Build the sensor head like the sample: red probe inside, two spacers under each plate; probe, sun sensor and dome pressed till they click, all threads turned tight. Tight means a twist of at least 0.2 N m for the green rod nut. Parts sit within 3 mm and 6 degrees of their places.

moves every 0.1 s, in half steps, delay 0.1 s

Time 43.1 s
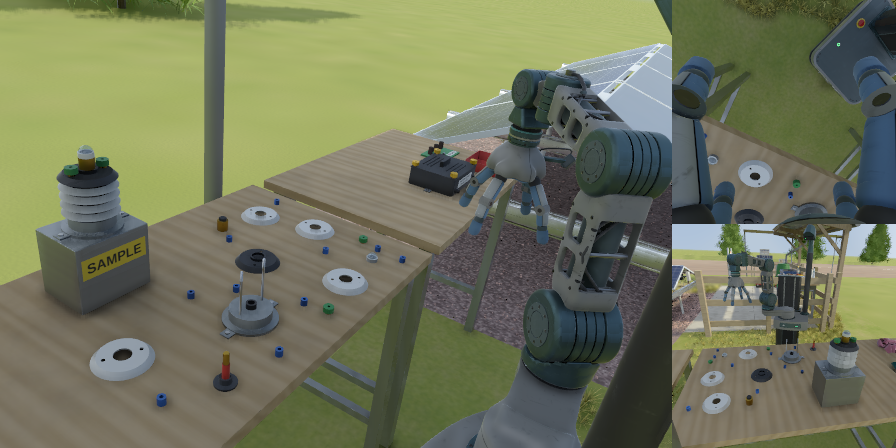C526 R597608497500600500425500434161t500407658i593500658m500593658r407500658e606552426

hold
R500494500
R500484500e500484500
R500476500e500474500
R500478500e500474500
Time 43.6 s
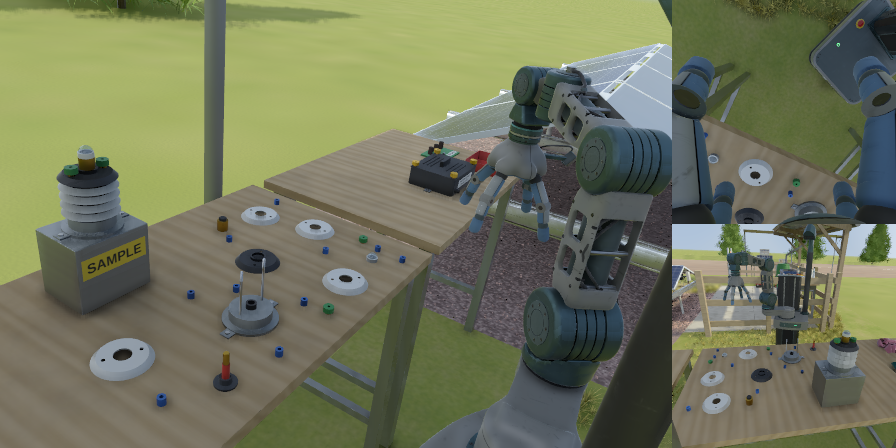C526 R597606497500600500425500434161t500407658i593500658m500593658r407500658e606551426

hold
hold
hold
hold
R500498500t500503500i497500500m500497500r503500500
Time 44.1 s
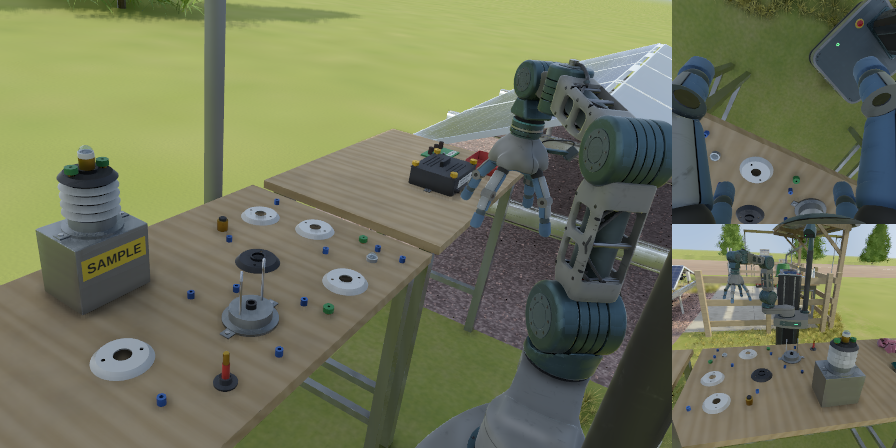C526 R597604497500600500425500434161t500407658i593500658m500593658r407500658e606548426

R500496500t500512500i488500500m500488500r512500500
hold
Rt500511499i489500499m500489499r511500499
Rt500511499i490500499m500490499r510500499
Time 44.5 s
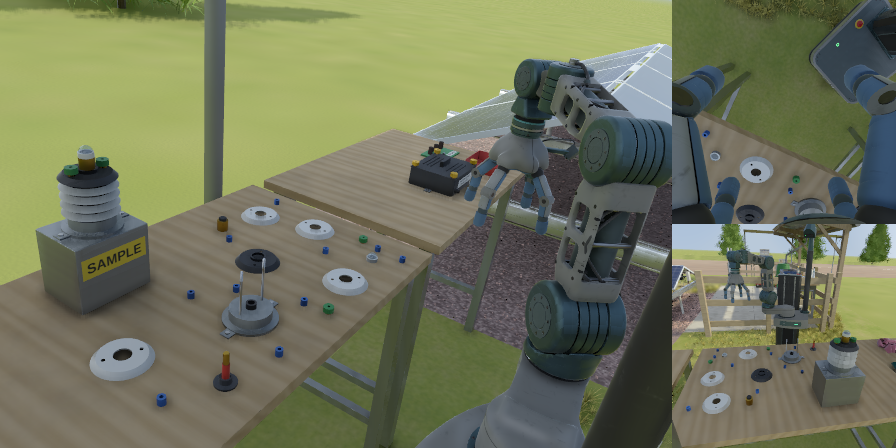C526 R597603497500600500425500434146t500418658i583500658m500583658r417500658e606548426

Rt500512500i489500500m500489500r511500500
Rt500513500i488500500m500488500r512500500
Rt500513500i488500500m500488500r512500500
Rt500512500i488500500m500488500r512500500 B492500500
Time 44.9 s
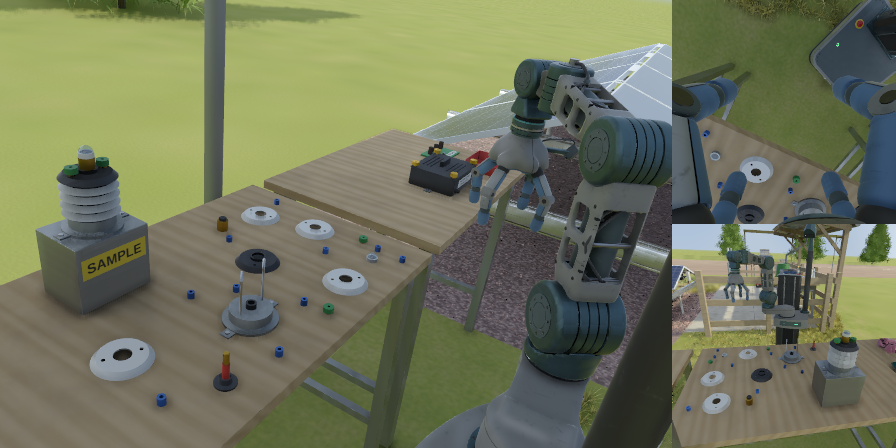C526 R597603497500600500425500434118t500433657i570500658m500570658r430500658e606548426

Rt500512500i488500500m500488500r512500500 B478500500
Rt500512500i488500500m500488500r512500500 B466500500
Rt500512500i488500500m500488500r512500500 B465500500
Rt500512500i488500500m500488500r512500500 B474500500
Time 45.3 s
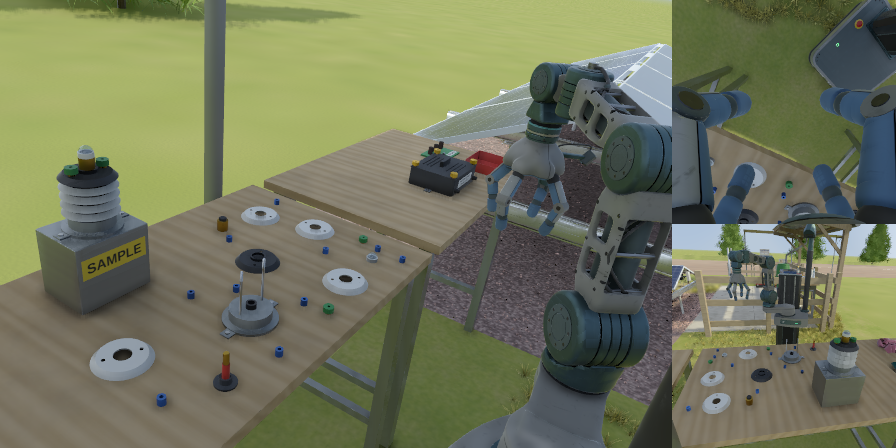C526 R604603489500600500425500434089t500448657i556500658m500556658r444500658e611548420

Rt500512500i488500500m500488500r512500500 B490500499
Rt500512500i488500500m500488500r512500500 B502500493
Rt500512500i488500500m500488500r512500500 B508500482
Rt500512500i488500500m500488500r512500500 B512500470
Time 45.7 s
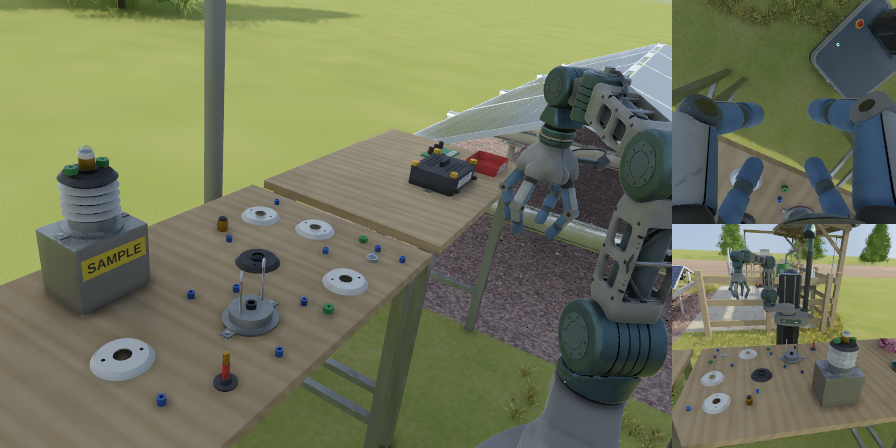C526 R607604487500600500424500435060t500463657i542500658m500542658r458500658e616548416

Rt500512500i488500500m500488500r512500500 B516499460
Rt500505500i487500500m500487500r513500500 B520499451
R502502501t500505500i489500500m500489500r511500500 B524499443
Rt500508497i490500496m500490496r510500496 B527498436
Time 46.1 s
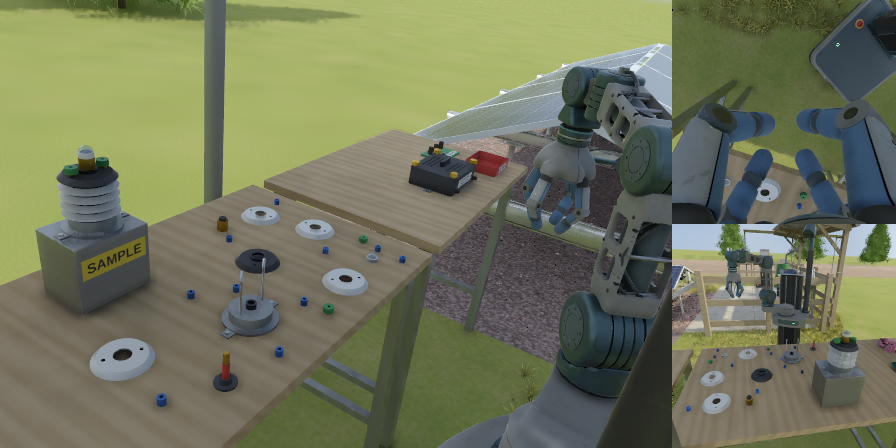C526 R619603491500600500416500445034t500475658i528500658m500528658r472500658e617548419

Rt500501500i499500500m500499500r501500500 B529498429
Rt500509496i485500493m500485493r515500493 B531498426
Rt500498502i502500502m500502502r498500502 B532498424
Rt500506498i490500496m500490496r510500496 B532498421
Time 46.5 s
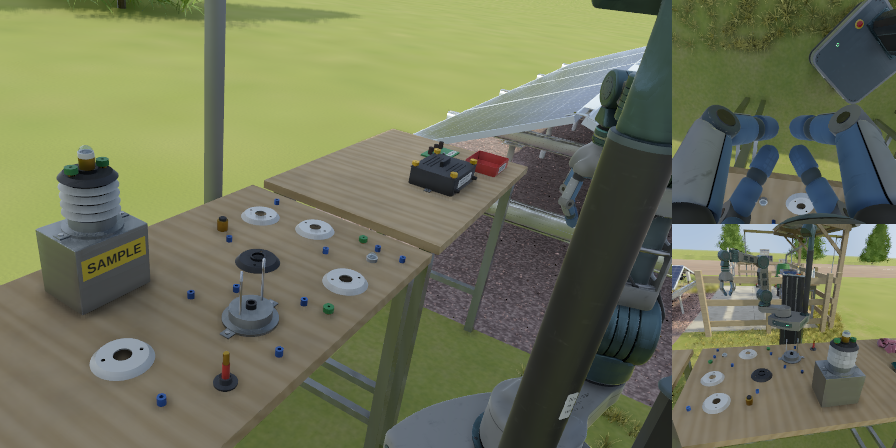C526 R639603496500600500407500464017t500482655i517500655m500517655r483500655e621548426

Rt500496502i506500503m500506503r494500503 B532497421
Rt500497501 B532497423
Rm500506503r494500503 B531498428
B529498434
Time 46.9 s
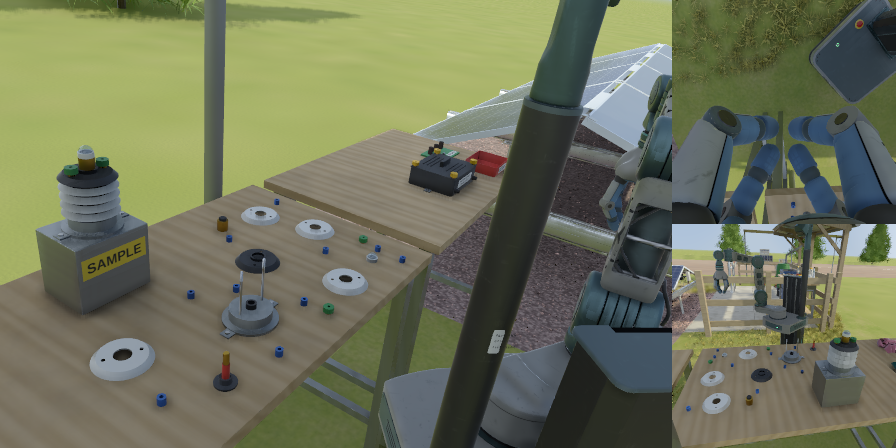C526 R661604496500600500401500488022t500479657i520500656m500520656r480500656e628548431

B526498438
B523498445
B519499455
R498498501 B515499465
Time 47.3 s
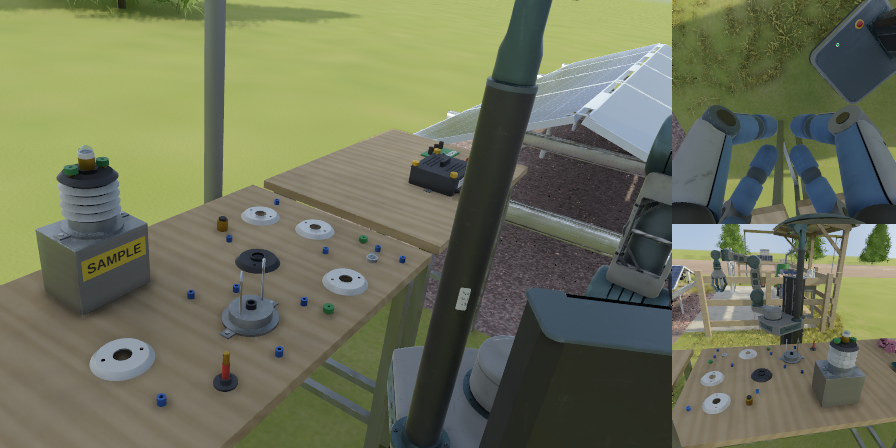C526 R678604492500600500400500506025t500478657i522500657m500522657r478500657e634548435

R498498501 B511499474
B506499484
R498500501
B502499505
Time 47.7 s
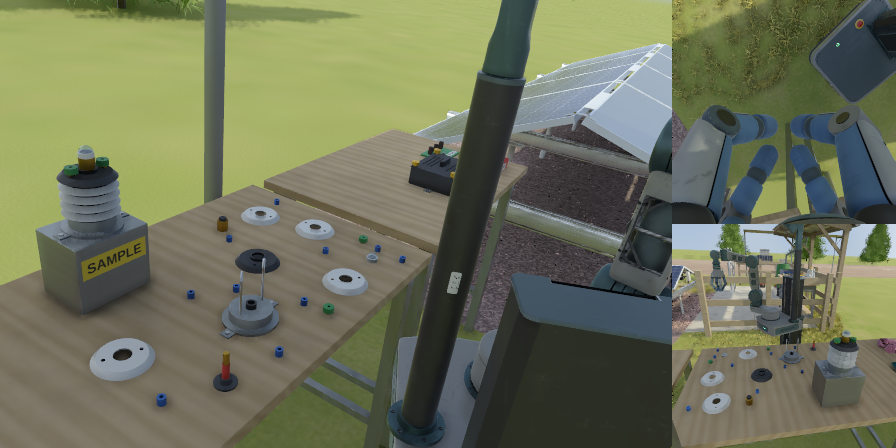C526 R684604491500600500401500512025t500478657i522500657m500522657r478500657e636548437

B504499513
B507500524
R499498503 B509500533
B511500541
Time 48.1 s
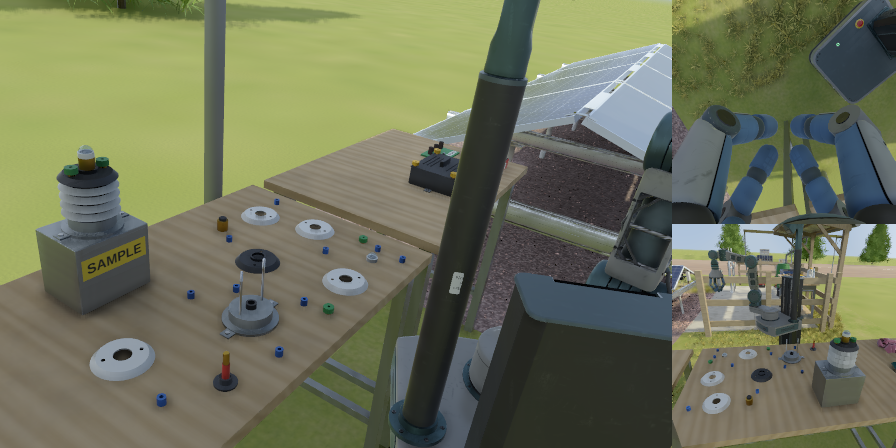C526 R680604497500600500400500508025t500478657i522500657m500522657r478500657e635548440

B514500548
R499500503 B516500555
B518501563
B520501570
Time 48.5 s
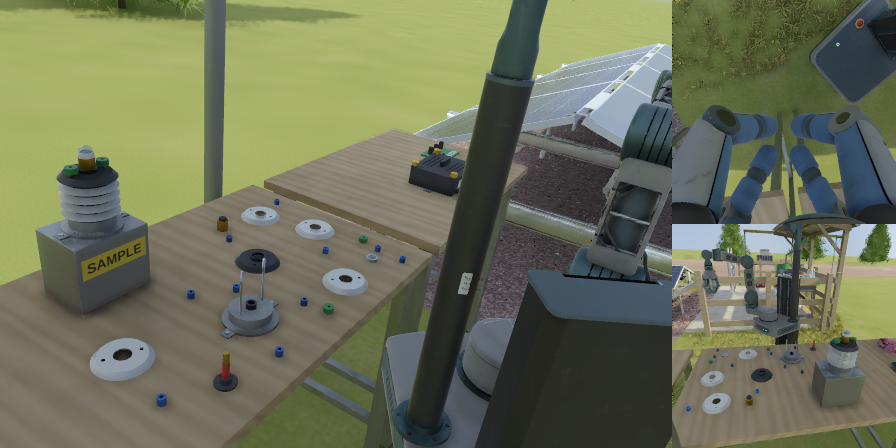C526 R667604515500600500400500493025t500478657i522500657m500522657r478500657e631548452

B521501575
B522501579
B524502583
B525502586
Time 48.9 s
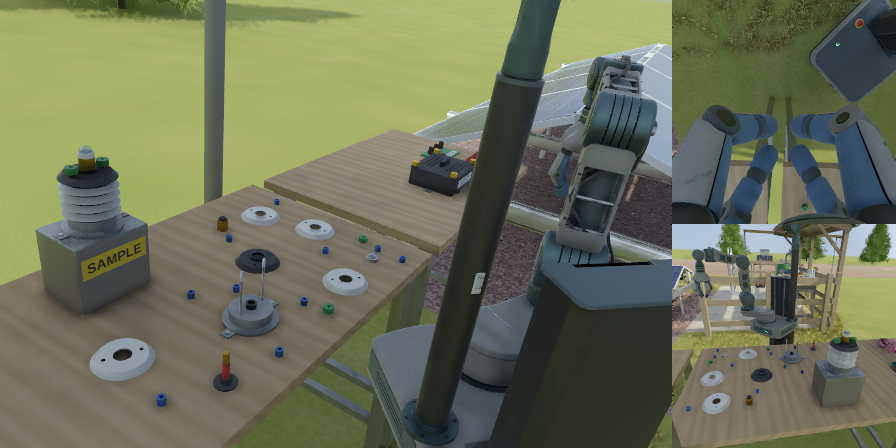C526 R643604538500600500404500472025t500478657i522500657m500522657r478500657e622548468

B525502587
B525502587
R498498498 B525502587
B524502586
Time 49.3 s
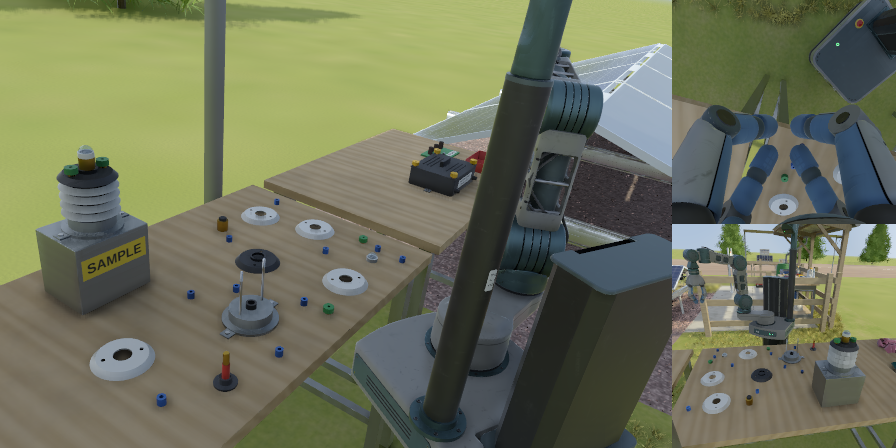C526 R609603558500600500414500449025t500478657i522500657m500522657r478500657e607548485

R498500500 B523502583
B523502578
B522502573
R500500500 B520502568
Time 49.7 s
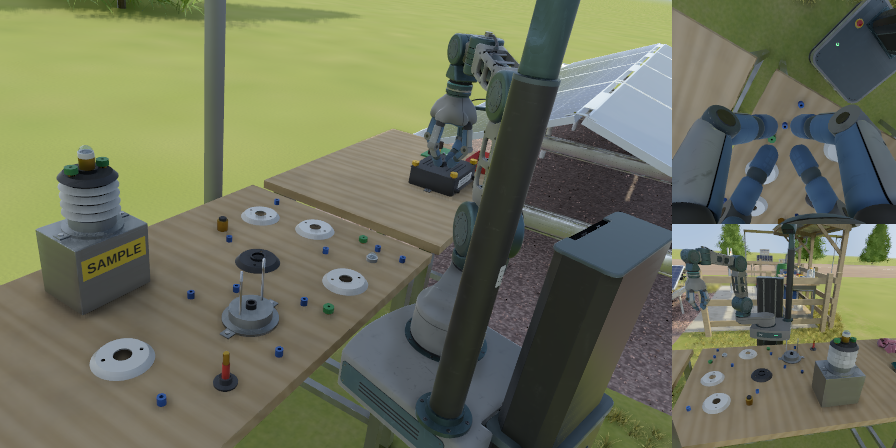C526 R574603568500600500428500430025t500478657i522500657m500522657r478500657e589548497

B518502563
B517502555
R502500501 B515502547
B512501538
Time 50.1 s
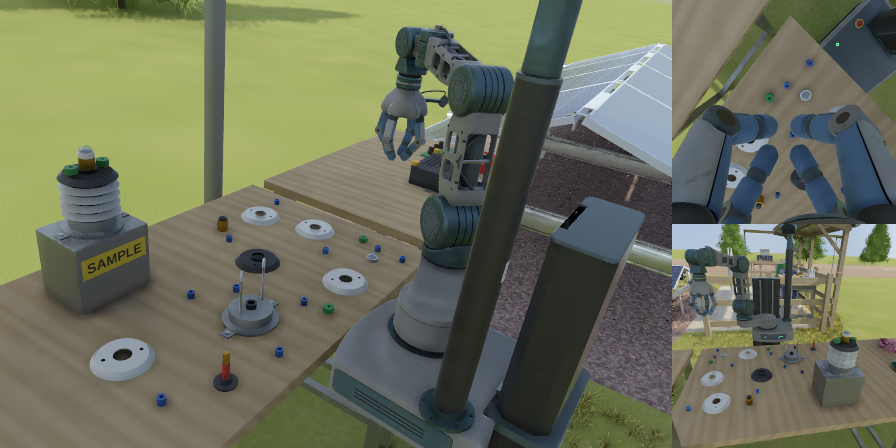C526 R546603570500600500442500418025t500478657i522500657m500522657r478500657e573548503

R503500500 B509501530
B507501523
B505501515
R503500500 B502501506
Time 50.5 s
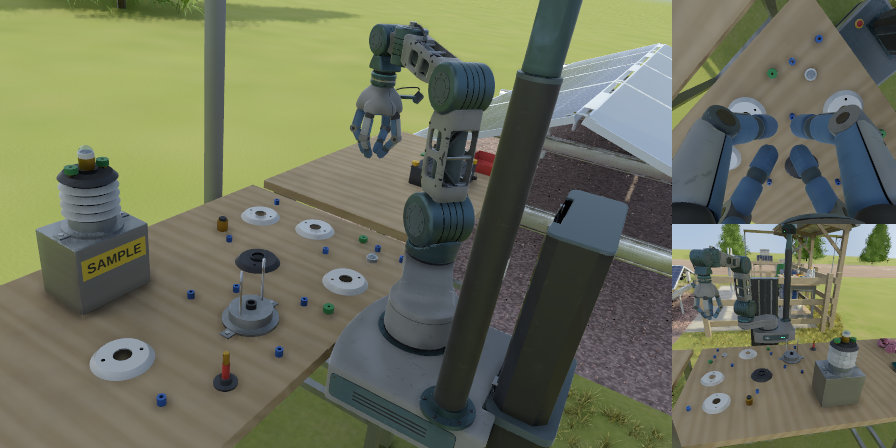C526 R532603569500600500450500414025t500478657i522500657m500522657r478500657e564548505

R503500500
hold
hold
hold
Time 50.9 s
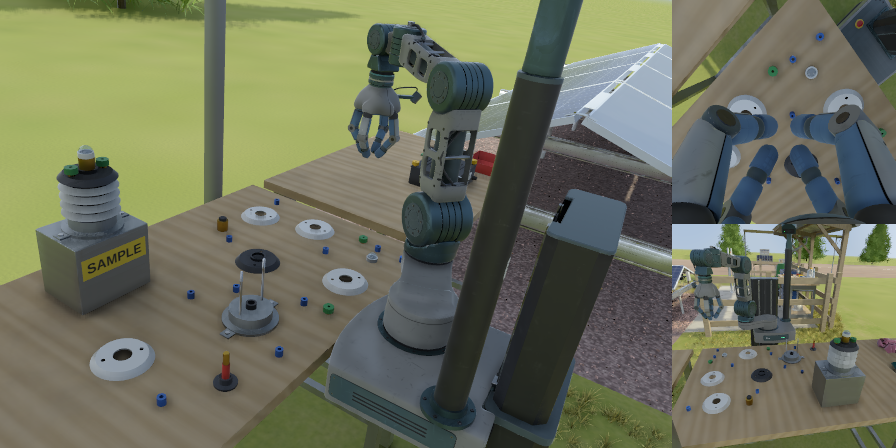C526 R532603569500600500450500413025t500478657i522500657m500522657r478500657e563548505

hold
B500500500 E501500
E515503
E538508
E557512
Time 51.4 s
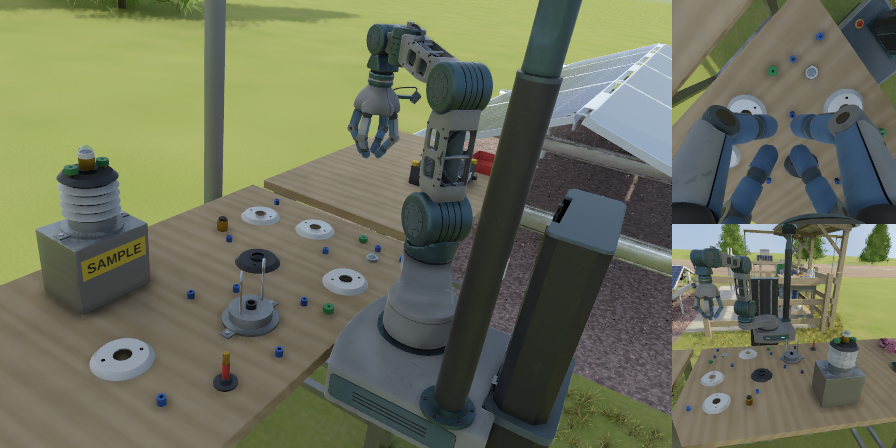C526 R532603569500600500450500413025t500478657i522500657m500522657r478500657e563548505

E559512
E541509
hold
hold
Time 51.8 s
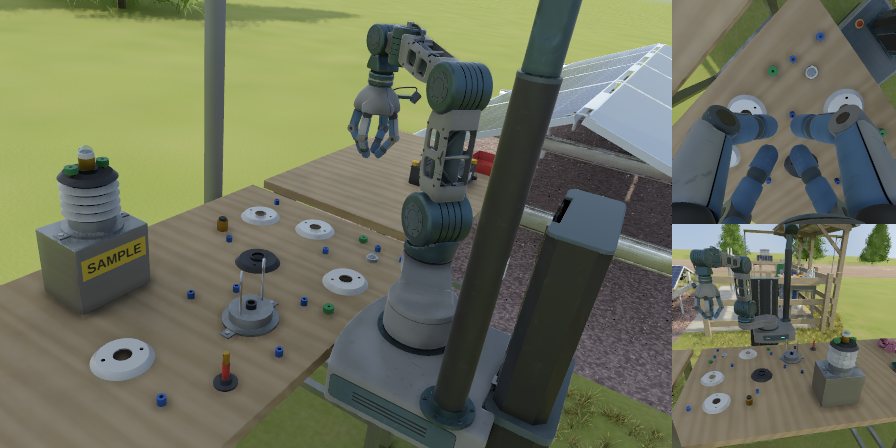C526 R532603569500600500450500413025t500478657i522500657m500522657r478500657e563548505

hold
hold
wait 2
R483494485500498500500t500497500i503500500m500503500r497500500
R464492466
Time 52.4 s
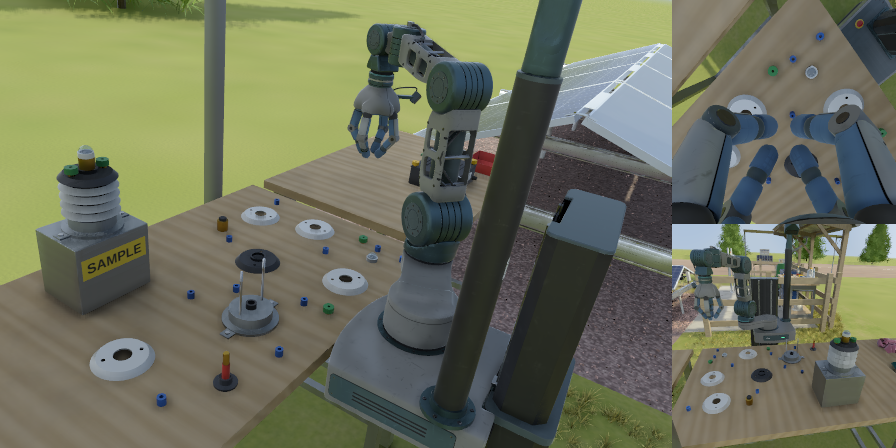C526 R532603569500600500450500413025t500478657i522500657m500522657r478500657e563548505

R441508445500496500500t500497500
R428532432500494500500
R425548427500494500500
R425554427500494500500
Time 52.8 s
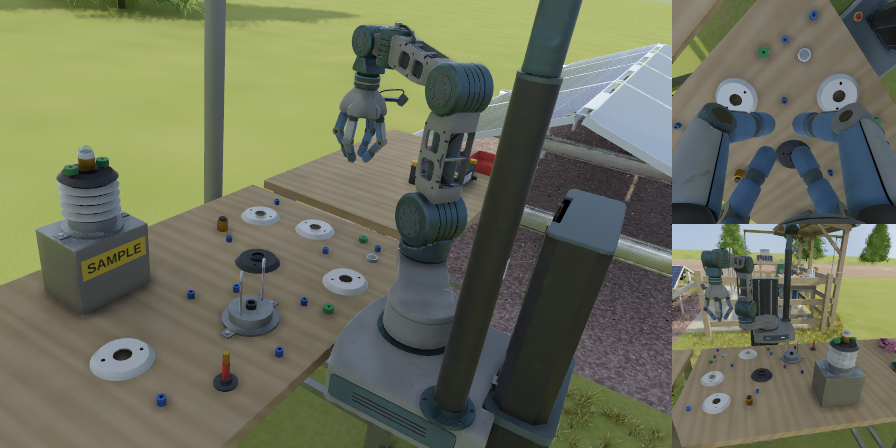C526 R521605560500600500452500412031t500475657i525500657m500525657r475500657e562548500

R425552427500494500500
R423552428500494500500
R423552428498494501500
R423554428498494501500
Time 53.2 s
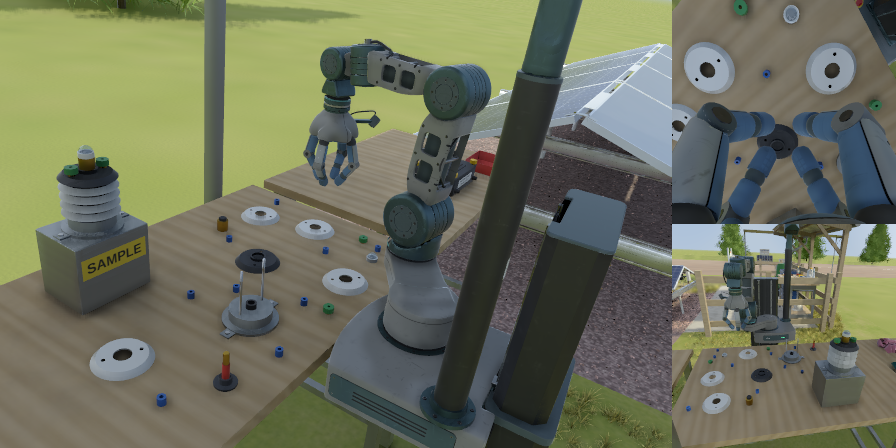C526 R506616544500600501456501410031t500475657i525500657m500525657r475500657e560548497

R426552429498494501500
R425552427500494500500
R423552428498494501500
R423552428499494503500
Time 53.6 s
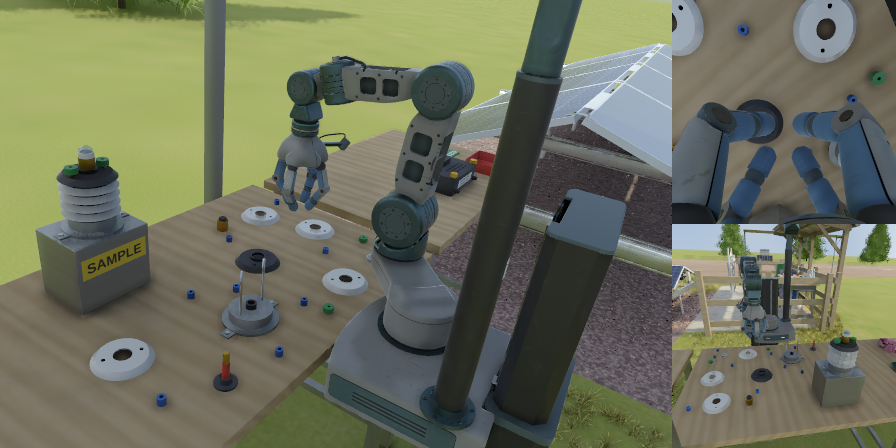C526 R490627530501600500460501408031t500475657i525500657m500525657r475500657e553548498

R426552429499494503500
R426552429501494502500
R426558429500494500500
R430562436498494501500
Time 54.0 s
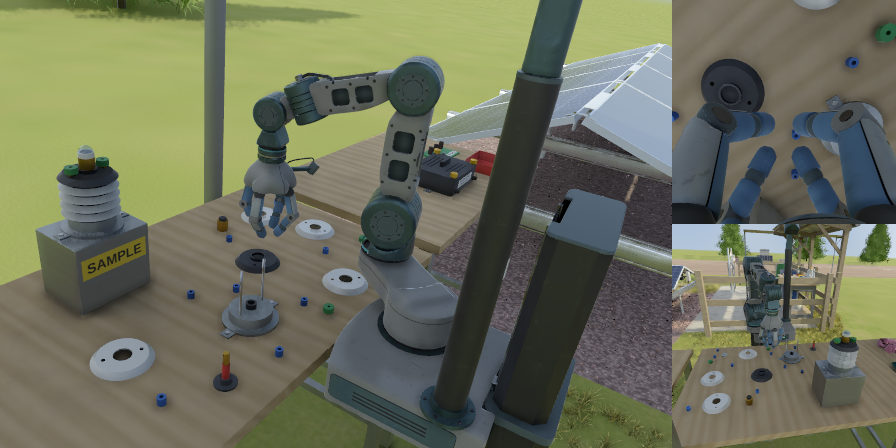C526 R474639515500600501464501407031t500475657i525500657m500525657r475500657e540548498

R447560451
R467552471499496503500
R485530488
R495510496
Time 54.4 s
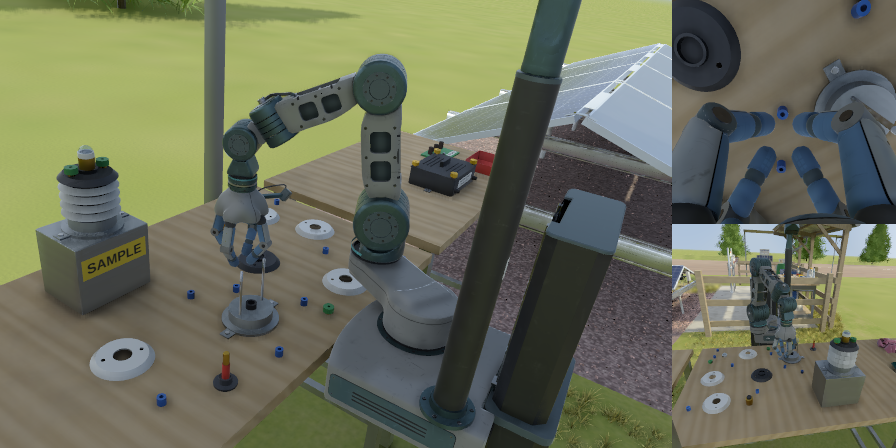C526 R463651504501600500467500406031t500475657i525500657m500525657r475500657e524549497

hold
hold
R501500502
hold
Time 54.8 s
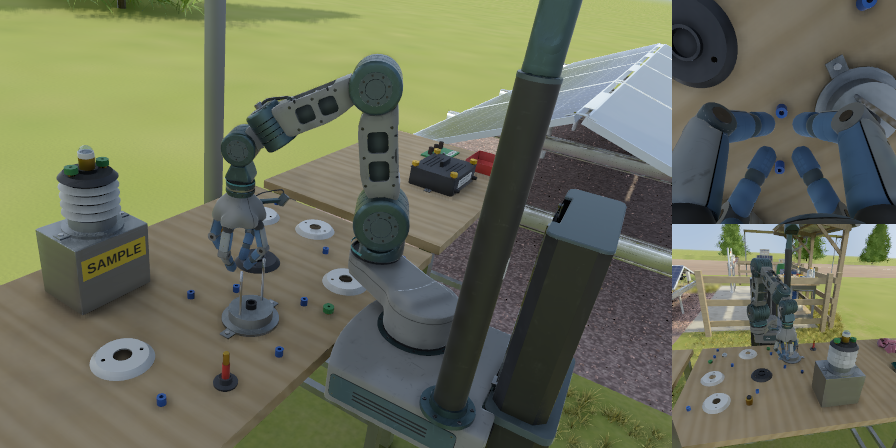C526 R462652503500600500468500405031t500475657i525500657m500525657r475500657e523549497

hold
R501500502
hold
hold
hold
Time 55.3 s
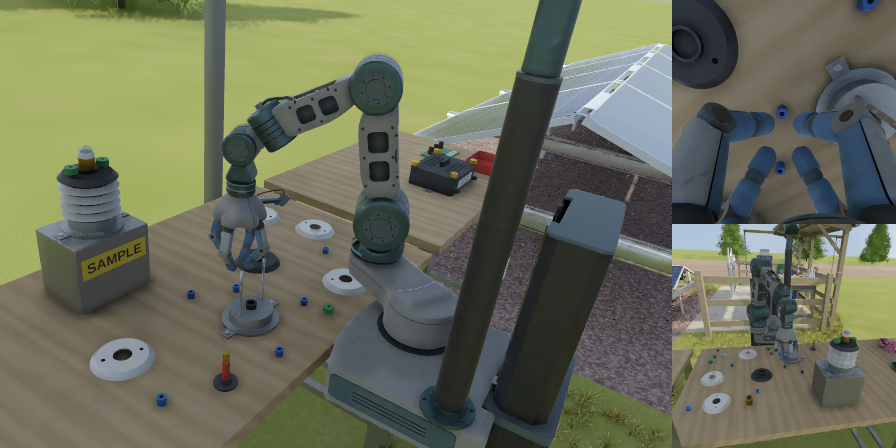C526 R463652504500600500468500405031t500475657i525500657m500525657r475500657e524549497

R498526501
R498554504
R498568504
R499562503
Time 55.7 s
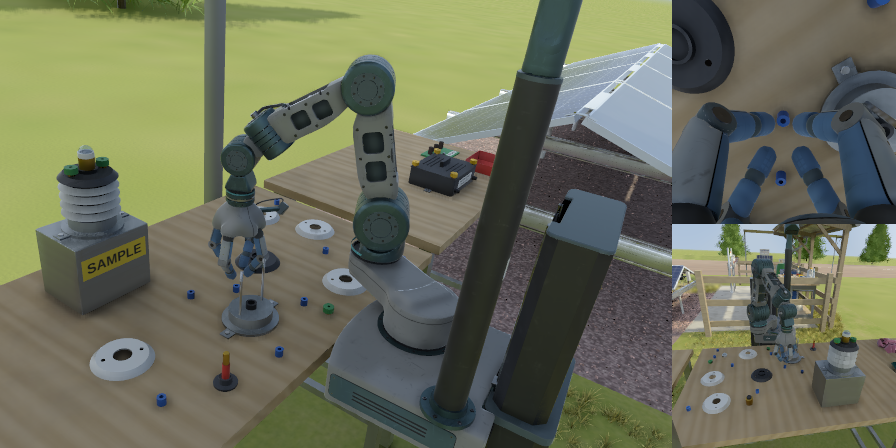C526 R462659504500600500468500405031t500475657i525500657m500525657r475500657e520549498

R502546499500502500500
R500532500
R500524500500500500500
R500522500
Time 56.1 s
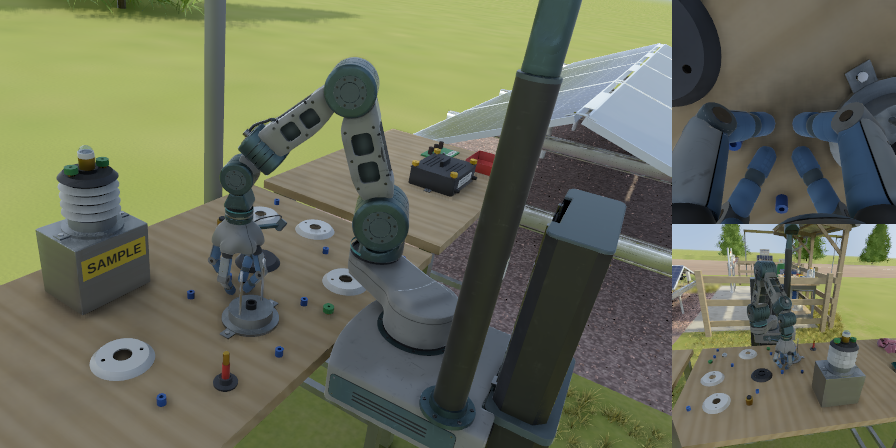C526 R462669504500600500467500406031t500475657i525500657m500525657r475500657e513552498

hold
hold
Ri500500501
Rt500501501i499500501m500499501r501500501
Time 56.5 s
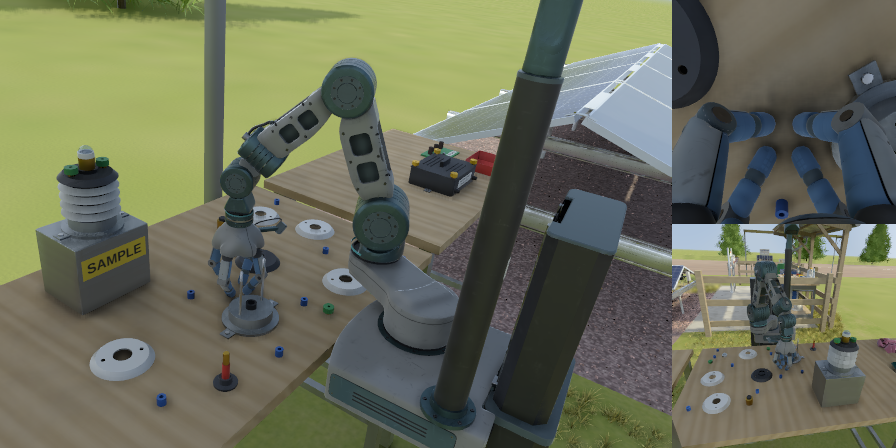C526 R462670504500600500467500406031t500475657i525500657m500524657r476500657e511552499

R502496499t500510496i485500493m500485493r515500493
R502480499t500526486i463500476m500462476r538500476
R500454500t500536474i450500456m500450456r550500456
R500432500t500524483i465500471m500465470r535500470
R500432500t500488507i514500508m500513507r486500508
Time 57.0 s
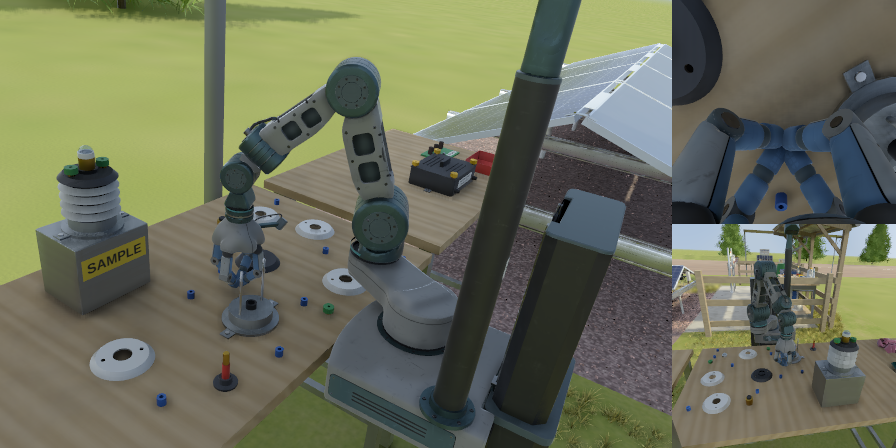C526 R462665504500600500467500406001t500490651i508500649m500509651r492500650e515551498

R498442501t500488507
R500464500
R500484500
Rr497500501
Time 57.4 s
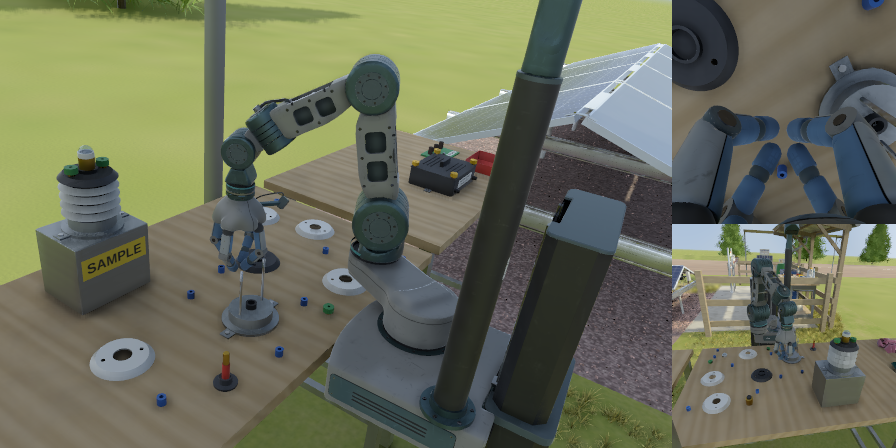C526 R462654504500600500467500406022t500479657i519500656m500520656r481500657e522549497

hold
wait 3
R499500498
hold
hold
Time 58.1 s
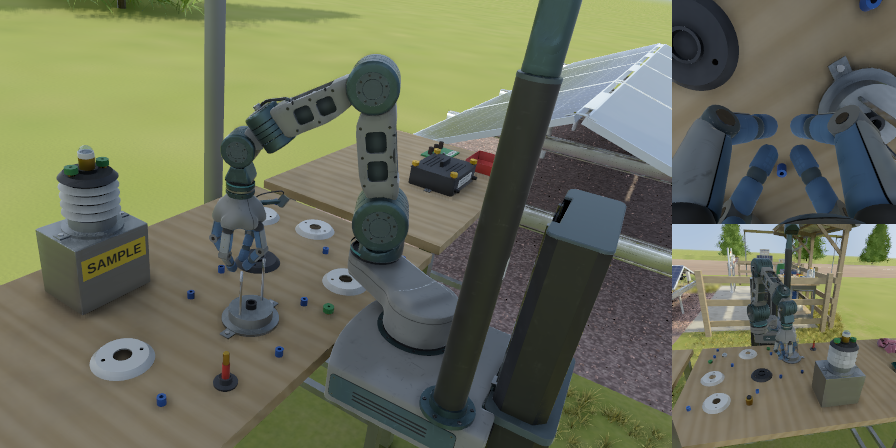C526 R462653504500600500467500406025t500478657i522500657m500522657r478500658e522549497

hold
R489484498500520500500t500497500i503500500m500503500r497500500
R477470491500540500500
R460470483500554500500
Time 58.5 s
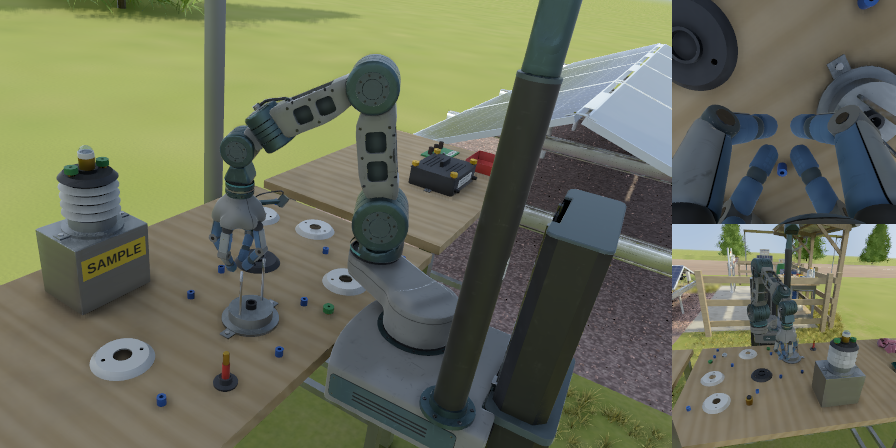C526 R462652504500600500463500407026t500477657i522500657m500523657r478500658e522549497

R450480478500560500500
R443490475500562500500
R442496473500562500500
R443502475500562500500
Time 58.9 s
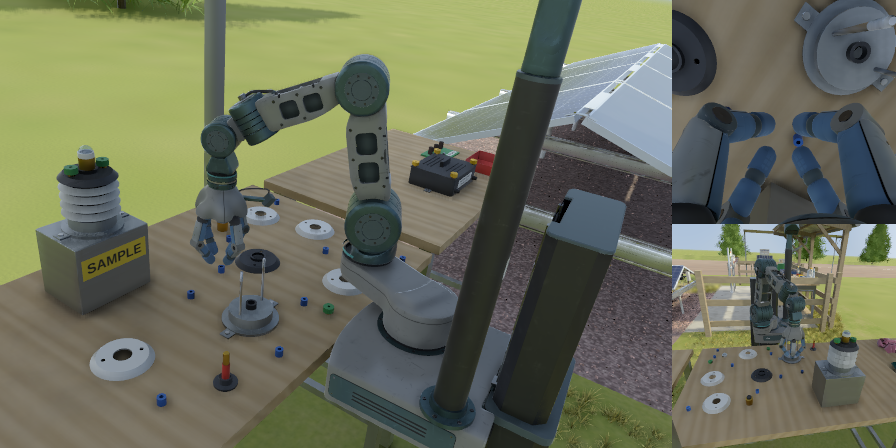C526 R452648500500600500429500430031t500475657i525500657m500525657r475500658e516549494

R444510476500560500500
R455522482500556500500
R470528486501548502500e465512497
R486520493501530502500
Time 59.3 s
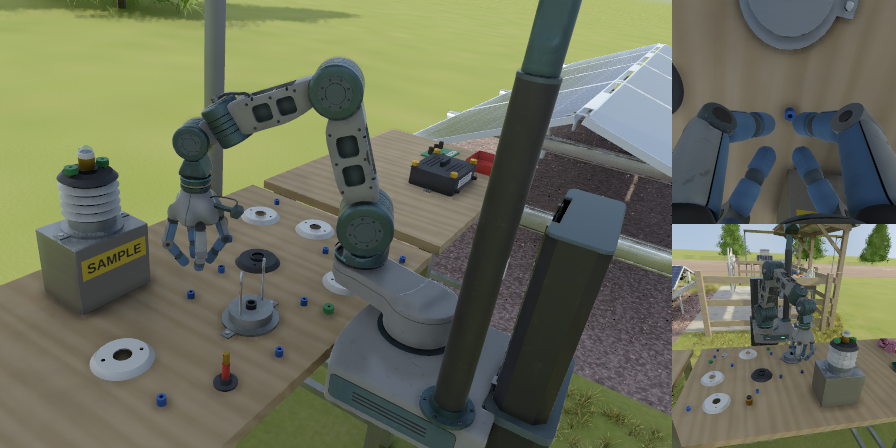C526 R441650495501600500406501466031t500475657i525500657m500525657r475500658e505551490

R497508499
hold
hold
hold
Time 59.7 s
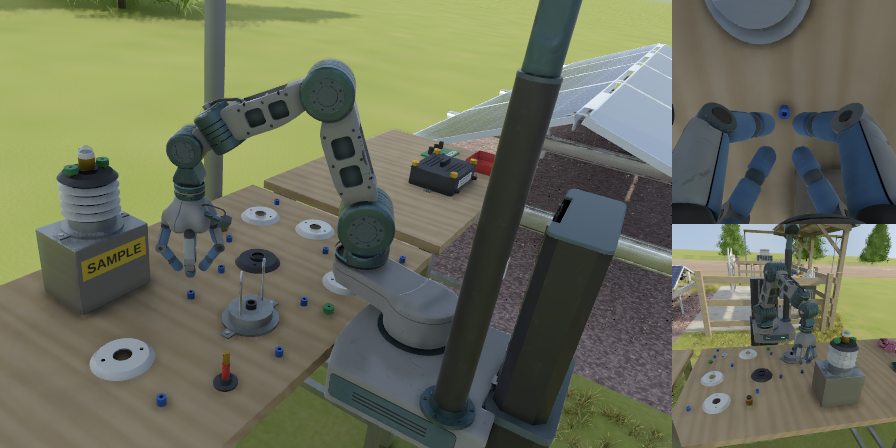C526 R439652494500600500402500479031t500475657i525500657m500525657r475500658e502552491

R500526500
R499554498
R502568499
R500562500
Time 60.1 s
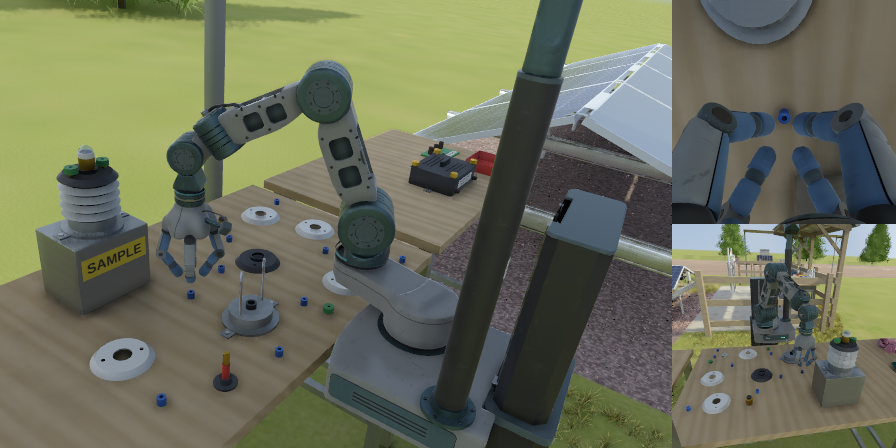C526 R439658494500600500402500479031t500475657i525500657m500525657r475500658e500554491

R502546499
R500532500
R500524500
R500522500
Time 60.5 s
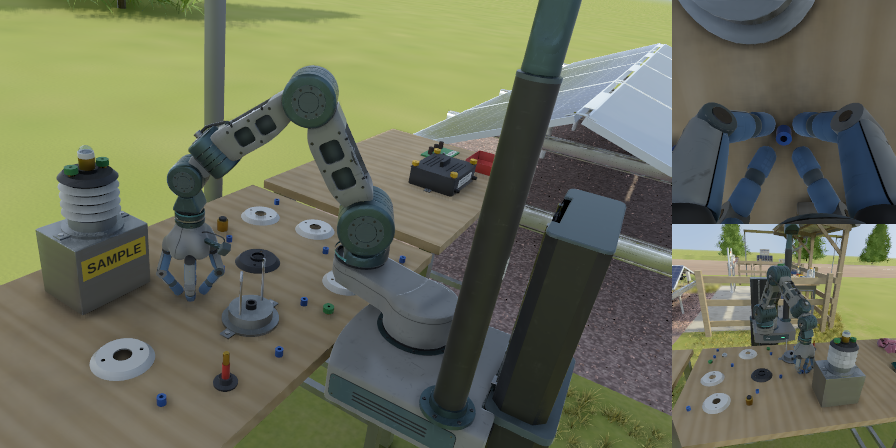C526 R439668494500600500402500479031t500475657i525500657m500525657r475500658e494556491

hold
R500510500
hold
hold
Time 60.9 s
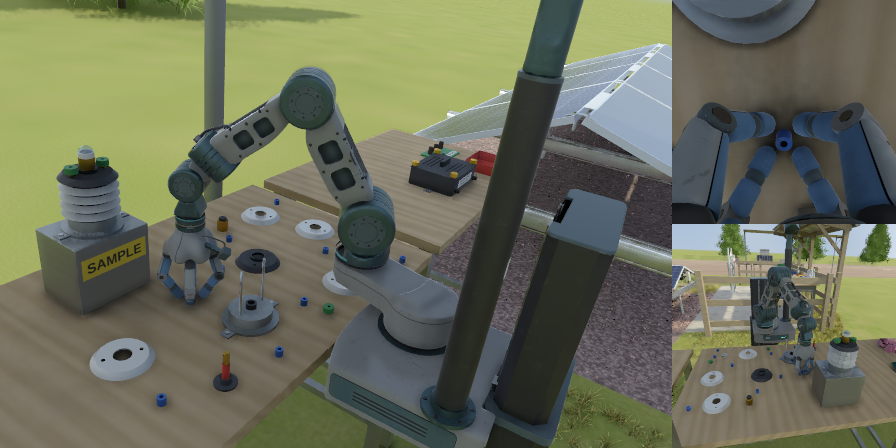C526 R439670494500600500402500479031t500475657i525500657m500525657r476500657e493557491

R500506500t500500501
R500502500i501500501
Rr499500501
hold
Rt500499500r499500500
Rr498500500
hold
Rt500505500i495500500m500496500r505500500
Rr505500500
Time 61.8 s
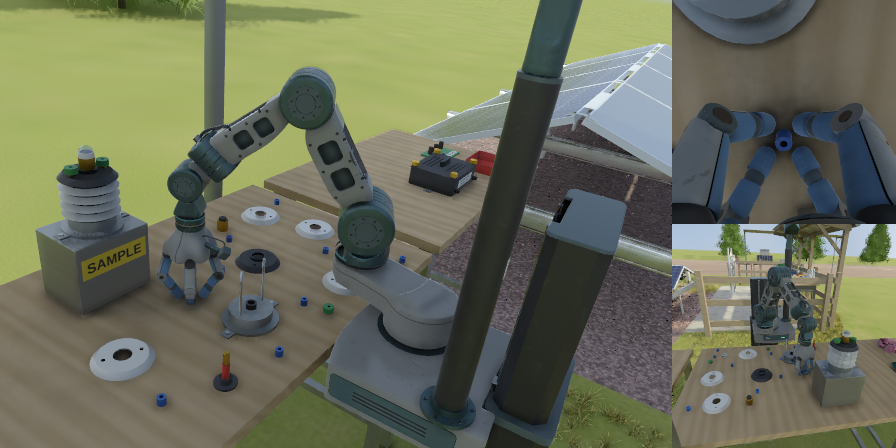C526 R439670494500600500402500478031t500475657i524500657m500525657r475500657e493557491

Rt500505500i495500500m500495500
Rt500505500i495500500m500495500r505500500
Rt500505500i495500500m500495500r505500500
Rt500505500i495500500m500495500r505500500
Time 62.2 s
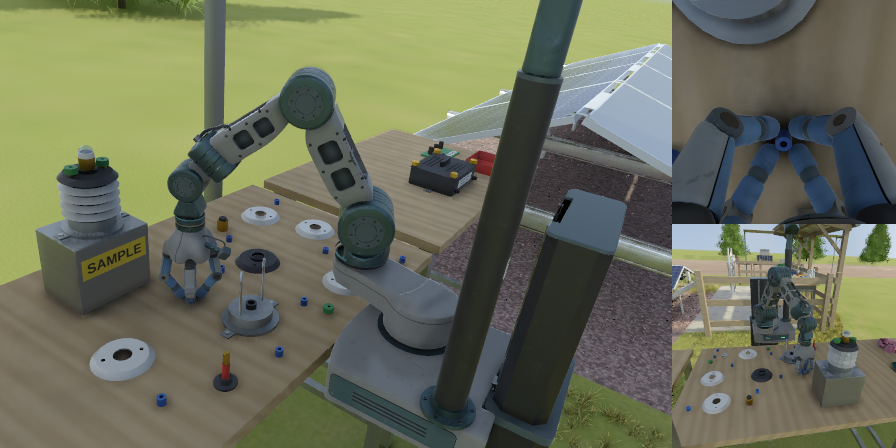C526 R439670494500600500402500478019t500482658i519500658m500519657r481500657e493557491

Rt500505500i495500500m500495500r505500500
Rt500505500i495500500m500495500r505500500
Rt500501499i499500499m500499499r501500499
Rt500504497i493500496m500493496r507500496
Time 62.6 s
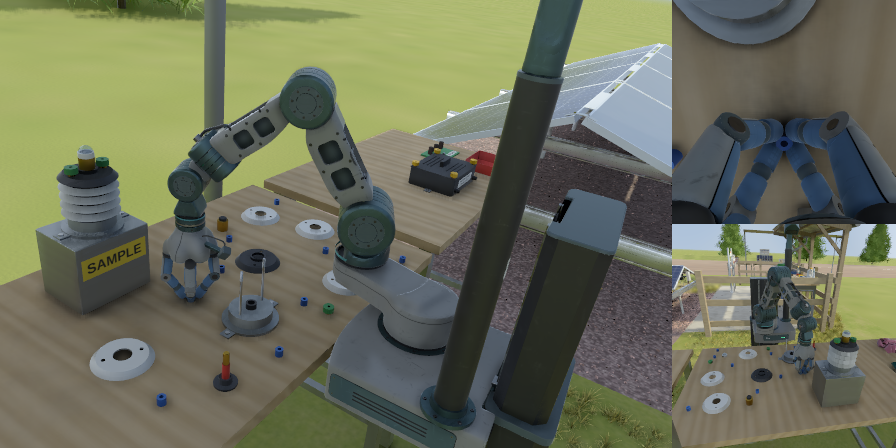C526 R439669494500600500402500479012t500486658i515500658m500516658r484500658e493557491

Rt500508495i488500493m500487493r513500493
Rt500510495i485500492m500484492r516500492
R504488500m500485492r515500492
R509460499
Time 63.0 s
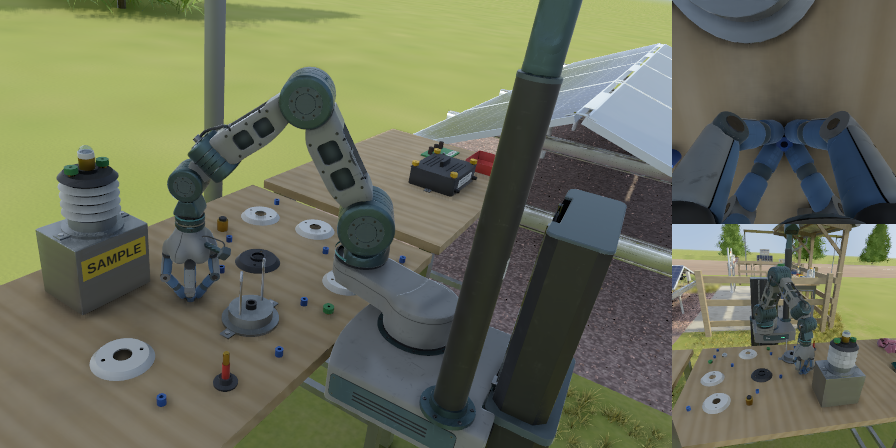C526 R439670494500600500402500479010t500486657i514500657m500515657r485500657e493557491

R524432496
R548416493
R566414488
R578416488
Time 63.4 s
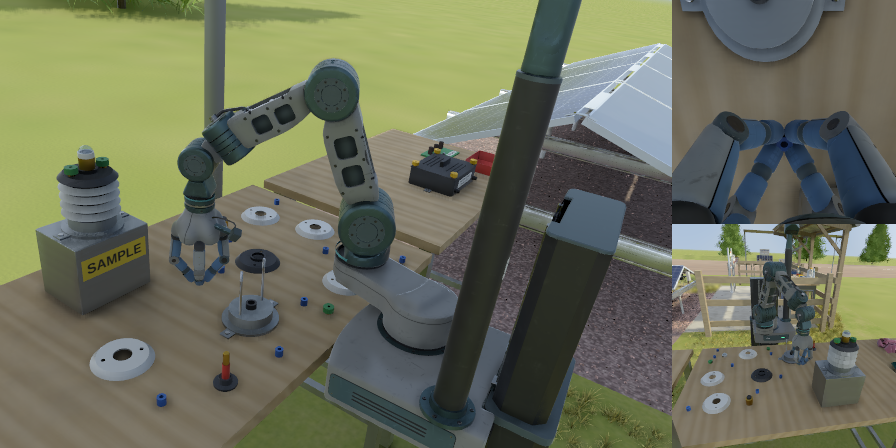C526 R446656493500600500402500479010t500486657i514500657m500515657r485500657e504552491

R582418487499498498500
R584420486
R584420486
R587422487
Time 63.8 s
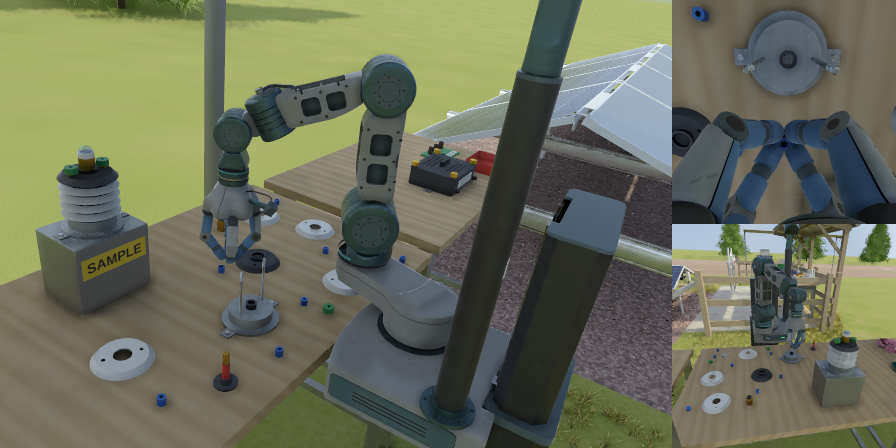C526 R463639490499600500403499478010t500486657i514500657m500515657r485500657e527548491

R580440487
R565470489
R543492493
hold
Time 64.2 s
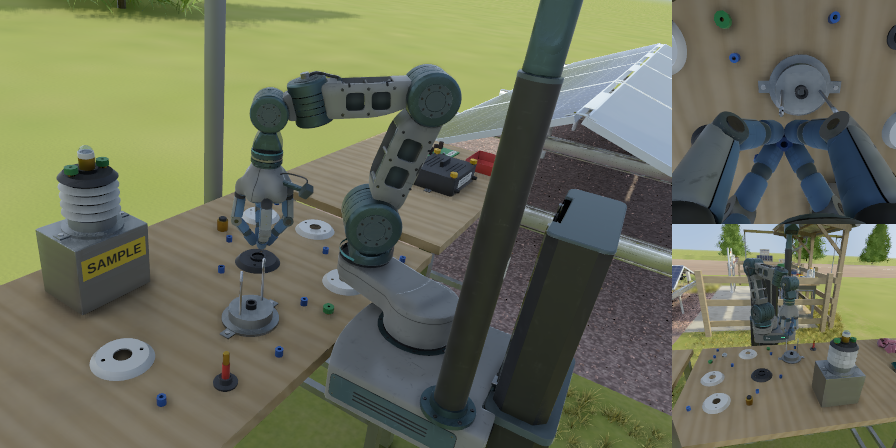C526 R477629488499600500403499478010t500486657i514500657m500515657r485500657e547550493

hold
hold
R500500500
Re498496516
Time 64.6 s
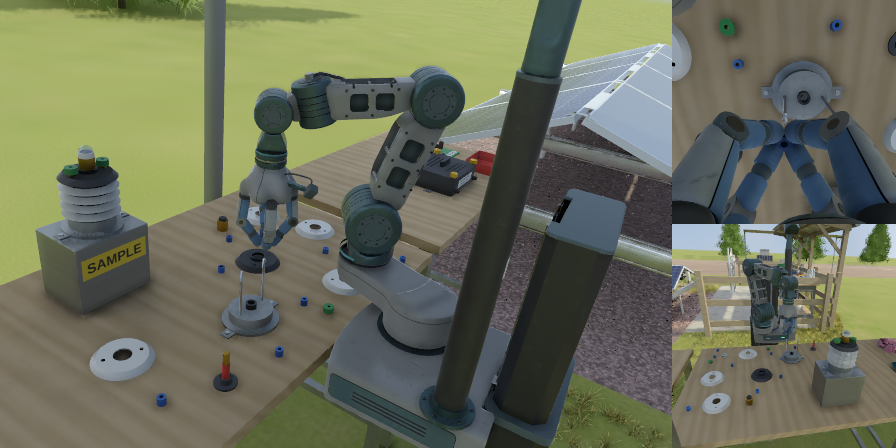C526 R479629487500600500403500478010t500486657i514500657m500515657r485500657e549551493

Re496492527
Re496490527
Re497490521
hold
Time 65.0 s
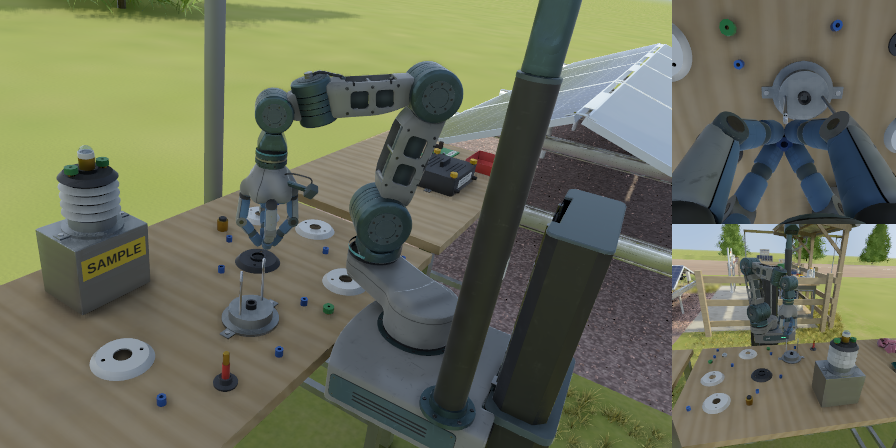C526 R479629488500600500403500478010t500486657i514500657m500515657r485500657e549549497

Re497494514
hold
hold
hold
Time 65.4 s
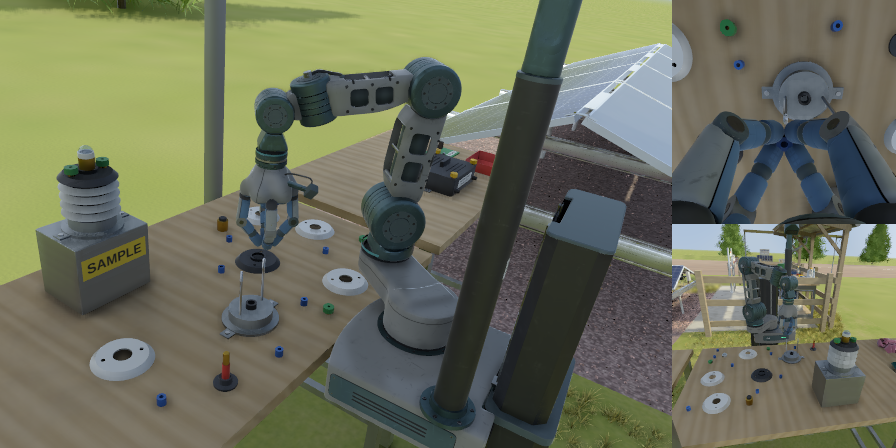C526 R479629488500600500403500478010t500486657i514500657m500515657r485500657e548548500

hold
hold
R502524499
R501546497
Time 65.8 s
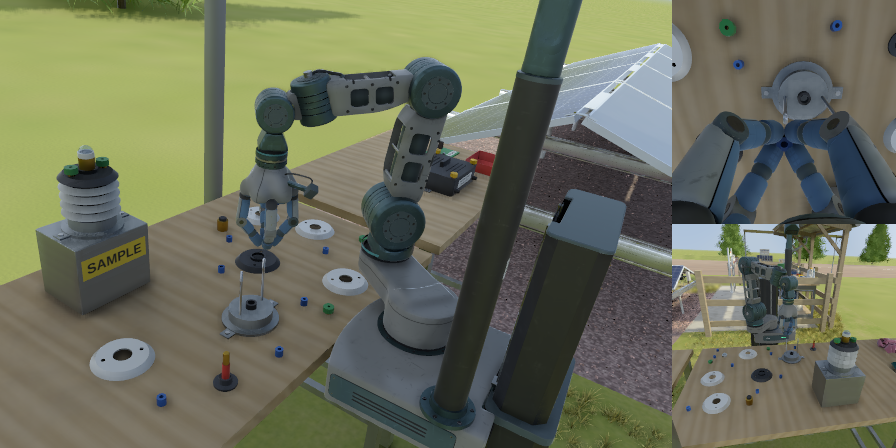C526 R479629487500600500403500478010t500486657i514500657m500515657r485500657e548548500

R501546497
R500536500
R500542500
R502562499
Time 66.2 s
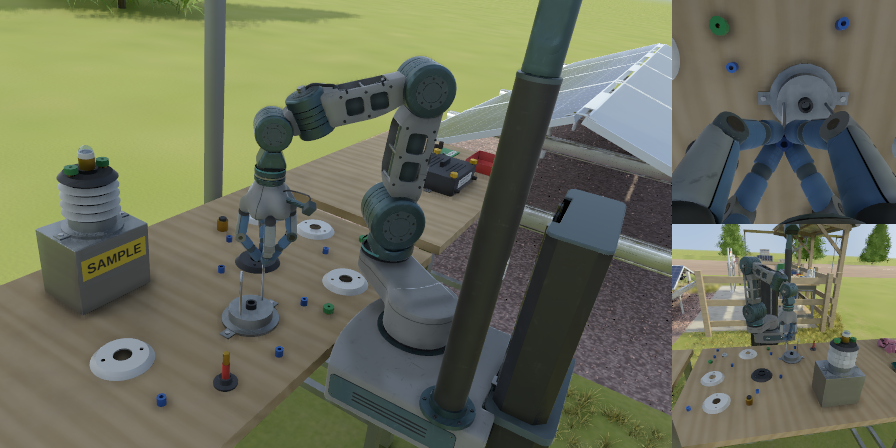C526 R479638487500600500403500478010t500486657i514500657m500515657r485500657e546548500

R502584499
R502598499
R502588499
R502566499
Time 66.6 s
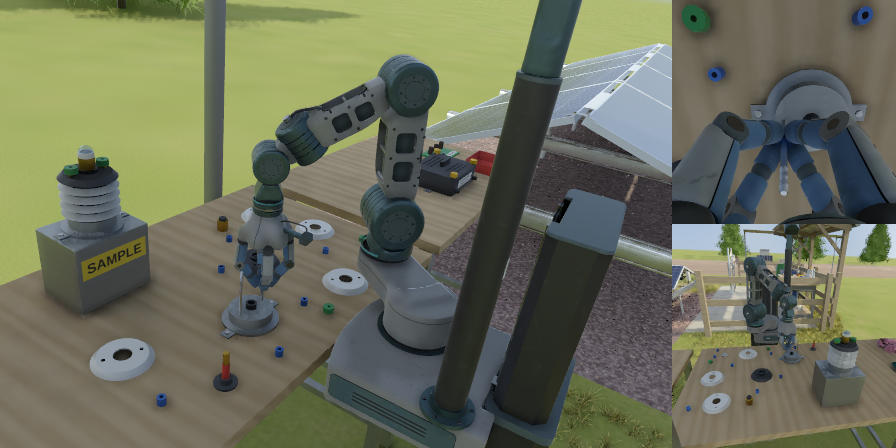C526 R479656487500600500403500478010t500486657i514500657m500515657r485500657e537548498

R503536501
hold
hold
R502500499
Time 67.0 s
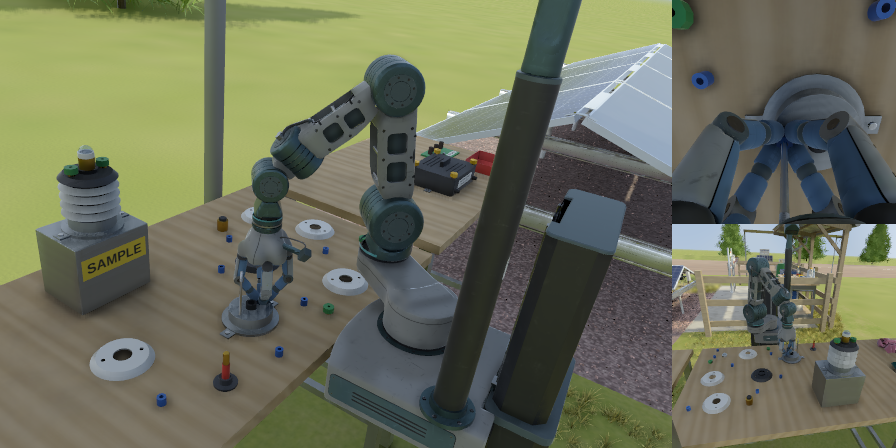C526 R479662487500600500403500478010t500486657i514500657m500515657r485500657e531548497

hold
Rt500504498i493500497m500492497r507500497
Rt500501500i501500500m500499500r501500500
R502498499t500498500i502500500m500502500r498500500
Rt500496500i504500500m500504500r496500500
R500484500t500493499i506500499m500506499r494500499
R500456500t500494500i506500500m500506499r494500499
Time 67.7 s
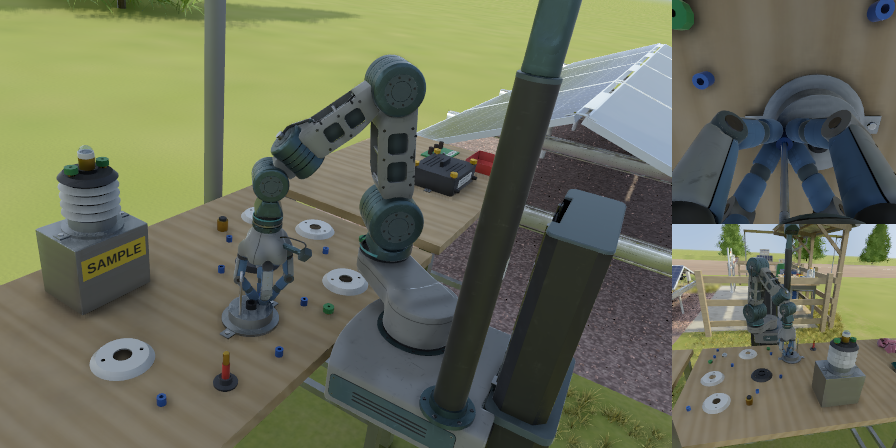C526 R479662487500600500403500478015t500484657i516500657m500518658r483500658e532548497

R500424500m500503500r496500500
R500402500
R507394503r500500501
R518398510500498500500
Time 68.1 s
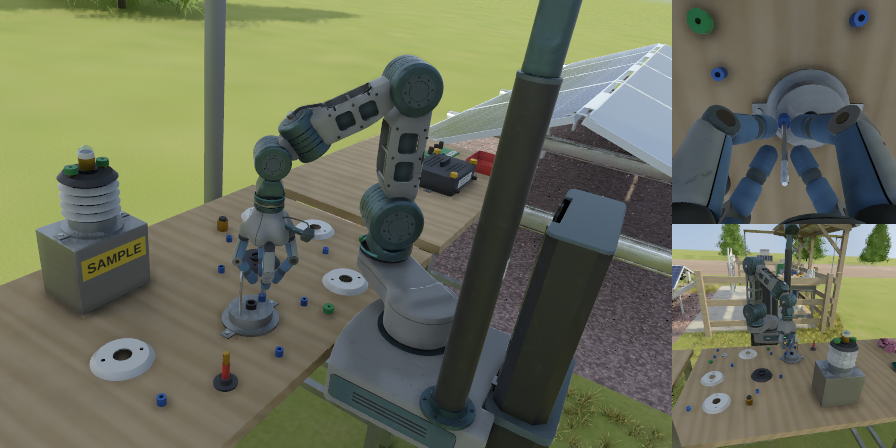C526 R479648487500600500403500478025t500479657i522500657m500522657r477500657e541548499

R542434521500496500500e567502519
R572490534499494498500
R589538542499494498500
R583564540500492500500
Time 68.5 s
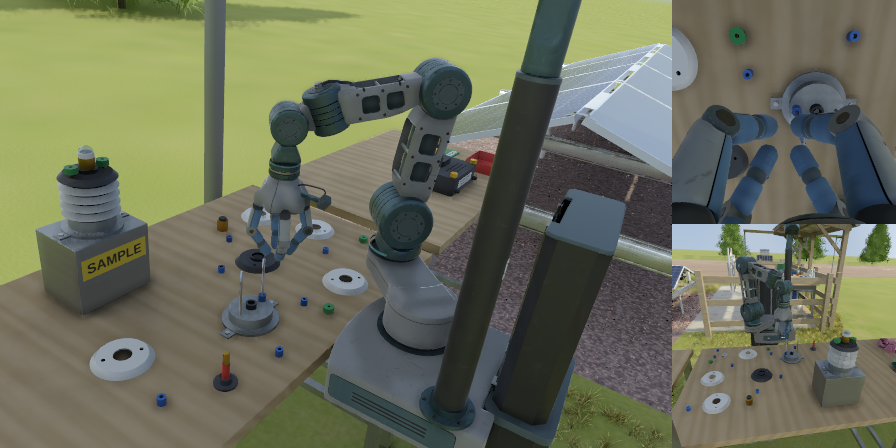C526 R487635491500600500403499475025t500478657i522500657m500522657r478500658e556548502

R561574528502492499500
R535570518502494499500e494490499
R515552509e480490499
R507524503500498500500e487494499
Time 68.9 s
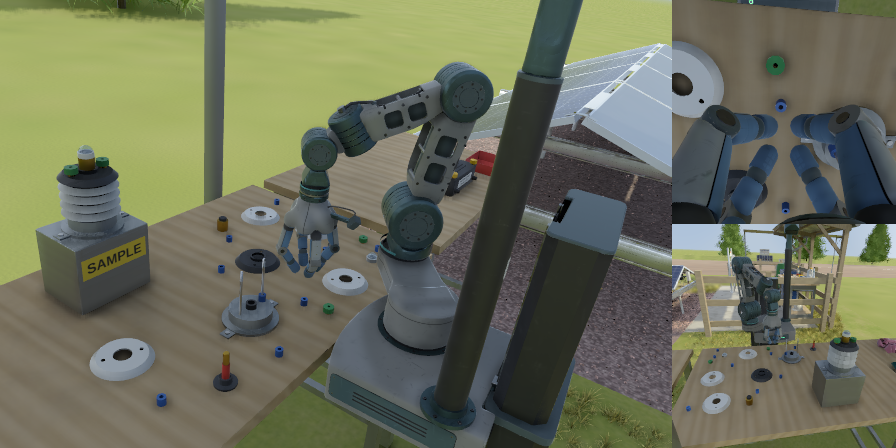C526 R500649497500600500404500470025t500478657i522500657m500522657r478500658e563548502

Re497500499
hold
R497500499
R497504499
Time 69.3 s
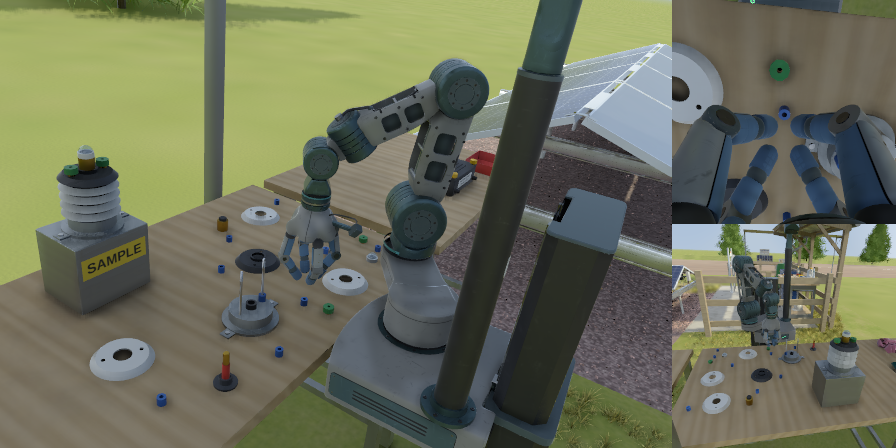C526 R501652498500600500405500469025t500478657i522500657m500522657r478500658e562547502

R497528499
R497554499
R497568499499500498500
R500564500
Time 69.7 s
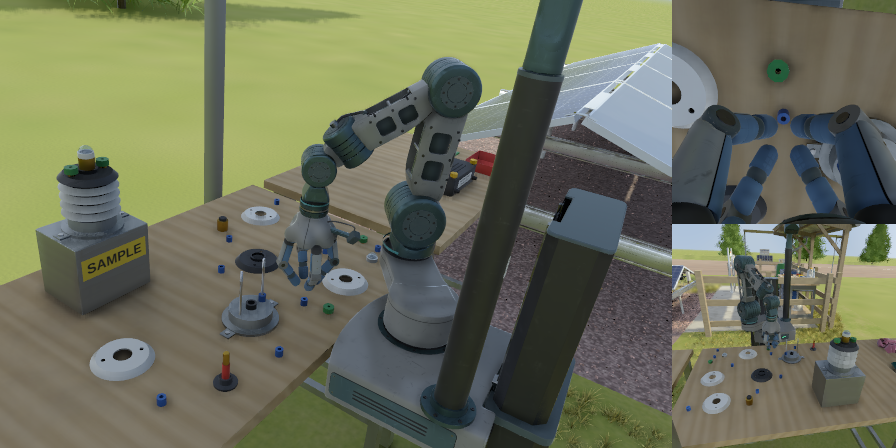C526 R501658498500600500405500470025t500478657i522500657m500522657r478500658e556547502

R501552502e458510494
R500536500e477514494
R502518499
R499506498
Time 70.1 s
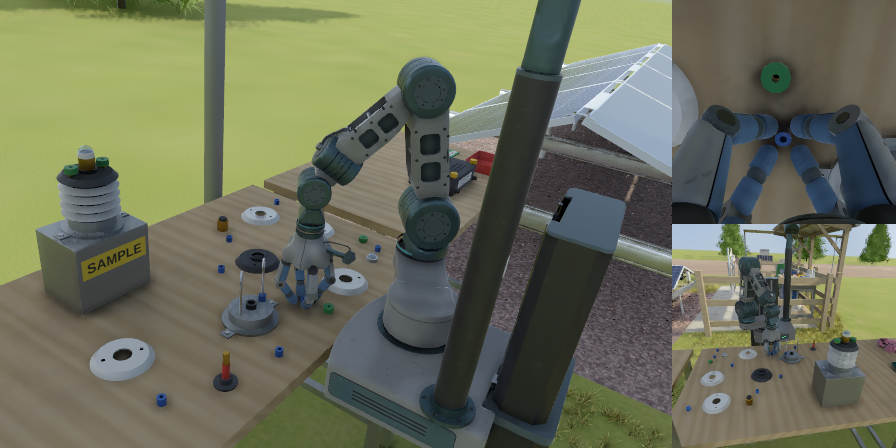C526 R501669498501600500405501470025t500478657i522500657m500522657r478500658e546549501

hold
Rr499500500
hold
Rt500504500i496500500m500496500r504500500
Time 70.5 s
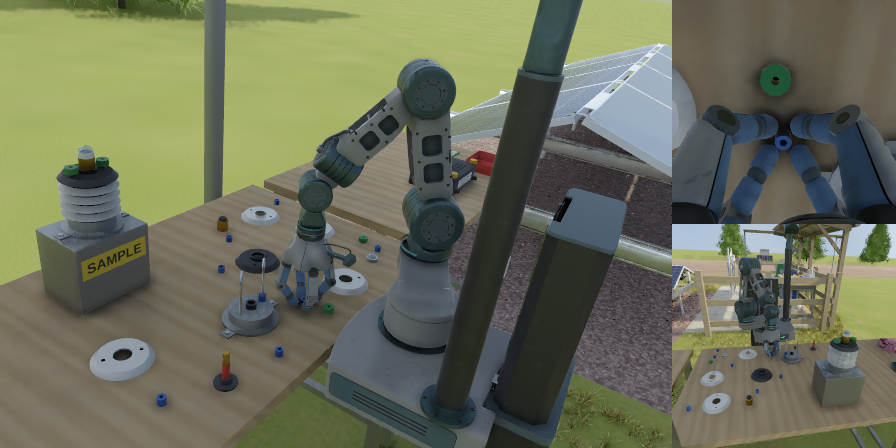C526 R501670498500600500405500470024t500478657i522500657m500522657r479500657e546549501

hold
Rt500504500i496500500m500496500
Rt500504500i496500500m500496500r504500500
Rt500504500i496500500m500496500r504500500
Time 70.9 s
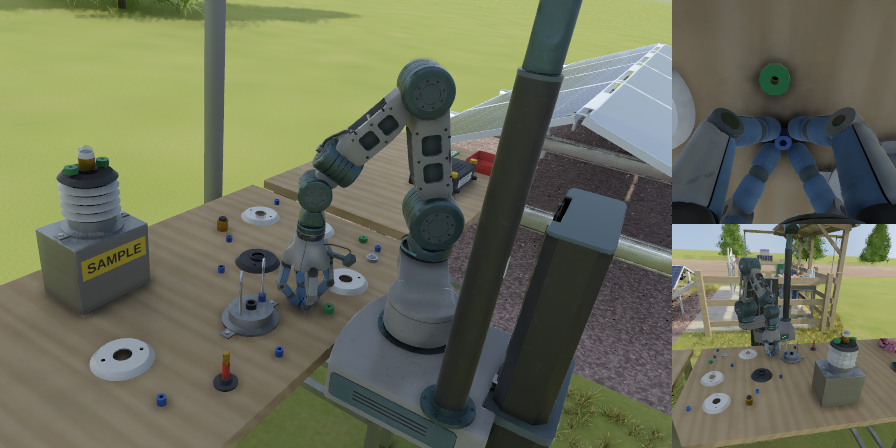C526 R501670498500600500405500470017t500482657i518500657m500518657r482500657e546549501

Rt500504500i496500500m500496500r504500500
Rt500499500i496500500m500501500r504500500
Rt500502499i497500499m500497499r503500499
Rt500505497i492500495m500491495r508500495
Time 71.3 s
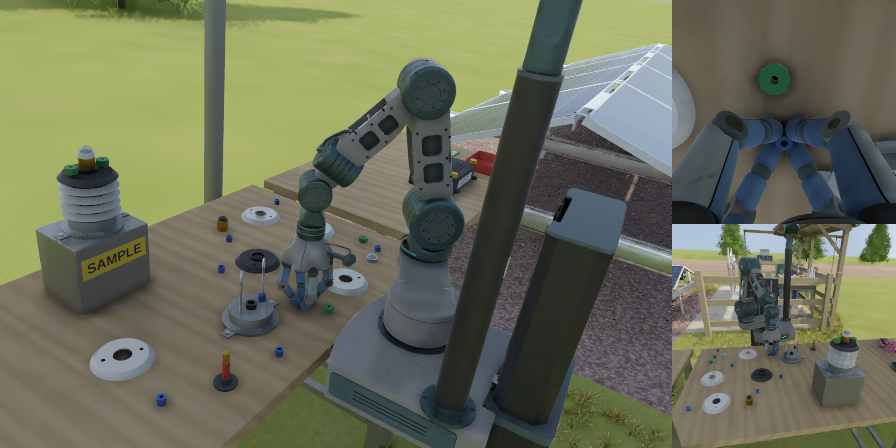C526 R500670497500600500405500470014t500484657i516500658m500517658r484500658e546549501

Rt500509495i486500492m500485492r514500492
R500488500t500509495i486500492m500485492r514500492
R500464500m500486493
R496432498500502500500e558494498
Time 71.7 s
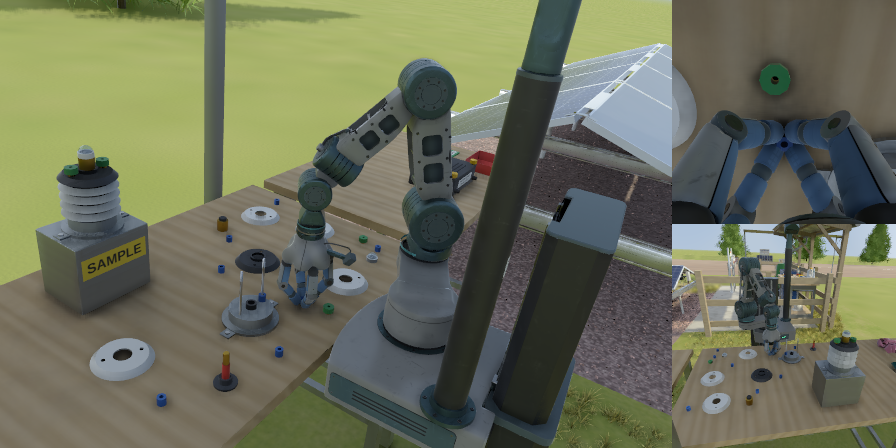C526 R500668497500600500405500470010t500486656i514500656m500515657r486500656e547549501

R494408494500504500500e569494496
R488396489500504500500
R476396482500504500500
R461404473499504498500
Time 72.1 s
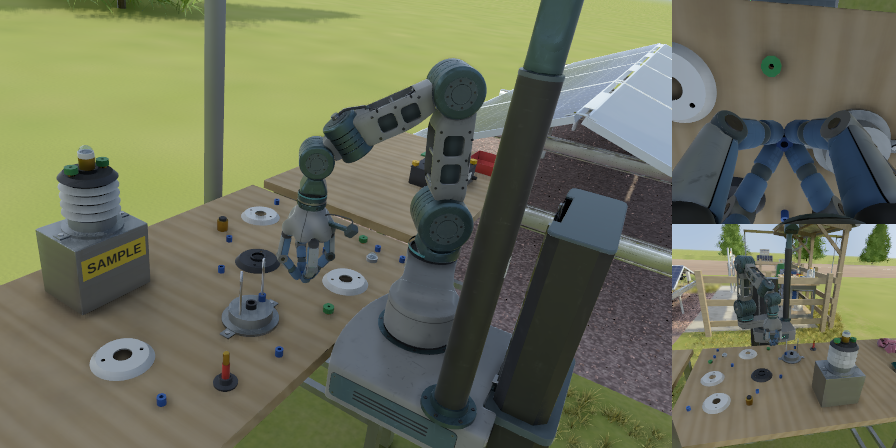C526 R499649496499600500404499472010t500486656i514500656m500515657r486500656e560547500

R449414461499506498500
R435428451
R425446443502504499500
R419458438502504499500
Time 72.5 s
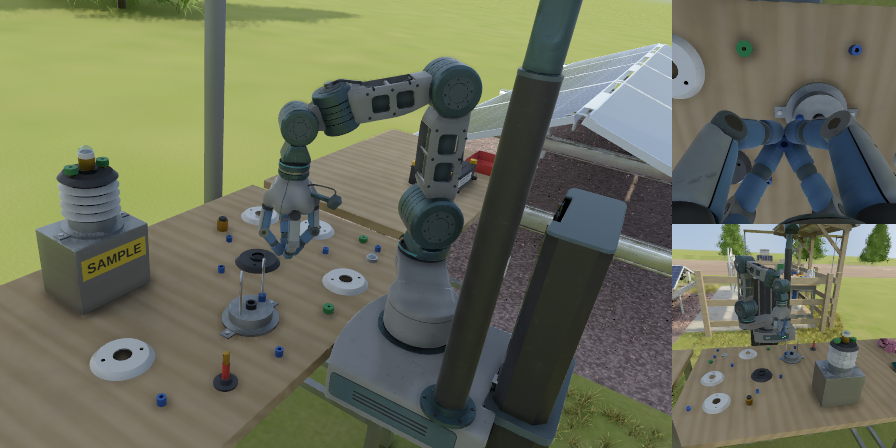C526 R488633488500600499403500475010t500486656i514500656m500515657r486500656e557547501

R417466434500504500500
R425482443500504500500
R443504456
R467514474498502501500
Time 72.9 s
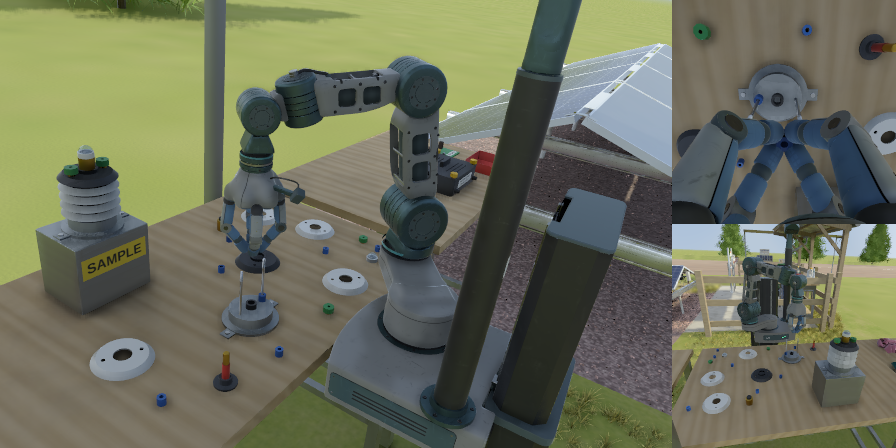C526 R472627476501600500403501478010t500486656i514500656m500515657r486500656e541548498

R485510488
R499502498
hold
hold
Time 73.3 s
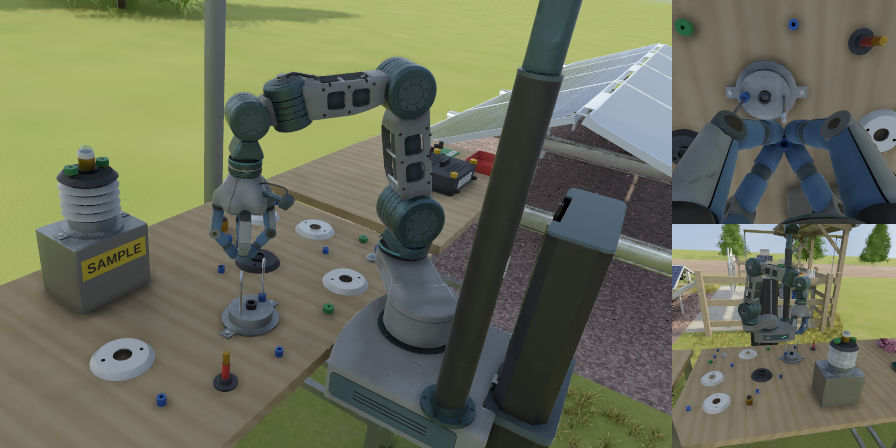C526 R469629473500600499402500478010t500486656i514500656m500515657r486500656e536549496

R502524499
R502544499501500502500
R503546501
R501536502
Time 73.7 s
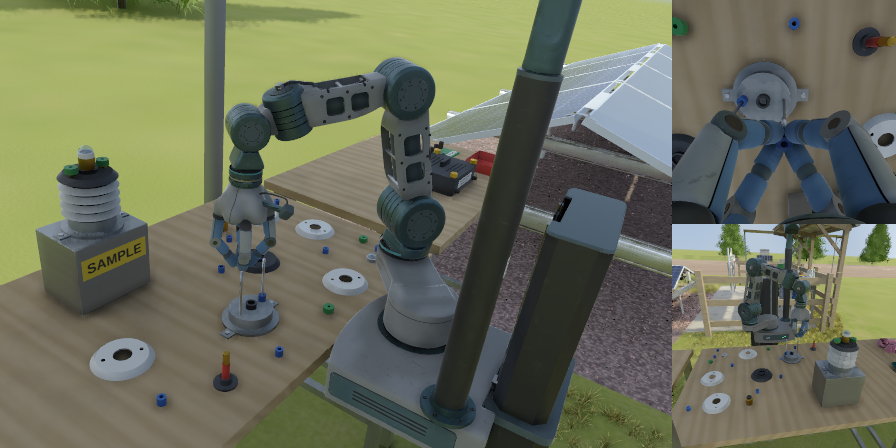C526 R469635473500600500402500478010t500486656i514500656m500515657r486500656e535549496

R501544502
R500562500
R500584500
R500596500e464522485
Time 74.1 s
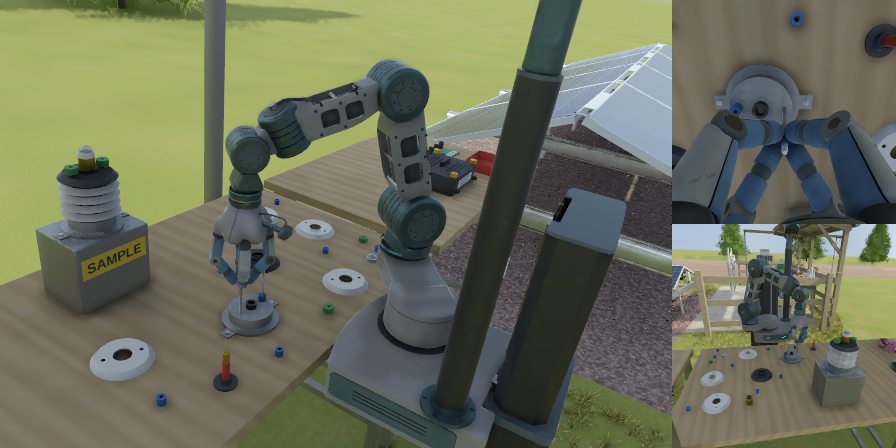C526 R469646473500600500402500478010t500486656i514500656m500515657r486500656e532550495

R500586500500500500500
R502564499
R500534500
R500514500
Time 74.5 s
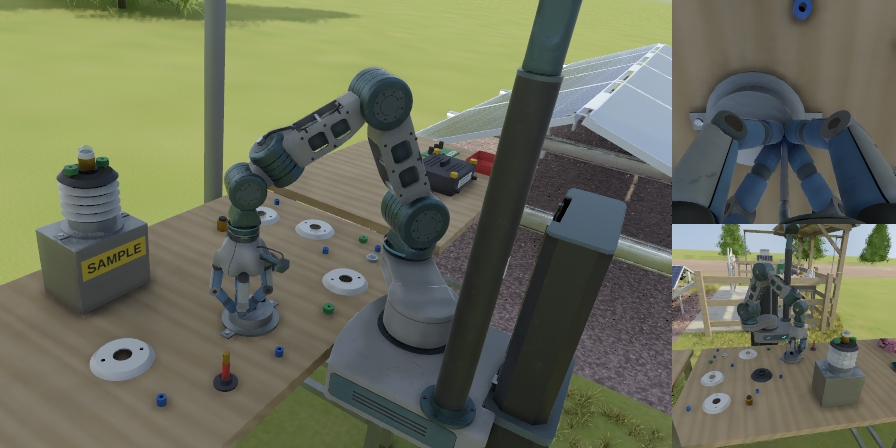C526 R470662473500600500402500478010t500486656i514500656m500515657r486500656e525554492

hold
hold
R501498502t500504498i494500497m500493496r507500497
Rt500499500i500500501m500501500r501500500
R500498500t500498500i502500500m500502500r498500500
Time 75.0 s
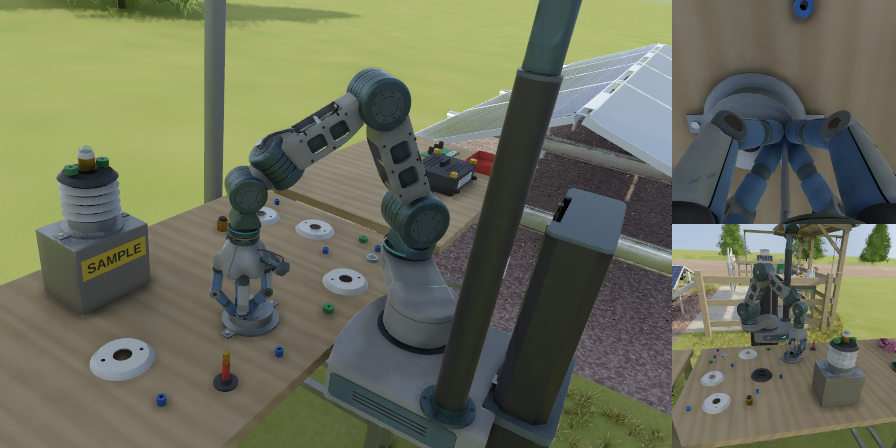C526 R470662473500600500402500478011t500486656i515500657m500515657r485500657e525554492

R499494498t500496500i504500500m500504500r496500500
R500472500t500489500i511500499m500510500r489500500
R500444500t500477501i523500500m500522500r476500500
R500416500t500472501i528500500m500528500r472500500
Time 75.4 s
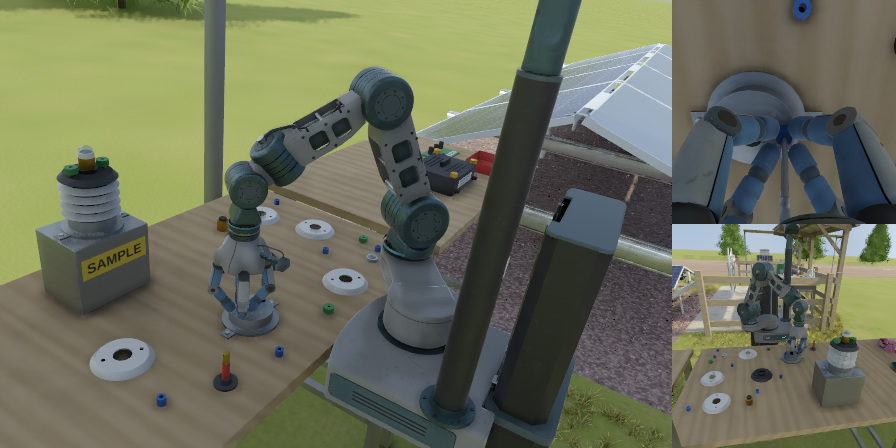C526 R470658473500600500402500478026t500478657i522500657m500522657r478500657e526554492

R499400498m500522500
R496392498500504500500i512500500r488500500
R488396493501510502500
R459428474503520505500
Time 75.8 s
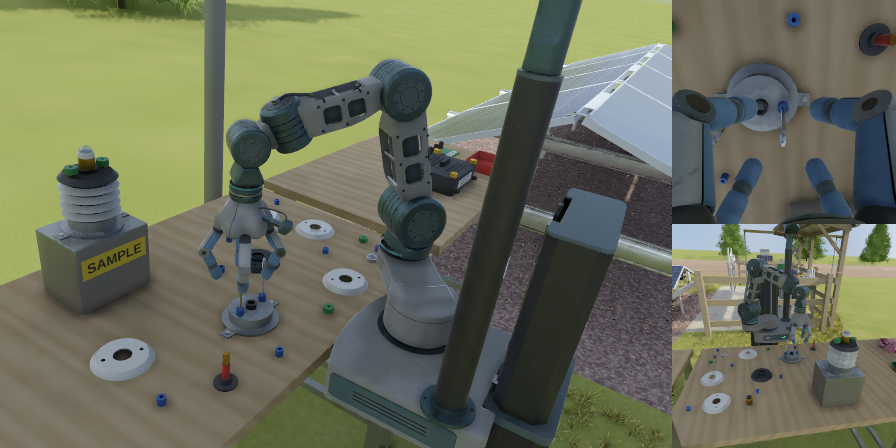C526 R469638473499600500402499480075t500453657i546500657m500546657r454500657e534550495

R429468453505528508500
R410504441504532509500
R409524440505532511500
R412534440503532512500e420532447
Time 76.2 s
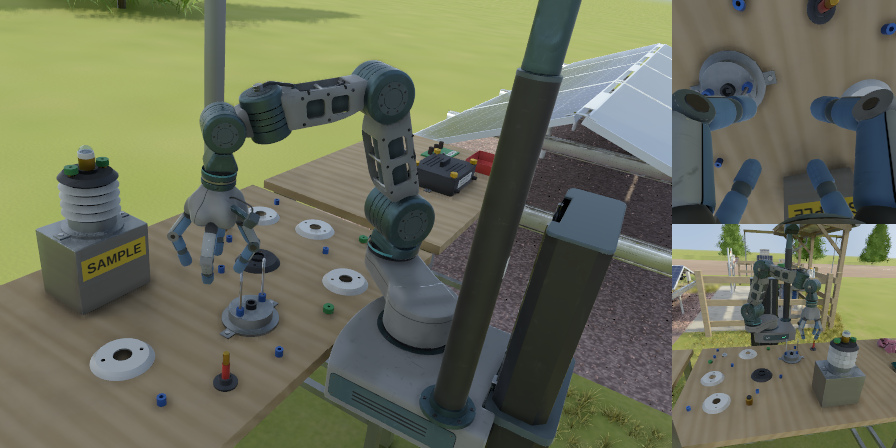C526 R455632464494600503400494500076t500453657i547500657m500547657r453500657e525551491

R412538440501532513500i501500500
R413542442501532513500
R411544443501532516500
R414548444501532516500
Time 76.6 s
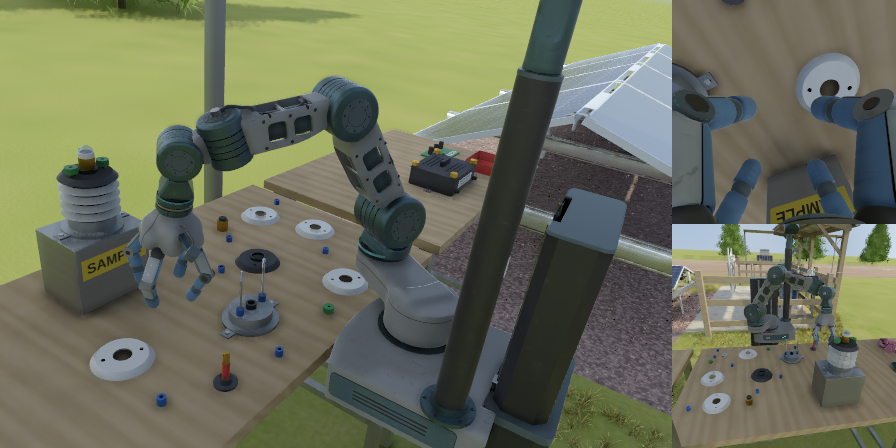C526 R437640452487599507404486522076t500453657i547500657m500547657r453500657e509557480

R421552448500530514500
R440554462499526513500
R460550476500520512500
R484530489
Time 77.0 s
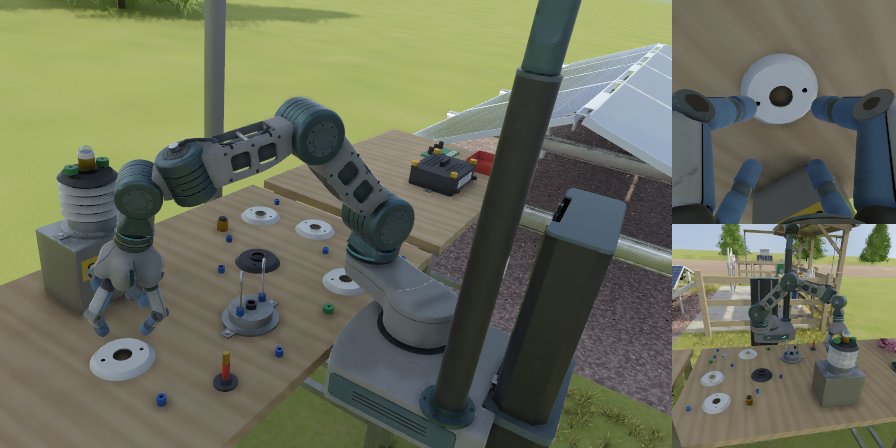C526 R422650443481598511412478541076t500453657i547500657m500547657r453500657e496565469

R495512496
R500502500498500501500
hold
hold
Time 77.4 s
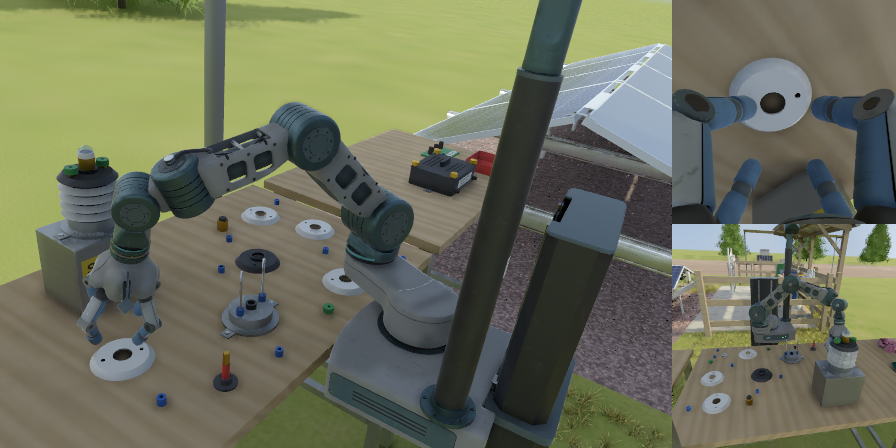C526 R421653442479597511413476544076t500453657i547500657m500547657r453500657e494567467

Rt500523500i524500500m500508500r475500500
Rt500520503i520500501r480500501
Rt500523500i526500498r474500498
Rt500526494i526500495r474500495
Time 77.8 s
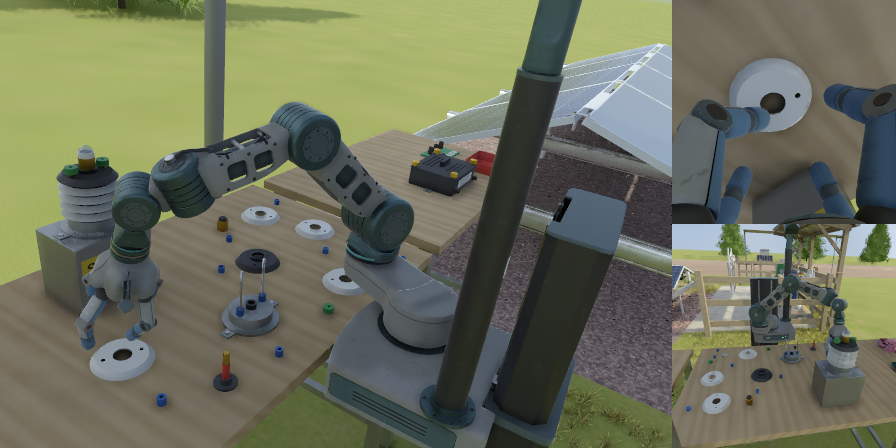C526 R421653442479597511413476544064t500471659i565500658m500553657r435500658e494567467

Rt500529490i526500494r474500494
Rt500524491i524500493r476500493
Ri518500494r482500494
Ri514500495r486500495
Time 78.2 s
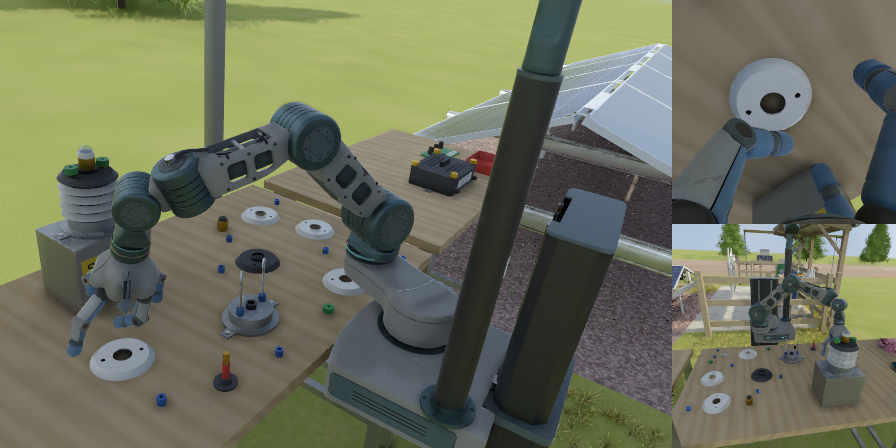C526 R421653442479597511413476544034t500502650i594500652m500555657r406500652e494567467

Ri510500496r489500496
Ri508500497r491500497
Ri508500498r492500497
Ri507500498r492500497
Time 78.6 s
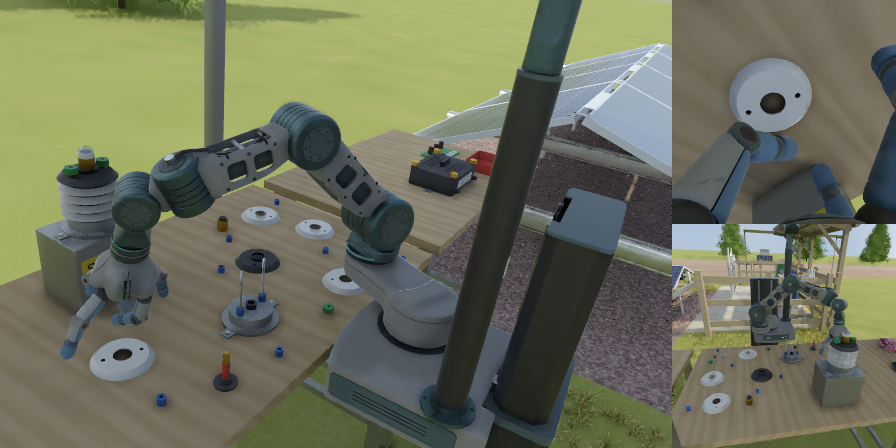C526 R421653442479597511413476544032t500505649i605500647m500555657r393500647e494567467

Ri507500497r492500496
R500514500i509500495r492500496
R500542500i509500495r492500495
R500566500i508500495r492500495
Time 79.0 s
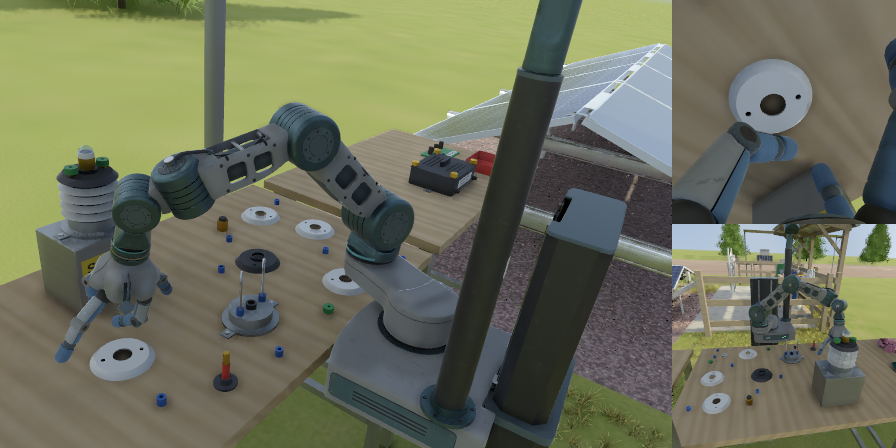C526 R421655442479597511413476544032t500505649i615500643m500555657r383500643e494568467

R500578500i507500495r494500496
R502572499
R502556499
R500534500
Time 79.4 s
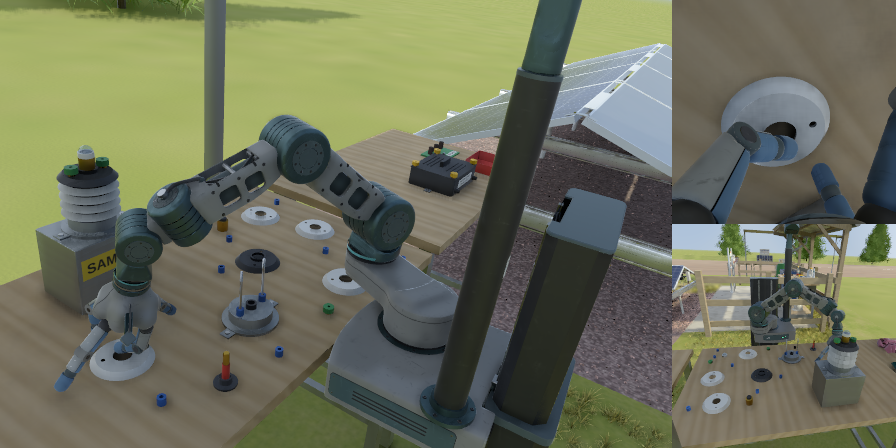C526 R421670441479597511413476544032t500505649i623500638m500555657r376500638e490573465

R501516502
Re506510501
Rt500497502
R500502500t500494504
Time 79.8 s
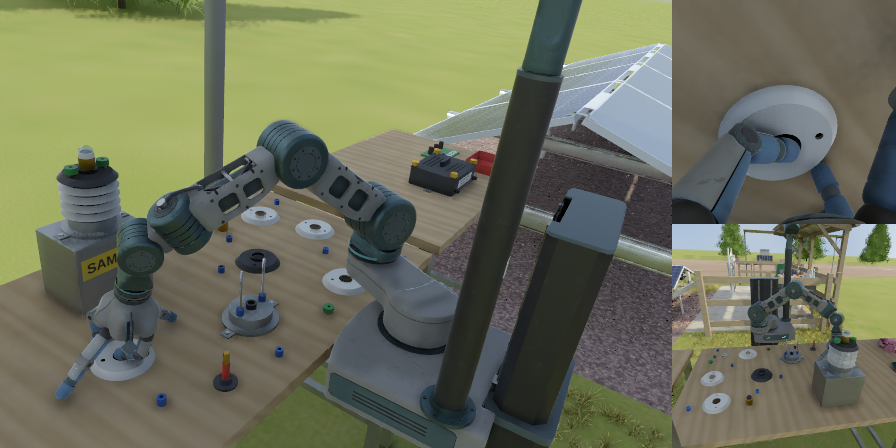C526 R421673441479597511413476544030t500507647i624500638m500555657r376500638e490575465

Rt500492505
Rt500492505
Rm500499501
Rt500497502m500485502
R502504499500500500500t500512490
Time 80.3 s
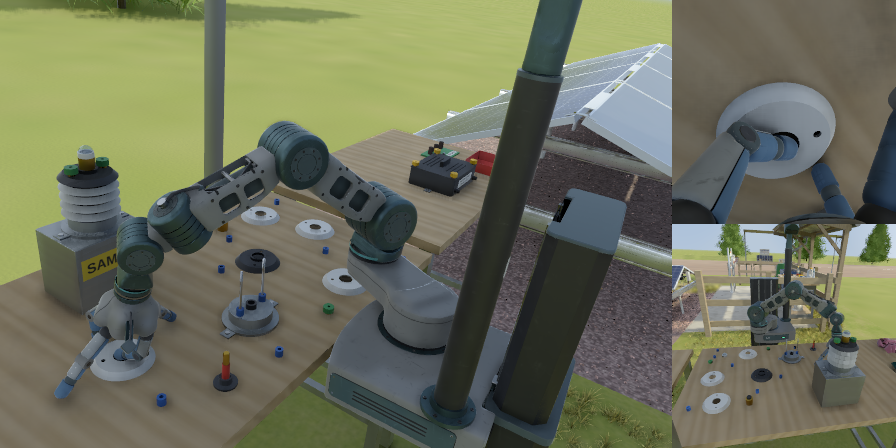C526 R421672442478597511414476544032t500504649i624500638m500555657r376500638e490575465

Rt500513488m500484501
Rm500483500
Rt500508493m500480499
Rt500504497m500478498
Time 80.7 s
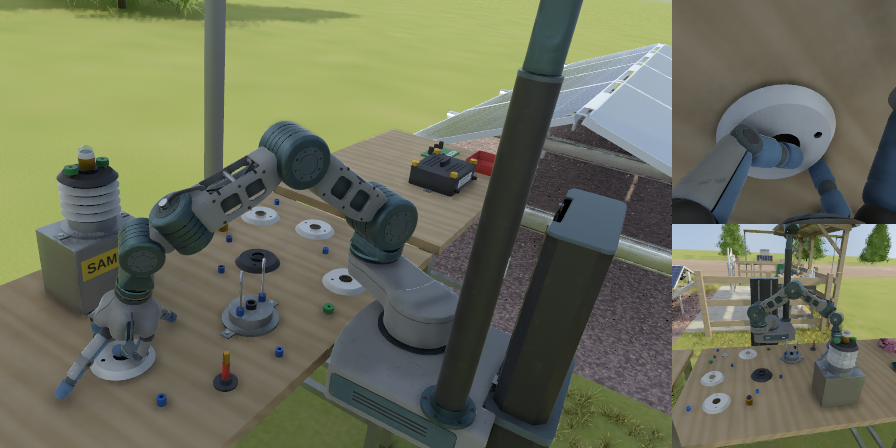C526 R421672441477597511414475544021t500512642i624500638m500552661r376500638e490575465

Rm500478497
hold
Rt500504496
hold
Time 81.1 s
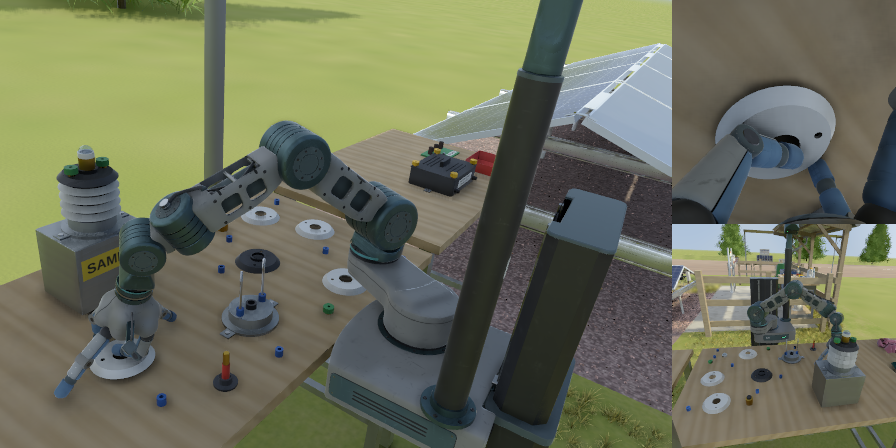C526 R421672441477597511414474544021t500511642i624500638m500551661r376500638e490575465

hold
R505482504501498497500
R514456510499494498500
R532430524498490501500
R555420541499486503500m500483497
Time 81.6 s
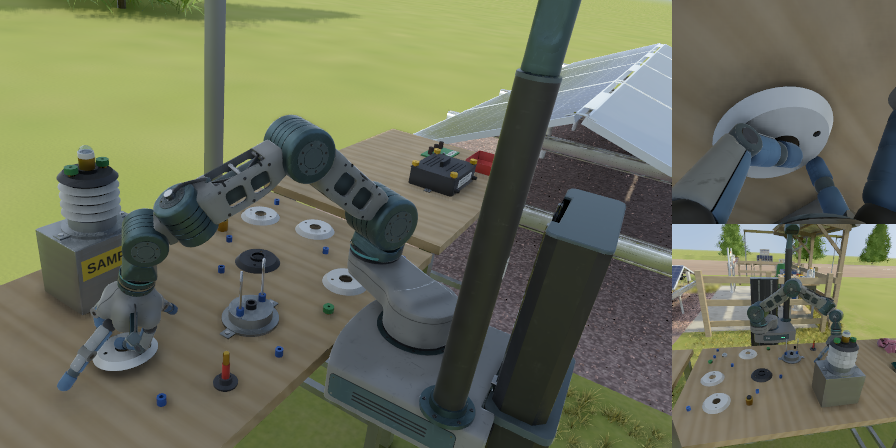C526 R422666443476597510413474542018t500510643i624500638m500547662r376500638e493573466

R569422551502484503500m500483498
R573428555502484503500
R577432557502486503500
R577432557500486504500m500484498
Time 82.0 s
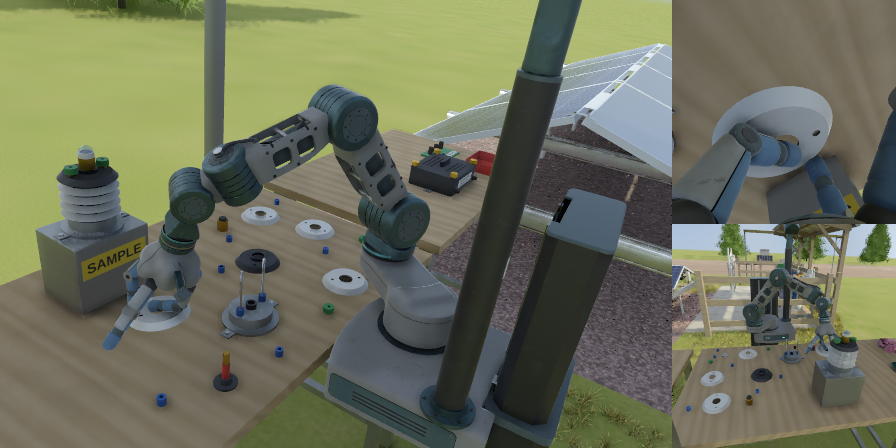C526 R436651453472596508410471532018t500509644i624500638m500546662r376500638e509560477

R577434557502484503500
R578436559502484503500
R582440561502484503500
R585446562503484505500
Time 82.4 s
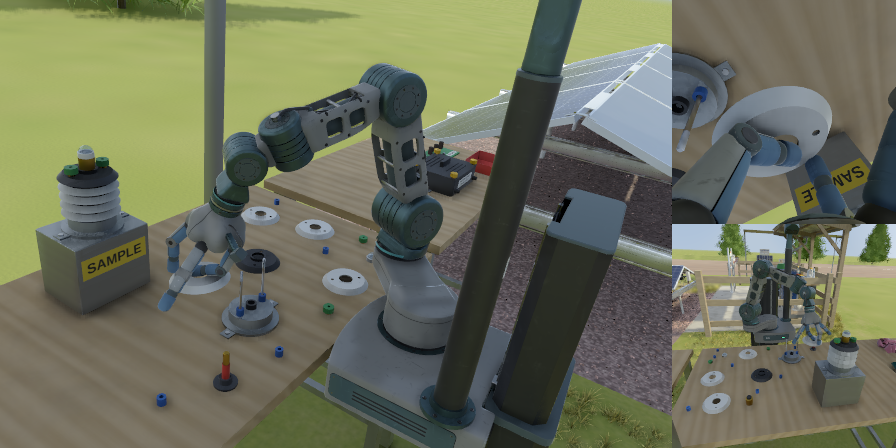C526 R452637465468594506408467521018t500509644i624500638m500546663r376500638e530551489

R586462563503486505500e616484544
R583482563502486503500
R567510549502488503500
R542530532501490502500
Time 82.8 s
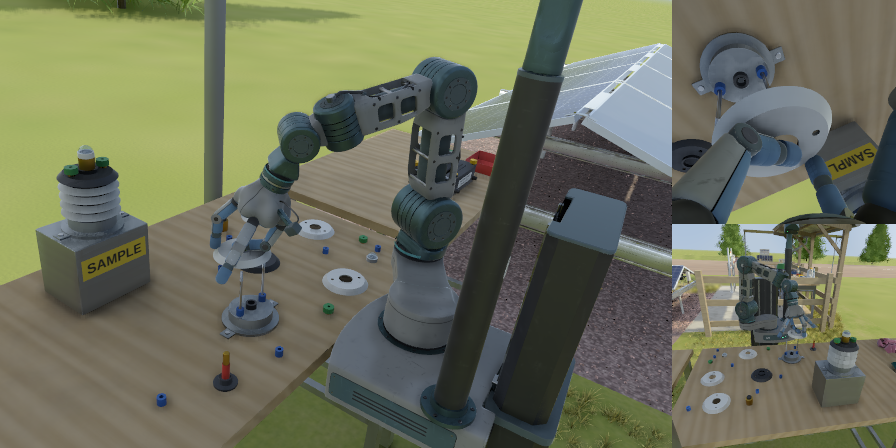C526 R469631477463593503408463511018t500509644i624500638m500546663r376500638e554547499

R519528514
hold
hold
hold
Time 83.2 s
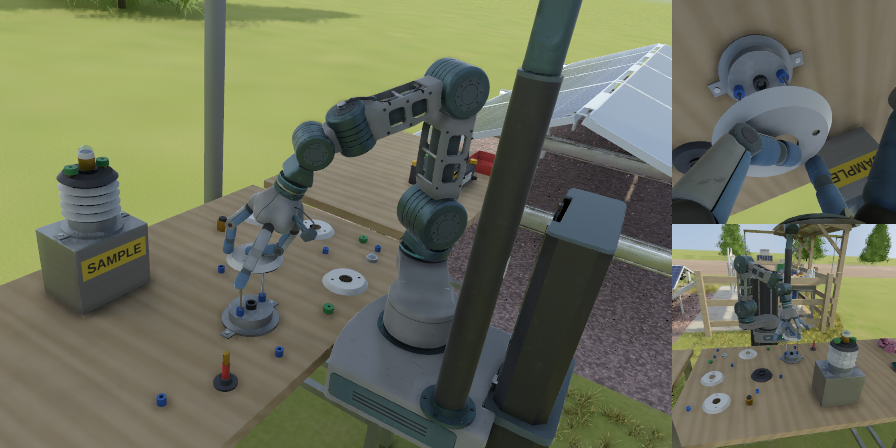C526 R473635480462593502408462507018t500509644i624500638m500546663r376500638e560547501

R497520502502502503500
R497538502503504508500
R497538499503504508500
R499528498500502504500
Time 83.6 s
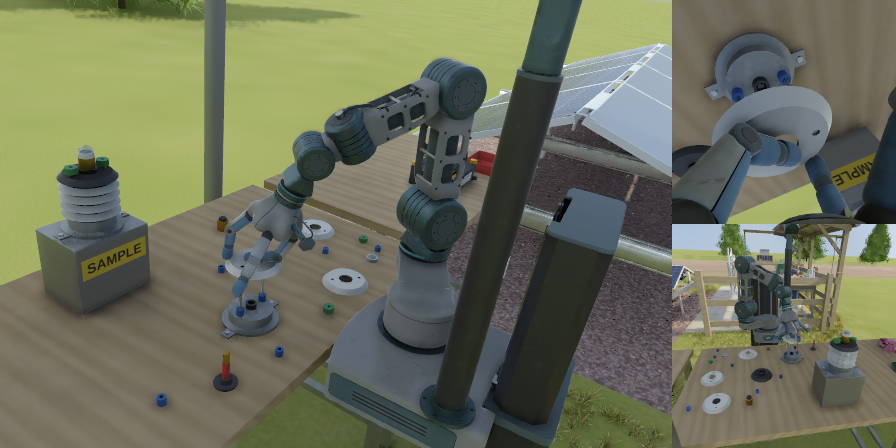C526 R472640480460591504409460508018t500509644i624500638m500546663r376500638e559547500

R500534500
R500548500
R500570500
R500584500
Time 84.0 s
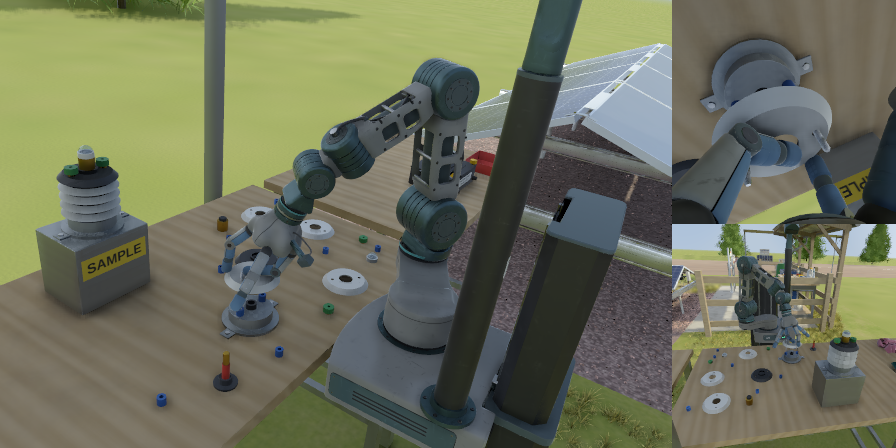C526 R472649480459591505410458509018t500509644i624500638m500546663r376500638e555547498

R501576502
R501556502
R500530500
hold
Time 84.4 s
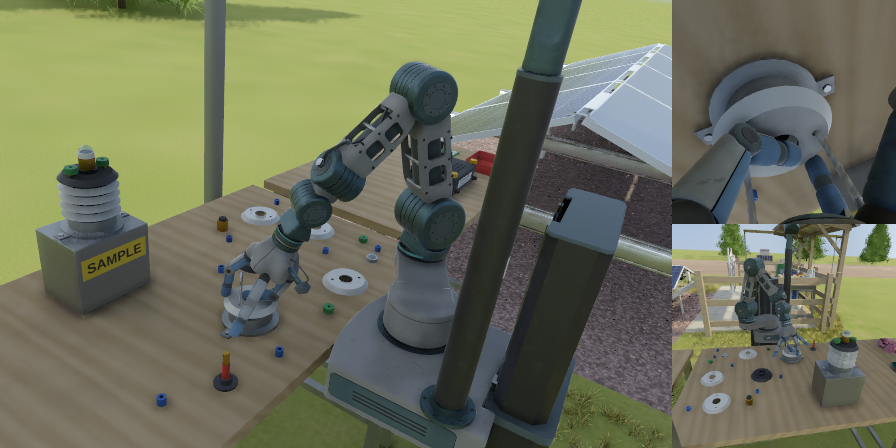C526 R472663480459591505409458509018t500509644i624500638m500546663r376500638e545549494

hold
hold
Rt500499500i496500504m500506500r505500504
Rt500501500i481500514m500521499r517500513
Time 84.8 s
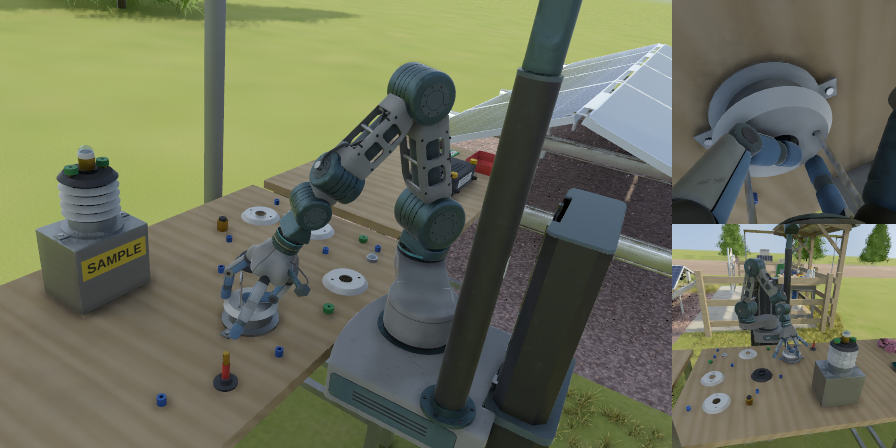C526 R472663480459591504410458509018t500509644i624500638m500546663r376500638e544550494

Rt500501500i477500516m500525499r520500514
Rt500500501i482500511m500519498r518500511
Rt500499500i487500507m500501500r513500507
Ri490500504m500491501r511500505
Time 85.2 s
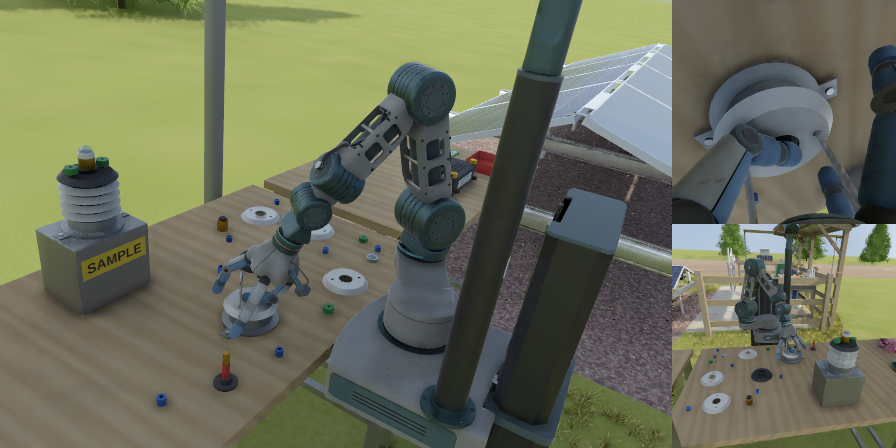C526 R472663480459591504409458509040t500510644i603500653m500569662r396500652e544550494

Ri490500503m500489501r511500504
Ri492500502r509500503
Ri492500502r508500502
Ri491500501r508500501
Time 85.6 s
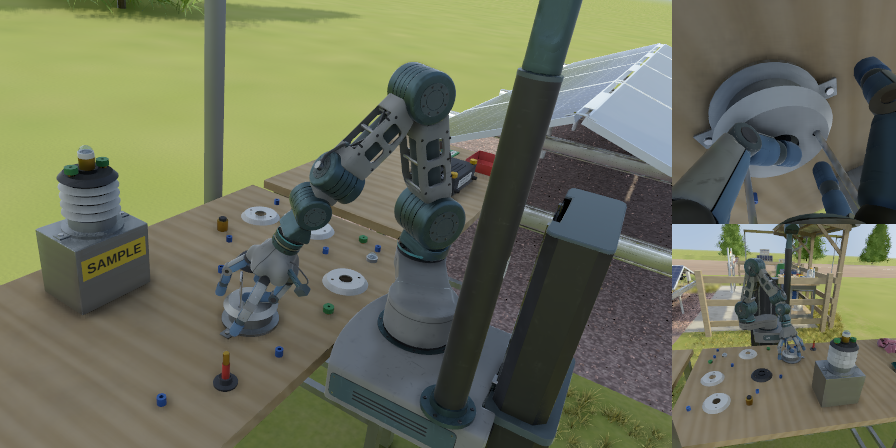C526 R472663480459591504409458509030t500509644i592500656m500558663r407500656e544550494

Ri491500501r508500501
Ri491500500r508500500
Ri491500500r509500500
R503500501i492500500r509500500
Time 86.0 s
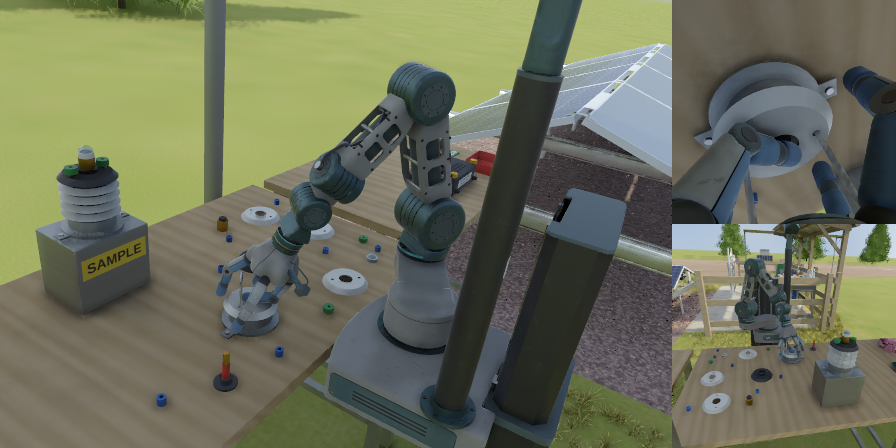C526 R472663480459591504409458509030t500509644i581500657m500558663r417500657e544550494

R507500500r507500500
R509496499
R509490499
R506470498
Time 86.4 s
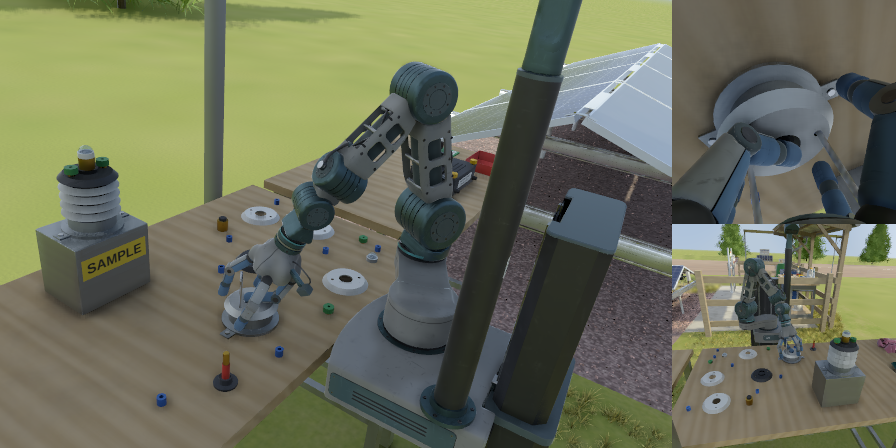C526 R474663480459591504410458509030t500509644i575500657m500558663r425500657e545550494

R504442500m500501498
R502416499m500502497
R500398500m500504496
R500396500m500502497
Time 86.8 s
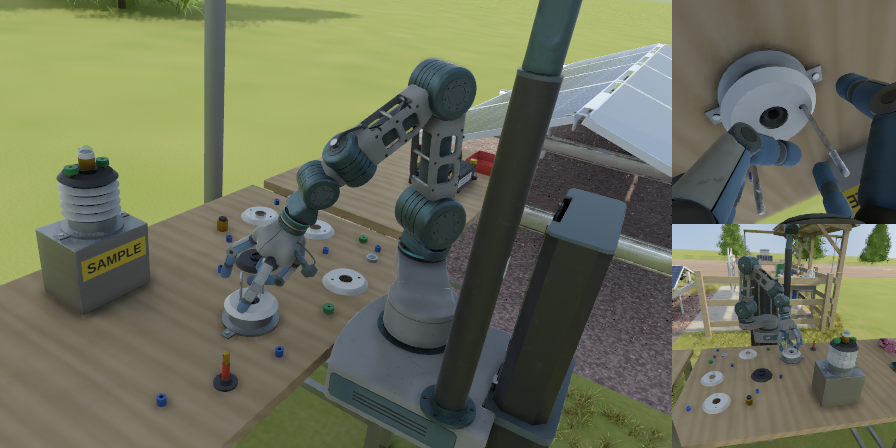C526 R475650480458591504410458509031t500509644i575500657m500558661r425500657e553548498

R498404501
R499430498m500500498
R499466498m500500499
hold
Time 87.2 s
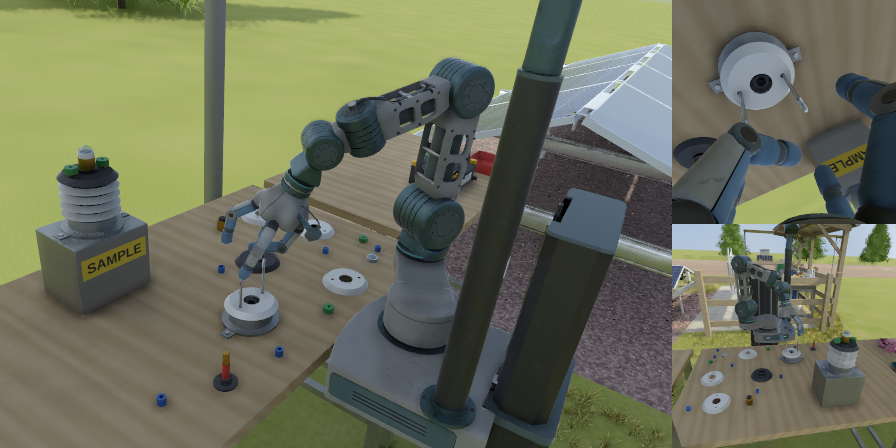C526 R475632480458591504410458509032t500509644i575500657m500560658r425500657e563547503

hold
R505490516501500497500t500484509i494500500m500494500r506500500
R516480535500500493500t500469514i488500500m500488500r512500500
R526486559499500491500i488500500m500488500r512500500
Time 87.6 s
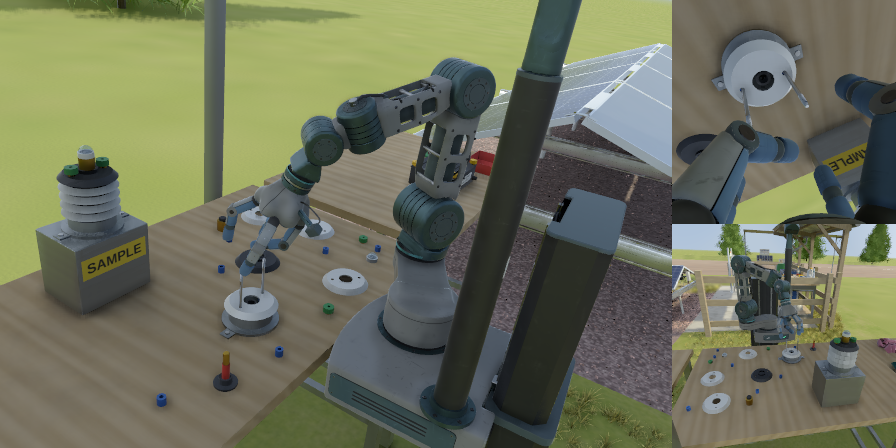C526 R475631482460591505409460509038t500501649i572500657m500557658r428500657e564547503

R533500574500498488500i488500500m500488500r512500500
R538512585499498487500i488500500m500487500r512500500
R539518587499498487500i488500500m500487500r512500500
R542520587499500487500i488500500m500487500r512500500
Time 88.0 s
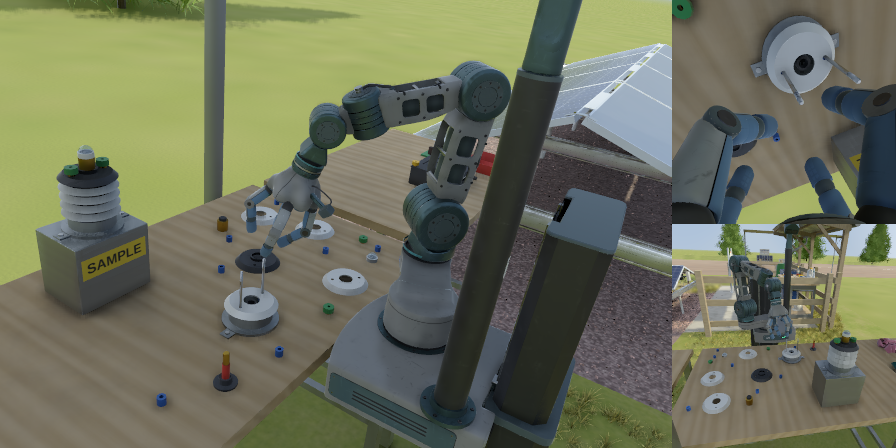C526 R482631497468595503406467508045t500478658i558500658m500542658r442500657e571547503

R542522587500500486500i488500500m500487500r512500500
R539524587500498486500i488500500m500487500r512500500
R539524587501498487500i488500500m500494500r512500500
R540522588500500488500i488500500m500494500r512500500
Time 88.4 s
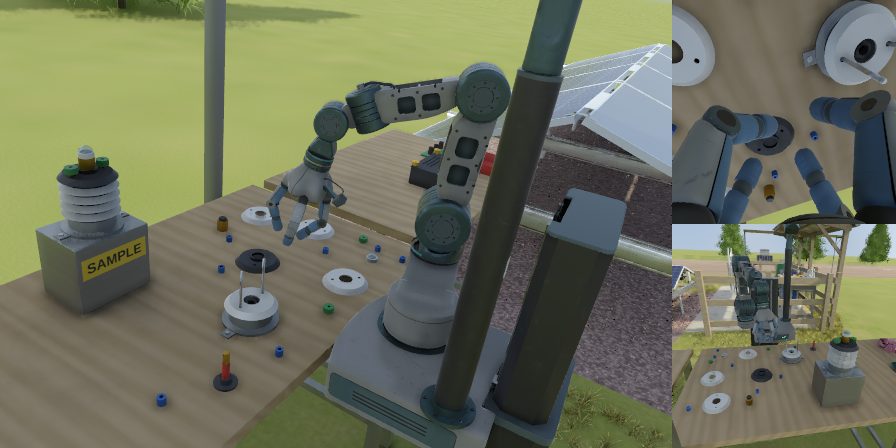C526 R491636515477597502403477507030t500478658i544500658m500527658r456500658e572547499

R540520588499500487500i488500500m500496500r512500500
R539522587500498486500i488500500r512500500
R539524587500498486500i488500500r512500500
R541524586501500487500t500504498i494500498m500492497r506500498
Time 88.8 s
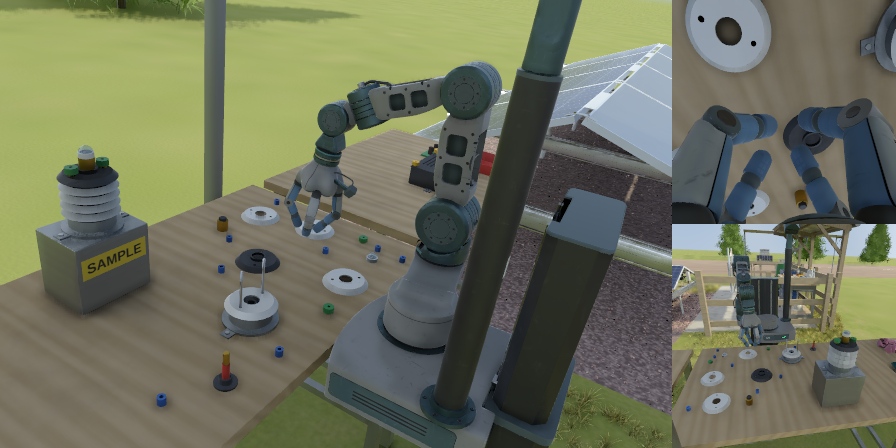C526 R500641533486599501401486506026t500478658i530500658m500523658r470500658e568547501

R540526584501500487500t500514492i481500490m500478488r519500490
R538530580501500487500t500499500i497500500m500501500r503500500
R534534575500498488500i500500502r500500502e472516544
R525536558500498488500e476518540
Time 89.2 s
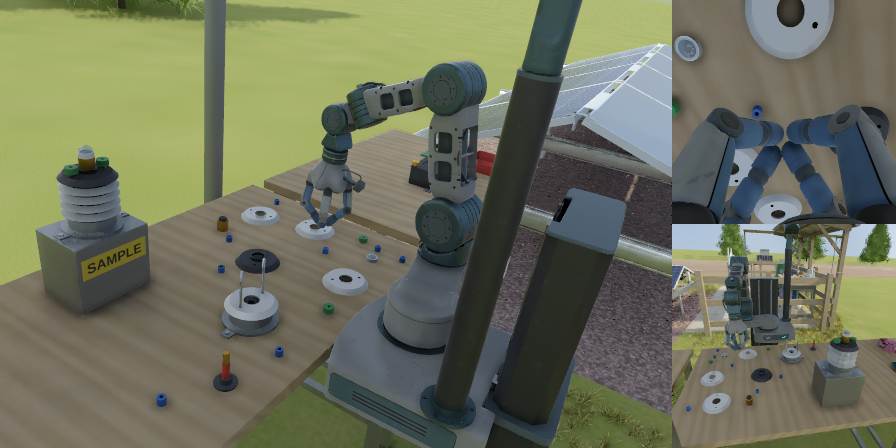C526 R508646551495600500400495505011t500484655i518500654m500513654r482500654e561548508

R517536537
R506524517502500496500
hold
hold
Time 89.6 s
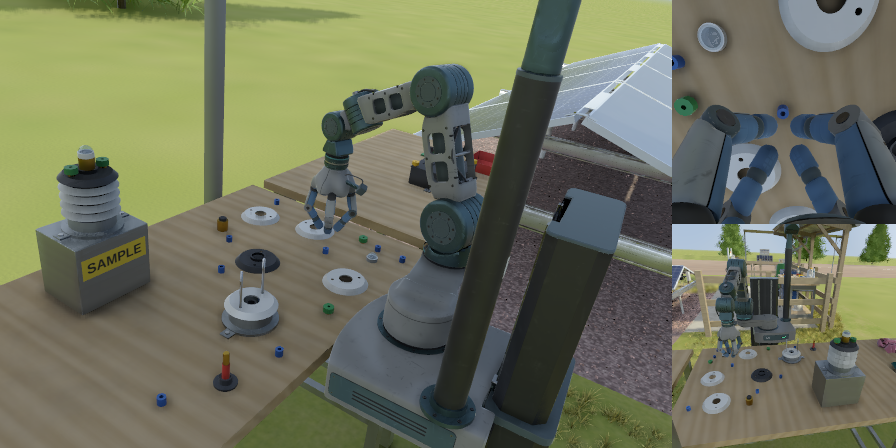C526 R511653558500600500400500504025t500478657i522500657m500522657r478500657e557551515

hold
hold
R500528500
R498556501
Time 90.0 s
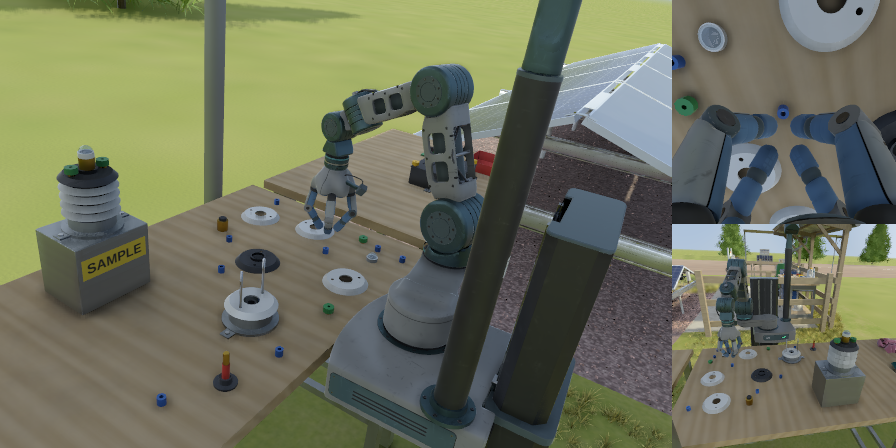C526 R511653558499600500400499504025t500478657i522500657m500522657r478500657e557551514

R498570501
R498564501
R502552499
R502536499
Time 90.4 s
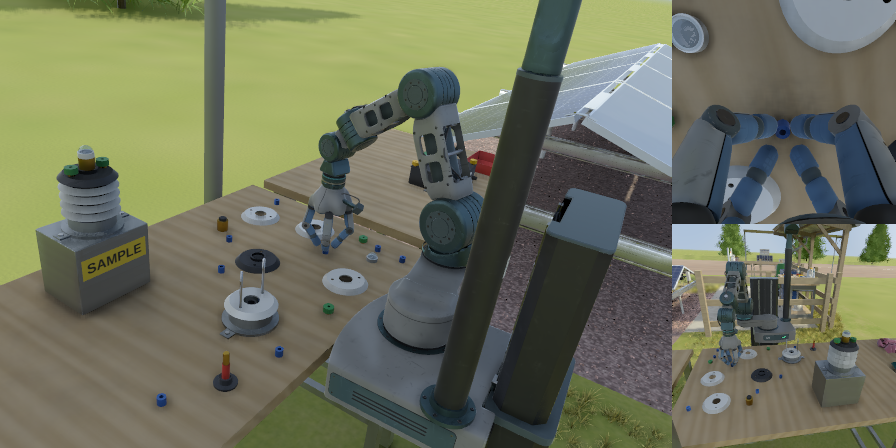C526 R511666558500600500400500504025t500478657i522500657m500522657r478500657e552554519

R500520500
R500506500
hold
hold
Rt500504500i496500500m500495500r504500500
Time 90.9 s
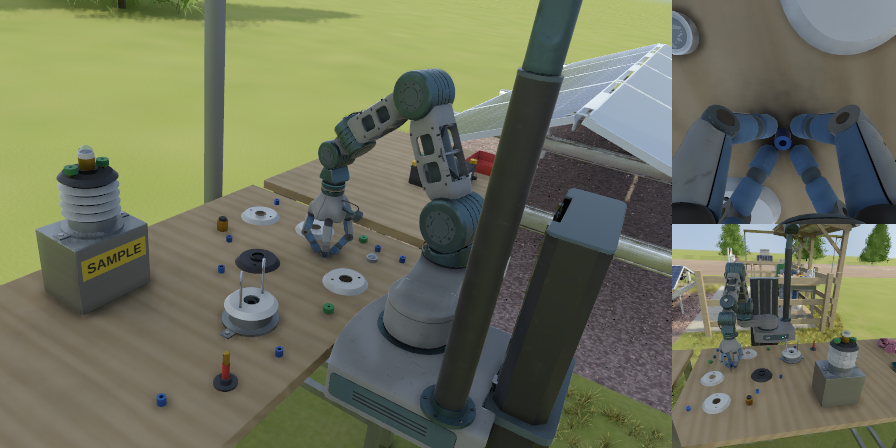C526 R511670558500600500400500504025t500478657i522500657m500522657r478500657e550556521

hold
Rt500505500i496500500m500495500r504500500
Rt500505500i496500500m500495500r504500500
Ri496500500m500495500r504500500
Rt500505500i496500500m500495500r504500500
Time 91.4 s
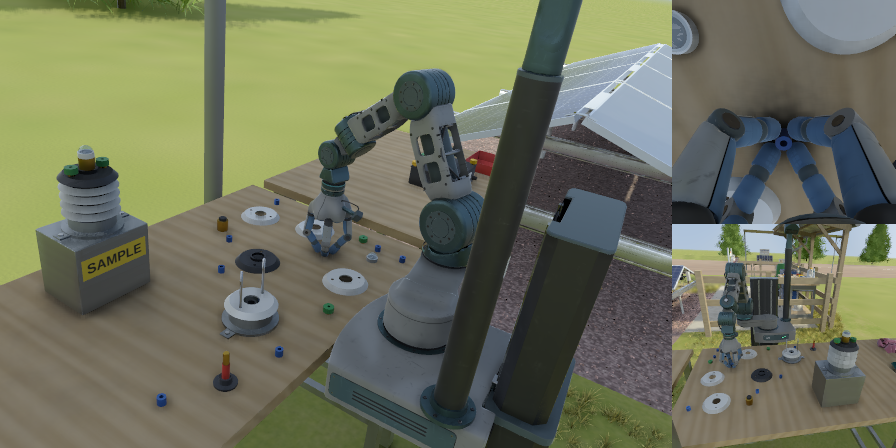C526 R511670558500600500400500504015t500483657i518500657m500517657r482500657e550556521

Rt500499500i498500500m500500499r499500500
R502504499499500498500t500504497i495500497m500494496r505500497
Rt500507496i489500494m500488493r511500494
Rt500510495i486500492m500483492r516500492
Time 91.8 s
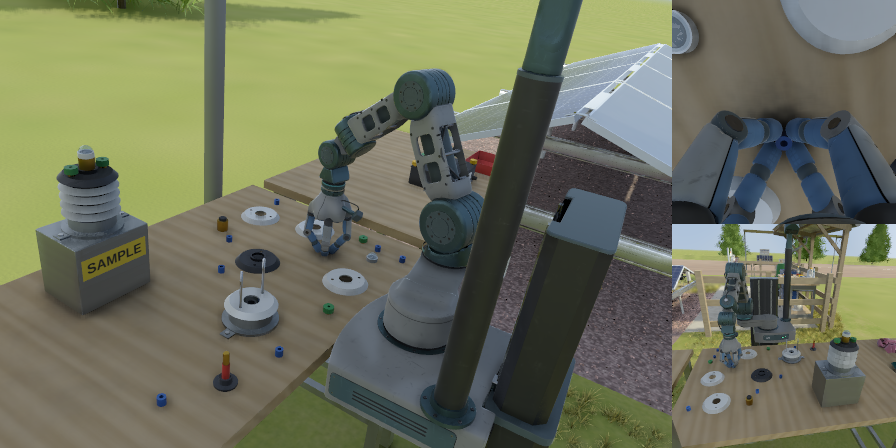C526 R511670558500600500400500504013t500484657i516500657m500516658r483500657e550556521

R500486500m500485493r514500493
R498458497
R490434480500496500500
R477422453500494500500
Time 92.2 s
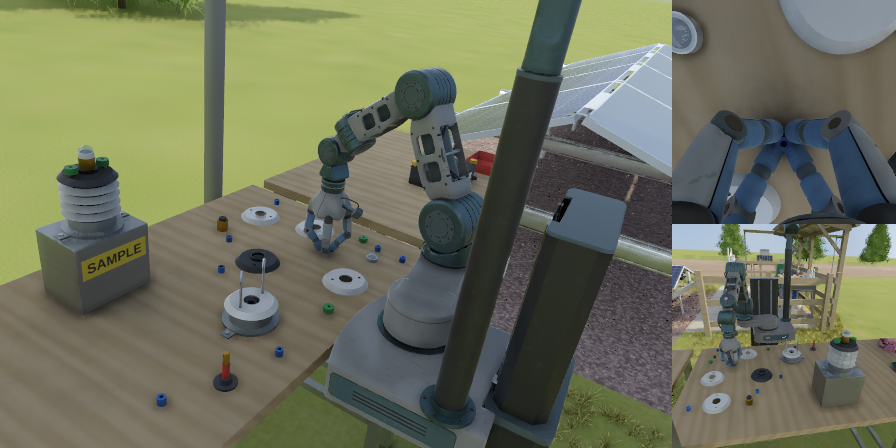C526 R511666558500600500400500504010t500485657i515500656m500514657r485500656e551555519

R465426427500492500500
R456440414500492500500
R453452404499492498500
R449460402499492498500
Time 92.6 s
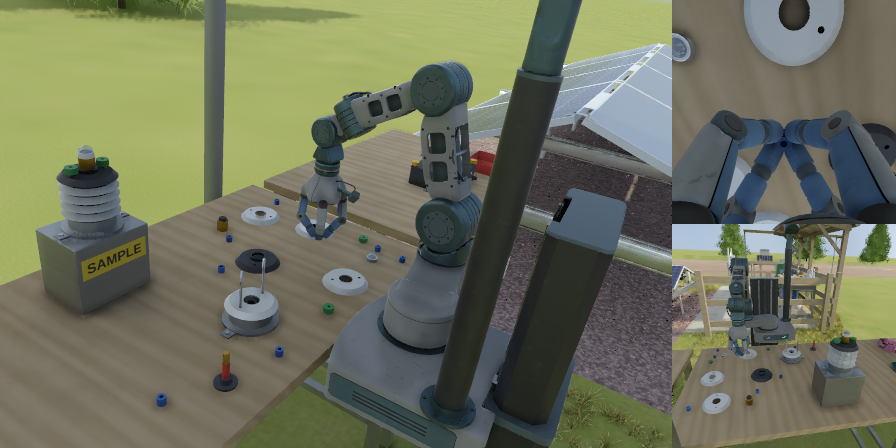C526 R505652545500600501400500499010t500485657i514500656m500514657r485500656e556549509

R450462401499492498500
R450462401498492501500
R450462401498492501500
R451462401497490499500
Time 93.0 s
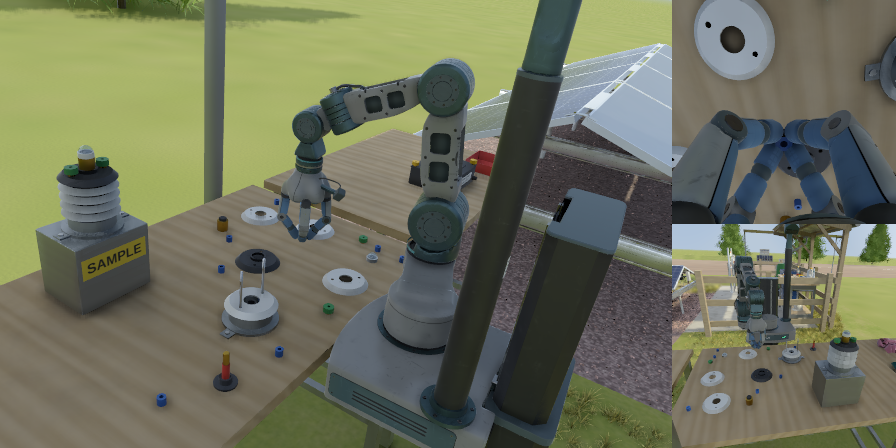C526 R495643524500600501400500494010t500485657i514500656m500514657r485500656e557548504

R449462399499490498500
R449462399500492500500
R450462401498492501500
R452462403497492499500
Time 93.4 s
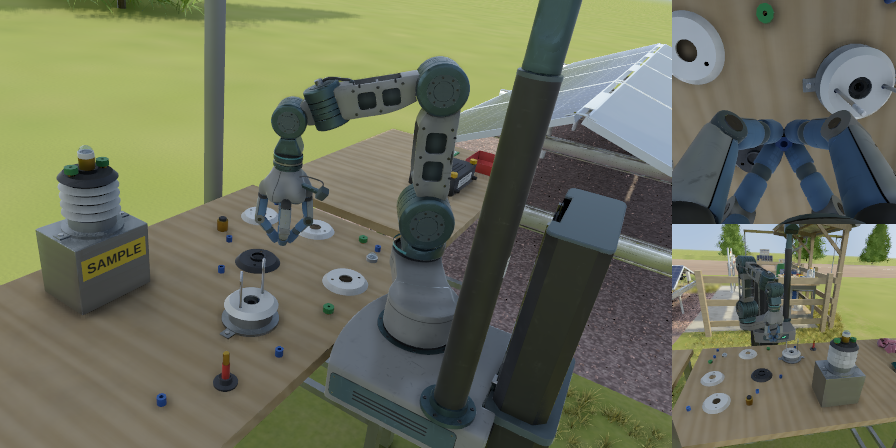C526 R484635504500600501401500488010t500485657i514500656m500514657r485500656e553547502

R450464401497492499500
R449468399500492500500
R454482411500492500500
R466504432498494501500
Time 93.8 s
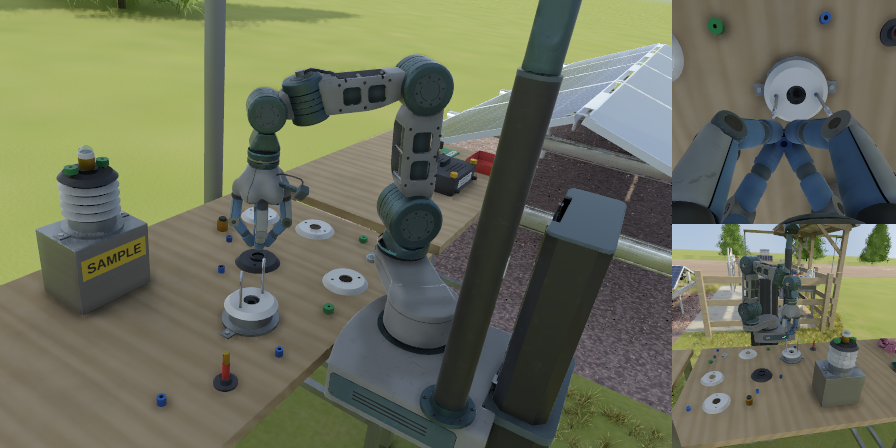C526 R474628483500600501402500482010t500485657i514500656m500514657r485500656e543547499

R478516459498496501500
hold
hold
R501500502
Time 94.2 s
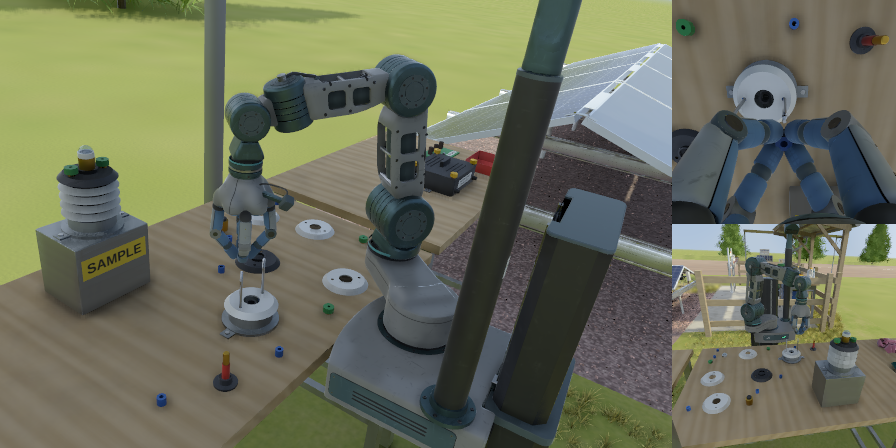C526 R469629473500600501402500479010t500485657i514500656m500514657r485500656e535548497

hold
R500504500
R500522500e497508495
R503542501
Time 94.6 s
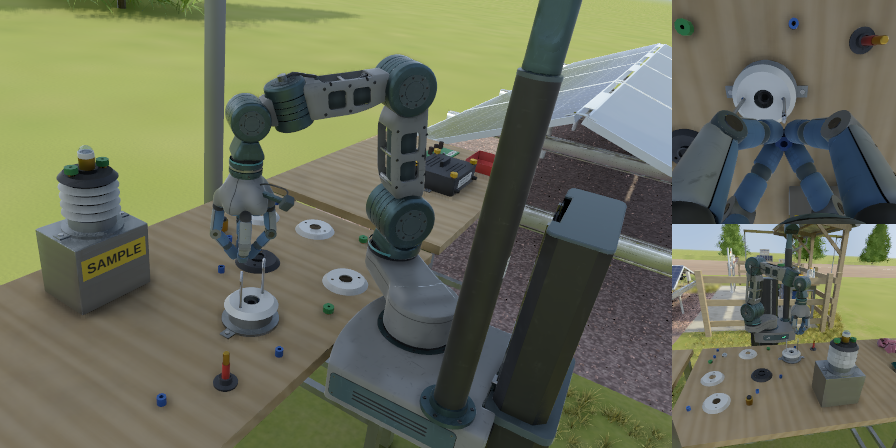C526 R469629473500600500402500479010t500485657i514500656m500514657r485500656e536548497

R503544501
R500536500
R498536501
R503546501
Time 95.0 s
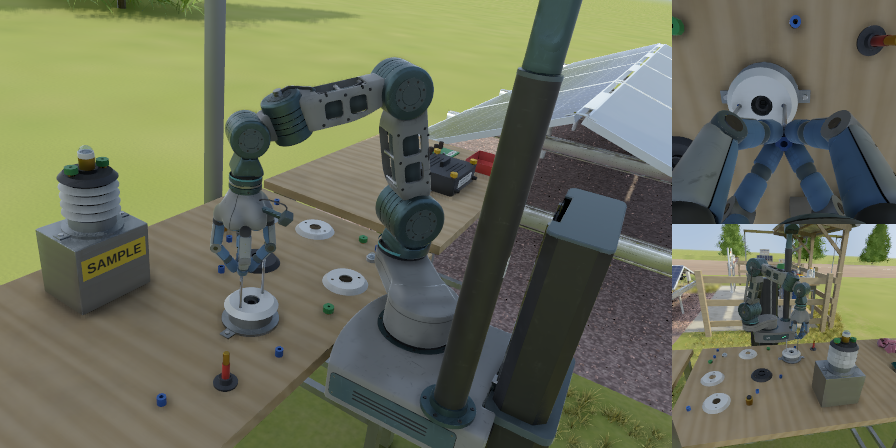C526 R469637473500600500402500479010t500485657i514500656m500514657r485500656e534549496

R500566500
R500582500
R500576500
R500556500
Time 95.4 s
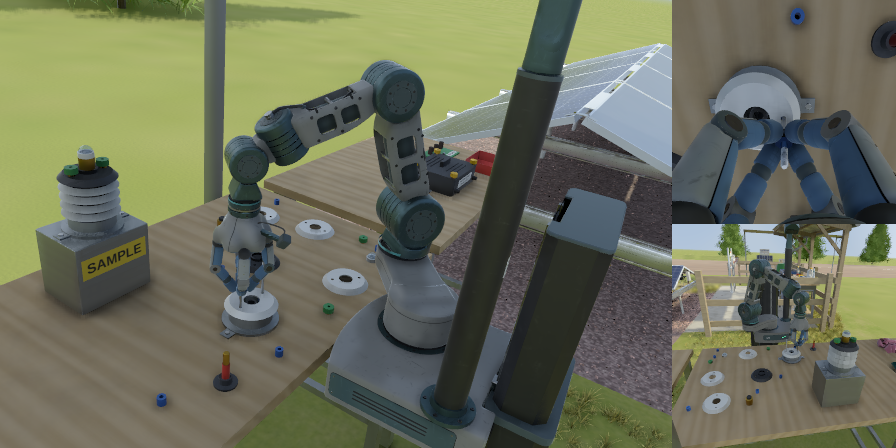C526 R469650473500600500402500479010t500485657i514500656m500514657r485500656e529551494

R500530500
hold
hold
hold
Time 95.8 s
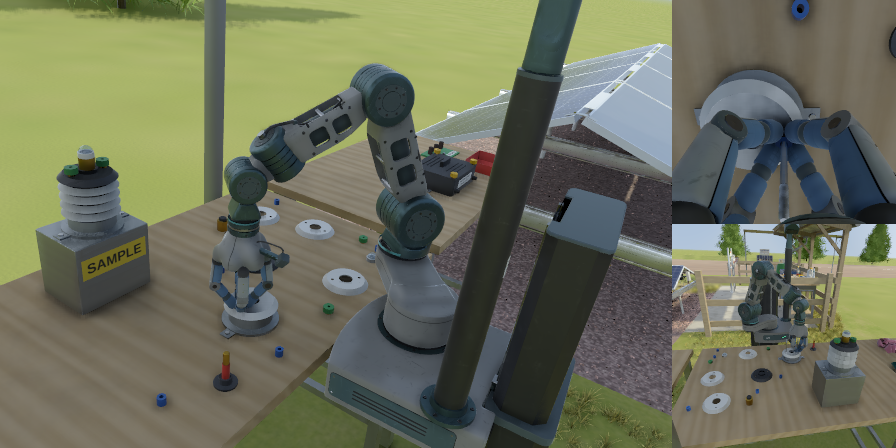C526 R469658473500600500402500479010t500485657i514500656m500514657r485500656e526552493

hold
R500502500499500498500
hold
hold
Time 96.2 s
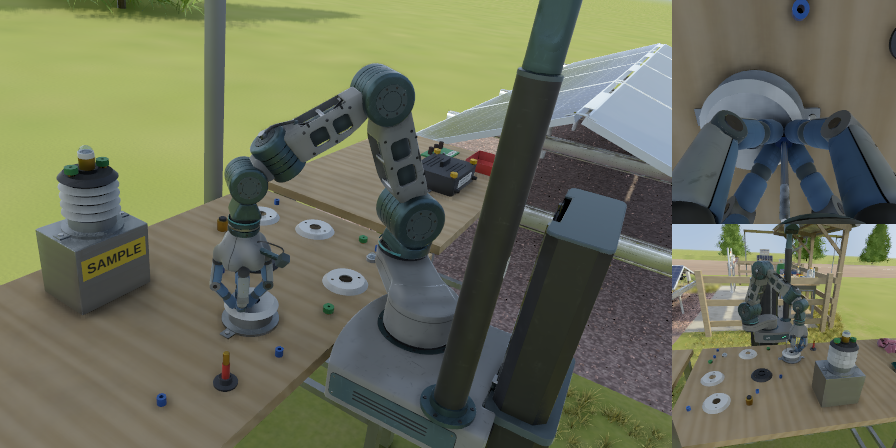C526 R469658473500600500402500479010t500485657i514500656m500514657r485500656e526552493

R500500500t500506497i490499495m500489494r510499495
Rt500502499i497500498m500496498r503500498
R500498500t500499500i501500500m500501500r499500500
R500494500t500497500i503500500m500503500r497500500
R500472500t500495500i505500500m500505500r495500500
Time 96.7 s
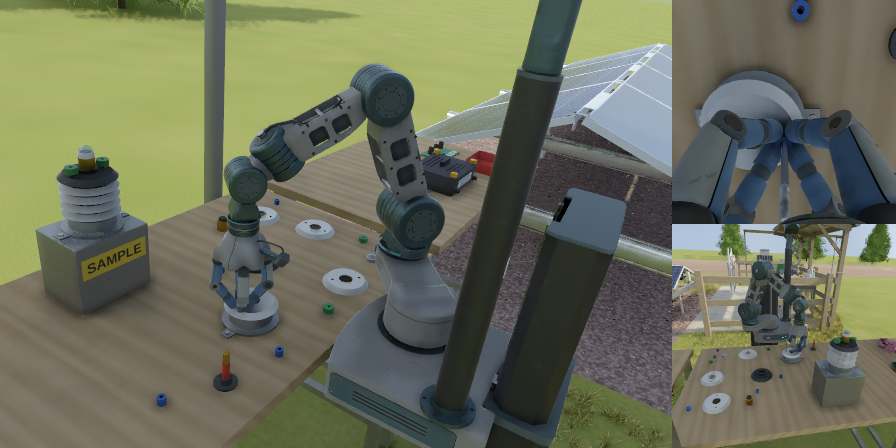C526 R469658473500600500402500479012t500484657i516500657m500515657r484500657e526552493

R500444500t500493500i507500500m500508500r493500500
R500416500m500506500r495500500
R503404498
R520418483500502500500
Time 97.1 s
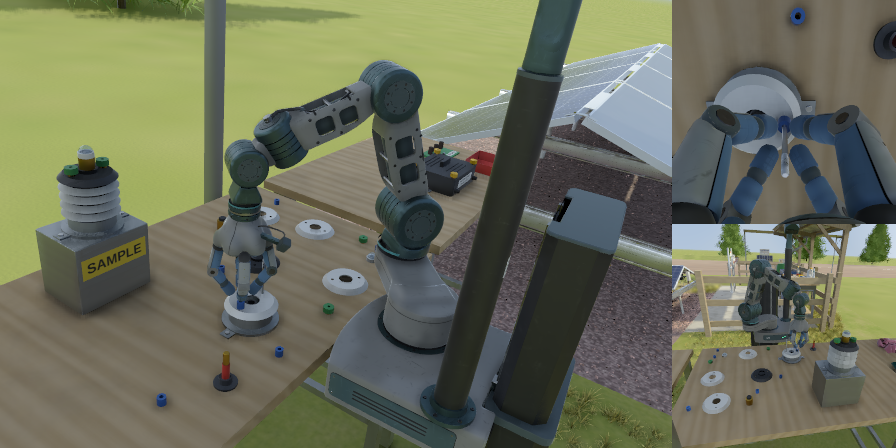C526 R469647473500600500402500479026t500478657i522500657m500522657r478500657e530550495

R539448465500506500500r499500501
R559494448502510499500i500500501
R569532441502512499500
R571556440499512498500e518502488
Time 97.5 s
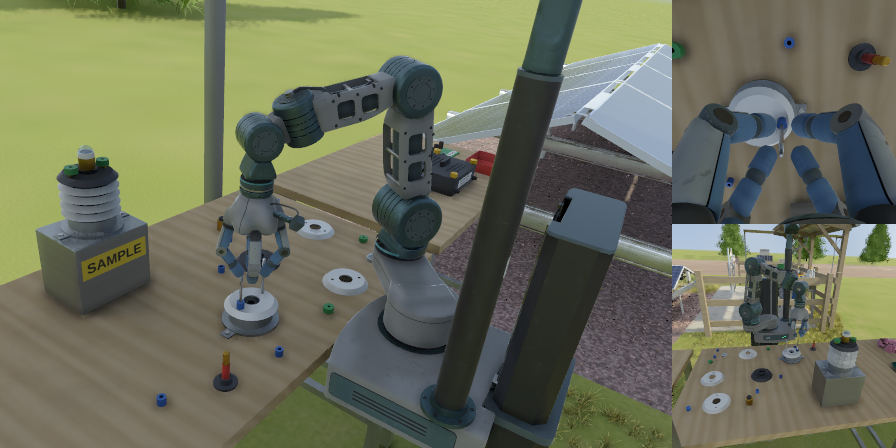C526 R477636467500600500401500483028t500477657i523500657m500523657r477500657e538548496

R566562443499512498500
R551562458499510498500
R530554473499506498500
R514532489
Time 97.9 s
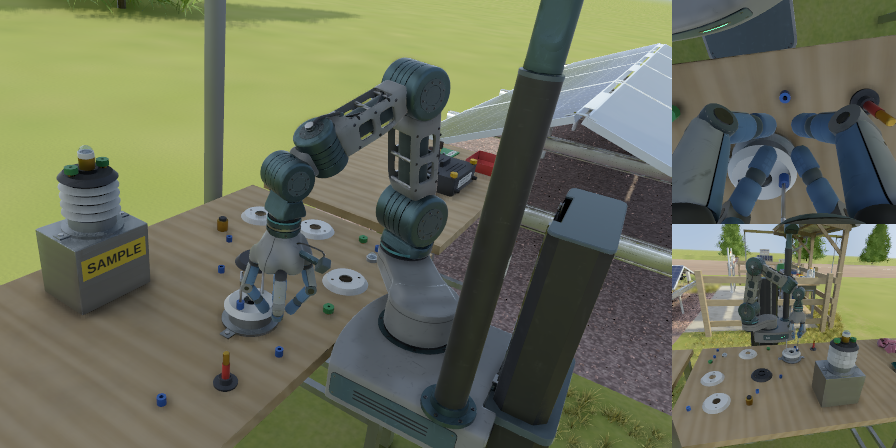C526 R490648456500600501400500491028t500477657i523500658m500523657r476500658e540548493

R505510497498502501500
hold
hold
R500500500
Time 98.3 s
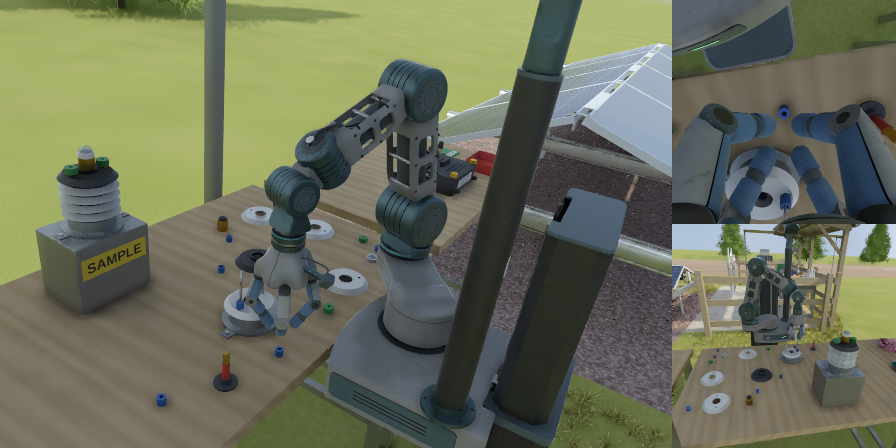C526 R491652454500600500400500493028t500477657i523500658m500523657r476500658e539549492

hold
R500506500
R500532500
R500556500
R500568500
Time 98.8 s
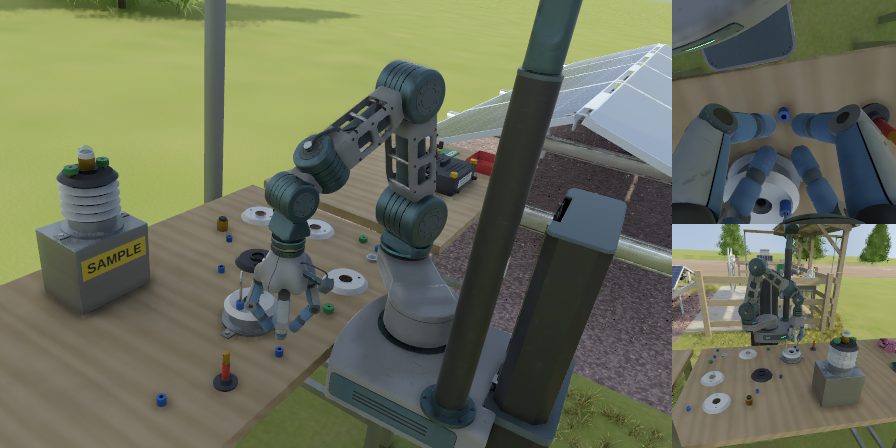C526 R492657454500600500400500493028t500477657i523500658m500523657r476500658e538549491

R500564500
R501550502
R500534500
R500516500
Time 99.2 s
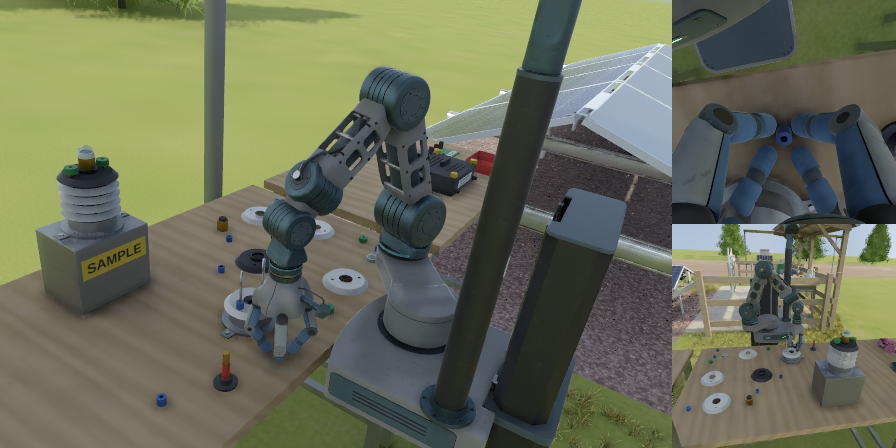C526 R491669454500600500400500493028t500477657i523500658m500523657r476500658e531552486

hold
hold
Rt500504500i495500500m500496500r505500500
hold
Ri495500500m500496501r505500500
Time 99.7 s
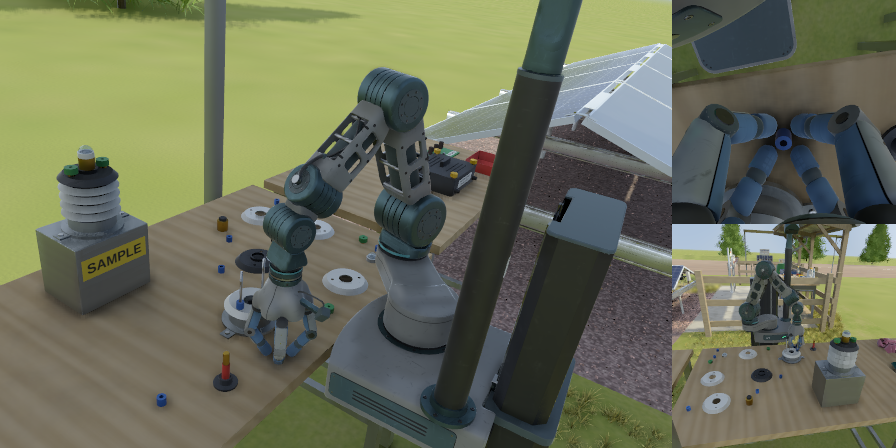C526 R492670454500600500400500493025t500478657i521500658m500522657r478500658e530552485

Rt500504500i495500500m500495500r505500500
Rt500504501i495500500m500495500r505500500
Rt500504501i495500500m500494500r505500500
Rt500505500i495500500m500495500r505500500
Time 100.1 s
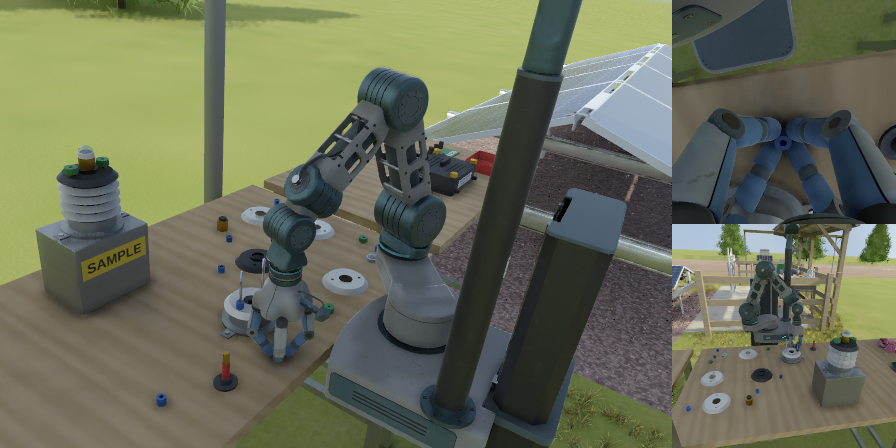C526 R491670454500600500400500493015t500483658i516500658m500516658r483500658e530552485

Rt500501500i499500500m500497500r500500499
Rt500504497i493500496m500494496r507500496
Rt500508495i487500493m500488493r513500493
R501498502t500511494i484500491m500485491r517500491
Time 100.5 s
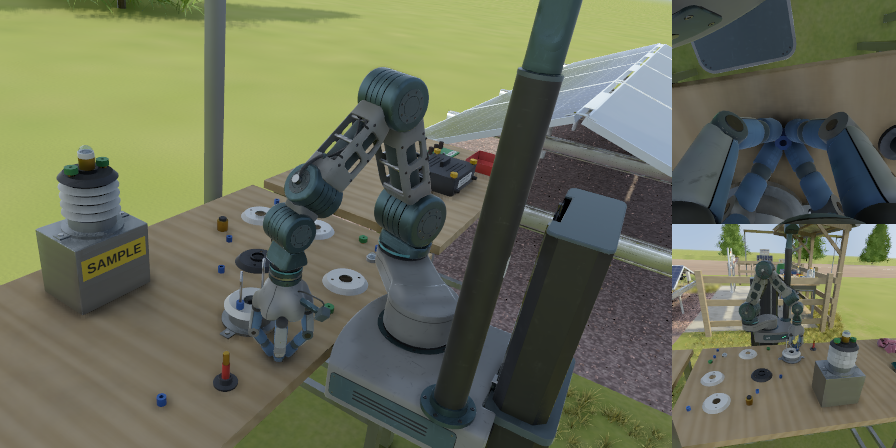C526 R491670454500600500400500493011t500484657i514500658m500514658r484500657e530552485

R500474504500498500500t500510495
R497444507500496500500r515500492
R491418523500494500500
R484408539500494500500
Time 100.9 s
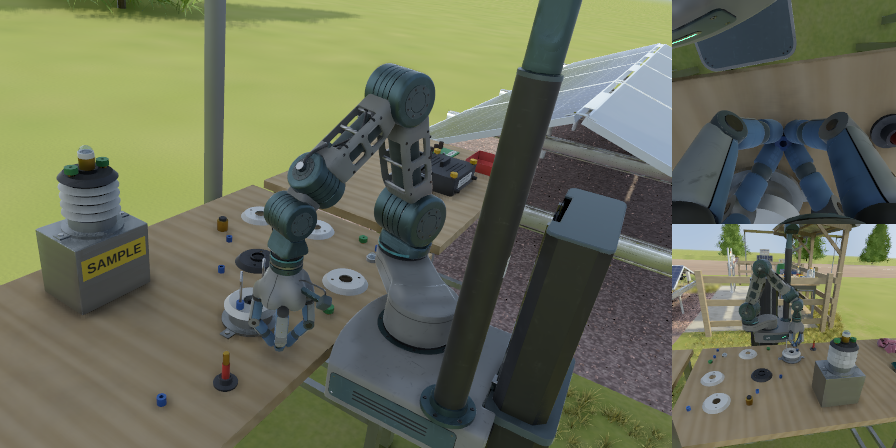C526 R491662455500600500400500491010t500485657i514500657m500514657r485500657e534551488

R477408557502492499500
R474414567502492499500
R471418573502492499500
R470422579502492499500
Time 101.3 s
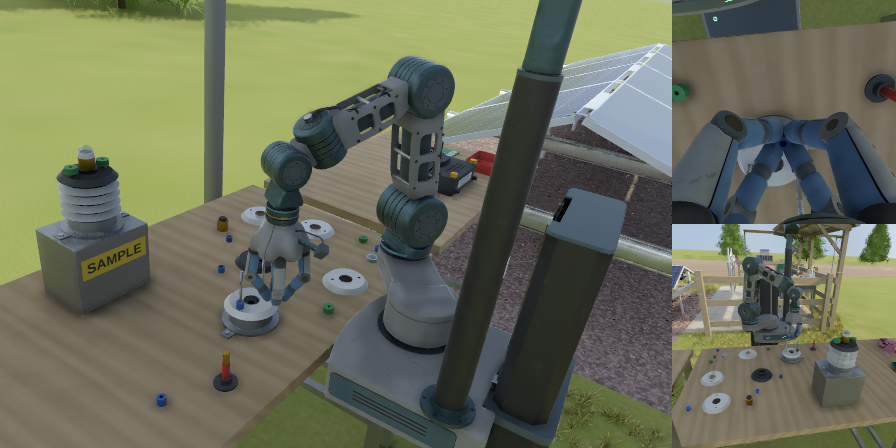C526 R487644467500600500401500486010t500485657i514500657m500514657r485500657e543548497

R468426580502492499500
R469434577500492500500
R476460566500494500500
R482486550502494499500
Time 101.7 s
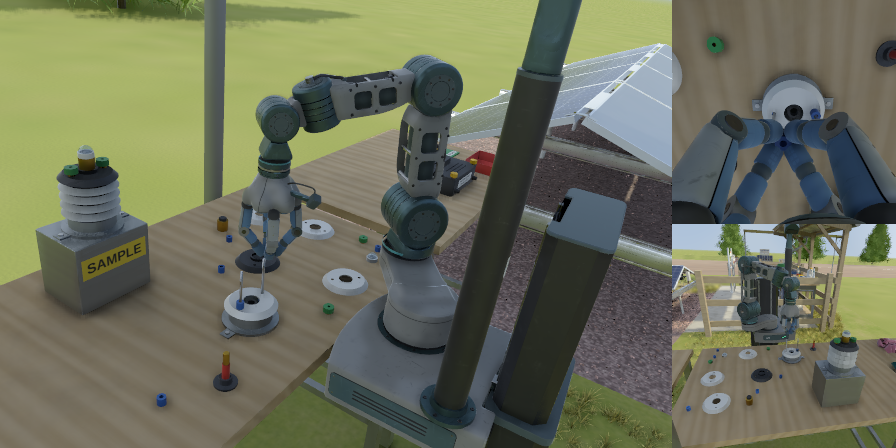C526 R480629483500600499402500480010t500485657i514500657m500514657r485500657e548547500

R488500526
hold
hold
hold
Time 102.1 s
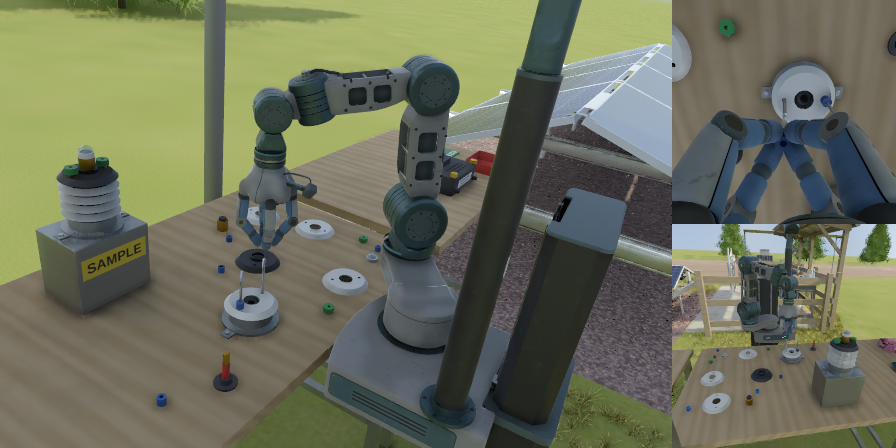C526 R478629488501600500402501478010t500485657i514500657m500514657r485500657e547547501

hold
R499522498
R499544498501500502500
R499546498
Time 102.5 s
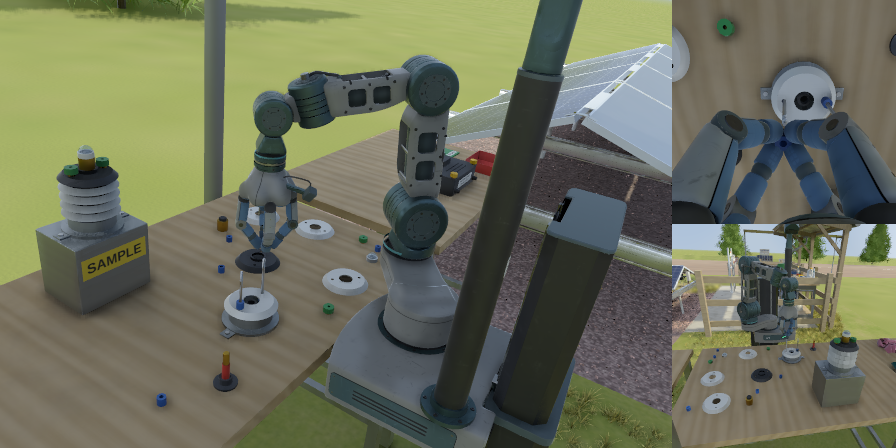C526 R478632487501600500402501478010t500485657i514500657m500514657r485500657e547547500

R500534500
R500536500
R500546500
R498566501
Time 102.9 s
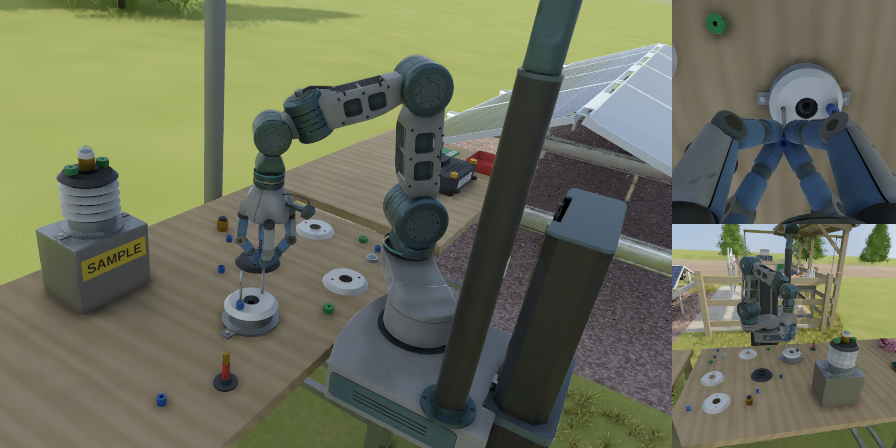C526 R478640487500600500402500478010t500485657i514500657m500514657r485500657e544547500

R500582500
R500576500
R500556500
R500530500498500501500
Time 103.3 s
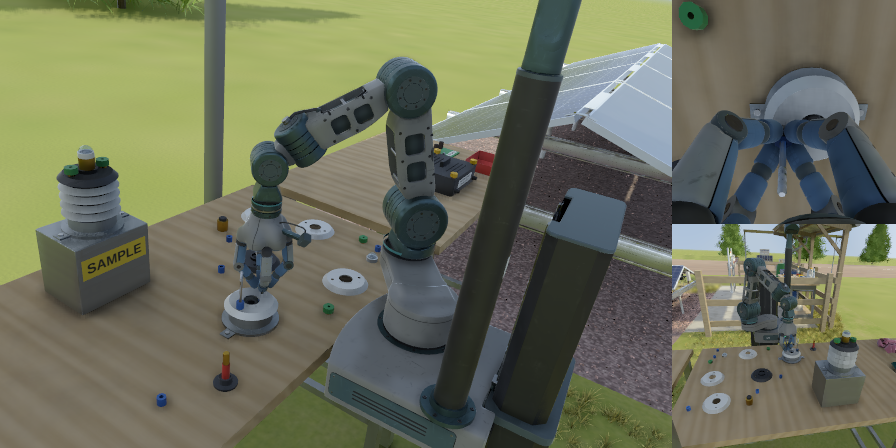C526 R478655487500600500402500478010t500485657i514500657m500514657r485500657e537549498

hold
hold
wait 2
Rt500507497i488500494m500489494r512500494
R500498500t500502499i496500498m500496498r504500498
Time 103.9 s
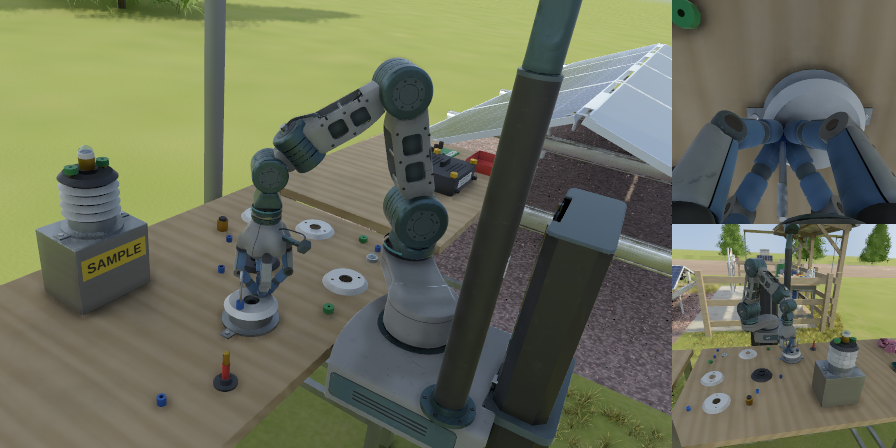C526 R478658487500600500402500478010t500485657i514500657m500514657r485500657e535549498

Rt500499500i501500500m500501500r499500500
R500494500t500497500i503500500m500503500r497500500
R500470500t500495500i505500500m500505500r495500500
R500440500t500482499i518500499m500518499r483500499
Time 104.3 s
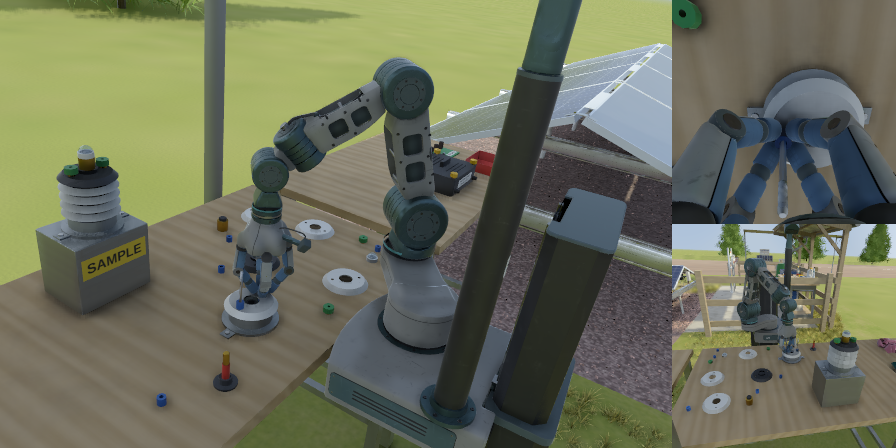C526 R478657487500600500402500478015t500483657i516500658m500516657r483500657e535549498

R500410500t500473500i528500500m500528500r473500500
R505398504500504500500t500475500i527500500m500527500r474500500
R526414521504518502500
R551444543506536506500
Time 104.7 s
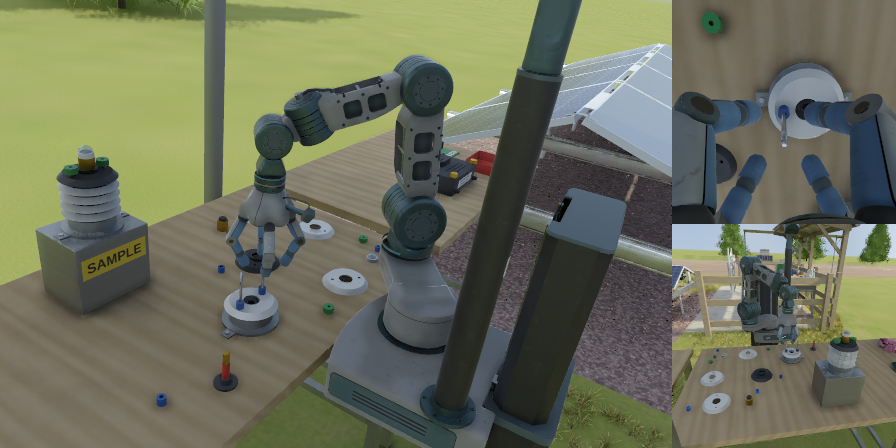C526 R479638488499600500402499480068t500456657i542500658m500542657r458500658e544547500

R574482559507550507500
R585512569507554507500
R589530571507556510500e595502496
R589534571508556512500
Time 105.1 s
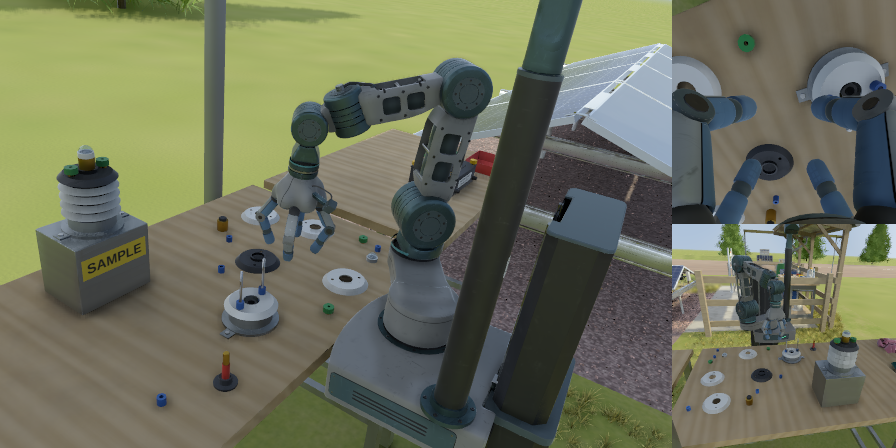C526 R494636500494600506401493514076t500452657i548500658m500547657r453500657e563547503

R590532570506554513500
R586534571504554514500e581502467
R586538571504554514500e566498448
R584542565503552515500e547496444
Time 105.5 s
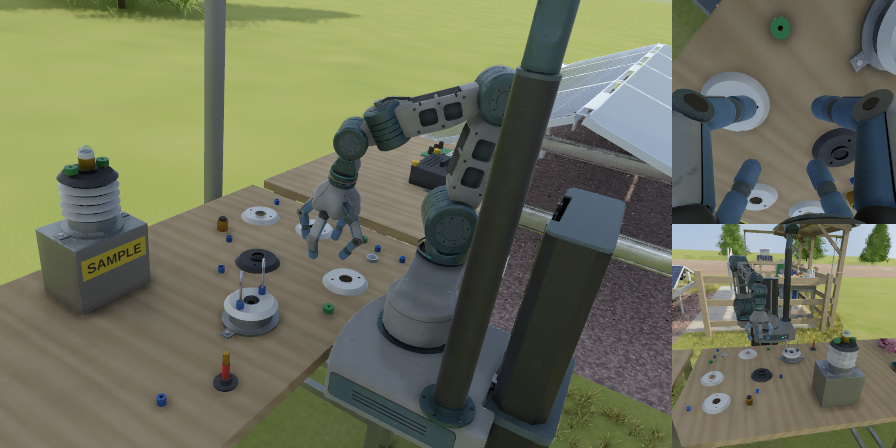C526 R512643516488598513416483551076t500452657i548500658m500548657r453500657e582548499

R563546550501544513500e521498455
R539546534502534511500e499498472
R520530516502520506500e493500485
hold
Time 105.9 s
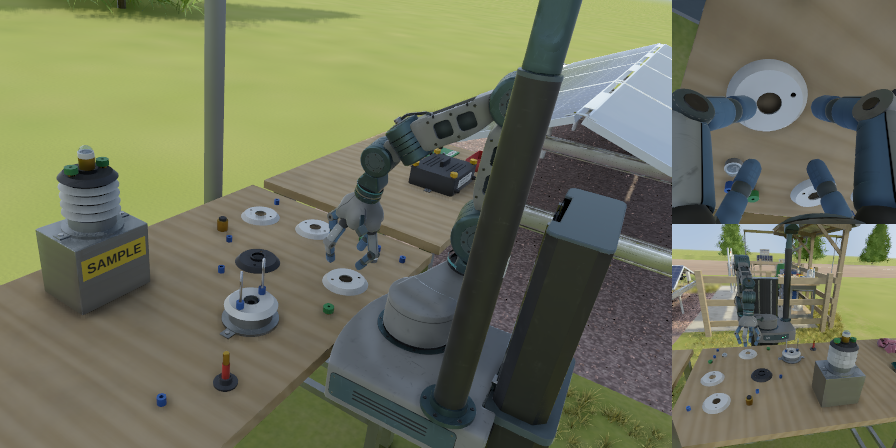C526 R523653525484597518436476573076t500452657i548500658m500548657r453500657e587547490

hold
hold
Rt500523501i525500500m500508500r475500500
Rt500519504i521500501r479500501
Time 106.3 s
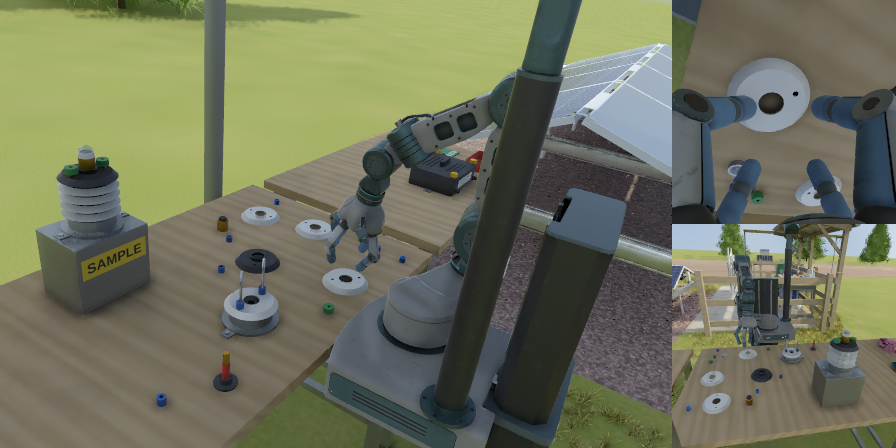C526 R524653525484597519437475574076t500453657i548500658m500548657r452500657e587547489

Rt500523500i526500498r474500498
Rt500527494i526500495r474500495
Rt500530490i526500494r474500494
Rt500524490i525500492r476500492
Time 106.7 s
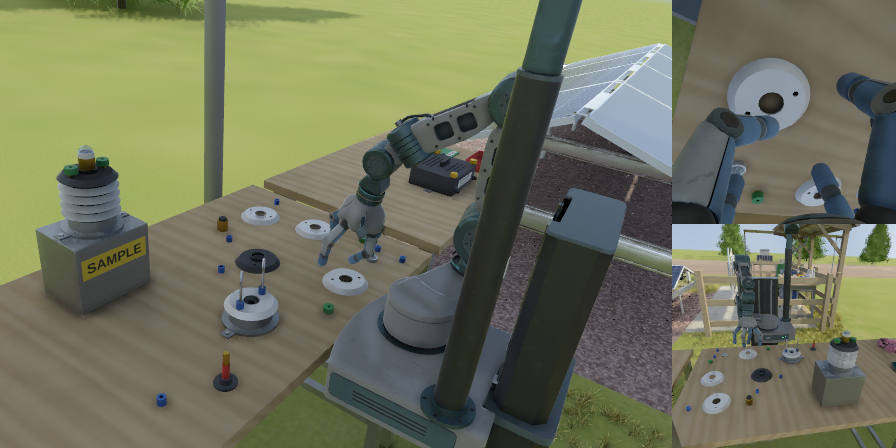C526 R524653525484597519437475574050t500486656i580500656m500555657r420500656e587547489

Rt500513494i519500493r481500493
Ri515500494r486500495
Ri510500496r490500497
Ri508500497r492500497
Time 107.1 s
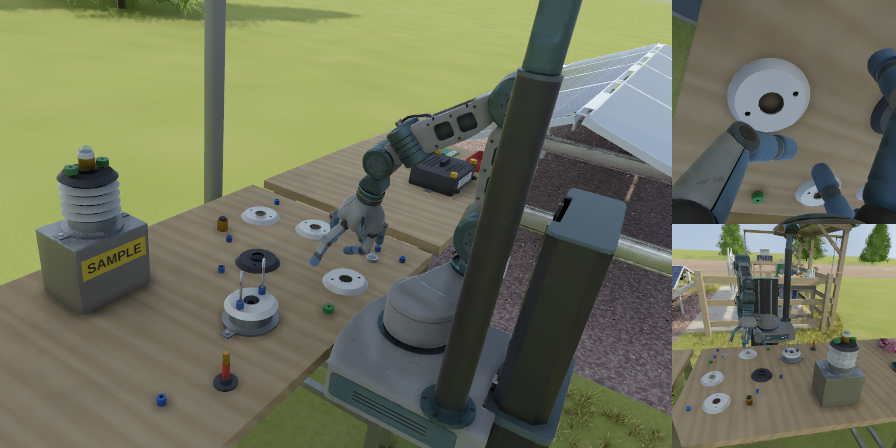C526 R524653525484597519437475574032t500504649i603500648m500555657r397500649e587547489

Ri508500497r492500497
Ri507500497r492500496
Ri507500496r493500496
R500514500i507500496r493500496
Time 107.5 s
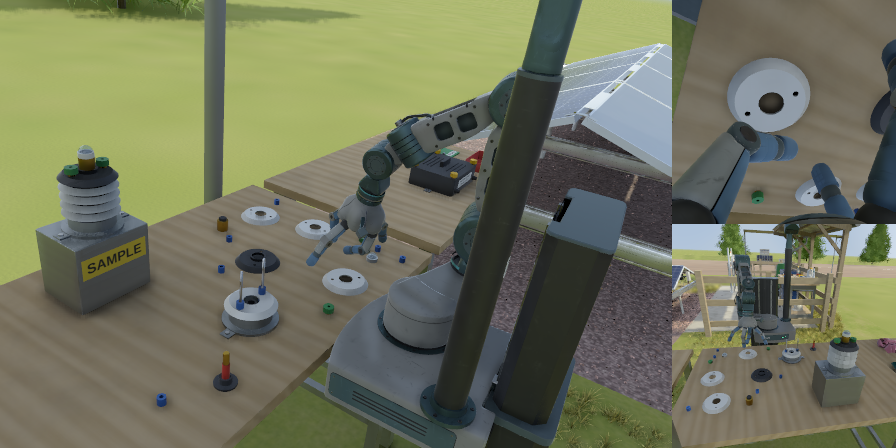C526 R524653525484597519437475574032t500505648i612500645m500555657r388500645e587547489

R502542499i507500496r493500496e467502504
R503566501i507500496r493500496e449508506
R502578499i506500496r493500496e439514516
R500572500500500500500i505500497r494500496e443516522
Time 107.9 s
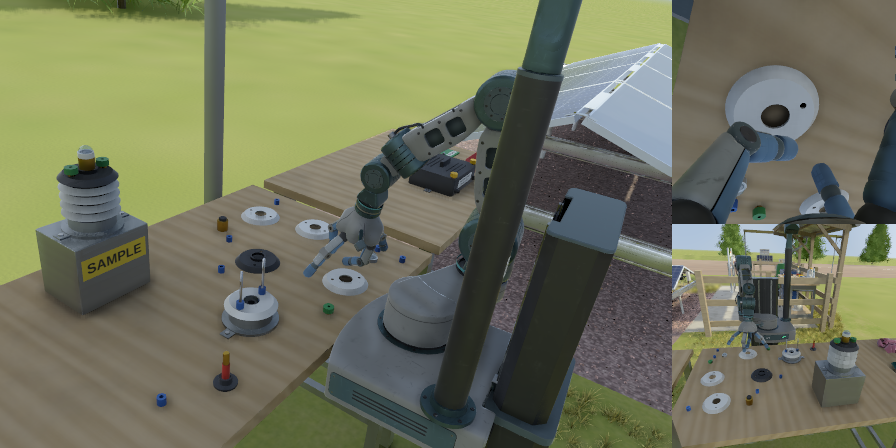C526 R524662525484597519437476574032t500505648i620500640m500555657r381500641e581547490

R500556500
R500534500
R502514499
hold
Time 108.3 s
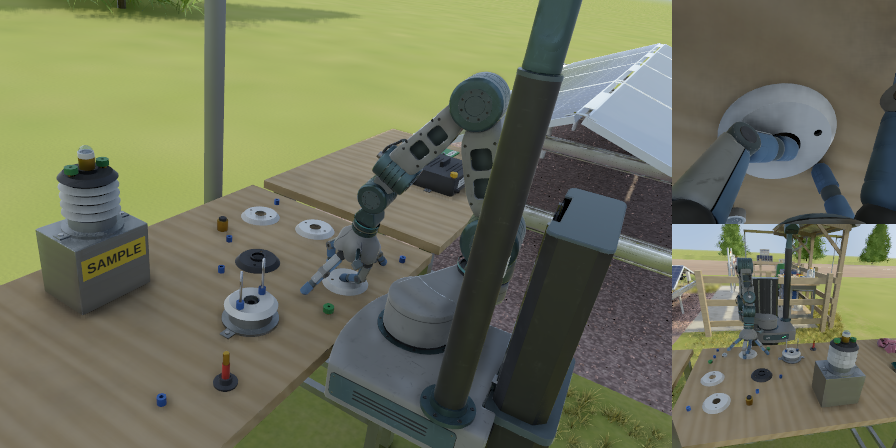C526 R524673525484597519437476574031t500506648i625500638m500555657r376500638e571550494

Rt500497502i501500499
R500502500t500496503
Rt500498502m500488501
Rt500504497m500486502
Rt500513488m500485502
Rm500485501
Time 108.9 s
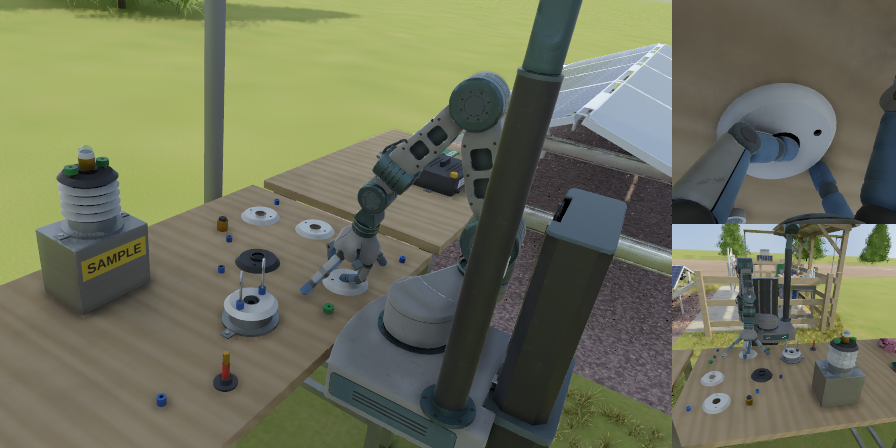C526 R524672525484597519437476574026t500505648i625500637m500550658r376500638e571550494

Rt500511489m500483500
Rt500506494m500481499
Rm500480498
Rt500504496
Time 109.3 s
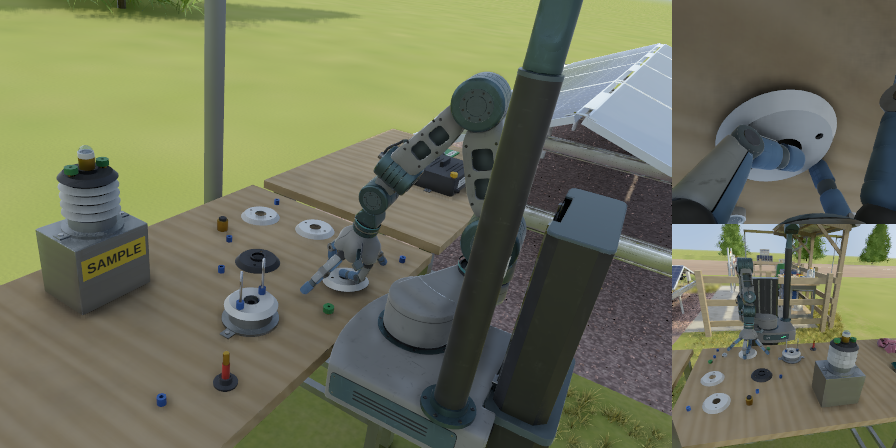C526 R524672525483597520437474573020t500513641i625500637m500551661r376500638e571550493

hold
hold
R498484497496496498500
R493460493496492498500
R475438480497486499500
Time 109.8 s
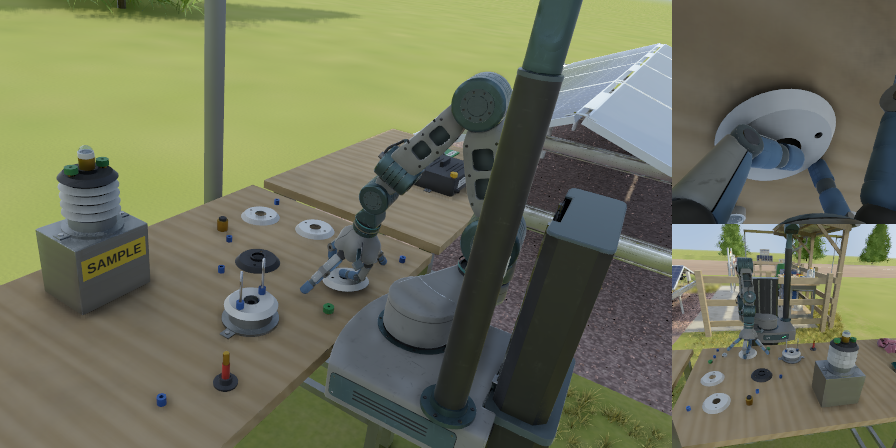C526 R524671525483597519436475573019t500512642i625500637m500550662r376500638e573550493

R459428462498480501500
R444430450499476503500
R438434447500474504500
R435440444500474504500
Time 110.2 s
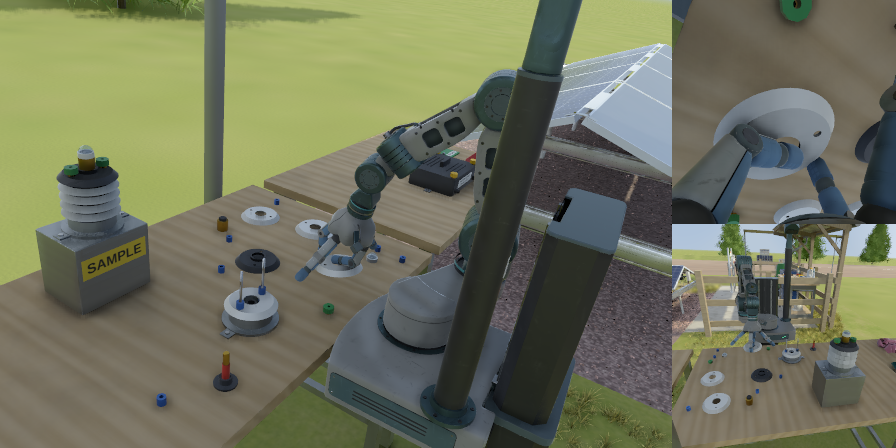C526 R516658518480597516428474564019t500511642i625500637m500549662r376500638e581547490

R434442442502474503500
R434442442502474503500e492498524
R433442443500474504500e486500538
R433444443500474504500e475500547
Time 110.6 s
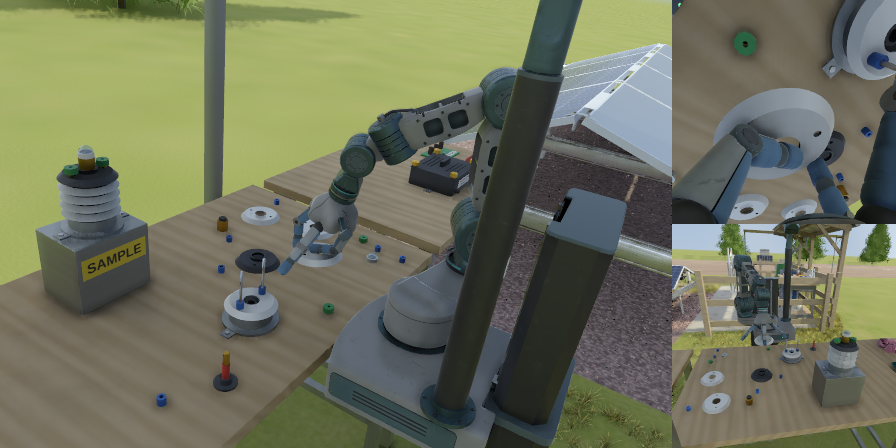C526 R503645506475596513418471549019t500511642i625500637m500549662r376500638e582547492

R432448442503474505500e465502549
R429452438503474505500e453502538
R428460437503474505500e443500522
R427474435504476507500e430498514
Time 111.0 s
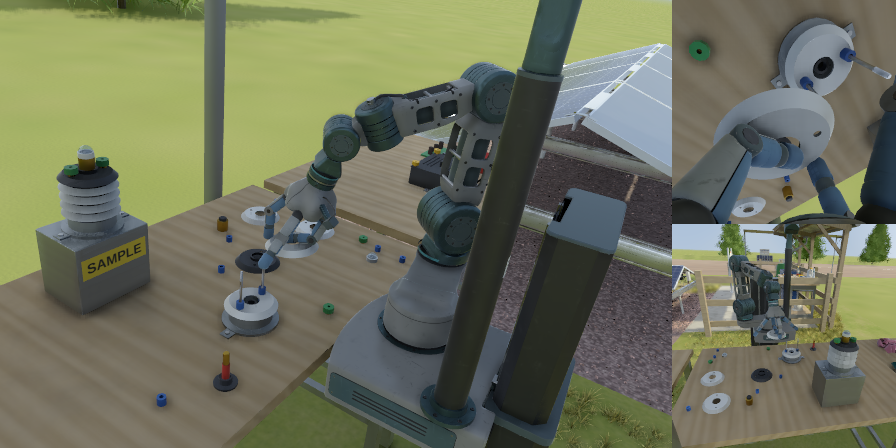C526 R488634494469595509411468533019t500511642i625500637m500549662r376500638e575547501

R428494437504476507500e427498504
R445518452503480505500
R468532473503484505500
R488524489
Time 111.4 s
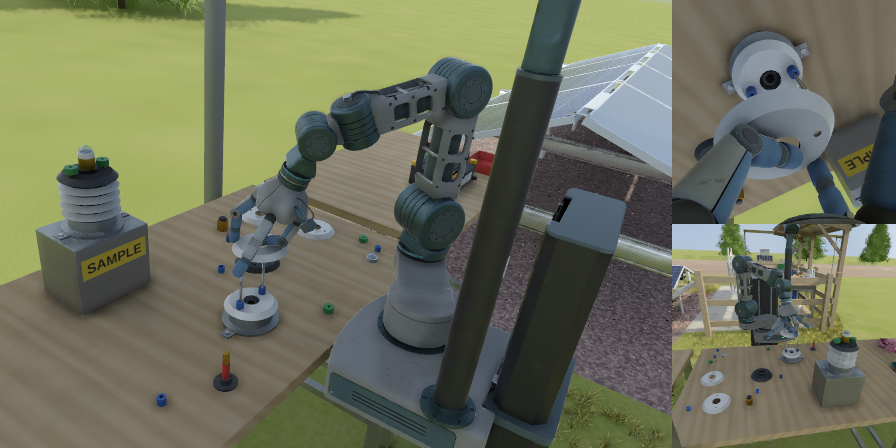C526 R474632482465593506408464517019t500511642i625500637m500549662r376500638e561547502

hold
R500502500498500501500
hold
hold
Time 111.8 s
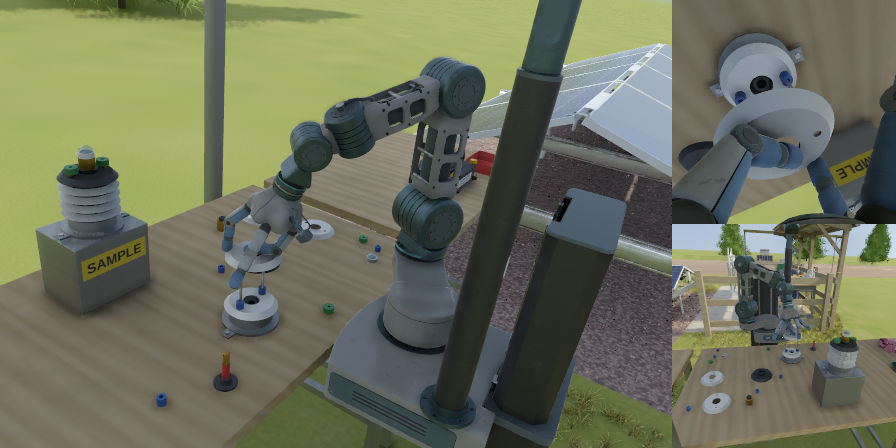C526 R473635480463593505408462513019t500511642i625500637m500549662r376500638e558547501

R501522502500504500500
R502542499500506500500
R502544499
R502536499
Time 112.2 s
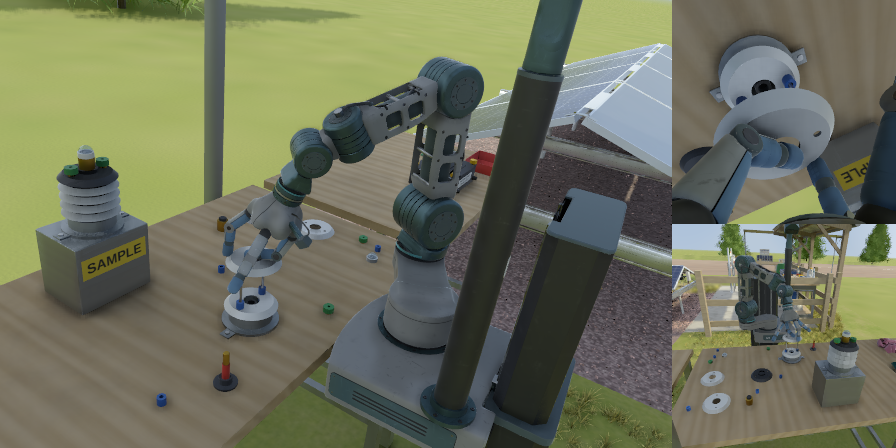C526 R473639480463593506409462515019t500511642i625500637m500549662r376500638e557547500

R500550500
R500572500
R500576500
R500564500
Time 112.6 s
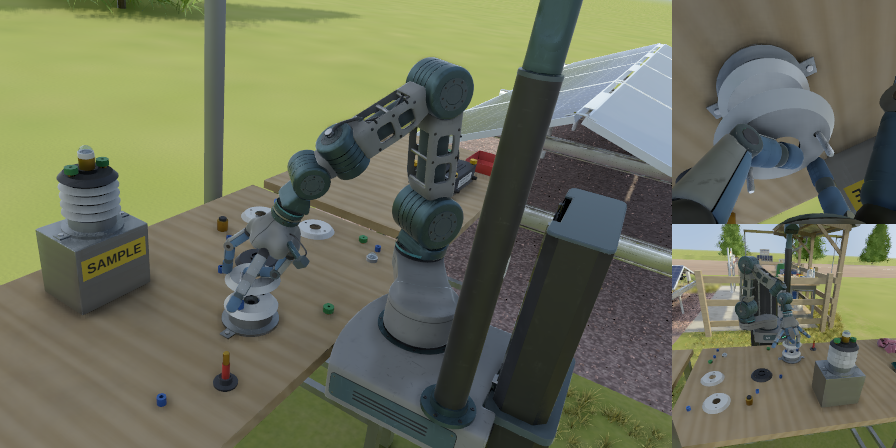C526 R473651480463593506409463516019t500511642i625500637m500549662r376500638e551548497

R503538501m500482498
hold
hold
hold
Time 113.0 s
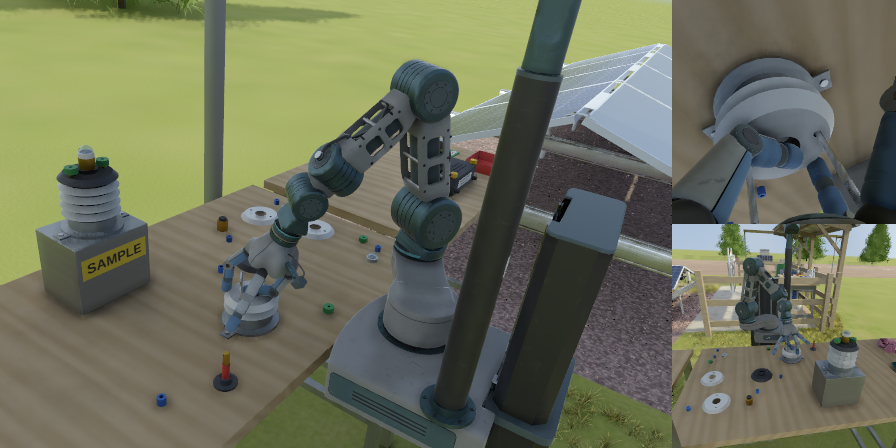C526 R473659480463593506409462516019t500511642i625500637m500548662r376500638e545549495

Rm500483498
Rt500501500m500505500r504500503
Rt500500499i490500509m500517500r519500514
Rt500500499i479500516m500523498r523500516
Rt500499500i486500511r521500513
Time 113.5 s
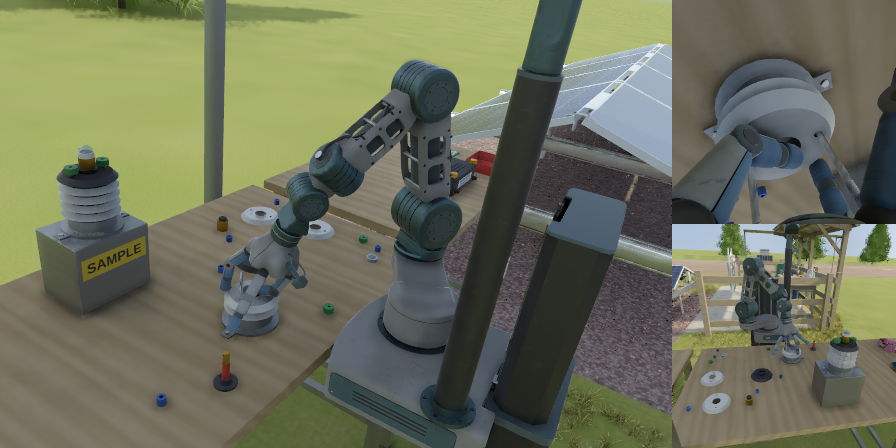C526 R473659480463593506409462516027t500511642i621500641m500557663r385500645e545549495

Ri491500506m500501499r514500507
Rt500500501i494500503m500491501r510500504
Ri493500504m500489502r509500503
Ri491500504m500493501r509500502
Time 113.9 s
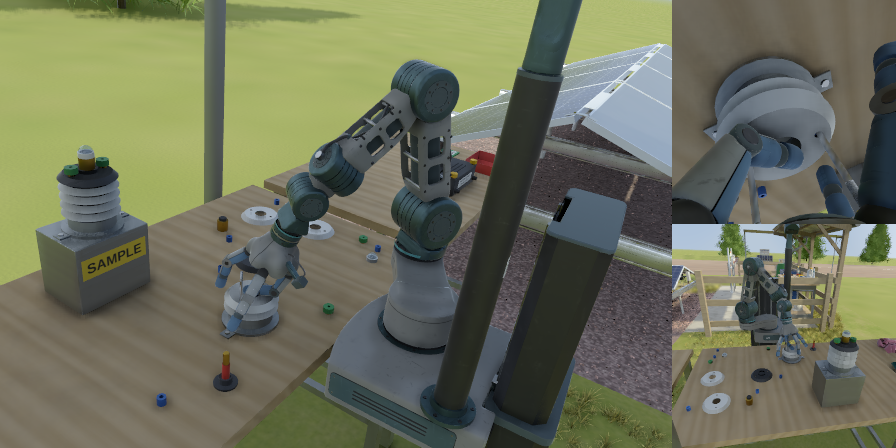C526 R473659480463593506409462516033t500511642i607500651m500563662r404500655e545549495

Ri492500503m500496500r508500501
Ri493500502r508500501
Ri492500502r509500501
Ri491500502r510500501
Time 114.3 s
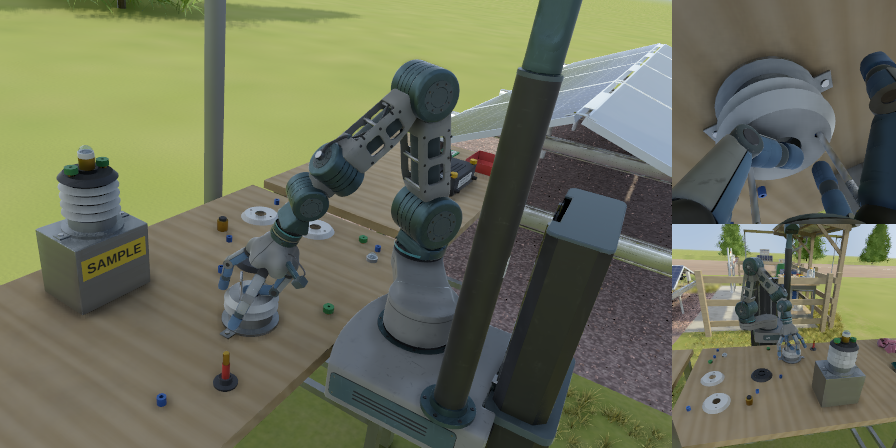C526 R473659480463593506409462516027t500511642i597500655m500557663r414500657e545549495

Ri490500502r509500500
Ri490500502r507500500
R502500499i490500501
R506500498i490500501
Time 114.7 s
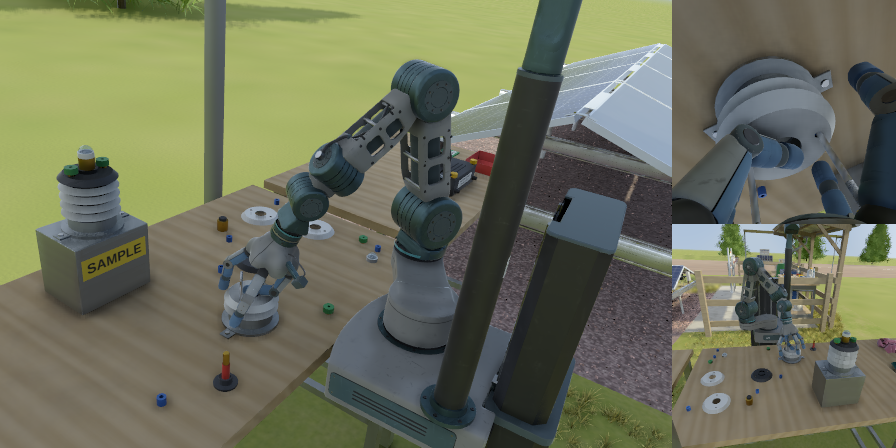C526 R473659480463593506409462516027t500511642i586500657m500557663r424500658e545549495

R509496499i491500500
R509490499i493500500
R506474498i496500500
R502452499m500502498
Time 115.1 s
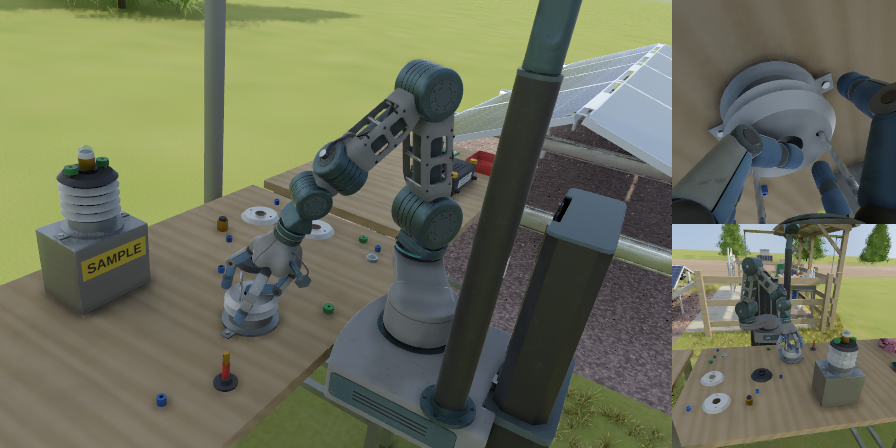C526 R475658480463593506409462516027t500511643i576500658m500557663r425500658e547548495

R500428500m500502497
R500412500m500503496
R500410500
R500416500e538498514
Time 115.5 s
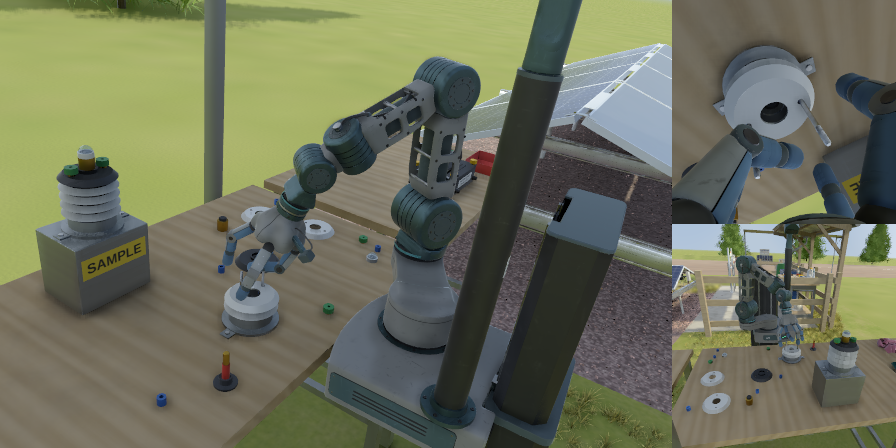C526 R475642480463593506409462516029t500511643i575500658m500559659r425500658e556547500

R498438501m500501499
R500468500
Rm500500499
hold
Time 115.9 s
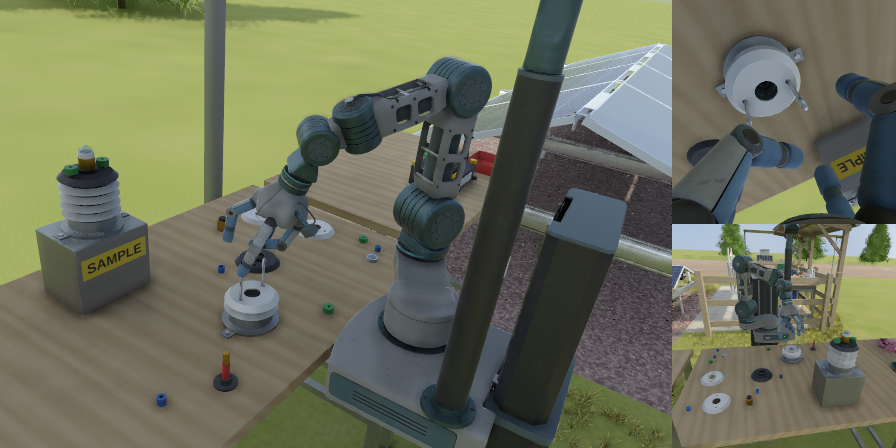C526 R475632480463593506409462516030t500511643i575500658m500560658r425500658e561547502

hold
R494490516499502498500t500486508i496500500m500496500r505500500
R488480536500502496500t500467515i489500500m500488500r512500500
R480486561497504492500i489500500m500488500r512500500
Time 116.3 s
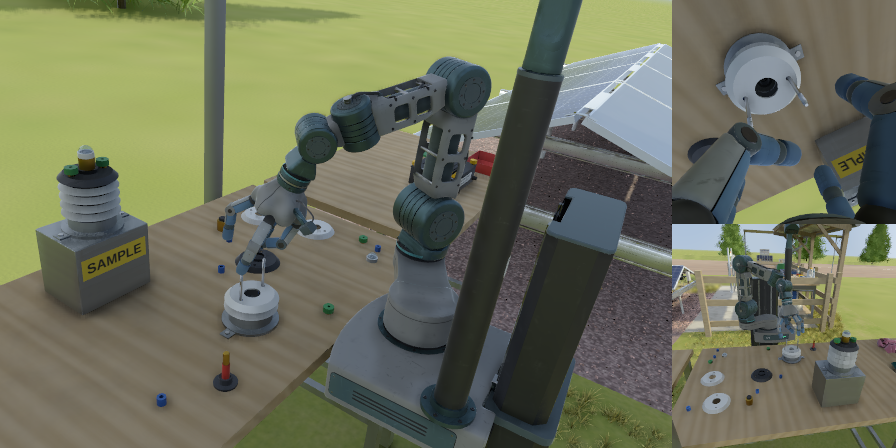C526 R474631482464593506408463516035t500504647i573500658m500558658r427500658e561547502

R473500577496504491500i489500500m500488500r512500500
R468512587497504488500i489500500m500488500r512500500
R468518590498504489500i488500500m500488500r512500500
R468522590498504489500t500499500i488500500m500488500r512500500
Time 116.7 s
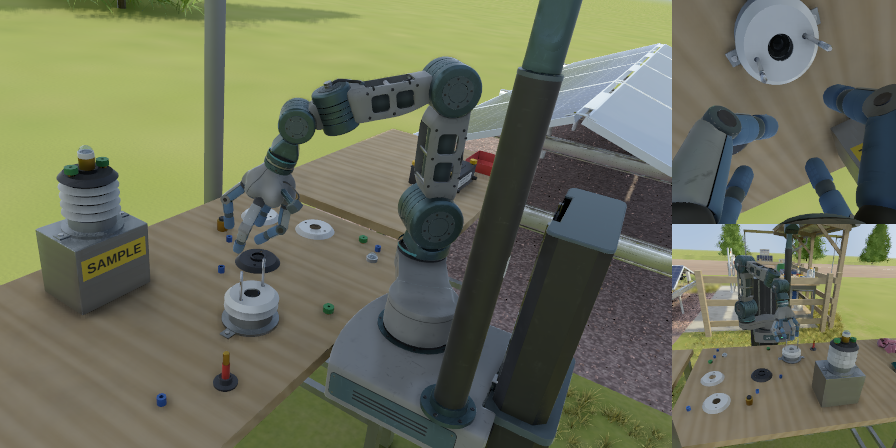C526 R469631498471596505406471519046t500479657i560500658m500543658r442500658e557547501

R469522592498504489500i488500500m500488500r512500500
R469522592498504489500i488500500m500487500r512500500
R468524590498504489500i488500500m500488500r512500500
R468522590498504489500i487500500m500494500r513500500
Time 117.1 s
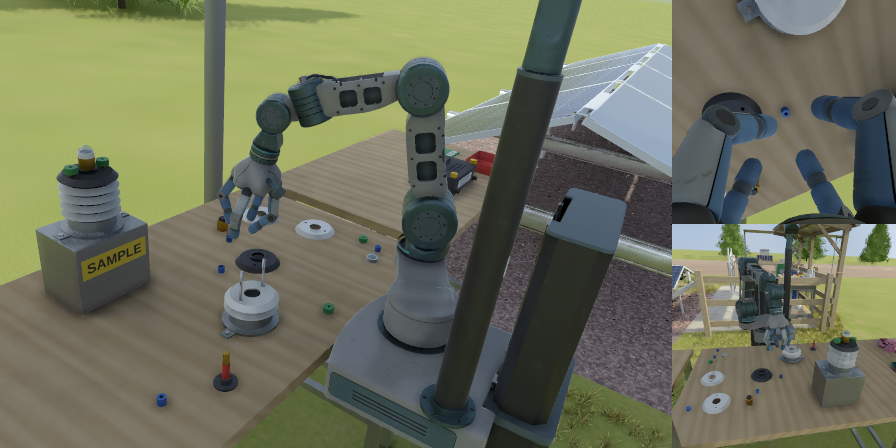C526 R463636517479598503405479522032t500478657i546500658m500529658r456500658e545549504

R468522590498504489500i487500500m500495500r513500500
R469522589498504489500i487500500r513500500
R469524589498504489500i487500500r513500500
R468526590500506488500t500504498i493500497m500492497r506500497
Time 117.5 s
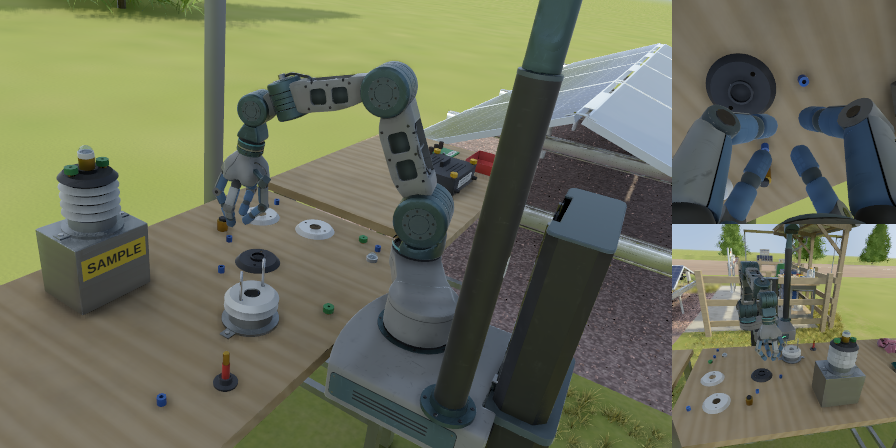C526 R456640535487599501404487525026t500478657i531500658m500523658r471500658e531553511

R468526590500506488500t500516492i478500489m500476487r521500489e432546546
R469530584500504488500t500503499i493500498m500494498r507500498
R473534577499504491500t500508496i483500493m500487493r517500493
R480538558500504493500t500490504i507500505m500514506r493500505
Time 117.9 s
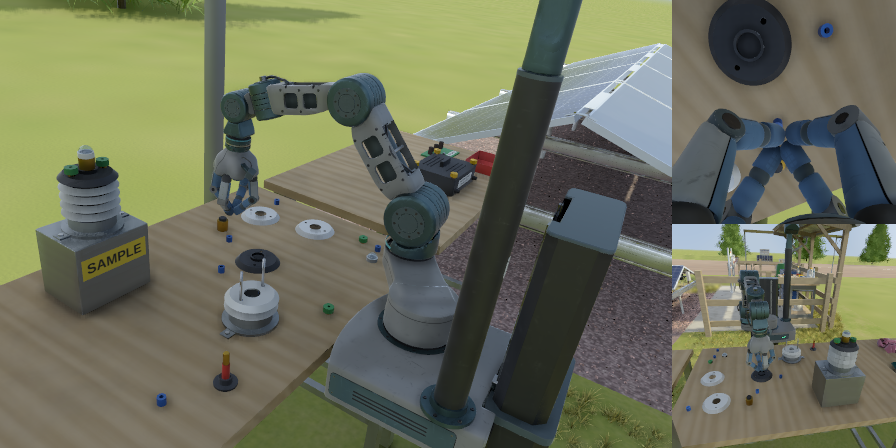C526 R450646553496600500404496529004t500486654i516500653m500509652r485500653e517562521

R486538538500502493500t500492504
R495524518
hold
Rr498500501
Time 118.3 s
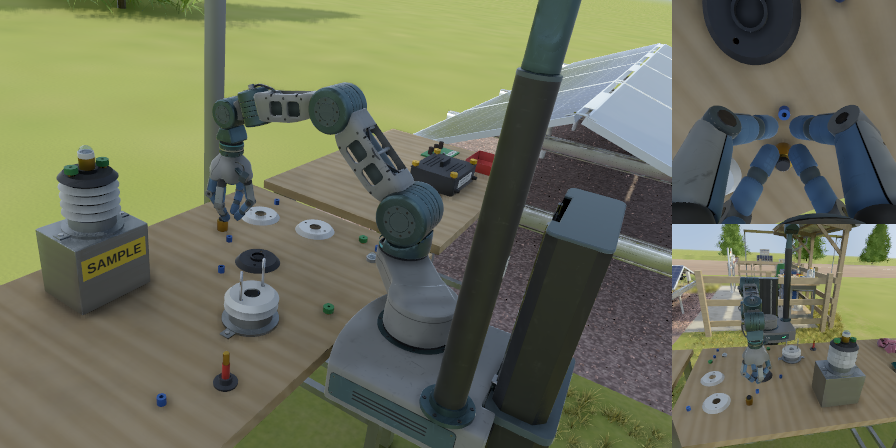C526 R448653560501600499405501530023t500479657i521500657m500521657r479500657e508569526

hold
hold
R497528499
R497556499
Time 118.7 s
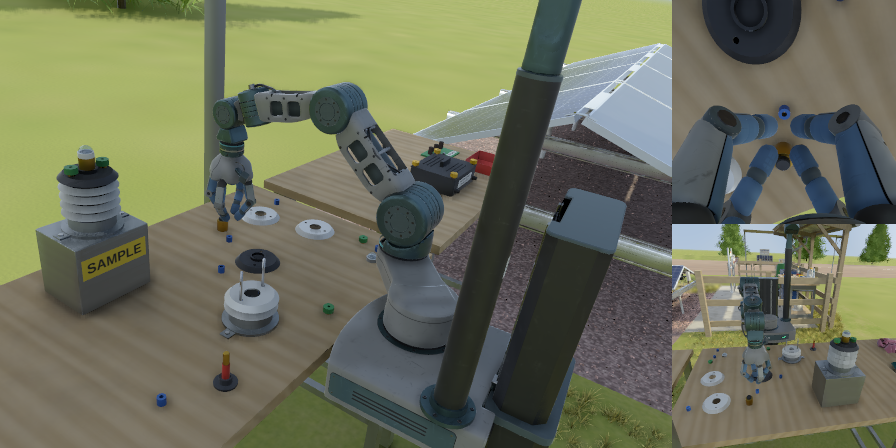C526 R448653560500600500405500530024t500478658i522500657m500522657r478500657e508569526

R498570501500502500500
R498566501
R500550500
R500536500
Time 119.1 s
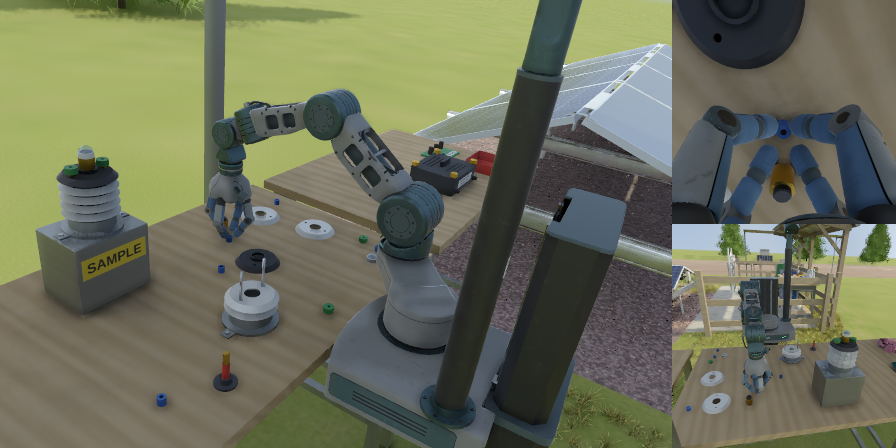C526 R447666560500600500405500531024t500478658i522500657m500522657r478500657e505573527

R500520500
hold
hold
Rt500505500i496500500m500496500r504500500
hold
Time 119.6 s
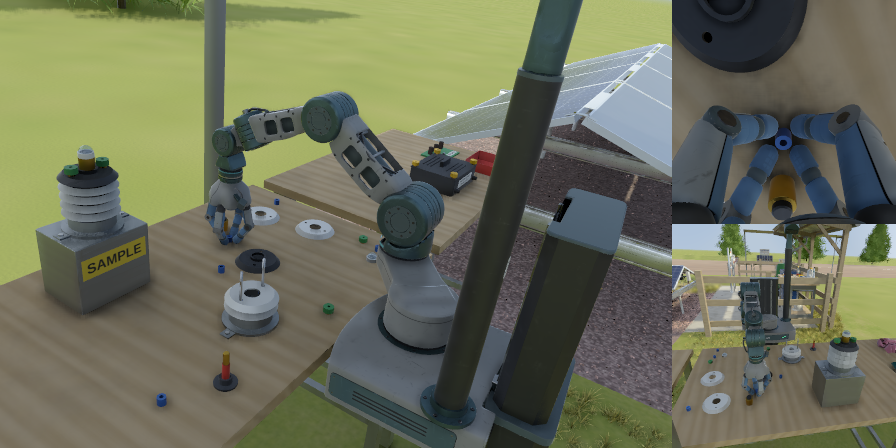C526 R447670560500600500405500531024t500479657i522500657m500522657r478500657e504575528

Rt500505500m500496500r505500500
Rt500505500i496500500m500496500r505500500
Rt500505500i496500500m500496500r505500500
Rt500503500m500498500r505500500
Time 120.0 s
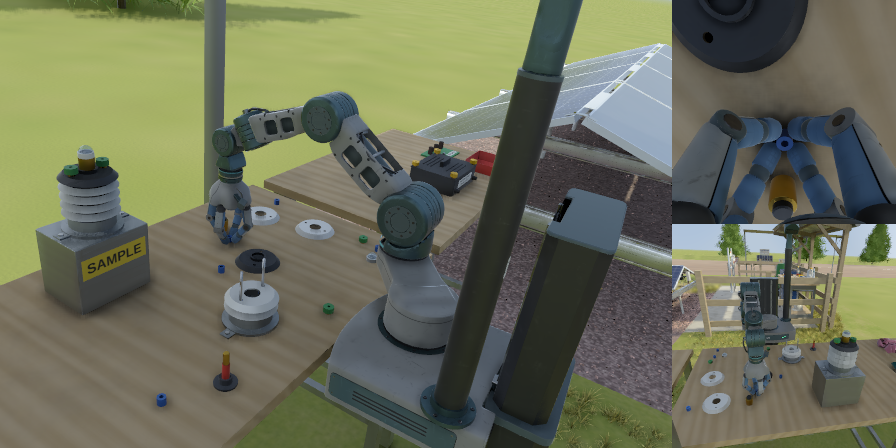C526 R448670560500600500405500531015t500484658i518500657m500518657r483500657e504575528

Ri499500499r501500499
Rt500505497i494500497m500492496r507500496
Rt500509495i488500494m500487493r512500493
Rt500510494i485500492m500484491r515500492
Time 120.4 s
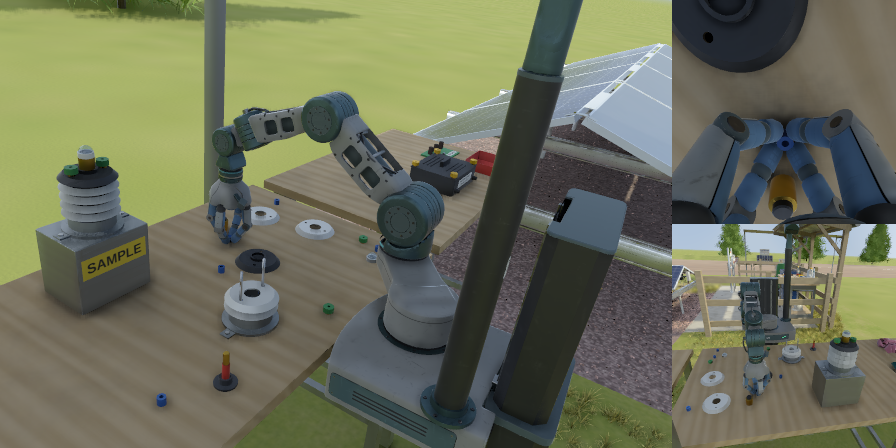C526 R447670560500600500405500531012t500486658i516500657m500517657r485500657e504575528

R499498498
R501476494500498500500m500485492
R504452483500494500500i487500493r513500493
R512438456500490500500e532464472
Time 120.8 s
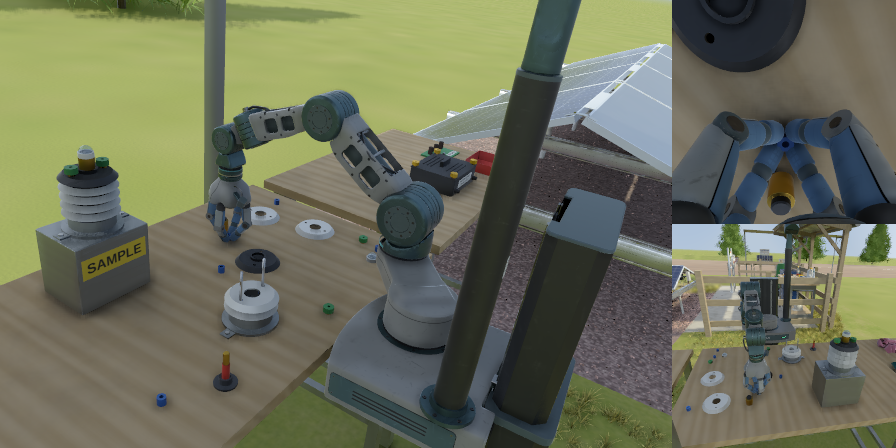C526 R447667560500600500405500530011t500487657i515500657m500516657r486500657e505574528

R518438429500486500500e543458460
R523444409500484500500
R524450404500484500500
R524456401499484498500
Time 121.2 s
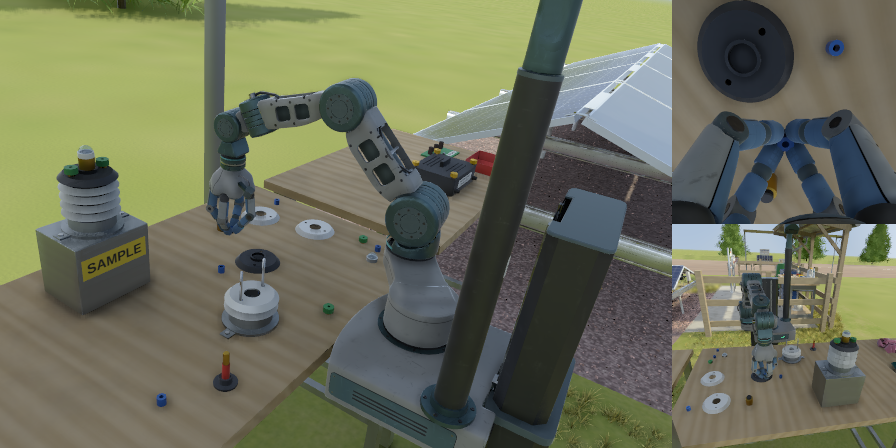C526 R451655545499600501402499520011t500487657i515500657m500516657r486500657e513565520

R524456401499484498500
R523456399499482498500
R523456399499482498500
R526458400497484499500
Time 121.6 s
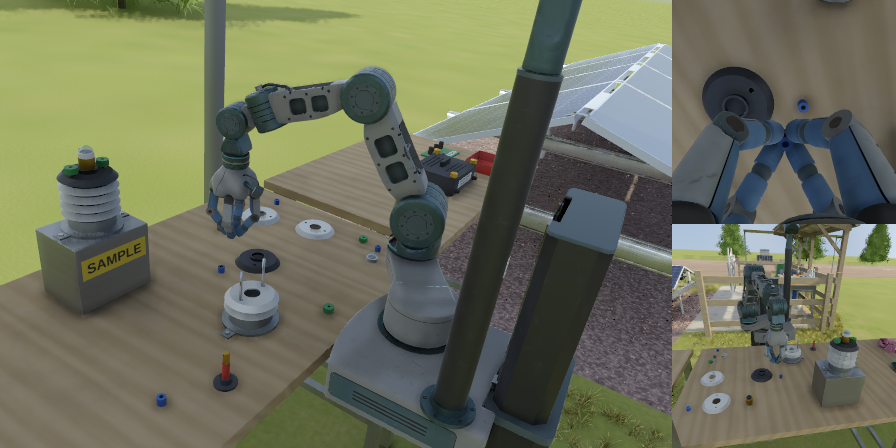C526 R456646524500600501400500508011t500487657i515500657m500516657r486500657e522557510

R526458400497484499500
R524456401499484498500
R523456399499484498500
R523458399499484498500
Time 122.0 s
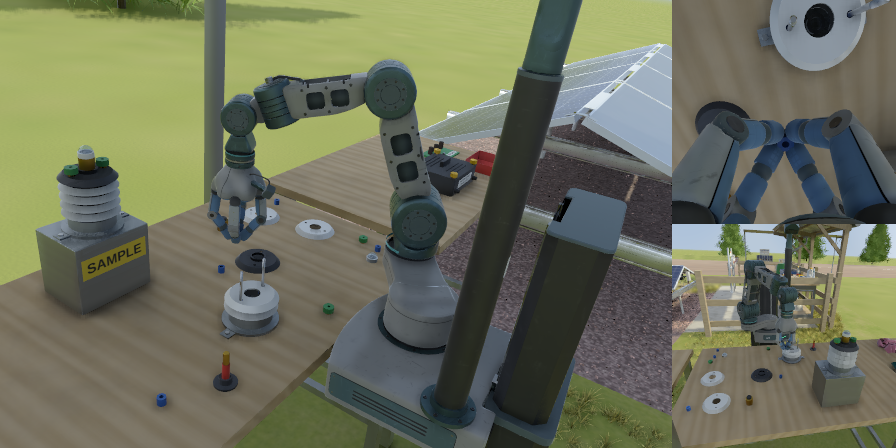C526 R462637504500600501400500497011t500487657i515500657m500516657r486500657e530551503

R524458401499482498500
R523460399500482500500
R523468402500484500500
R520490420499488498500
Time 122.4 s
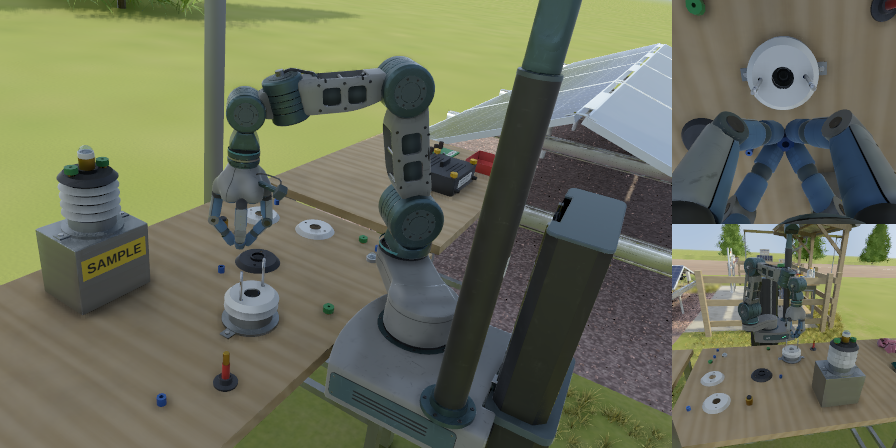C526 R467628483499600501401499484011t500487657i515500657m500516657r486500657e536549498

R513508446497490499500
R506512472
hold
hold
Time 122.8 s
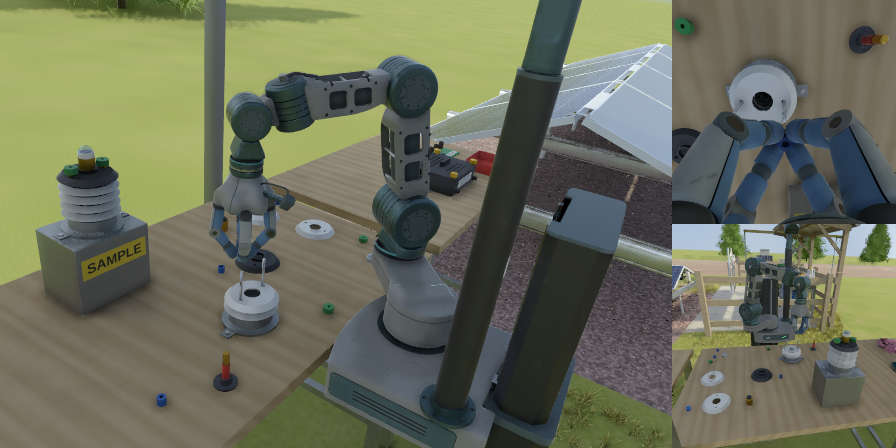C526 R469629473499600500402499479011t500487657i515500657m500516657r486500657e536548497

hold
hold
Rt500508496i486501493r513501493
R500512500
R503532501
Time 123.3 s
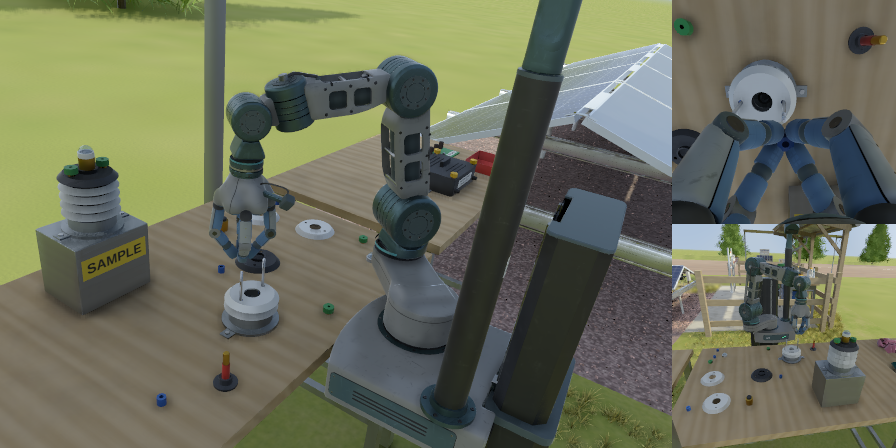C526 R469629473499600500402499479011t500487657i515500657m500516657r486500657e536548497

R504542502501500497500
R502536503i486501492r513501493
R500530500500500500500i486501492r513501493
R500530500i486501492m501484491r513501493
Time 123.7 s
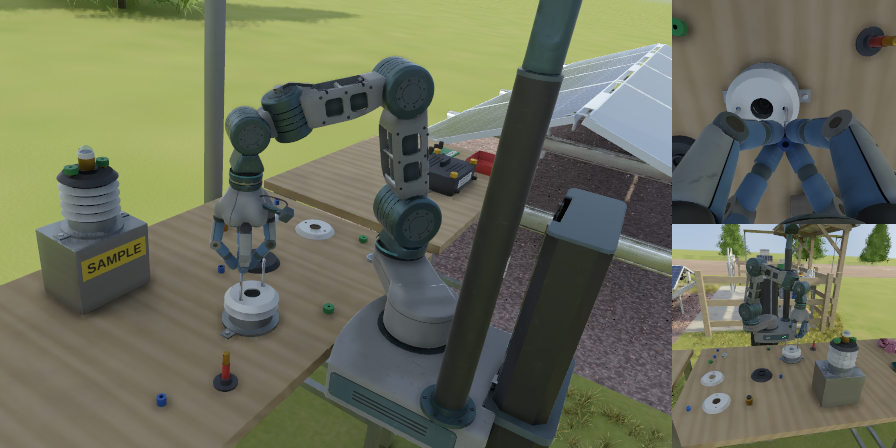C526 R470636473501600500402501479011t500487657i515500657m500516657r486500657e534549496

R500542500i487501493m501484492r513501493
R500560500i487501493m501484492r513501493
R500566500i487501493m501484492r513501493e481518489
R500558500i486501493m501484491r513501493e482516490
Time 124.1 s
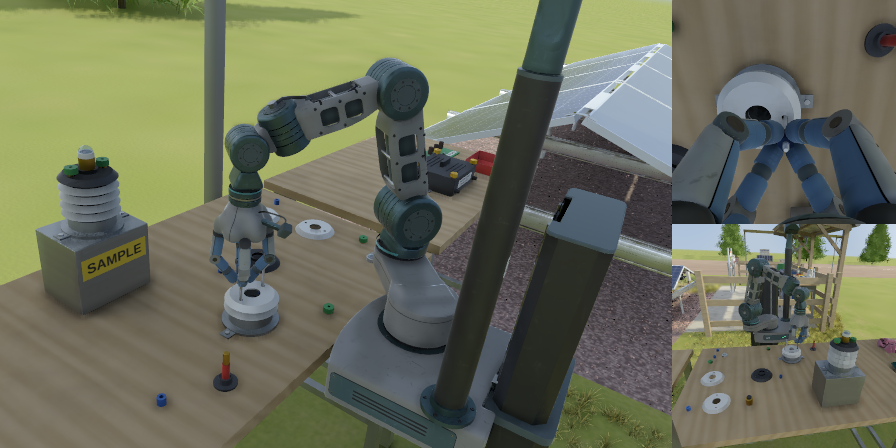C526 R470645473500600500402500479011t500487657i515500656m500516657r486500657e531550495

R503538501i486501493m501484491r513501493
R500518500i486502493r513502493
Ri486502492r513502493
Ri486502493m501485492r513502493
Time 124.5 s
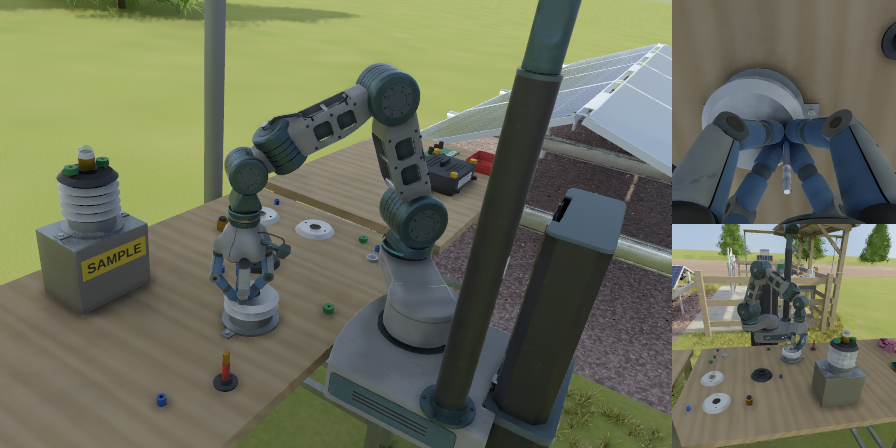C526 R470653473500600500402500479011t500486657i515500656m500516657r486500657e529552493

Ri486502493m501484492r513502493
Rt500506497i490501495m501488494r510501495
R500500500t500502499i496500498m500496498r503500498
R500498500t500499500i501500500m500501500r499500500
Rt500497500i503500500m500503500r497500500
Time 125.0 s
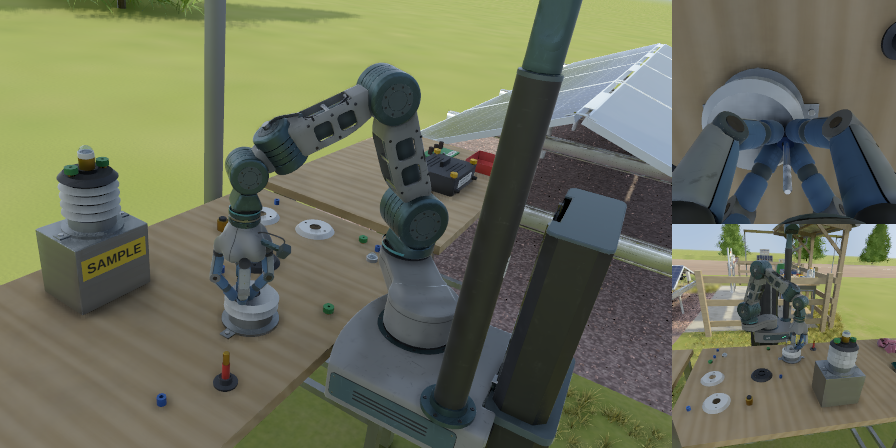C526 R470653473500600500402500479012t500486657i516500657m500517657r485500657e529552494

R500494500t500495500i505500500m500505500r495500500
R500470500t500492500i507500500m500507500r493500500
R500442500i504500500m500504500
R499414498
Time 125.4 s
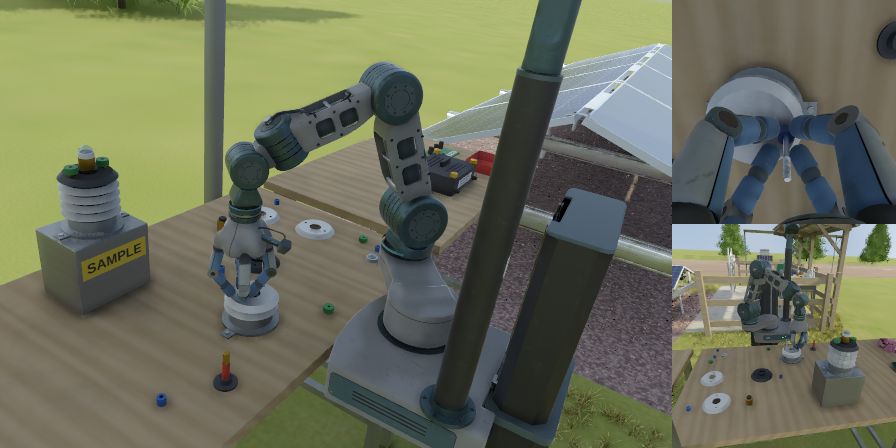C526 R470649473500600500402500479025t500479657i522500657m500523657r479500657e530551494

R496406491
R481432455
R465472420
R456508398
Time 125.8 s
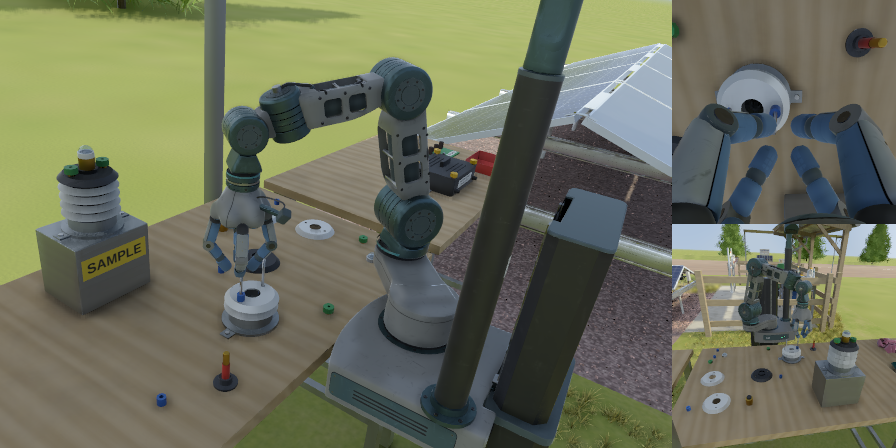C526 R467634468500600500402500479028t500477657i523500657m500523657r477500657e533549495

R454524396
R458530398
R458530398
R457532397e433534436
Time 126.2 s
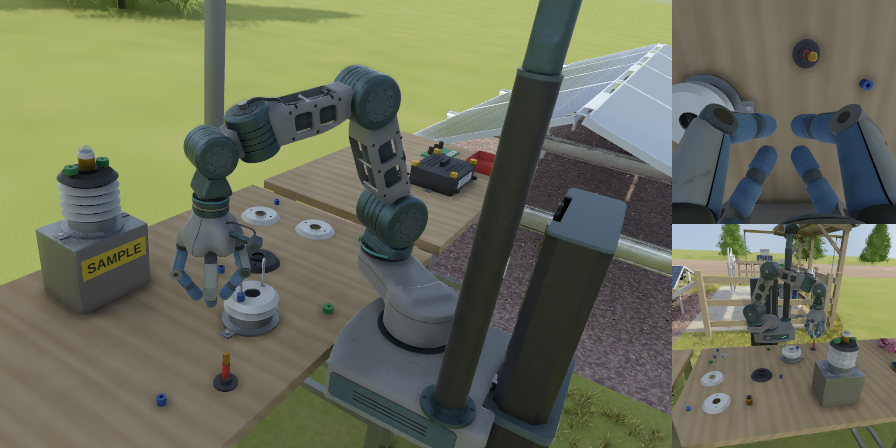C526 R458638447501600500402501479028t500477657i523500657m500523657r477500657e518552485

R457532399
R458536401
R461540406
R470546427
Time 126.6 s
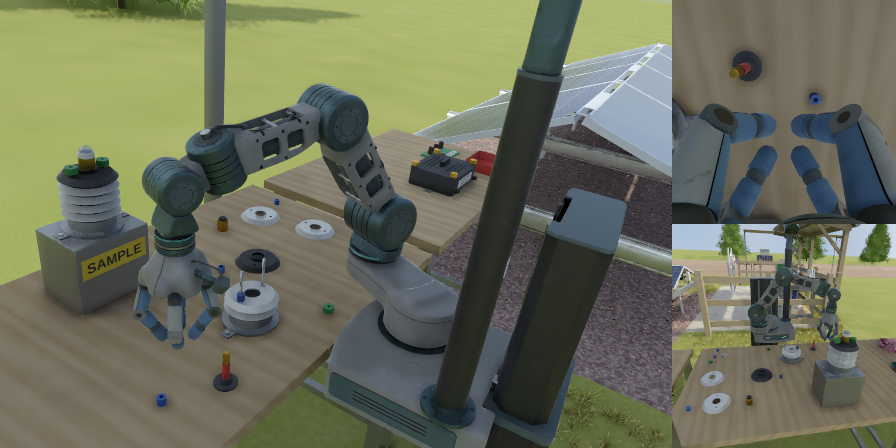C526 R450645426501600501402501479028t500477657i523500657m500523657r477500657e504559471

R481544455
R491528482
R497510495
hold
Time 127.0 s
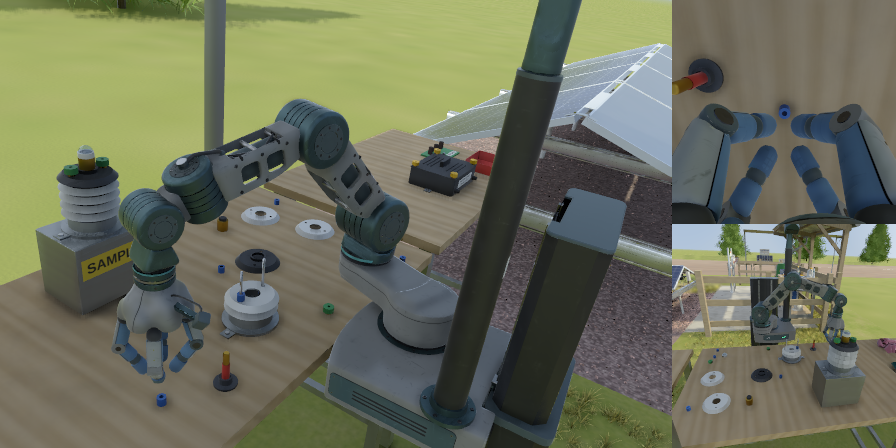C526 R446653417501600500402501479028t500477657i523500657m500523657r477500657e497564463

hold
hold
R501528502
R501556502
R500570500
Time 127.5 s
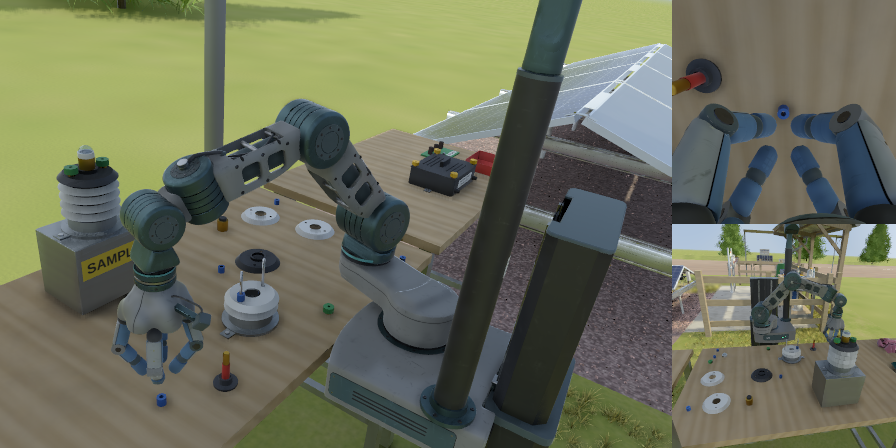C526 R446654417500600500402500479028t500477657i523500657m500523657r477500657e497565462

R500566500
R500552500
R500536500
R500518500
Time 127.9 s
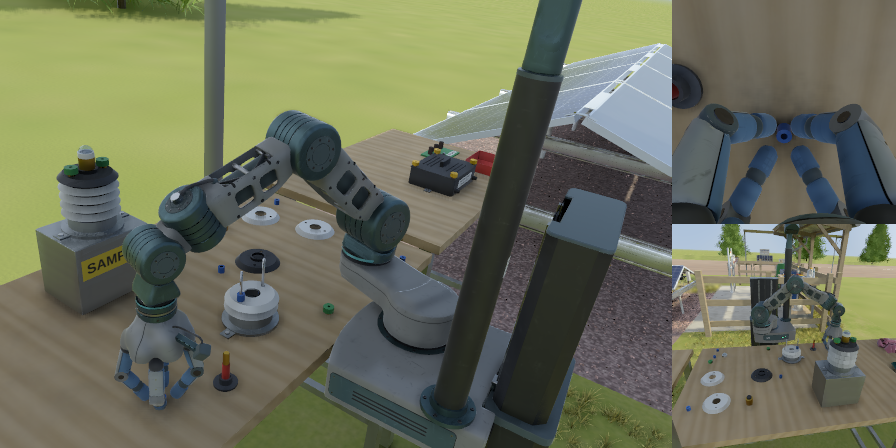C526 R446668417500600500402501479028t500477657i523500657m500523657r477500657e494569460

hold
R501502502t500501500i499500500m500498500r502500500
R500502500500498500500t500507497i489500495m500489495r511500495
Rt500513494i480500490m500480490r520500490
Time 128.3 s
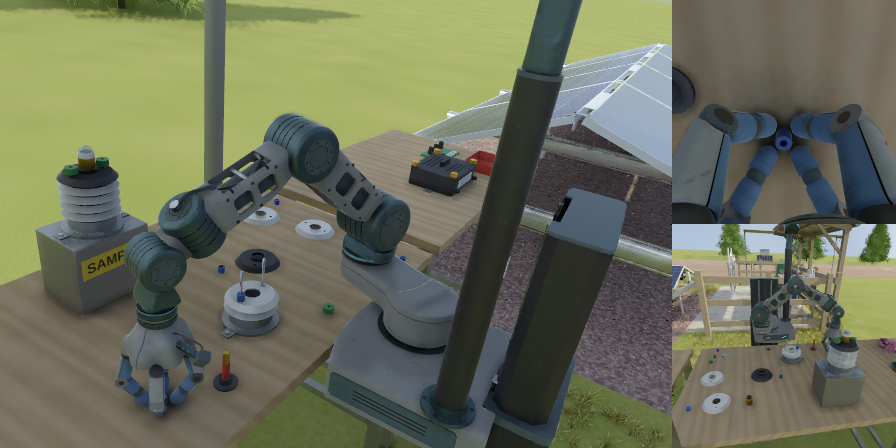C526 R446670417500600500402500479027t500477657i522500657m500523657r477500657e493570459

Rt500513493i480500489m500480489r520500489
Rt500496503i508500504m500508504r493500504
Rt500495503i503500502m500504503r498500502
Rt500499501i497500499m500497499r504500499
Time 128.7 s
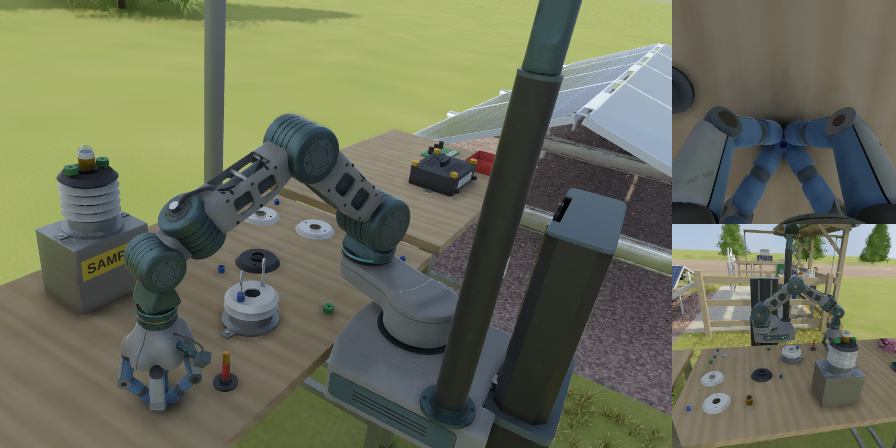C526 R446670417500600500402500478011t500484654i515500654m500514653r485500654e493570459

Rt500506497i488500495m500489495r511500495
Rt500507497i489500495m500489495
hold
R502486503r509500495
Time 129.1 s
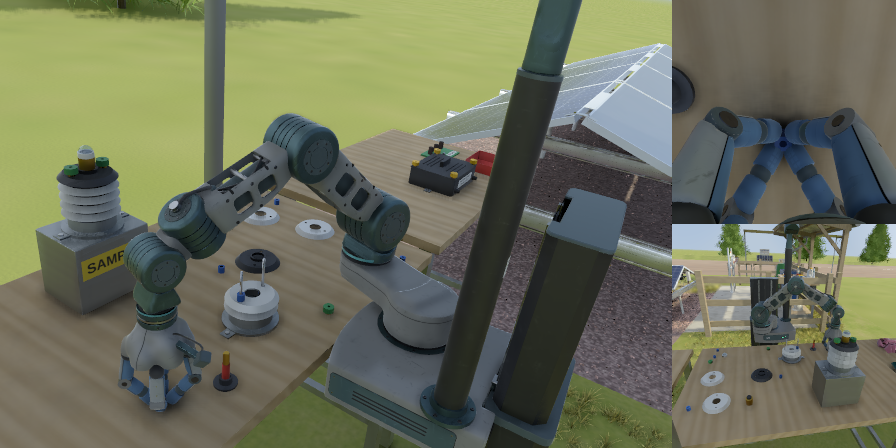C526 R446670417500600500402500478011t500484655i515500654m500514654r485500655e493570459

R504460509
R512436526t500504498e529474531
R524426551
R535424573
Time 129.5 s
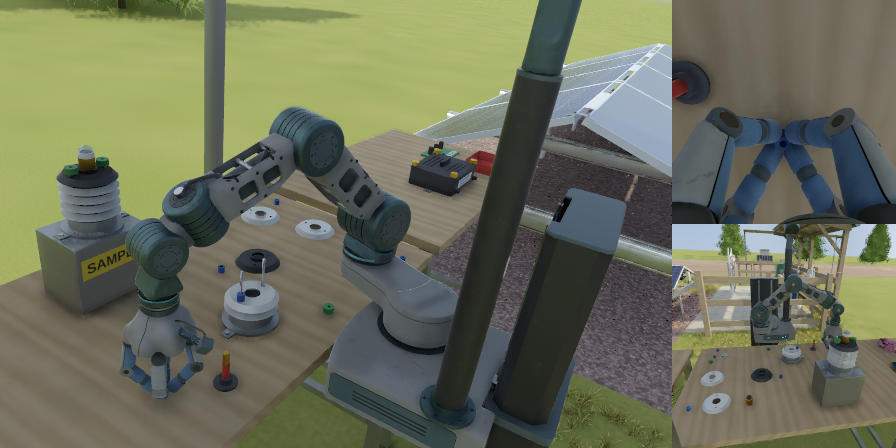C526 R447663419500600500402500478011t500484655i515500654m500514654r486500654e496567462

R540430584
R540434588
R541436590
R543438589
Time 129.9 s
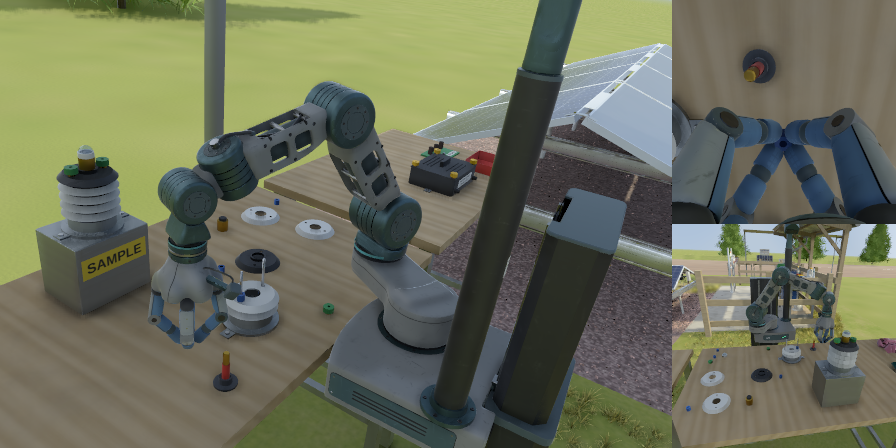C526 R454648436499600500402499478011t500484655i515500654m500514654r486500654e509557476

R542438587
R540438588
R540440591
R542446594
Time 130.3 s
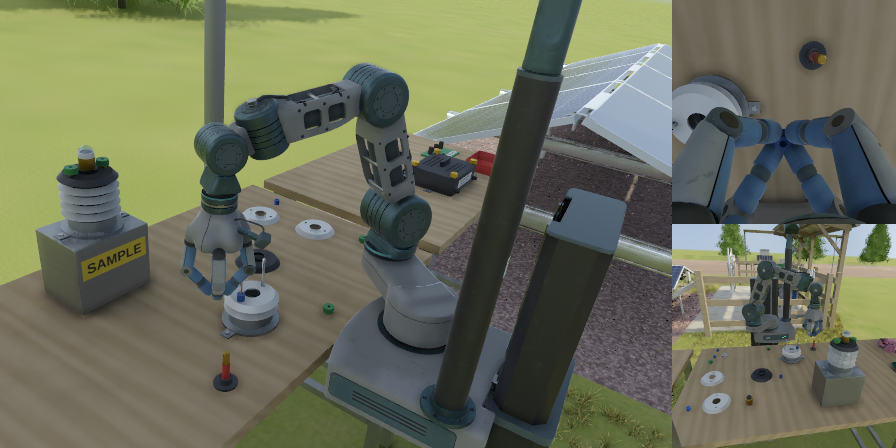C526 R463635454499600499402499478011t500484655i515500654m500514654r486500654e524551488

R545450595
R547462598
R546480601
R540504588
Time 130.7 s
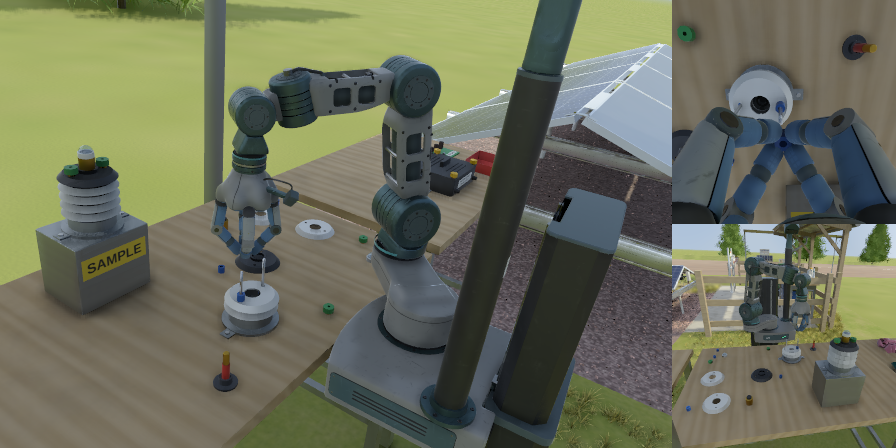C526 R472625473500600499402499478011t500484655i515500654m500514654r486500654e539548498

R528526563
R514530534
R504518514
hold
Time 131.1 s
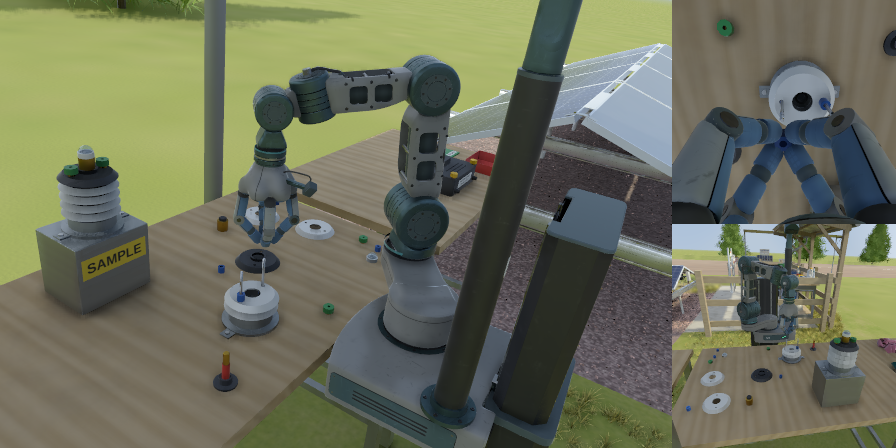C526 R478628487500600500402500478011t500484655i515500654m500514654r486500654e547547501

R500500500
hold
R502504499r509501496
R501520497r509501496
R500538496t500503499r509501496
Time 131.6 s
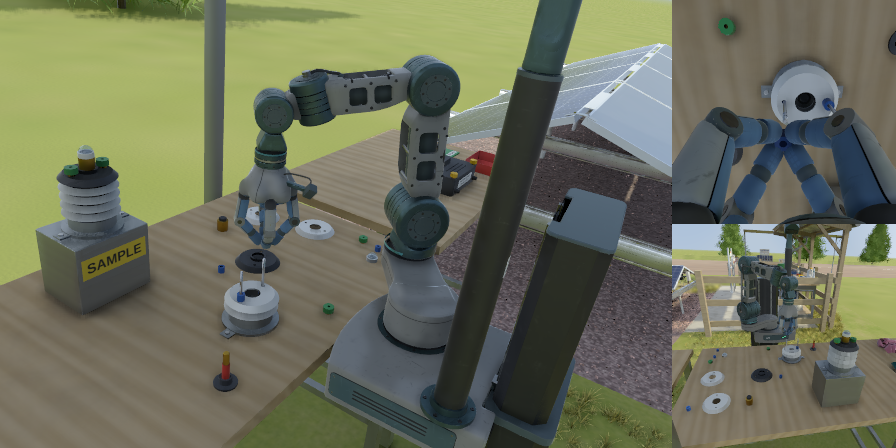C526 R478629488500600500402500478011t500484655i515500654m500514654r486500654e547547501

R498540497499500498500i491501495r509501495
R499532498i491501495r509501495
R500528500t500504498i491501495r509501495
R503534501i491501495r509501495
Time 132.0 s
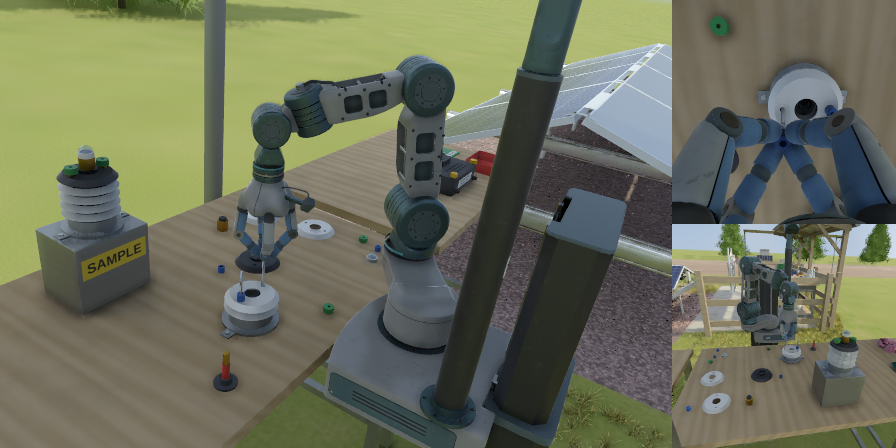C526 R478636487501600500402501478011t500484655i515500654m500513654r486500655e545548500

R500552500i491501495r509501495
R500566500i491501495r509501495
R502564499i491501495r509501495e476512492
R502550499i491501495r509501495
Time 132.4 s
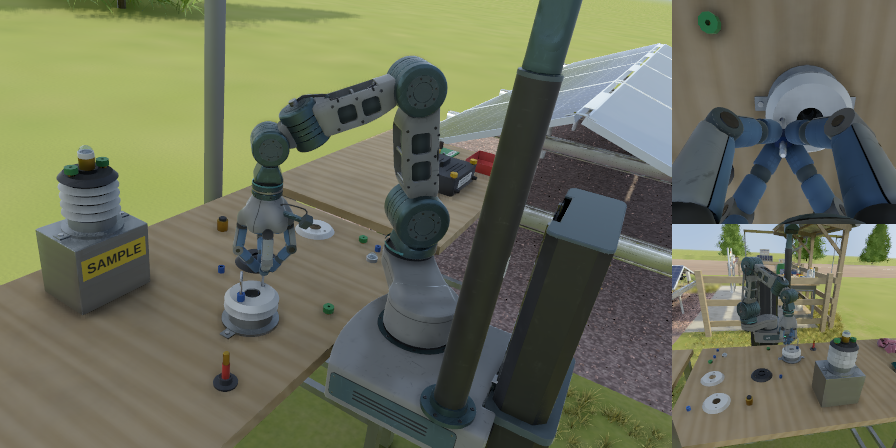C526 R478647487501600500402501478011t500484655i515500654m500513654r486500655e541548499

R502528499i491501495r509501495
R500510500i491501496
Ri491501496
Ri491501496r509501496
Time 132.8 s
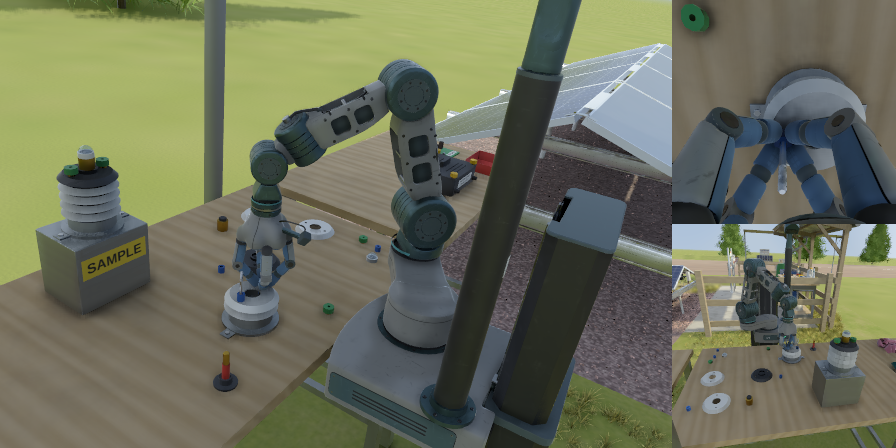C526 R478654487501600500402501478011t500484655i515500654m500514654r486500655e538550498

Ri491501495r509501495
Rt500502500i495500498m500496498r505500498
R500498500t500501500i500500499m500501500r500500499
Rt500498500i502500500m500502500r498500500
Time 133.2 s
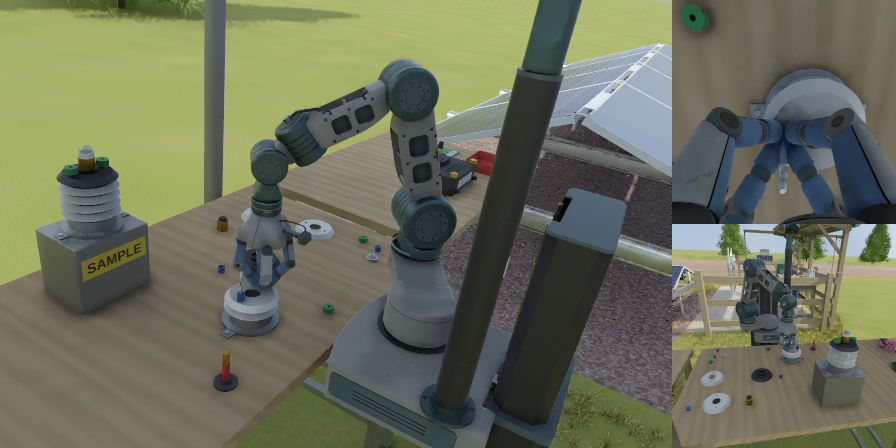C526 R478653487501600500402501478011t500484655i515500655m500514654r485500655e538550498

R500496500t500496500i504500500m500504500r496500500
R500482500t500488500i512500501m500513501r488500501
R500458500t500475501i525500502m500526502r475500502
R500430500500502500500t500475502i527500502m500528502r473500502
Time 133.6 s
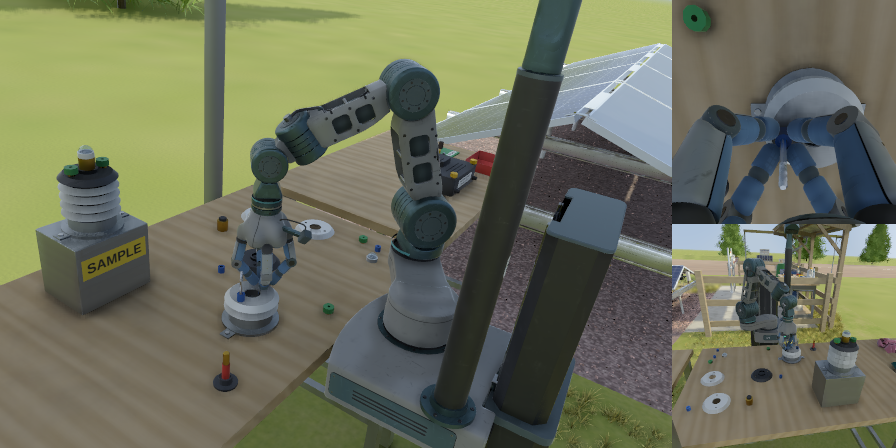C526 R478652487501600500402501478021t500479656i520500655m500519655r481500655e539550499

R500408500500504500500t500482501
R499410520503512501500t500492501m500511501
R493432552504524500500i505500500r495500500
R488462581506534501500
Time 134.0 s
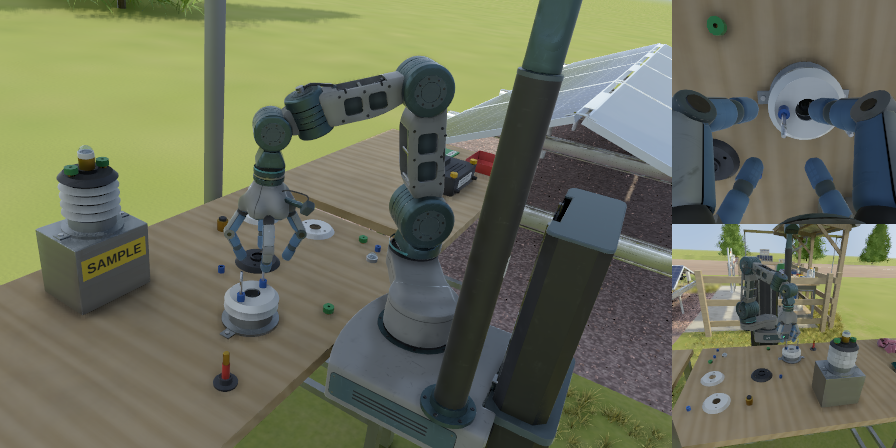C526 R478635488500600500402500482073t500454657i545500657m500545657r455500657e546548500

R485484595506538501500
R487498599506540501500
R487506599507540503500
R486510600508538505500
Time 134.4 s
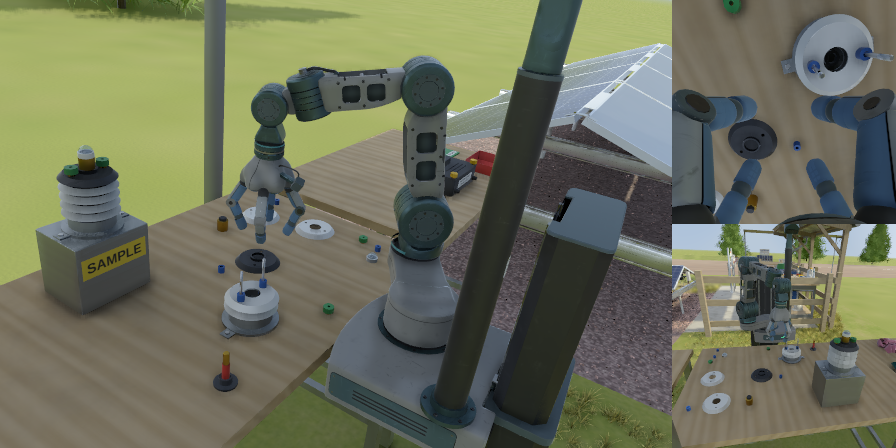C526 R476630506500600503400500507075t500453658i547500657m500547658r453500657e546548502

R486512600508538505500
R486516600507538503500
R486518600508538505500
R486518597508538505500
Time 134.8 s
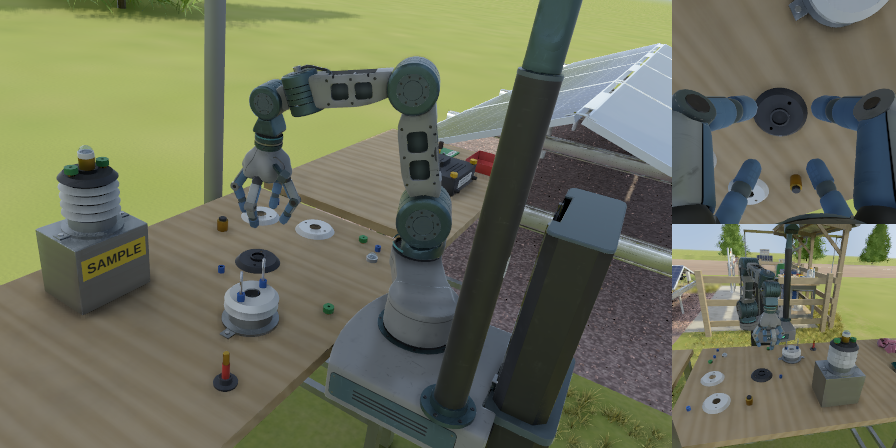C526 R473633527499600507406497534075t500453658i548500657m500547658r453500657e541549505

R486518597508538505500
R486520597506538506500e468522532
R486520597507538507500e471526536
R487520599507538507500
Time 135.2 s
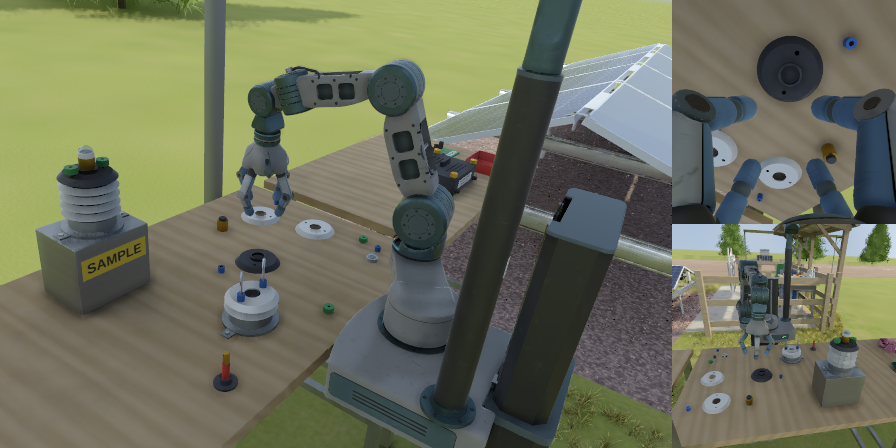C526 R470636547499599511419492558075t500453658i548500657m500547658r453500657e534552511

R486520597507538507500
R484520596507538507500
R486518597507538510500
R486520597506538510500
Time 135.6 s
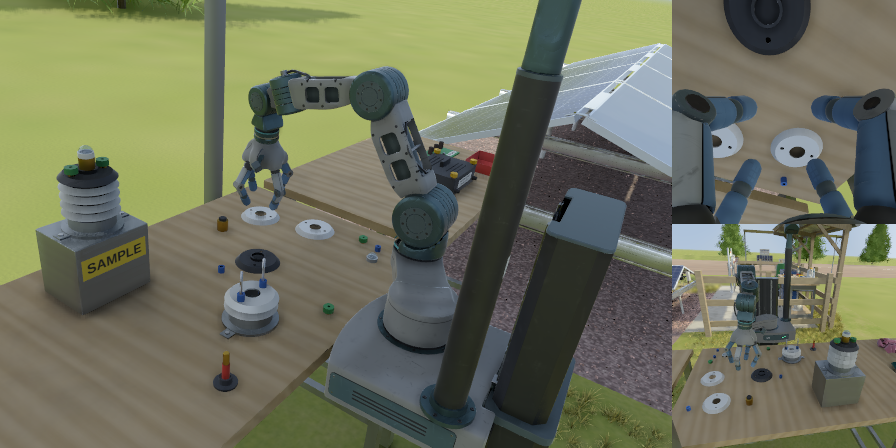C526 R467641568498599516438486578075t500453658i548500657m500547658r453500657e526558520

R486520597507536510500
R485524595505536508500
R487528594507538510500
R488534581507534510500
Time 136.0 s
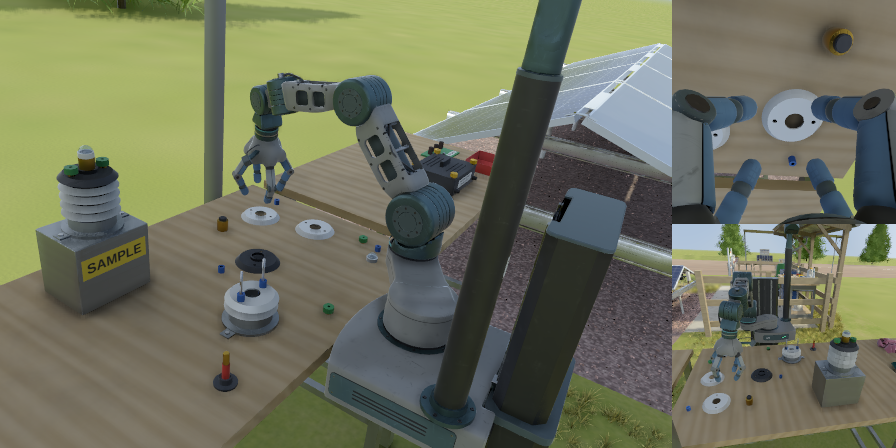C526 R464645588497598520462481591075t500453658i548500657m500547658r453500657e519565529

R490540559505528508500
R493534533503518505500
R497518514502508503500
hold
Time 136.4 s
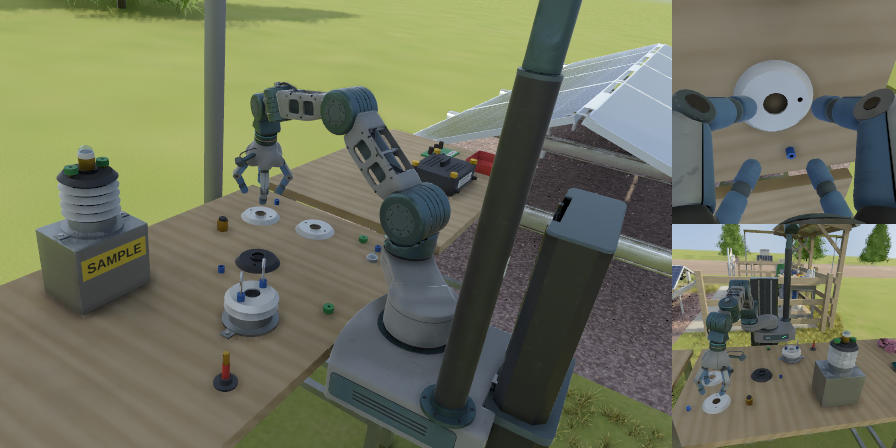C526 R463652601496597523483477596075t500453658i548500657m500547658r453500657e514573536

hold
R499500498
hold
hold
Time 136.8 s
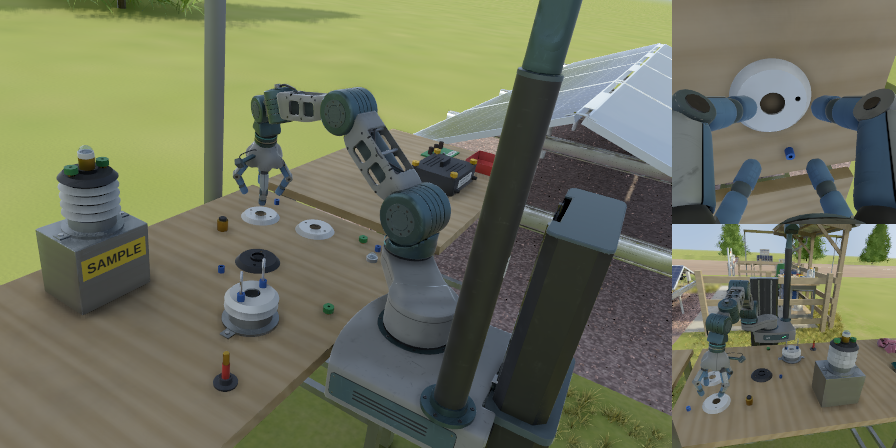C526 R462653602496597524484476596075t500453658i548500657m500547658r453500657e514573536

Rt500523500i524500500m500509500r476500500
Rt500520503i520500501r480500501
Rt500523500i526500499r474500499
Rt500527494i526500495r474500495
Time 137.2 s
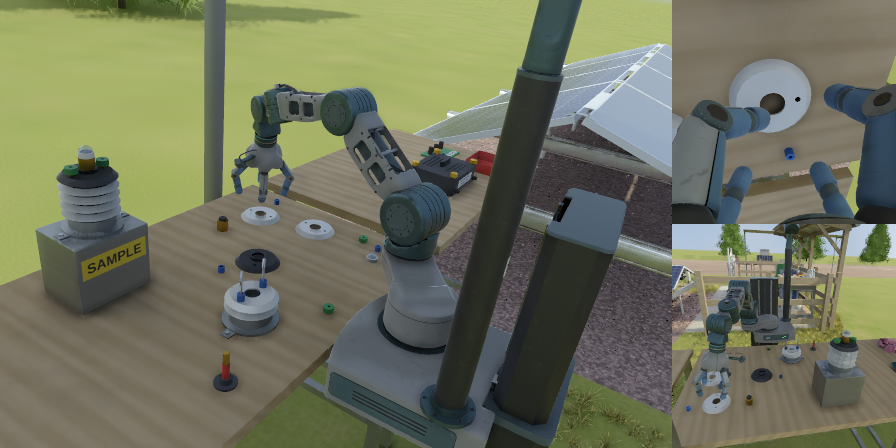C526 R462653602496597524484476596064t500471660i565500658m500554658r435500658e514573536

Rt500529490i526500494r474500494
Rt500523491i525500493r475500493
Ri518500494r482500494
Ri514500495r485500495
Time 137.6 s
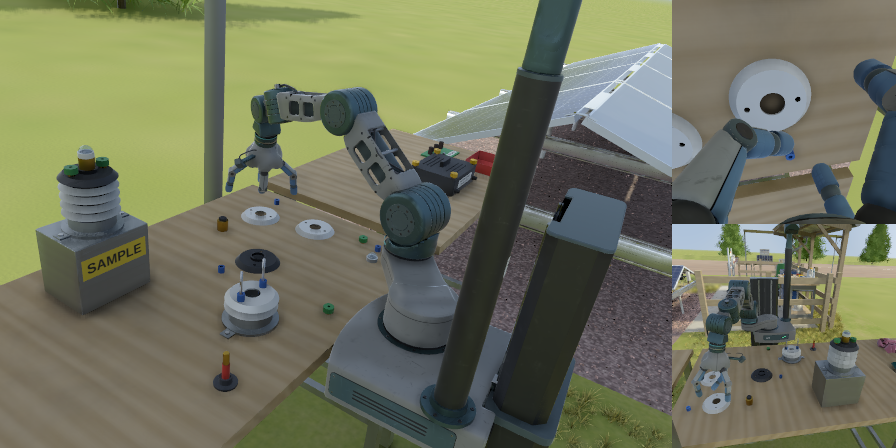C526 R462653602496597524484476596035t500502650i594500652m500556658r406500652e514573536

Ri511500496r488500496
Ri509500496r490500496
Ri509500497r491500496
Ri508500496r491500495
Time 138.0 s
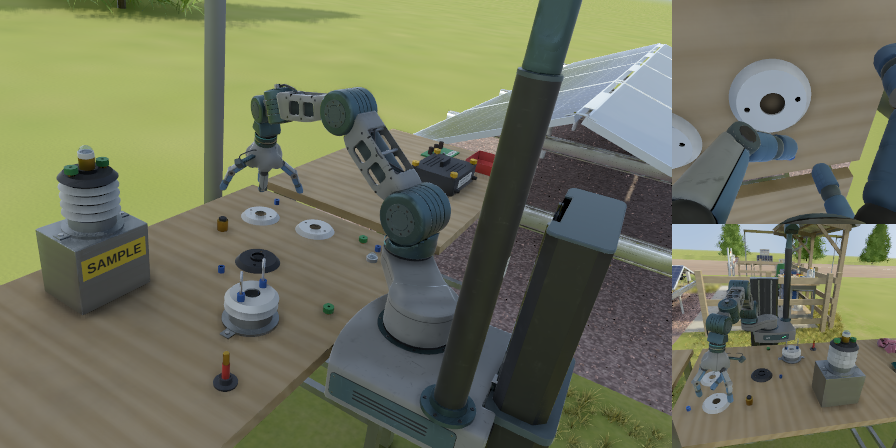C526 R462653602496597524484476596033t500504649i607500647m500556658r392500647e514573536

Ri508500497r492500496
R500514500i508500495r492500495
R500542500i508500495r493500496
R500566500i508500494r493500495e496528512
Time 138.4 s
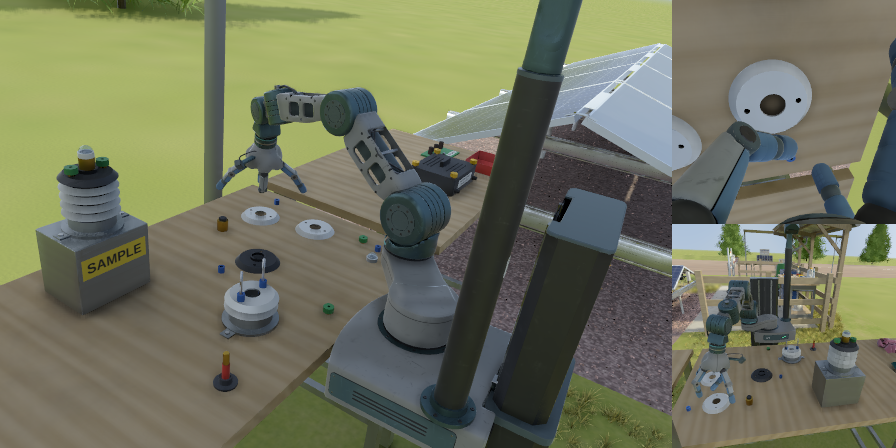C526 R462655602496597524484476596033t500504649i617500642m500556658r382500642e514573537

R500580500e495536515
R500572500
R500556500
R500536500
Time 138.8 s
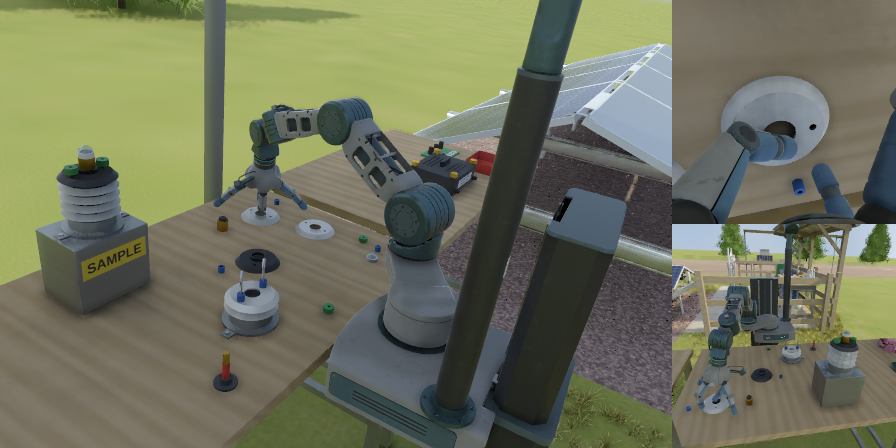C526 R462670602496597524484476596033t500504649i624500638m500556658r376500638e513579539

hold
hold
R500502500
Rt500498502
Rt500499500m500488500
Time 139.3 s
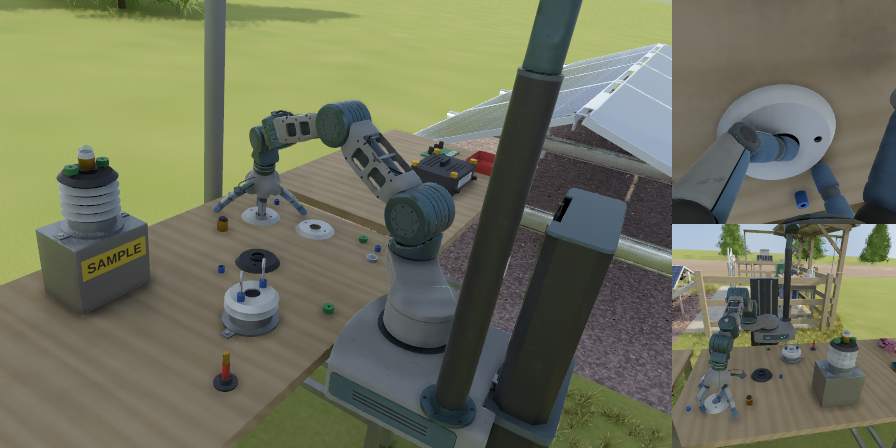C526 R462672602495597524484476596031t500505648i624500637m500556658r376500638e512581540

Rt500504496m500485502
Rt500512488m500485502
Rm500486501
Rm500483500
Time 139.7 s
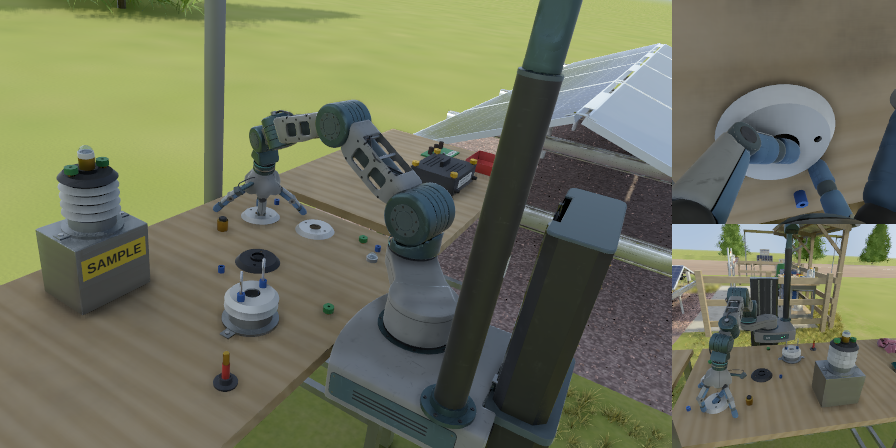C526 R462672602495597524484475596022t500510643i624500637m500550660r376500638e512581540

R503506501499502498500m500480498
R503506501t500504496m500479498
Rm500479497
hold
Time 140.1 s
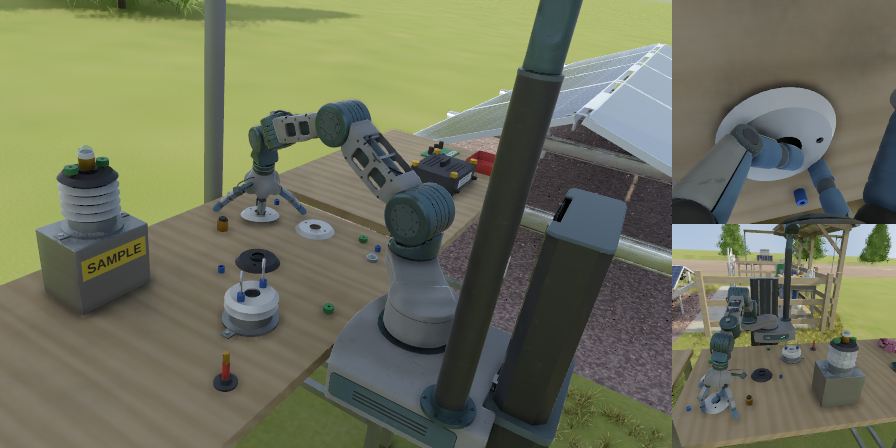C526 R462672602496597525484474595020t500511642i624500637m500550662r376500638e512580539

hold
R503482493497494499500
R504458481494488499500
R505442449496478500500
R508444416496470500500
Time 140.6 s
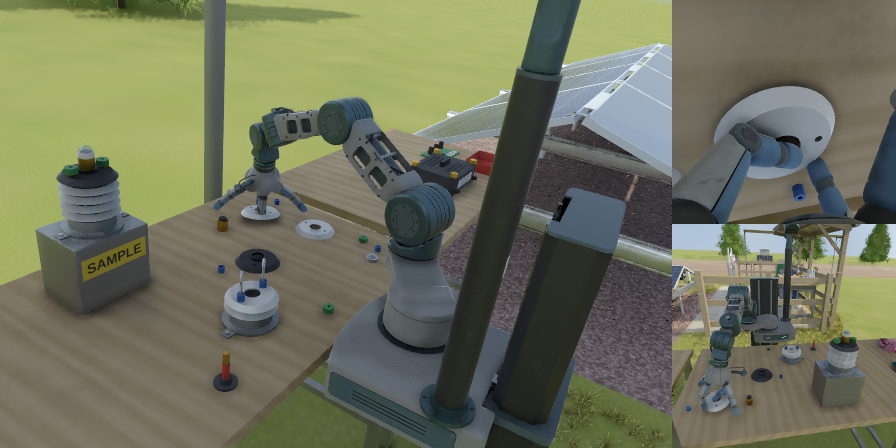C526 R463668600495597524480475595019t500510642i624500637m500548662r376500638e514578538

R509452396496464500500
R511462391496462500500
R509468389496462500500
R508468388496462500500
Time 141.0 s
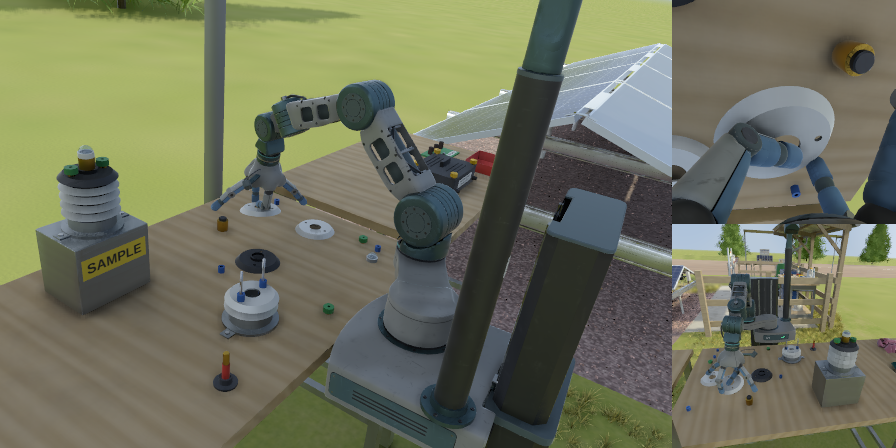C526 R464658581489597520458477588019t500510643i624500637m500548662r376500638e524565528

R508466388497462502500e553464449
R511468388497462502500e556466450
R513468387498462501500e550470451
R508468388499462503500
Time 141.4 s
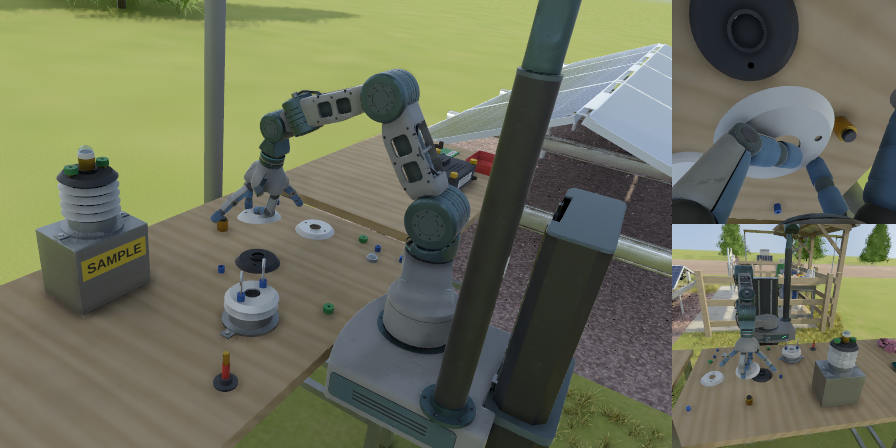C526 R466652558483597515437477574019t500510643i624500637m500548662r376500638e534557517

R508468388499462503500
R511468388500462504500
R509468389500462504500
R508468388500462504500
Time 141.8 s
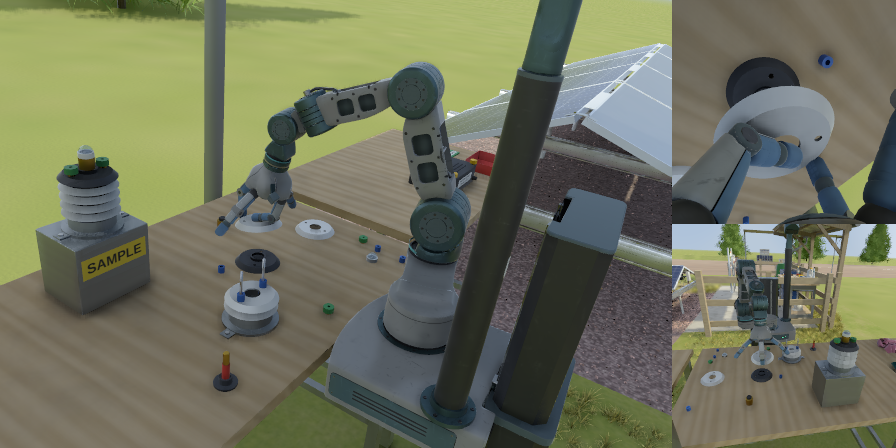C526 R468645535477597510420475554019t500510643i624500637m500548662r376500638e545551508

R508468388500462504500
R509470389502462506500
R509468389504464507500
R509470389504464507500
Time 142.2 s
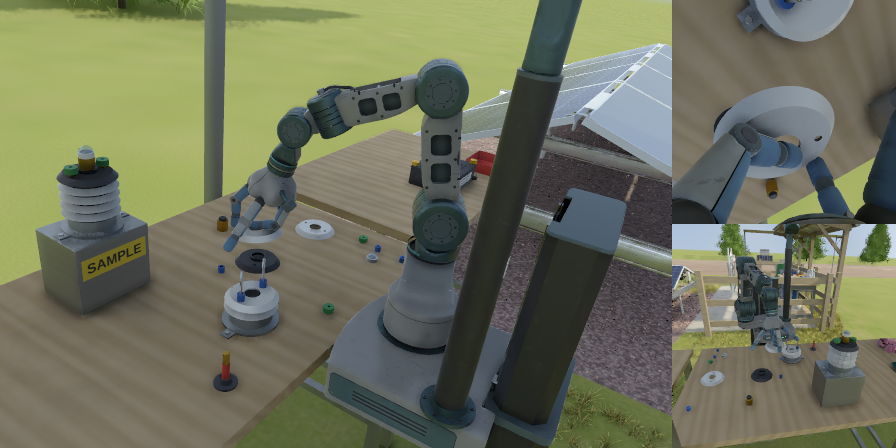C526 R470639512471595505409471530019t500510643i624500637m500548662r376500638e555548502

R508472388504464507500
R509480392504464507500e518498495
R507498412504470507500
R508514438503476505500
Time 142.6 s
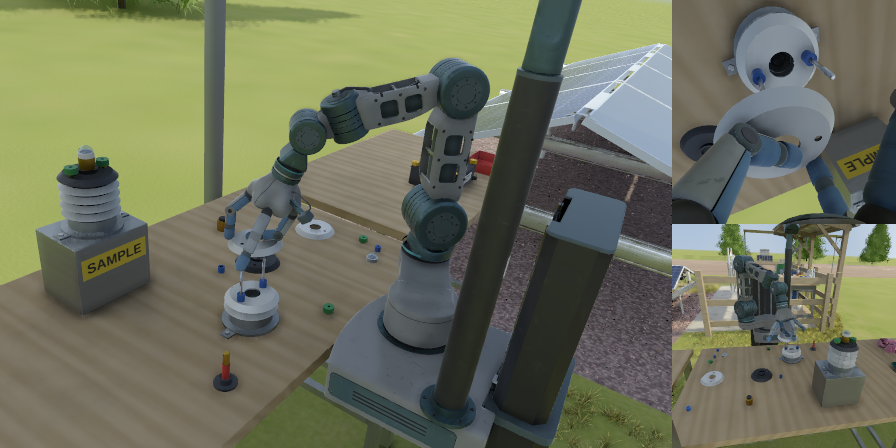C526 R472633489465594501406465505019t500510643i624500637m500548662r376500638e561547501

R504516469
R501508490
R500502500498500501500
hold
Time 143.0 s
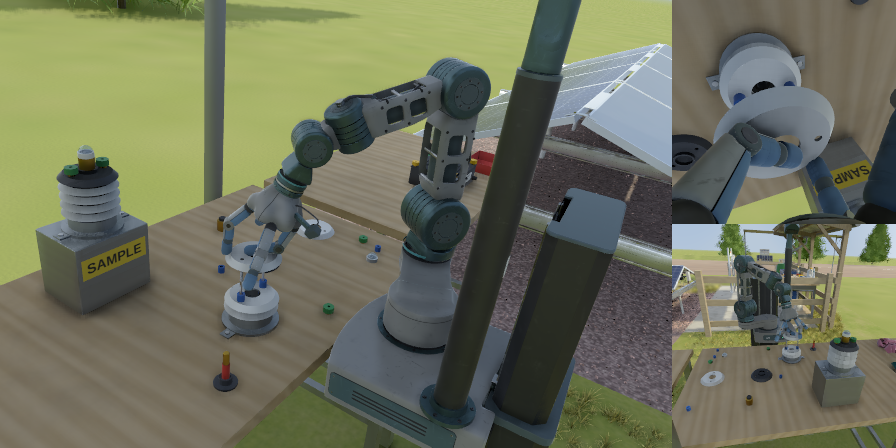C526 R473635480463593499407463495019t500510643i624500637m500548662r376500638e561547500

hold
R498518501498496501500
R498536501498492501500
R501538502498492501500
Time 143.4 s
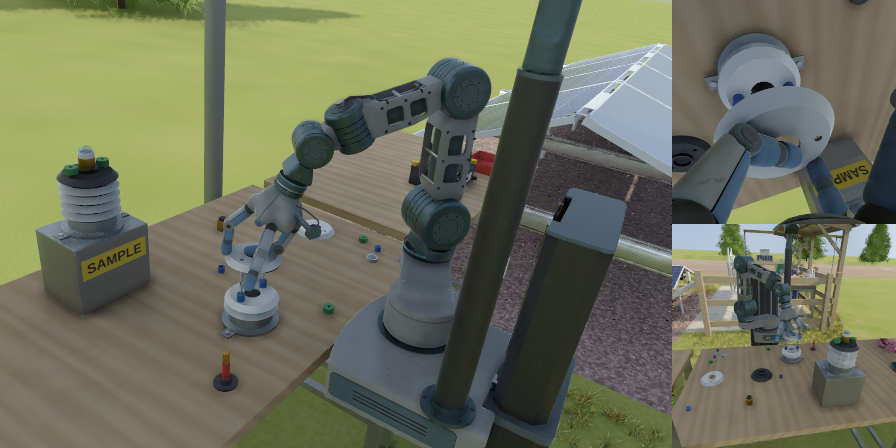C526 R473637480462592497408462494019t500510643i624500637m500548662r376500638e561547500

R500530500
R500536500
R500548500
R500556500
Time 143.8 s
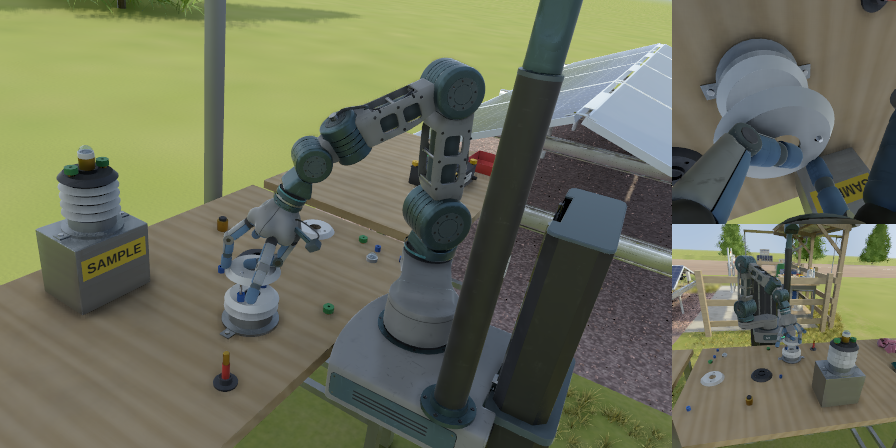C526 R473644480462592495408462491019t500510643i624500637m500547662r376500638e557547499

R500554500
R501534502
hold
hold
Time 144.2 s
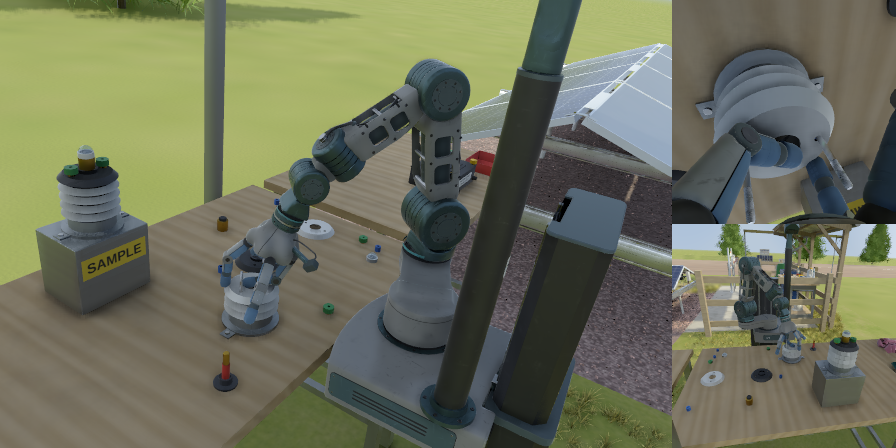C526 R472655480462592495408462491019t500510643i624500637m500547662r376500638e551548498

hold
R500500500
Rt500501500i486500511m500517500r514500511
Rt500499500i478500516m500524499r522500516
Rt500499500i477500515m500525498r523500515
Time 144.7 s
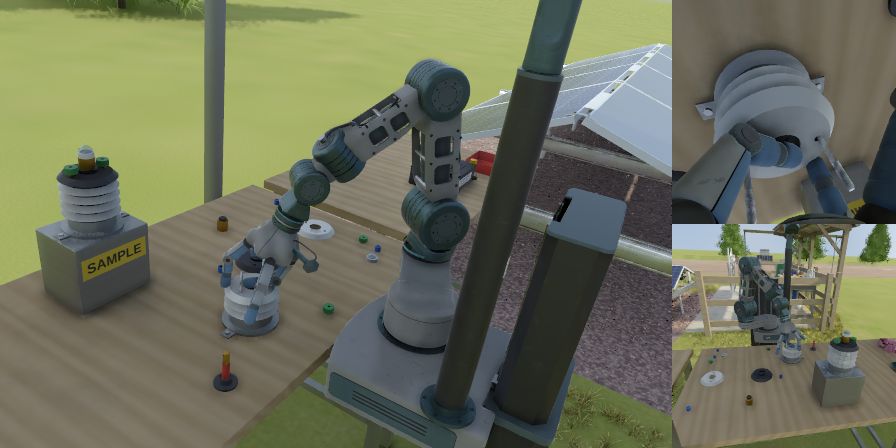C526 R473655480462592495408461491020t500510643i622500639m500549662r378500639e551548498

Rt500499500i483500510m500510499r517500509
Ri488500505m500495500r511500505
Rt500501500i490500503m500490501r510500503
Ri492500502m500491501r510500503
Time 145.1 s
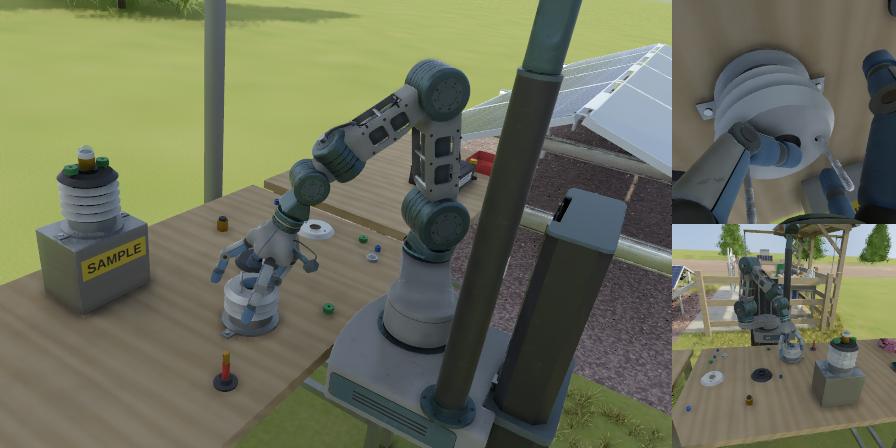C526 R473655480462592495408462491040t500509643i599500655m500568661r401500654e551548498

Ri491500502r509500502
Ri491500501m500497500r509500501
Ri491500501r509500501
Ri491500501r509500501
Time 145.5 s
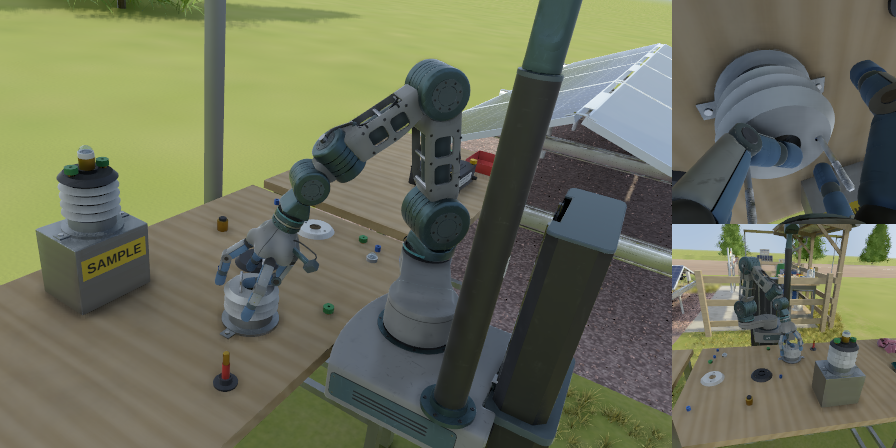C526 R473655480462592495408462491031t500510643i588500657m500559662r413500657e551548498

Ri491500500r509500500
Ri492500500r508500500
R500500500r505500500
R504500500
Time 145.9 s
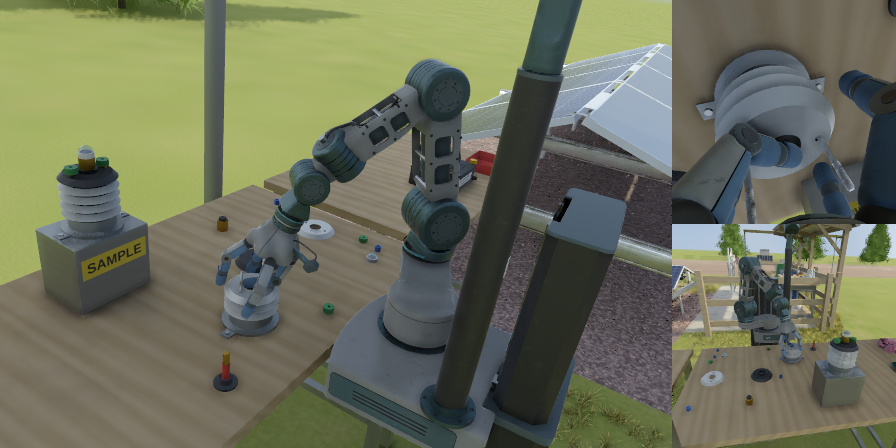C526 R473655480462592495408462491030t500510643i577500658m500559662r423500658e551548498

R510498501
R510492501
R508482502m500500499
R504468500m500501498
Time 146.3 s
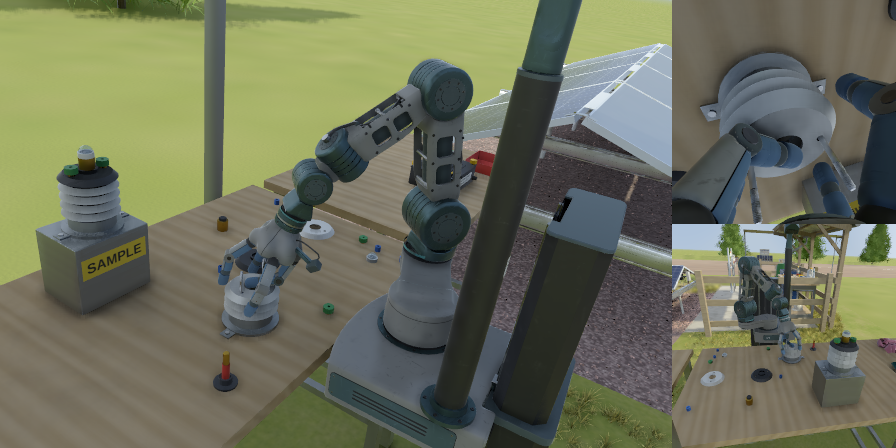C526 R474654480462592495408461491029t500510643i575500658m500559662r425500658e553548498

R502450499m500501497
R500434500
R498424501m500501498
R498428501
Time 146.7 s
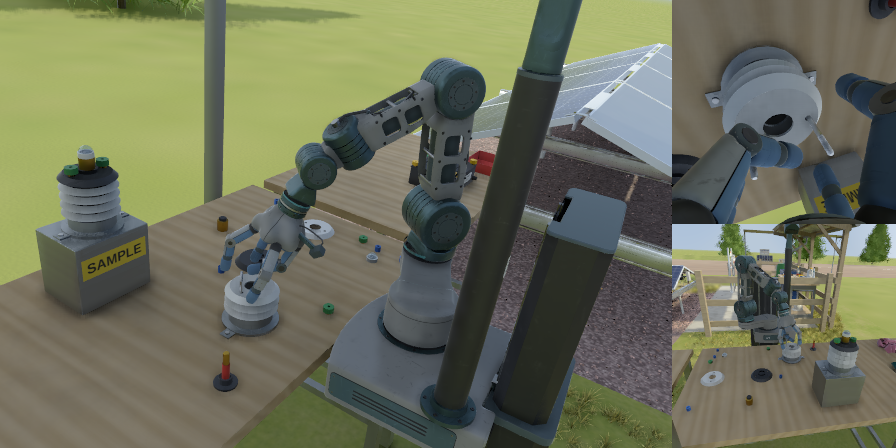C526 R475644480462592495408461491030t500510643i575500658m500559659r425500658e559547500

R500440500
R500466500
R500488500
hold
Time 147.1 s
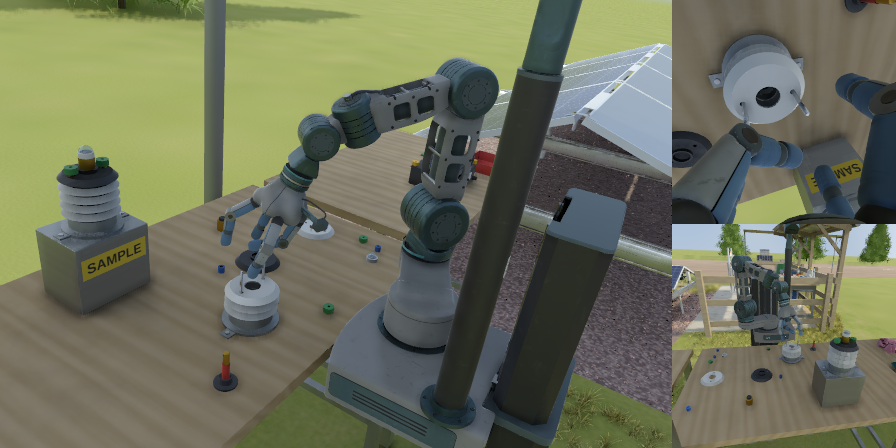C526 R475632481462592495408461491031t500510643i575500658m500560658r425500658e565547502

hold
R498492489501500497500t500483510i494500500m500495500r505500500
R496484479501498494500t500467515i488500500m500489500r511500500
R495482470502498492500i488500500m500489500r511500500
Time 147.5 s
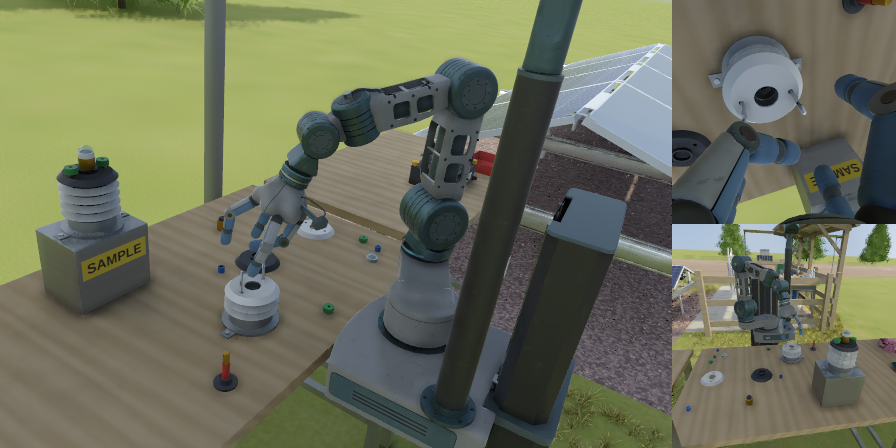C526 R475631479463593495408463491037t500502648i572500658m500558658r427500658e564547502

R496486464502498492500i488500500m500488500r511500500
R495492456502498489500i488500500m500487500r511500500
R493498445504496488500i488500500m500487499r511500500e455502482
R492502439503496486500i488500500m500486499r512500500e448502479
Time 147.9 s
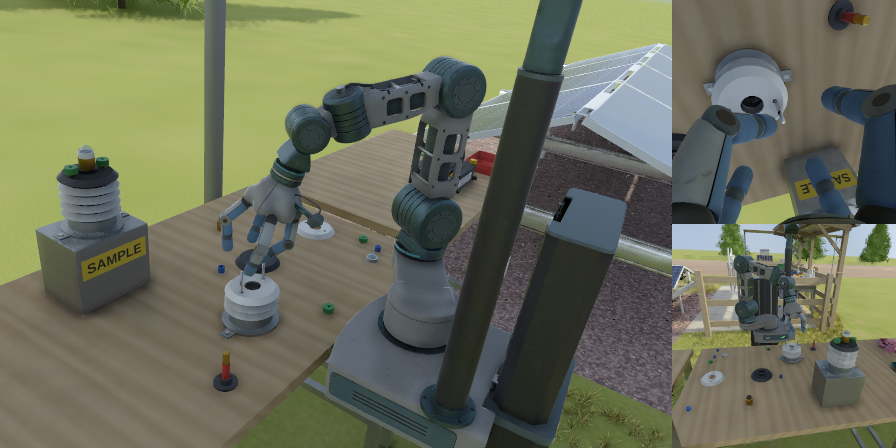C526 R474628471470595496406469489046t500478658i557500658m500543658r441500658e559547502

R494504439503496486500i488500500m500487500r512500500e443502485
R493504441501496487500i488500500m500488500r512500500
R490506440501496487500i488500500m500489500r513500500
R494508439501496487500i487500500m500494500r513500500
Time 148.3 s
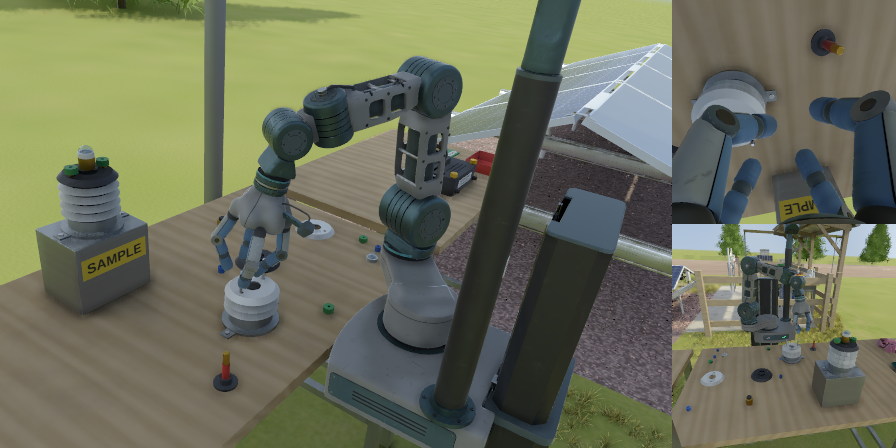C526 R472629459479598497403479485032t500478658i543500658m500528658r455500658e547547498

R494508439501496487500i487500500m500496500r513500500
R493510441502496489500i487500500r513500500
R493510441502496489500i488500500r513500500
R492514443501496487500t500509496i487500494m500485493r514500494
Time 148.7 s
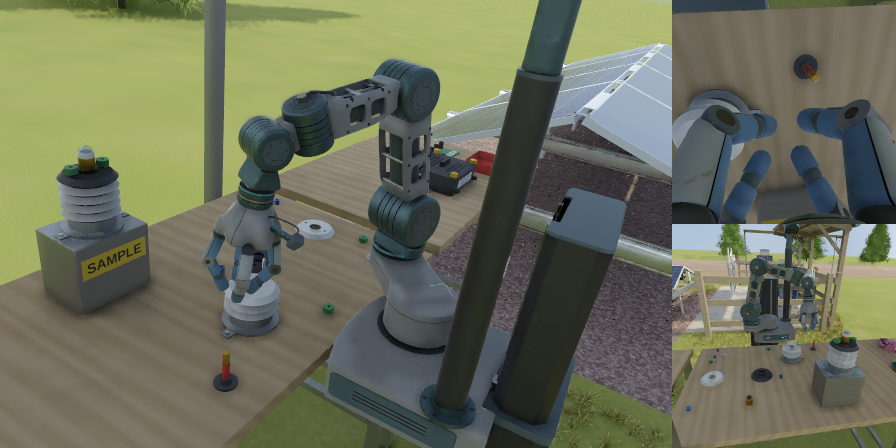C526 R471631446487599499402487482027t500478658i529500658m500523658r470500658e536549491

R493516445501496487500t500499500i496500500m500499500r505500500
R494518454502496489500t500498501m500502501
R495520463501496490500r499500502
R497522473499498491500
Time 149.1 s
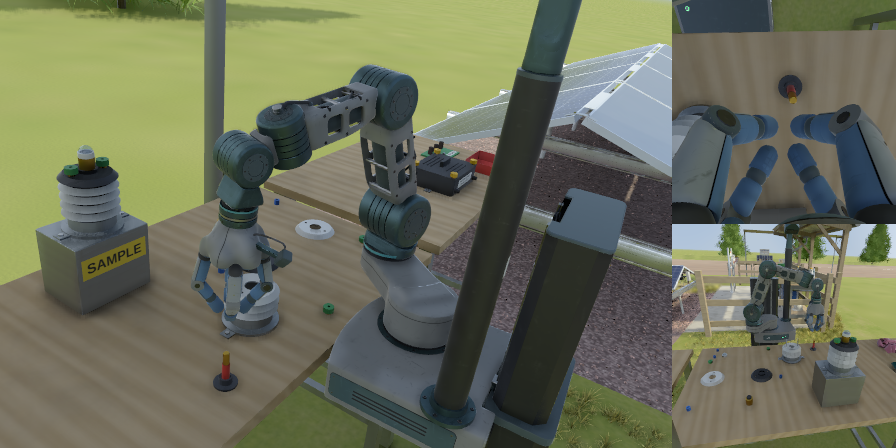C526 R470635436496600500402496480023t500478657i522500657m500520657r477500657e526551483

R497522481498498494500
R498514489m500501500
hold
R501500502500500500500
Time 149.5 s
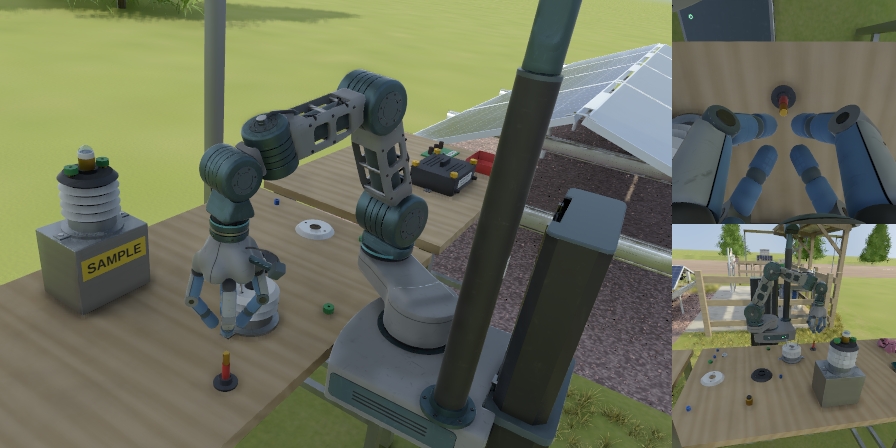C526 R470638432500600500402500478026t500477658i523500658m500522658r477500657e521553480

hold
hold
R500528500
R500556500
R500570500
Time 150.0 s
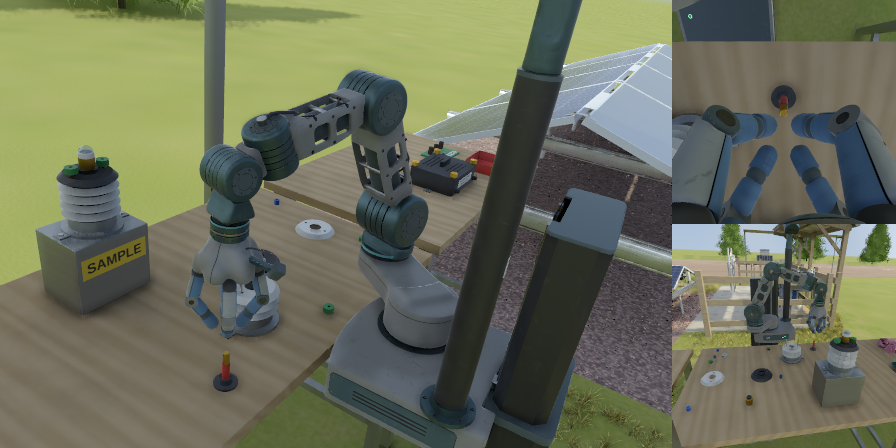C526 R470640432500600500402500478026t500477658i523500658m500523658r477500657e520553479

R500564500
R501552502
R500536500
R500520500
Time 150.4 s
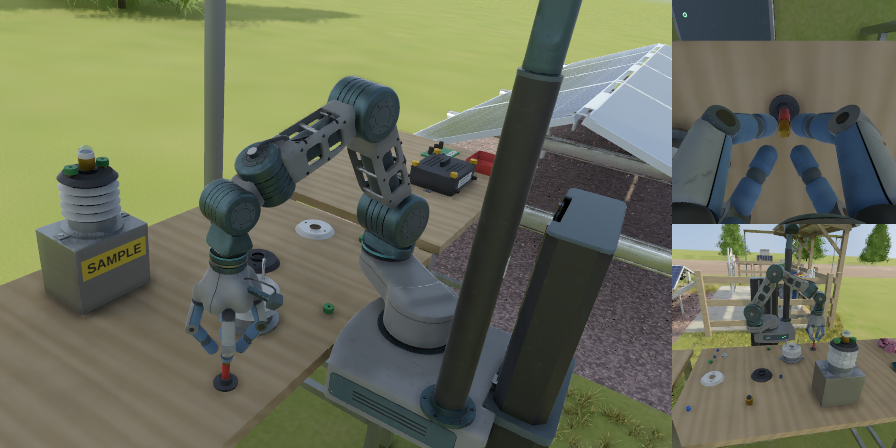C526 R470653432500600500402500478026t500477658i523500658m500523658r477500657e517556476

hold
hold
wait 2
Rt500506500i494500500m500495500r505500500
hold
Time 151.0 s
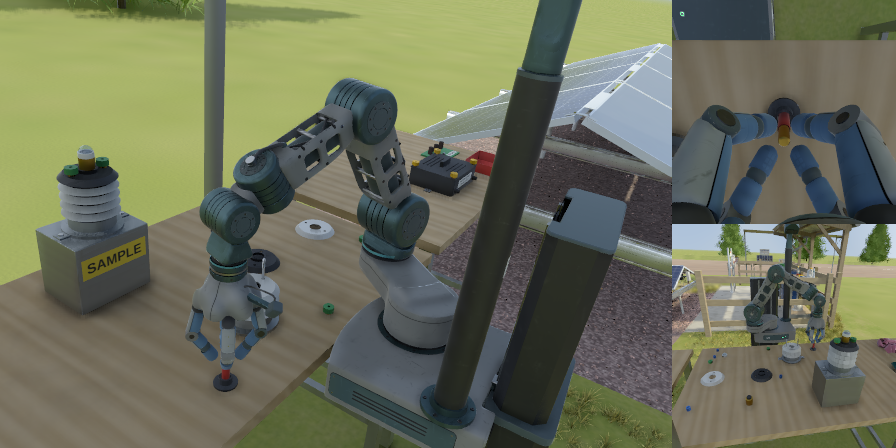C526 R470656432500600500402500478026t500477658i523500658m500523658r477500657e517556476

Rt500506500i494500500m500495500r505500500
Rt500506500i494500500m500495500r505500500
Rt500506500i494500500m500495500r505500500
Rt500506500i494500500m500495500r505500500
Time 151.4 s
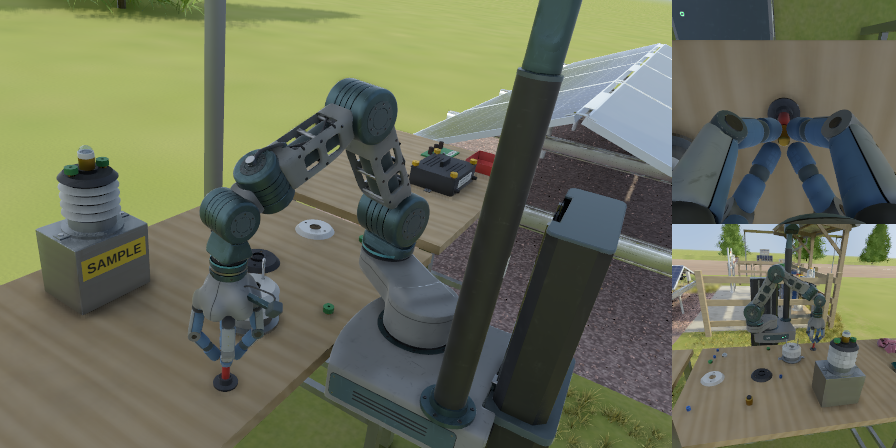C526 R470656432500600500402500478014t500485658i516500658m500517658r483500658e517556476

Rt500502500i494500500m500499500r505500500
Rt500506497i491500496m500492496r507500497
Rt500517490i475500484m500475485r523500486
Rt500526482i463500470m500462472r536500472
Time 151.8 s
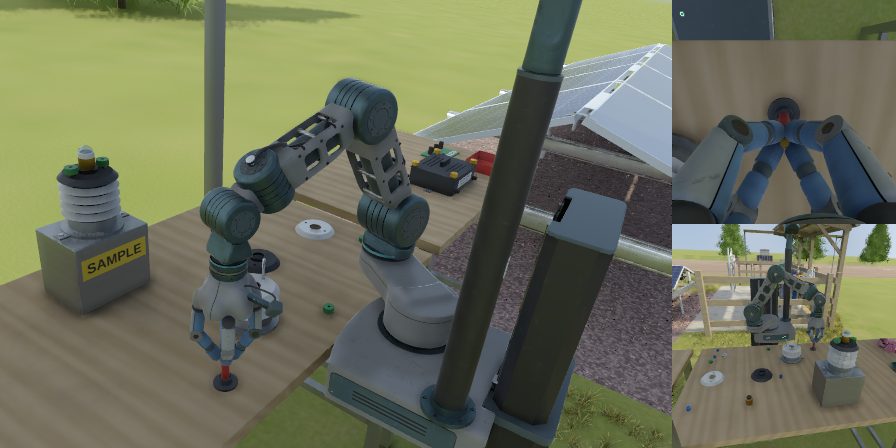C526 R470655432500600500402500478008t500488658i513500659m500515658r486500658e517556476

R501496502t500529479i459500465m500459467r540500467
R501472502t500527480r539500468
R502446503
R513428525t500522485i466500473m500465474r533500475
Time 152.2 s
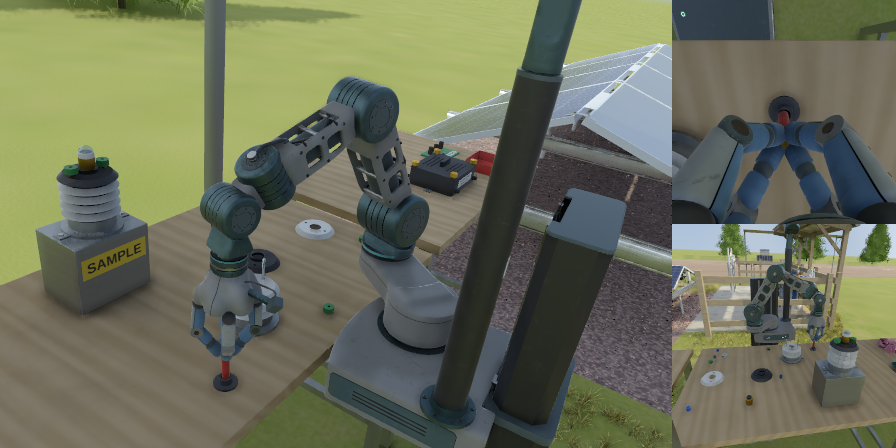C526 R470652432500600500402500478005t500490657i511500658m500514657r488500657e517556476

R525426550t500520487i468500476m500468477r530500478
R538434573t500523485i465500472m500464473r534500474
R544446586t500525482i462500468m500461469r537500470
R545454592t500526481i460500466m500460467r538500468
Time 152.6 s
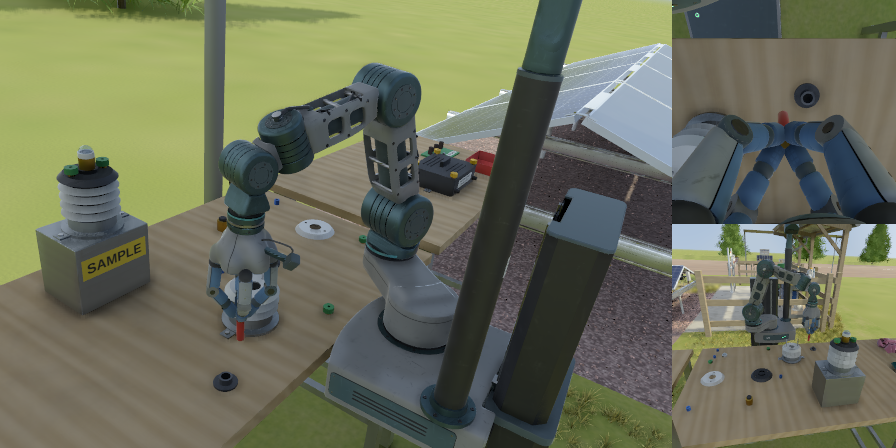C526 R476638444499600500402499478005t500490657i511500658m500514657r488500657e527551486

R540460595e578488547
R529462600e572494537
R514466603
R482480597
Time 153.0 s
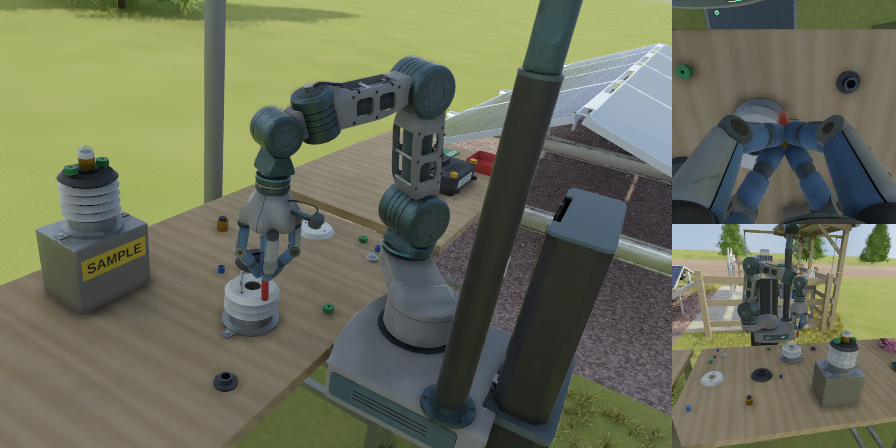C526 R483629464499600499402499478005t500490657i511500658m500514657r488500657e543548496

R454498587
R452520562
R464532537
R482526516
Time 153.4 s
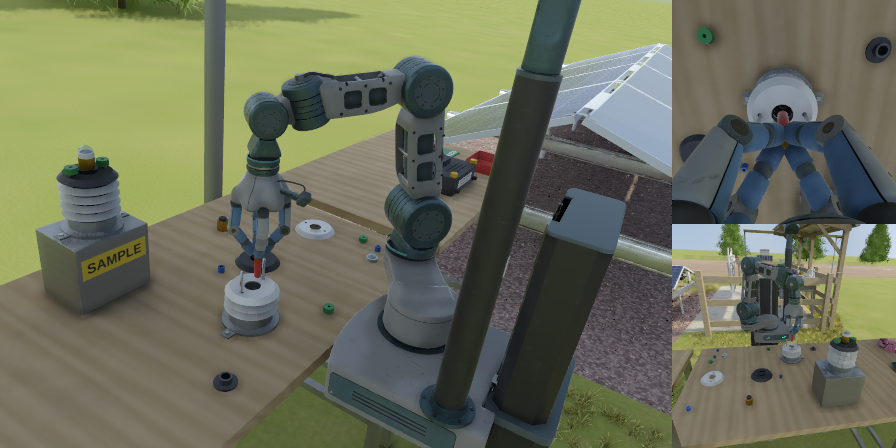C526 R475630479500600499402500478005t500490657i511500658m500514657r488500657e544548499

hold
Rt500524484i463501469m500462470r536501471
Rt500519489i469501477m500469478r529501479
Rt500518489i470501478r529501480
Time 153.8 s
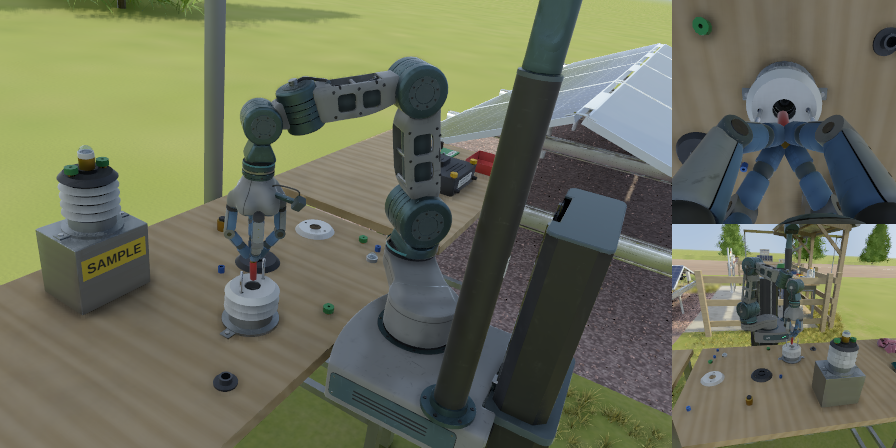C526 R474632480500600500402500478005t500490657i511500658m500514657r488500657e541548498

R500512500i470501478r529501480
R500532500498500501500i470501478m500469479r529501480
R500550500
R500558500497500502500t500520488i468501476m500467477r531501478
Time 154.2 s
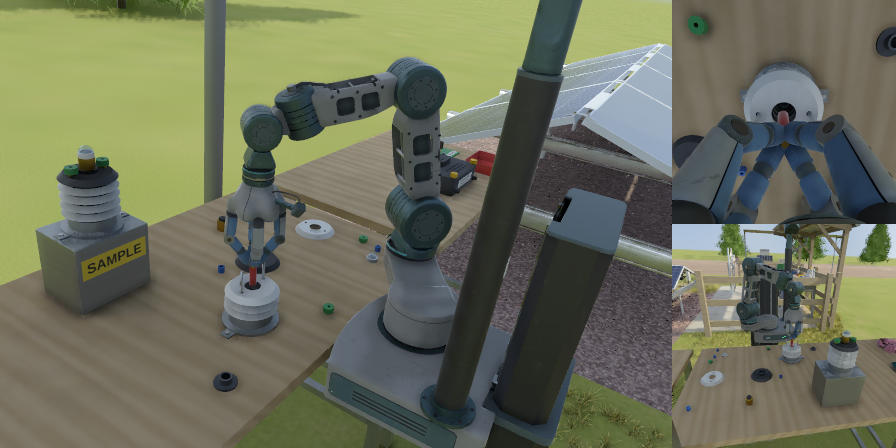C526 R474637480500600499402500478005t500490657i512500658m500514657r488500657e541549498

R502552499t500522486i464501472m500464473r534501474
R502536499t500525483i461501467m500461468r537501469
R500524500t500526482i460501466m500460467r539501468
R500520500t500521486i465501473m500465474r533501475
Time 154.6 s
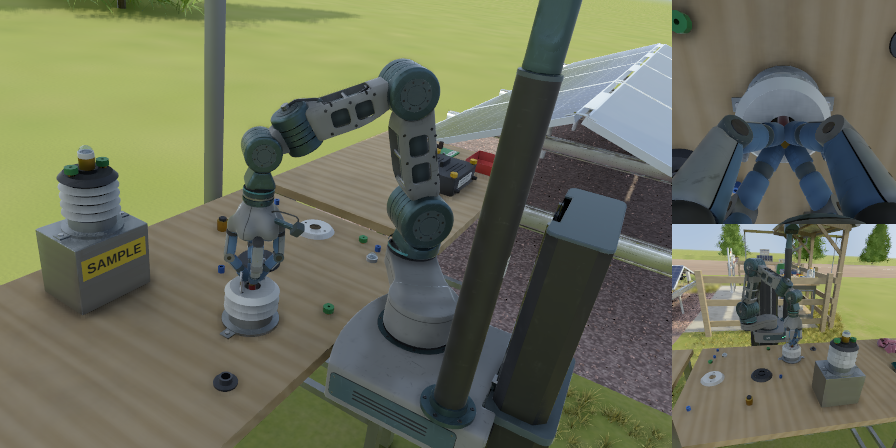C526 R474646480499600498402499478005t500490657i511500658m500513657r488500657e538549497

R500514500t500518489i470501478m500470479r529501480
R501510502499500498500t500520487i466501474m500466475r532501476
Rt500523485i463501470m500462471r536501472
Rt500526483i460501466m500459467r539501468
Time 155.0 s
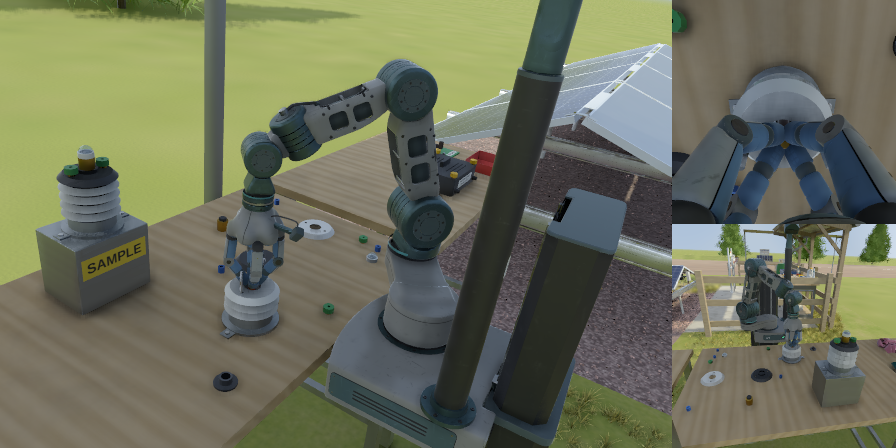C526 R474648480499600498402499478005t500490657i511500658m500514657r488500657e537550497

Ri460501466r539501468
Ri460501466m500460467r538501468
R502510499t500525483i460501466r538501468
R502516499
R500522500
R501524502i460501466r538501468
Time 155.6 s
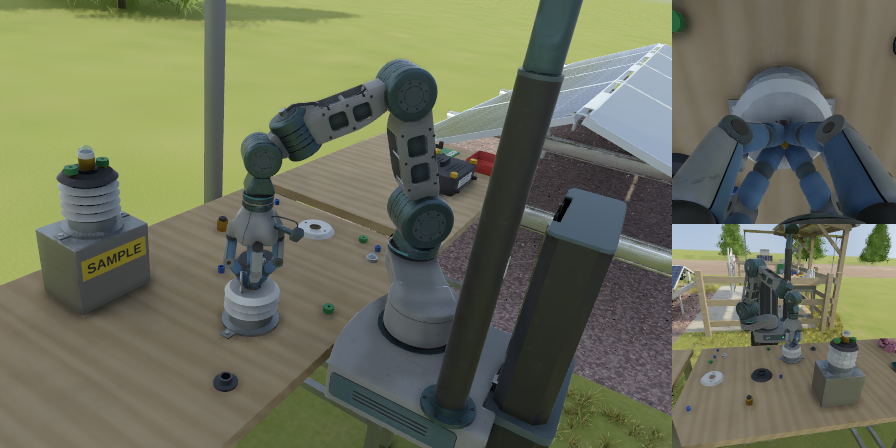C526 R474648480499600497402498478005t500490657i511500657m500513657r488500657e536550497

R501522502t500527481m500460468
R501520502
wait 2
R501514502
R501506502
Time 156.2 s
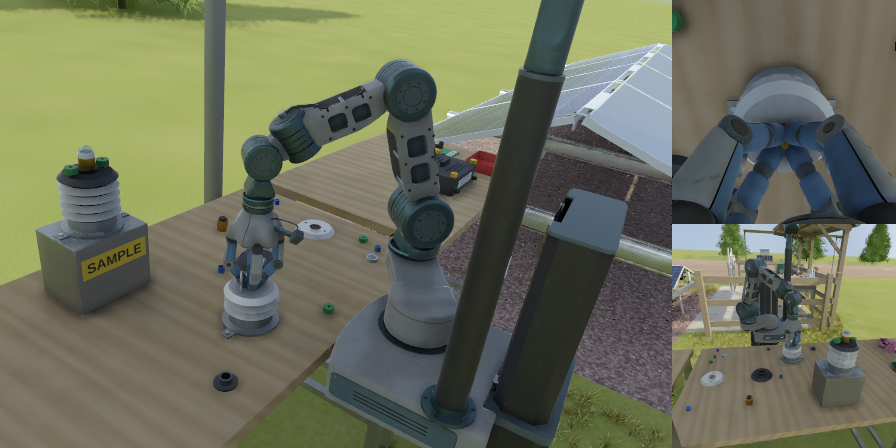C526 R474650480499600497402498478004t500490657i511500657m500513657r488500656e536550497

R501500502
R501496502
hold
R500496500t500524483i463500471m500463472r535500473
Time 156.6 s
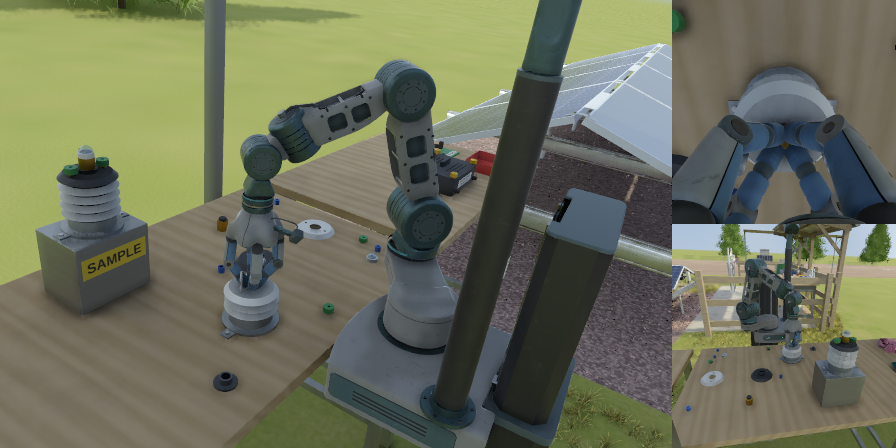C526 R474649480499600498402499478005t500490657i511500657m500514657r488500657e536550497

Rt500527481i460500467m500460468r538500469
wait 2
R500498500t500514492i478500486m500477487r521500487
Rt500499500i501500500m500501500r499500500
Rt500498500i502500500m500502500r498500500
R500496500t500496500i504500500m500504500r496500500
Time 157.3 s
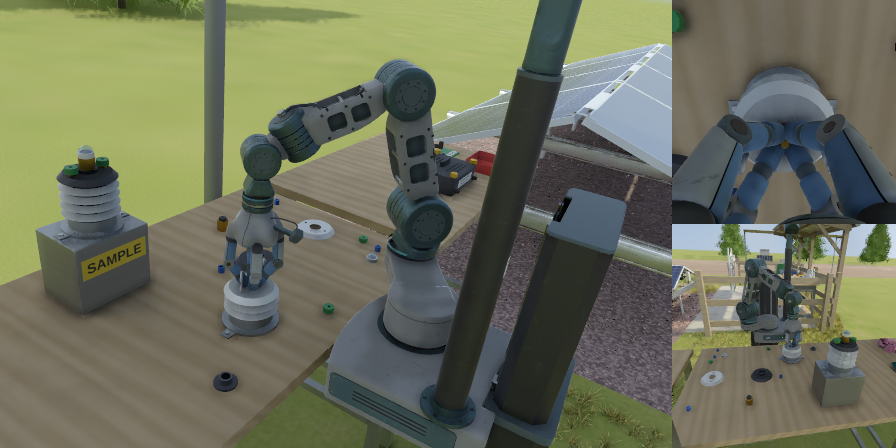C526 R474649480499600498402499478008t500488657i513500658m500515658r486500657e536550497

R502474499t500491500i510500500m500509500r491500500
R501448502t500490499i511500499m500510499r489500500
R497426509500502500500t500493500i507500499m500505499r494500500
R486422523500506500500i502500500m500501500r499500500
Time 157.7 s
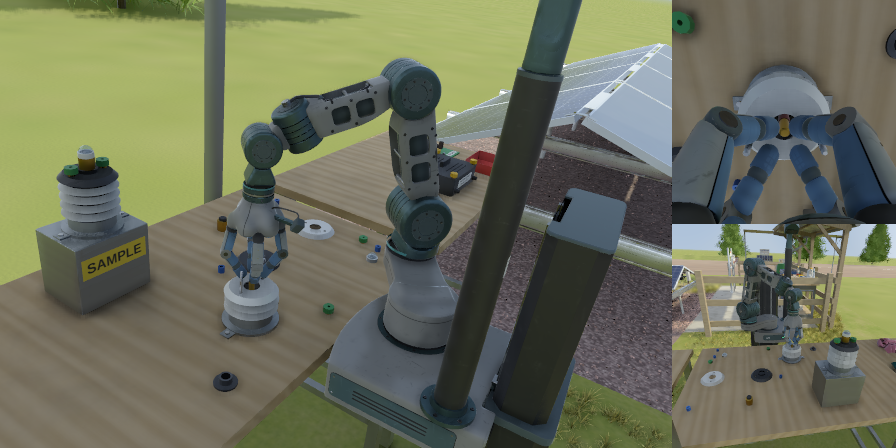C526 R474642481499600498402499478025t500479657i522500657m500523657r478500657e538549498

R469454551502510499500m500498500
R454496577502512499500
R447524591502514499500m500499500
R448534593502516499500
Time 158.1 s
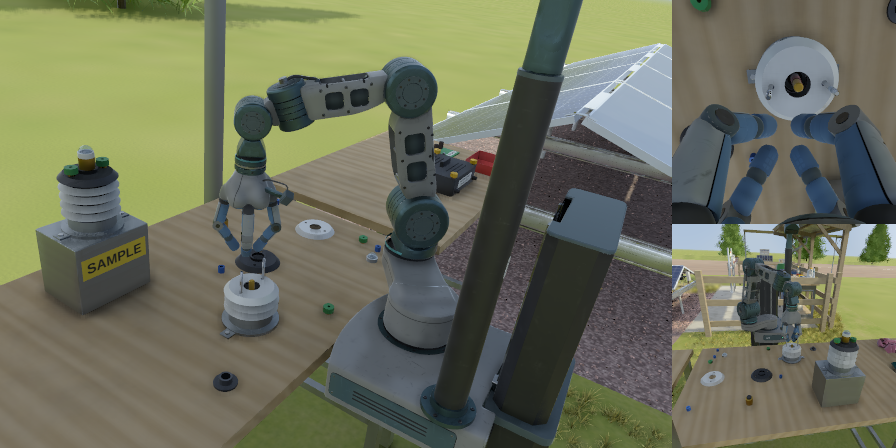C526 R467635492500600498401499485026t500477657i522500658m500522657r478500657e538549500

R450536592503516501500
R449538590503514501500e447528525
R449542587503514501500e445536529
R454548584503516501500
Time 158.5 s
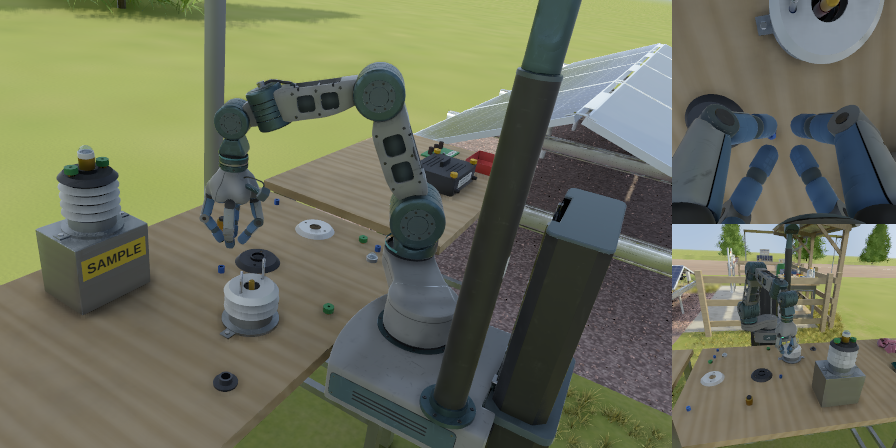C526 R457642511500600499400500496026t500477657i522500658m500522657r478500657e526553504

R465550563503514501500
R477548538503510501500
R490530518
R497512507
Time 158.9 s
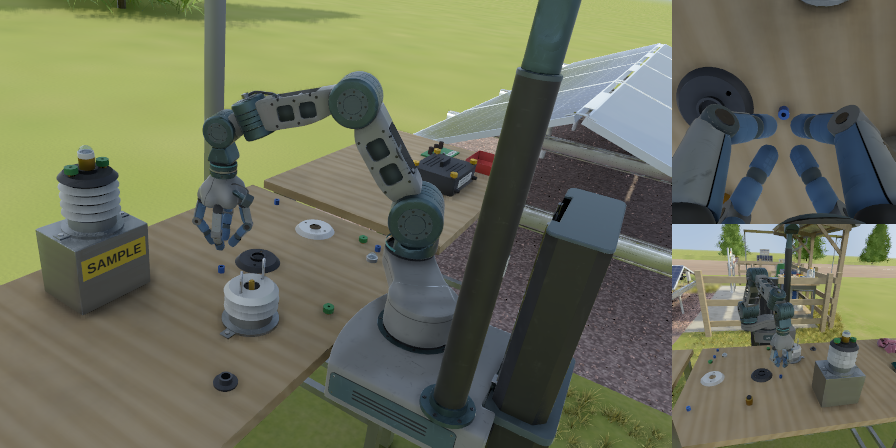C526 R450652522501600500400501504026t500478657i522500658m500522657r478500657e516560509

hold
hold
R499528498
R499556498
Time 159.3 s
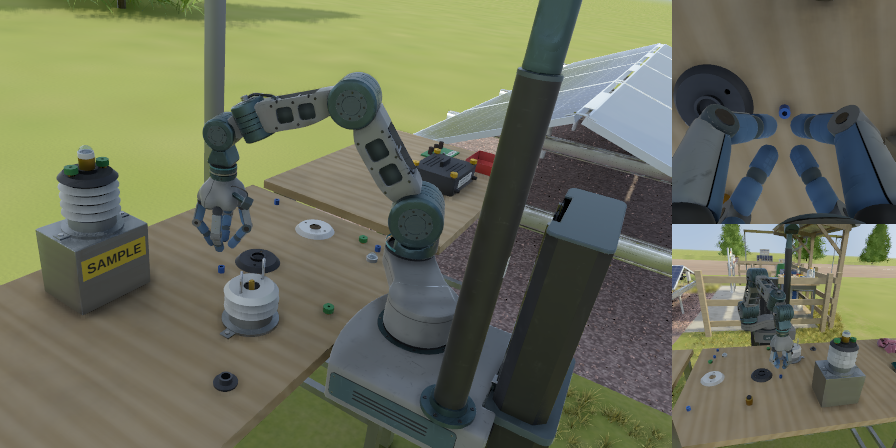C526 R450653523500600500400500504026t500478657i522500658m500522657r478500657e515560509

R497570499
R498564501
R500552500
R500538500
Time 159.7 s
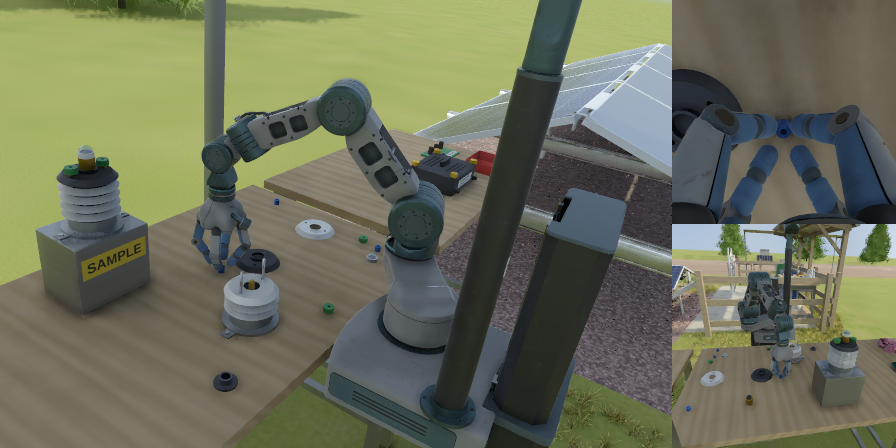C526 R450666523501600500400501504026t500478657i522500658m500522657r478500657e511564510

R500520500
hold
hold
Rt500504500i495500500m500496500r504500500
hold
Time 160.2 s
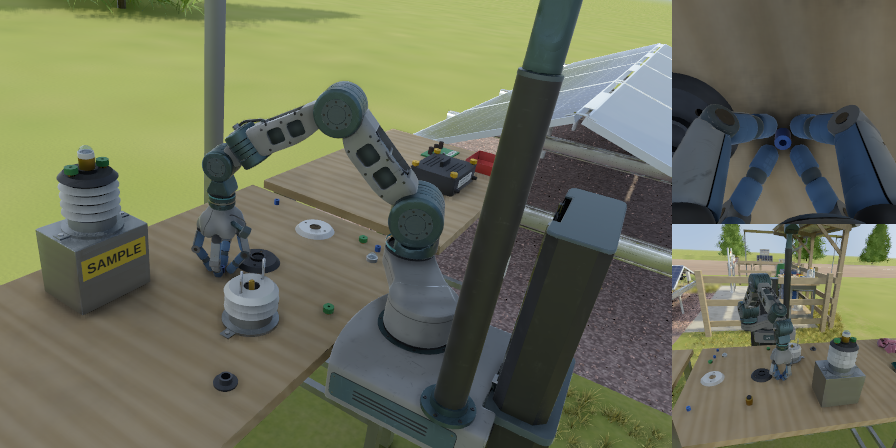C526 R450670522500600500400500504026t500478657i522500657m500522657r478500657e509566511

Rt500504500m500496500r504500500
Rt500504500i495500500m500496500r504500500
R501502502500500500500t500504500i495500500m500496500r504500500
Rt500504500m500496500r504500500
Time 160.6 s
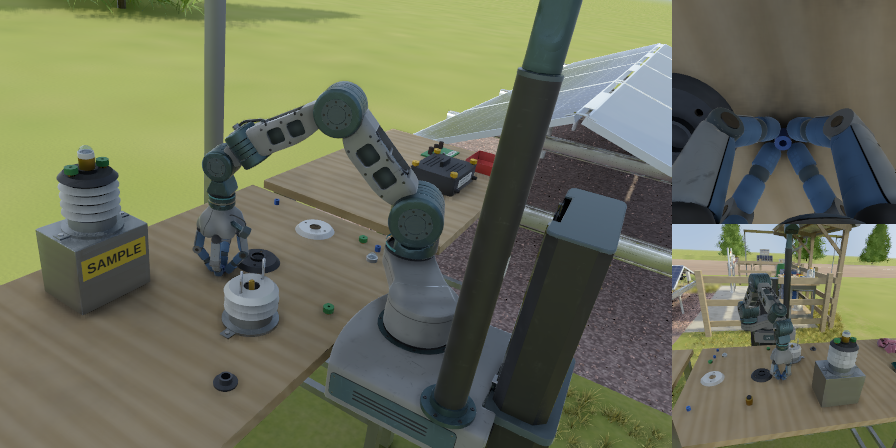C526 R450670522500600500400500504017t500482657i517500657m500518657r483500657e509566511

R501502502t500499500i501500500m500495500r499500500
Rt500503498i494500497m500495497r505500497
Rt500507496i488500494m500490494r511500494
Rt500511495i484500492m500487492r516500492
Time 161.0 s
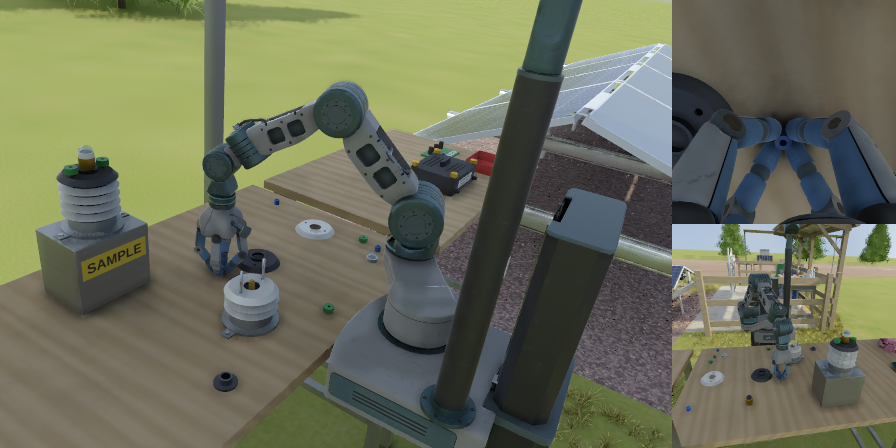C526 R449670522500600500400500504013t500483657i516500658m500515658r483500657e509565511

R503488498r514500493
R503462493500498500500
R508436476500494500500
R520424449500490500500
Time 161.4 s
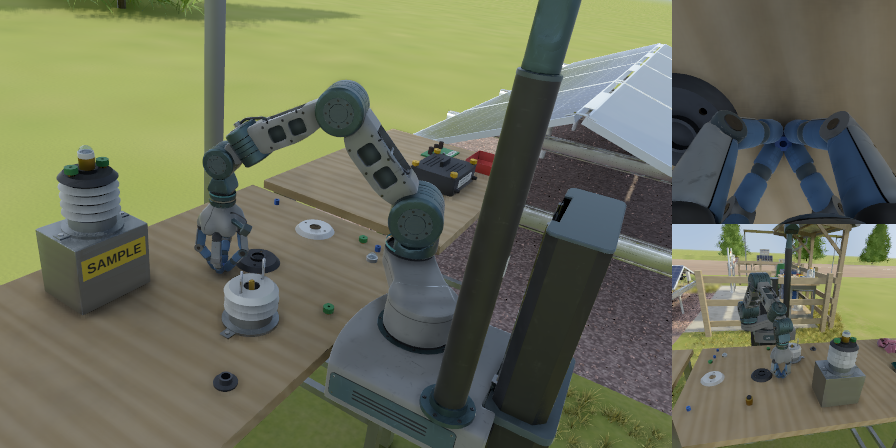C526 R450667522500600500400500504010t500485657i514500657m500514656r485500657e511564510

R528424429500488500500
R532426420500488500500
R534432416499488498500
R535434413499488498500
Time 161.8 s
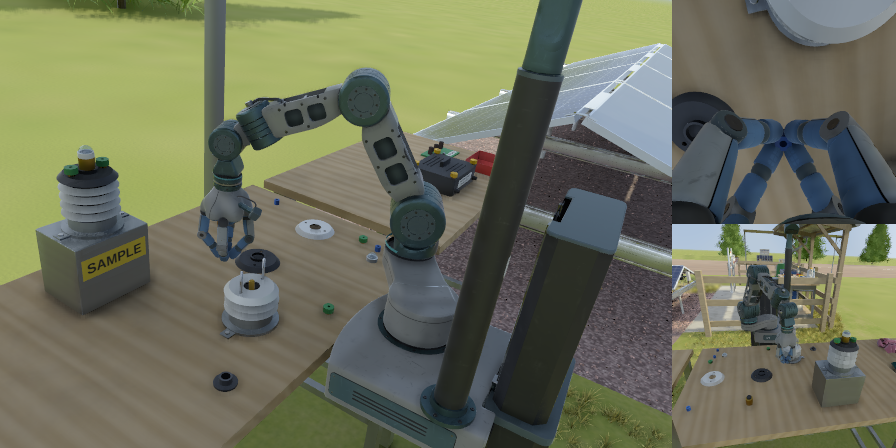C526 R455651509499600500400499496010t500485657i514500657m500514656r485500657e521556504

R534434412499488498500
R534434412499488498500
R535436413499488498500
R534438412499488498500
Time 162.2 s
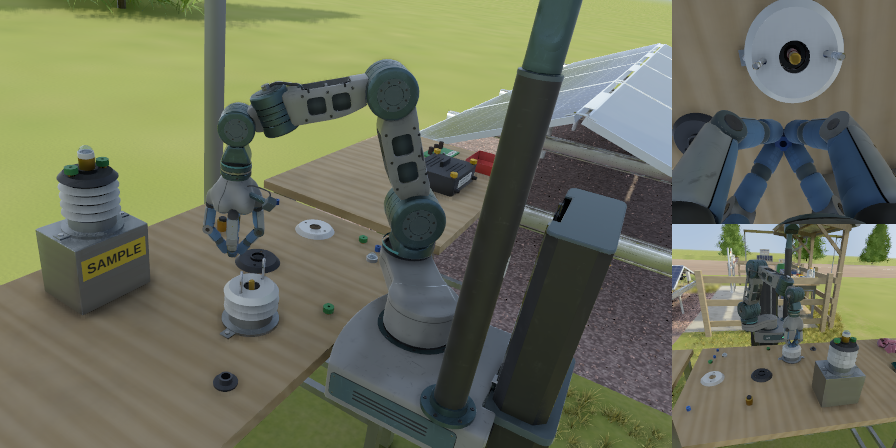C526 R462637491499600500401499487010t500485657i514500657m500514656r485500657e531550499

R532454420499488498500
R524482434501490497500
R516500459
R507504481500498500500
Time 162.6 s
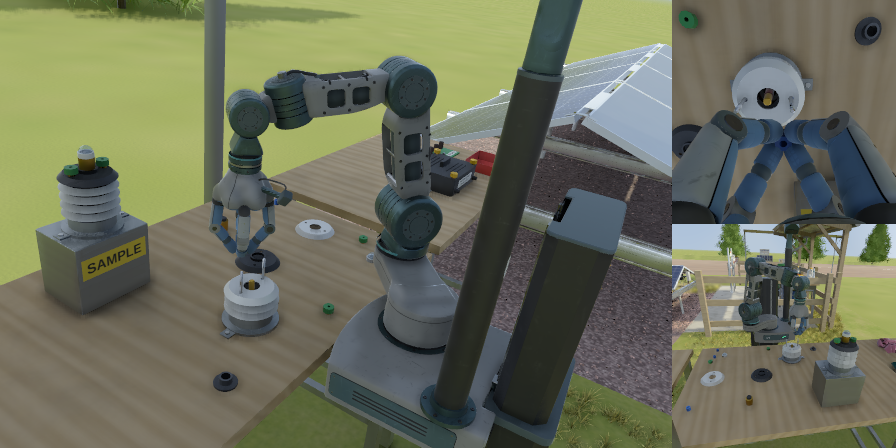C526 R469628475500600500402500479010t500485657i514500657m500514656r485500657e536548497

hold
hold
R500500500499500498500
hold
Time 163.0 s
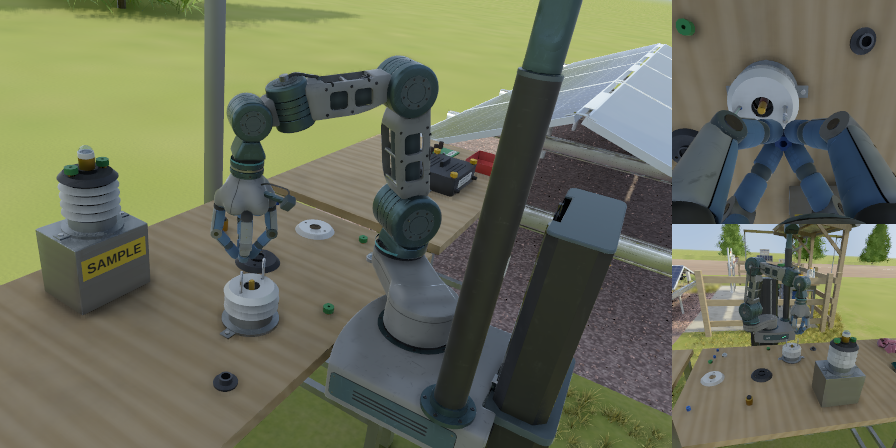C526 R470629473500600501402500479010t500485657i514500657m500514656r485500657e536548496

hold
R497522499
R497544499
R499546498i486499492r513499493
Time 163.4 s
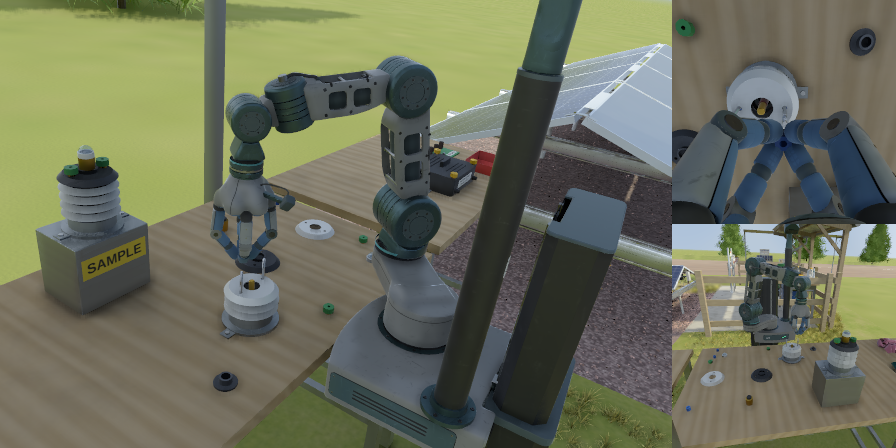C526 R469630473500600500402500479010t500485657i514500657m500514656r485500657e535548496

R500534500498500501500i486499492r513499493
R500538500i486499492r513499493e494510494
R500548500i486499492r513499493
R500554500i486499492r513499493
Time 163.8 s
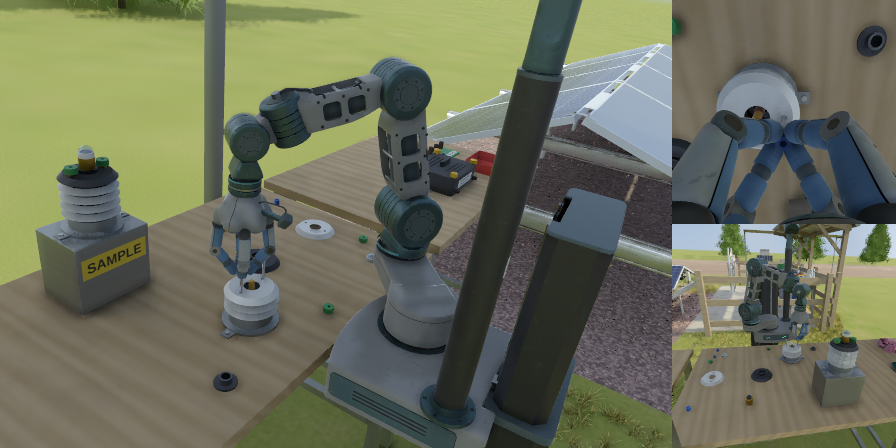C526 R469639473500600500402500479010t500485657i514500657m500514656r485500657e533549495

R500550500i486499492r513499493
R500532500i486498492r513498493
Ri486498492r513498493
Ri486498493r513498493
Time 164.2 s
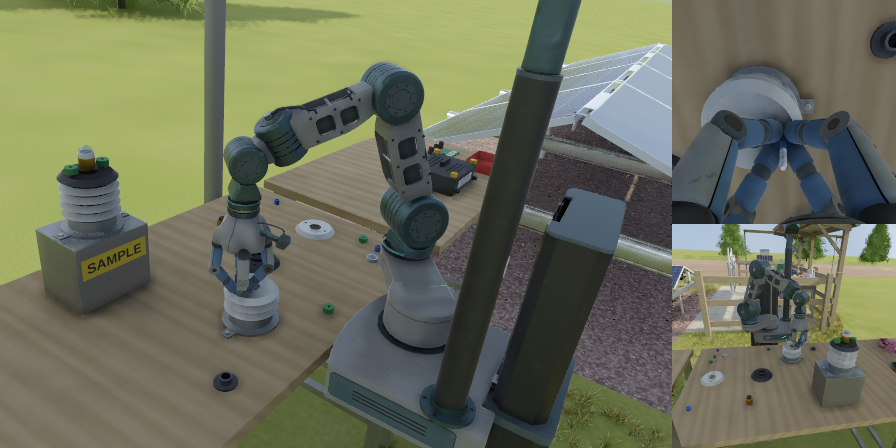C526 R469649473500600500402500479010t500485657i514500657m500514656r485500657e530551494

Ri486498493r513498493
Ri486498493r513498493
Rt500505498i493499496m500494497r507499497
R500498500t500501500i500500499m500499500r499500500
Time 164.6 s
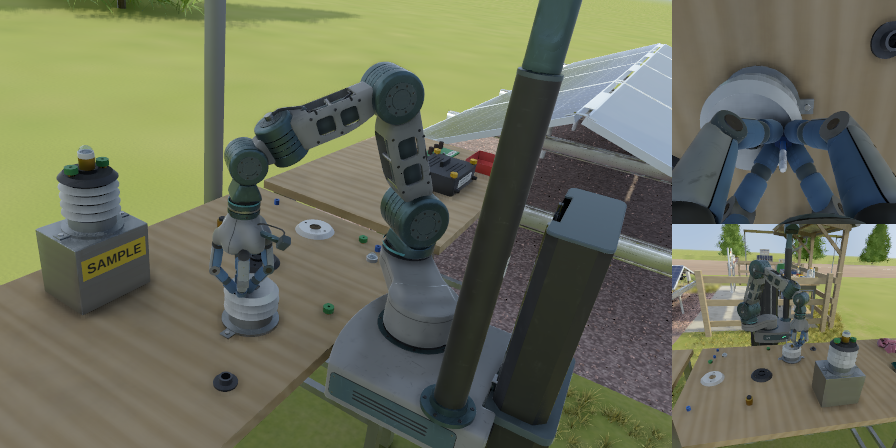C526 R469649473500600500402500479010t500485657i514500657m500514656r485500657e530551494

Rt500498500i502500500m500502500r498500500
R500498500t500496500i504500500m500504500r496500500
R500484500t500493500i507500500m500507500r494500500
R500458500t500494500i507500500m500507500r494500500
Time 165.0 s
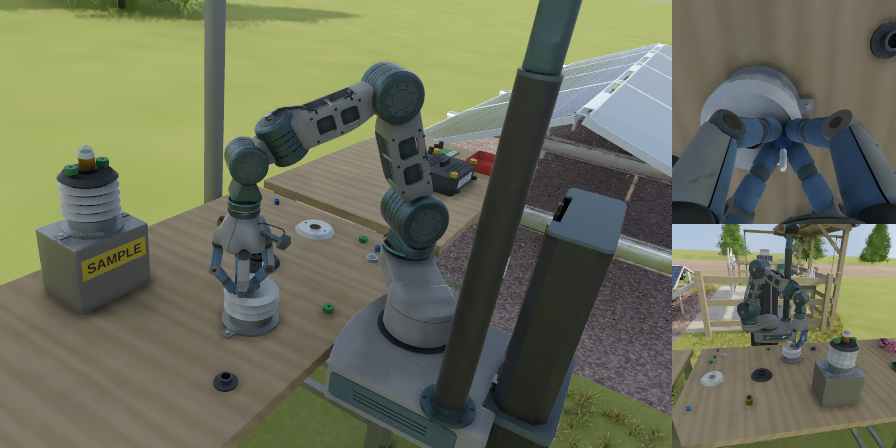C526 R469648473500600500402500479015t500483657i517500657m500516657r483500657e530551494

R506432506
R517416515
R539426534
R563454557
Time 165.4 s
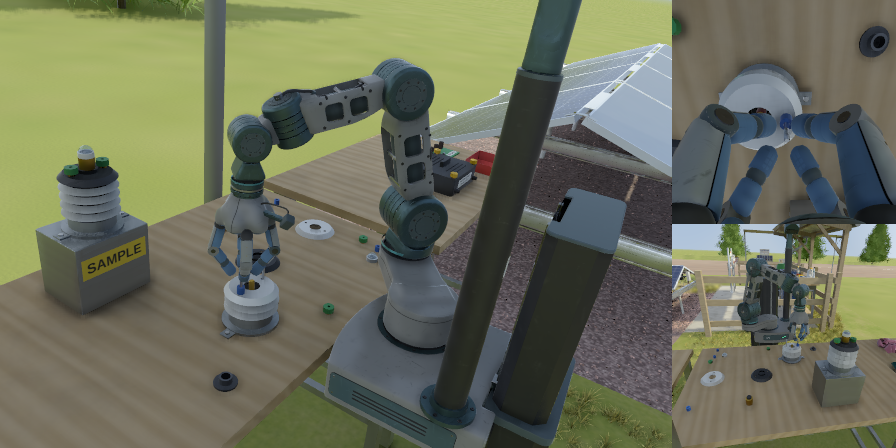C526 R471636474500600499402499478027t500477657i523500657m500523657r477500657e536549496

R580482572
R585498576
R586506575
R585510576
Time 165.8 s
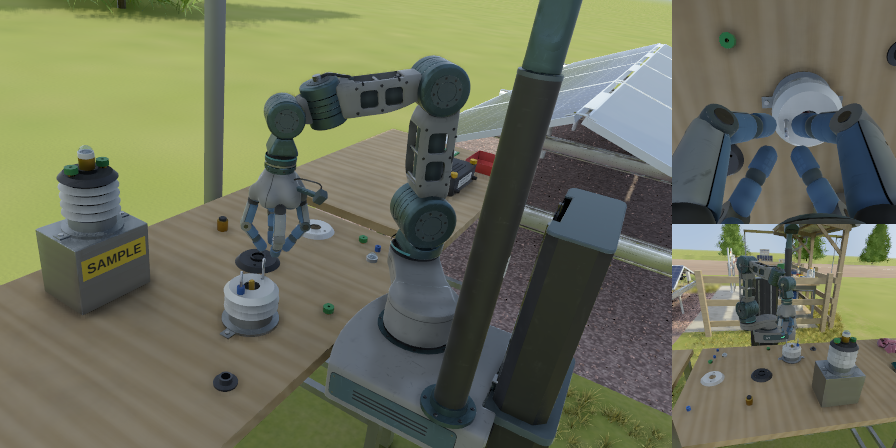C526 R485630487499600499402499479028t500477657i523500657m500523657r477500657e554547501

R585514576
R585516576
R584518575
R584518575
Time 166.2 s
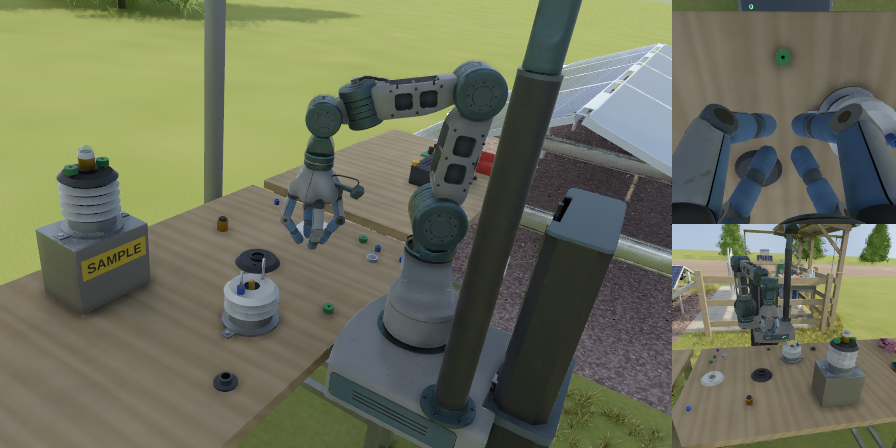C526 R503633503499600499402499478028t500477657i523500657m500523657r477500657e572547501

R582518576502500499500
R584520575
R584520575
R582520576
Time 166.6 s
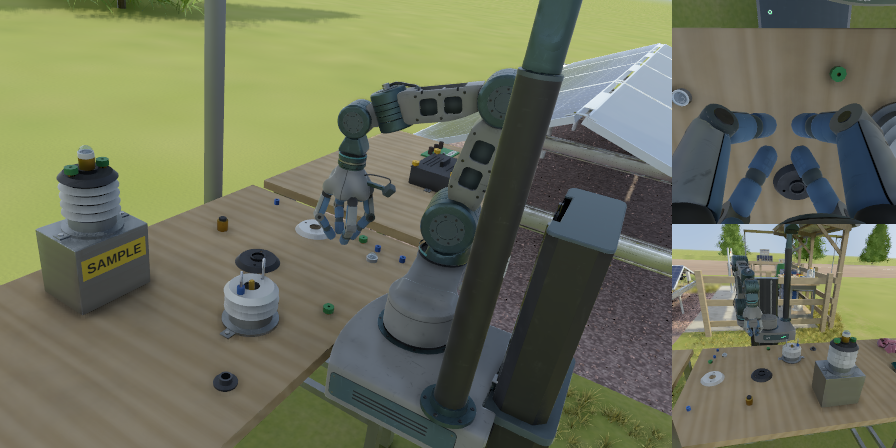C526 R520637519499600499402499478028t500477657i523500657m500523657r477500657e584548494

R582520576
R582520576
R584520575
R583520577
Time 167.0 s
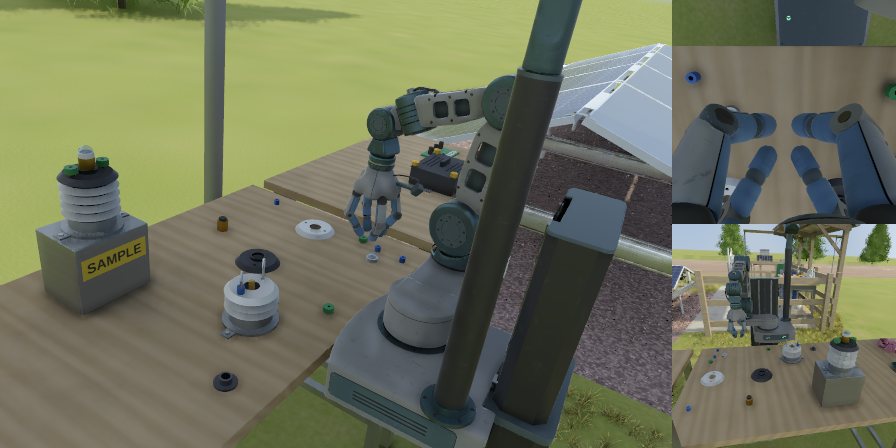C526 R538641534499600499402499478028t500477657i523500657m500523657r477500657e586547489

R582522576e495498525
R581528574
R569536563
R548542548
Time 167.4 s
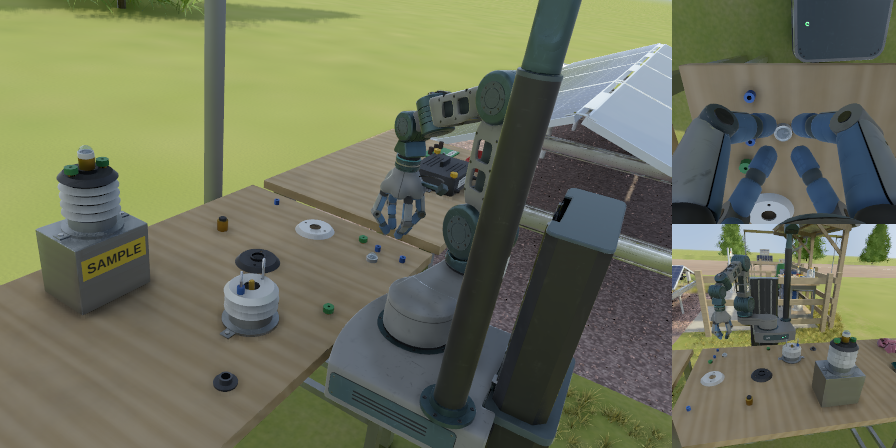C526 R555646549499600499402499478028t500477657i523500657m500523657r477500657e584547494

R526534529
R509518511
hold
R497500499
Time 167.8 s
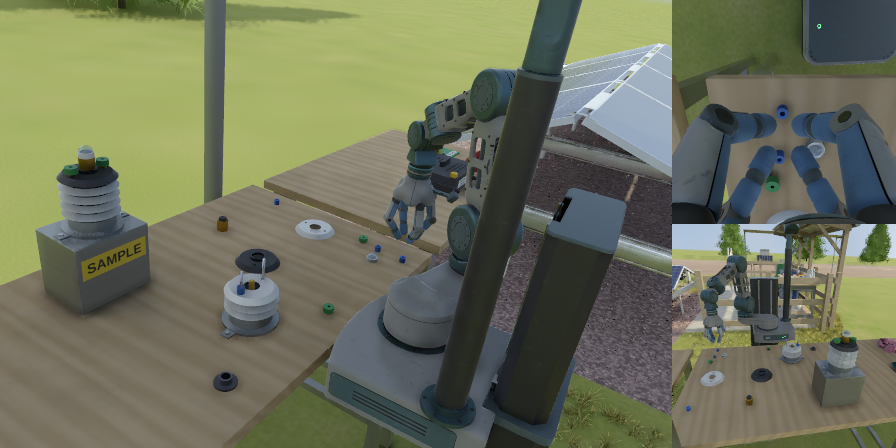C526 R562653556500600499402499478028t500477657i523500657m500523657r477500657e583548500

hold
R500504500
R498528501
R499554503
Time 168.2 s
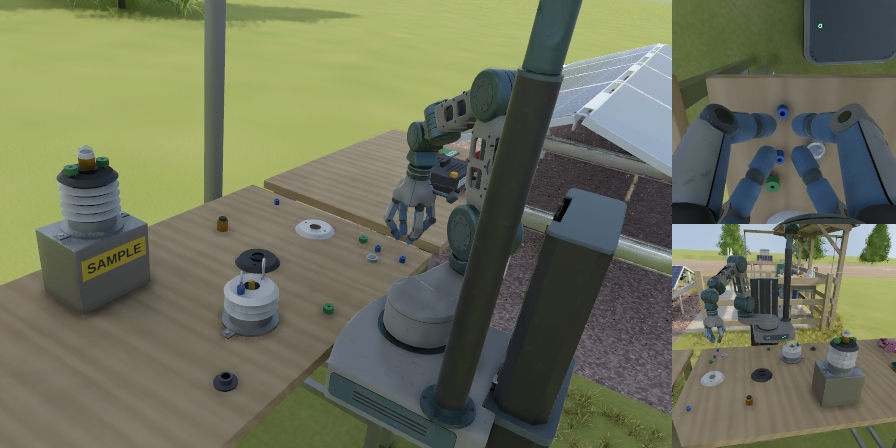C526 R562653556500600500402500478028t500477657i523500657m500523657r477500657e583548500

R499566503
R501564502
R500550500503500501500
R500536500
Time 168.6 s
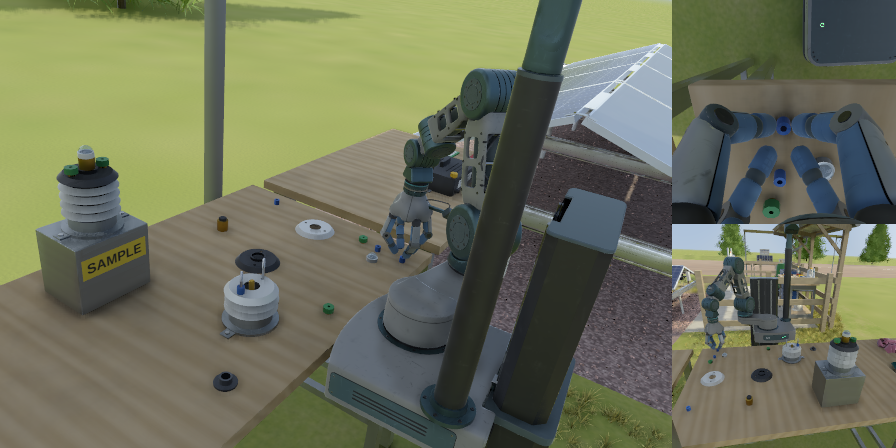C526 R562665557500600499402500478028t500477657i523500657m500523657r477500657e580550508

R499518498
hold
Ri499500500m500499500r501500500
Rt500506497i491500496m500491496r509500496
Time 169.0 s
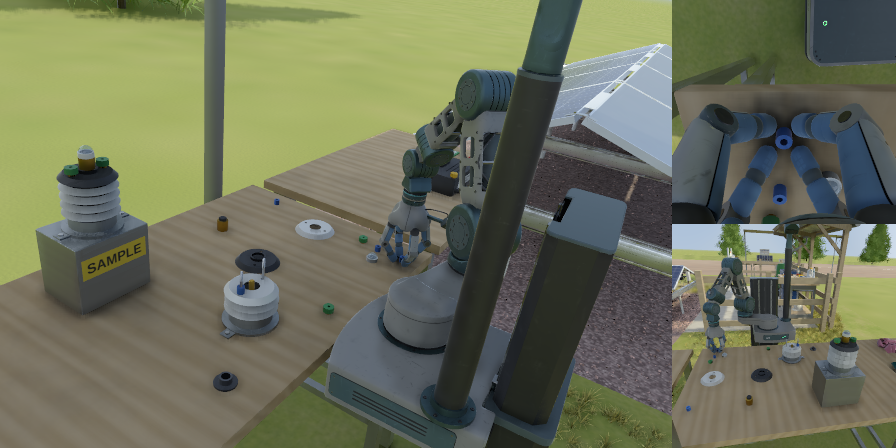C526 R562670557500600500402500479028t500477657i523500657m500523657r477500657e579551511

Rt500511495i483500492m500483492r517500492
Rt500512494i482500491m500483491r517500491
R500500500t500506497i489500495m500489495r511500495
Rt500502499i494500497m500495498r506500497
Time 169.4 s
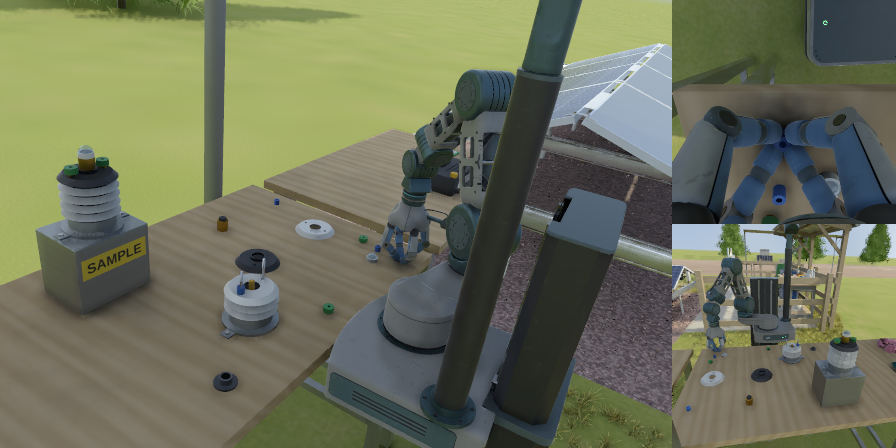C526 R562670556500600500402500478011t500484654i514500653m500514653r485500653e578551511

hold
R496486498
R491460494
R474442479
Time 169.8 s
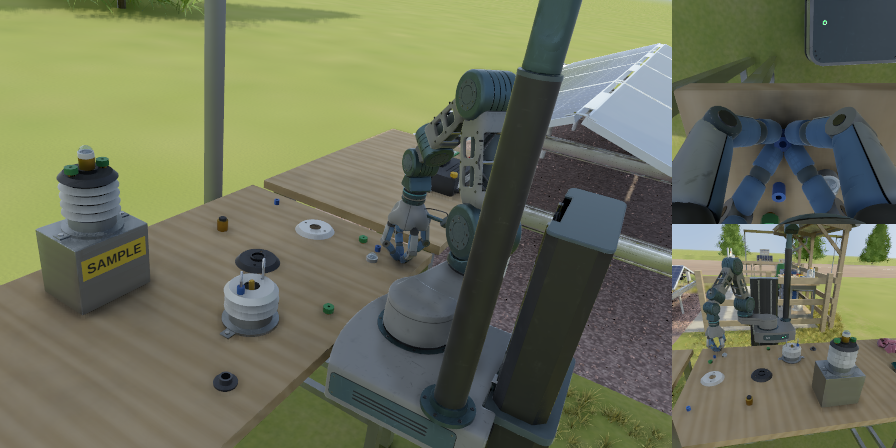C526 R561668556500600500402500478011t500484654i515500654m500514653r485500654e579551510

R449440457
R428446440
R419454433
R415460431
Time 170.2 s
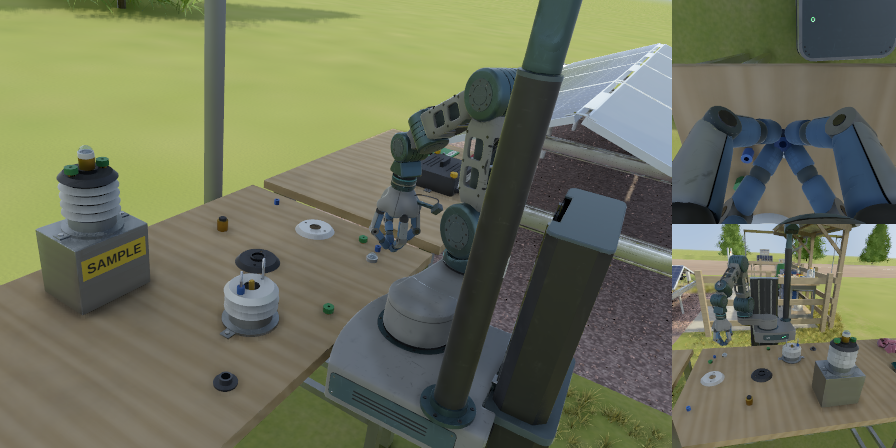C526 R550656547500600501402500478011t500484654i515500654m500514653r485500654e580547499

R414462429
R414462429
R414462429
R414462429
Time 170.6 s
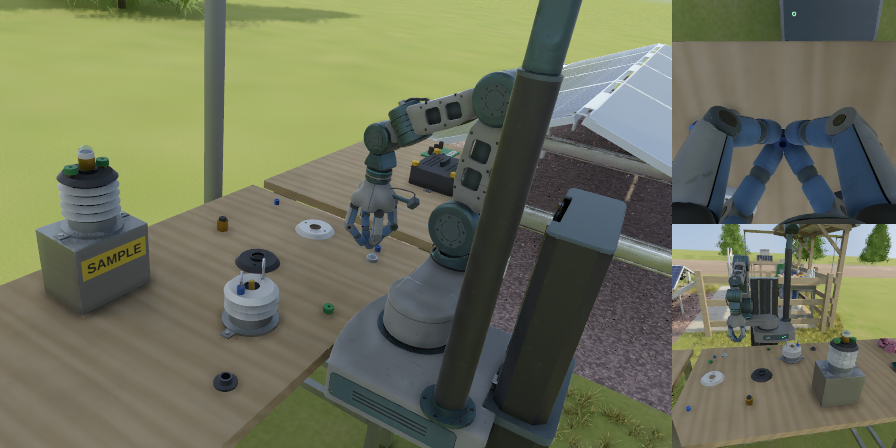C526 R533648533500600501402500479011t500484654i515500654m500514653r485500654e582547493

R412462430
R414462429
R414462429
R414462429
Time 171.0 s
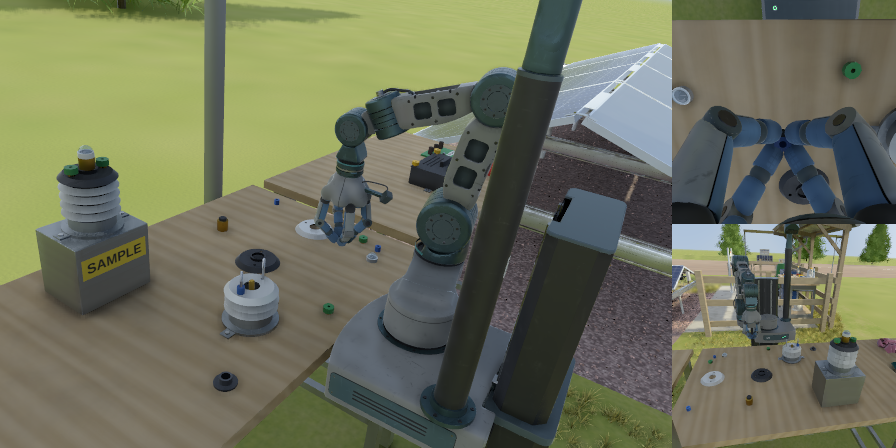C526 R516640518500600501402500479011t500484654i515500654m500514653r485500654e580548496

R415462431
R415462431
R415462431
R414466429
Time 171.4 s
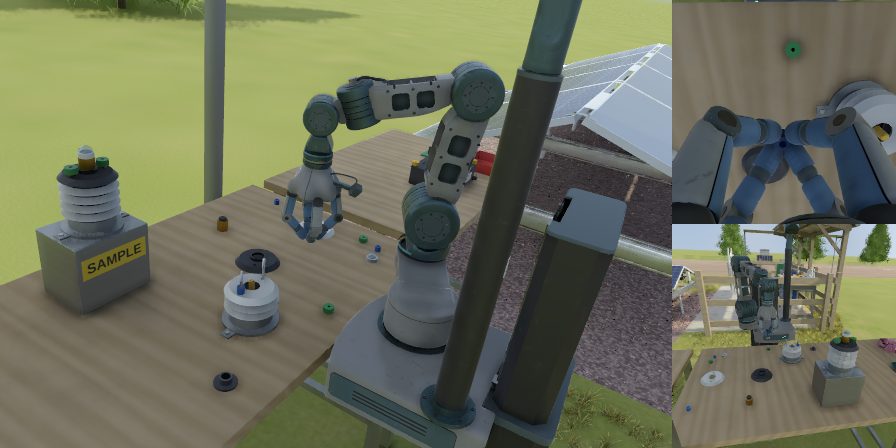C526 R498632504500600501402500479011t500484654i515500654m500514653r485500654e569547501

R414468429
R424482437
R444504453
R465516472
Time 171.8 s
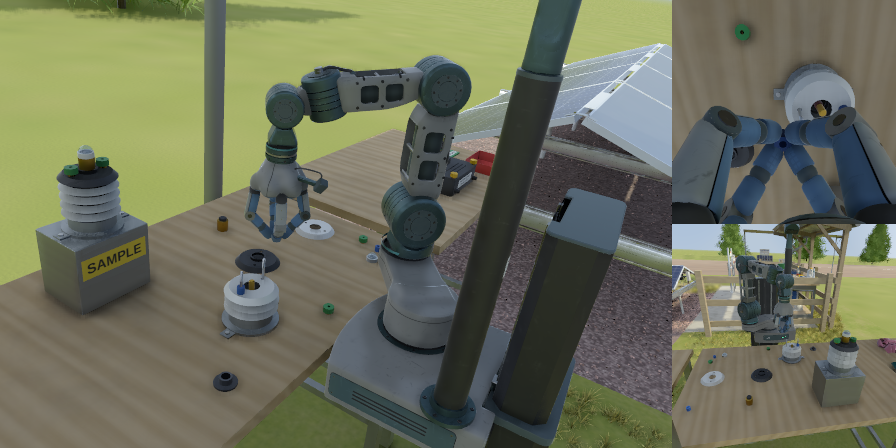C526 R482627490500600501402500478011t500484654i515500654m500514653r485500654e553547502

R485510488
hold
Ri493499497r507499497
R500500500i493499497r507499497
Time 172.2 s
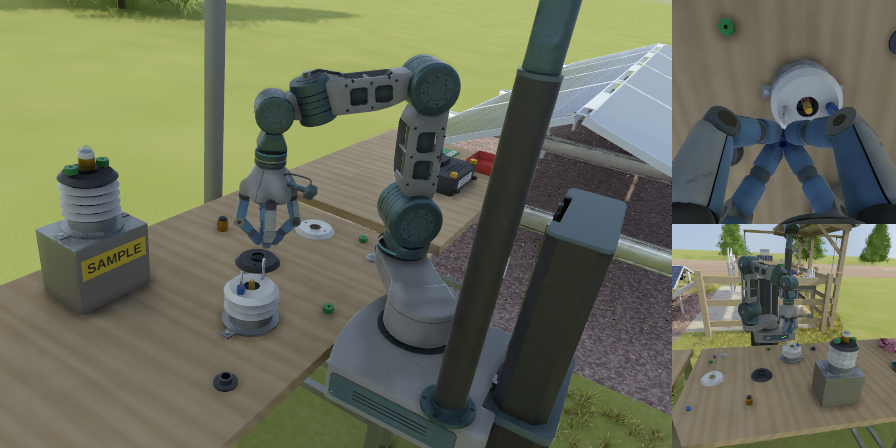C526 R479629487500600501402500479011t500484654i515500654m500514653r485500654e547547501

R500504500i493499497r507499497
R499522498499498498500i493499497r507499497
R499542498r507499497
R499544498497500499500i493499496r507499496
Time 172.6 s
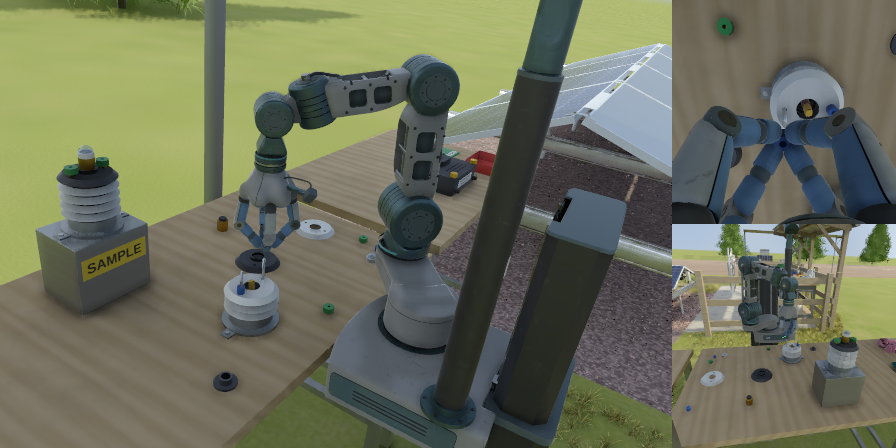C526 R478632487500600500403500478011t500484654i515500654m500514653r485500654e547547501

R500536500i493499496r507499496
R501538502i493499496r507499496
R500548500t500502500i493499497r507499497
R500554500i493499497r507499497
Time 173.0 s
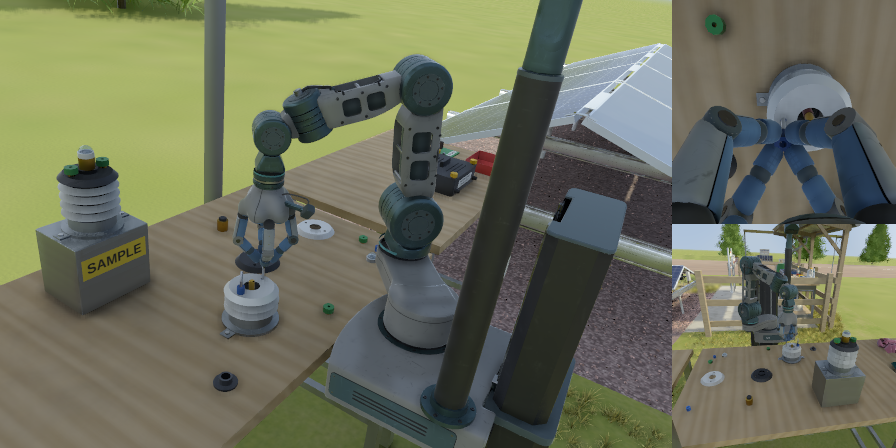C526 R478641487500600499402500478012t500484654i515500654m500514653r485500654e544547500

R500550500i493499496r507499496
R500530500500500500500t500503499i493499496r507499496
R500510500i493499496r507499496
Ri493499496r507499496
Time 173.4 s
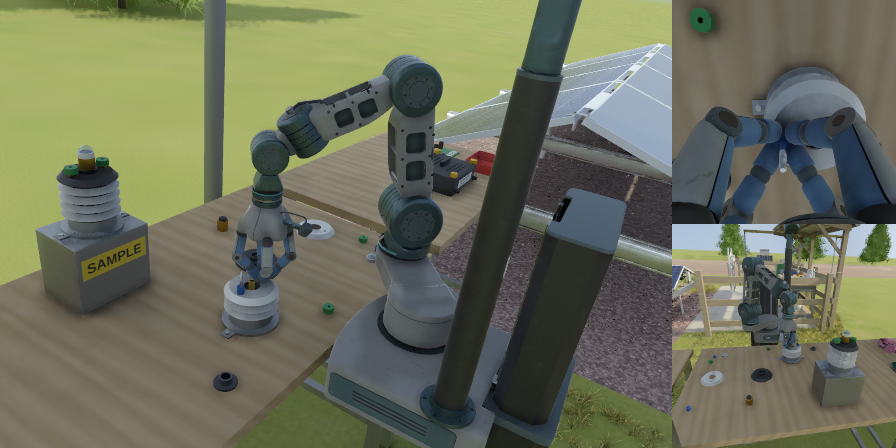C526 R478649487501600499402501478011t500484655i515500654m500514653r485500654e539548499

Ri493499497r507499497
Ri493499497r507499497
Rt500501499i496499498m500498499r504499498
R500498500t500501500i500500499m500500499r500500499
Rt500498500i502500500m500502500r498500500
R500498500t500496500i504500500m500504500r496500500
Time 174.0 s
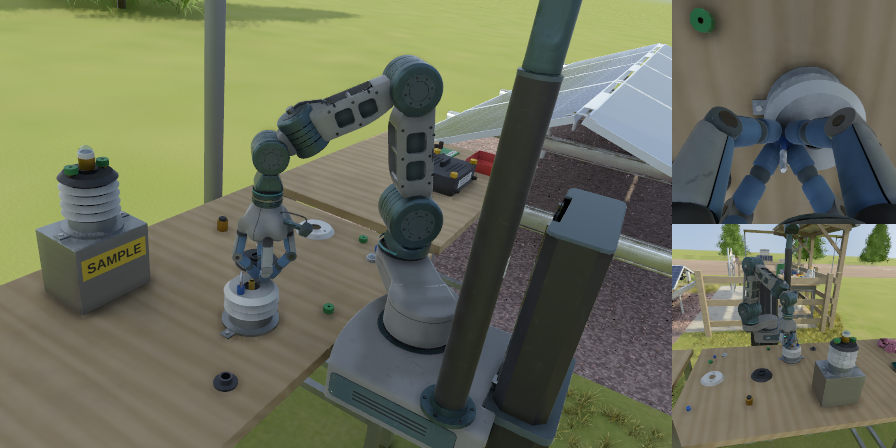C526 R478649487501600499402500478012t500483655i515500654m500514654r485500654e540548499

R500484500t500487501i512500501m500513502r488500501
R500460500t500475502i526500502m500526503r474500502
R503436505500504500500t500475502i526500503m500527503r474500503
R504418514502514499500i520500502m500520502r480500502
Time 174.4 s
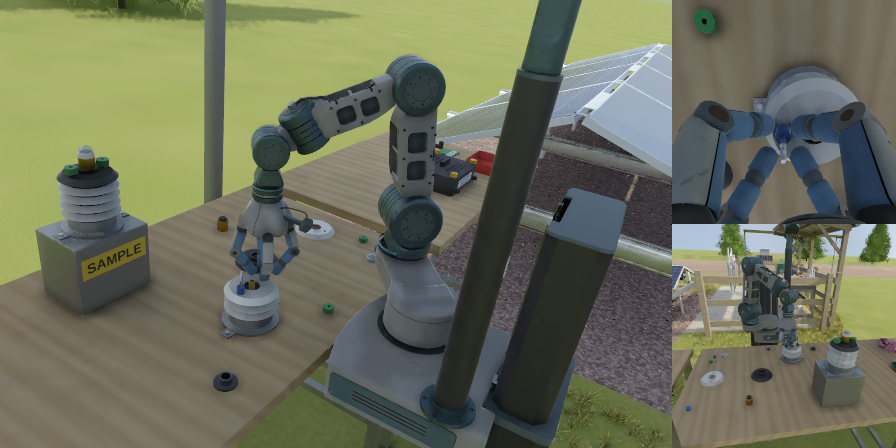C526 R478645487500600499402500478038t500470656i527500655m500526655r473500655e542547500

R509424540504526500500m500511501
R516452573507540500500t500497500
R524482596507550500500
R525498605507552500500i501500500
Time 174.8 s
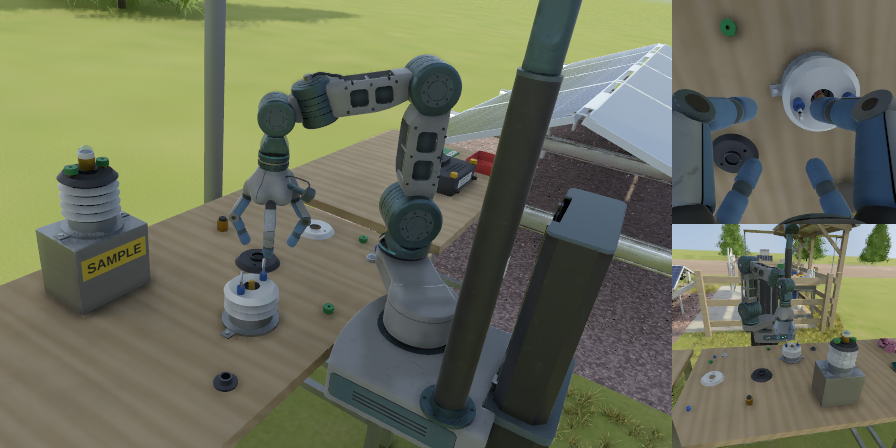C526 R480631495500600502400500495074t500453657i546500657m500546657r454500657e549547501

R525508605508552502500r499500500
R525514605508552502500
R527518604508552502500
R524520604509550503500
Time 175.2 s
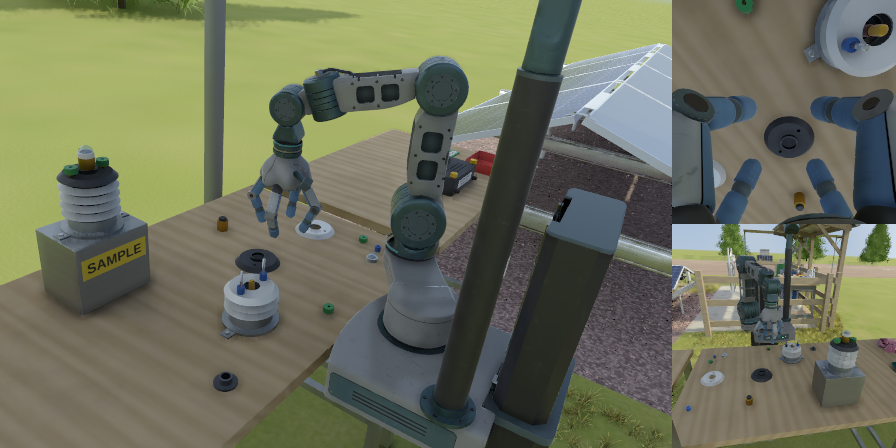C526 R485632517501600506405499532075t500453657i547500657m500547657r453500657e553547502

R524520604510550505500
R526522602510552505500
R524522604509552506500
R524524604509550506500
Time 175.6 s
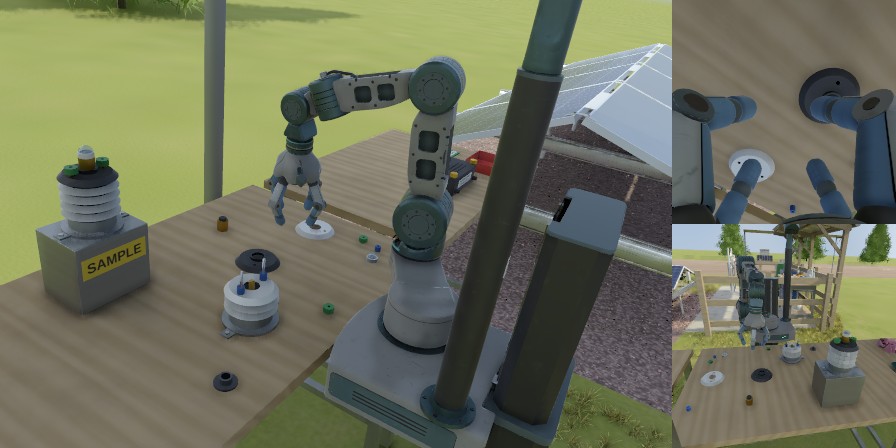C526 R491636538501599511423494564076t500453657i547500657m500547657r453500657e552547504

R524524604510550508500e486510533
R524524604510550508500
R524524604509550511500
R523524602509550511500
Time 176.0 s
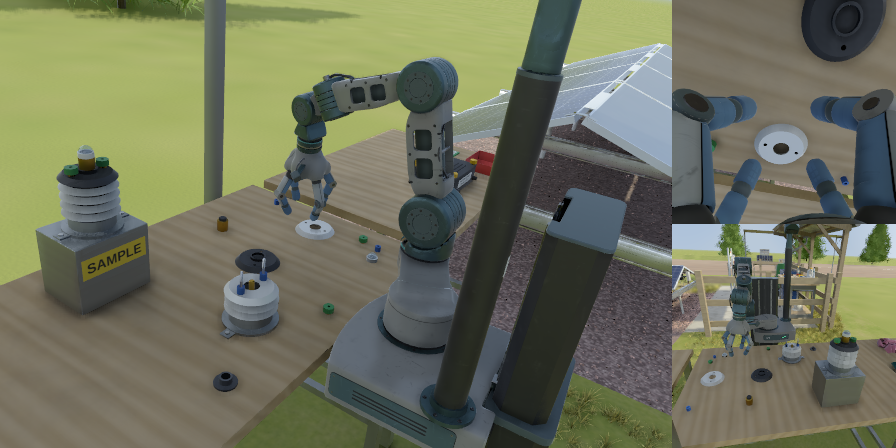C526 R496641560501599516451487586076t500453657i547500657m500547657r453500657e548549511

R522526600509550511500
R523532599509550511500
R519538585508546509500
R512542559508536509500
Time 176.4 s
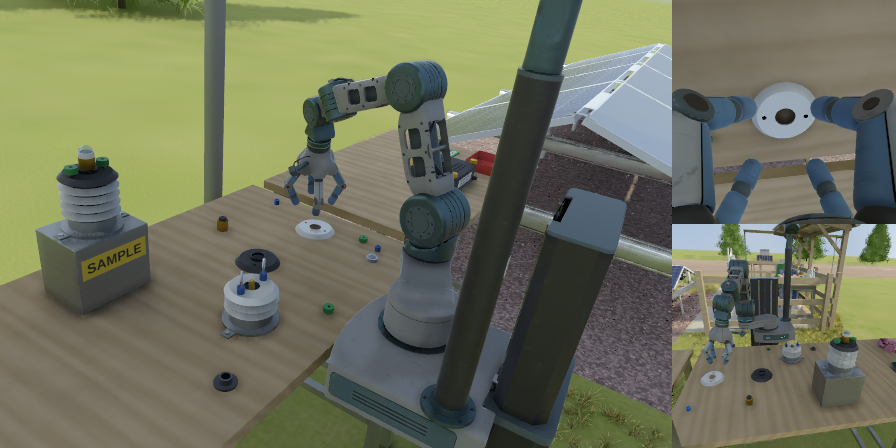C526 R501646581501598521486480597076t500453657i547500657m500547657r453500657e544552520

R504534533506524506500
R501518513
hold
hold
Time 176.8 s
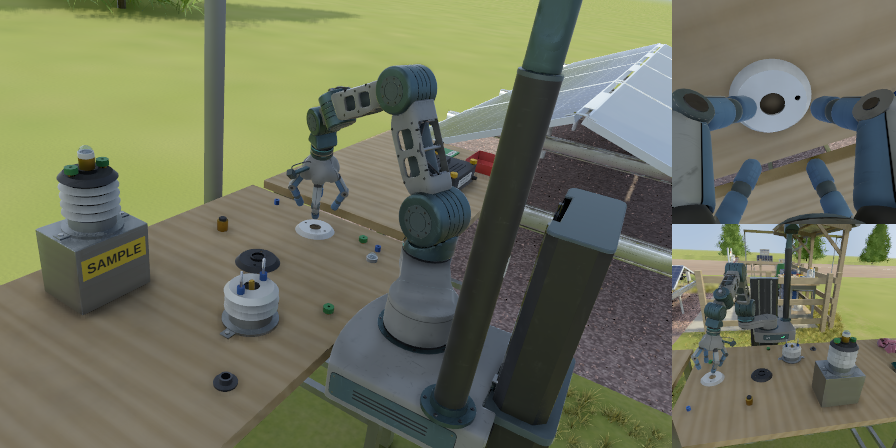C526 R503653590502597523505476597076t500453657i547500657m500547657r453500657e541555525

hold
hold
hold
Rt500523501i525500500m500509500r475500500
Rt500519504i520500501r480500501
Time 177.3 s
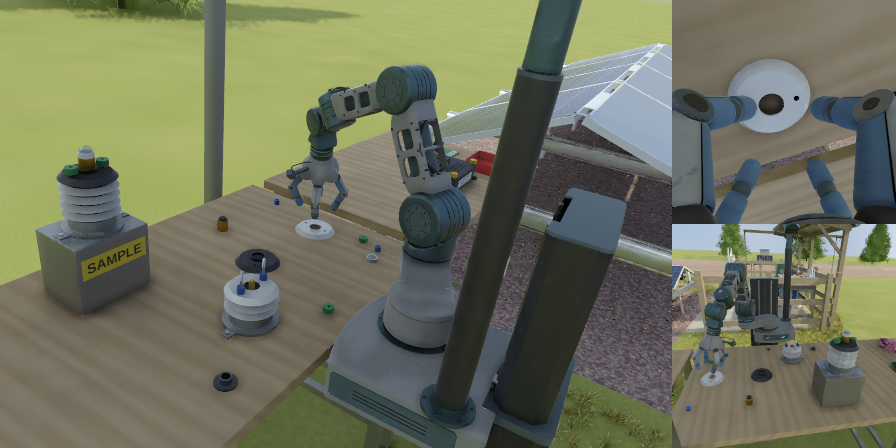C526 R502653590502597524505476597076t500453657i547500657m500547657r453500657e541555525

Rt500522501i526500499r474500499
Rt500527494i526500495r474500495
Rt500530490i526500494r474500494
Rt500524490i525500492r475500492
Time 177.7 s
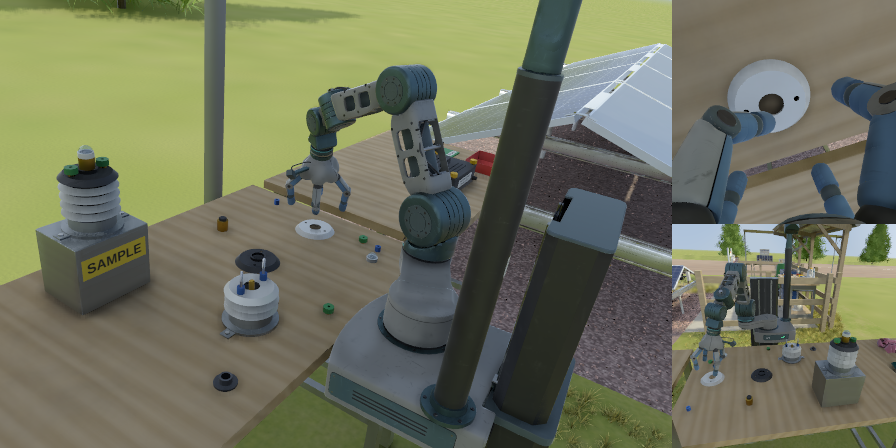C526 R502653590502597524505476597056t500480658i575500657m500555657r425500657e541555525

Rt500513494i518500494r482500494
Ri514500495r486500495
Ri510500497r490500497
Ri509500497r491500497
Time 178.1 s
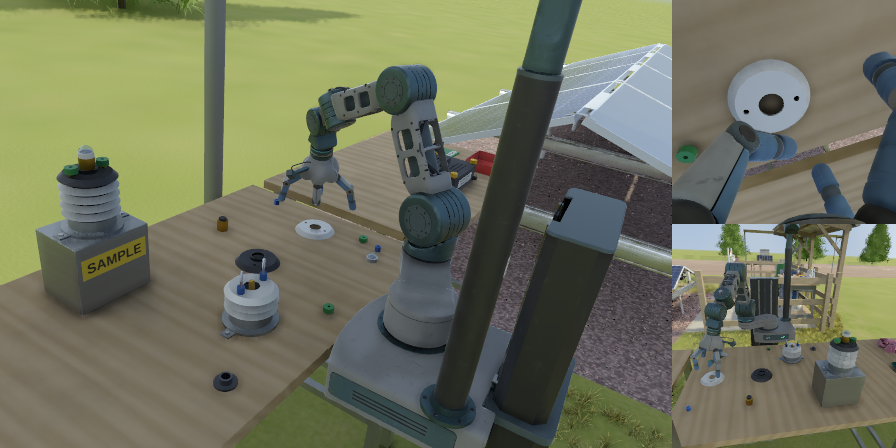C526 R502653590502597524505476597033t500504649i600500649m500555657r400500649e541555525

Ri508500497r492500497
Ri508500497r492500496
Ri508500496r492500496
R500514500i508500496r492500496
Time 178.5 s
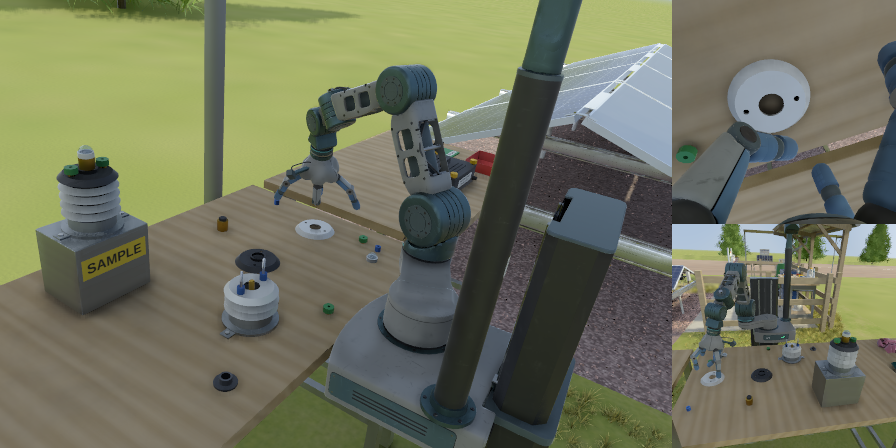C526 R502653590502597524505476597032t500505649i610500646m500555657r389500646e541555525

R502540499i508500495r493500496
R502566499i508500495r493500495
R502578499501500502500i506500495r494500495
R502572499i504500497e487530525
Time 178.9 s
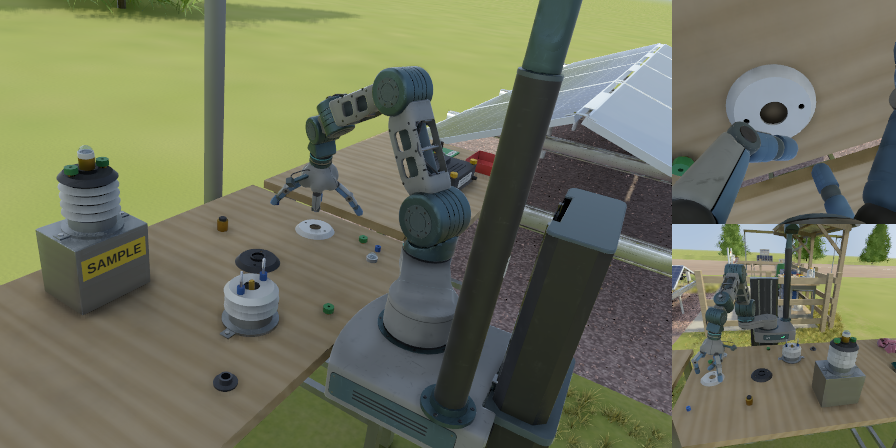C526 R503660589502597524505476597032t500505649i620500640m500556657r380500641e539557527

R502556499e489524519
R502534499r497500498e491516513
R500516500
hold
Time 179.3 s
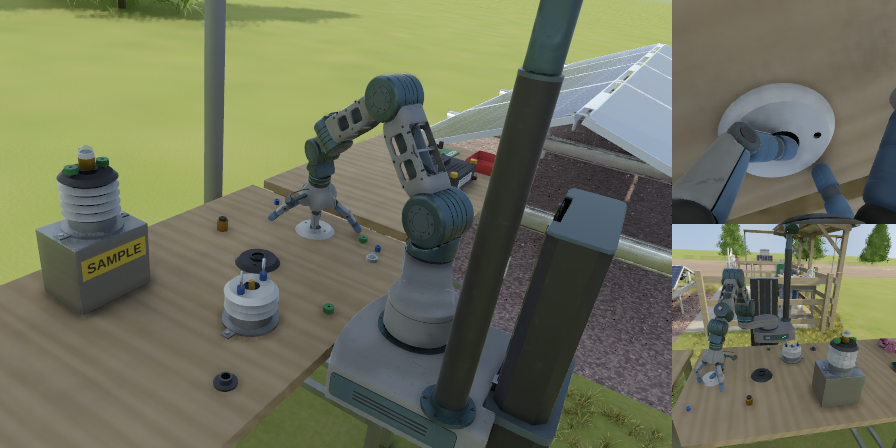C526 R503672589501597524505476597032t500505648i624500637m500556657r378500639e536562532

Rt500497502
Rt500495503
Rt500497502m500488500
Rt500503497m500485502
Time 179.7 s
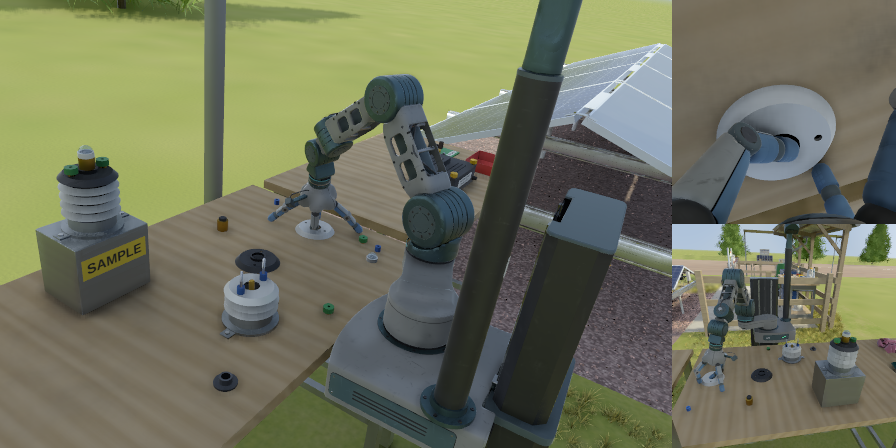C526 R503673590501597524505476597031t500506648i624500637m500555657r376500637e537562532

Rt500512488m500485502
Rm500487502
Rm500484501
Rt500506495m500481499
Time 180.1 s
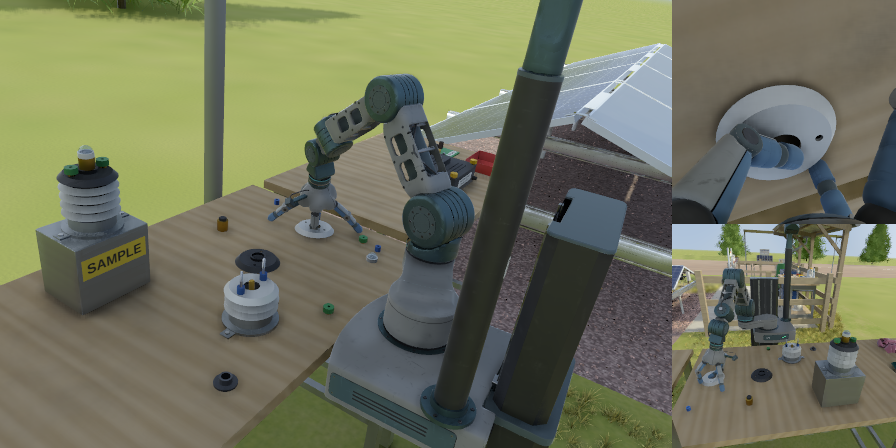C526 R503672589501597525505475597021t500512641i624500637m500552661r376500637e537562531

Rm500480498
Rt500505496
hold
hold
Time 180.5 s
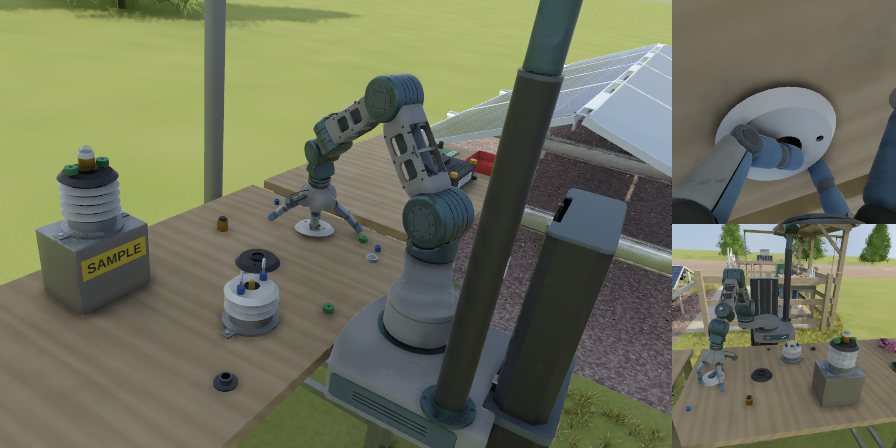C526 R503672590501597526505474596020t500512642i624500637m500551662r376500637e537562531

R500484493494494499500
R497460485494488499500
R490444462494478502500
R483446433494468502500
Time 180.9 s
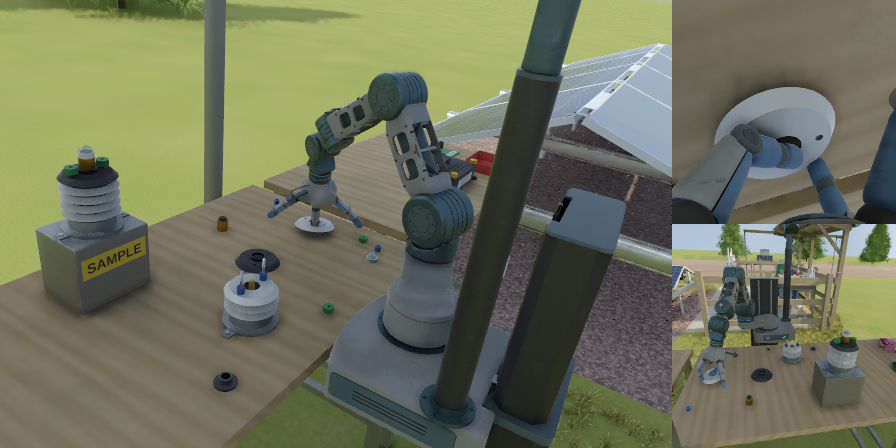C526 R502667587500597524499476597019t500511642i624500637m500549662r376500638e538560529

R479456416493464500500
R476464411496462500500
R475470409496462500500
R475470409497462502500
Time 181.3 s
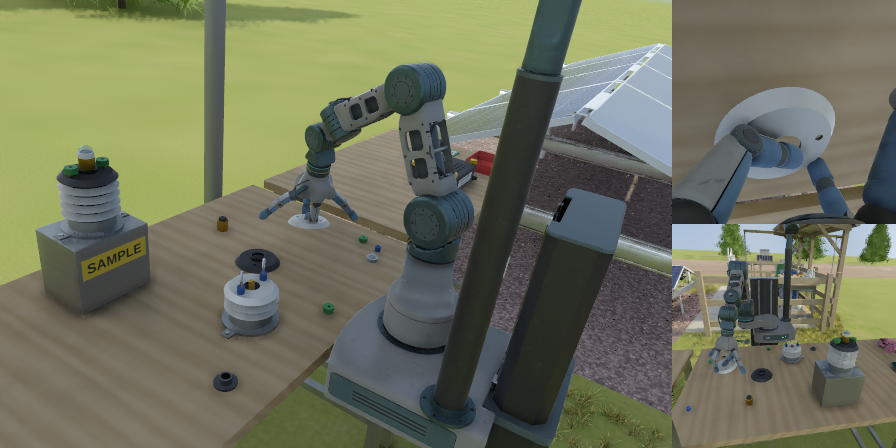C526 R498658570493598520474478594019t500511643i624500637m500549662r376500638e545553519

R475472409497462502500
R475472409497462502500
R475472409497462502500
R475470409499462503500
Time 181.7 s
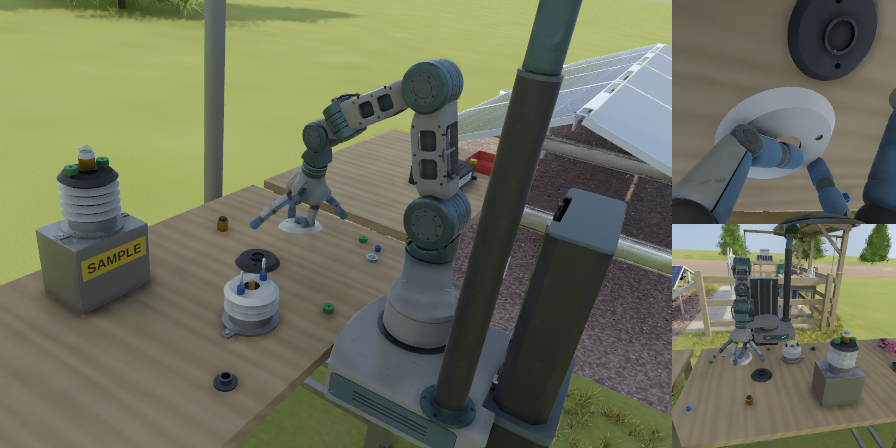C526 R492652551486598516450479584019t500511643i624500637m500549662r376500638e551549510

R476470408499462503500
R475472409500462504500
R476472411500464504500
R476472411500464504500
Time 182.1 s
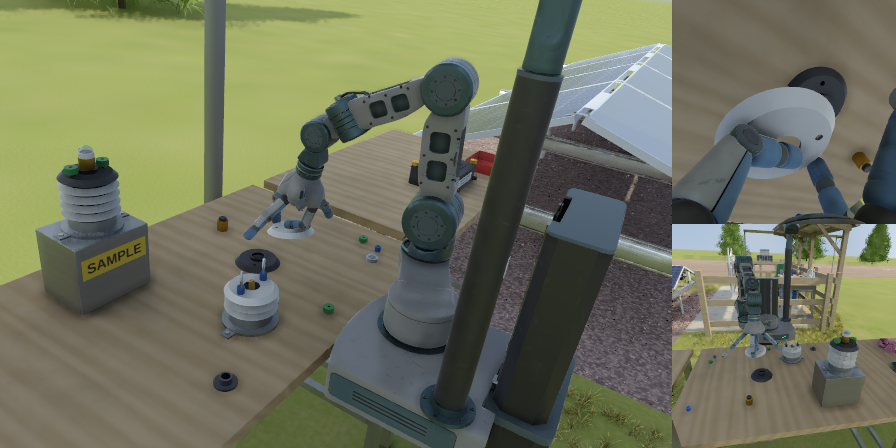C526 R487646532480597512430477567019t500511643i624500637m500549662r376500638e558547503

R476472411500462504500
R475472409502462506500
R475472409503462505500
R475470409504464507500
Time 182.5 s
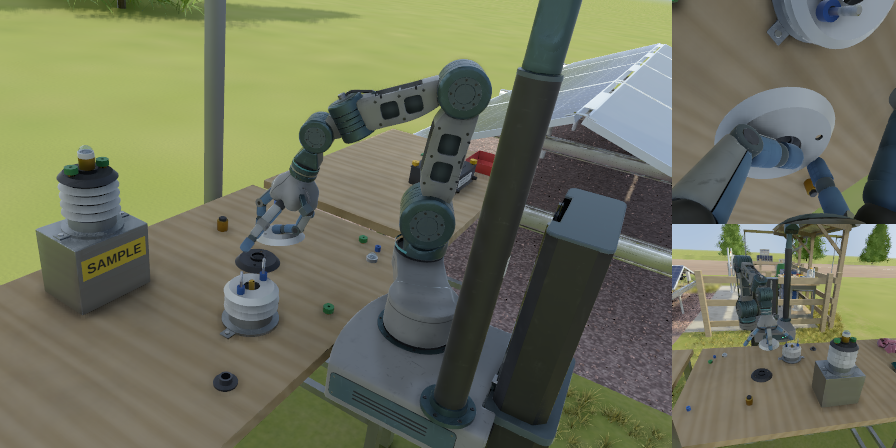C526 R482640513473596508416473546019t500511643i624500637m500549662r376500638e564547501

R475472409504464507500
R478472410504464507500e497500509
R475476409505462508500
R476482411505464508500
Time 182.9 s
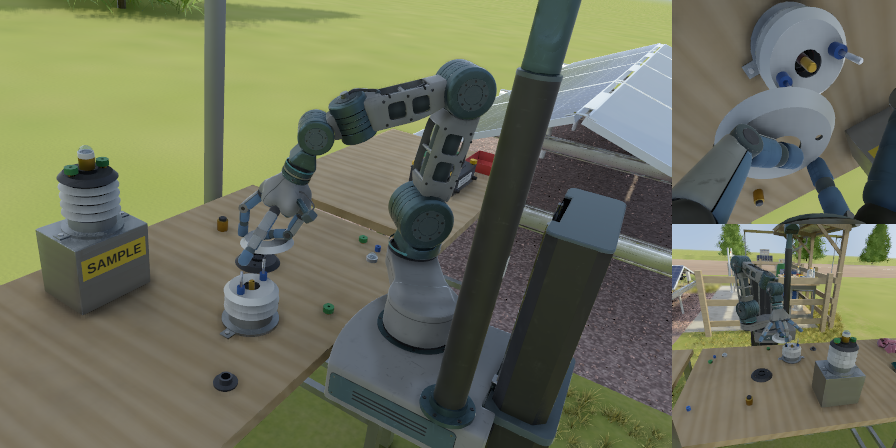C526 R477634495467594504408467522019t500511643i624500637m500549662r376500638e565548503

R478500426505468508500
R484516446504476507500
R493514471502486503500
R499506491
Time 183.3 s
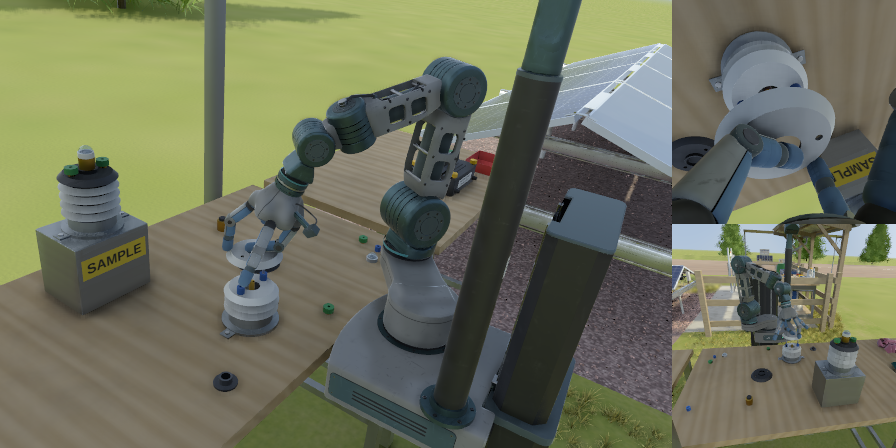C526 R473635480462593501407462501019t500511643i624500637m500549662r376500638e560547505

hold
hold
hold
R498518501498496501500
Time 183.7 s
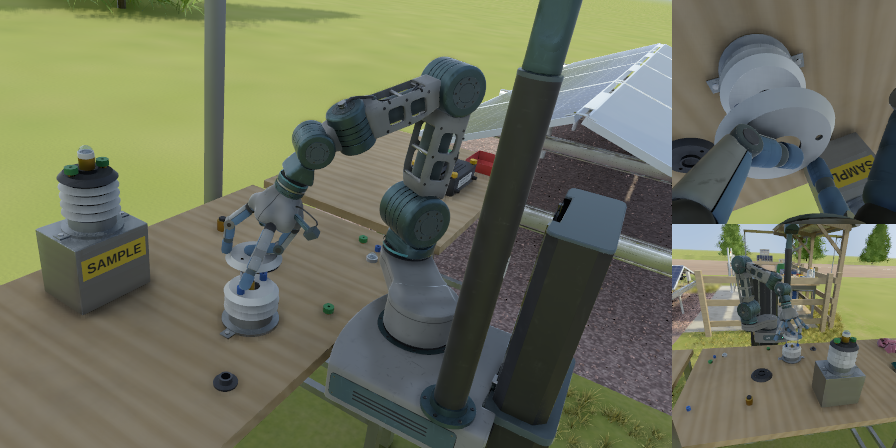C526 R473635480462593500407462500019t500511643i624500637m500549662r376500638e559547505

R499536503498494501500
R499536503498494501500
R500526500
R500526500
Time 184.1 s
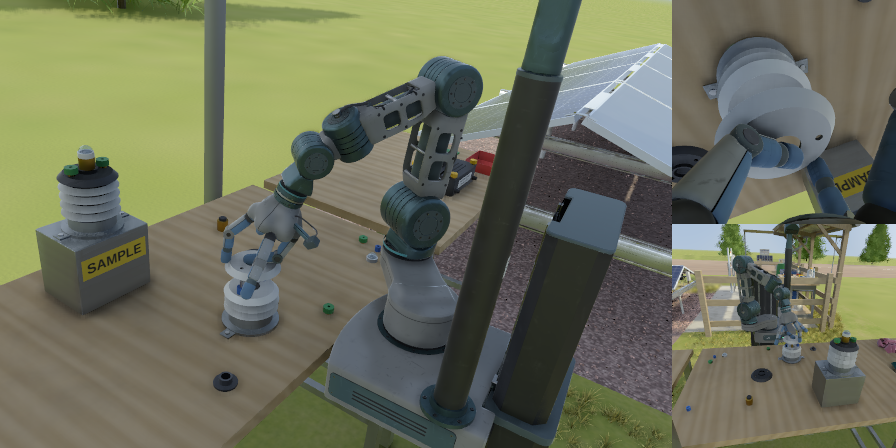C526 R473641480462592498408462497019t500511643i624500637m500549662r376500638e558547504

R500530500e486498485
R500536500
R502538499
R500526500
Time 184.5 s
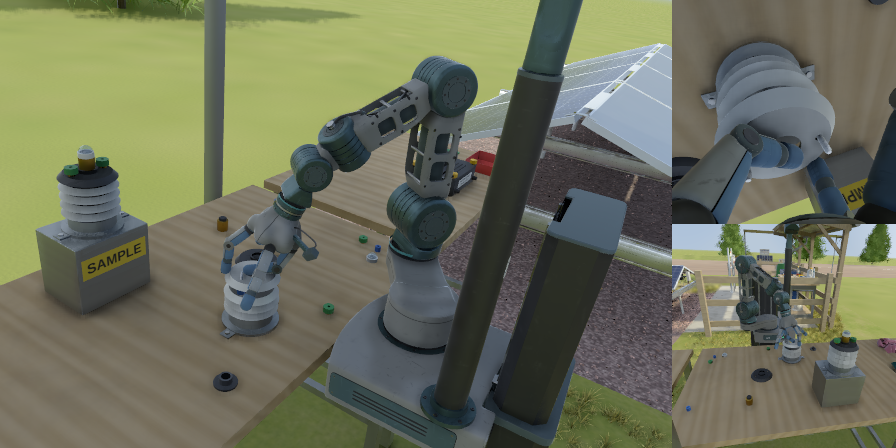C526 R473648480462592498408462497019t500511643i624500637m500549662r376500638e555547501

hold
hold
hold
hold
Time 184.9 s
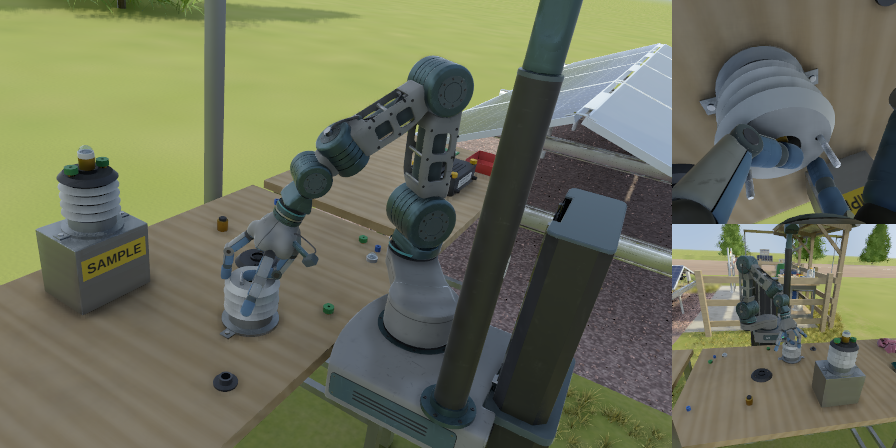C526 R473650480462592498408461497019t500511643i624500637m500549662r376500638e553547500

R500500500t500499500i487500510m500514500r513500510
Rt500499500i477500516m500522499r523500516
Rt500501500i477500515m500525498r522500515
Rt500501500i482500510m500511499r518500510
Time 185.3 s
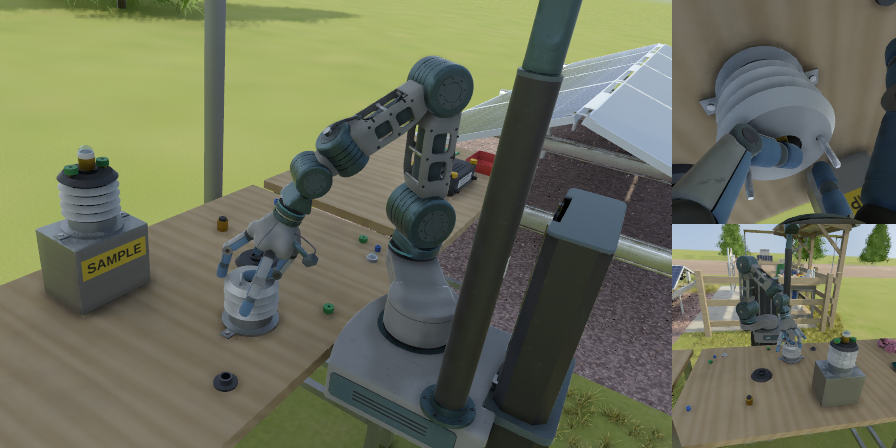C526 R473650480462592498408461497033t500510642i610500648m500562662r390500648e553547500

Ri487500506m500495500r512500505
Ri489500504m500489501r509500503
Ri491500503m500490501r509500503
Ri492500502m500494501r509500502
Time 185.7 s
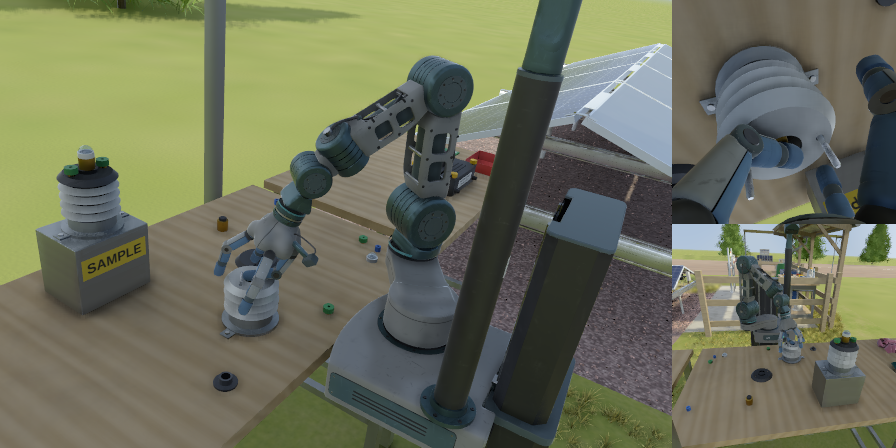C526 R473650480462592498408462497033t500511643i593500656m500562662r406500656e553547501

Ri492500501r509500501
Ri493500501m500498500r508500501
Ri493500500r508500500
Ri492500500r509500500
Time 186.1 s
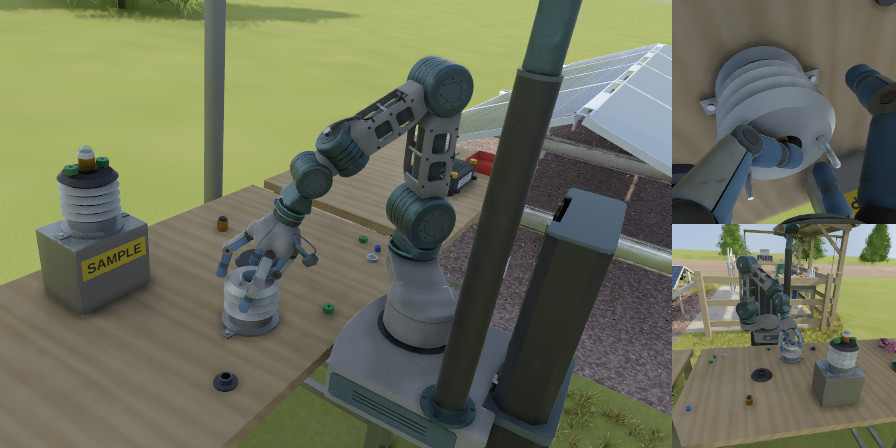C526 R473650480462592498408461497028t500511643i584500658m500558662r416500658e553547501

Ri492500500r509500500
R503500501i494500500
R507500500
R510496501r501500500
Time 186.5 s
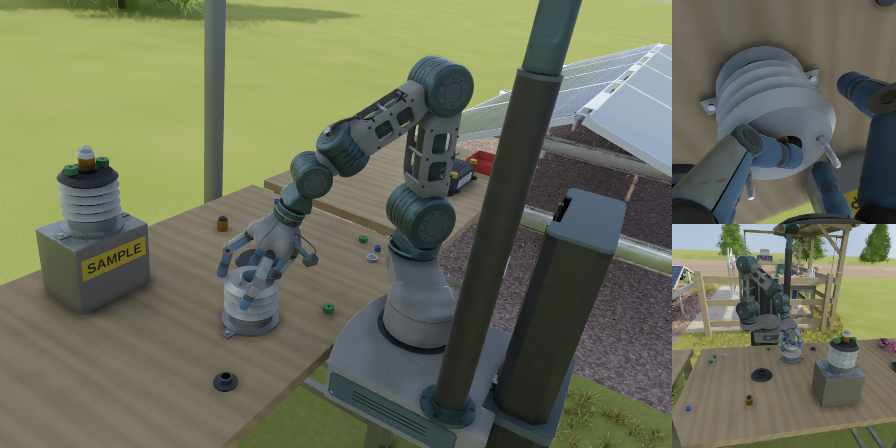C526 R473650480461592498408461497027t500511643i576500658m500557662r425500658e553547501

R510488501
R506470501m500501499
R503446501m500502497
R500428500m500502497
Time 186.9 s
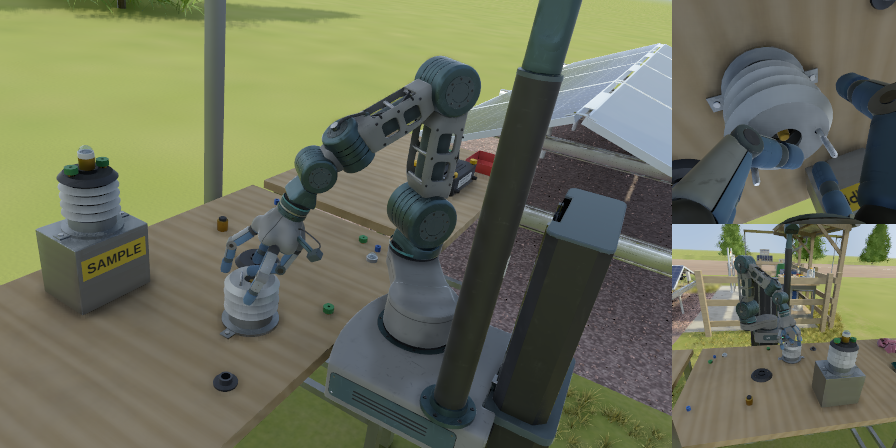C526 R475646481461592498408461497027t500511643i575500658m500558662r425500658e556547502

R499422498m500502497
R499438498m500501498
R500468500
hold
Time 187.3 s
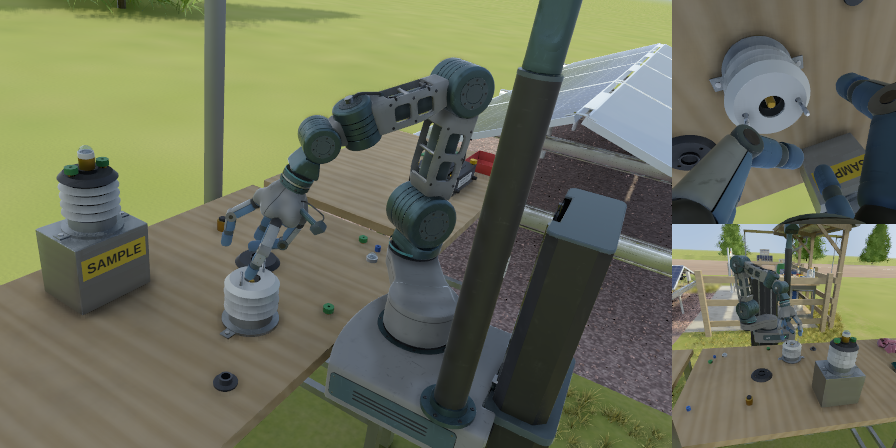C526 R475632480461592498408461497029t500511643i575500658m500559658r425500658e563547505

hold
hold
R513488516502500499500t500467515i489500500m500489500r512500500e518500495
R527476535502498496500
R550482558502496492500i489500499m500488499r512500500
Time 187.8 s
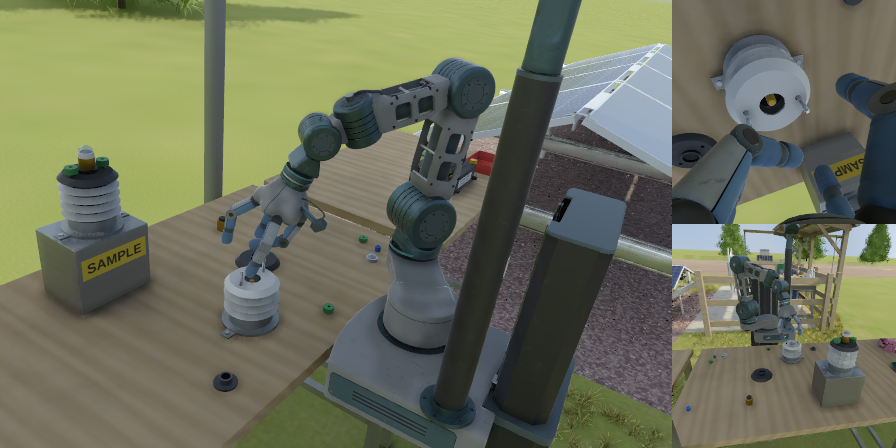C526 R475631482462592498408462497034t500505646i573500658m500558658r427500658e565547505

R561500577502496489500t500490503i489500500m500487500r512500500
R567514585502496489500i489500500m500487500r512500500
R570518586502496489500i488500500m500487500r512500500
R570520586502496489500i488500500m500487500r512500500
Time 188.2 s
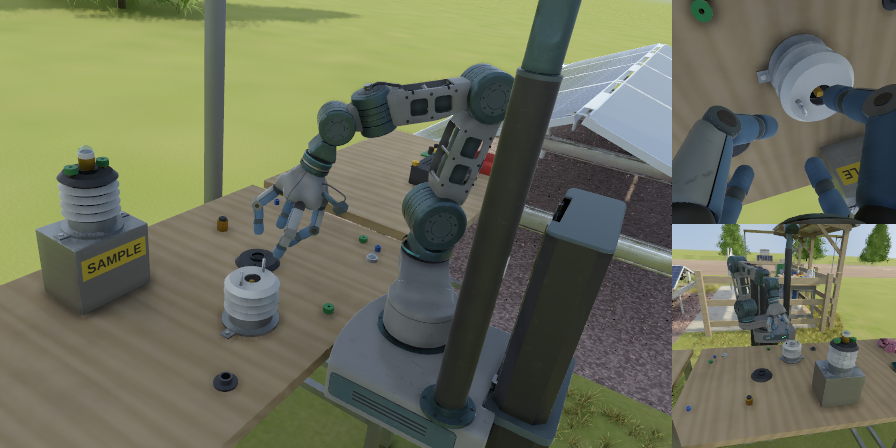C526 R487630496468595499406468494045t500478658i559500658m500542658r443500658e578548502

R570520586501494487500i488500500m500487500r512500500
R570520586501494487500i488500500m500487500r512500500
R570520586502496489500i488500500m500493500r513500500
R570520586502496489500i487500500m500495500r513500500
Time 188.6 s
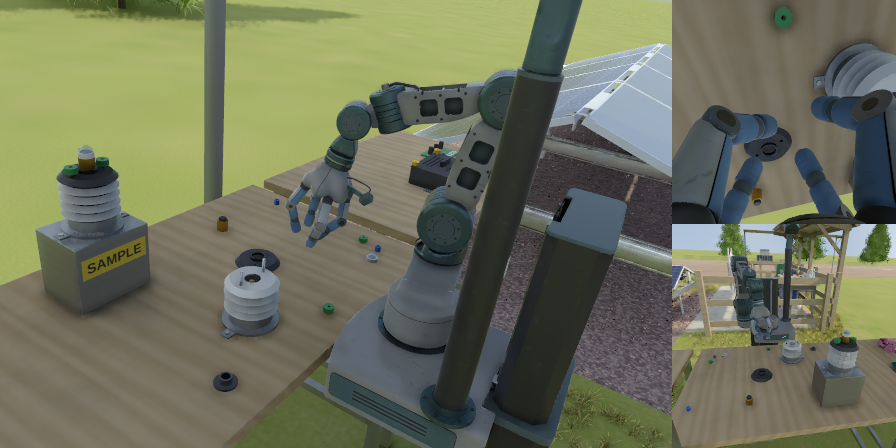C526 R502634514475597498404475489030t500478658i546500658m500527658r457500658e583548495

R570520586502496489500i487500500r513500500
R568520587504496488500i487500500r513500500
R568520587504496488500i488500500r506500500
R570520586502496489500i494500500r506500500
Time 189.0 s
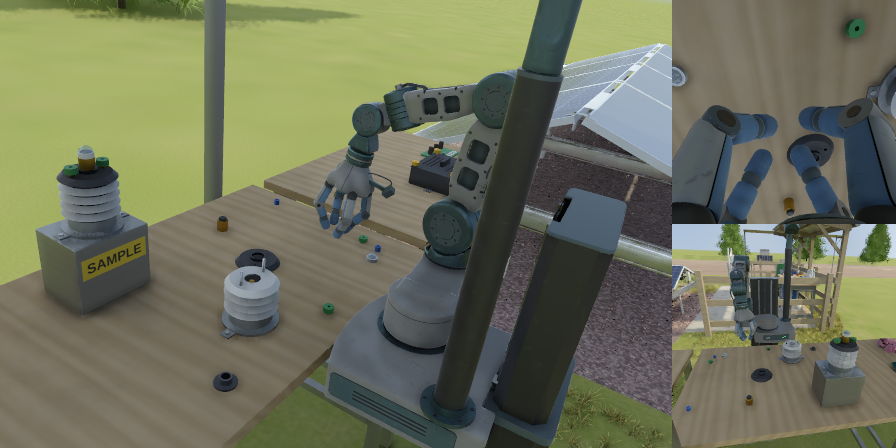C526 R517638532483598499403483486026t500478658i531500658m500522658r472500658e581547493

R570520586502496489500i498500499m500499499r502500499
R570520586503494486500i497500500r503500500
R568522587503494486500
R565526586502496489500i498500500m500501500e487508554
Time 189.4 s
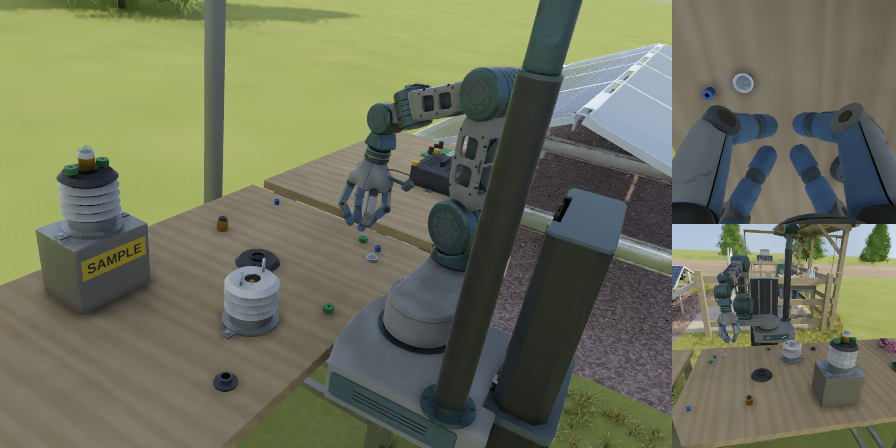C526 R532643549490600499402490482025t500478658i524500657m500521657r477500657e577547498

R564530580502496489500m500501500r501500500e491512556
R550538563503496491500
R529540541505496492500
R511526521
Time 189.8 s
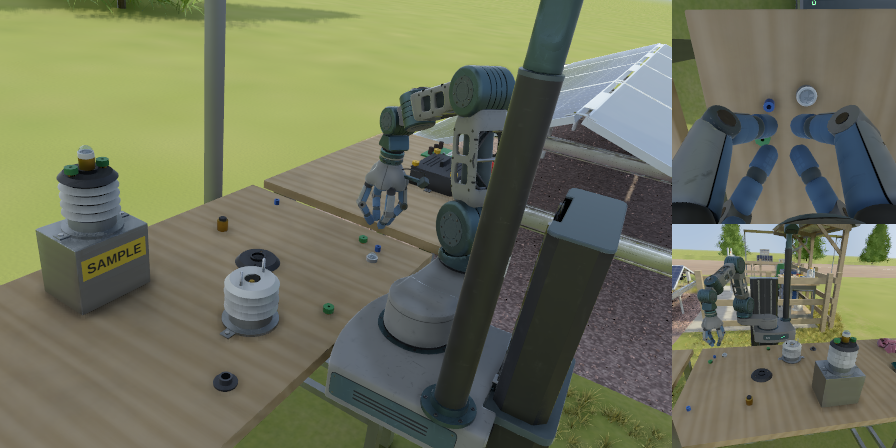C526 R545649565498600499402497479025t500478658i522500657m500522657r478500658e574549509

hold
hold
R497500499
hold
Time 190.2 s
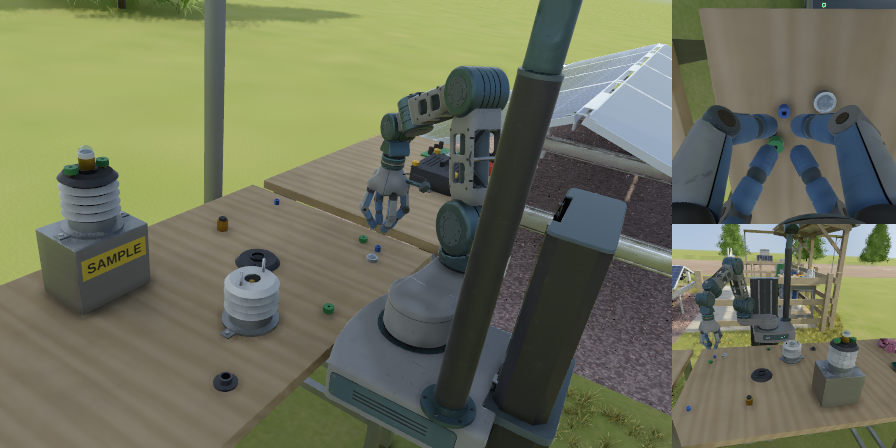C526 R546652568499600500402499478025t500478658i522500657m500522657r478500658e573550512

hold
R499528498499500498500
R499556498
R500570500
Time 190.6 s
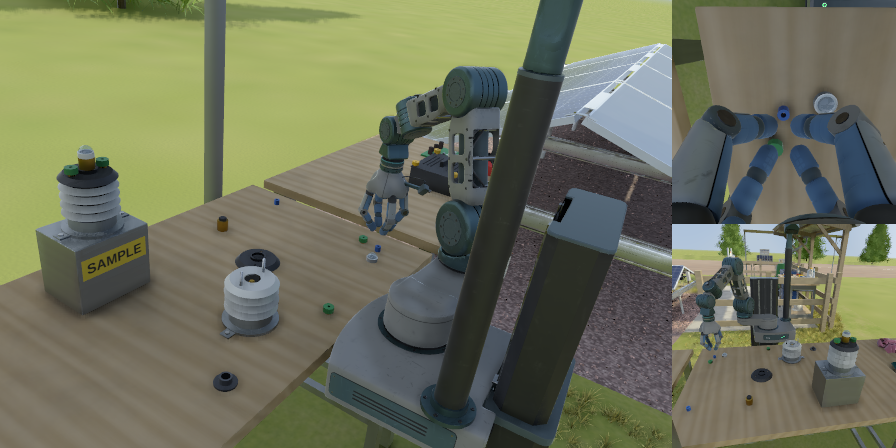C526 R546656568500600500402500478025t500478658i522500657m500522657r478500658e572550513

R502564499500502500500
R502552499
R499536498
R500518500
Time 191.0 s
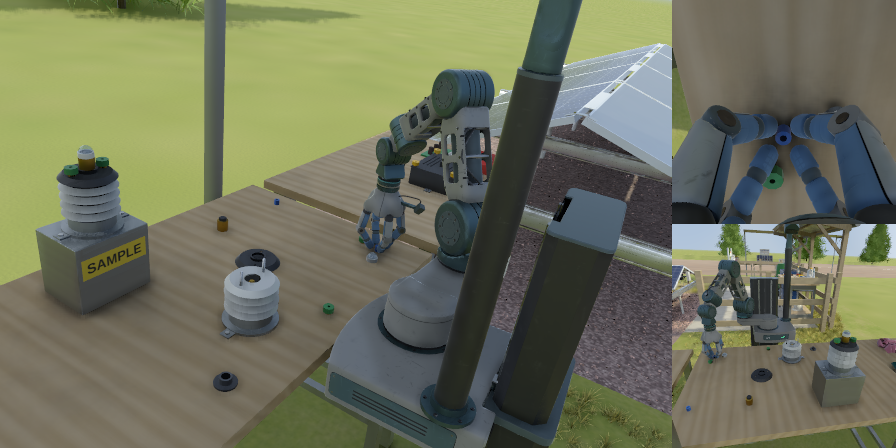C526 R547669568500600499402500479025t500478658i522500657m500522657r478500658e569553520

R500506500
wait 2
Rt500505500i495500500m500495500r505500500
hold
Rt500505500i495500500r505500500
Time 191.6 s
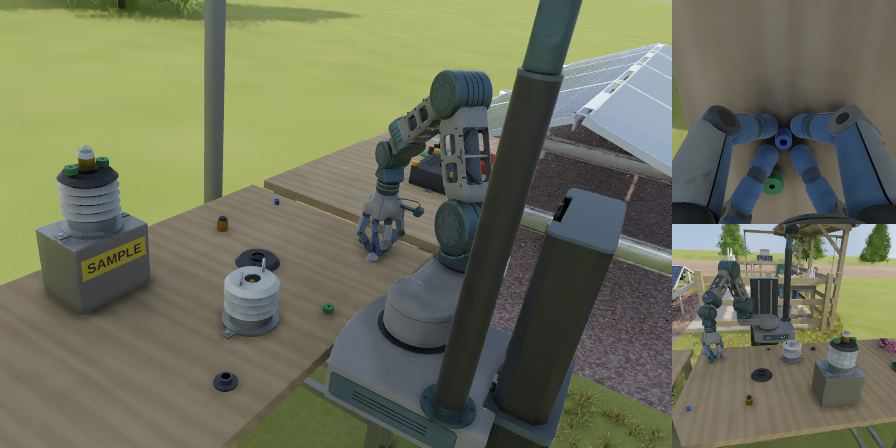C526 R546670568500600500402500479024t500479658i522500657m500521657r479500657e568554521

Rt500505500i495500500m500495500r505500500
Rt500505500i495500500m500495500r505500500
Rt500505500i495500500m500495500r505500500
R499504498t500502498i496500498m500496498r504500498
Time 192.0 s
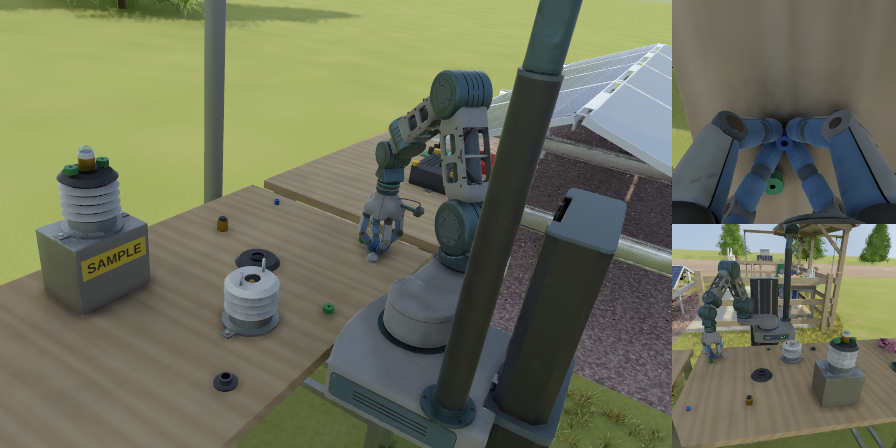C526 R547669568500600500402500479013t500485658i516500658m500516658r484500658e568554521

Rt500506496i491500494m500491494r509500494
Rt500509494i485500491m500485491r515500491
Rt500510495
R498488497
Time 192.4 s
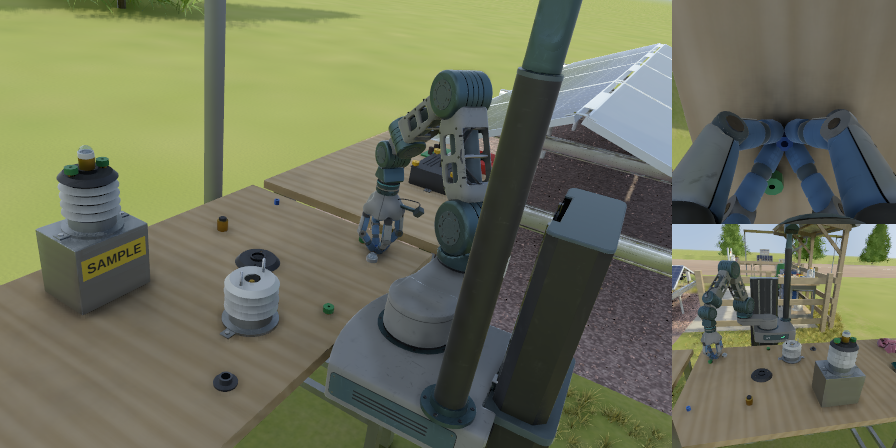C526 R546670568500600500402500479010t500486657i515500657m500515657r486500657e568554521

R493462490
R477444472
R455440445
R438448426
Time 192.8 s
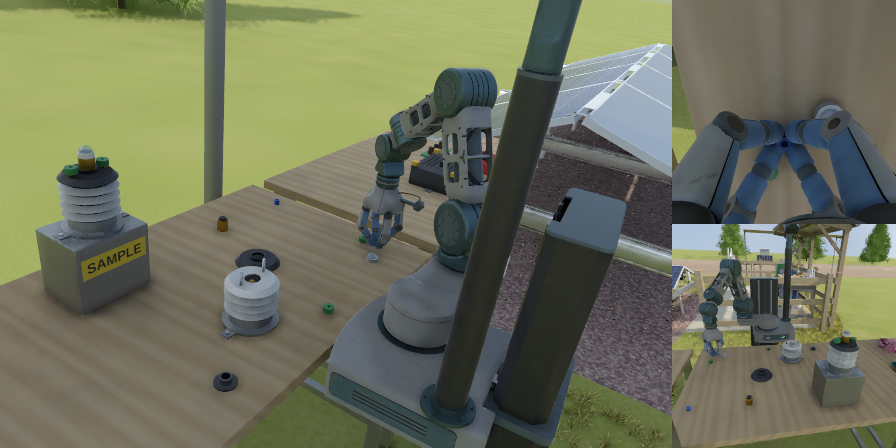C526 R545663565500600500402500479010t500486657i515500657m500515657r486500657e570551516

R430456417
R430464414
R429466412
R428466413
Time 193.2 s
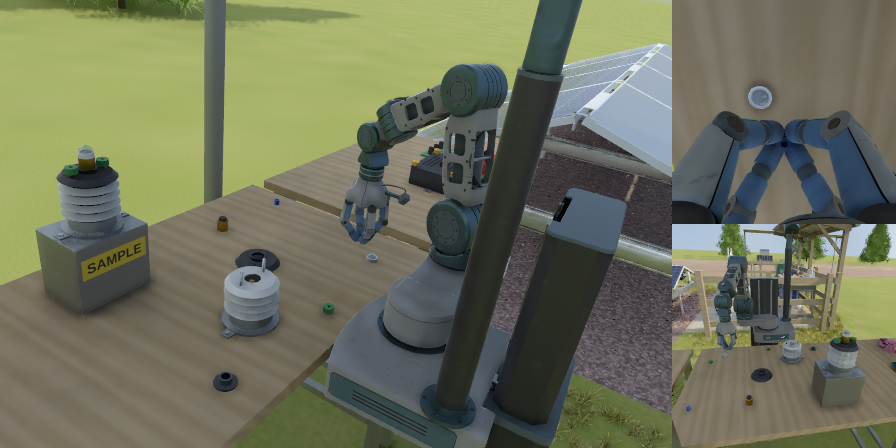C526 R531654549500600500402500479010t500486657i515500657m500515657r486500657e570548504

R428466413
R428466413
R429466412
R428464413
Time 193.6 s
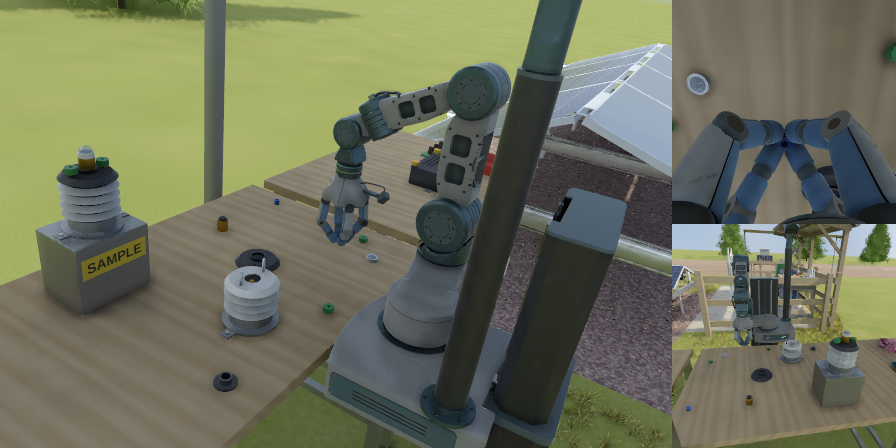C526 R516647531500600500402500479010t500486657i515500657m500515657r486500657e571547499

R429464415
R429466415
R429466412
R428466413
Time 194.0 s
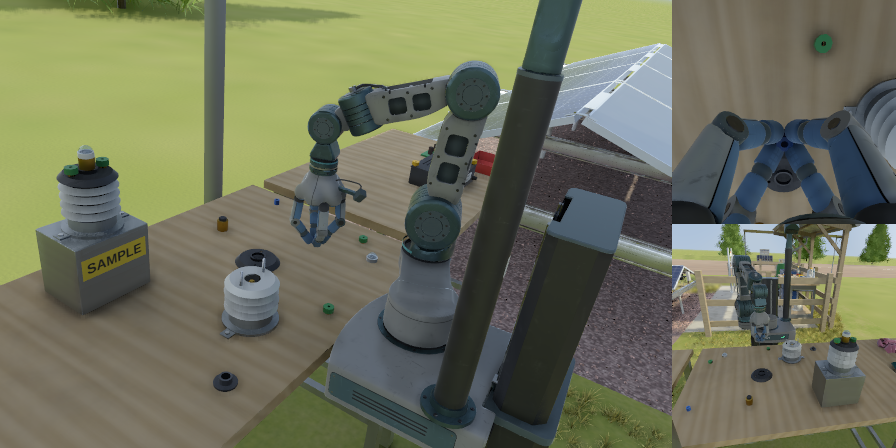C526 R502639513500600500402500479010t500486657i515500657m500515657r486500657e567547501

R428466413
R429466415
R430466414
R430468414
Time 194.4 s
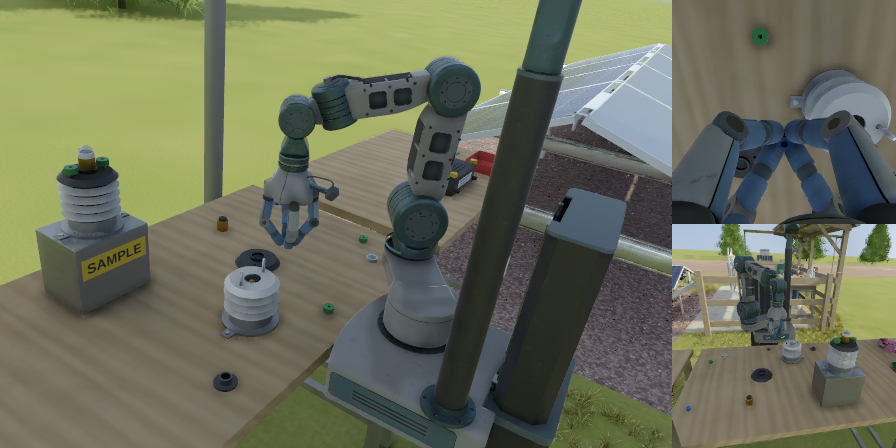C526 R487632495500600500402500479010t500486657i515500657m500515657r486500657e556547502

R428472413
R436486422
R450508442
R471516466
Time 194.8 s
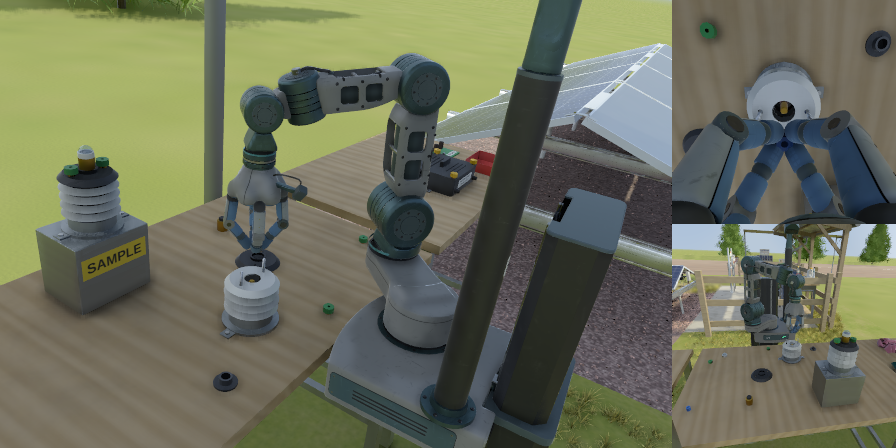C526 R473627478501600500402501479010t500486657i515500657m500515657r486500657e540547499

R489510486
hold
hold
hold
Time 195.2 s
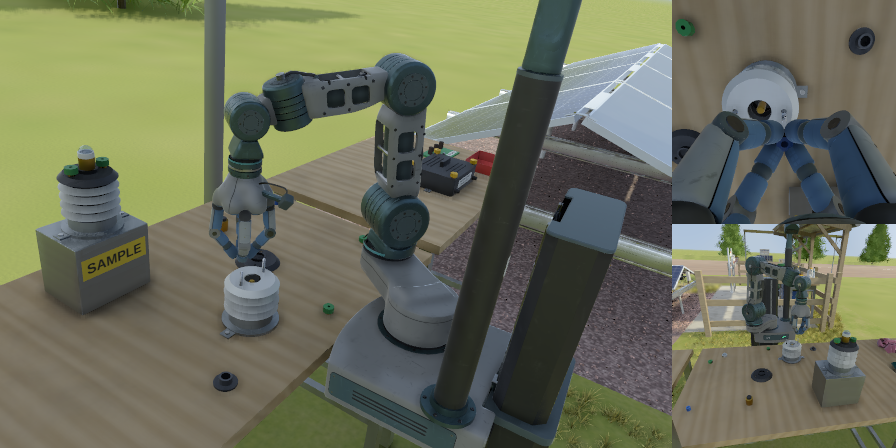C526 R469629473500600500402500479010t500486657i515500657m500515657r486500657e535547497

R501522502
R503540501
R502542499
R502532499
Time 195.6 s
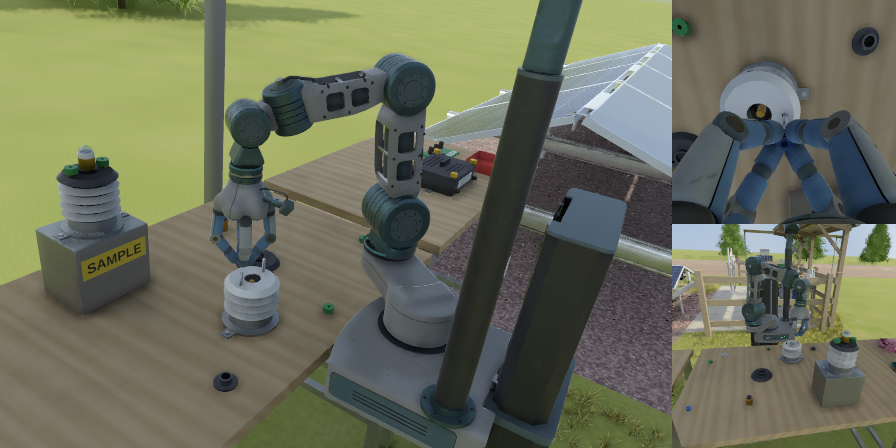C526 R469633473500600500402500479010t500486657i515500657m500515657r486500657e534547496

R500528500
R500530500
R500534500
R500536500
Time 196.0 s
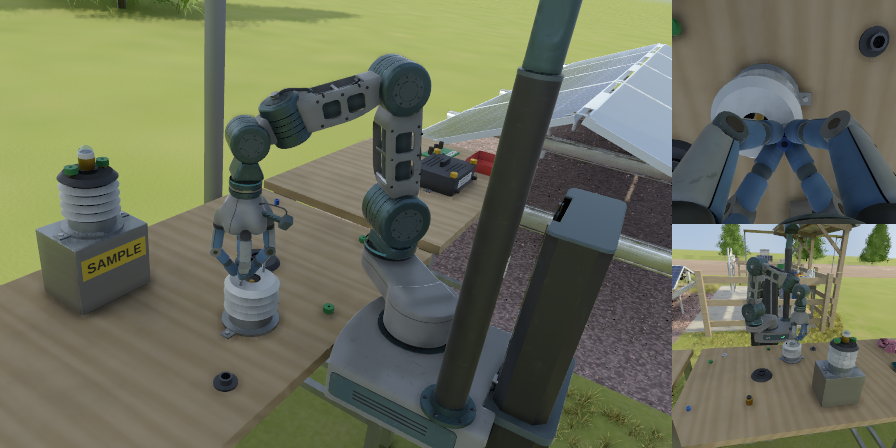C526 R470639473500600500402500479010t500486657i515500657m500515657r486500657e532548496

R500524500
hold
hold
hold
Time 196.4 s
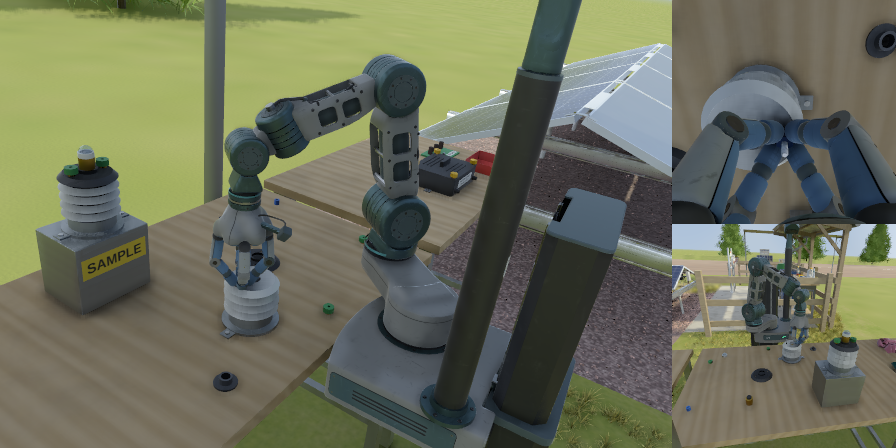C526 R469644473500600500402500479010t500486657i515500657m500515657r486500657e531548495

Rt500506497i489500495m500489495r510500495
R501498502t500502499i496500498m500496498r504500498
Rt500499500i501500500m500501500r499500500
R500494500t500497500i503500500m500503500r497500500
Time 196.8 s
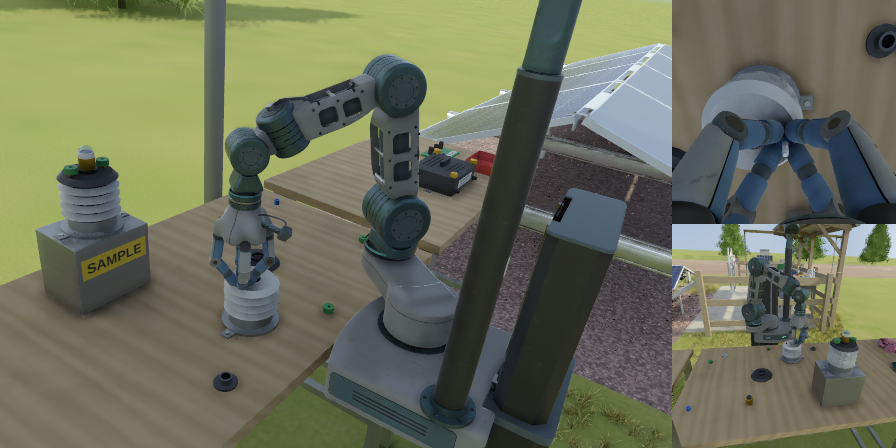C526 R470644473500600500402500479011t500486657i515500657m500516657r485500657e531548495

R500472500t500495500i505500500m500505500r495500500
R499448506t500493500i507500500m500507500r493500500
R500438533501504502500i505500500m500505500
R502448565503508501500r497500500
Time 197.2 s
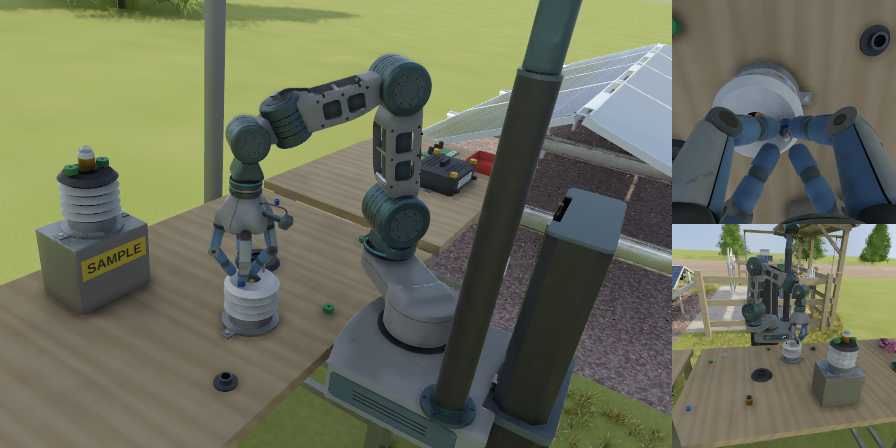C526 R469637474500600500402500479023t500479657i521500657m500521657r480500657e533548496

R502472592503510501500
R502494606503510501500
R500508612504510502500
R502512613504510502500
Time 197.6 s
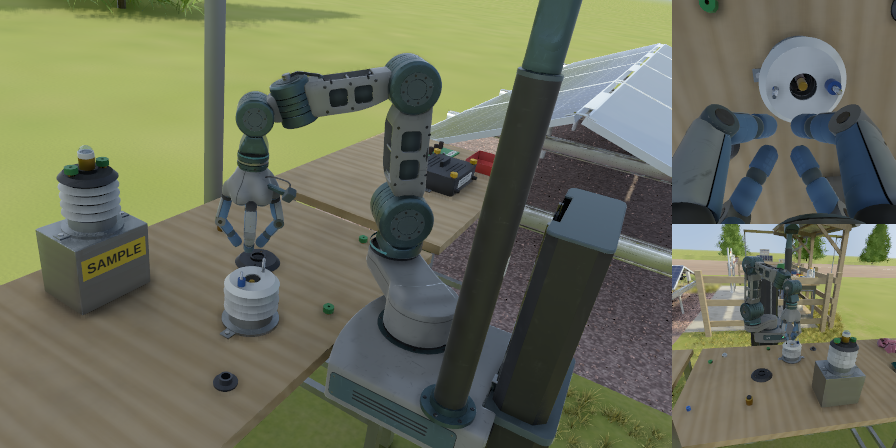C526 R470632493499600501401499486027t500477657i523500657m500523657r478500657e539547499

R503512612506512501500
R502512613506512501500
R502512613504510502500
R502514613505510504500
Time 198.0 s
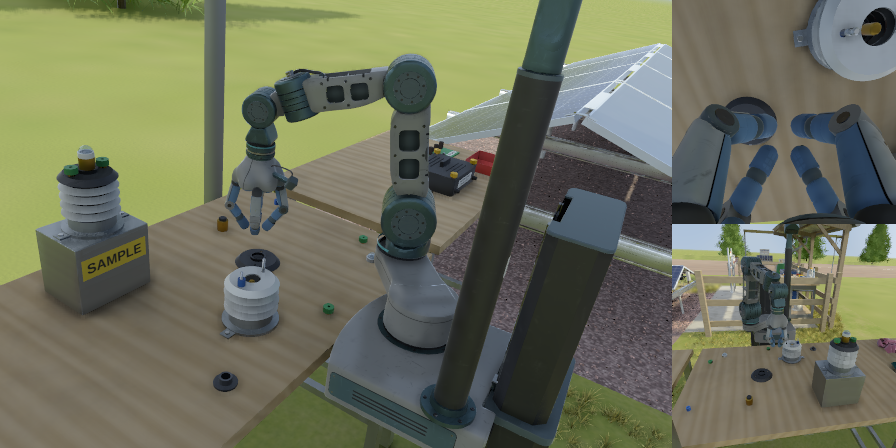C526 R470635517498600504400499493027t500477657i523500657m500523657r478500657e539548502

R502512610505512504500
R502512610504512502500
R500512612504510502500
R500514612505510504500e479520542
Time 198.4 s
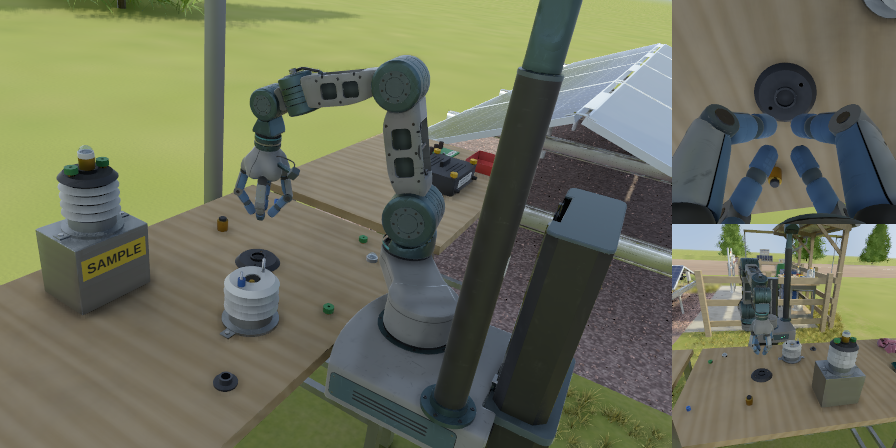C526 R471637540497600506400497501027t500477657i523500657m500523657r478500657e536549508

R500512612505512504500
R503512612505512504500
R500512612504510502500
R499512610504510502500
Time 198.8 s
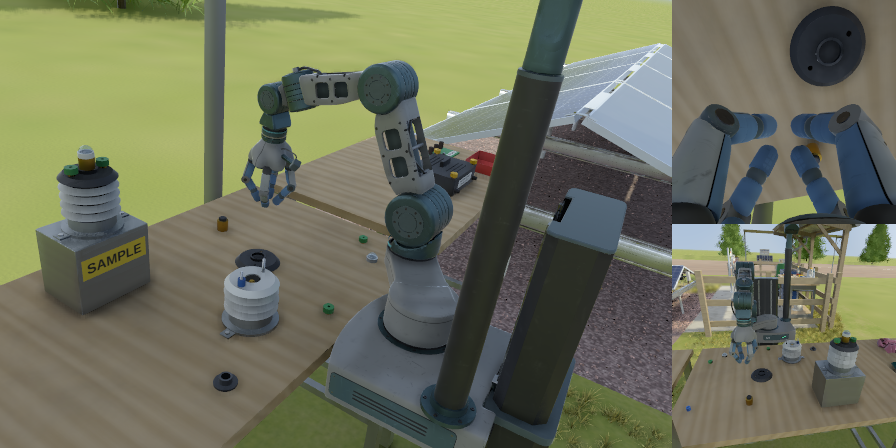C526 R471640564495600508401495509027t500477657i523500657m500523657r478500657e531554517

R500512612505510504500
R500512612505510504500
R500512612505512504500
R499512610505512504500
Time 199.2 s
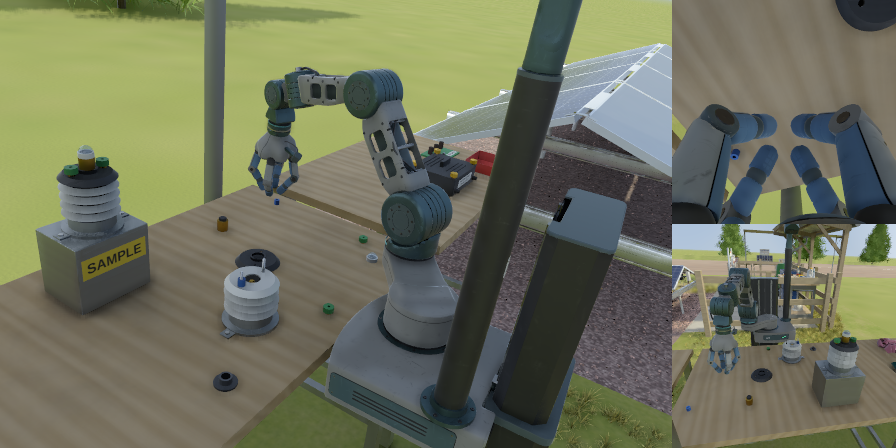C526 R471642587494599510402493516027t500477657i523500657m500523657r478500657e525560529

R499512610505510504500
R500514612504510502500
R499518613504512502500
R496524605505512504500
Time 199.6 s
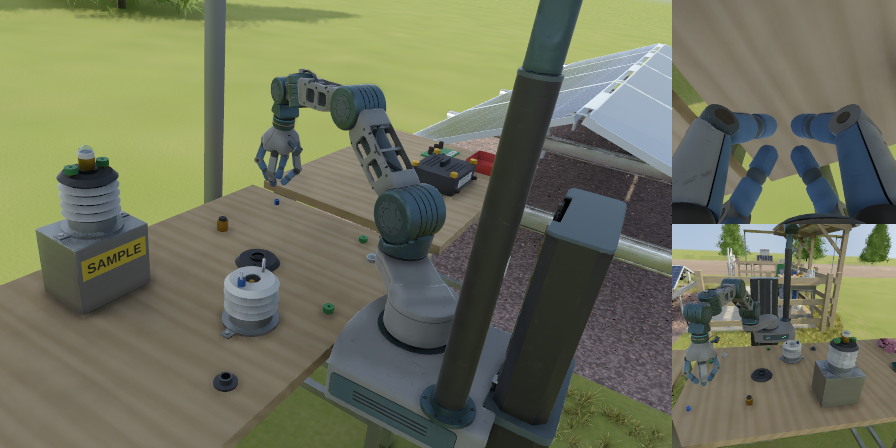C526 R472645610493599512403491523027t500477657i523500657m500523657r478500657e519571542

R497534580505508504500
R498538552504506502500
R497526525
hold
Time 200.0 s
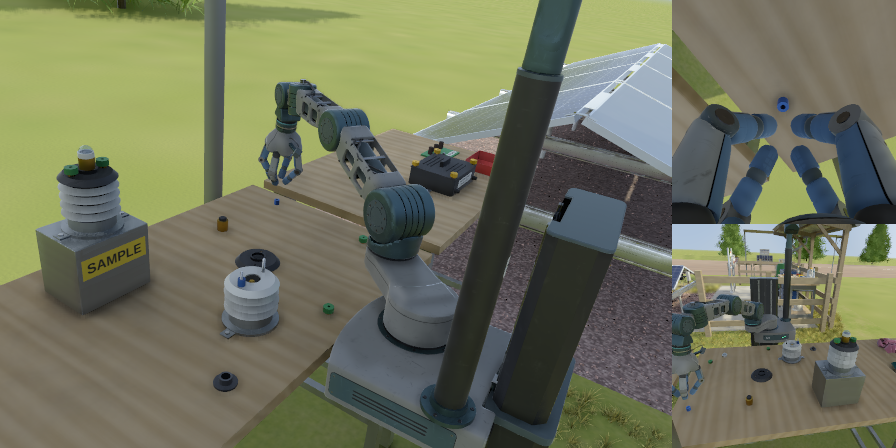C526 R472652625492599514405489529027t500477657i523500657m500523657r478500657e513588553

hold
hold
R497500499
R497514499
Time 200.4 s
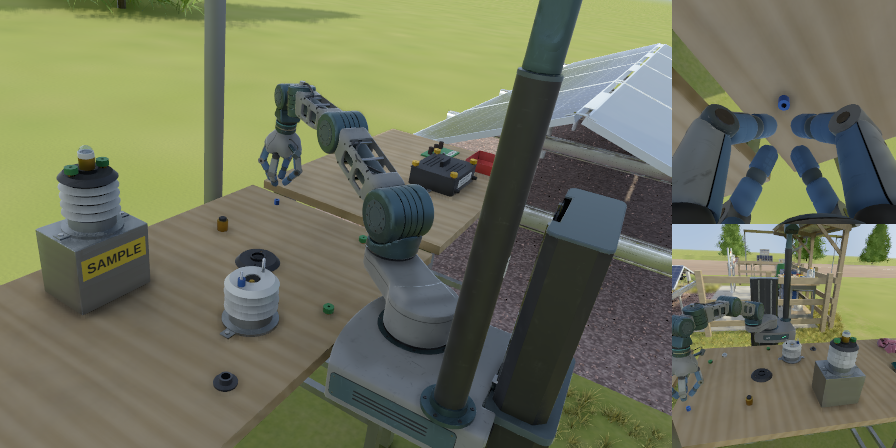C526 R472652625492599515405488529027t500477657i523500657m500523657r478500657e513590553

R497542499501500502500
R500564500
R501568502e509518506
R500558500e505522508
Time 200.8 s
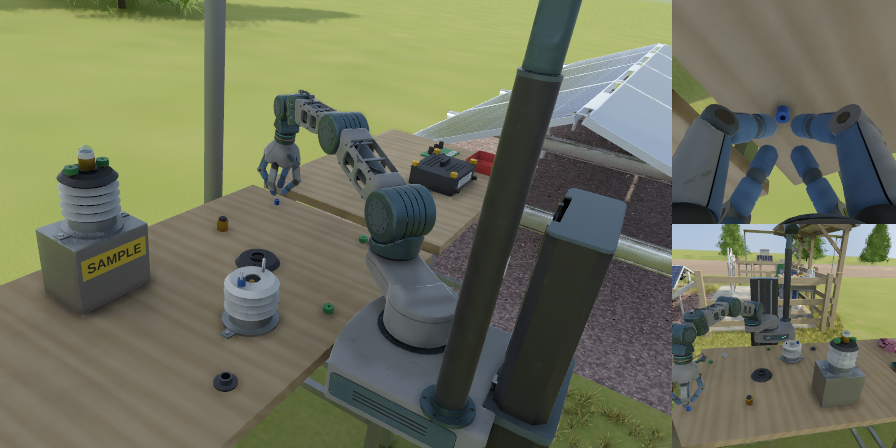C526 R472661626492598515405488529027t500477657i523500657m500523657r478500657e513590553

R500544500
R500526500
R499512498
hold
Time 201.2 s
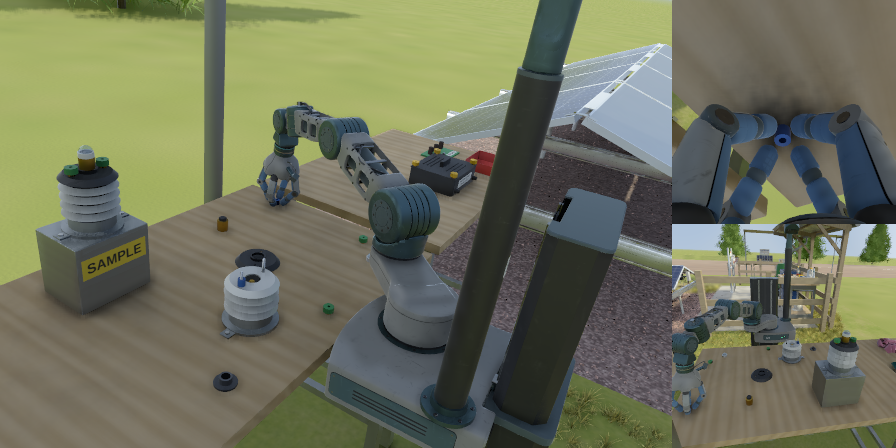C526 R471669626492598516405487529027t500478657i522500657m500523657r478500657e514594555

hold
Rt500503501i497500501m500496501r504500501
hold
Rt500504500i496500500m500495500r505500500
Rt500505500i495500500m500494500r506500500
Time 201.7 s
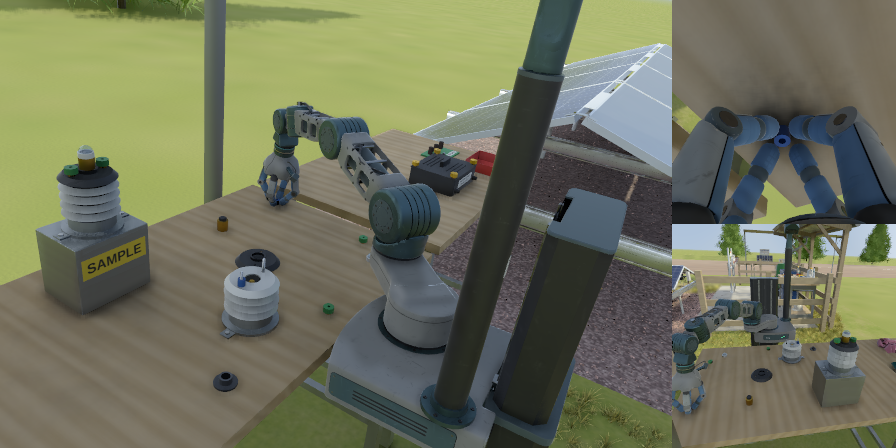C526 R471669625492598516405488529021t500481657i520500657m500520658r481500658e514594555

Rt500505500i495500500m500494499r506500499
Rm500494500r505500500
Rt500500499i499500500m500498499r502500499
Rt500504498i494500497m500493496r508500496
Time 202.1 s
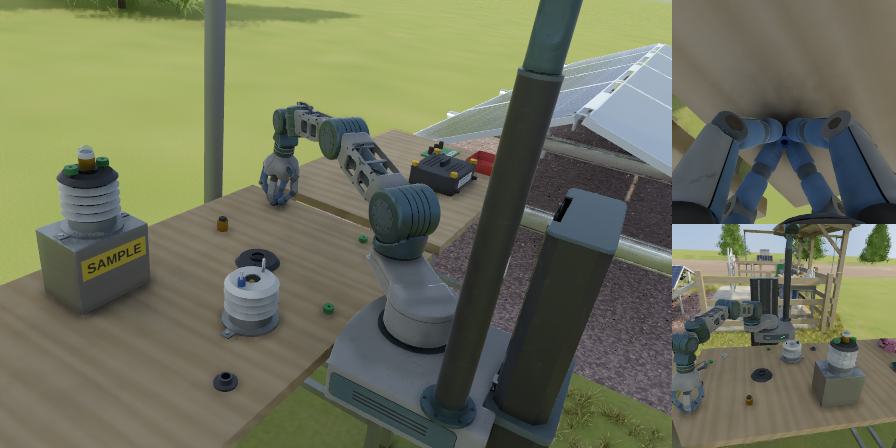C526 R471669625492598515405487529013t500485658i516500658m500516658r485500658e514594554

Rt500507495i488500493m500487492r513500492
Rt500510495i486500492m500485491r516500491
R500498500r515500492
R501476494t500508496m500486493
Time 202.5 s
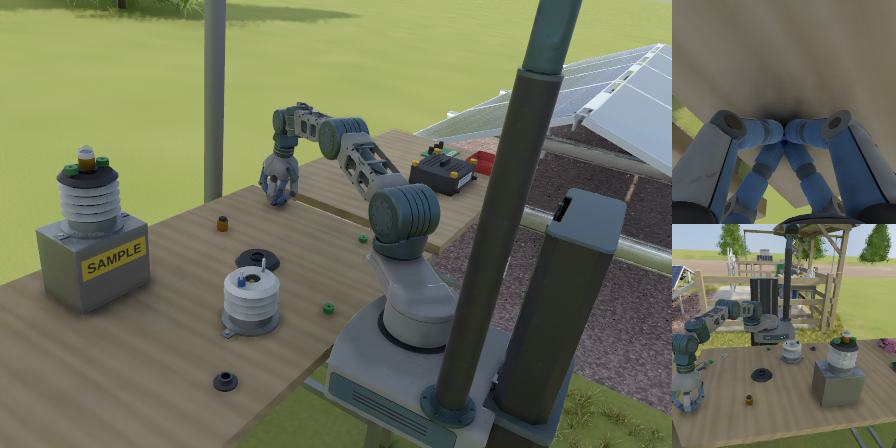C526 R471669625492598515405487529010t500486656i515500656m500514657r486500657e514594554

R502454484500496500500
R503442453499492498500
R504446421499490498500
R504454400499490498500
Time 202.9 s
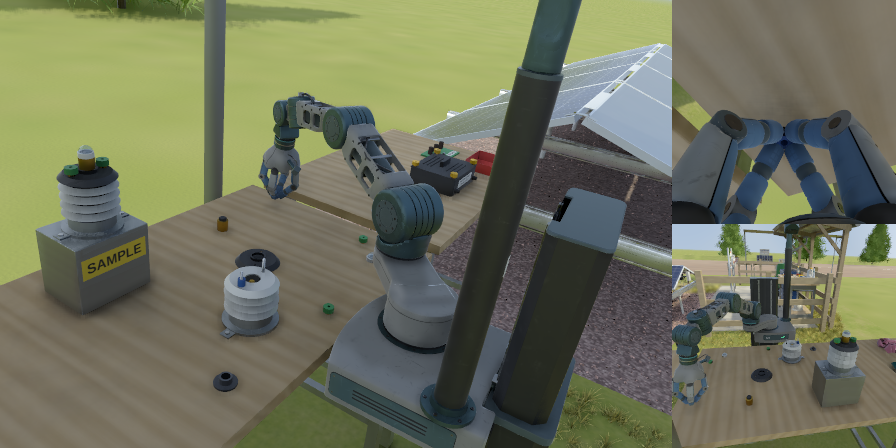C526 R471661619492599515404488525010t500486656i515500656m500514657r486500657e516586552

R507464393499490498500
R504470392497488499500
R504470392496488498500
R506470391496488498500e536450438
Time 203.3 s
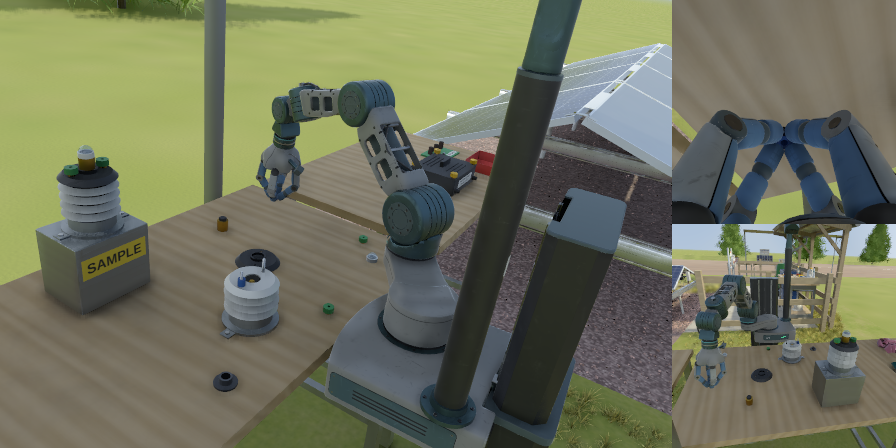C526 R473653597491599514402488518010t500486656i515500656m500514657r486500657e523568538

R504470392496488498500e538456440
R507470393497490499500e539460442
R504470392497488499500
R504472392496488498500
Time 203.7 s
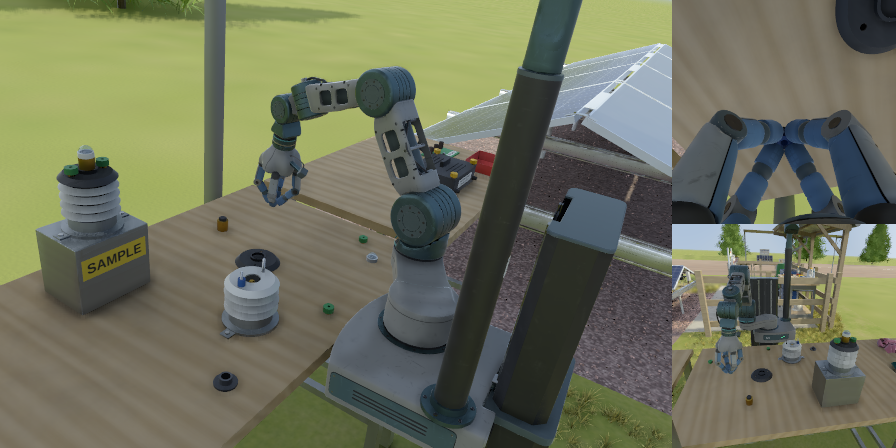C526 R474647575490599513401489510010t500486656i515500656m500514657r486500657e531558525

R503470394498488497500
R503470394499488498500
R503470391497488499500
R504470392496490498500
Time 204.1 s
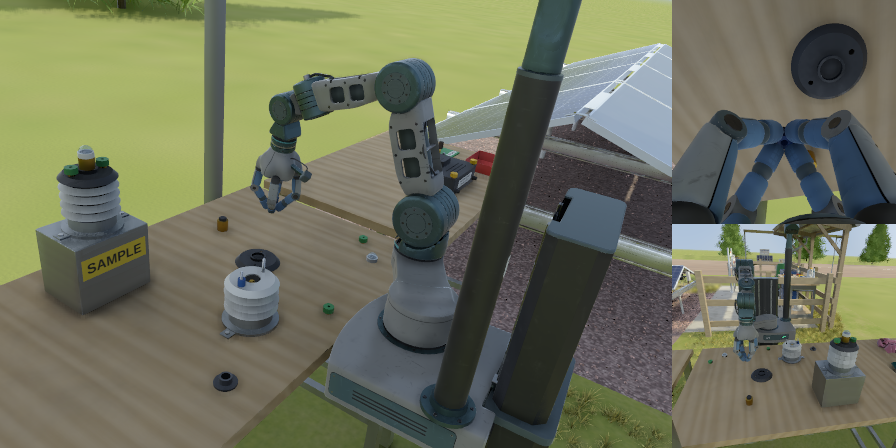C526 R475641553490599512401490502010t500486656i515500656m500514657r486500657e539551513

R503470394496490498500
R503470394497488499500
R503470391497488499500
R504470392498488497500
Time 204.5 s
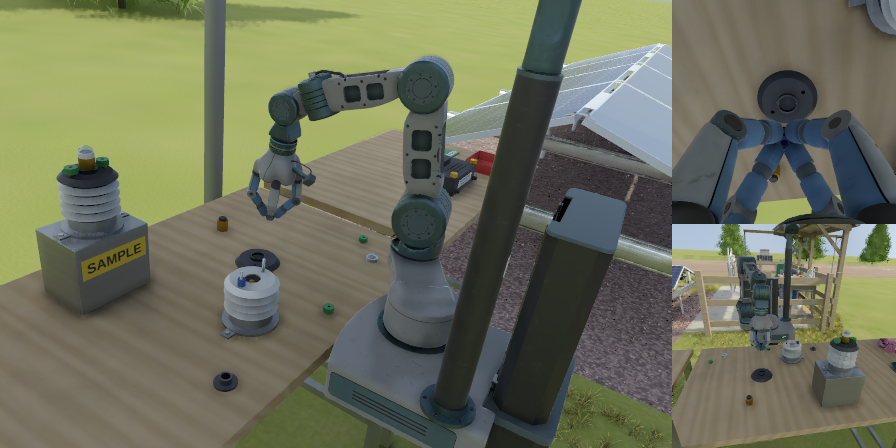C526 R476635531489599510401490494010t500486656i515500656m500514657r486500657e547548505

R502470392498488497500
R502470392497488499500
R504472392497488499500
R504476392497488499500
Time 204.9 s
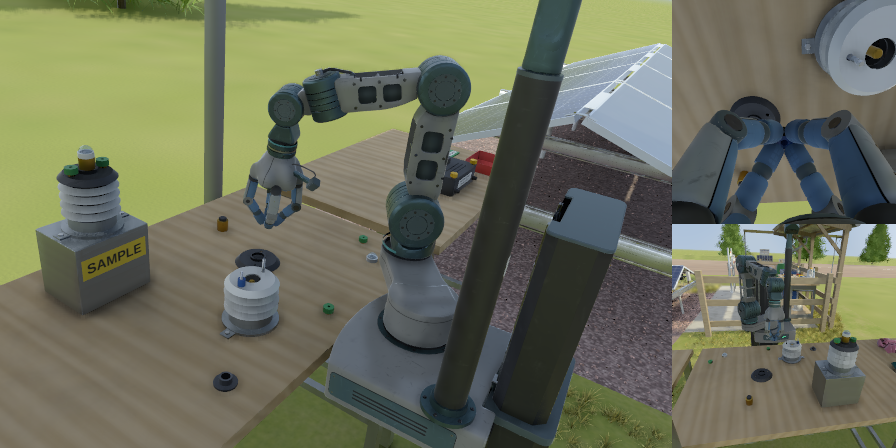C526 R478629509489599509401491486010t500486656i515500656m500514657r486500657e554547502

R503482394498490497500
R502498415499492498500
R503514441497492499500
R502516470
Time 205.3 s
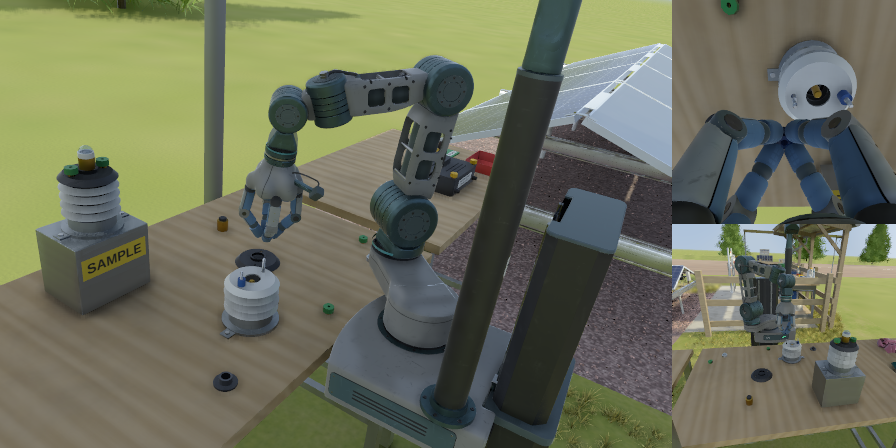C526 R479627490489599508403491479010t500486656i515500656m500514657r486500657e554547503

hold
hold
Ri486499493r514499493
Ri486499493r514499493
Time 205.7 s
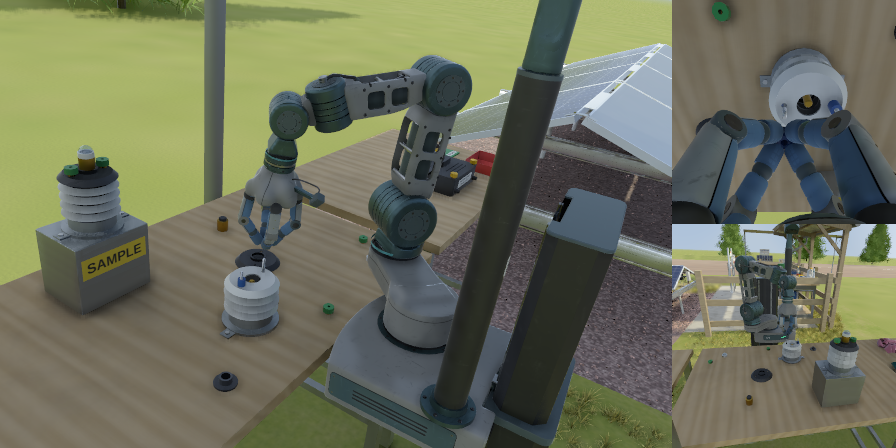C526 R479628487489599507403491478010t500486656i515500656m500514657r486500657e553547503

R498510501i486499493r514499492
R497526499i486499493r515499492
R497536499i486499493r515499492
R500534500i486499492r514499492
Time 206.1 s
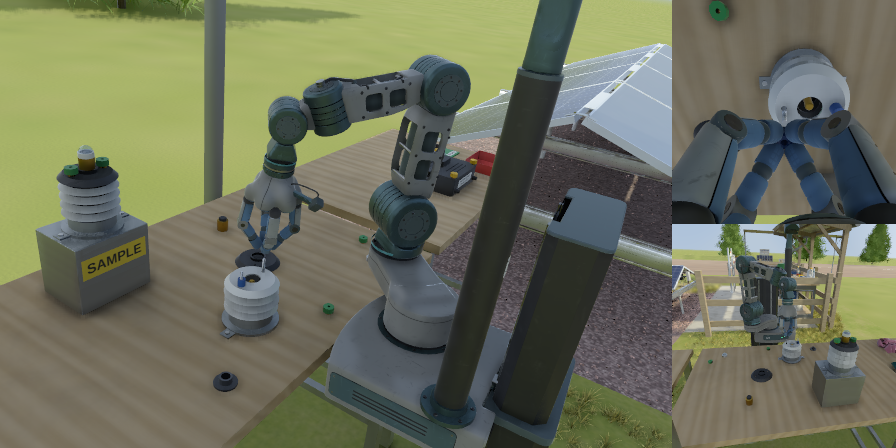C526 R478632487490599506403491478010t500486656i515500657m500514657r486500657e552547502

R503526501i486499492r514499492
R500520500i486499492r514499492
R500514500i486499492r514499492
R500506500i486499493r514499493
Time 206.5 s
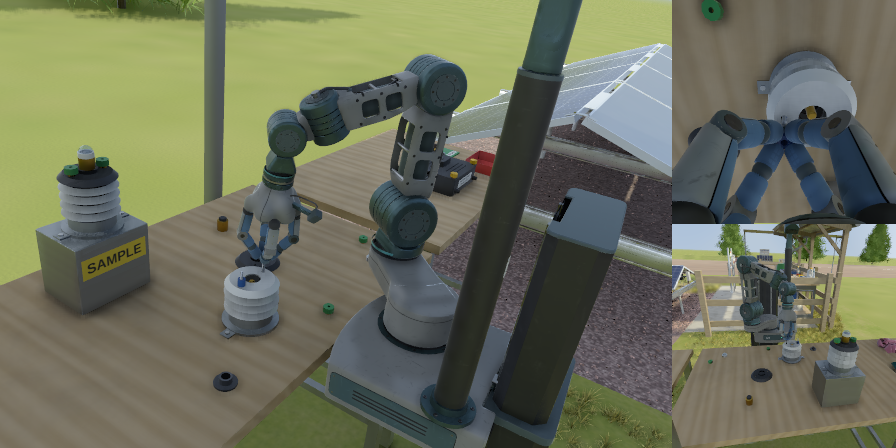C526 R478637487490599506403491478010t500486656i515500656m500514657r486500657e550547502

R500500500i486499493r514499493
Ri486498493r514498493
Ri486498492r515498492
R500502500i486498492r515498492
R500514500i486498492r515498492
R500528500t500507497i486498492r515498492
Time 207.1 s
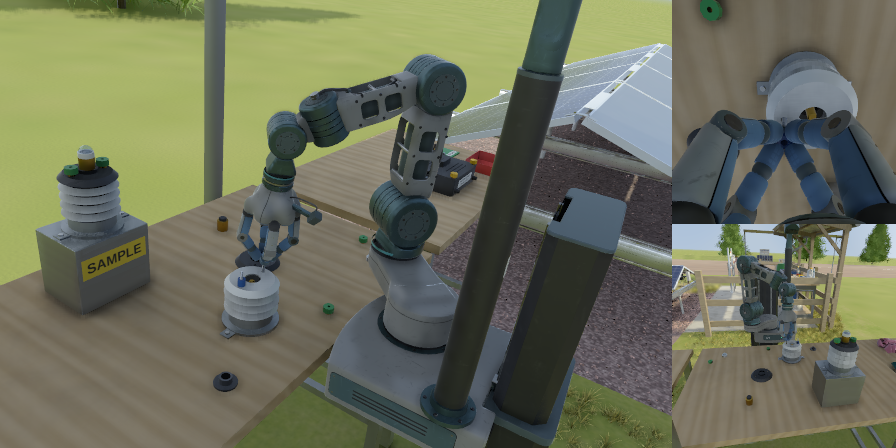C526 R478638487489599506403491478010t500486656i515500656m500514657r486500657e550547502

R500530500i486498492r515498492
R500524500i486498492r515498492
R500514500t500508496i486498492r515498492
Ri486498492r515498492
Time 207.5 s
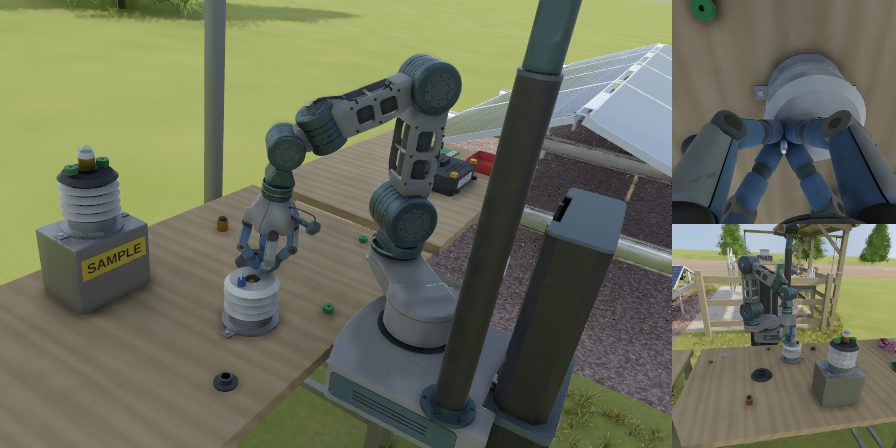C526 R478643487490599506403491478010t500485657i515500656m500514657r486500657e547547501

Ri486498492r515498492
Ri486498492r515498492
Ri486498492r515498492
Rt500504498i493499496m500493496r508499496
R500498500t500499500i500500501m500499500r499500500
Rt500498500i502500500m500502500r498500500
R500498500t500496500i504500500m500504500r496500500
R500490500t500490500i510500500m500511500r489500500
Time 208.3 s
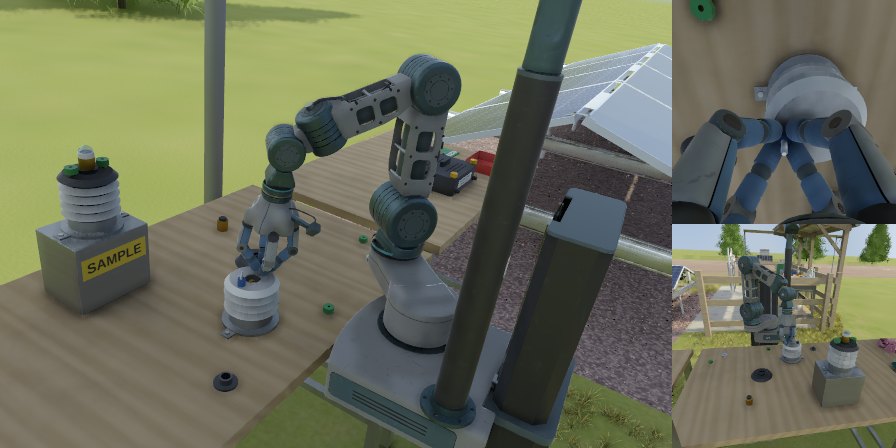C526 R478644487489599506403491478013t500484657i516500657m500516658r484500658e547547501

R500478500
R500468500
R500462500t500498501m500503500r497500500
R500468500
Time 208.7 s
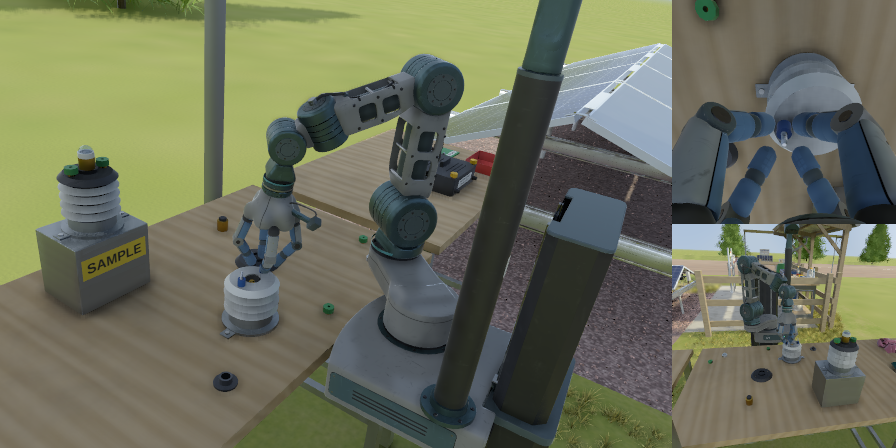C526 R478640487489599506403491478032t500474657i525500657m500525658r475500658e549547501

hold
hold
hold
R500500500t500497501i505500502m500503501r495500502
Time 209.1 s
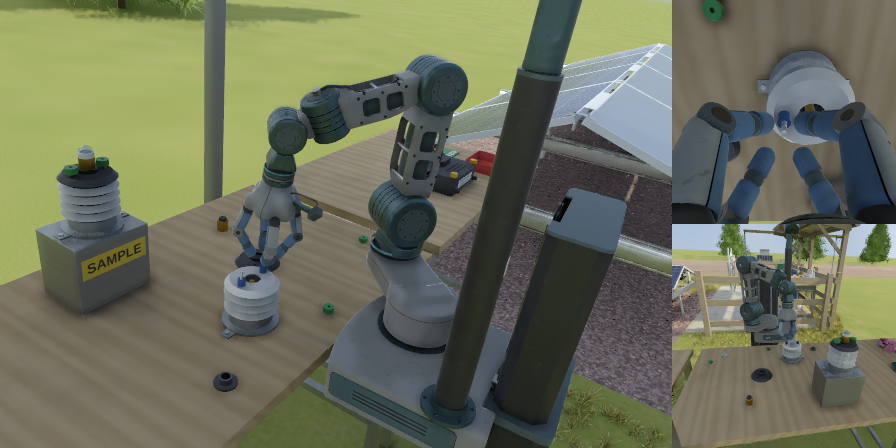C526 R478636487490599506403491478033t500474658i526500657m500526657r474500658e551547502

Rt500480505i521500505m500519505r480500505
Rt500456506i566500500m500543506r434500500
Rt500443499i577500490m500558500r423500490
Rt500453494i567500482m500551495r430500480
Rr457500478
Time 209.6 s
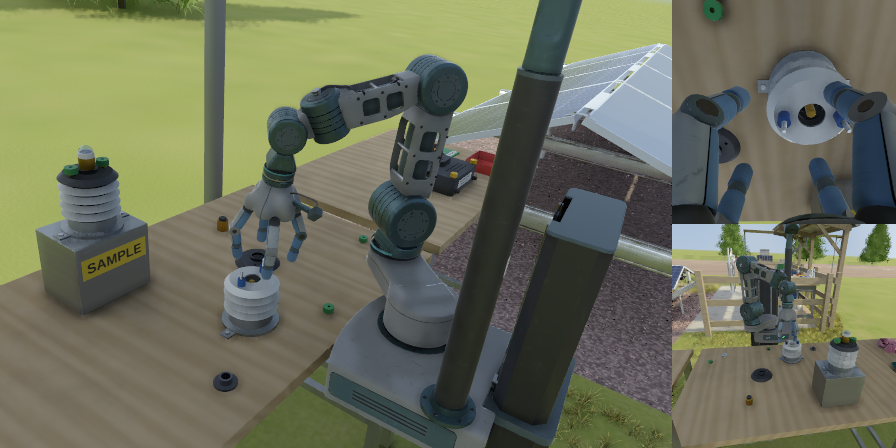C526 R478636487490599506403491478110t500433664i578500662m500562664r422500662e550547502

Ri519500489m500514496r478500485
Ri511500492r488500490
Rt500499500i510500492
R498492508t500512500m500489499r496500497
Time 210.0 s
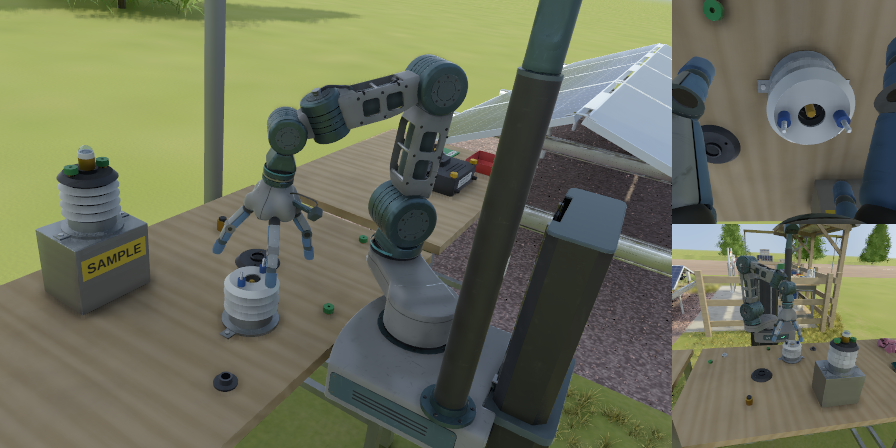C526 R478636487490599506403491478161t500407657i617500644m500593658r380500641e550547502

R496478519499500498500
R493472540t500511500m500489500
R490476561498500497500t500511500m500489500
R486488578500498496500t500512500m500488500
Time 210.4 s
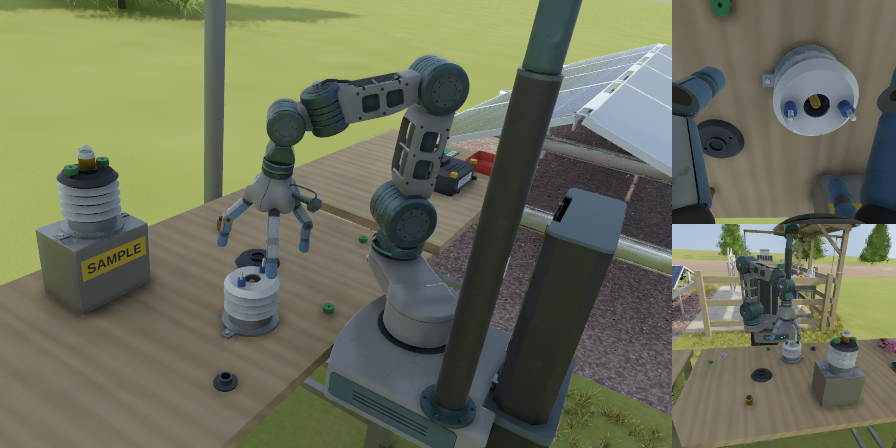C526 R478632491490599506403492478145t500419658i624500639m500582658r376500638e552547502

R484500586500498496500t500511500m500489500
R484512589498500497500t500511500m500489500
R484520589498500497500t500511500m500489500
R484528586498500497500t500511500m500489500
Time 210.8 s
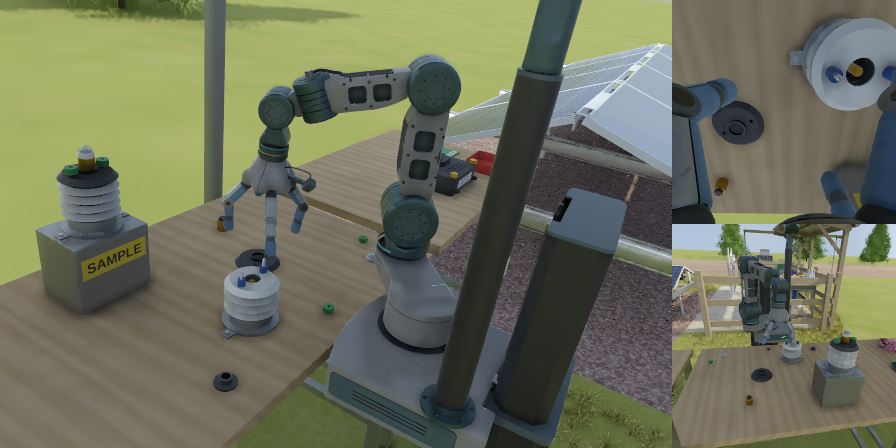C526 R475632508493600504403494477119t500433658i624500638m500570658r376500638e548547501

R485534584500500496500t500511500m500489500e458512527
R486542578500500496500t500512500m500489500
R488550574498500497500t500512498m500488499
R486558564499500498500t500512488m500488499
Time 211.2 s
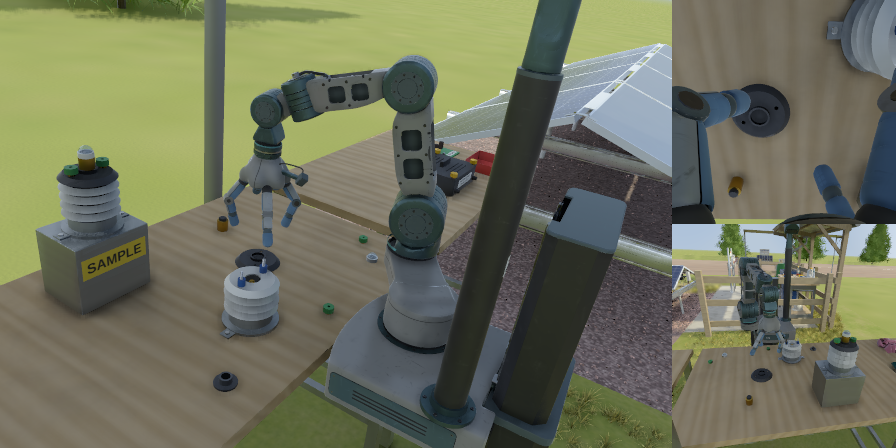C526 R472638526497600502403498477091t500447658i624500638m500557658r376500638e539549506

R490566554499498498500t500512479m500488489
R494562539501500497500t500512474m500488482
R496556524501500497500t500504488m500487472
R497540509t500504491m500495488
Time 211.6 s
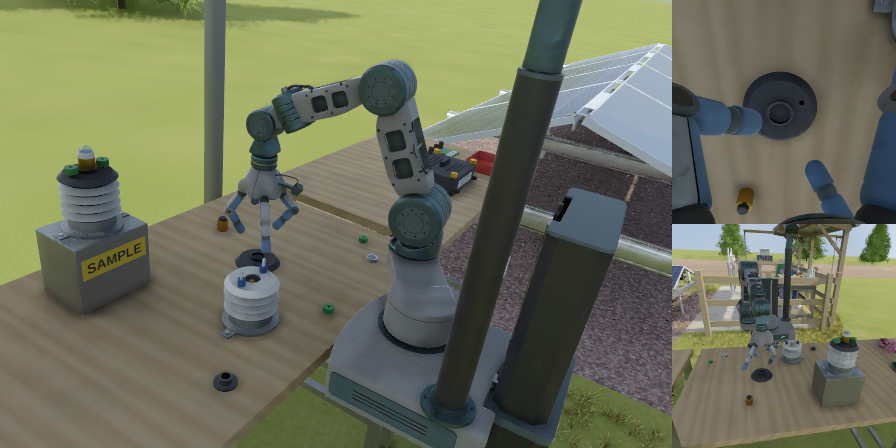C526 R470651537499600500403499476059t500464638i624500638m500542649r376500638e529553513

R499518503500500500500m500496488
Rt500502498m500498500r501500501
Rt500507495i498500502m500487492r505500505
Rt500502498i499500500m500496498r501500501
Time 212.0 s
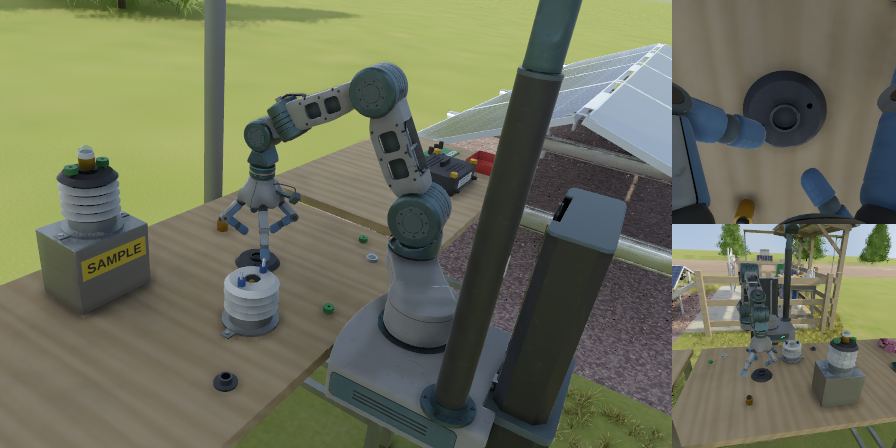C526 R469656539500600500403500476048t500467629i624500638m500534632r376500638e527555514

R500504500t500507494i497500502m500489488r505500504
R499524498t500496501i501500499m500506498r498500498
R501546497
R501564497
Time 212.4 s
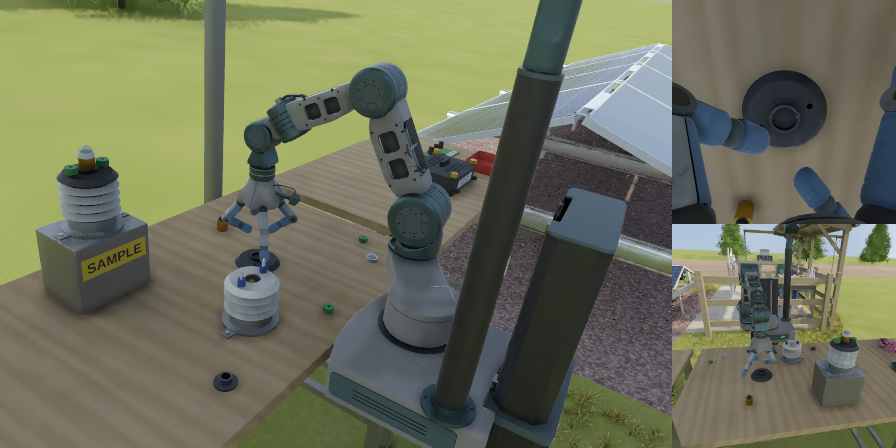C526 R469658538500600500403500476035t500471627i622500640m500525625r379500641e526555515

R499568498i501500499
R499558498
R500540500
R502520499
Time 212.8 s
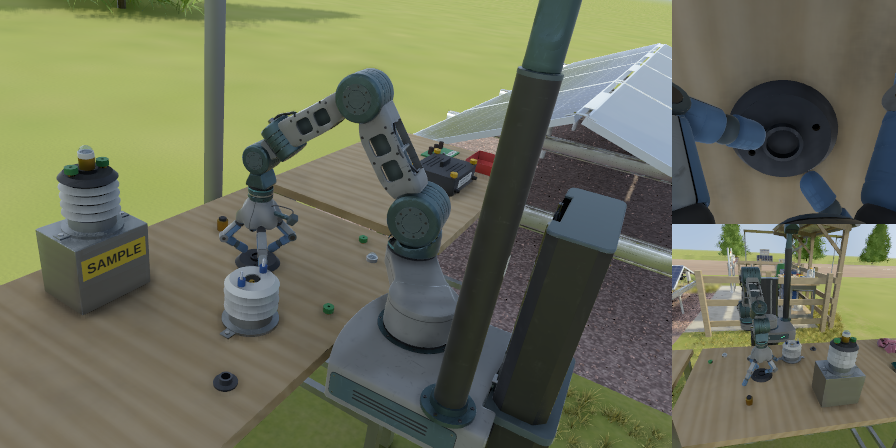C526 R469671538500600500403500476047t500467628i624500638m500533627r377500639e520559517

R500508500
hold
hold
hold
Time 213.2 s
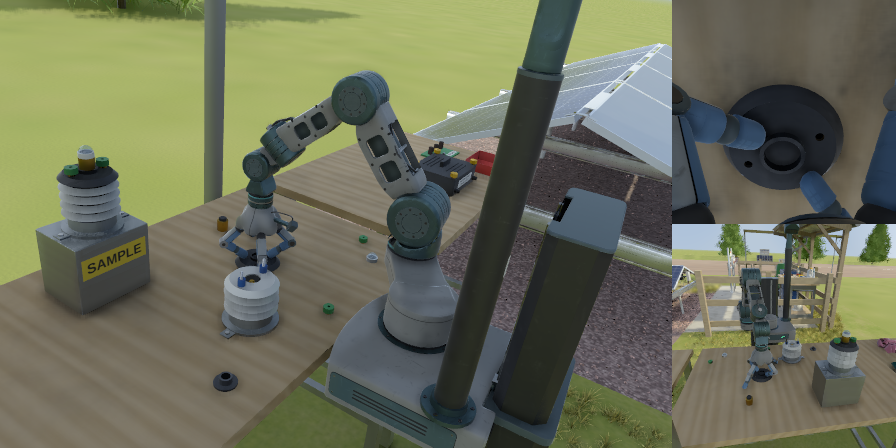C526 R469674538500600500403500476047t500467628i624500638m500533627r377500638e518560517

Rt500505499m500495500
hold
Rt500505499m500495500
Rt500505500m500495500
Rt500505500m500495500
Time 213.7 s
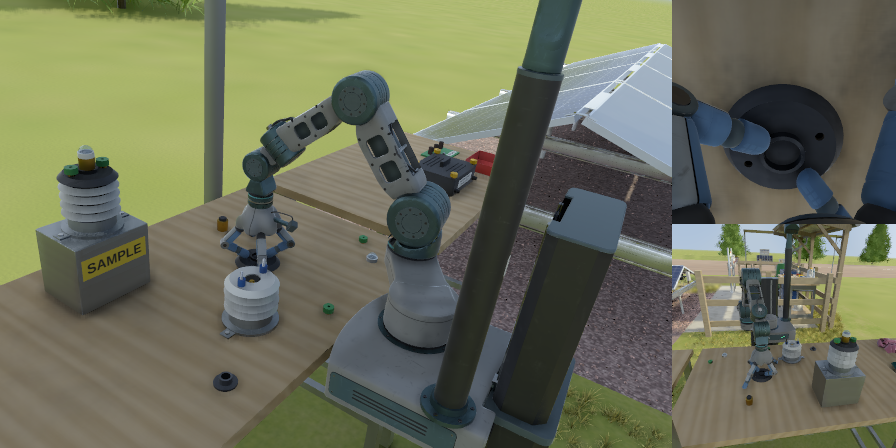C526 R469674538500600500403500476037t500472627i624500638m500528627r377500638e518560517

Rt500505500m500495500
Rm500495500
Rt500501499i499500501m500498498r501500501
Rt500501498i495500504m500498497r504500504
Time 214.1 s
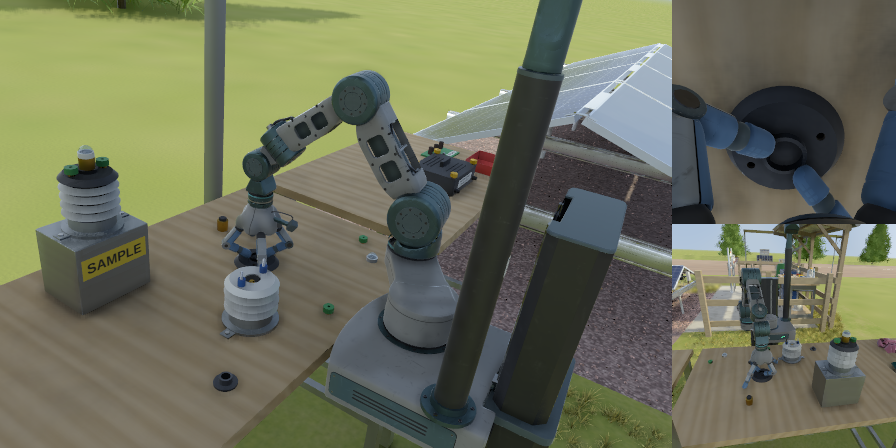C526 R469673538500600500403500476028t500477628i624500638m500524628r377500638e519560517

Rt500503498i494500505m500496497r507500506
R500488500i493500505
R502466499500502500500i495500504m500496499r503500503
R501436497500508500500i496500503m500496498r503500503
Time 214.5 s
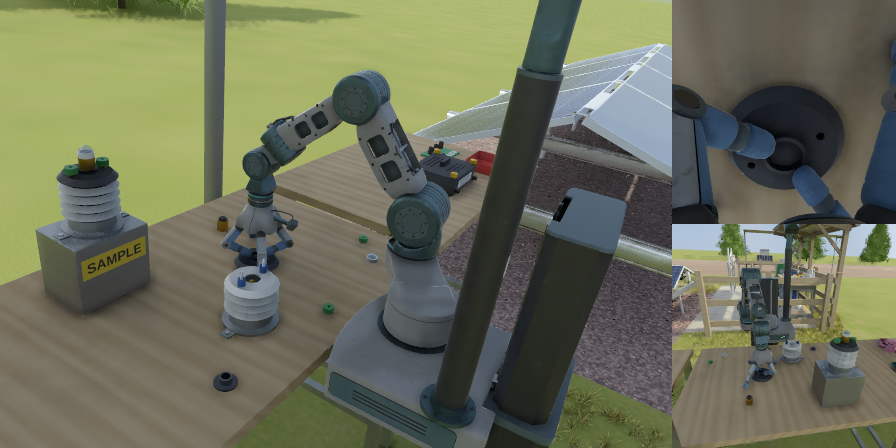C526 R469672538500600500403500476028t500477627i617500643m500524627r382500644e519560517

R500412493500512500500i497500503m500495497r504500503
R500398486500514500500t500503498i496500503m500494496r502500501
R501396476500516500500i494500504r501500501
R502400463500516500500t500504497i493500504m500493495r504500503
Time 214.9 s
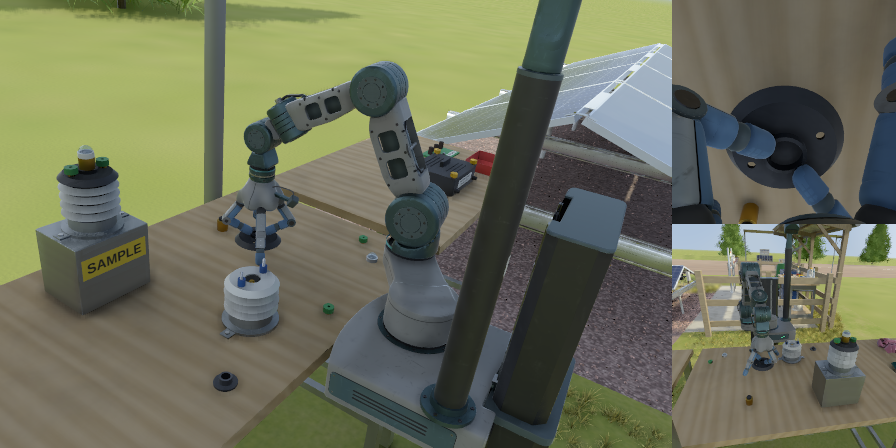C526 R469654536500600500401500485028t500477627i613500647m500524628r386500646e527554513

R502406448499516498500i493500505m500493494r506500504
R504418433499516498500i494500504m500492494r504500503
R506436417499516498500t500505496i494500504r503500502
R508454405499516498500m500491493r504500502
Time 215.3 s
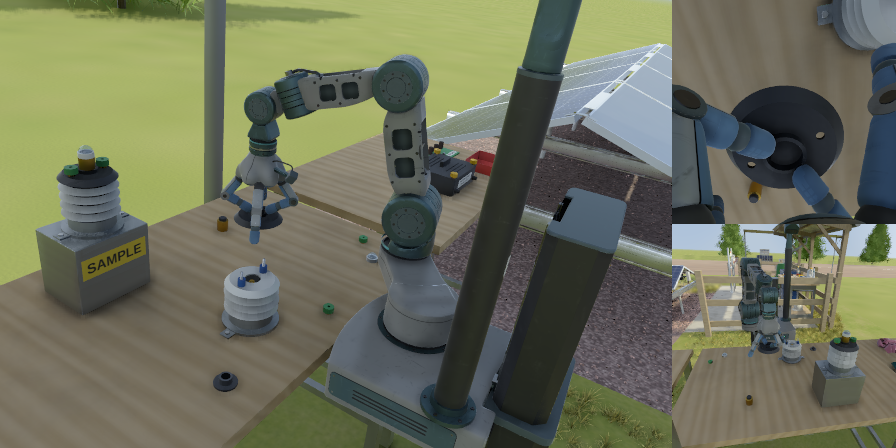C526 R470636525500600501400500496028t500477627i606500652m500524628r390500649e536549506

R508470397500516500500i496500502r502500501
R507484393500516500500r504500502
R509494392497516499500i497500501r506500503
R509502392497516499500i497500501
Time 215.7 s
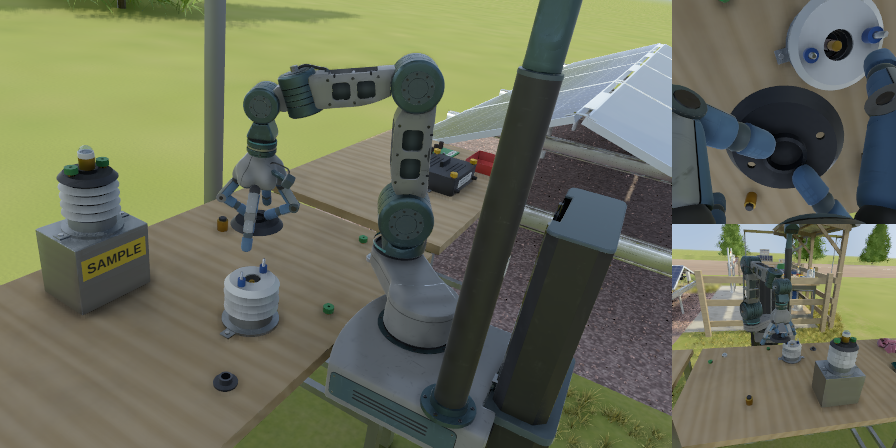C526 R472630503499600501400499508028t500477627i601500654m500524628r394500651e542547501

R508510395497516499500i497500501r506500503
R507518407499514498500r506500503
R504528433499512498500
R502528463497508499500
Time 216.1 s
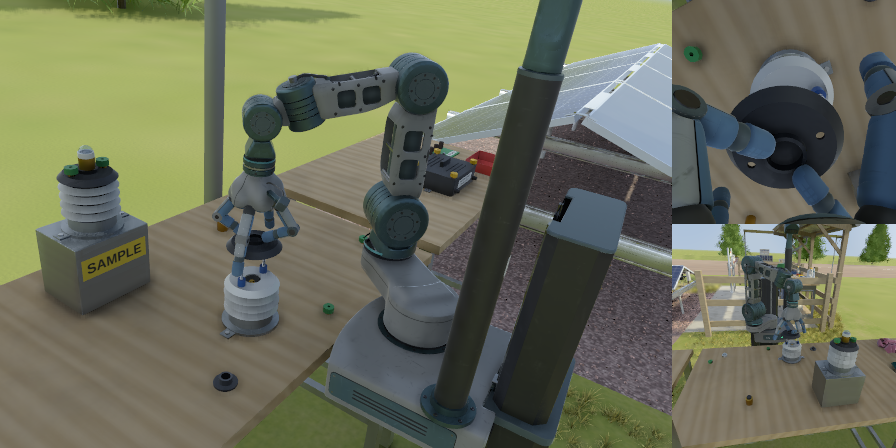C526 R474633483500600501402500519028t500477627i598500655m500524628r401500655e541547499

R503516486
R501504497
hold
hold
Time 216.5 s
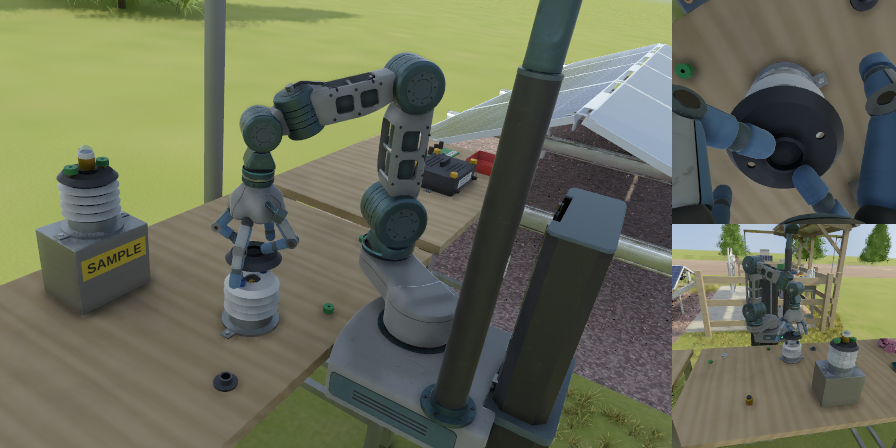C526 R474636480500600500402500522028t500477627i598500655m500524628r403500656e540547498

hold
R501518502501504502500
R501538502500508504500
R502538499
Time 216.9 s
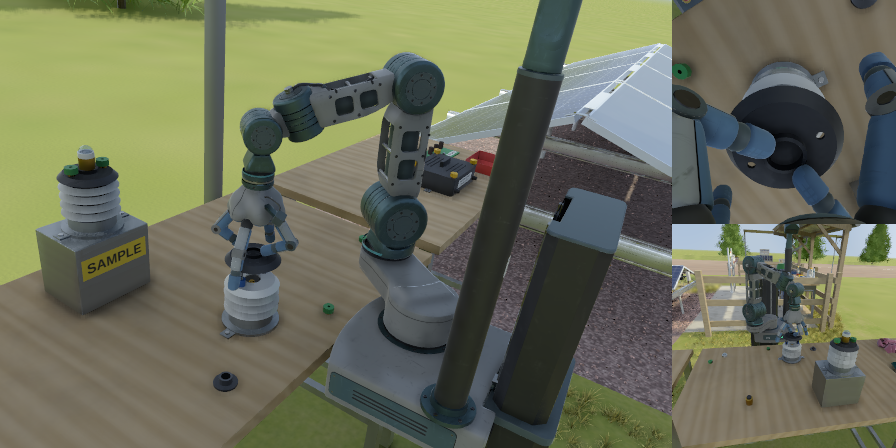C526 R474638480499600500403499524028t500477627i598500655m500524628r403500656e539547498

R502528499
R500526500
R500526500
R500516500
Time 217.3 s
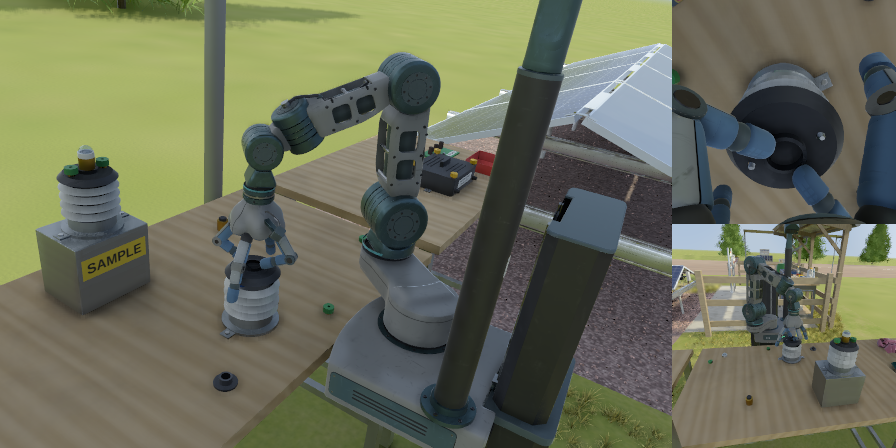C526 R474645480498600500403498525028t500477627i598500655m500524628r403500656e537547498

R500506500
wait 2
Rt500502498m500495496
R500498500t500499500m500499500
R500496500t500498500m500502500
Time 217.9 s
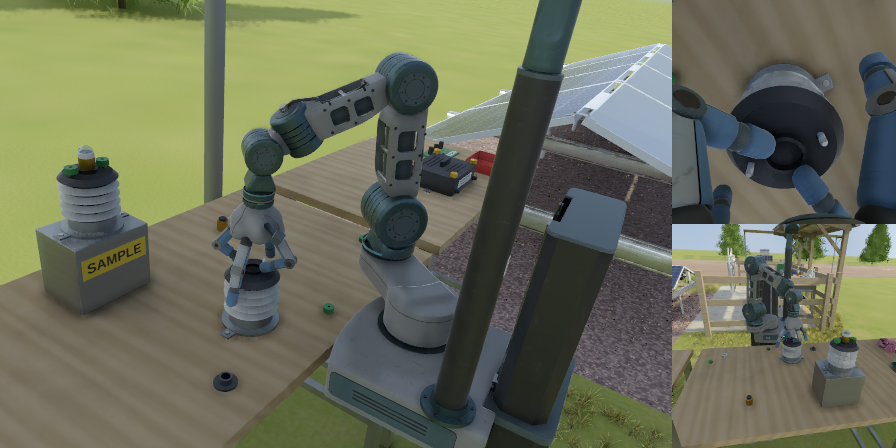C526 R474646480498600500403498525028t500477627i598500655m500524628r403500656e536547497

R500494500t500496500m500505500
R502478499t500491501i508500496m500510500r492500496
R500458500i517500491m500508500r485500491
R500442500i518500489r485500491
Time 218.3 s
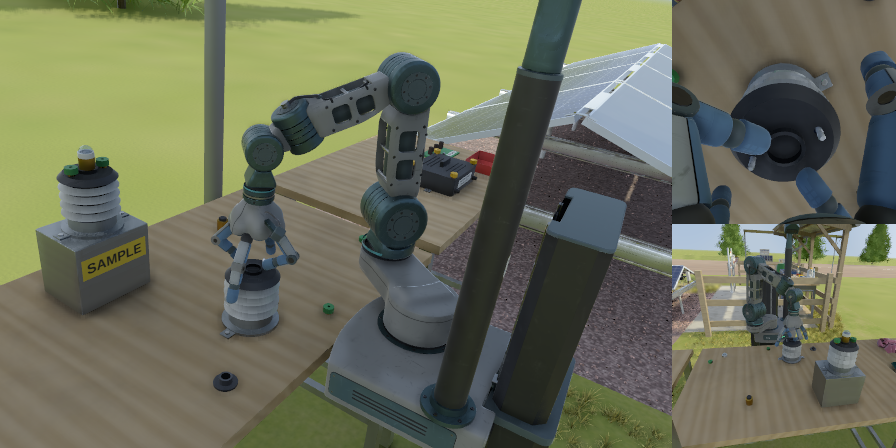C526 R474643480498600500403498525040t500471628i601500654m500530628r399500654e537547498

R500440500i516500489r486500490
R500460500r488500491
Ri506500495r491500493
Ri505500495
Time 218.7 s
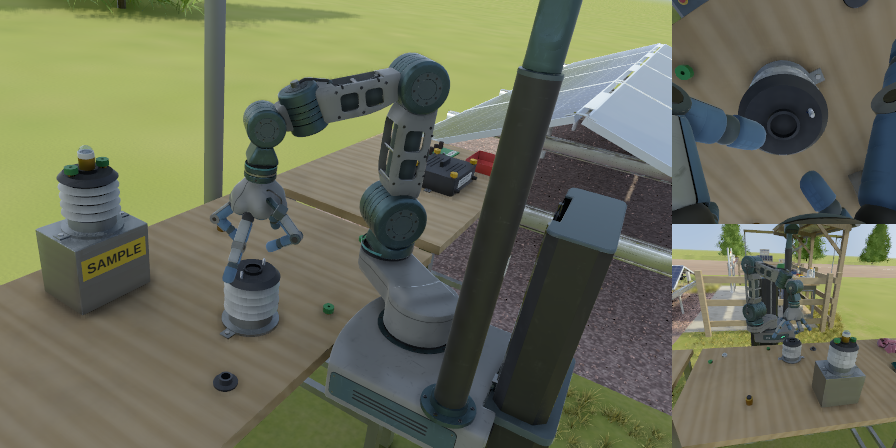C526 R474633480498600500403498525047t500467628i619500643m500533628r382500643e542547499

Ri504500496r496500497
Rr496500497
Rt500498504i501500500m500502503r499500499
Rt500486518i492500507m500514518r507500506
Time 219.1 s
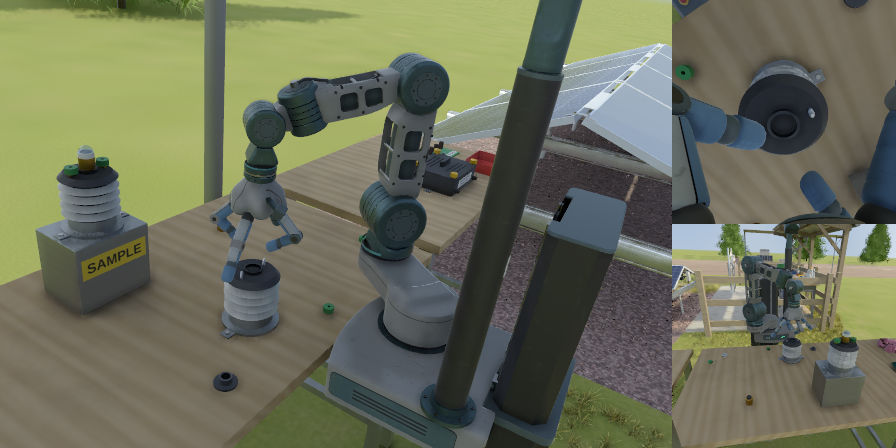C526 R474633480498600500403498525047t500467628i623500638m500533628r377500639e542547499

Rt500468527i481500513m500536529r519500513
Rt500451524i474500517m500549526r526500517
Rt500455511i477500513m500542514r523500513
Rt500472502m500529503
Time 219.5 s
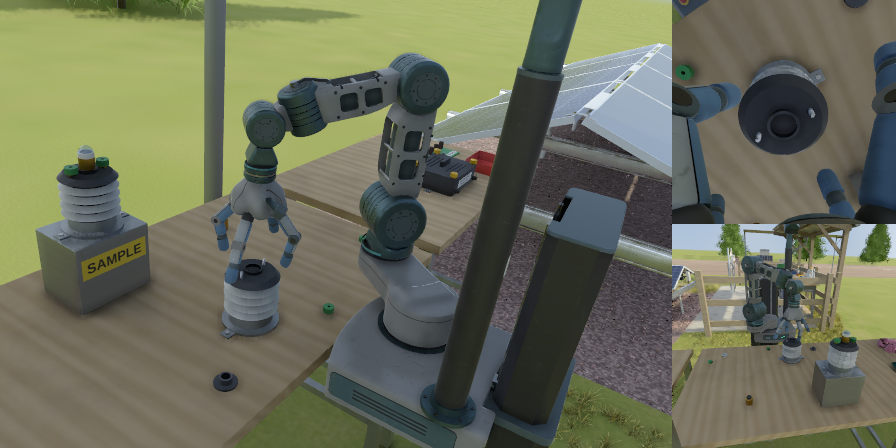C526 R474633480498600500403498525127t500426658i604500652m500572658r396500652e542547499

Rt500488499m500515499
hold
hold
R510488515t500512500i487500501m500489500r513500501
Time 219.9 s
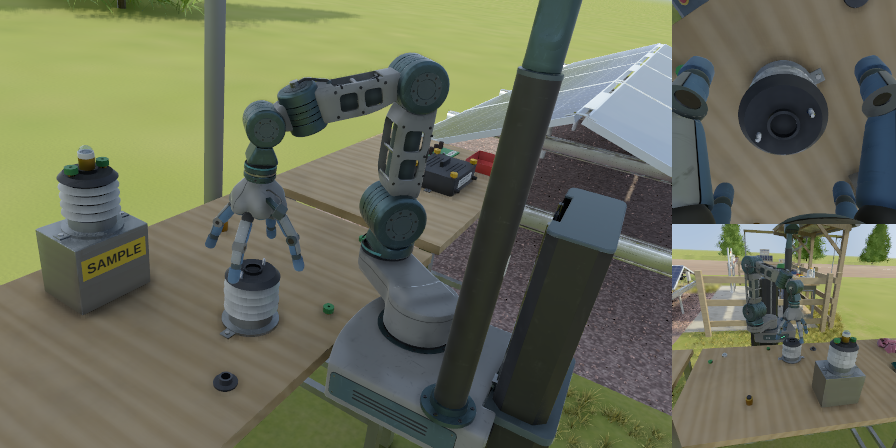C526 R474633480498600500403498525161t500406658i594500657m500593658r406500657e542547499

R521478532500498500500m500488500
R535482554500496500500t500510499i489500500m500489499r512500500
R543494567502496499500t500510499i491500499m500491499r510500499
R549504576502496499500t500511499i490500499m500490499r510500499
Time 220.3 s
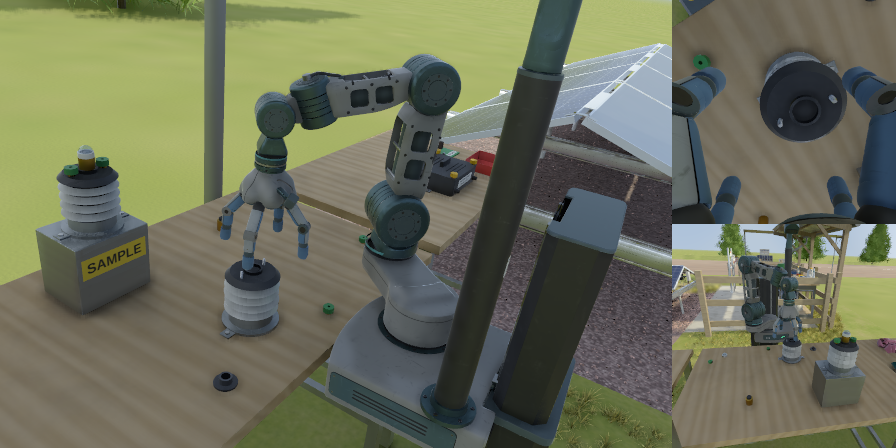C526 R479630488498600500403498523143t500419658i581500658m500581658r419500658e547547500

R551508579500496500500t500512500i490500500m500488500r511500500
R552512581500494500500t500512500i489500500m500488500r512500500
R553514582t500513500i489500500m500488500r512500500
R552516581502496499500t500512500i489500500m500488500r512500500e536498501
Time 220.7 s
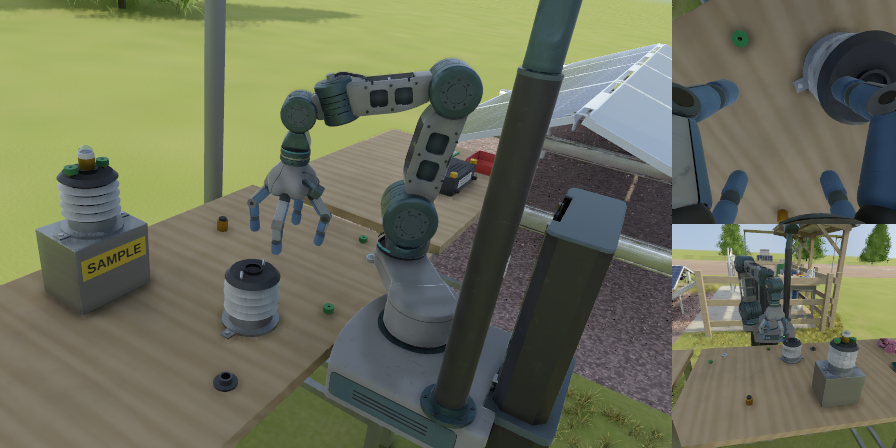C526 R490632505498600500402498520115t500434657i569500658m500568657r432500658e559547501

R552514581502496499500t500512500i489500500m500488500r512500500
R555514581502494499500t500512500i489500500m500488500r512500500
R552514581t500512500i489500500m500488500r512500500
R549514580502496499500t500512500i488500500m500488500r512500500
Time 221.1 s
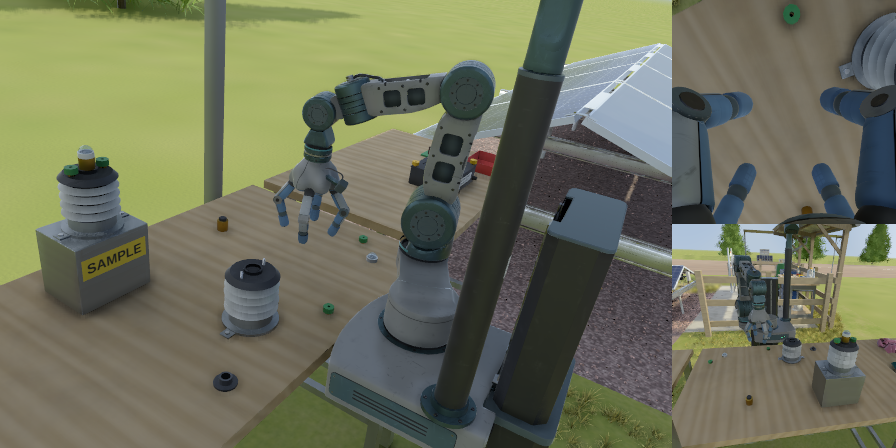C526 R500635521498600500401498516086t500450657i556500658m500554658r446500658e566547500

R552514581502496499500t500512500i488500500m500488500r512500500
R552514581502496499500t500512500i487500500m500488500r512500500
R552516581502496499500t500512500i487500500m500488500r513500500
R552514581502494499500t500507500i487500500m500488500r513500500
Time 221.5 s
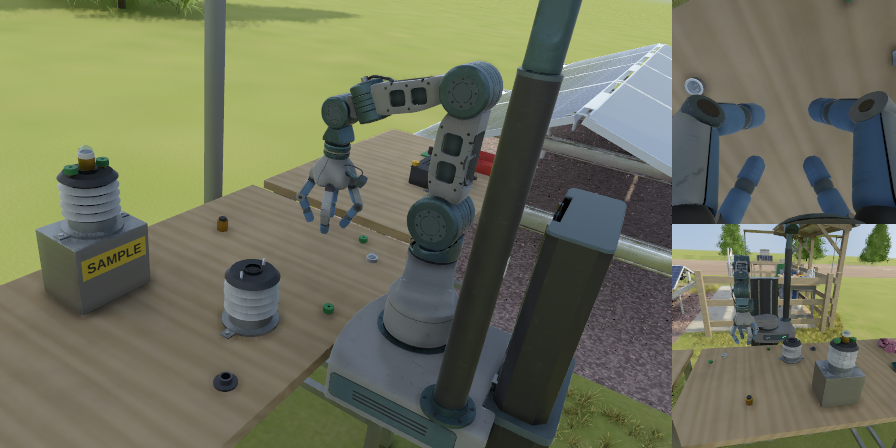C526 R511638538499600500401499513057t500465657i542500658m500540658r460500658e568547500

R552514581t500505500i487500500m500489500r507500500
R550514582502496499500t500503500i494500500m500495500r506500500
R552516581502496499500t500501500i498500499r502500499
R552516581500494500500t500509497i488500495m500488495r514500495
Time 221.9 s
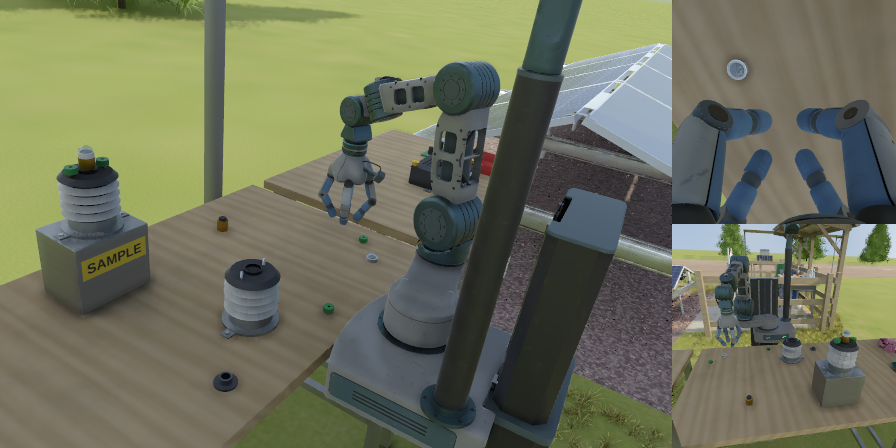C526 R522641555499600500400499509039t500472657i530500658m500529658r470500658e566547505

R552518581t500501499i498500499m500498499r502500499
R549522576502496499500t500507497i488500495m500488495r511500495
R544526569502496499500t500496502i503500502m500504502r496500502
R534532552502496499500r496500502
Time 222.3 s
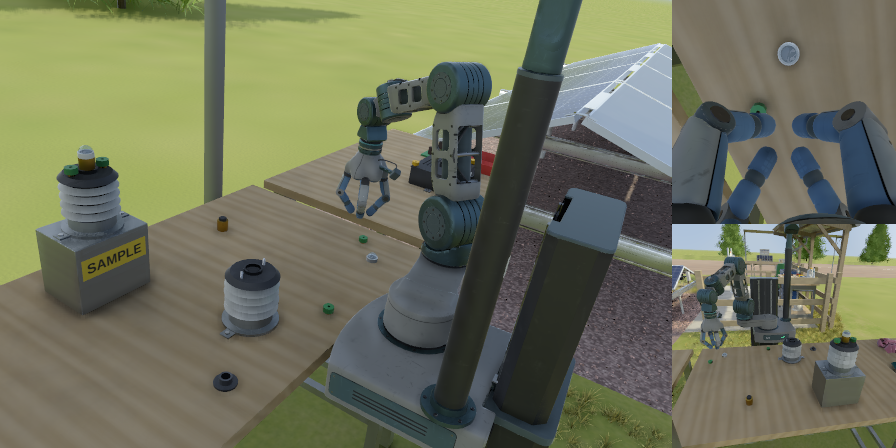C526 R532646571499600499400499506026t500477655i522500655m500522655r478500654e565549514

R523534535i506500503
R511524517
R503508505502500499500
hold
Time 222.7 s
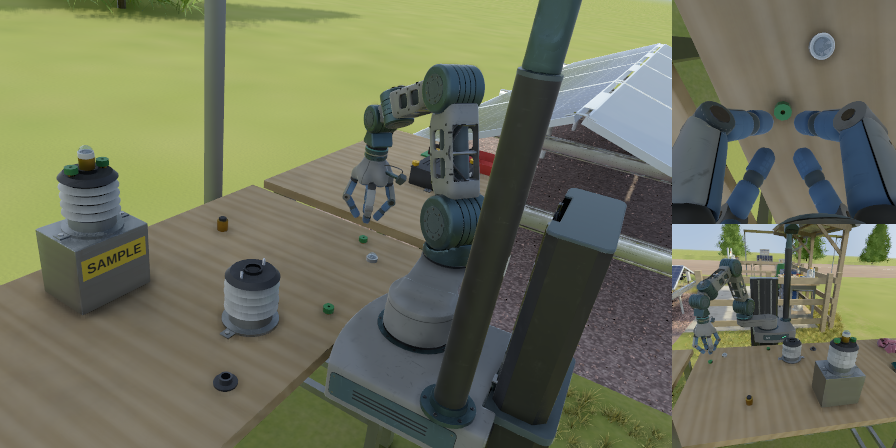C526 R537651578500600499400500505036t500473658i527500657m500527657r473500657e564552521

hold
hold
R500528500
R500556500
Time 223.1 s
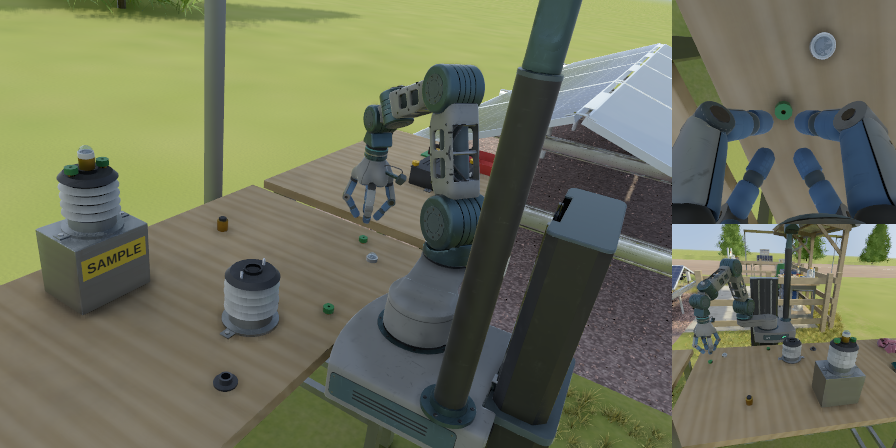C526 R537651578500600500400500505036t500473658i527500657m500527657r473500657e564552520

R500570500
R498564501e492520529
R500552500
R502536499
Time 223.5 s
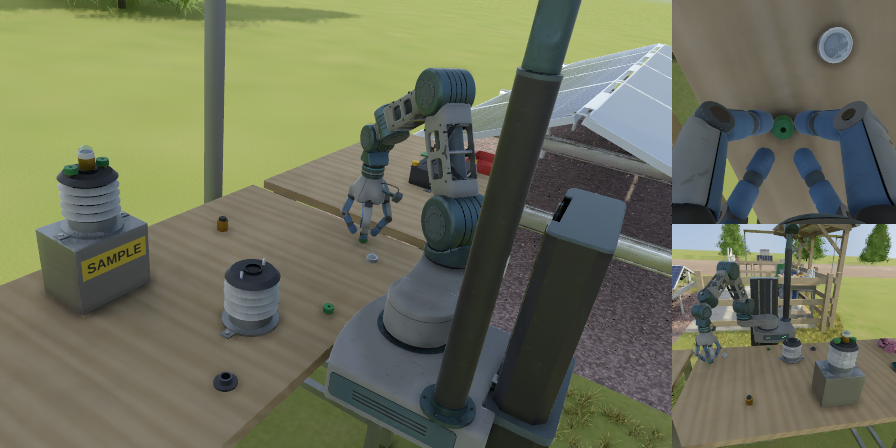C526 R536665578500600500400500505036t500473658i527500657m500527657r473500657e561555526

R499520498
hold
hold
hold
Rt500506500i495500500m500496500r504500500
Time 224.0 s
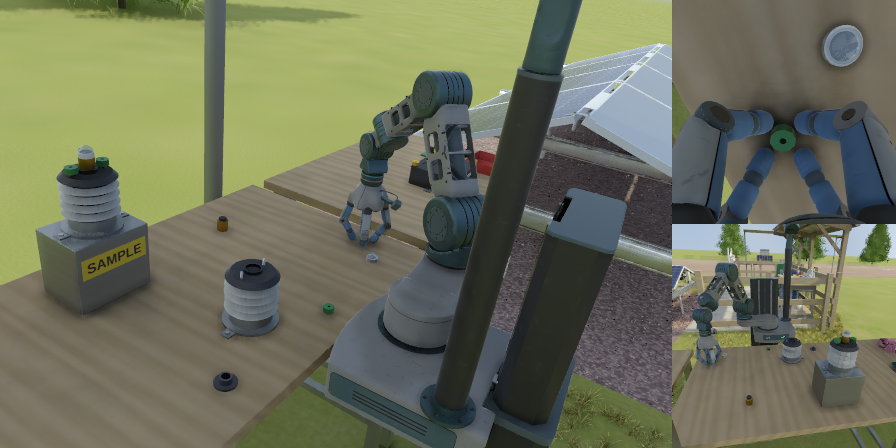C526 R536669578500600500400500505036t500473658i527500657m500527657r473500657e560557529

hold
Rt500506499i495500500m500496500r504500500
Rt500506499i495500500m500496500r504500500
Rt500505500i495500500m500496500r504500500
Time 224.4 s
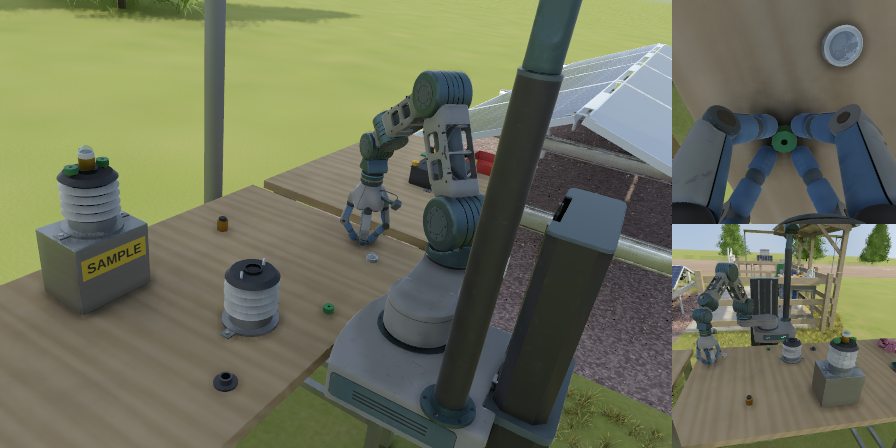C526 R536669578500600500400500505026t500479657i522500657m500523657r477500657e561557528

Rt500504500i495500500m500496500r504500500
Rt500499500i500500499m500501500r504500500
Rt500504498i494500497m500494497r505500498
Rt500509495i486500493m500485493r513500493
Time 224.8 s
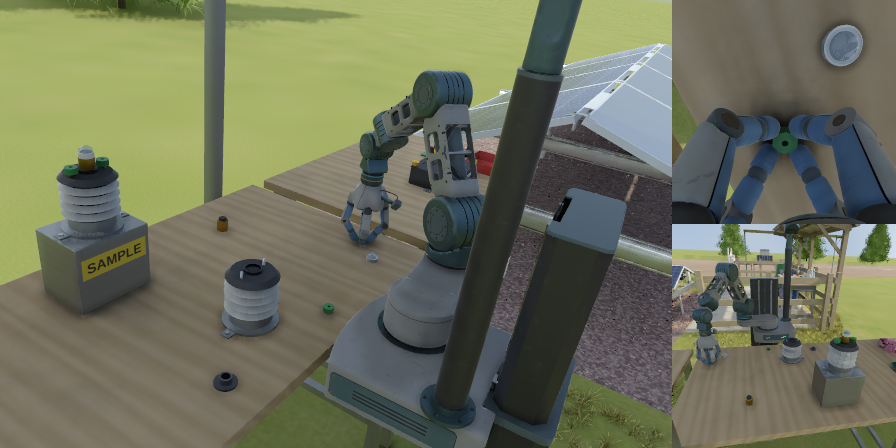C526 R536669578500600500400500505023t500481658i521500658m500523658r480500658e561556528

Rt500514494i479500490m500479490r518500490
R499486498500494500500t500510495i484500492m500484492r514500492
R496464493500486500500r513500493
R484446475500472500500
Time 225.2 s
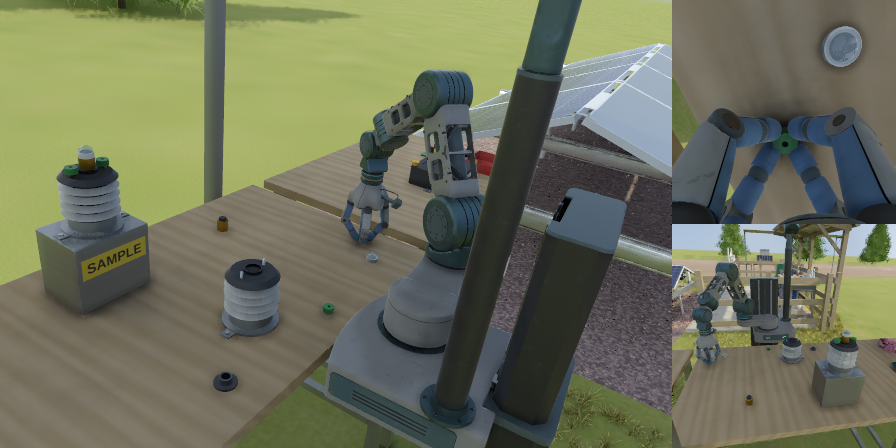C526 R536667578500600500400500502019t500483657i519500657m500521657r481500657e561556528

R465444446500452500500
R451450424500438500500i484500492m500483492r515500493
R445458414500434500500t500511494i481500490m500481490r517500491
R444464413499434498500t500513494i479500489m500479489r519500490
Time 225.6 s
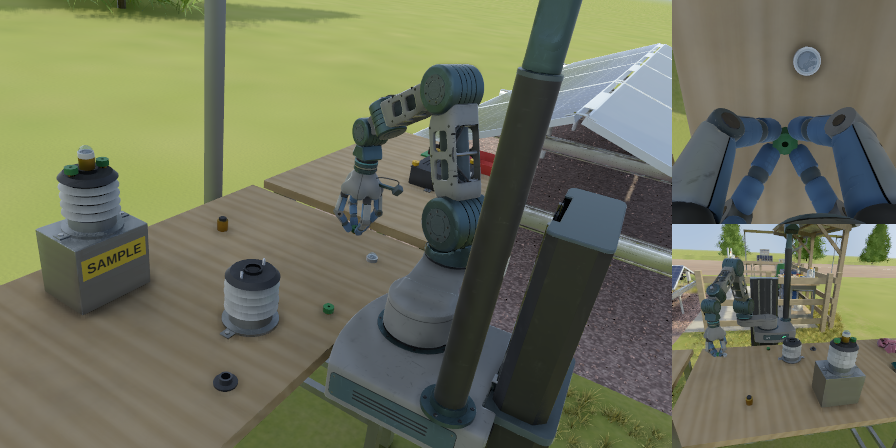C526 R529656566500600501406500467019t500483657i519500657m500521657r481500656e562551518

R444468413499434498500t500513493i478500488m500478488r520500489
R442468414499432498500
R444468413498432501500
R443468411498434501500
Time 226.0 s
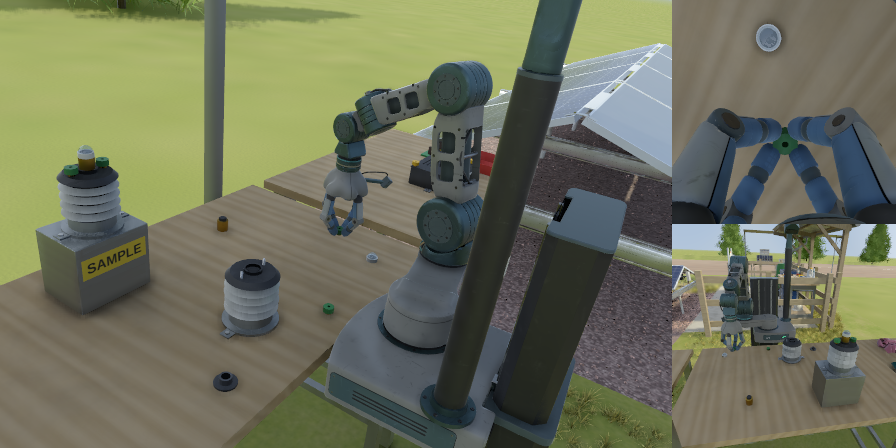C526 R517649548500600501432501427019t500483656i518500657m500521657r481500656e564548507

R441470412498434501500
R441470412499434498500
R444468413499434498500
R444468413497434499500
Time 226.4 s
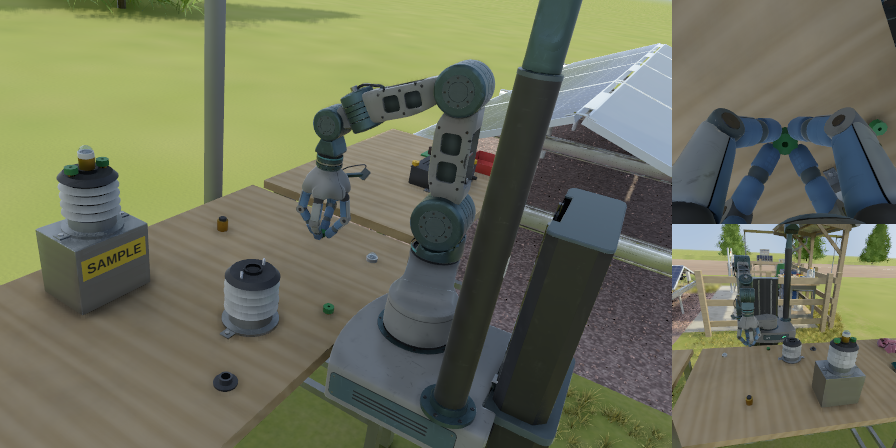C526 R505643530500600501473501404019t500483656i518500657m500521657r481500656e565547502

R444468413498434501500
R442468414498434501500
R442468414500434500500
R443468411499434498500
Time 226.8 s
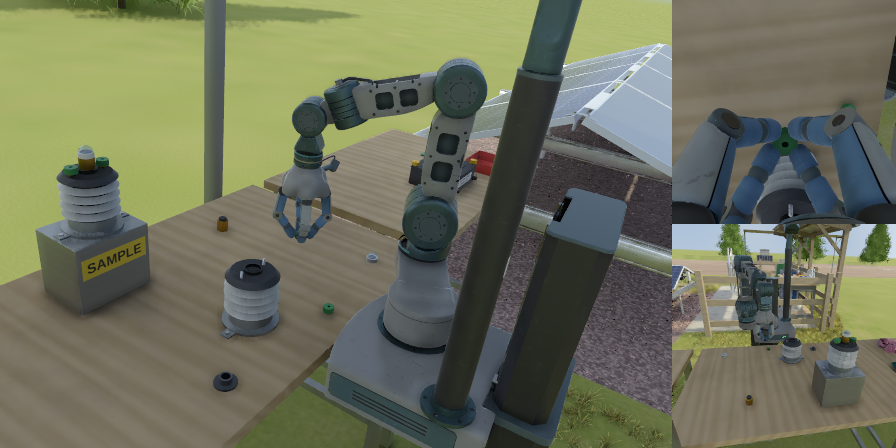C526 R494636511500600501520501402019t500483656i518500657m500521657r481500656e562547501

R443468411499434498500
R442468414498434501500
R442470414498432501500
R444472413500434500500
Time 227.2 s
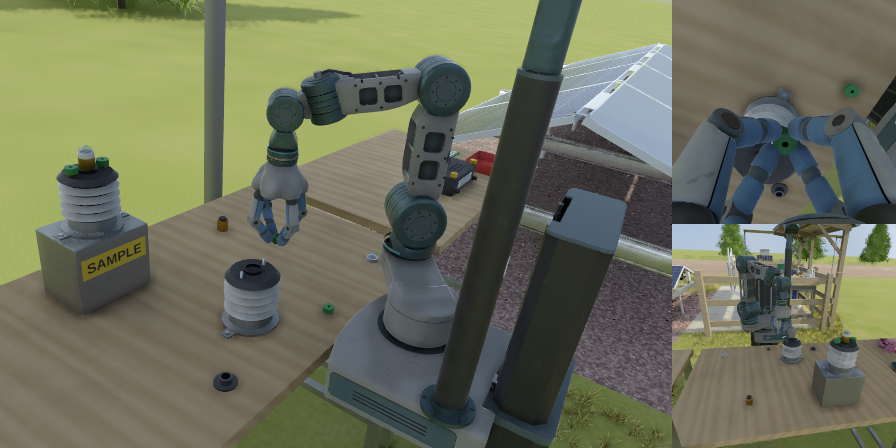C526 R482629493500600501563501423019t500483656i518500657m500521657r481500656e553547502

R443476411500434500500
R449488421500440500500
R463508443497452499500
R477516467498470501500
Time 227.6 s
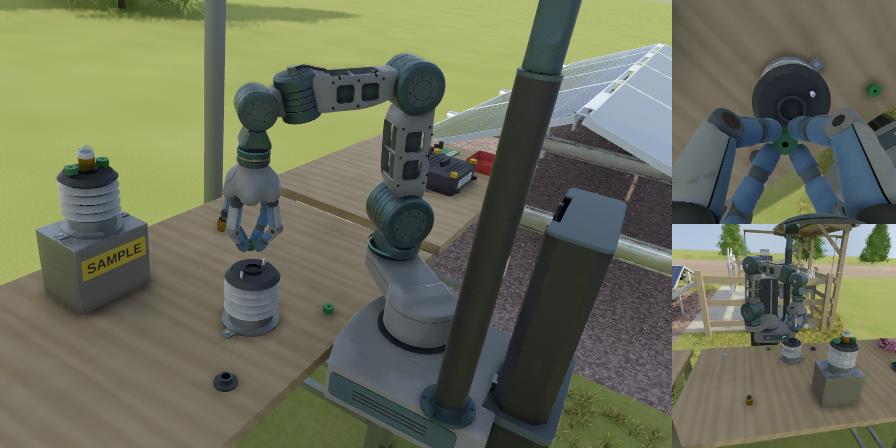C526 R471625476500600501591500458019t500483656i518500657m500521657r481500656e540547498

R490512488498486501500
hold
hold
hold
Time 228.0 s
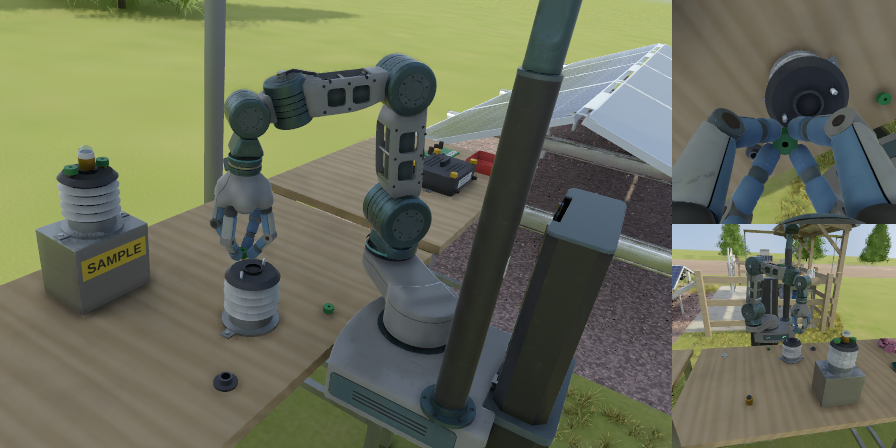C526 R469628473500600500595500468019t500483656i518500657m500521657r481500656e535547497

Rt500512494i478501488m501477487r520501489
R500502500
R500520500
R500540500
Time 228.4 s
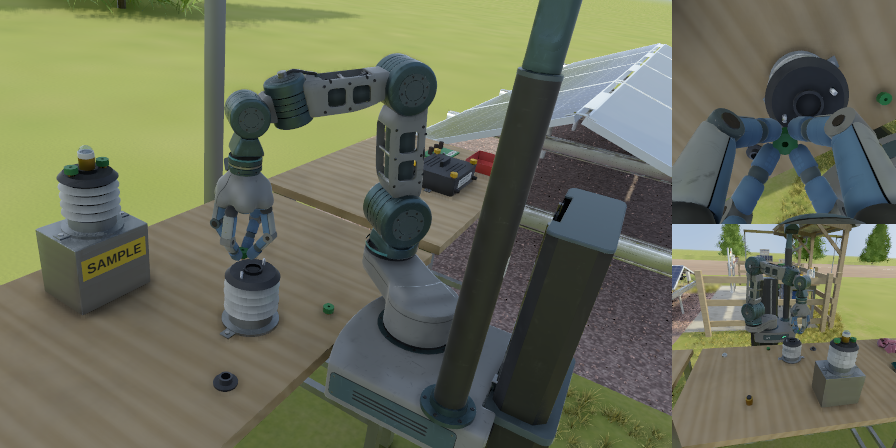C526 R469628473500600500595500467019t500483656i518500657m500521657r481500656e535547497

R501542502
R501532502
R500524500
R500520500
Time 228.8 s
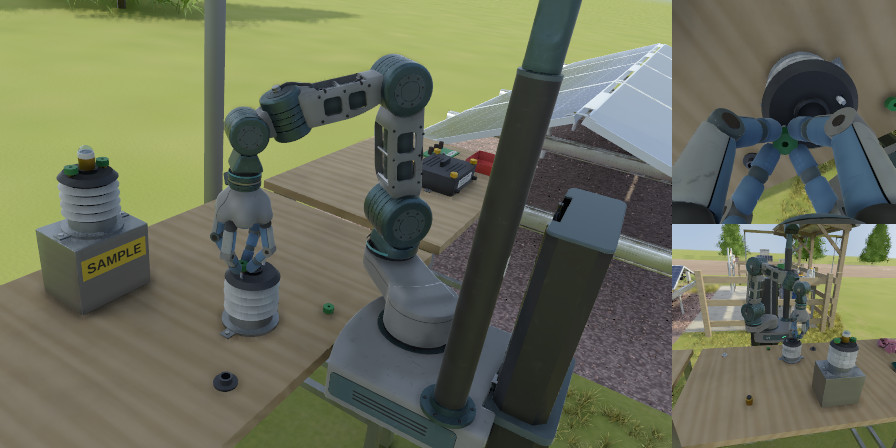C526 R469636473500600500595500467019t500483656i518500657m500521657r481500656e534548496

R500514500i478501488m501477488r520501489
Ri478501488m501477488r520501489
Ri478501488m501477488r520501489
Ri478501488m501477488r520501489
Ri478501488m501477488r520501489
R501500502500524500500i478501488m501477488r520501489
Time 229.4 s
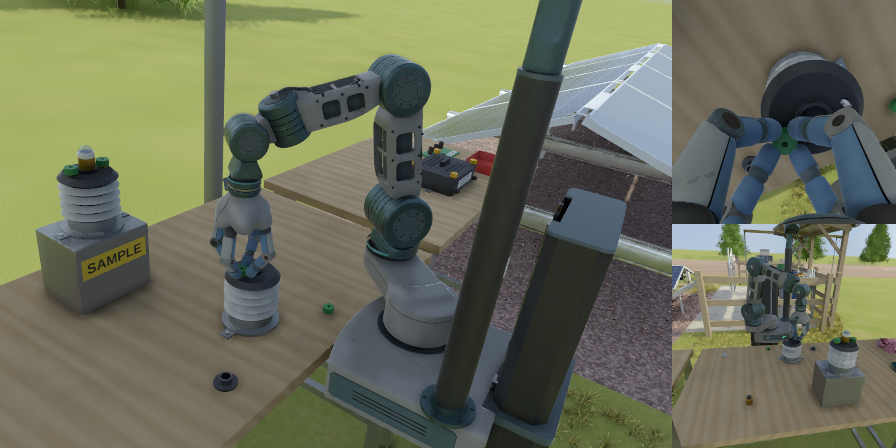C526 R469638473500600500595500467019t500483656i518500657m500521657r481500656e533548496

R501500502500566500500i478501488m501477488r520501489
R501500502500598500500i478501488m501478488r520501489e503508498
R501500502500608500500i478501488m501478488r520501489
R502500503501610502500i478501488m501478488r520501489
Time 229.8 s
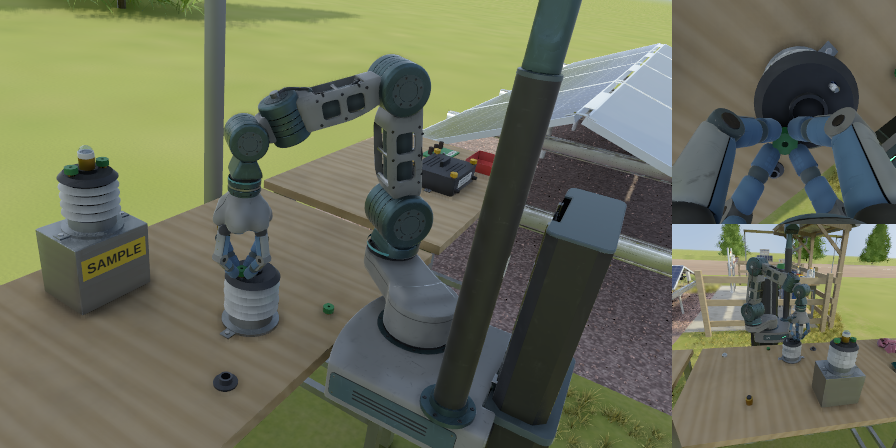C526 R469638473500600500575500434018t500483656i518500657m500521657r481500656e533548496

R501500502500610500500i479501488m501478488r520501489
R501500502500610500500i479501488m501478488r520501489
R501500502500610500500i478501488m501477488r520501489
R501500502500610500500i478501488m501477488r520501489
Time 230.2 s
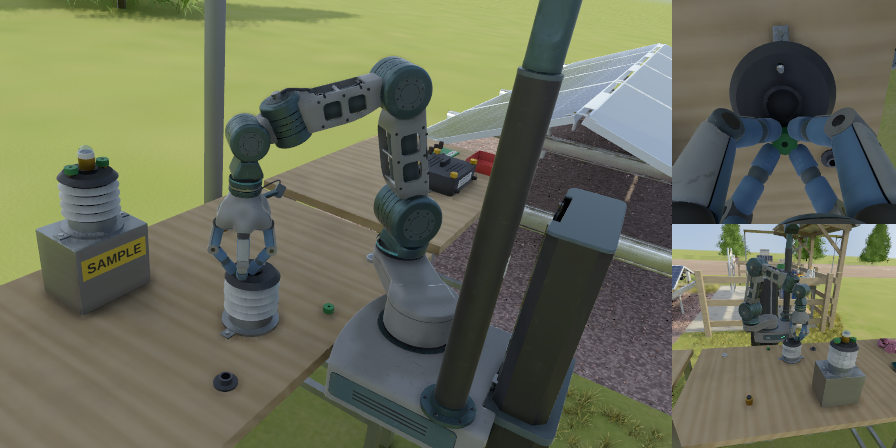C526 R469638473500600500506500400018t500483656i518500657m500521657r481500656e534549496

R501500502500610500500i478501488m501477488r520501489
R501500502500610500500i478502488m501477488r520502489
R501500502500610500500i478502488m501477488r520502489
R501500502500610500500i478502488m501477488r520502489
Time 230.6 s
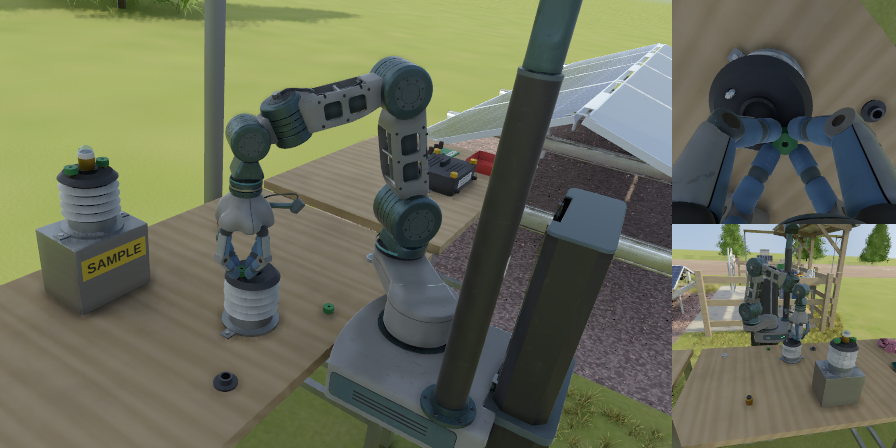C526 R470638473500600500434500425018t500483656i518500657m500521657r481500656e534549496

R501500502500610500500i478502487m501477487r520502489
R501500502500612500500i478502487m501477487r520502489
R500500500500612500500i478502487m501477487r520502489e503506498
R500500500500610500500i478502488m501477488r520502489
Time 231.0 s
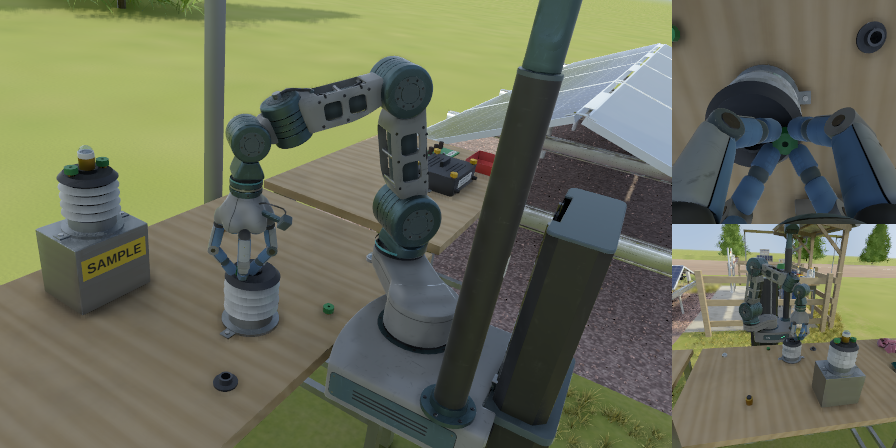C526 R470638473500600500400500493018t500483656i518500657m500520657r481500656e534548496

R500500500500610500500i478502488m501478488r520502489
R500500500500610500500i478502488m501478488r520502489
R500500500500610500500i478502488m501478488r520502489
R500500500500610500500i478502488m501478488r520502489
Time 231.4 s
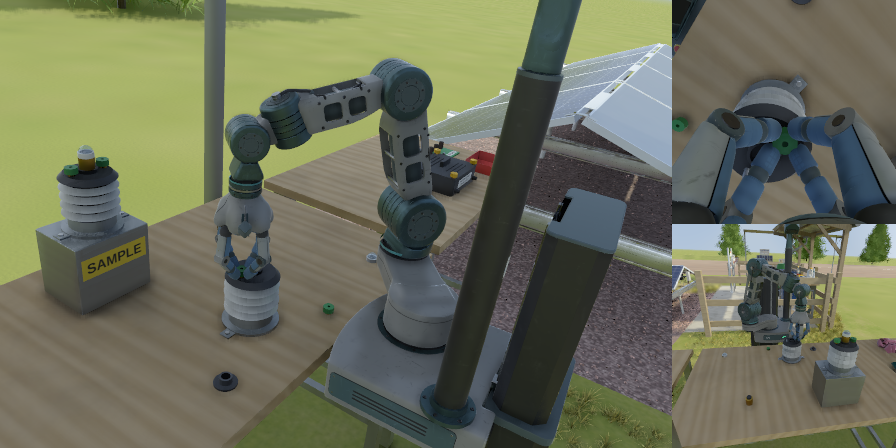C526 R470638473500600500425500566018t500483656i518500657m500520657r481500656e534549495

R500500500500610500500i478502488m501478488r520502489
R500498500500610500500t500511495i478502488m501478488r520502489
R498498501500610500500i478502488m501478488r520502489
R499500503500610500500i478502487m501478488r520502489e503506498
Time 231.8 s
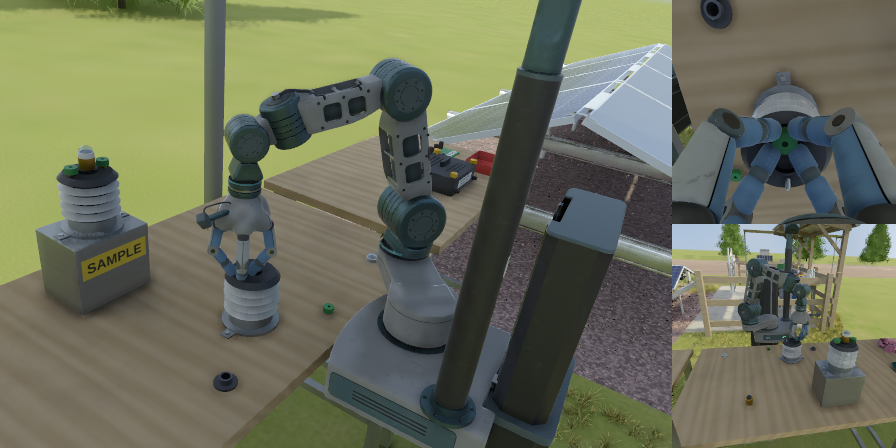C526 R469638473500600500493500600018t500483656i518500657m500520657r481500656e534549495

R499500503500610500500t500512494i478502487m501478488r520502489
R499498503500610500500i478502488m501478488r520502489
R498500501500610500500i478502488m501478488r520502489
R500498500501586502500i478502488m501478488r520502489
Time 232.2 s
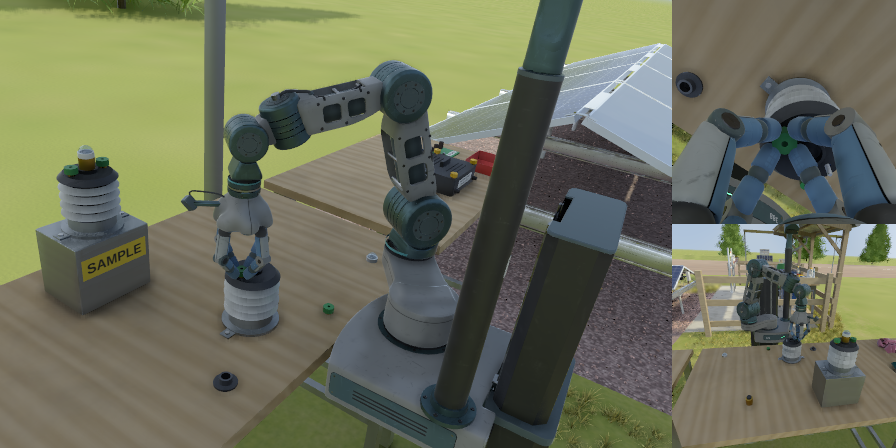C526 R469638473500600500566500575018t500483657i518500657m500520657r481500656e534550495

R500498500501544502500i478502488m501478488r520502489
R500500500500514500500i478502487m501478488r520502489
Rt500510495i481502489m501481490r517502491
Rt500507497i484502492m501485492r513502493
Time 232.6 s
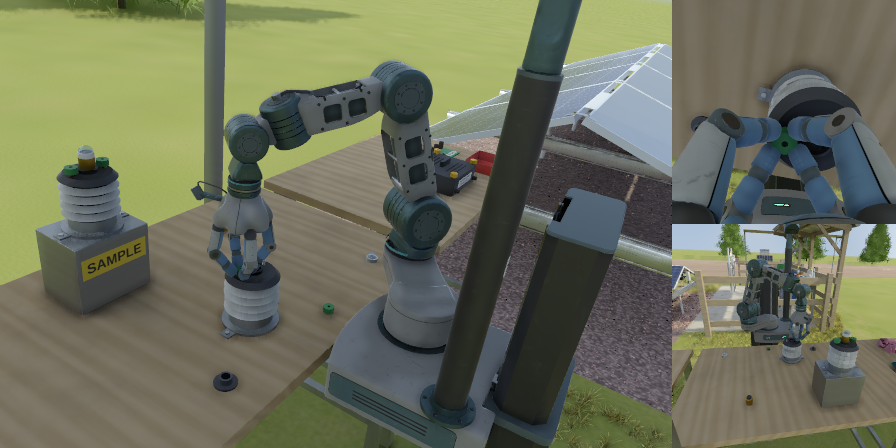C526 R469638473500600500590500544018t500483657i518500657m500520657r481500656e534550495

R500498500500498500500t500506497i488501494m501488494r510501495
R501496502500496500500t500502499i496500498m500496498r504500498
R504496502500494500500t500499500i501500500m500501500r499500500
R504496502500482500500t500497500i503500500m500503500r497500500
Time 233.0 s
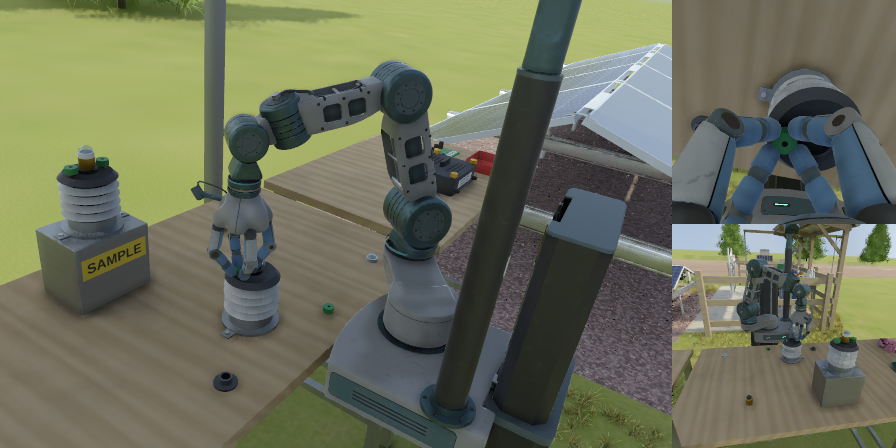C526 R469638473500600500589500545020t500482657i519500657m500521657r480500657e534550495

R504496502500464500500t500497500i503500500m500503500r497500500
R501498502500434500500
R500500500500408500500m500499500
R500500500500394500500t500500499m500499500r501500500
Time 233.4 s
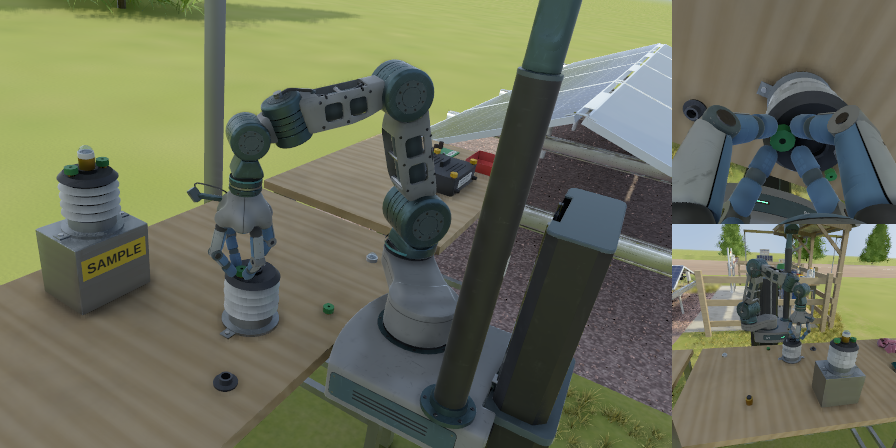C526 R469637473500600500575500566027t500478657i522500657m500524657r477500657e535550495

R500500500500390500500
R500500500502390499500
R500500500502390499500
R500500500500390500500t500501500
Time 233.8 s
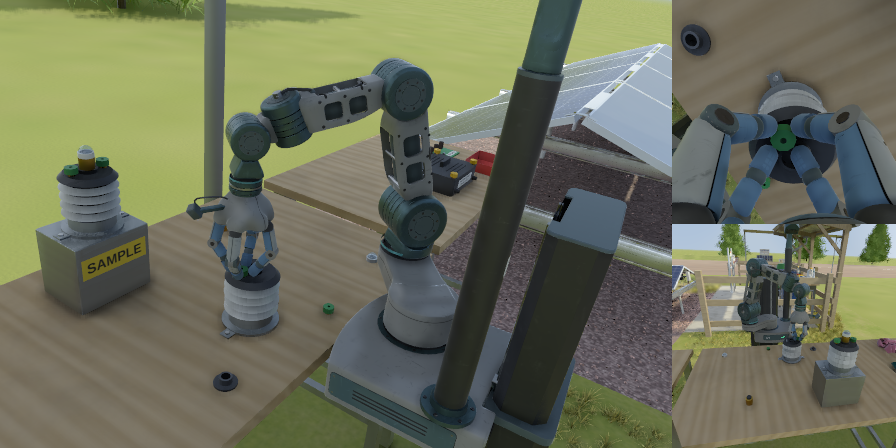C526 R469638473500600500507500600027t500478657i522500657m500523657r478500657e534549495

R500500500500390500500t500499500i501500500
R500500500500390500500m500501500r499500500e502504499
R500500500500390500500
R502500499500392500500t500499501i501500500
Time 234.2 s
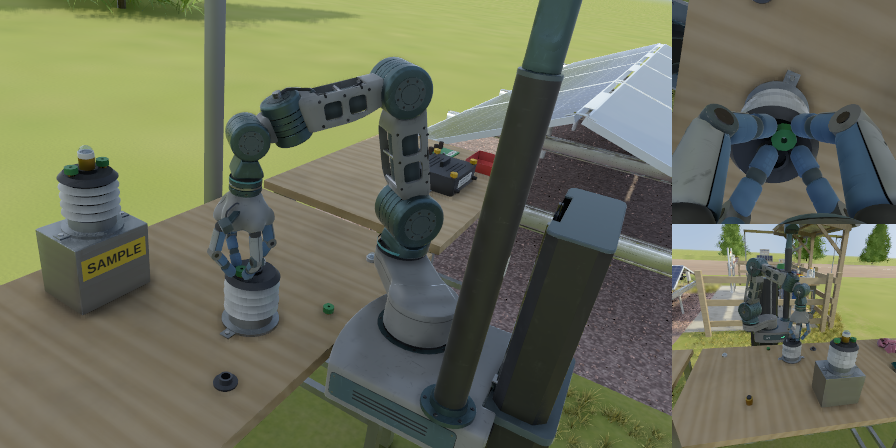C526 R469638473500600500435500576027t500477657i523500657m500523657r478500657e534549496

R500500500500392500500r499500501
R500500500502390499500i501500500
R500498500502390499500t500499500r499500500
R500498500500390500500r499500500
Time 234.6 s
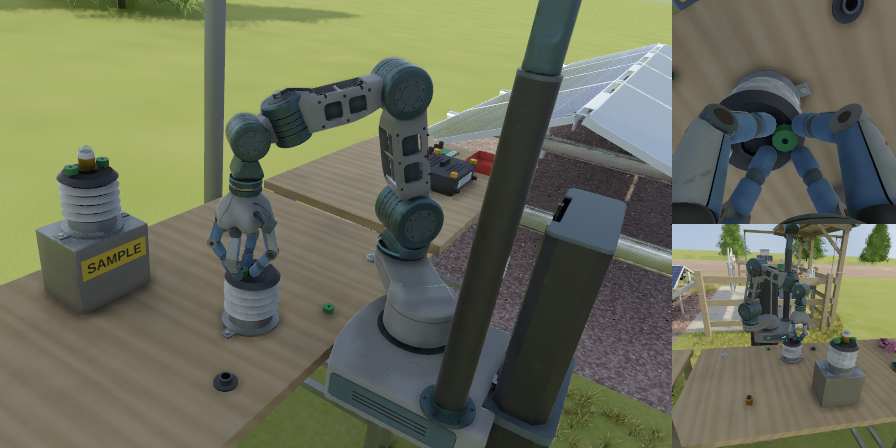C526 R469638473500600500400500508029t500476658i524500657m500524657r476500658e534549496

R500500500500390500500
R500502500500390500500
R499500498500390500500
R499500498500390500500
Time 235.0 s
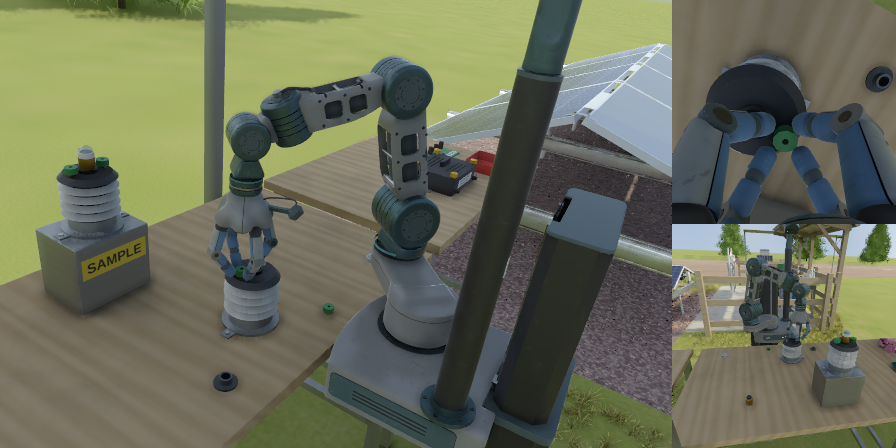C526 R469638473500600500424500435030t500475657i524500657m500524657r476500657e534549496

R500500500502390499500
R501500502502392499500
R500500500500392500500
R500500500500390500500
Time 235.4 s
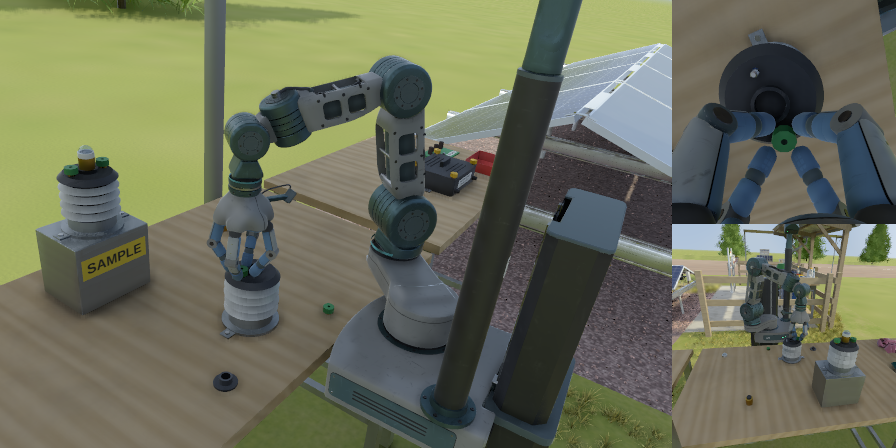C526 R469638473500600500492500400030t500475657i524500657m500524657r476500657e533548496

R500500500501390502500
R500500500500390500500
R500500500500390500500
R500500500500390500500
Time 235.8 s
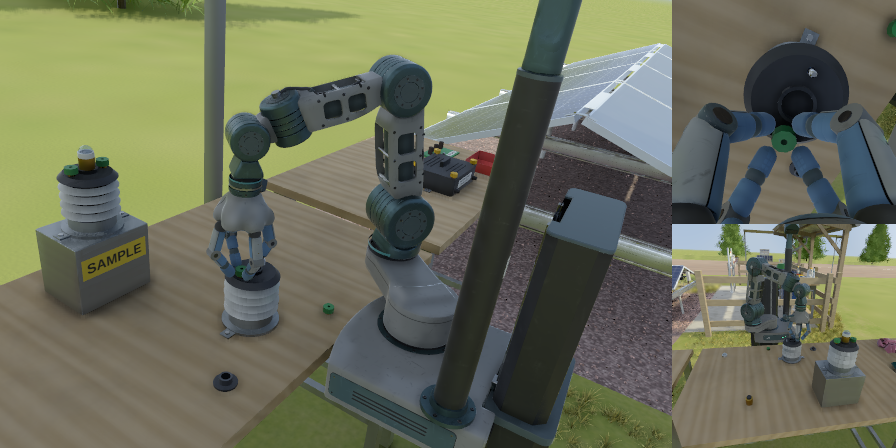C526 R469638473500600500564500424030t500475657i524500657m500524657r476500657e533548496

R500500500500390500500
R500498500500390500500
R500500500500398500500
R500500500500434500500
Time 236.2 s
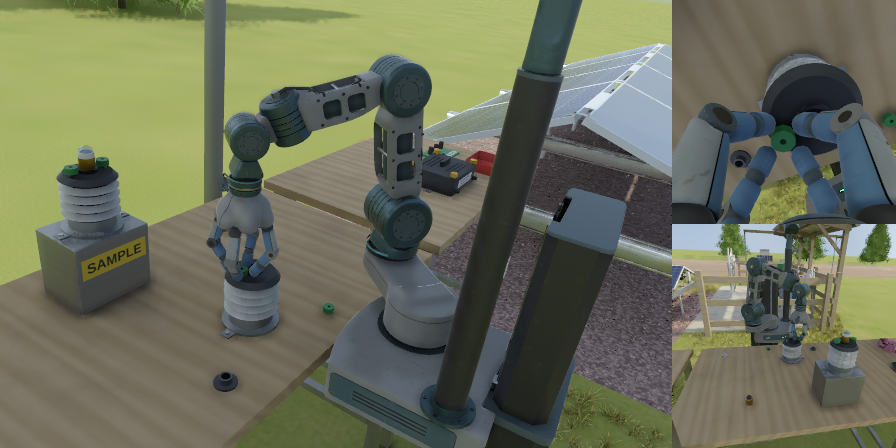C526 R469638473500600500600500492030t500475657i524500657m500524657r476500657e533548496

hold
hold
hold
Rt500505500i495500500m500496500r505500500
hold
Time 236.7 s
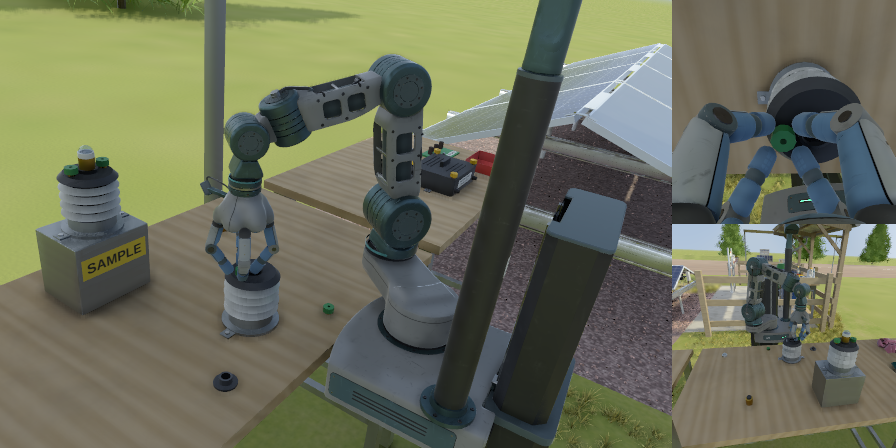C526 R469638473500600500598500521030t500475657i524500657m500524657r476500657e533548496

R500502500t500505500i495500500r505500500
Rt500505500i495500500m500496500r505500500
Rt500501500i495500500m500496501r500500499
Rt500502499i497500499m500499500r503500499
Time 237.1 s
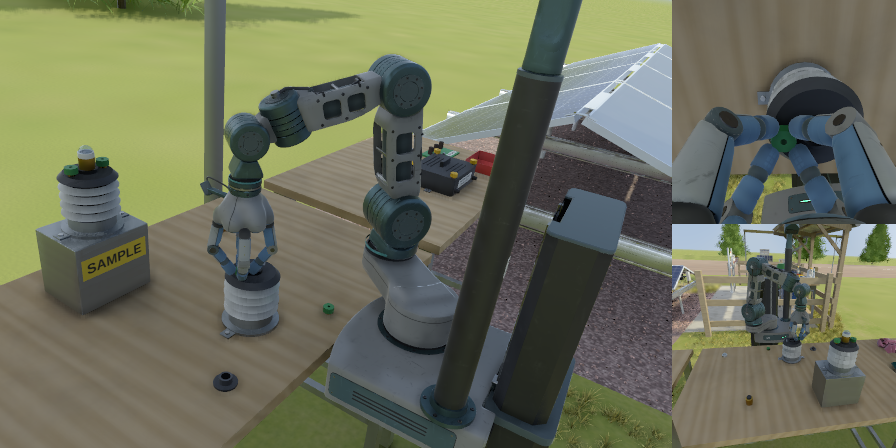C526 R469638473500600500598500520021t500481658i519500658m500520657r480500658e533548496

Rt500505497i492500496m500493496r509500496
Rt500509495i487500493m500488493r515500493
R500500500500508500500t500507497i490500495m500490495r512500495
R501500502500526500500i490500495
R501500502500552500500r511500495
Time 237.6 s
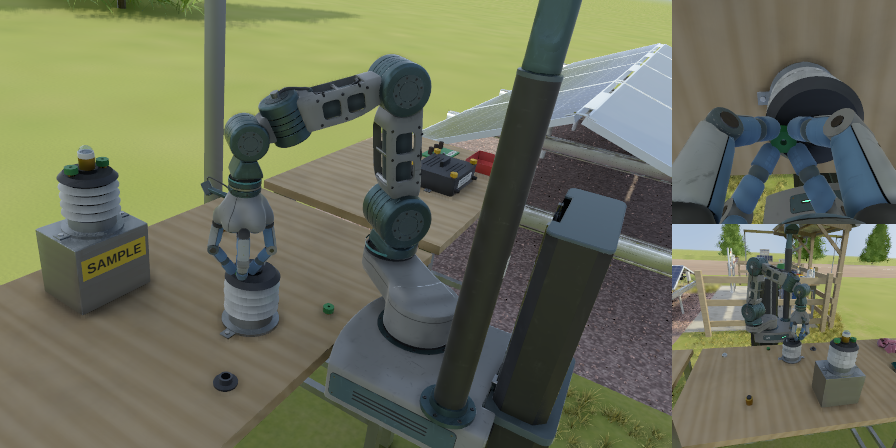C526 R469638473500600500599500516019t500481657i518500657m500519657r481500657e533548496

R500500500500582500500
R500500500500602500500
R500500500500610500500t500508496i488500493m500489494r514500493
R500500500500610500500t500509496i486500493m500487494r515500493
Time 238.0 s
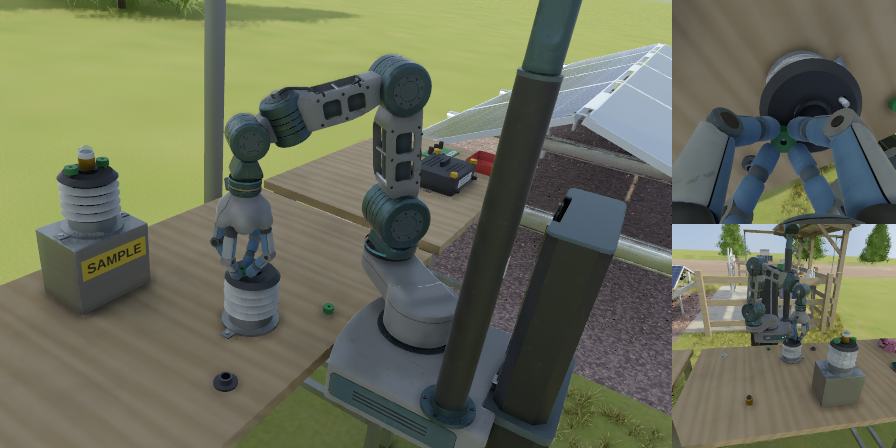C526 R469638473500600500591500458019t500481657i518500657m500519657r481500658e533548496

R500500500500610500500i486500492m500486493r516500492
R500498500500610500500t500509496
R500498500500610500500
R500498500500610500500
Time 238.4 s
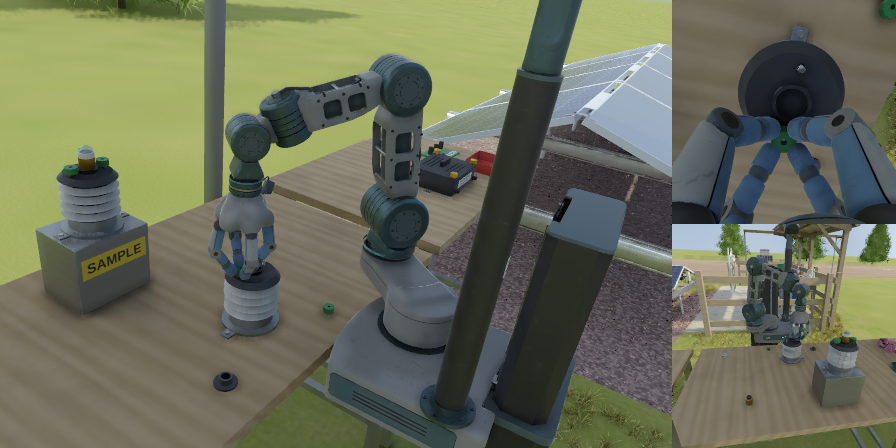C526 R469638473500600500534500406018t500482657i518500657m500519657r481500657e533548496

R500498500500610500500
R500498500500610500500
R499498503500610500500
R499498503500610500500
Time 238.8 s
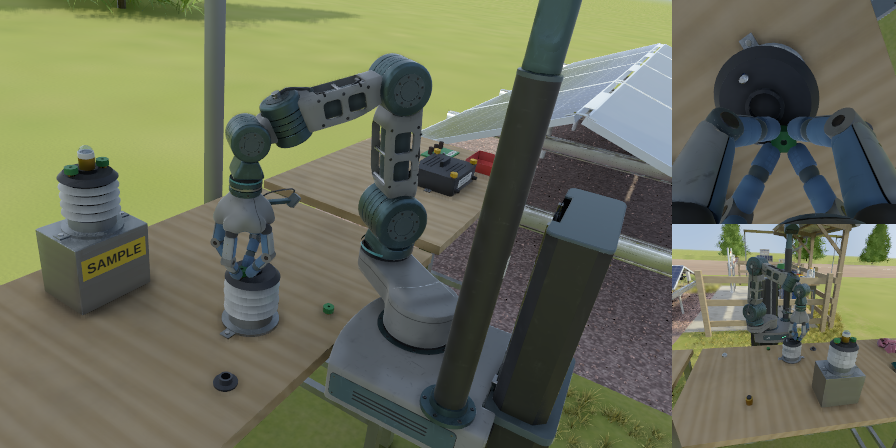C526 R469638473500600500458500409018t500482657i518500657m500519657r481500657e533547496

R499498503500610500500
R501498502500610500500
R501498502498610501500
R499498503498610501500
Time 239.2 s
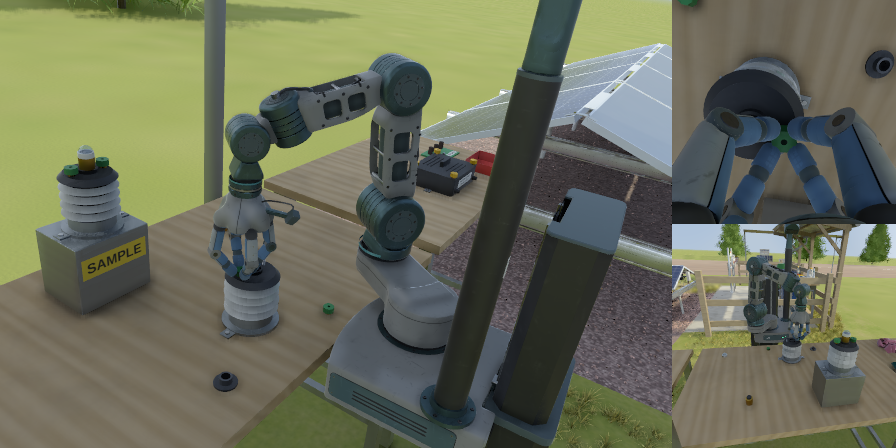C526 R469638473500600501406500465018t500482657i518500657m500519657r481500657e533547496

R499498503500610500500
R501498502500610500500
R501498502500610500500
R501498502498610501500
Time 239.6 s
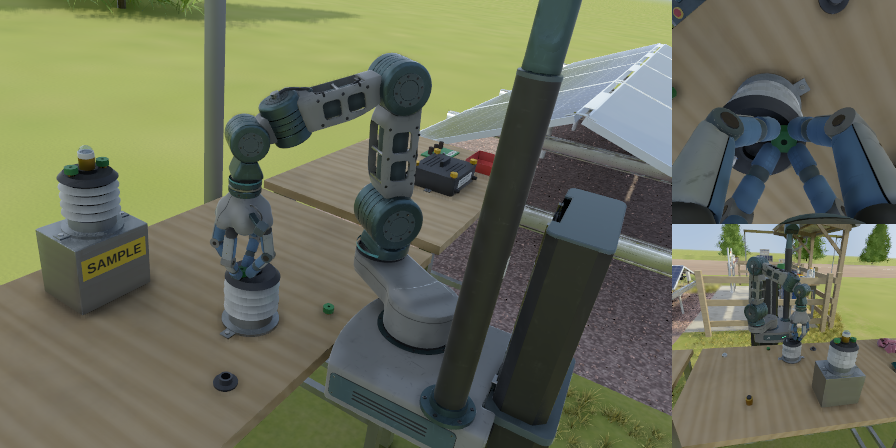C526 R469638473500600501409500541018t500482657i518500657m500519657r481500657e533547495

R501498502498610501500e503508505
R501498502500610500500
R501498502500610500500
R499498503500610500500
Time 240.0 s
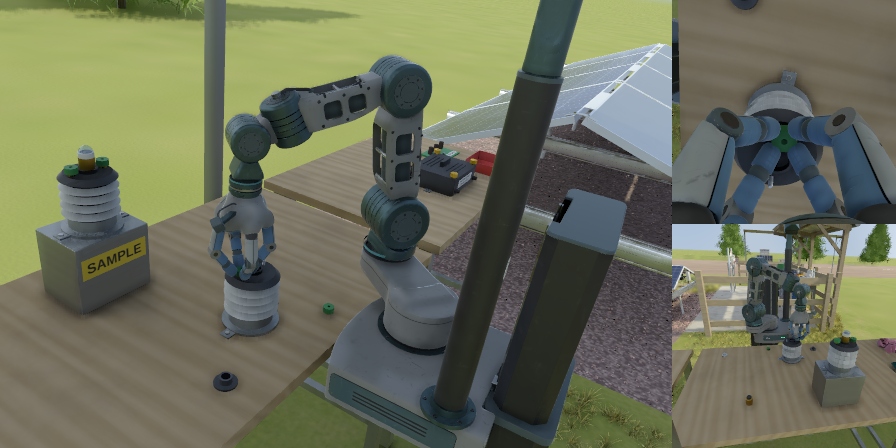C526 R469638473500600500465500594018t500482657i519500657m500519657r482500657e533548496

R501498502498610501500
R501498502498610501500
R501498502500610500500
R501498502500610500500
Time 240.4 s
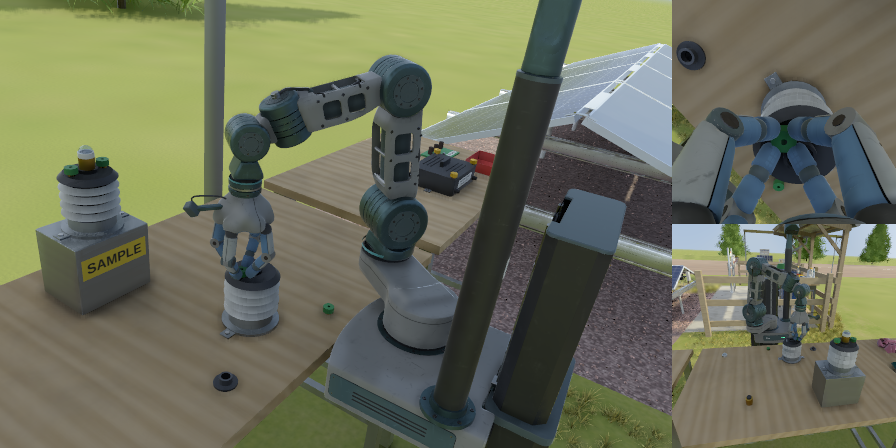C526 R469638473500600500541500591018t500482657i518500657m500519657r481500657e533548496

R501498502500610500500
R501498502500586500500
R501498502502544499500
Re506508498
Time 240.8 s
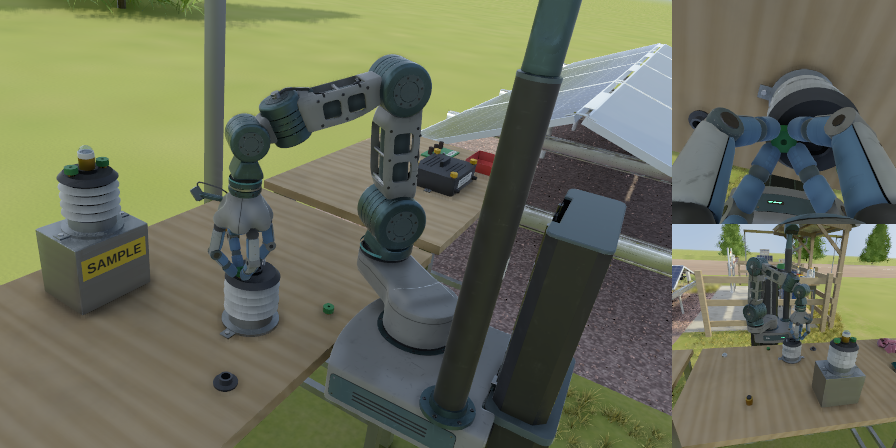C526 R469638473500600500589500546018t500482657i518500657m500519657r481500657e533548496

hold
Re507506500
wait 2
Rt500513494i480500490m500480489r521500489e503496493
Rt500525484i463500474m500464473r538500473
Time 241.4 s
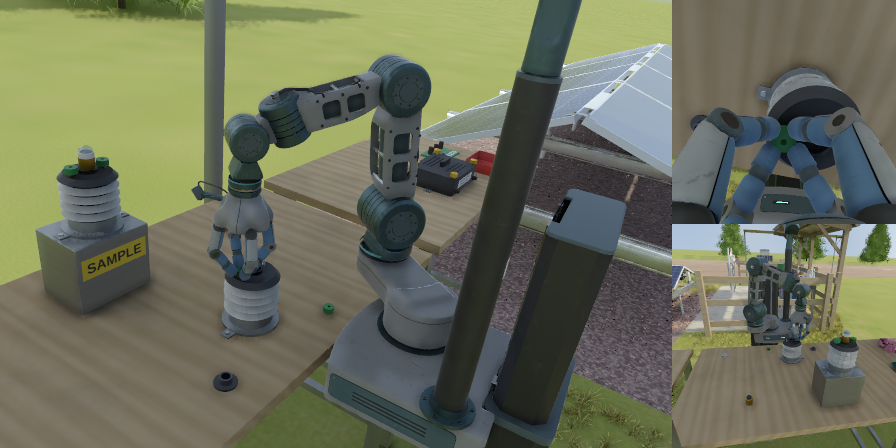C526 R469638473500600500590500544018t500482657i518500657m500518657r481500657e533548496

R500498500500500500500t500537471i450500452m500451451r551500450e507498486
Rt500537470i449500449m500449448r552500447e508502483
Re509504480
Rt500535473i451500453m500451452r550500451e509504480
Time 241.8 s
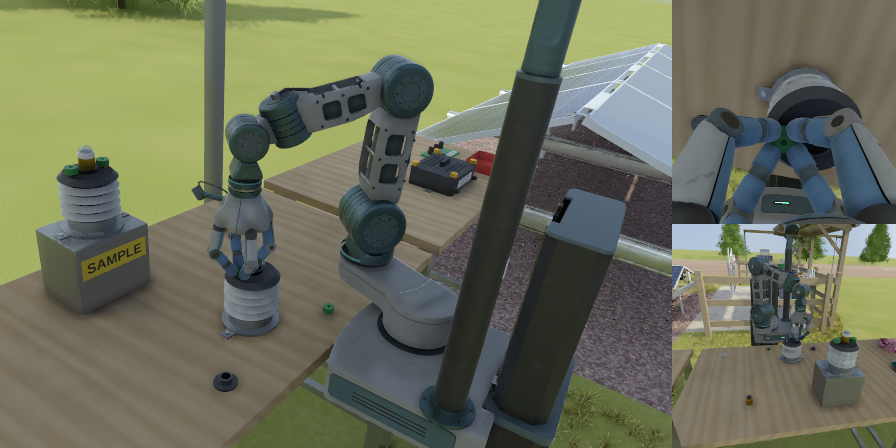C526 R469638473500600500590500544016t500483656i517500656m500517656r482500657e534548493

R501496502t500531478i455500461m500455460r546500459e510504475
Rt500529481i458500466m500458465r544500464e510506472
Re511506469
Re511506465
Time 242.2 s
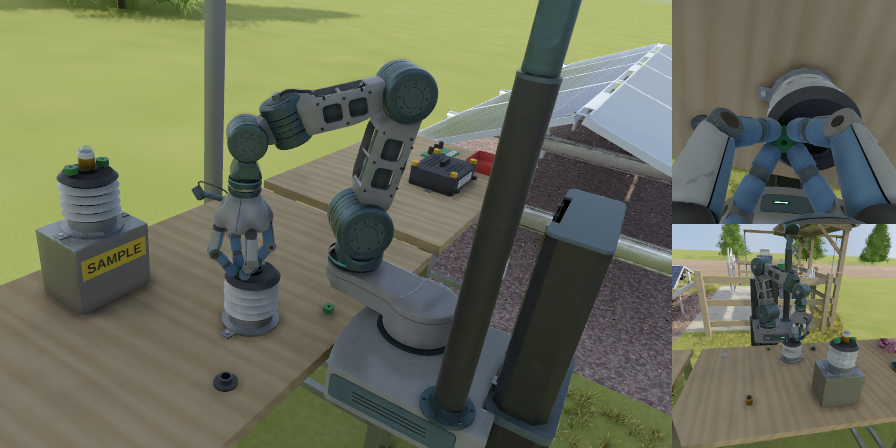C526 R469638473500600500590500544016t500483656i517500656m500518656r482500657e536549488

Rt500531478i456500462m500456461r546500460e510506460
Rt500534475i452500456m500453455r549500454e509508459
Rt500537471i449500449m500450448r552500447e508508457
Rt500535473i451500452m500451451r551500450e507506455
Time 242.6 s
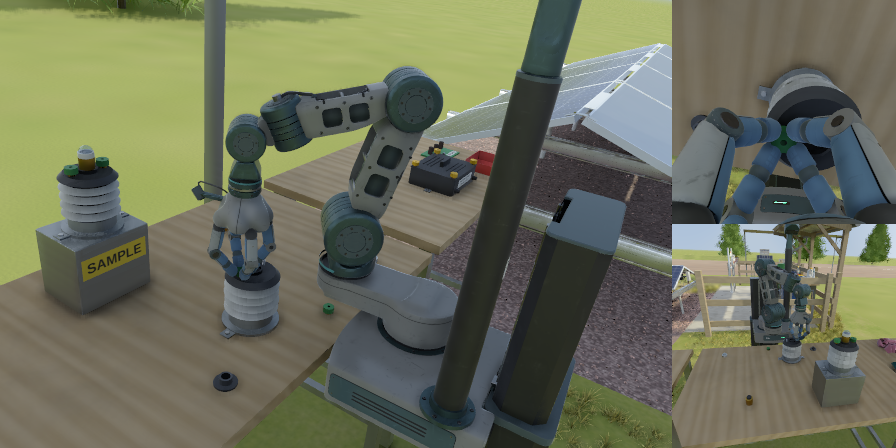C526 R469638473500600500590500545016t500483656i517500656m500517656r482500657e537550480

Rt500531478i455500461m500455460r546500459e505504452
Rt500528481i458500466m500458465r544500464e502504451
Re501504450
Re498502449
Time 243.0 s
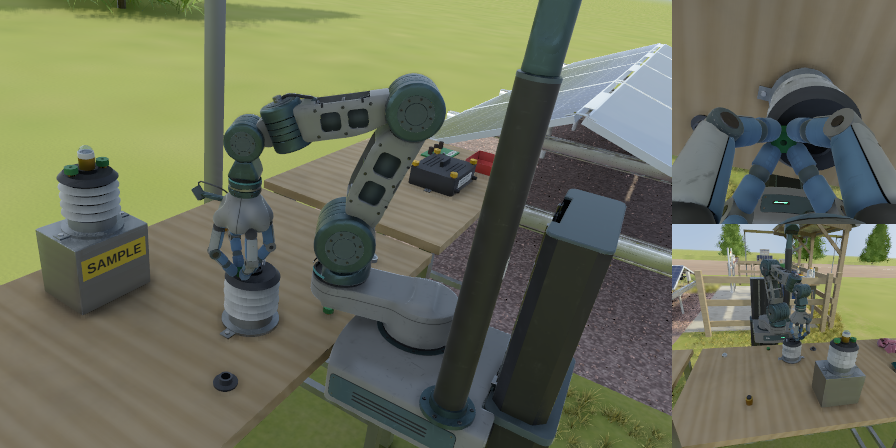C526 R469638473500600500590500545016t500483656i517500656m500517656r482500657e538551471

Rt500517491i474500484m500474484r527500483e498502456
R501496502500498500500t500502499i497500499m500497499r503500499
R501494502500490500500t500498500i502500500m500502500r498500500
R501496502500476500500t500496500i504500500m500504500r496500500
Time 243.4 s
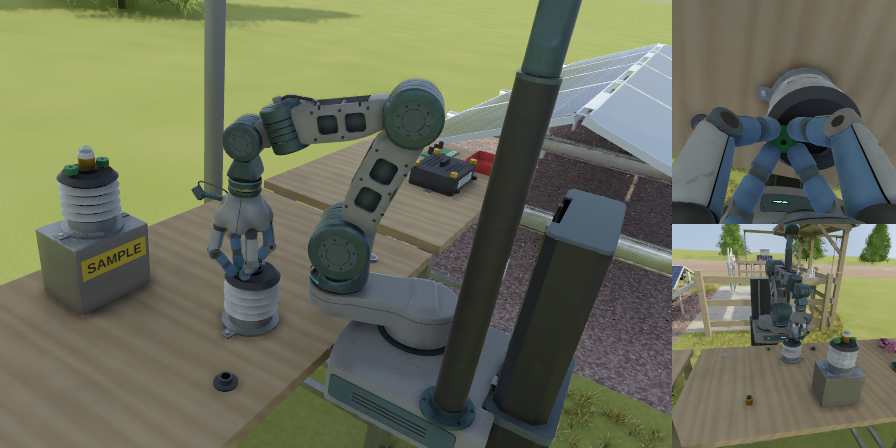C526 R469638473500600500589500546019t500481657i518500657m500519657r481500658e537551463

R500498500501452502500i503500499
R500498500501422502500e505498537
R500500500502400499500i502500500r498500500
R501500502500392500500t500499500i502500500m500501500
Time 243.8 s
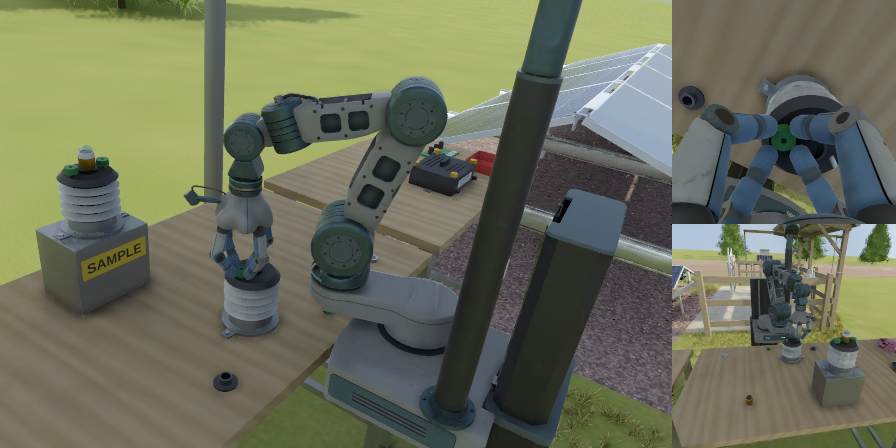C526 R469637473500600500563500578025t500478657i521500656m500522657r478500657e538551466

R500500500500390500500i502500501
R500500500500390500500m500501501
R500500500499390498500t500499501m500502501
R500500500499390498500i501500500
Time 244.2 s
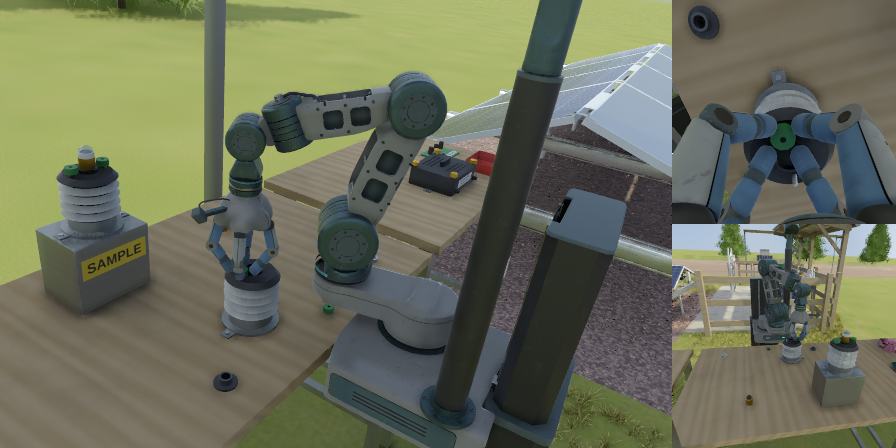C526 R469638473500600500489500599027t500477657i524500657m500523657r476500657e538551474

R500500500500390500500
R500500500500390500500t500499500
R500500500500390500500
R500500500500392500500
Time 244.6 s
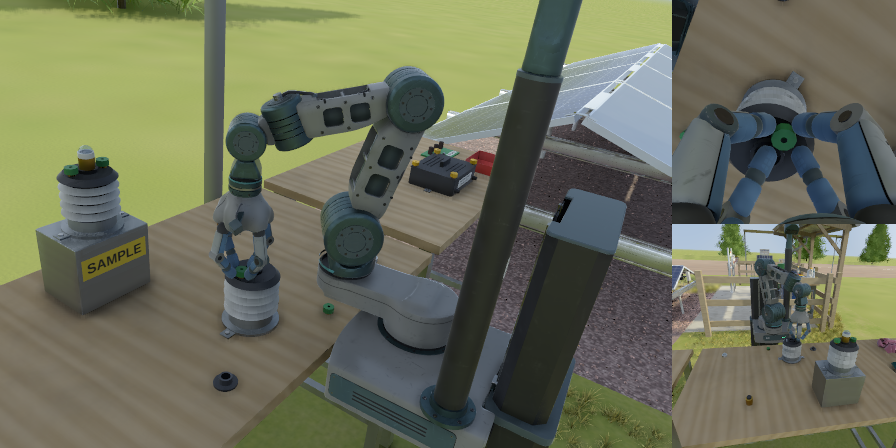C526 R469638473500600500422500562029t500476658i524500657m500524657r476500657e537550480

R501500502500392500500
R500500500500390500500
R500498500500390500500
R500500500500390500500
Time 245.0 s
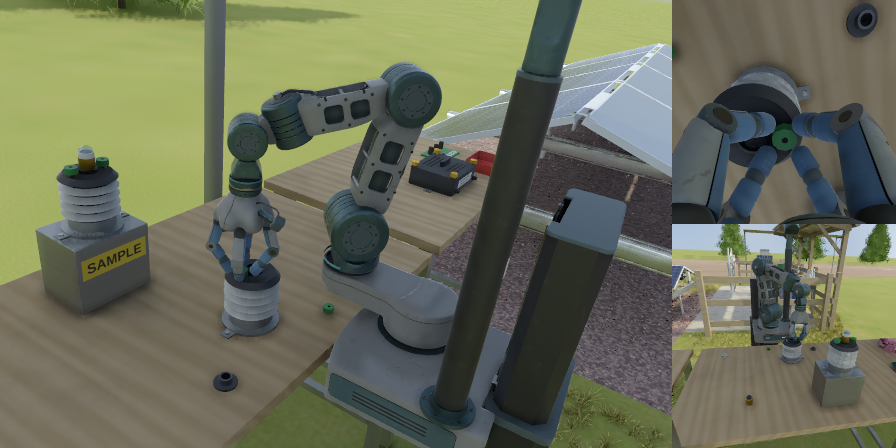C526 R469638473500600500401500489030t500475657i524500657m500524657r476500657e537549485

R500500500500390500500
R500500500500390500500
R500500500502390499500
R500500500500392500500
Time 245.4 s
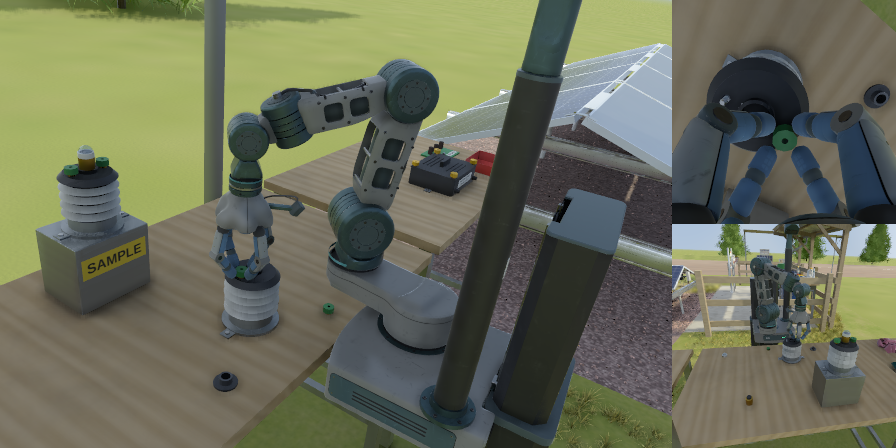C526 R469638473500600500437500422030t500475657i524500657m500524657r476500657e536548488

R500500500500392500500
R500500500500390500500
R500498500500390500500
R500498500500390500500
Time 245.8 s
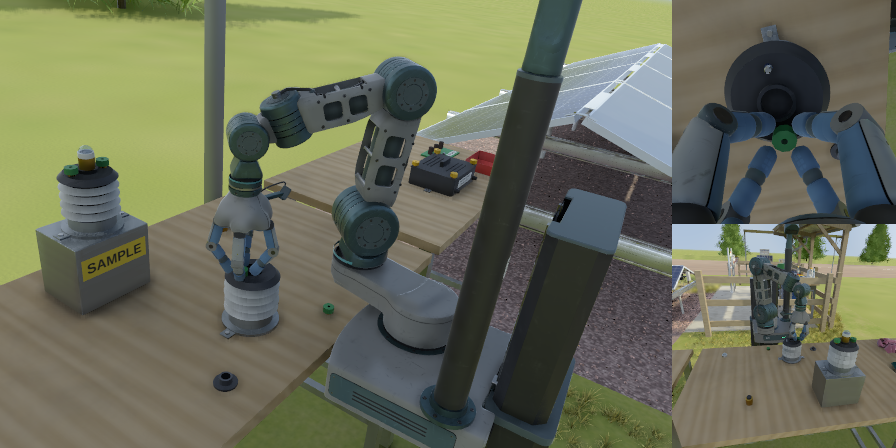C526 R469638473500600500510500401030t500475657i524500657m500524657r476500657e535548491

R501500502500390500500
R500500500500390500500
R500500500500390500500
R500500500500390500500
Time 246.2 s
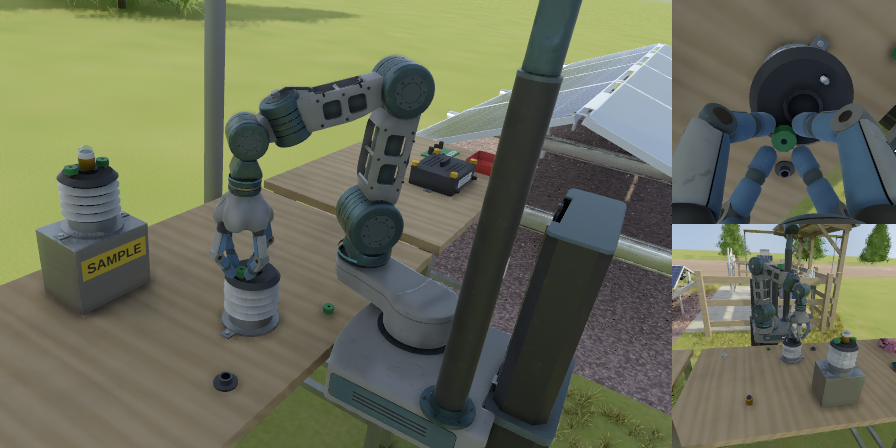C526 R469637473500600500578500437030t500475657i524500657m500524657r476500657e534547492

R500500500500408500500
R500500500501442502500
R500500500501472502500
R503500501500484500500
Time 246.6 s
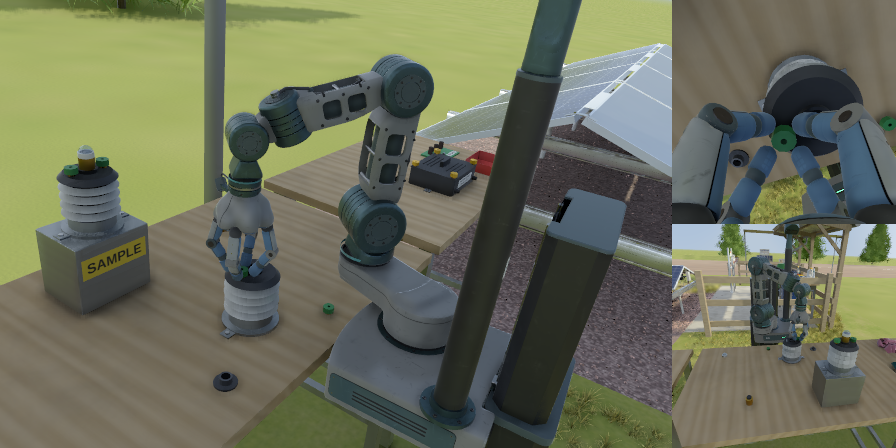C526 R469638473500600501599500487030t500475657i524500657m500524657r476500657e534547493

R500500500500484500500
R500500500500484500500
R500500500500486500500
R500500500500486500500
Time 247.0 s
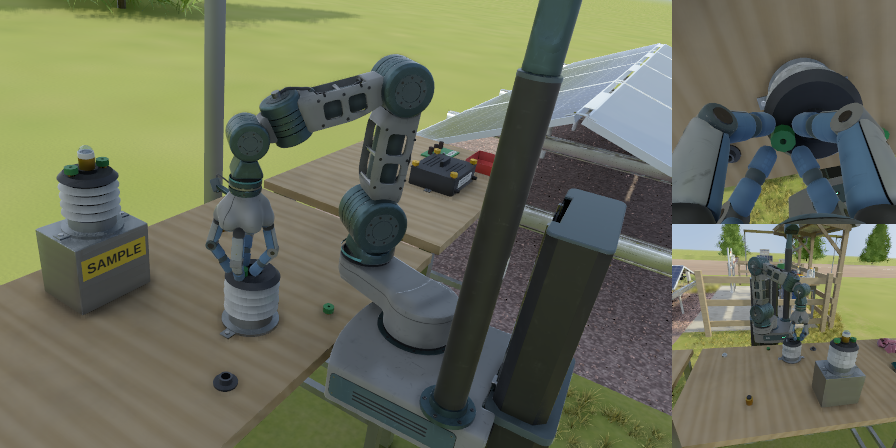C526 R469638473500600501600500499030t500475657i524500657m500524657r476500657e534547493

R500500500500484500500
R500498500500484500500
R500498500500484500500
R500500500500484500500
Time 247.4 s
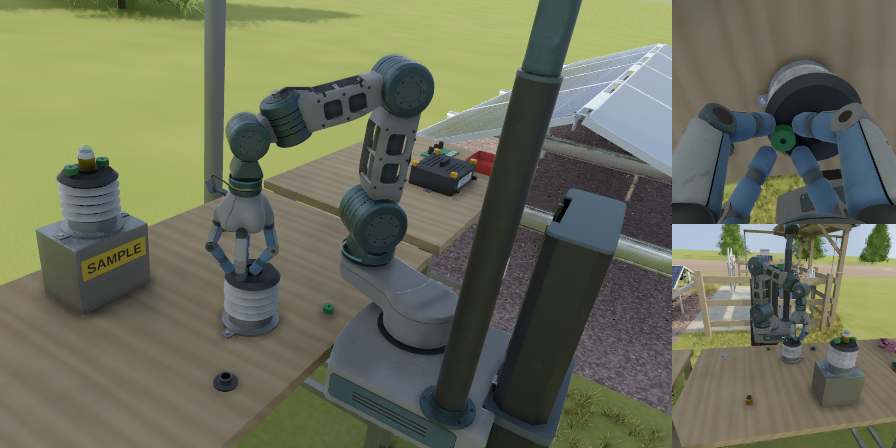C526 R469637473500600501600500510030t500475657i524500657m500524657r476500657e534547493

R498498504500484500500e495502515
R498498501499486498500
R505502497497490499500e500508512
R502504492
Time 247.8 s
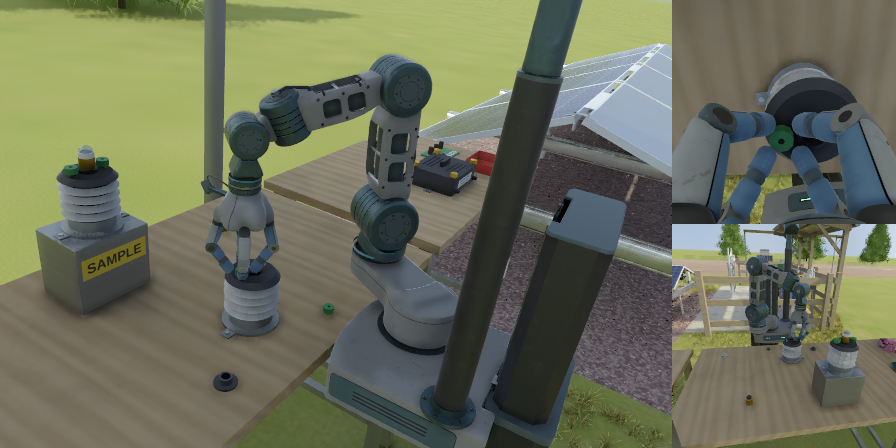C526 R469637474500600500598499520030t500475657i524500657m500524657r476500658e533548495

hold
hold
hold
hold
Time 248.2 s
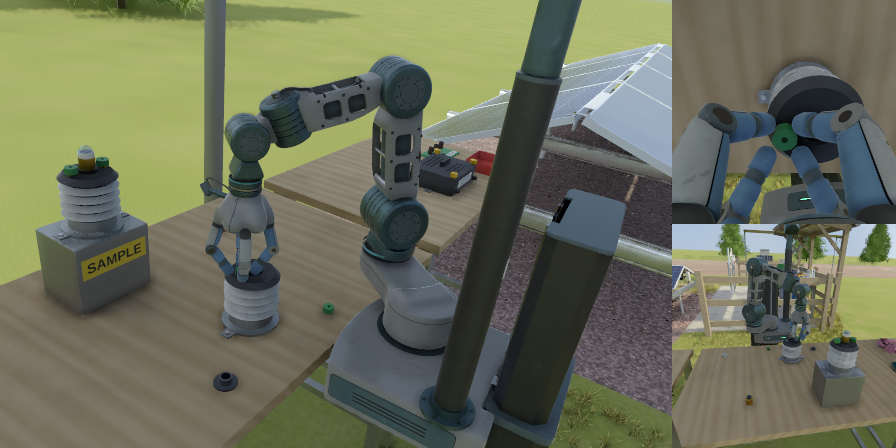C526 R469638473500600500598500521030t500475657i524500657m500524657r476500658e533548496

Rt500505500i496500500m500495500r505500500
hold
Rt500505500i496500500m500495500r505500500
Ri501500500m500495500r505500500
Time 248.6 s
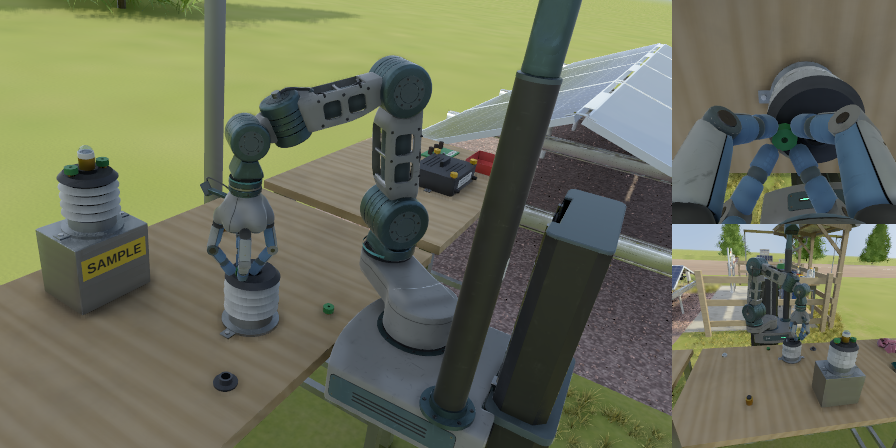C526 R469638473500600500598500521023t500479658i522500658m500521658r480500658e533548496

Rt500500499i501500500m500500499r505500500
Rt500504499i495500498m500495498r504500498
Rt500507497i489500496m500490495r509500495
Rt500508496i487500495m500488494r510500494
R501500502500504500500i489500495
R499500503500518500500t500507497m500489495
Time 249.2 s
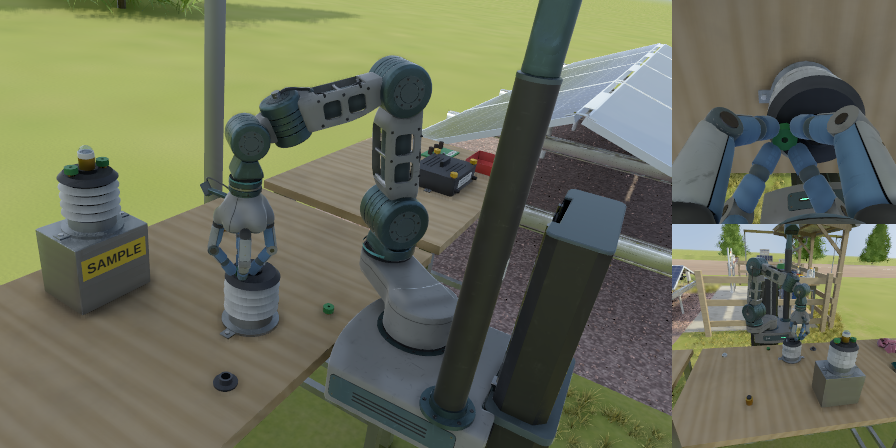C526 R469638473500600500598500521020t500481657i521500657m500519657r482500657e533548496

R499500503502540499500
R499500503502570499500t500508497i489500495m500488495r511500495
R499500503500596500500t500509496i487500494m500487493r513500493
R500500504501608502500t500510496i486500494m500485493r514500493
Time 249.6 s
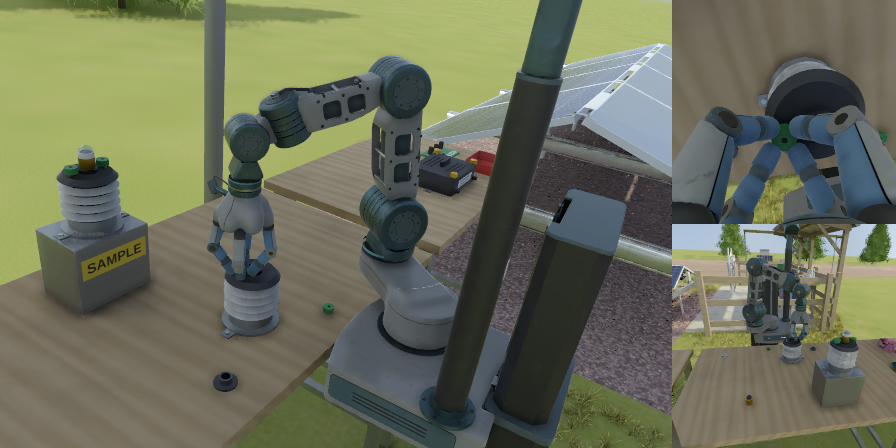C526 R469638473500600500600500495020t500481657i521500657m500519657r482500657e533548496

R500500504500612500500i486500493m500484492
R500498504500612500500
R502498503500612500500
R502500503500612500500
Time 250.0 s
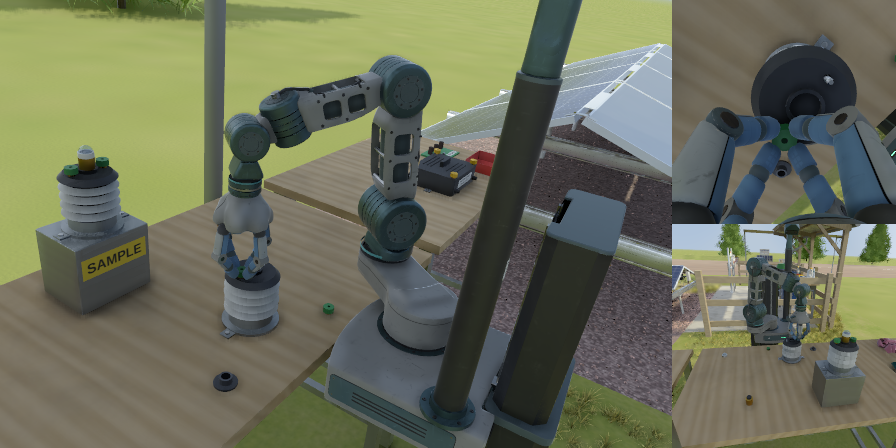C526 R469638473500600500568500427019t500481657i520500657m500519657r482500657e533548496

R502500503500612500500
R502498503499610498500
R502498503499610498500
R501498502499612498500
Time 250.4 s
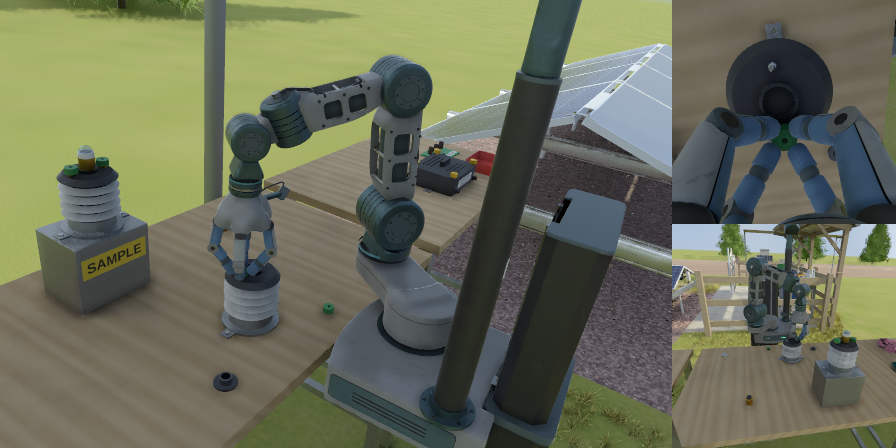C526 R469638473499600500496500400019t500481657i520500657m500519657r482500657e533548496

R503498501502612499500
R503498501502610499500
R503498501500610500500e502506503
R503498501498610501500
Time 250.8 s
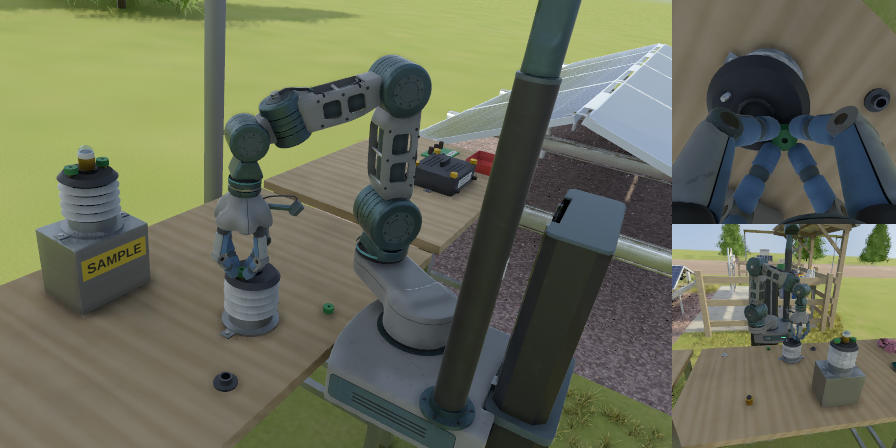C526 R469638473500600501426500432019t500481657i520500657m500519657r482500657e533548496

R503498501498610501500
R500498500500608500500
R500498500500610500500
R500498500498610501500
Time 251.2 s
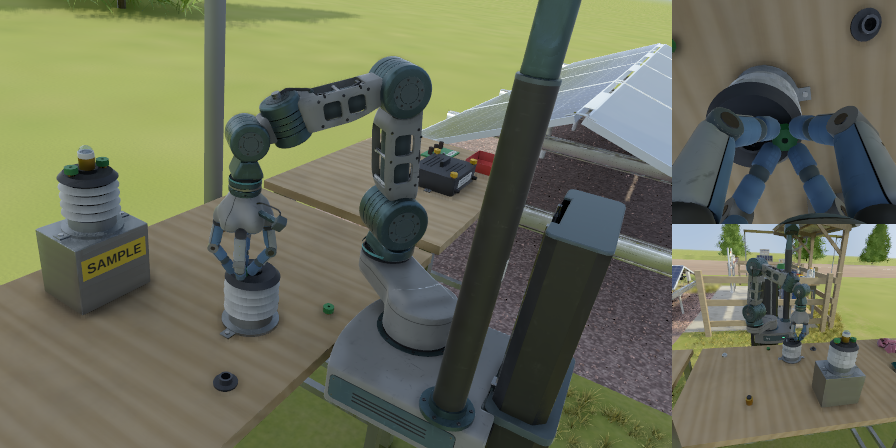C526 R469638473500600501400500504019t500481657i520500657m500519657r482500657e533549496

R500498500498610501500
R500498500500610500500
R500498500500610500500
R500498500500610500500
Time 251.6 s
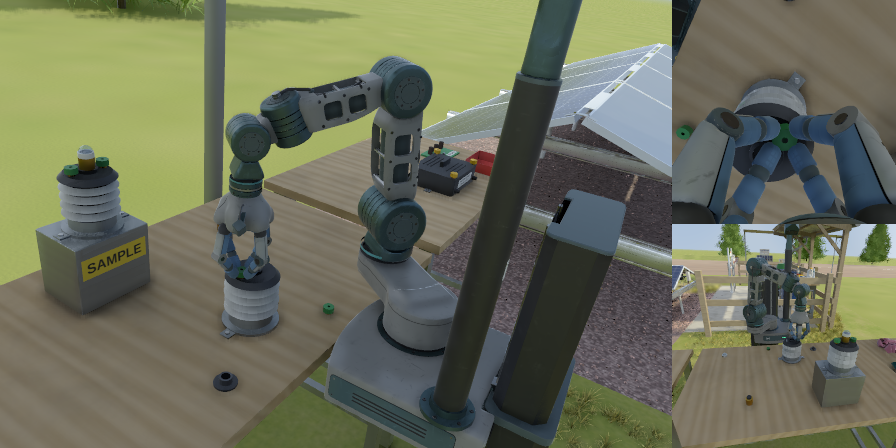C526 R469638473500600500432500573019t500481657i520500657m500519657r482500657e533549496

R498498501500610500500
R498498501500610500500
R498498501501610502500
R498498501501610502500
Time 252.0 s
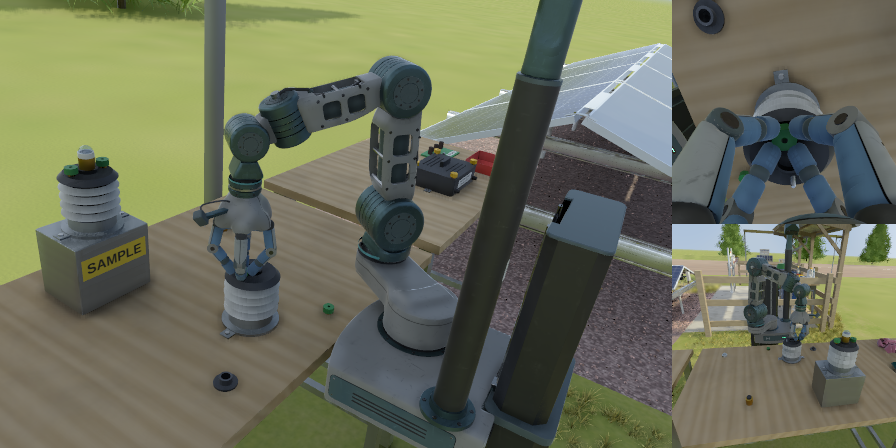C526 R470638473501600500503500600019t500481657i520500657m500519657r482500657e533548496

R498498501500610500500
R499498503498610501500
R499498503501600502500t500509495i487501494m499484492e503504505
R499498503500562500500m499484492
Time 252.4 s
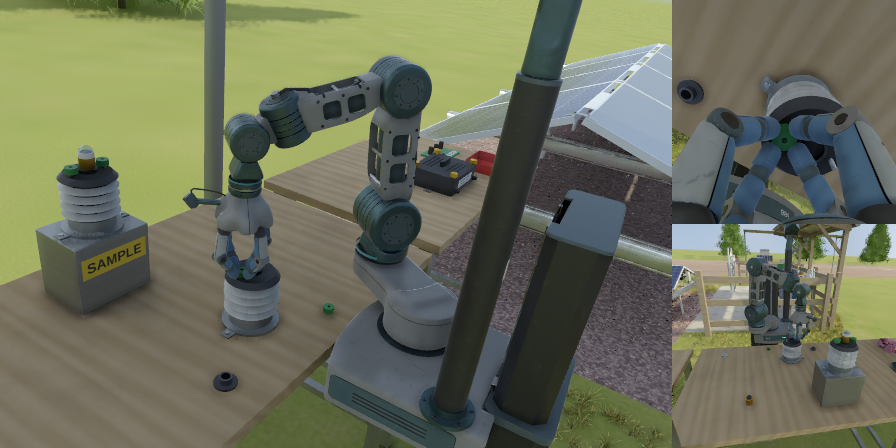C526 R469638473500600500573500569019t500481657i520500657m500519657r482500657e533548496

R499498503500524500500m499484492r515501492
Rt500510495m499485492
Rm498485492
Rm498485492
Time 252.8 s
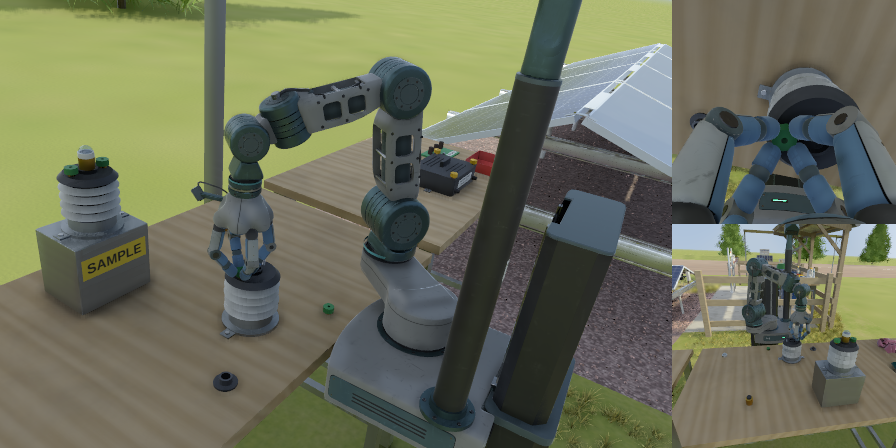C526 R469638473500600500589500546019t500481657i520500657m500519657r482500657e533549496

Rt500520488i471500482m499469480r530500480
Rt500533477i454500463m499453460r546500460
Rt500538470i449500451m499448447r551500448
Ri449500451m499448447r551500448e503494493
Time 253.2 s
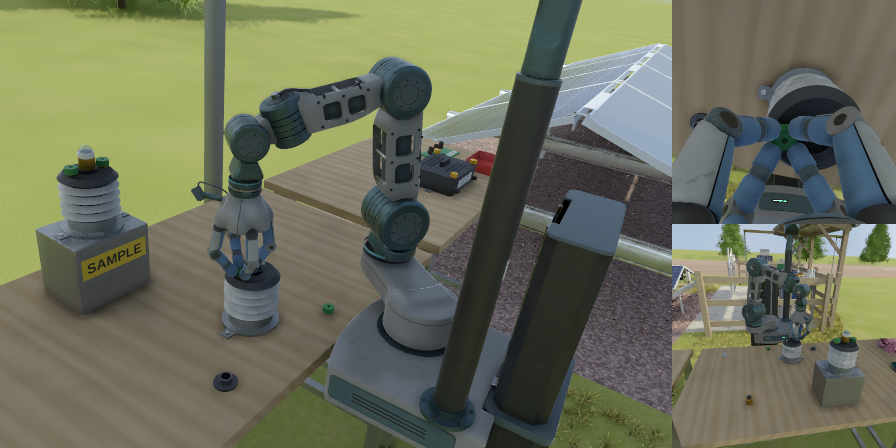C526 R469638473500600500589500546017t500482656i519500656m500518657r483500657e533549496

Rm499448447
Rt500535472i450500450e506498484
Rt500531476i456500455m500455453r545500453e504502481
Re506504477
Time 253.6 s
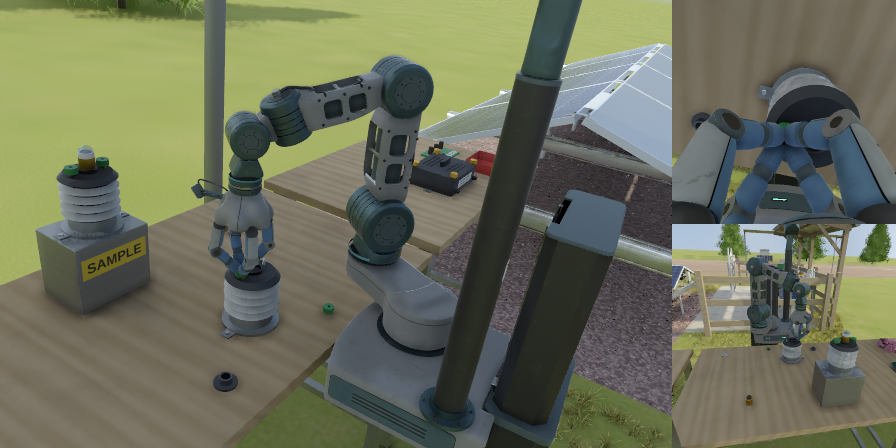C526 R469637473500600500589500546005t500488653i512500653m500512654r488500654e534548494

Re508506476
Re509506473
Re508506471
Re507506467
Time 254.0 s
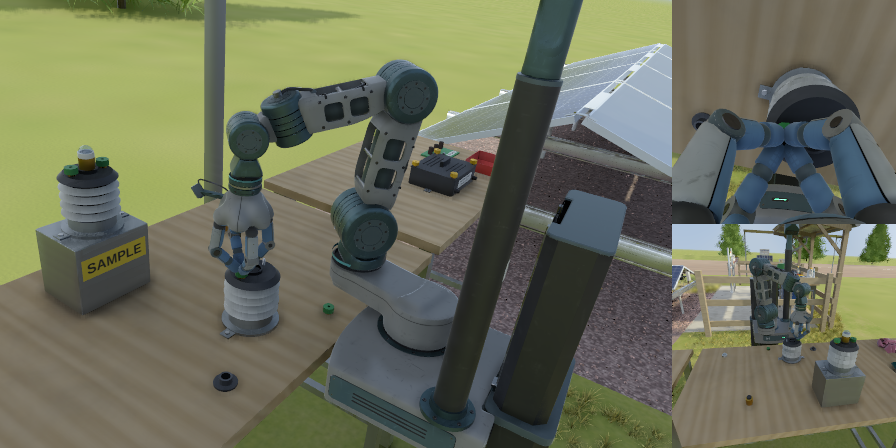C526 R469637473500600500589500546006t500488653i512500654m500512654r488500654e536549490

Re509506463
Re507506460
Rt500527480i460500463m500459461r541500461
R501504502500496500500t500512493i478500485m500477484r522500484e502502484
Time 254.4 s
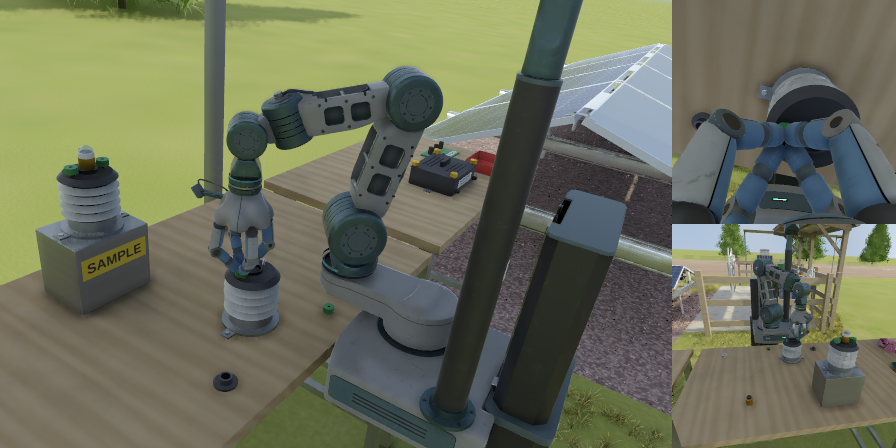C526 R469637473500600500589500546006t500488653i512500654m500512654r488500654e537550482

R501504502500486500500t500494502i503500500m500503500r496500500
R501504502500472500500t500488504i512500504m500512503r487500503
R501504502500444500500t500485505i515500505m500515504r485500504e496498519
R501504502500414500500t500485506i515500505m500516505r485500505
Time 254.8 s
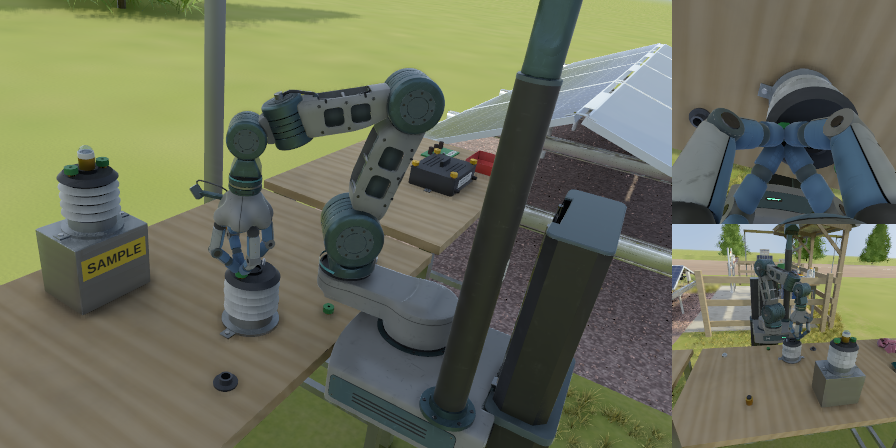C526 R469637473500600500584500554010t500485653i514500654m500514654r486500654e538551481

R500502500500396500500t500495502i508500502m500508502r492500502
R500500500500390500500t500501500i501500500m500501500r499500500
R500500500500390500500t500503499i498500500m500497500r502500500
R501500502500390500500i497500499
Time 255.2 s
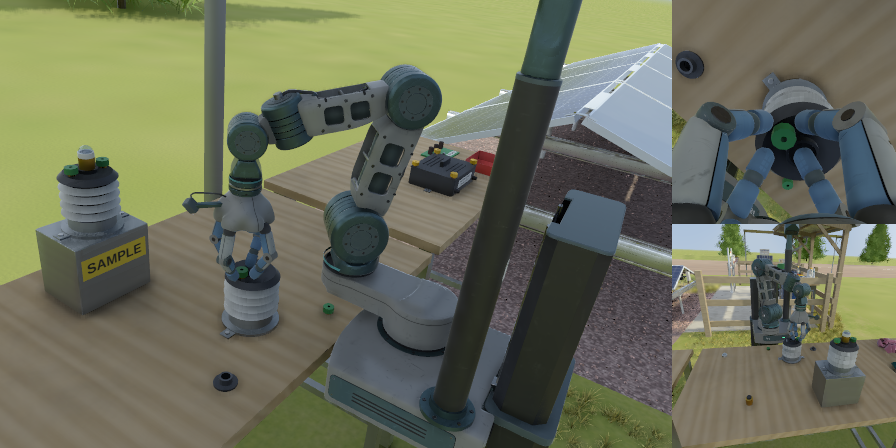C526 R469637473500600500532500595036t500473658i528500658m500528658r472500658e537550485

R500500500500392500500m500498500r502500500
R500500500500392500500
R500500500500390500500
R500500500500390500500
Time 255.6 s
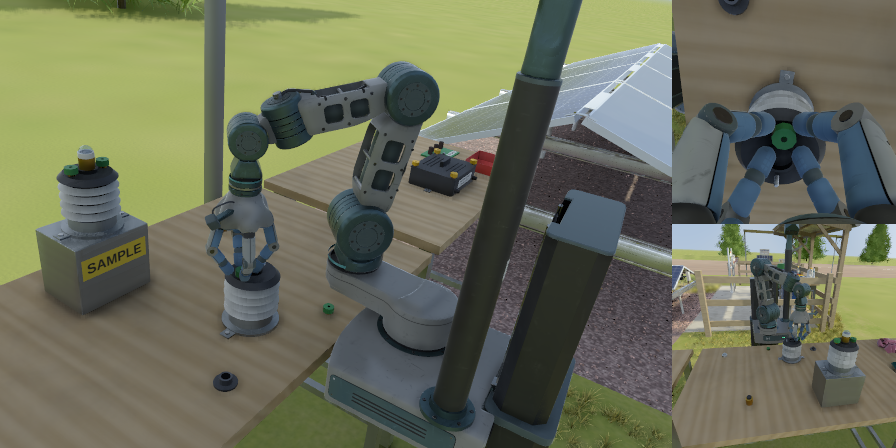C526 R469637473500600500456500590031t500475658i525500657m500525658r475500658e536549488

R500500500500390500500
R500500500500390500500
R500500500500390500500
R500500500500392500500
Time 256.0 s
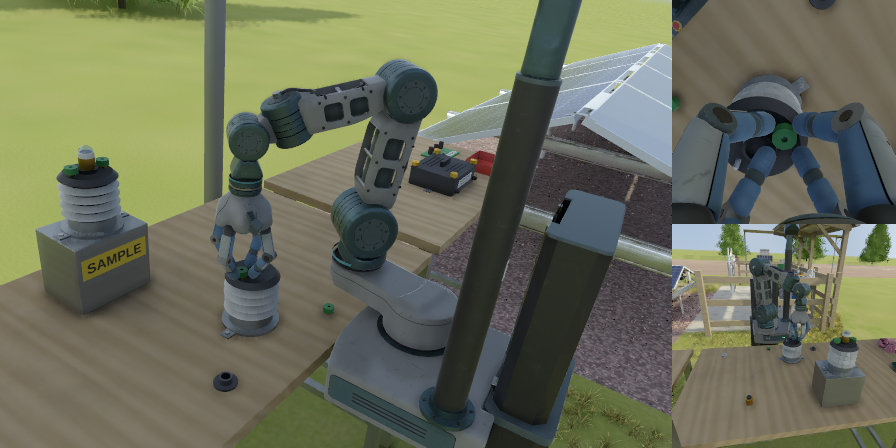C526 R469637473500600500405500532031t500475658i525500657m500525658r475500658e535549491

R500500500500392500500
R500500500500390500500
R500500500500390500500
R500500500502390499500
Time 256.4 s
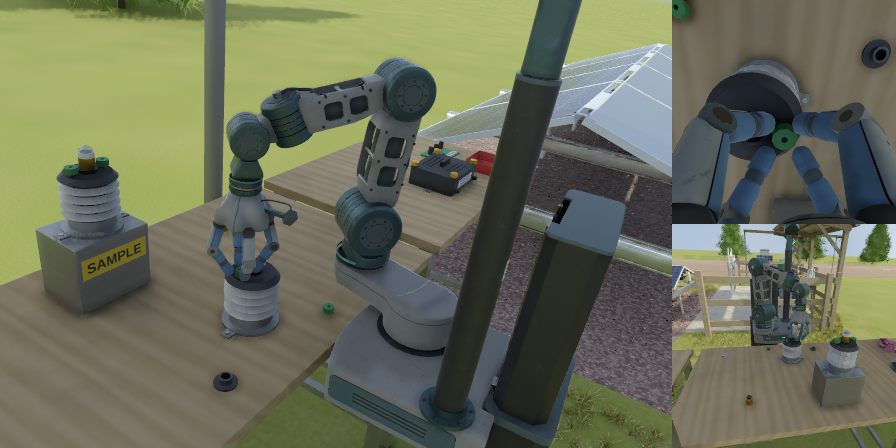C526 R469637473500600500410500457031t500475658i525500657m500525658r475500658e535548492

R500500500500390500500
R500500500500390500500
R500500500500392500500
R500500500500392500500
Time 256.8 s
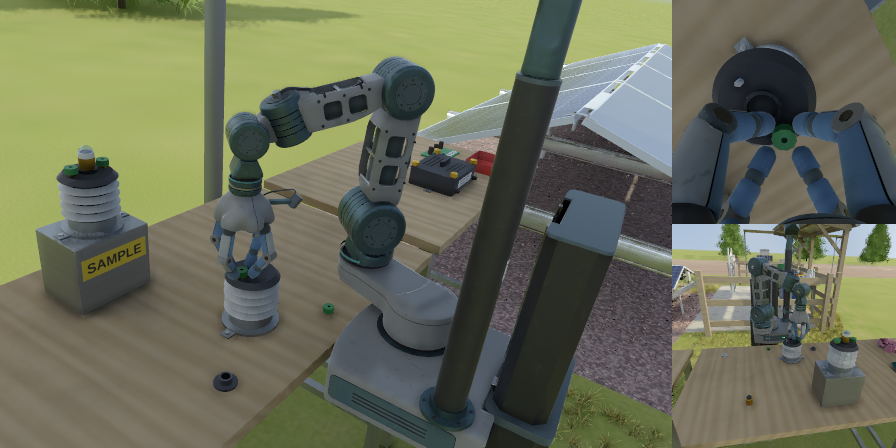C526 R469637473500600500467500406031t500475658i525500657m500525658r475500658e534548493

R500500500500390500500
R500500500501390502500
R500500500501390502500
R500500500500390500500
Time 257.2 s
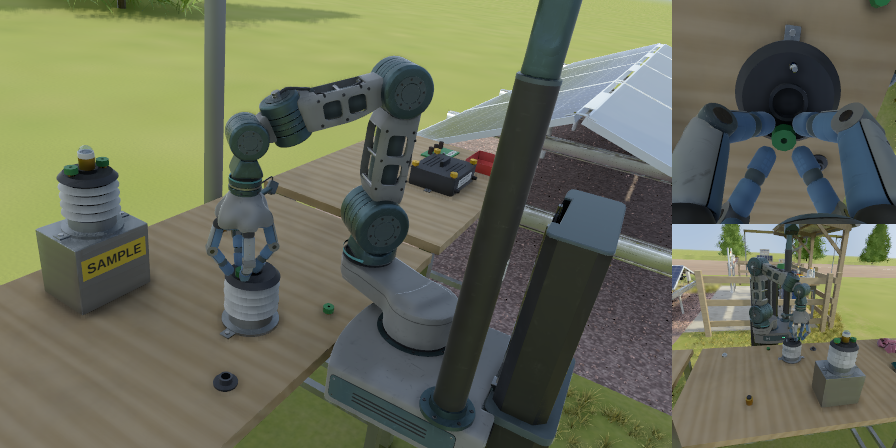C526 R469637473500600500543500410031t500475658i525500657m500525658r475500658e534548494

R501500502500390500500
R500500500500392500500
R500500500500410500500
R500500500500440500500
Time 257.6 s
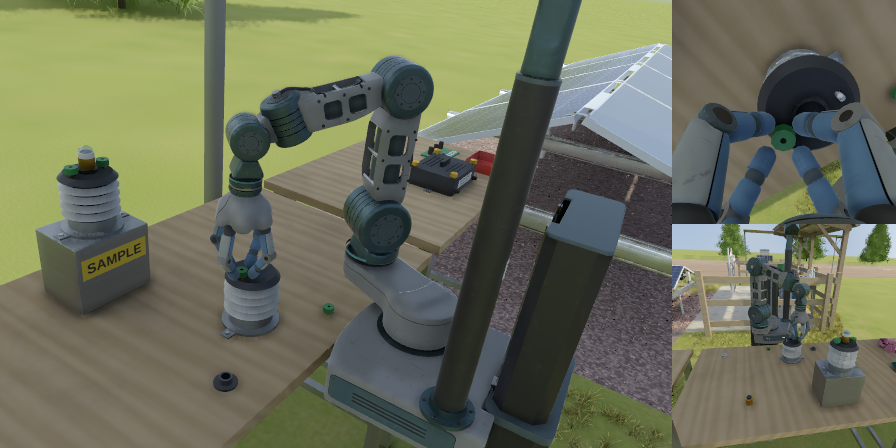C526 R469638473500600500594500466031t500475658i525500657m500525658r475500658e534548495

R500500500500462500500
R500500500500470500500
R500500500500470500500
R500500500500470500500
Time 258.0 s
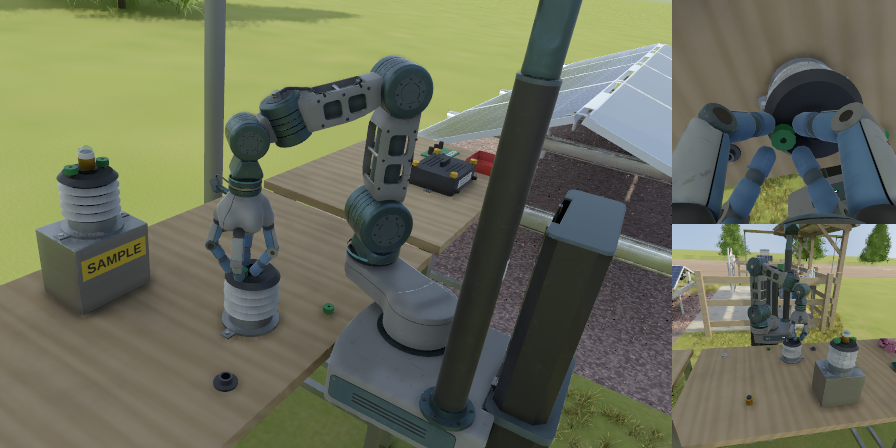C526 R469638473500600500600500501031t500475658i525500657m500525658r475500658e534548495

R500498500500470500500e498502508
R501500497500478500500
R503500498
hold
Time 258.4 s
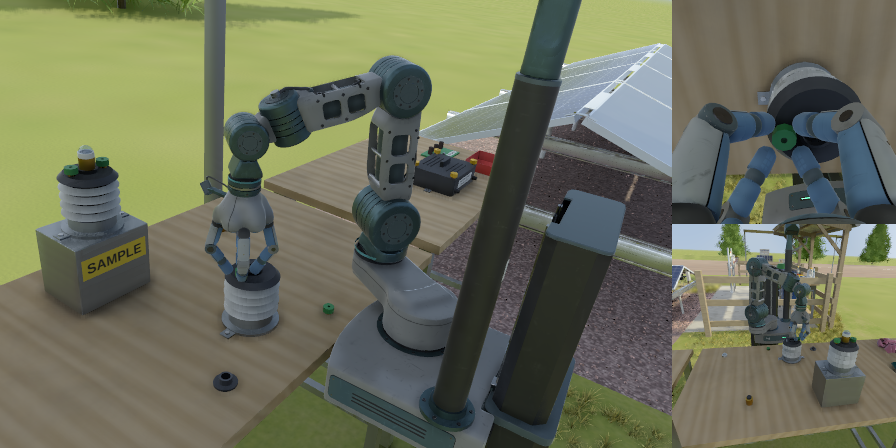C526 R469637473500600500598500521031t500475658i525500657m500525658r475500658e533548496

hold
hold
hold
hold
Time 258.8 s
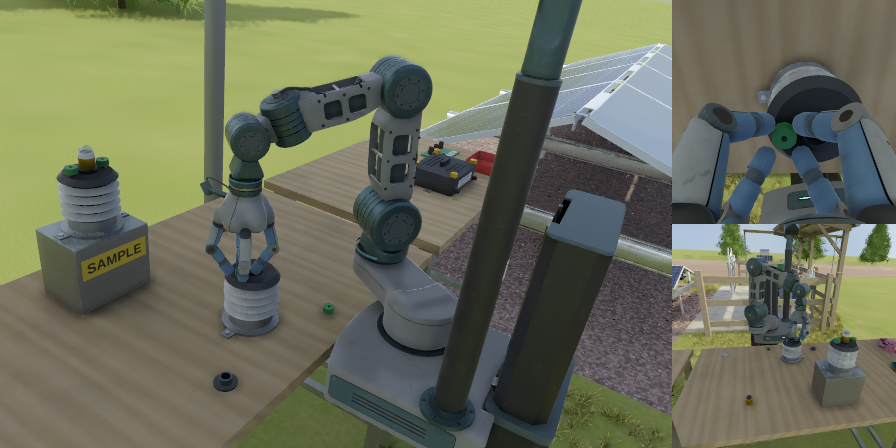C526 R470637473500600500598500521031t500475658i525500657m500525658r475500658e533548496

Rt500506500i496500501m500494500r506500500
hold
Rt500506500i495500500m500494500r506500500
Rt500501500i494500500m500494500r506500500
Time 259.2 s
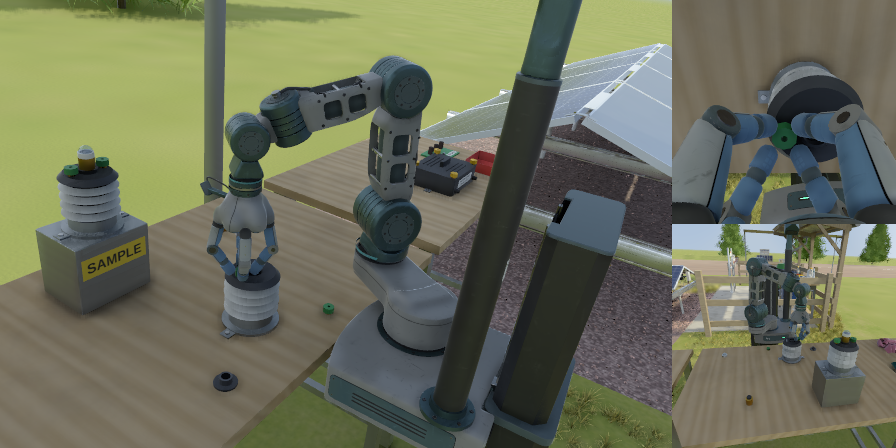C526 R469637473500600500598500521023t500479658i523500658m500521658r479500658e533548496

Ri499500499m500499499r506500499
Rt500505498i493500497m500493497r506500497
Rt500510496i488500494m500488494r511500494
Rt500511495i485500493m500485493r513500493
R501500502500508500500t500508496i488500494m500488494r510500494
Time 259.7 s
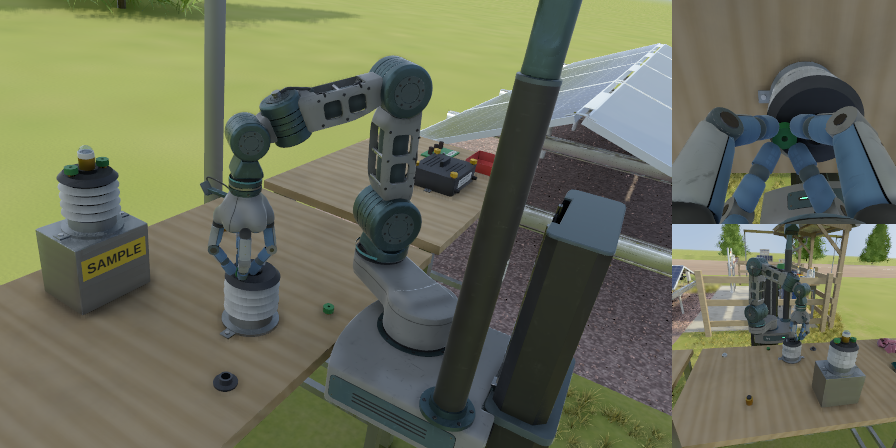C526 R469637473500600500598500521020t500480658i521500658m500519658r482500658e533548496

R499502503500524500500r510500495
R499502503500552500500m500488494
R499502503500582500500t500509496i488500494m500487493r512500494
R499502503500602500500i486500494m500486493r513500494
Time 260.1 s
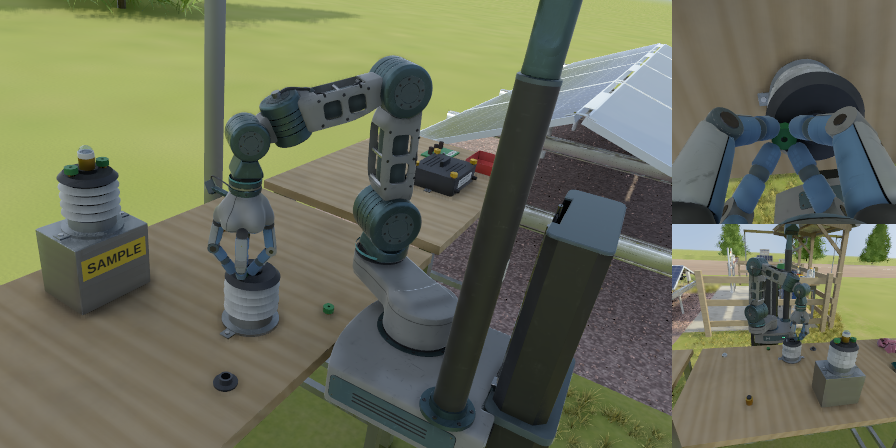C526 R469638473500600500600500504019t500481657i520500657m500519658r482500657e533548496

R499502503500610500500t500511495i485500493m500484492r515500493
R500502504500612500500
R500502504500612500500r515500492
R502502503502610499500
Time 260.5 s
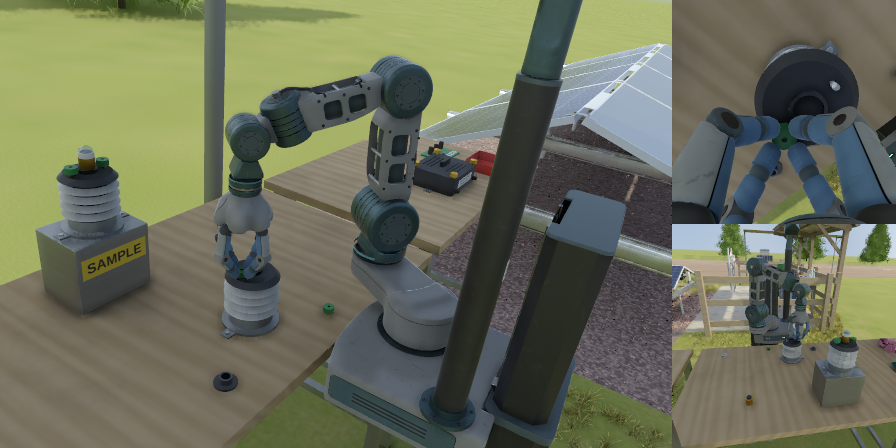C526 R469638473500600500576500435019t500481657i520500657m500519658r482500657e534548496

R502502503502610499500
R502502503499612498500
R502500503499612498500e499504506
R502500503500610500500
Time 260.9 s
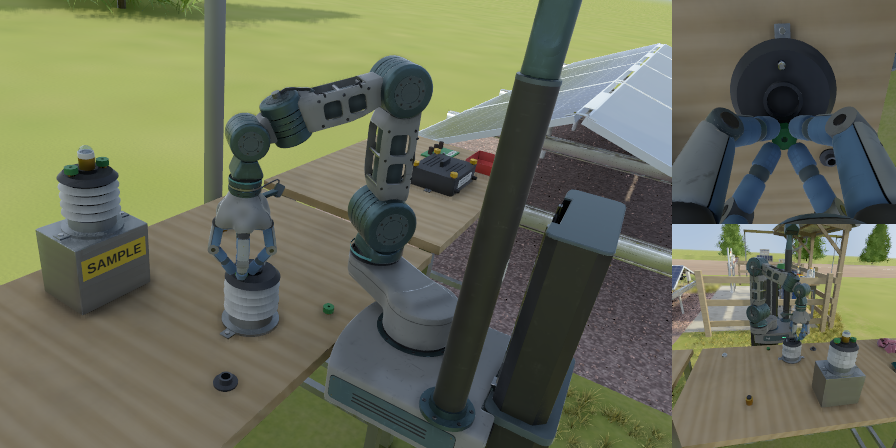C526 R469638473500600500508500400019t500481657i520500657m500519658r482500657e534548495

R504502502500610500500
R503502501500612500500
R501500502499612498500
R503502501500610500500
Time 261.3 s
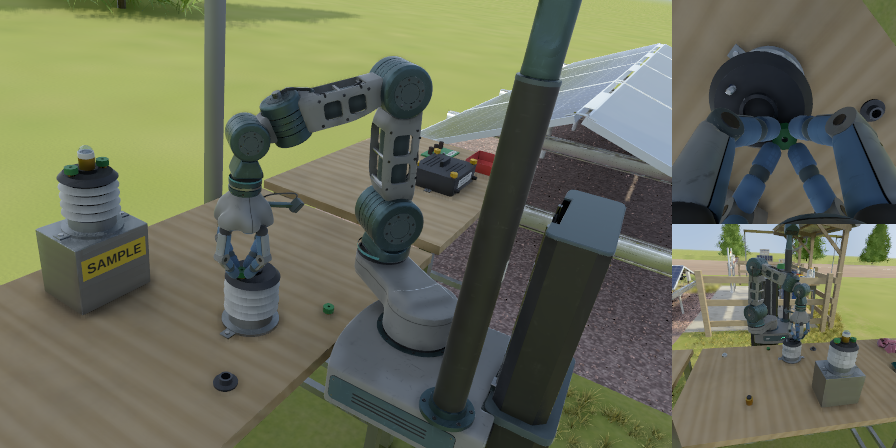C526 R469638473500600500435500424019t500482657i520500657m500519658r482500657e534549496

R501502502500610500500
R500500500500610500500
R500500500500610500500
R500502500500610500500
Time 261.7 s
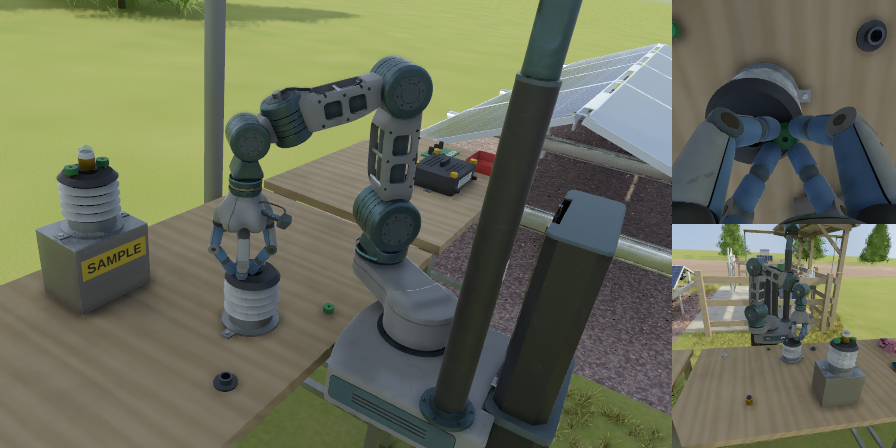C526 R469638473500600500400500492019t500482657i520500657m500519658r482500657e534549496

R500502500498610501500
R500500500498610501500
R500500500500610500500
R500500500500610500500
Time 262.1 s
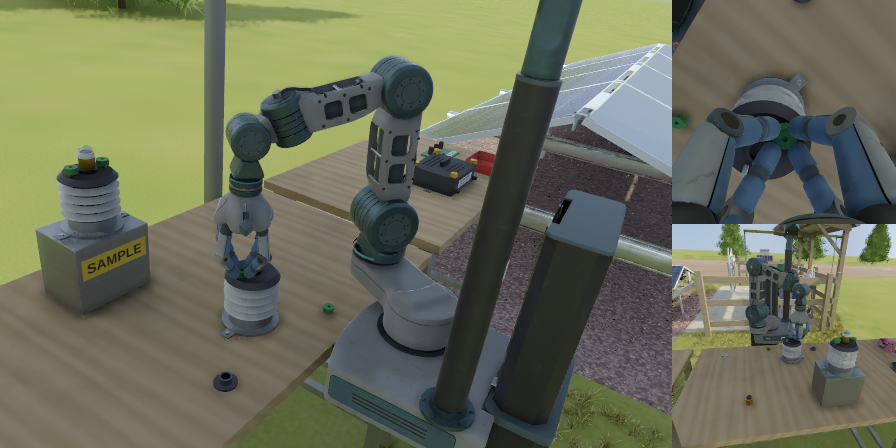C526 R469638473500600500424500565019t500482657i520500657m500519658r482500657e534548495

R498500501500610500500
R498500501500610500500
R498502501500610500500e499500506
R498500501500610500500
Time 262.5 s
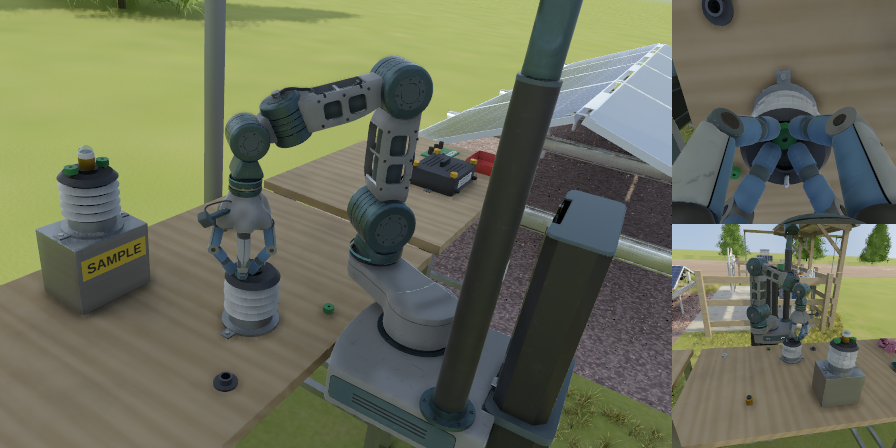C526 R469638473500600500492500600018t500482657i520500657m500519658r482500657e534548495

R499500503499610503500
R498502501500610500500
R500504500500610500500t500505498i494500497m500491496r506500498
R501508502500586500500m500497499
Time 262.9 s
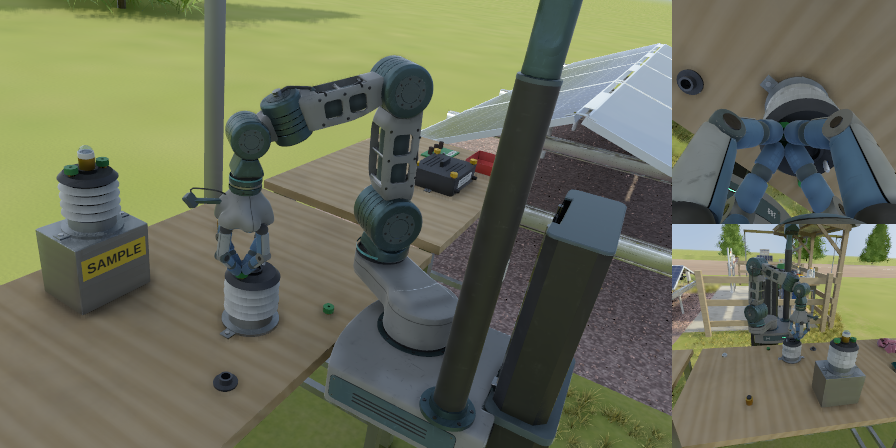C526 R469637473500600500565500576006t500487655i513500654m500512655r487500654e534548496

R501508502500544500500i497500499m500496498r504500499
Rt500502499i496500498m500495497r505500497
R499508503502502499500i495500498m500493497r506500497
R499508503502500499500t500503498i493500496m500492496r507500496
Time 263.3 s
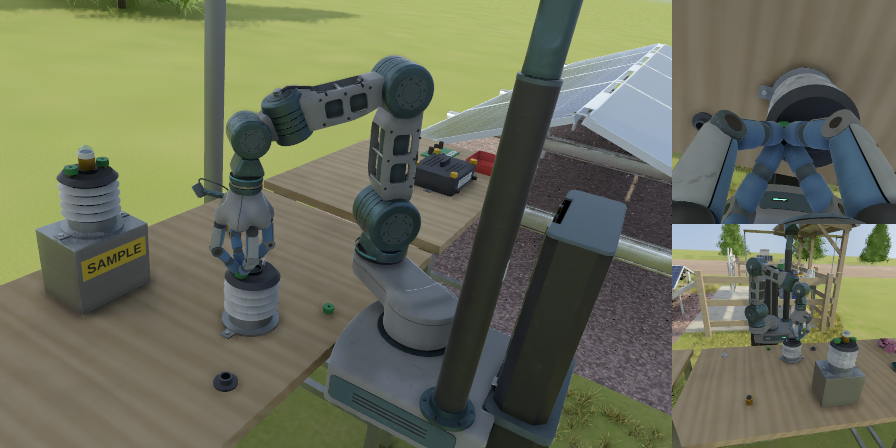C526 R469637473499600500589501546007t500487655i513500654m500512655r488500655e534548496

Rt500504498i492500496m500491495r509500495
hold
R499506503500498500500t500500499i497500498m500496498r504500498
R499506503500494500500t500494502i505500501m500505501r495500501
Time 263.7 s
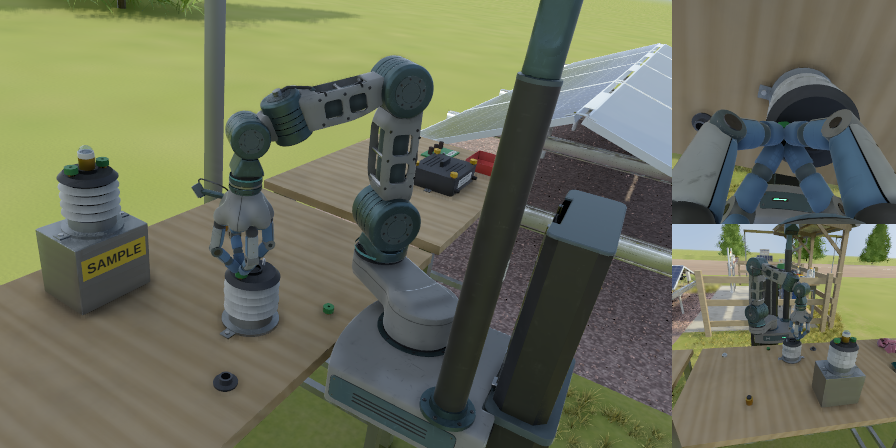C526 R469637473500600500589500546006t500487655i513500654m500512655r487500654e534548496

R499506503500480500500t500489503i511500503m500511503r489500503
R501506502502462499500t500488503i513500503m500513503r487500503
R500506500502432499500t500491502i510500503m500513503r487500504
R499502498500406500500t500497500i504500501m500506501r489500503
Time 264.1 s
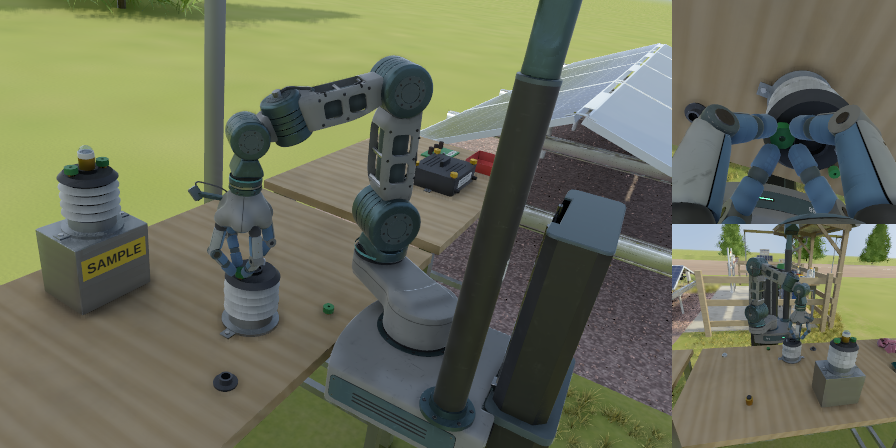C526 R469637473500600500579500561027t500476657i523500657m500522657r479500656e534548496

R500498500500392500500m500501500r497500501
R501498502500390500500t500501500r501500500
R500500500500390500500
R500500500500390500500
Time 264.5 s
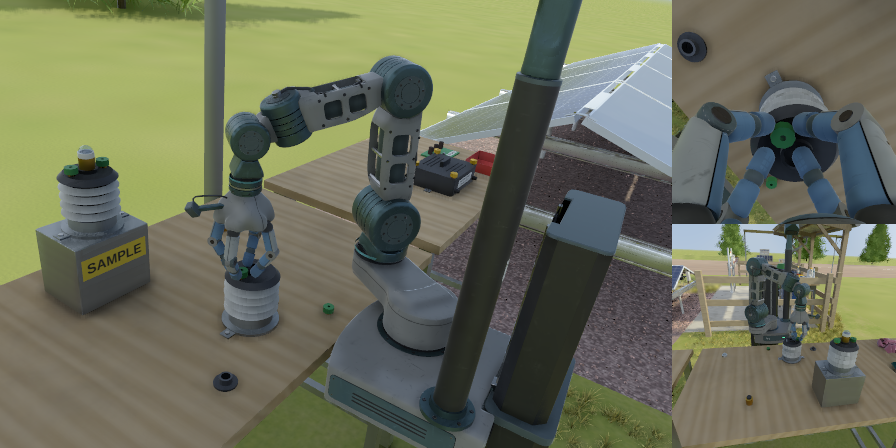C526 R469637473500600500515500599032t500475657i525500657m500525657r474500658e534548496

R500500500500392500500r501500500
R500500500500392500500
R500500500500390500500
R500500500500390500500
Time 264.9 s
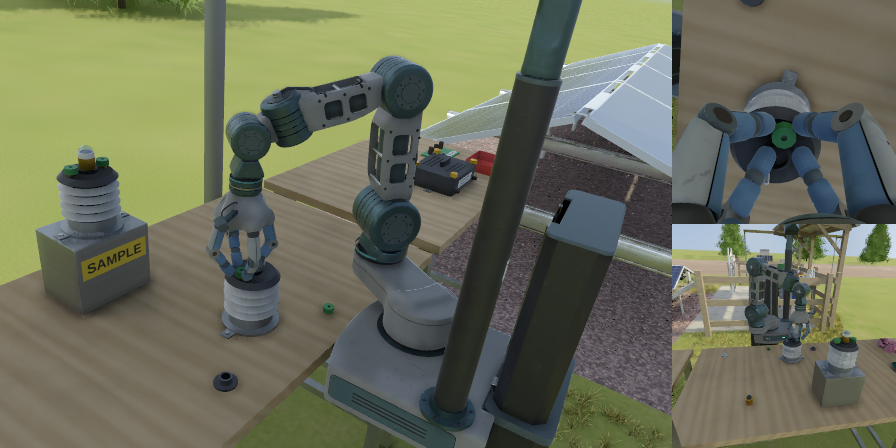C526 R469637473500600500442500581031t500475658i525500657m500525657r475500658e534548496

R500500500500390500500
R500500500502390499500
R500500500502390499500
R500500500500390500500
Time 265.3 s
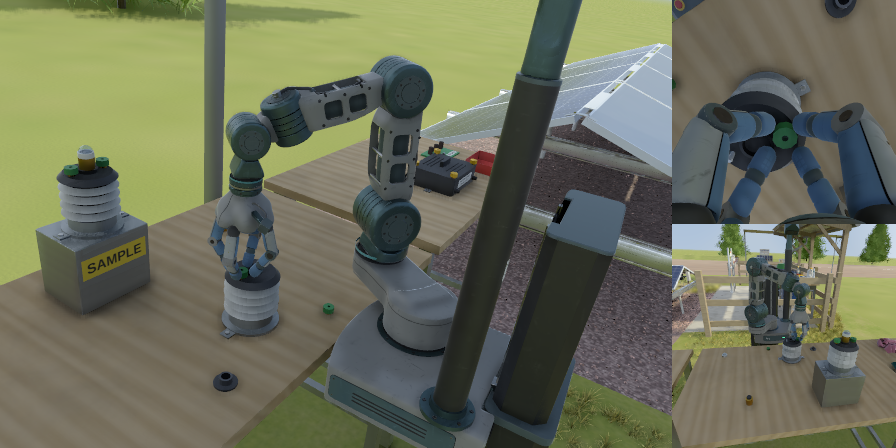C526 R469637473500600500401500516031t500475658i525500657m500525657r475500658e534548496

R500500500500390500500
R500500500500392500500
R499500498502392499500
R500500500502390499500
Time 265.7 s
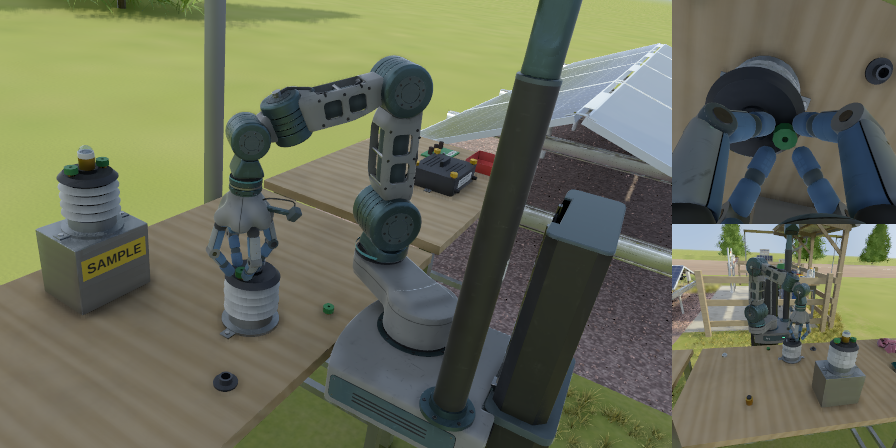C526 R469637473500600500419500442031t500475658i525500657m500525657r475500658e534548496

R500500500500390500500
R500500500500390500500
R500500500500390500500
R500500500500390500500
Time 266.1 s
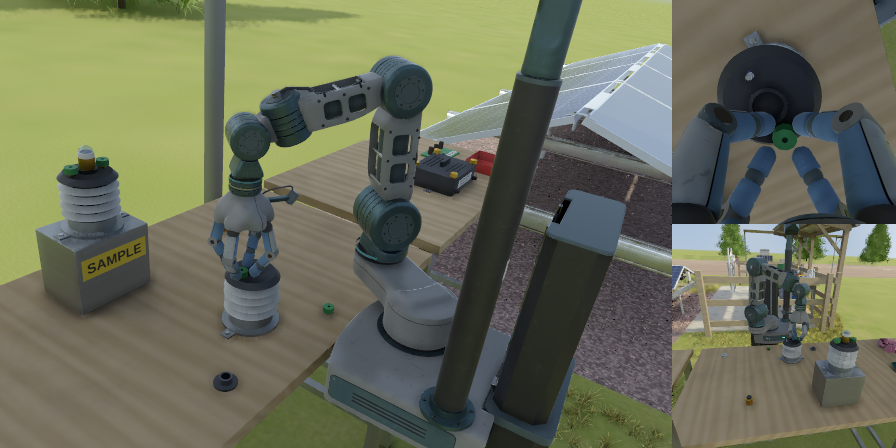C526 R469637473500600500484500401031t500475658i525500657m500525657r475500658e534548496

R500500500500392500500
R500500500500392500500
R500500500500390500500
R500500500500390500500
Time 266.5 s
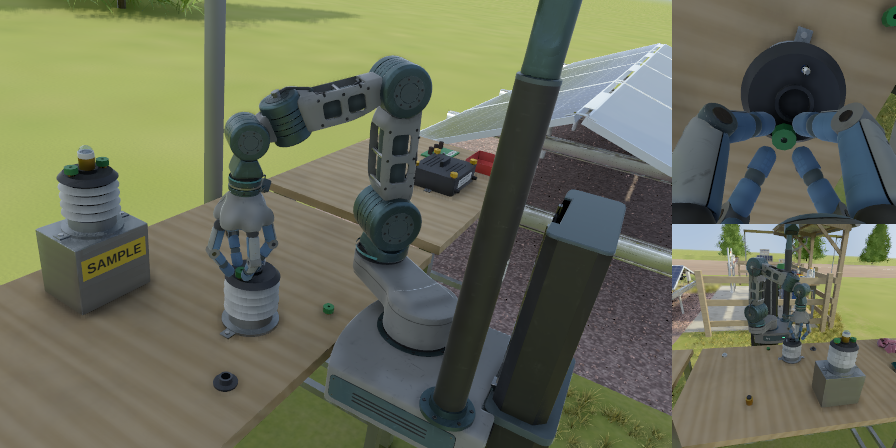C526 R469637473500600500558500418031t500475658i525500657m500525657r475500658e533548496

R500500500501390502500
R500500500501390502500
R500500500500390500500
R500500500500400500500
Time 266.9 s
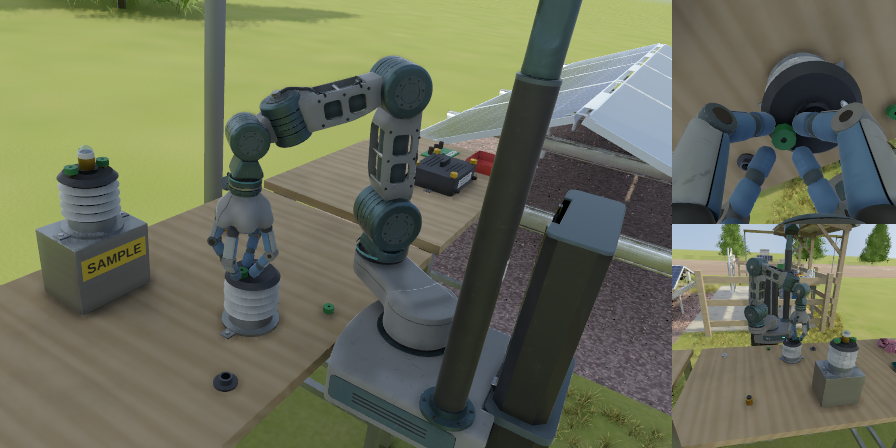C526 R469637473500600500599500483031t500475658i525500657m500525657r475500658e534548496

R500500500500436500500
hold
hold
hold
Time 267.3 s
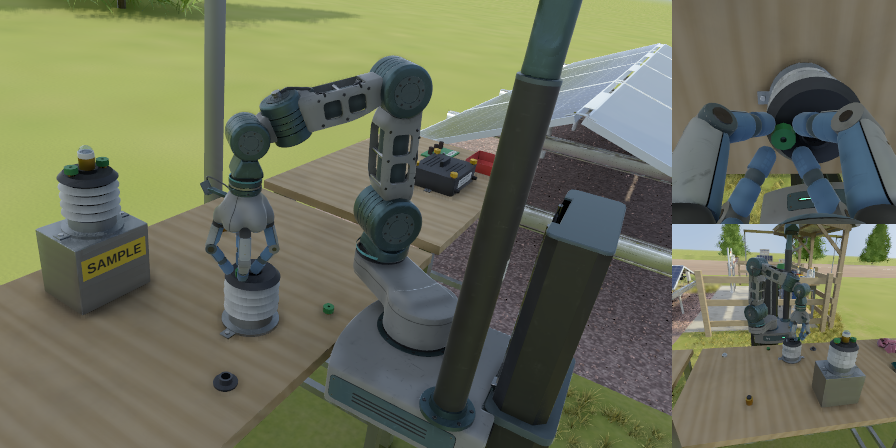C526 R469637473500600500598500521031t500475658i525500657m500525657r475500658e533548496

R500502500t500505500i496500500m500495500r506500500
R500504500500504500500
R500504500500518500500t500505500i495500500m500495500r506500500
R500502500500538500500t500505500i495500500m500495500r501500499
R498500501500572500500t500500499i495500500m500500499
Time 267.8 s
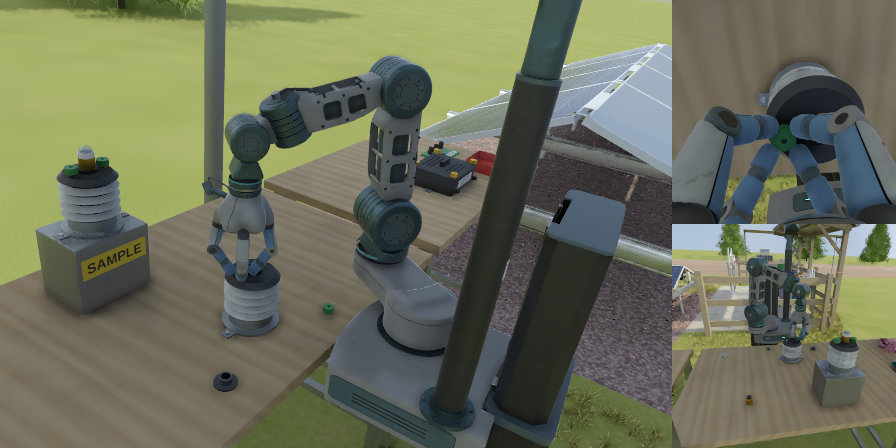C526 R469638473500600500599500513023t500480658i521500657m500521658r479500658e533548496

R498500501500600500500t500508496i489500494m500488494r514500493
R500500500500612500500t500523486i468500478m500465476r538500476
R500500500500616500500t500535474i453500455m500450455r551500454
R500500500500616500500t500536471i450500449m500448448r553500447
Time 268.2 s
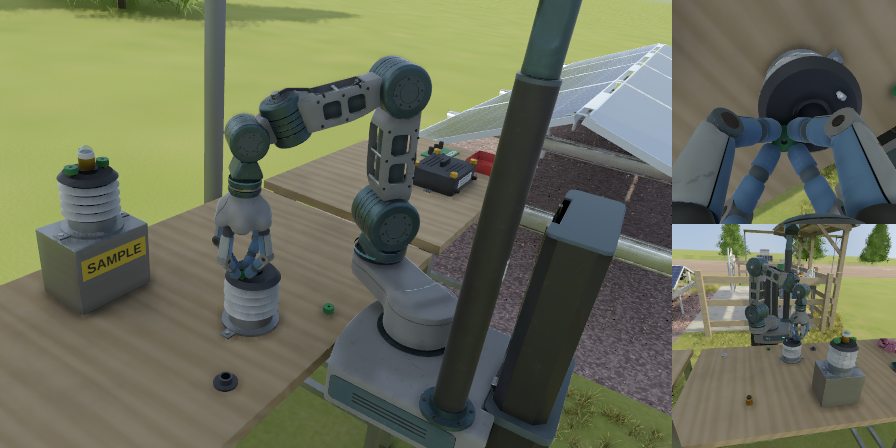C526 R469638473500600500584500446016t500484656i517500656m500519656r482500657e533548495

R500506500500616500500t500530476i456500456m500455455r545500454
R500506500500616500500i456500455m500455454r546500453
R500506500500616500500
R500506500500616500500
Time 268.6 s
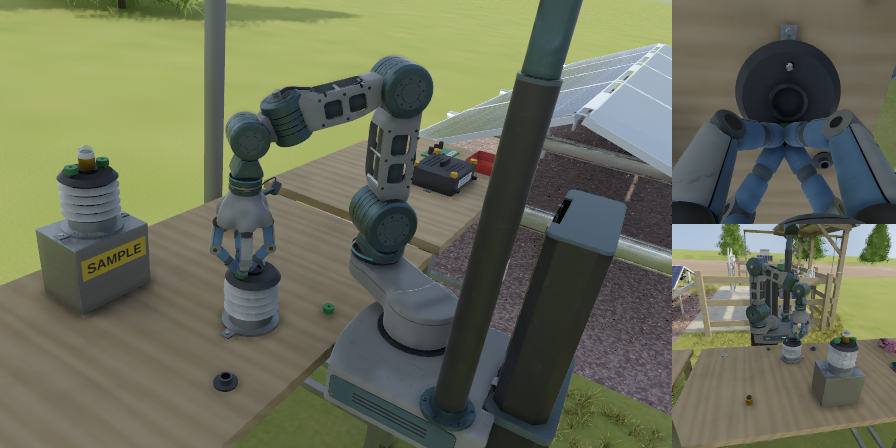C526 R469637473500600500517500401006t500489653i512500654m500513654r488500654e534548495

R500506500500616500500
R500506500500616500500
R499506498500618500500
R497506499498618501500
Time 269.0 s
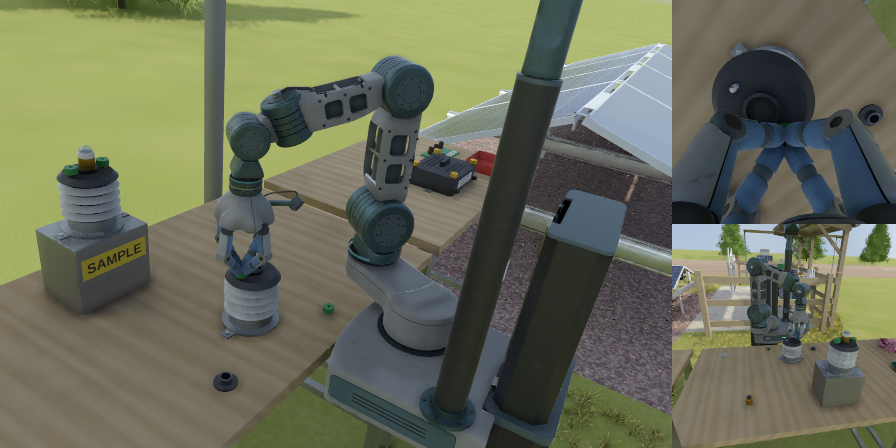C526 R469637473500600501439500421006t500489653i512500654m500513654r488500654e534548495

R497506499498616501500
R497506499498616501500
R497506499500616500500e495500503
R497506499500618500500
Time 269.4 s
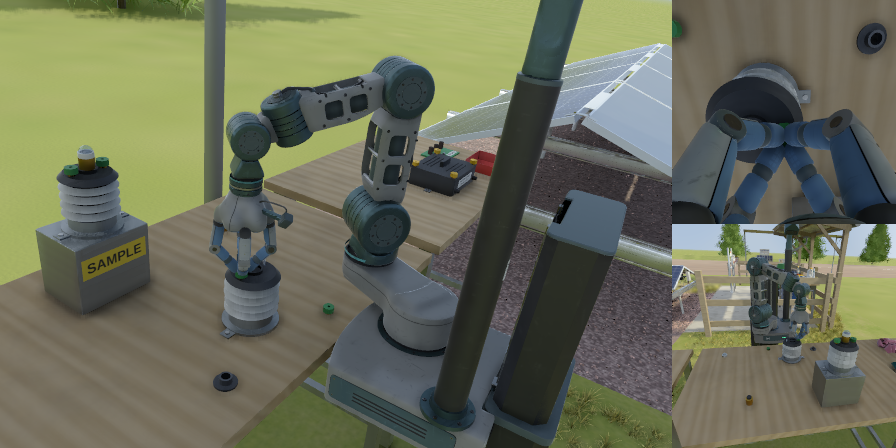C526 R469637473500600501400500491006t500489653i512500654m500513654r488500654e534548494

R497506502498618501500
R497506502498618501500
R497506502498618501500
R497506502500620500500
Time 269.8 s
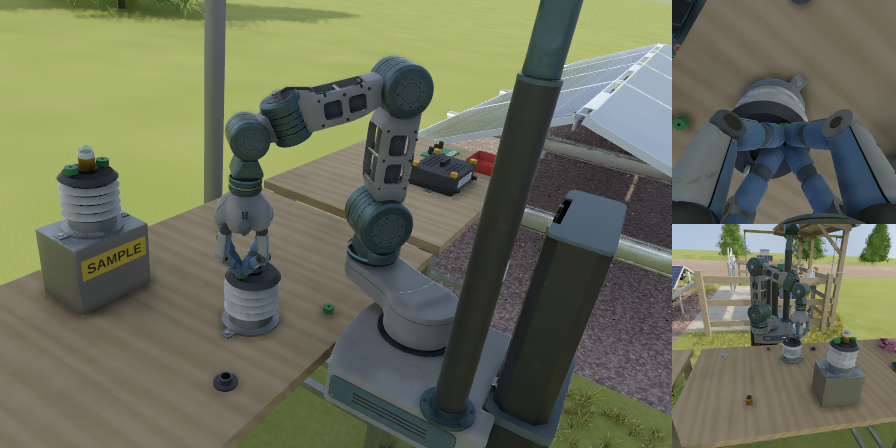C526 R469637473500600500425500566006t500489653i512500654m500513654r488500654e534548495

R497506502500612500500
R497506502501574502500
R499506503499534503500
hold
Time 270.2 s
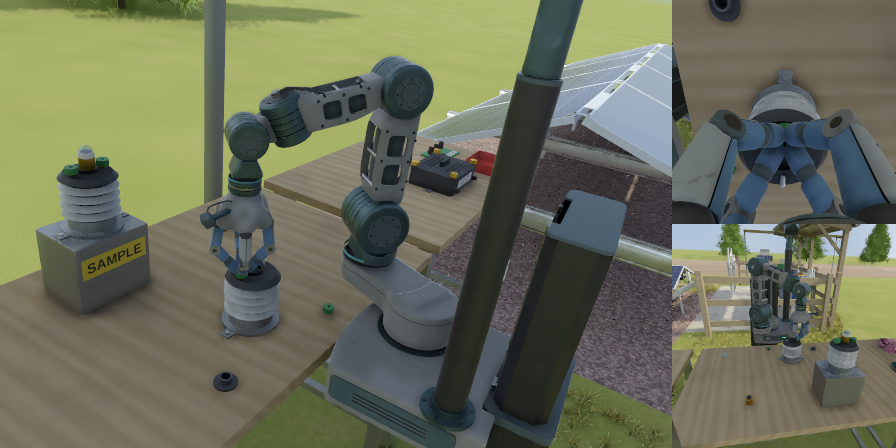C526 R469637473500600500477500597006t500489653i512500654m500513654r488500654e534548494

hold
R498506504500546500500
R498506504500588500500
R498506504500610500500
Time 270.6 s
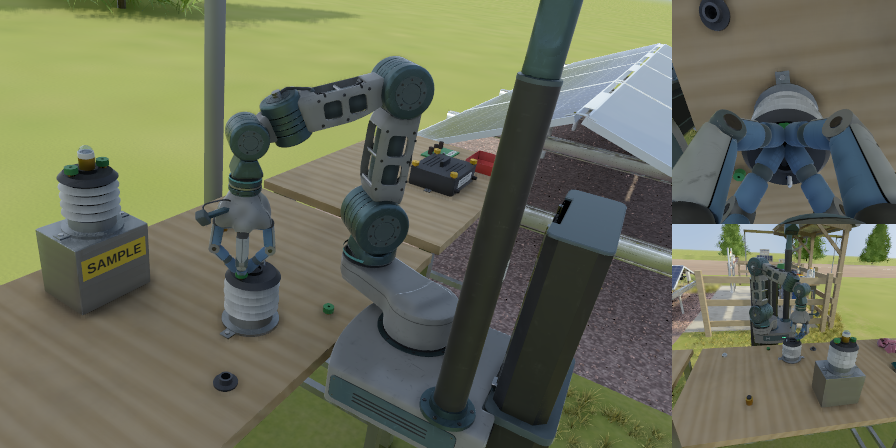C526 R469637473500600500496500600006t500489653i512500654m500513654r488500654e534548494

R499506503501606502500
R499506503501570502500
R499506503500532500500
hold
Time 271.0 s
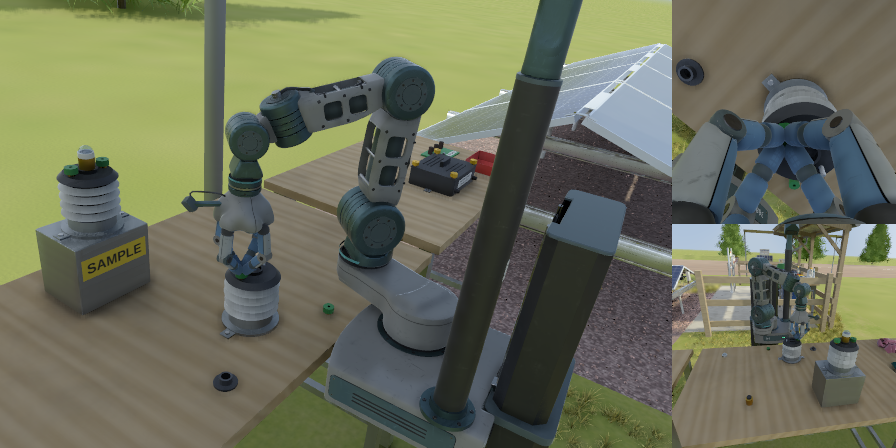C526 R469637473500600500549500587006t500489653i513500654m500513654r488500654e534548493

hold
R499504503r545500453
R499502503t500521485i465500471m500464470r536500469
R499500503t500501498i491500493m500490493r510500493
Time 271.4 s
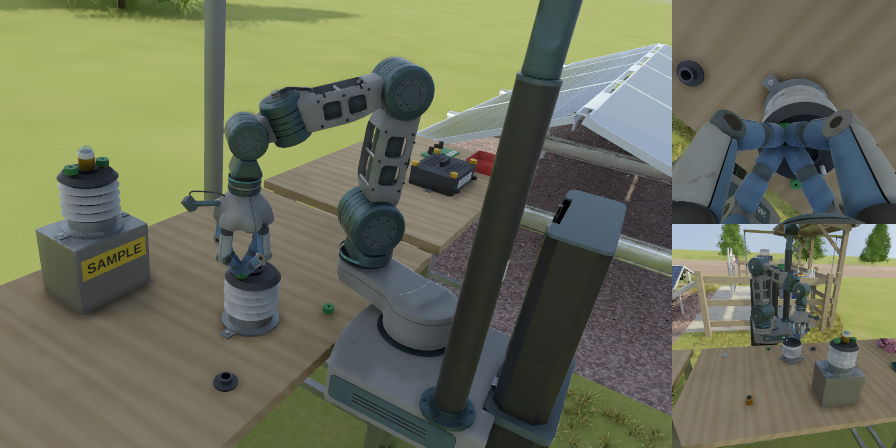C526 R469637473500600500549500587006t500489653i512500654m500513654r488500654e534548493

R500494504501506502500t500486504i512500503m500511503r487500503
R506476506501496502500t500483505i516500504m500515504r483500504
R514456507500478500500t500484505i518500505m500517505r481500504
R538458514500456500500t500494501i509500502m500509502r491500502
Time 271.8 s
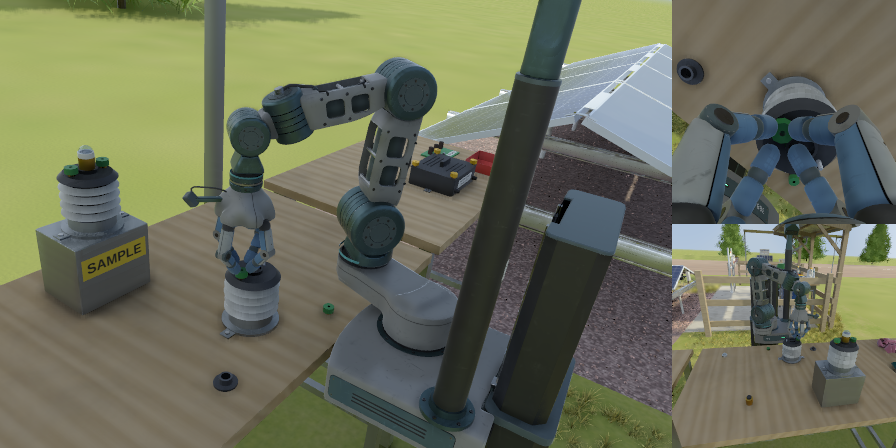C526 R470634474500600500547500588028t500475657i522500656m500522656r477500657e536548493

R557472523500440500500t500499500
R573488529500432500500r501500500
R576498529499430498500i499500500
R573510529501430497500r501500500e569510534
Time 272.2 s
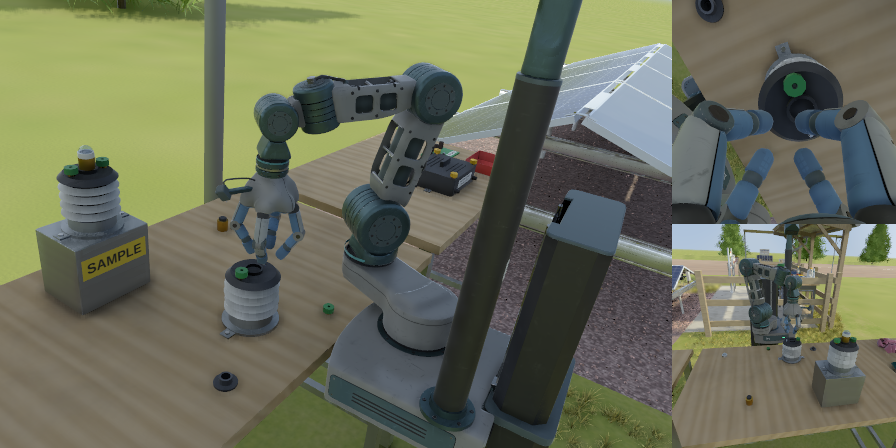C526 R482629478499600500506500600037t500472657i528500657m500528657r472500658e548550499

R572518530502432499500e565510534
R571528528502432499500e564510533
R568534528499430498500e562504522
R564540525499430498500e556498514
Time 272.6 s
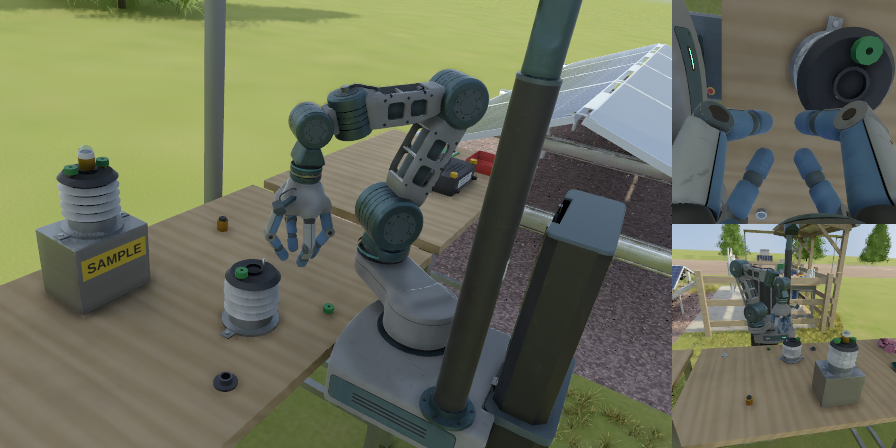C526 R497633484499600501458499591037t500472657i527500657m500528657r472500658e563553506

R564544525501430497500e553494509
R560548523502430499500e545492500
R555552522500432500500e538490490
R542554518499438498500e520486480
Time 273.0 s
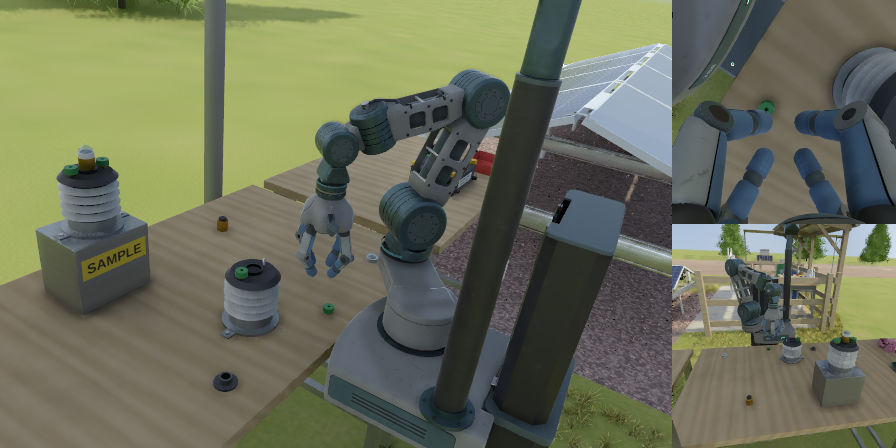C526 R509643489499600501419499559037t500472657i527500657m500528657r472500658e574552508

R528550510499448498500e503484475
R512532504500468500500e495490482
hold
hold
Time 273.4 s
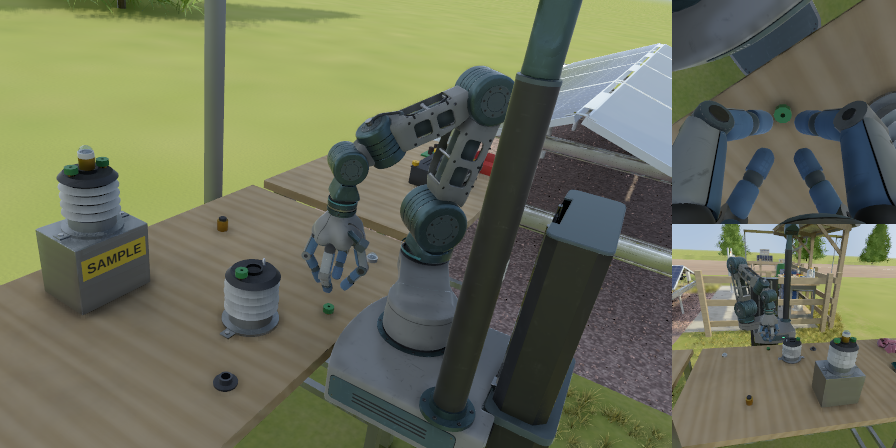C526 R515651491500600500405500531037t500472657i527500657m500528657r472500658e576550504

hold
hold
R500528504
R501556509
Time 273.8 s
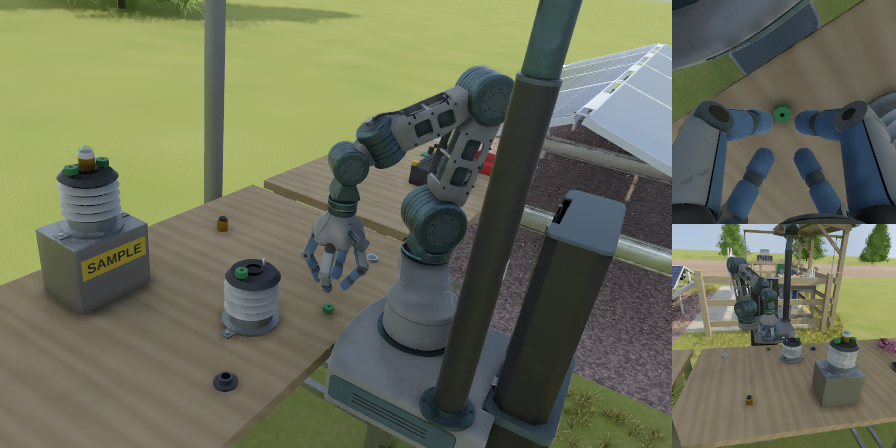C526 R514651491499600500405499532037t500472657i527500657m500528657r472500658e576549504

R500568507
R499564503500498500500
R500552500
R500538500e470504483
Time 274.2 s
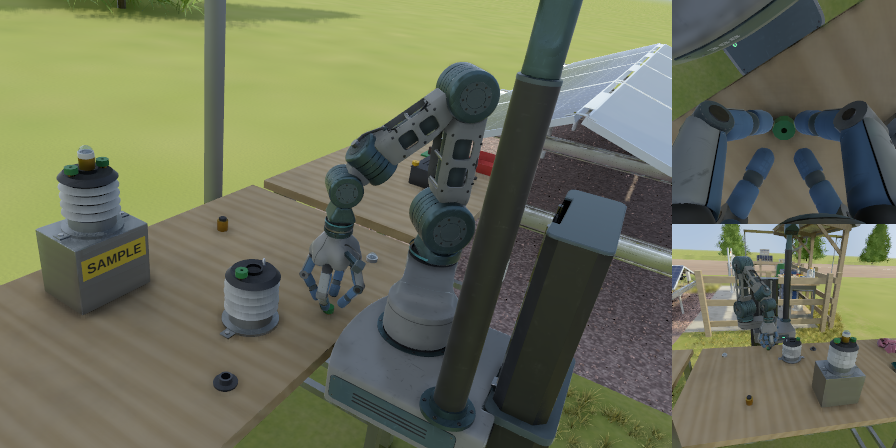C526 R515665493500600500405500531037t500472657i527500657m500528657r472500658e566548500

R501518502e487504487
Re498502494
R500500500
hold
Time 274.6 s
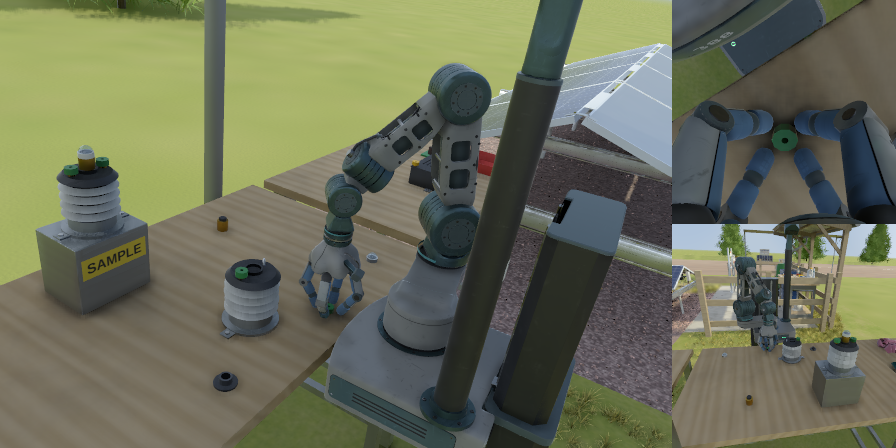C526 R515669493500600500405500531037t500472657i527500657m500528657r472500658e562549498

hold
Rt500505500i496500500m500495500r505500500
hold
Rt500505500i496500500r505500500
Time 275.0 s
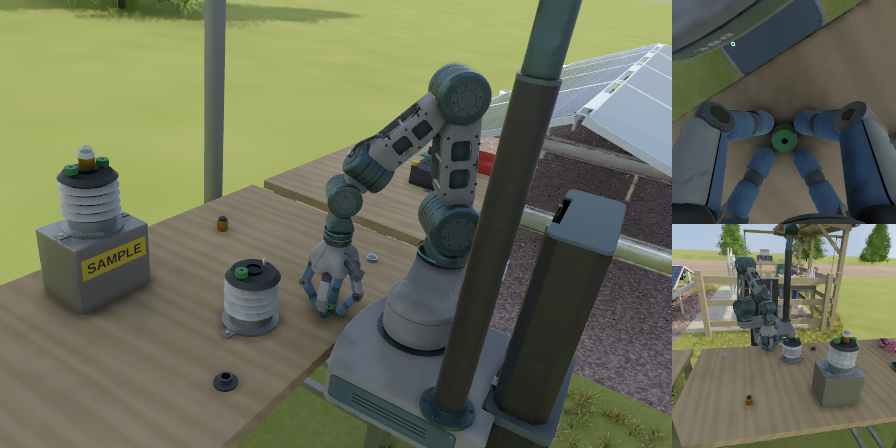C526 R515669493500600500405500531033t500475658i526500657m500526657r474500658e562549498

Rt500505500i496500500m500495500r505500500
Rt500505500i496500500m500495500r505500500
Rt500505500i496500500r505500500
Rt500500499i501500500m500501500r503500500
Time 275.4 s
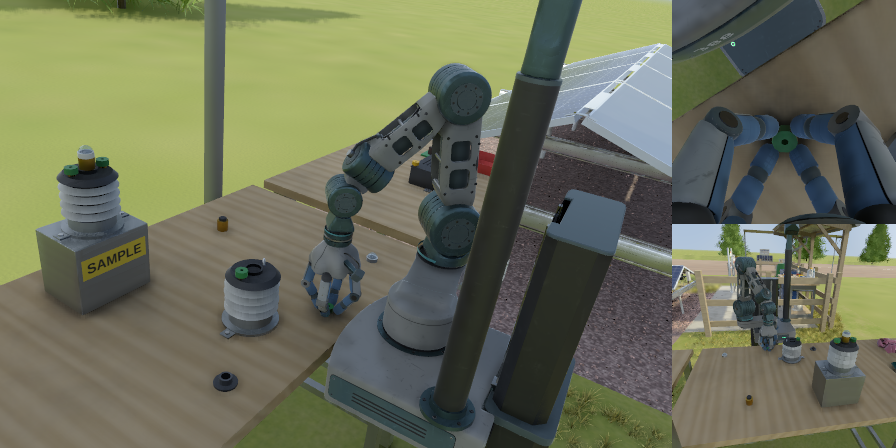C526 R515669493500600500405500531023t500480658i522500657m500521658r480500658e562549498

Rt500506497i492500496m500491496r508500496
Rt500511494i483500492m500482491r516500491
hold
R500490500500494500500m500484492
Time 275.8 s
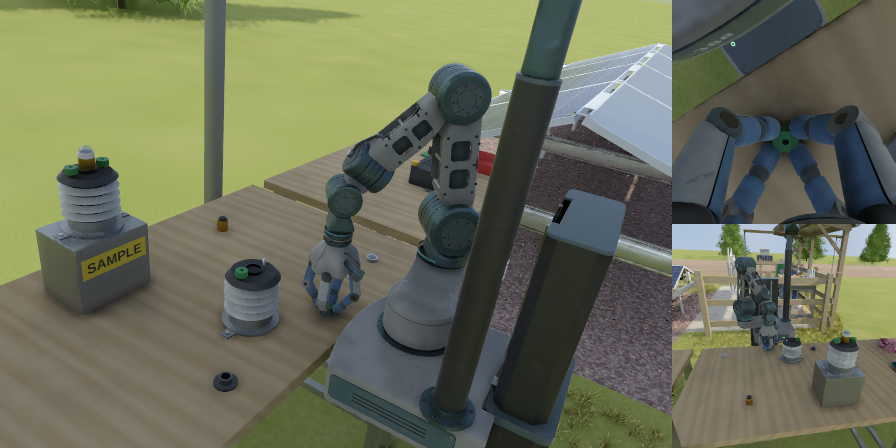C526 R515669493500600500405500531020t500482657i520500657m500520657r482500657e562549498

R500472500500484500500t500509496
R497458499500466500500e538498492
R496456500500446500500e537500491
R496456498500434500500t500510495i483500491m500482490r516500491e529500498
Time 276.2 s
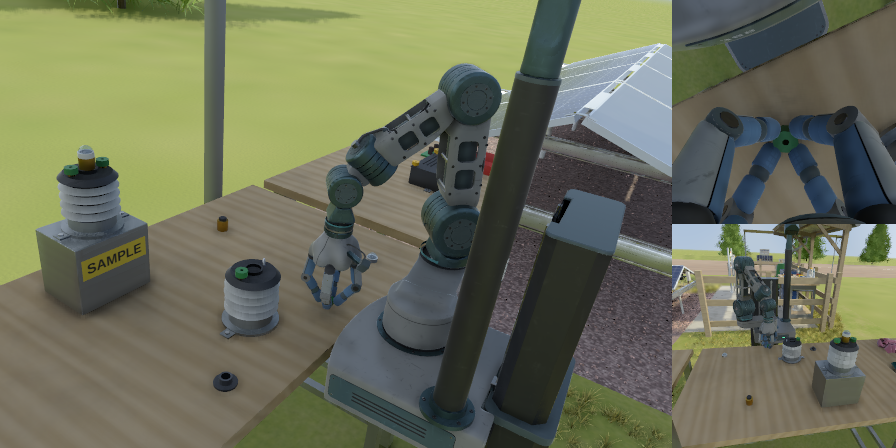C526 R514663493500600500401500514019t500482657i520500657m500520657r482500657e566548498

R492458498500430500500t500512494i480500489m500480489r518500490
R488458500502430499500t500513494i478500488m500478488r520500489
R487460499502430499500
R483460496499432498500
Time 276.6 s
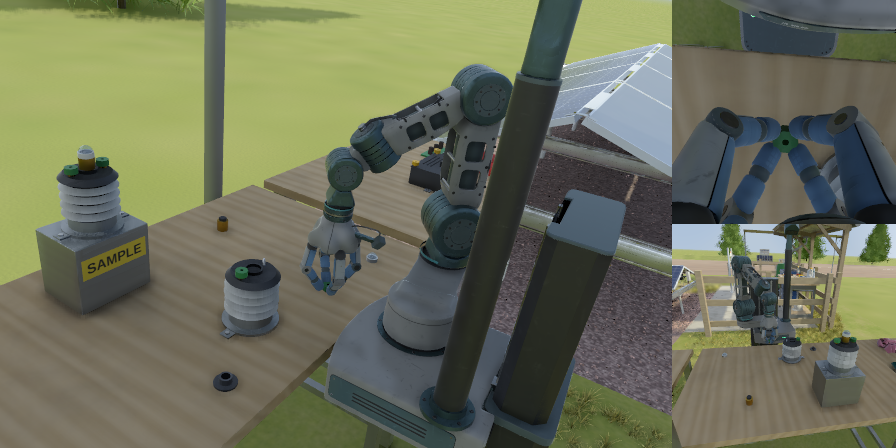C526 R513654492500600500406500465019t500482656i520500657m500520657r482500657e572548499

R482462497499432498500m501478488
R479464497500430500500
R476466496502430499500
R472466497502430499500
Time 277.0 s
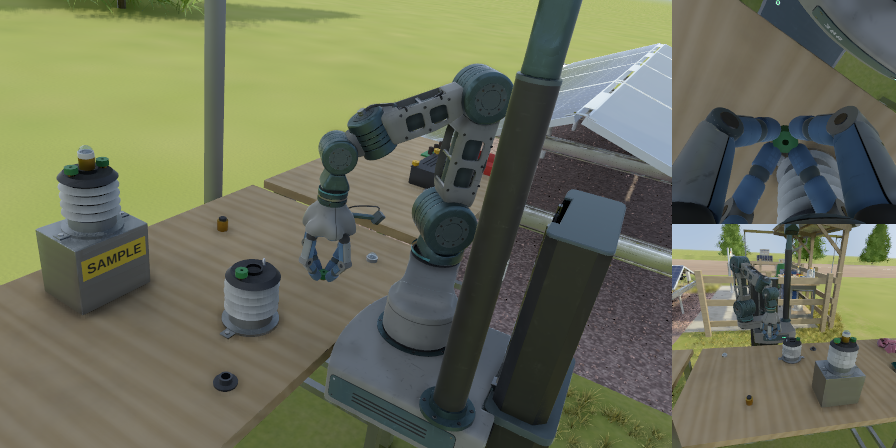C526 R509646492500600500434500425019t500482657i520500657m500520657r482500657e573548501

R469468496500430500500
R468470495500430500500
R468472495500432500500
R466474496500432500500
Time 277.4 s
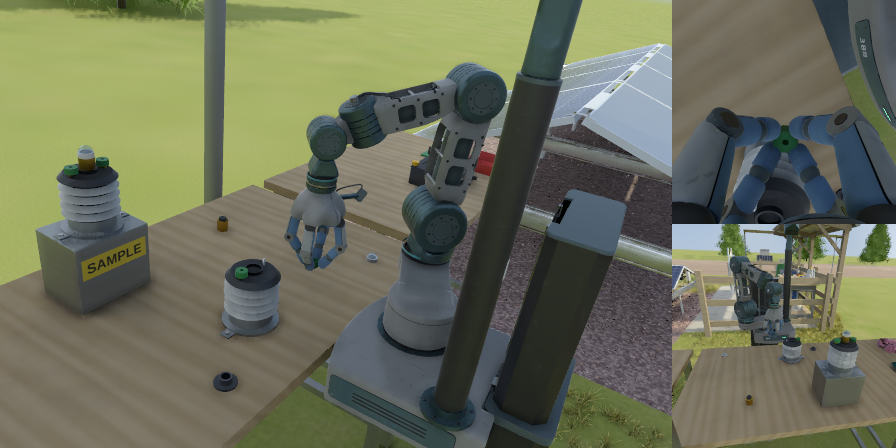C526 R503639491500600500479500402019t500482657i520500657m500520657r482500657e569548502

R466476496500430500500
R466476496501430502500
R465476494501430502500
R465476494500430500500
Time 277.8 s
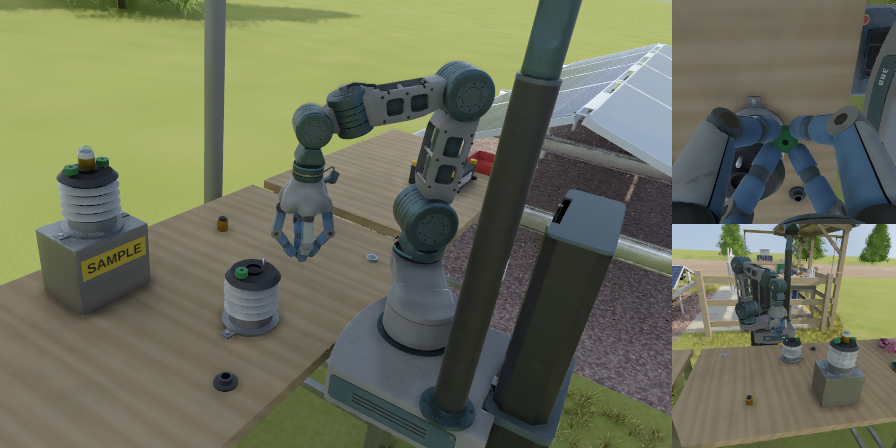C526 R495634490500600500528500404019t500482657i520500657m500520657r482500657e564548503

R463476495500430500500
R463476495500430500500i478501488m501478488r520501489
R463476495500430500500i478501488m501478488r520501489
R463480495500432500500i478501488m501478488r520501489
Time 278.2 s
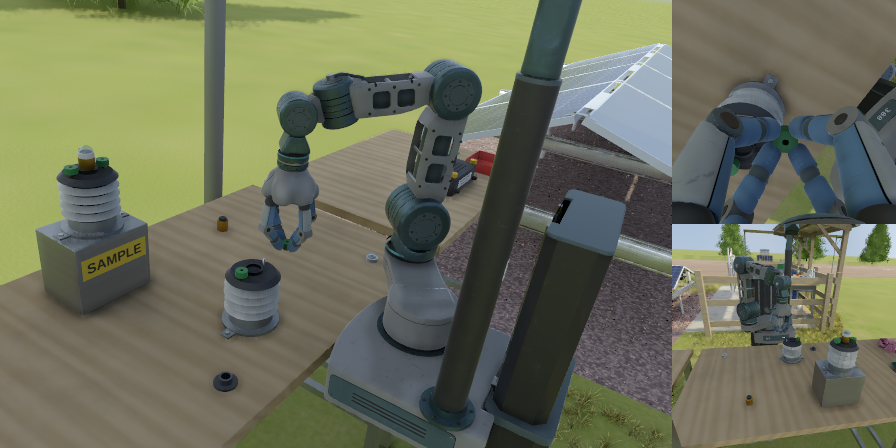C526 R488629489500600500571500429019t500482657i520500657m500520657r482500657e558548502

R462482496501432502500i478501488m501478488r520501489
R463490495501432502500i478501488m501478488r520501489
R468504495500432500500i478501488m501478487r519501489
R476510496500448500500i478501488m502478487r519501489
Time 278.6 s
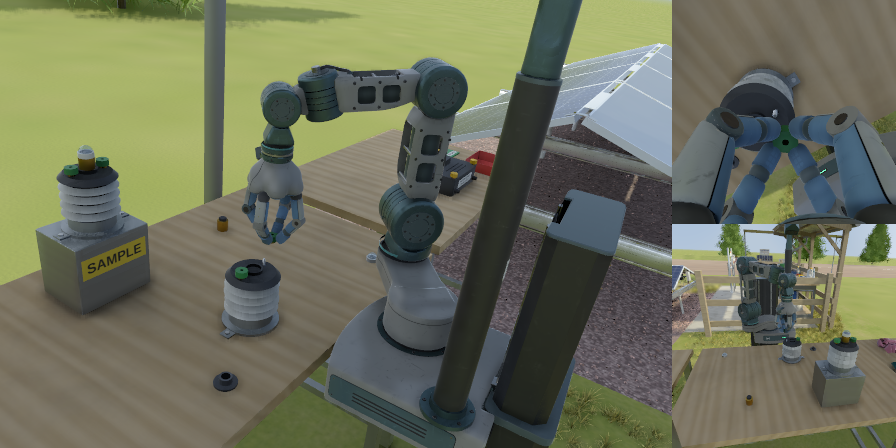C526 R481626488500600500596500471019t500482657i520500657m500520657r482500657e551548501

R489506498501474502500i478501488m502478488r519501489
R498502501501492502500i478501488m502478488r519501489
R503500501i478501488m502478488r519501490
R500500500i478501488m502478488r519501490
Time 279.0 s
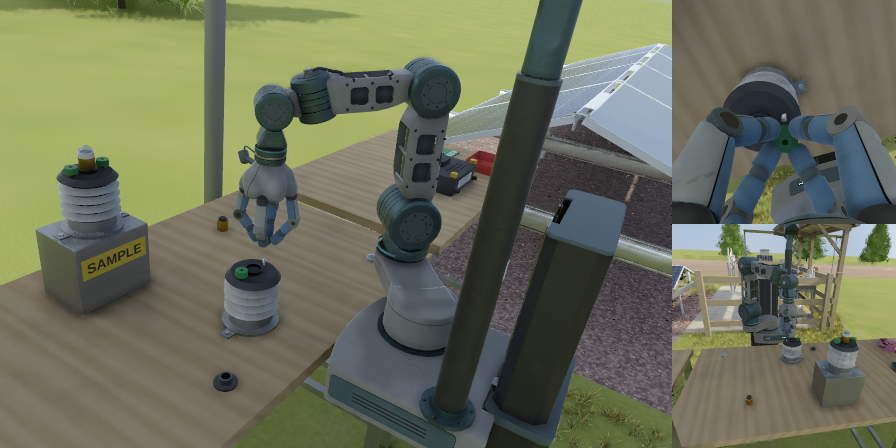C526 R478627487500600500599500489019t500482657i520500657m500519657r482500657e548548501

R500502500i478501488m502478488r519501490
R499520498i478501488m502478488r519501489
R501540497i478501488m502478488r520501489
R501542497i478501488m502478488r519501489
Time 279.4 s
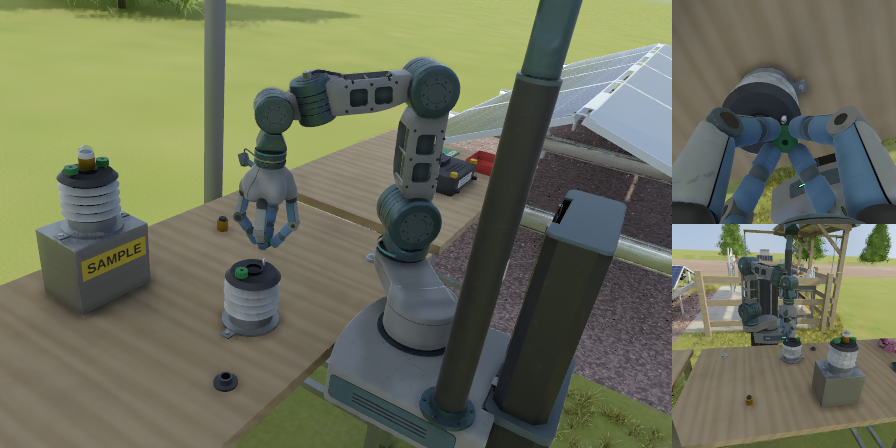C526 R478630487500600500599500489019t500482657i520500657m500519657r482500657e547548501

R500534500i478501488m502478488r519501489
R500526500i478501488m502478488r519501490
R500522500i478501488m502478488r519501490
R500514500i478501488m502478488r519501490
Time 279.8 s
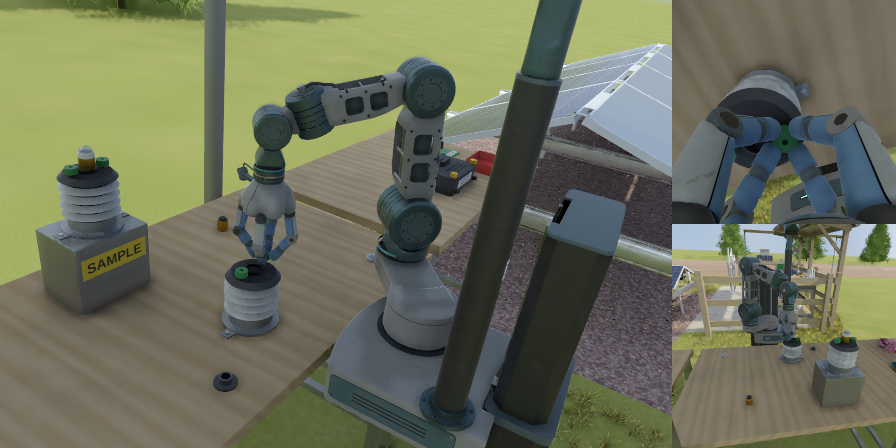C526 R478637487500600500599500489019t500482657i520500657m500519657r482500657e545548500

R500504500i478501488m502478488r519501489
Ri478501488m502478488r520501489
Ri478501488m502478488r520501489
Ri478501488m502478488r520501489
R500500500500524500500i478501488m502478488r520501489
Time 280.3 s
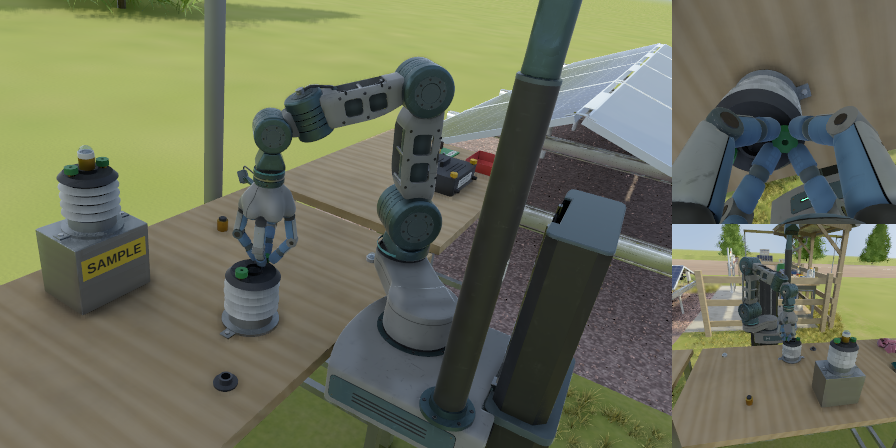C526 R478638487500600500599500489019t500482657i520500657m500519657r482500657e545548500

R498500501500566500500i478501488m502478488r520501489
R498500501500596500500i478501487m502478488r520501489
R499500503500608500500i478501487m502478488r520501489
R499500503501610502500i478501487m502478488r519501489
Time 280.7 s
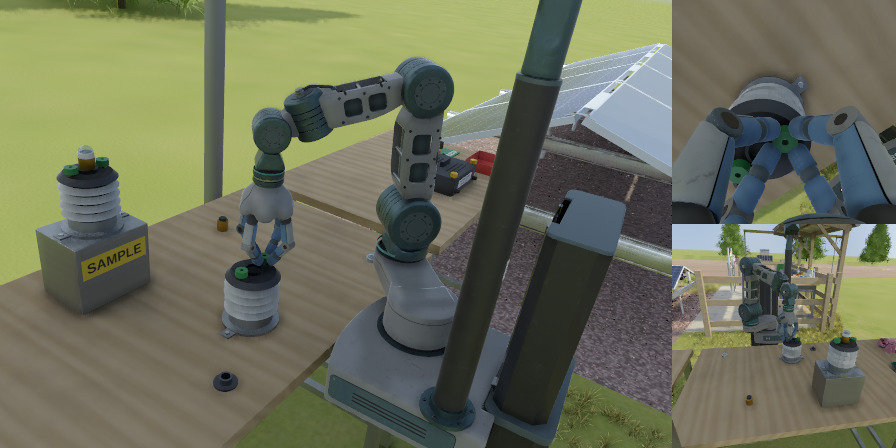C526 R478638487500600500583500444019t500482657i520500657m500519657r482500657e545548500

R499500503501610502500t501512494i478501488m502478488r520501489
R499500503500610500500i478501488m502478488r520501489
R500500504500610500500i478501488m502478488r520501489
R500500504500610500500i478501488m502478488r520502489
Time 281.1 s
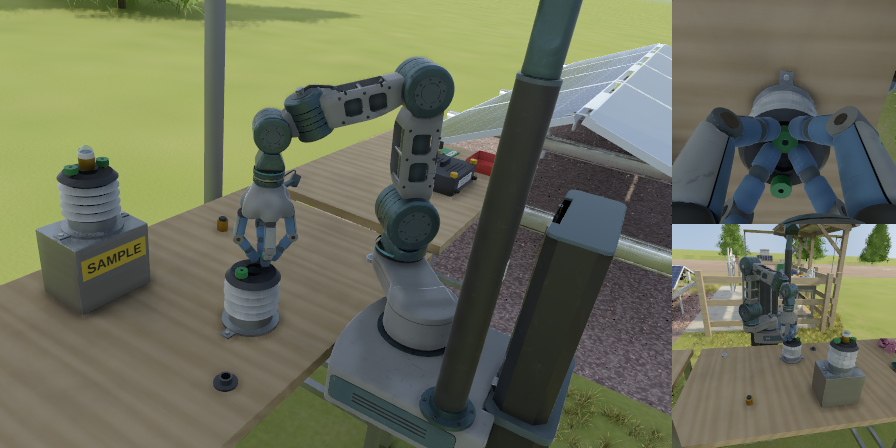C526 R478638487500600501519501402019t500482657i520500657m500519657r482500657e545548500

R500500504500610500500i478501488m502478488r520502489
R500500504500610500500i478502488m502478488r520502489
R502500503500610500500i478502488m502478488r520502489
R502500503500610500500i478502487m502478488r519502489
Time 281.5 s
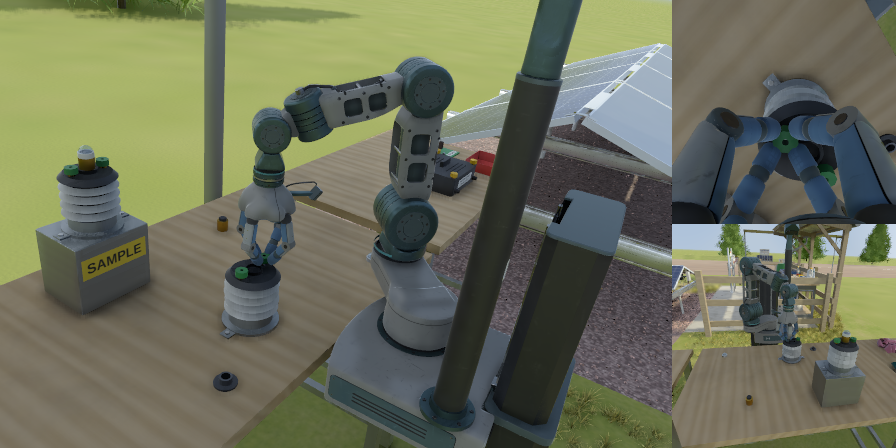C526 R478638488500600501444501417019t500482657i520500657m500520657r482500657e545548500

R502500503499610498500i478502487m503478488r519502489e502506496
R502500503499610498500i478502487m503478487r519502489
R502500503500610500500i478502487m503478487r519502489
R504500502500608500500i478502488m503478488r519502490
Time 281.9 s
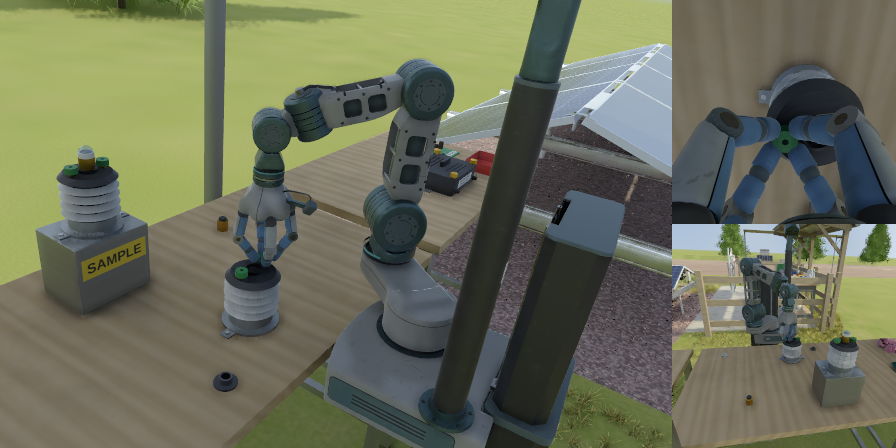C526 R478638488501600500402501480019t500482657i520500657m500519657r483500657e545549500

R504500502500610500500i478502487m503478488r519502490
R503500501501610497500i478502487m503478488r519502490
R503500501500610500500t501512494i478502487m503478487r519502489
R503500501500610500500t501512494i478502487m503478487r519502489
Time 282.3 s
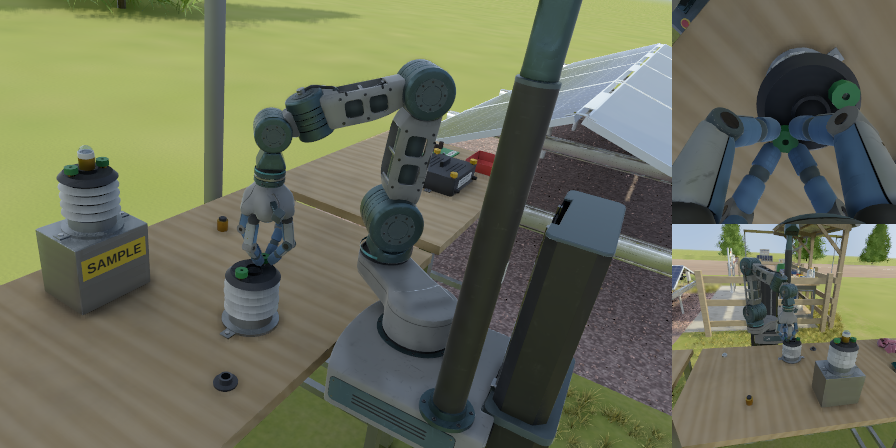C526 R479638488501600500416501555019t500482657i520500657m500519657r482500657e546549499

R503500501500610500500t501512494i478502487m503478487r519502489
R503500501499610498500t501512494i477502487m503478488r519502490
R502500499499610498500t501512494i478502487m503478488r519502490e496492512
R502500499500608500500t501512494i478502488m503478488r519502490e502500506
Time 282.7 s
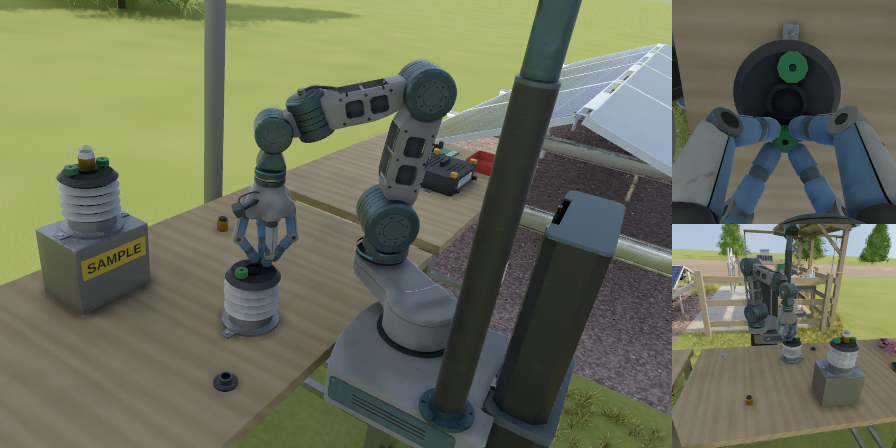C526 R479638487500600499479501598018t500482657i520500656m500519656r482500657e546549499

R502500499501612502500t501512494i478502487m503478488r519502489
R499500498500612500500t501513494i477502487m503479488r518502490
R500498500500610500500t501512494i477502487m503479488r518502490
R500500500500610500500t501512494i478502488m503479488r519502490
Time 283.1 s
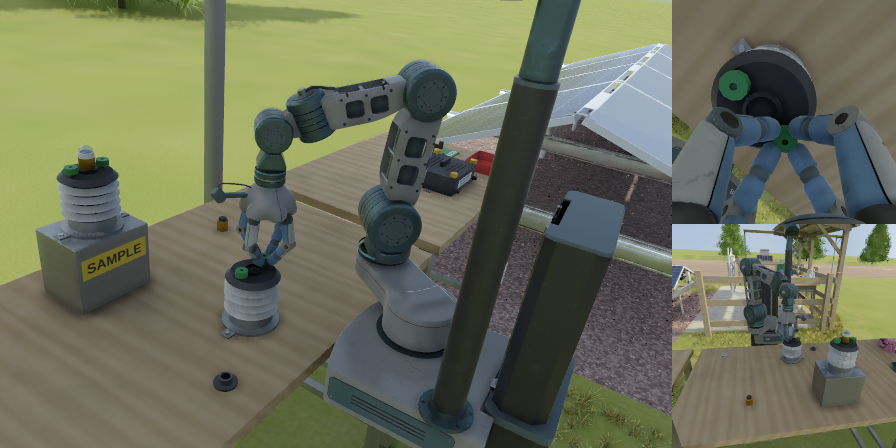C526 R479638487499600500554501584018t500482657i520500656m500519656r483500657e546549499

R499500498500610500500t501513494i477502487m503479488r518502490
R500498500500586500500t501512494i478502488m503479488r519502490
R500498500500546500500t501512494i477502487m503479488r518502490
Rt501512494i477501487m503479488r518502490
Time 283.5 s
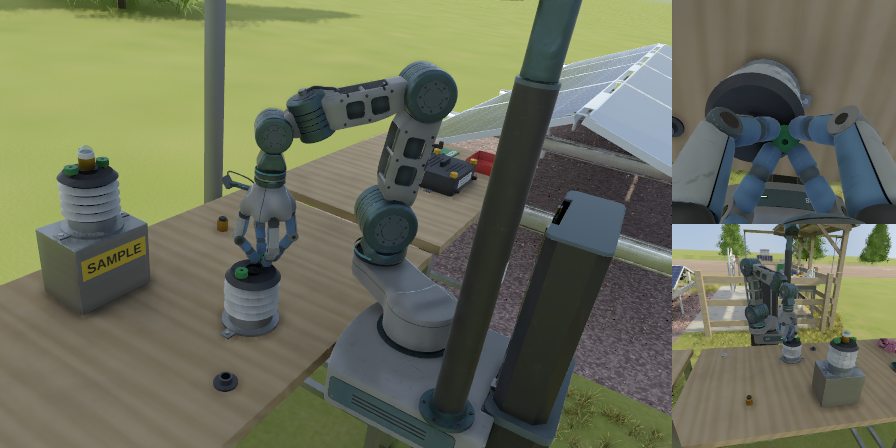C526 R478638487499600500595501533018t500482657i520500656m500519656r483500657e546550499

Rt501512494i477501487m503479488r518502490
Rt501512494i477501487m503479488r519501490
Rt501512494i477501487m503479488r518501490
Rt501512494i478501488m503480489r518501490
R501498502500498500500t500506497i489501495m502490495r509501496
R500496504500496500500t500499500i501500500m500501500r499500500
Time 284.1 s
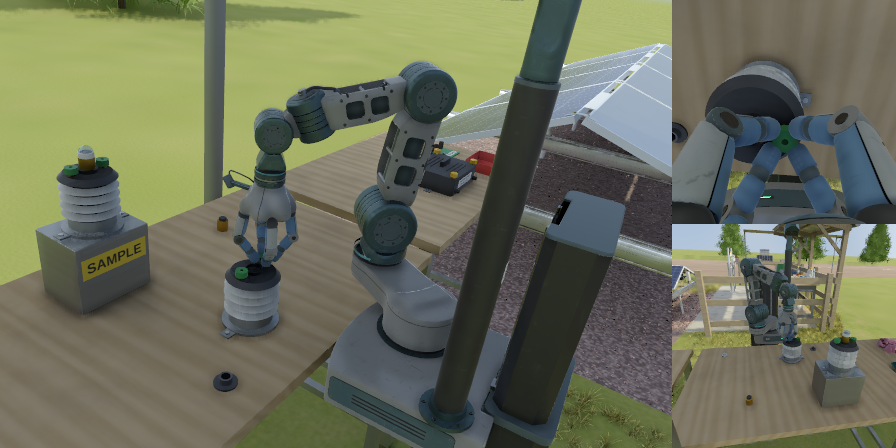C526 R478638487499600500595501530018t500482657i520500656m500519656r483500657e546550498

R500494504500488500500t500498500i502500500m500502500r498500500
R500496504500474500500t500497500i504500500m500503500r497500500
R501498502500446500500i503500500r499500499
R500498500500416500500i500500499m500501500
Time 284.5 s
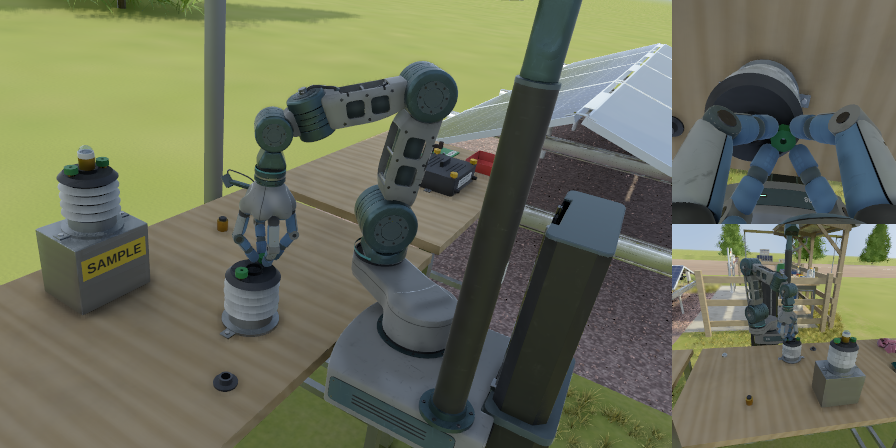C526 R478638488499600500592501539024t500479657i522500656m500521657r479500658e547550499

R500498500500398500500i499500500
R500500500500392500500
R500502500502390499500
R500500500500390500500
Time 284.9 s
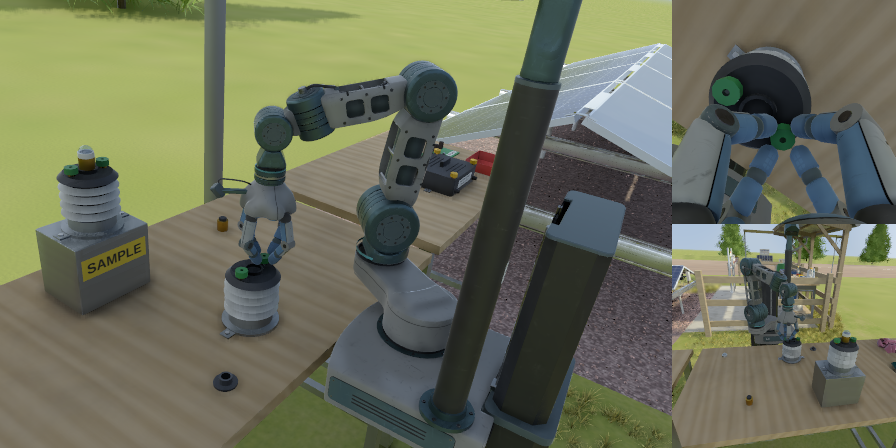C526 R479637488500600499548501588026t500477657i522500656m500522657r478500657e546550499

R500500500500390500500
R500500500500390500500t500499500i501500500m500501500r498500500
R500500500500390500500
R500500500500390500500
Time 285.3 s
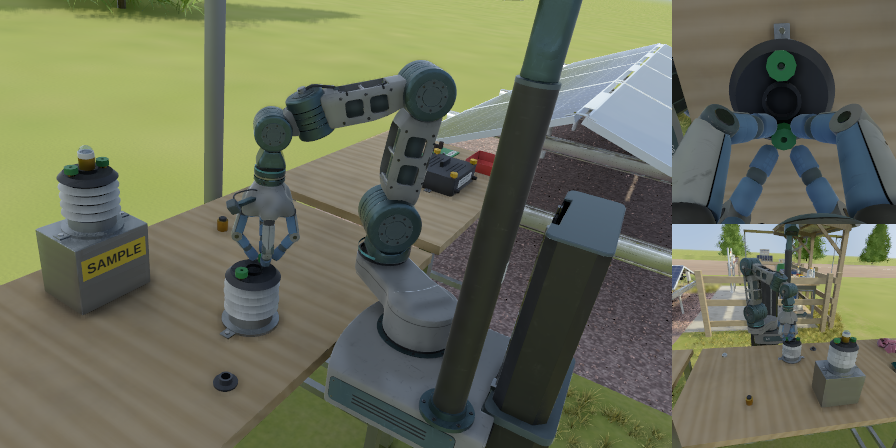C526 R479637488500600500472500596026t500477657i522500656m500522657r478500657e546549499

R500500500500390500500i501500501m500501501
R500500500500392500500t500499500i501500501m500501501r499500501
R500500500500392500500
R500500500500390500500m500501500
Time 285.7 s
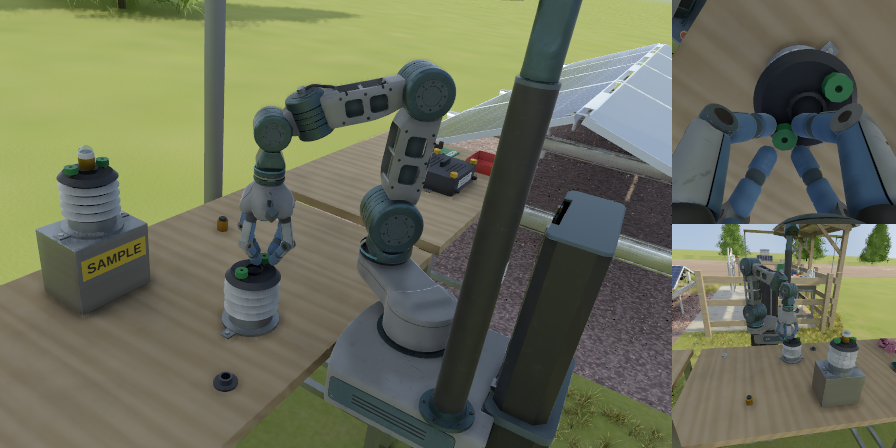C526 R478637488500600500412500548028t500476657i524500657m500524657r477500657e546549499

R500500500500390500500
R500500500500390500500
R500500500500390500500
R500498500500390500500
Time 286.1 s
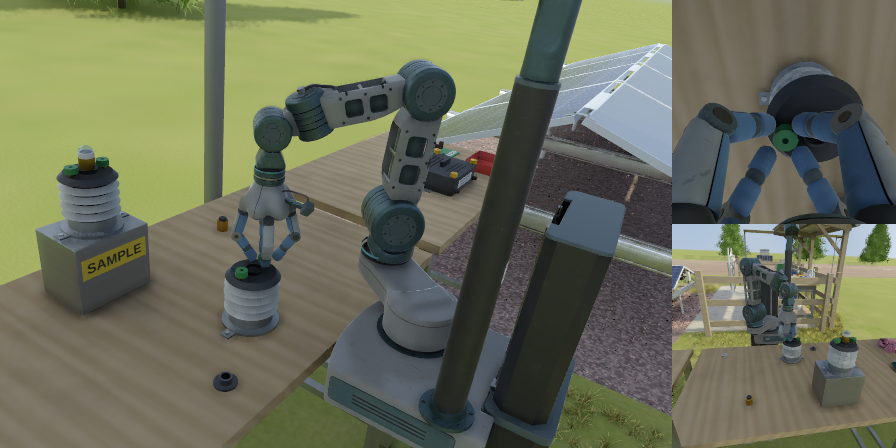C526 R479638488500600500404500472030t500476657i524500657m500524657r476500658e546549500

R500498500500392500500
R500500500500392500500
R500500500500390500500
R500500500500390500500
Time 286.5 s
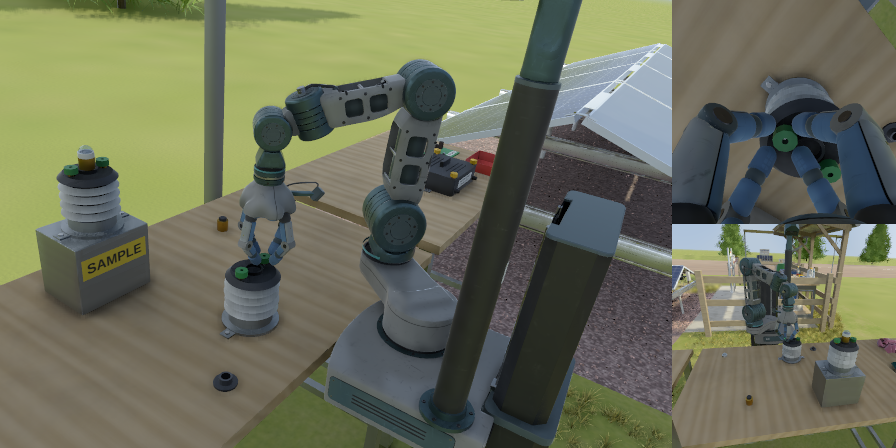C526 R479637488500600500451500413030t500476657i524500657m500524657r476500658e546549500

R500500500500390500500
R500500500500390500500
R500500500501390502500
R500500500501392502500
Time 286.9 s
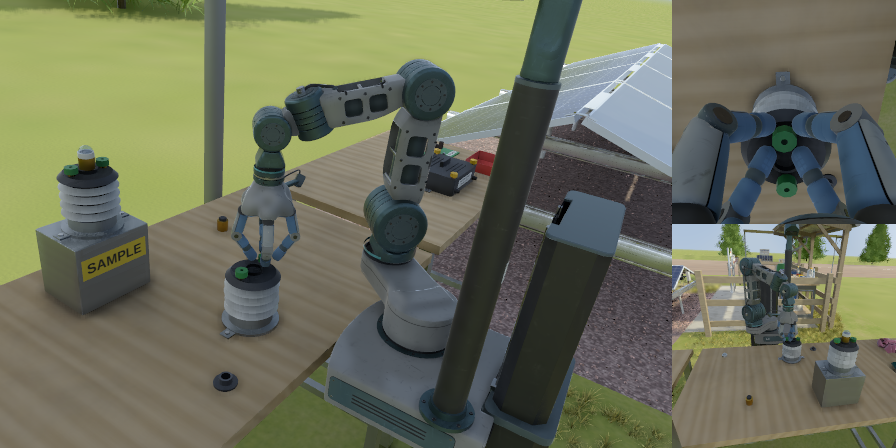C526 R478637488501600500527500404030t500476657i524500657m500524657r476500658e545549500

R500500500500392500500
R500500500500390500500
R500500500500390500500
R502500499500392500500
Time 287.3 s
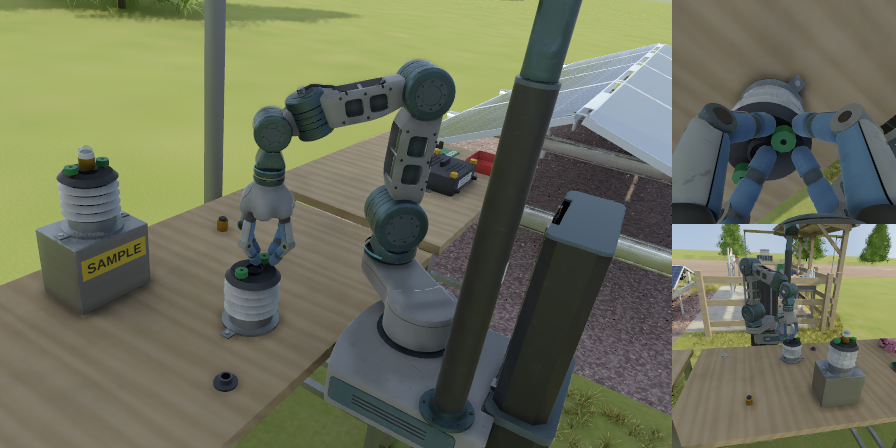C526 R478637488500600500587500451030t500476657i524500657m500524657r476500658e546549500

R500500500500418500500
R500500500500460500500
hold
hold
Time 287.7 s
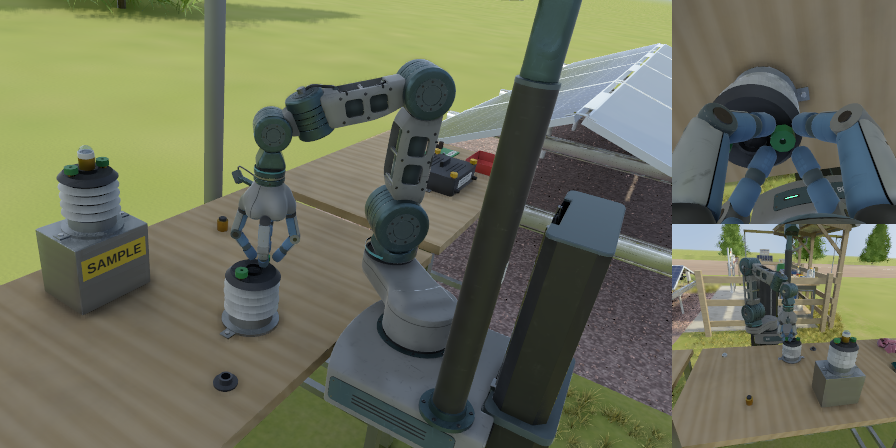C526 R479637488500600500600500505030t500476657i524500657m500524657r476500658e546549500

R500500500500500500500i499500500m500499500r502500500
Rt500504500i495500500m500495500r505500500
Rr505500500
R500502500t500504500i495500500m500495500r506500500
Rt500499500i495500500m500495500r500500499
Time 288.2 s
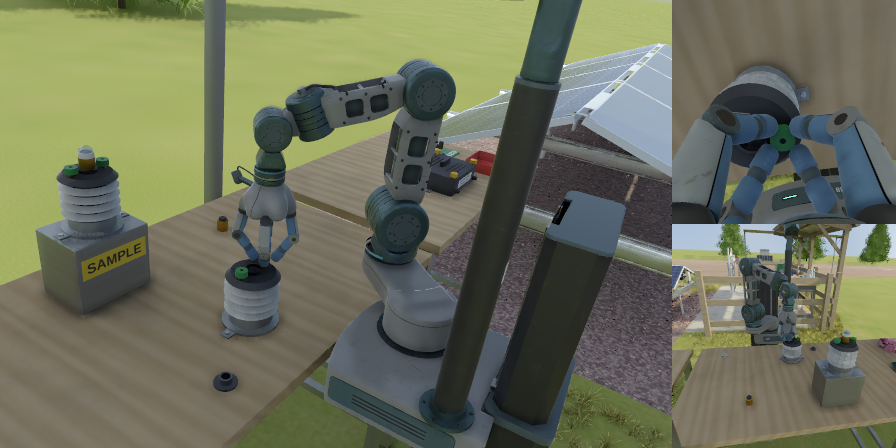C526 R479637487500600500600500505023t500478657i520500658m500521657r479500658e546549500

Rt500501499i498500499m500498499r504500498
Rt500505497i493500496m500493496r510500495
Rt500509496i488500493m500489494r515500493
Rt500507497i490500495m500490495r513500494
R498498501500510500500t500506498m500491496r512500495
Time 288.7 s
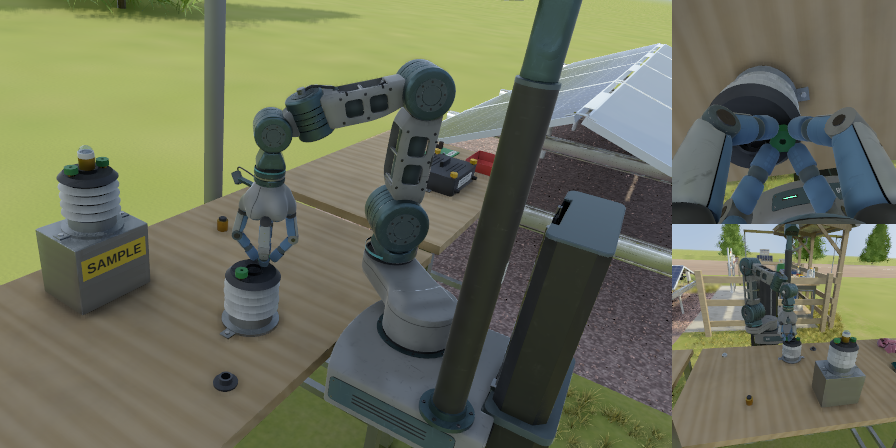C526 R479638487500600500600500505020t500480656i519500657m500519657r480500657e546549500

R498498501500528500500
R500500500500556500500
R500500500500586500500i490500495m500490495r513500494
R498500501500604500500t500507497i488500494m500488494r514500493
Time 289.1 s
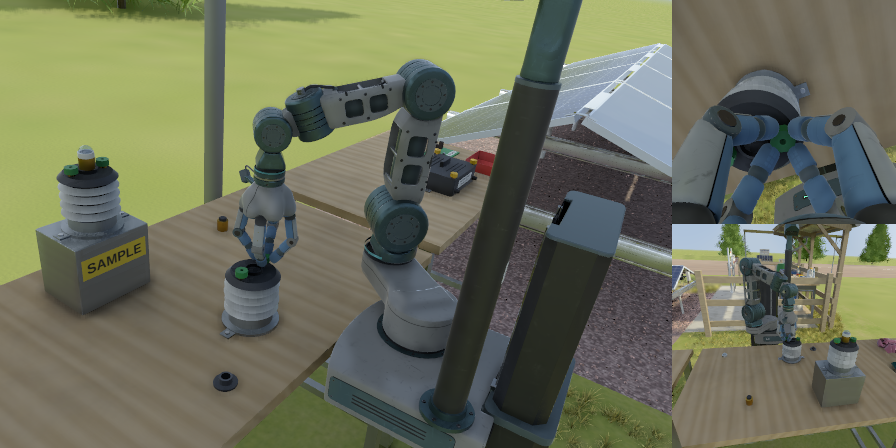C526 R479638487500600500597500477020t500480657i519500657m500519657r480500658e545549500

R498500501500610500500t500508496i487500493m500487493r516500492
R499498503500610500500i486500493m500486493
R499498503500610500500
R499498503500610500500
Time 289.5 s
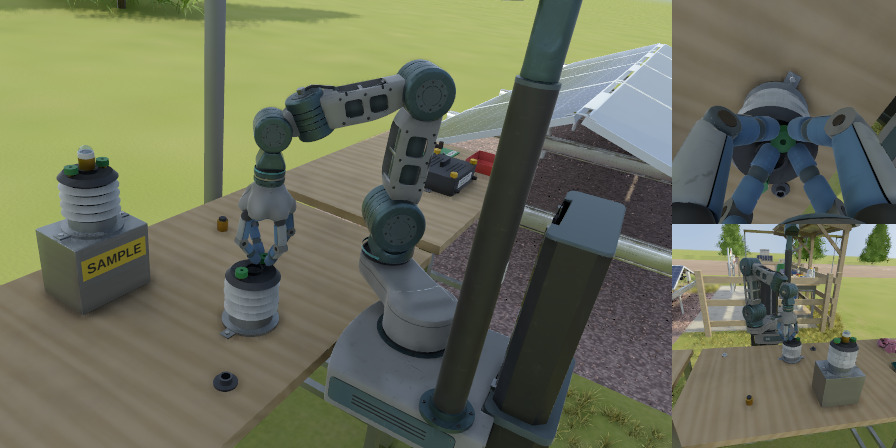C526 R479638487500600500554500416019t500481656i518500657m500519657r480500657e546549500

R499498503500610500500t500507497r516500492
R499498503500610500500e499498506
R499498503502610499500
R501498502500610500500
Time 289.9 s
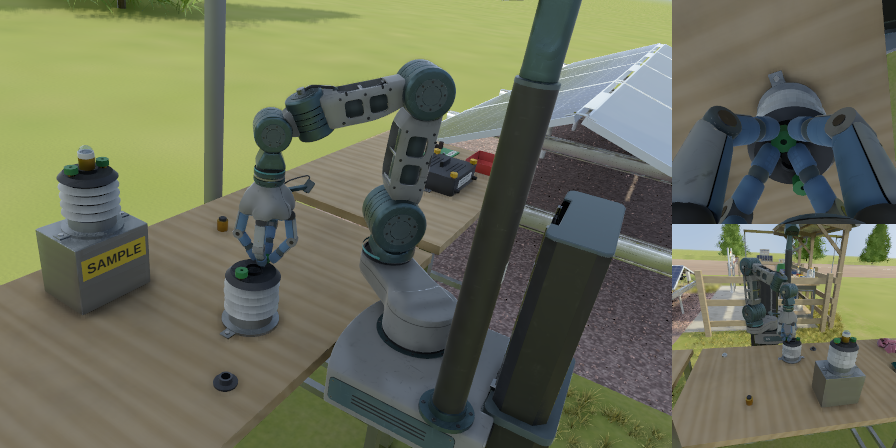C526 R478638487500600500479500402019t500481656i518500657m500519657r481500657e546549500

R499498503500610500500
R499498503500610500500
R501498502500610500500
R501498502500610500500
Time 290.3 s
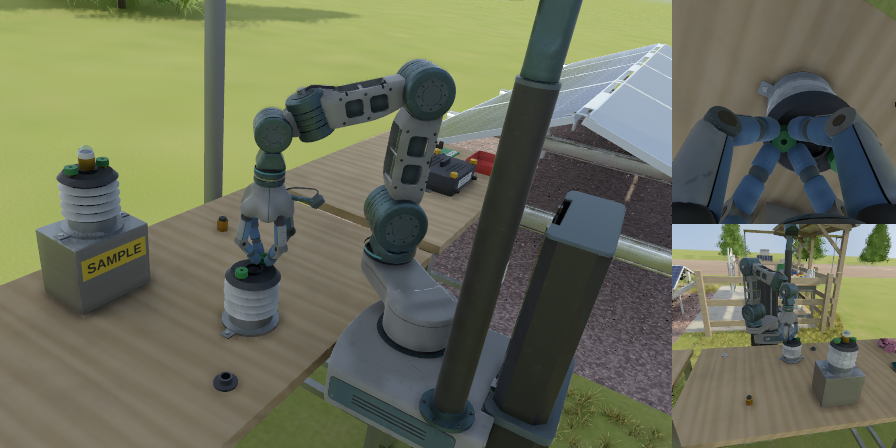C526 R478638487500600500416500446019t500481656i519500657m500519657r481500657e546549500

R501498502500610500500
R501498502500610500500
R501498502500610500500
R501498502500610500500
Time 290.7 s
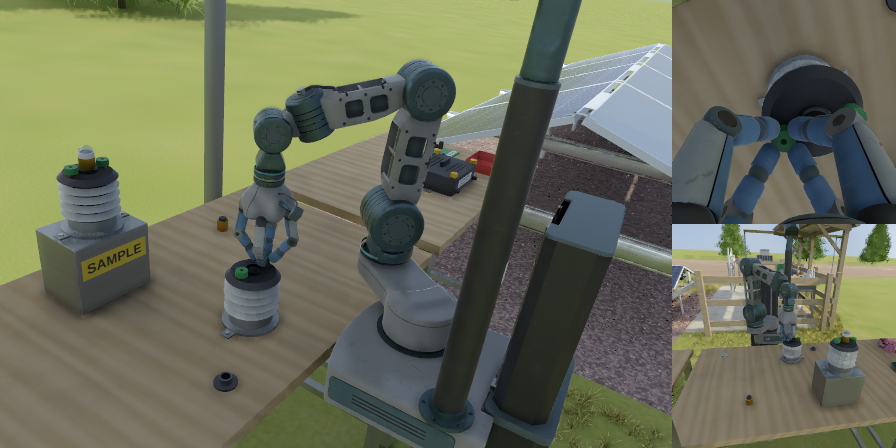C526 R478638487500600500402500521019t500481656i519500657m500519657r481500657e546549500

R501498502500610500500
R501498502500610500500
R501498502500610500500
R501498502500610500500e500500504
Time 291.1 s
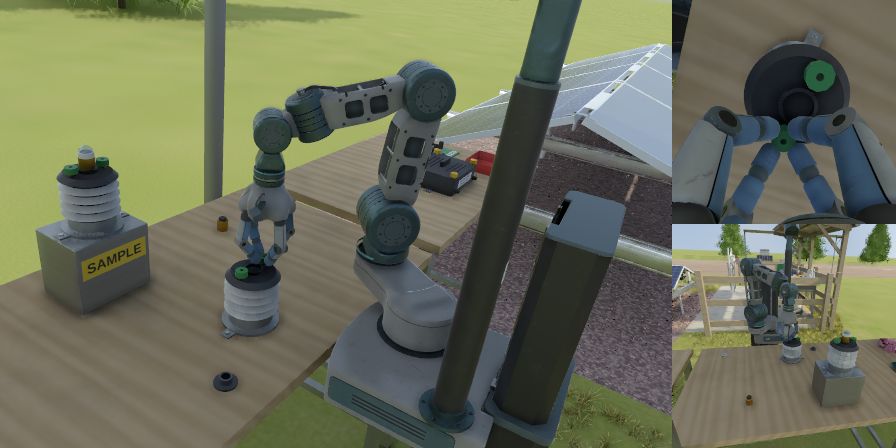C526 R478638487500600500445500584019t500481656i519500657m500519657r481500657e546549499

R501498502498610501500
R501498502498610501500
R501498502500610500500
R501498502500610500500
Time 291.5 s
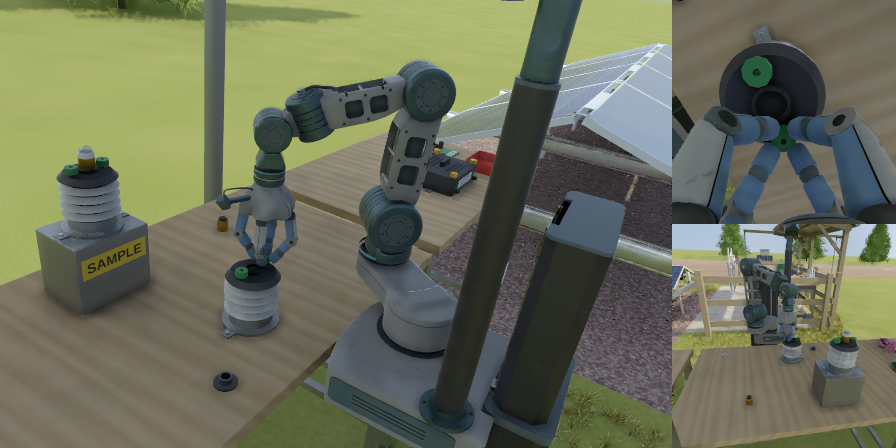C526 R478638487500600500520500598019t500481656i518500657m500518657r481500657e546550499

R501498502500610500500
R501498502500610500500
R501498502500610500500
R501498502500584500500
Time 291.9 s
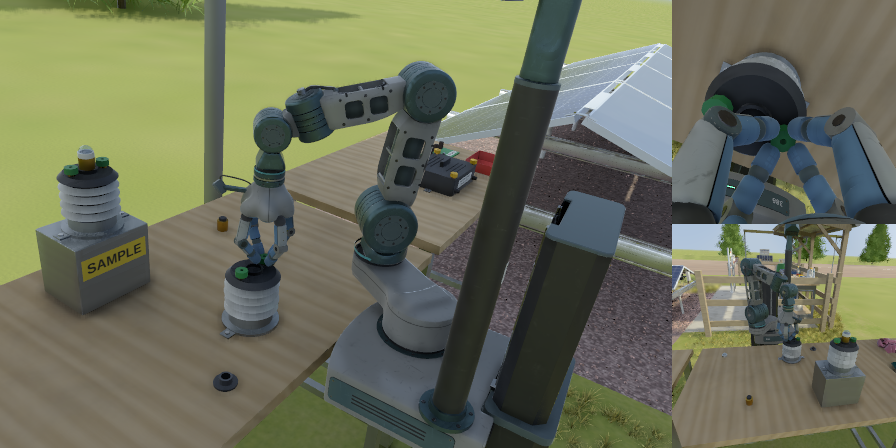C526 R478638487500600500583500555019t500481656i518500657m500518657r481500657e546550498

R501498502500540500500
R500498500500510500500
hold
hold
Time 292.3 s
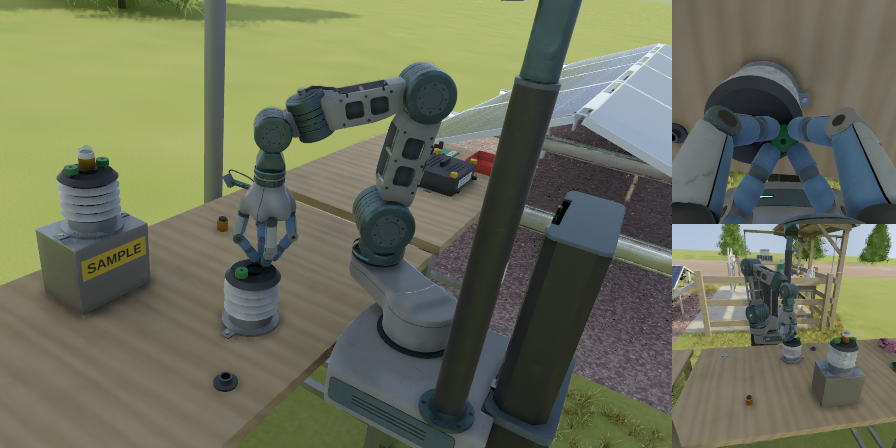C526 R478638487500600500596500530019t500481656i518500657m500518657r481500657e546550498

R501496502500498500500t500504499i491500496m500491496r509500496
R501496502500494500500t500501500i497500499m500497499r503500499
R500496500500480500500t500499500i501500500m500501500r499500500
R500496500500464500500t500497500i503500500m500503500r497500500
R500498500500434500500t500498499r498500499
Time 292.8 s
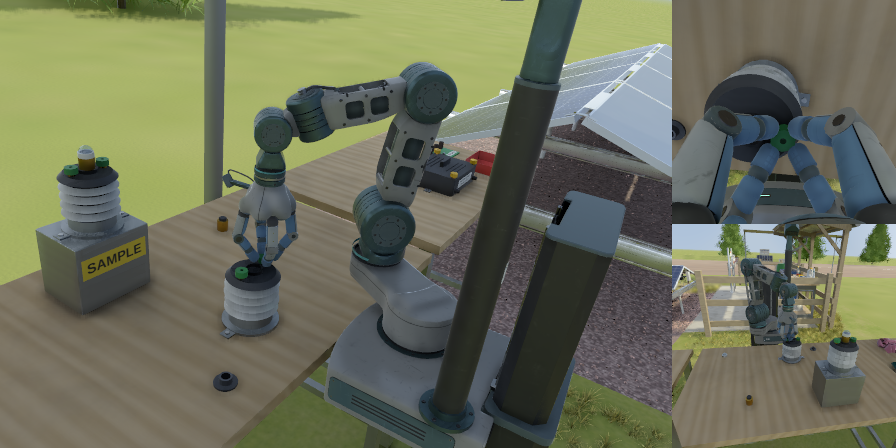C526 R478638487500600500594500535021t500479657i519500657m500520657r479500658e546550498

R500500500500408500500
R500500500500394500500
R500500500500390500500i502500500m500502500r498500500
R500500500500390500500t500499501
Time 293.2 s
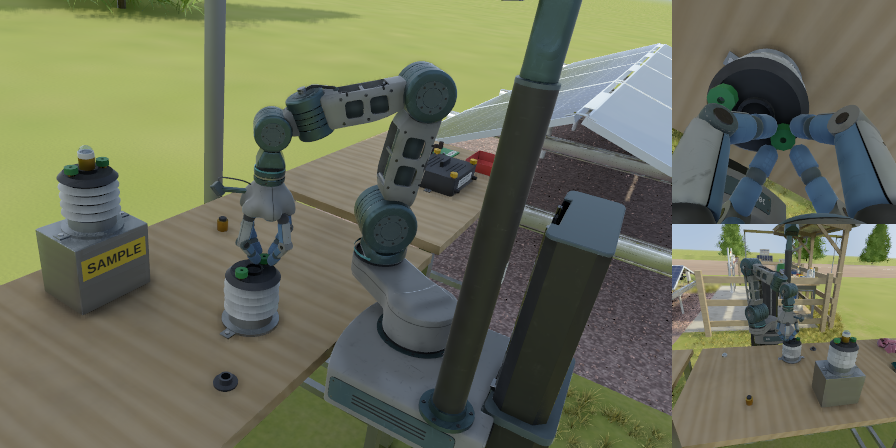C526 R478637488500600500559500581025t500478656i522500657m500522657r478500657e546550498

R500500500500390500500i502500500m500502500
R500500500500390500500t500499501i502500500
R501500502500392500500
R500500500500392500500t500499500m500501500
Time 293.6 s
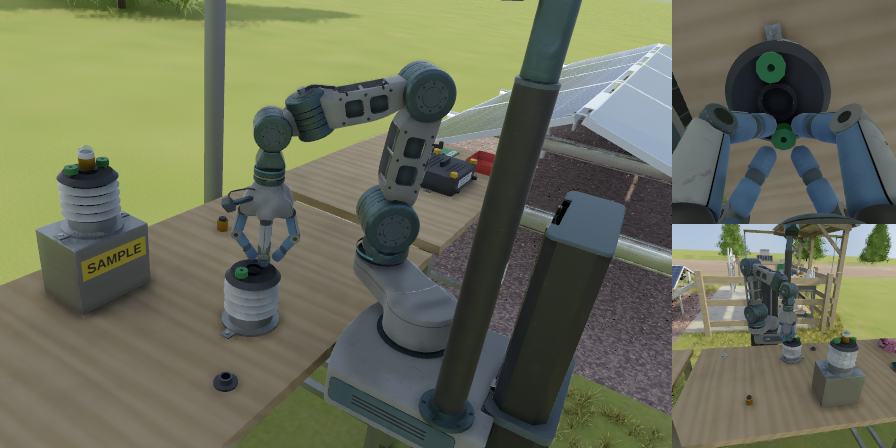C526 R478637488500600500484500599028t500476657i524500657m500524657r476500657e546550499

R500500500500390500500
R500500500500390500500
R500500500500390500500
R500500500500390500500
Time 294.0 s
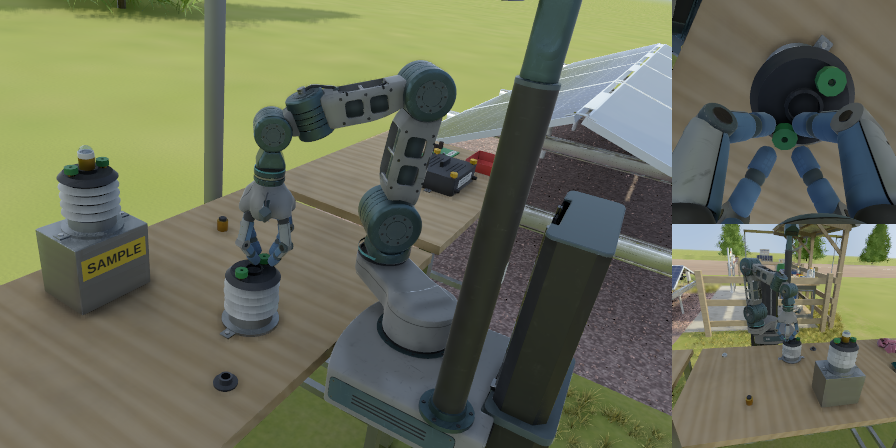C526 R479637488500600500419500559030t500476657i525500657m500524657r476500657e546550499

R500500500500392500500
R500500500500392500500
R500500500500390500500
R500500500500390500500
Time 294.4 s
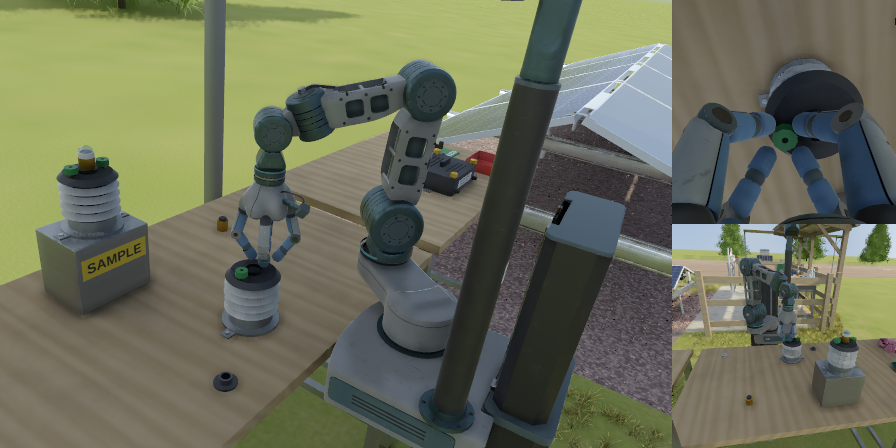C526 R479637488500600500401500485030t500475657i525500657m500524657r476500657e546549499

R500500500500390500500
R500498500500392500500
R500498500500392500500
R500500500500390500500
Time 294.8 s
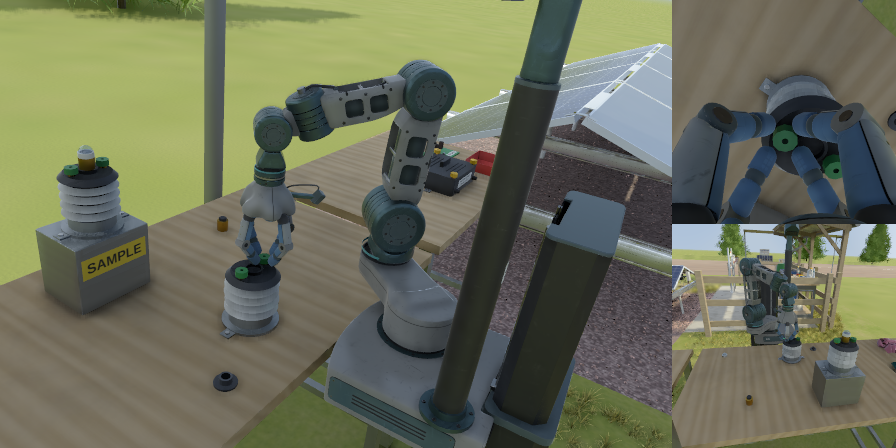C526 R479637488500600500440500420030t500475657i525500657m500524657r476500657e546549500

R500500500500390500500
R500500500501390502500
R500500500501390502500
R500500500500392500500
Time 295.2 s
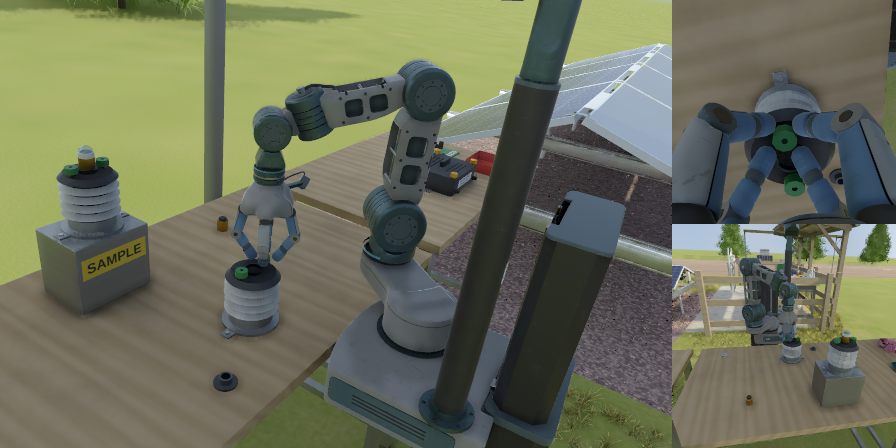C526 R478637488500600500514500401030t500475657i525500657m500524657r476500657e546549500

R500500500500392500500
R500500500500390500500
R502500499500390500500
R500500500500390500500
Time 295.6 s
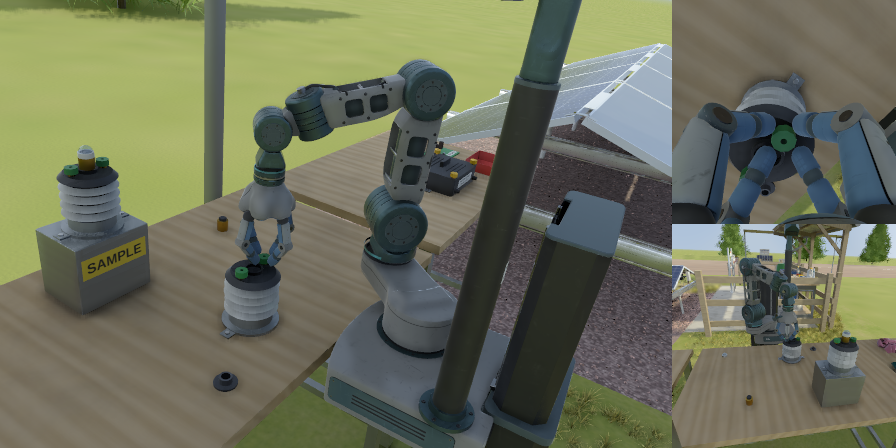C526 R478637488500600500580500440030t500475657i525500657m500524657r476500657e546549500

R500500500500398500500
R500500500501434502500
hold
R500500500500496500500
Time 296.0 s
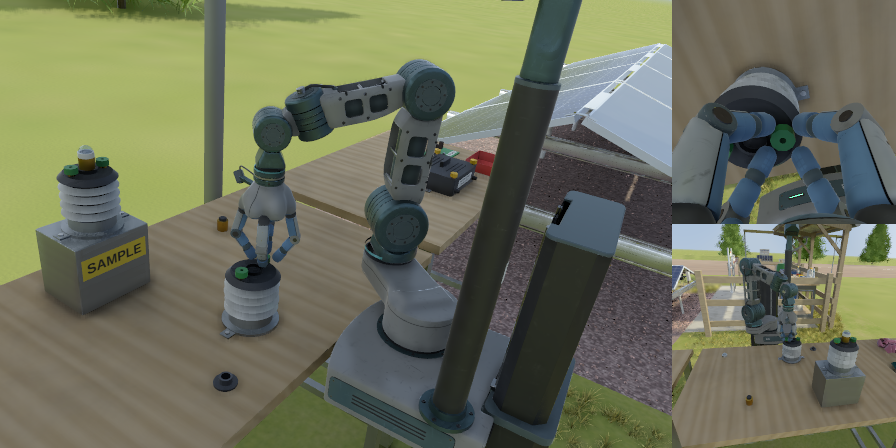C526 R479637487500600500600500502030t500475657i525500657m500524657r476500657e546549500

hold
hold
Rt500504500i496500500m500496500r504500500
hold
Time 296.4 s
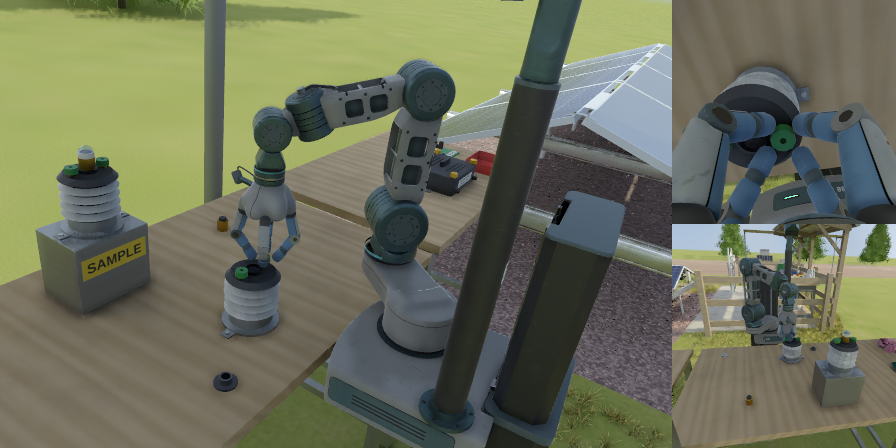C526 R478638487500600500600500504030t500475657i525500657m500524657r476500657e546549500

Rt500504500i496500500m500496500r504500500
Rt500504500i496500500m500496500r505500500
Rt500499500i496500500m500496500r500500501
Rt500499500i496500500m500496500r499500500
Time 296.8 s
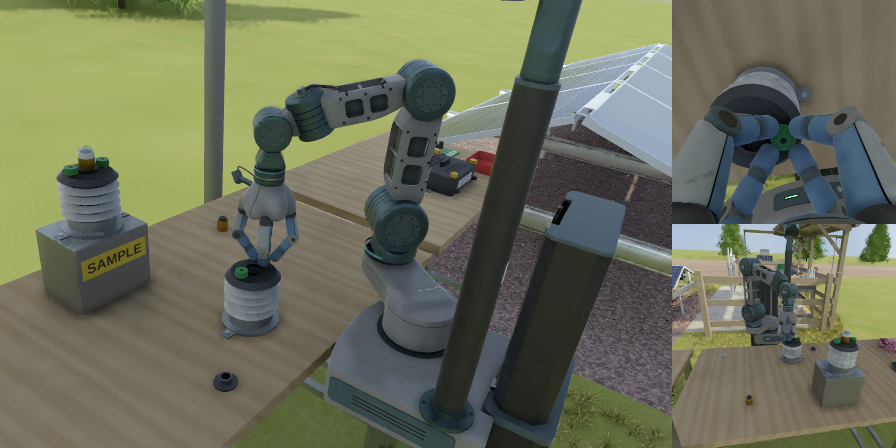C526 R478637487500600500600500504021t500479658i520500657m500520658r479500658e546549500

R501502502t500503499i497500499m500497499r505500498
Rt500507497i492500496m500492496r511500495
Rt500508496i490500494m500490494r513500494
Rt500507497
R500500500500510500500r511500495
R500500500500526500500i491500496m500491496
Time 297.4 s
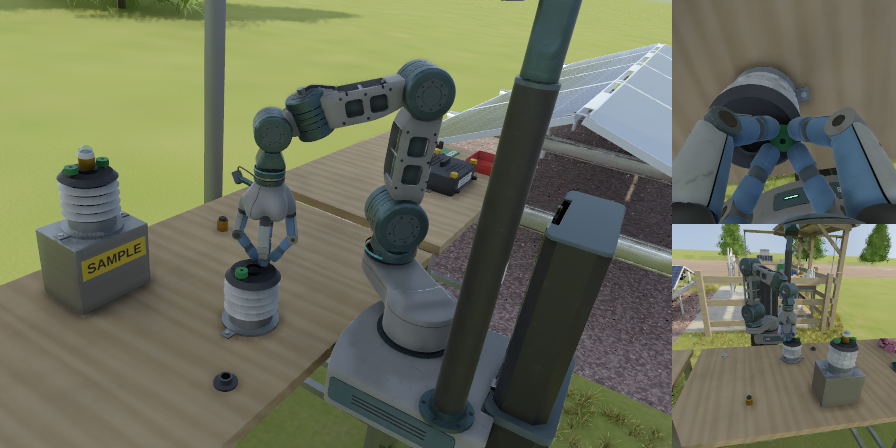C526 R479638488500600500600500504019t500480657i518500657m500518657r480500657e546549500

R500500500500552500500
R500500500500582500500
R500500500500602500500
R500500500500610500500t500508497i489500495m500488495r513500494
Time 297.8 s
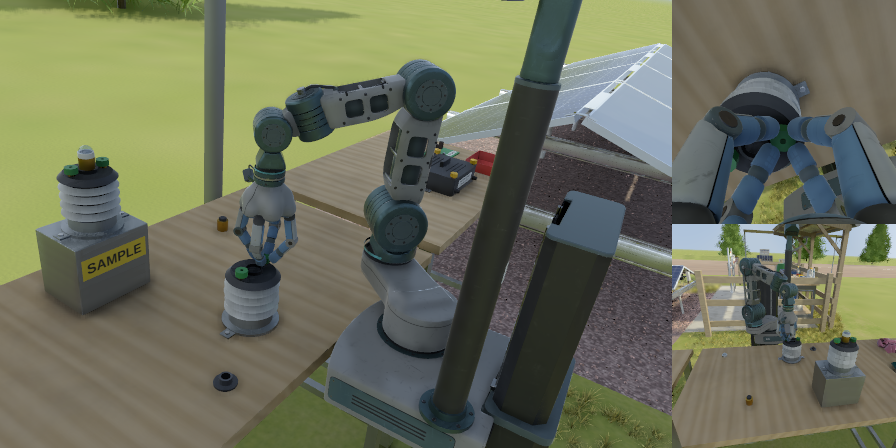C526 R479638487500600500595500469019t500481657i518500657m500518657r480500657e546549500

R500500500500610500500t500509496i487500494m500487493r515500493
R498500501500610500500i487501493m500486493r516501492
R499500503500610500500t500509496
R499500503500610500500i487501493r515501492e498498504
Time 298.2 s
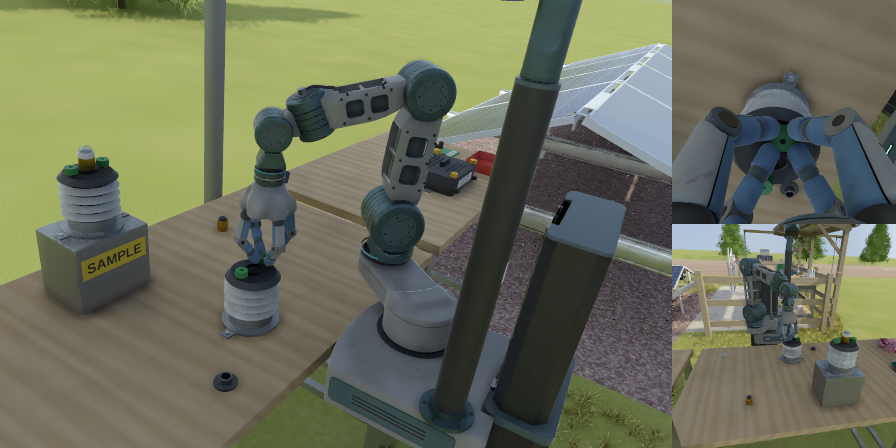C526 R479638487500600500546500411018t500481657i518500657m500518657r481500657e546549500

R499500503500610500500i487501494
R499500503500610500500
R499500503499610498500
R499500503500610500500
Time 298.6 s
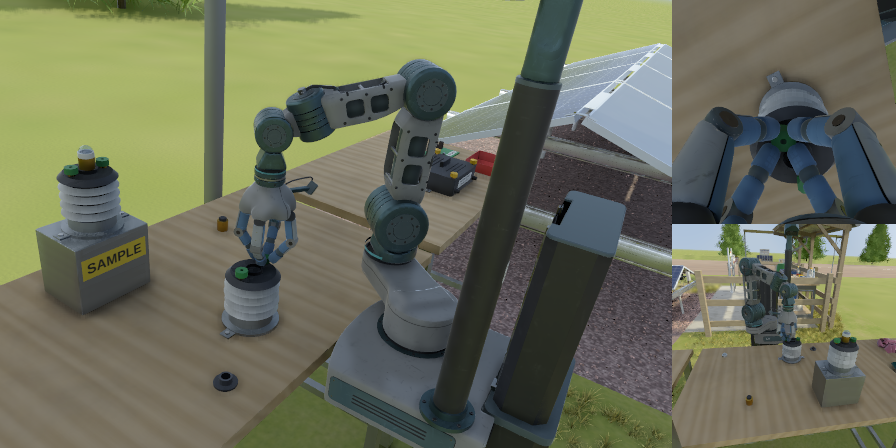C526 R479638487500600500470500405018t500481657i518500657m500518657r481500657e546549500

R499500503500610500500i486501493m501486493r515501493
R499500503500610500500i486501493m501486493r515501493
R499498503500610500500i486501493m501486493r515501493
R502498503500610500500i486502493m501486493r515502493
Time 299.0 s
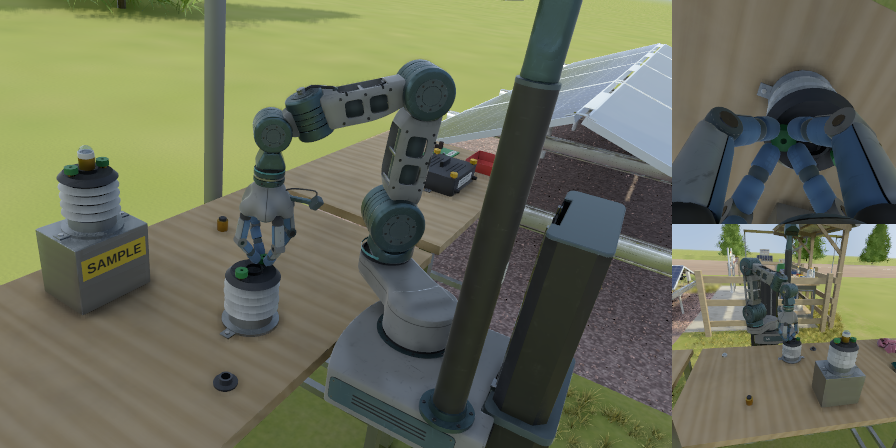C526 R478638487500600500412500453018t500481657i518500657m500518657r481500657e546549500

R502500503500610500500i486502493m501486493r515502493
R502500503500610500500i486502493m501486493r515502493
R502500503500610500500i486502493m501486493r515502493e499498506
R502500503500610500500i486502493m501486493r515502493
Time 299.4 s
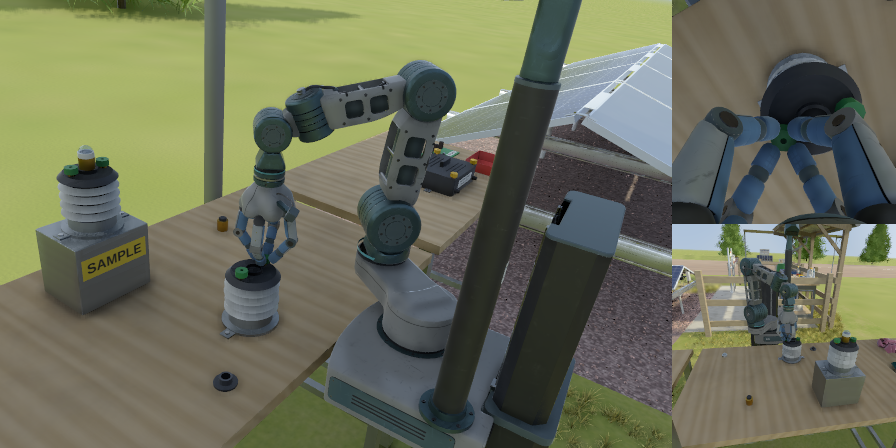C526 R478638487500600500404500529018t500481657i518500657m500518657r481500657e546549499

R502498503500610500500i487502493m501486493r515502492
R501500502499610498500i486502493m501486493r514502493
R501500502500610500500i486502493m501486493r514502493
R502498503500610500500i487502493m502486493r515502492
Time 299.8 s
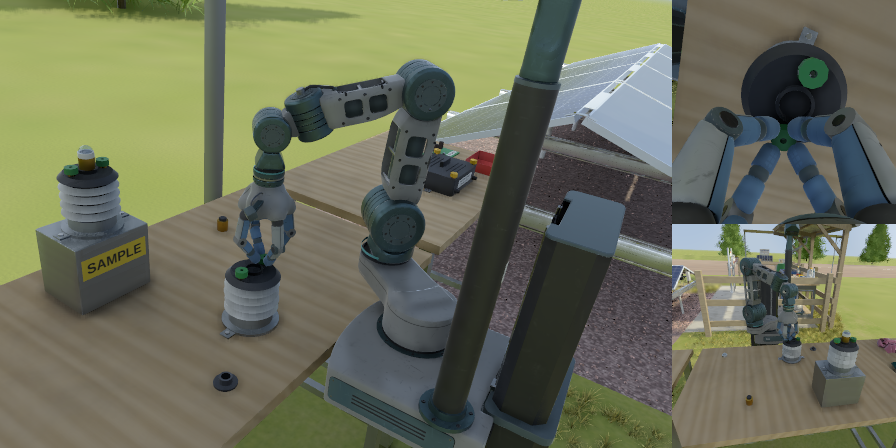C526 R478638487500600500453500588018t500481657i518500657m500518657r481500657e545549500

R501498502500610500500i486502493m502486493r515502492
R501500502500610500500i486502493m502486493r515502492
R503500501500610500500i487502493m502486493r515502492
R503498501500610500500i487502493m502486493r515502492
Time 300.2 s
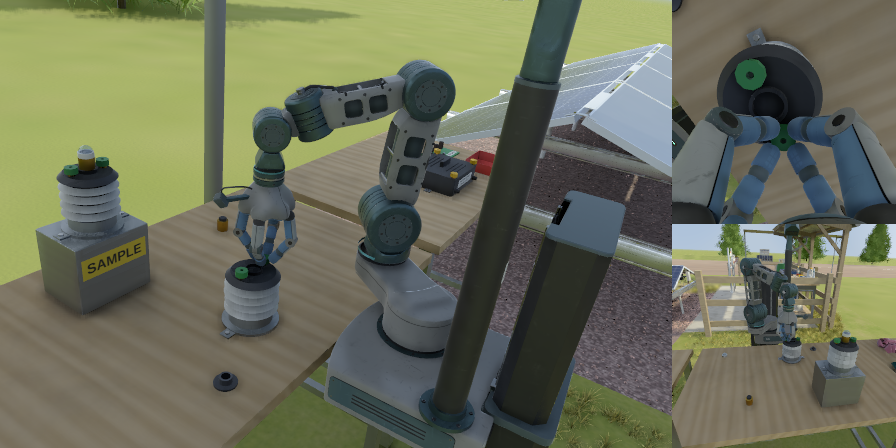C526 R478638487500600500529500596018t500481657i518500657m500518657r481500657e546549499

R501498502500608500500i486502493m502486493r515502492
R501498502500608500500i486502493m502486493r515502492
R501498502500586500500i487502493m502486493r515502492
R500498500500546500500i487502493m502486493r515502492
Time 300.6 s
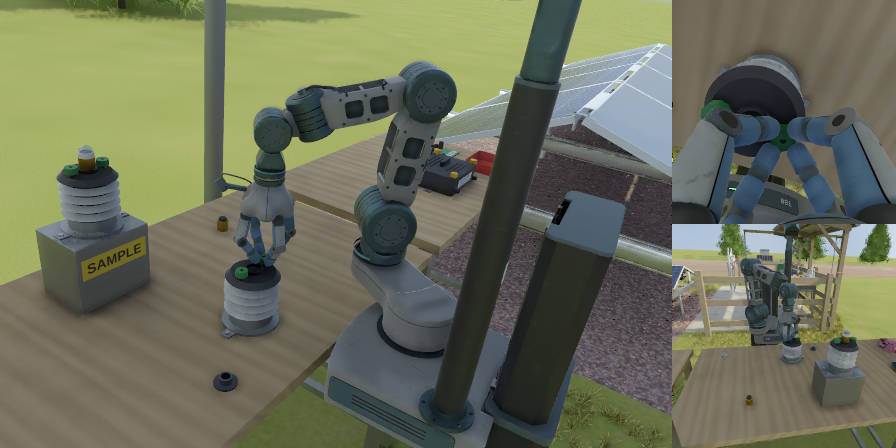C526 R478638488500600500588500548018t500481657i518500657m500518657r481500657e546550498

Ri487502494m502486493r515502493
Ri487502494m502486493r515502493
Rt500506497i491502496m502490495r510502495
Ri491502496m502490495r510502495
Ri491502495m502490495r510502495
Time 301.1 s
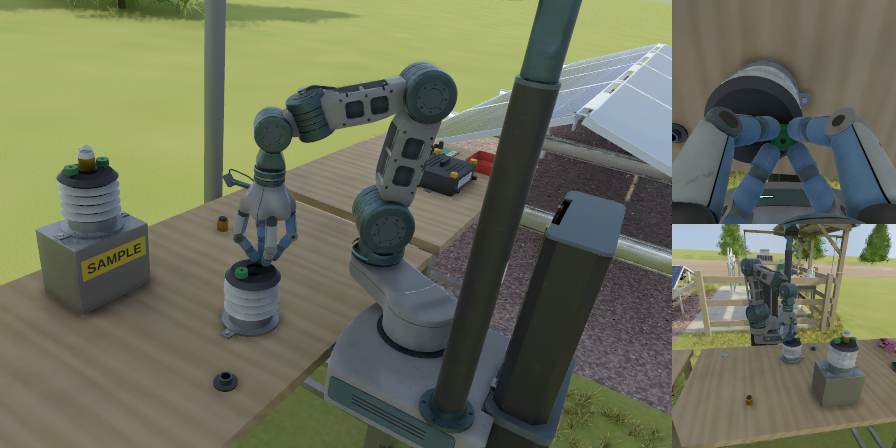C526 R478638488500600500596500530019t500481657i518500657m500518657r480500657e546550498

Ri491502495m502490495r510502495
Ri491502495m502490495r510502495
R500496500i491503496m502490495r511503495
Ri491503496m502490495r511503495
Ri491503496m502490495r510503495
Rt500507497i489503495m502488494r512503494
Rt500505498i493502497m502492496r508502496
R500496500500498500500t500502499i498501499m501497499r503501499
R500496500500494500500t500499500i501500500m500501500r499500500
R500496500500482500500t500497500i503500500m500503500r497500500
R501498502500466500500t500496500i504500500m500503500r496500500
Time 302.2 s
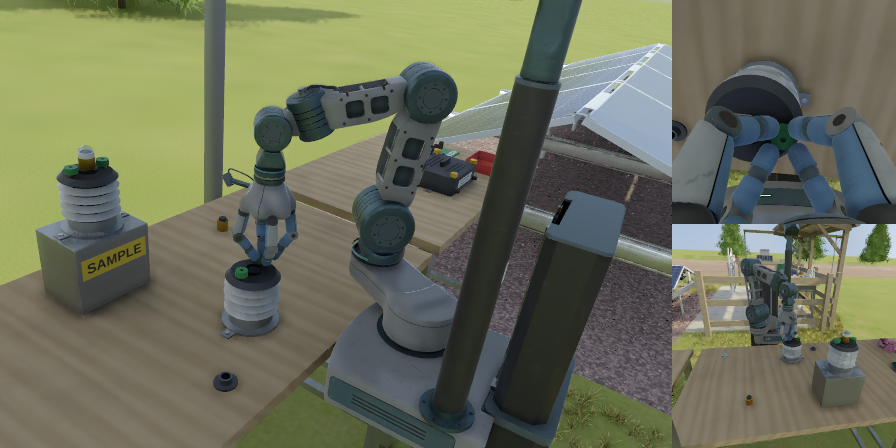C526 R478637487500600500594500533021t500480657i519500657m500519657r479500658e546550498

R501500502500434500500t500497500i503500500r497500500
R500500500500408500500i503500500m500503500r498500500
R500500500500394500500t500499500
R500500500500392500500
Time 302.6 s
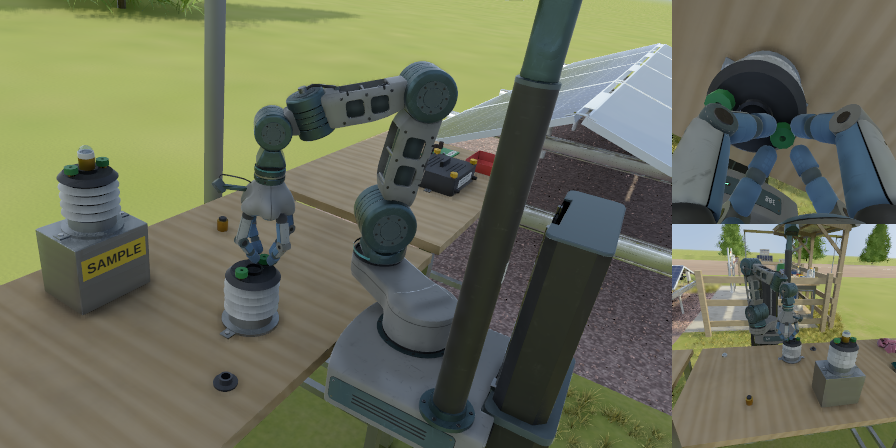C526 R478637488500600500566500575027t500477657i523500657m500523657r476500658e546550498

R500500500500390500500i501500501
R500500500500390500500
R500500500500390500500m500501501
R500500500500392500500m500501500
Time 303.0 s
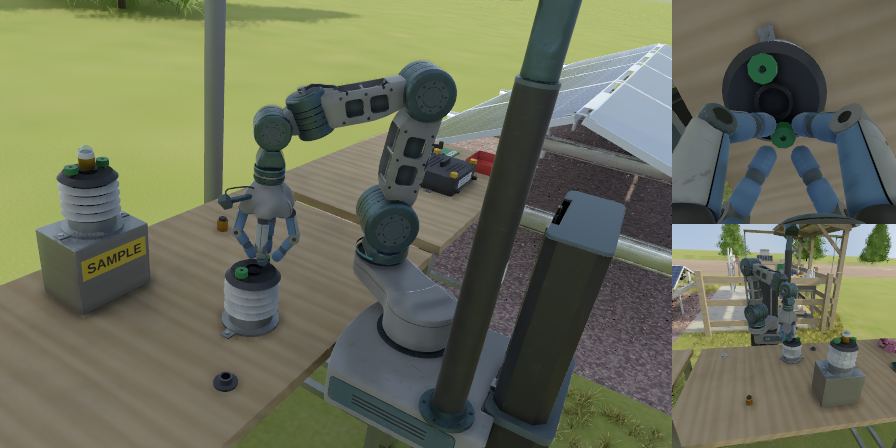C526 R478637488500600500494500600029t500476657i524500658m500524657r476500658e546550499

R500500500500392500500
R500500500500390500500
R500500500500390500500
R500500500500390500500
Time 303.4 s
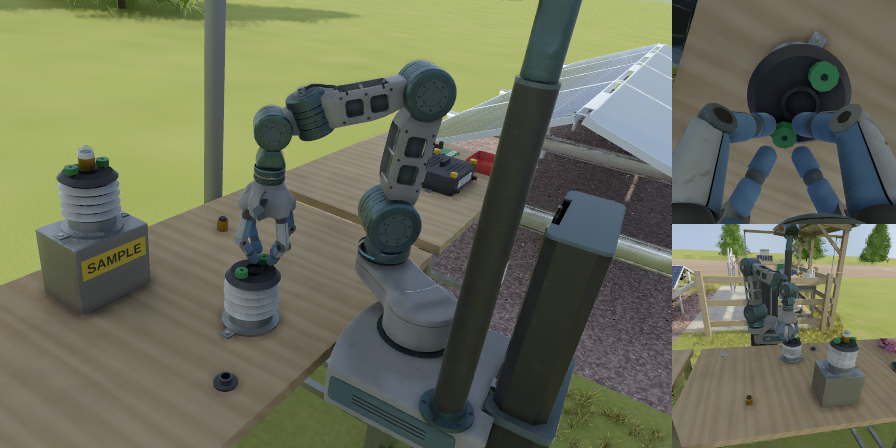C526 R478637488500600500426500567030t500476657i524500658m500524657r476500658e546549499

R500500500500392500500
R500500500500392500500
R500500500500390500500
R500500500500390500500
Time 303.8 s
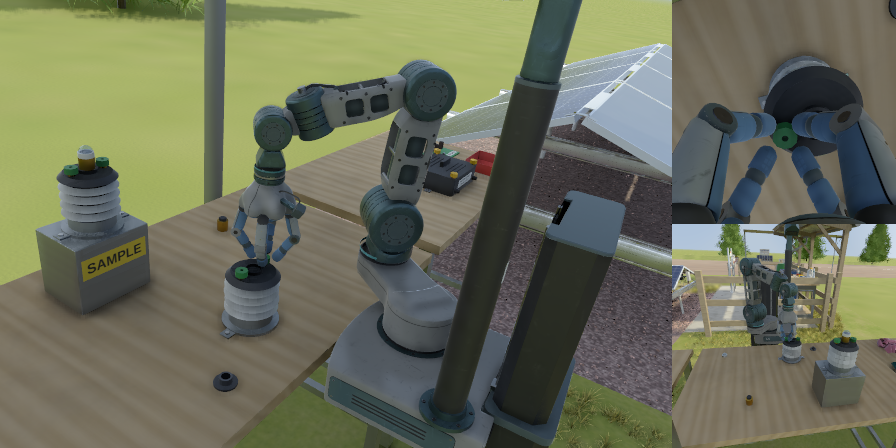C526 R478637488500600500400500496030t500476657i524500658m500524657r476500658e546549499

R500500500500390500500
R500500500500392500500
R500500500500392500500
R500500500500390500500
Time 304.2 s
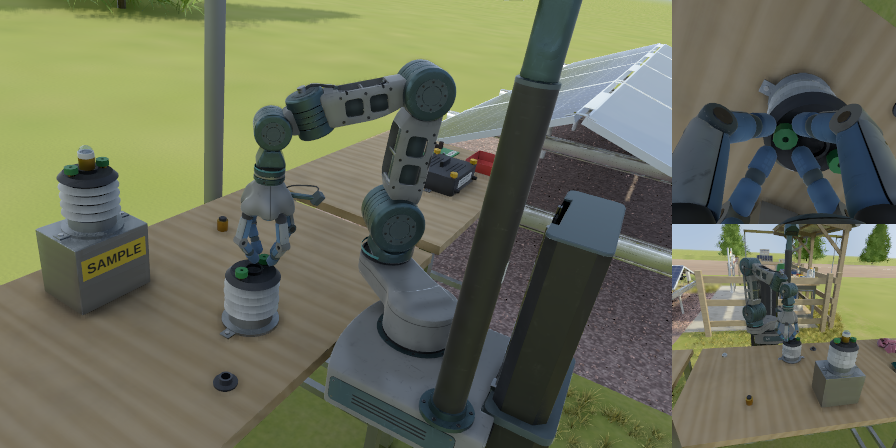C526 R478637488500600500432500427030t500476657i524500658m500524657r476500658e546549500

R500500500500390500500
R500500500501390502500
R502500499501392502500
R502500499500392500500
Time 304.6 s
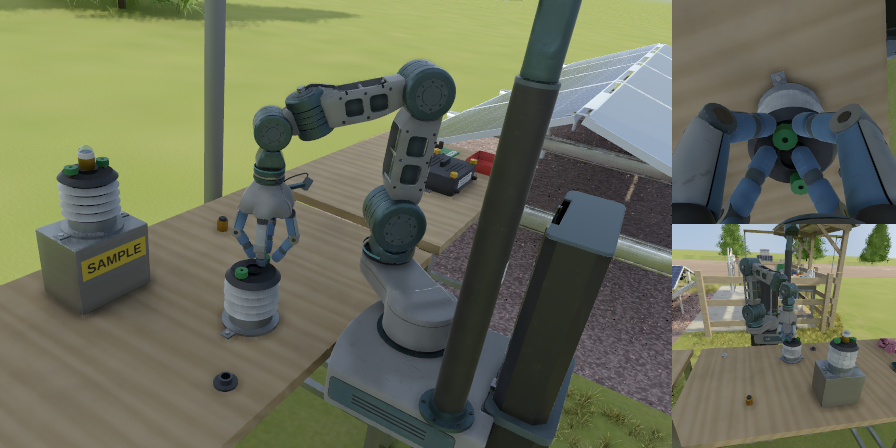C526 R478637488500600500504500400030t500476657i524500658m500524657r476500658e546549500

R500500500500390500500
R498500501500390500500
R500500500500390500500
R500500500500392500500
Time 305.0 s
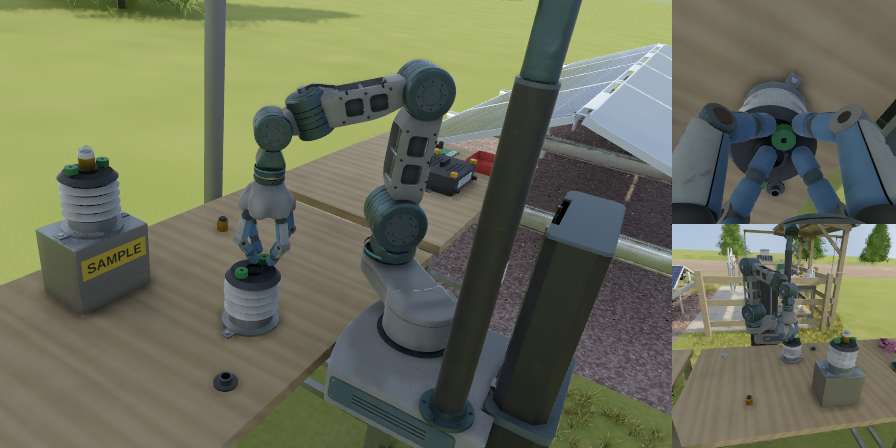C526 R478637488500600500573500432030t500476657i524500658m500524657r476500658e546549500

R500500500500392500500
R500498500500398500500
R500498500501434502500
R500500500501474502500
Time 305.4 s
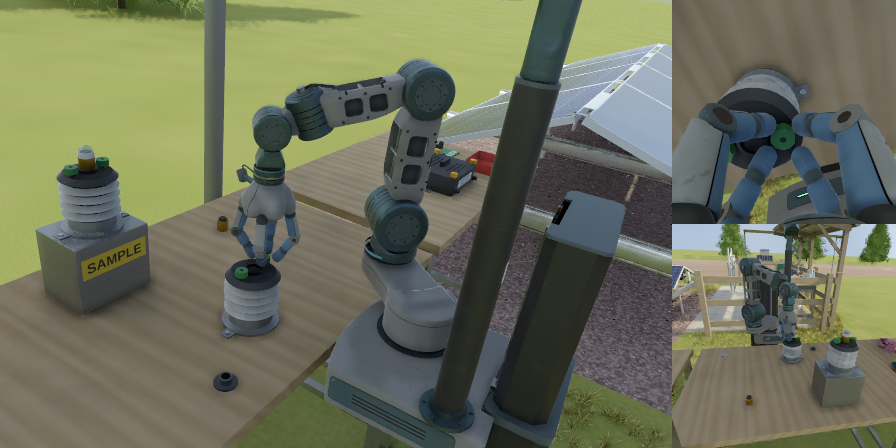C526 R478637488501600500600499498030t500476657i524500658m500524657r476500658e545549500

R500500500500496500500
R500500500
hold
Rt500504501i494500500m500496501r505500500
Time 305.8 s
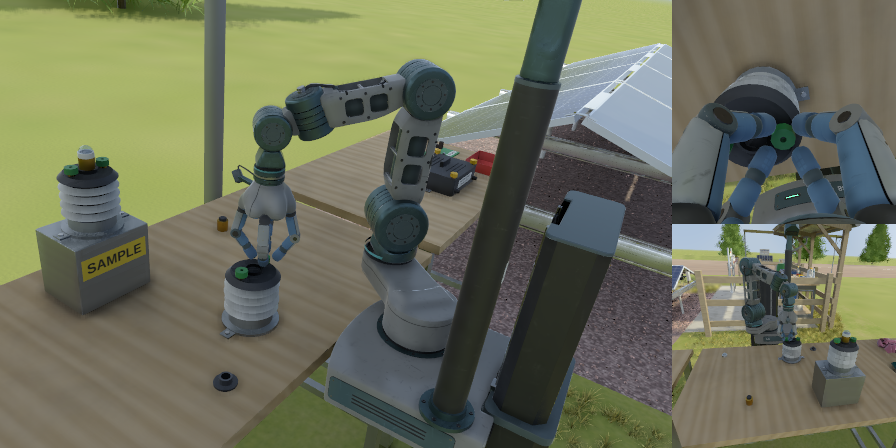C526 R478637488500600500600500503030t500476657i524500658m500524657r476500658e546549500

R500502500
Rt500504500i494500500m500495500r505500500
Rt500506500i494500500m500494500r501500500
Rt500501499i499500499m500494499
Rt500503498i495500497m500496498r506500498
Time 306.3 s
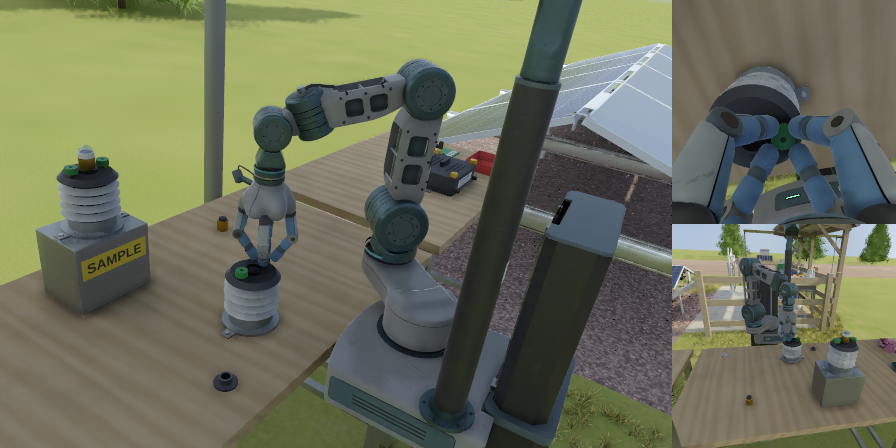C526 R478637488500600500600500503021t500480658i519500659m500520658r479500658e546549500

Rt500507496i489500494m500490494r512500494
Rt500511495i483500492m500485492r517500492
R500500500500508500500i483500492m500485492r517500492
R500500500500526500500
R500502500500552500500
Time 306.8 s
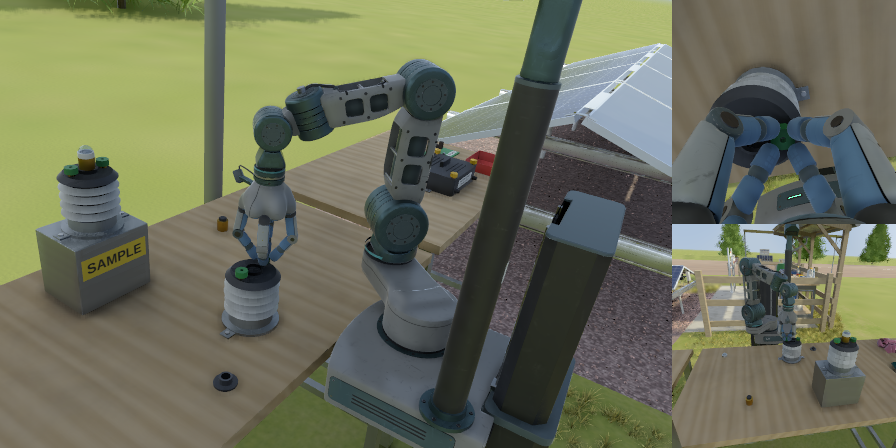C526 R478637488500600500600500498018t500481657i518500657m500518657r480500657e546549500

R500502500500582500500t500505497i490500495m500492496r511500495
R500502500500602500500t500504499i493500497m500495498r509500496
R500506500500610500500t500501500m500497499r506500497
R501508502500610500500i497500499m500498500
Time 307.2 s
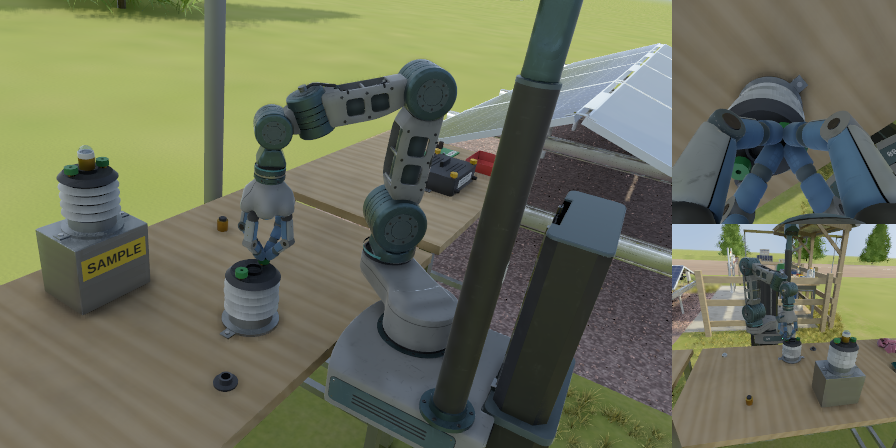C526 R478636487500600500582500443008t500486655i512500655m500513654r487500654e546549500

R501508502500610500500t500501499i496500498m500497499r503500498
R500508500499610498500i495500498m500496498r505500498
R500508500499612498500t500502499i494500497m500495497r506500497e493498504
R498506501499612498500t500503499i493500497m500494497r507500497
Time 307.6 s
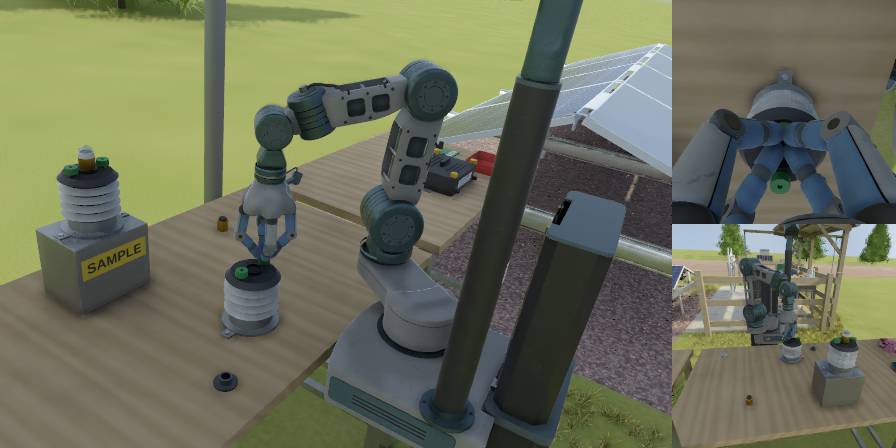C526 R479636487500600500518500402007t500487654i511500655m500512654r487500654e546549499

R501506502500610500500i491500495m500492496r508500496
R499506503500610500500t500503498
R499506503500610500500
R499506503499610498500
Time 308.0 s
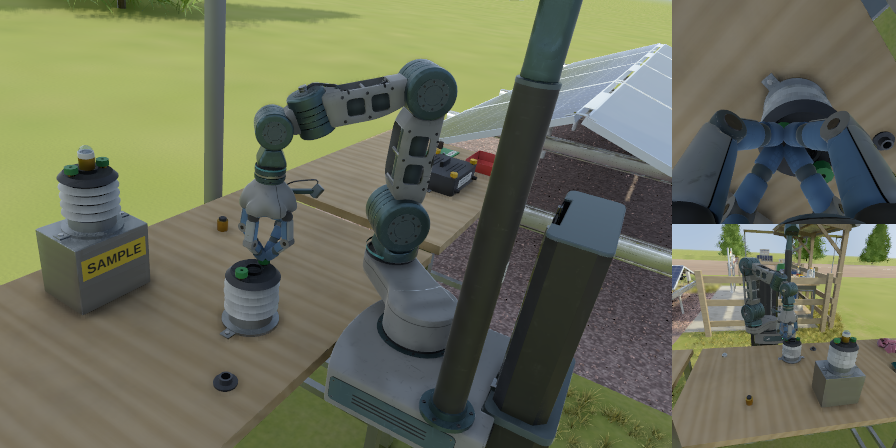C526 R479637487499600500444500417006t500488654i512500655m500512654r487500654e546549500

R499506503499612498500
R499506503500612500500
R499506503502610499500
R499506503499610498500
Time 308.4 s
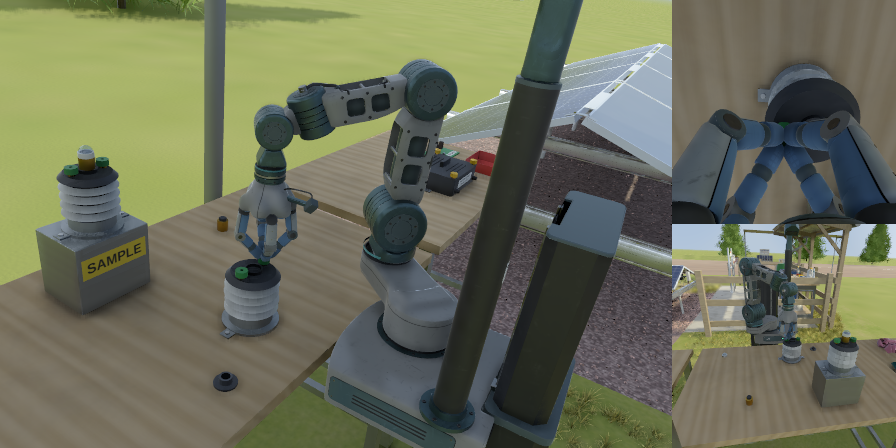C526 R478637487499600500402499481006t500488654i512500655m500512654r487500654e546549500

R499506503499612498500
R501506502500612500500
R501506502502610499500r508500496
R502506503500610500500
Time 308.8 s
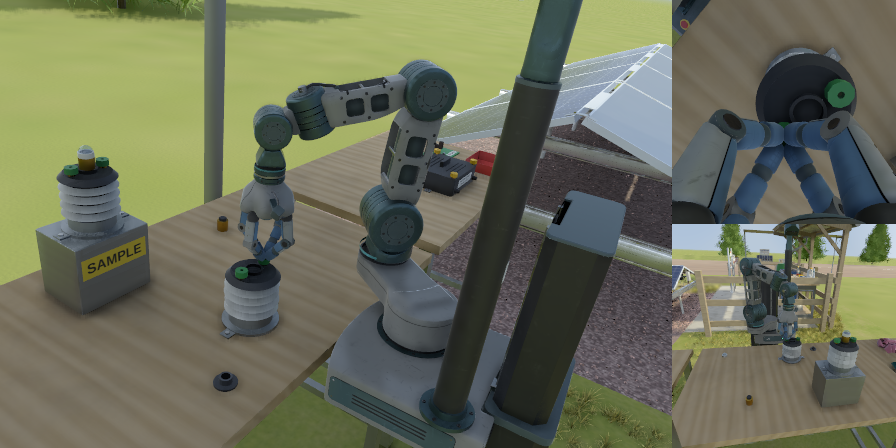C526 R478637487500600500417500556006t500488654i512500655m500512654r487500654e546549499

R502506503500610500500
R502506503500610500500e498500504
R501506502499612498500
R502506503499612498500
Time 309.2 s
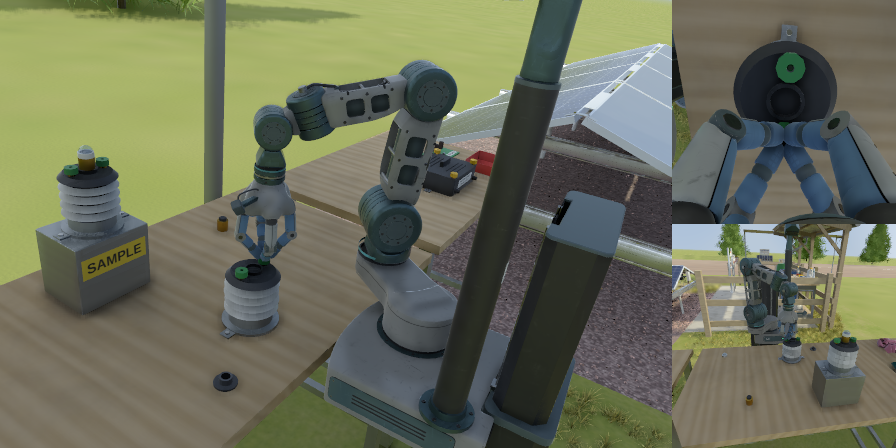C526 R478637487500600500480500598006t500488654i512500655m500512654r487500654e546549499

R501506502499610498500
R501506502502610499500
R501506502500610500500
R501506502500610500500t500503499
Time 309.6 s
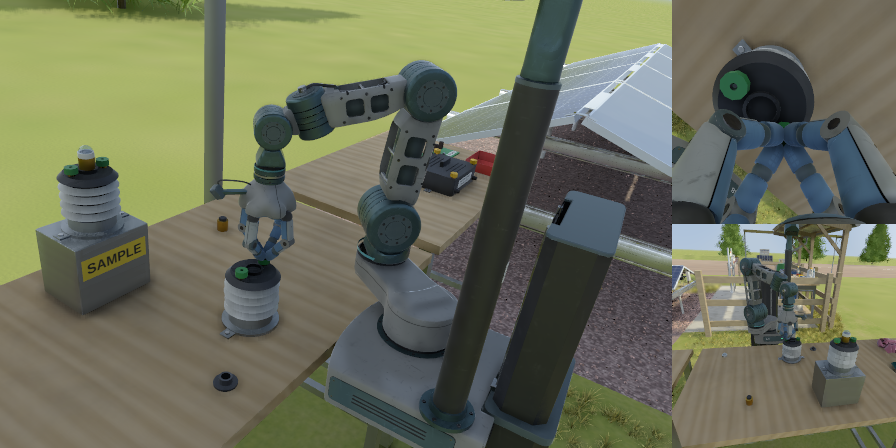C526 R478637487500600500555500584006t500488654i512500655m500512654r487500654e546549499

R501506502500610500500
R501506502502588499500
R501506502501546497500
R501506502500514500500
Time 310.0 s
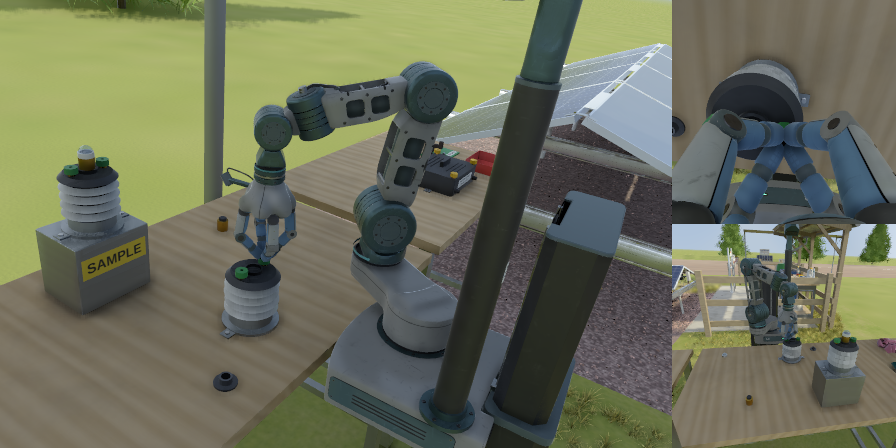C526 R478637487500600500595500532006t500488654i512500655m500512654r487500654e547550498

R501506502500502500500
hold
hold
R501504502500498500500t500499500i496500498m500497498r504500498
R501504502500494500500t500493502i506500501m500506501r495500501
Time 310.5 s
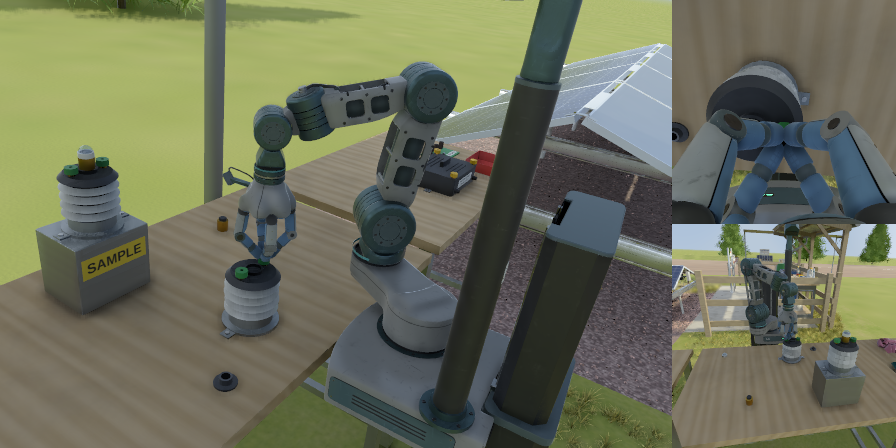C526 R478637487500600500596500530006t500488654i512500655m500512654r487500654e546550498

R501504502500482500500t500488503i512500503m500512503r489500503
R501504502500464500500t500488503i514500503r487500503
R500502500500434500500i512500503r486500504
R500500500500406500500t500498501i505500501r491500503
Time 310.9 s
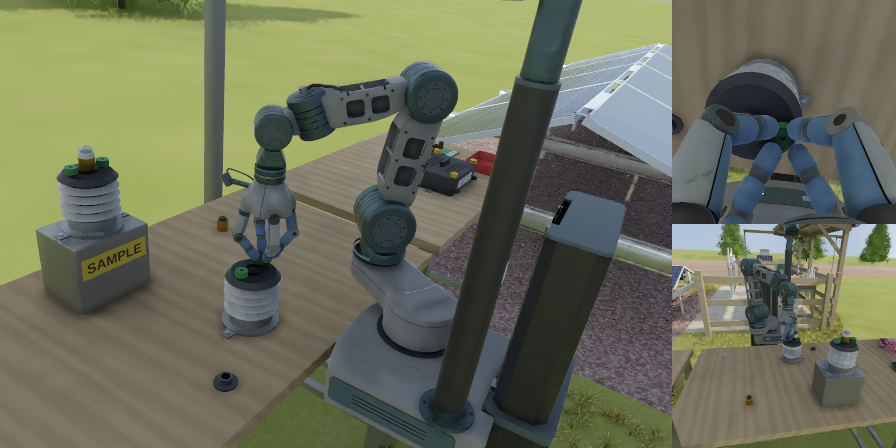C526 R479637488500600500591500542025t500477657i520500656m500521656r481500656e547550498

R500500500500394500500i501500500r498500501
R500500500500392500500r501500500
R500500500500390500500i499500500
R500500500500390500500
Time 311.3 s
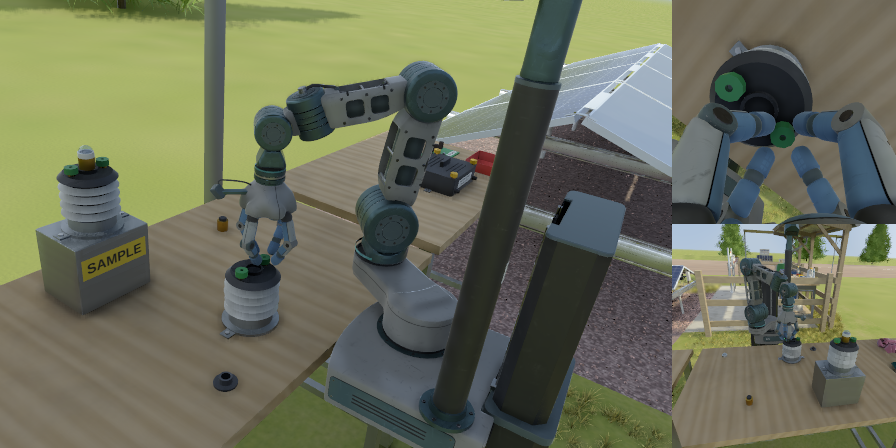C526 R479637488500600500542500591030t500475658i525500657m500524657r474500658e546550499

R500500500500390500500r501500500
R500500500500390500500
R500500500500390500500
R500500500500392500500
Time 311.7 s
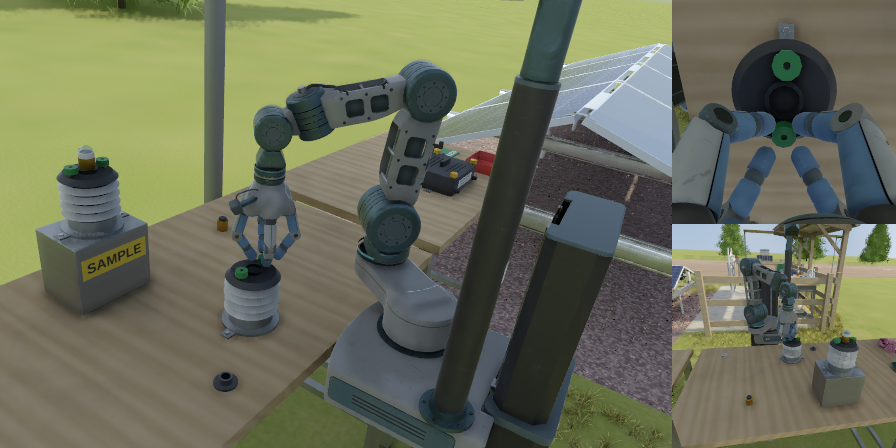C526 R479637488500600500465500594030t500475658i525500657m500524657r475500658e546549499

R500500500500392500500
R500500500500390500500
R500500500500390500500
R500500500500390500500
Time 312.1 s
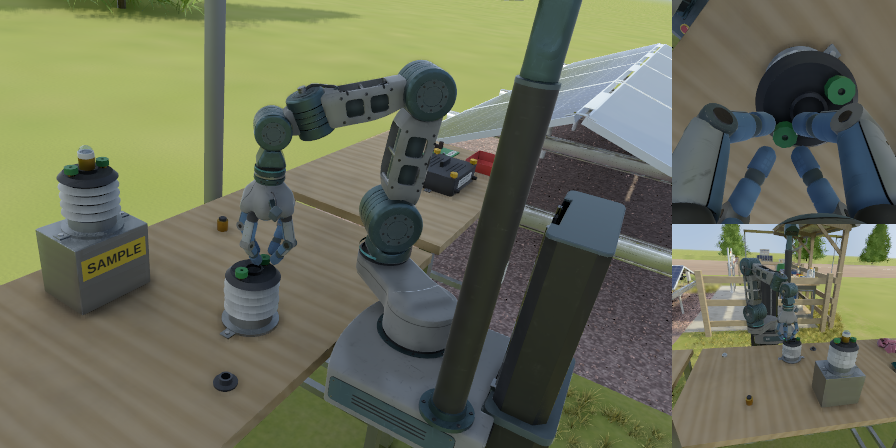C526 R479637488500600500409500543030t500475658i525500657m500524657r475500658e546549499

R500500500500392500500
R500500500500392500500
R500500500500390500500
R500500500500390500500
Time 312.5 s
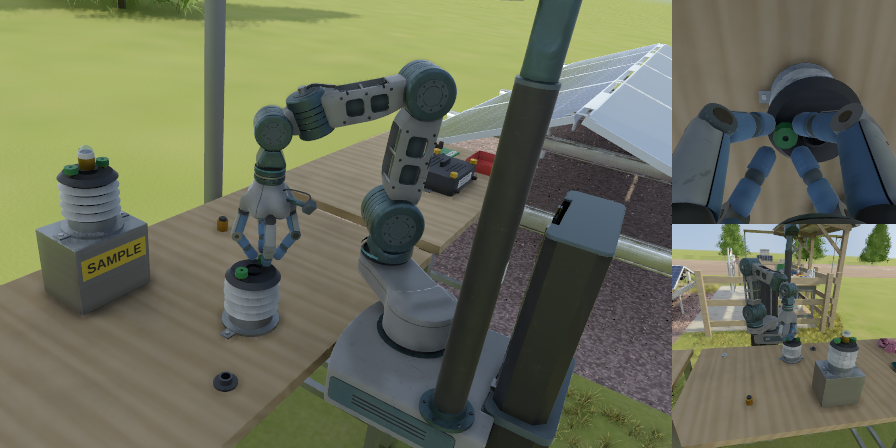C526 R479637488500600500406500467030t500475658i525500657m500524657r475500658e546549500

R500500500500390500500
R500500500500392500500
R500500500500392500500
R500500500501390502500
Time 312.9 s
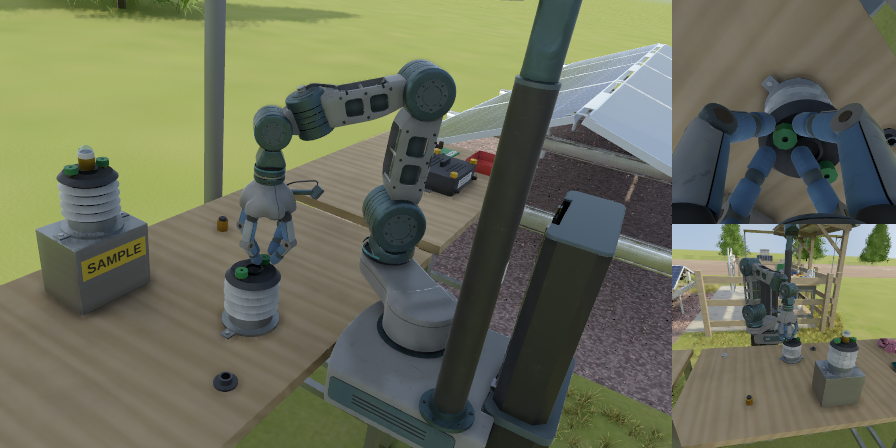C526 R479637488500600500457500410030t500475658i525500657m500524657r475500658e546549500

R500500500501390502500
R500500500500390500500
R500500500500392500500
R500500500500392500500
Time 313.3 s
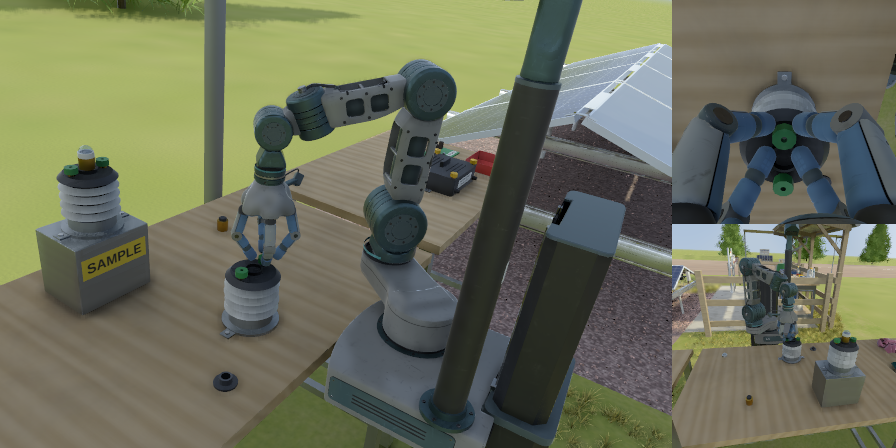C526 R479637488500600500533500406030t500475658i525500657m500524657r475500658e546549500

R500500500500390500500
R500500500500390500500
R500500500500390500500
R500500500501398502500
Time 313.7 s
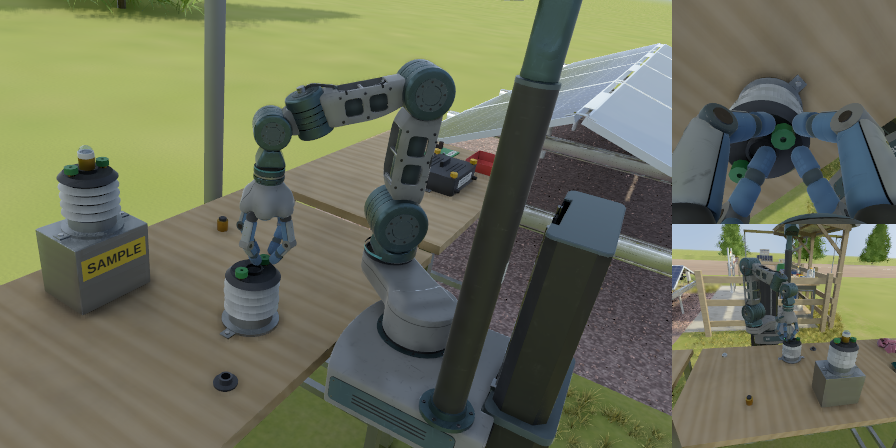C526 R478637488501600500590499456030t500475658i525500657m500524657r475500658e546549500

R500500500501434502500
R500500500500474500500
hold
hold
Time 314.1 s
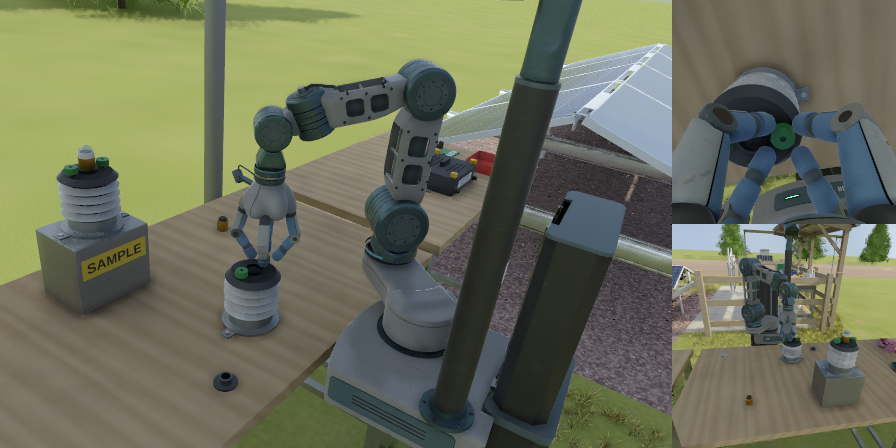C526 R479637488500600500600500504030t500475658i525500657m500524657r475500658e546549500

hold
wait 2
R500502500
hold
hold
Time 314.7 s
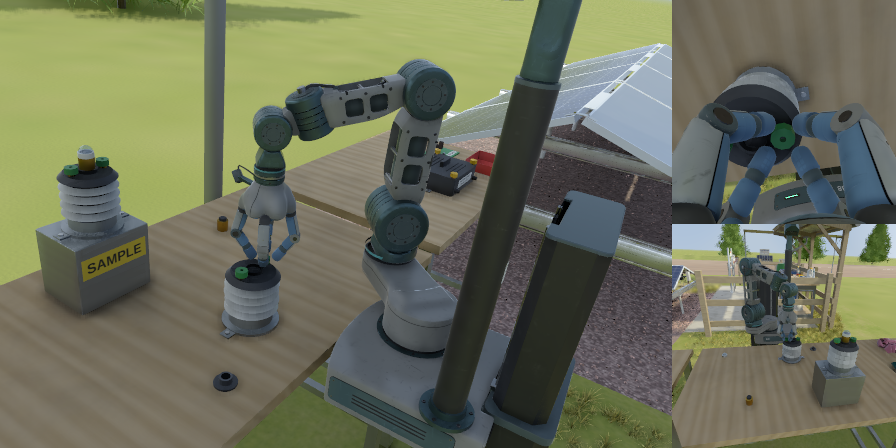C526 R478637488500600500600500503030t500475658i525500657m500524657r475500658e546549500

hold
R500502500t500506500i495500500m500496501r506500500
R500504500500502500500
R500504500500518500500t500506500i495500500r506500500
R500502500500538500500t500500499i495500500m500494500r501500500
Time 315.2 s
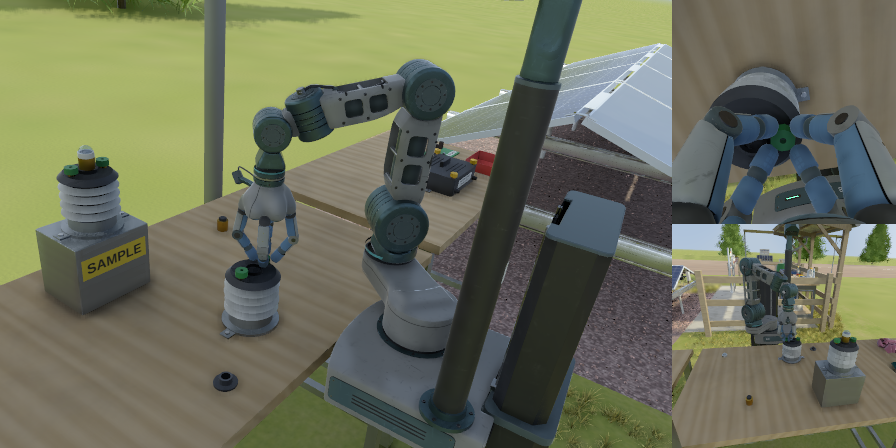C526 R478638488500600500600500501023t500479658i521500658m500521658r479500658e545549500

R501502502500568500500t500502499i499500500m500498499r502500499
R501502502500592500500t500518491i476500487m500475486r526500486
R500502500500606500500t500532479i457500466m500457465r546500464
R500500500500608500500t500540468i448500447m500447446r555500444
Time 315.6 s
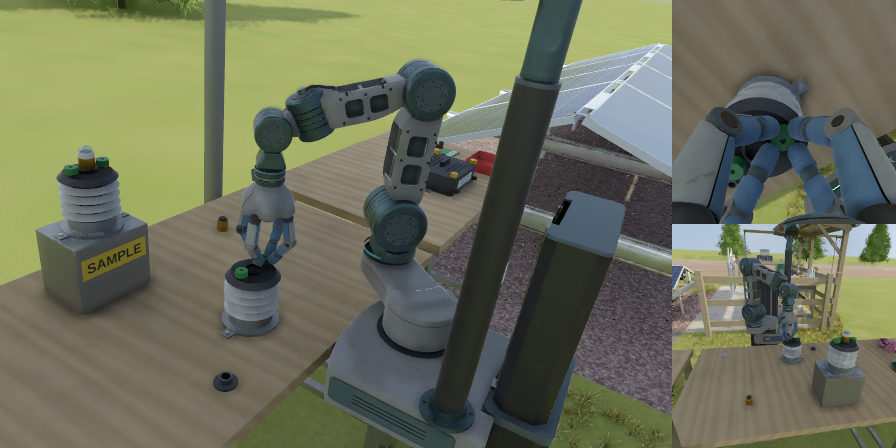C526 R478638488500600500588500452018t500481657i518500657m500518657r480500658e546549500

R500502500500608500500m500448447r553500445
R501508502500608500500t500531474i456500453m500455453r546500452
R501508502500608500500
R501508502501606497500e494498506
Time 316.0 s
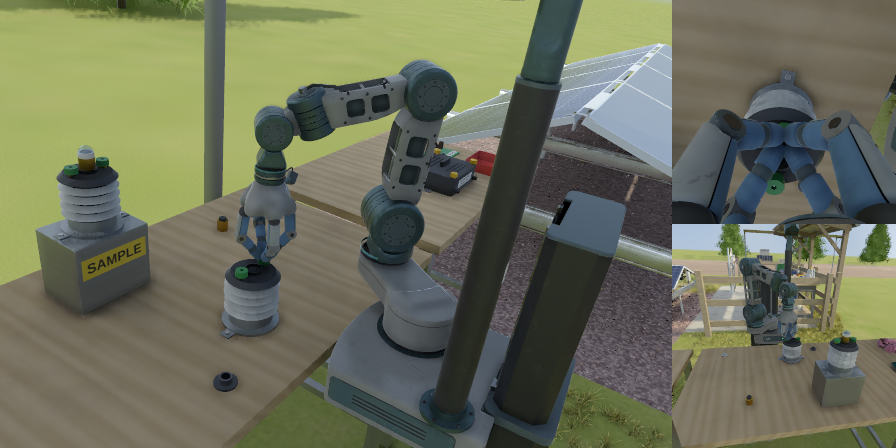C526 R478637487499600500529500404005t500488653i512500654m500512654r488500654e546549500

R501508502501606497500
R501506502500608500500
R501506502499608498500
R501506502499608498500
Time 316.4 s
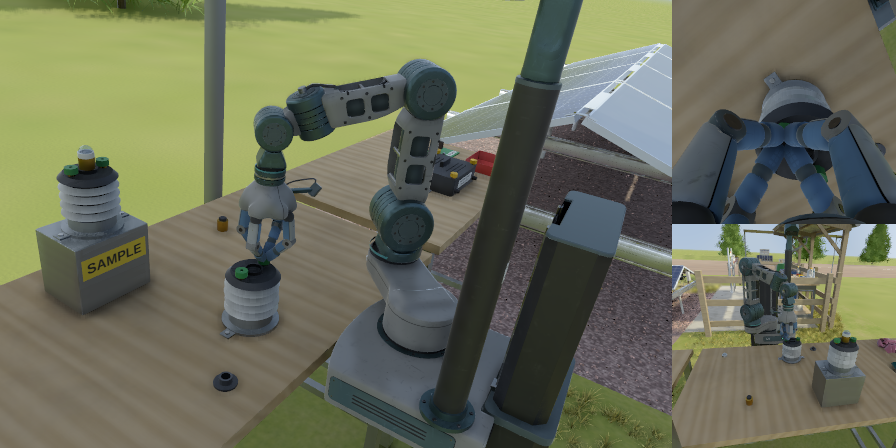C526 R478637487500600500455500411005t500488653i512500654m500512654r488500654e546549500

R501506502499608498500
R501506502501608497500
R501506502499608498500
R501506502500608500500
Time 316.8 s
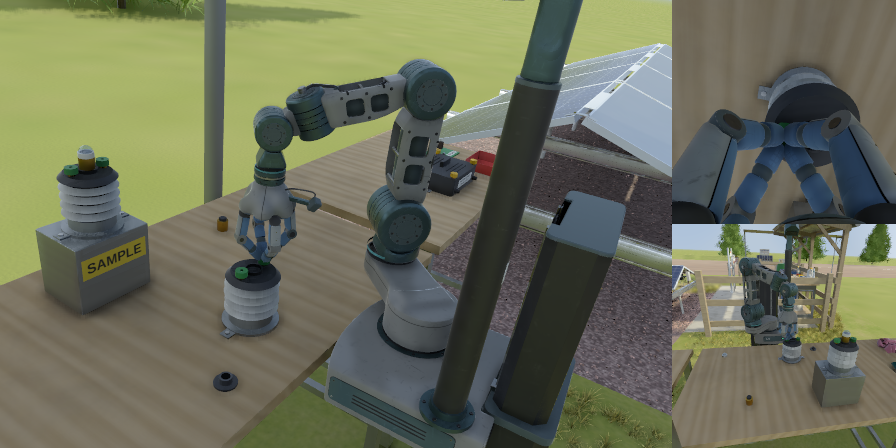C526 R478637487500600500406500467005t500488653i512500654m500512654r488500654e546549500

R501506502500608500500
R499506503499608498500
R499506503499610498500
R501506502500610500500
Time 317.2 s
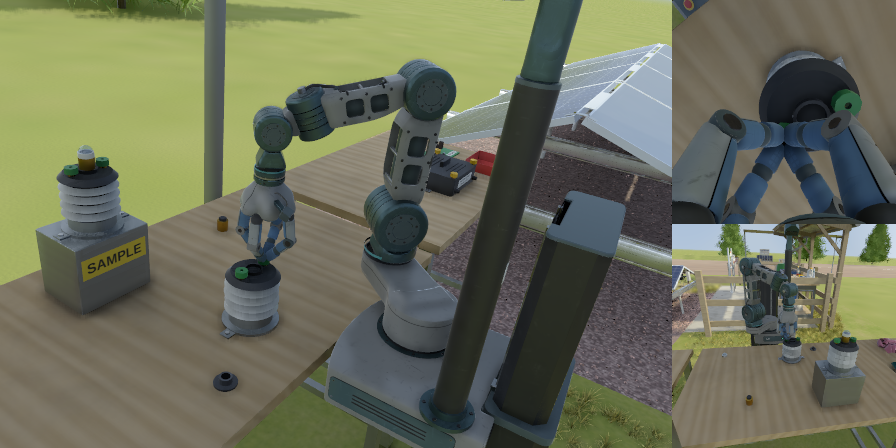C526 R478637487500600500409500541006t500488653i512500654m500512654r488500654e546549500

R502506503500610500500
R502506503498602501500
R502506503498568501500
R502506503500530500500
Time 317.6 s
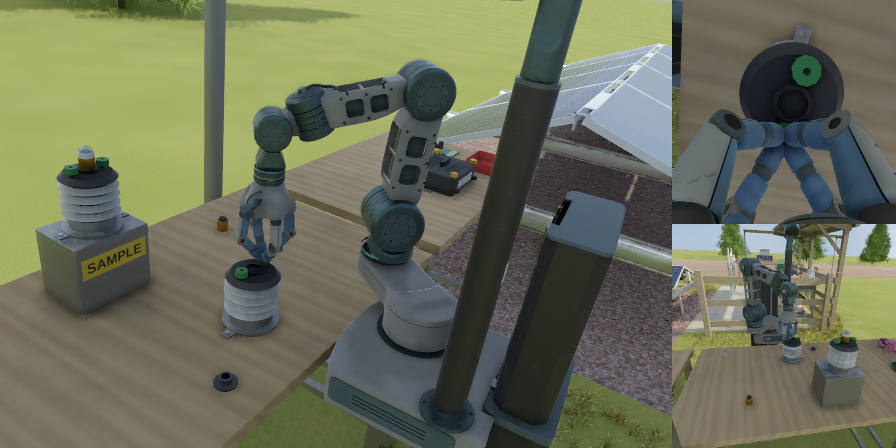C526 R478637487500600500457500590006t500488653i512500654m500512654r488500654e546549500

hold
hold
hold
R502506503500548500500
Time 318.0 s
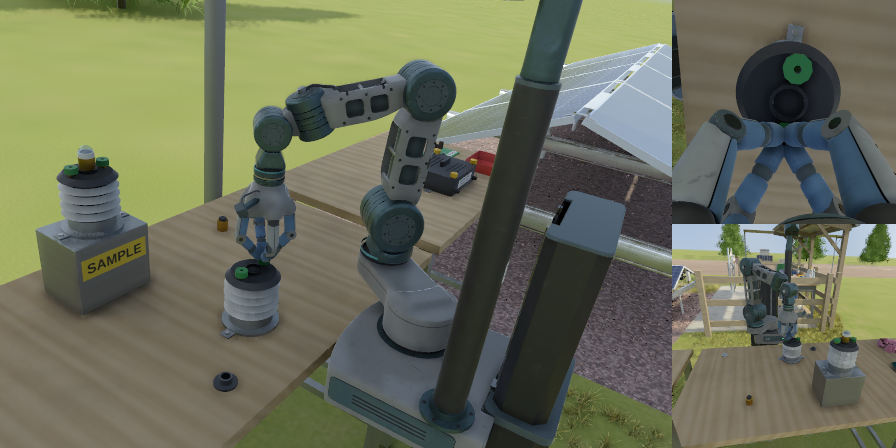C526 R478637487500600500462500593006t500488653i512500654m500512654r488500654e546549499

R502506503500586500500
R502506503500572500500
hold
hold
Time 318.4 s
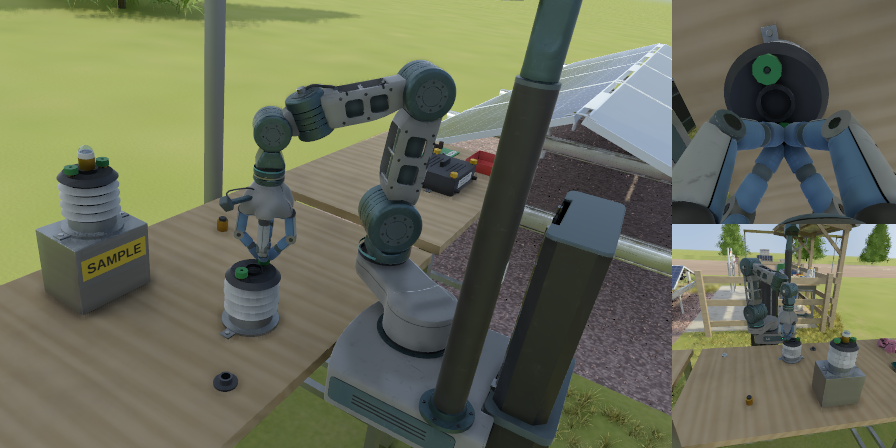C526 R478637487500600500501500600006t500488653i512500654m500512654r488500654e546549499

R502506503500506500500
hold
Rt500528478i459500459m500458459r542500458
R502504503t500511492i478500483m500477483r523500482
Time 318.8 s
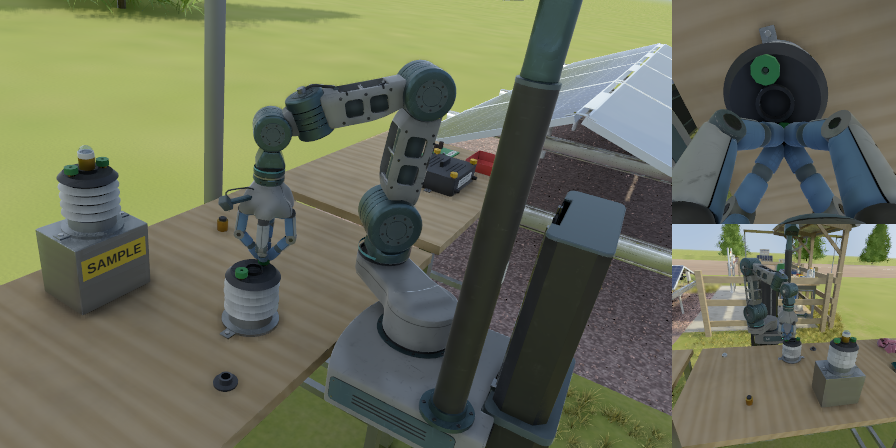C526 R478637487500600500501500600006t500488653i512500654m500512654r488500654e546549499

R502502503t500490502i507500500m500506500r494500500
R502500503t500482504i519500503m500518503r482500503
R500486507t500479505i522500504m500522504r479500504
R496466512t500484504i516500504m500516504r484500504
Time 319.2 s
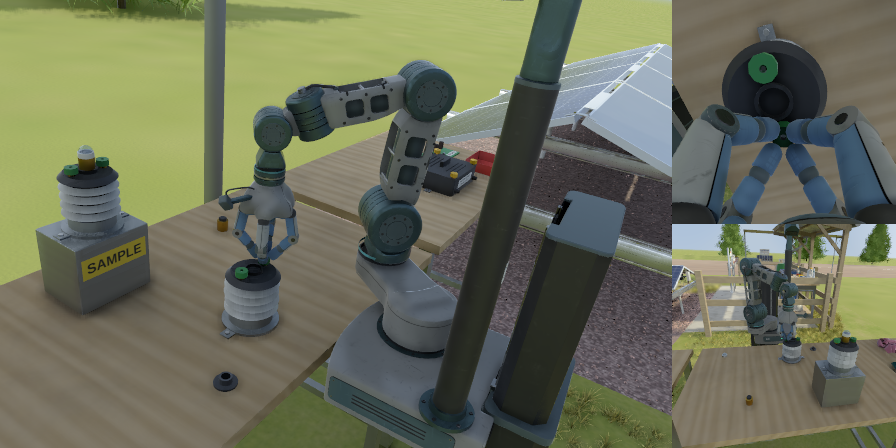C526 R479637488500600500503500600025t500476656i521500655m500521655r479500655e546549499

R486460533500498500500t500495501i506500502m500506502r494500502
R471476566500494500500t500501500i500500501
R460496590500492500500i499500500m500499500r501500500
R457510599500492500500
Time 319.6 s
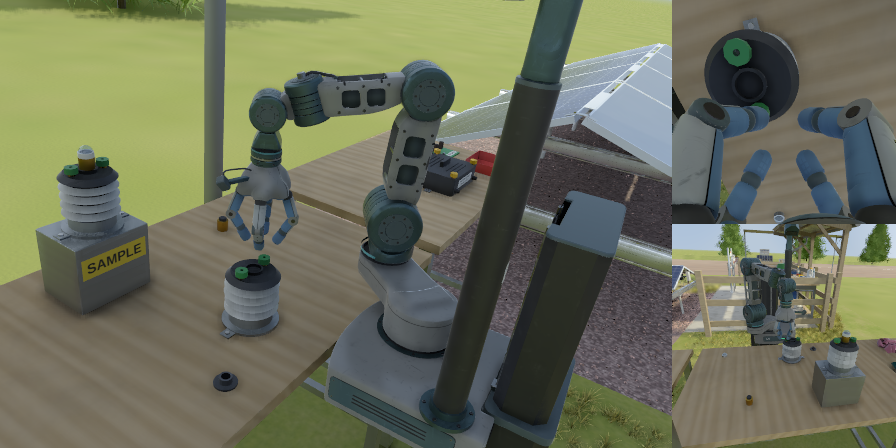C526 R474631497500600500501500600044t500468658i531500658m500531658r469500658e546549499

R458514601500492500500t500501500
R458518601501492502500
R458518601501492502500
R457518599501492502500
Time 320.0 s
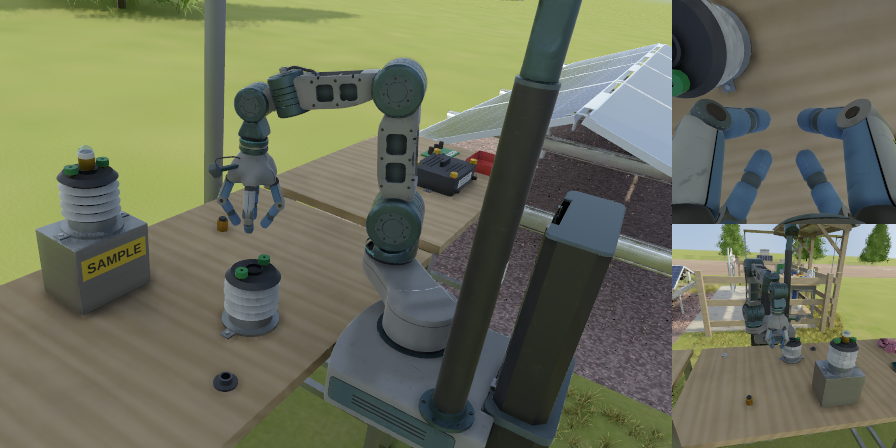C526 R466634518500600499495501600043t500469658i531500657m500531658r469500658e535550501

R457518599503492501500
R457518599503492501500e444528546
R457518599501492502500
R458518601501492502500
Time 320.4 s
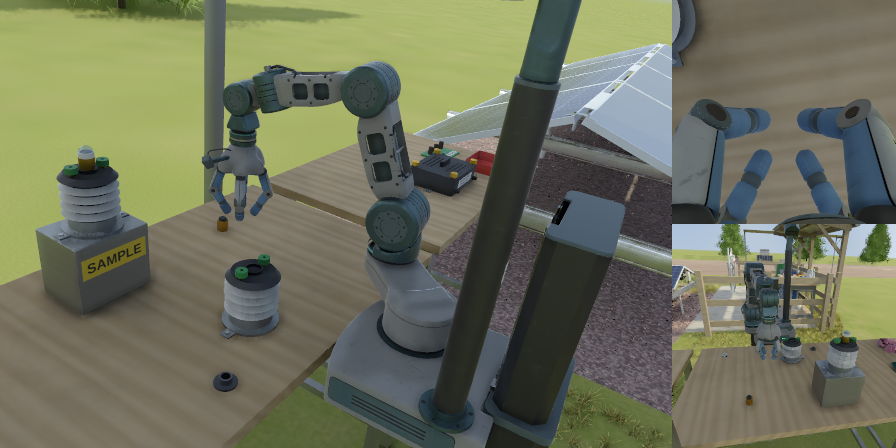C526 R457637538501600499490501599043t500469658i531500657m500531658r469500658e522554509

R457518599503492501500
R455518596503492501500
R456522598501492502500
R457528596501492502500
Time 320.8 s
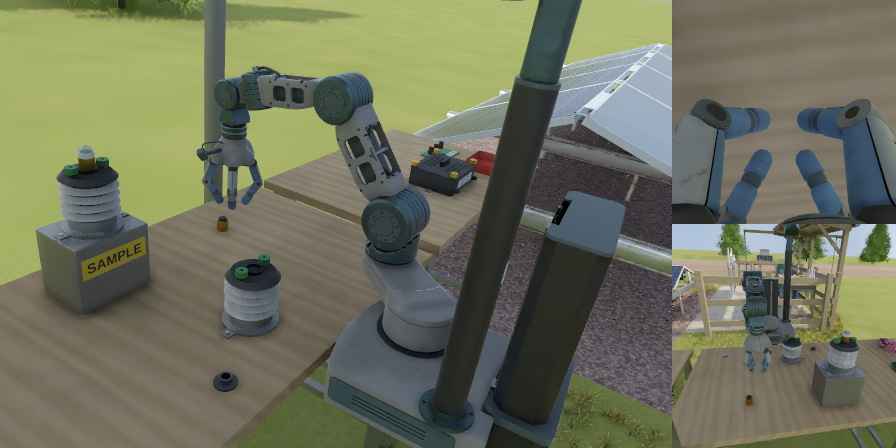C526 R449641559501600499485501599043t500469658i531500657m500531658r469500658e510562520

R462534582501492502500
R472540556503492501500
R485534531
hold
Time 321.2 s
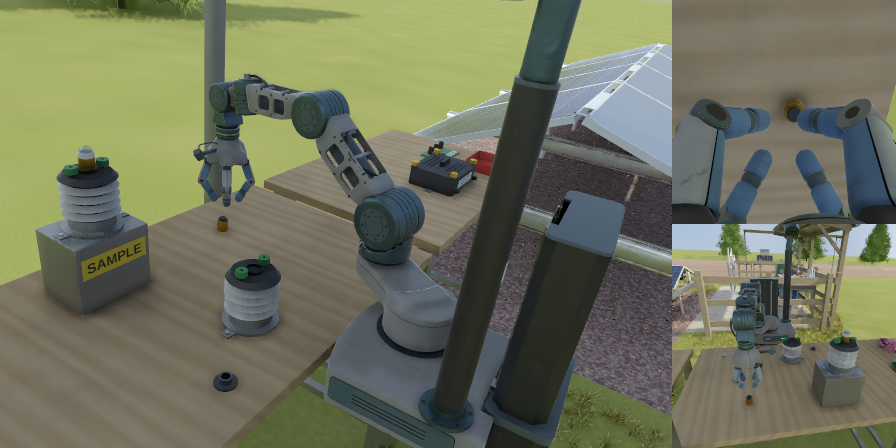C526 R442648574501600499479501598043t500469658i531500657m500531658r469500658e499574530

R497502502
hold
hold
hold
hold
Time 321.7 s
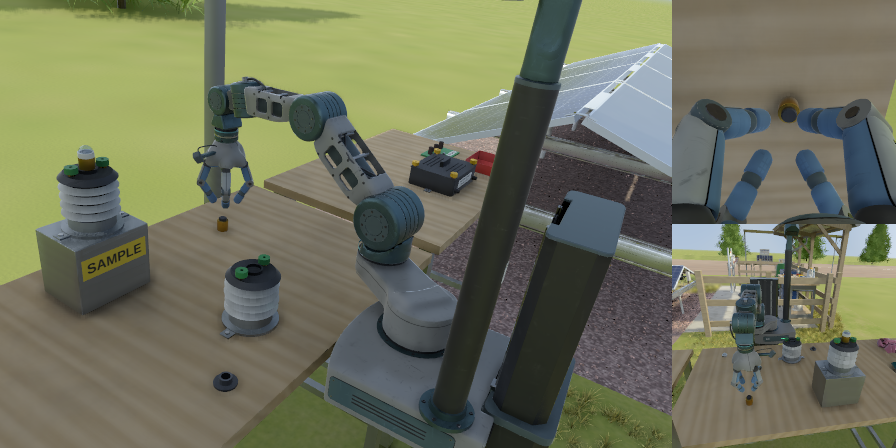C526 R442649575500600500479500598043t500469658i531500657m500531658r469500658e498576531

R495528503
R491556504
R492572503
R496566500
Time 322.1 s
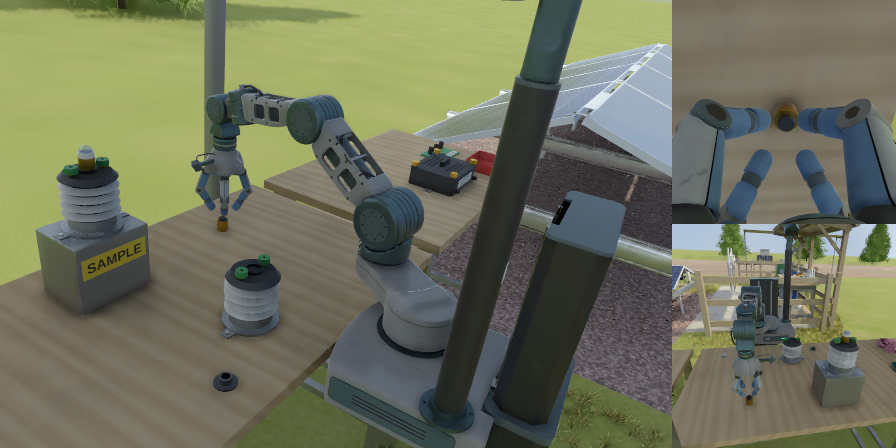C526 R440657575501600500479500598043t500469658i531500657m500531658r470500658e497578531

R500552500
R500538500
R500520500
R500506500
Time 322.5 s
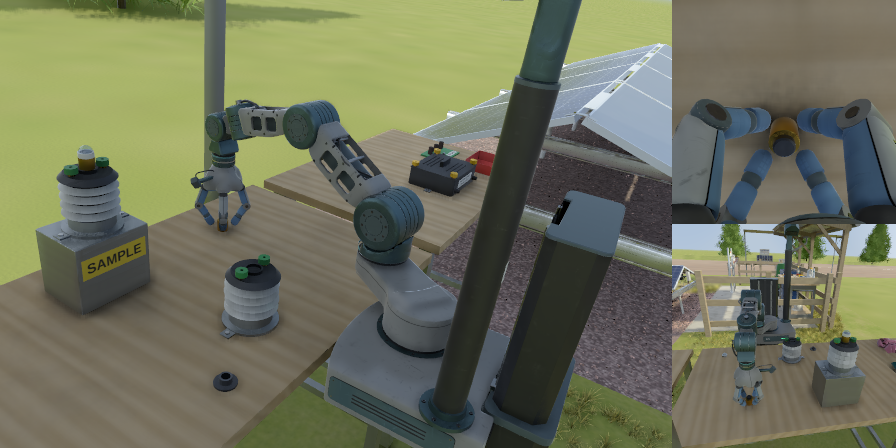C526 R440667575501600500479500598043t500469658i531500657m500531658r470500658e495581533

hold
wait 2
Rt500506500i495500500m500495500r506500500
hold
Rt500506500i495500500m500495500r506500500
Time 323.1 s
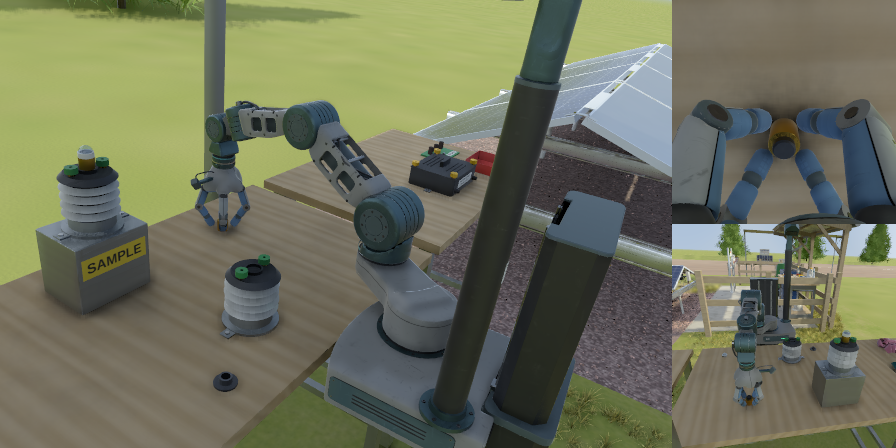C526 R440667575500600500479500598038t500472658i529500657m500529658r472500658e495581533

Rt500506500i495500500m500495500r506500500
Rt500506500i495500500m500495500r506500500
Rt500506500i495500500m500495500r506500500
Rt500508496i489500495m500489495r512500494
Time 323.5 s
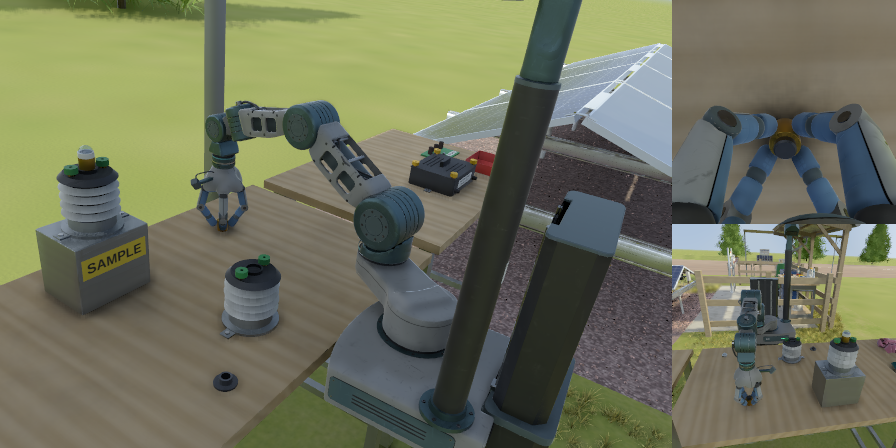C526 R440667575500600500479500598027t500478658i524500658m500524658r477500658e495581533

Rt500524486i466500479m500465478r535500477
Rt500536473i450500457m500449456r550500455
Rt500539469i447500448m500446447r553500447
R501486497
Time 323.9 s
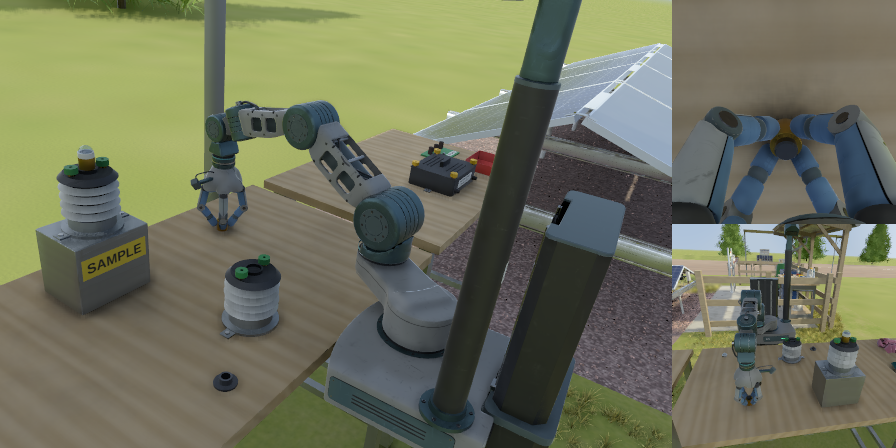C526 R440667575500600500479500598023t500481656i521500657m500522657r480500657e495581533

R503464493t500537471i448500449r552500448
R510446472e524466482
R520440442
R530444417
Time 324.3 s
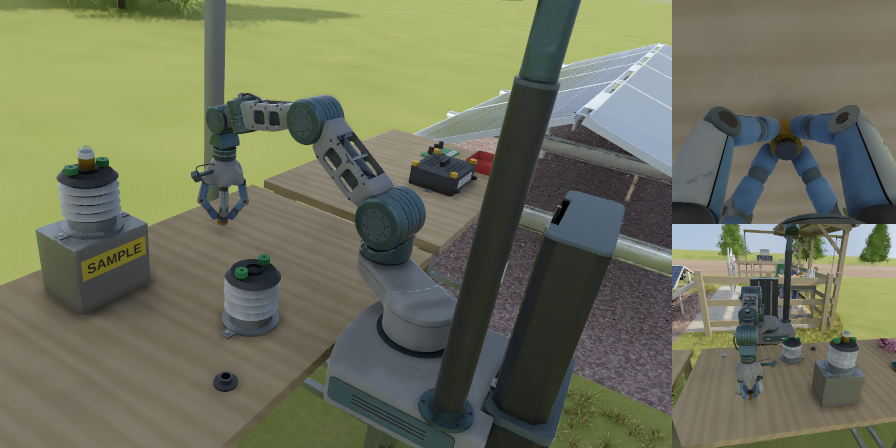C526 R441659571500600500479500598022t500481656i521500657m500522657r480500657e497578531

R532454406
R534462402
R535464403
R534464402
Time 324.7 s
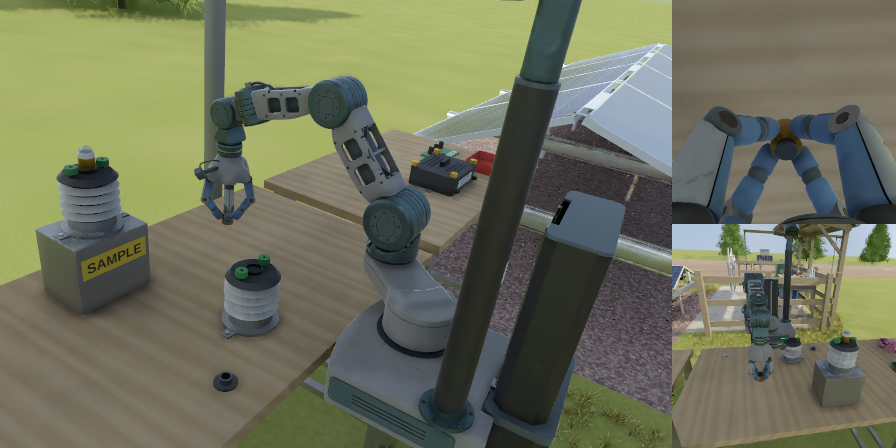C526 R448650552500600501479499598022t500481656i521500657m500522657r480500657e507564520

R534464402497500499500
R534464402
R534464402
R534464402
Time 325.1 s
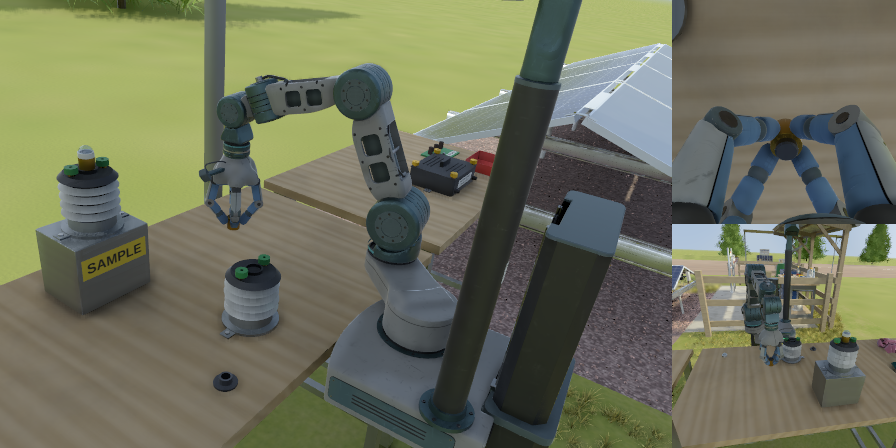C526 R455643533499600500479499598022t500481656i521500657m500522657r480500657e519555510

R533464400
R536464401
R534464402
R534464402
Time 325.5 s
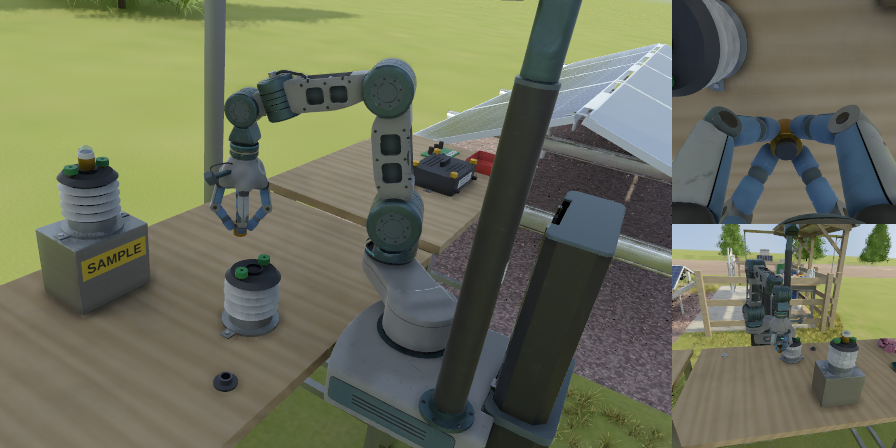C526 R463635512499600500479499598022t500481656i521500657m500522657r480500657e530551502

R533464400
R533466400t500536472i448501449m500446446r552501449
R533470400
R529486412
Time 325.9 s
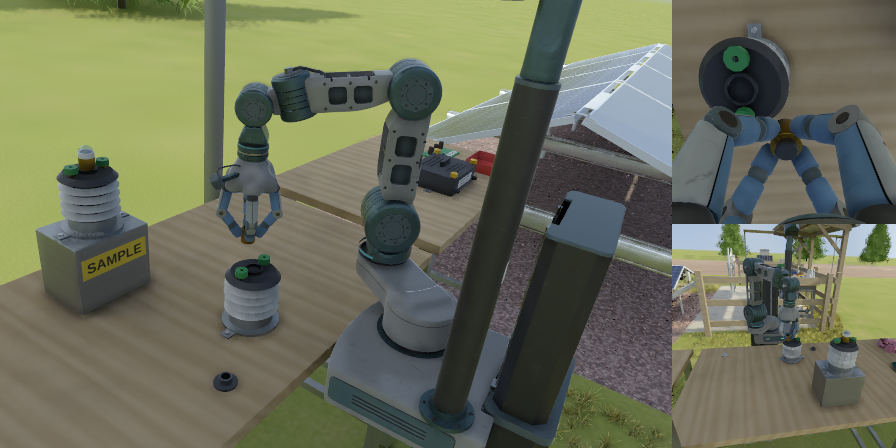C526 R470628492499600500479499598022t500481656i521500657m500522657r480500657e540549498

R523506433
R513514458
R505510482
hold
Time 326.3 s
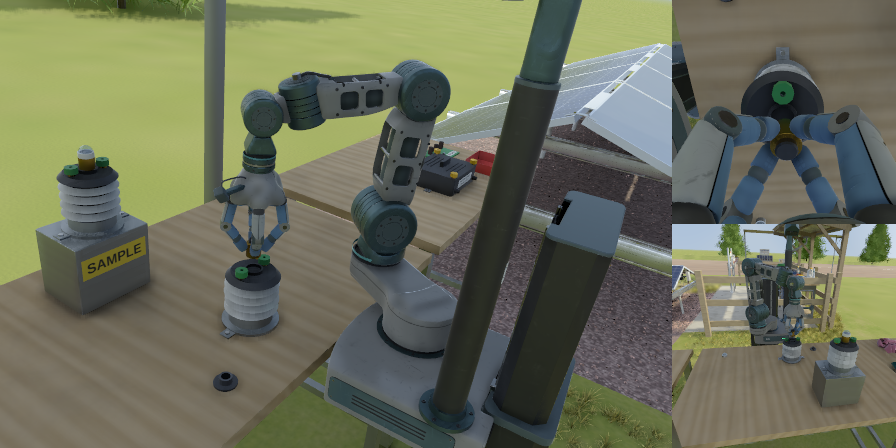C526 R474629480500600500479500598022t500481656i521500657m500522657r480500657e543549498

hold
Rt500536473i448501449r552501449
R500502500i448501449r552501449
R501518497501500502500i448501449r552501449
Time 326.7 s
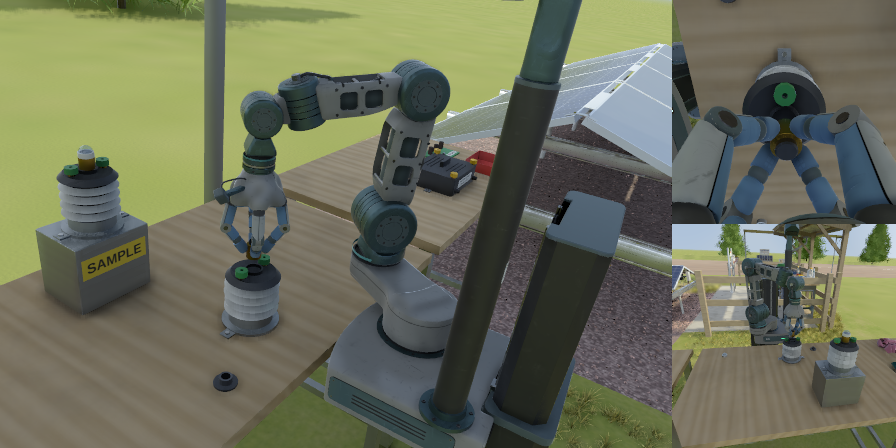C526 R474629480500600500479500598022t500481656i521500657m500522657r480500657e543549498

R502536496504500502500i448501449r552501449
R501540497i448501449m500446445r552501449
R500530500i448501449r552501449
R501514502i448502449r552502449
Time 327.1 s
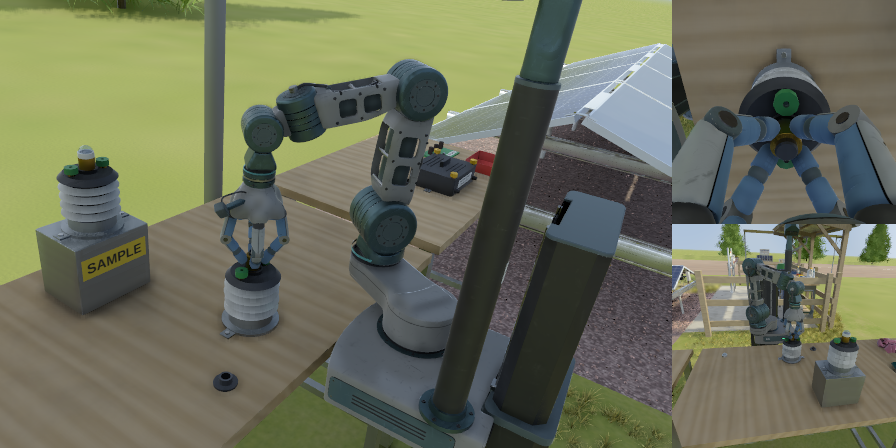C526 R474636480499600502479498598022t500481656i521500657m500522657r480500657e541549498

Ri448502449m500446446r552502449
Ri448502449r552502449
Ri448502450r552502449
Ri448502449r552502448
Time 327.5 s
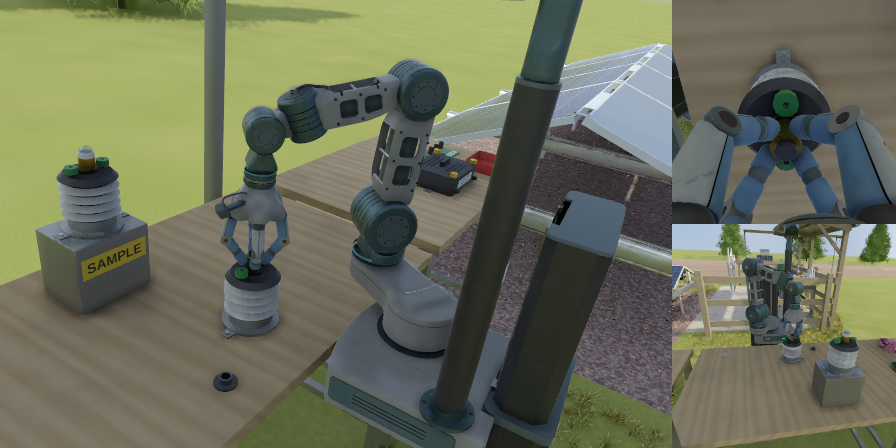C526 R474636480498600501479498598022t500481656i521500656m500522657r480500657e541549498

R500500500i448502449r552502448
R500486500i448502449r552502448
R500470500t500534475i449502452m501447448r550502452
R502460499t500530481i454502461m501451458r546502461
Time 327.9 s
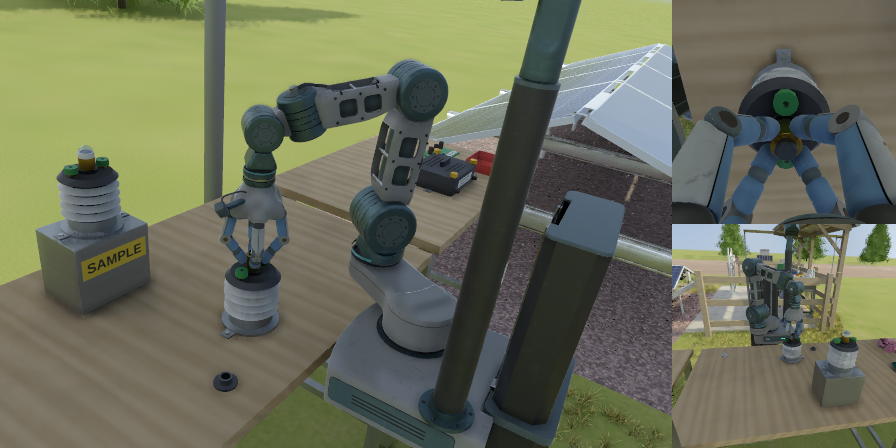C526 R474634480499600501479498598022t500481656i521500657m500522657r480500657e542549498

R500468500t500525484i459503468m501456464r541503468
Ri458503468m501456464r541503468
Ri458503468m501455464r541503468
Rt500529481i454502462m501452458r546502462
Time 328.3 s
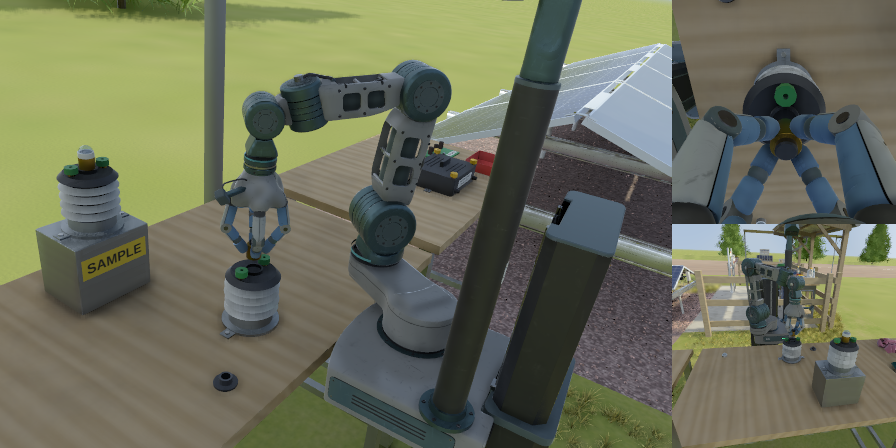C526 R474629480499600501479498598023t500481656i521500657m500522657r480500657e543550498

Rt500533477i451502455m501448451r549502455
R500502500t500536474i448502449m501446445r552502449
R500520500i448502449m501446444r552502449
R503538501503500501500i448502449r552502449
R503540501i448502449m501446445r552502449
R500530500i448502449r552502449
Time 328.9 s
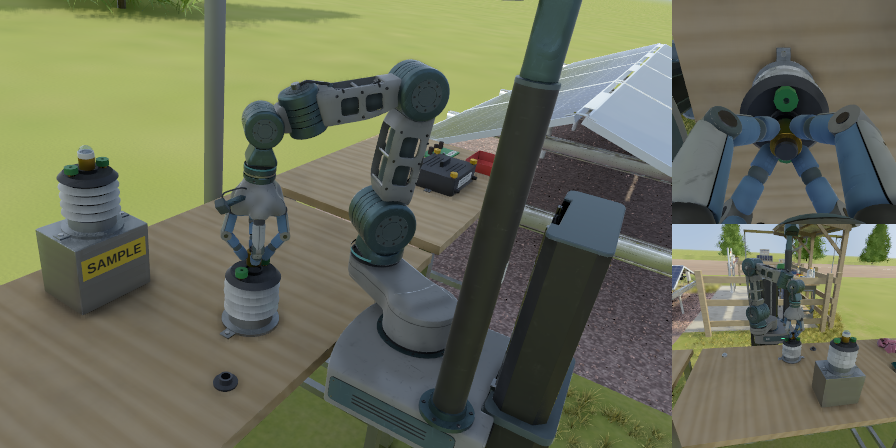C526 R475634480499600503479497598022t500481656i521500657m500522657r480500657e542549498

R500514500i448502449r552502449
R500504500t500534476i449502452m501448448r550502452
Rt500529481i454503460m501452457r546503461
Rt500525486i458503468m501455464r541503469
Ri458503468m501455464r541503469
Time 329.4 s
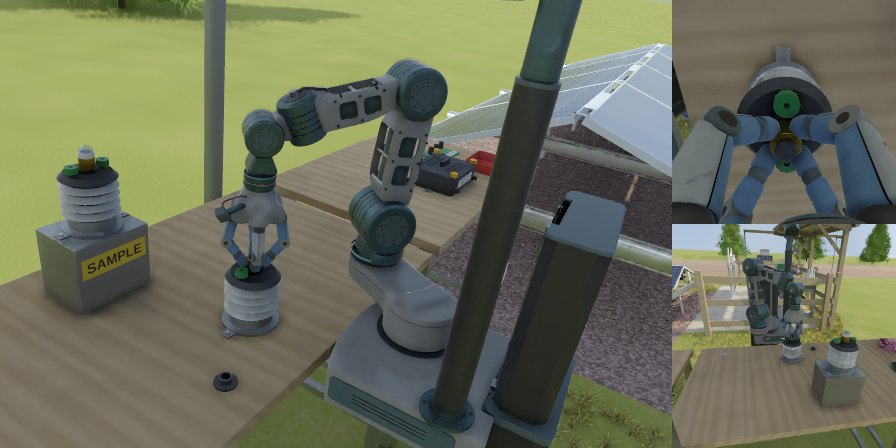C526 R474637480499600503479497598023t500481656i521500657m500522657r480500657e541549498

Rt500525485i458503467m501455463r541503468
R500506500t500526485i457503467m501455463r542503468
R500510500t500525485i458503468m501455463r541503468
R500516500t500529482i454503462m501451457r545503462
R500522500t500532478i450502455m501448450r549502455
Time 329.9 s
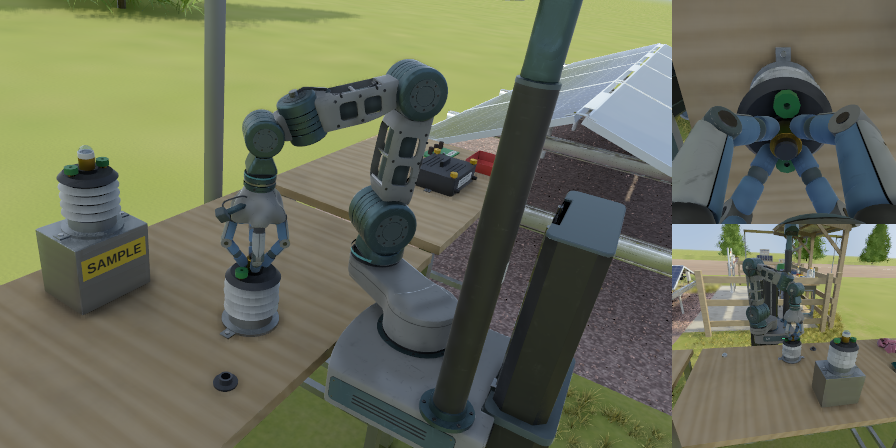C526 R475637480499600503479497598023t500481656i521500657m500522657r480500657e541549498

R500524500t500538470i448500450m500447449r552500448
R500526500
Rt500537471
R500524500499498498500
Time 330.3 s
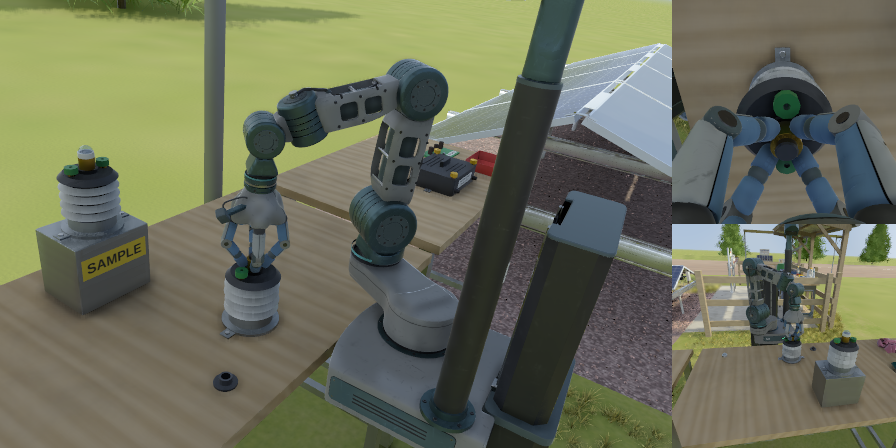C526 R475637480498600503479497598022t500481656i521500657m500522657r481500657e541549498

R500518500
R500508500
R500502500
R500496500
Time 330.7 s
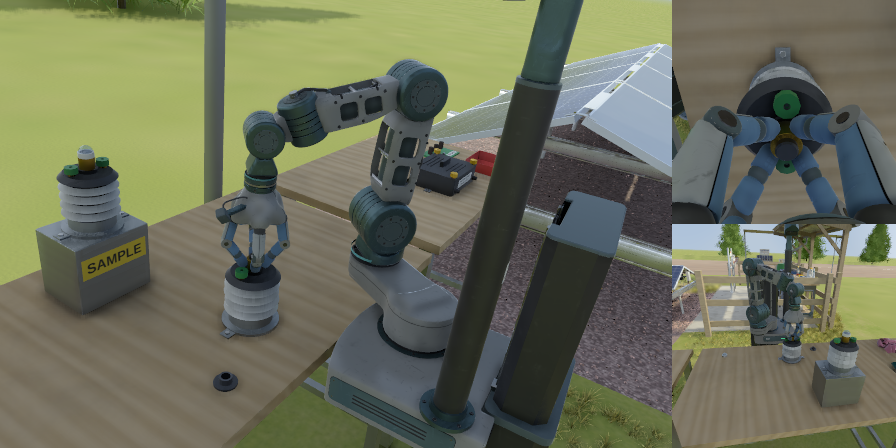C526 R475637480498600503479497598022t500481656i521500657m500522657r481500657e541549498

R500494500
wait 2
R500496500t500523486i465500477m500464476r535500476
R500498500t500502499i496500498m500496498r504500498
Rt500498500i502500500m500502500r498500500
R500494500t500496500i504500500m500504500r496500500
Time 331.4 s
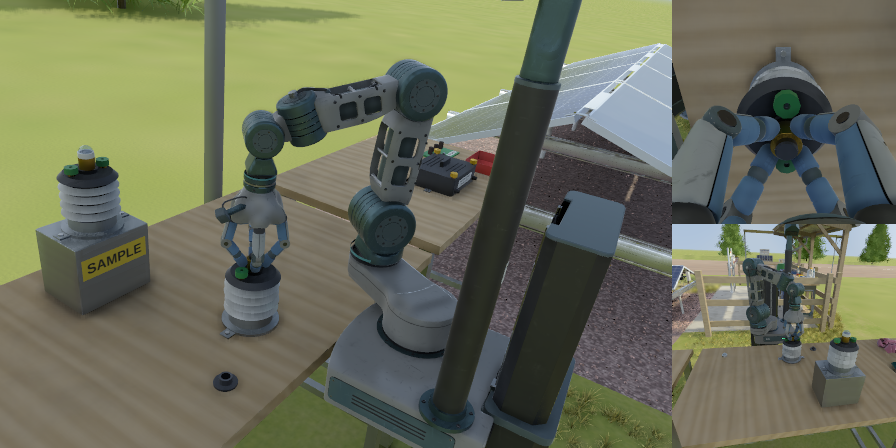C526 R474637480499600503479497598024t500480656i522500657m500523657r480500657e541549498

R500472500t500493500i507500500m500506500r492500500
R505452504t500491501i508500500m500507500r491500500
R522448524i505500500m500504500r494500500e535500518
R544460550t500497501i502500500
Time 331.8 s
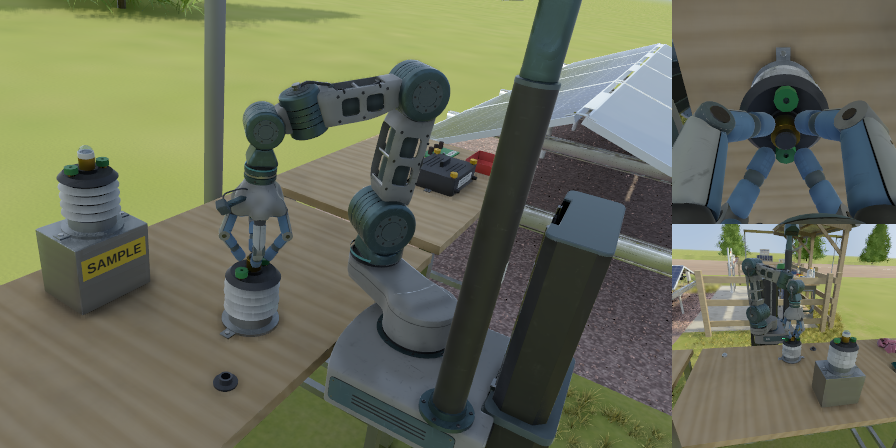C526 R475632480498600502478497598037t500473656i529500657m500529658r472500657e543550498

R564484570
R570508576499500498500
R571522578
R571524580
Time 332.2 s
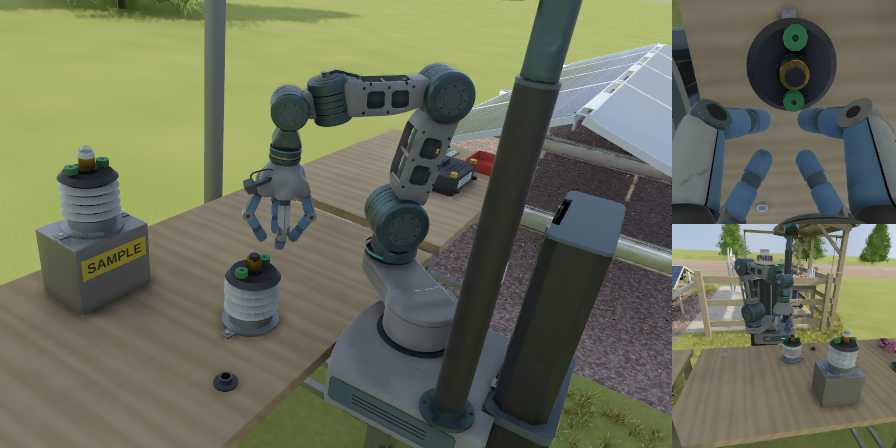C526 R486628492499600502479498598042t500470657i531500657m500531658r470500657e557550502

R571524580
R573524579
R573524579499500498500
R573524579
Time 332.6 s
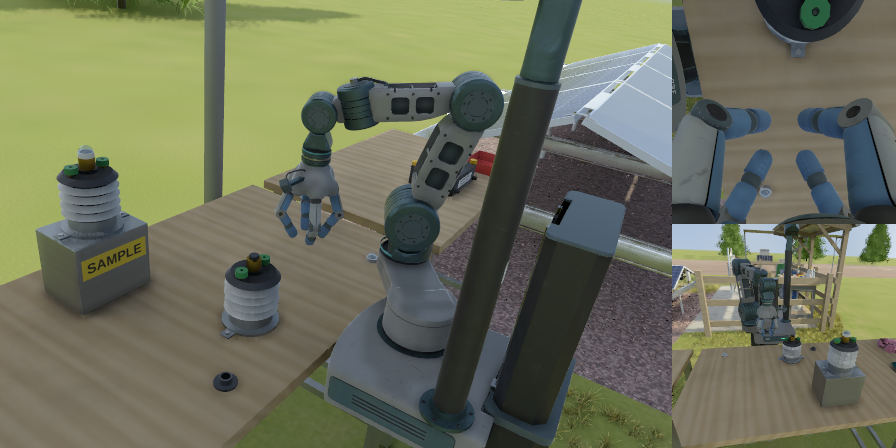C526 R501633509499600501478498598042t500470657i531500657m500531658r470500657e571552500

R570526579
R571524578
R573524579
R573524579
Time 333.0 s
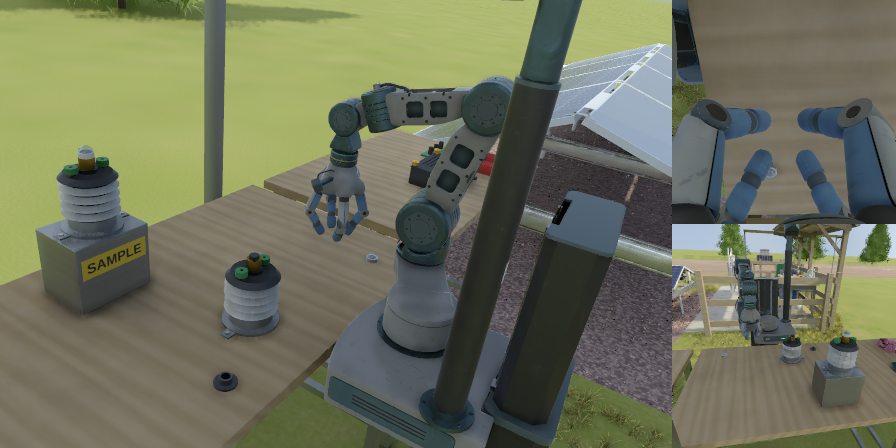C526 R516638525499600500478500598042t500470657i531500657m500531658r470500657e577552493

R571524580
R570524579
R570530579500500500500e488492529
R565536575
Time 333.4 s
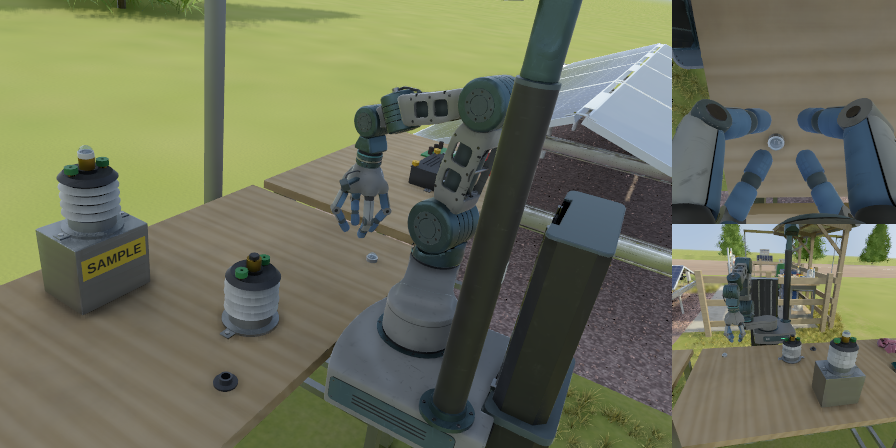C526 R531643542499600500478500598042t500470657i531500657m500531658r470500657e576550493

R550542556
R530540535502500499500
R511526517
hold
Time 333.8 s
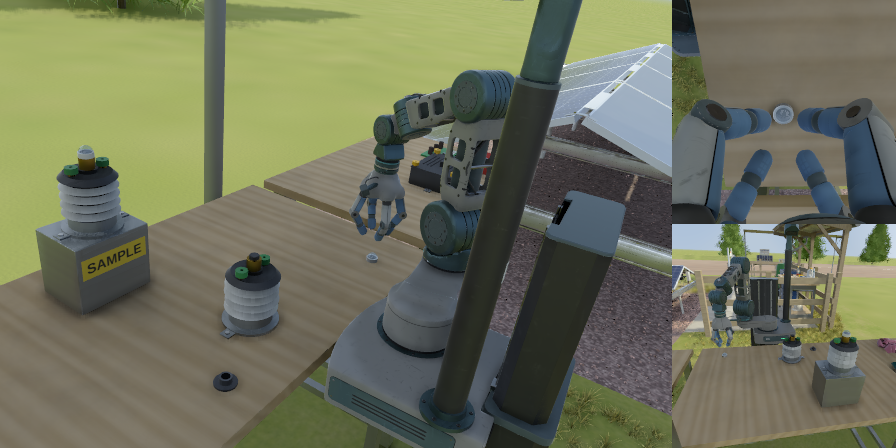C526 R541651554499600499478501598042t500470657i531500657m500531658r470500657e573549500

R500500500
hold
hold
R500528500
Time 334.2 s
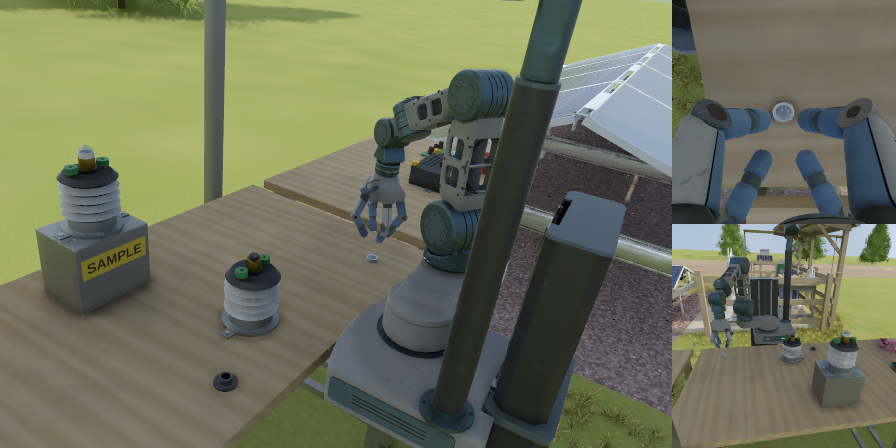C526 R542652554499600500478500598042t500470657i531500657m500531658r470500657e573549501

R500556500
R500570500499500498500
R500566500
R500552500502500499500
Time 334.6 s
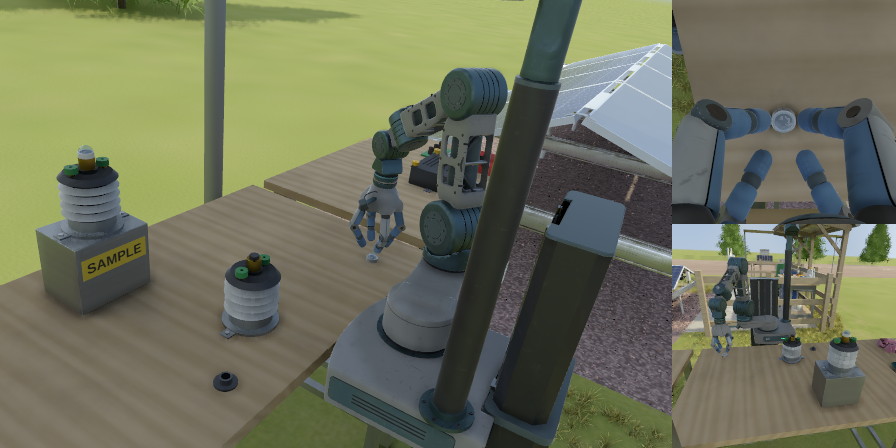C526 R542661554500600499478501598042t500470657i531500657m500531658r470500657e570550507

R500536500
R500518500
hold
Rt500499500
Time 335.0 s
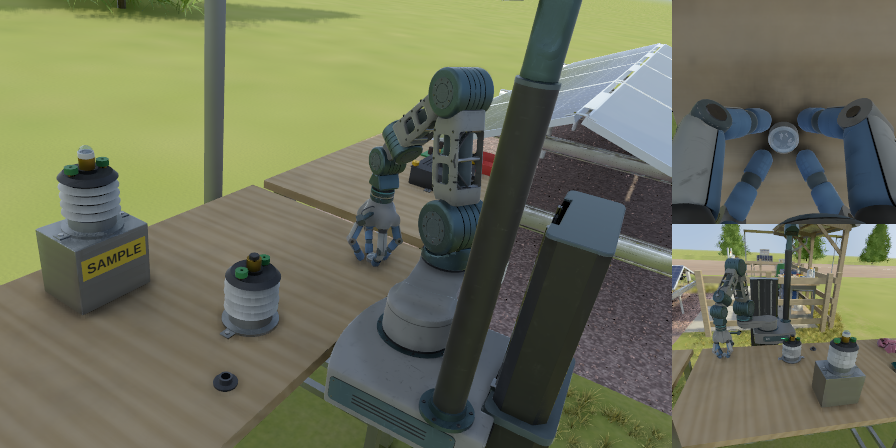C526 R542670555500600500478500598042t500470657i531500657m500531657r470500657e566551512

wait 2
Rt500505500i496500500m500495500r504500500
Rt500505500
Rt500505500i496500500m500495500r504500500
Rt500505500i496500500m500495500r504500500
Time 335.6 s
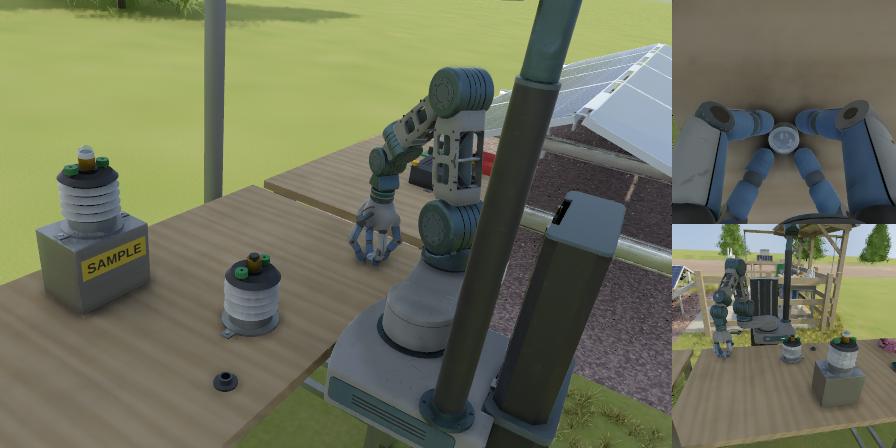C526 R542670554500600500478500598035t500474657i528500657m500527657r473500657e566551512

Rt500505500i496500500m500495500r504500500
Rt500505500i496500500m500495500r504500500
Rt500505500i496500500m500495500r504500500
Rt500499500i496500501m500500499r504500501
Ri498500500m500500499r499500500
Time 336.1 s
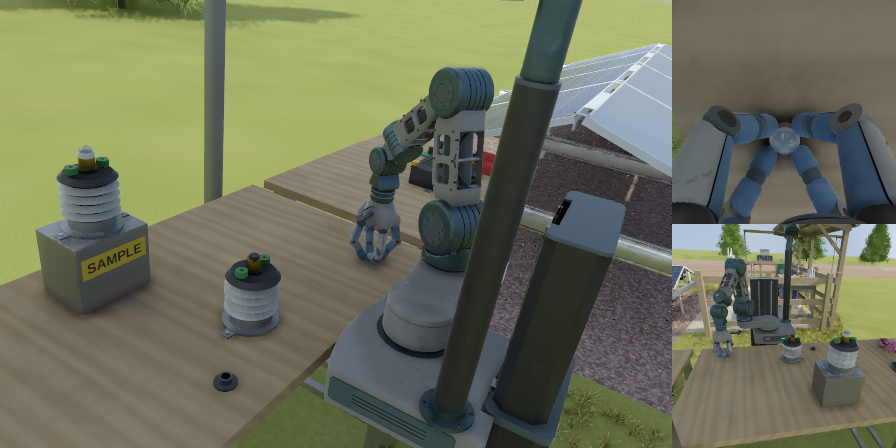C526 R542669555500600500478500598026t500479658i523500657m500523658r477500658e566551512

Rt500506497i493500497m500491496r507500497
Rt500512495i486500493m500483493r514500493
Rt500515494i481500490m500478490r520500490
R499488498t500514494
R494464494
R479444478
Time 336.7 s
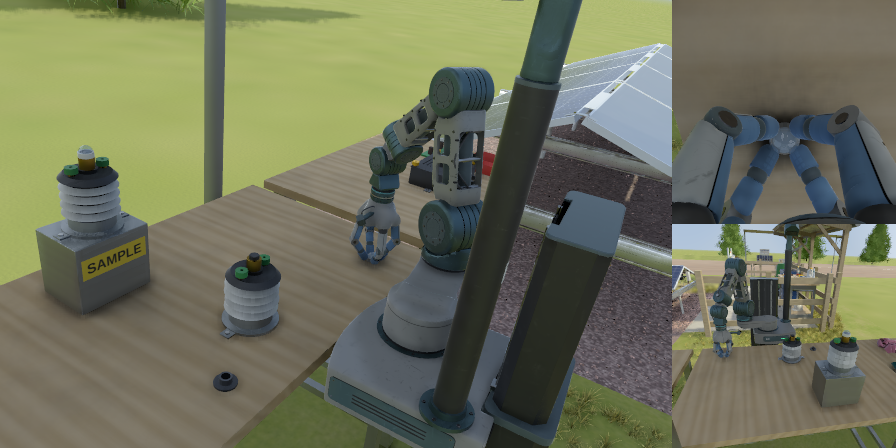C526 R542669554500600500478500598023t500480657i521500657m500522657r479500657e566551511

R457436456e526492445
R441440438e530494450
R435448428t500505498i492500496m500490495e527498464
R431454423t500505498e520498475
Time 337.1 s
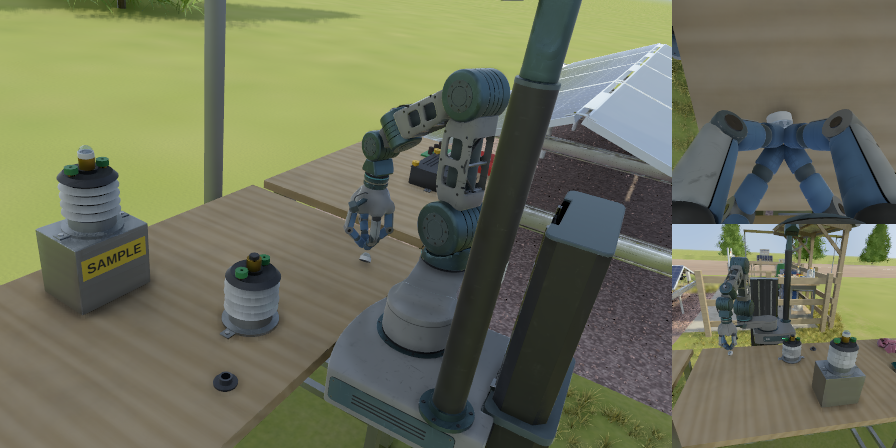C526 R535657547500600501478499598003t500489653i511500652m500510653r489500652e572549501

R429456422t500497504i505500505m500504505r495500505e514500484
R430456424
R430458424t500499503i503500504m500502504r497500504
R449470447t500503501i499500502m500498501r501500502
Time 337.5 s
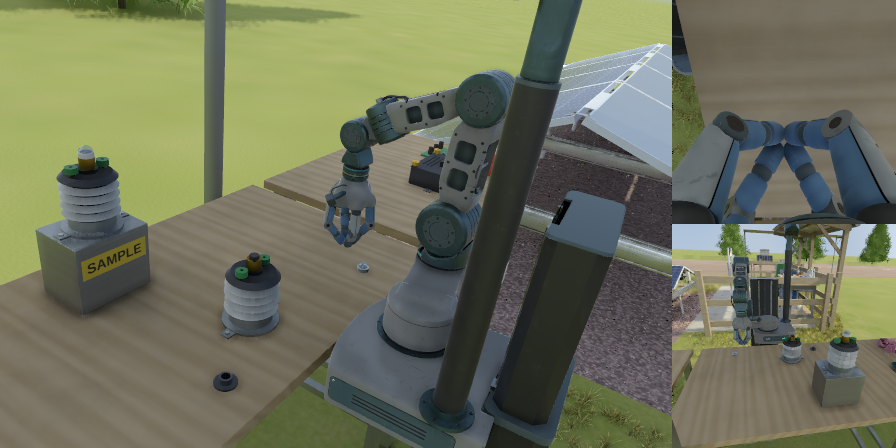C526 R521647531501600501479499598007t500487657i514500656m500513656r486500656e575549497

R478488476t500505500i497500501m500496500r504500501
R497498495t500505500i495500500m500495500r505500500
R500500500t500506500i495500500m500495500r506500500
Ri494500499m500494499r507500499
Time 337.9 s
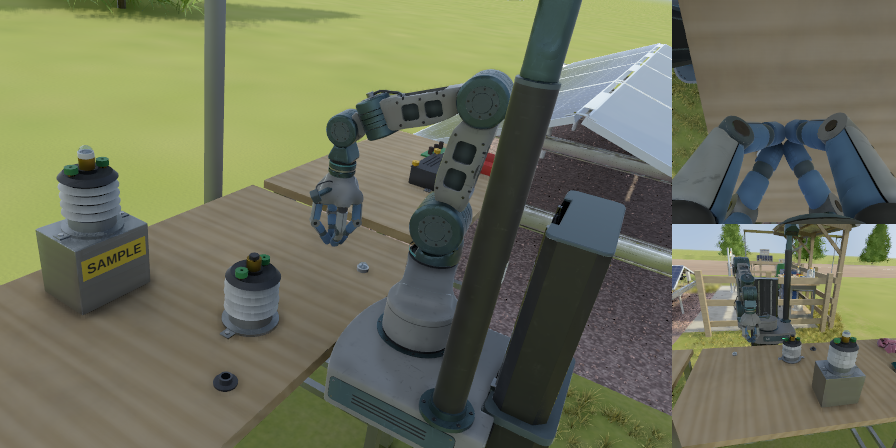C526 R514643524501600501478500598003t500490658i513500658m500511658r487500658e575550497

R501498502t500495499i502500499m500504499r498500499
R514488510t500481499i514500499m500517499r485500499
R531480523t500479499i517500499m500520499r482500498
R553492542t500485499i515500499
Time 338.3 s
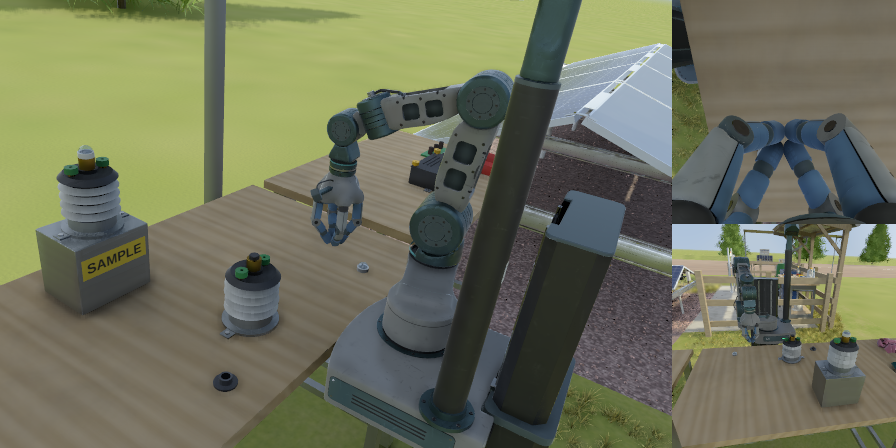C526 R515643525500600500478500598011t500485658i516500658m500515658r484500659e575550497

R569512555
R573532562
R570540557i501500500m500501500
R553544542
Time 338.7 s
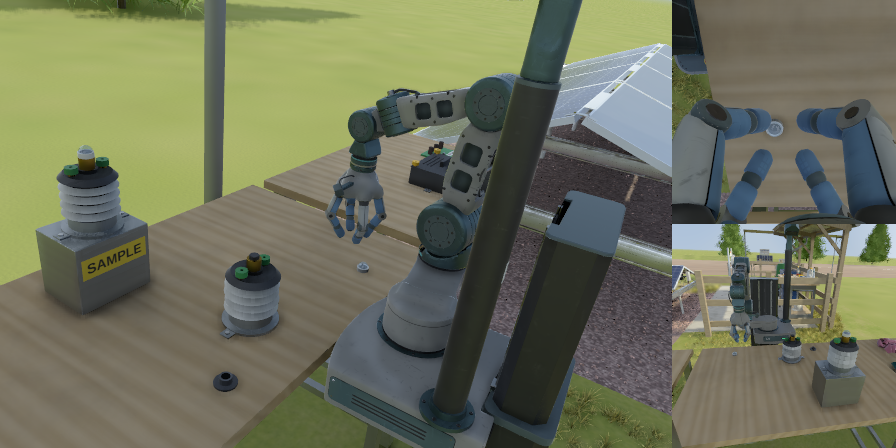C526 R528644535500600500478500598042t500470657i530500657m500530658r470500657e579549494

R532542524
R514528510
hold
R500500500
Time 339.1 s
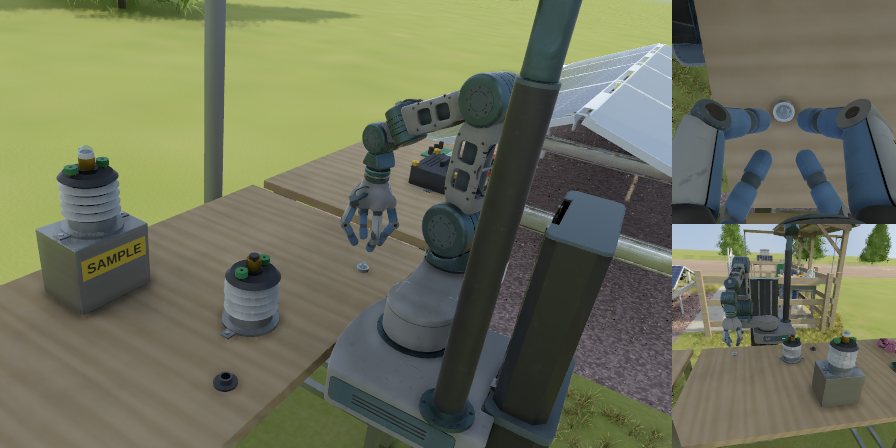C526 R535652541500600500478500598042t500470657i530500657m500531658r469500657e577549496

R500500500
hold
R500514500
R500542500e487502525
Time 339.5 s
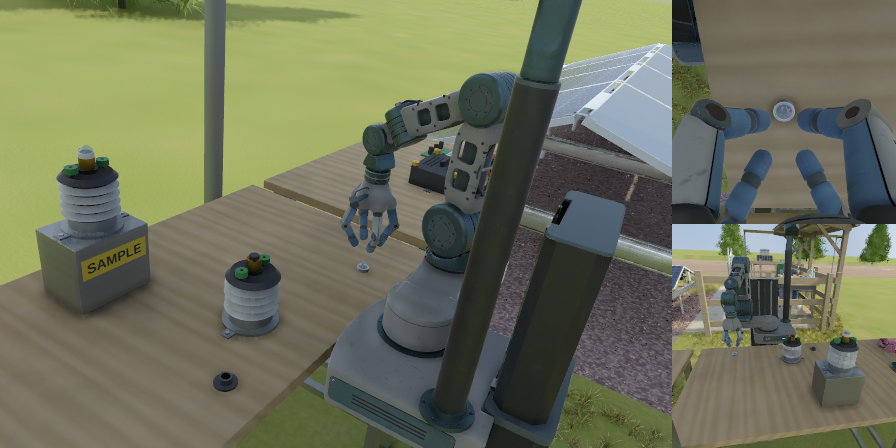C526 R536652541500600500478500598042t500470657i531500657m500531658r469500657e577549496

R500562500e479504537
R500568500e476510540
R500560500
R500546500
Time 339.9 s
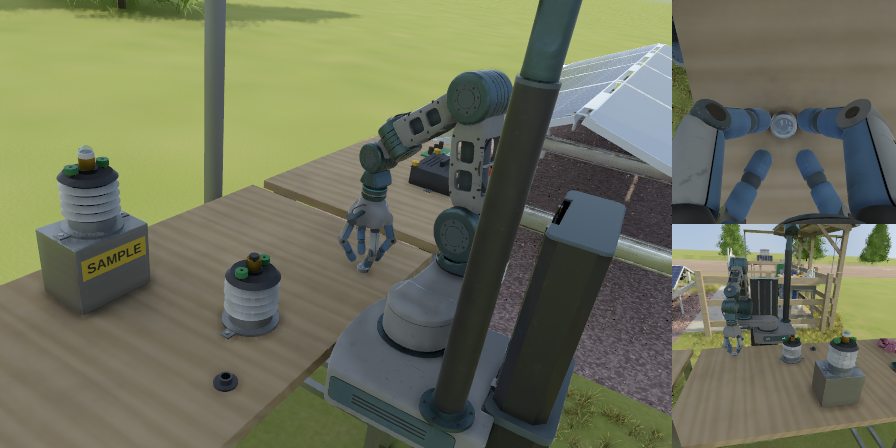C526 R535665541501600500478500598042t500470657i531500657m500531658r469500657e573550503

R500528500
hold
hold
Rt500505500i495500500m500495500r505500500
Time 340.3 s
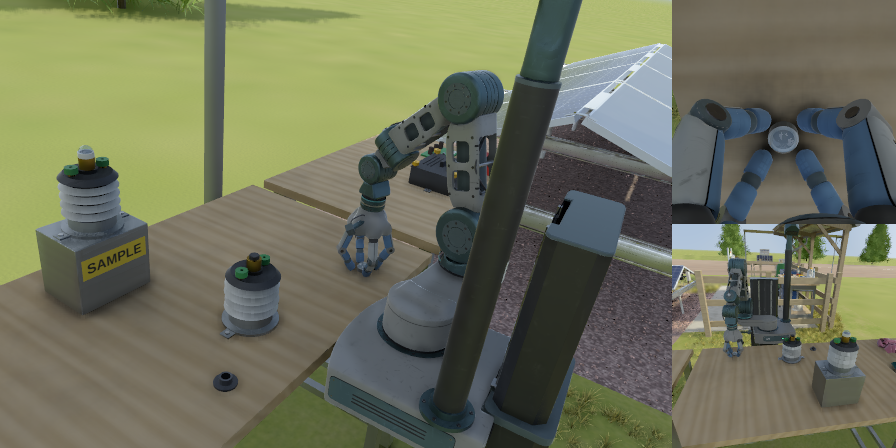C526 R536670541500600500478500598042t500470657i530500657m500531658r469500657e570551506

hold
Rt500505500i495500500m500495500r505500500
Rt500505500i495500500m500494500r505500500
Rt500505500i495500500m500495500r505500500
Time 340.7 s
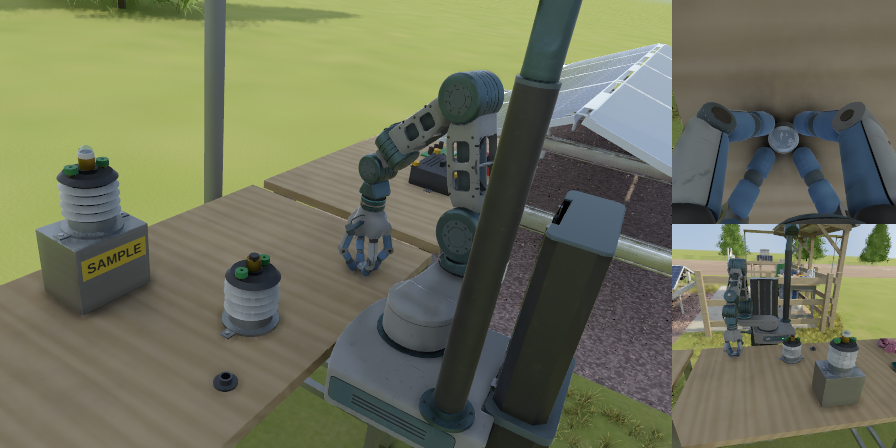C526 R536670541500600500478500598032t500475657i526500657m500526658r474500657e570551506

Rt500505500i495500500m500495500r505500500
Rt500501500i495500500m500499500r505500500
Rt500503499i495500498m500494498r504500498
Rt500508496i488500494m500487494r512500494
Rt500513494i481500490m500480490r518500490
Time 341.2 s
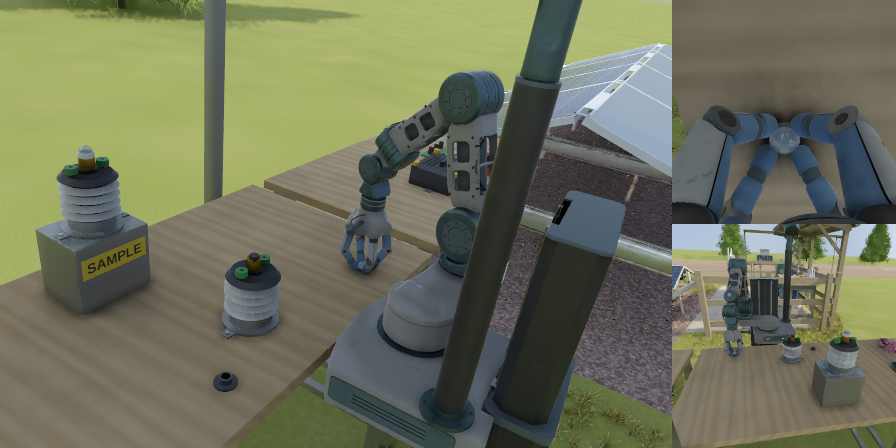C526 R535669541500600500478500598027t500478658i522500658m500523658r478500658e570551506

R500498500t500513493i481500489m500480489r519500489
R495476496t500512494i481500490r519500490
R489452490r518500491
R469436470m500481490
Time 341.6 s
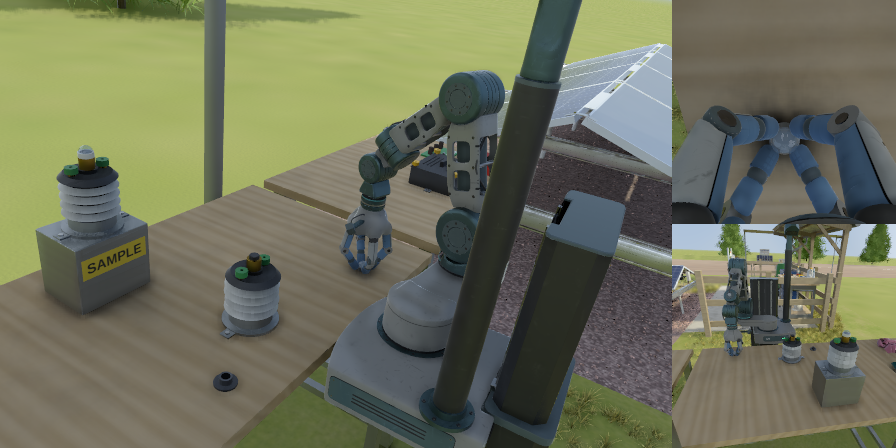C526 R535668541500600500478500598023t500480657i521500657m500522657r479500657e571551505

R450434452
R437440439
R432446432
R430450431498500501500
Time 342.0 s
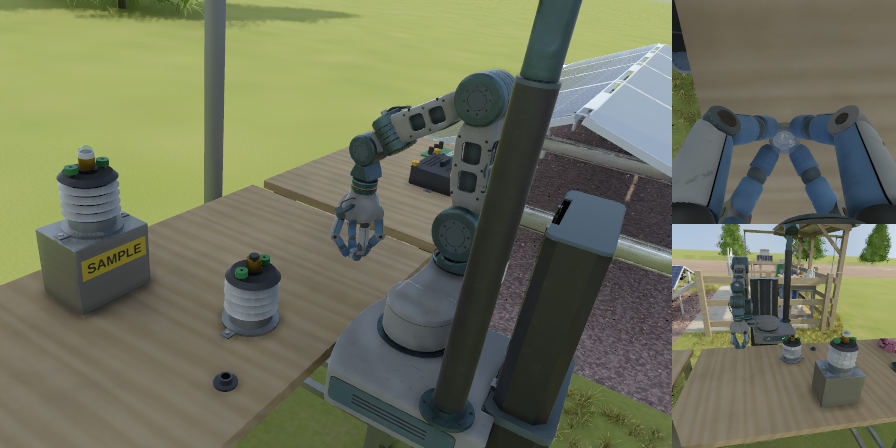C526 R526655532500600501478499598023t500480657i521500657m500522657r479500657e575549498

R430452431
R430452431
R428452430
R428452430
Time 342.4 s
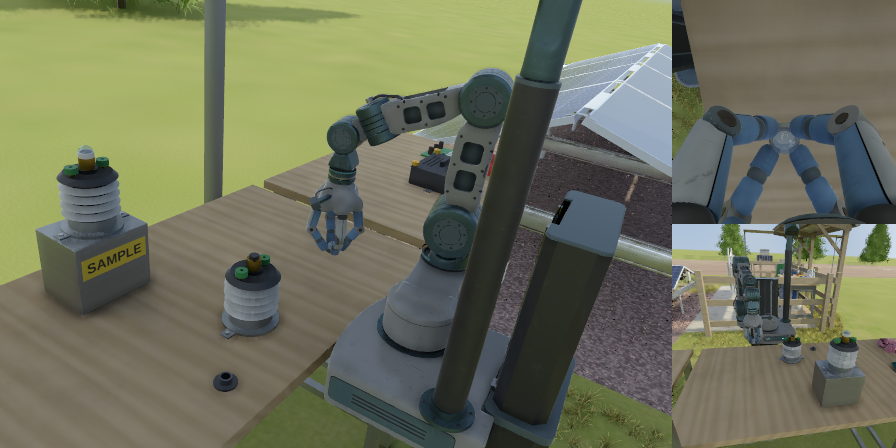C526 R512644518500600501479499598023t500480657i521500657m500521657r479500657e575549498

R430452431
R430452431
R430452431
R430450431
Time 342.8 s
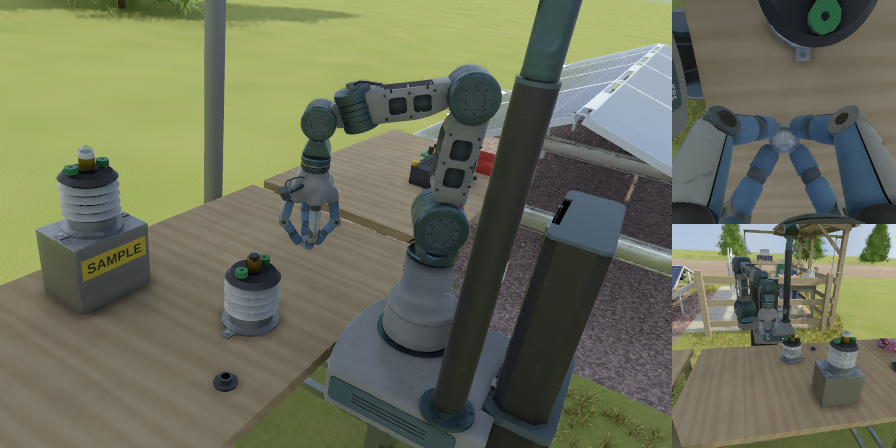C526 R497634503500600500479500598023t500480657i521500657m500521657r479500657e567549501

R430452431
R430456431
R432464432
R443484444
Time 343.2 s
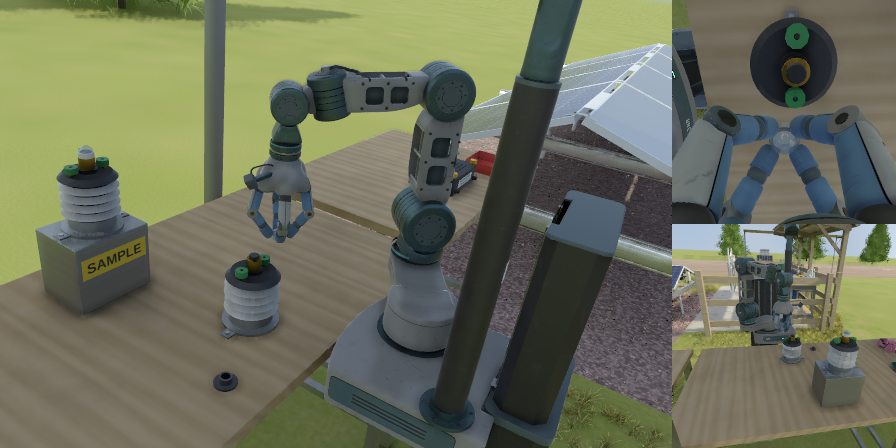C526 R483624489500600500479500598023t500480657i521500657m500521657r479500657e553549501

R460504459
R480510480
hold
hold
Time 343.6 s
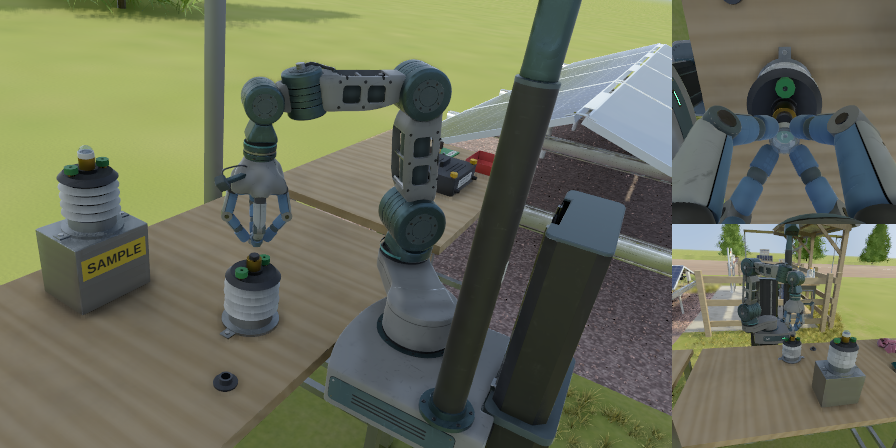C526 R474623480500600500478500598023t500480657i521500657m500521657r479500657e543550499

hold
R500518500
R500534500
R501536502499500498500
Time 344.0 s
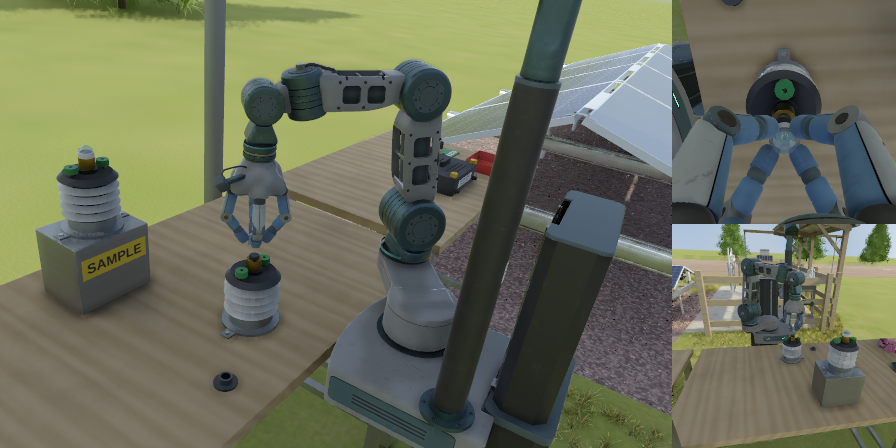C526 R474624480500600500478500598023t500480657i521500657m500521657r479500657e543550499

R500528500e496508493
R500522500500500500500
R503516501
R500510500
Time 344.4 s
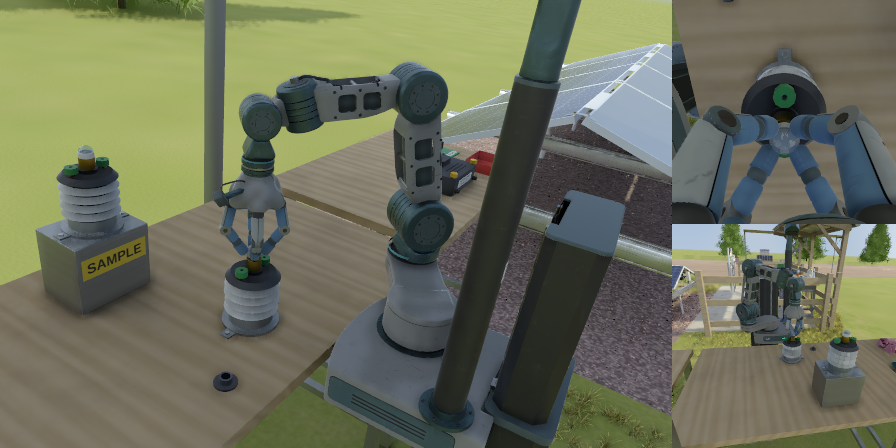C526 R474631480501600500479500598023t500480657i521500657m500521657r479500657e542551498

hold
hold
hold
R500506500
R500510500
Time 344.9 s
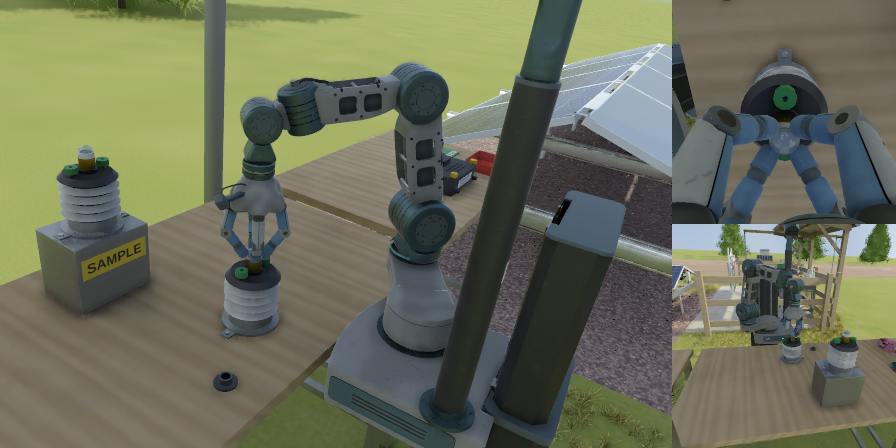C526 R474632480500600500478500598023t500480657i521500657m500522657r479500657e542551498

R500514500
R500518500
R500520500
R500520500
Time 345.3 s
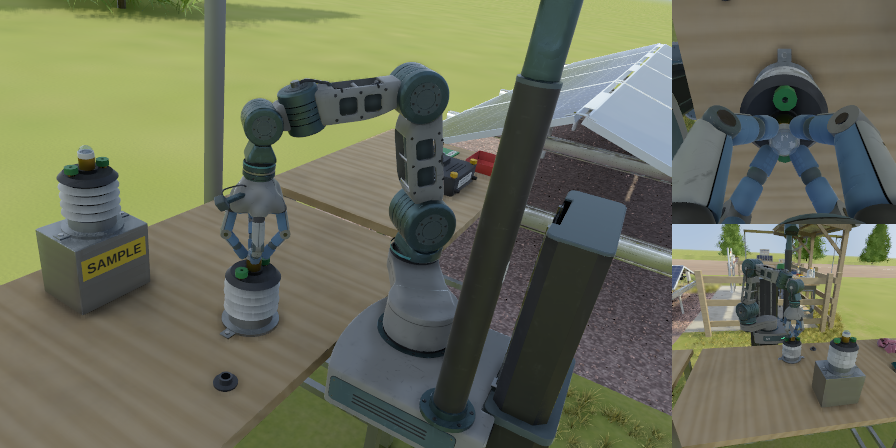C526 R474633480500600500478500598023t500480657i521500657m500522657r479500657e542551498

R500520500
hold
R500510500
R500502500
R500496500
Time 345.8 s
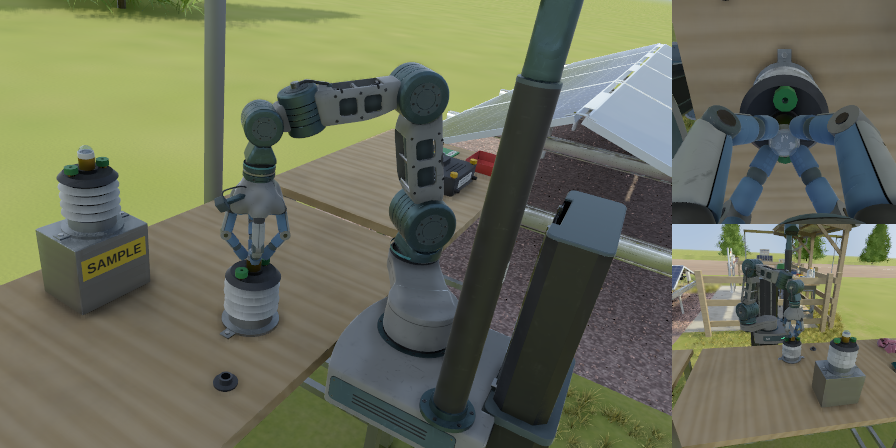C526 R474633480500600500478500598023t500480656i521500657m500522657r479500657e542551498

R500492500
R500492500
hold
hold
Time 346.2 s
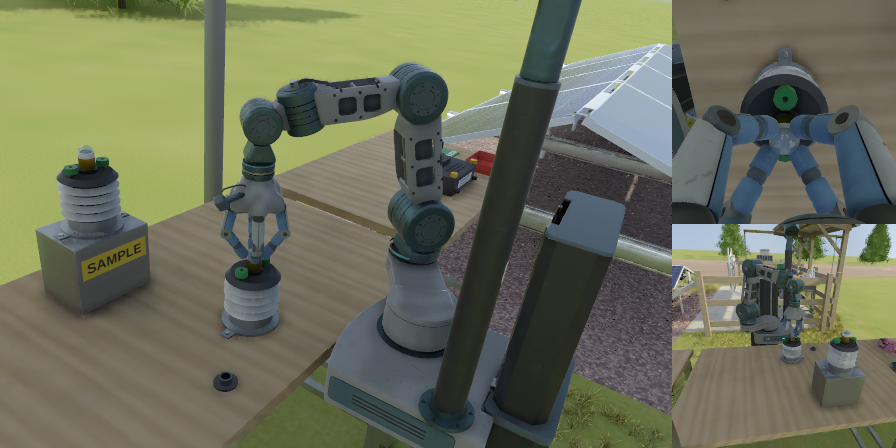C526 R474632480500600500478500598023t500480657i521500657m500522657r479500657e542551498

hold
R500496500t500508496i488500494m500487494r513500494
R500498500t500502499i497500499m500497499r503500499
Rt500498500i502500500m500502500r498500500
R500492500t500497500i503500500m500503500r496500500
R500472500t500493500i506500500m500506500r494500500
R499452503t500483500i516500500m500516500r484500500
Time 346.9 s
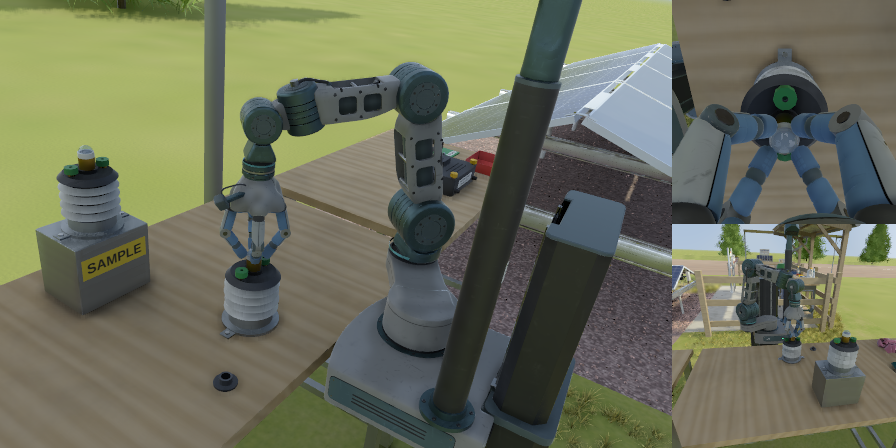C526 R474632480500600500478500598028t500477657i523500657m500524657r476500657e542551498

R494432516t500485501m500514500r486500500
R487426532i511500500
R476444558
R470472579
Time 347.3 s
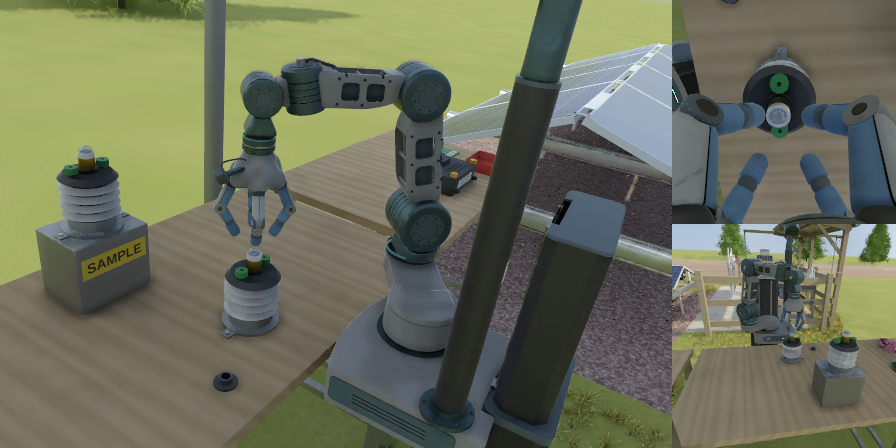C526 R473619483500600500478500598058t500462657i537500657m500538657r462500658e543550499

R470492579
R477498560
R487500532
hold
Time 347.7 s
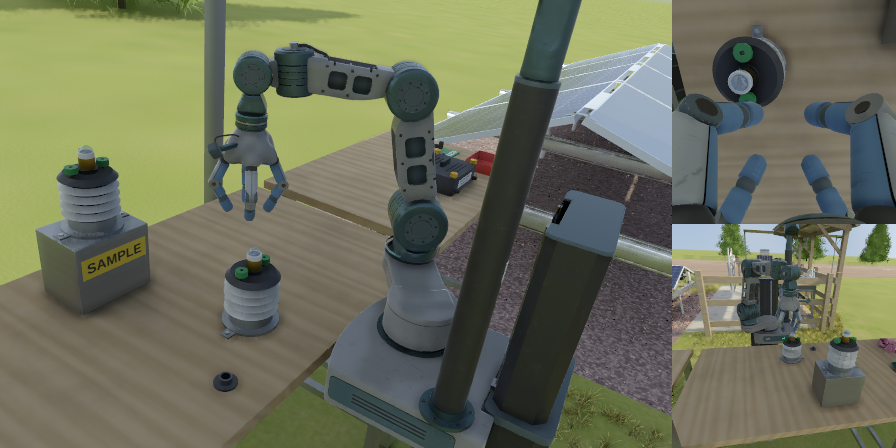C526 R467615498500600499478501598059t500461658i539500657m500539657r461500657e539551501

hold
hold
hold
hold
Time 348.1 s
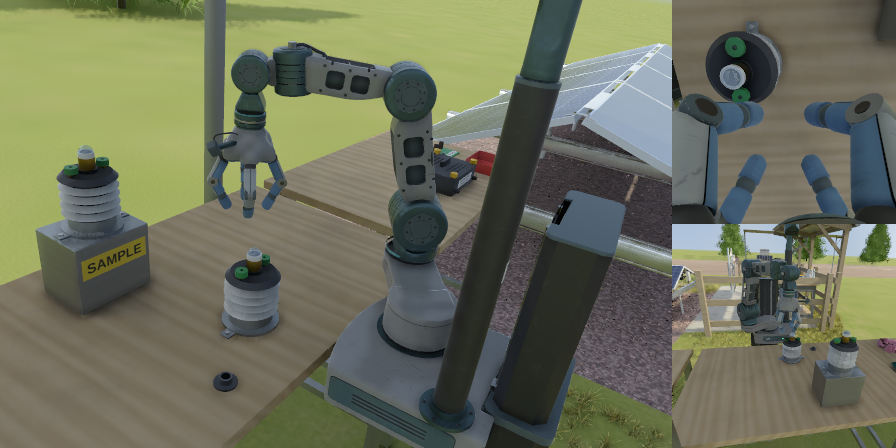C526 R467615499500600500478500598060t500461658i539500657m500539657r461500657e539551501

R500500500
hold
hold
hold
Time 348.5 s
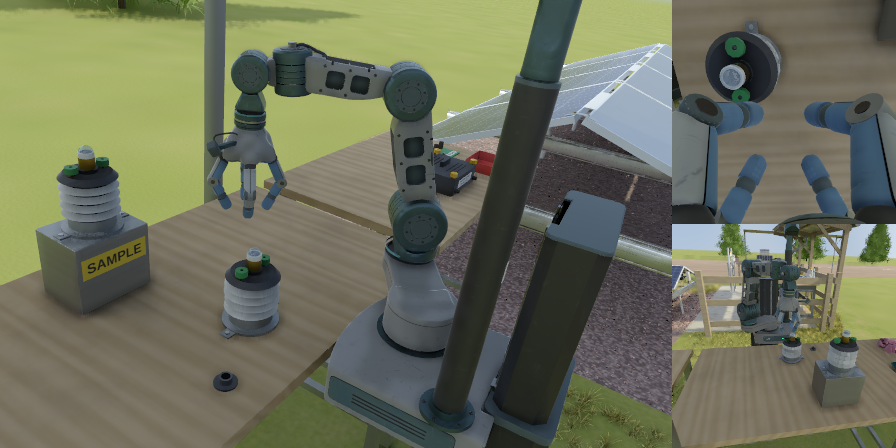C526 R467615499500600500478500598060t500461658i539500657m500539657r461500657e539551501

hold
hold
hold
hold
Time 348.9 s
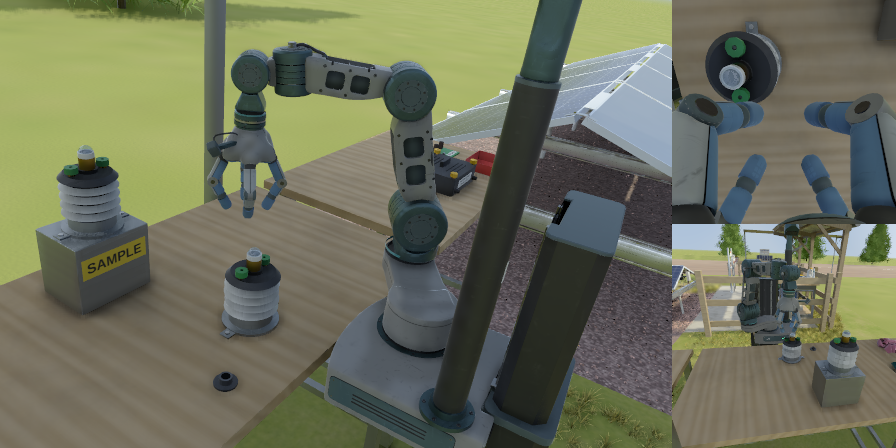C526 R467615499500600500478500598060t500461658i539500657m500539657r461500657e539551501

done
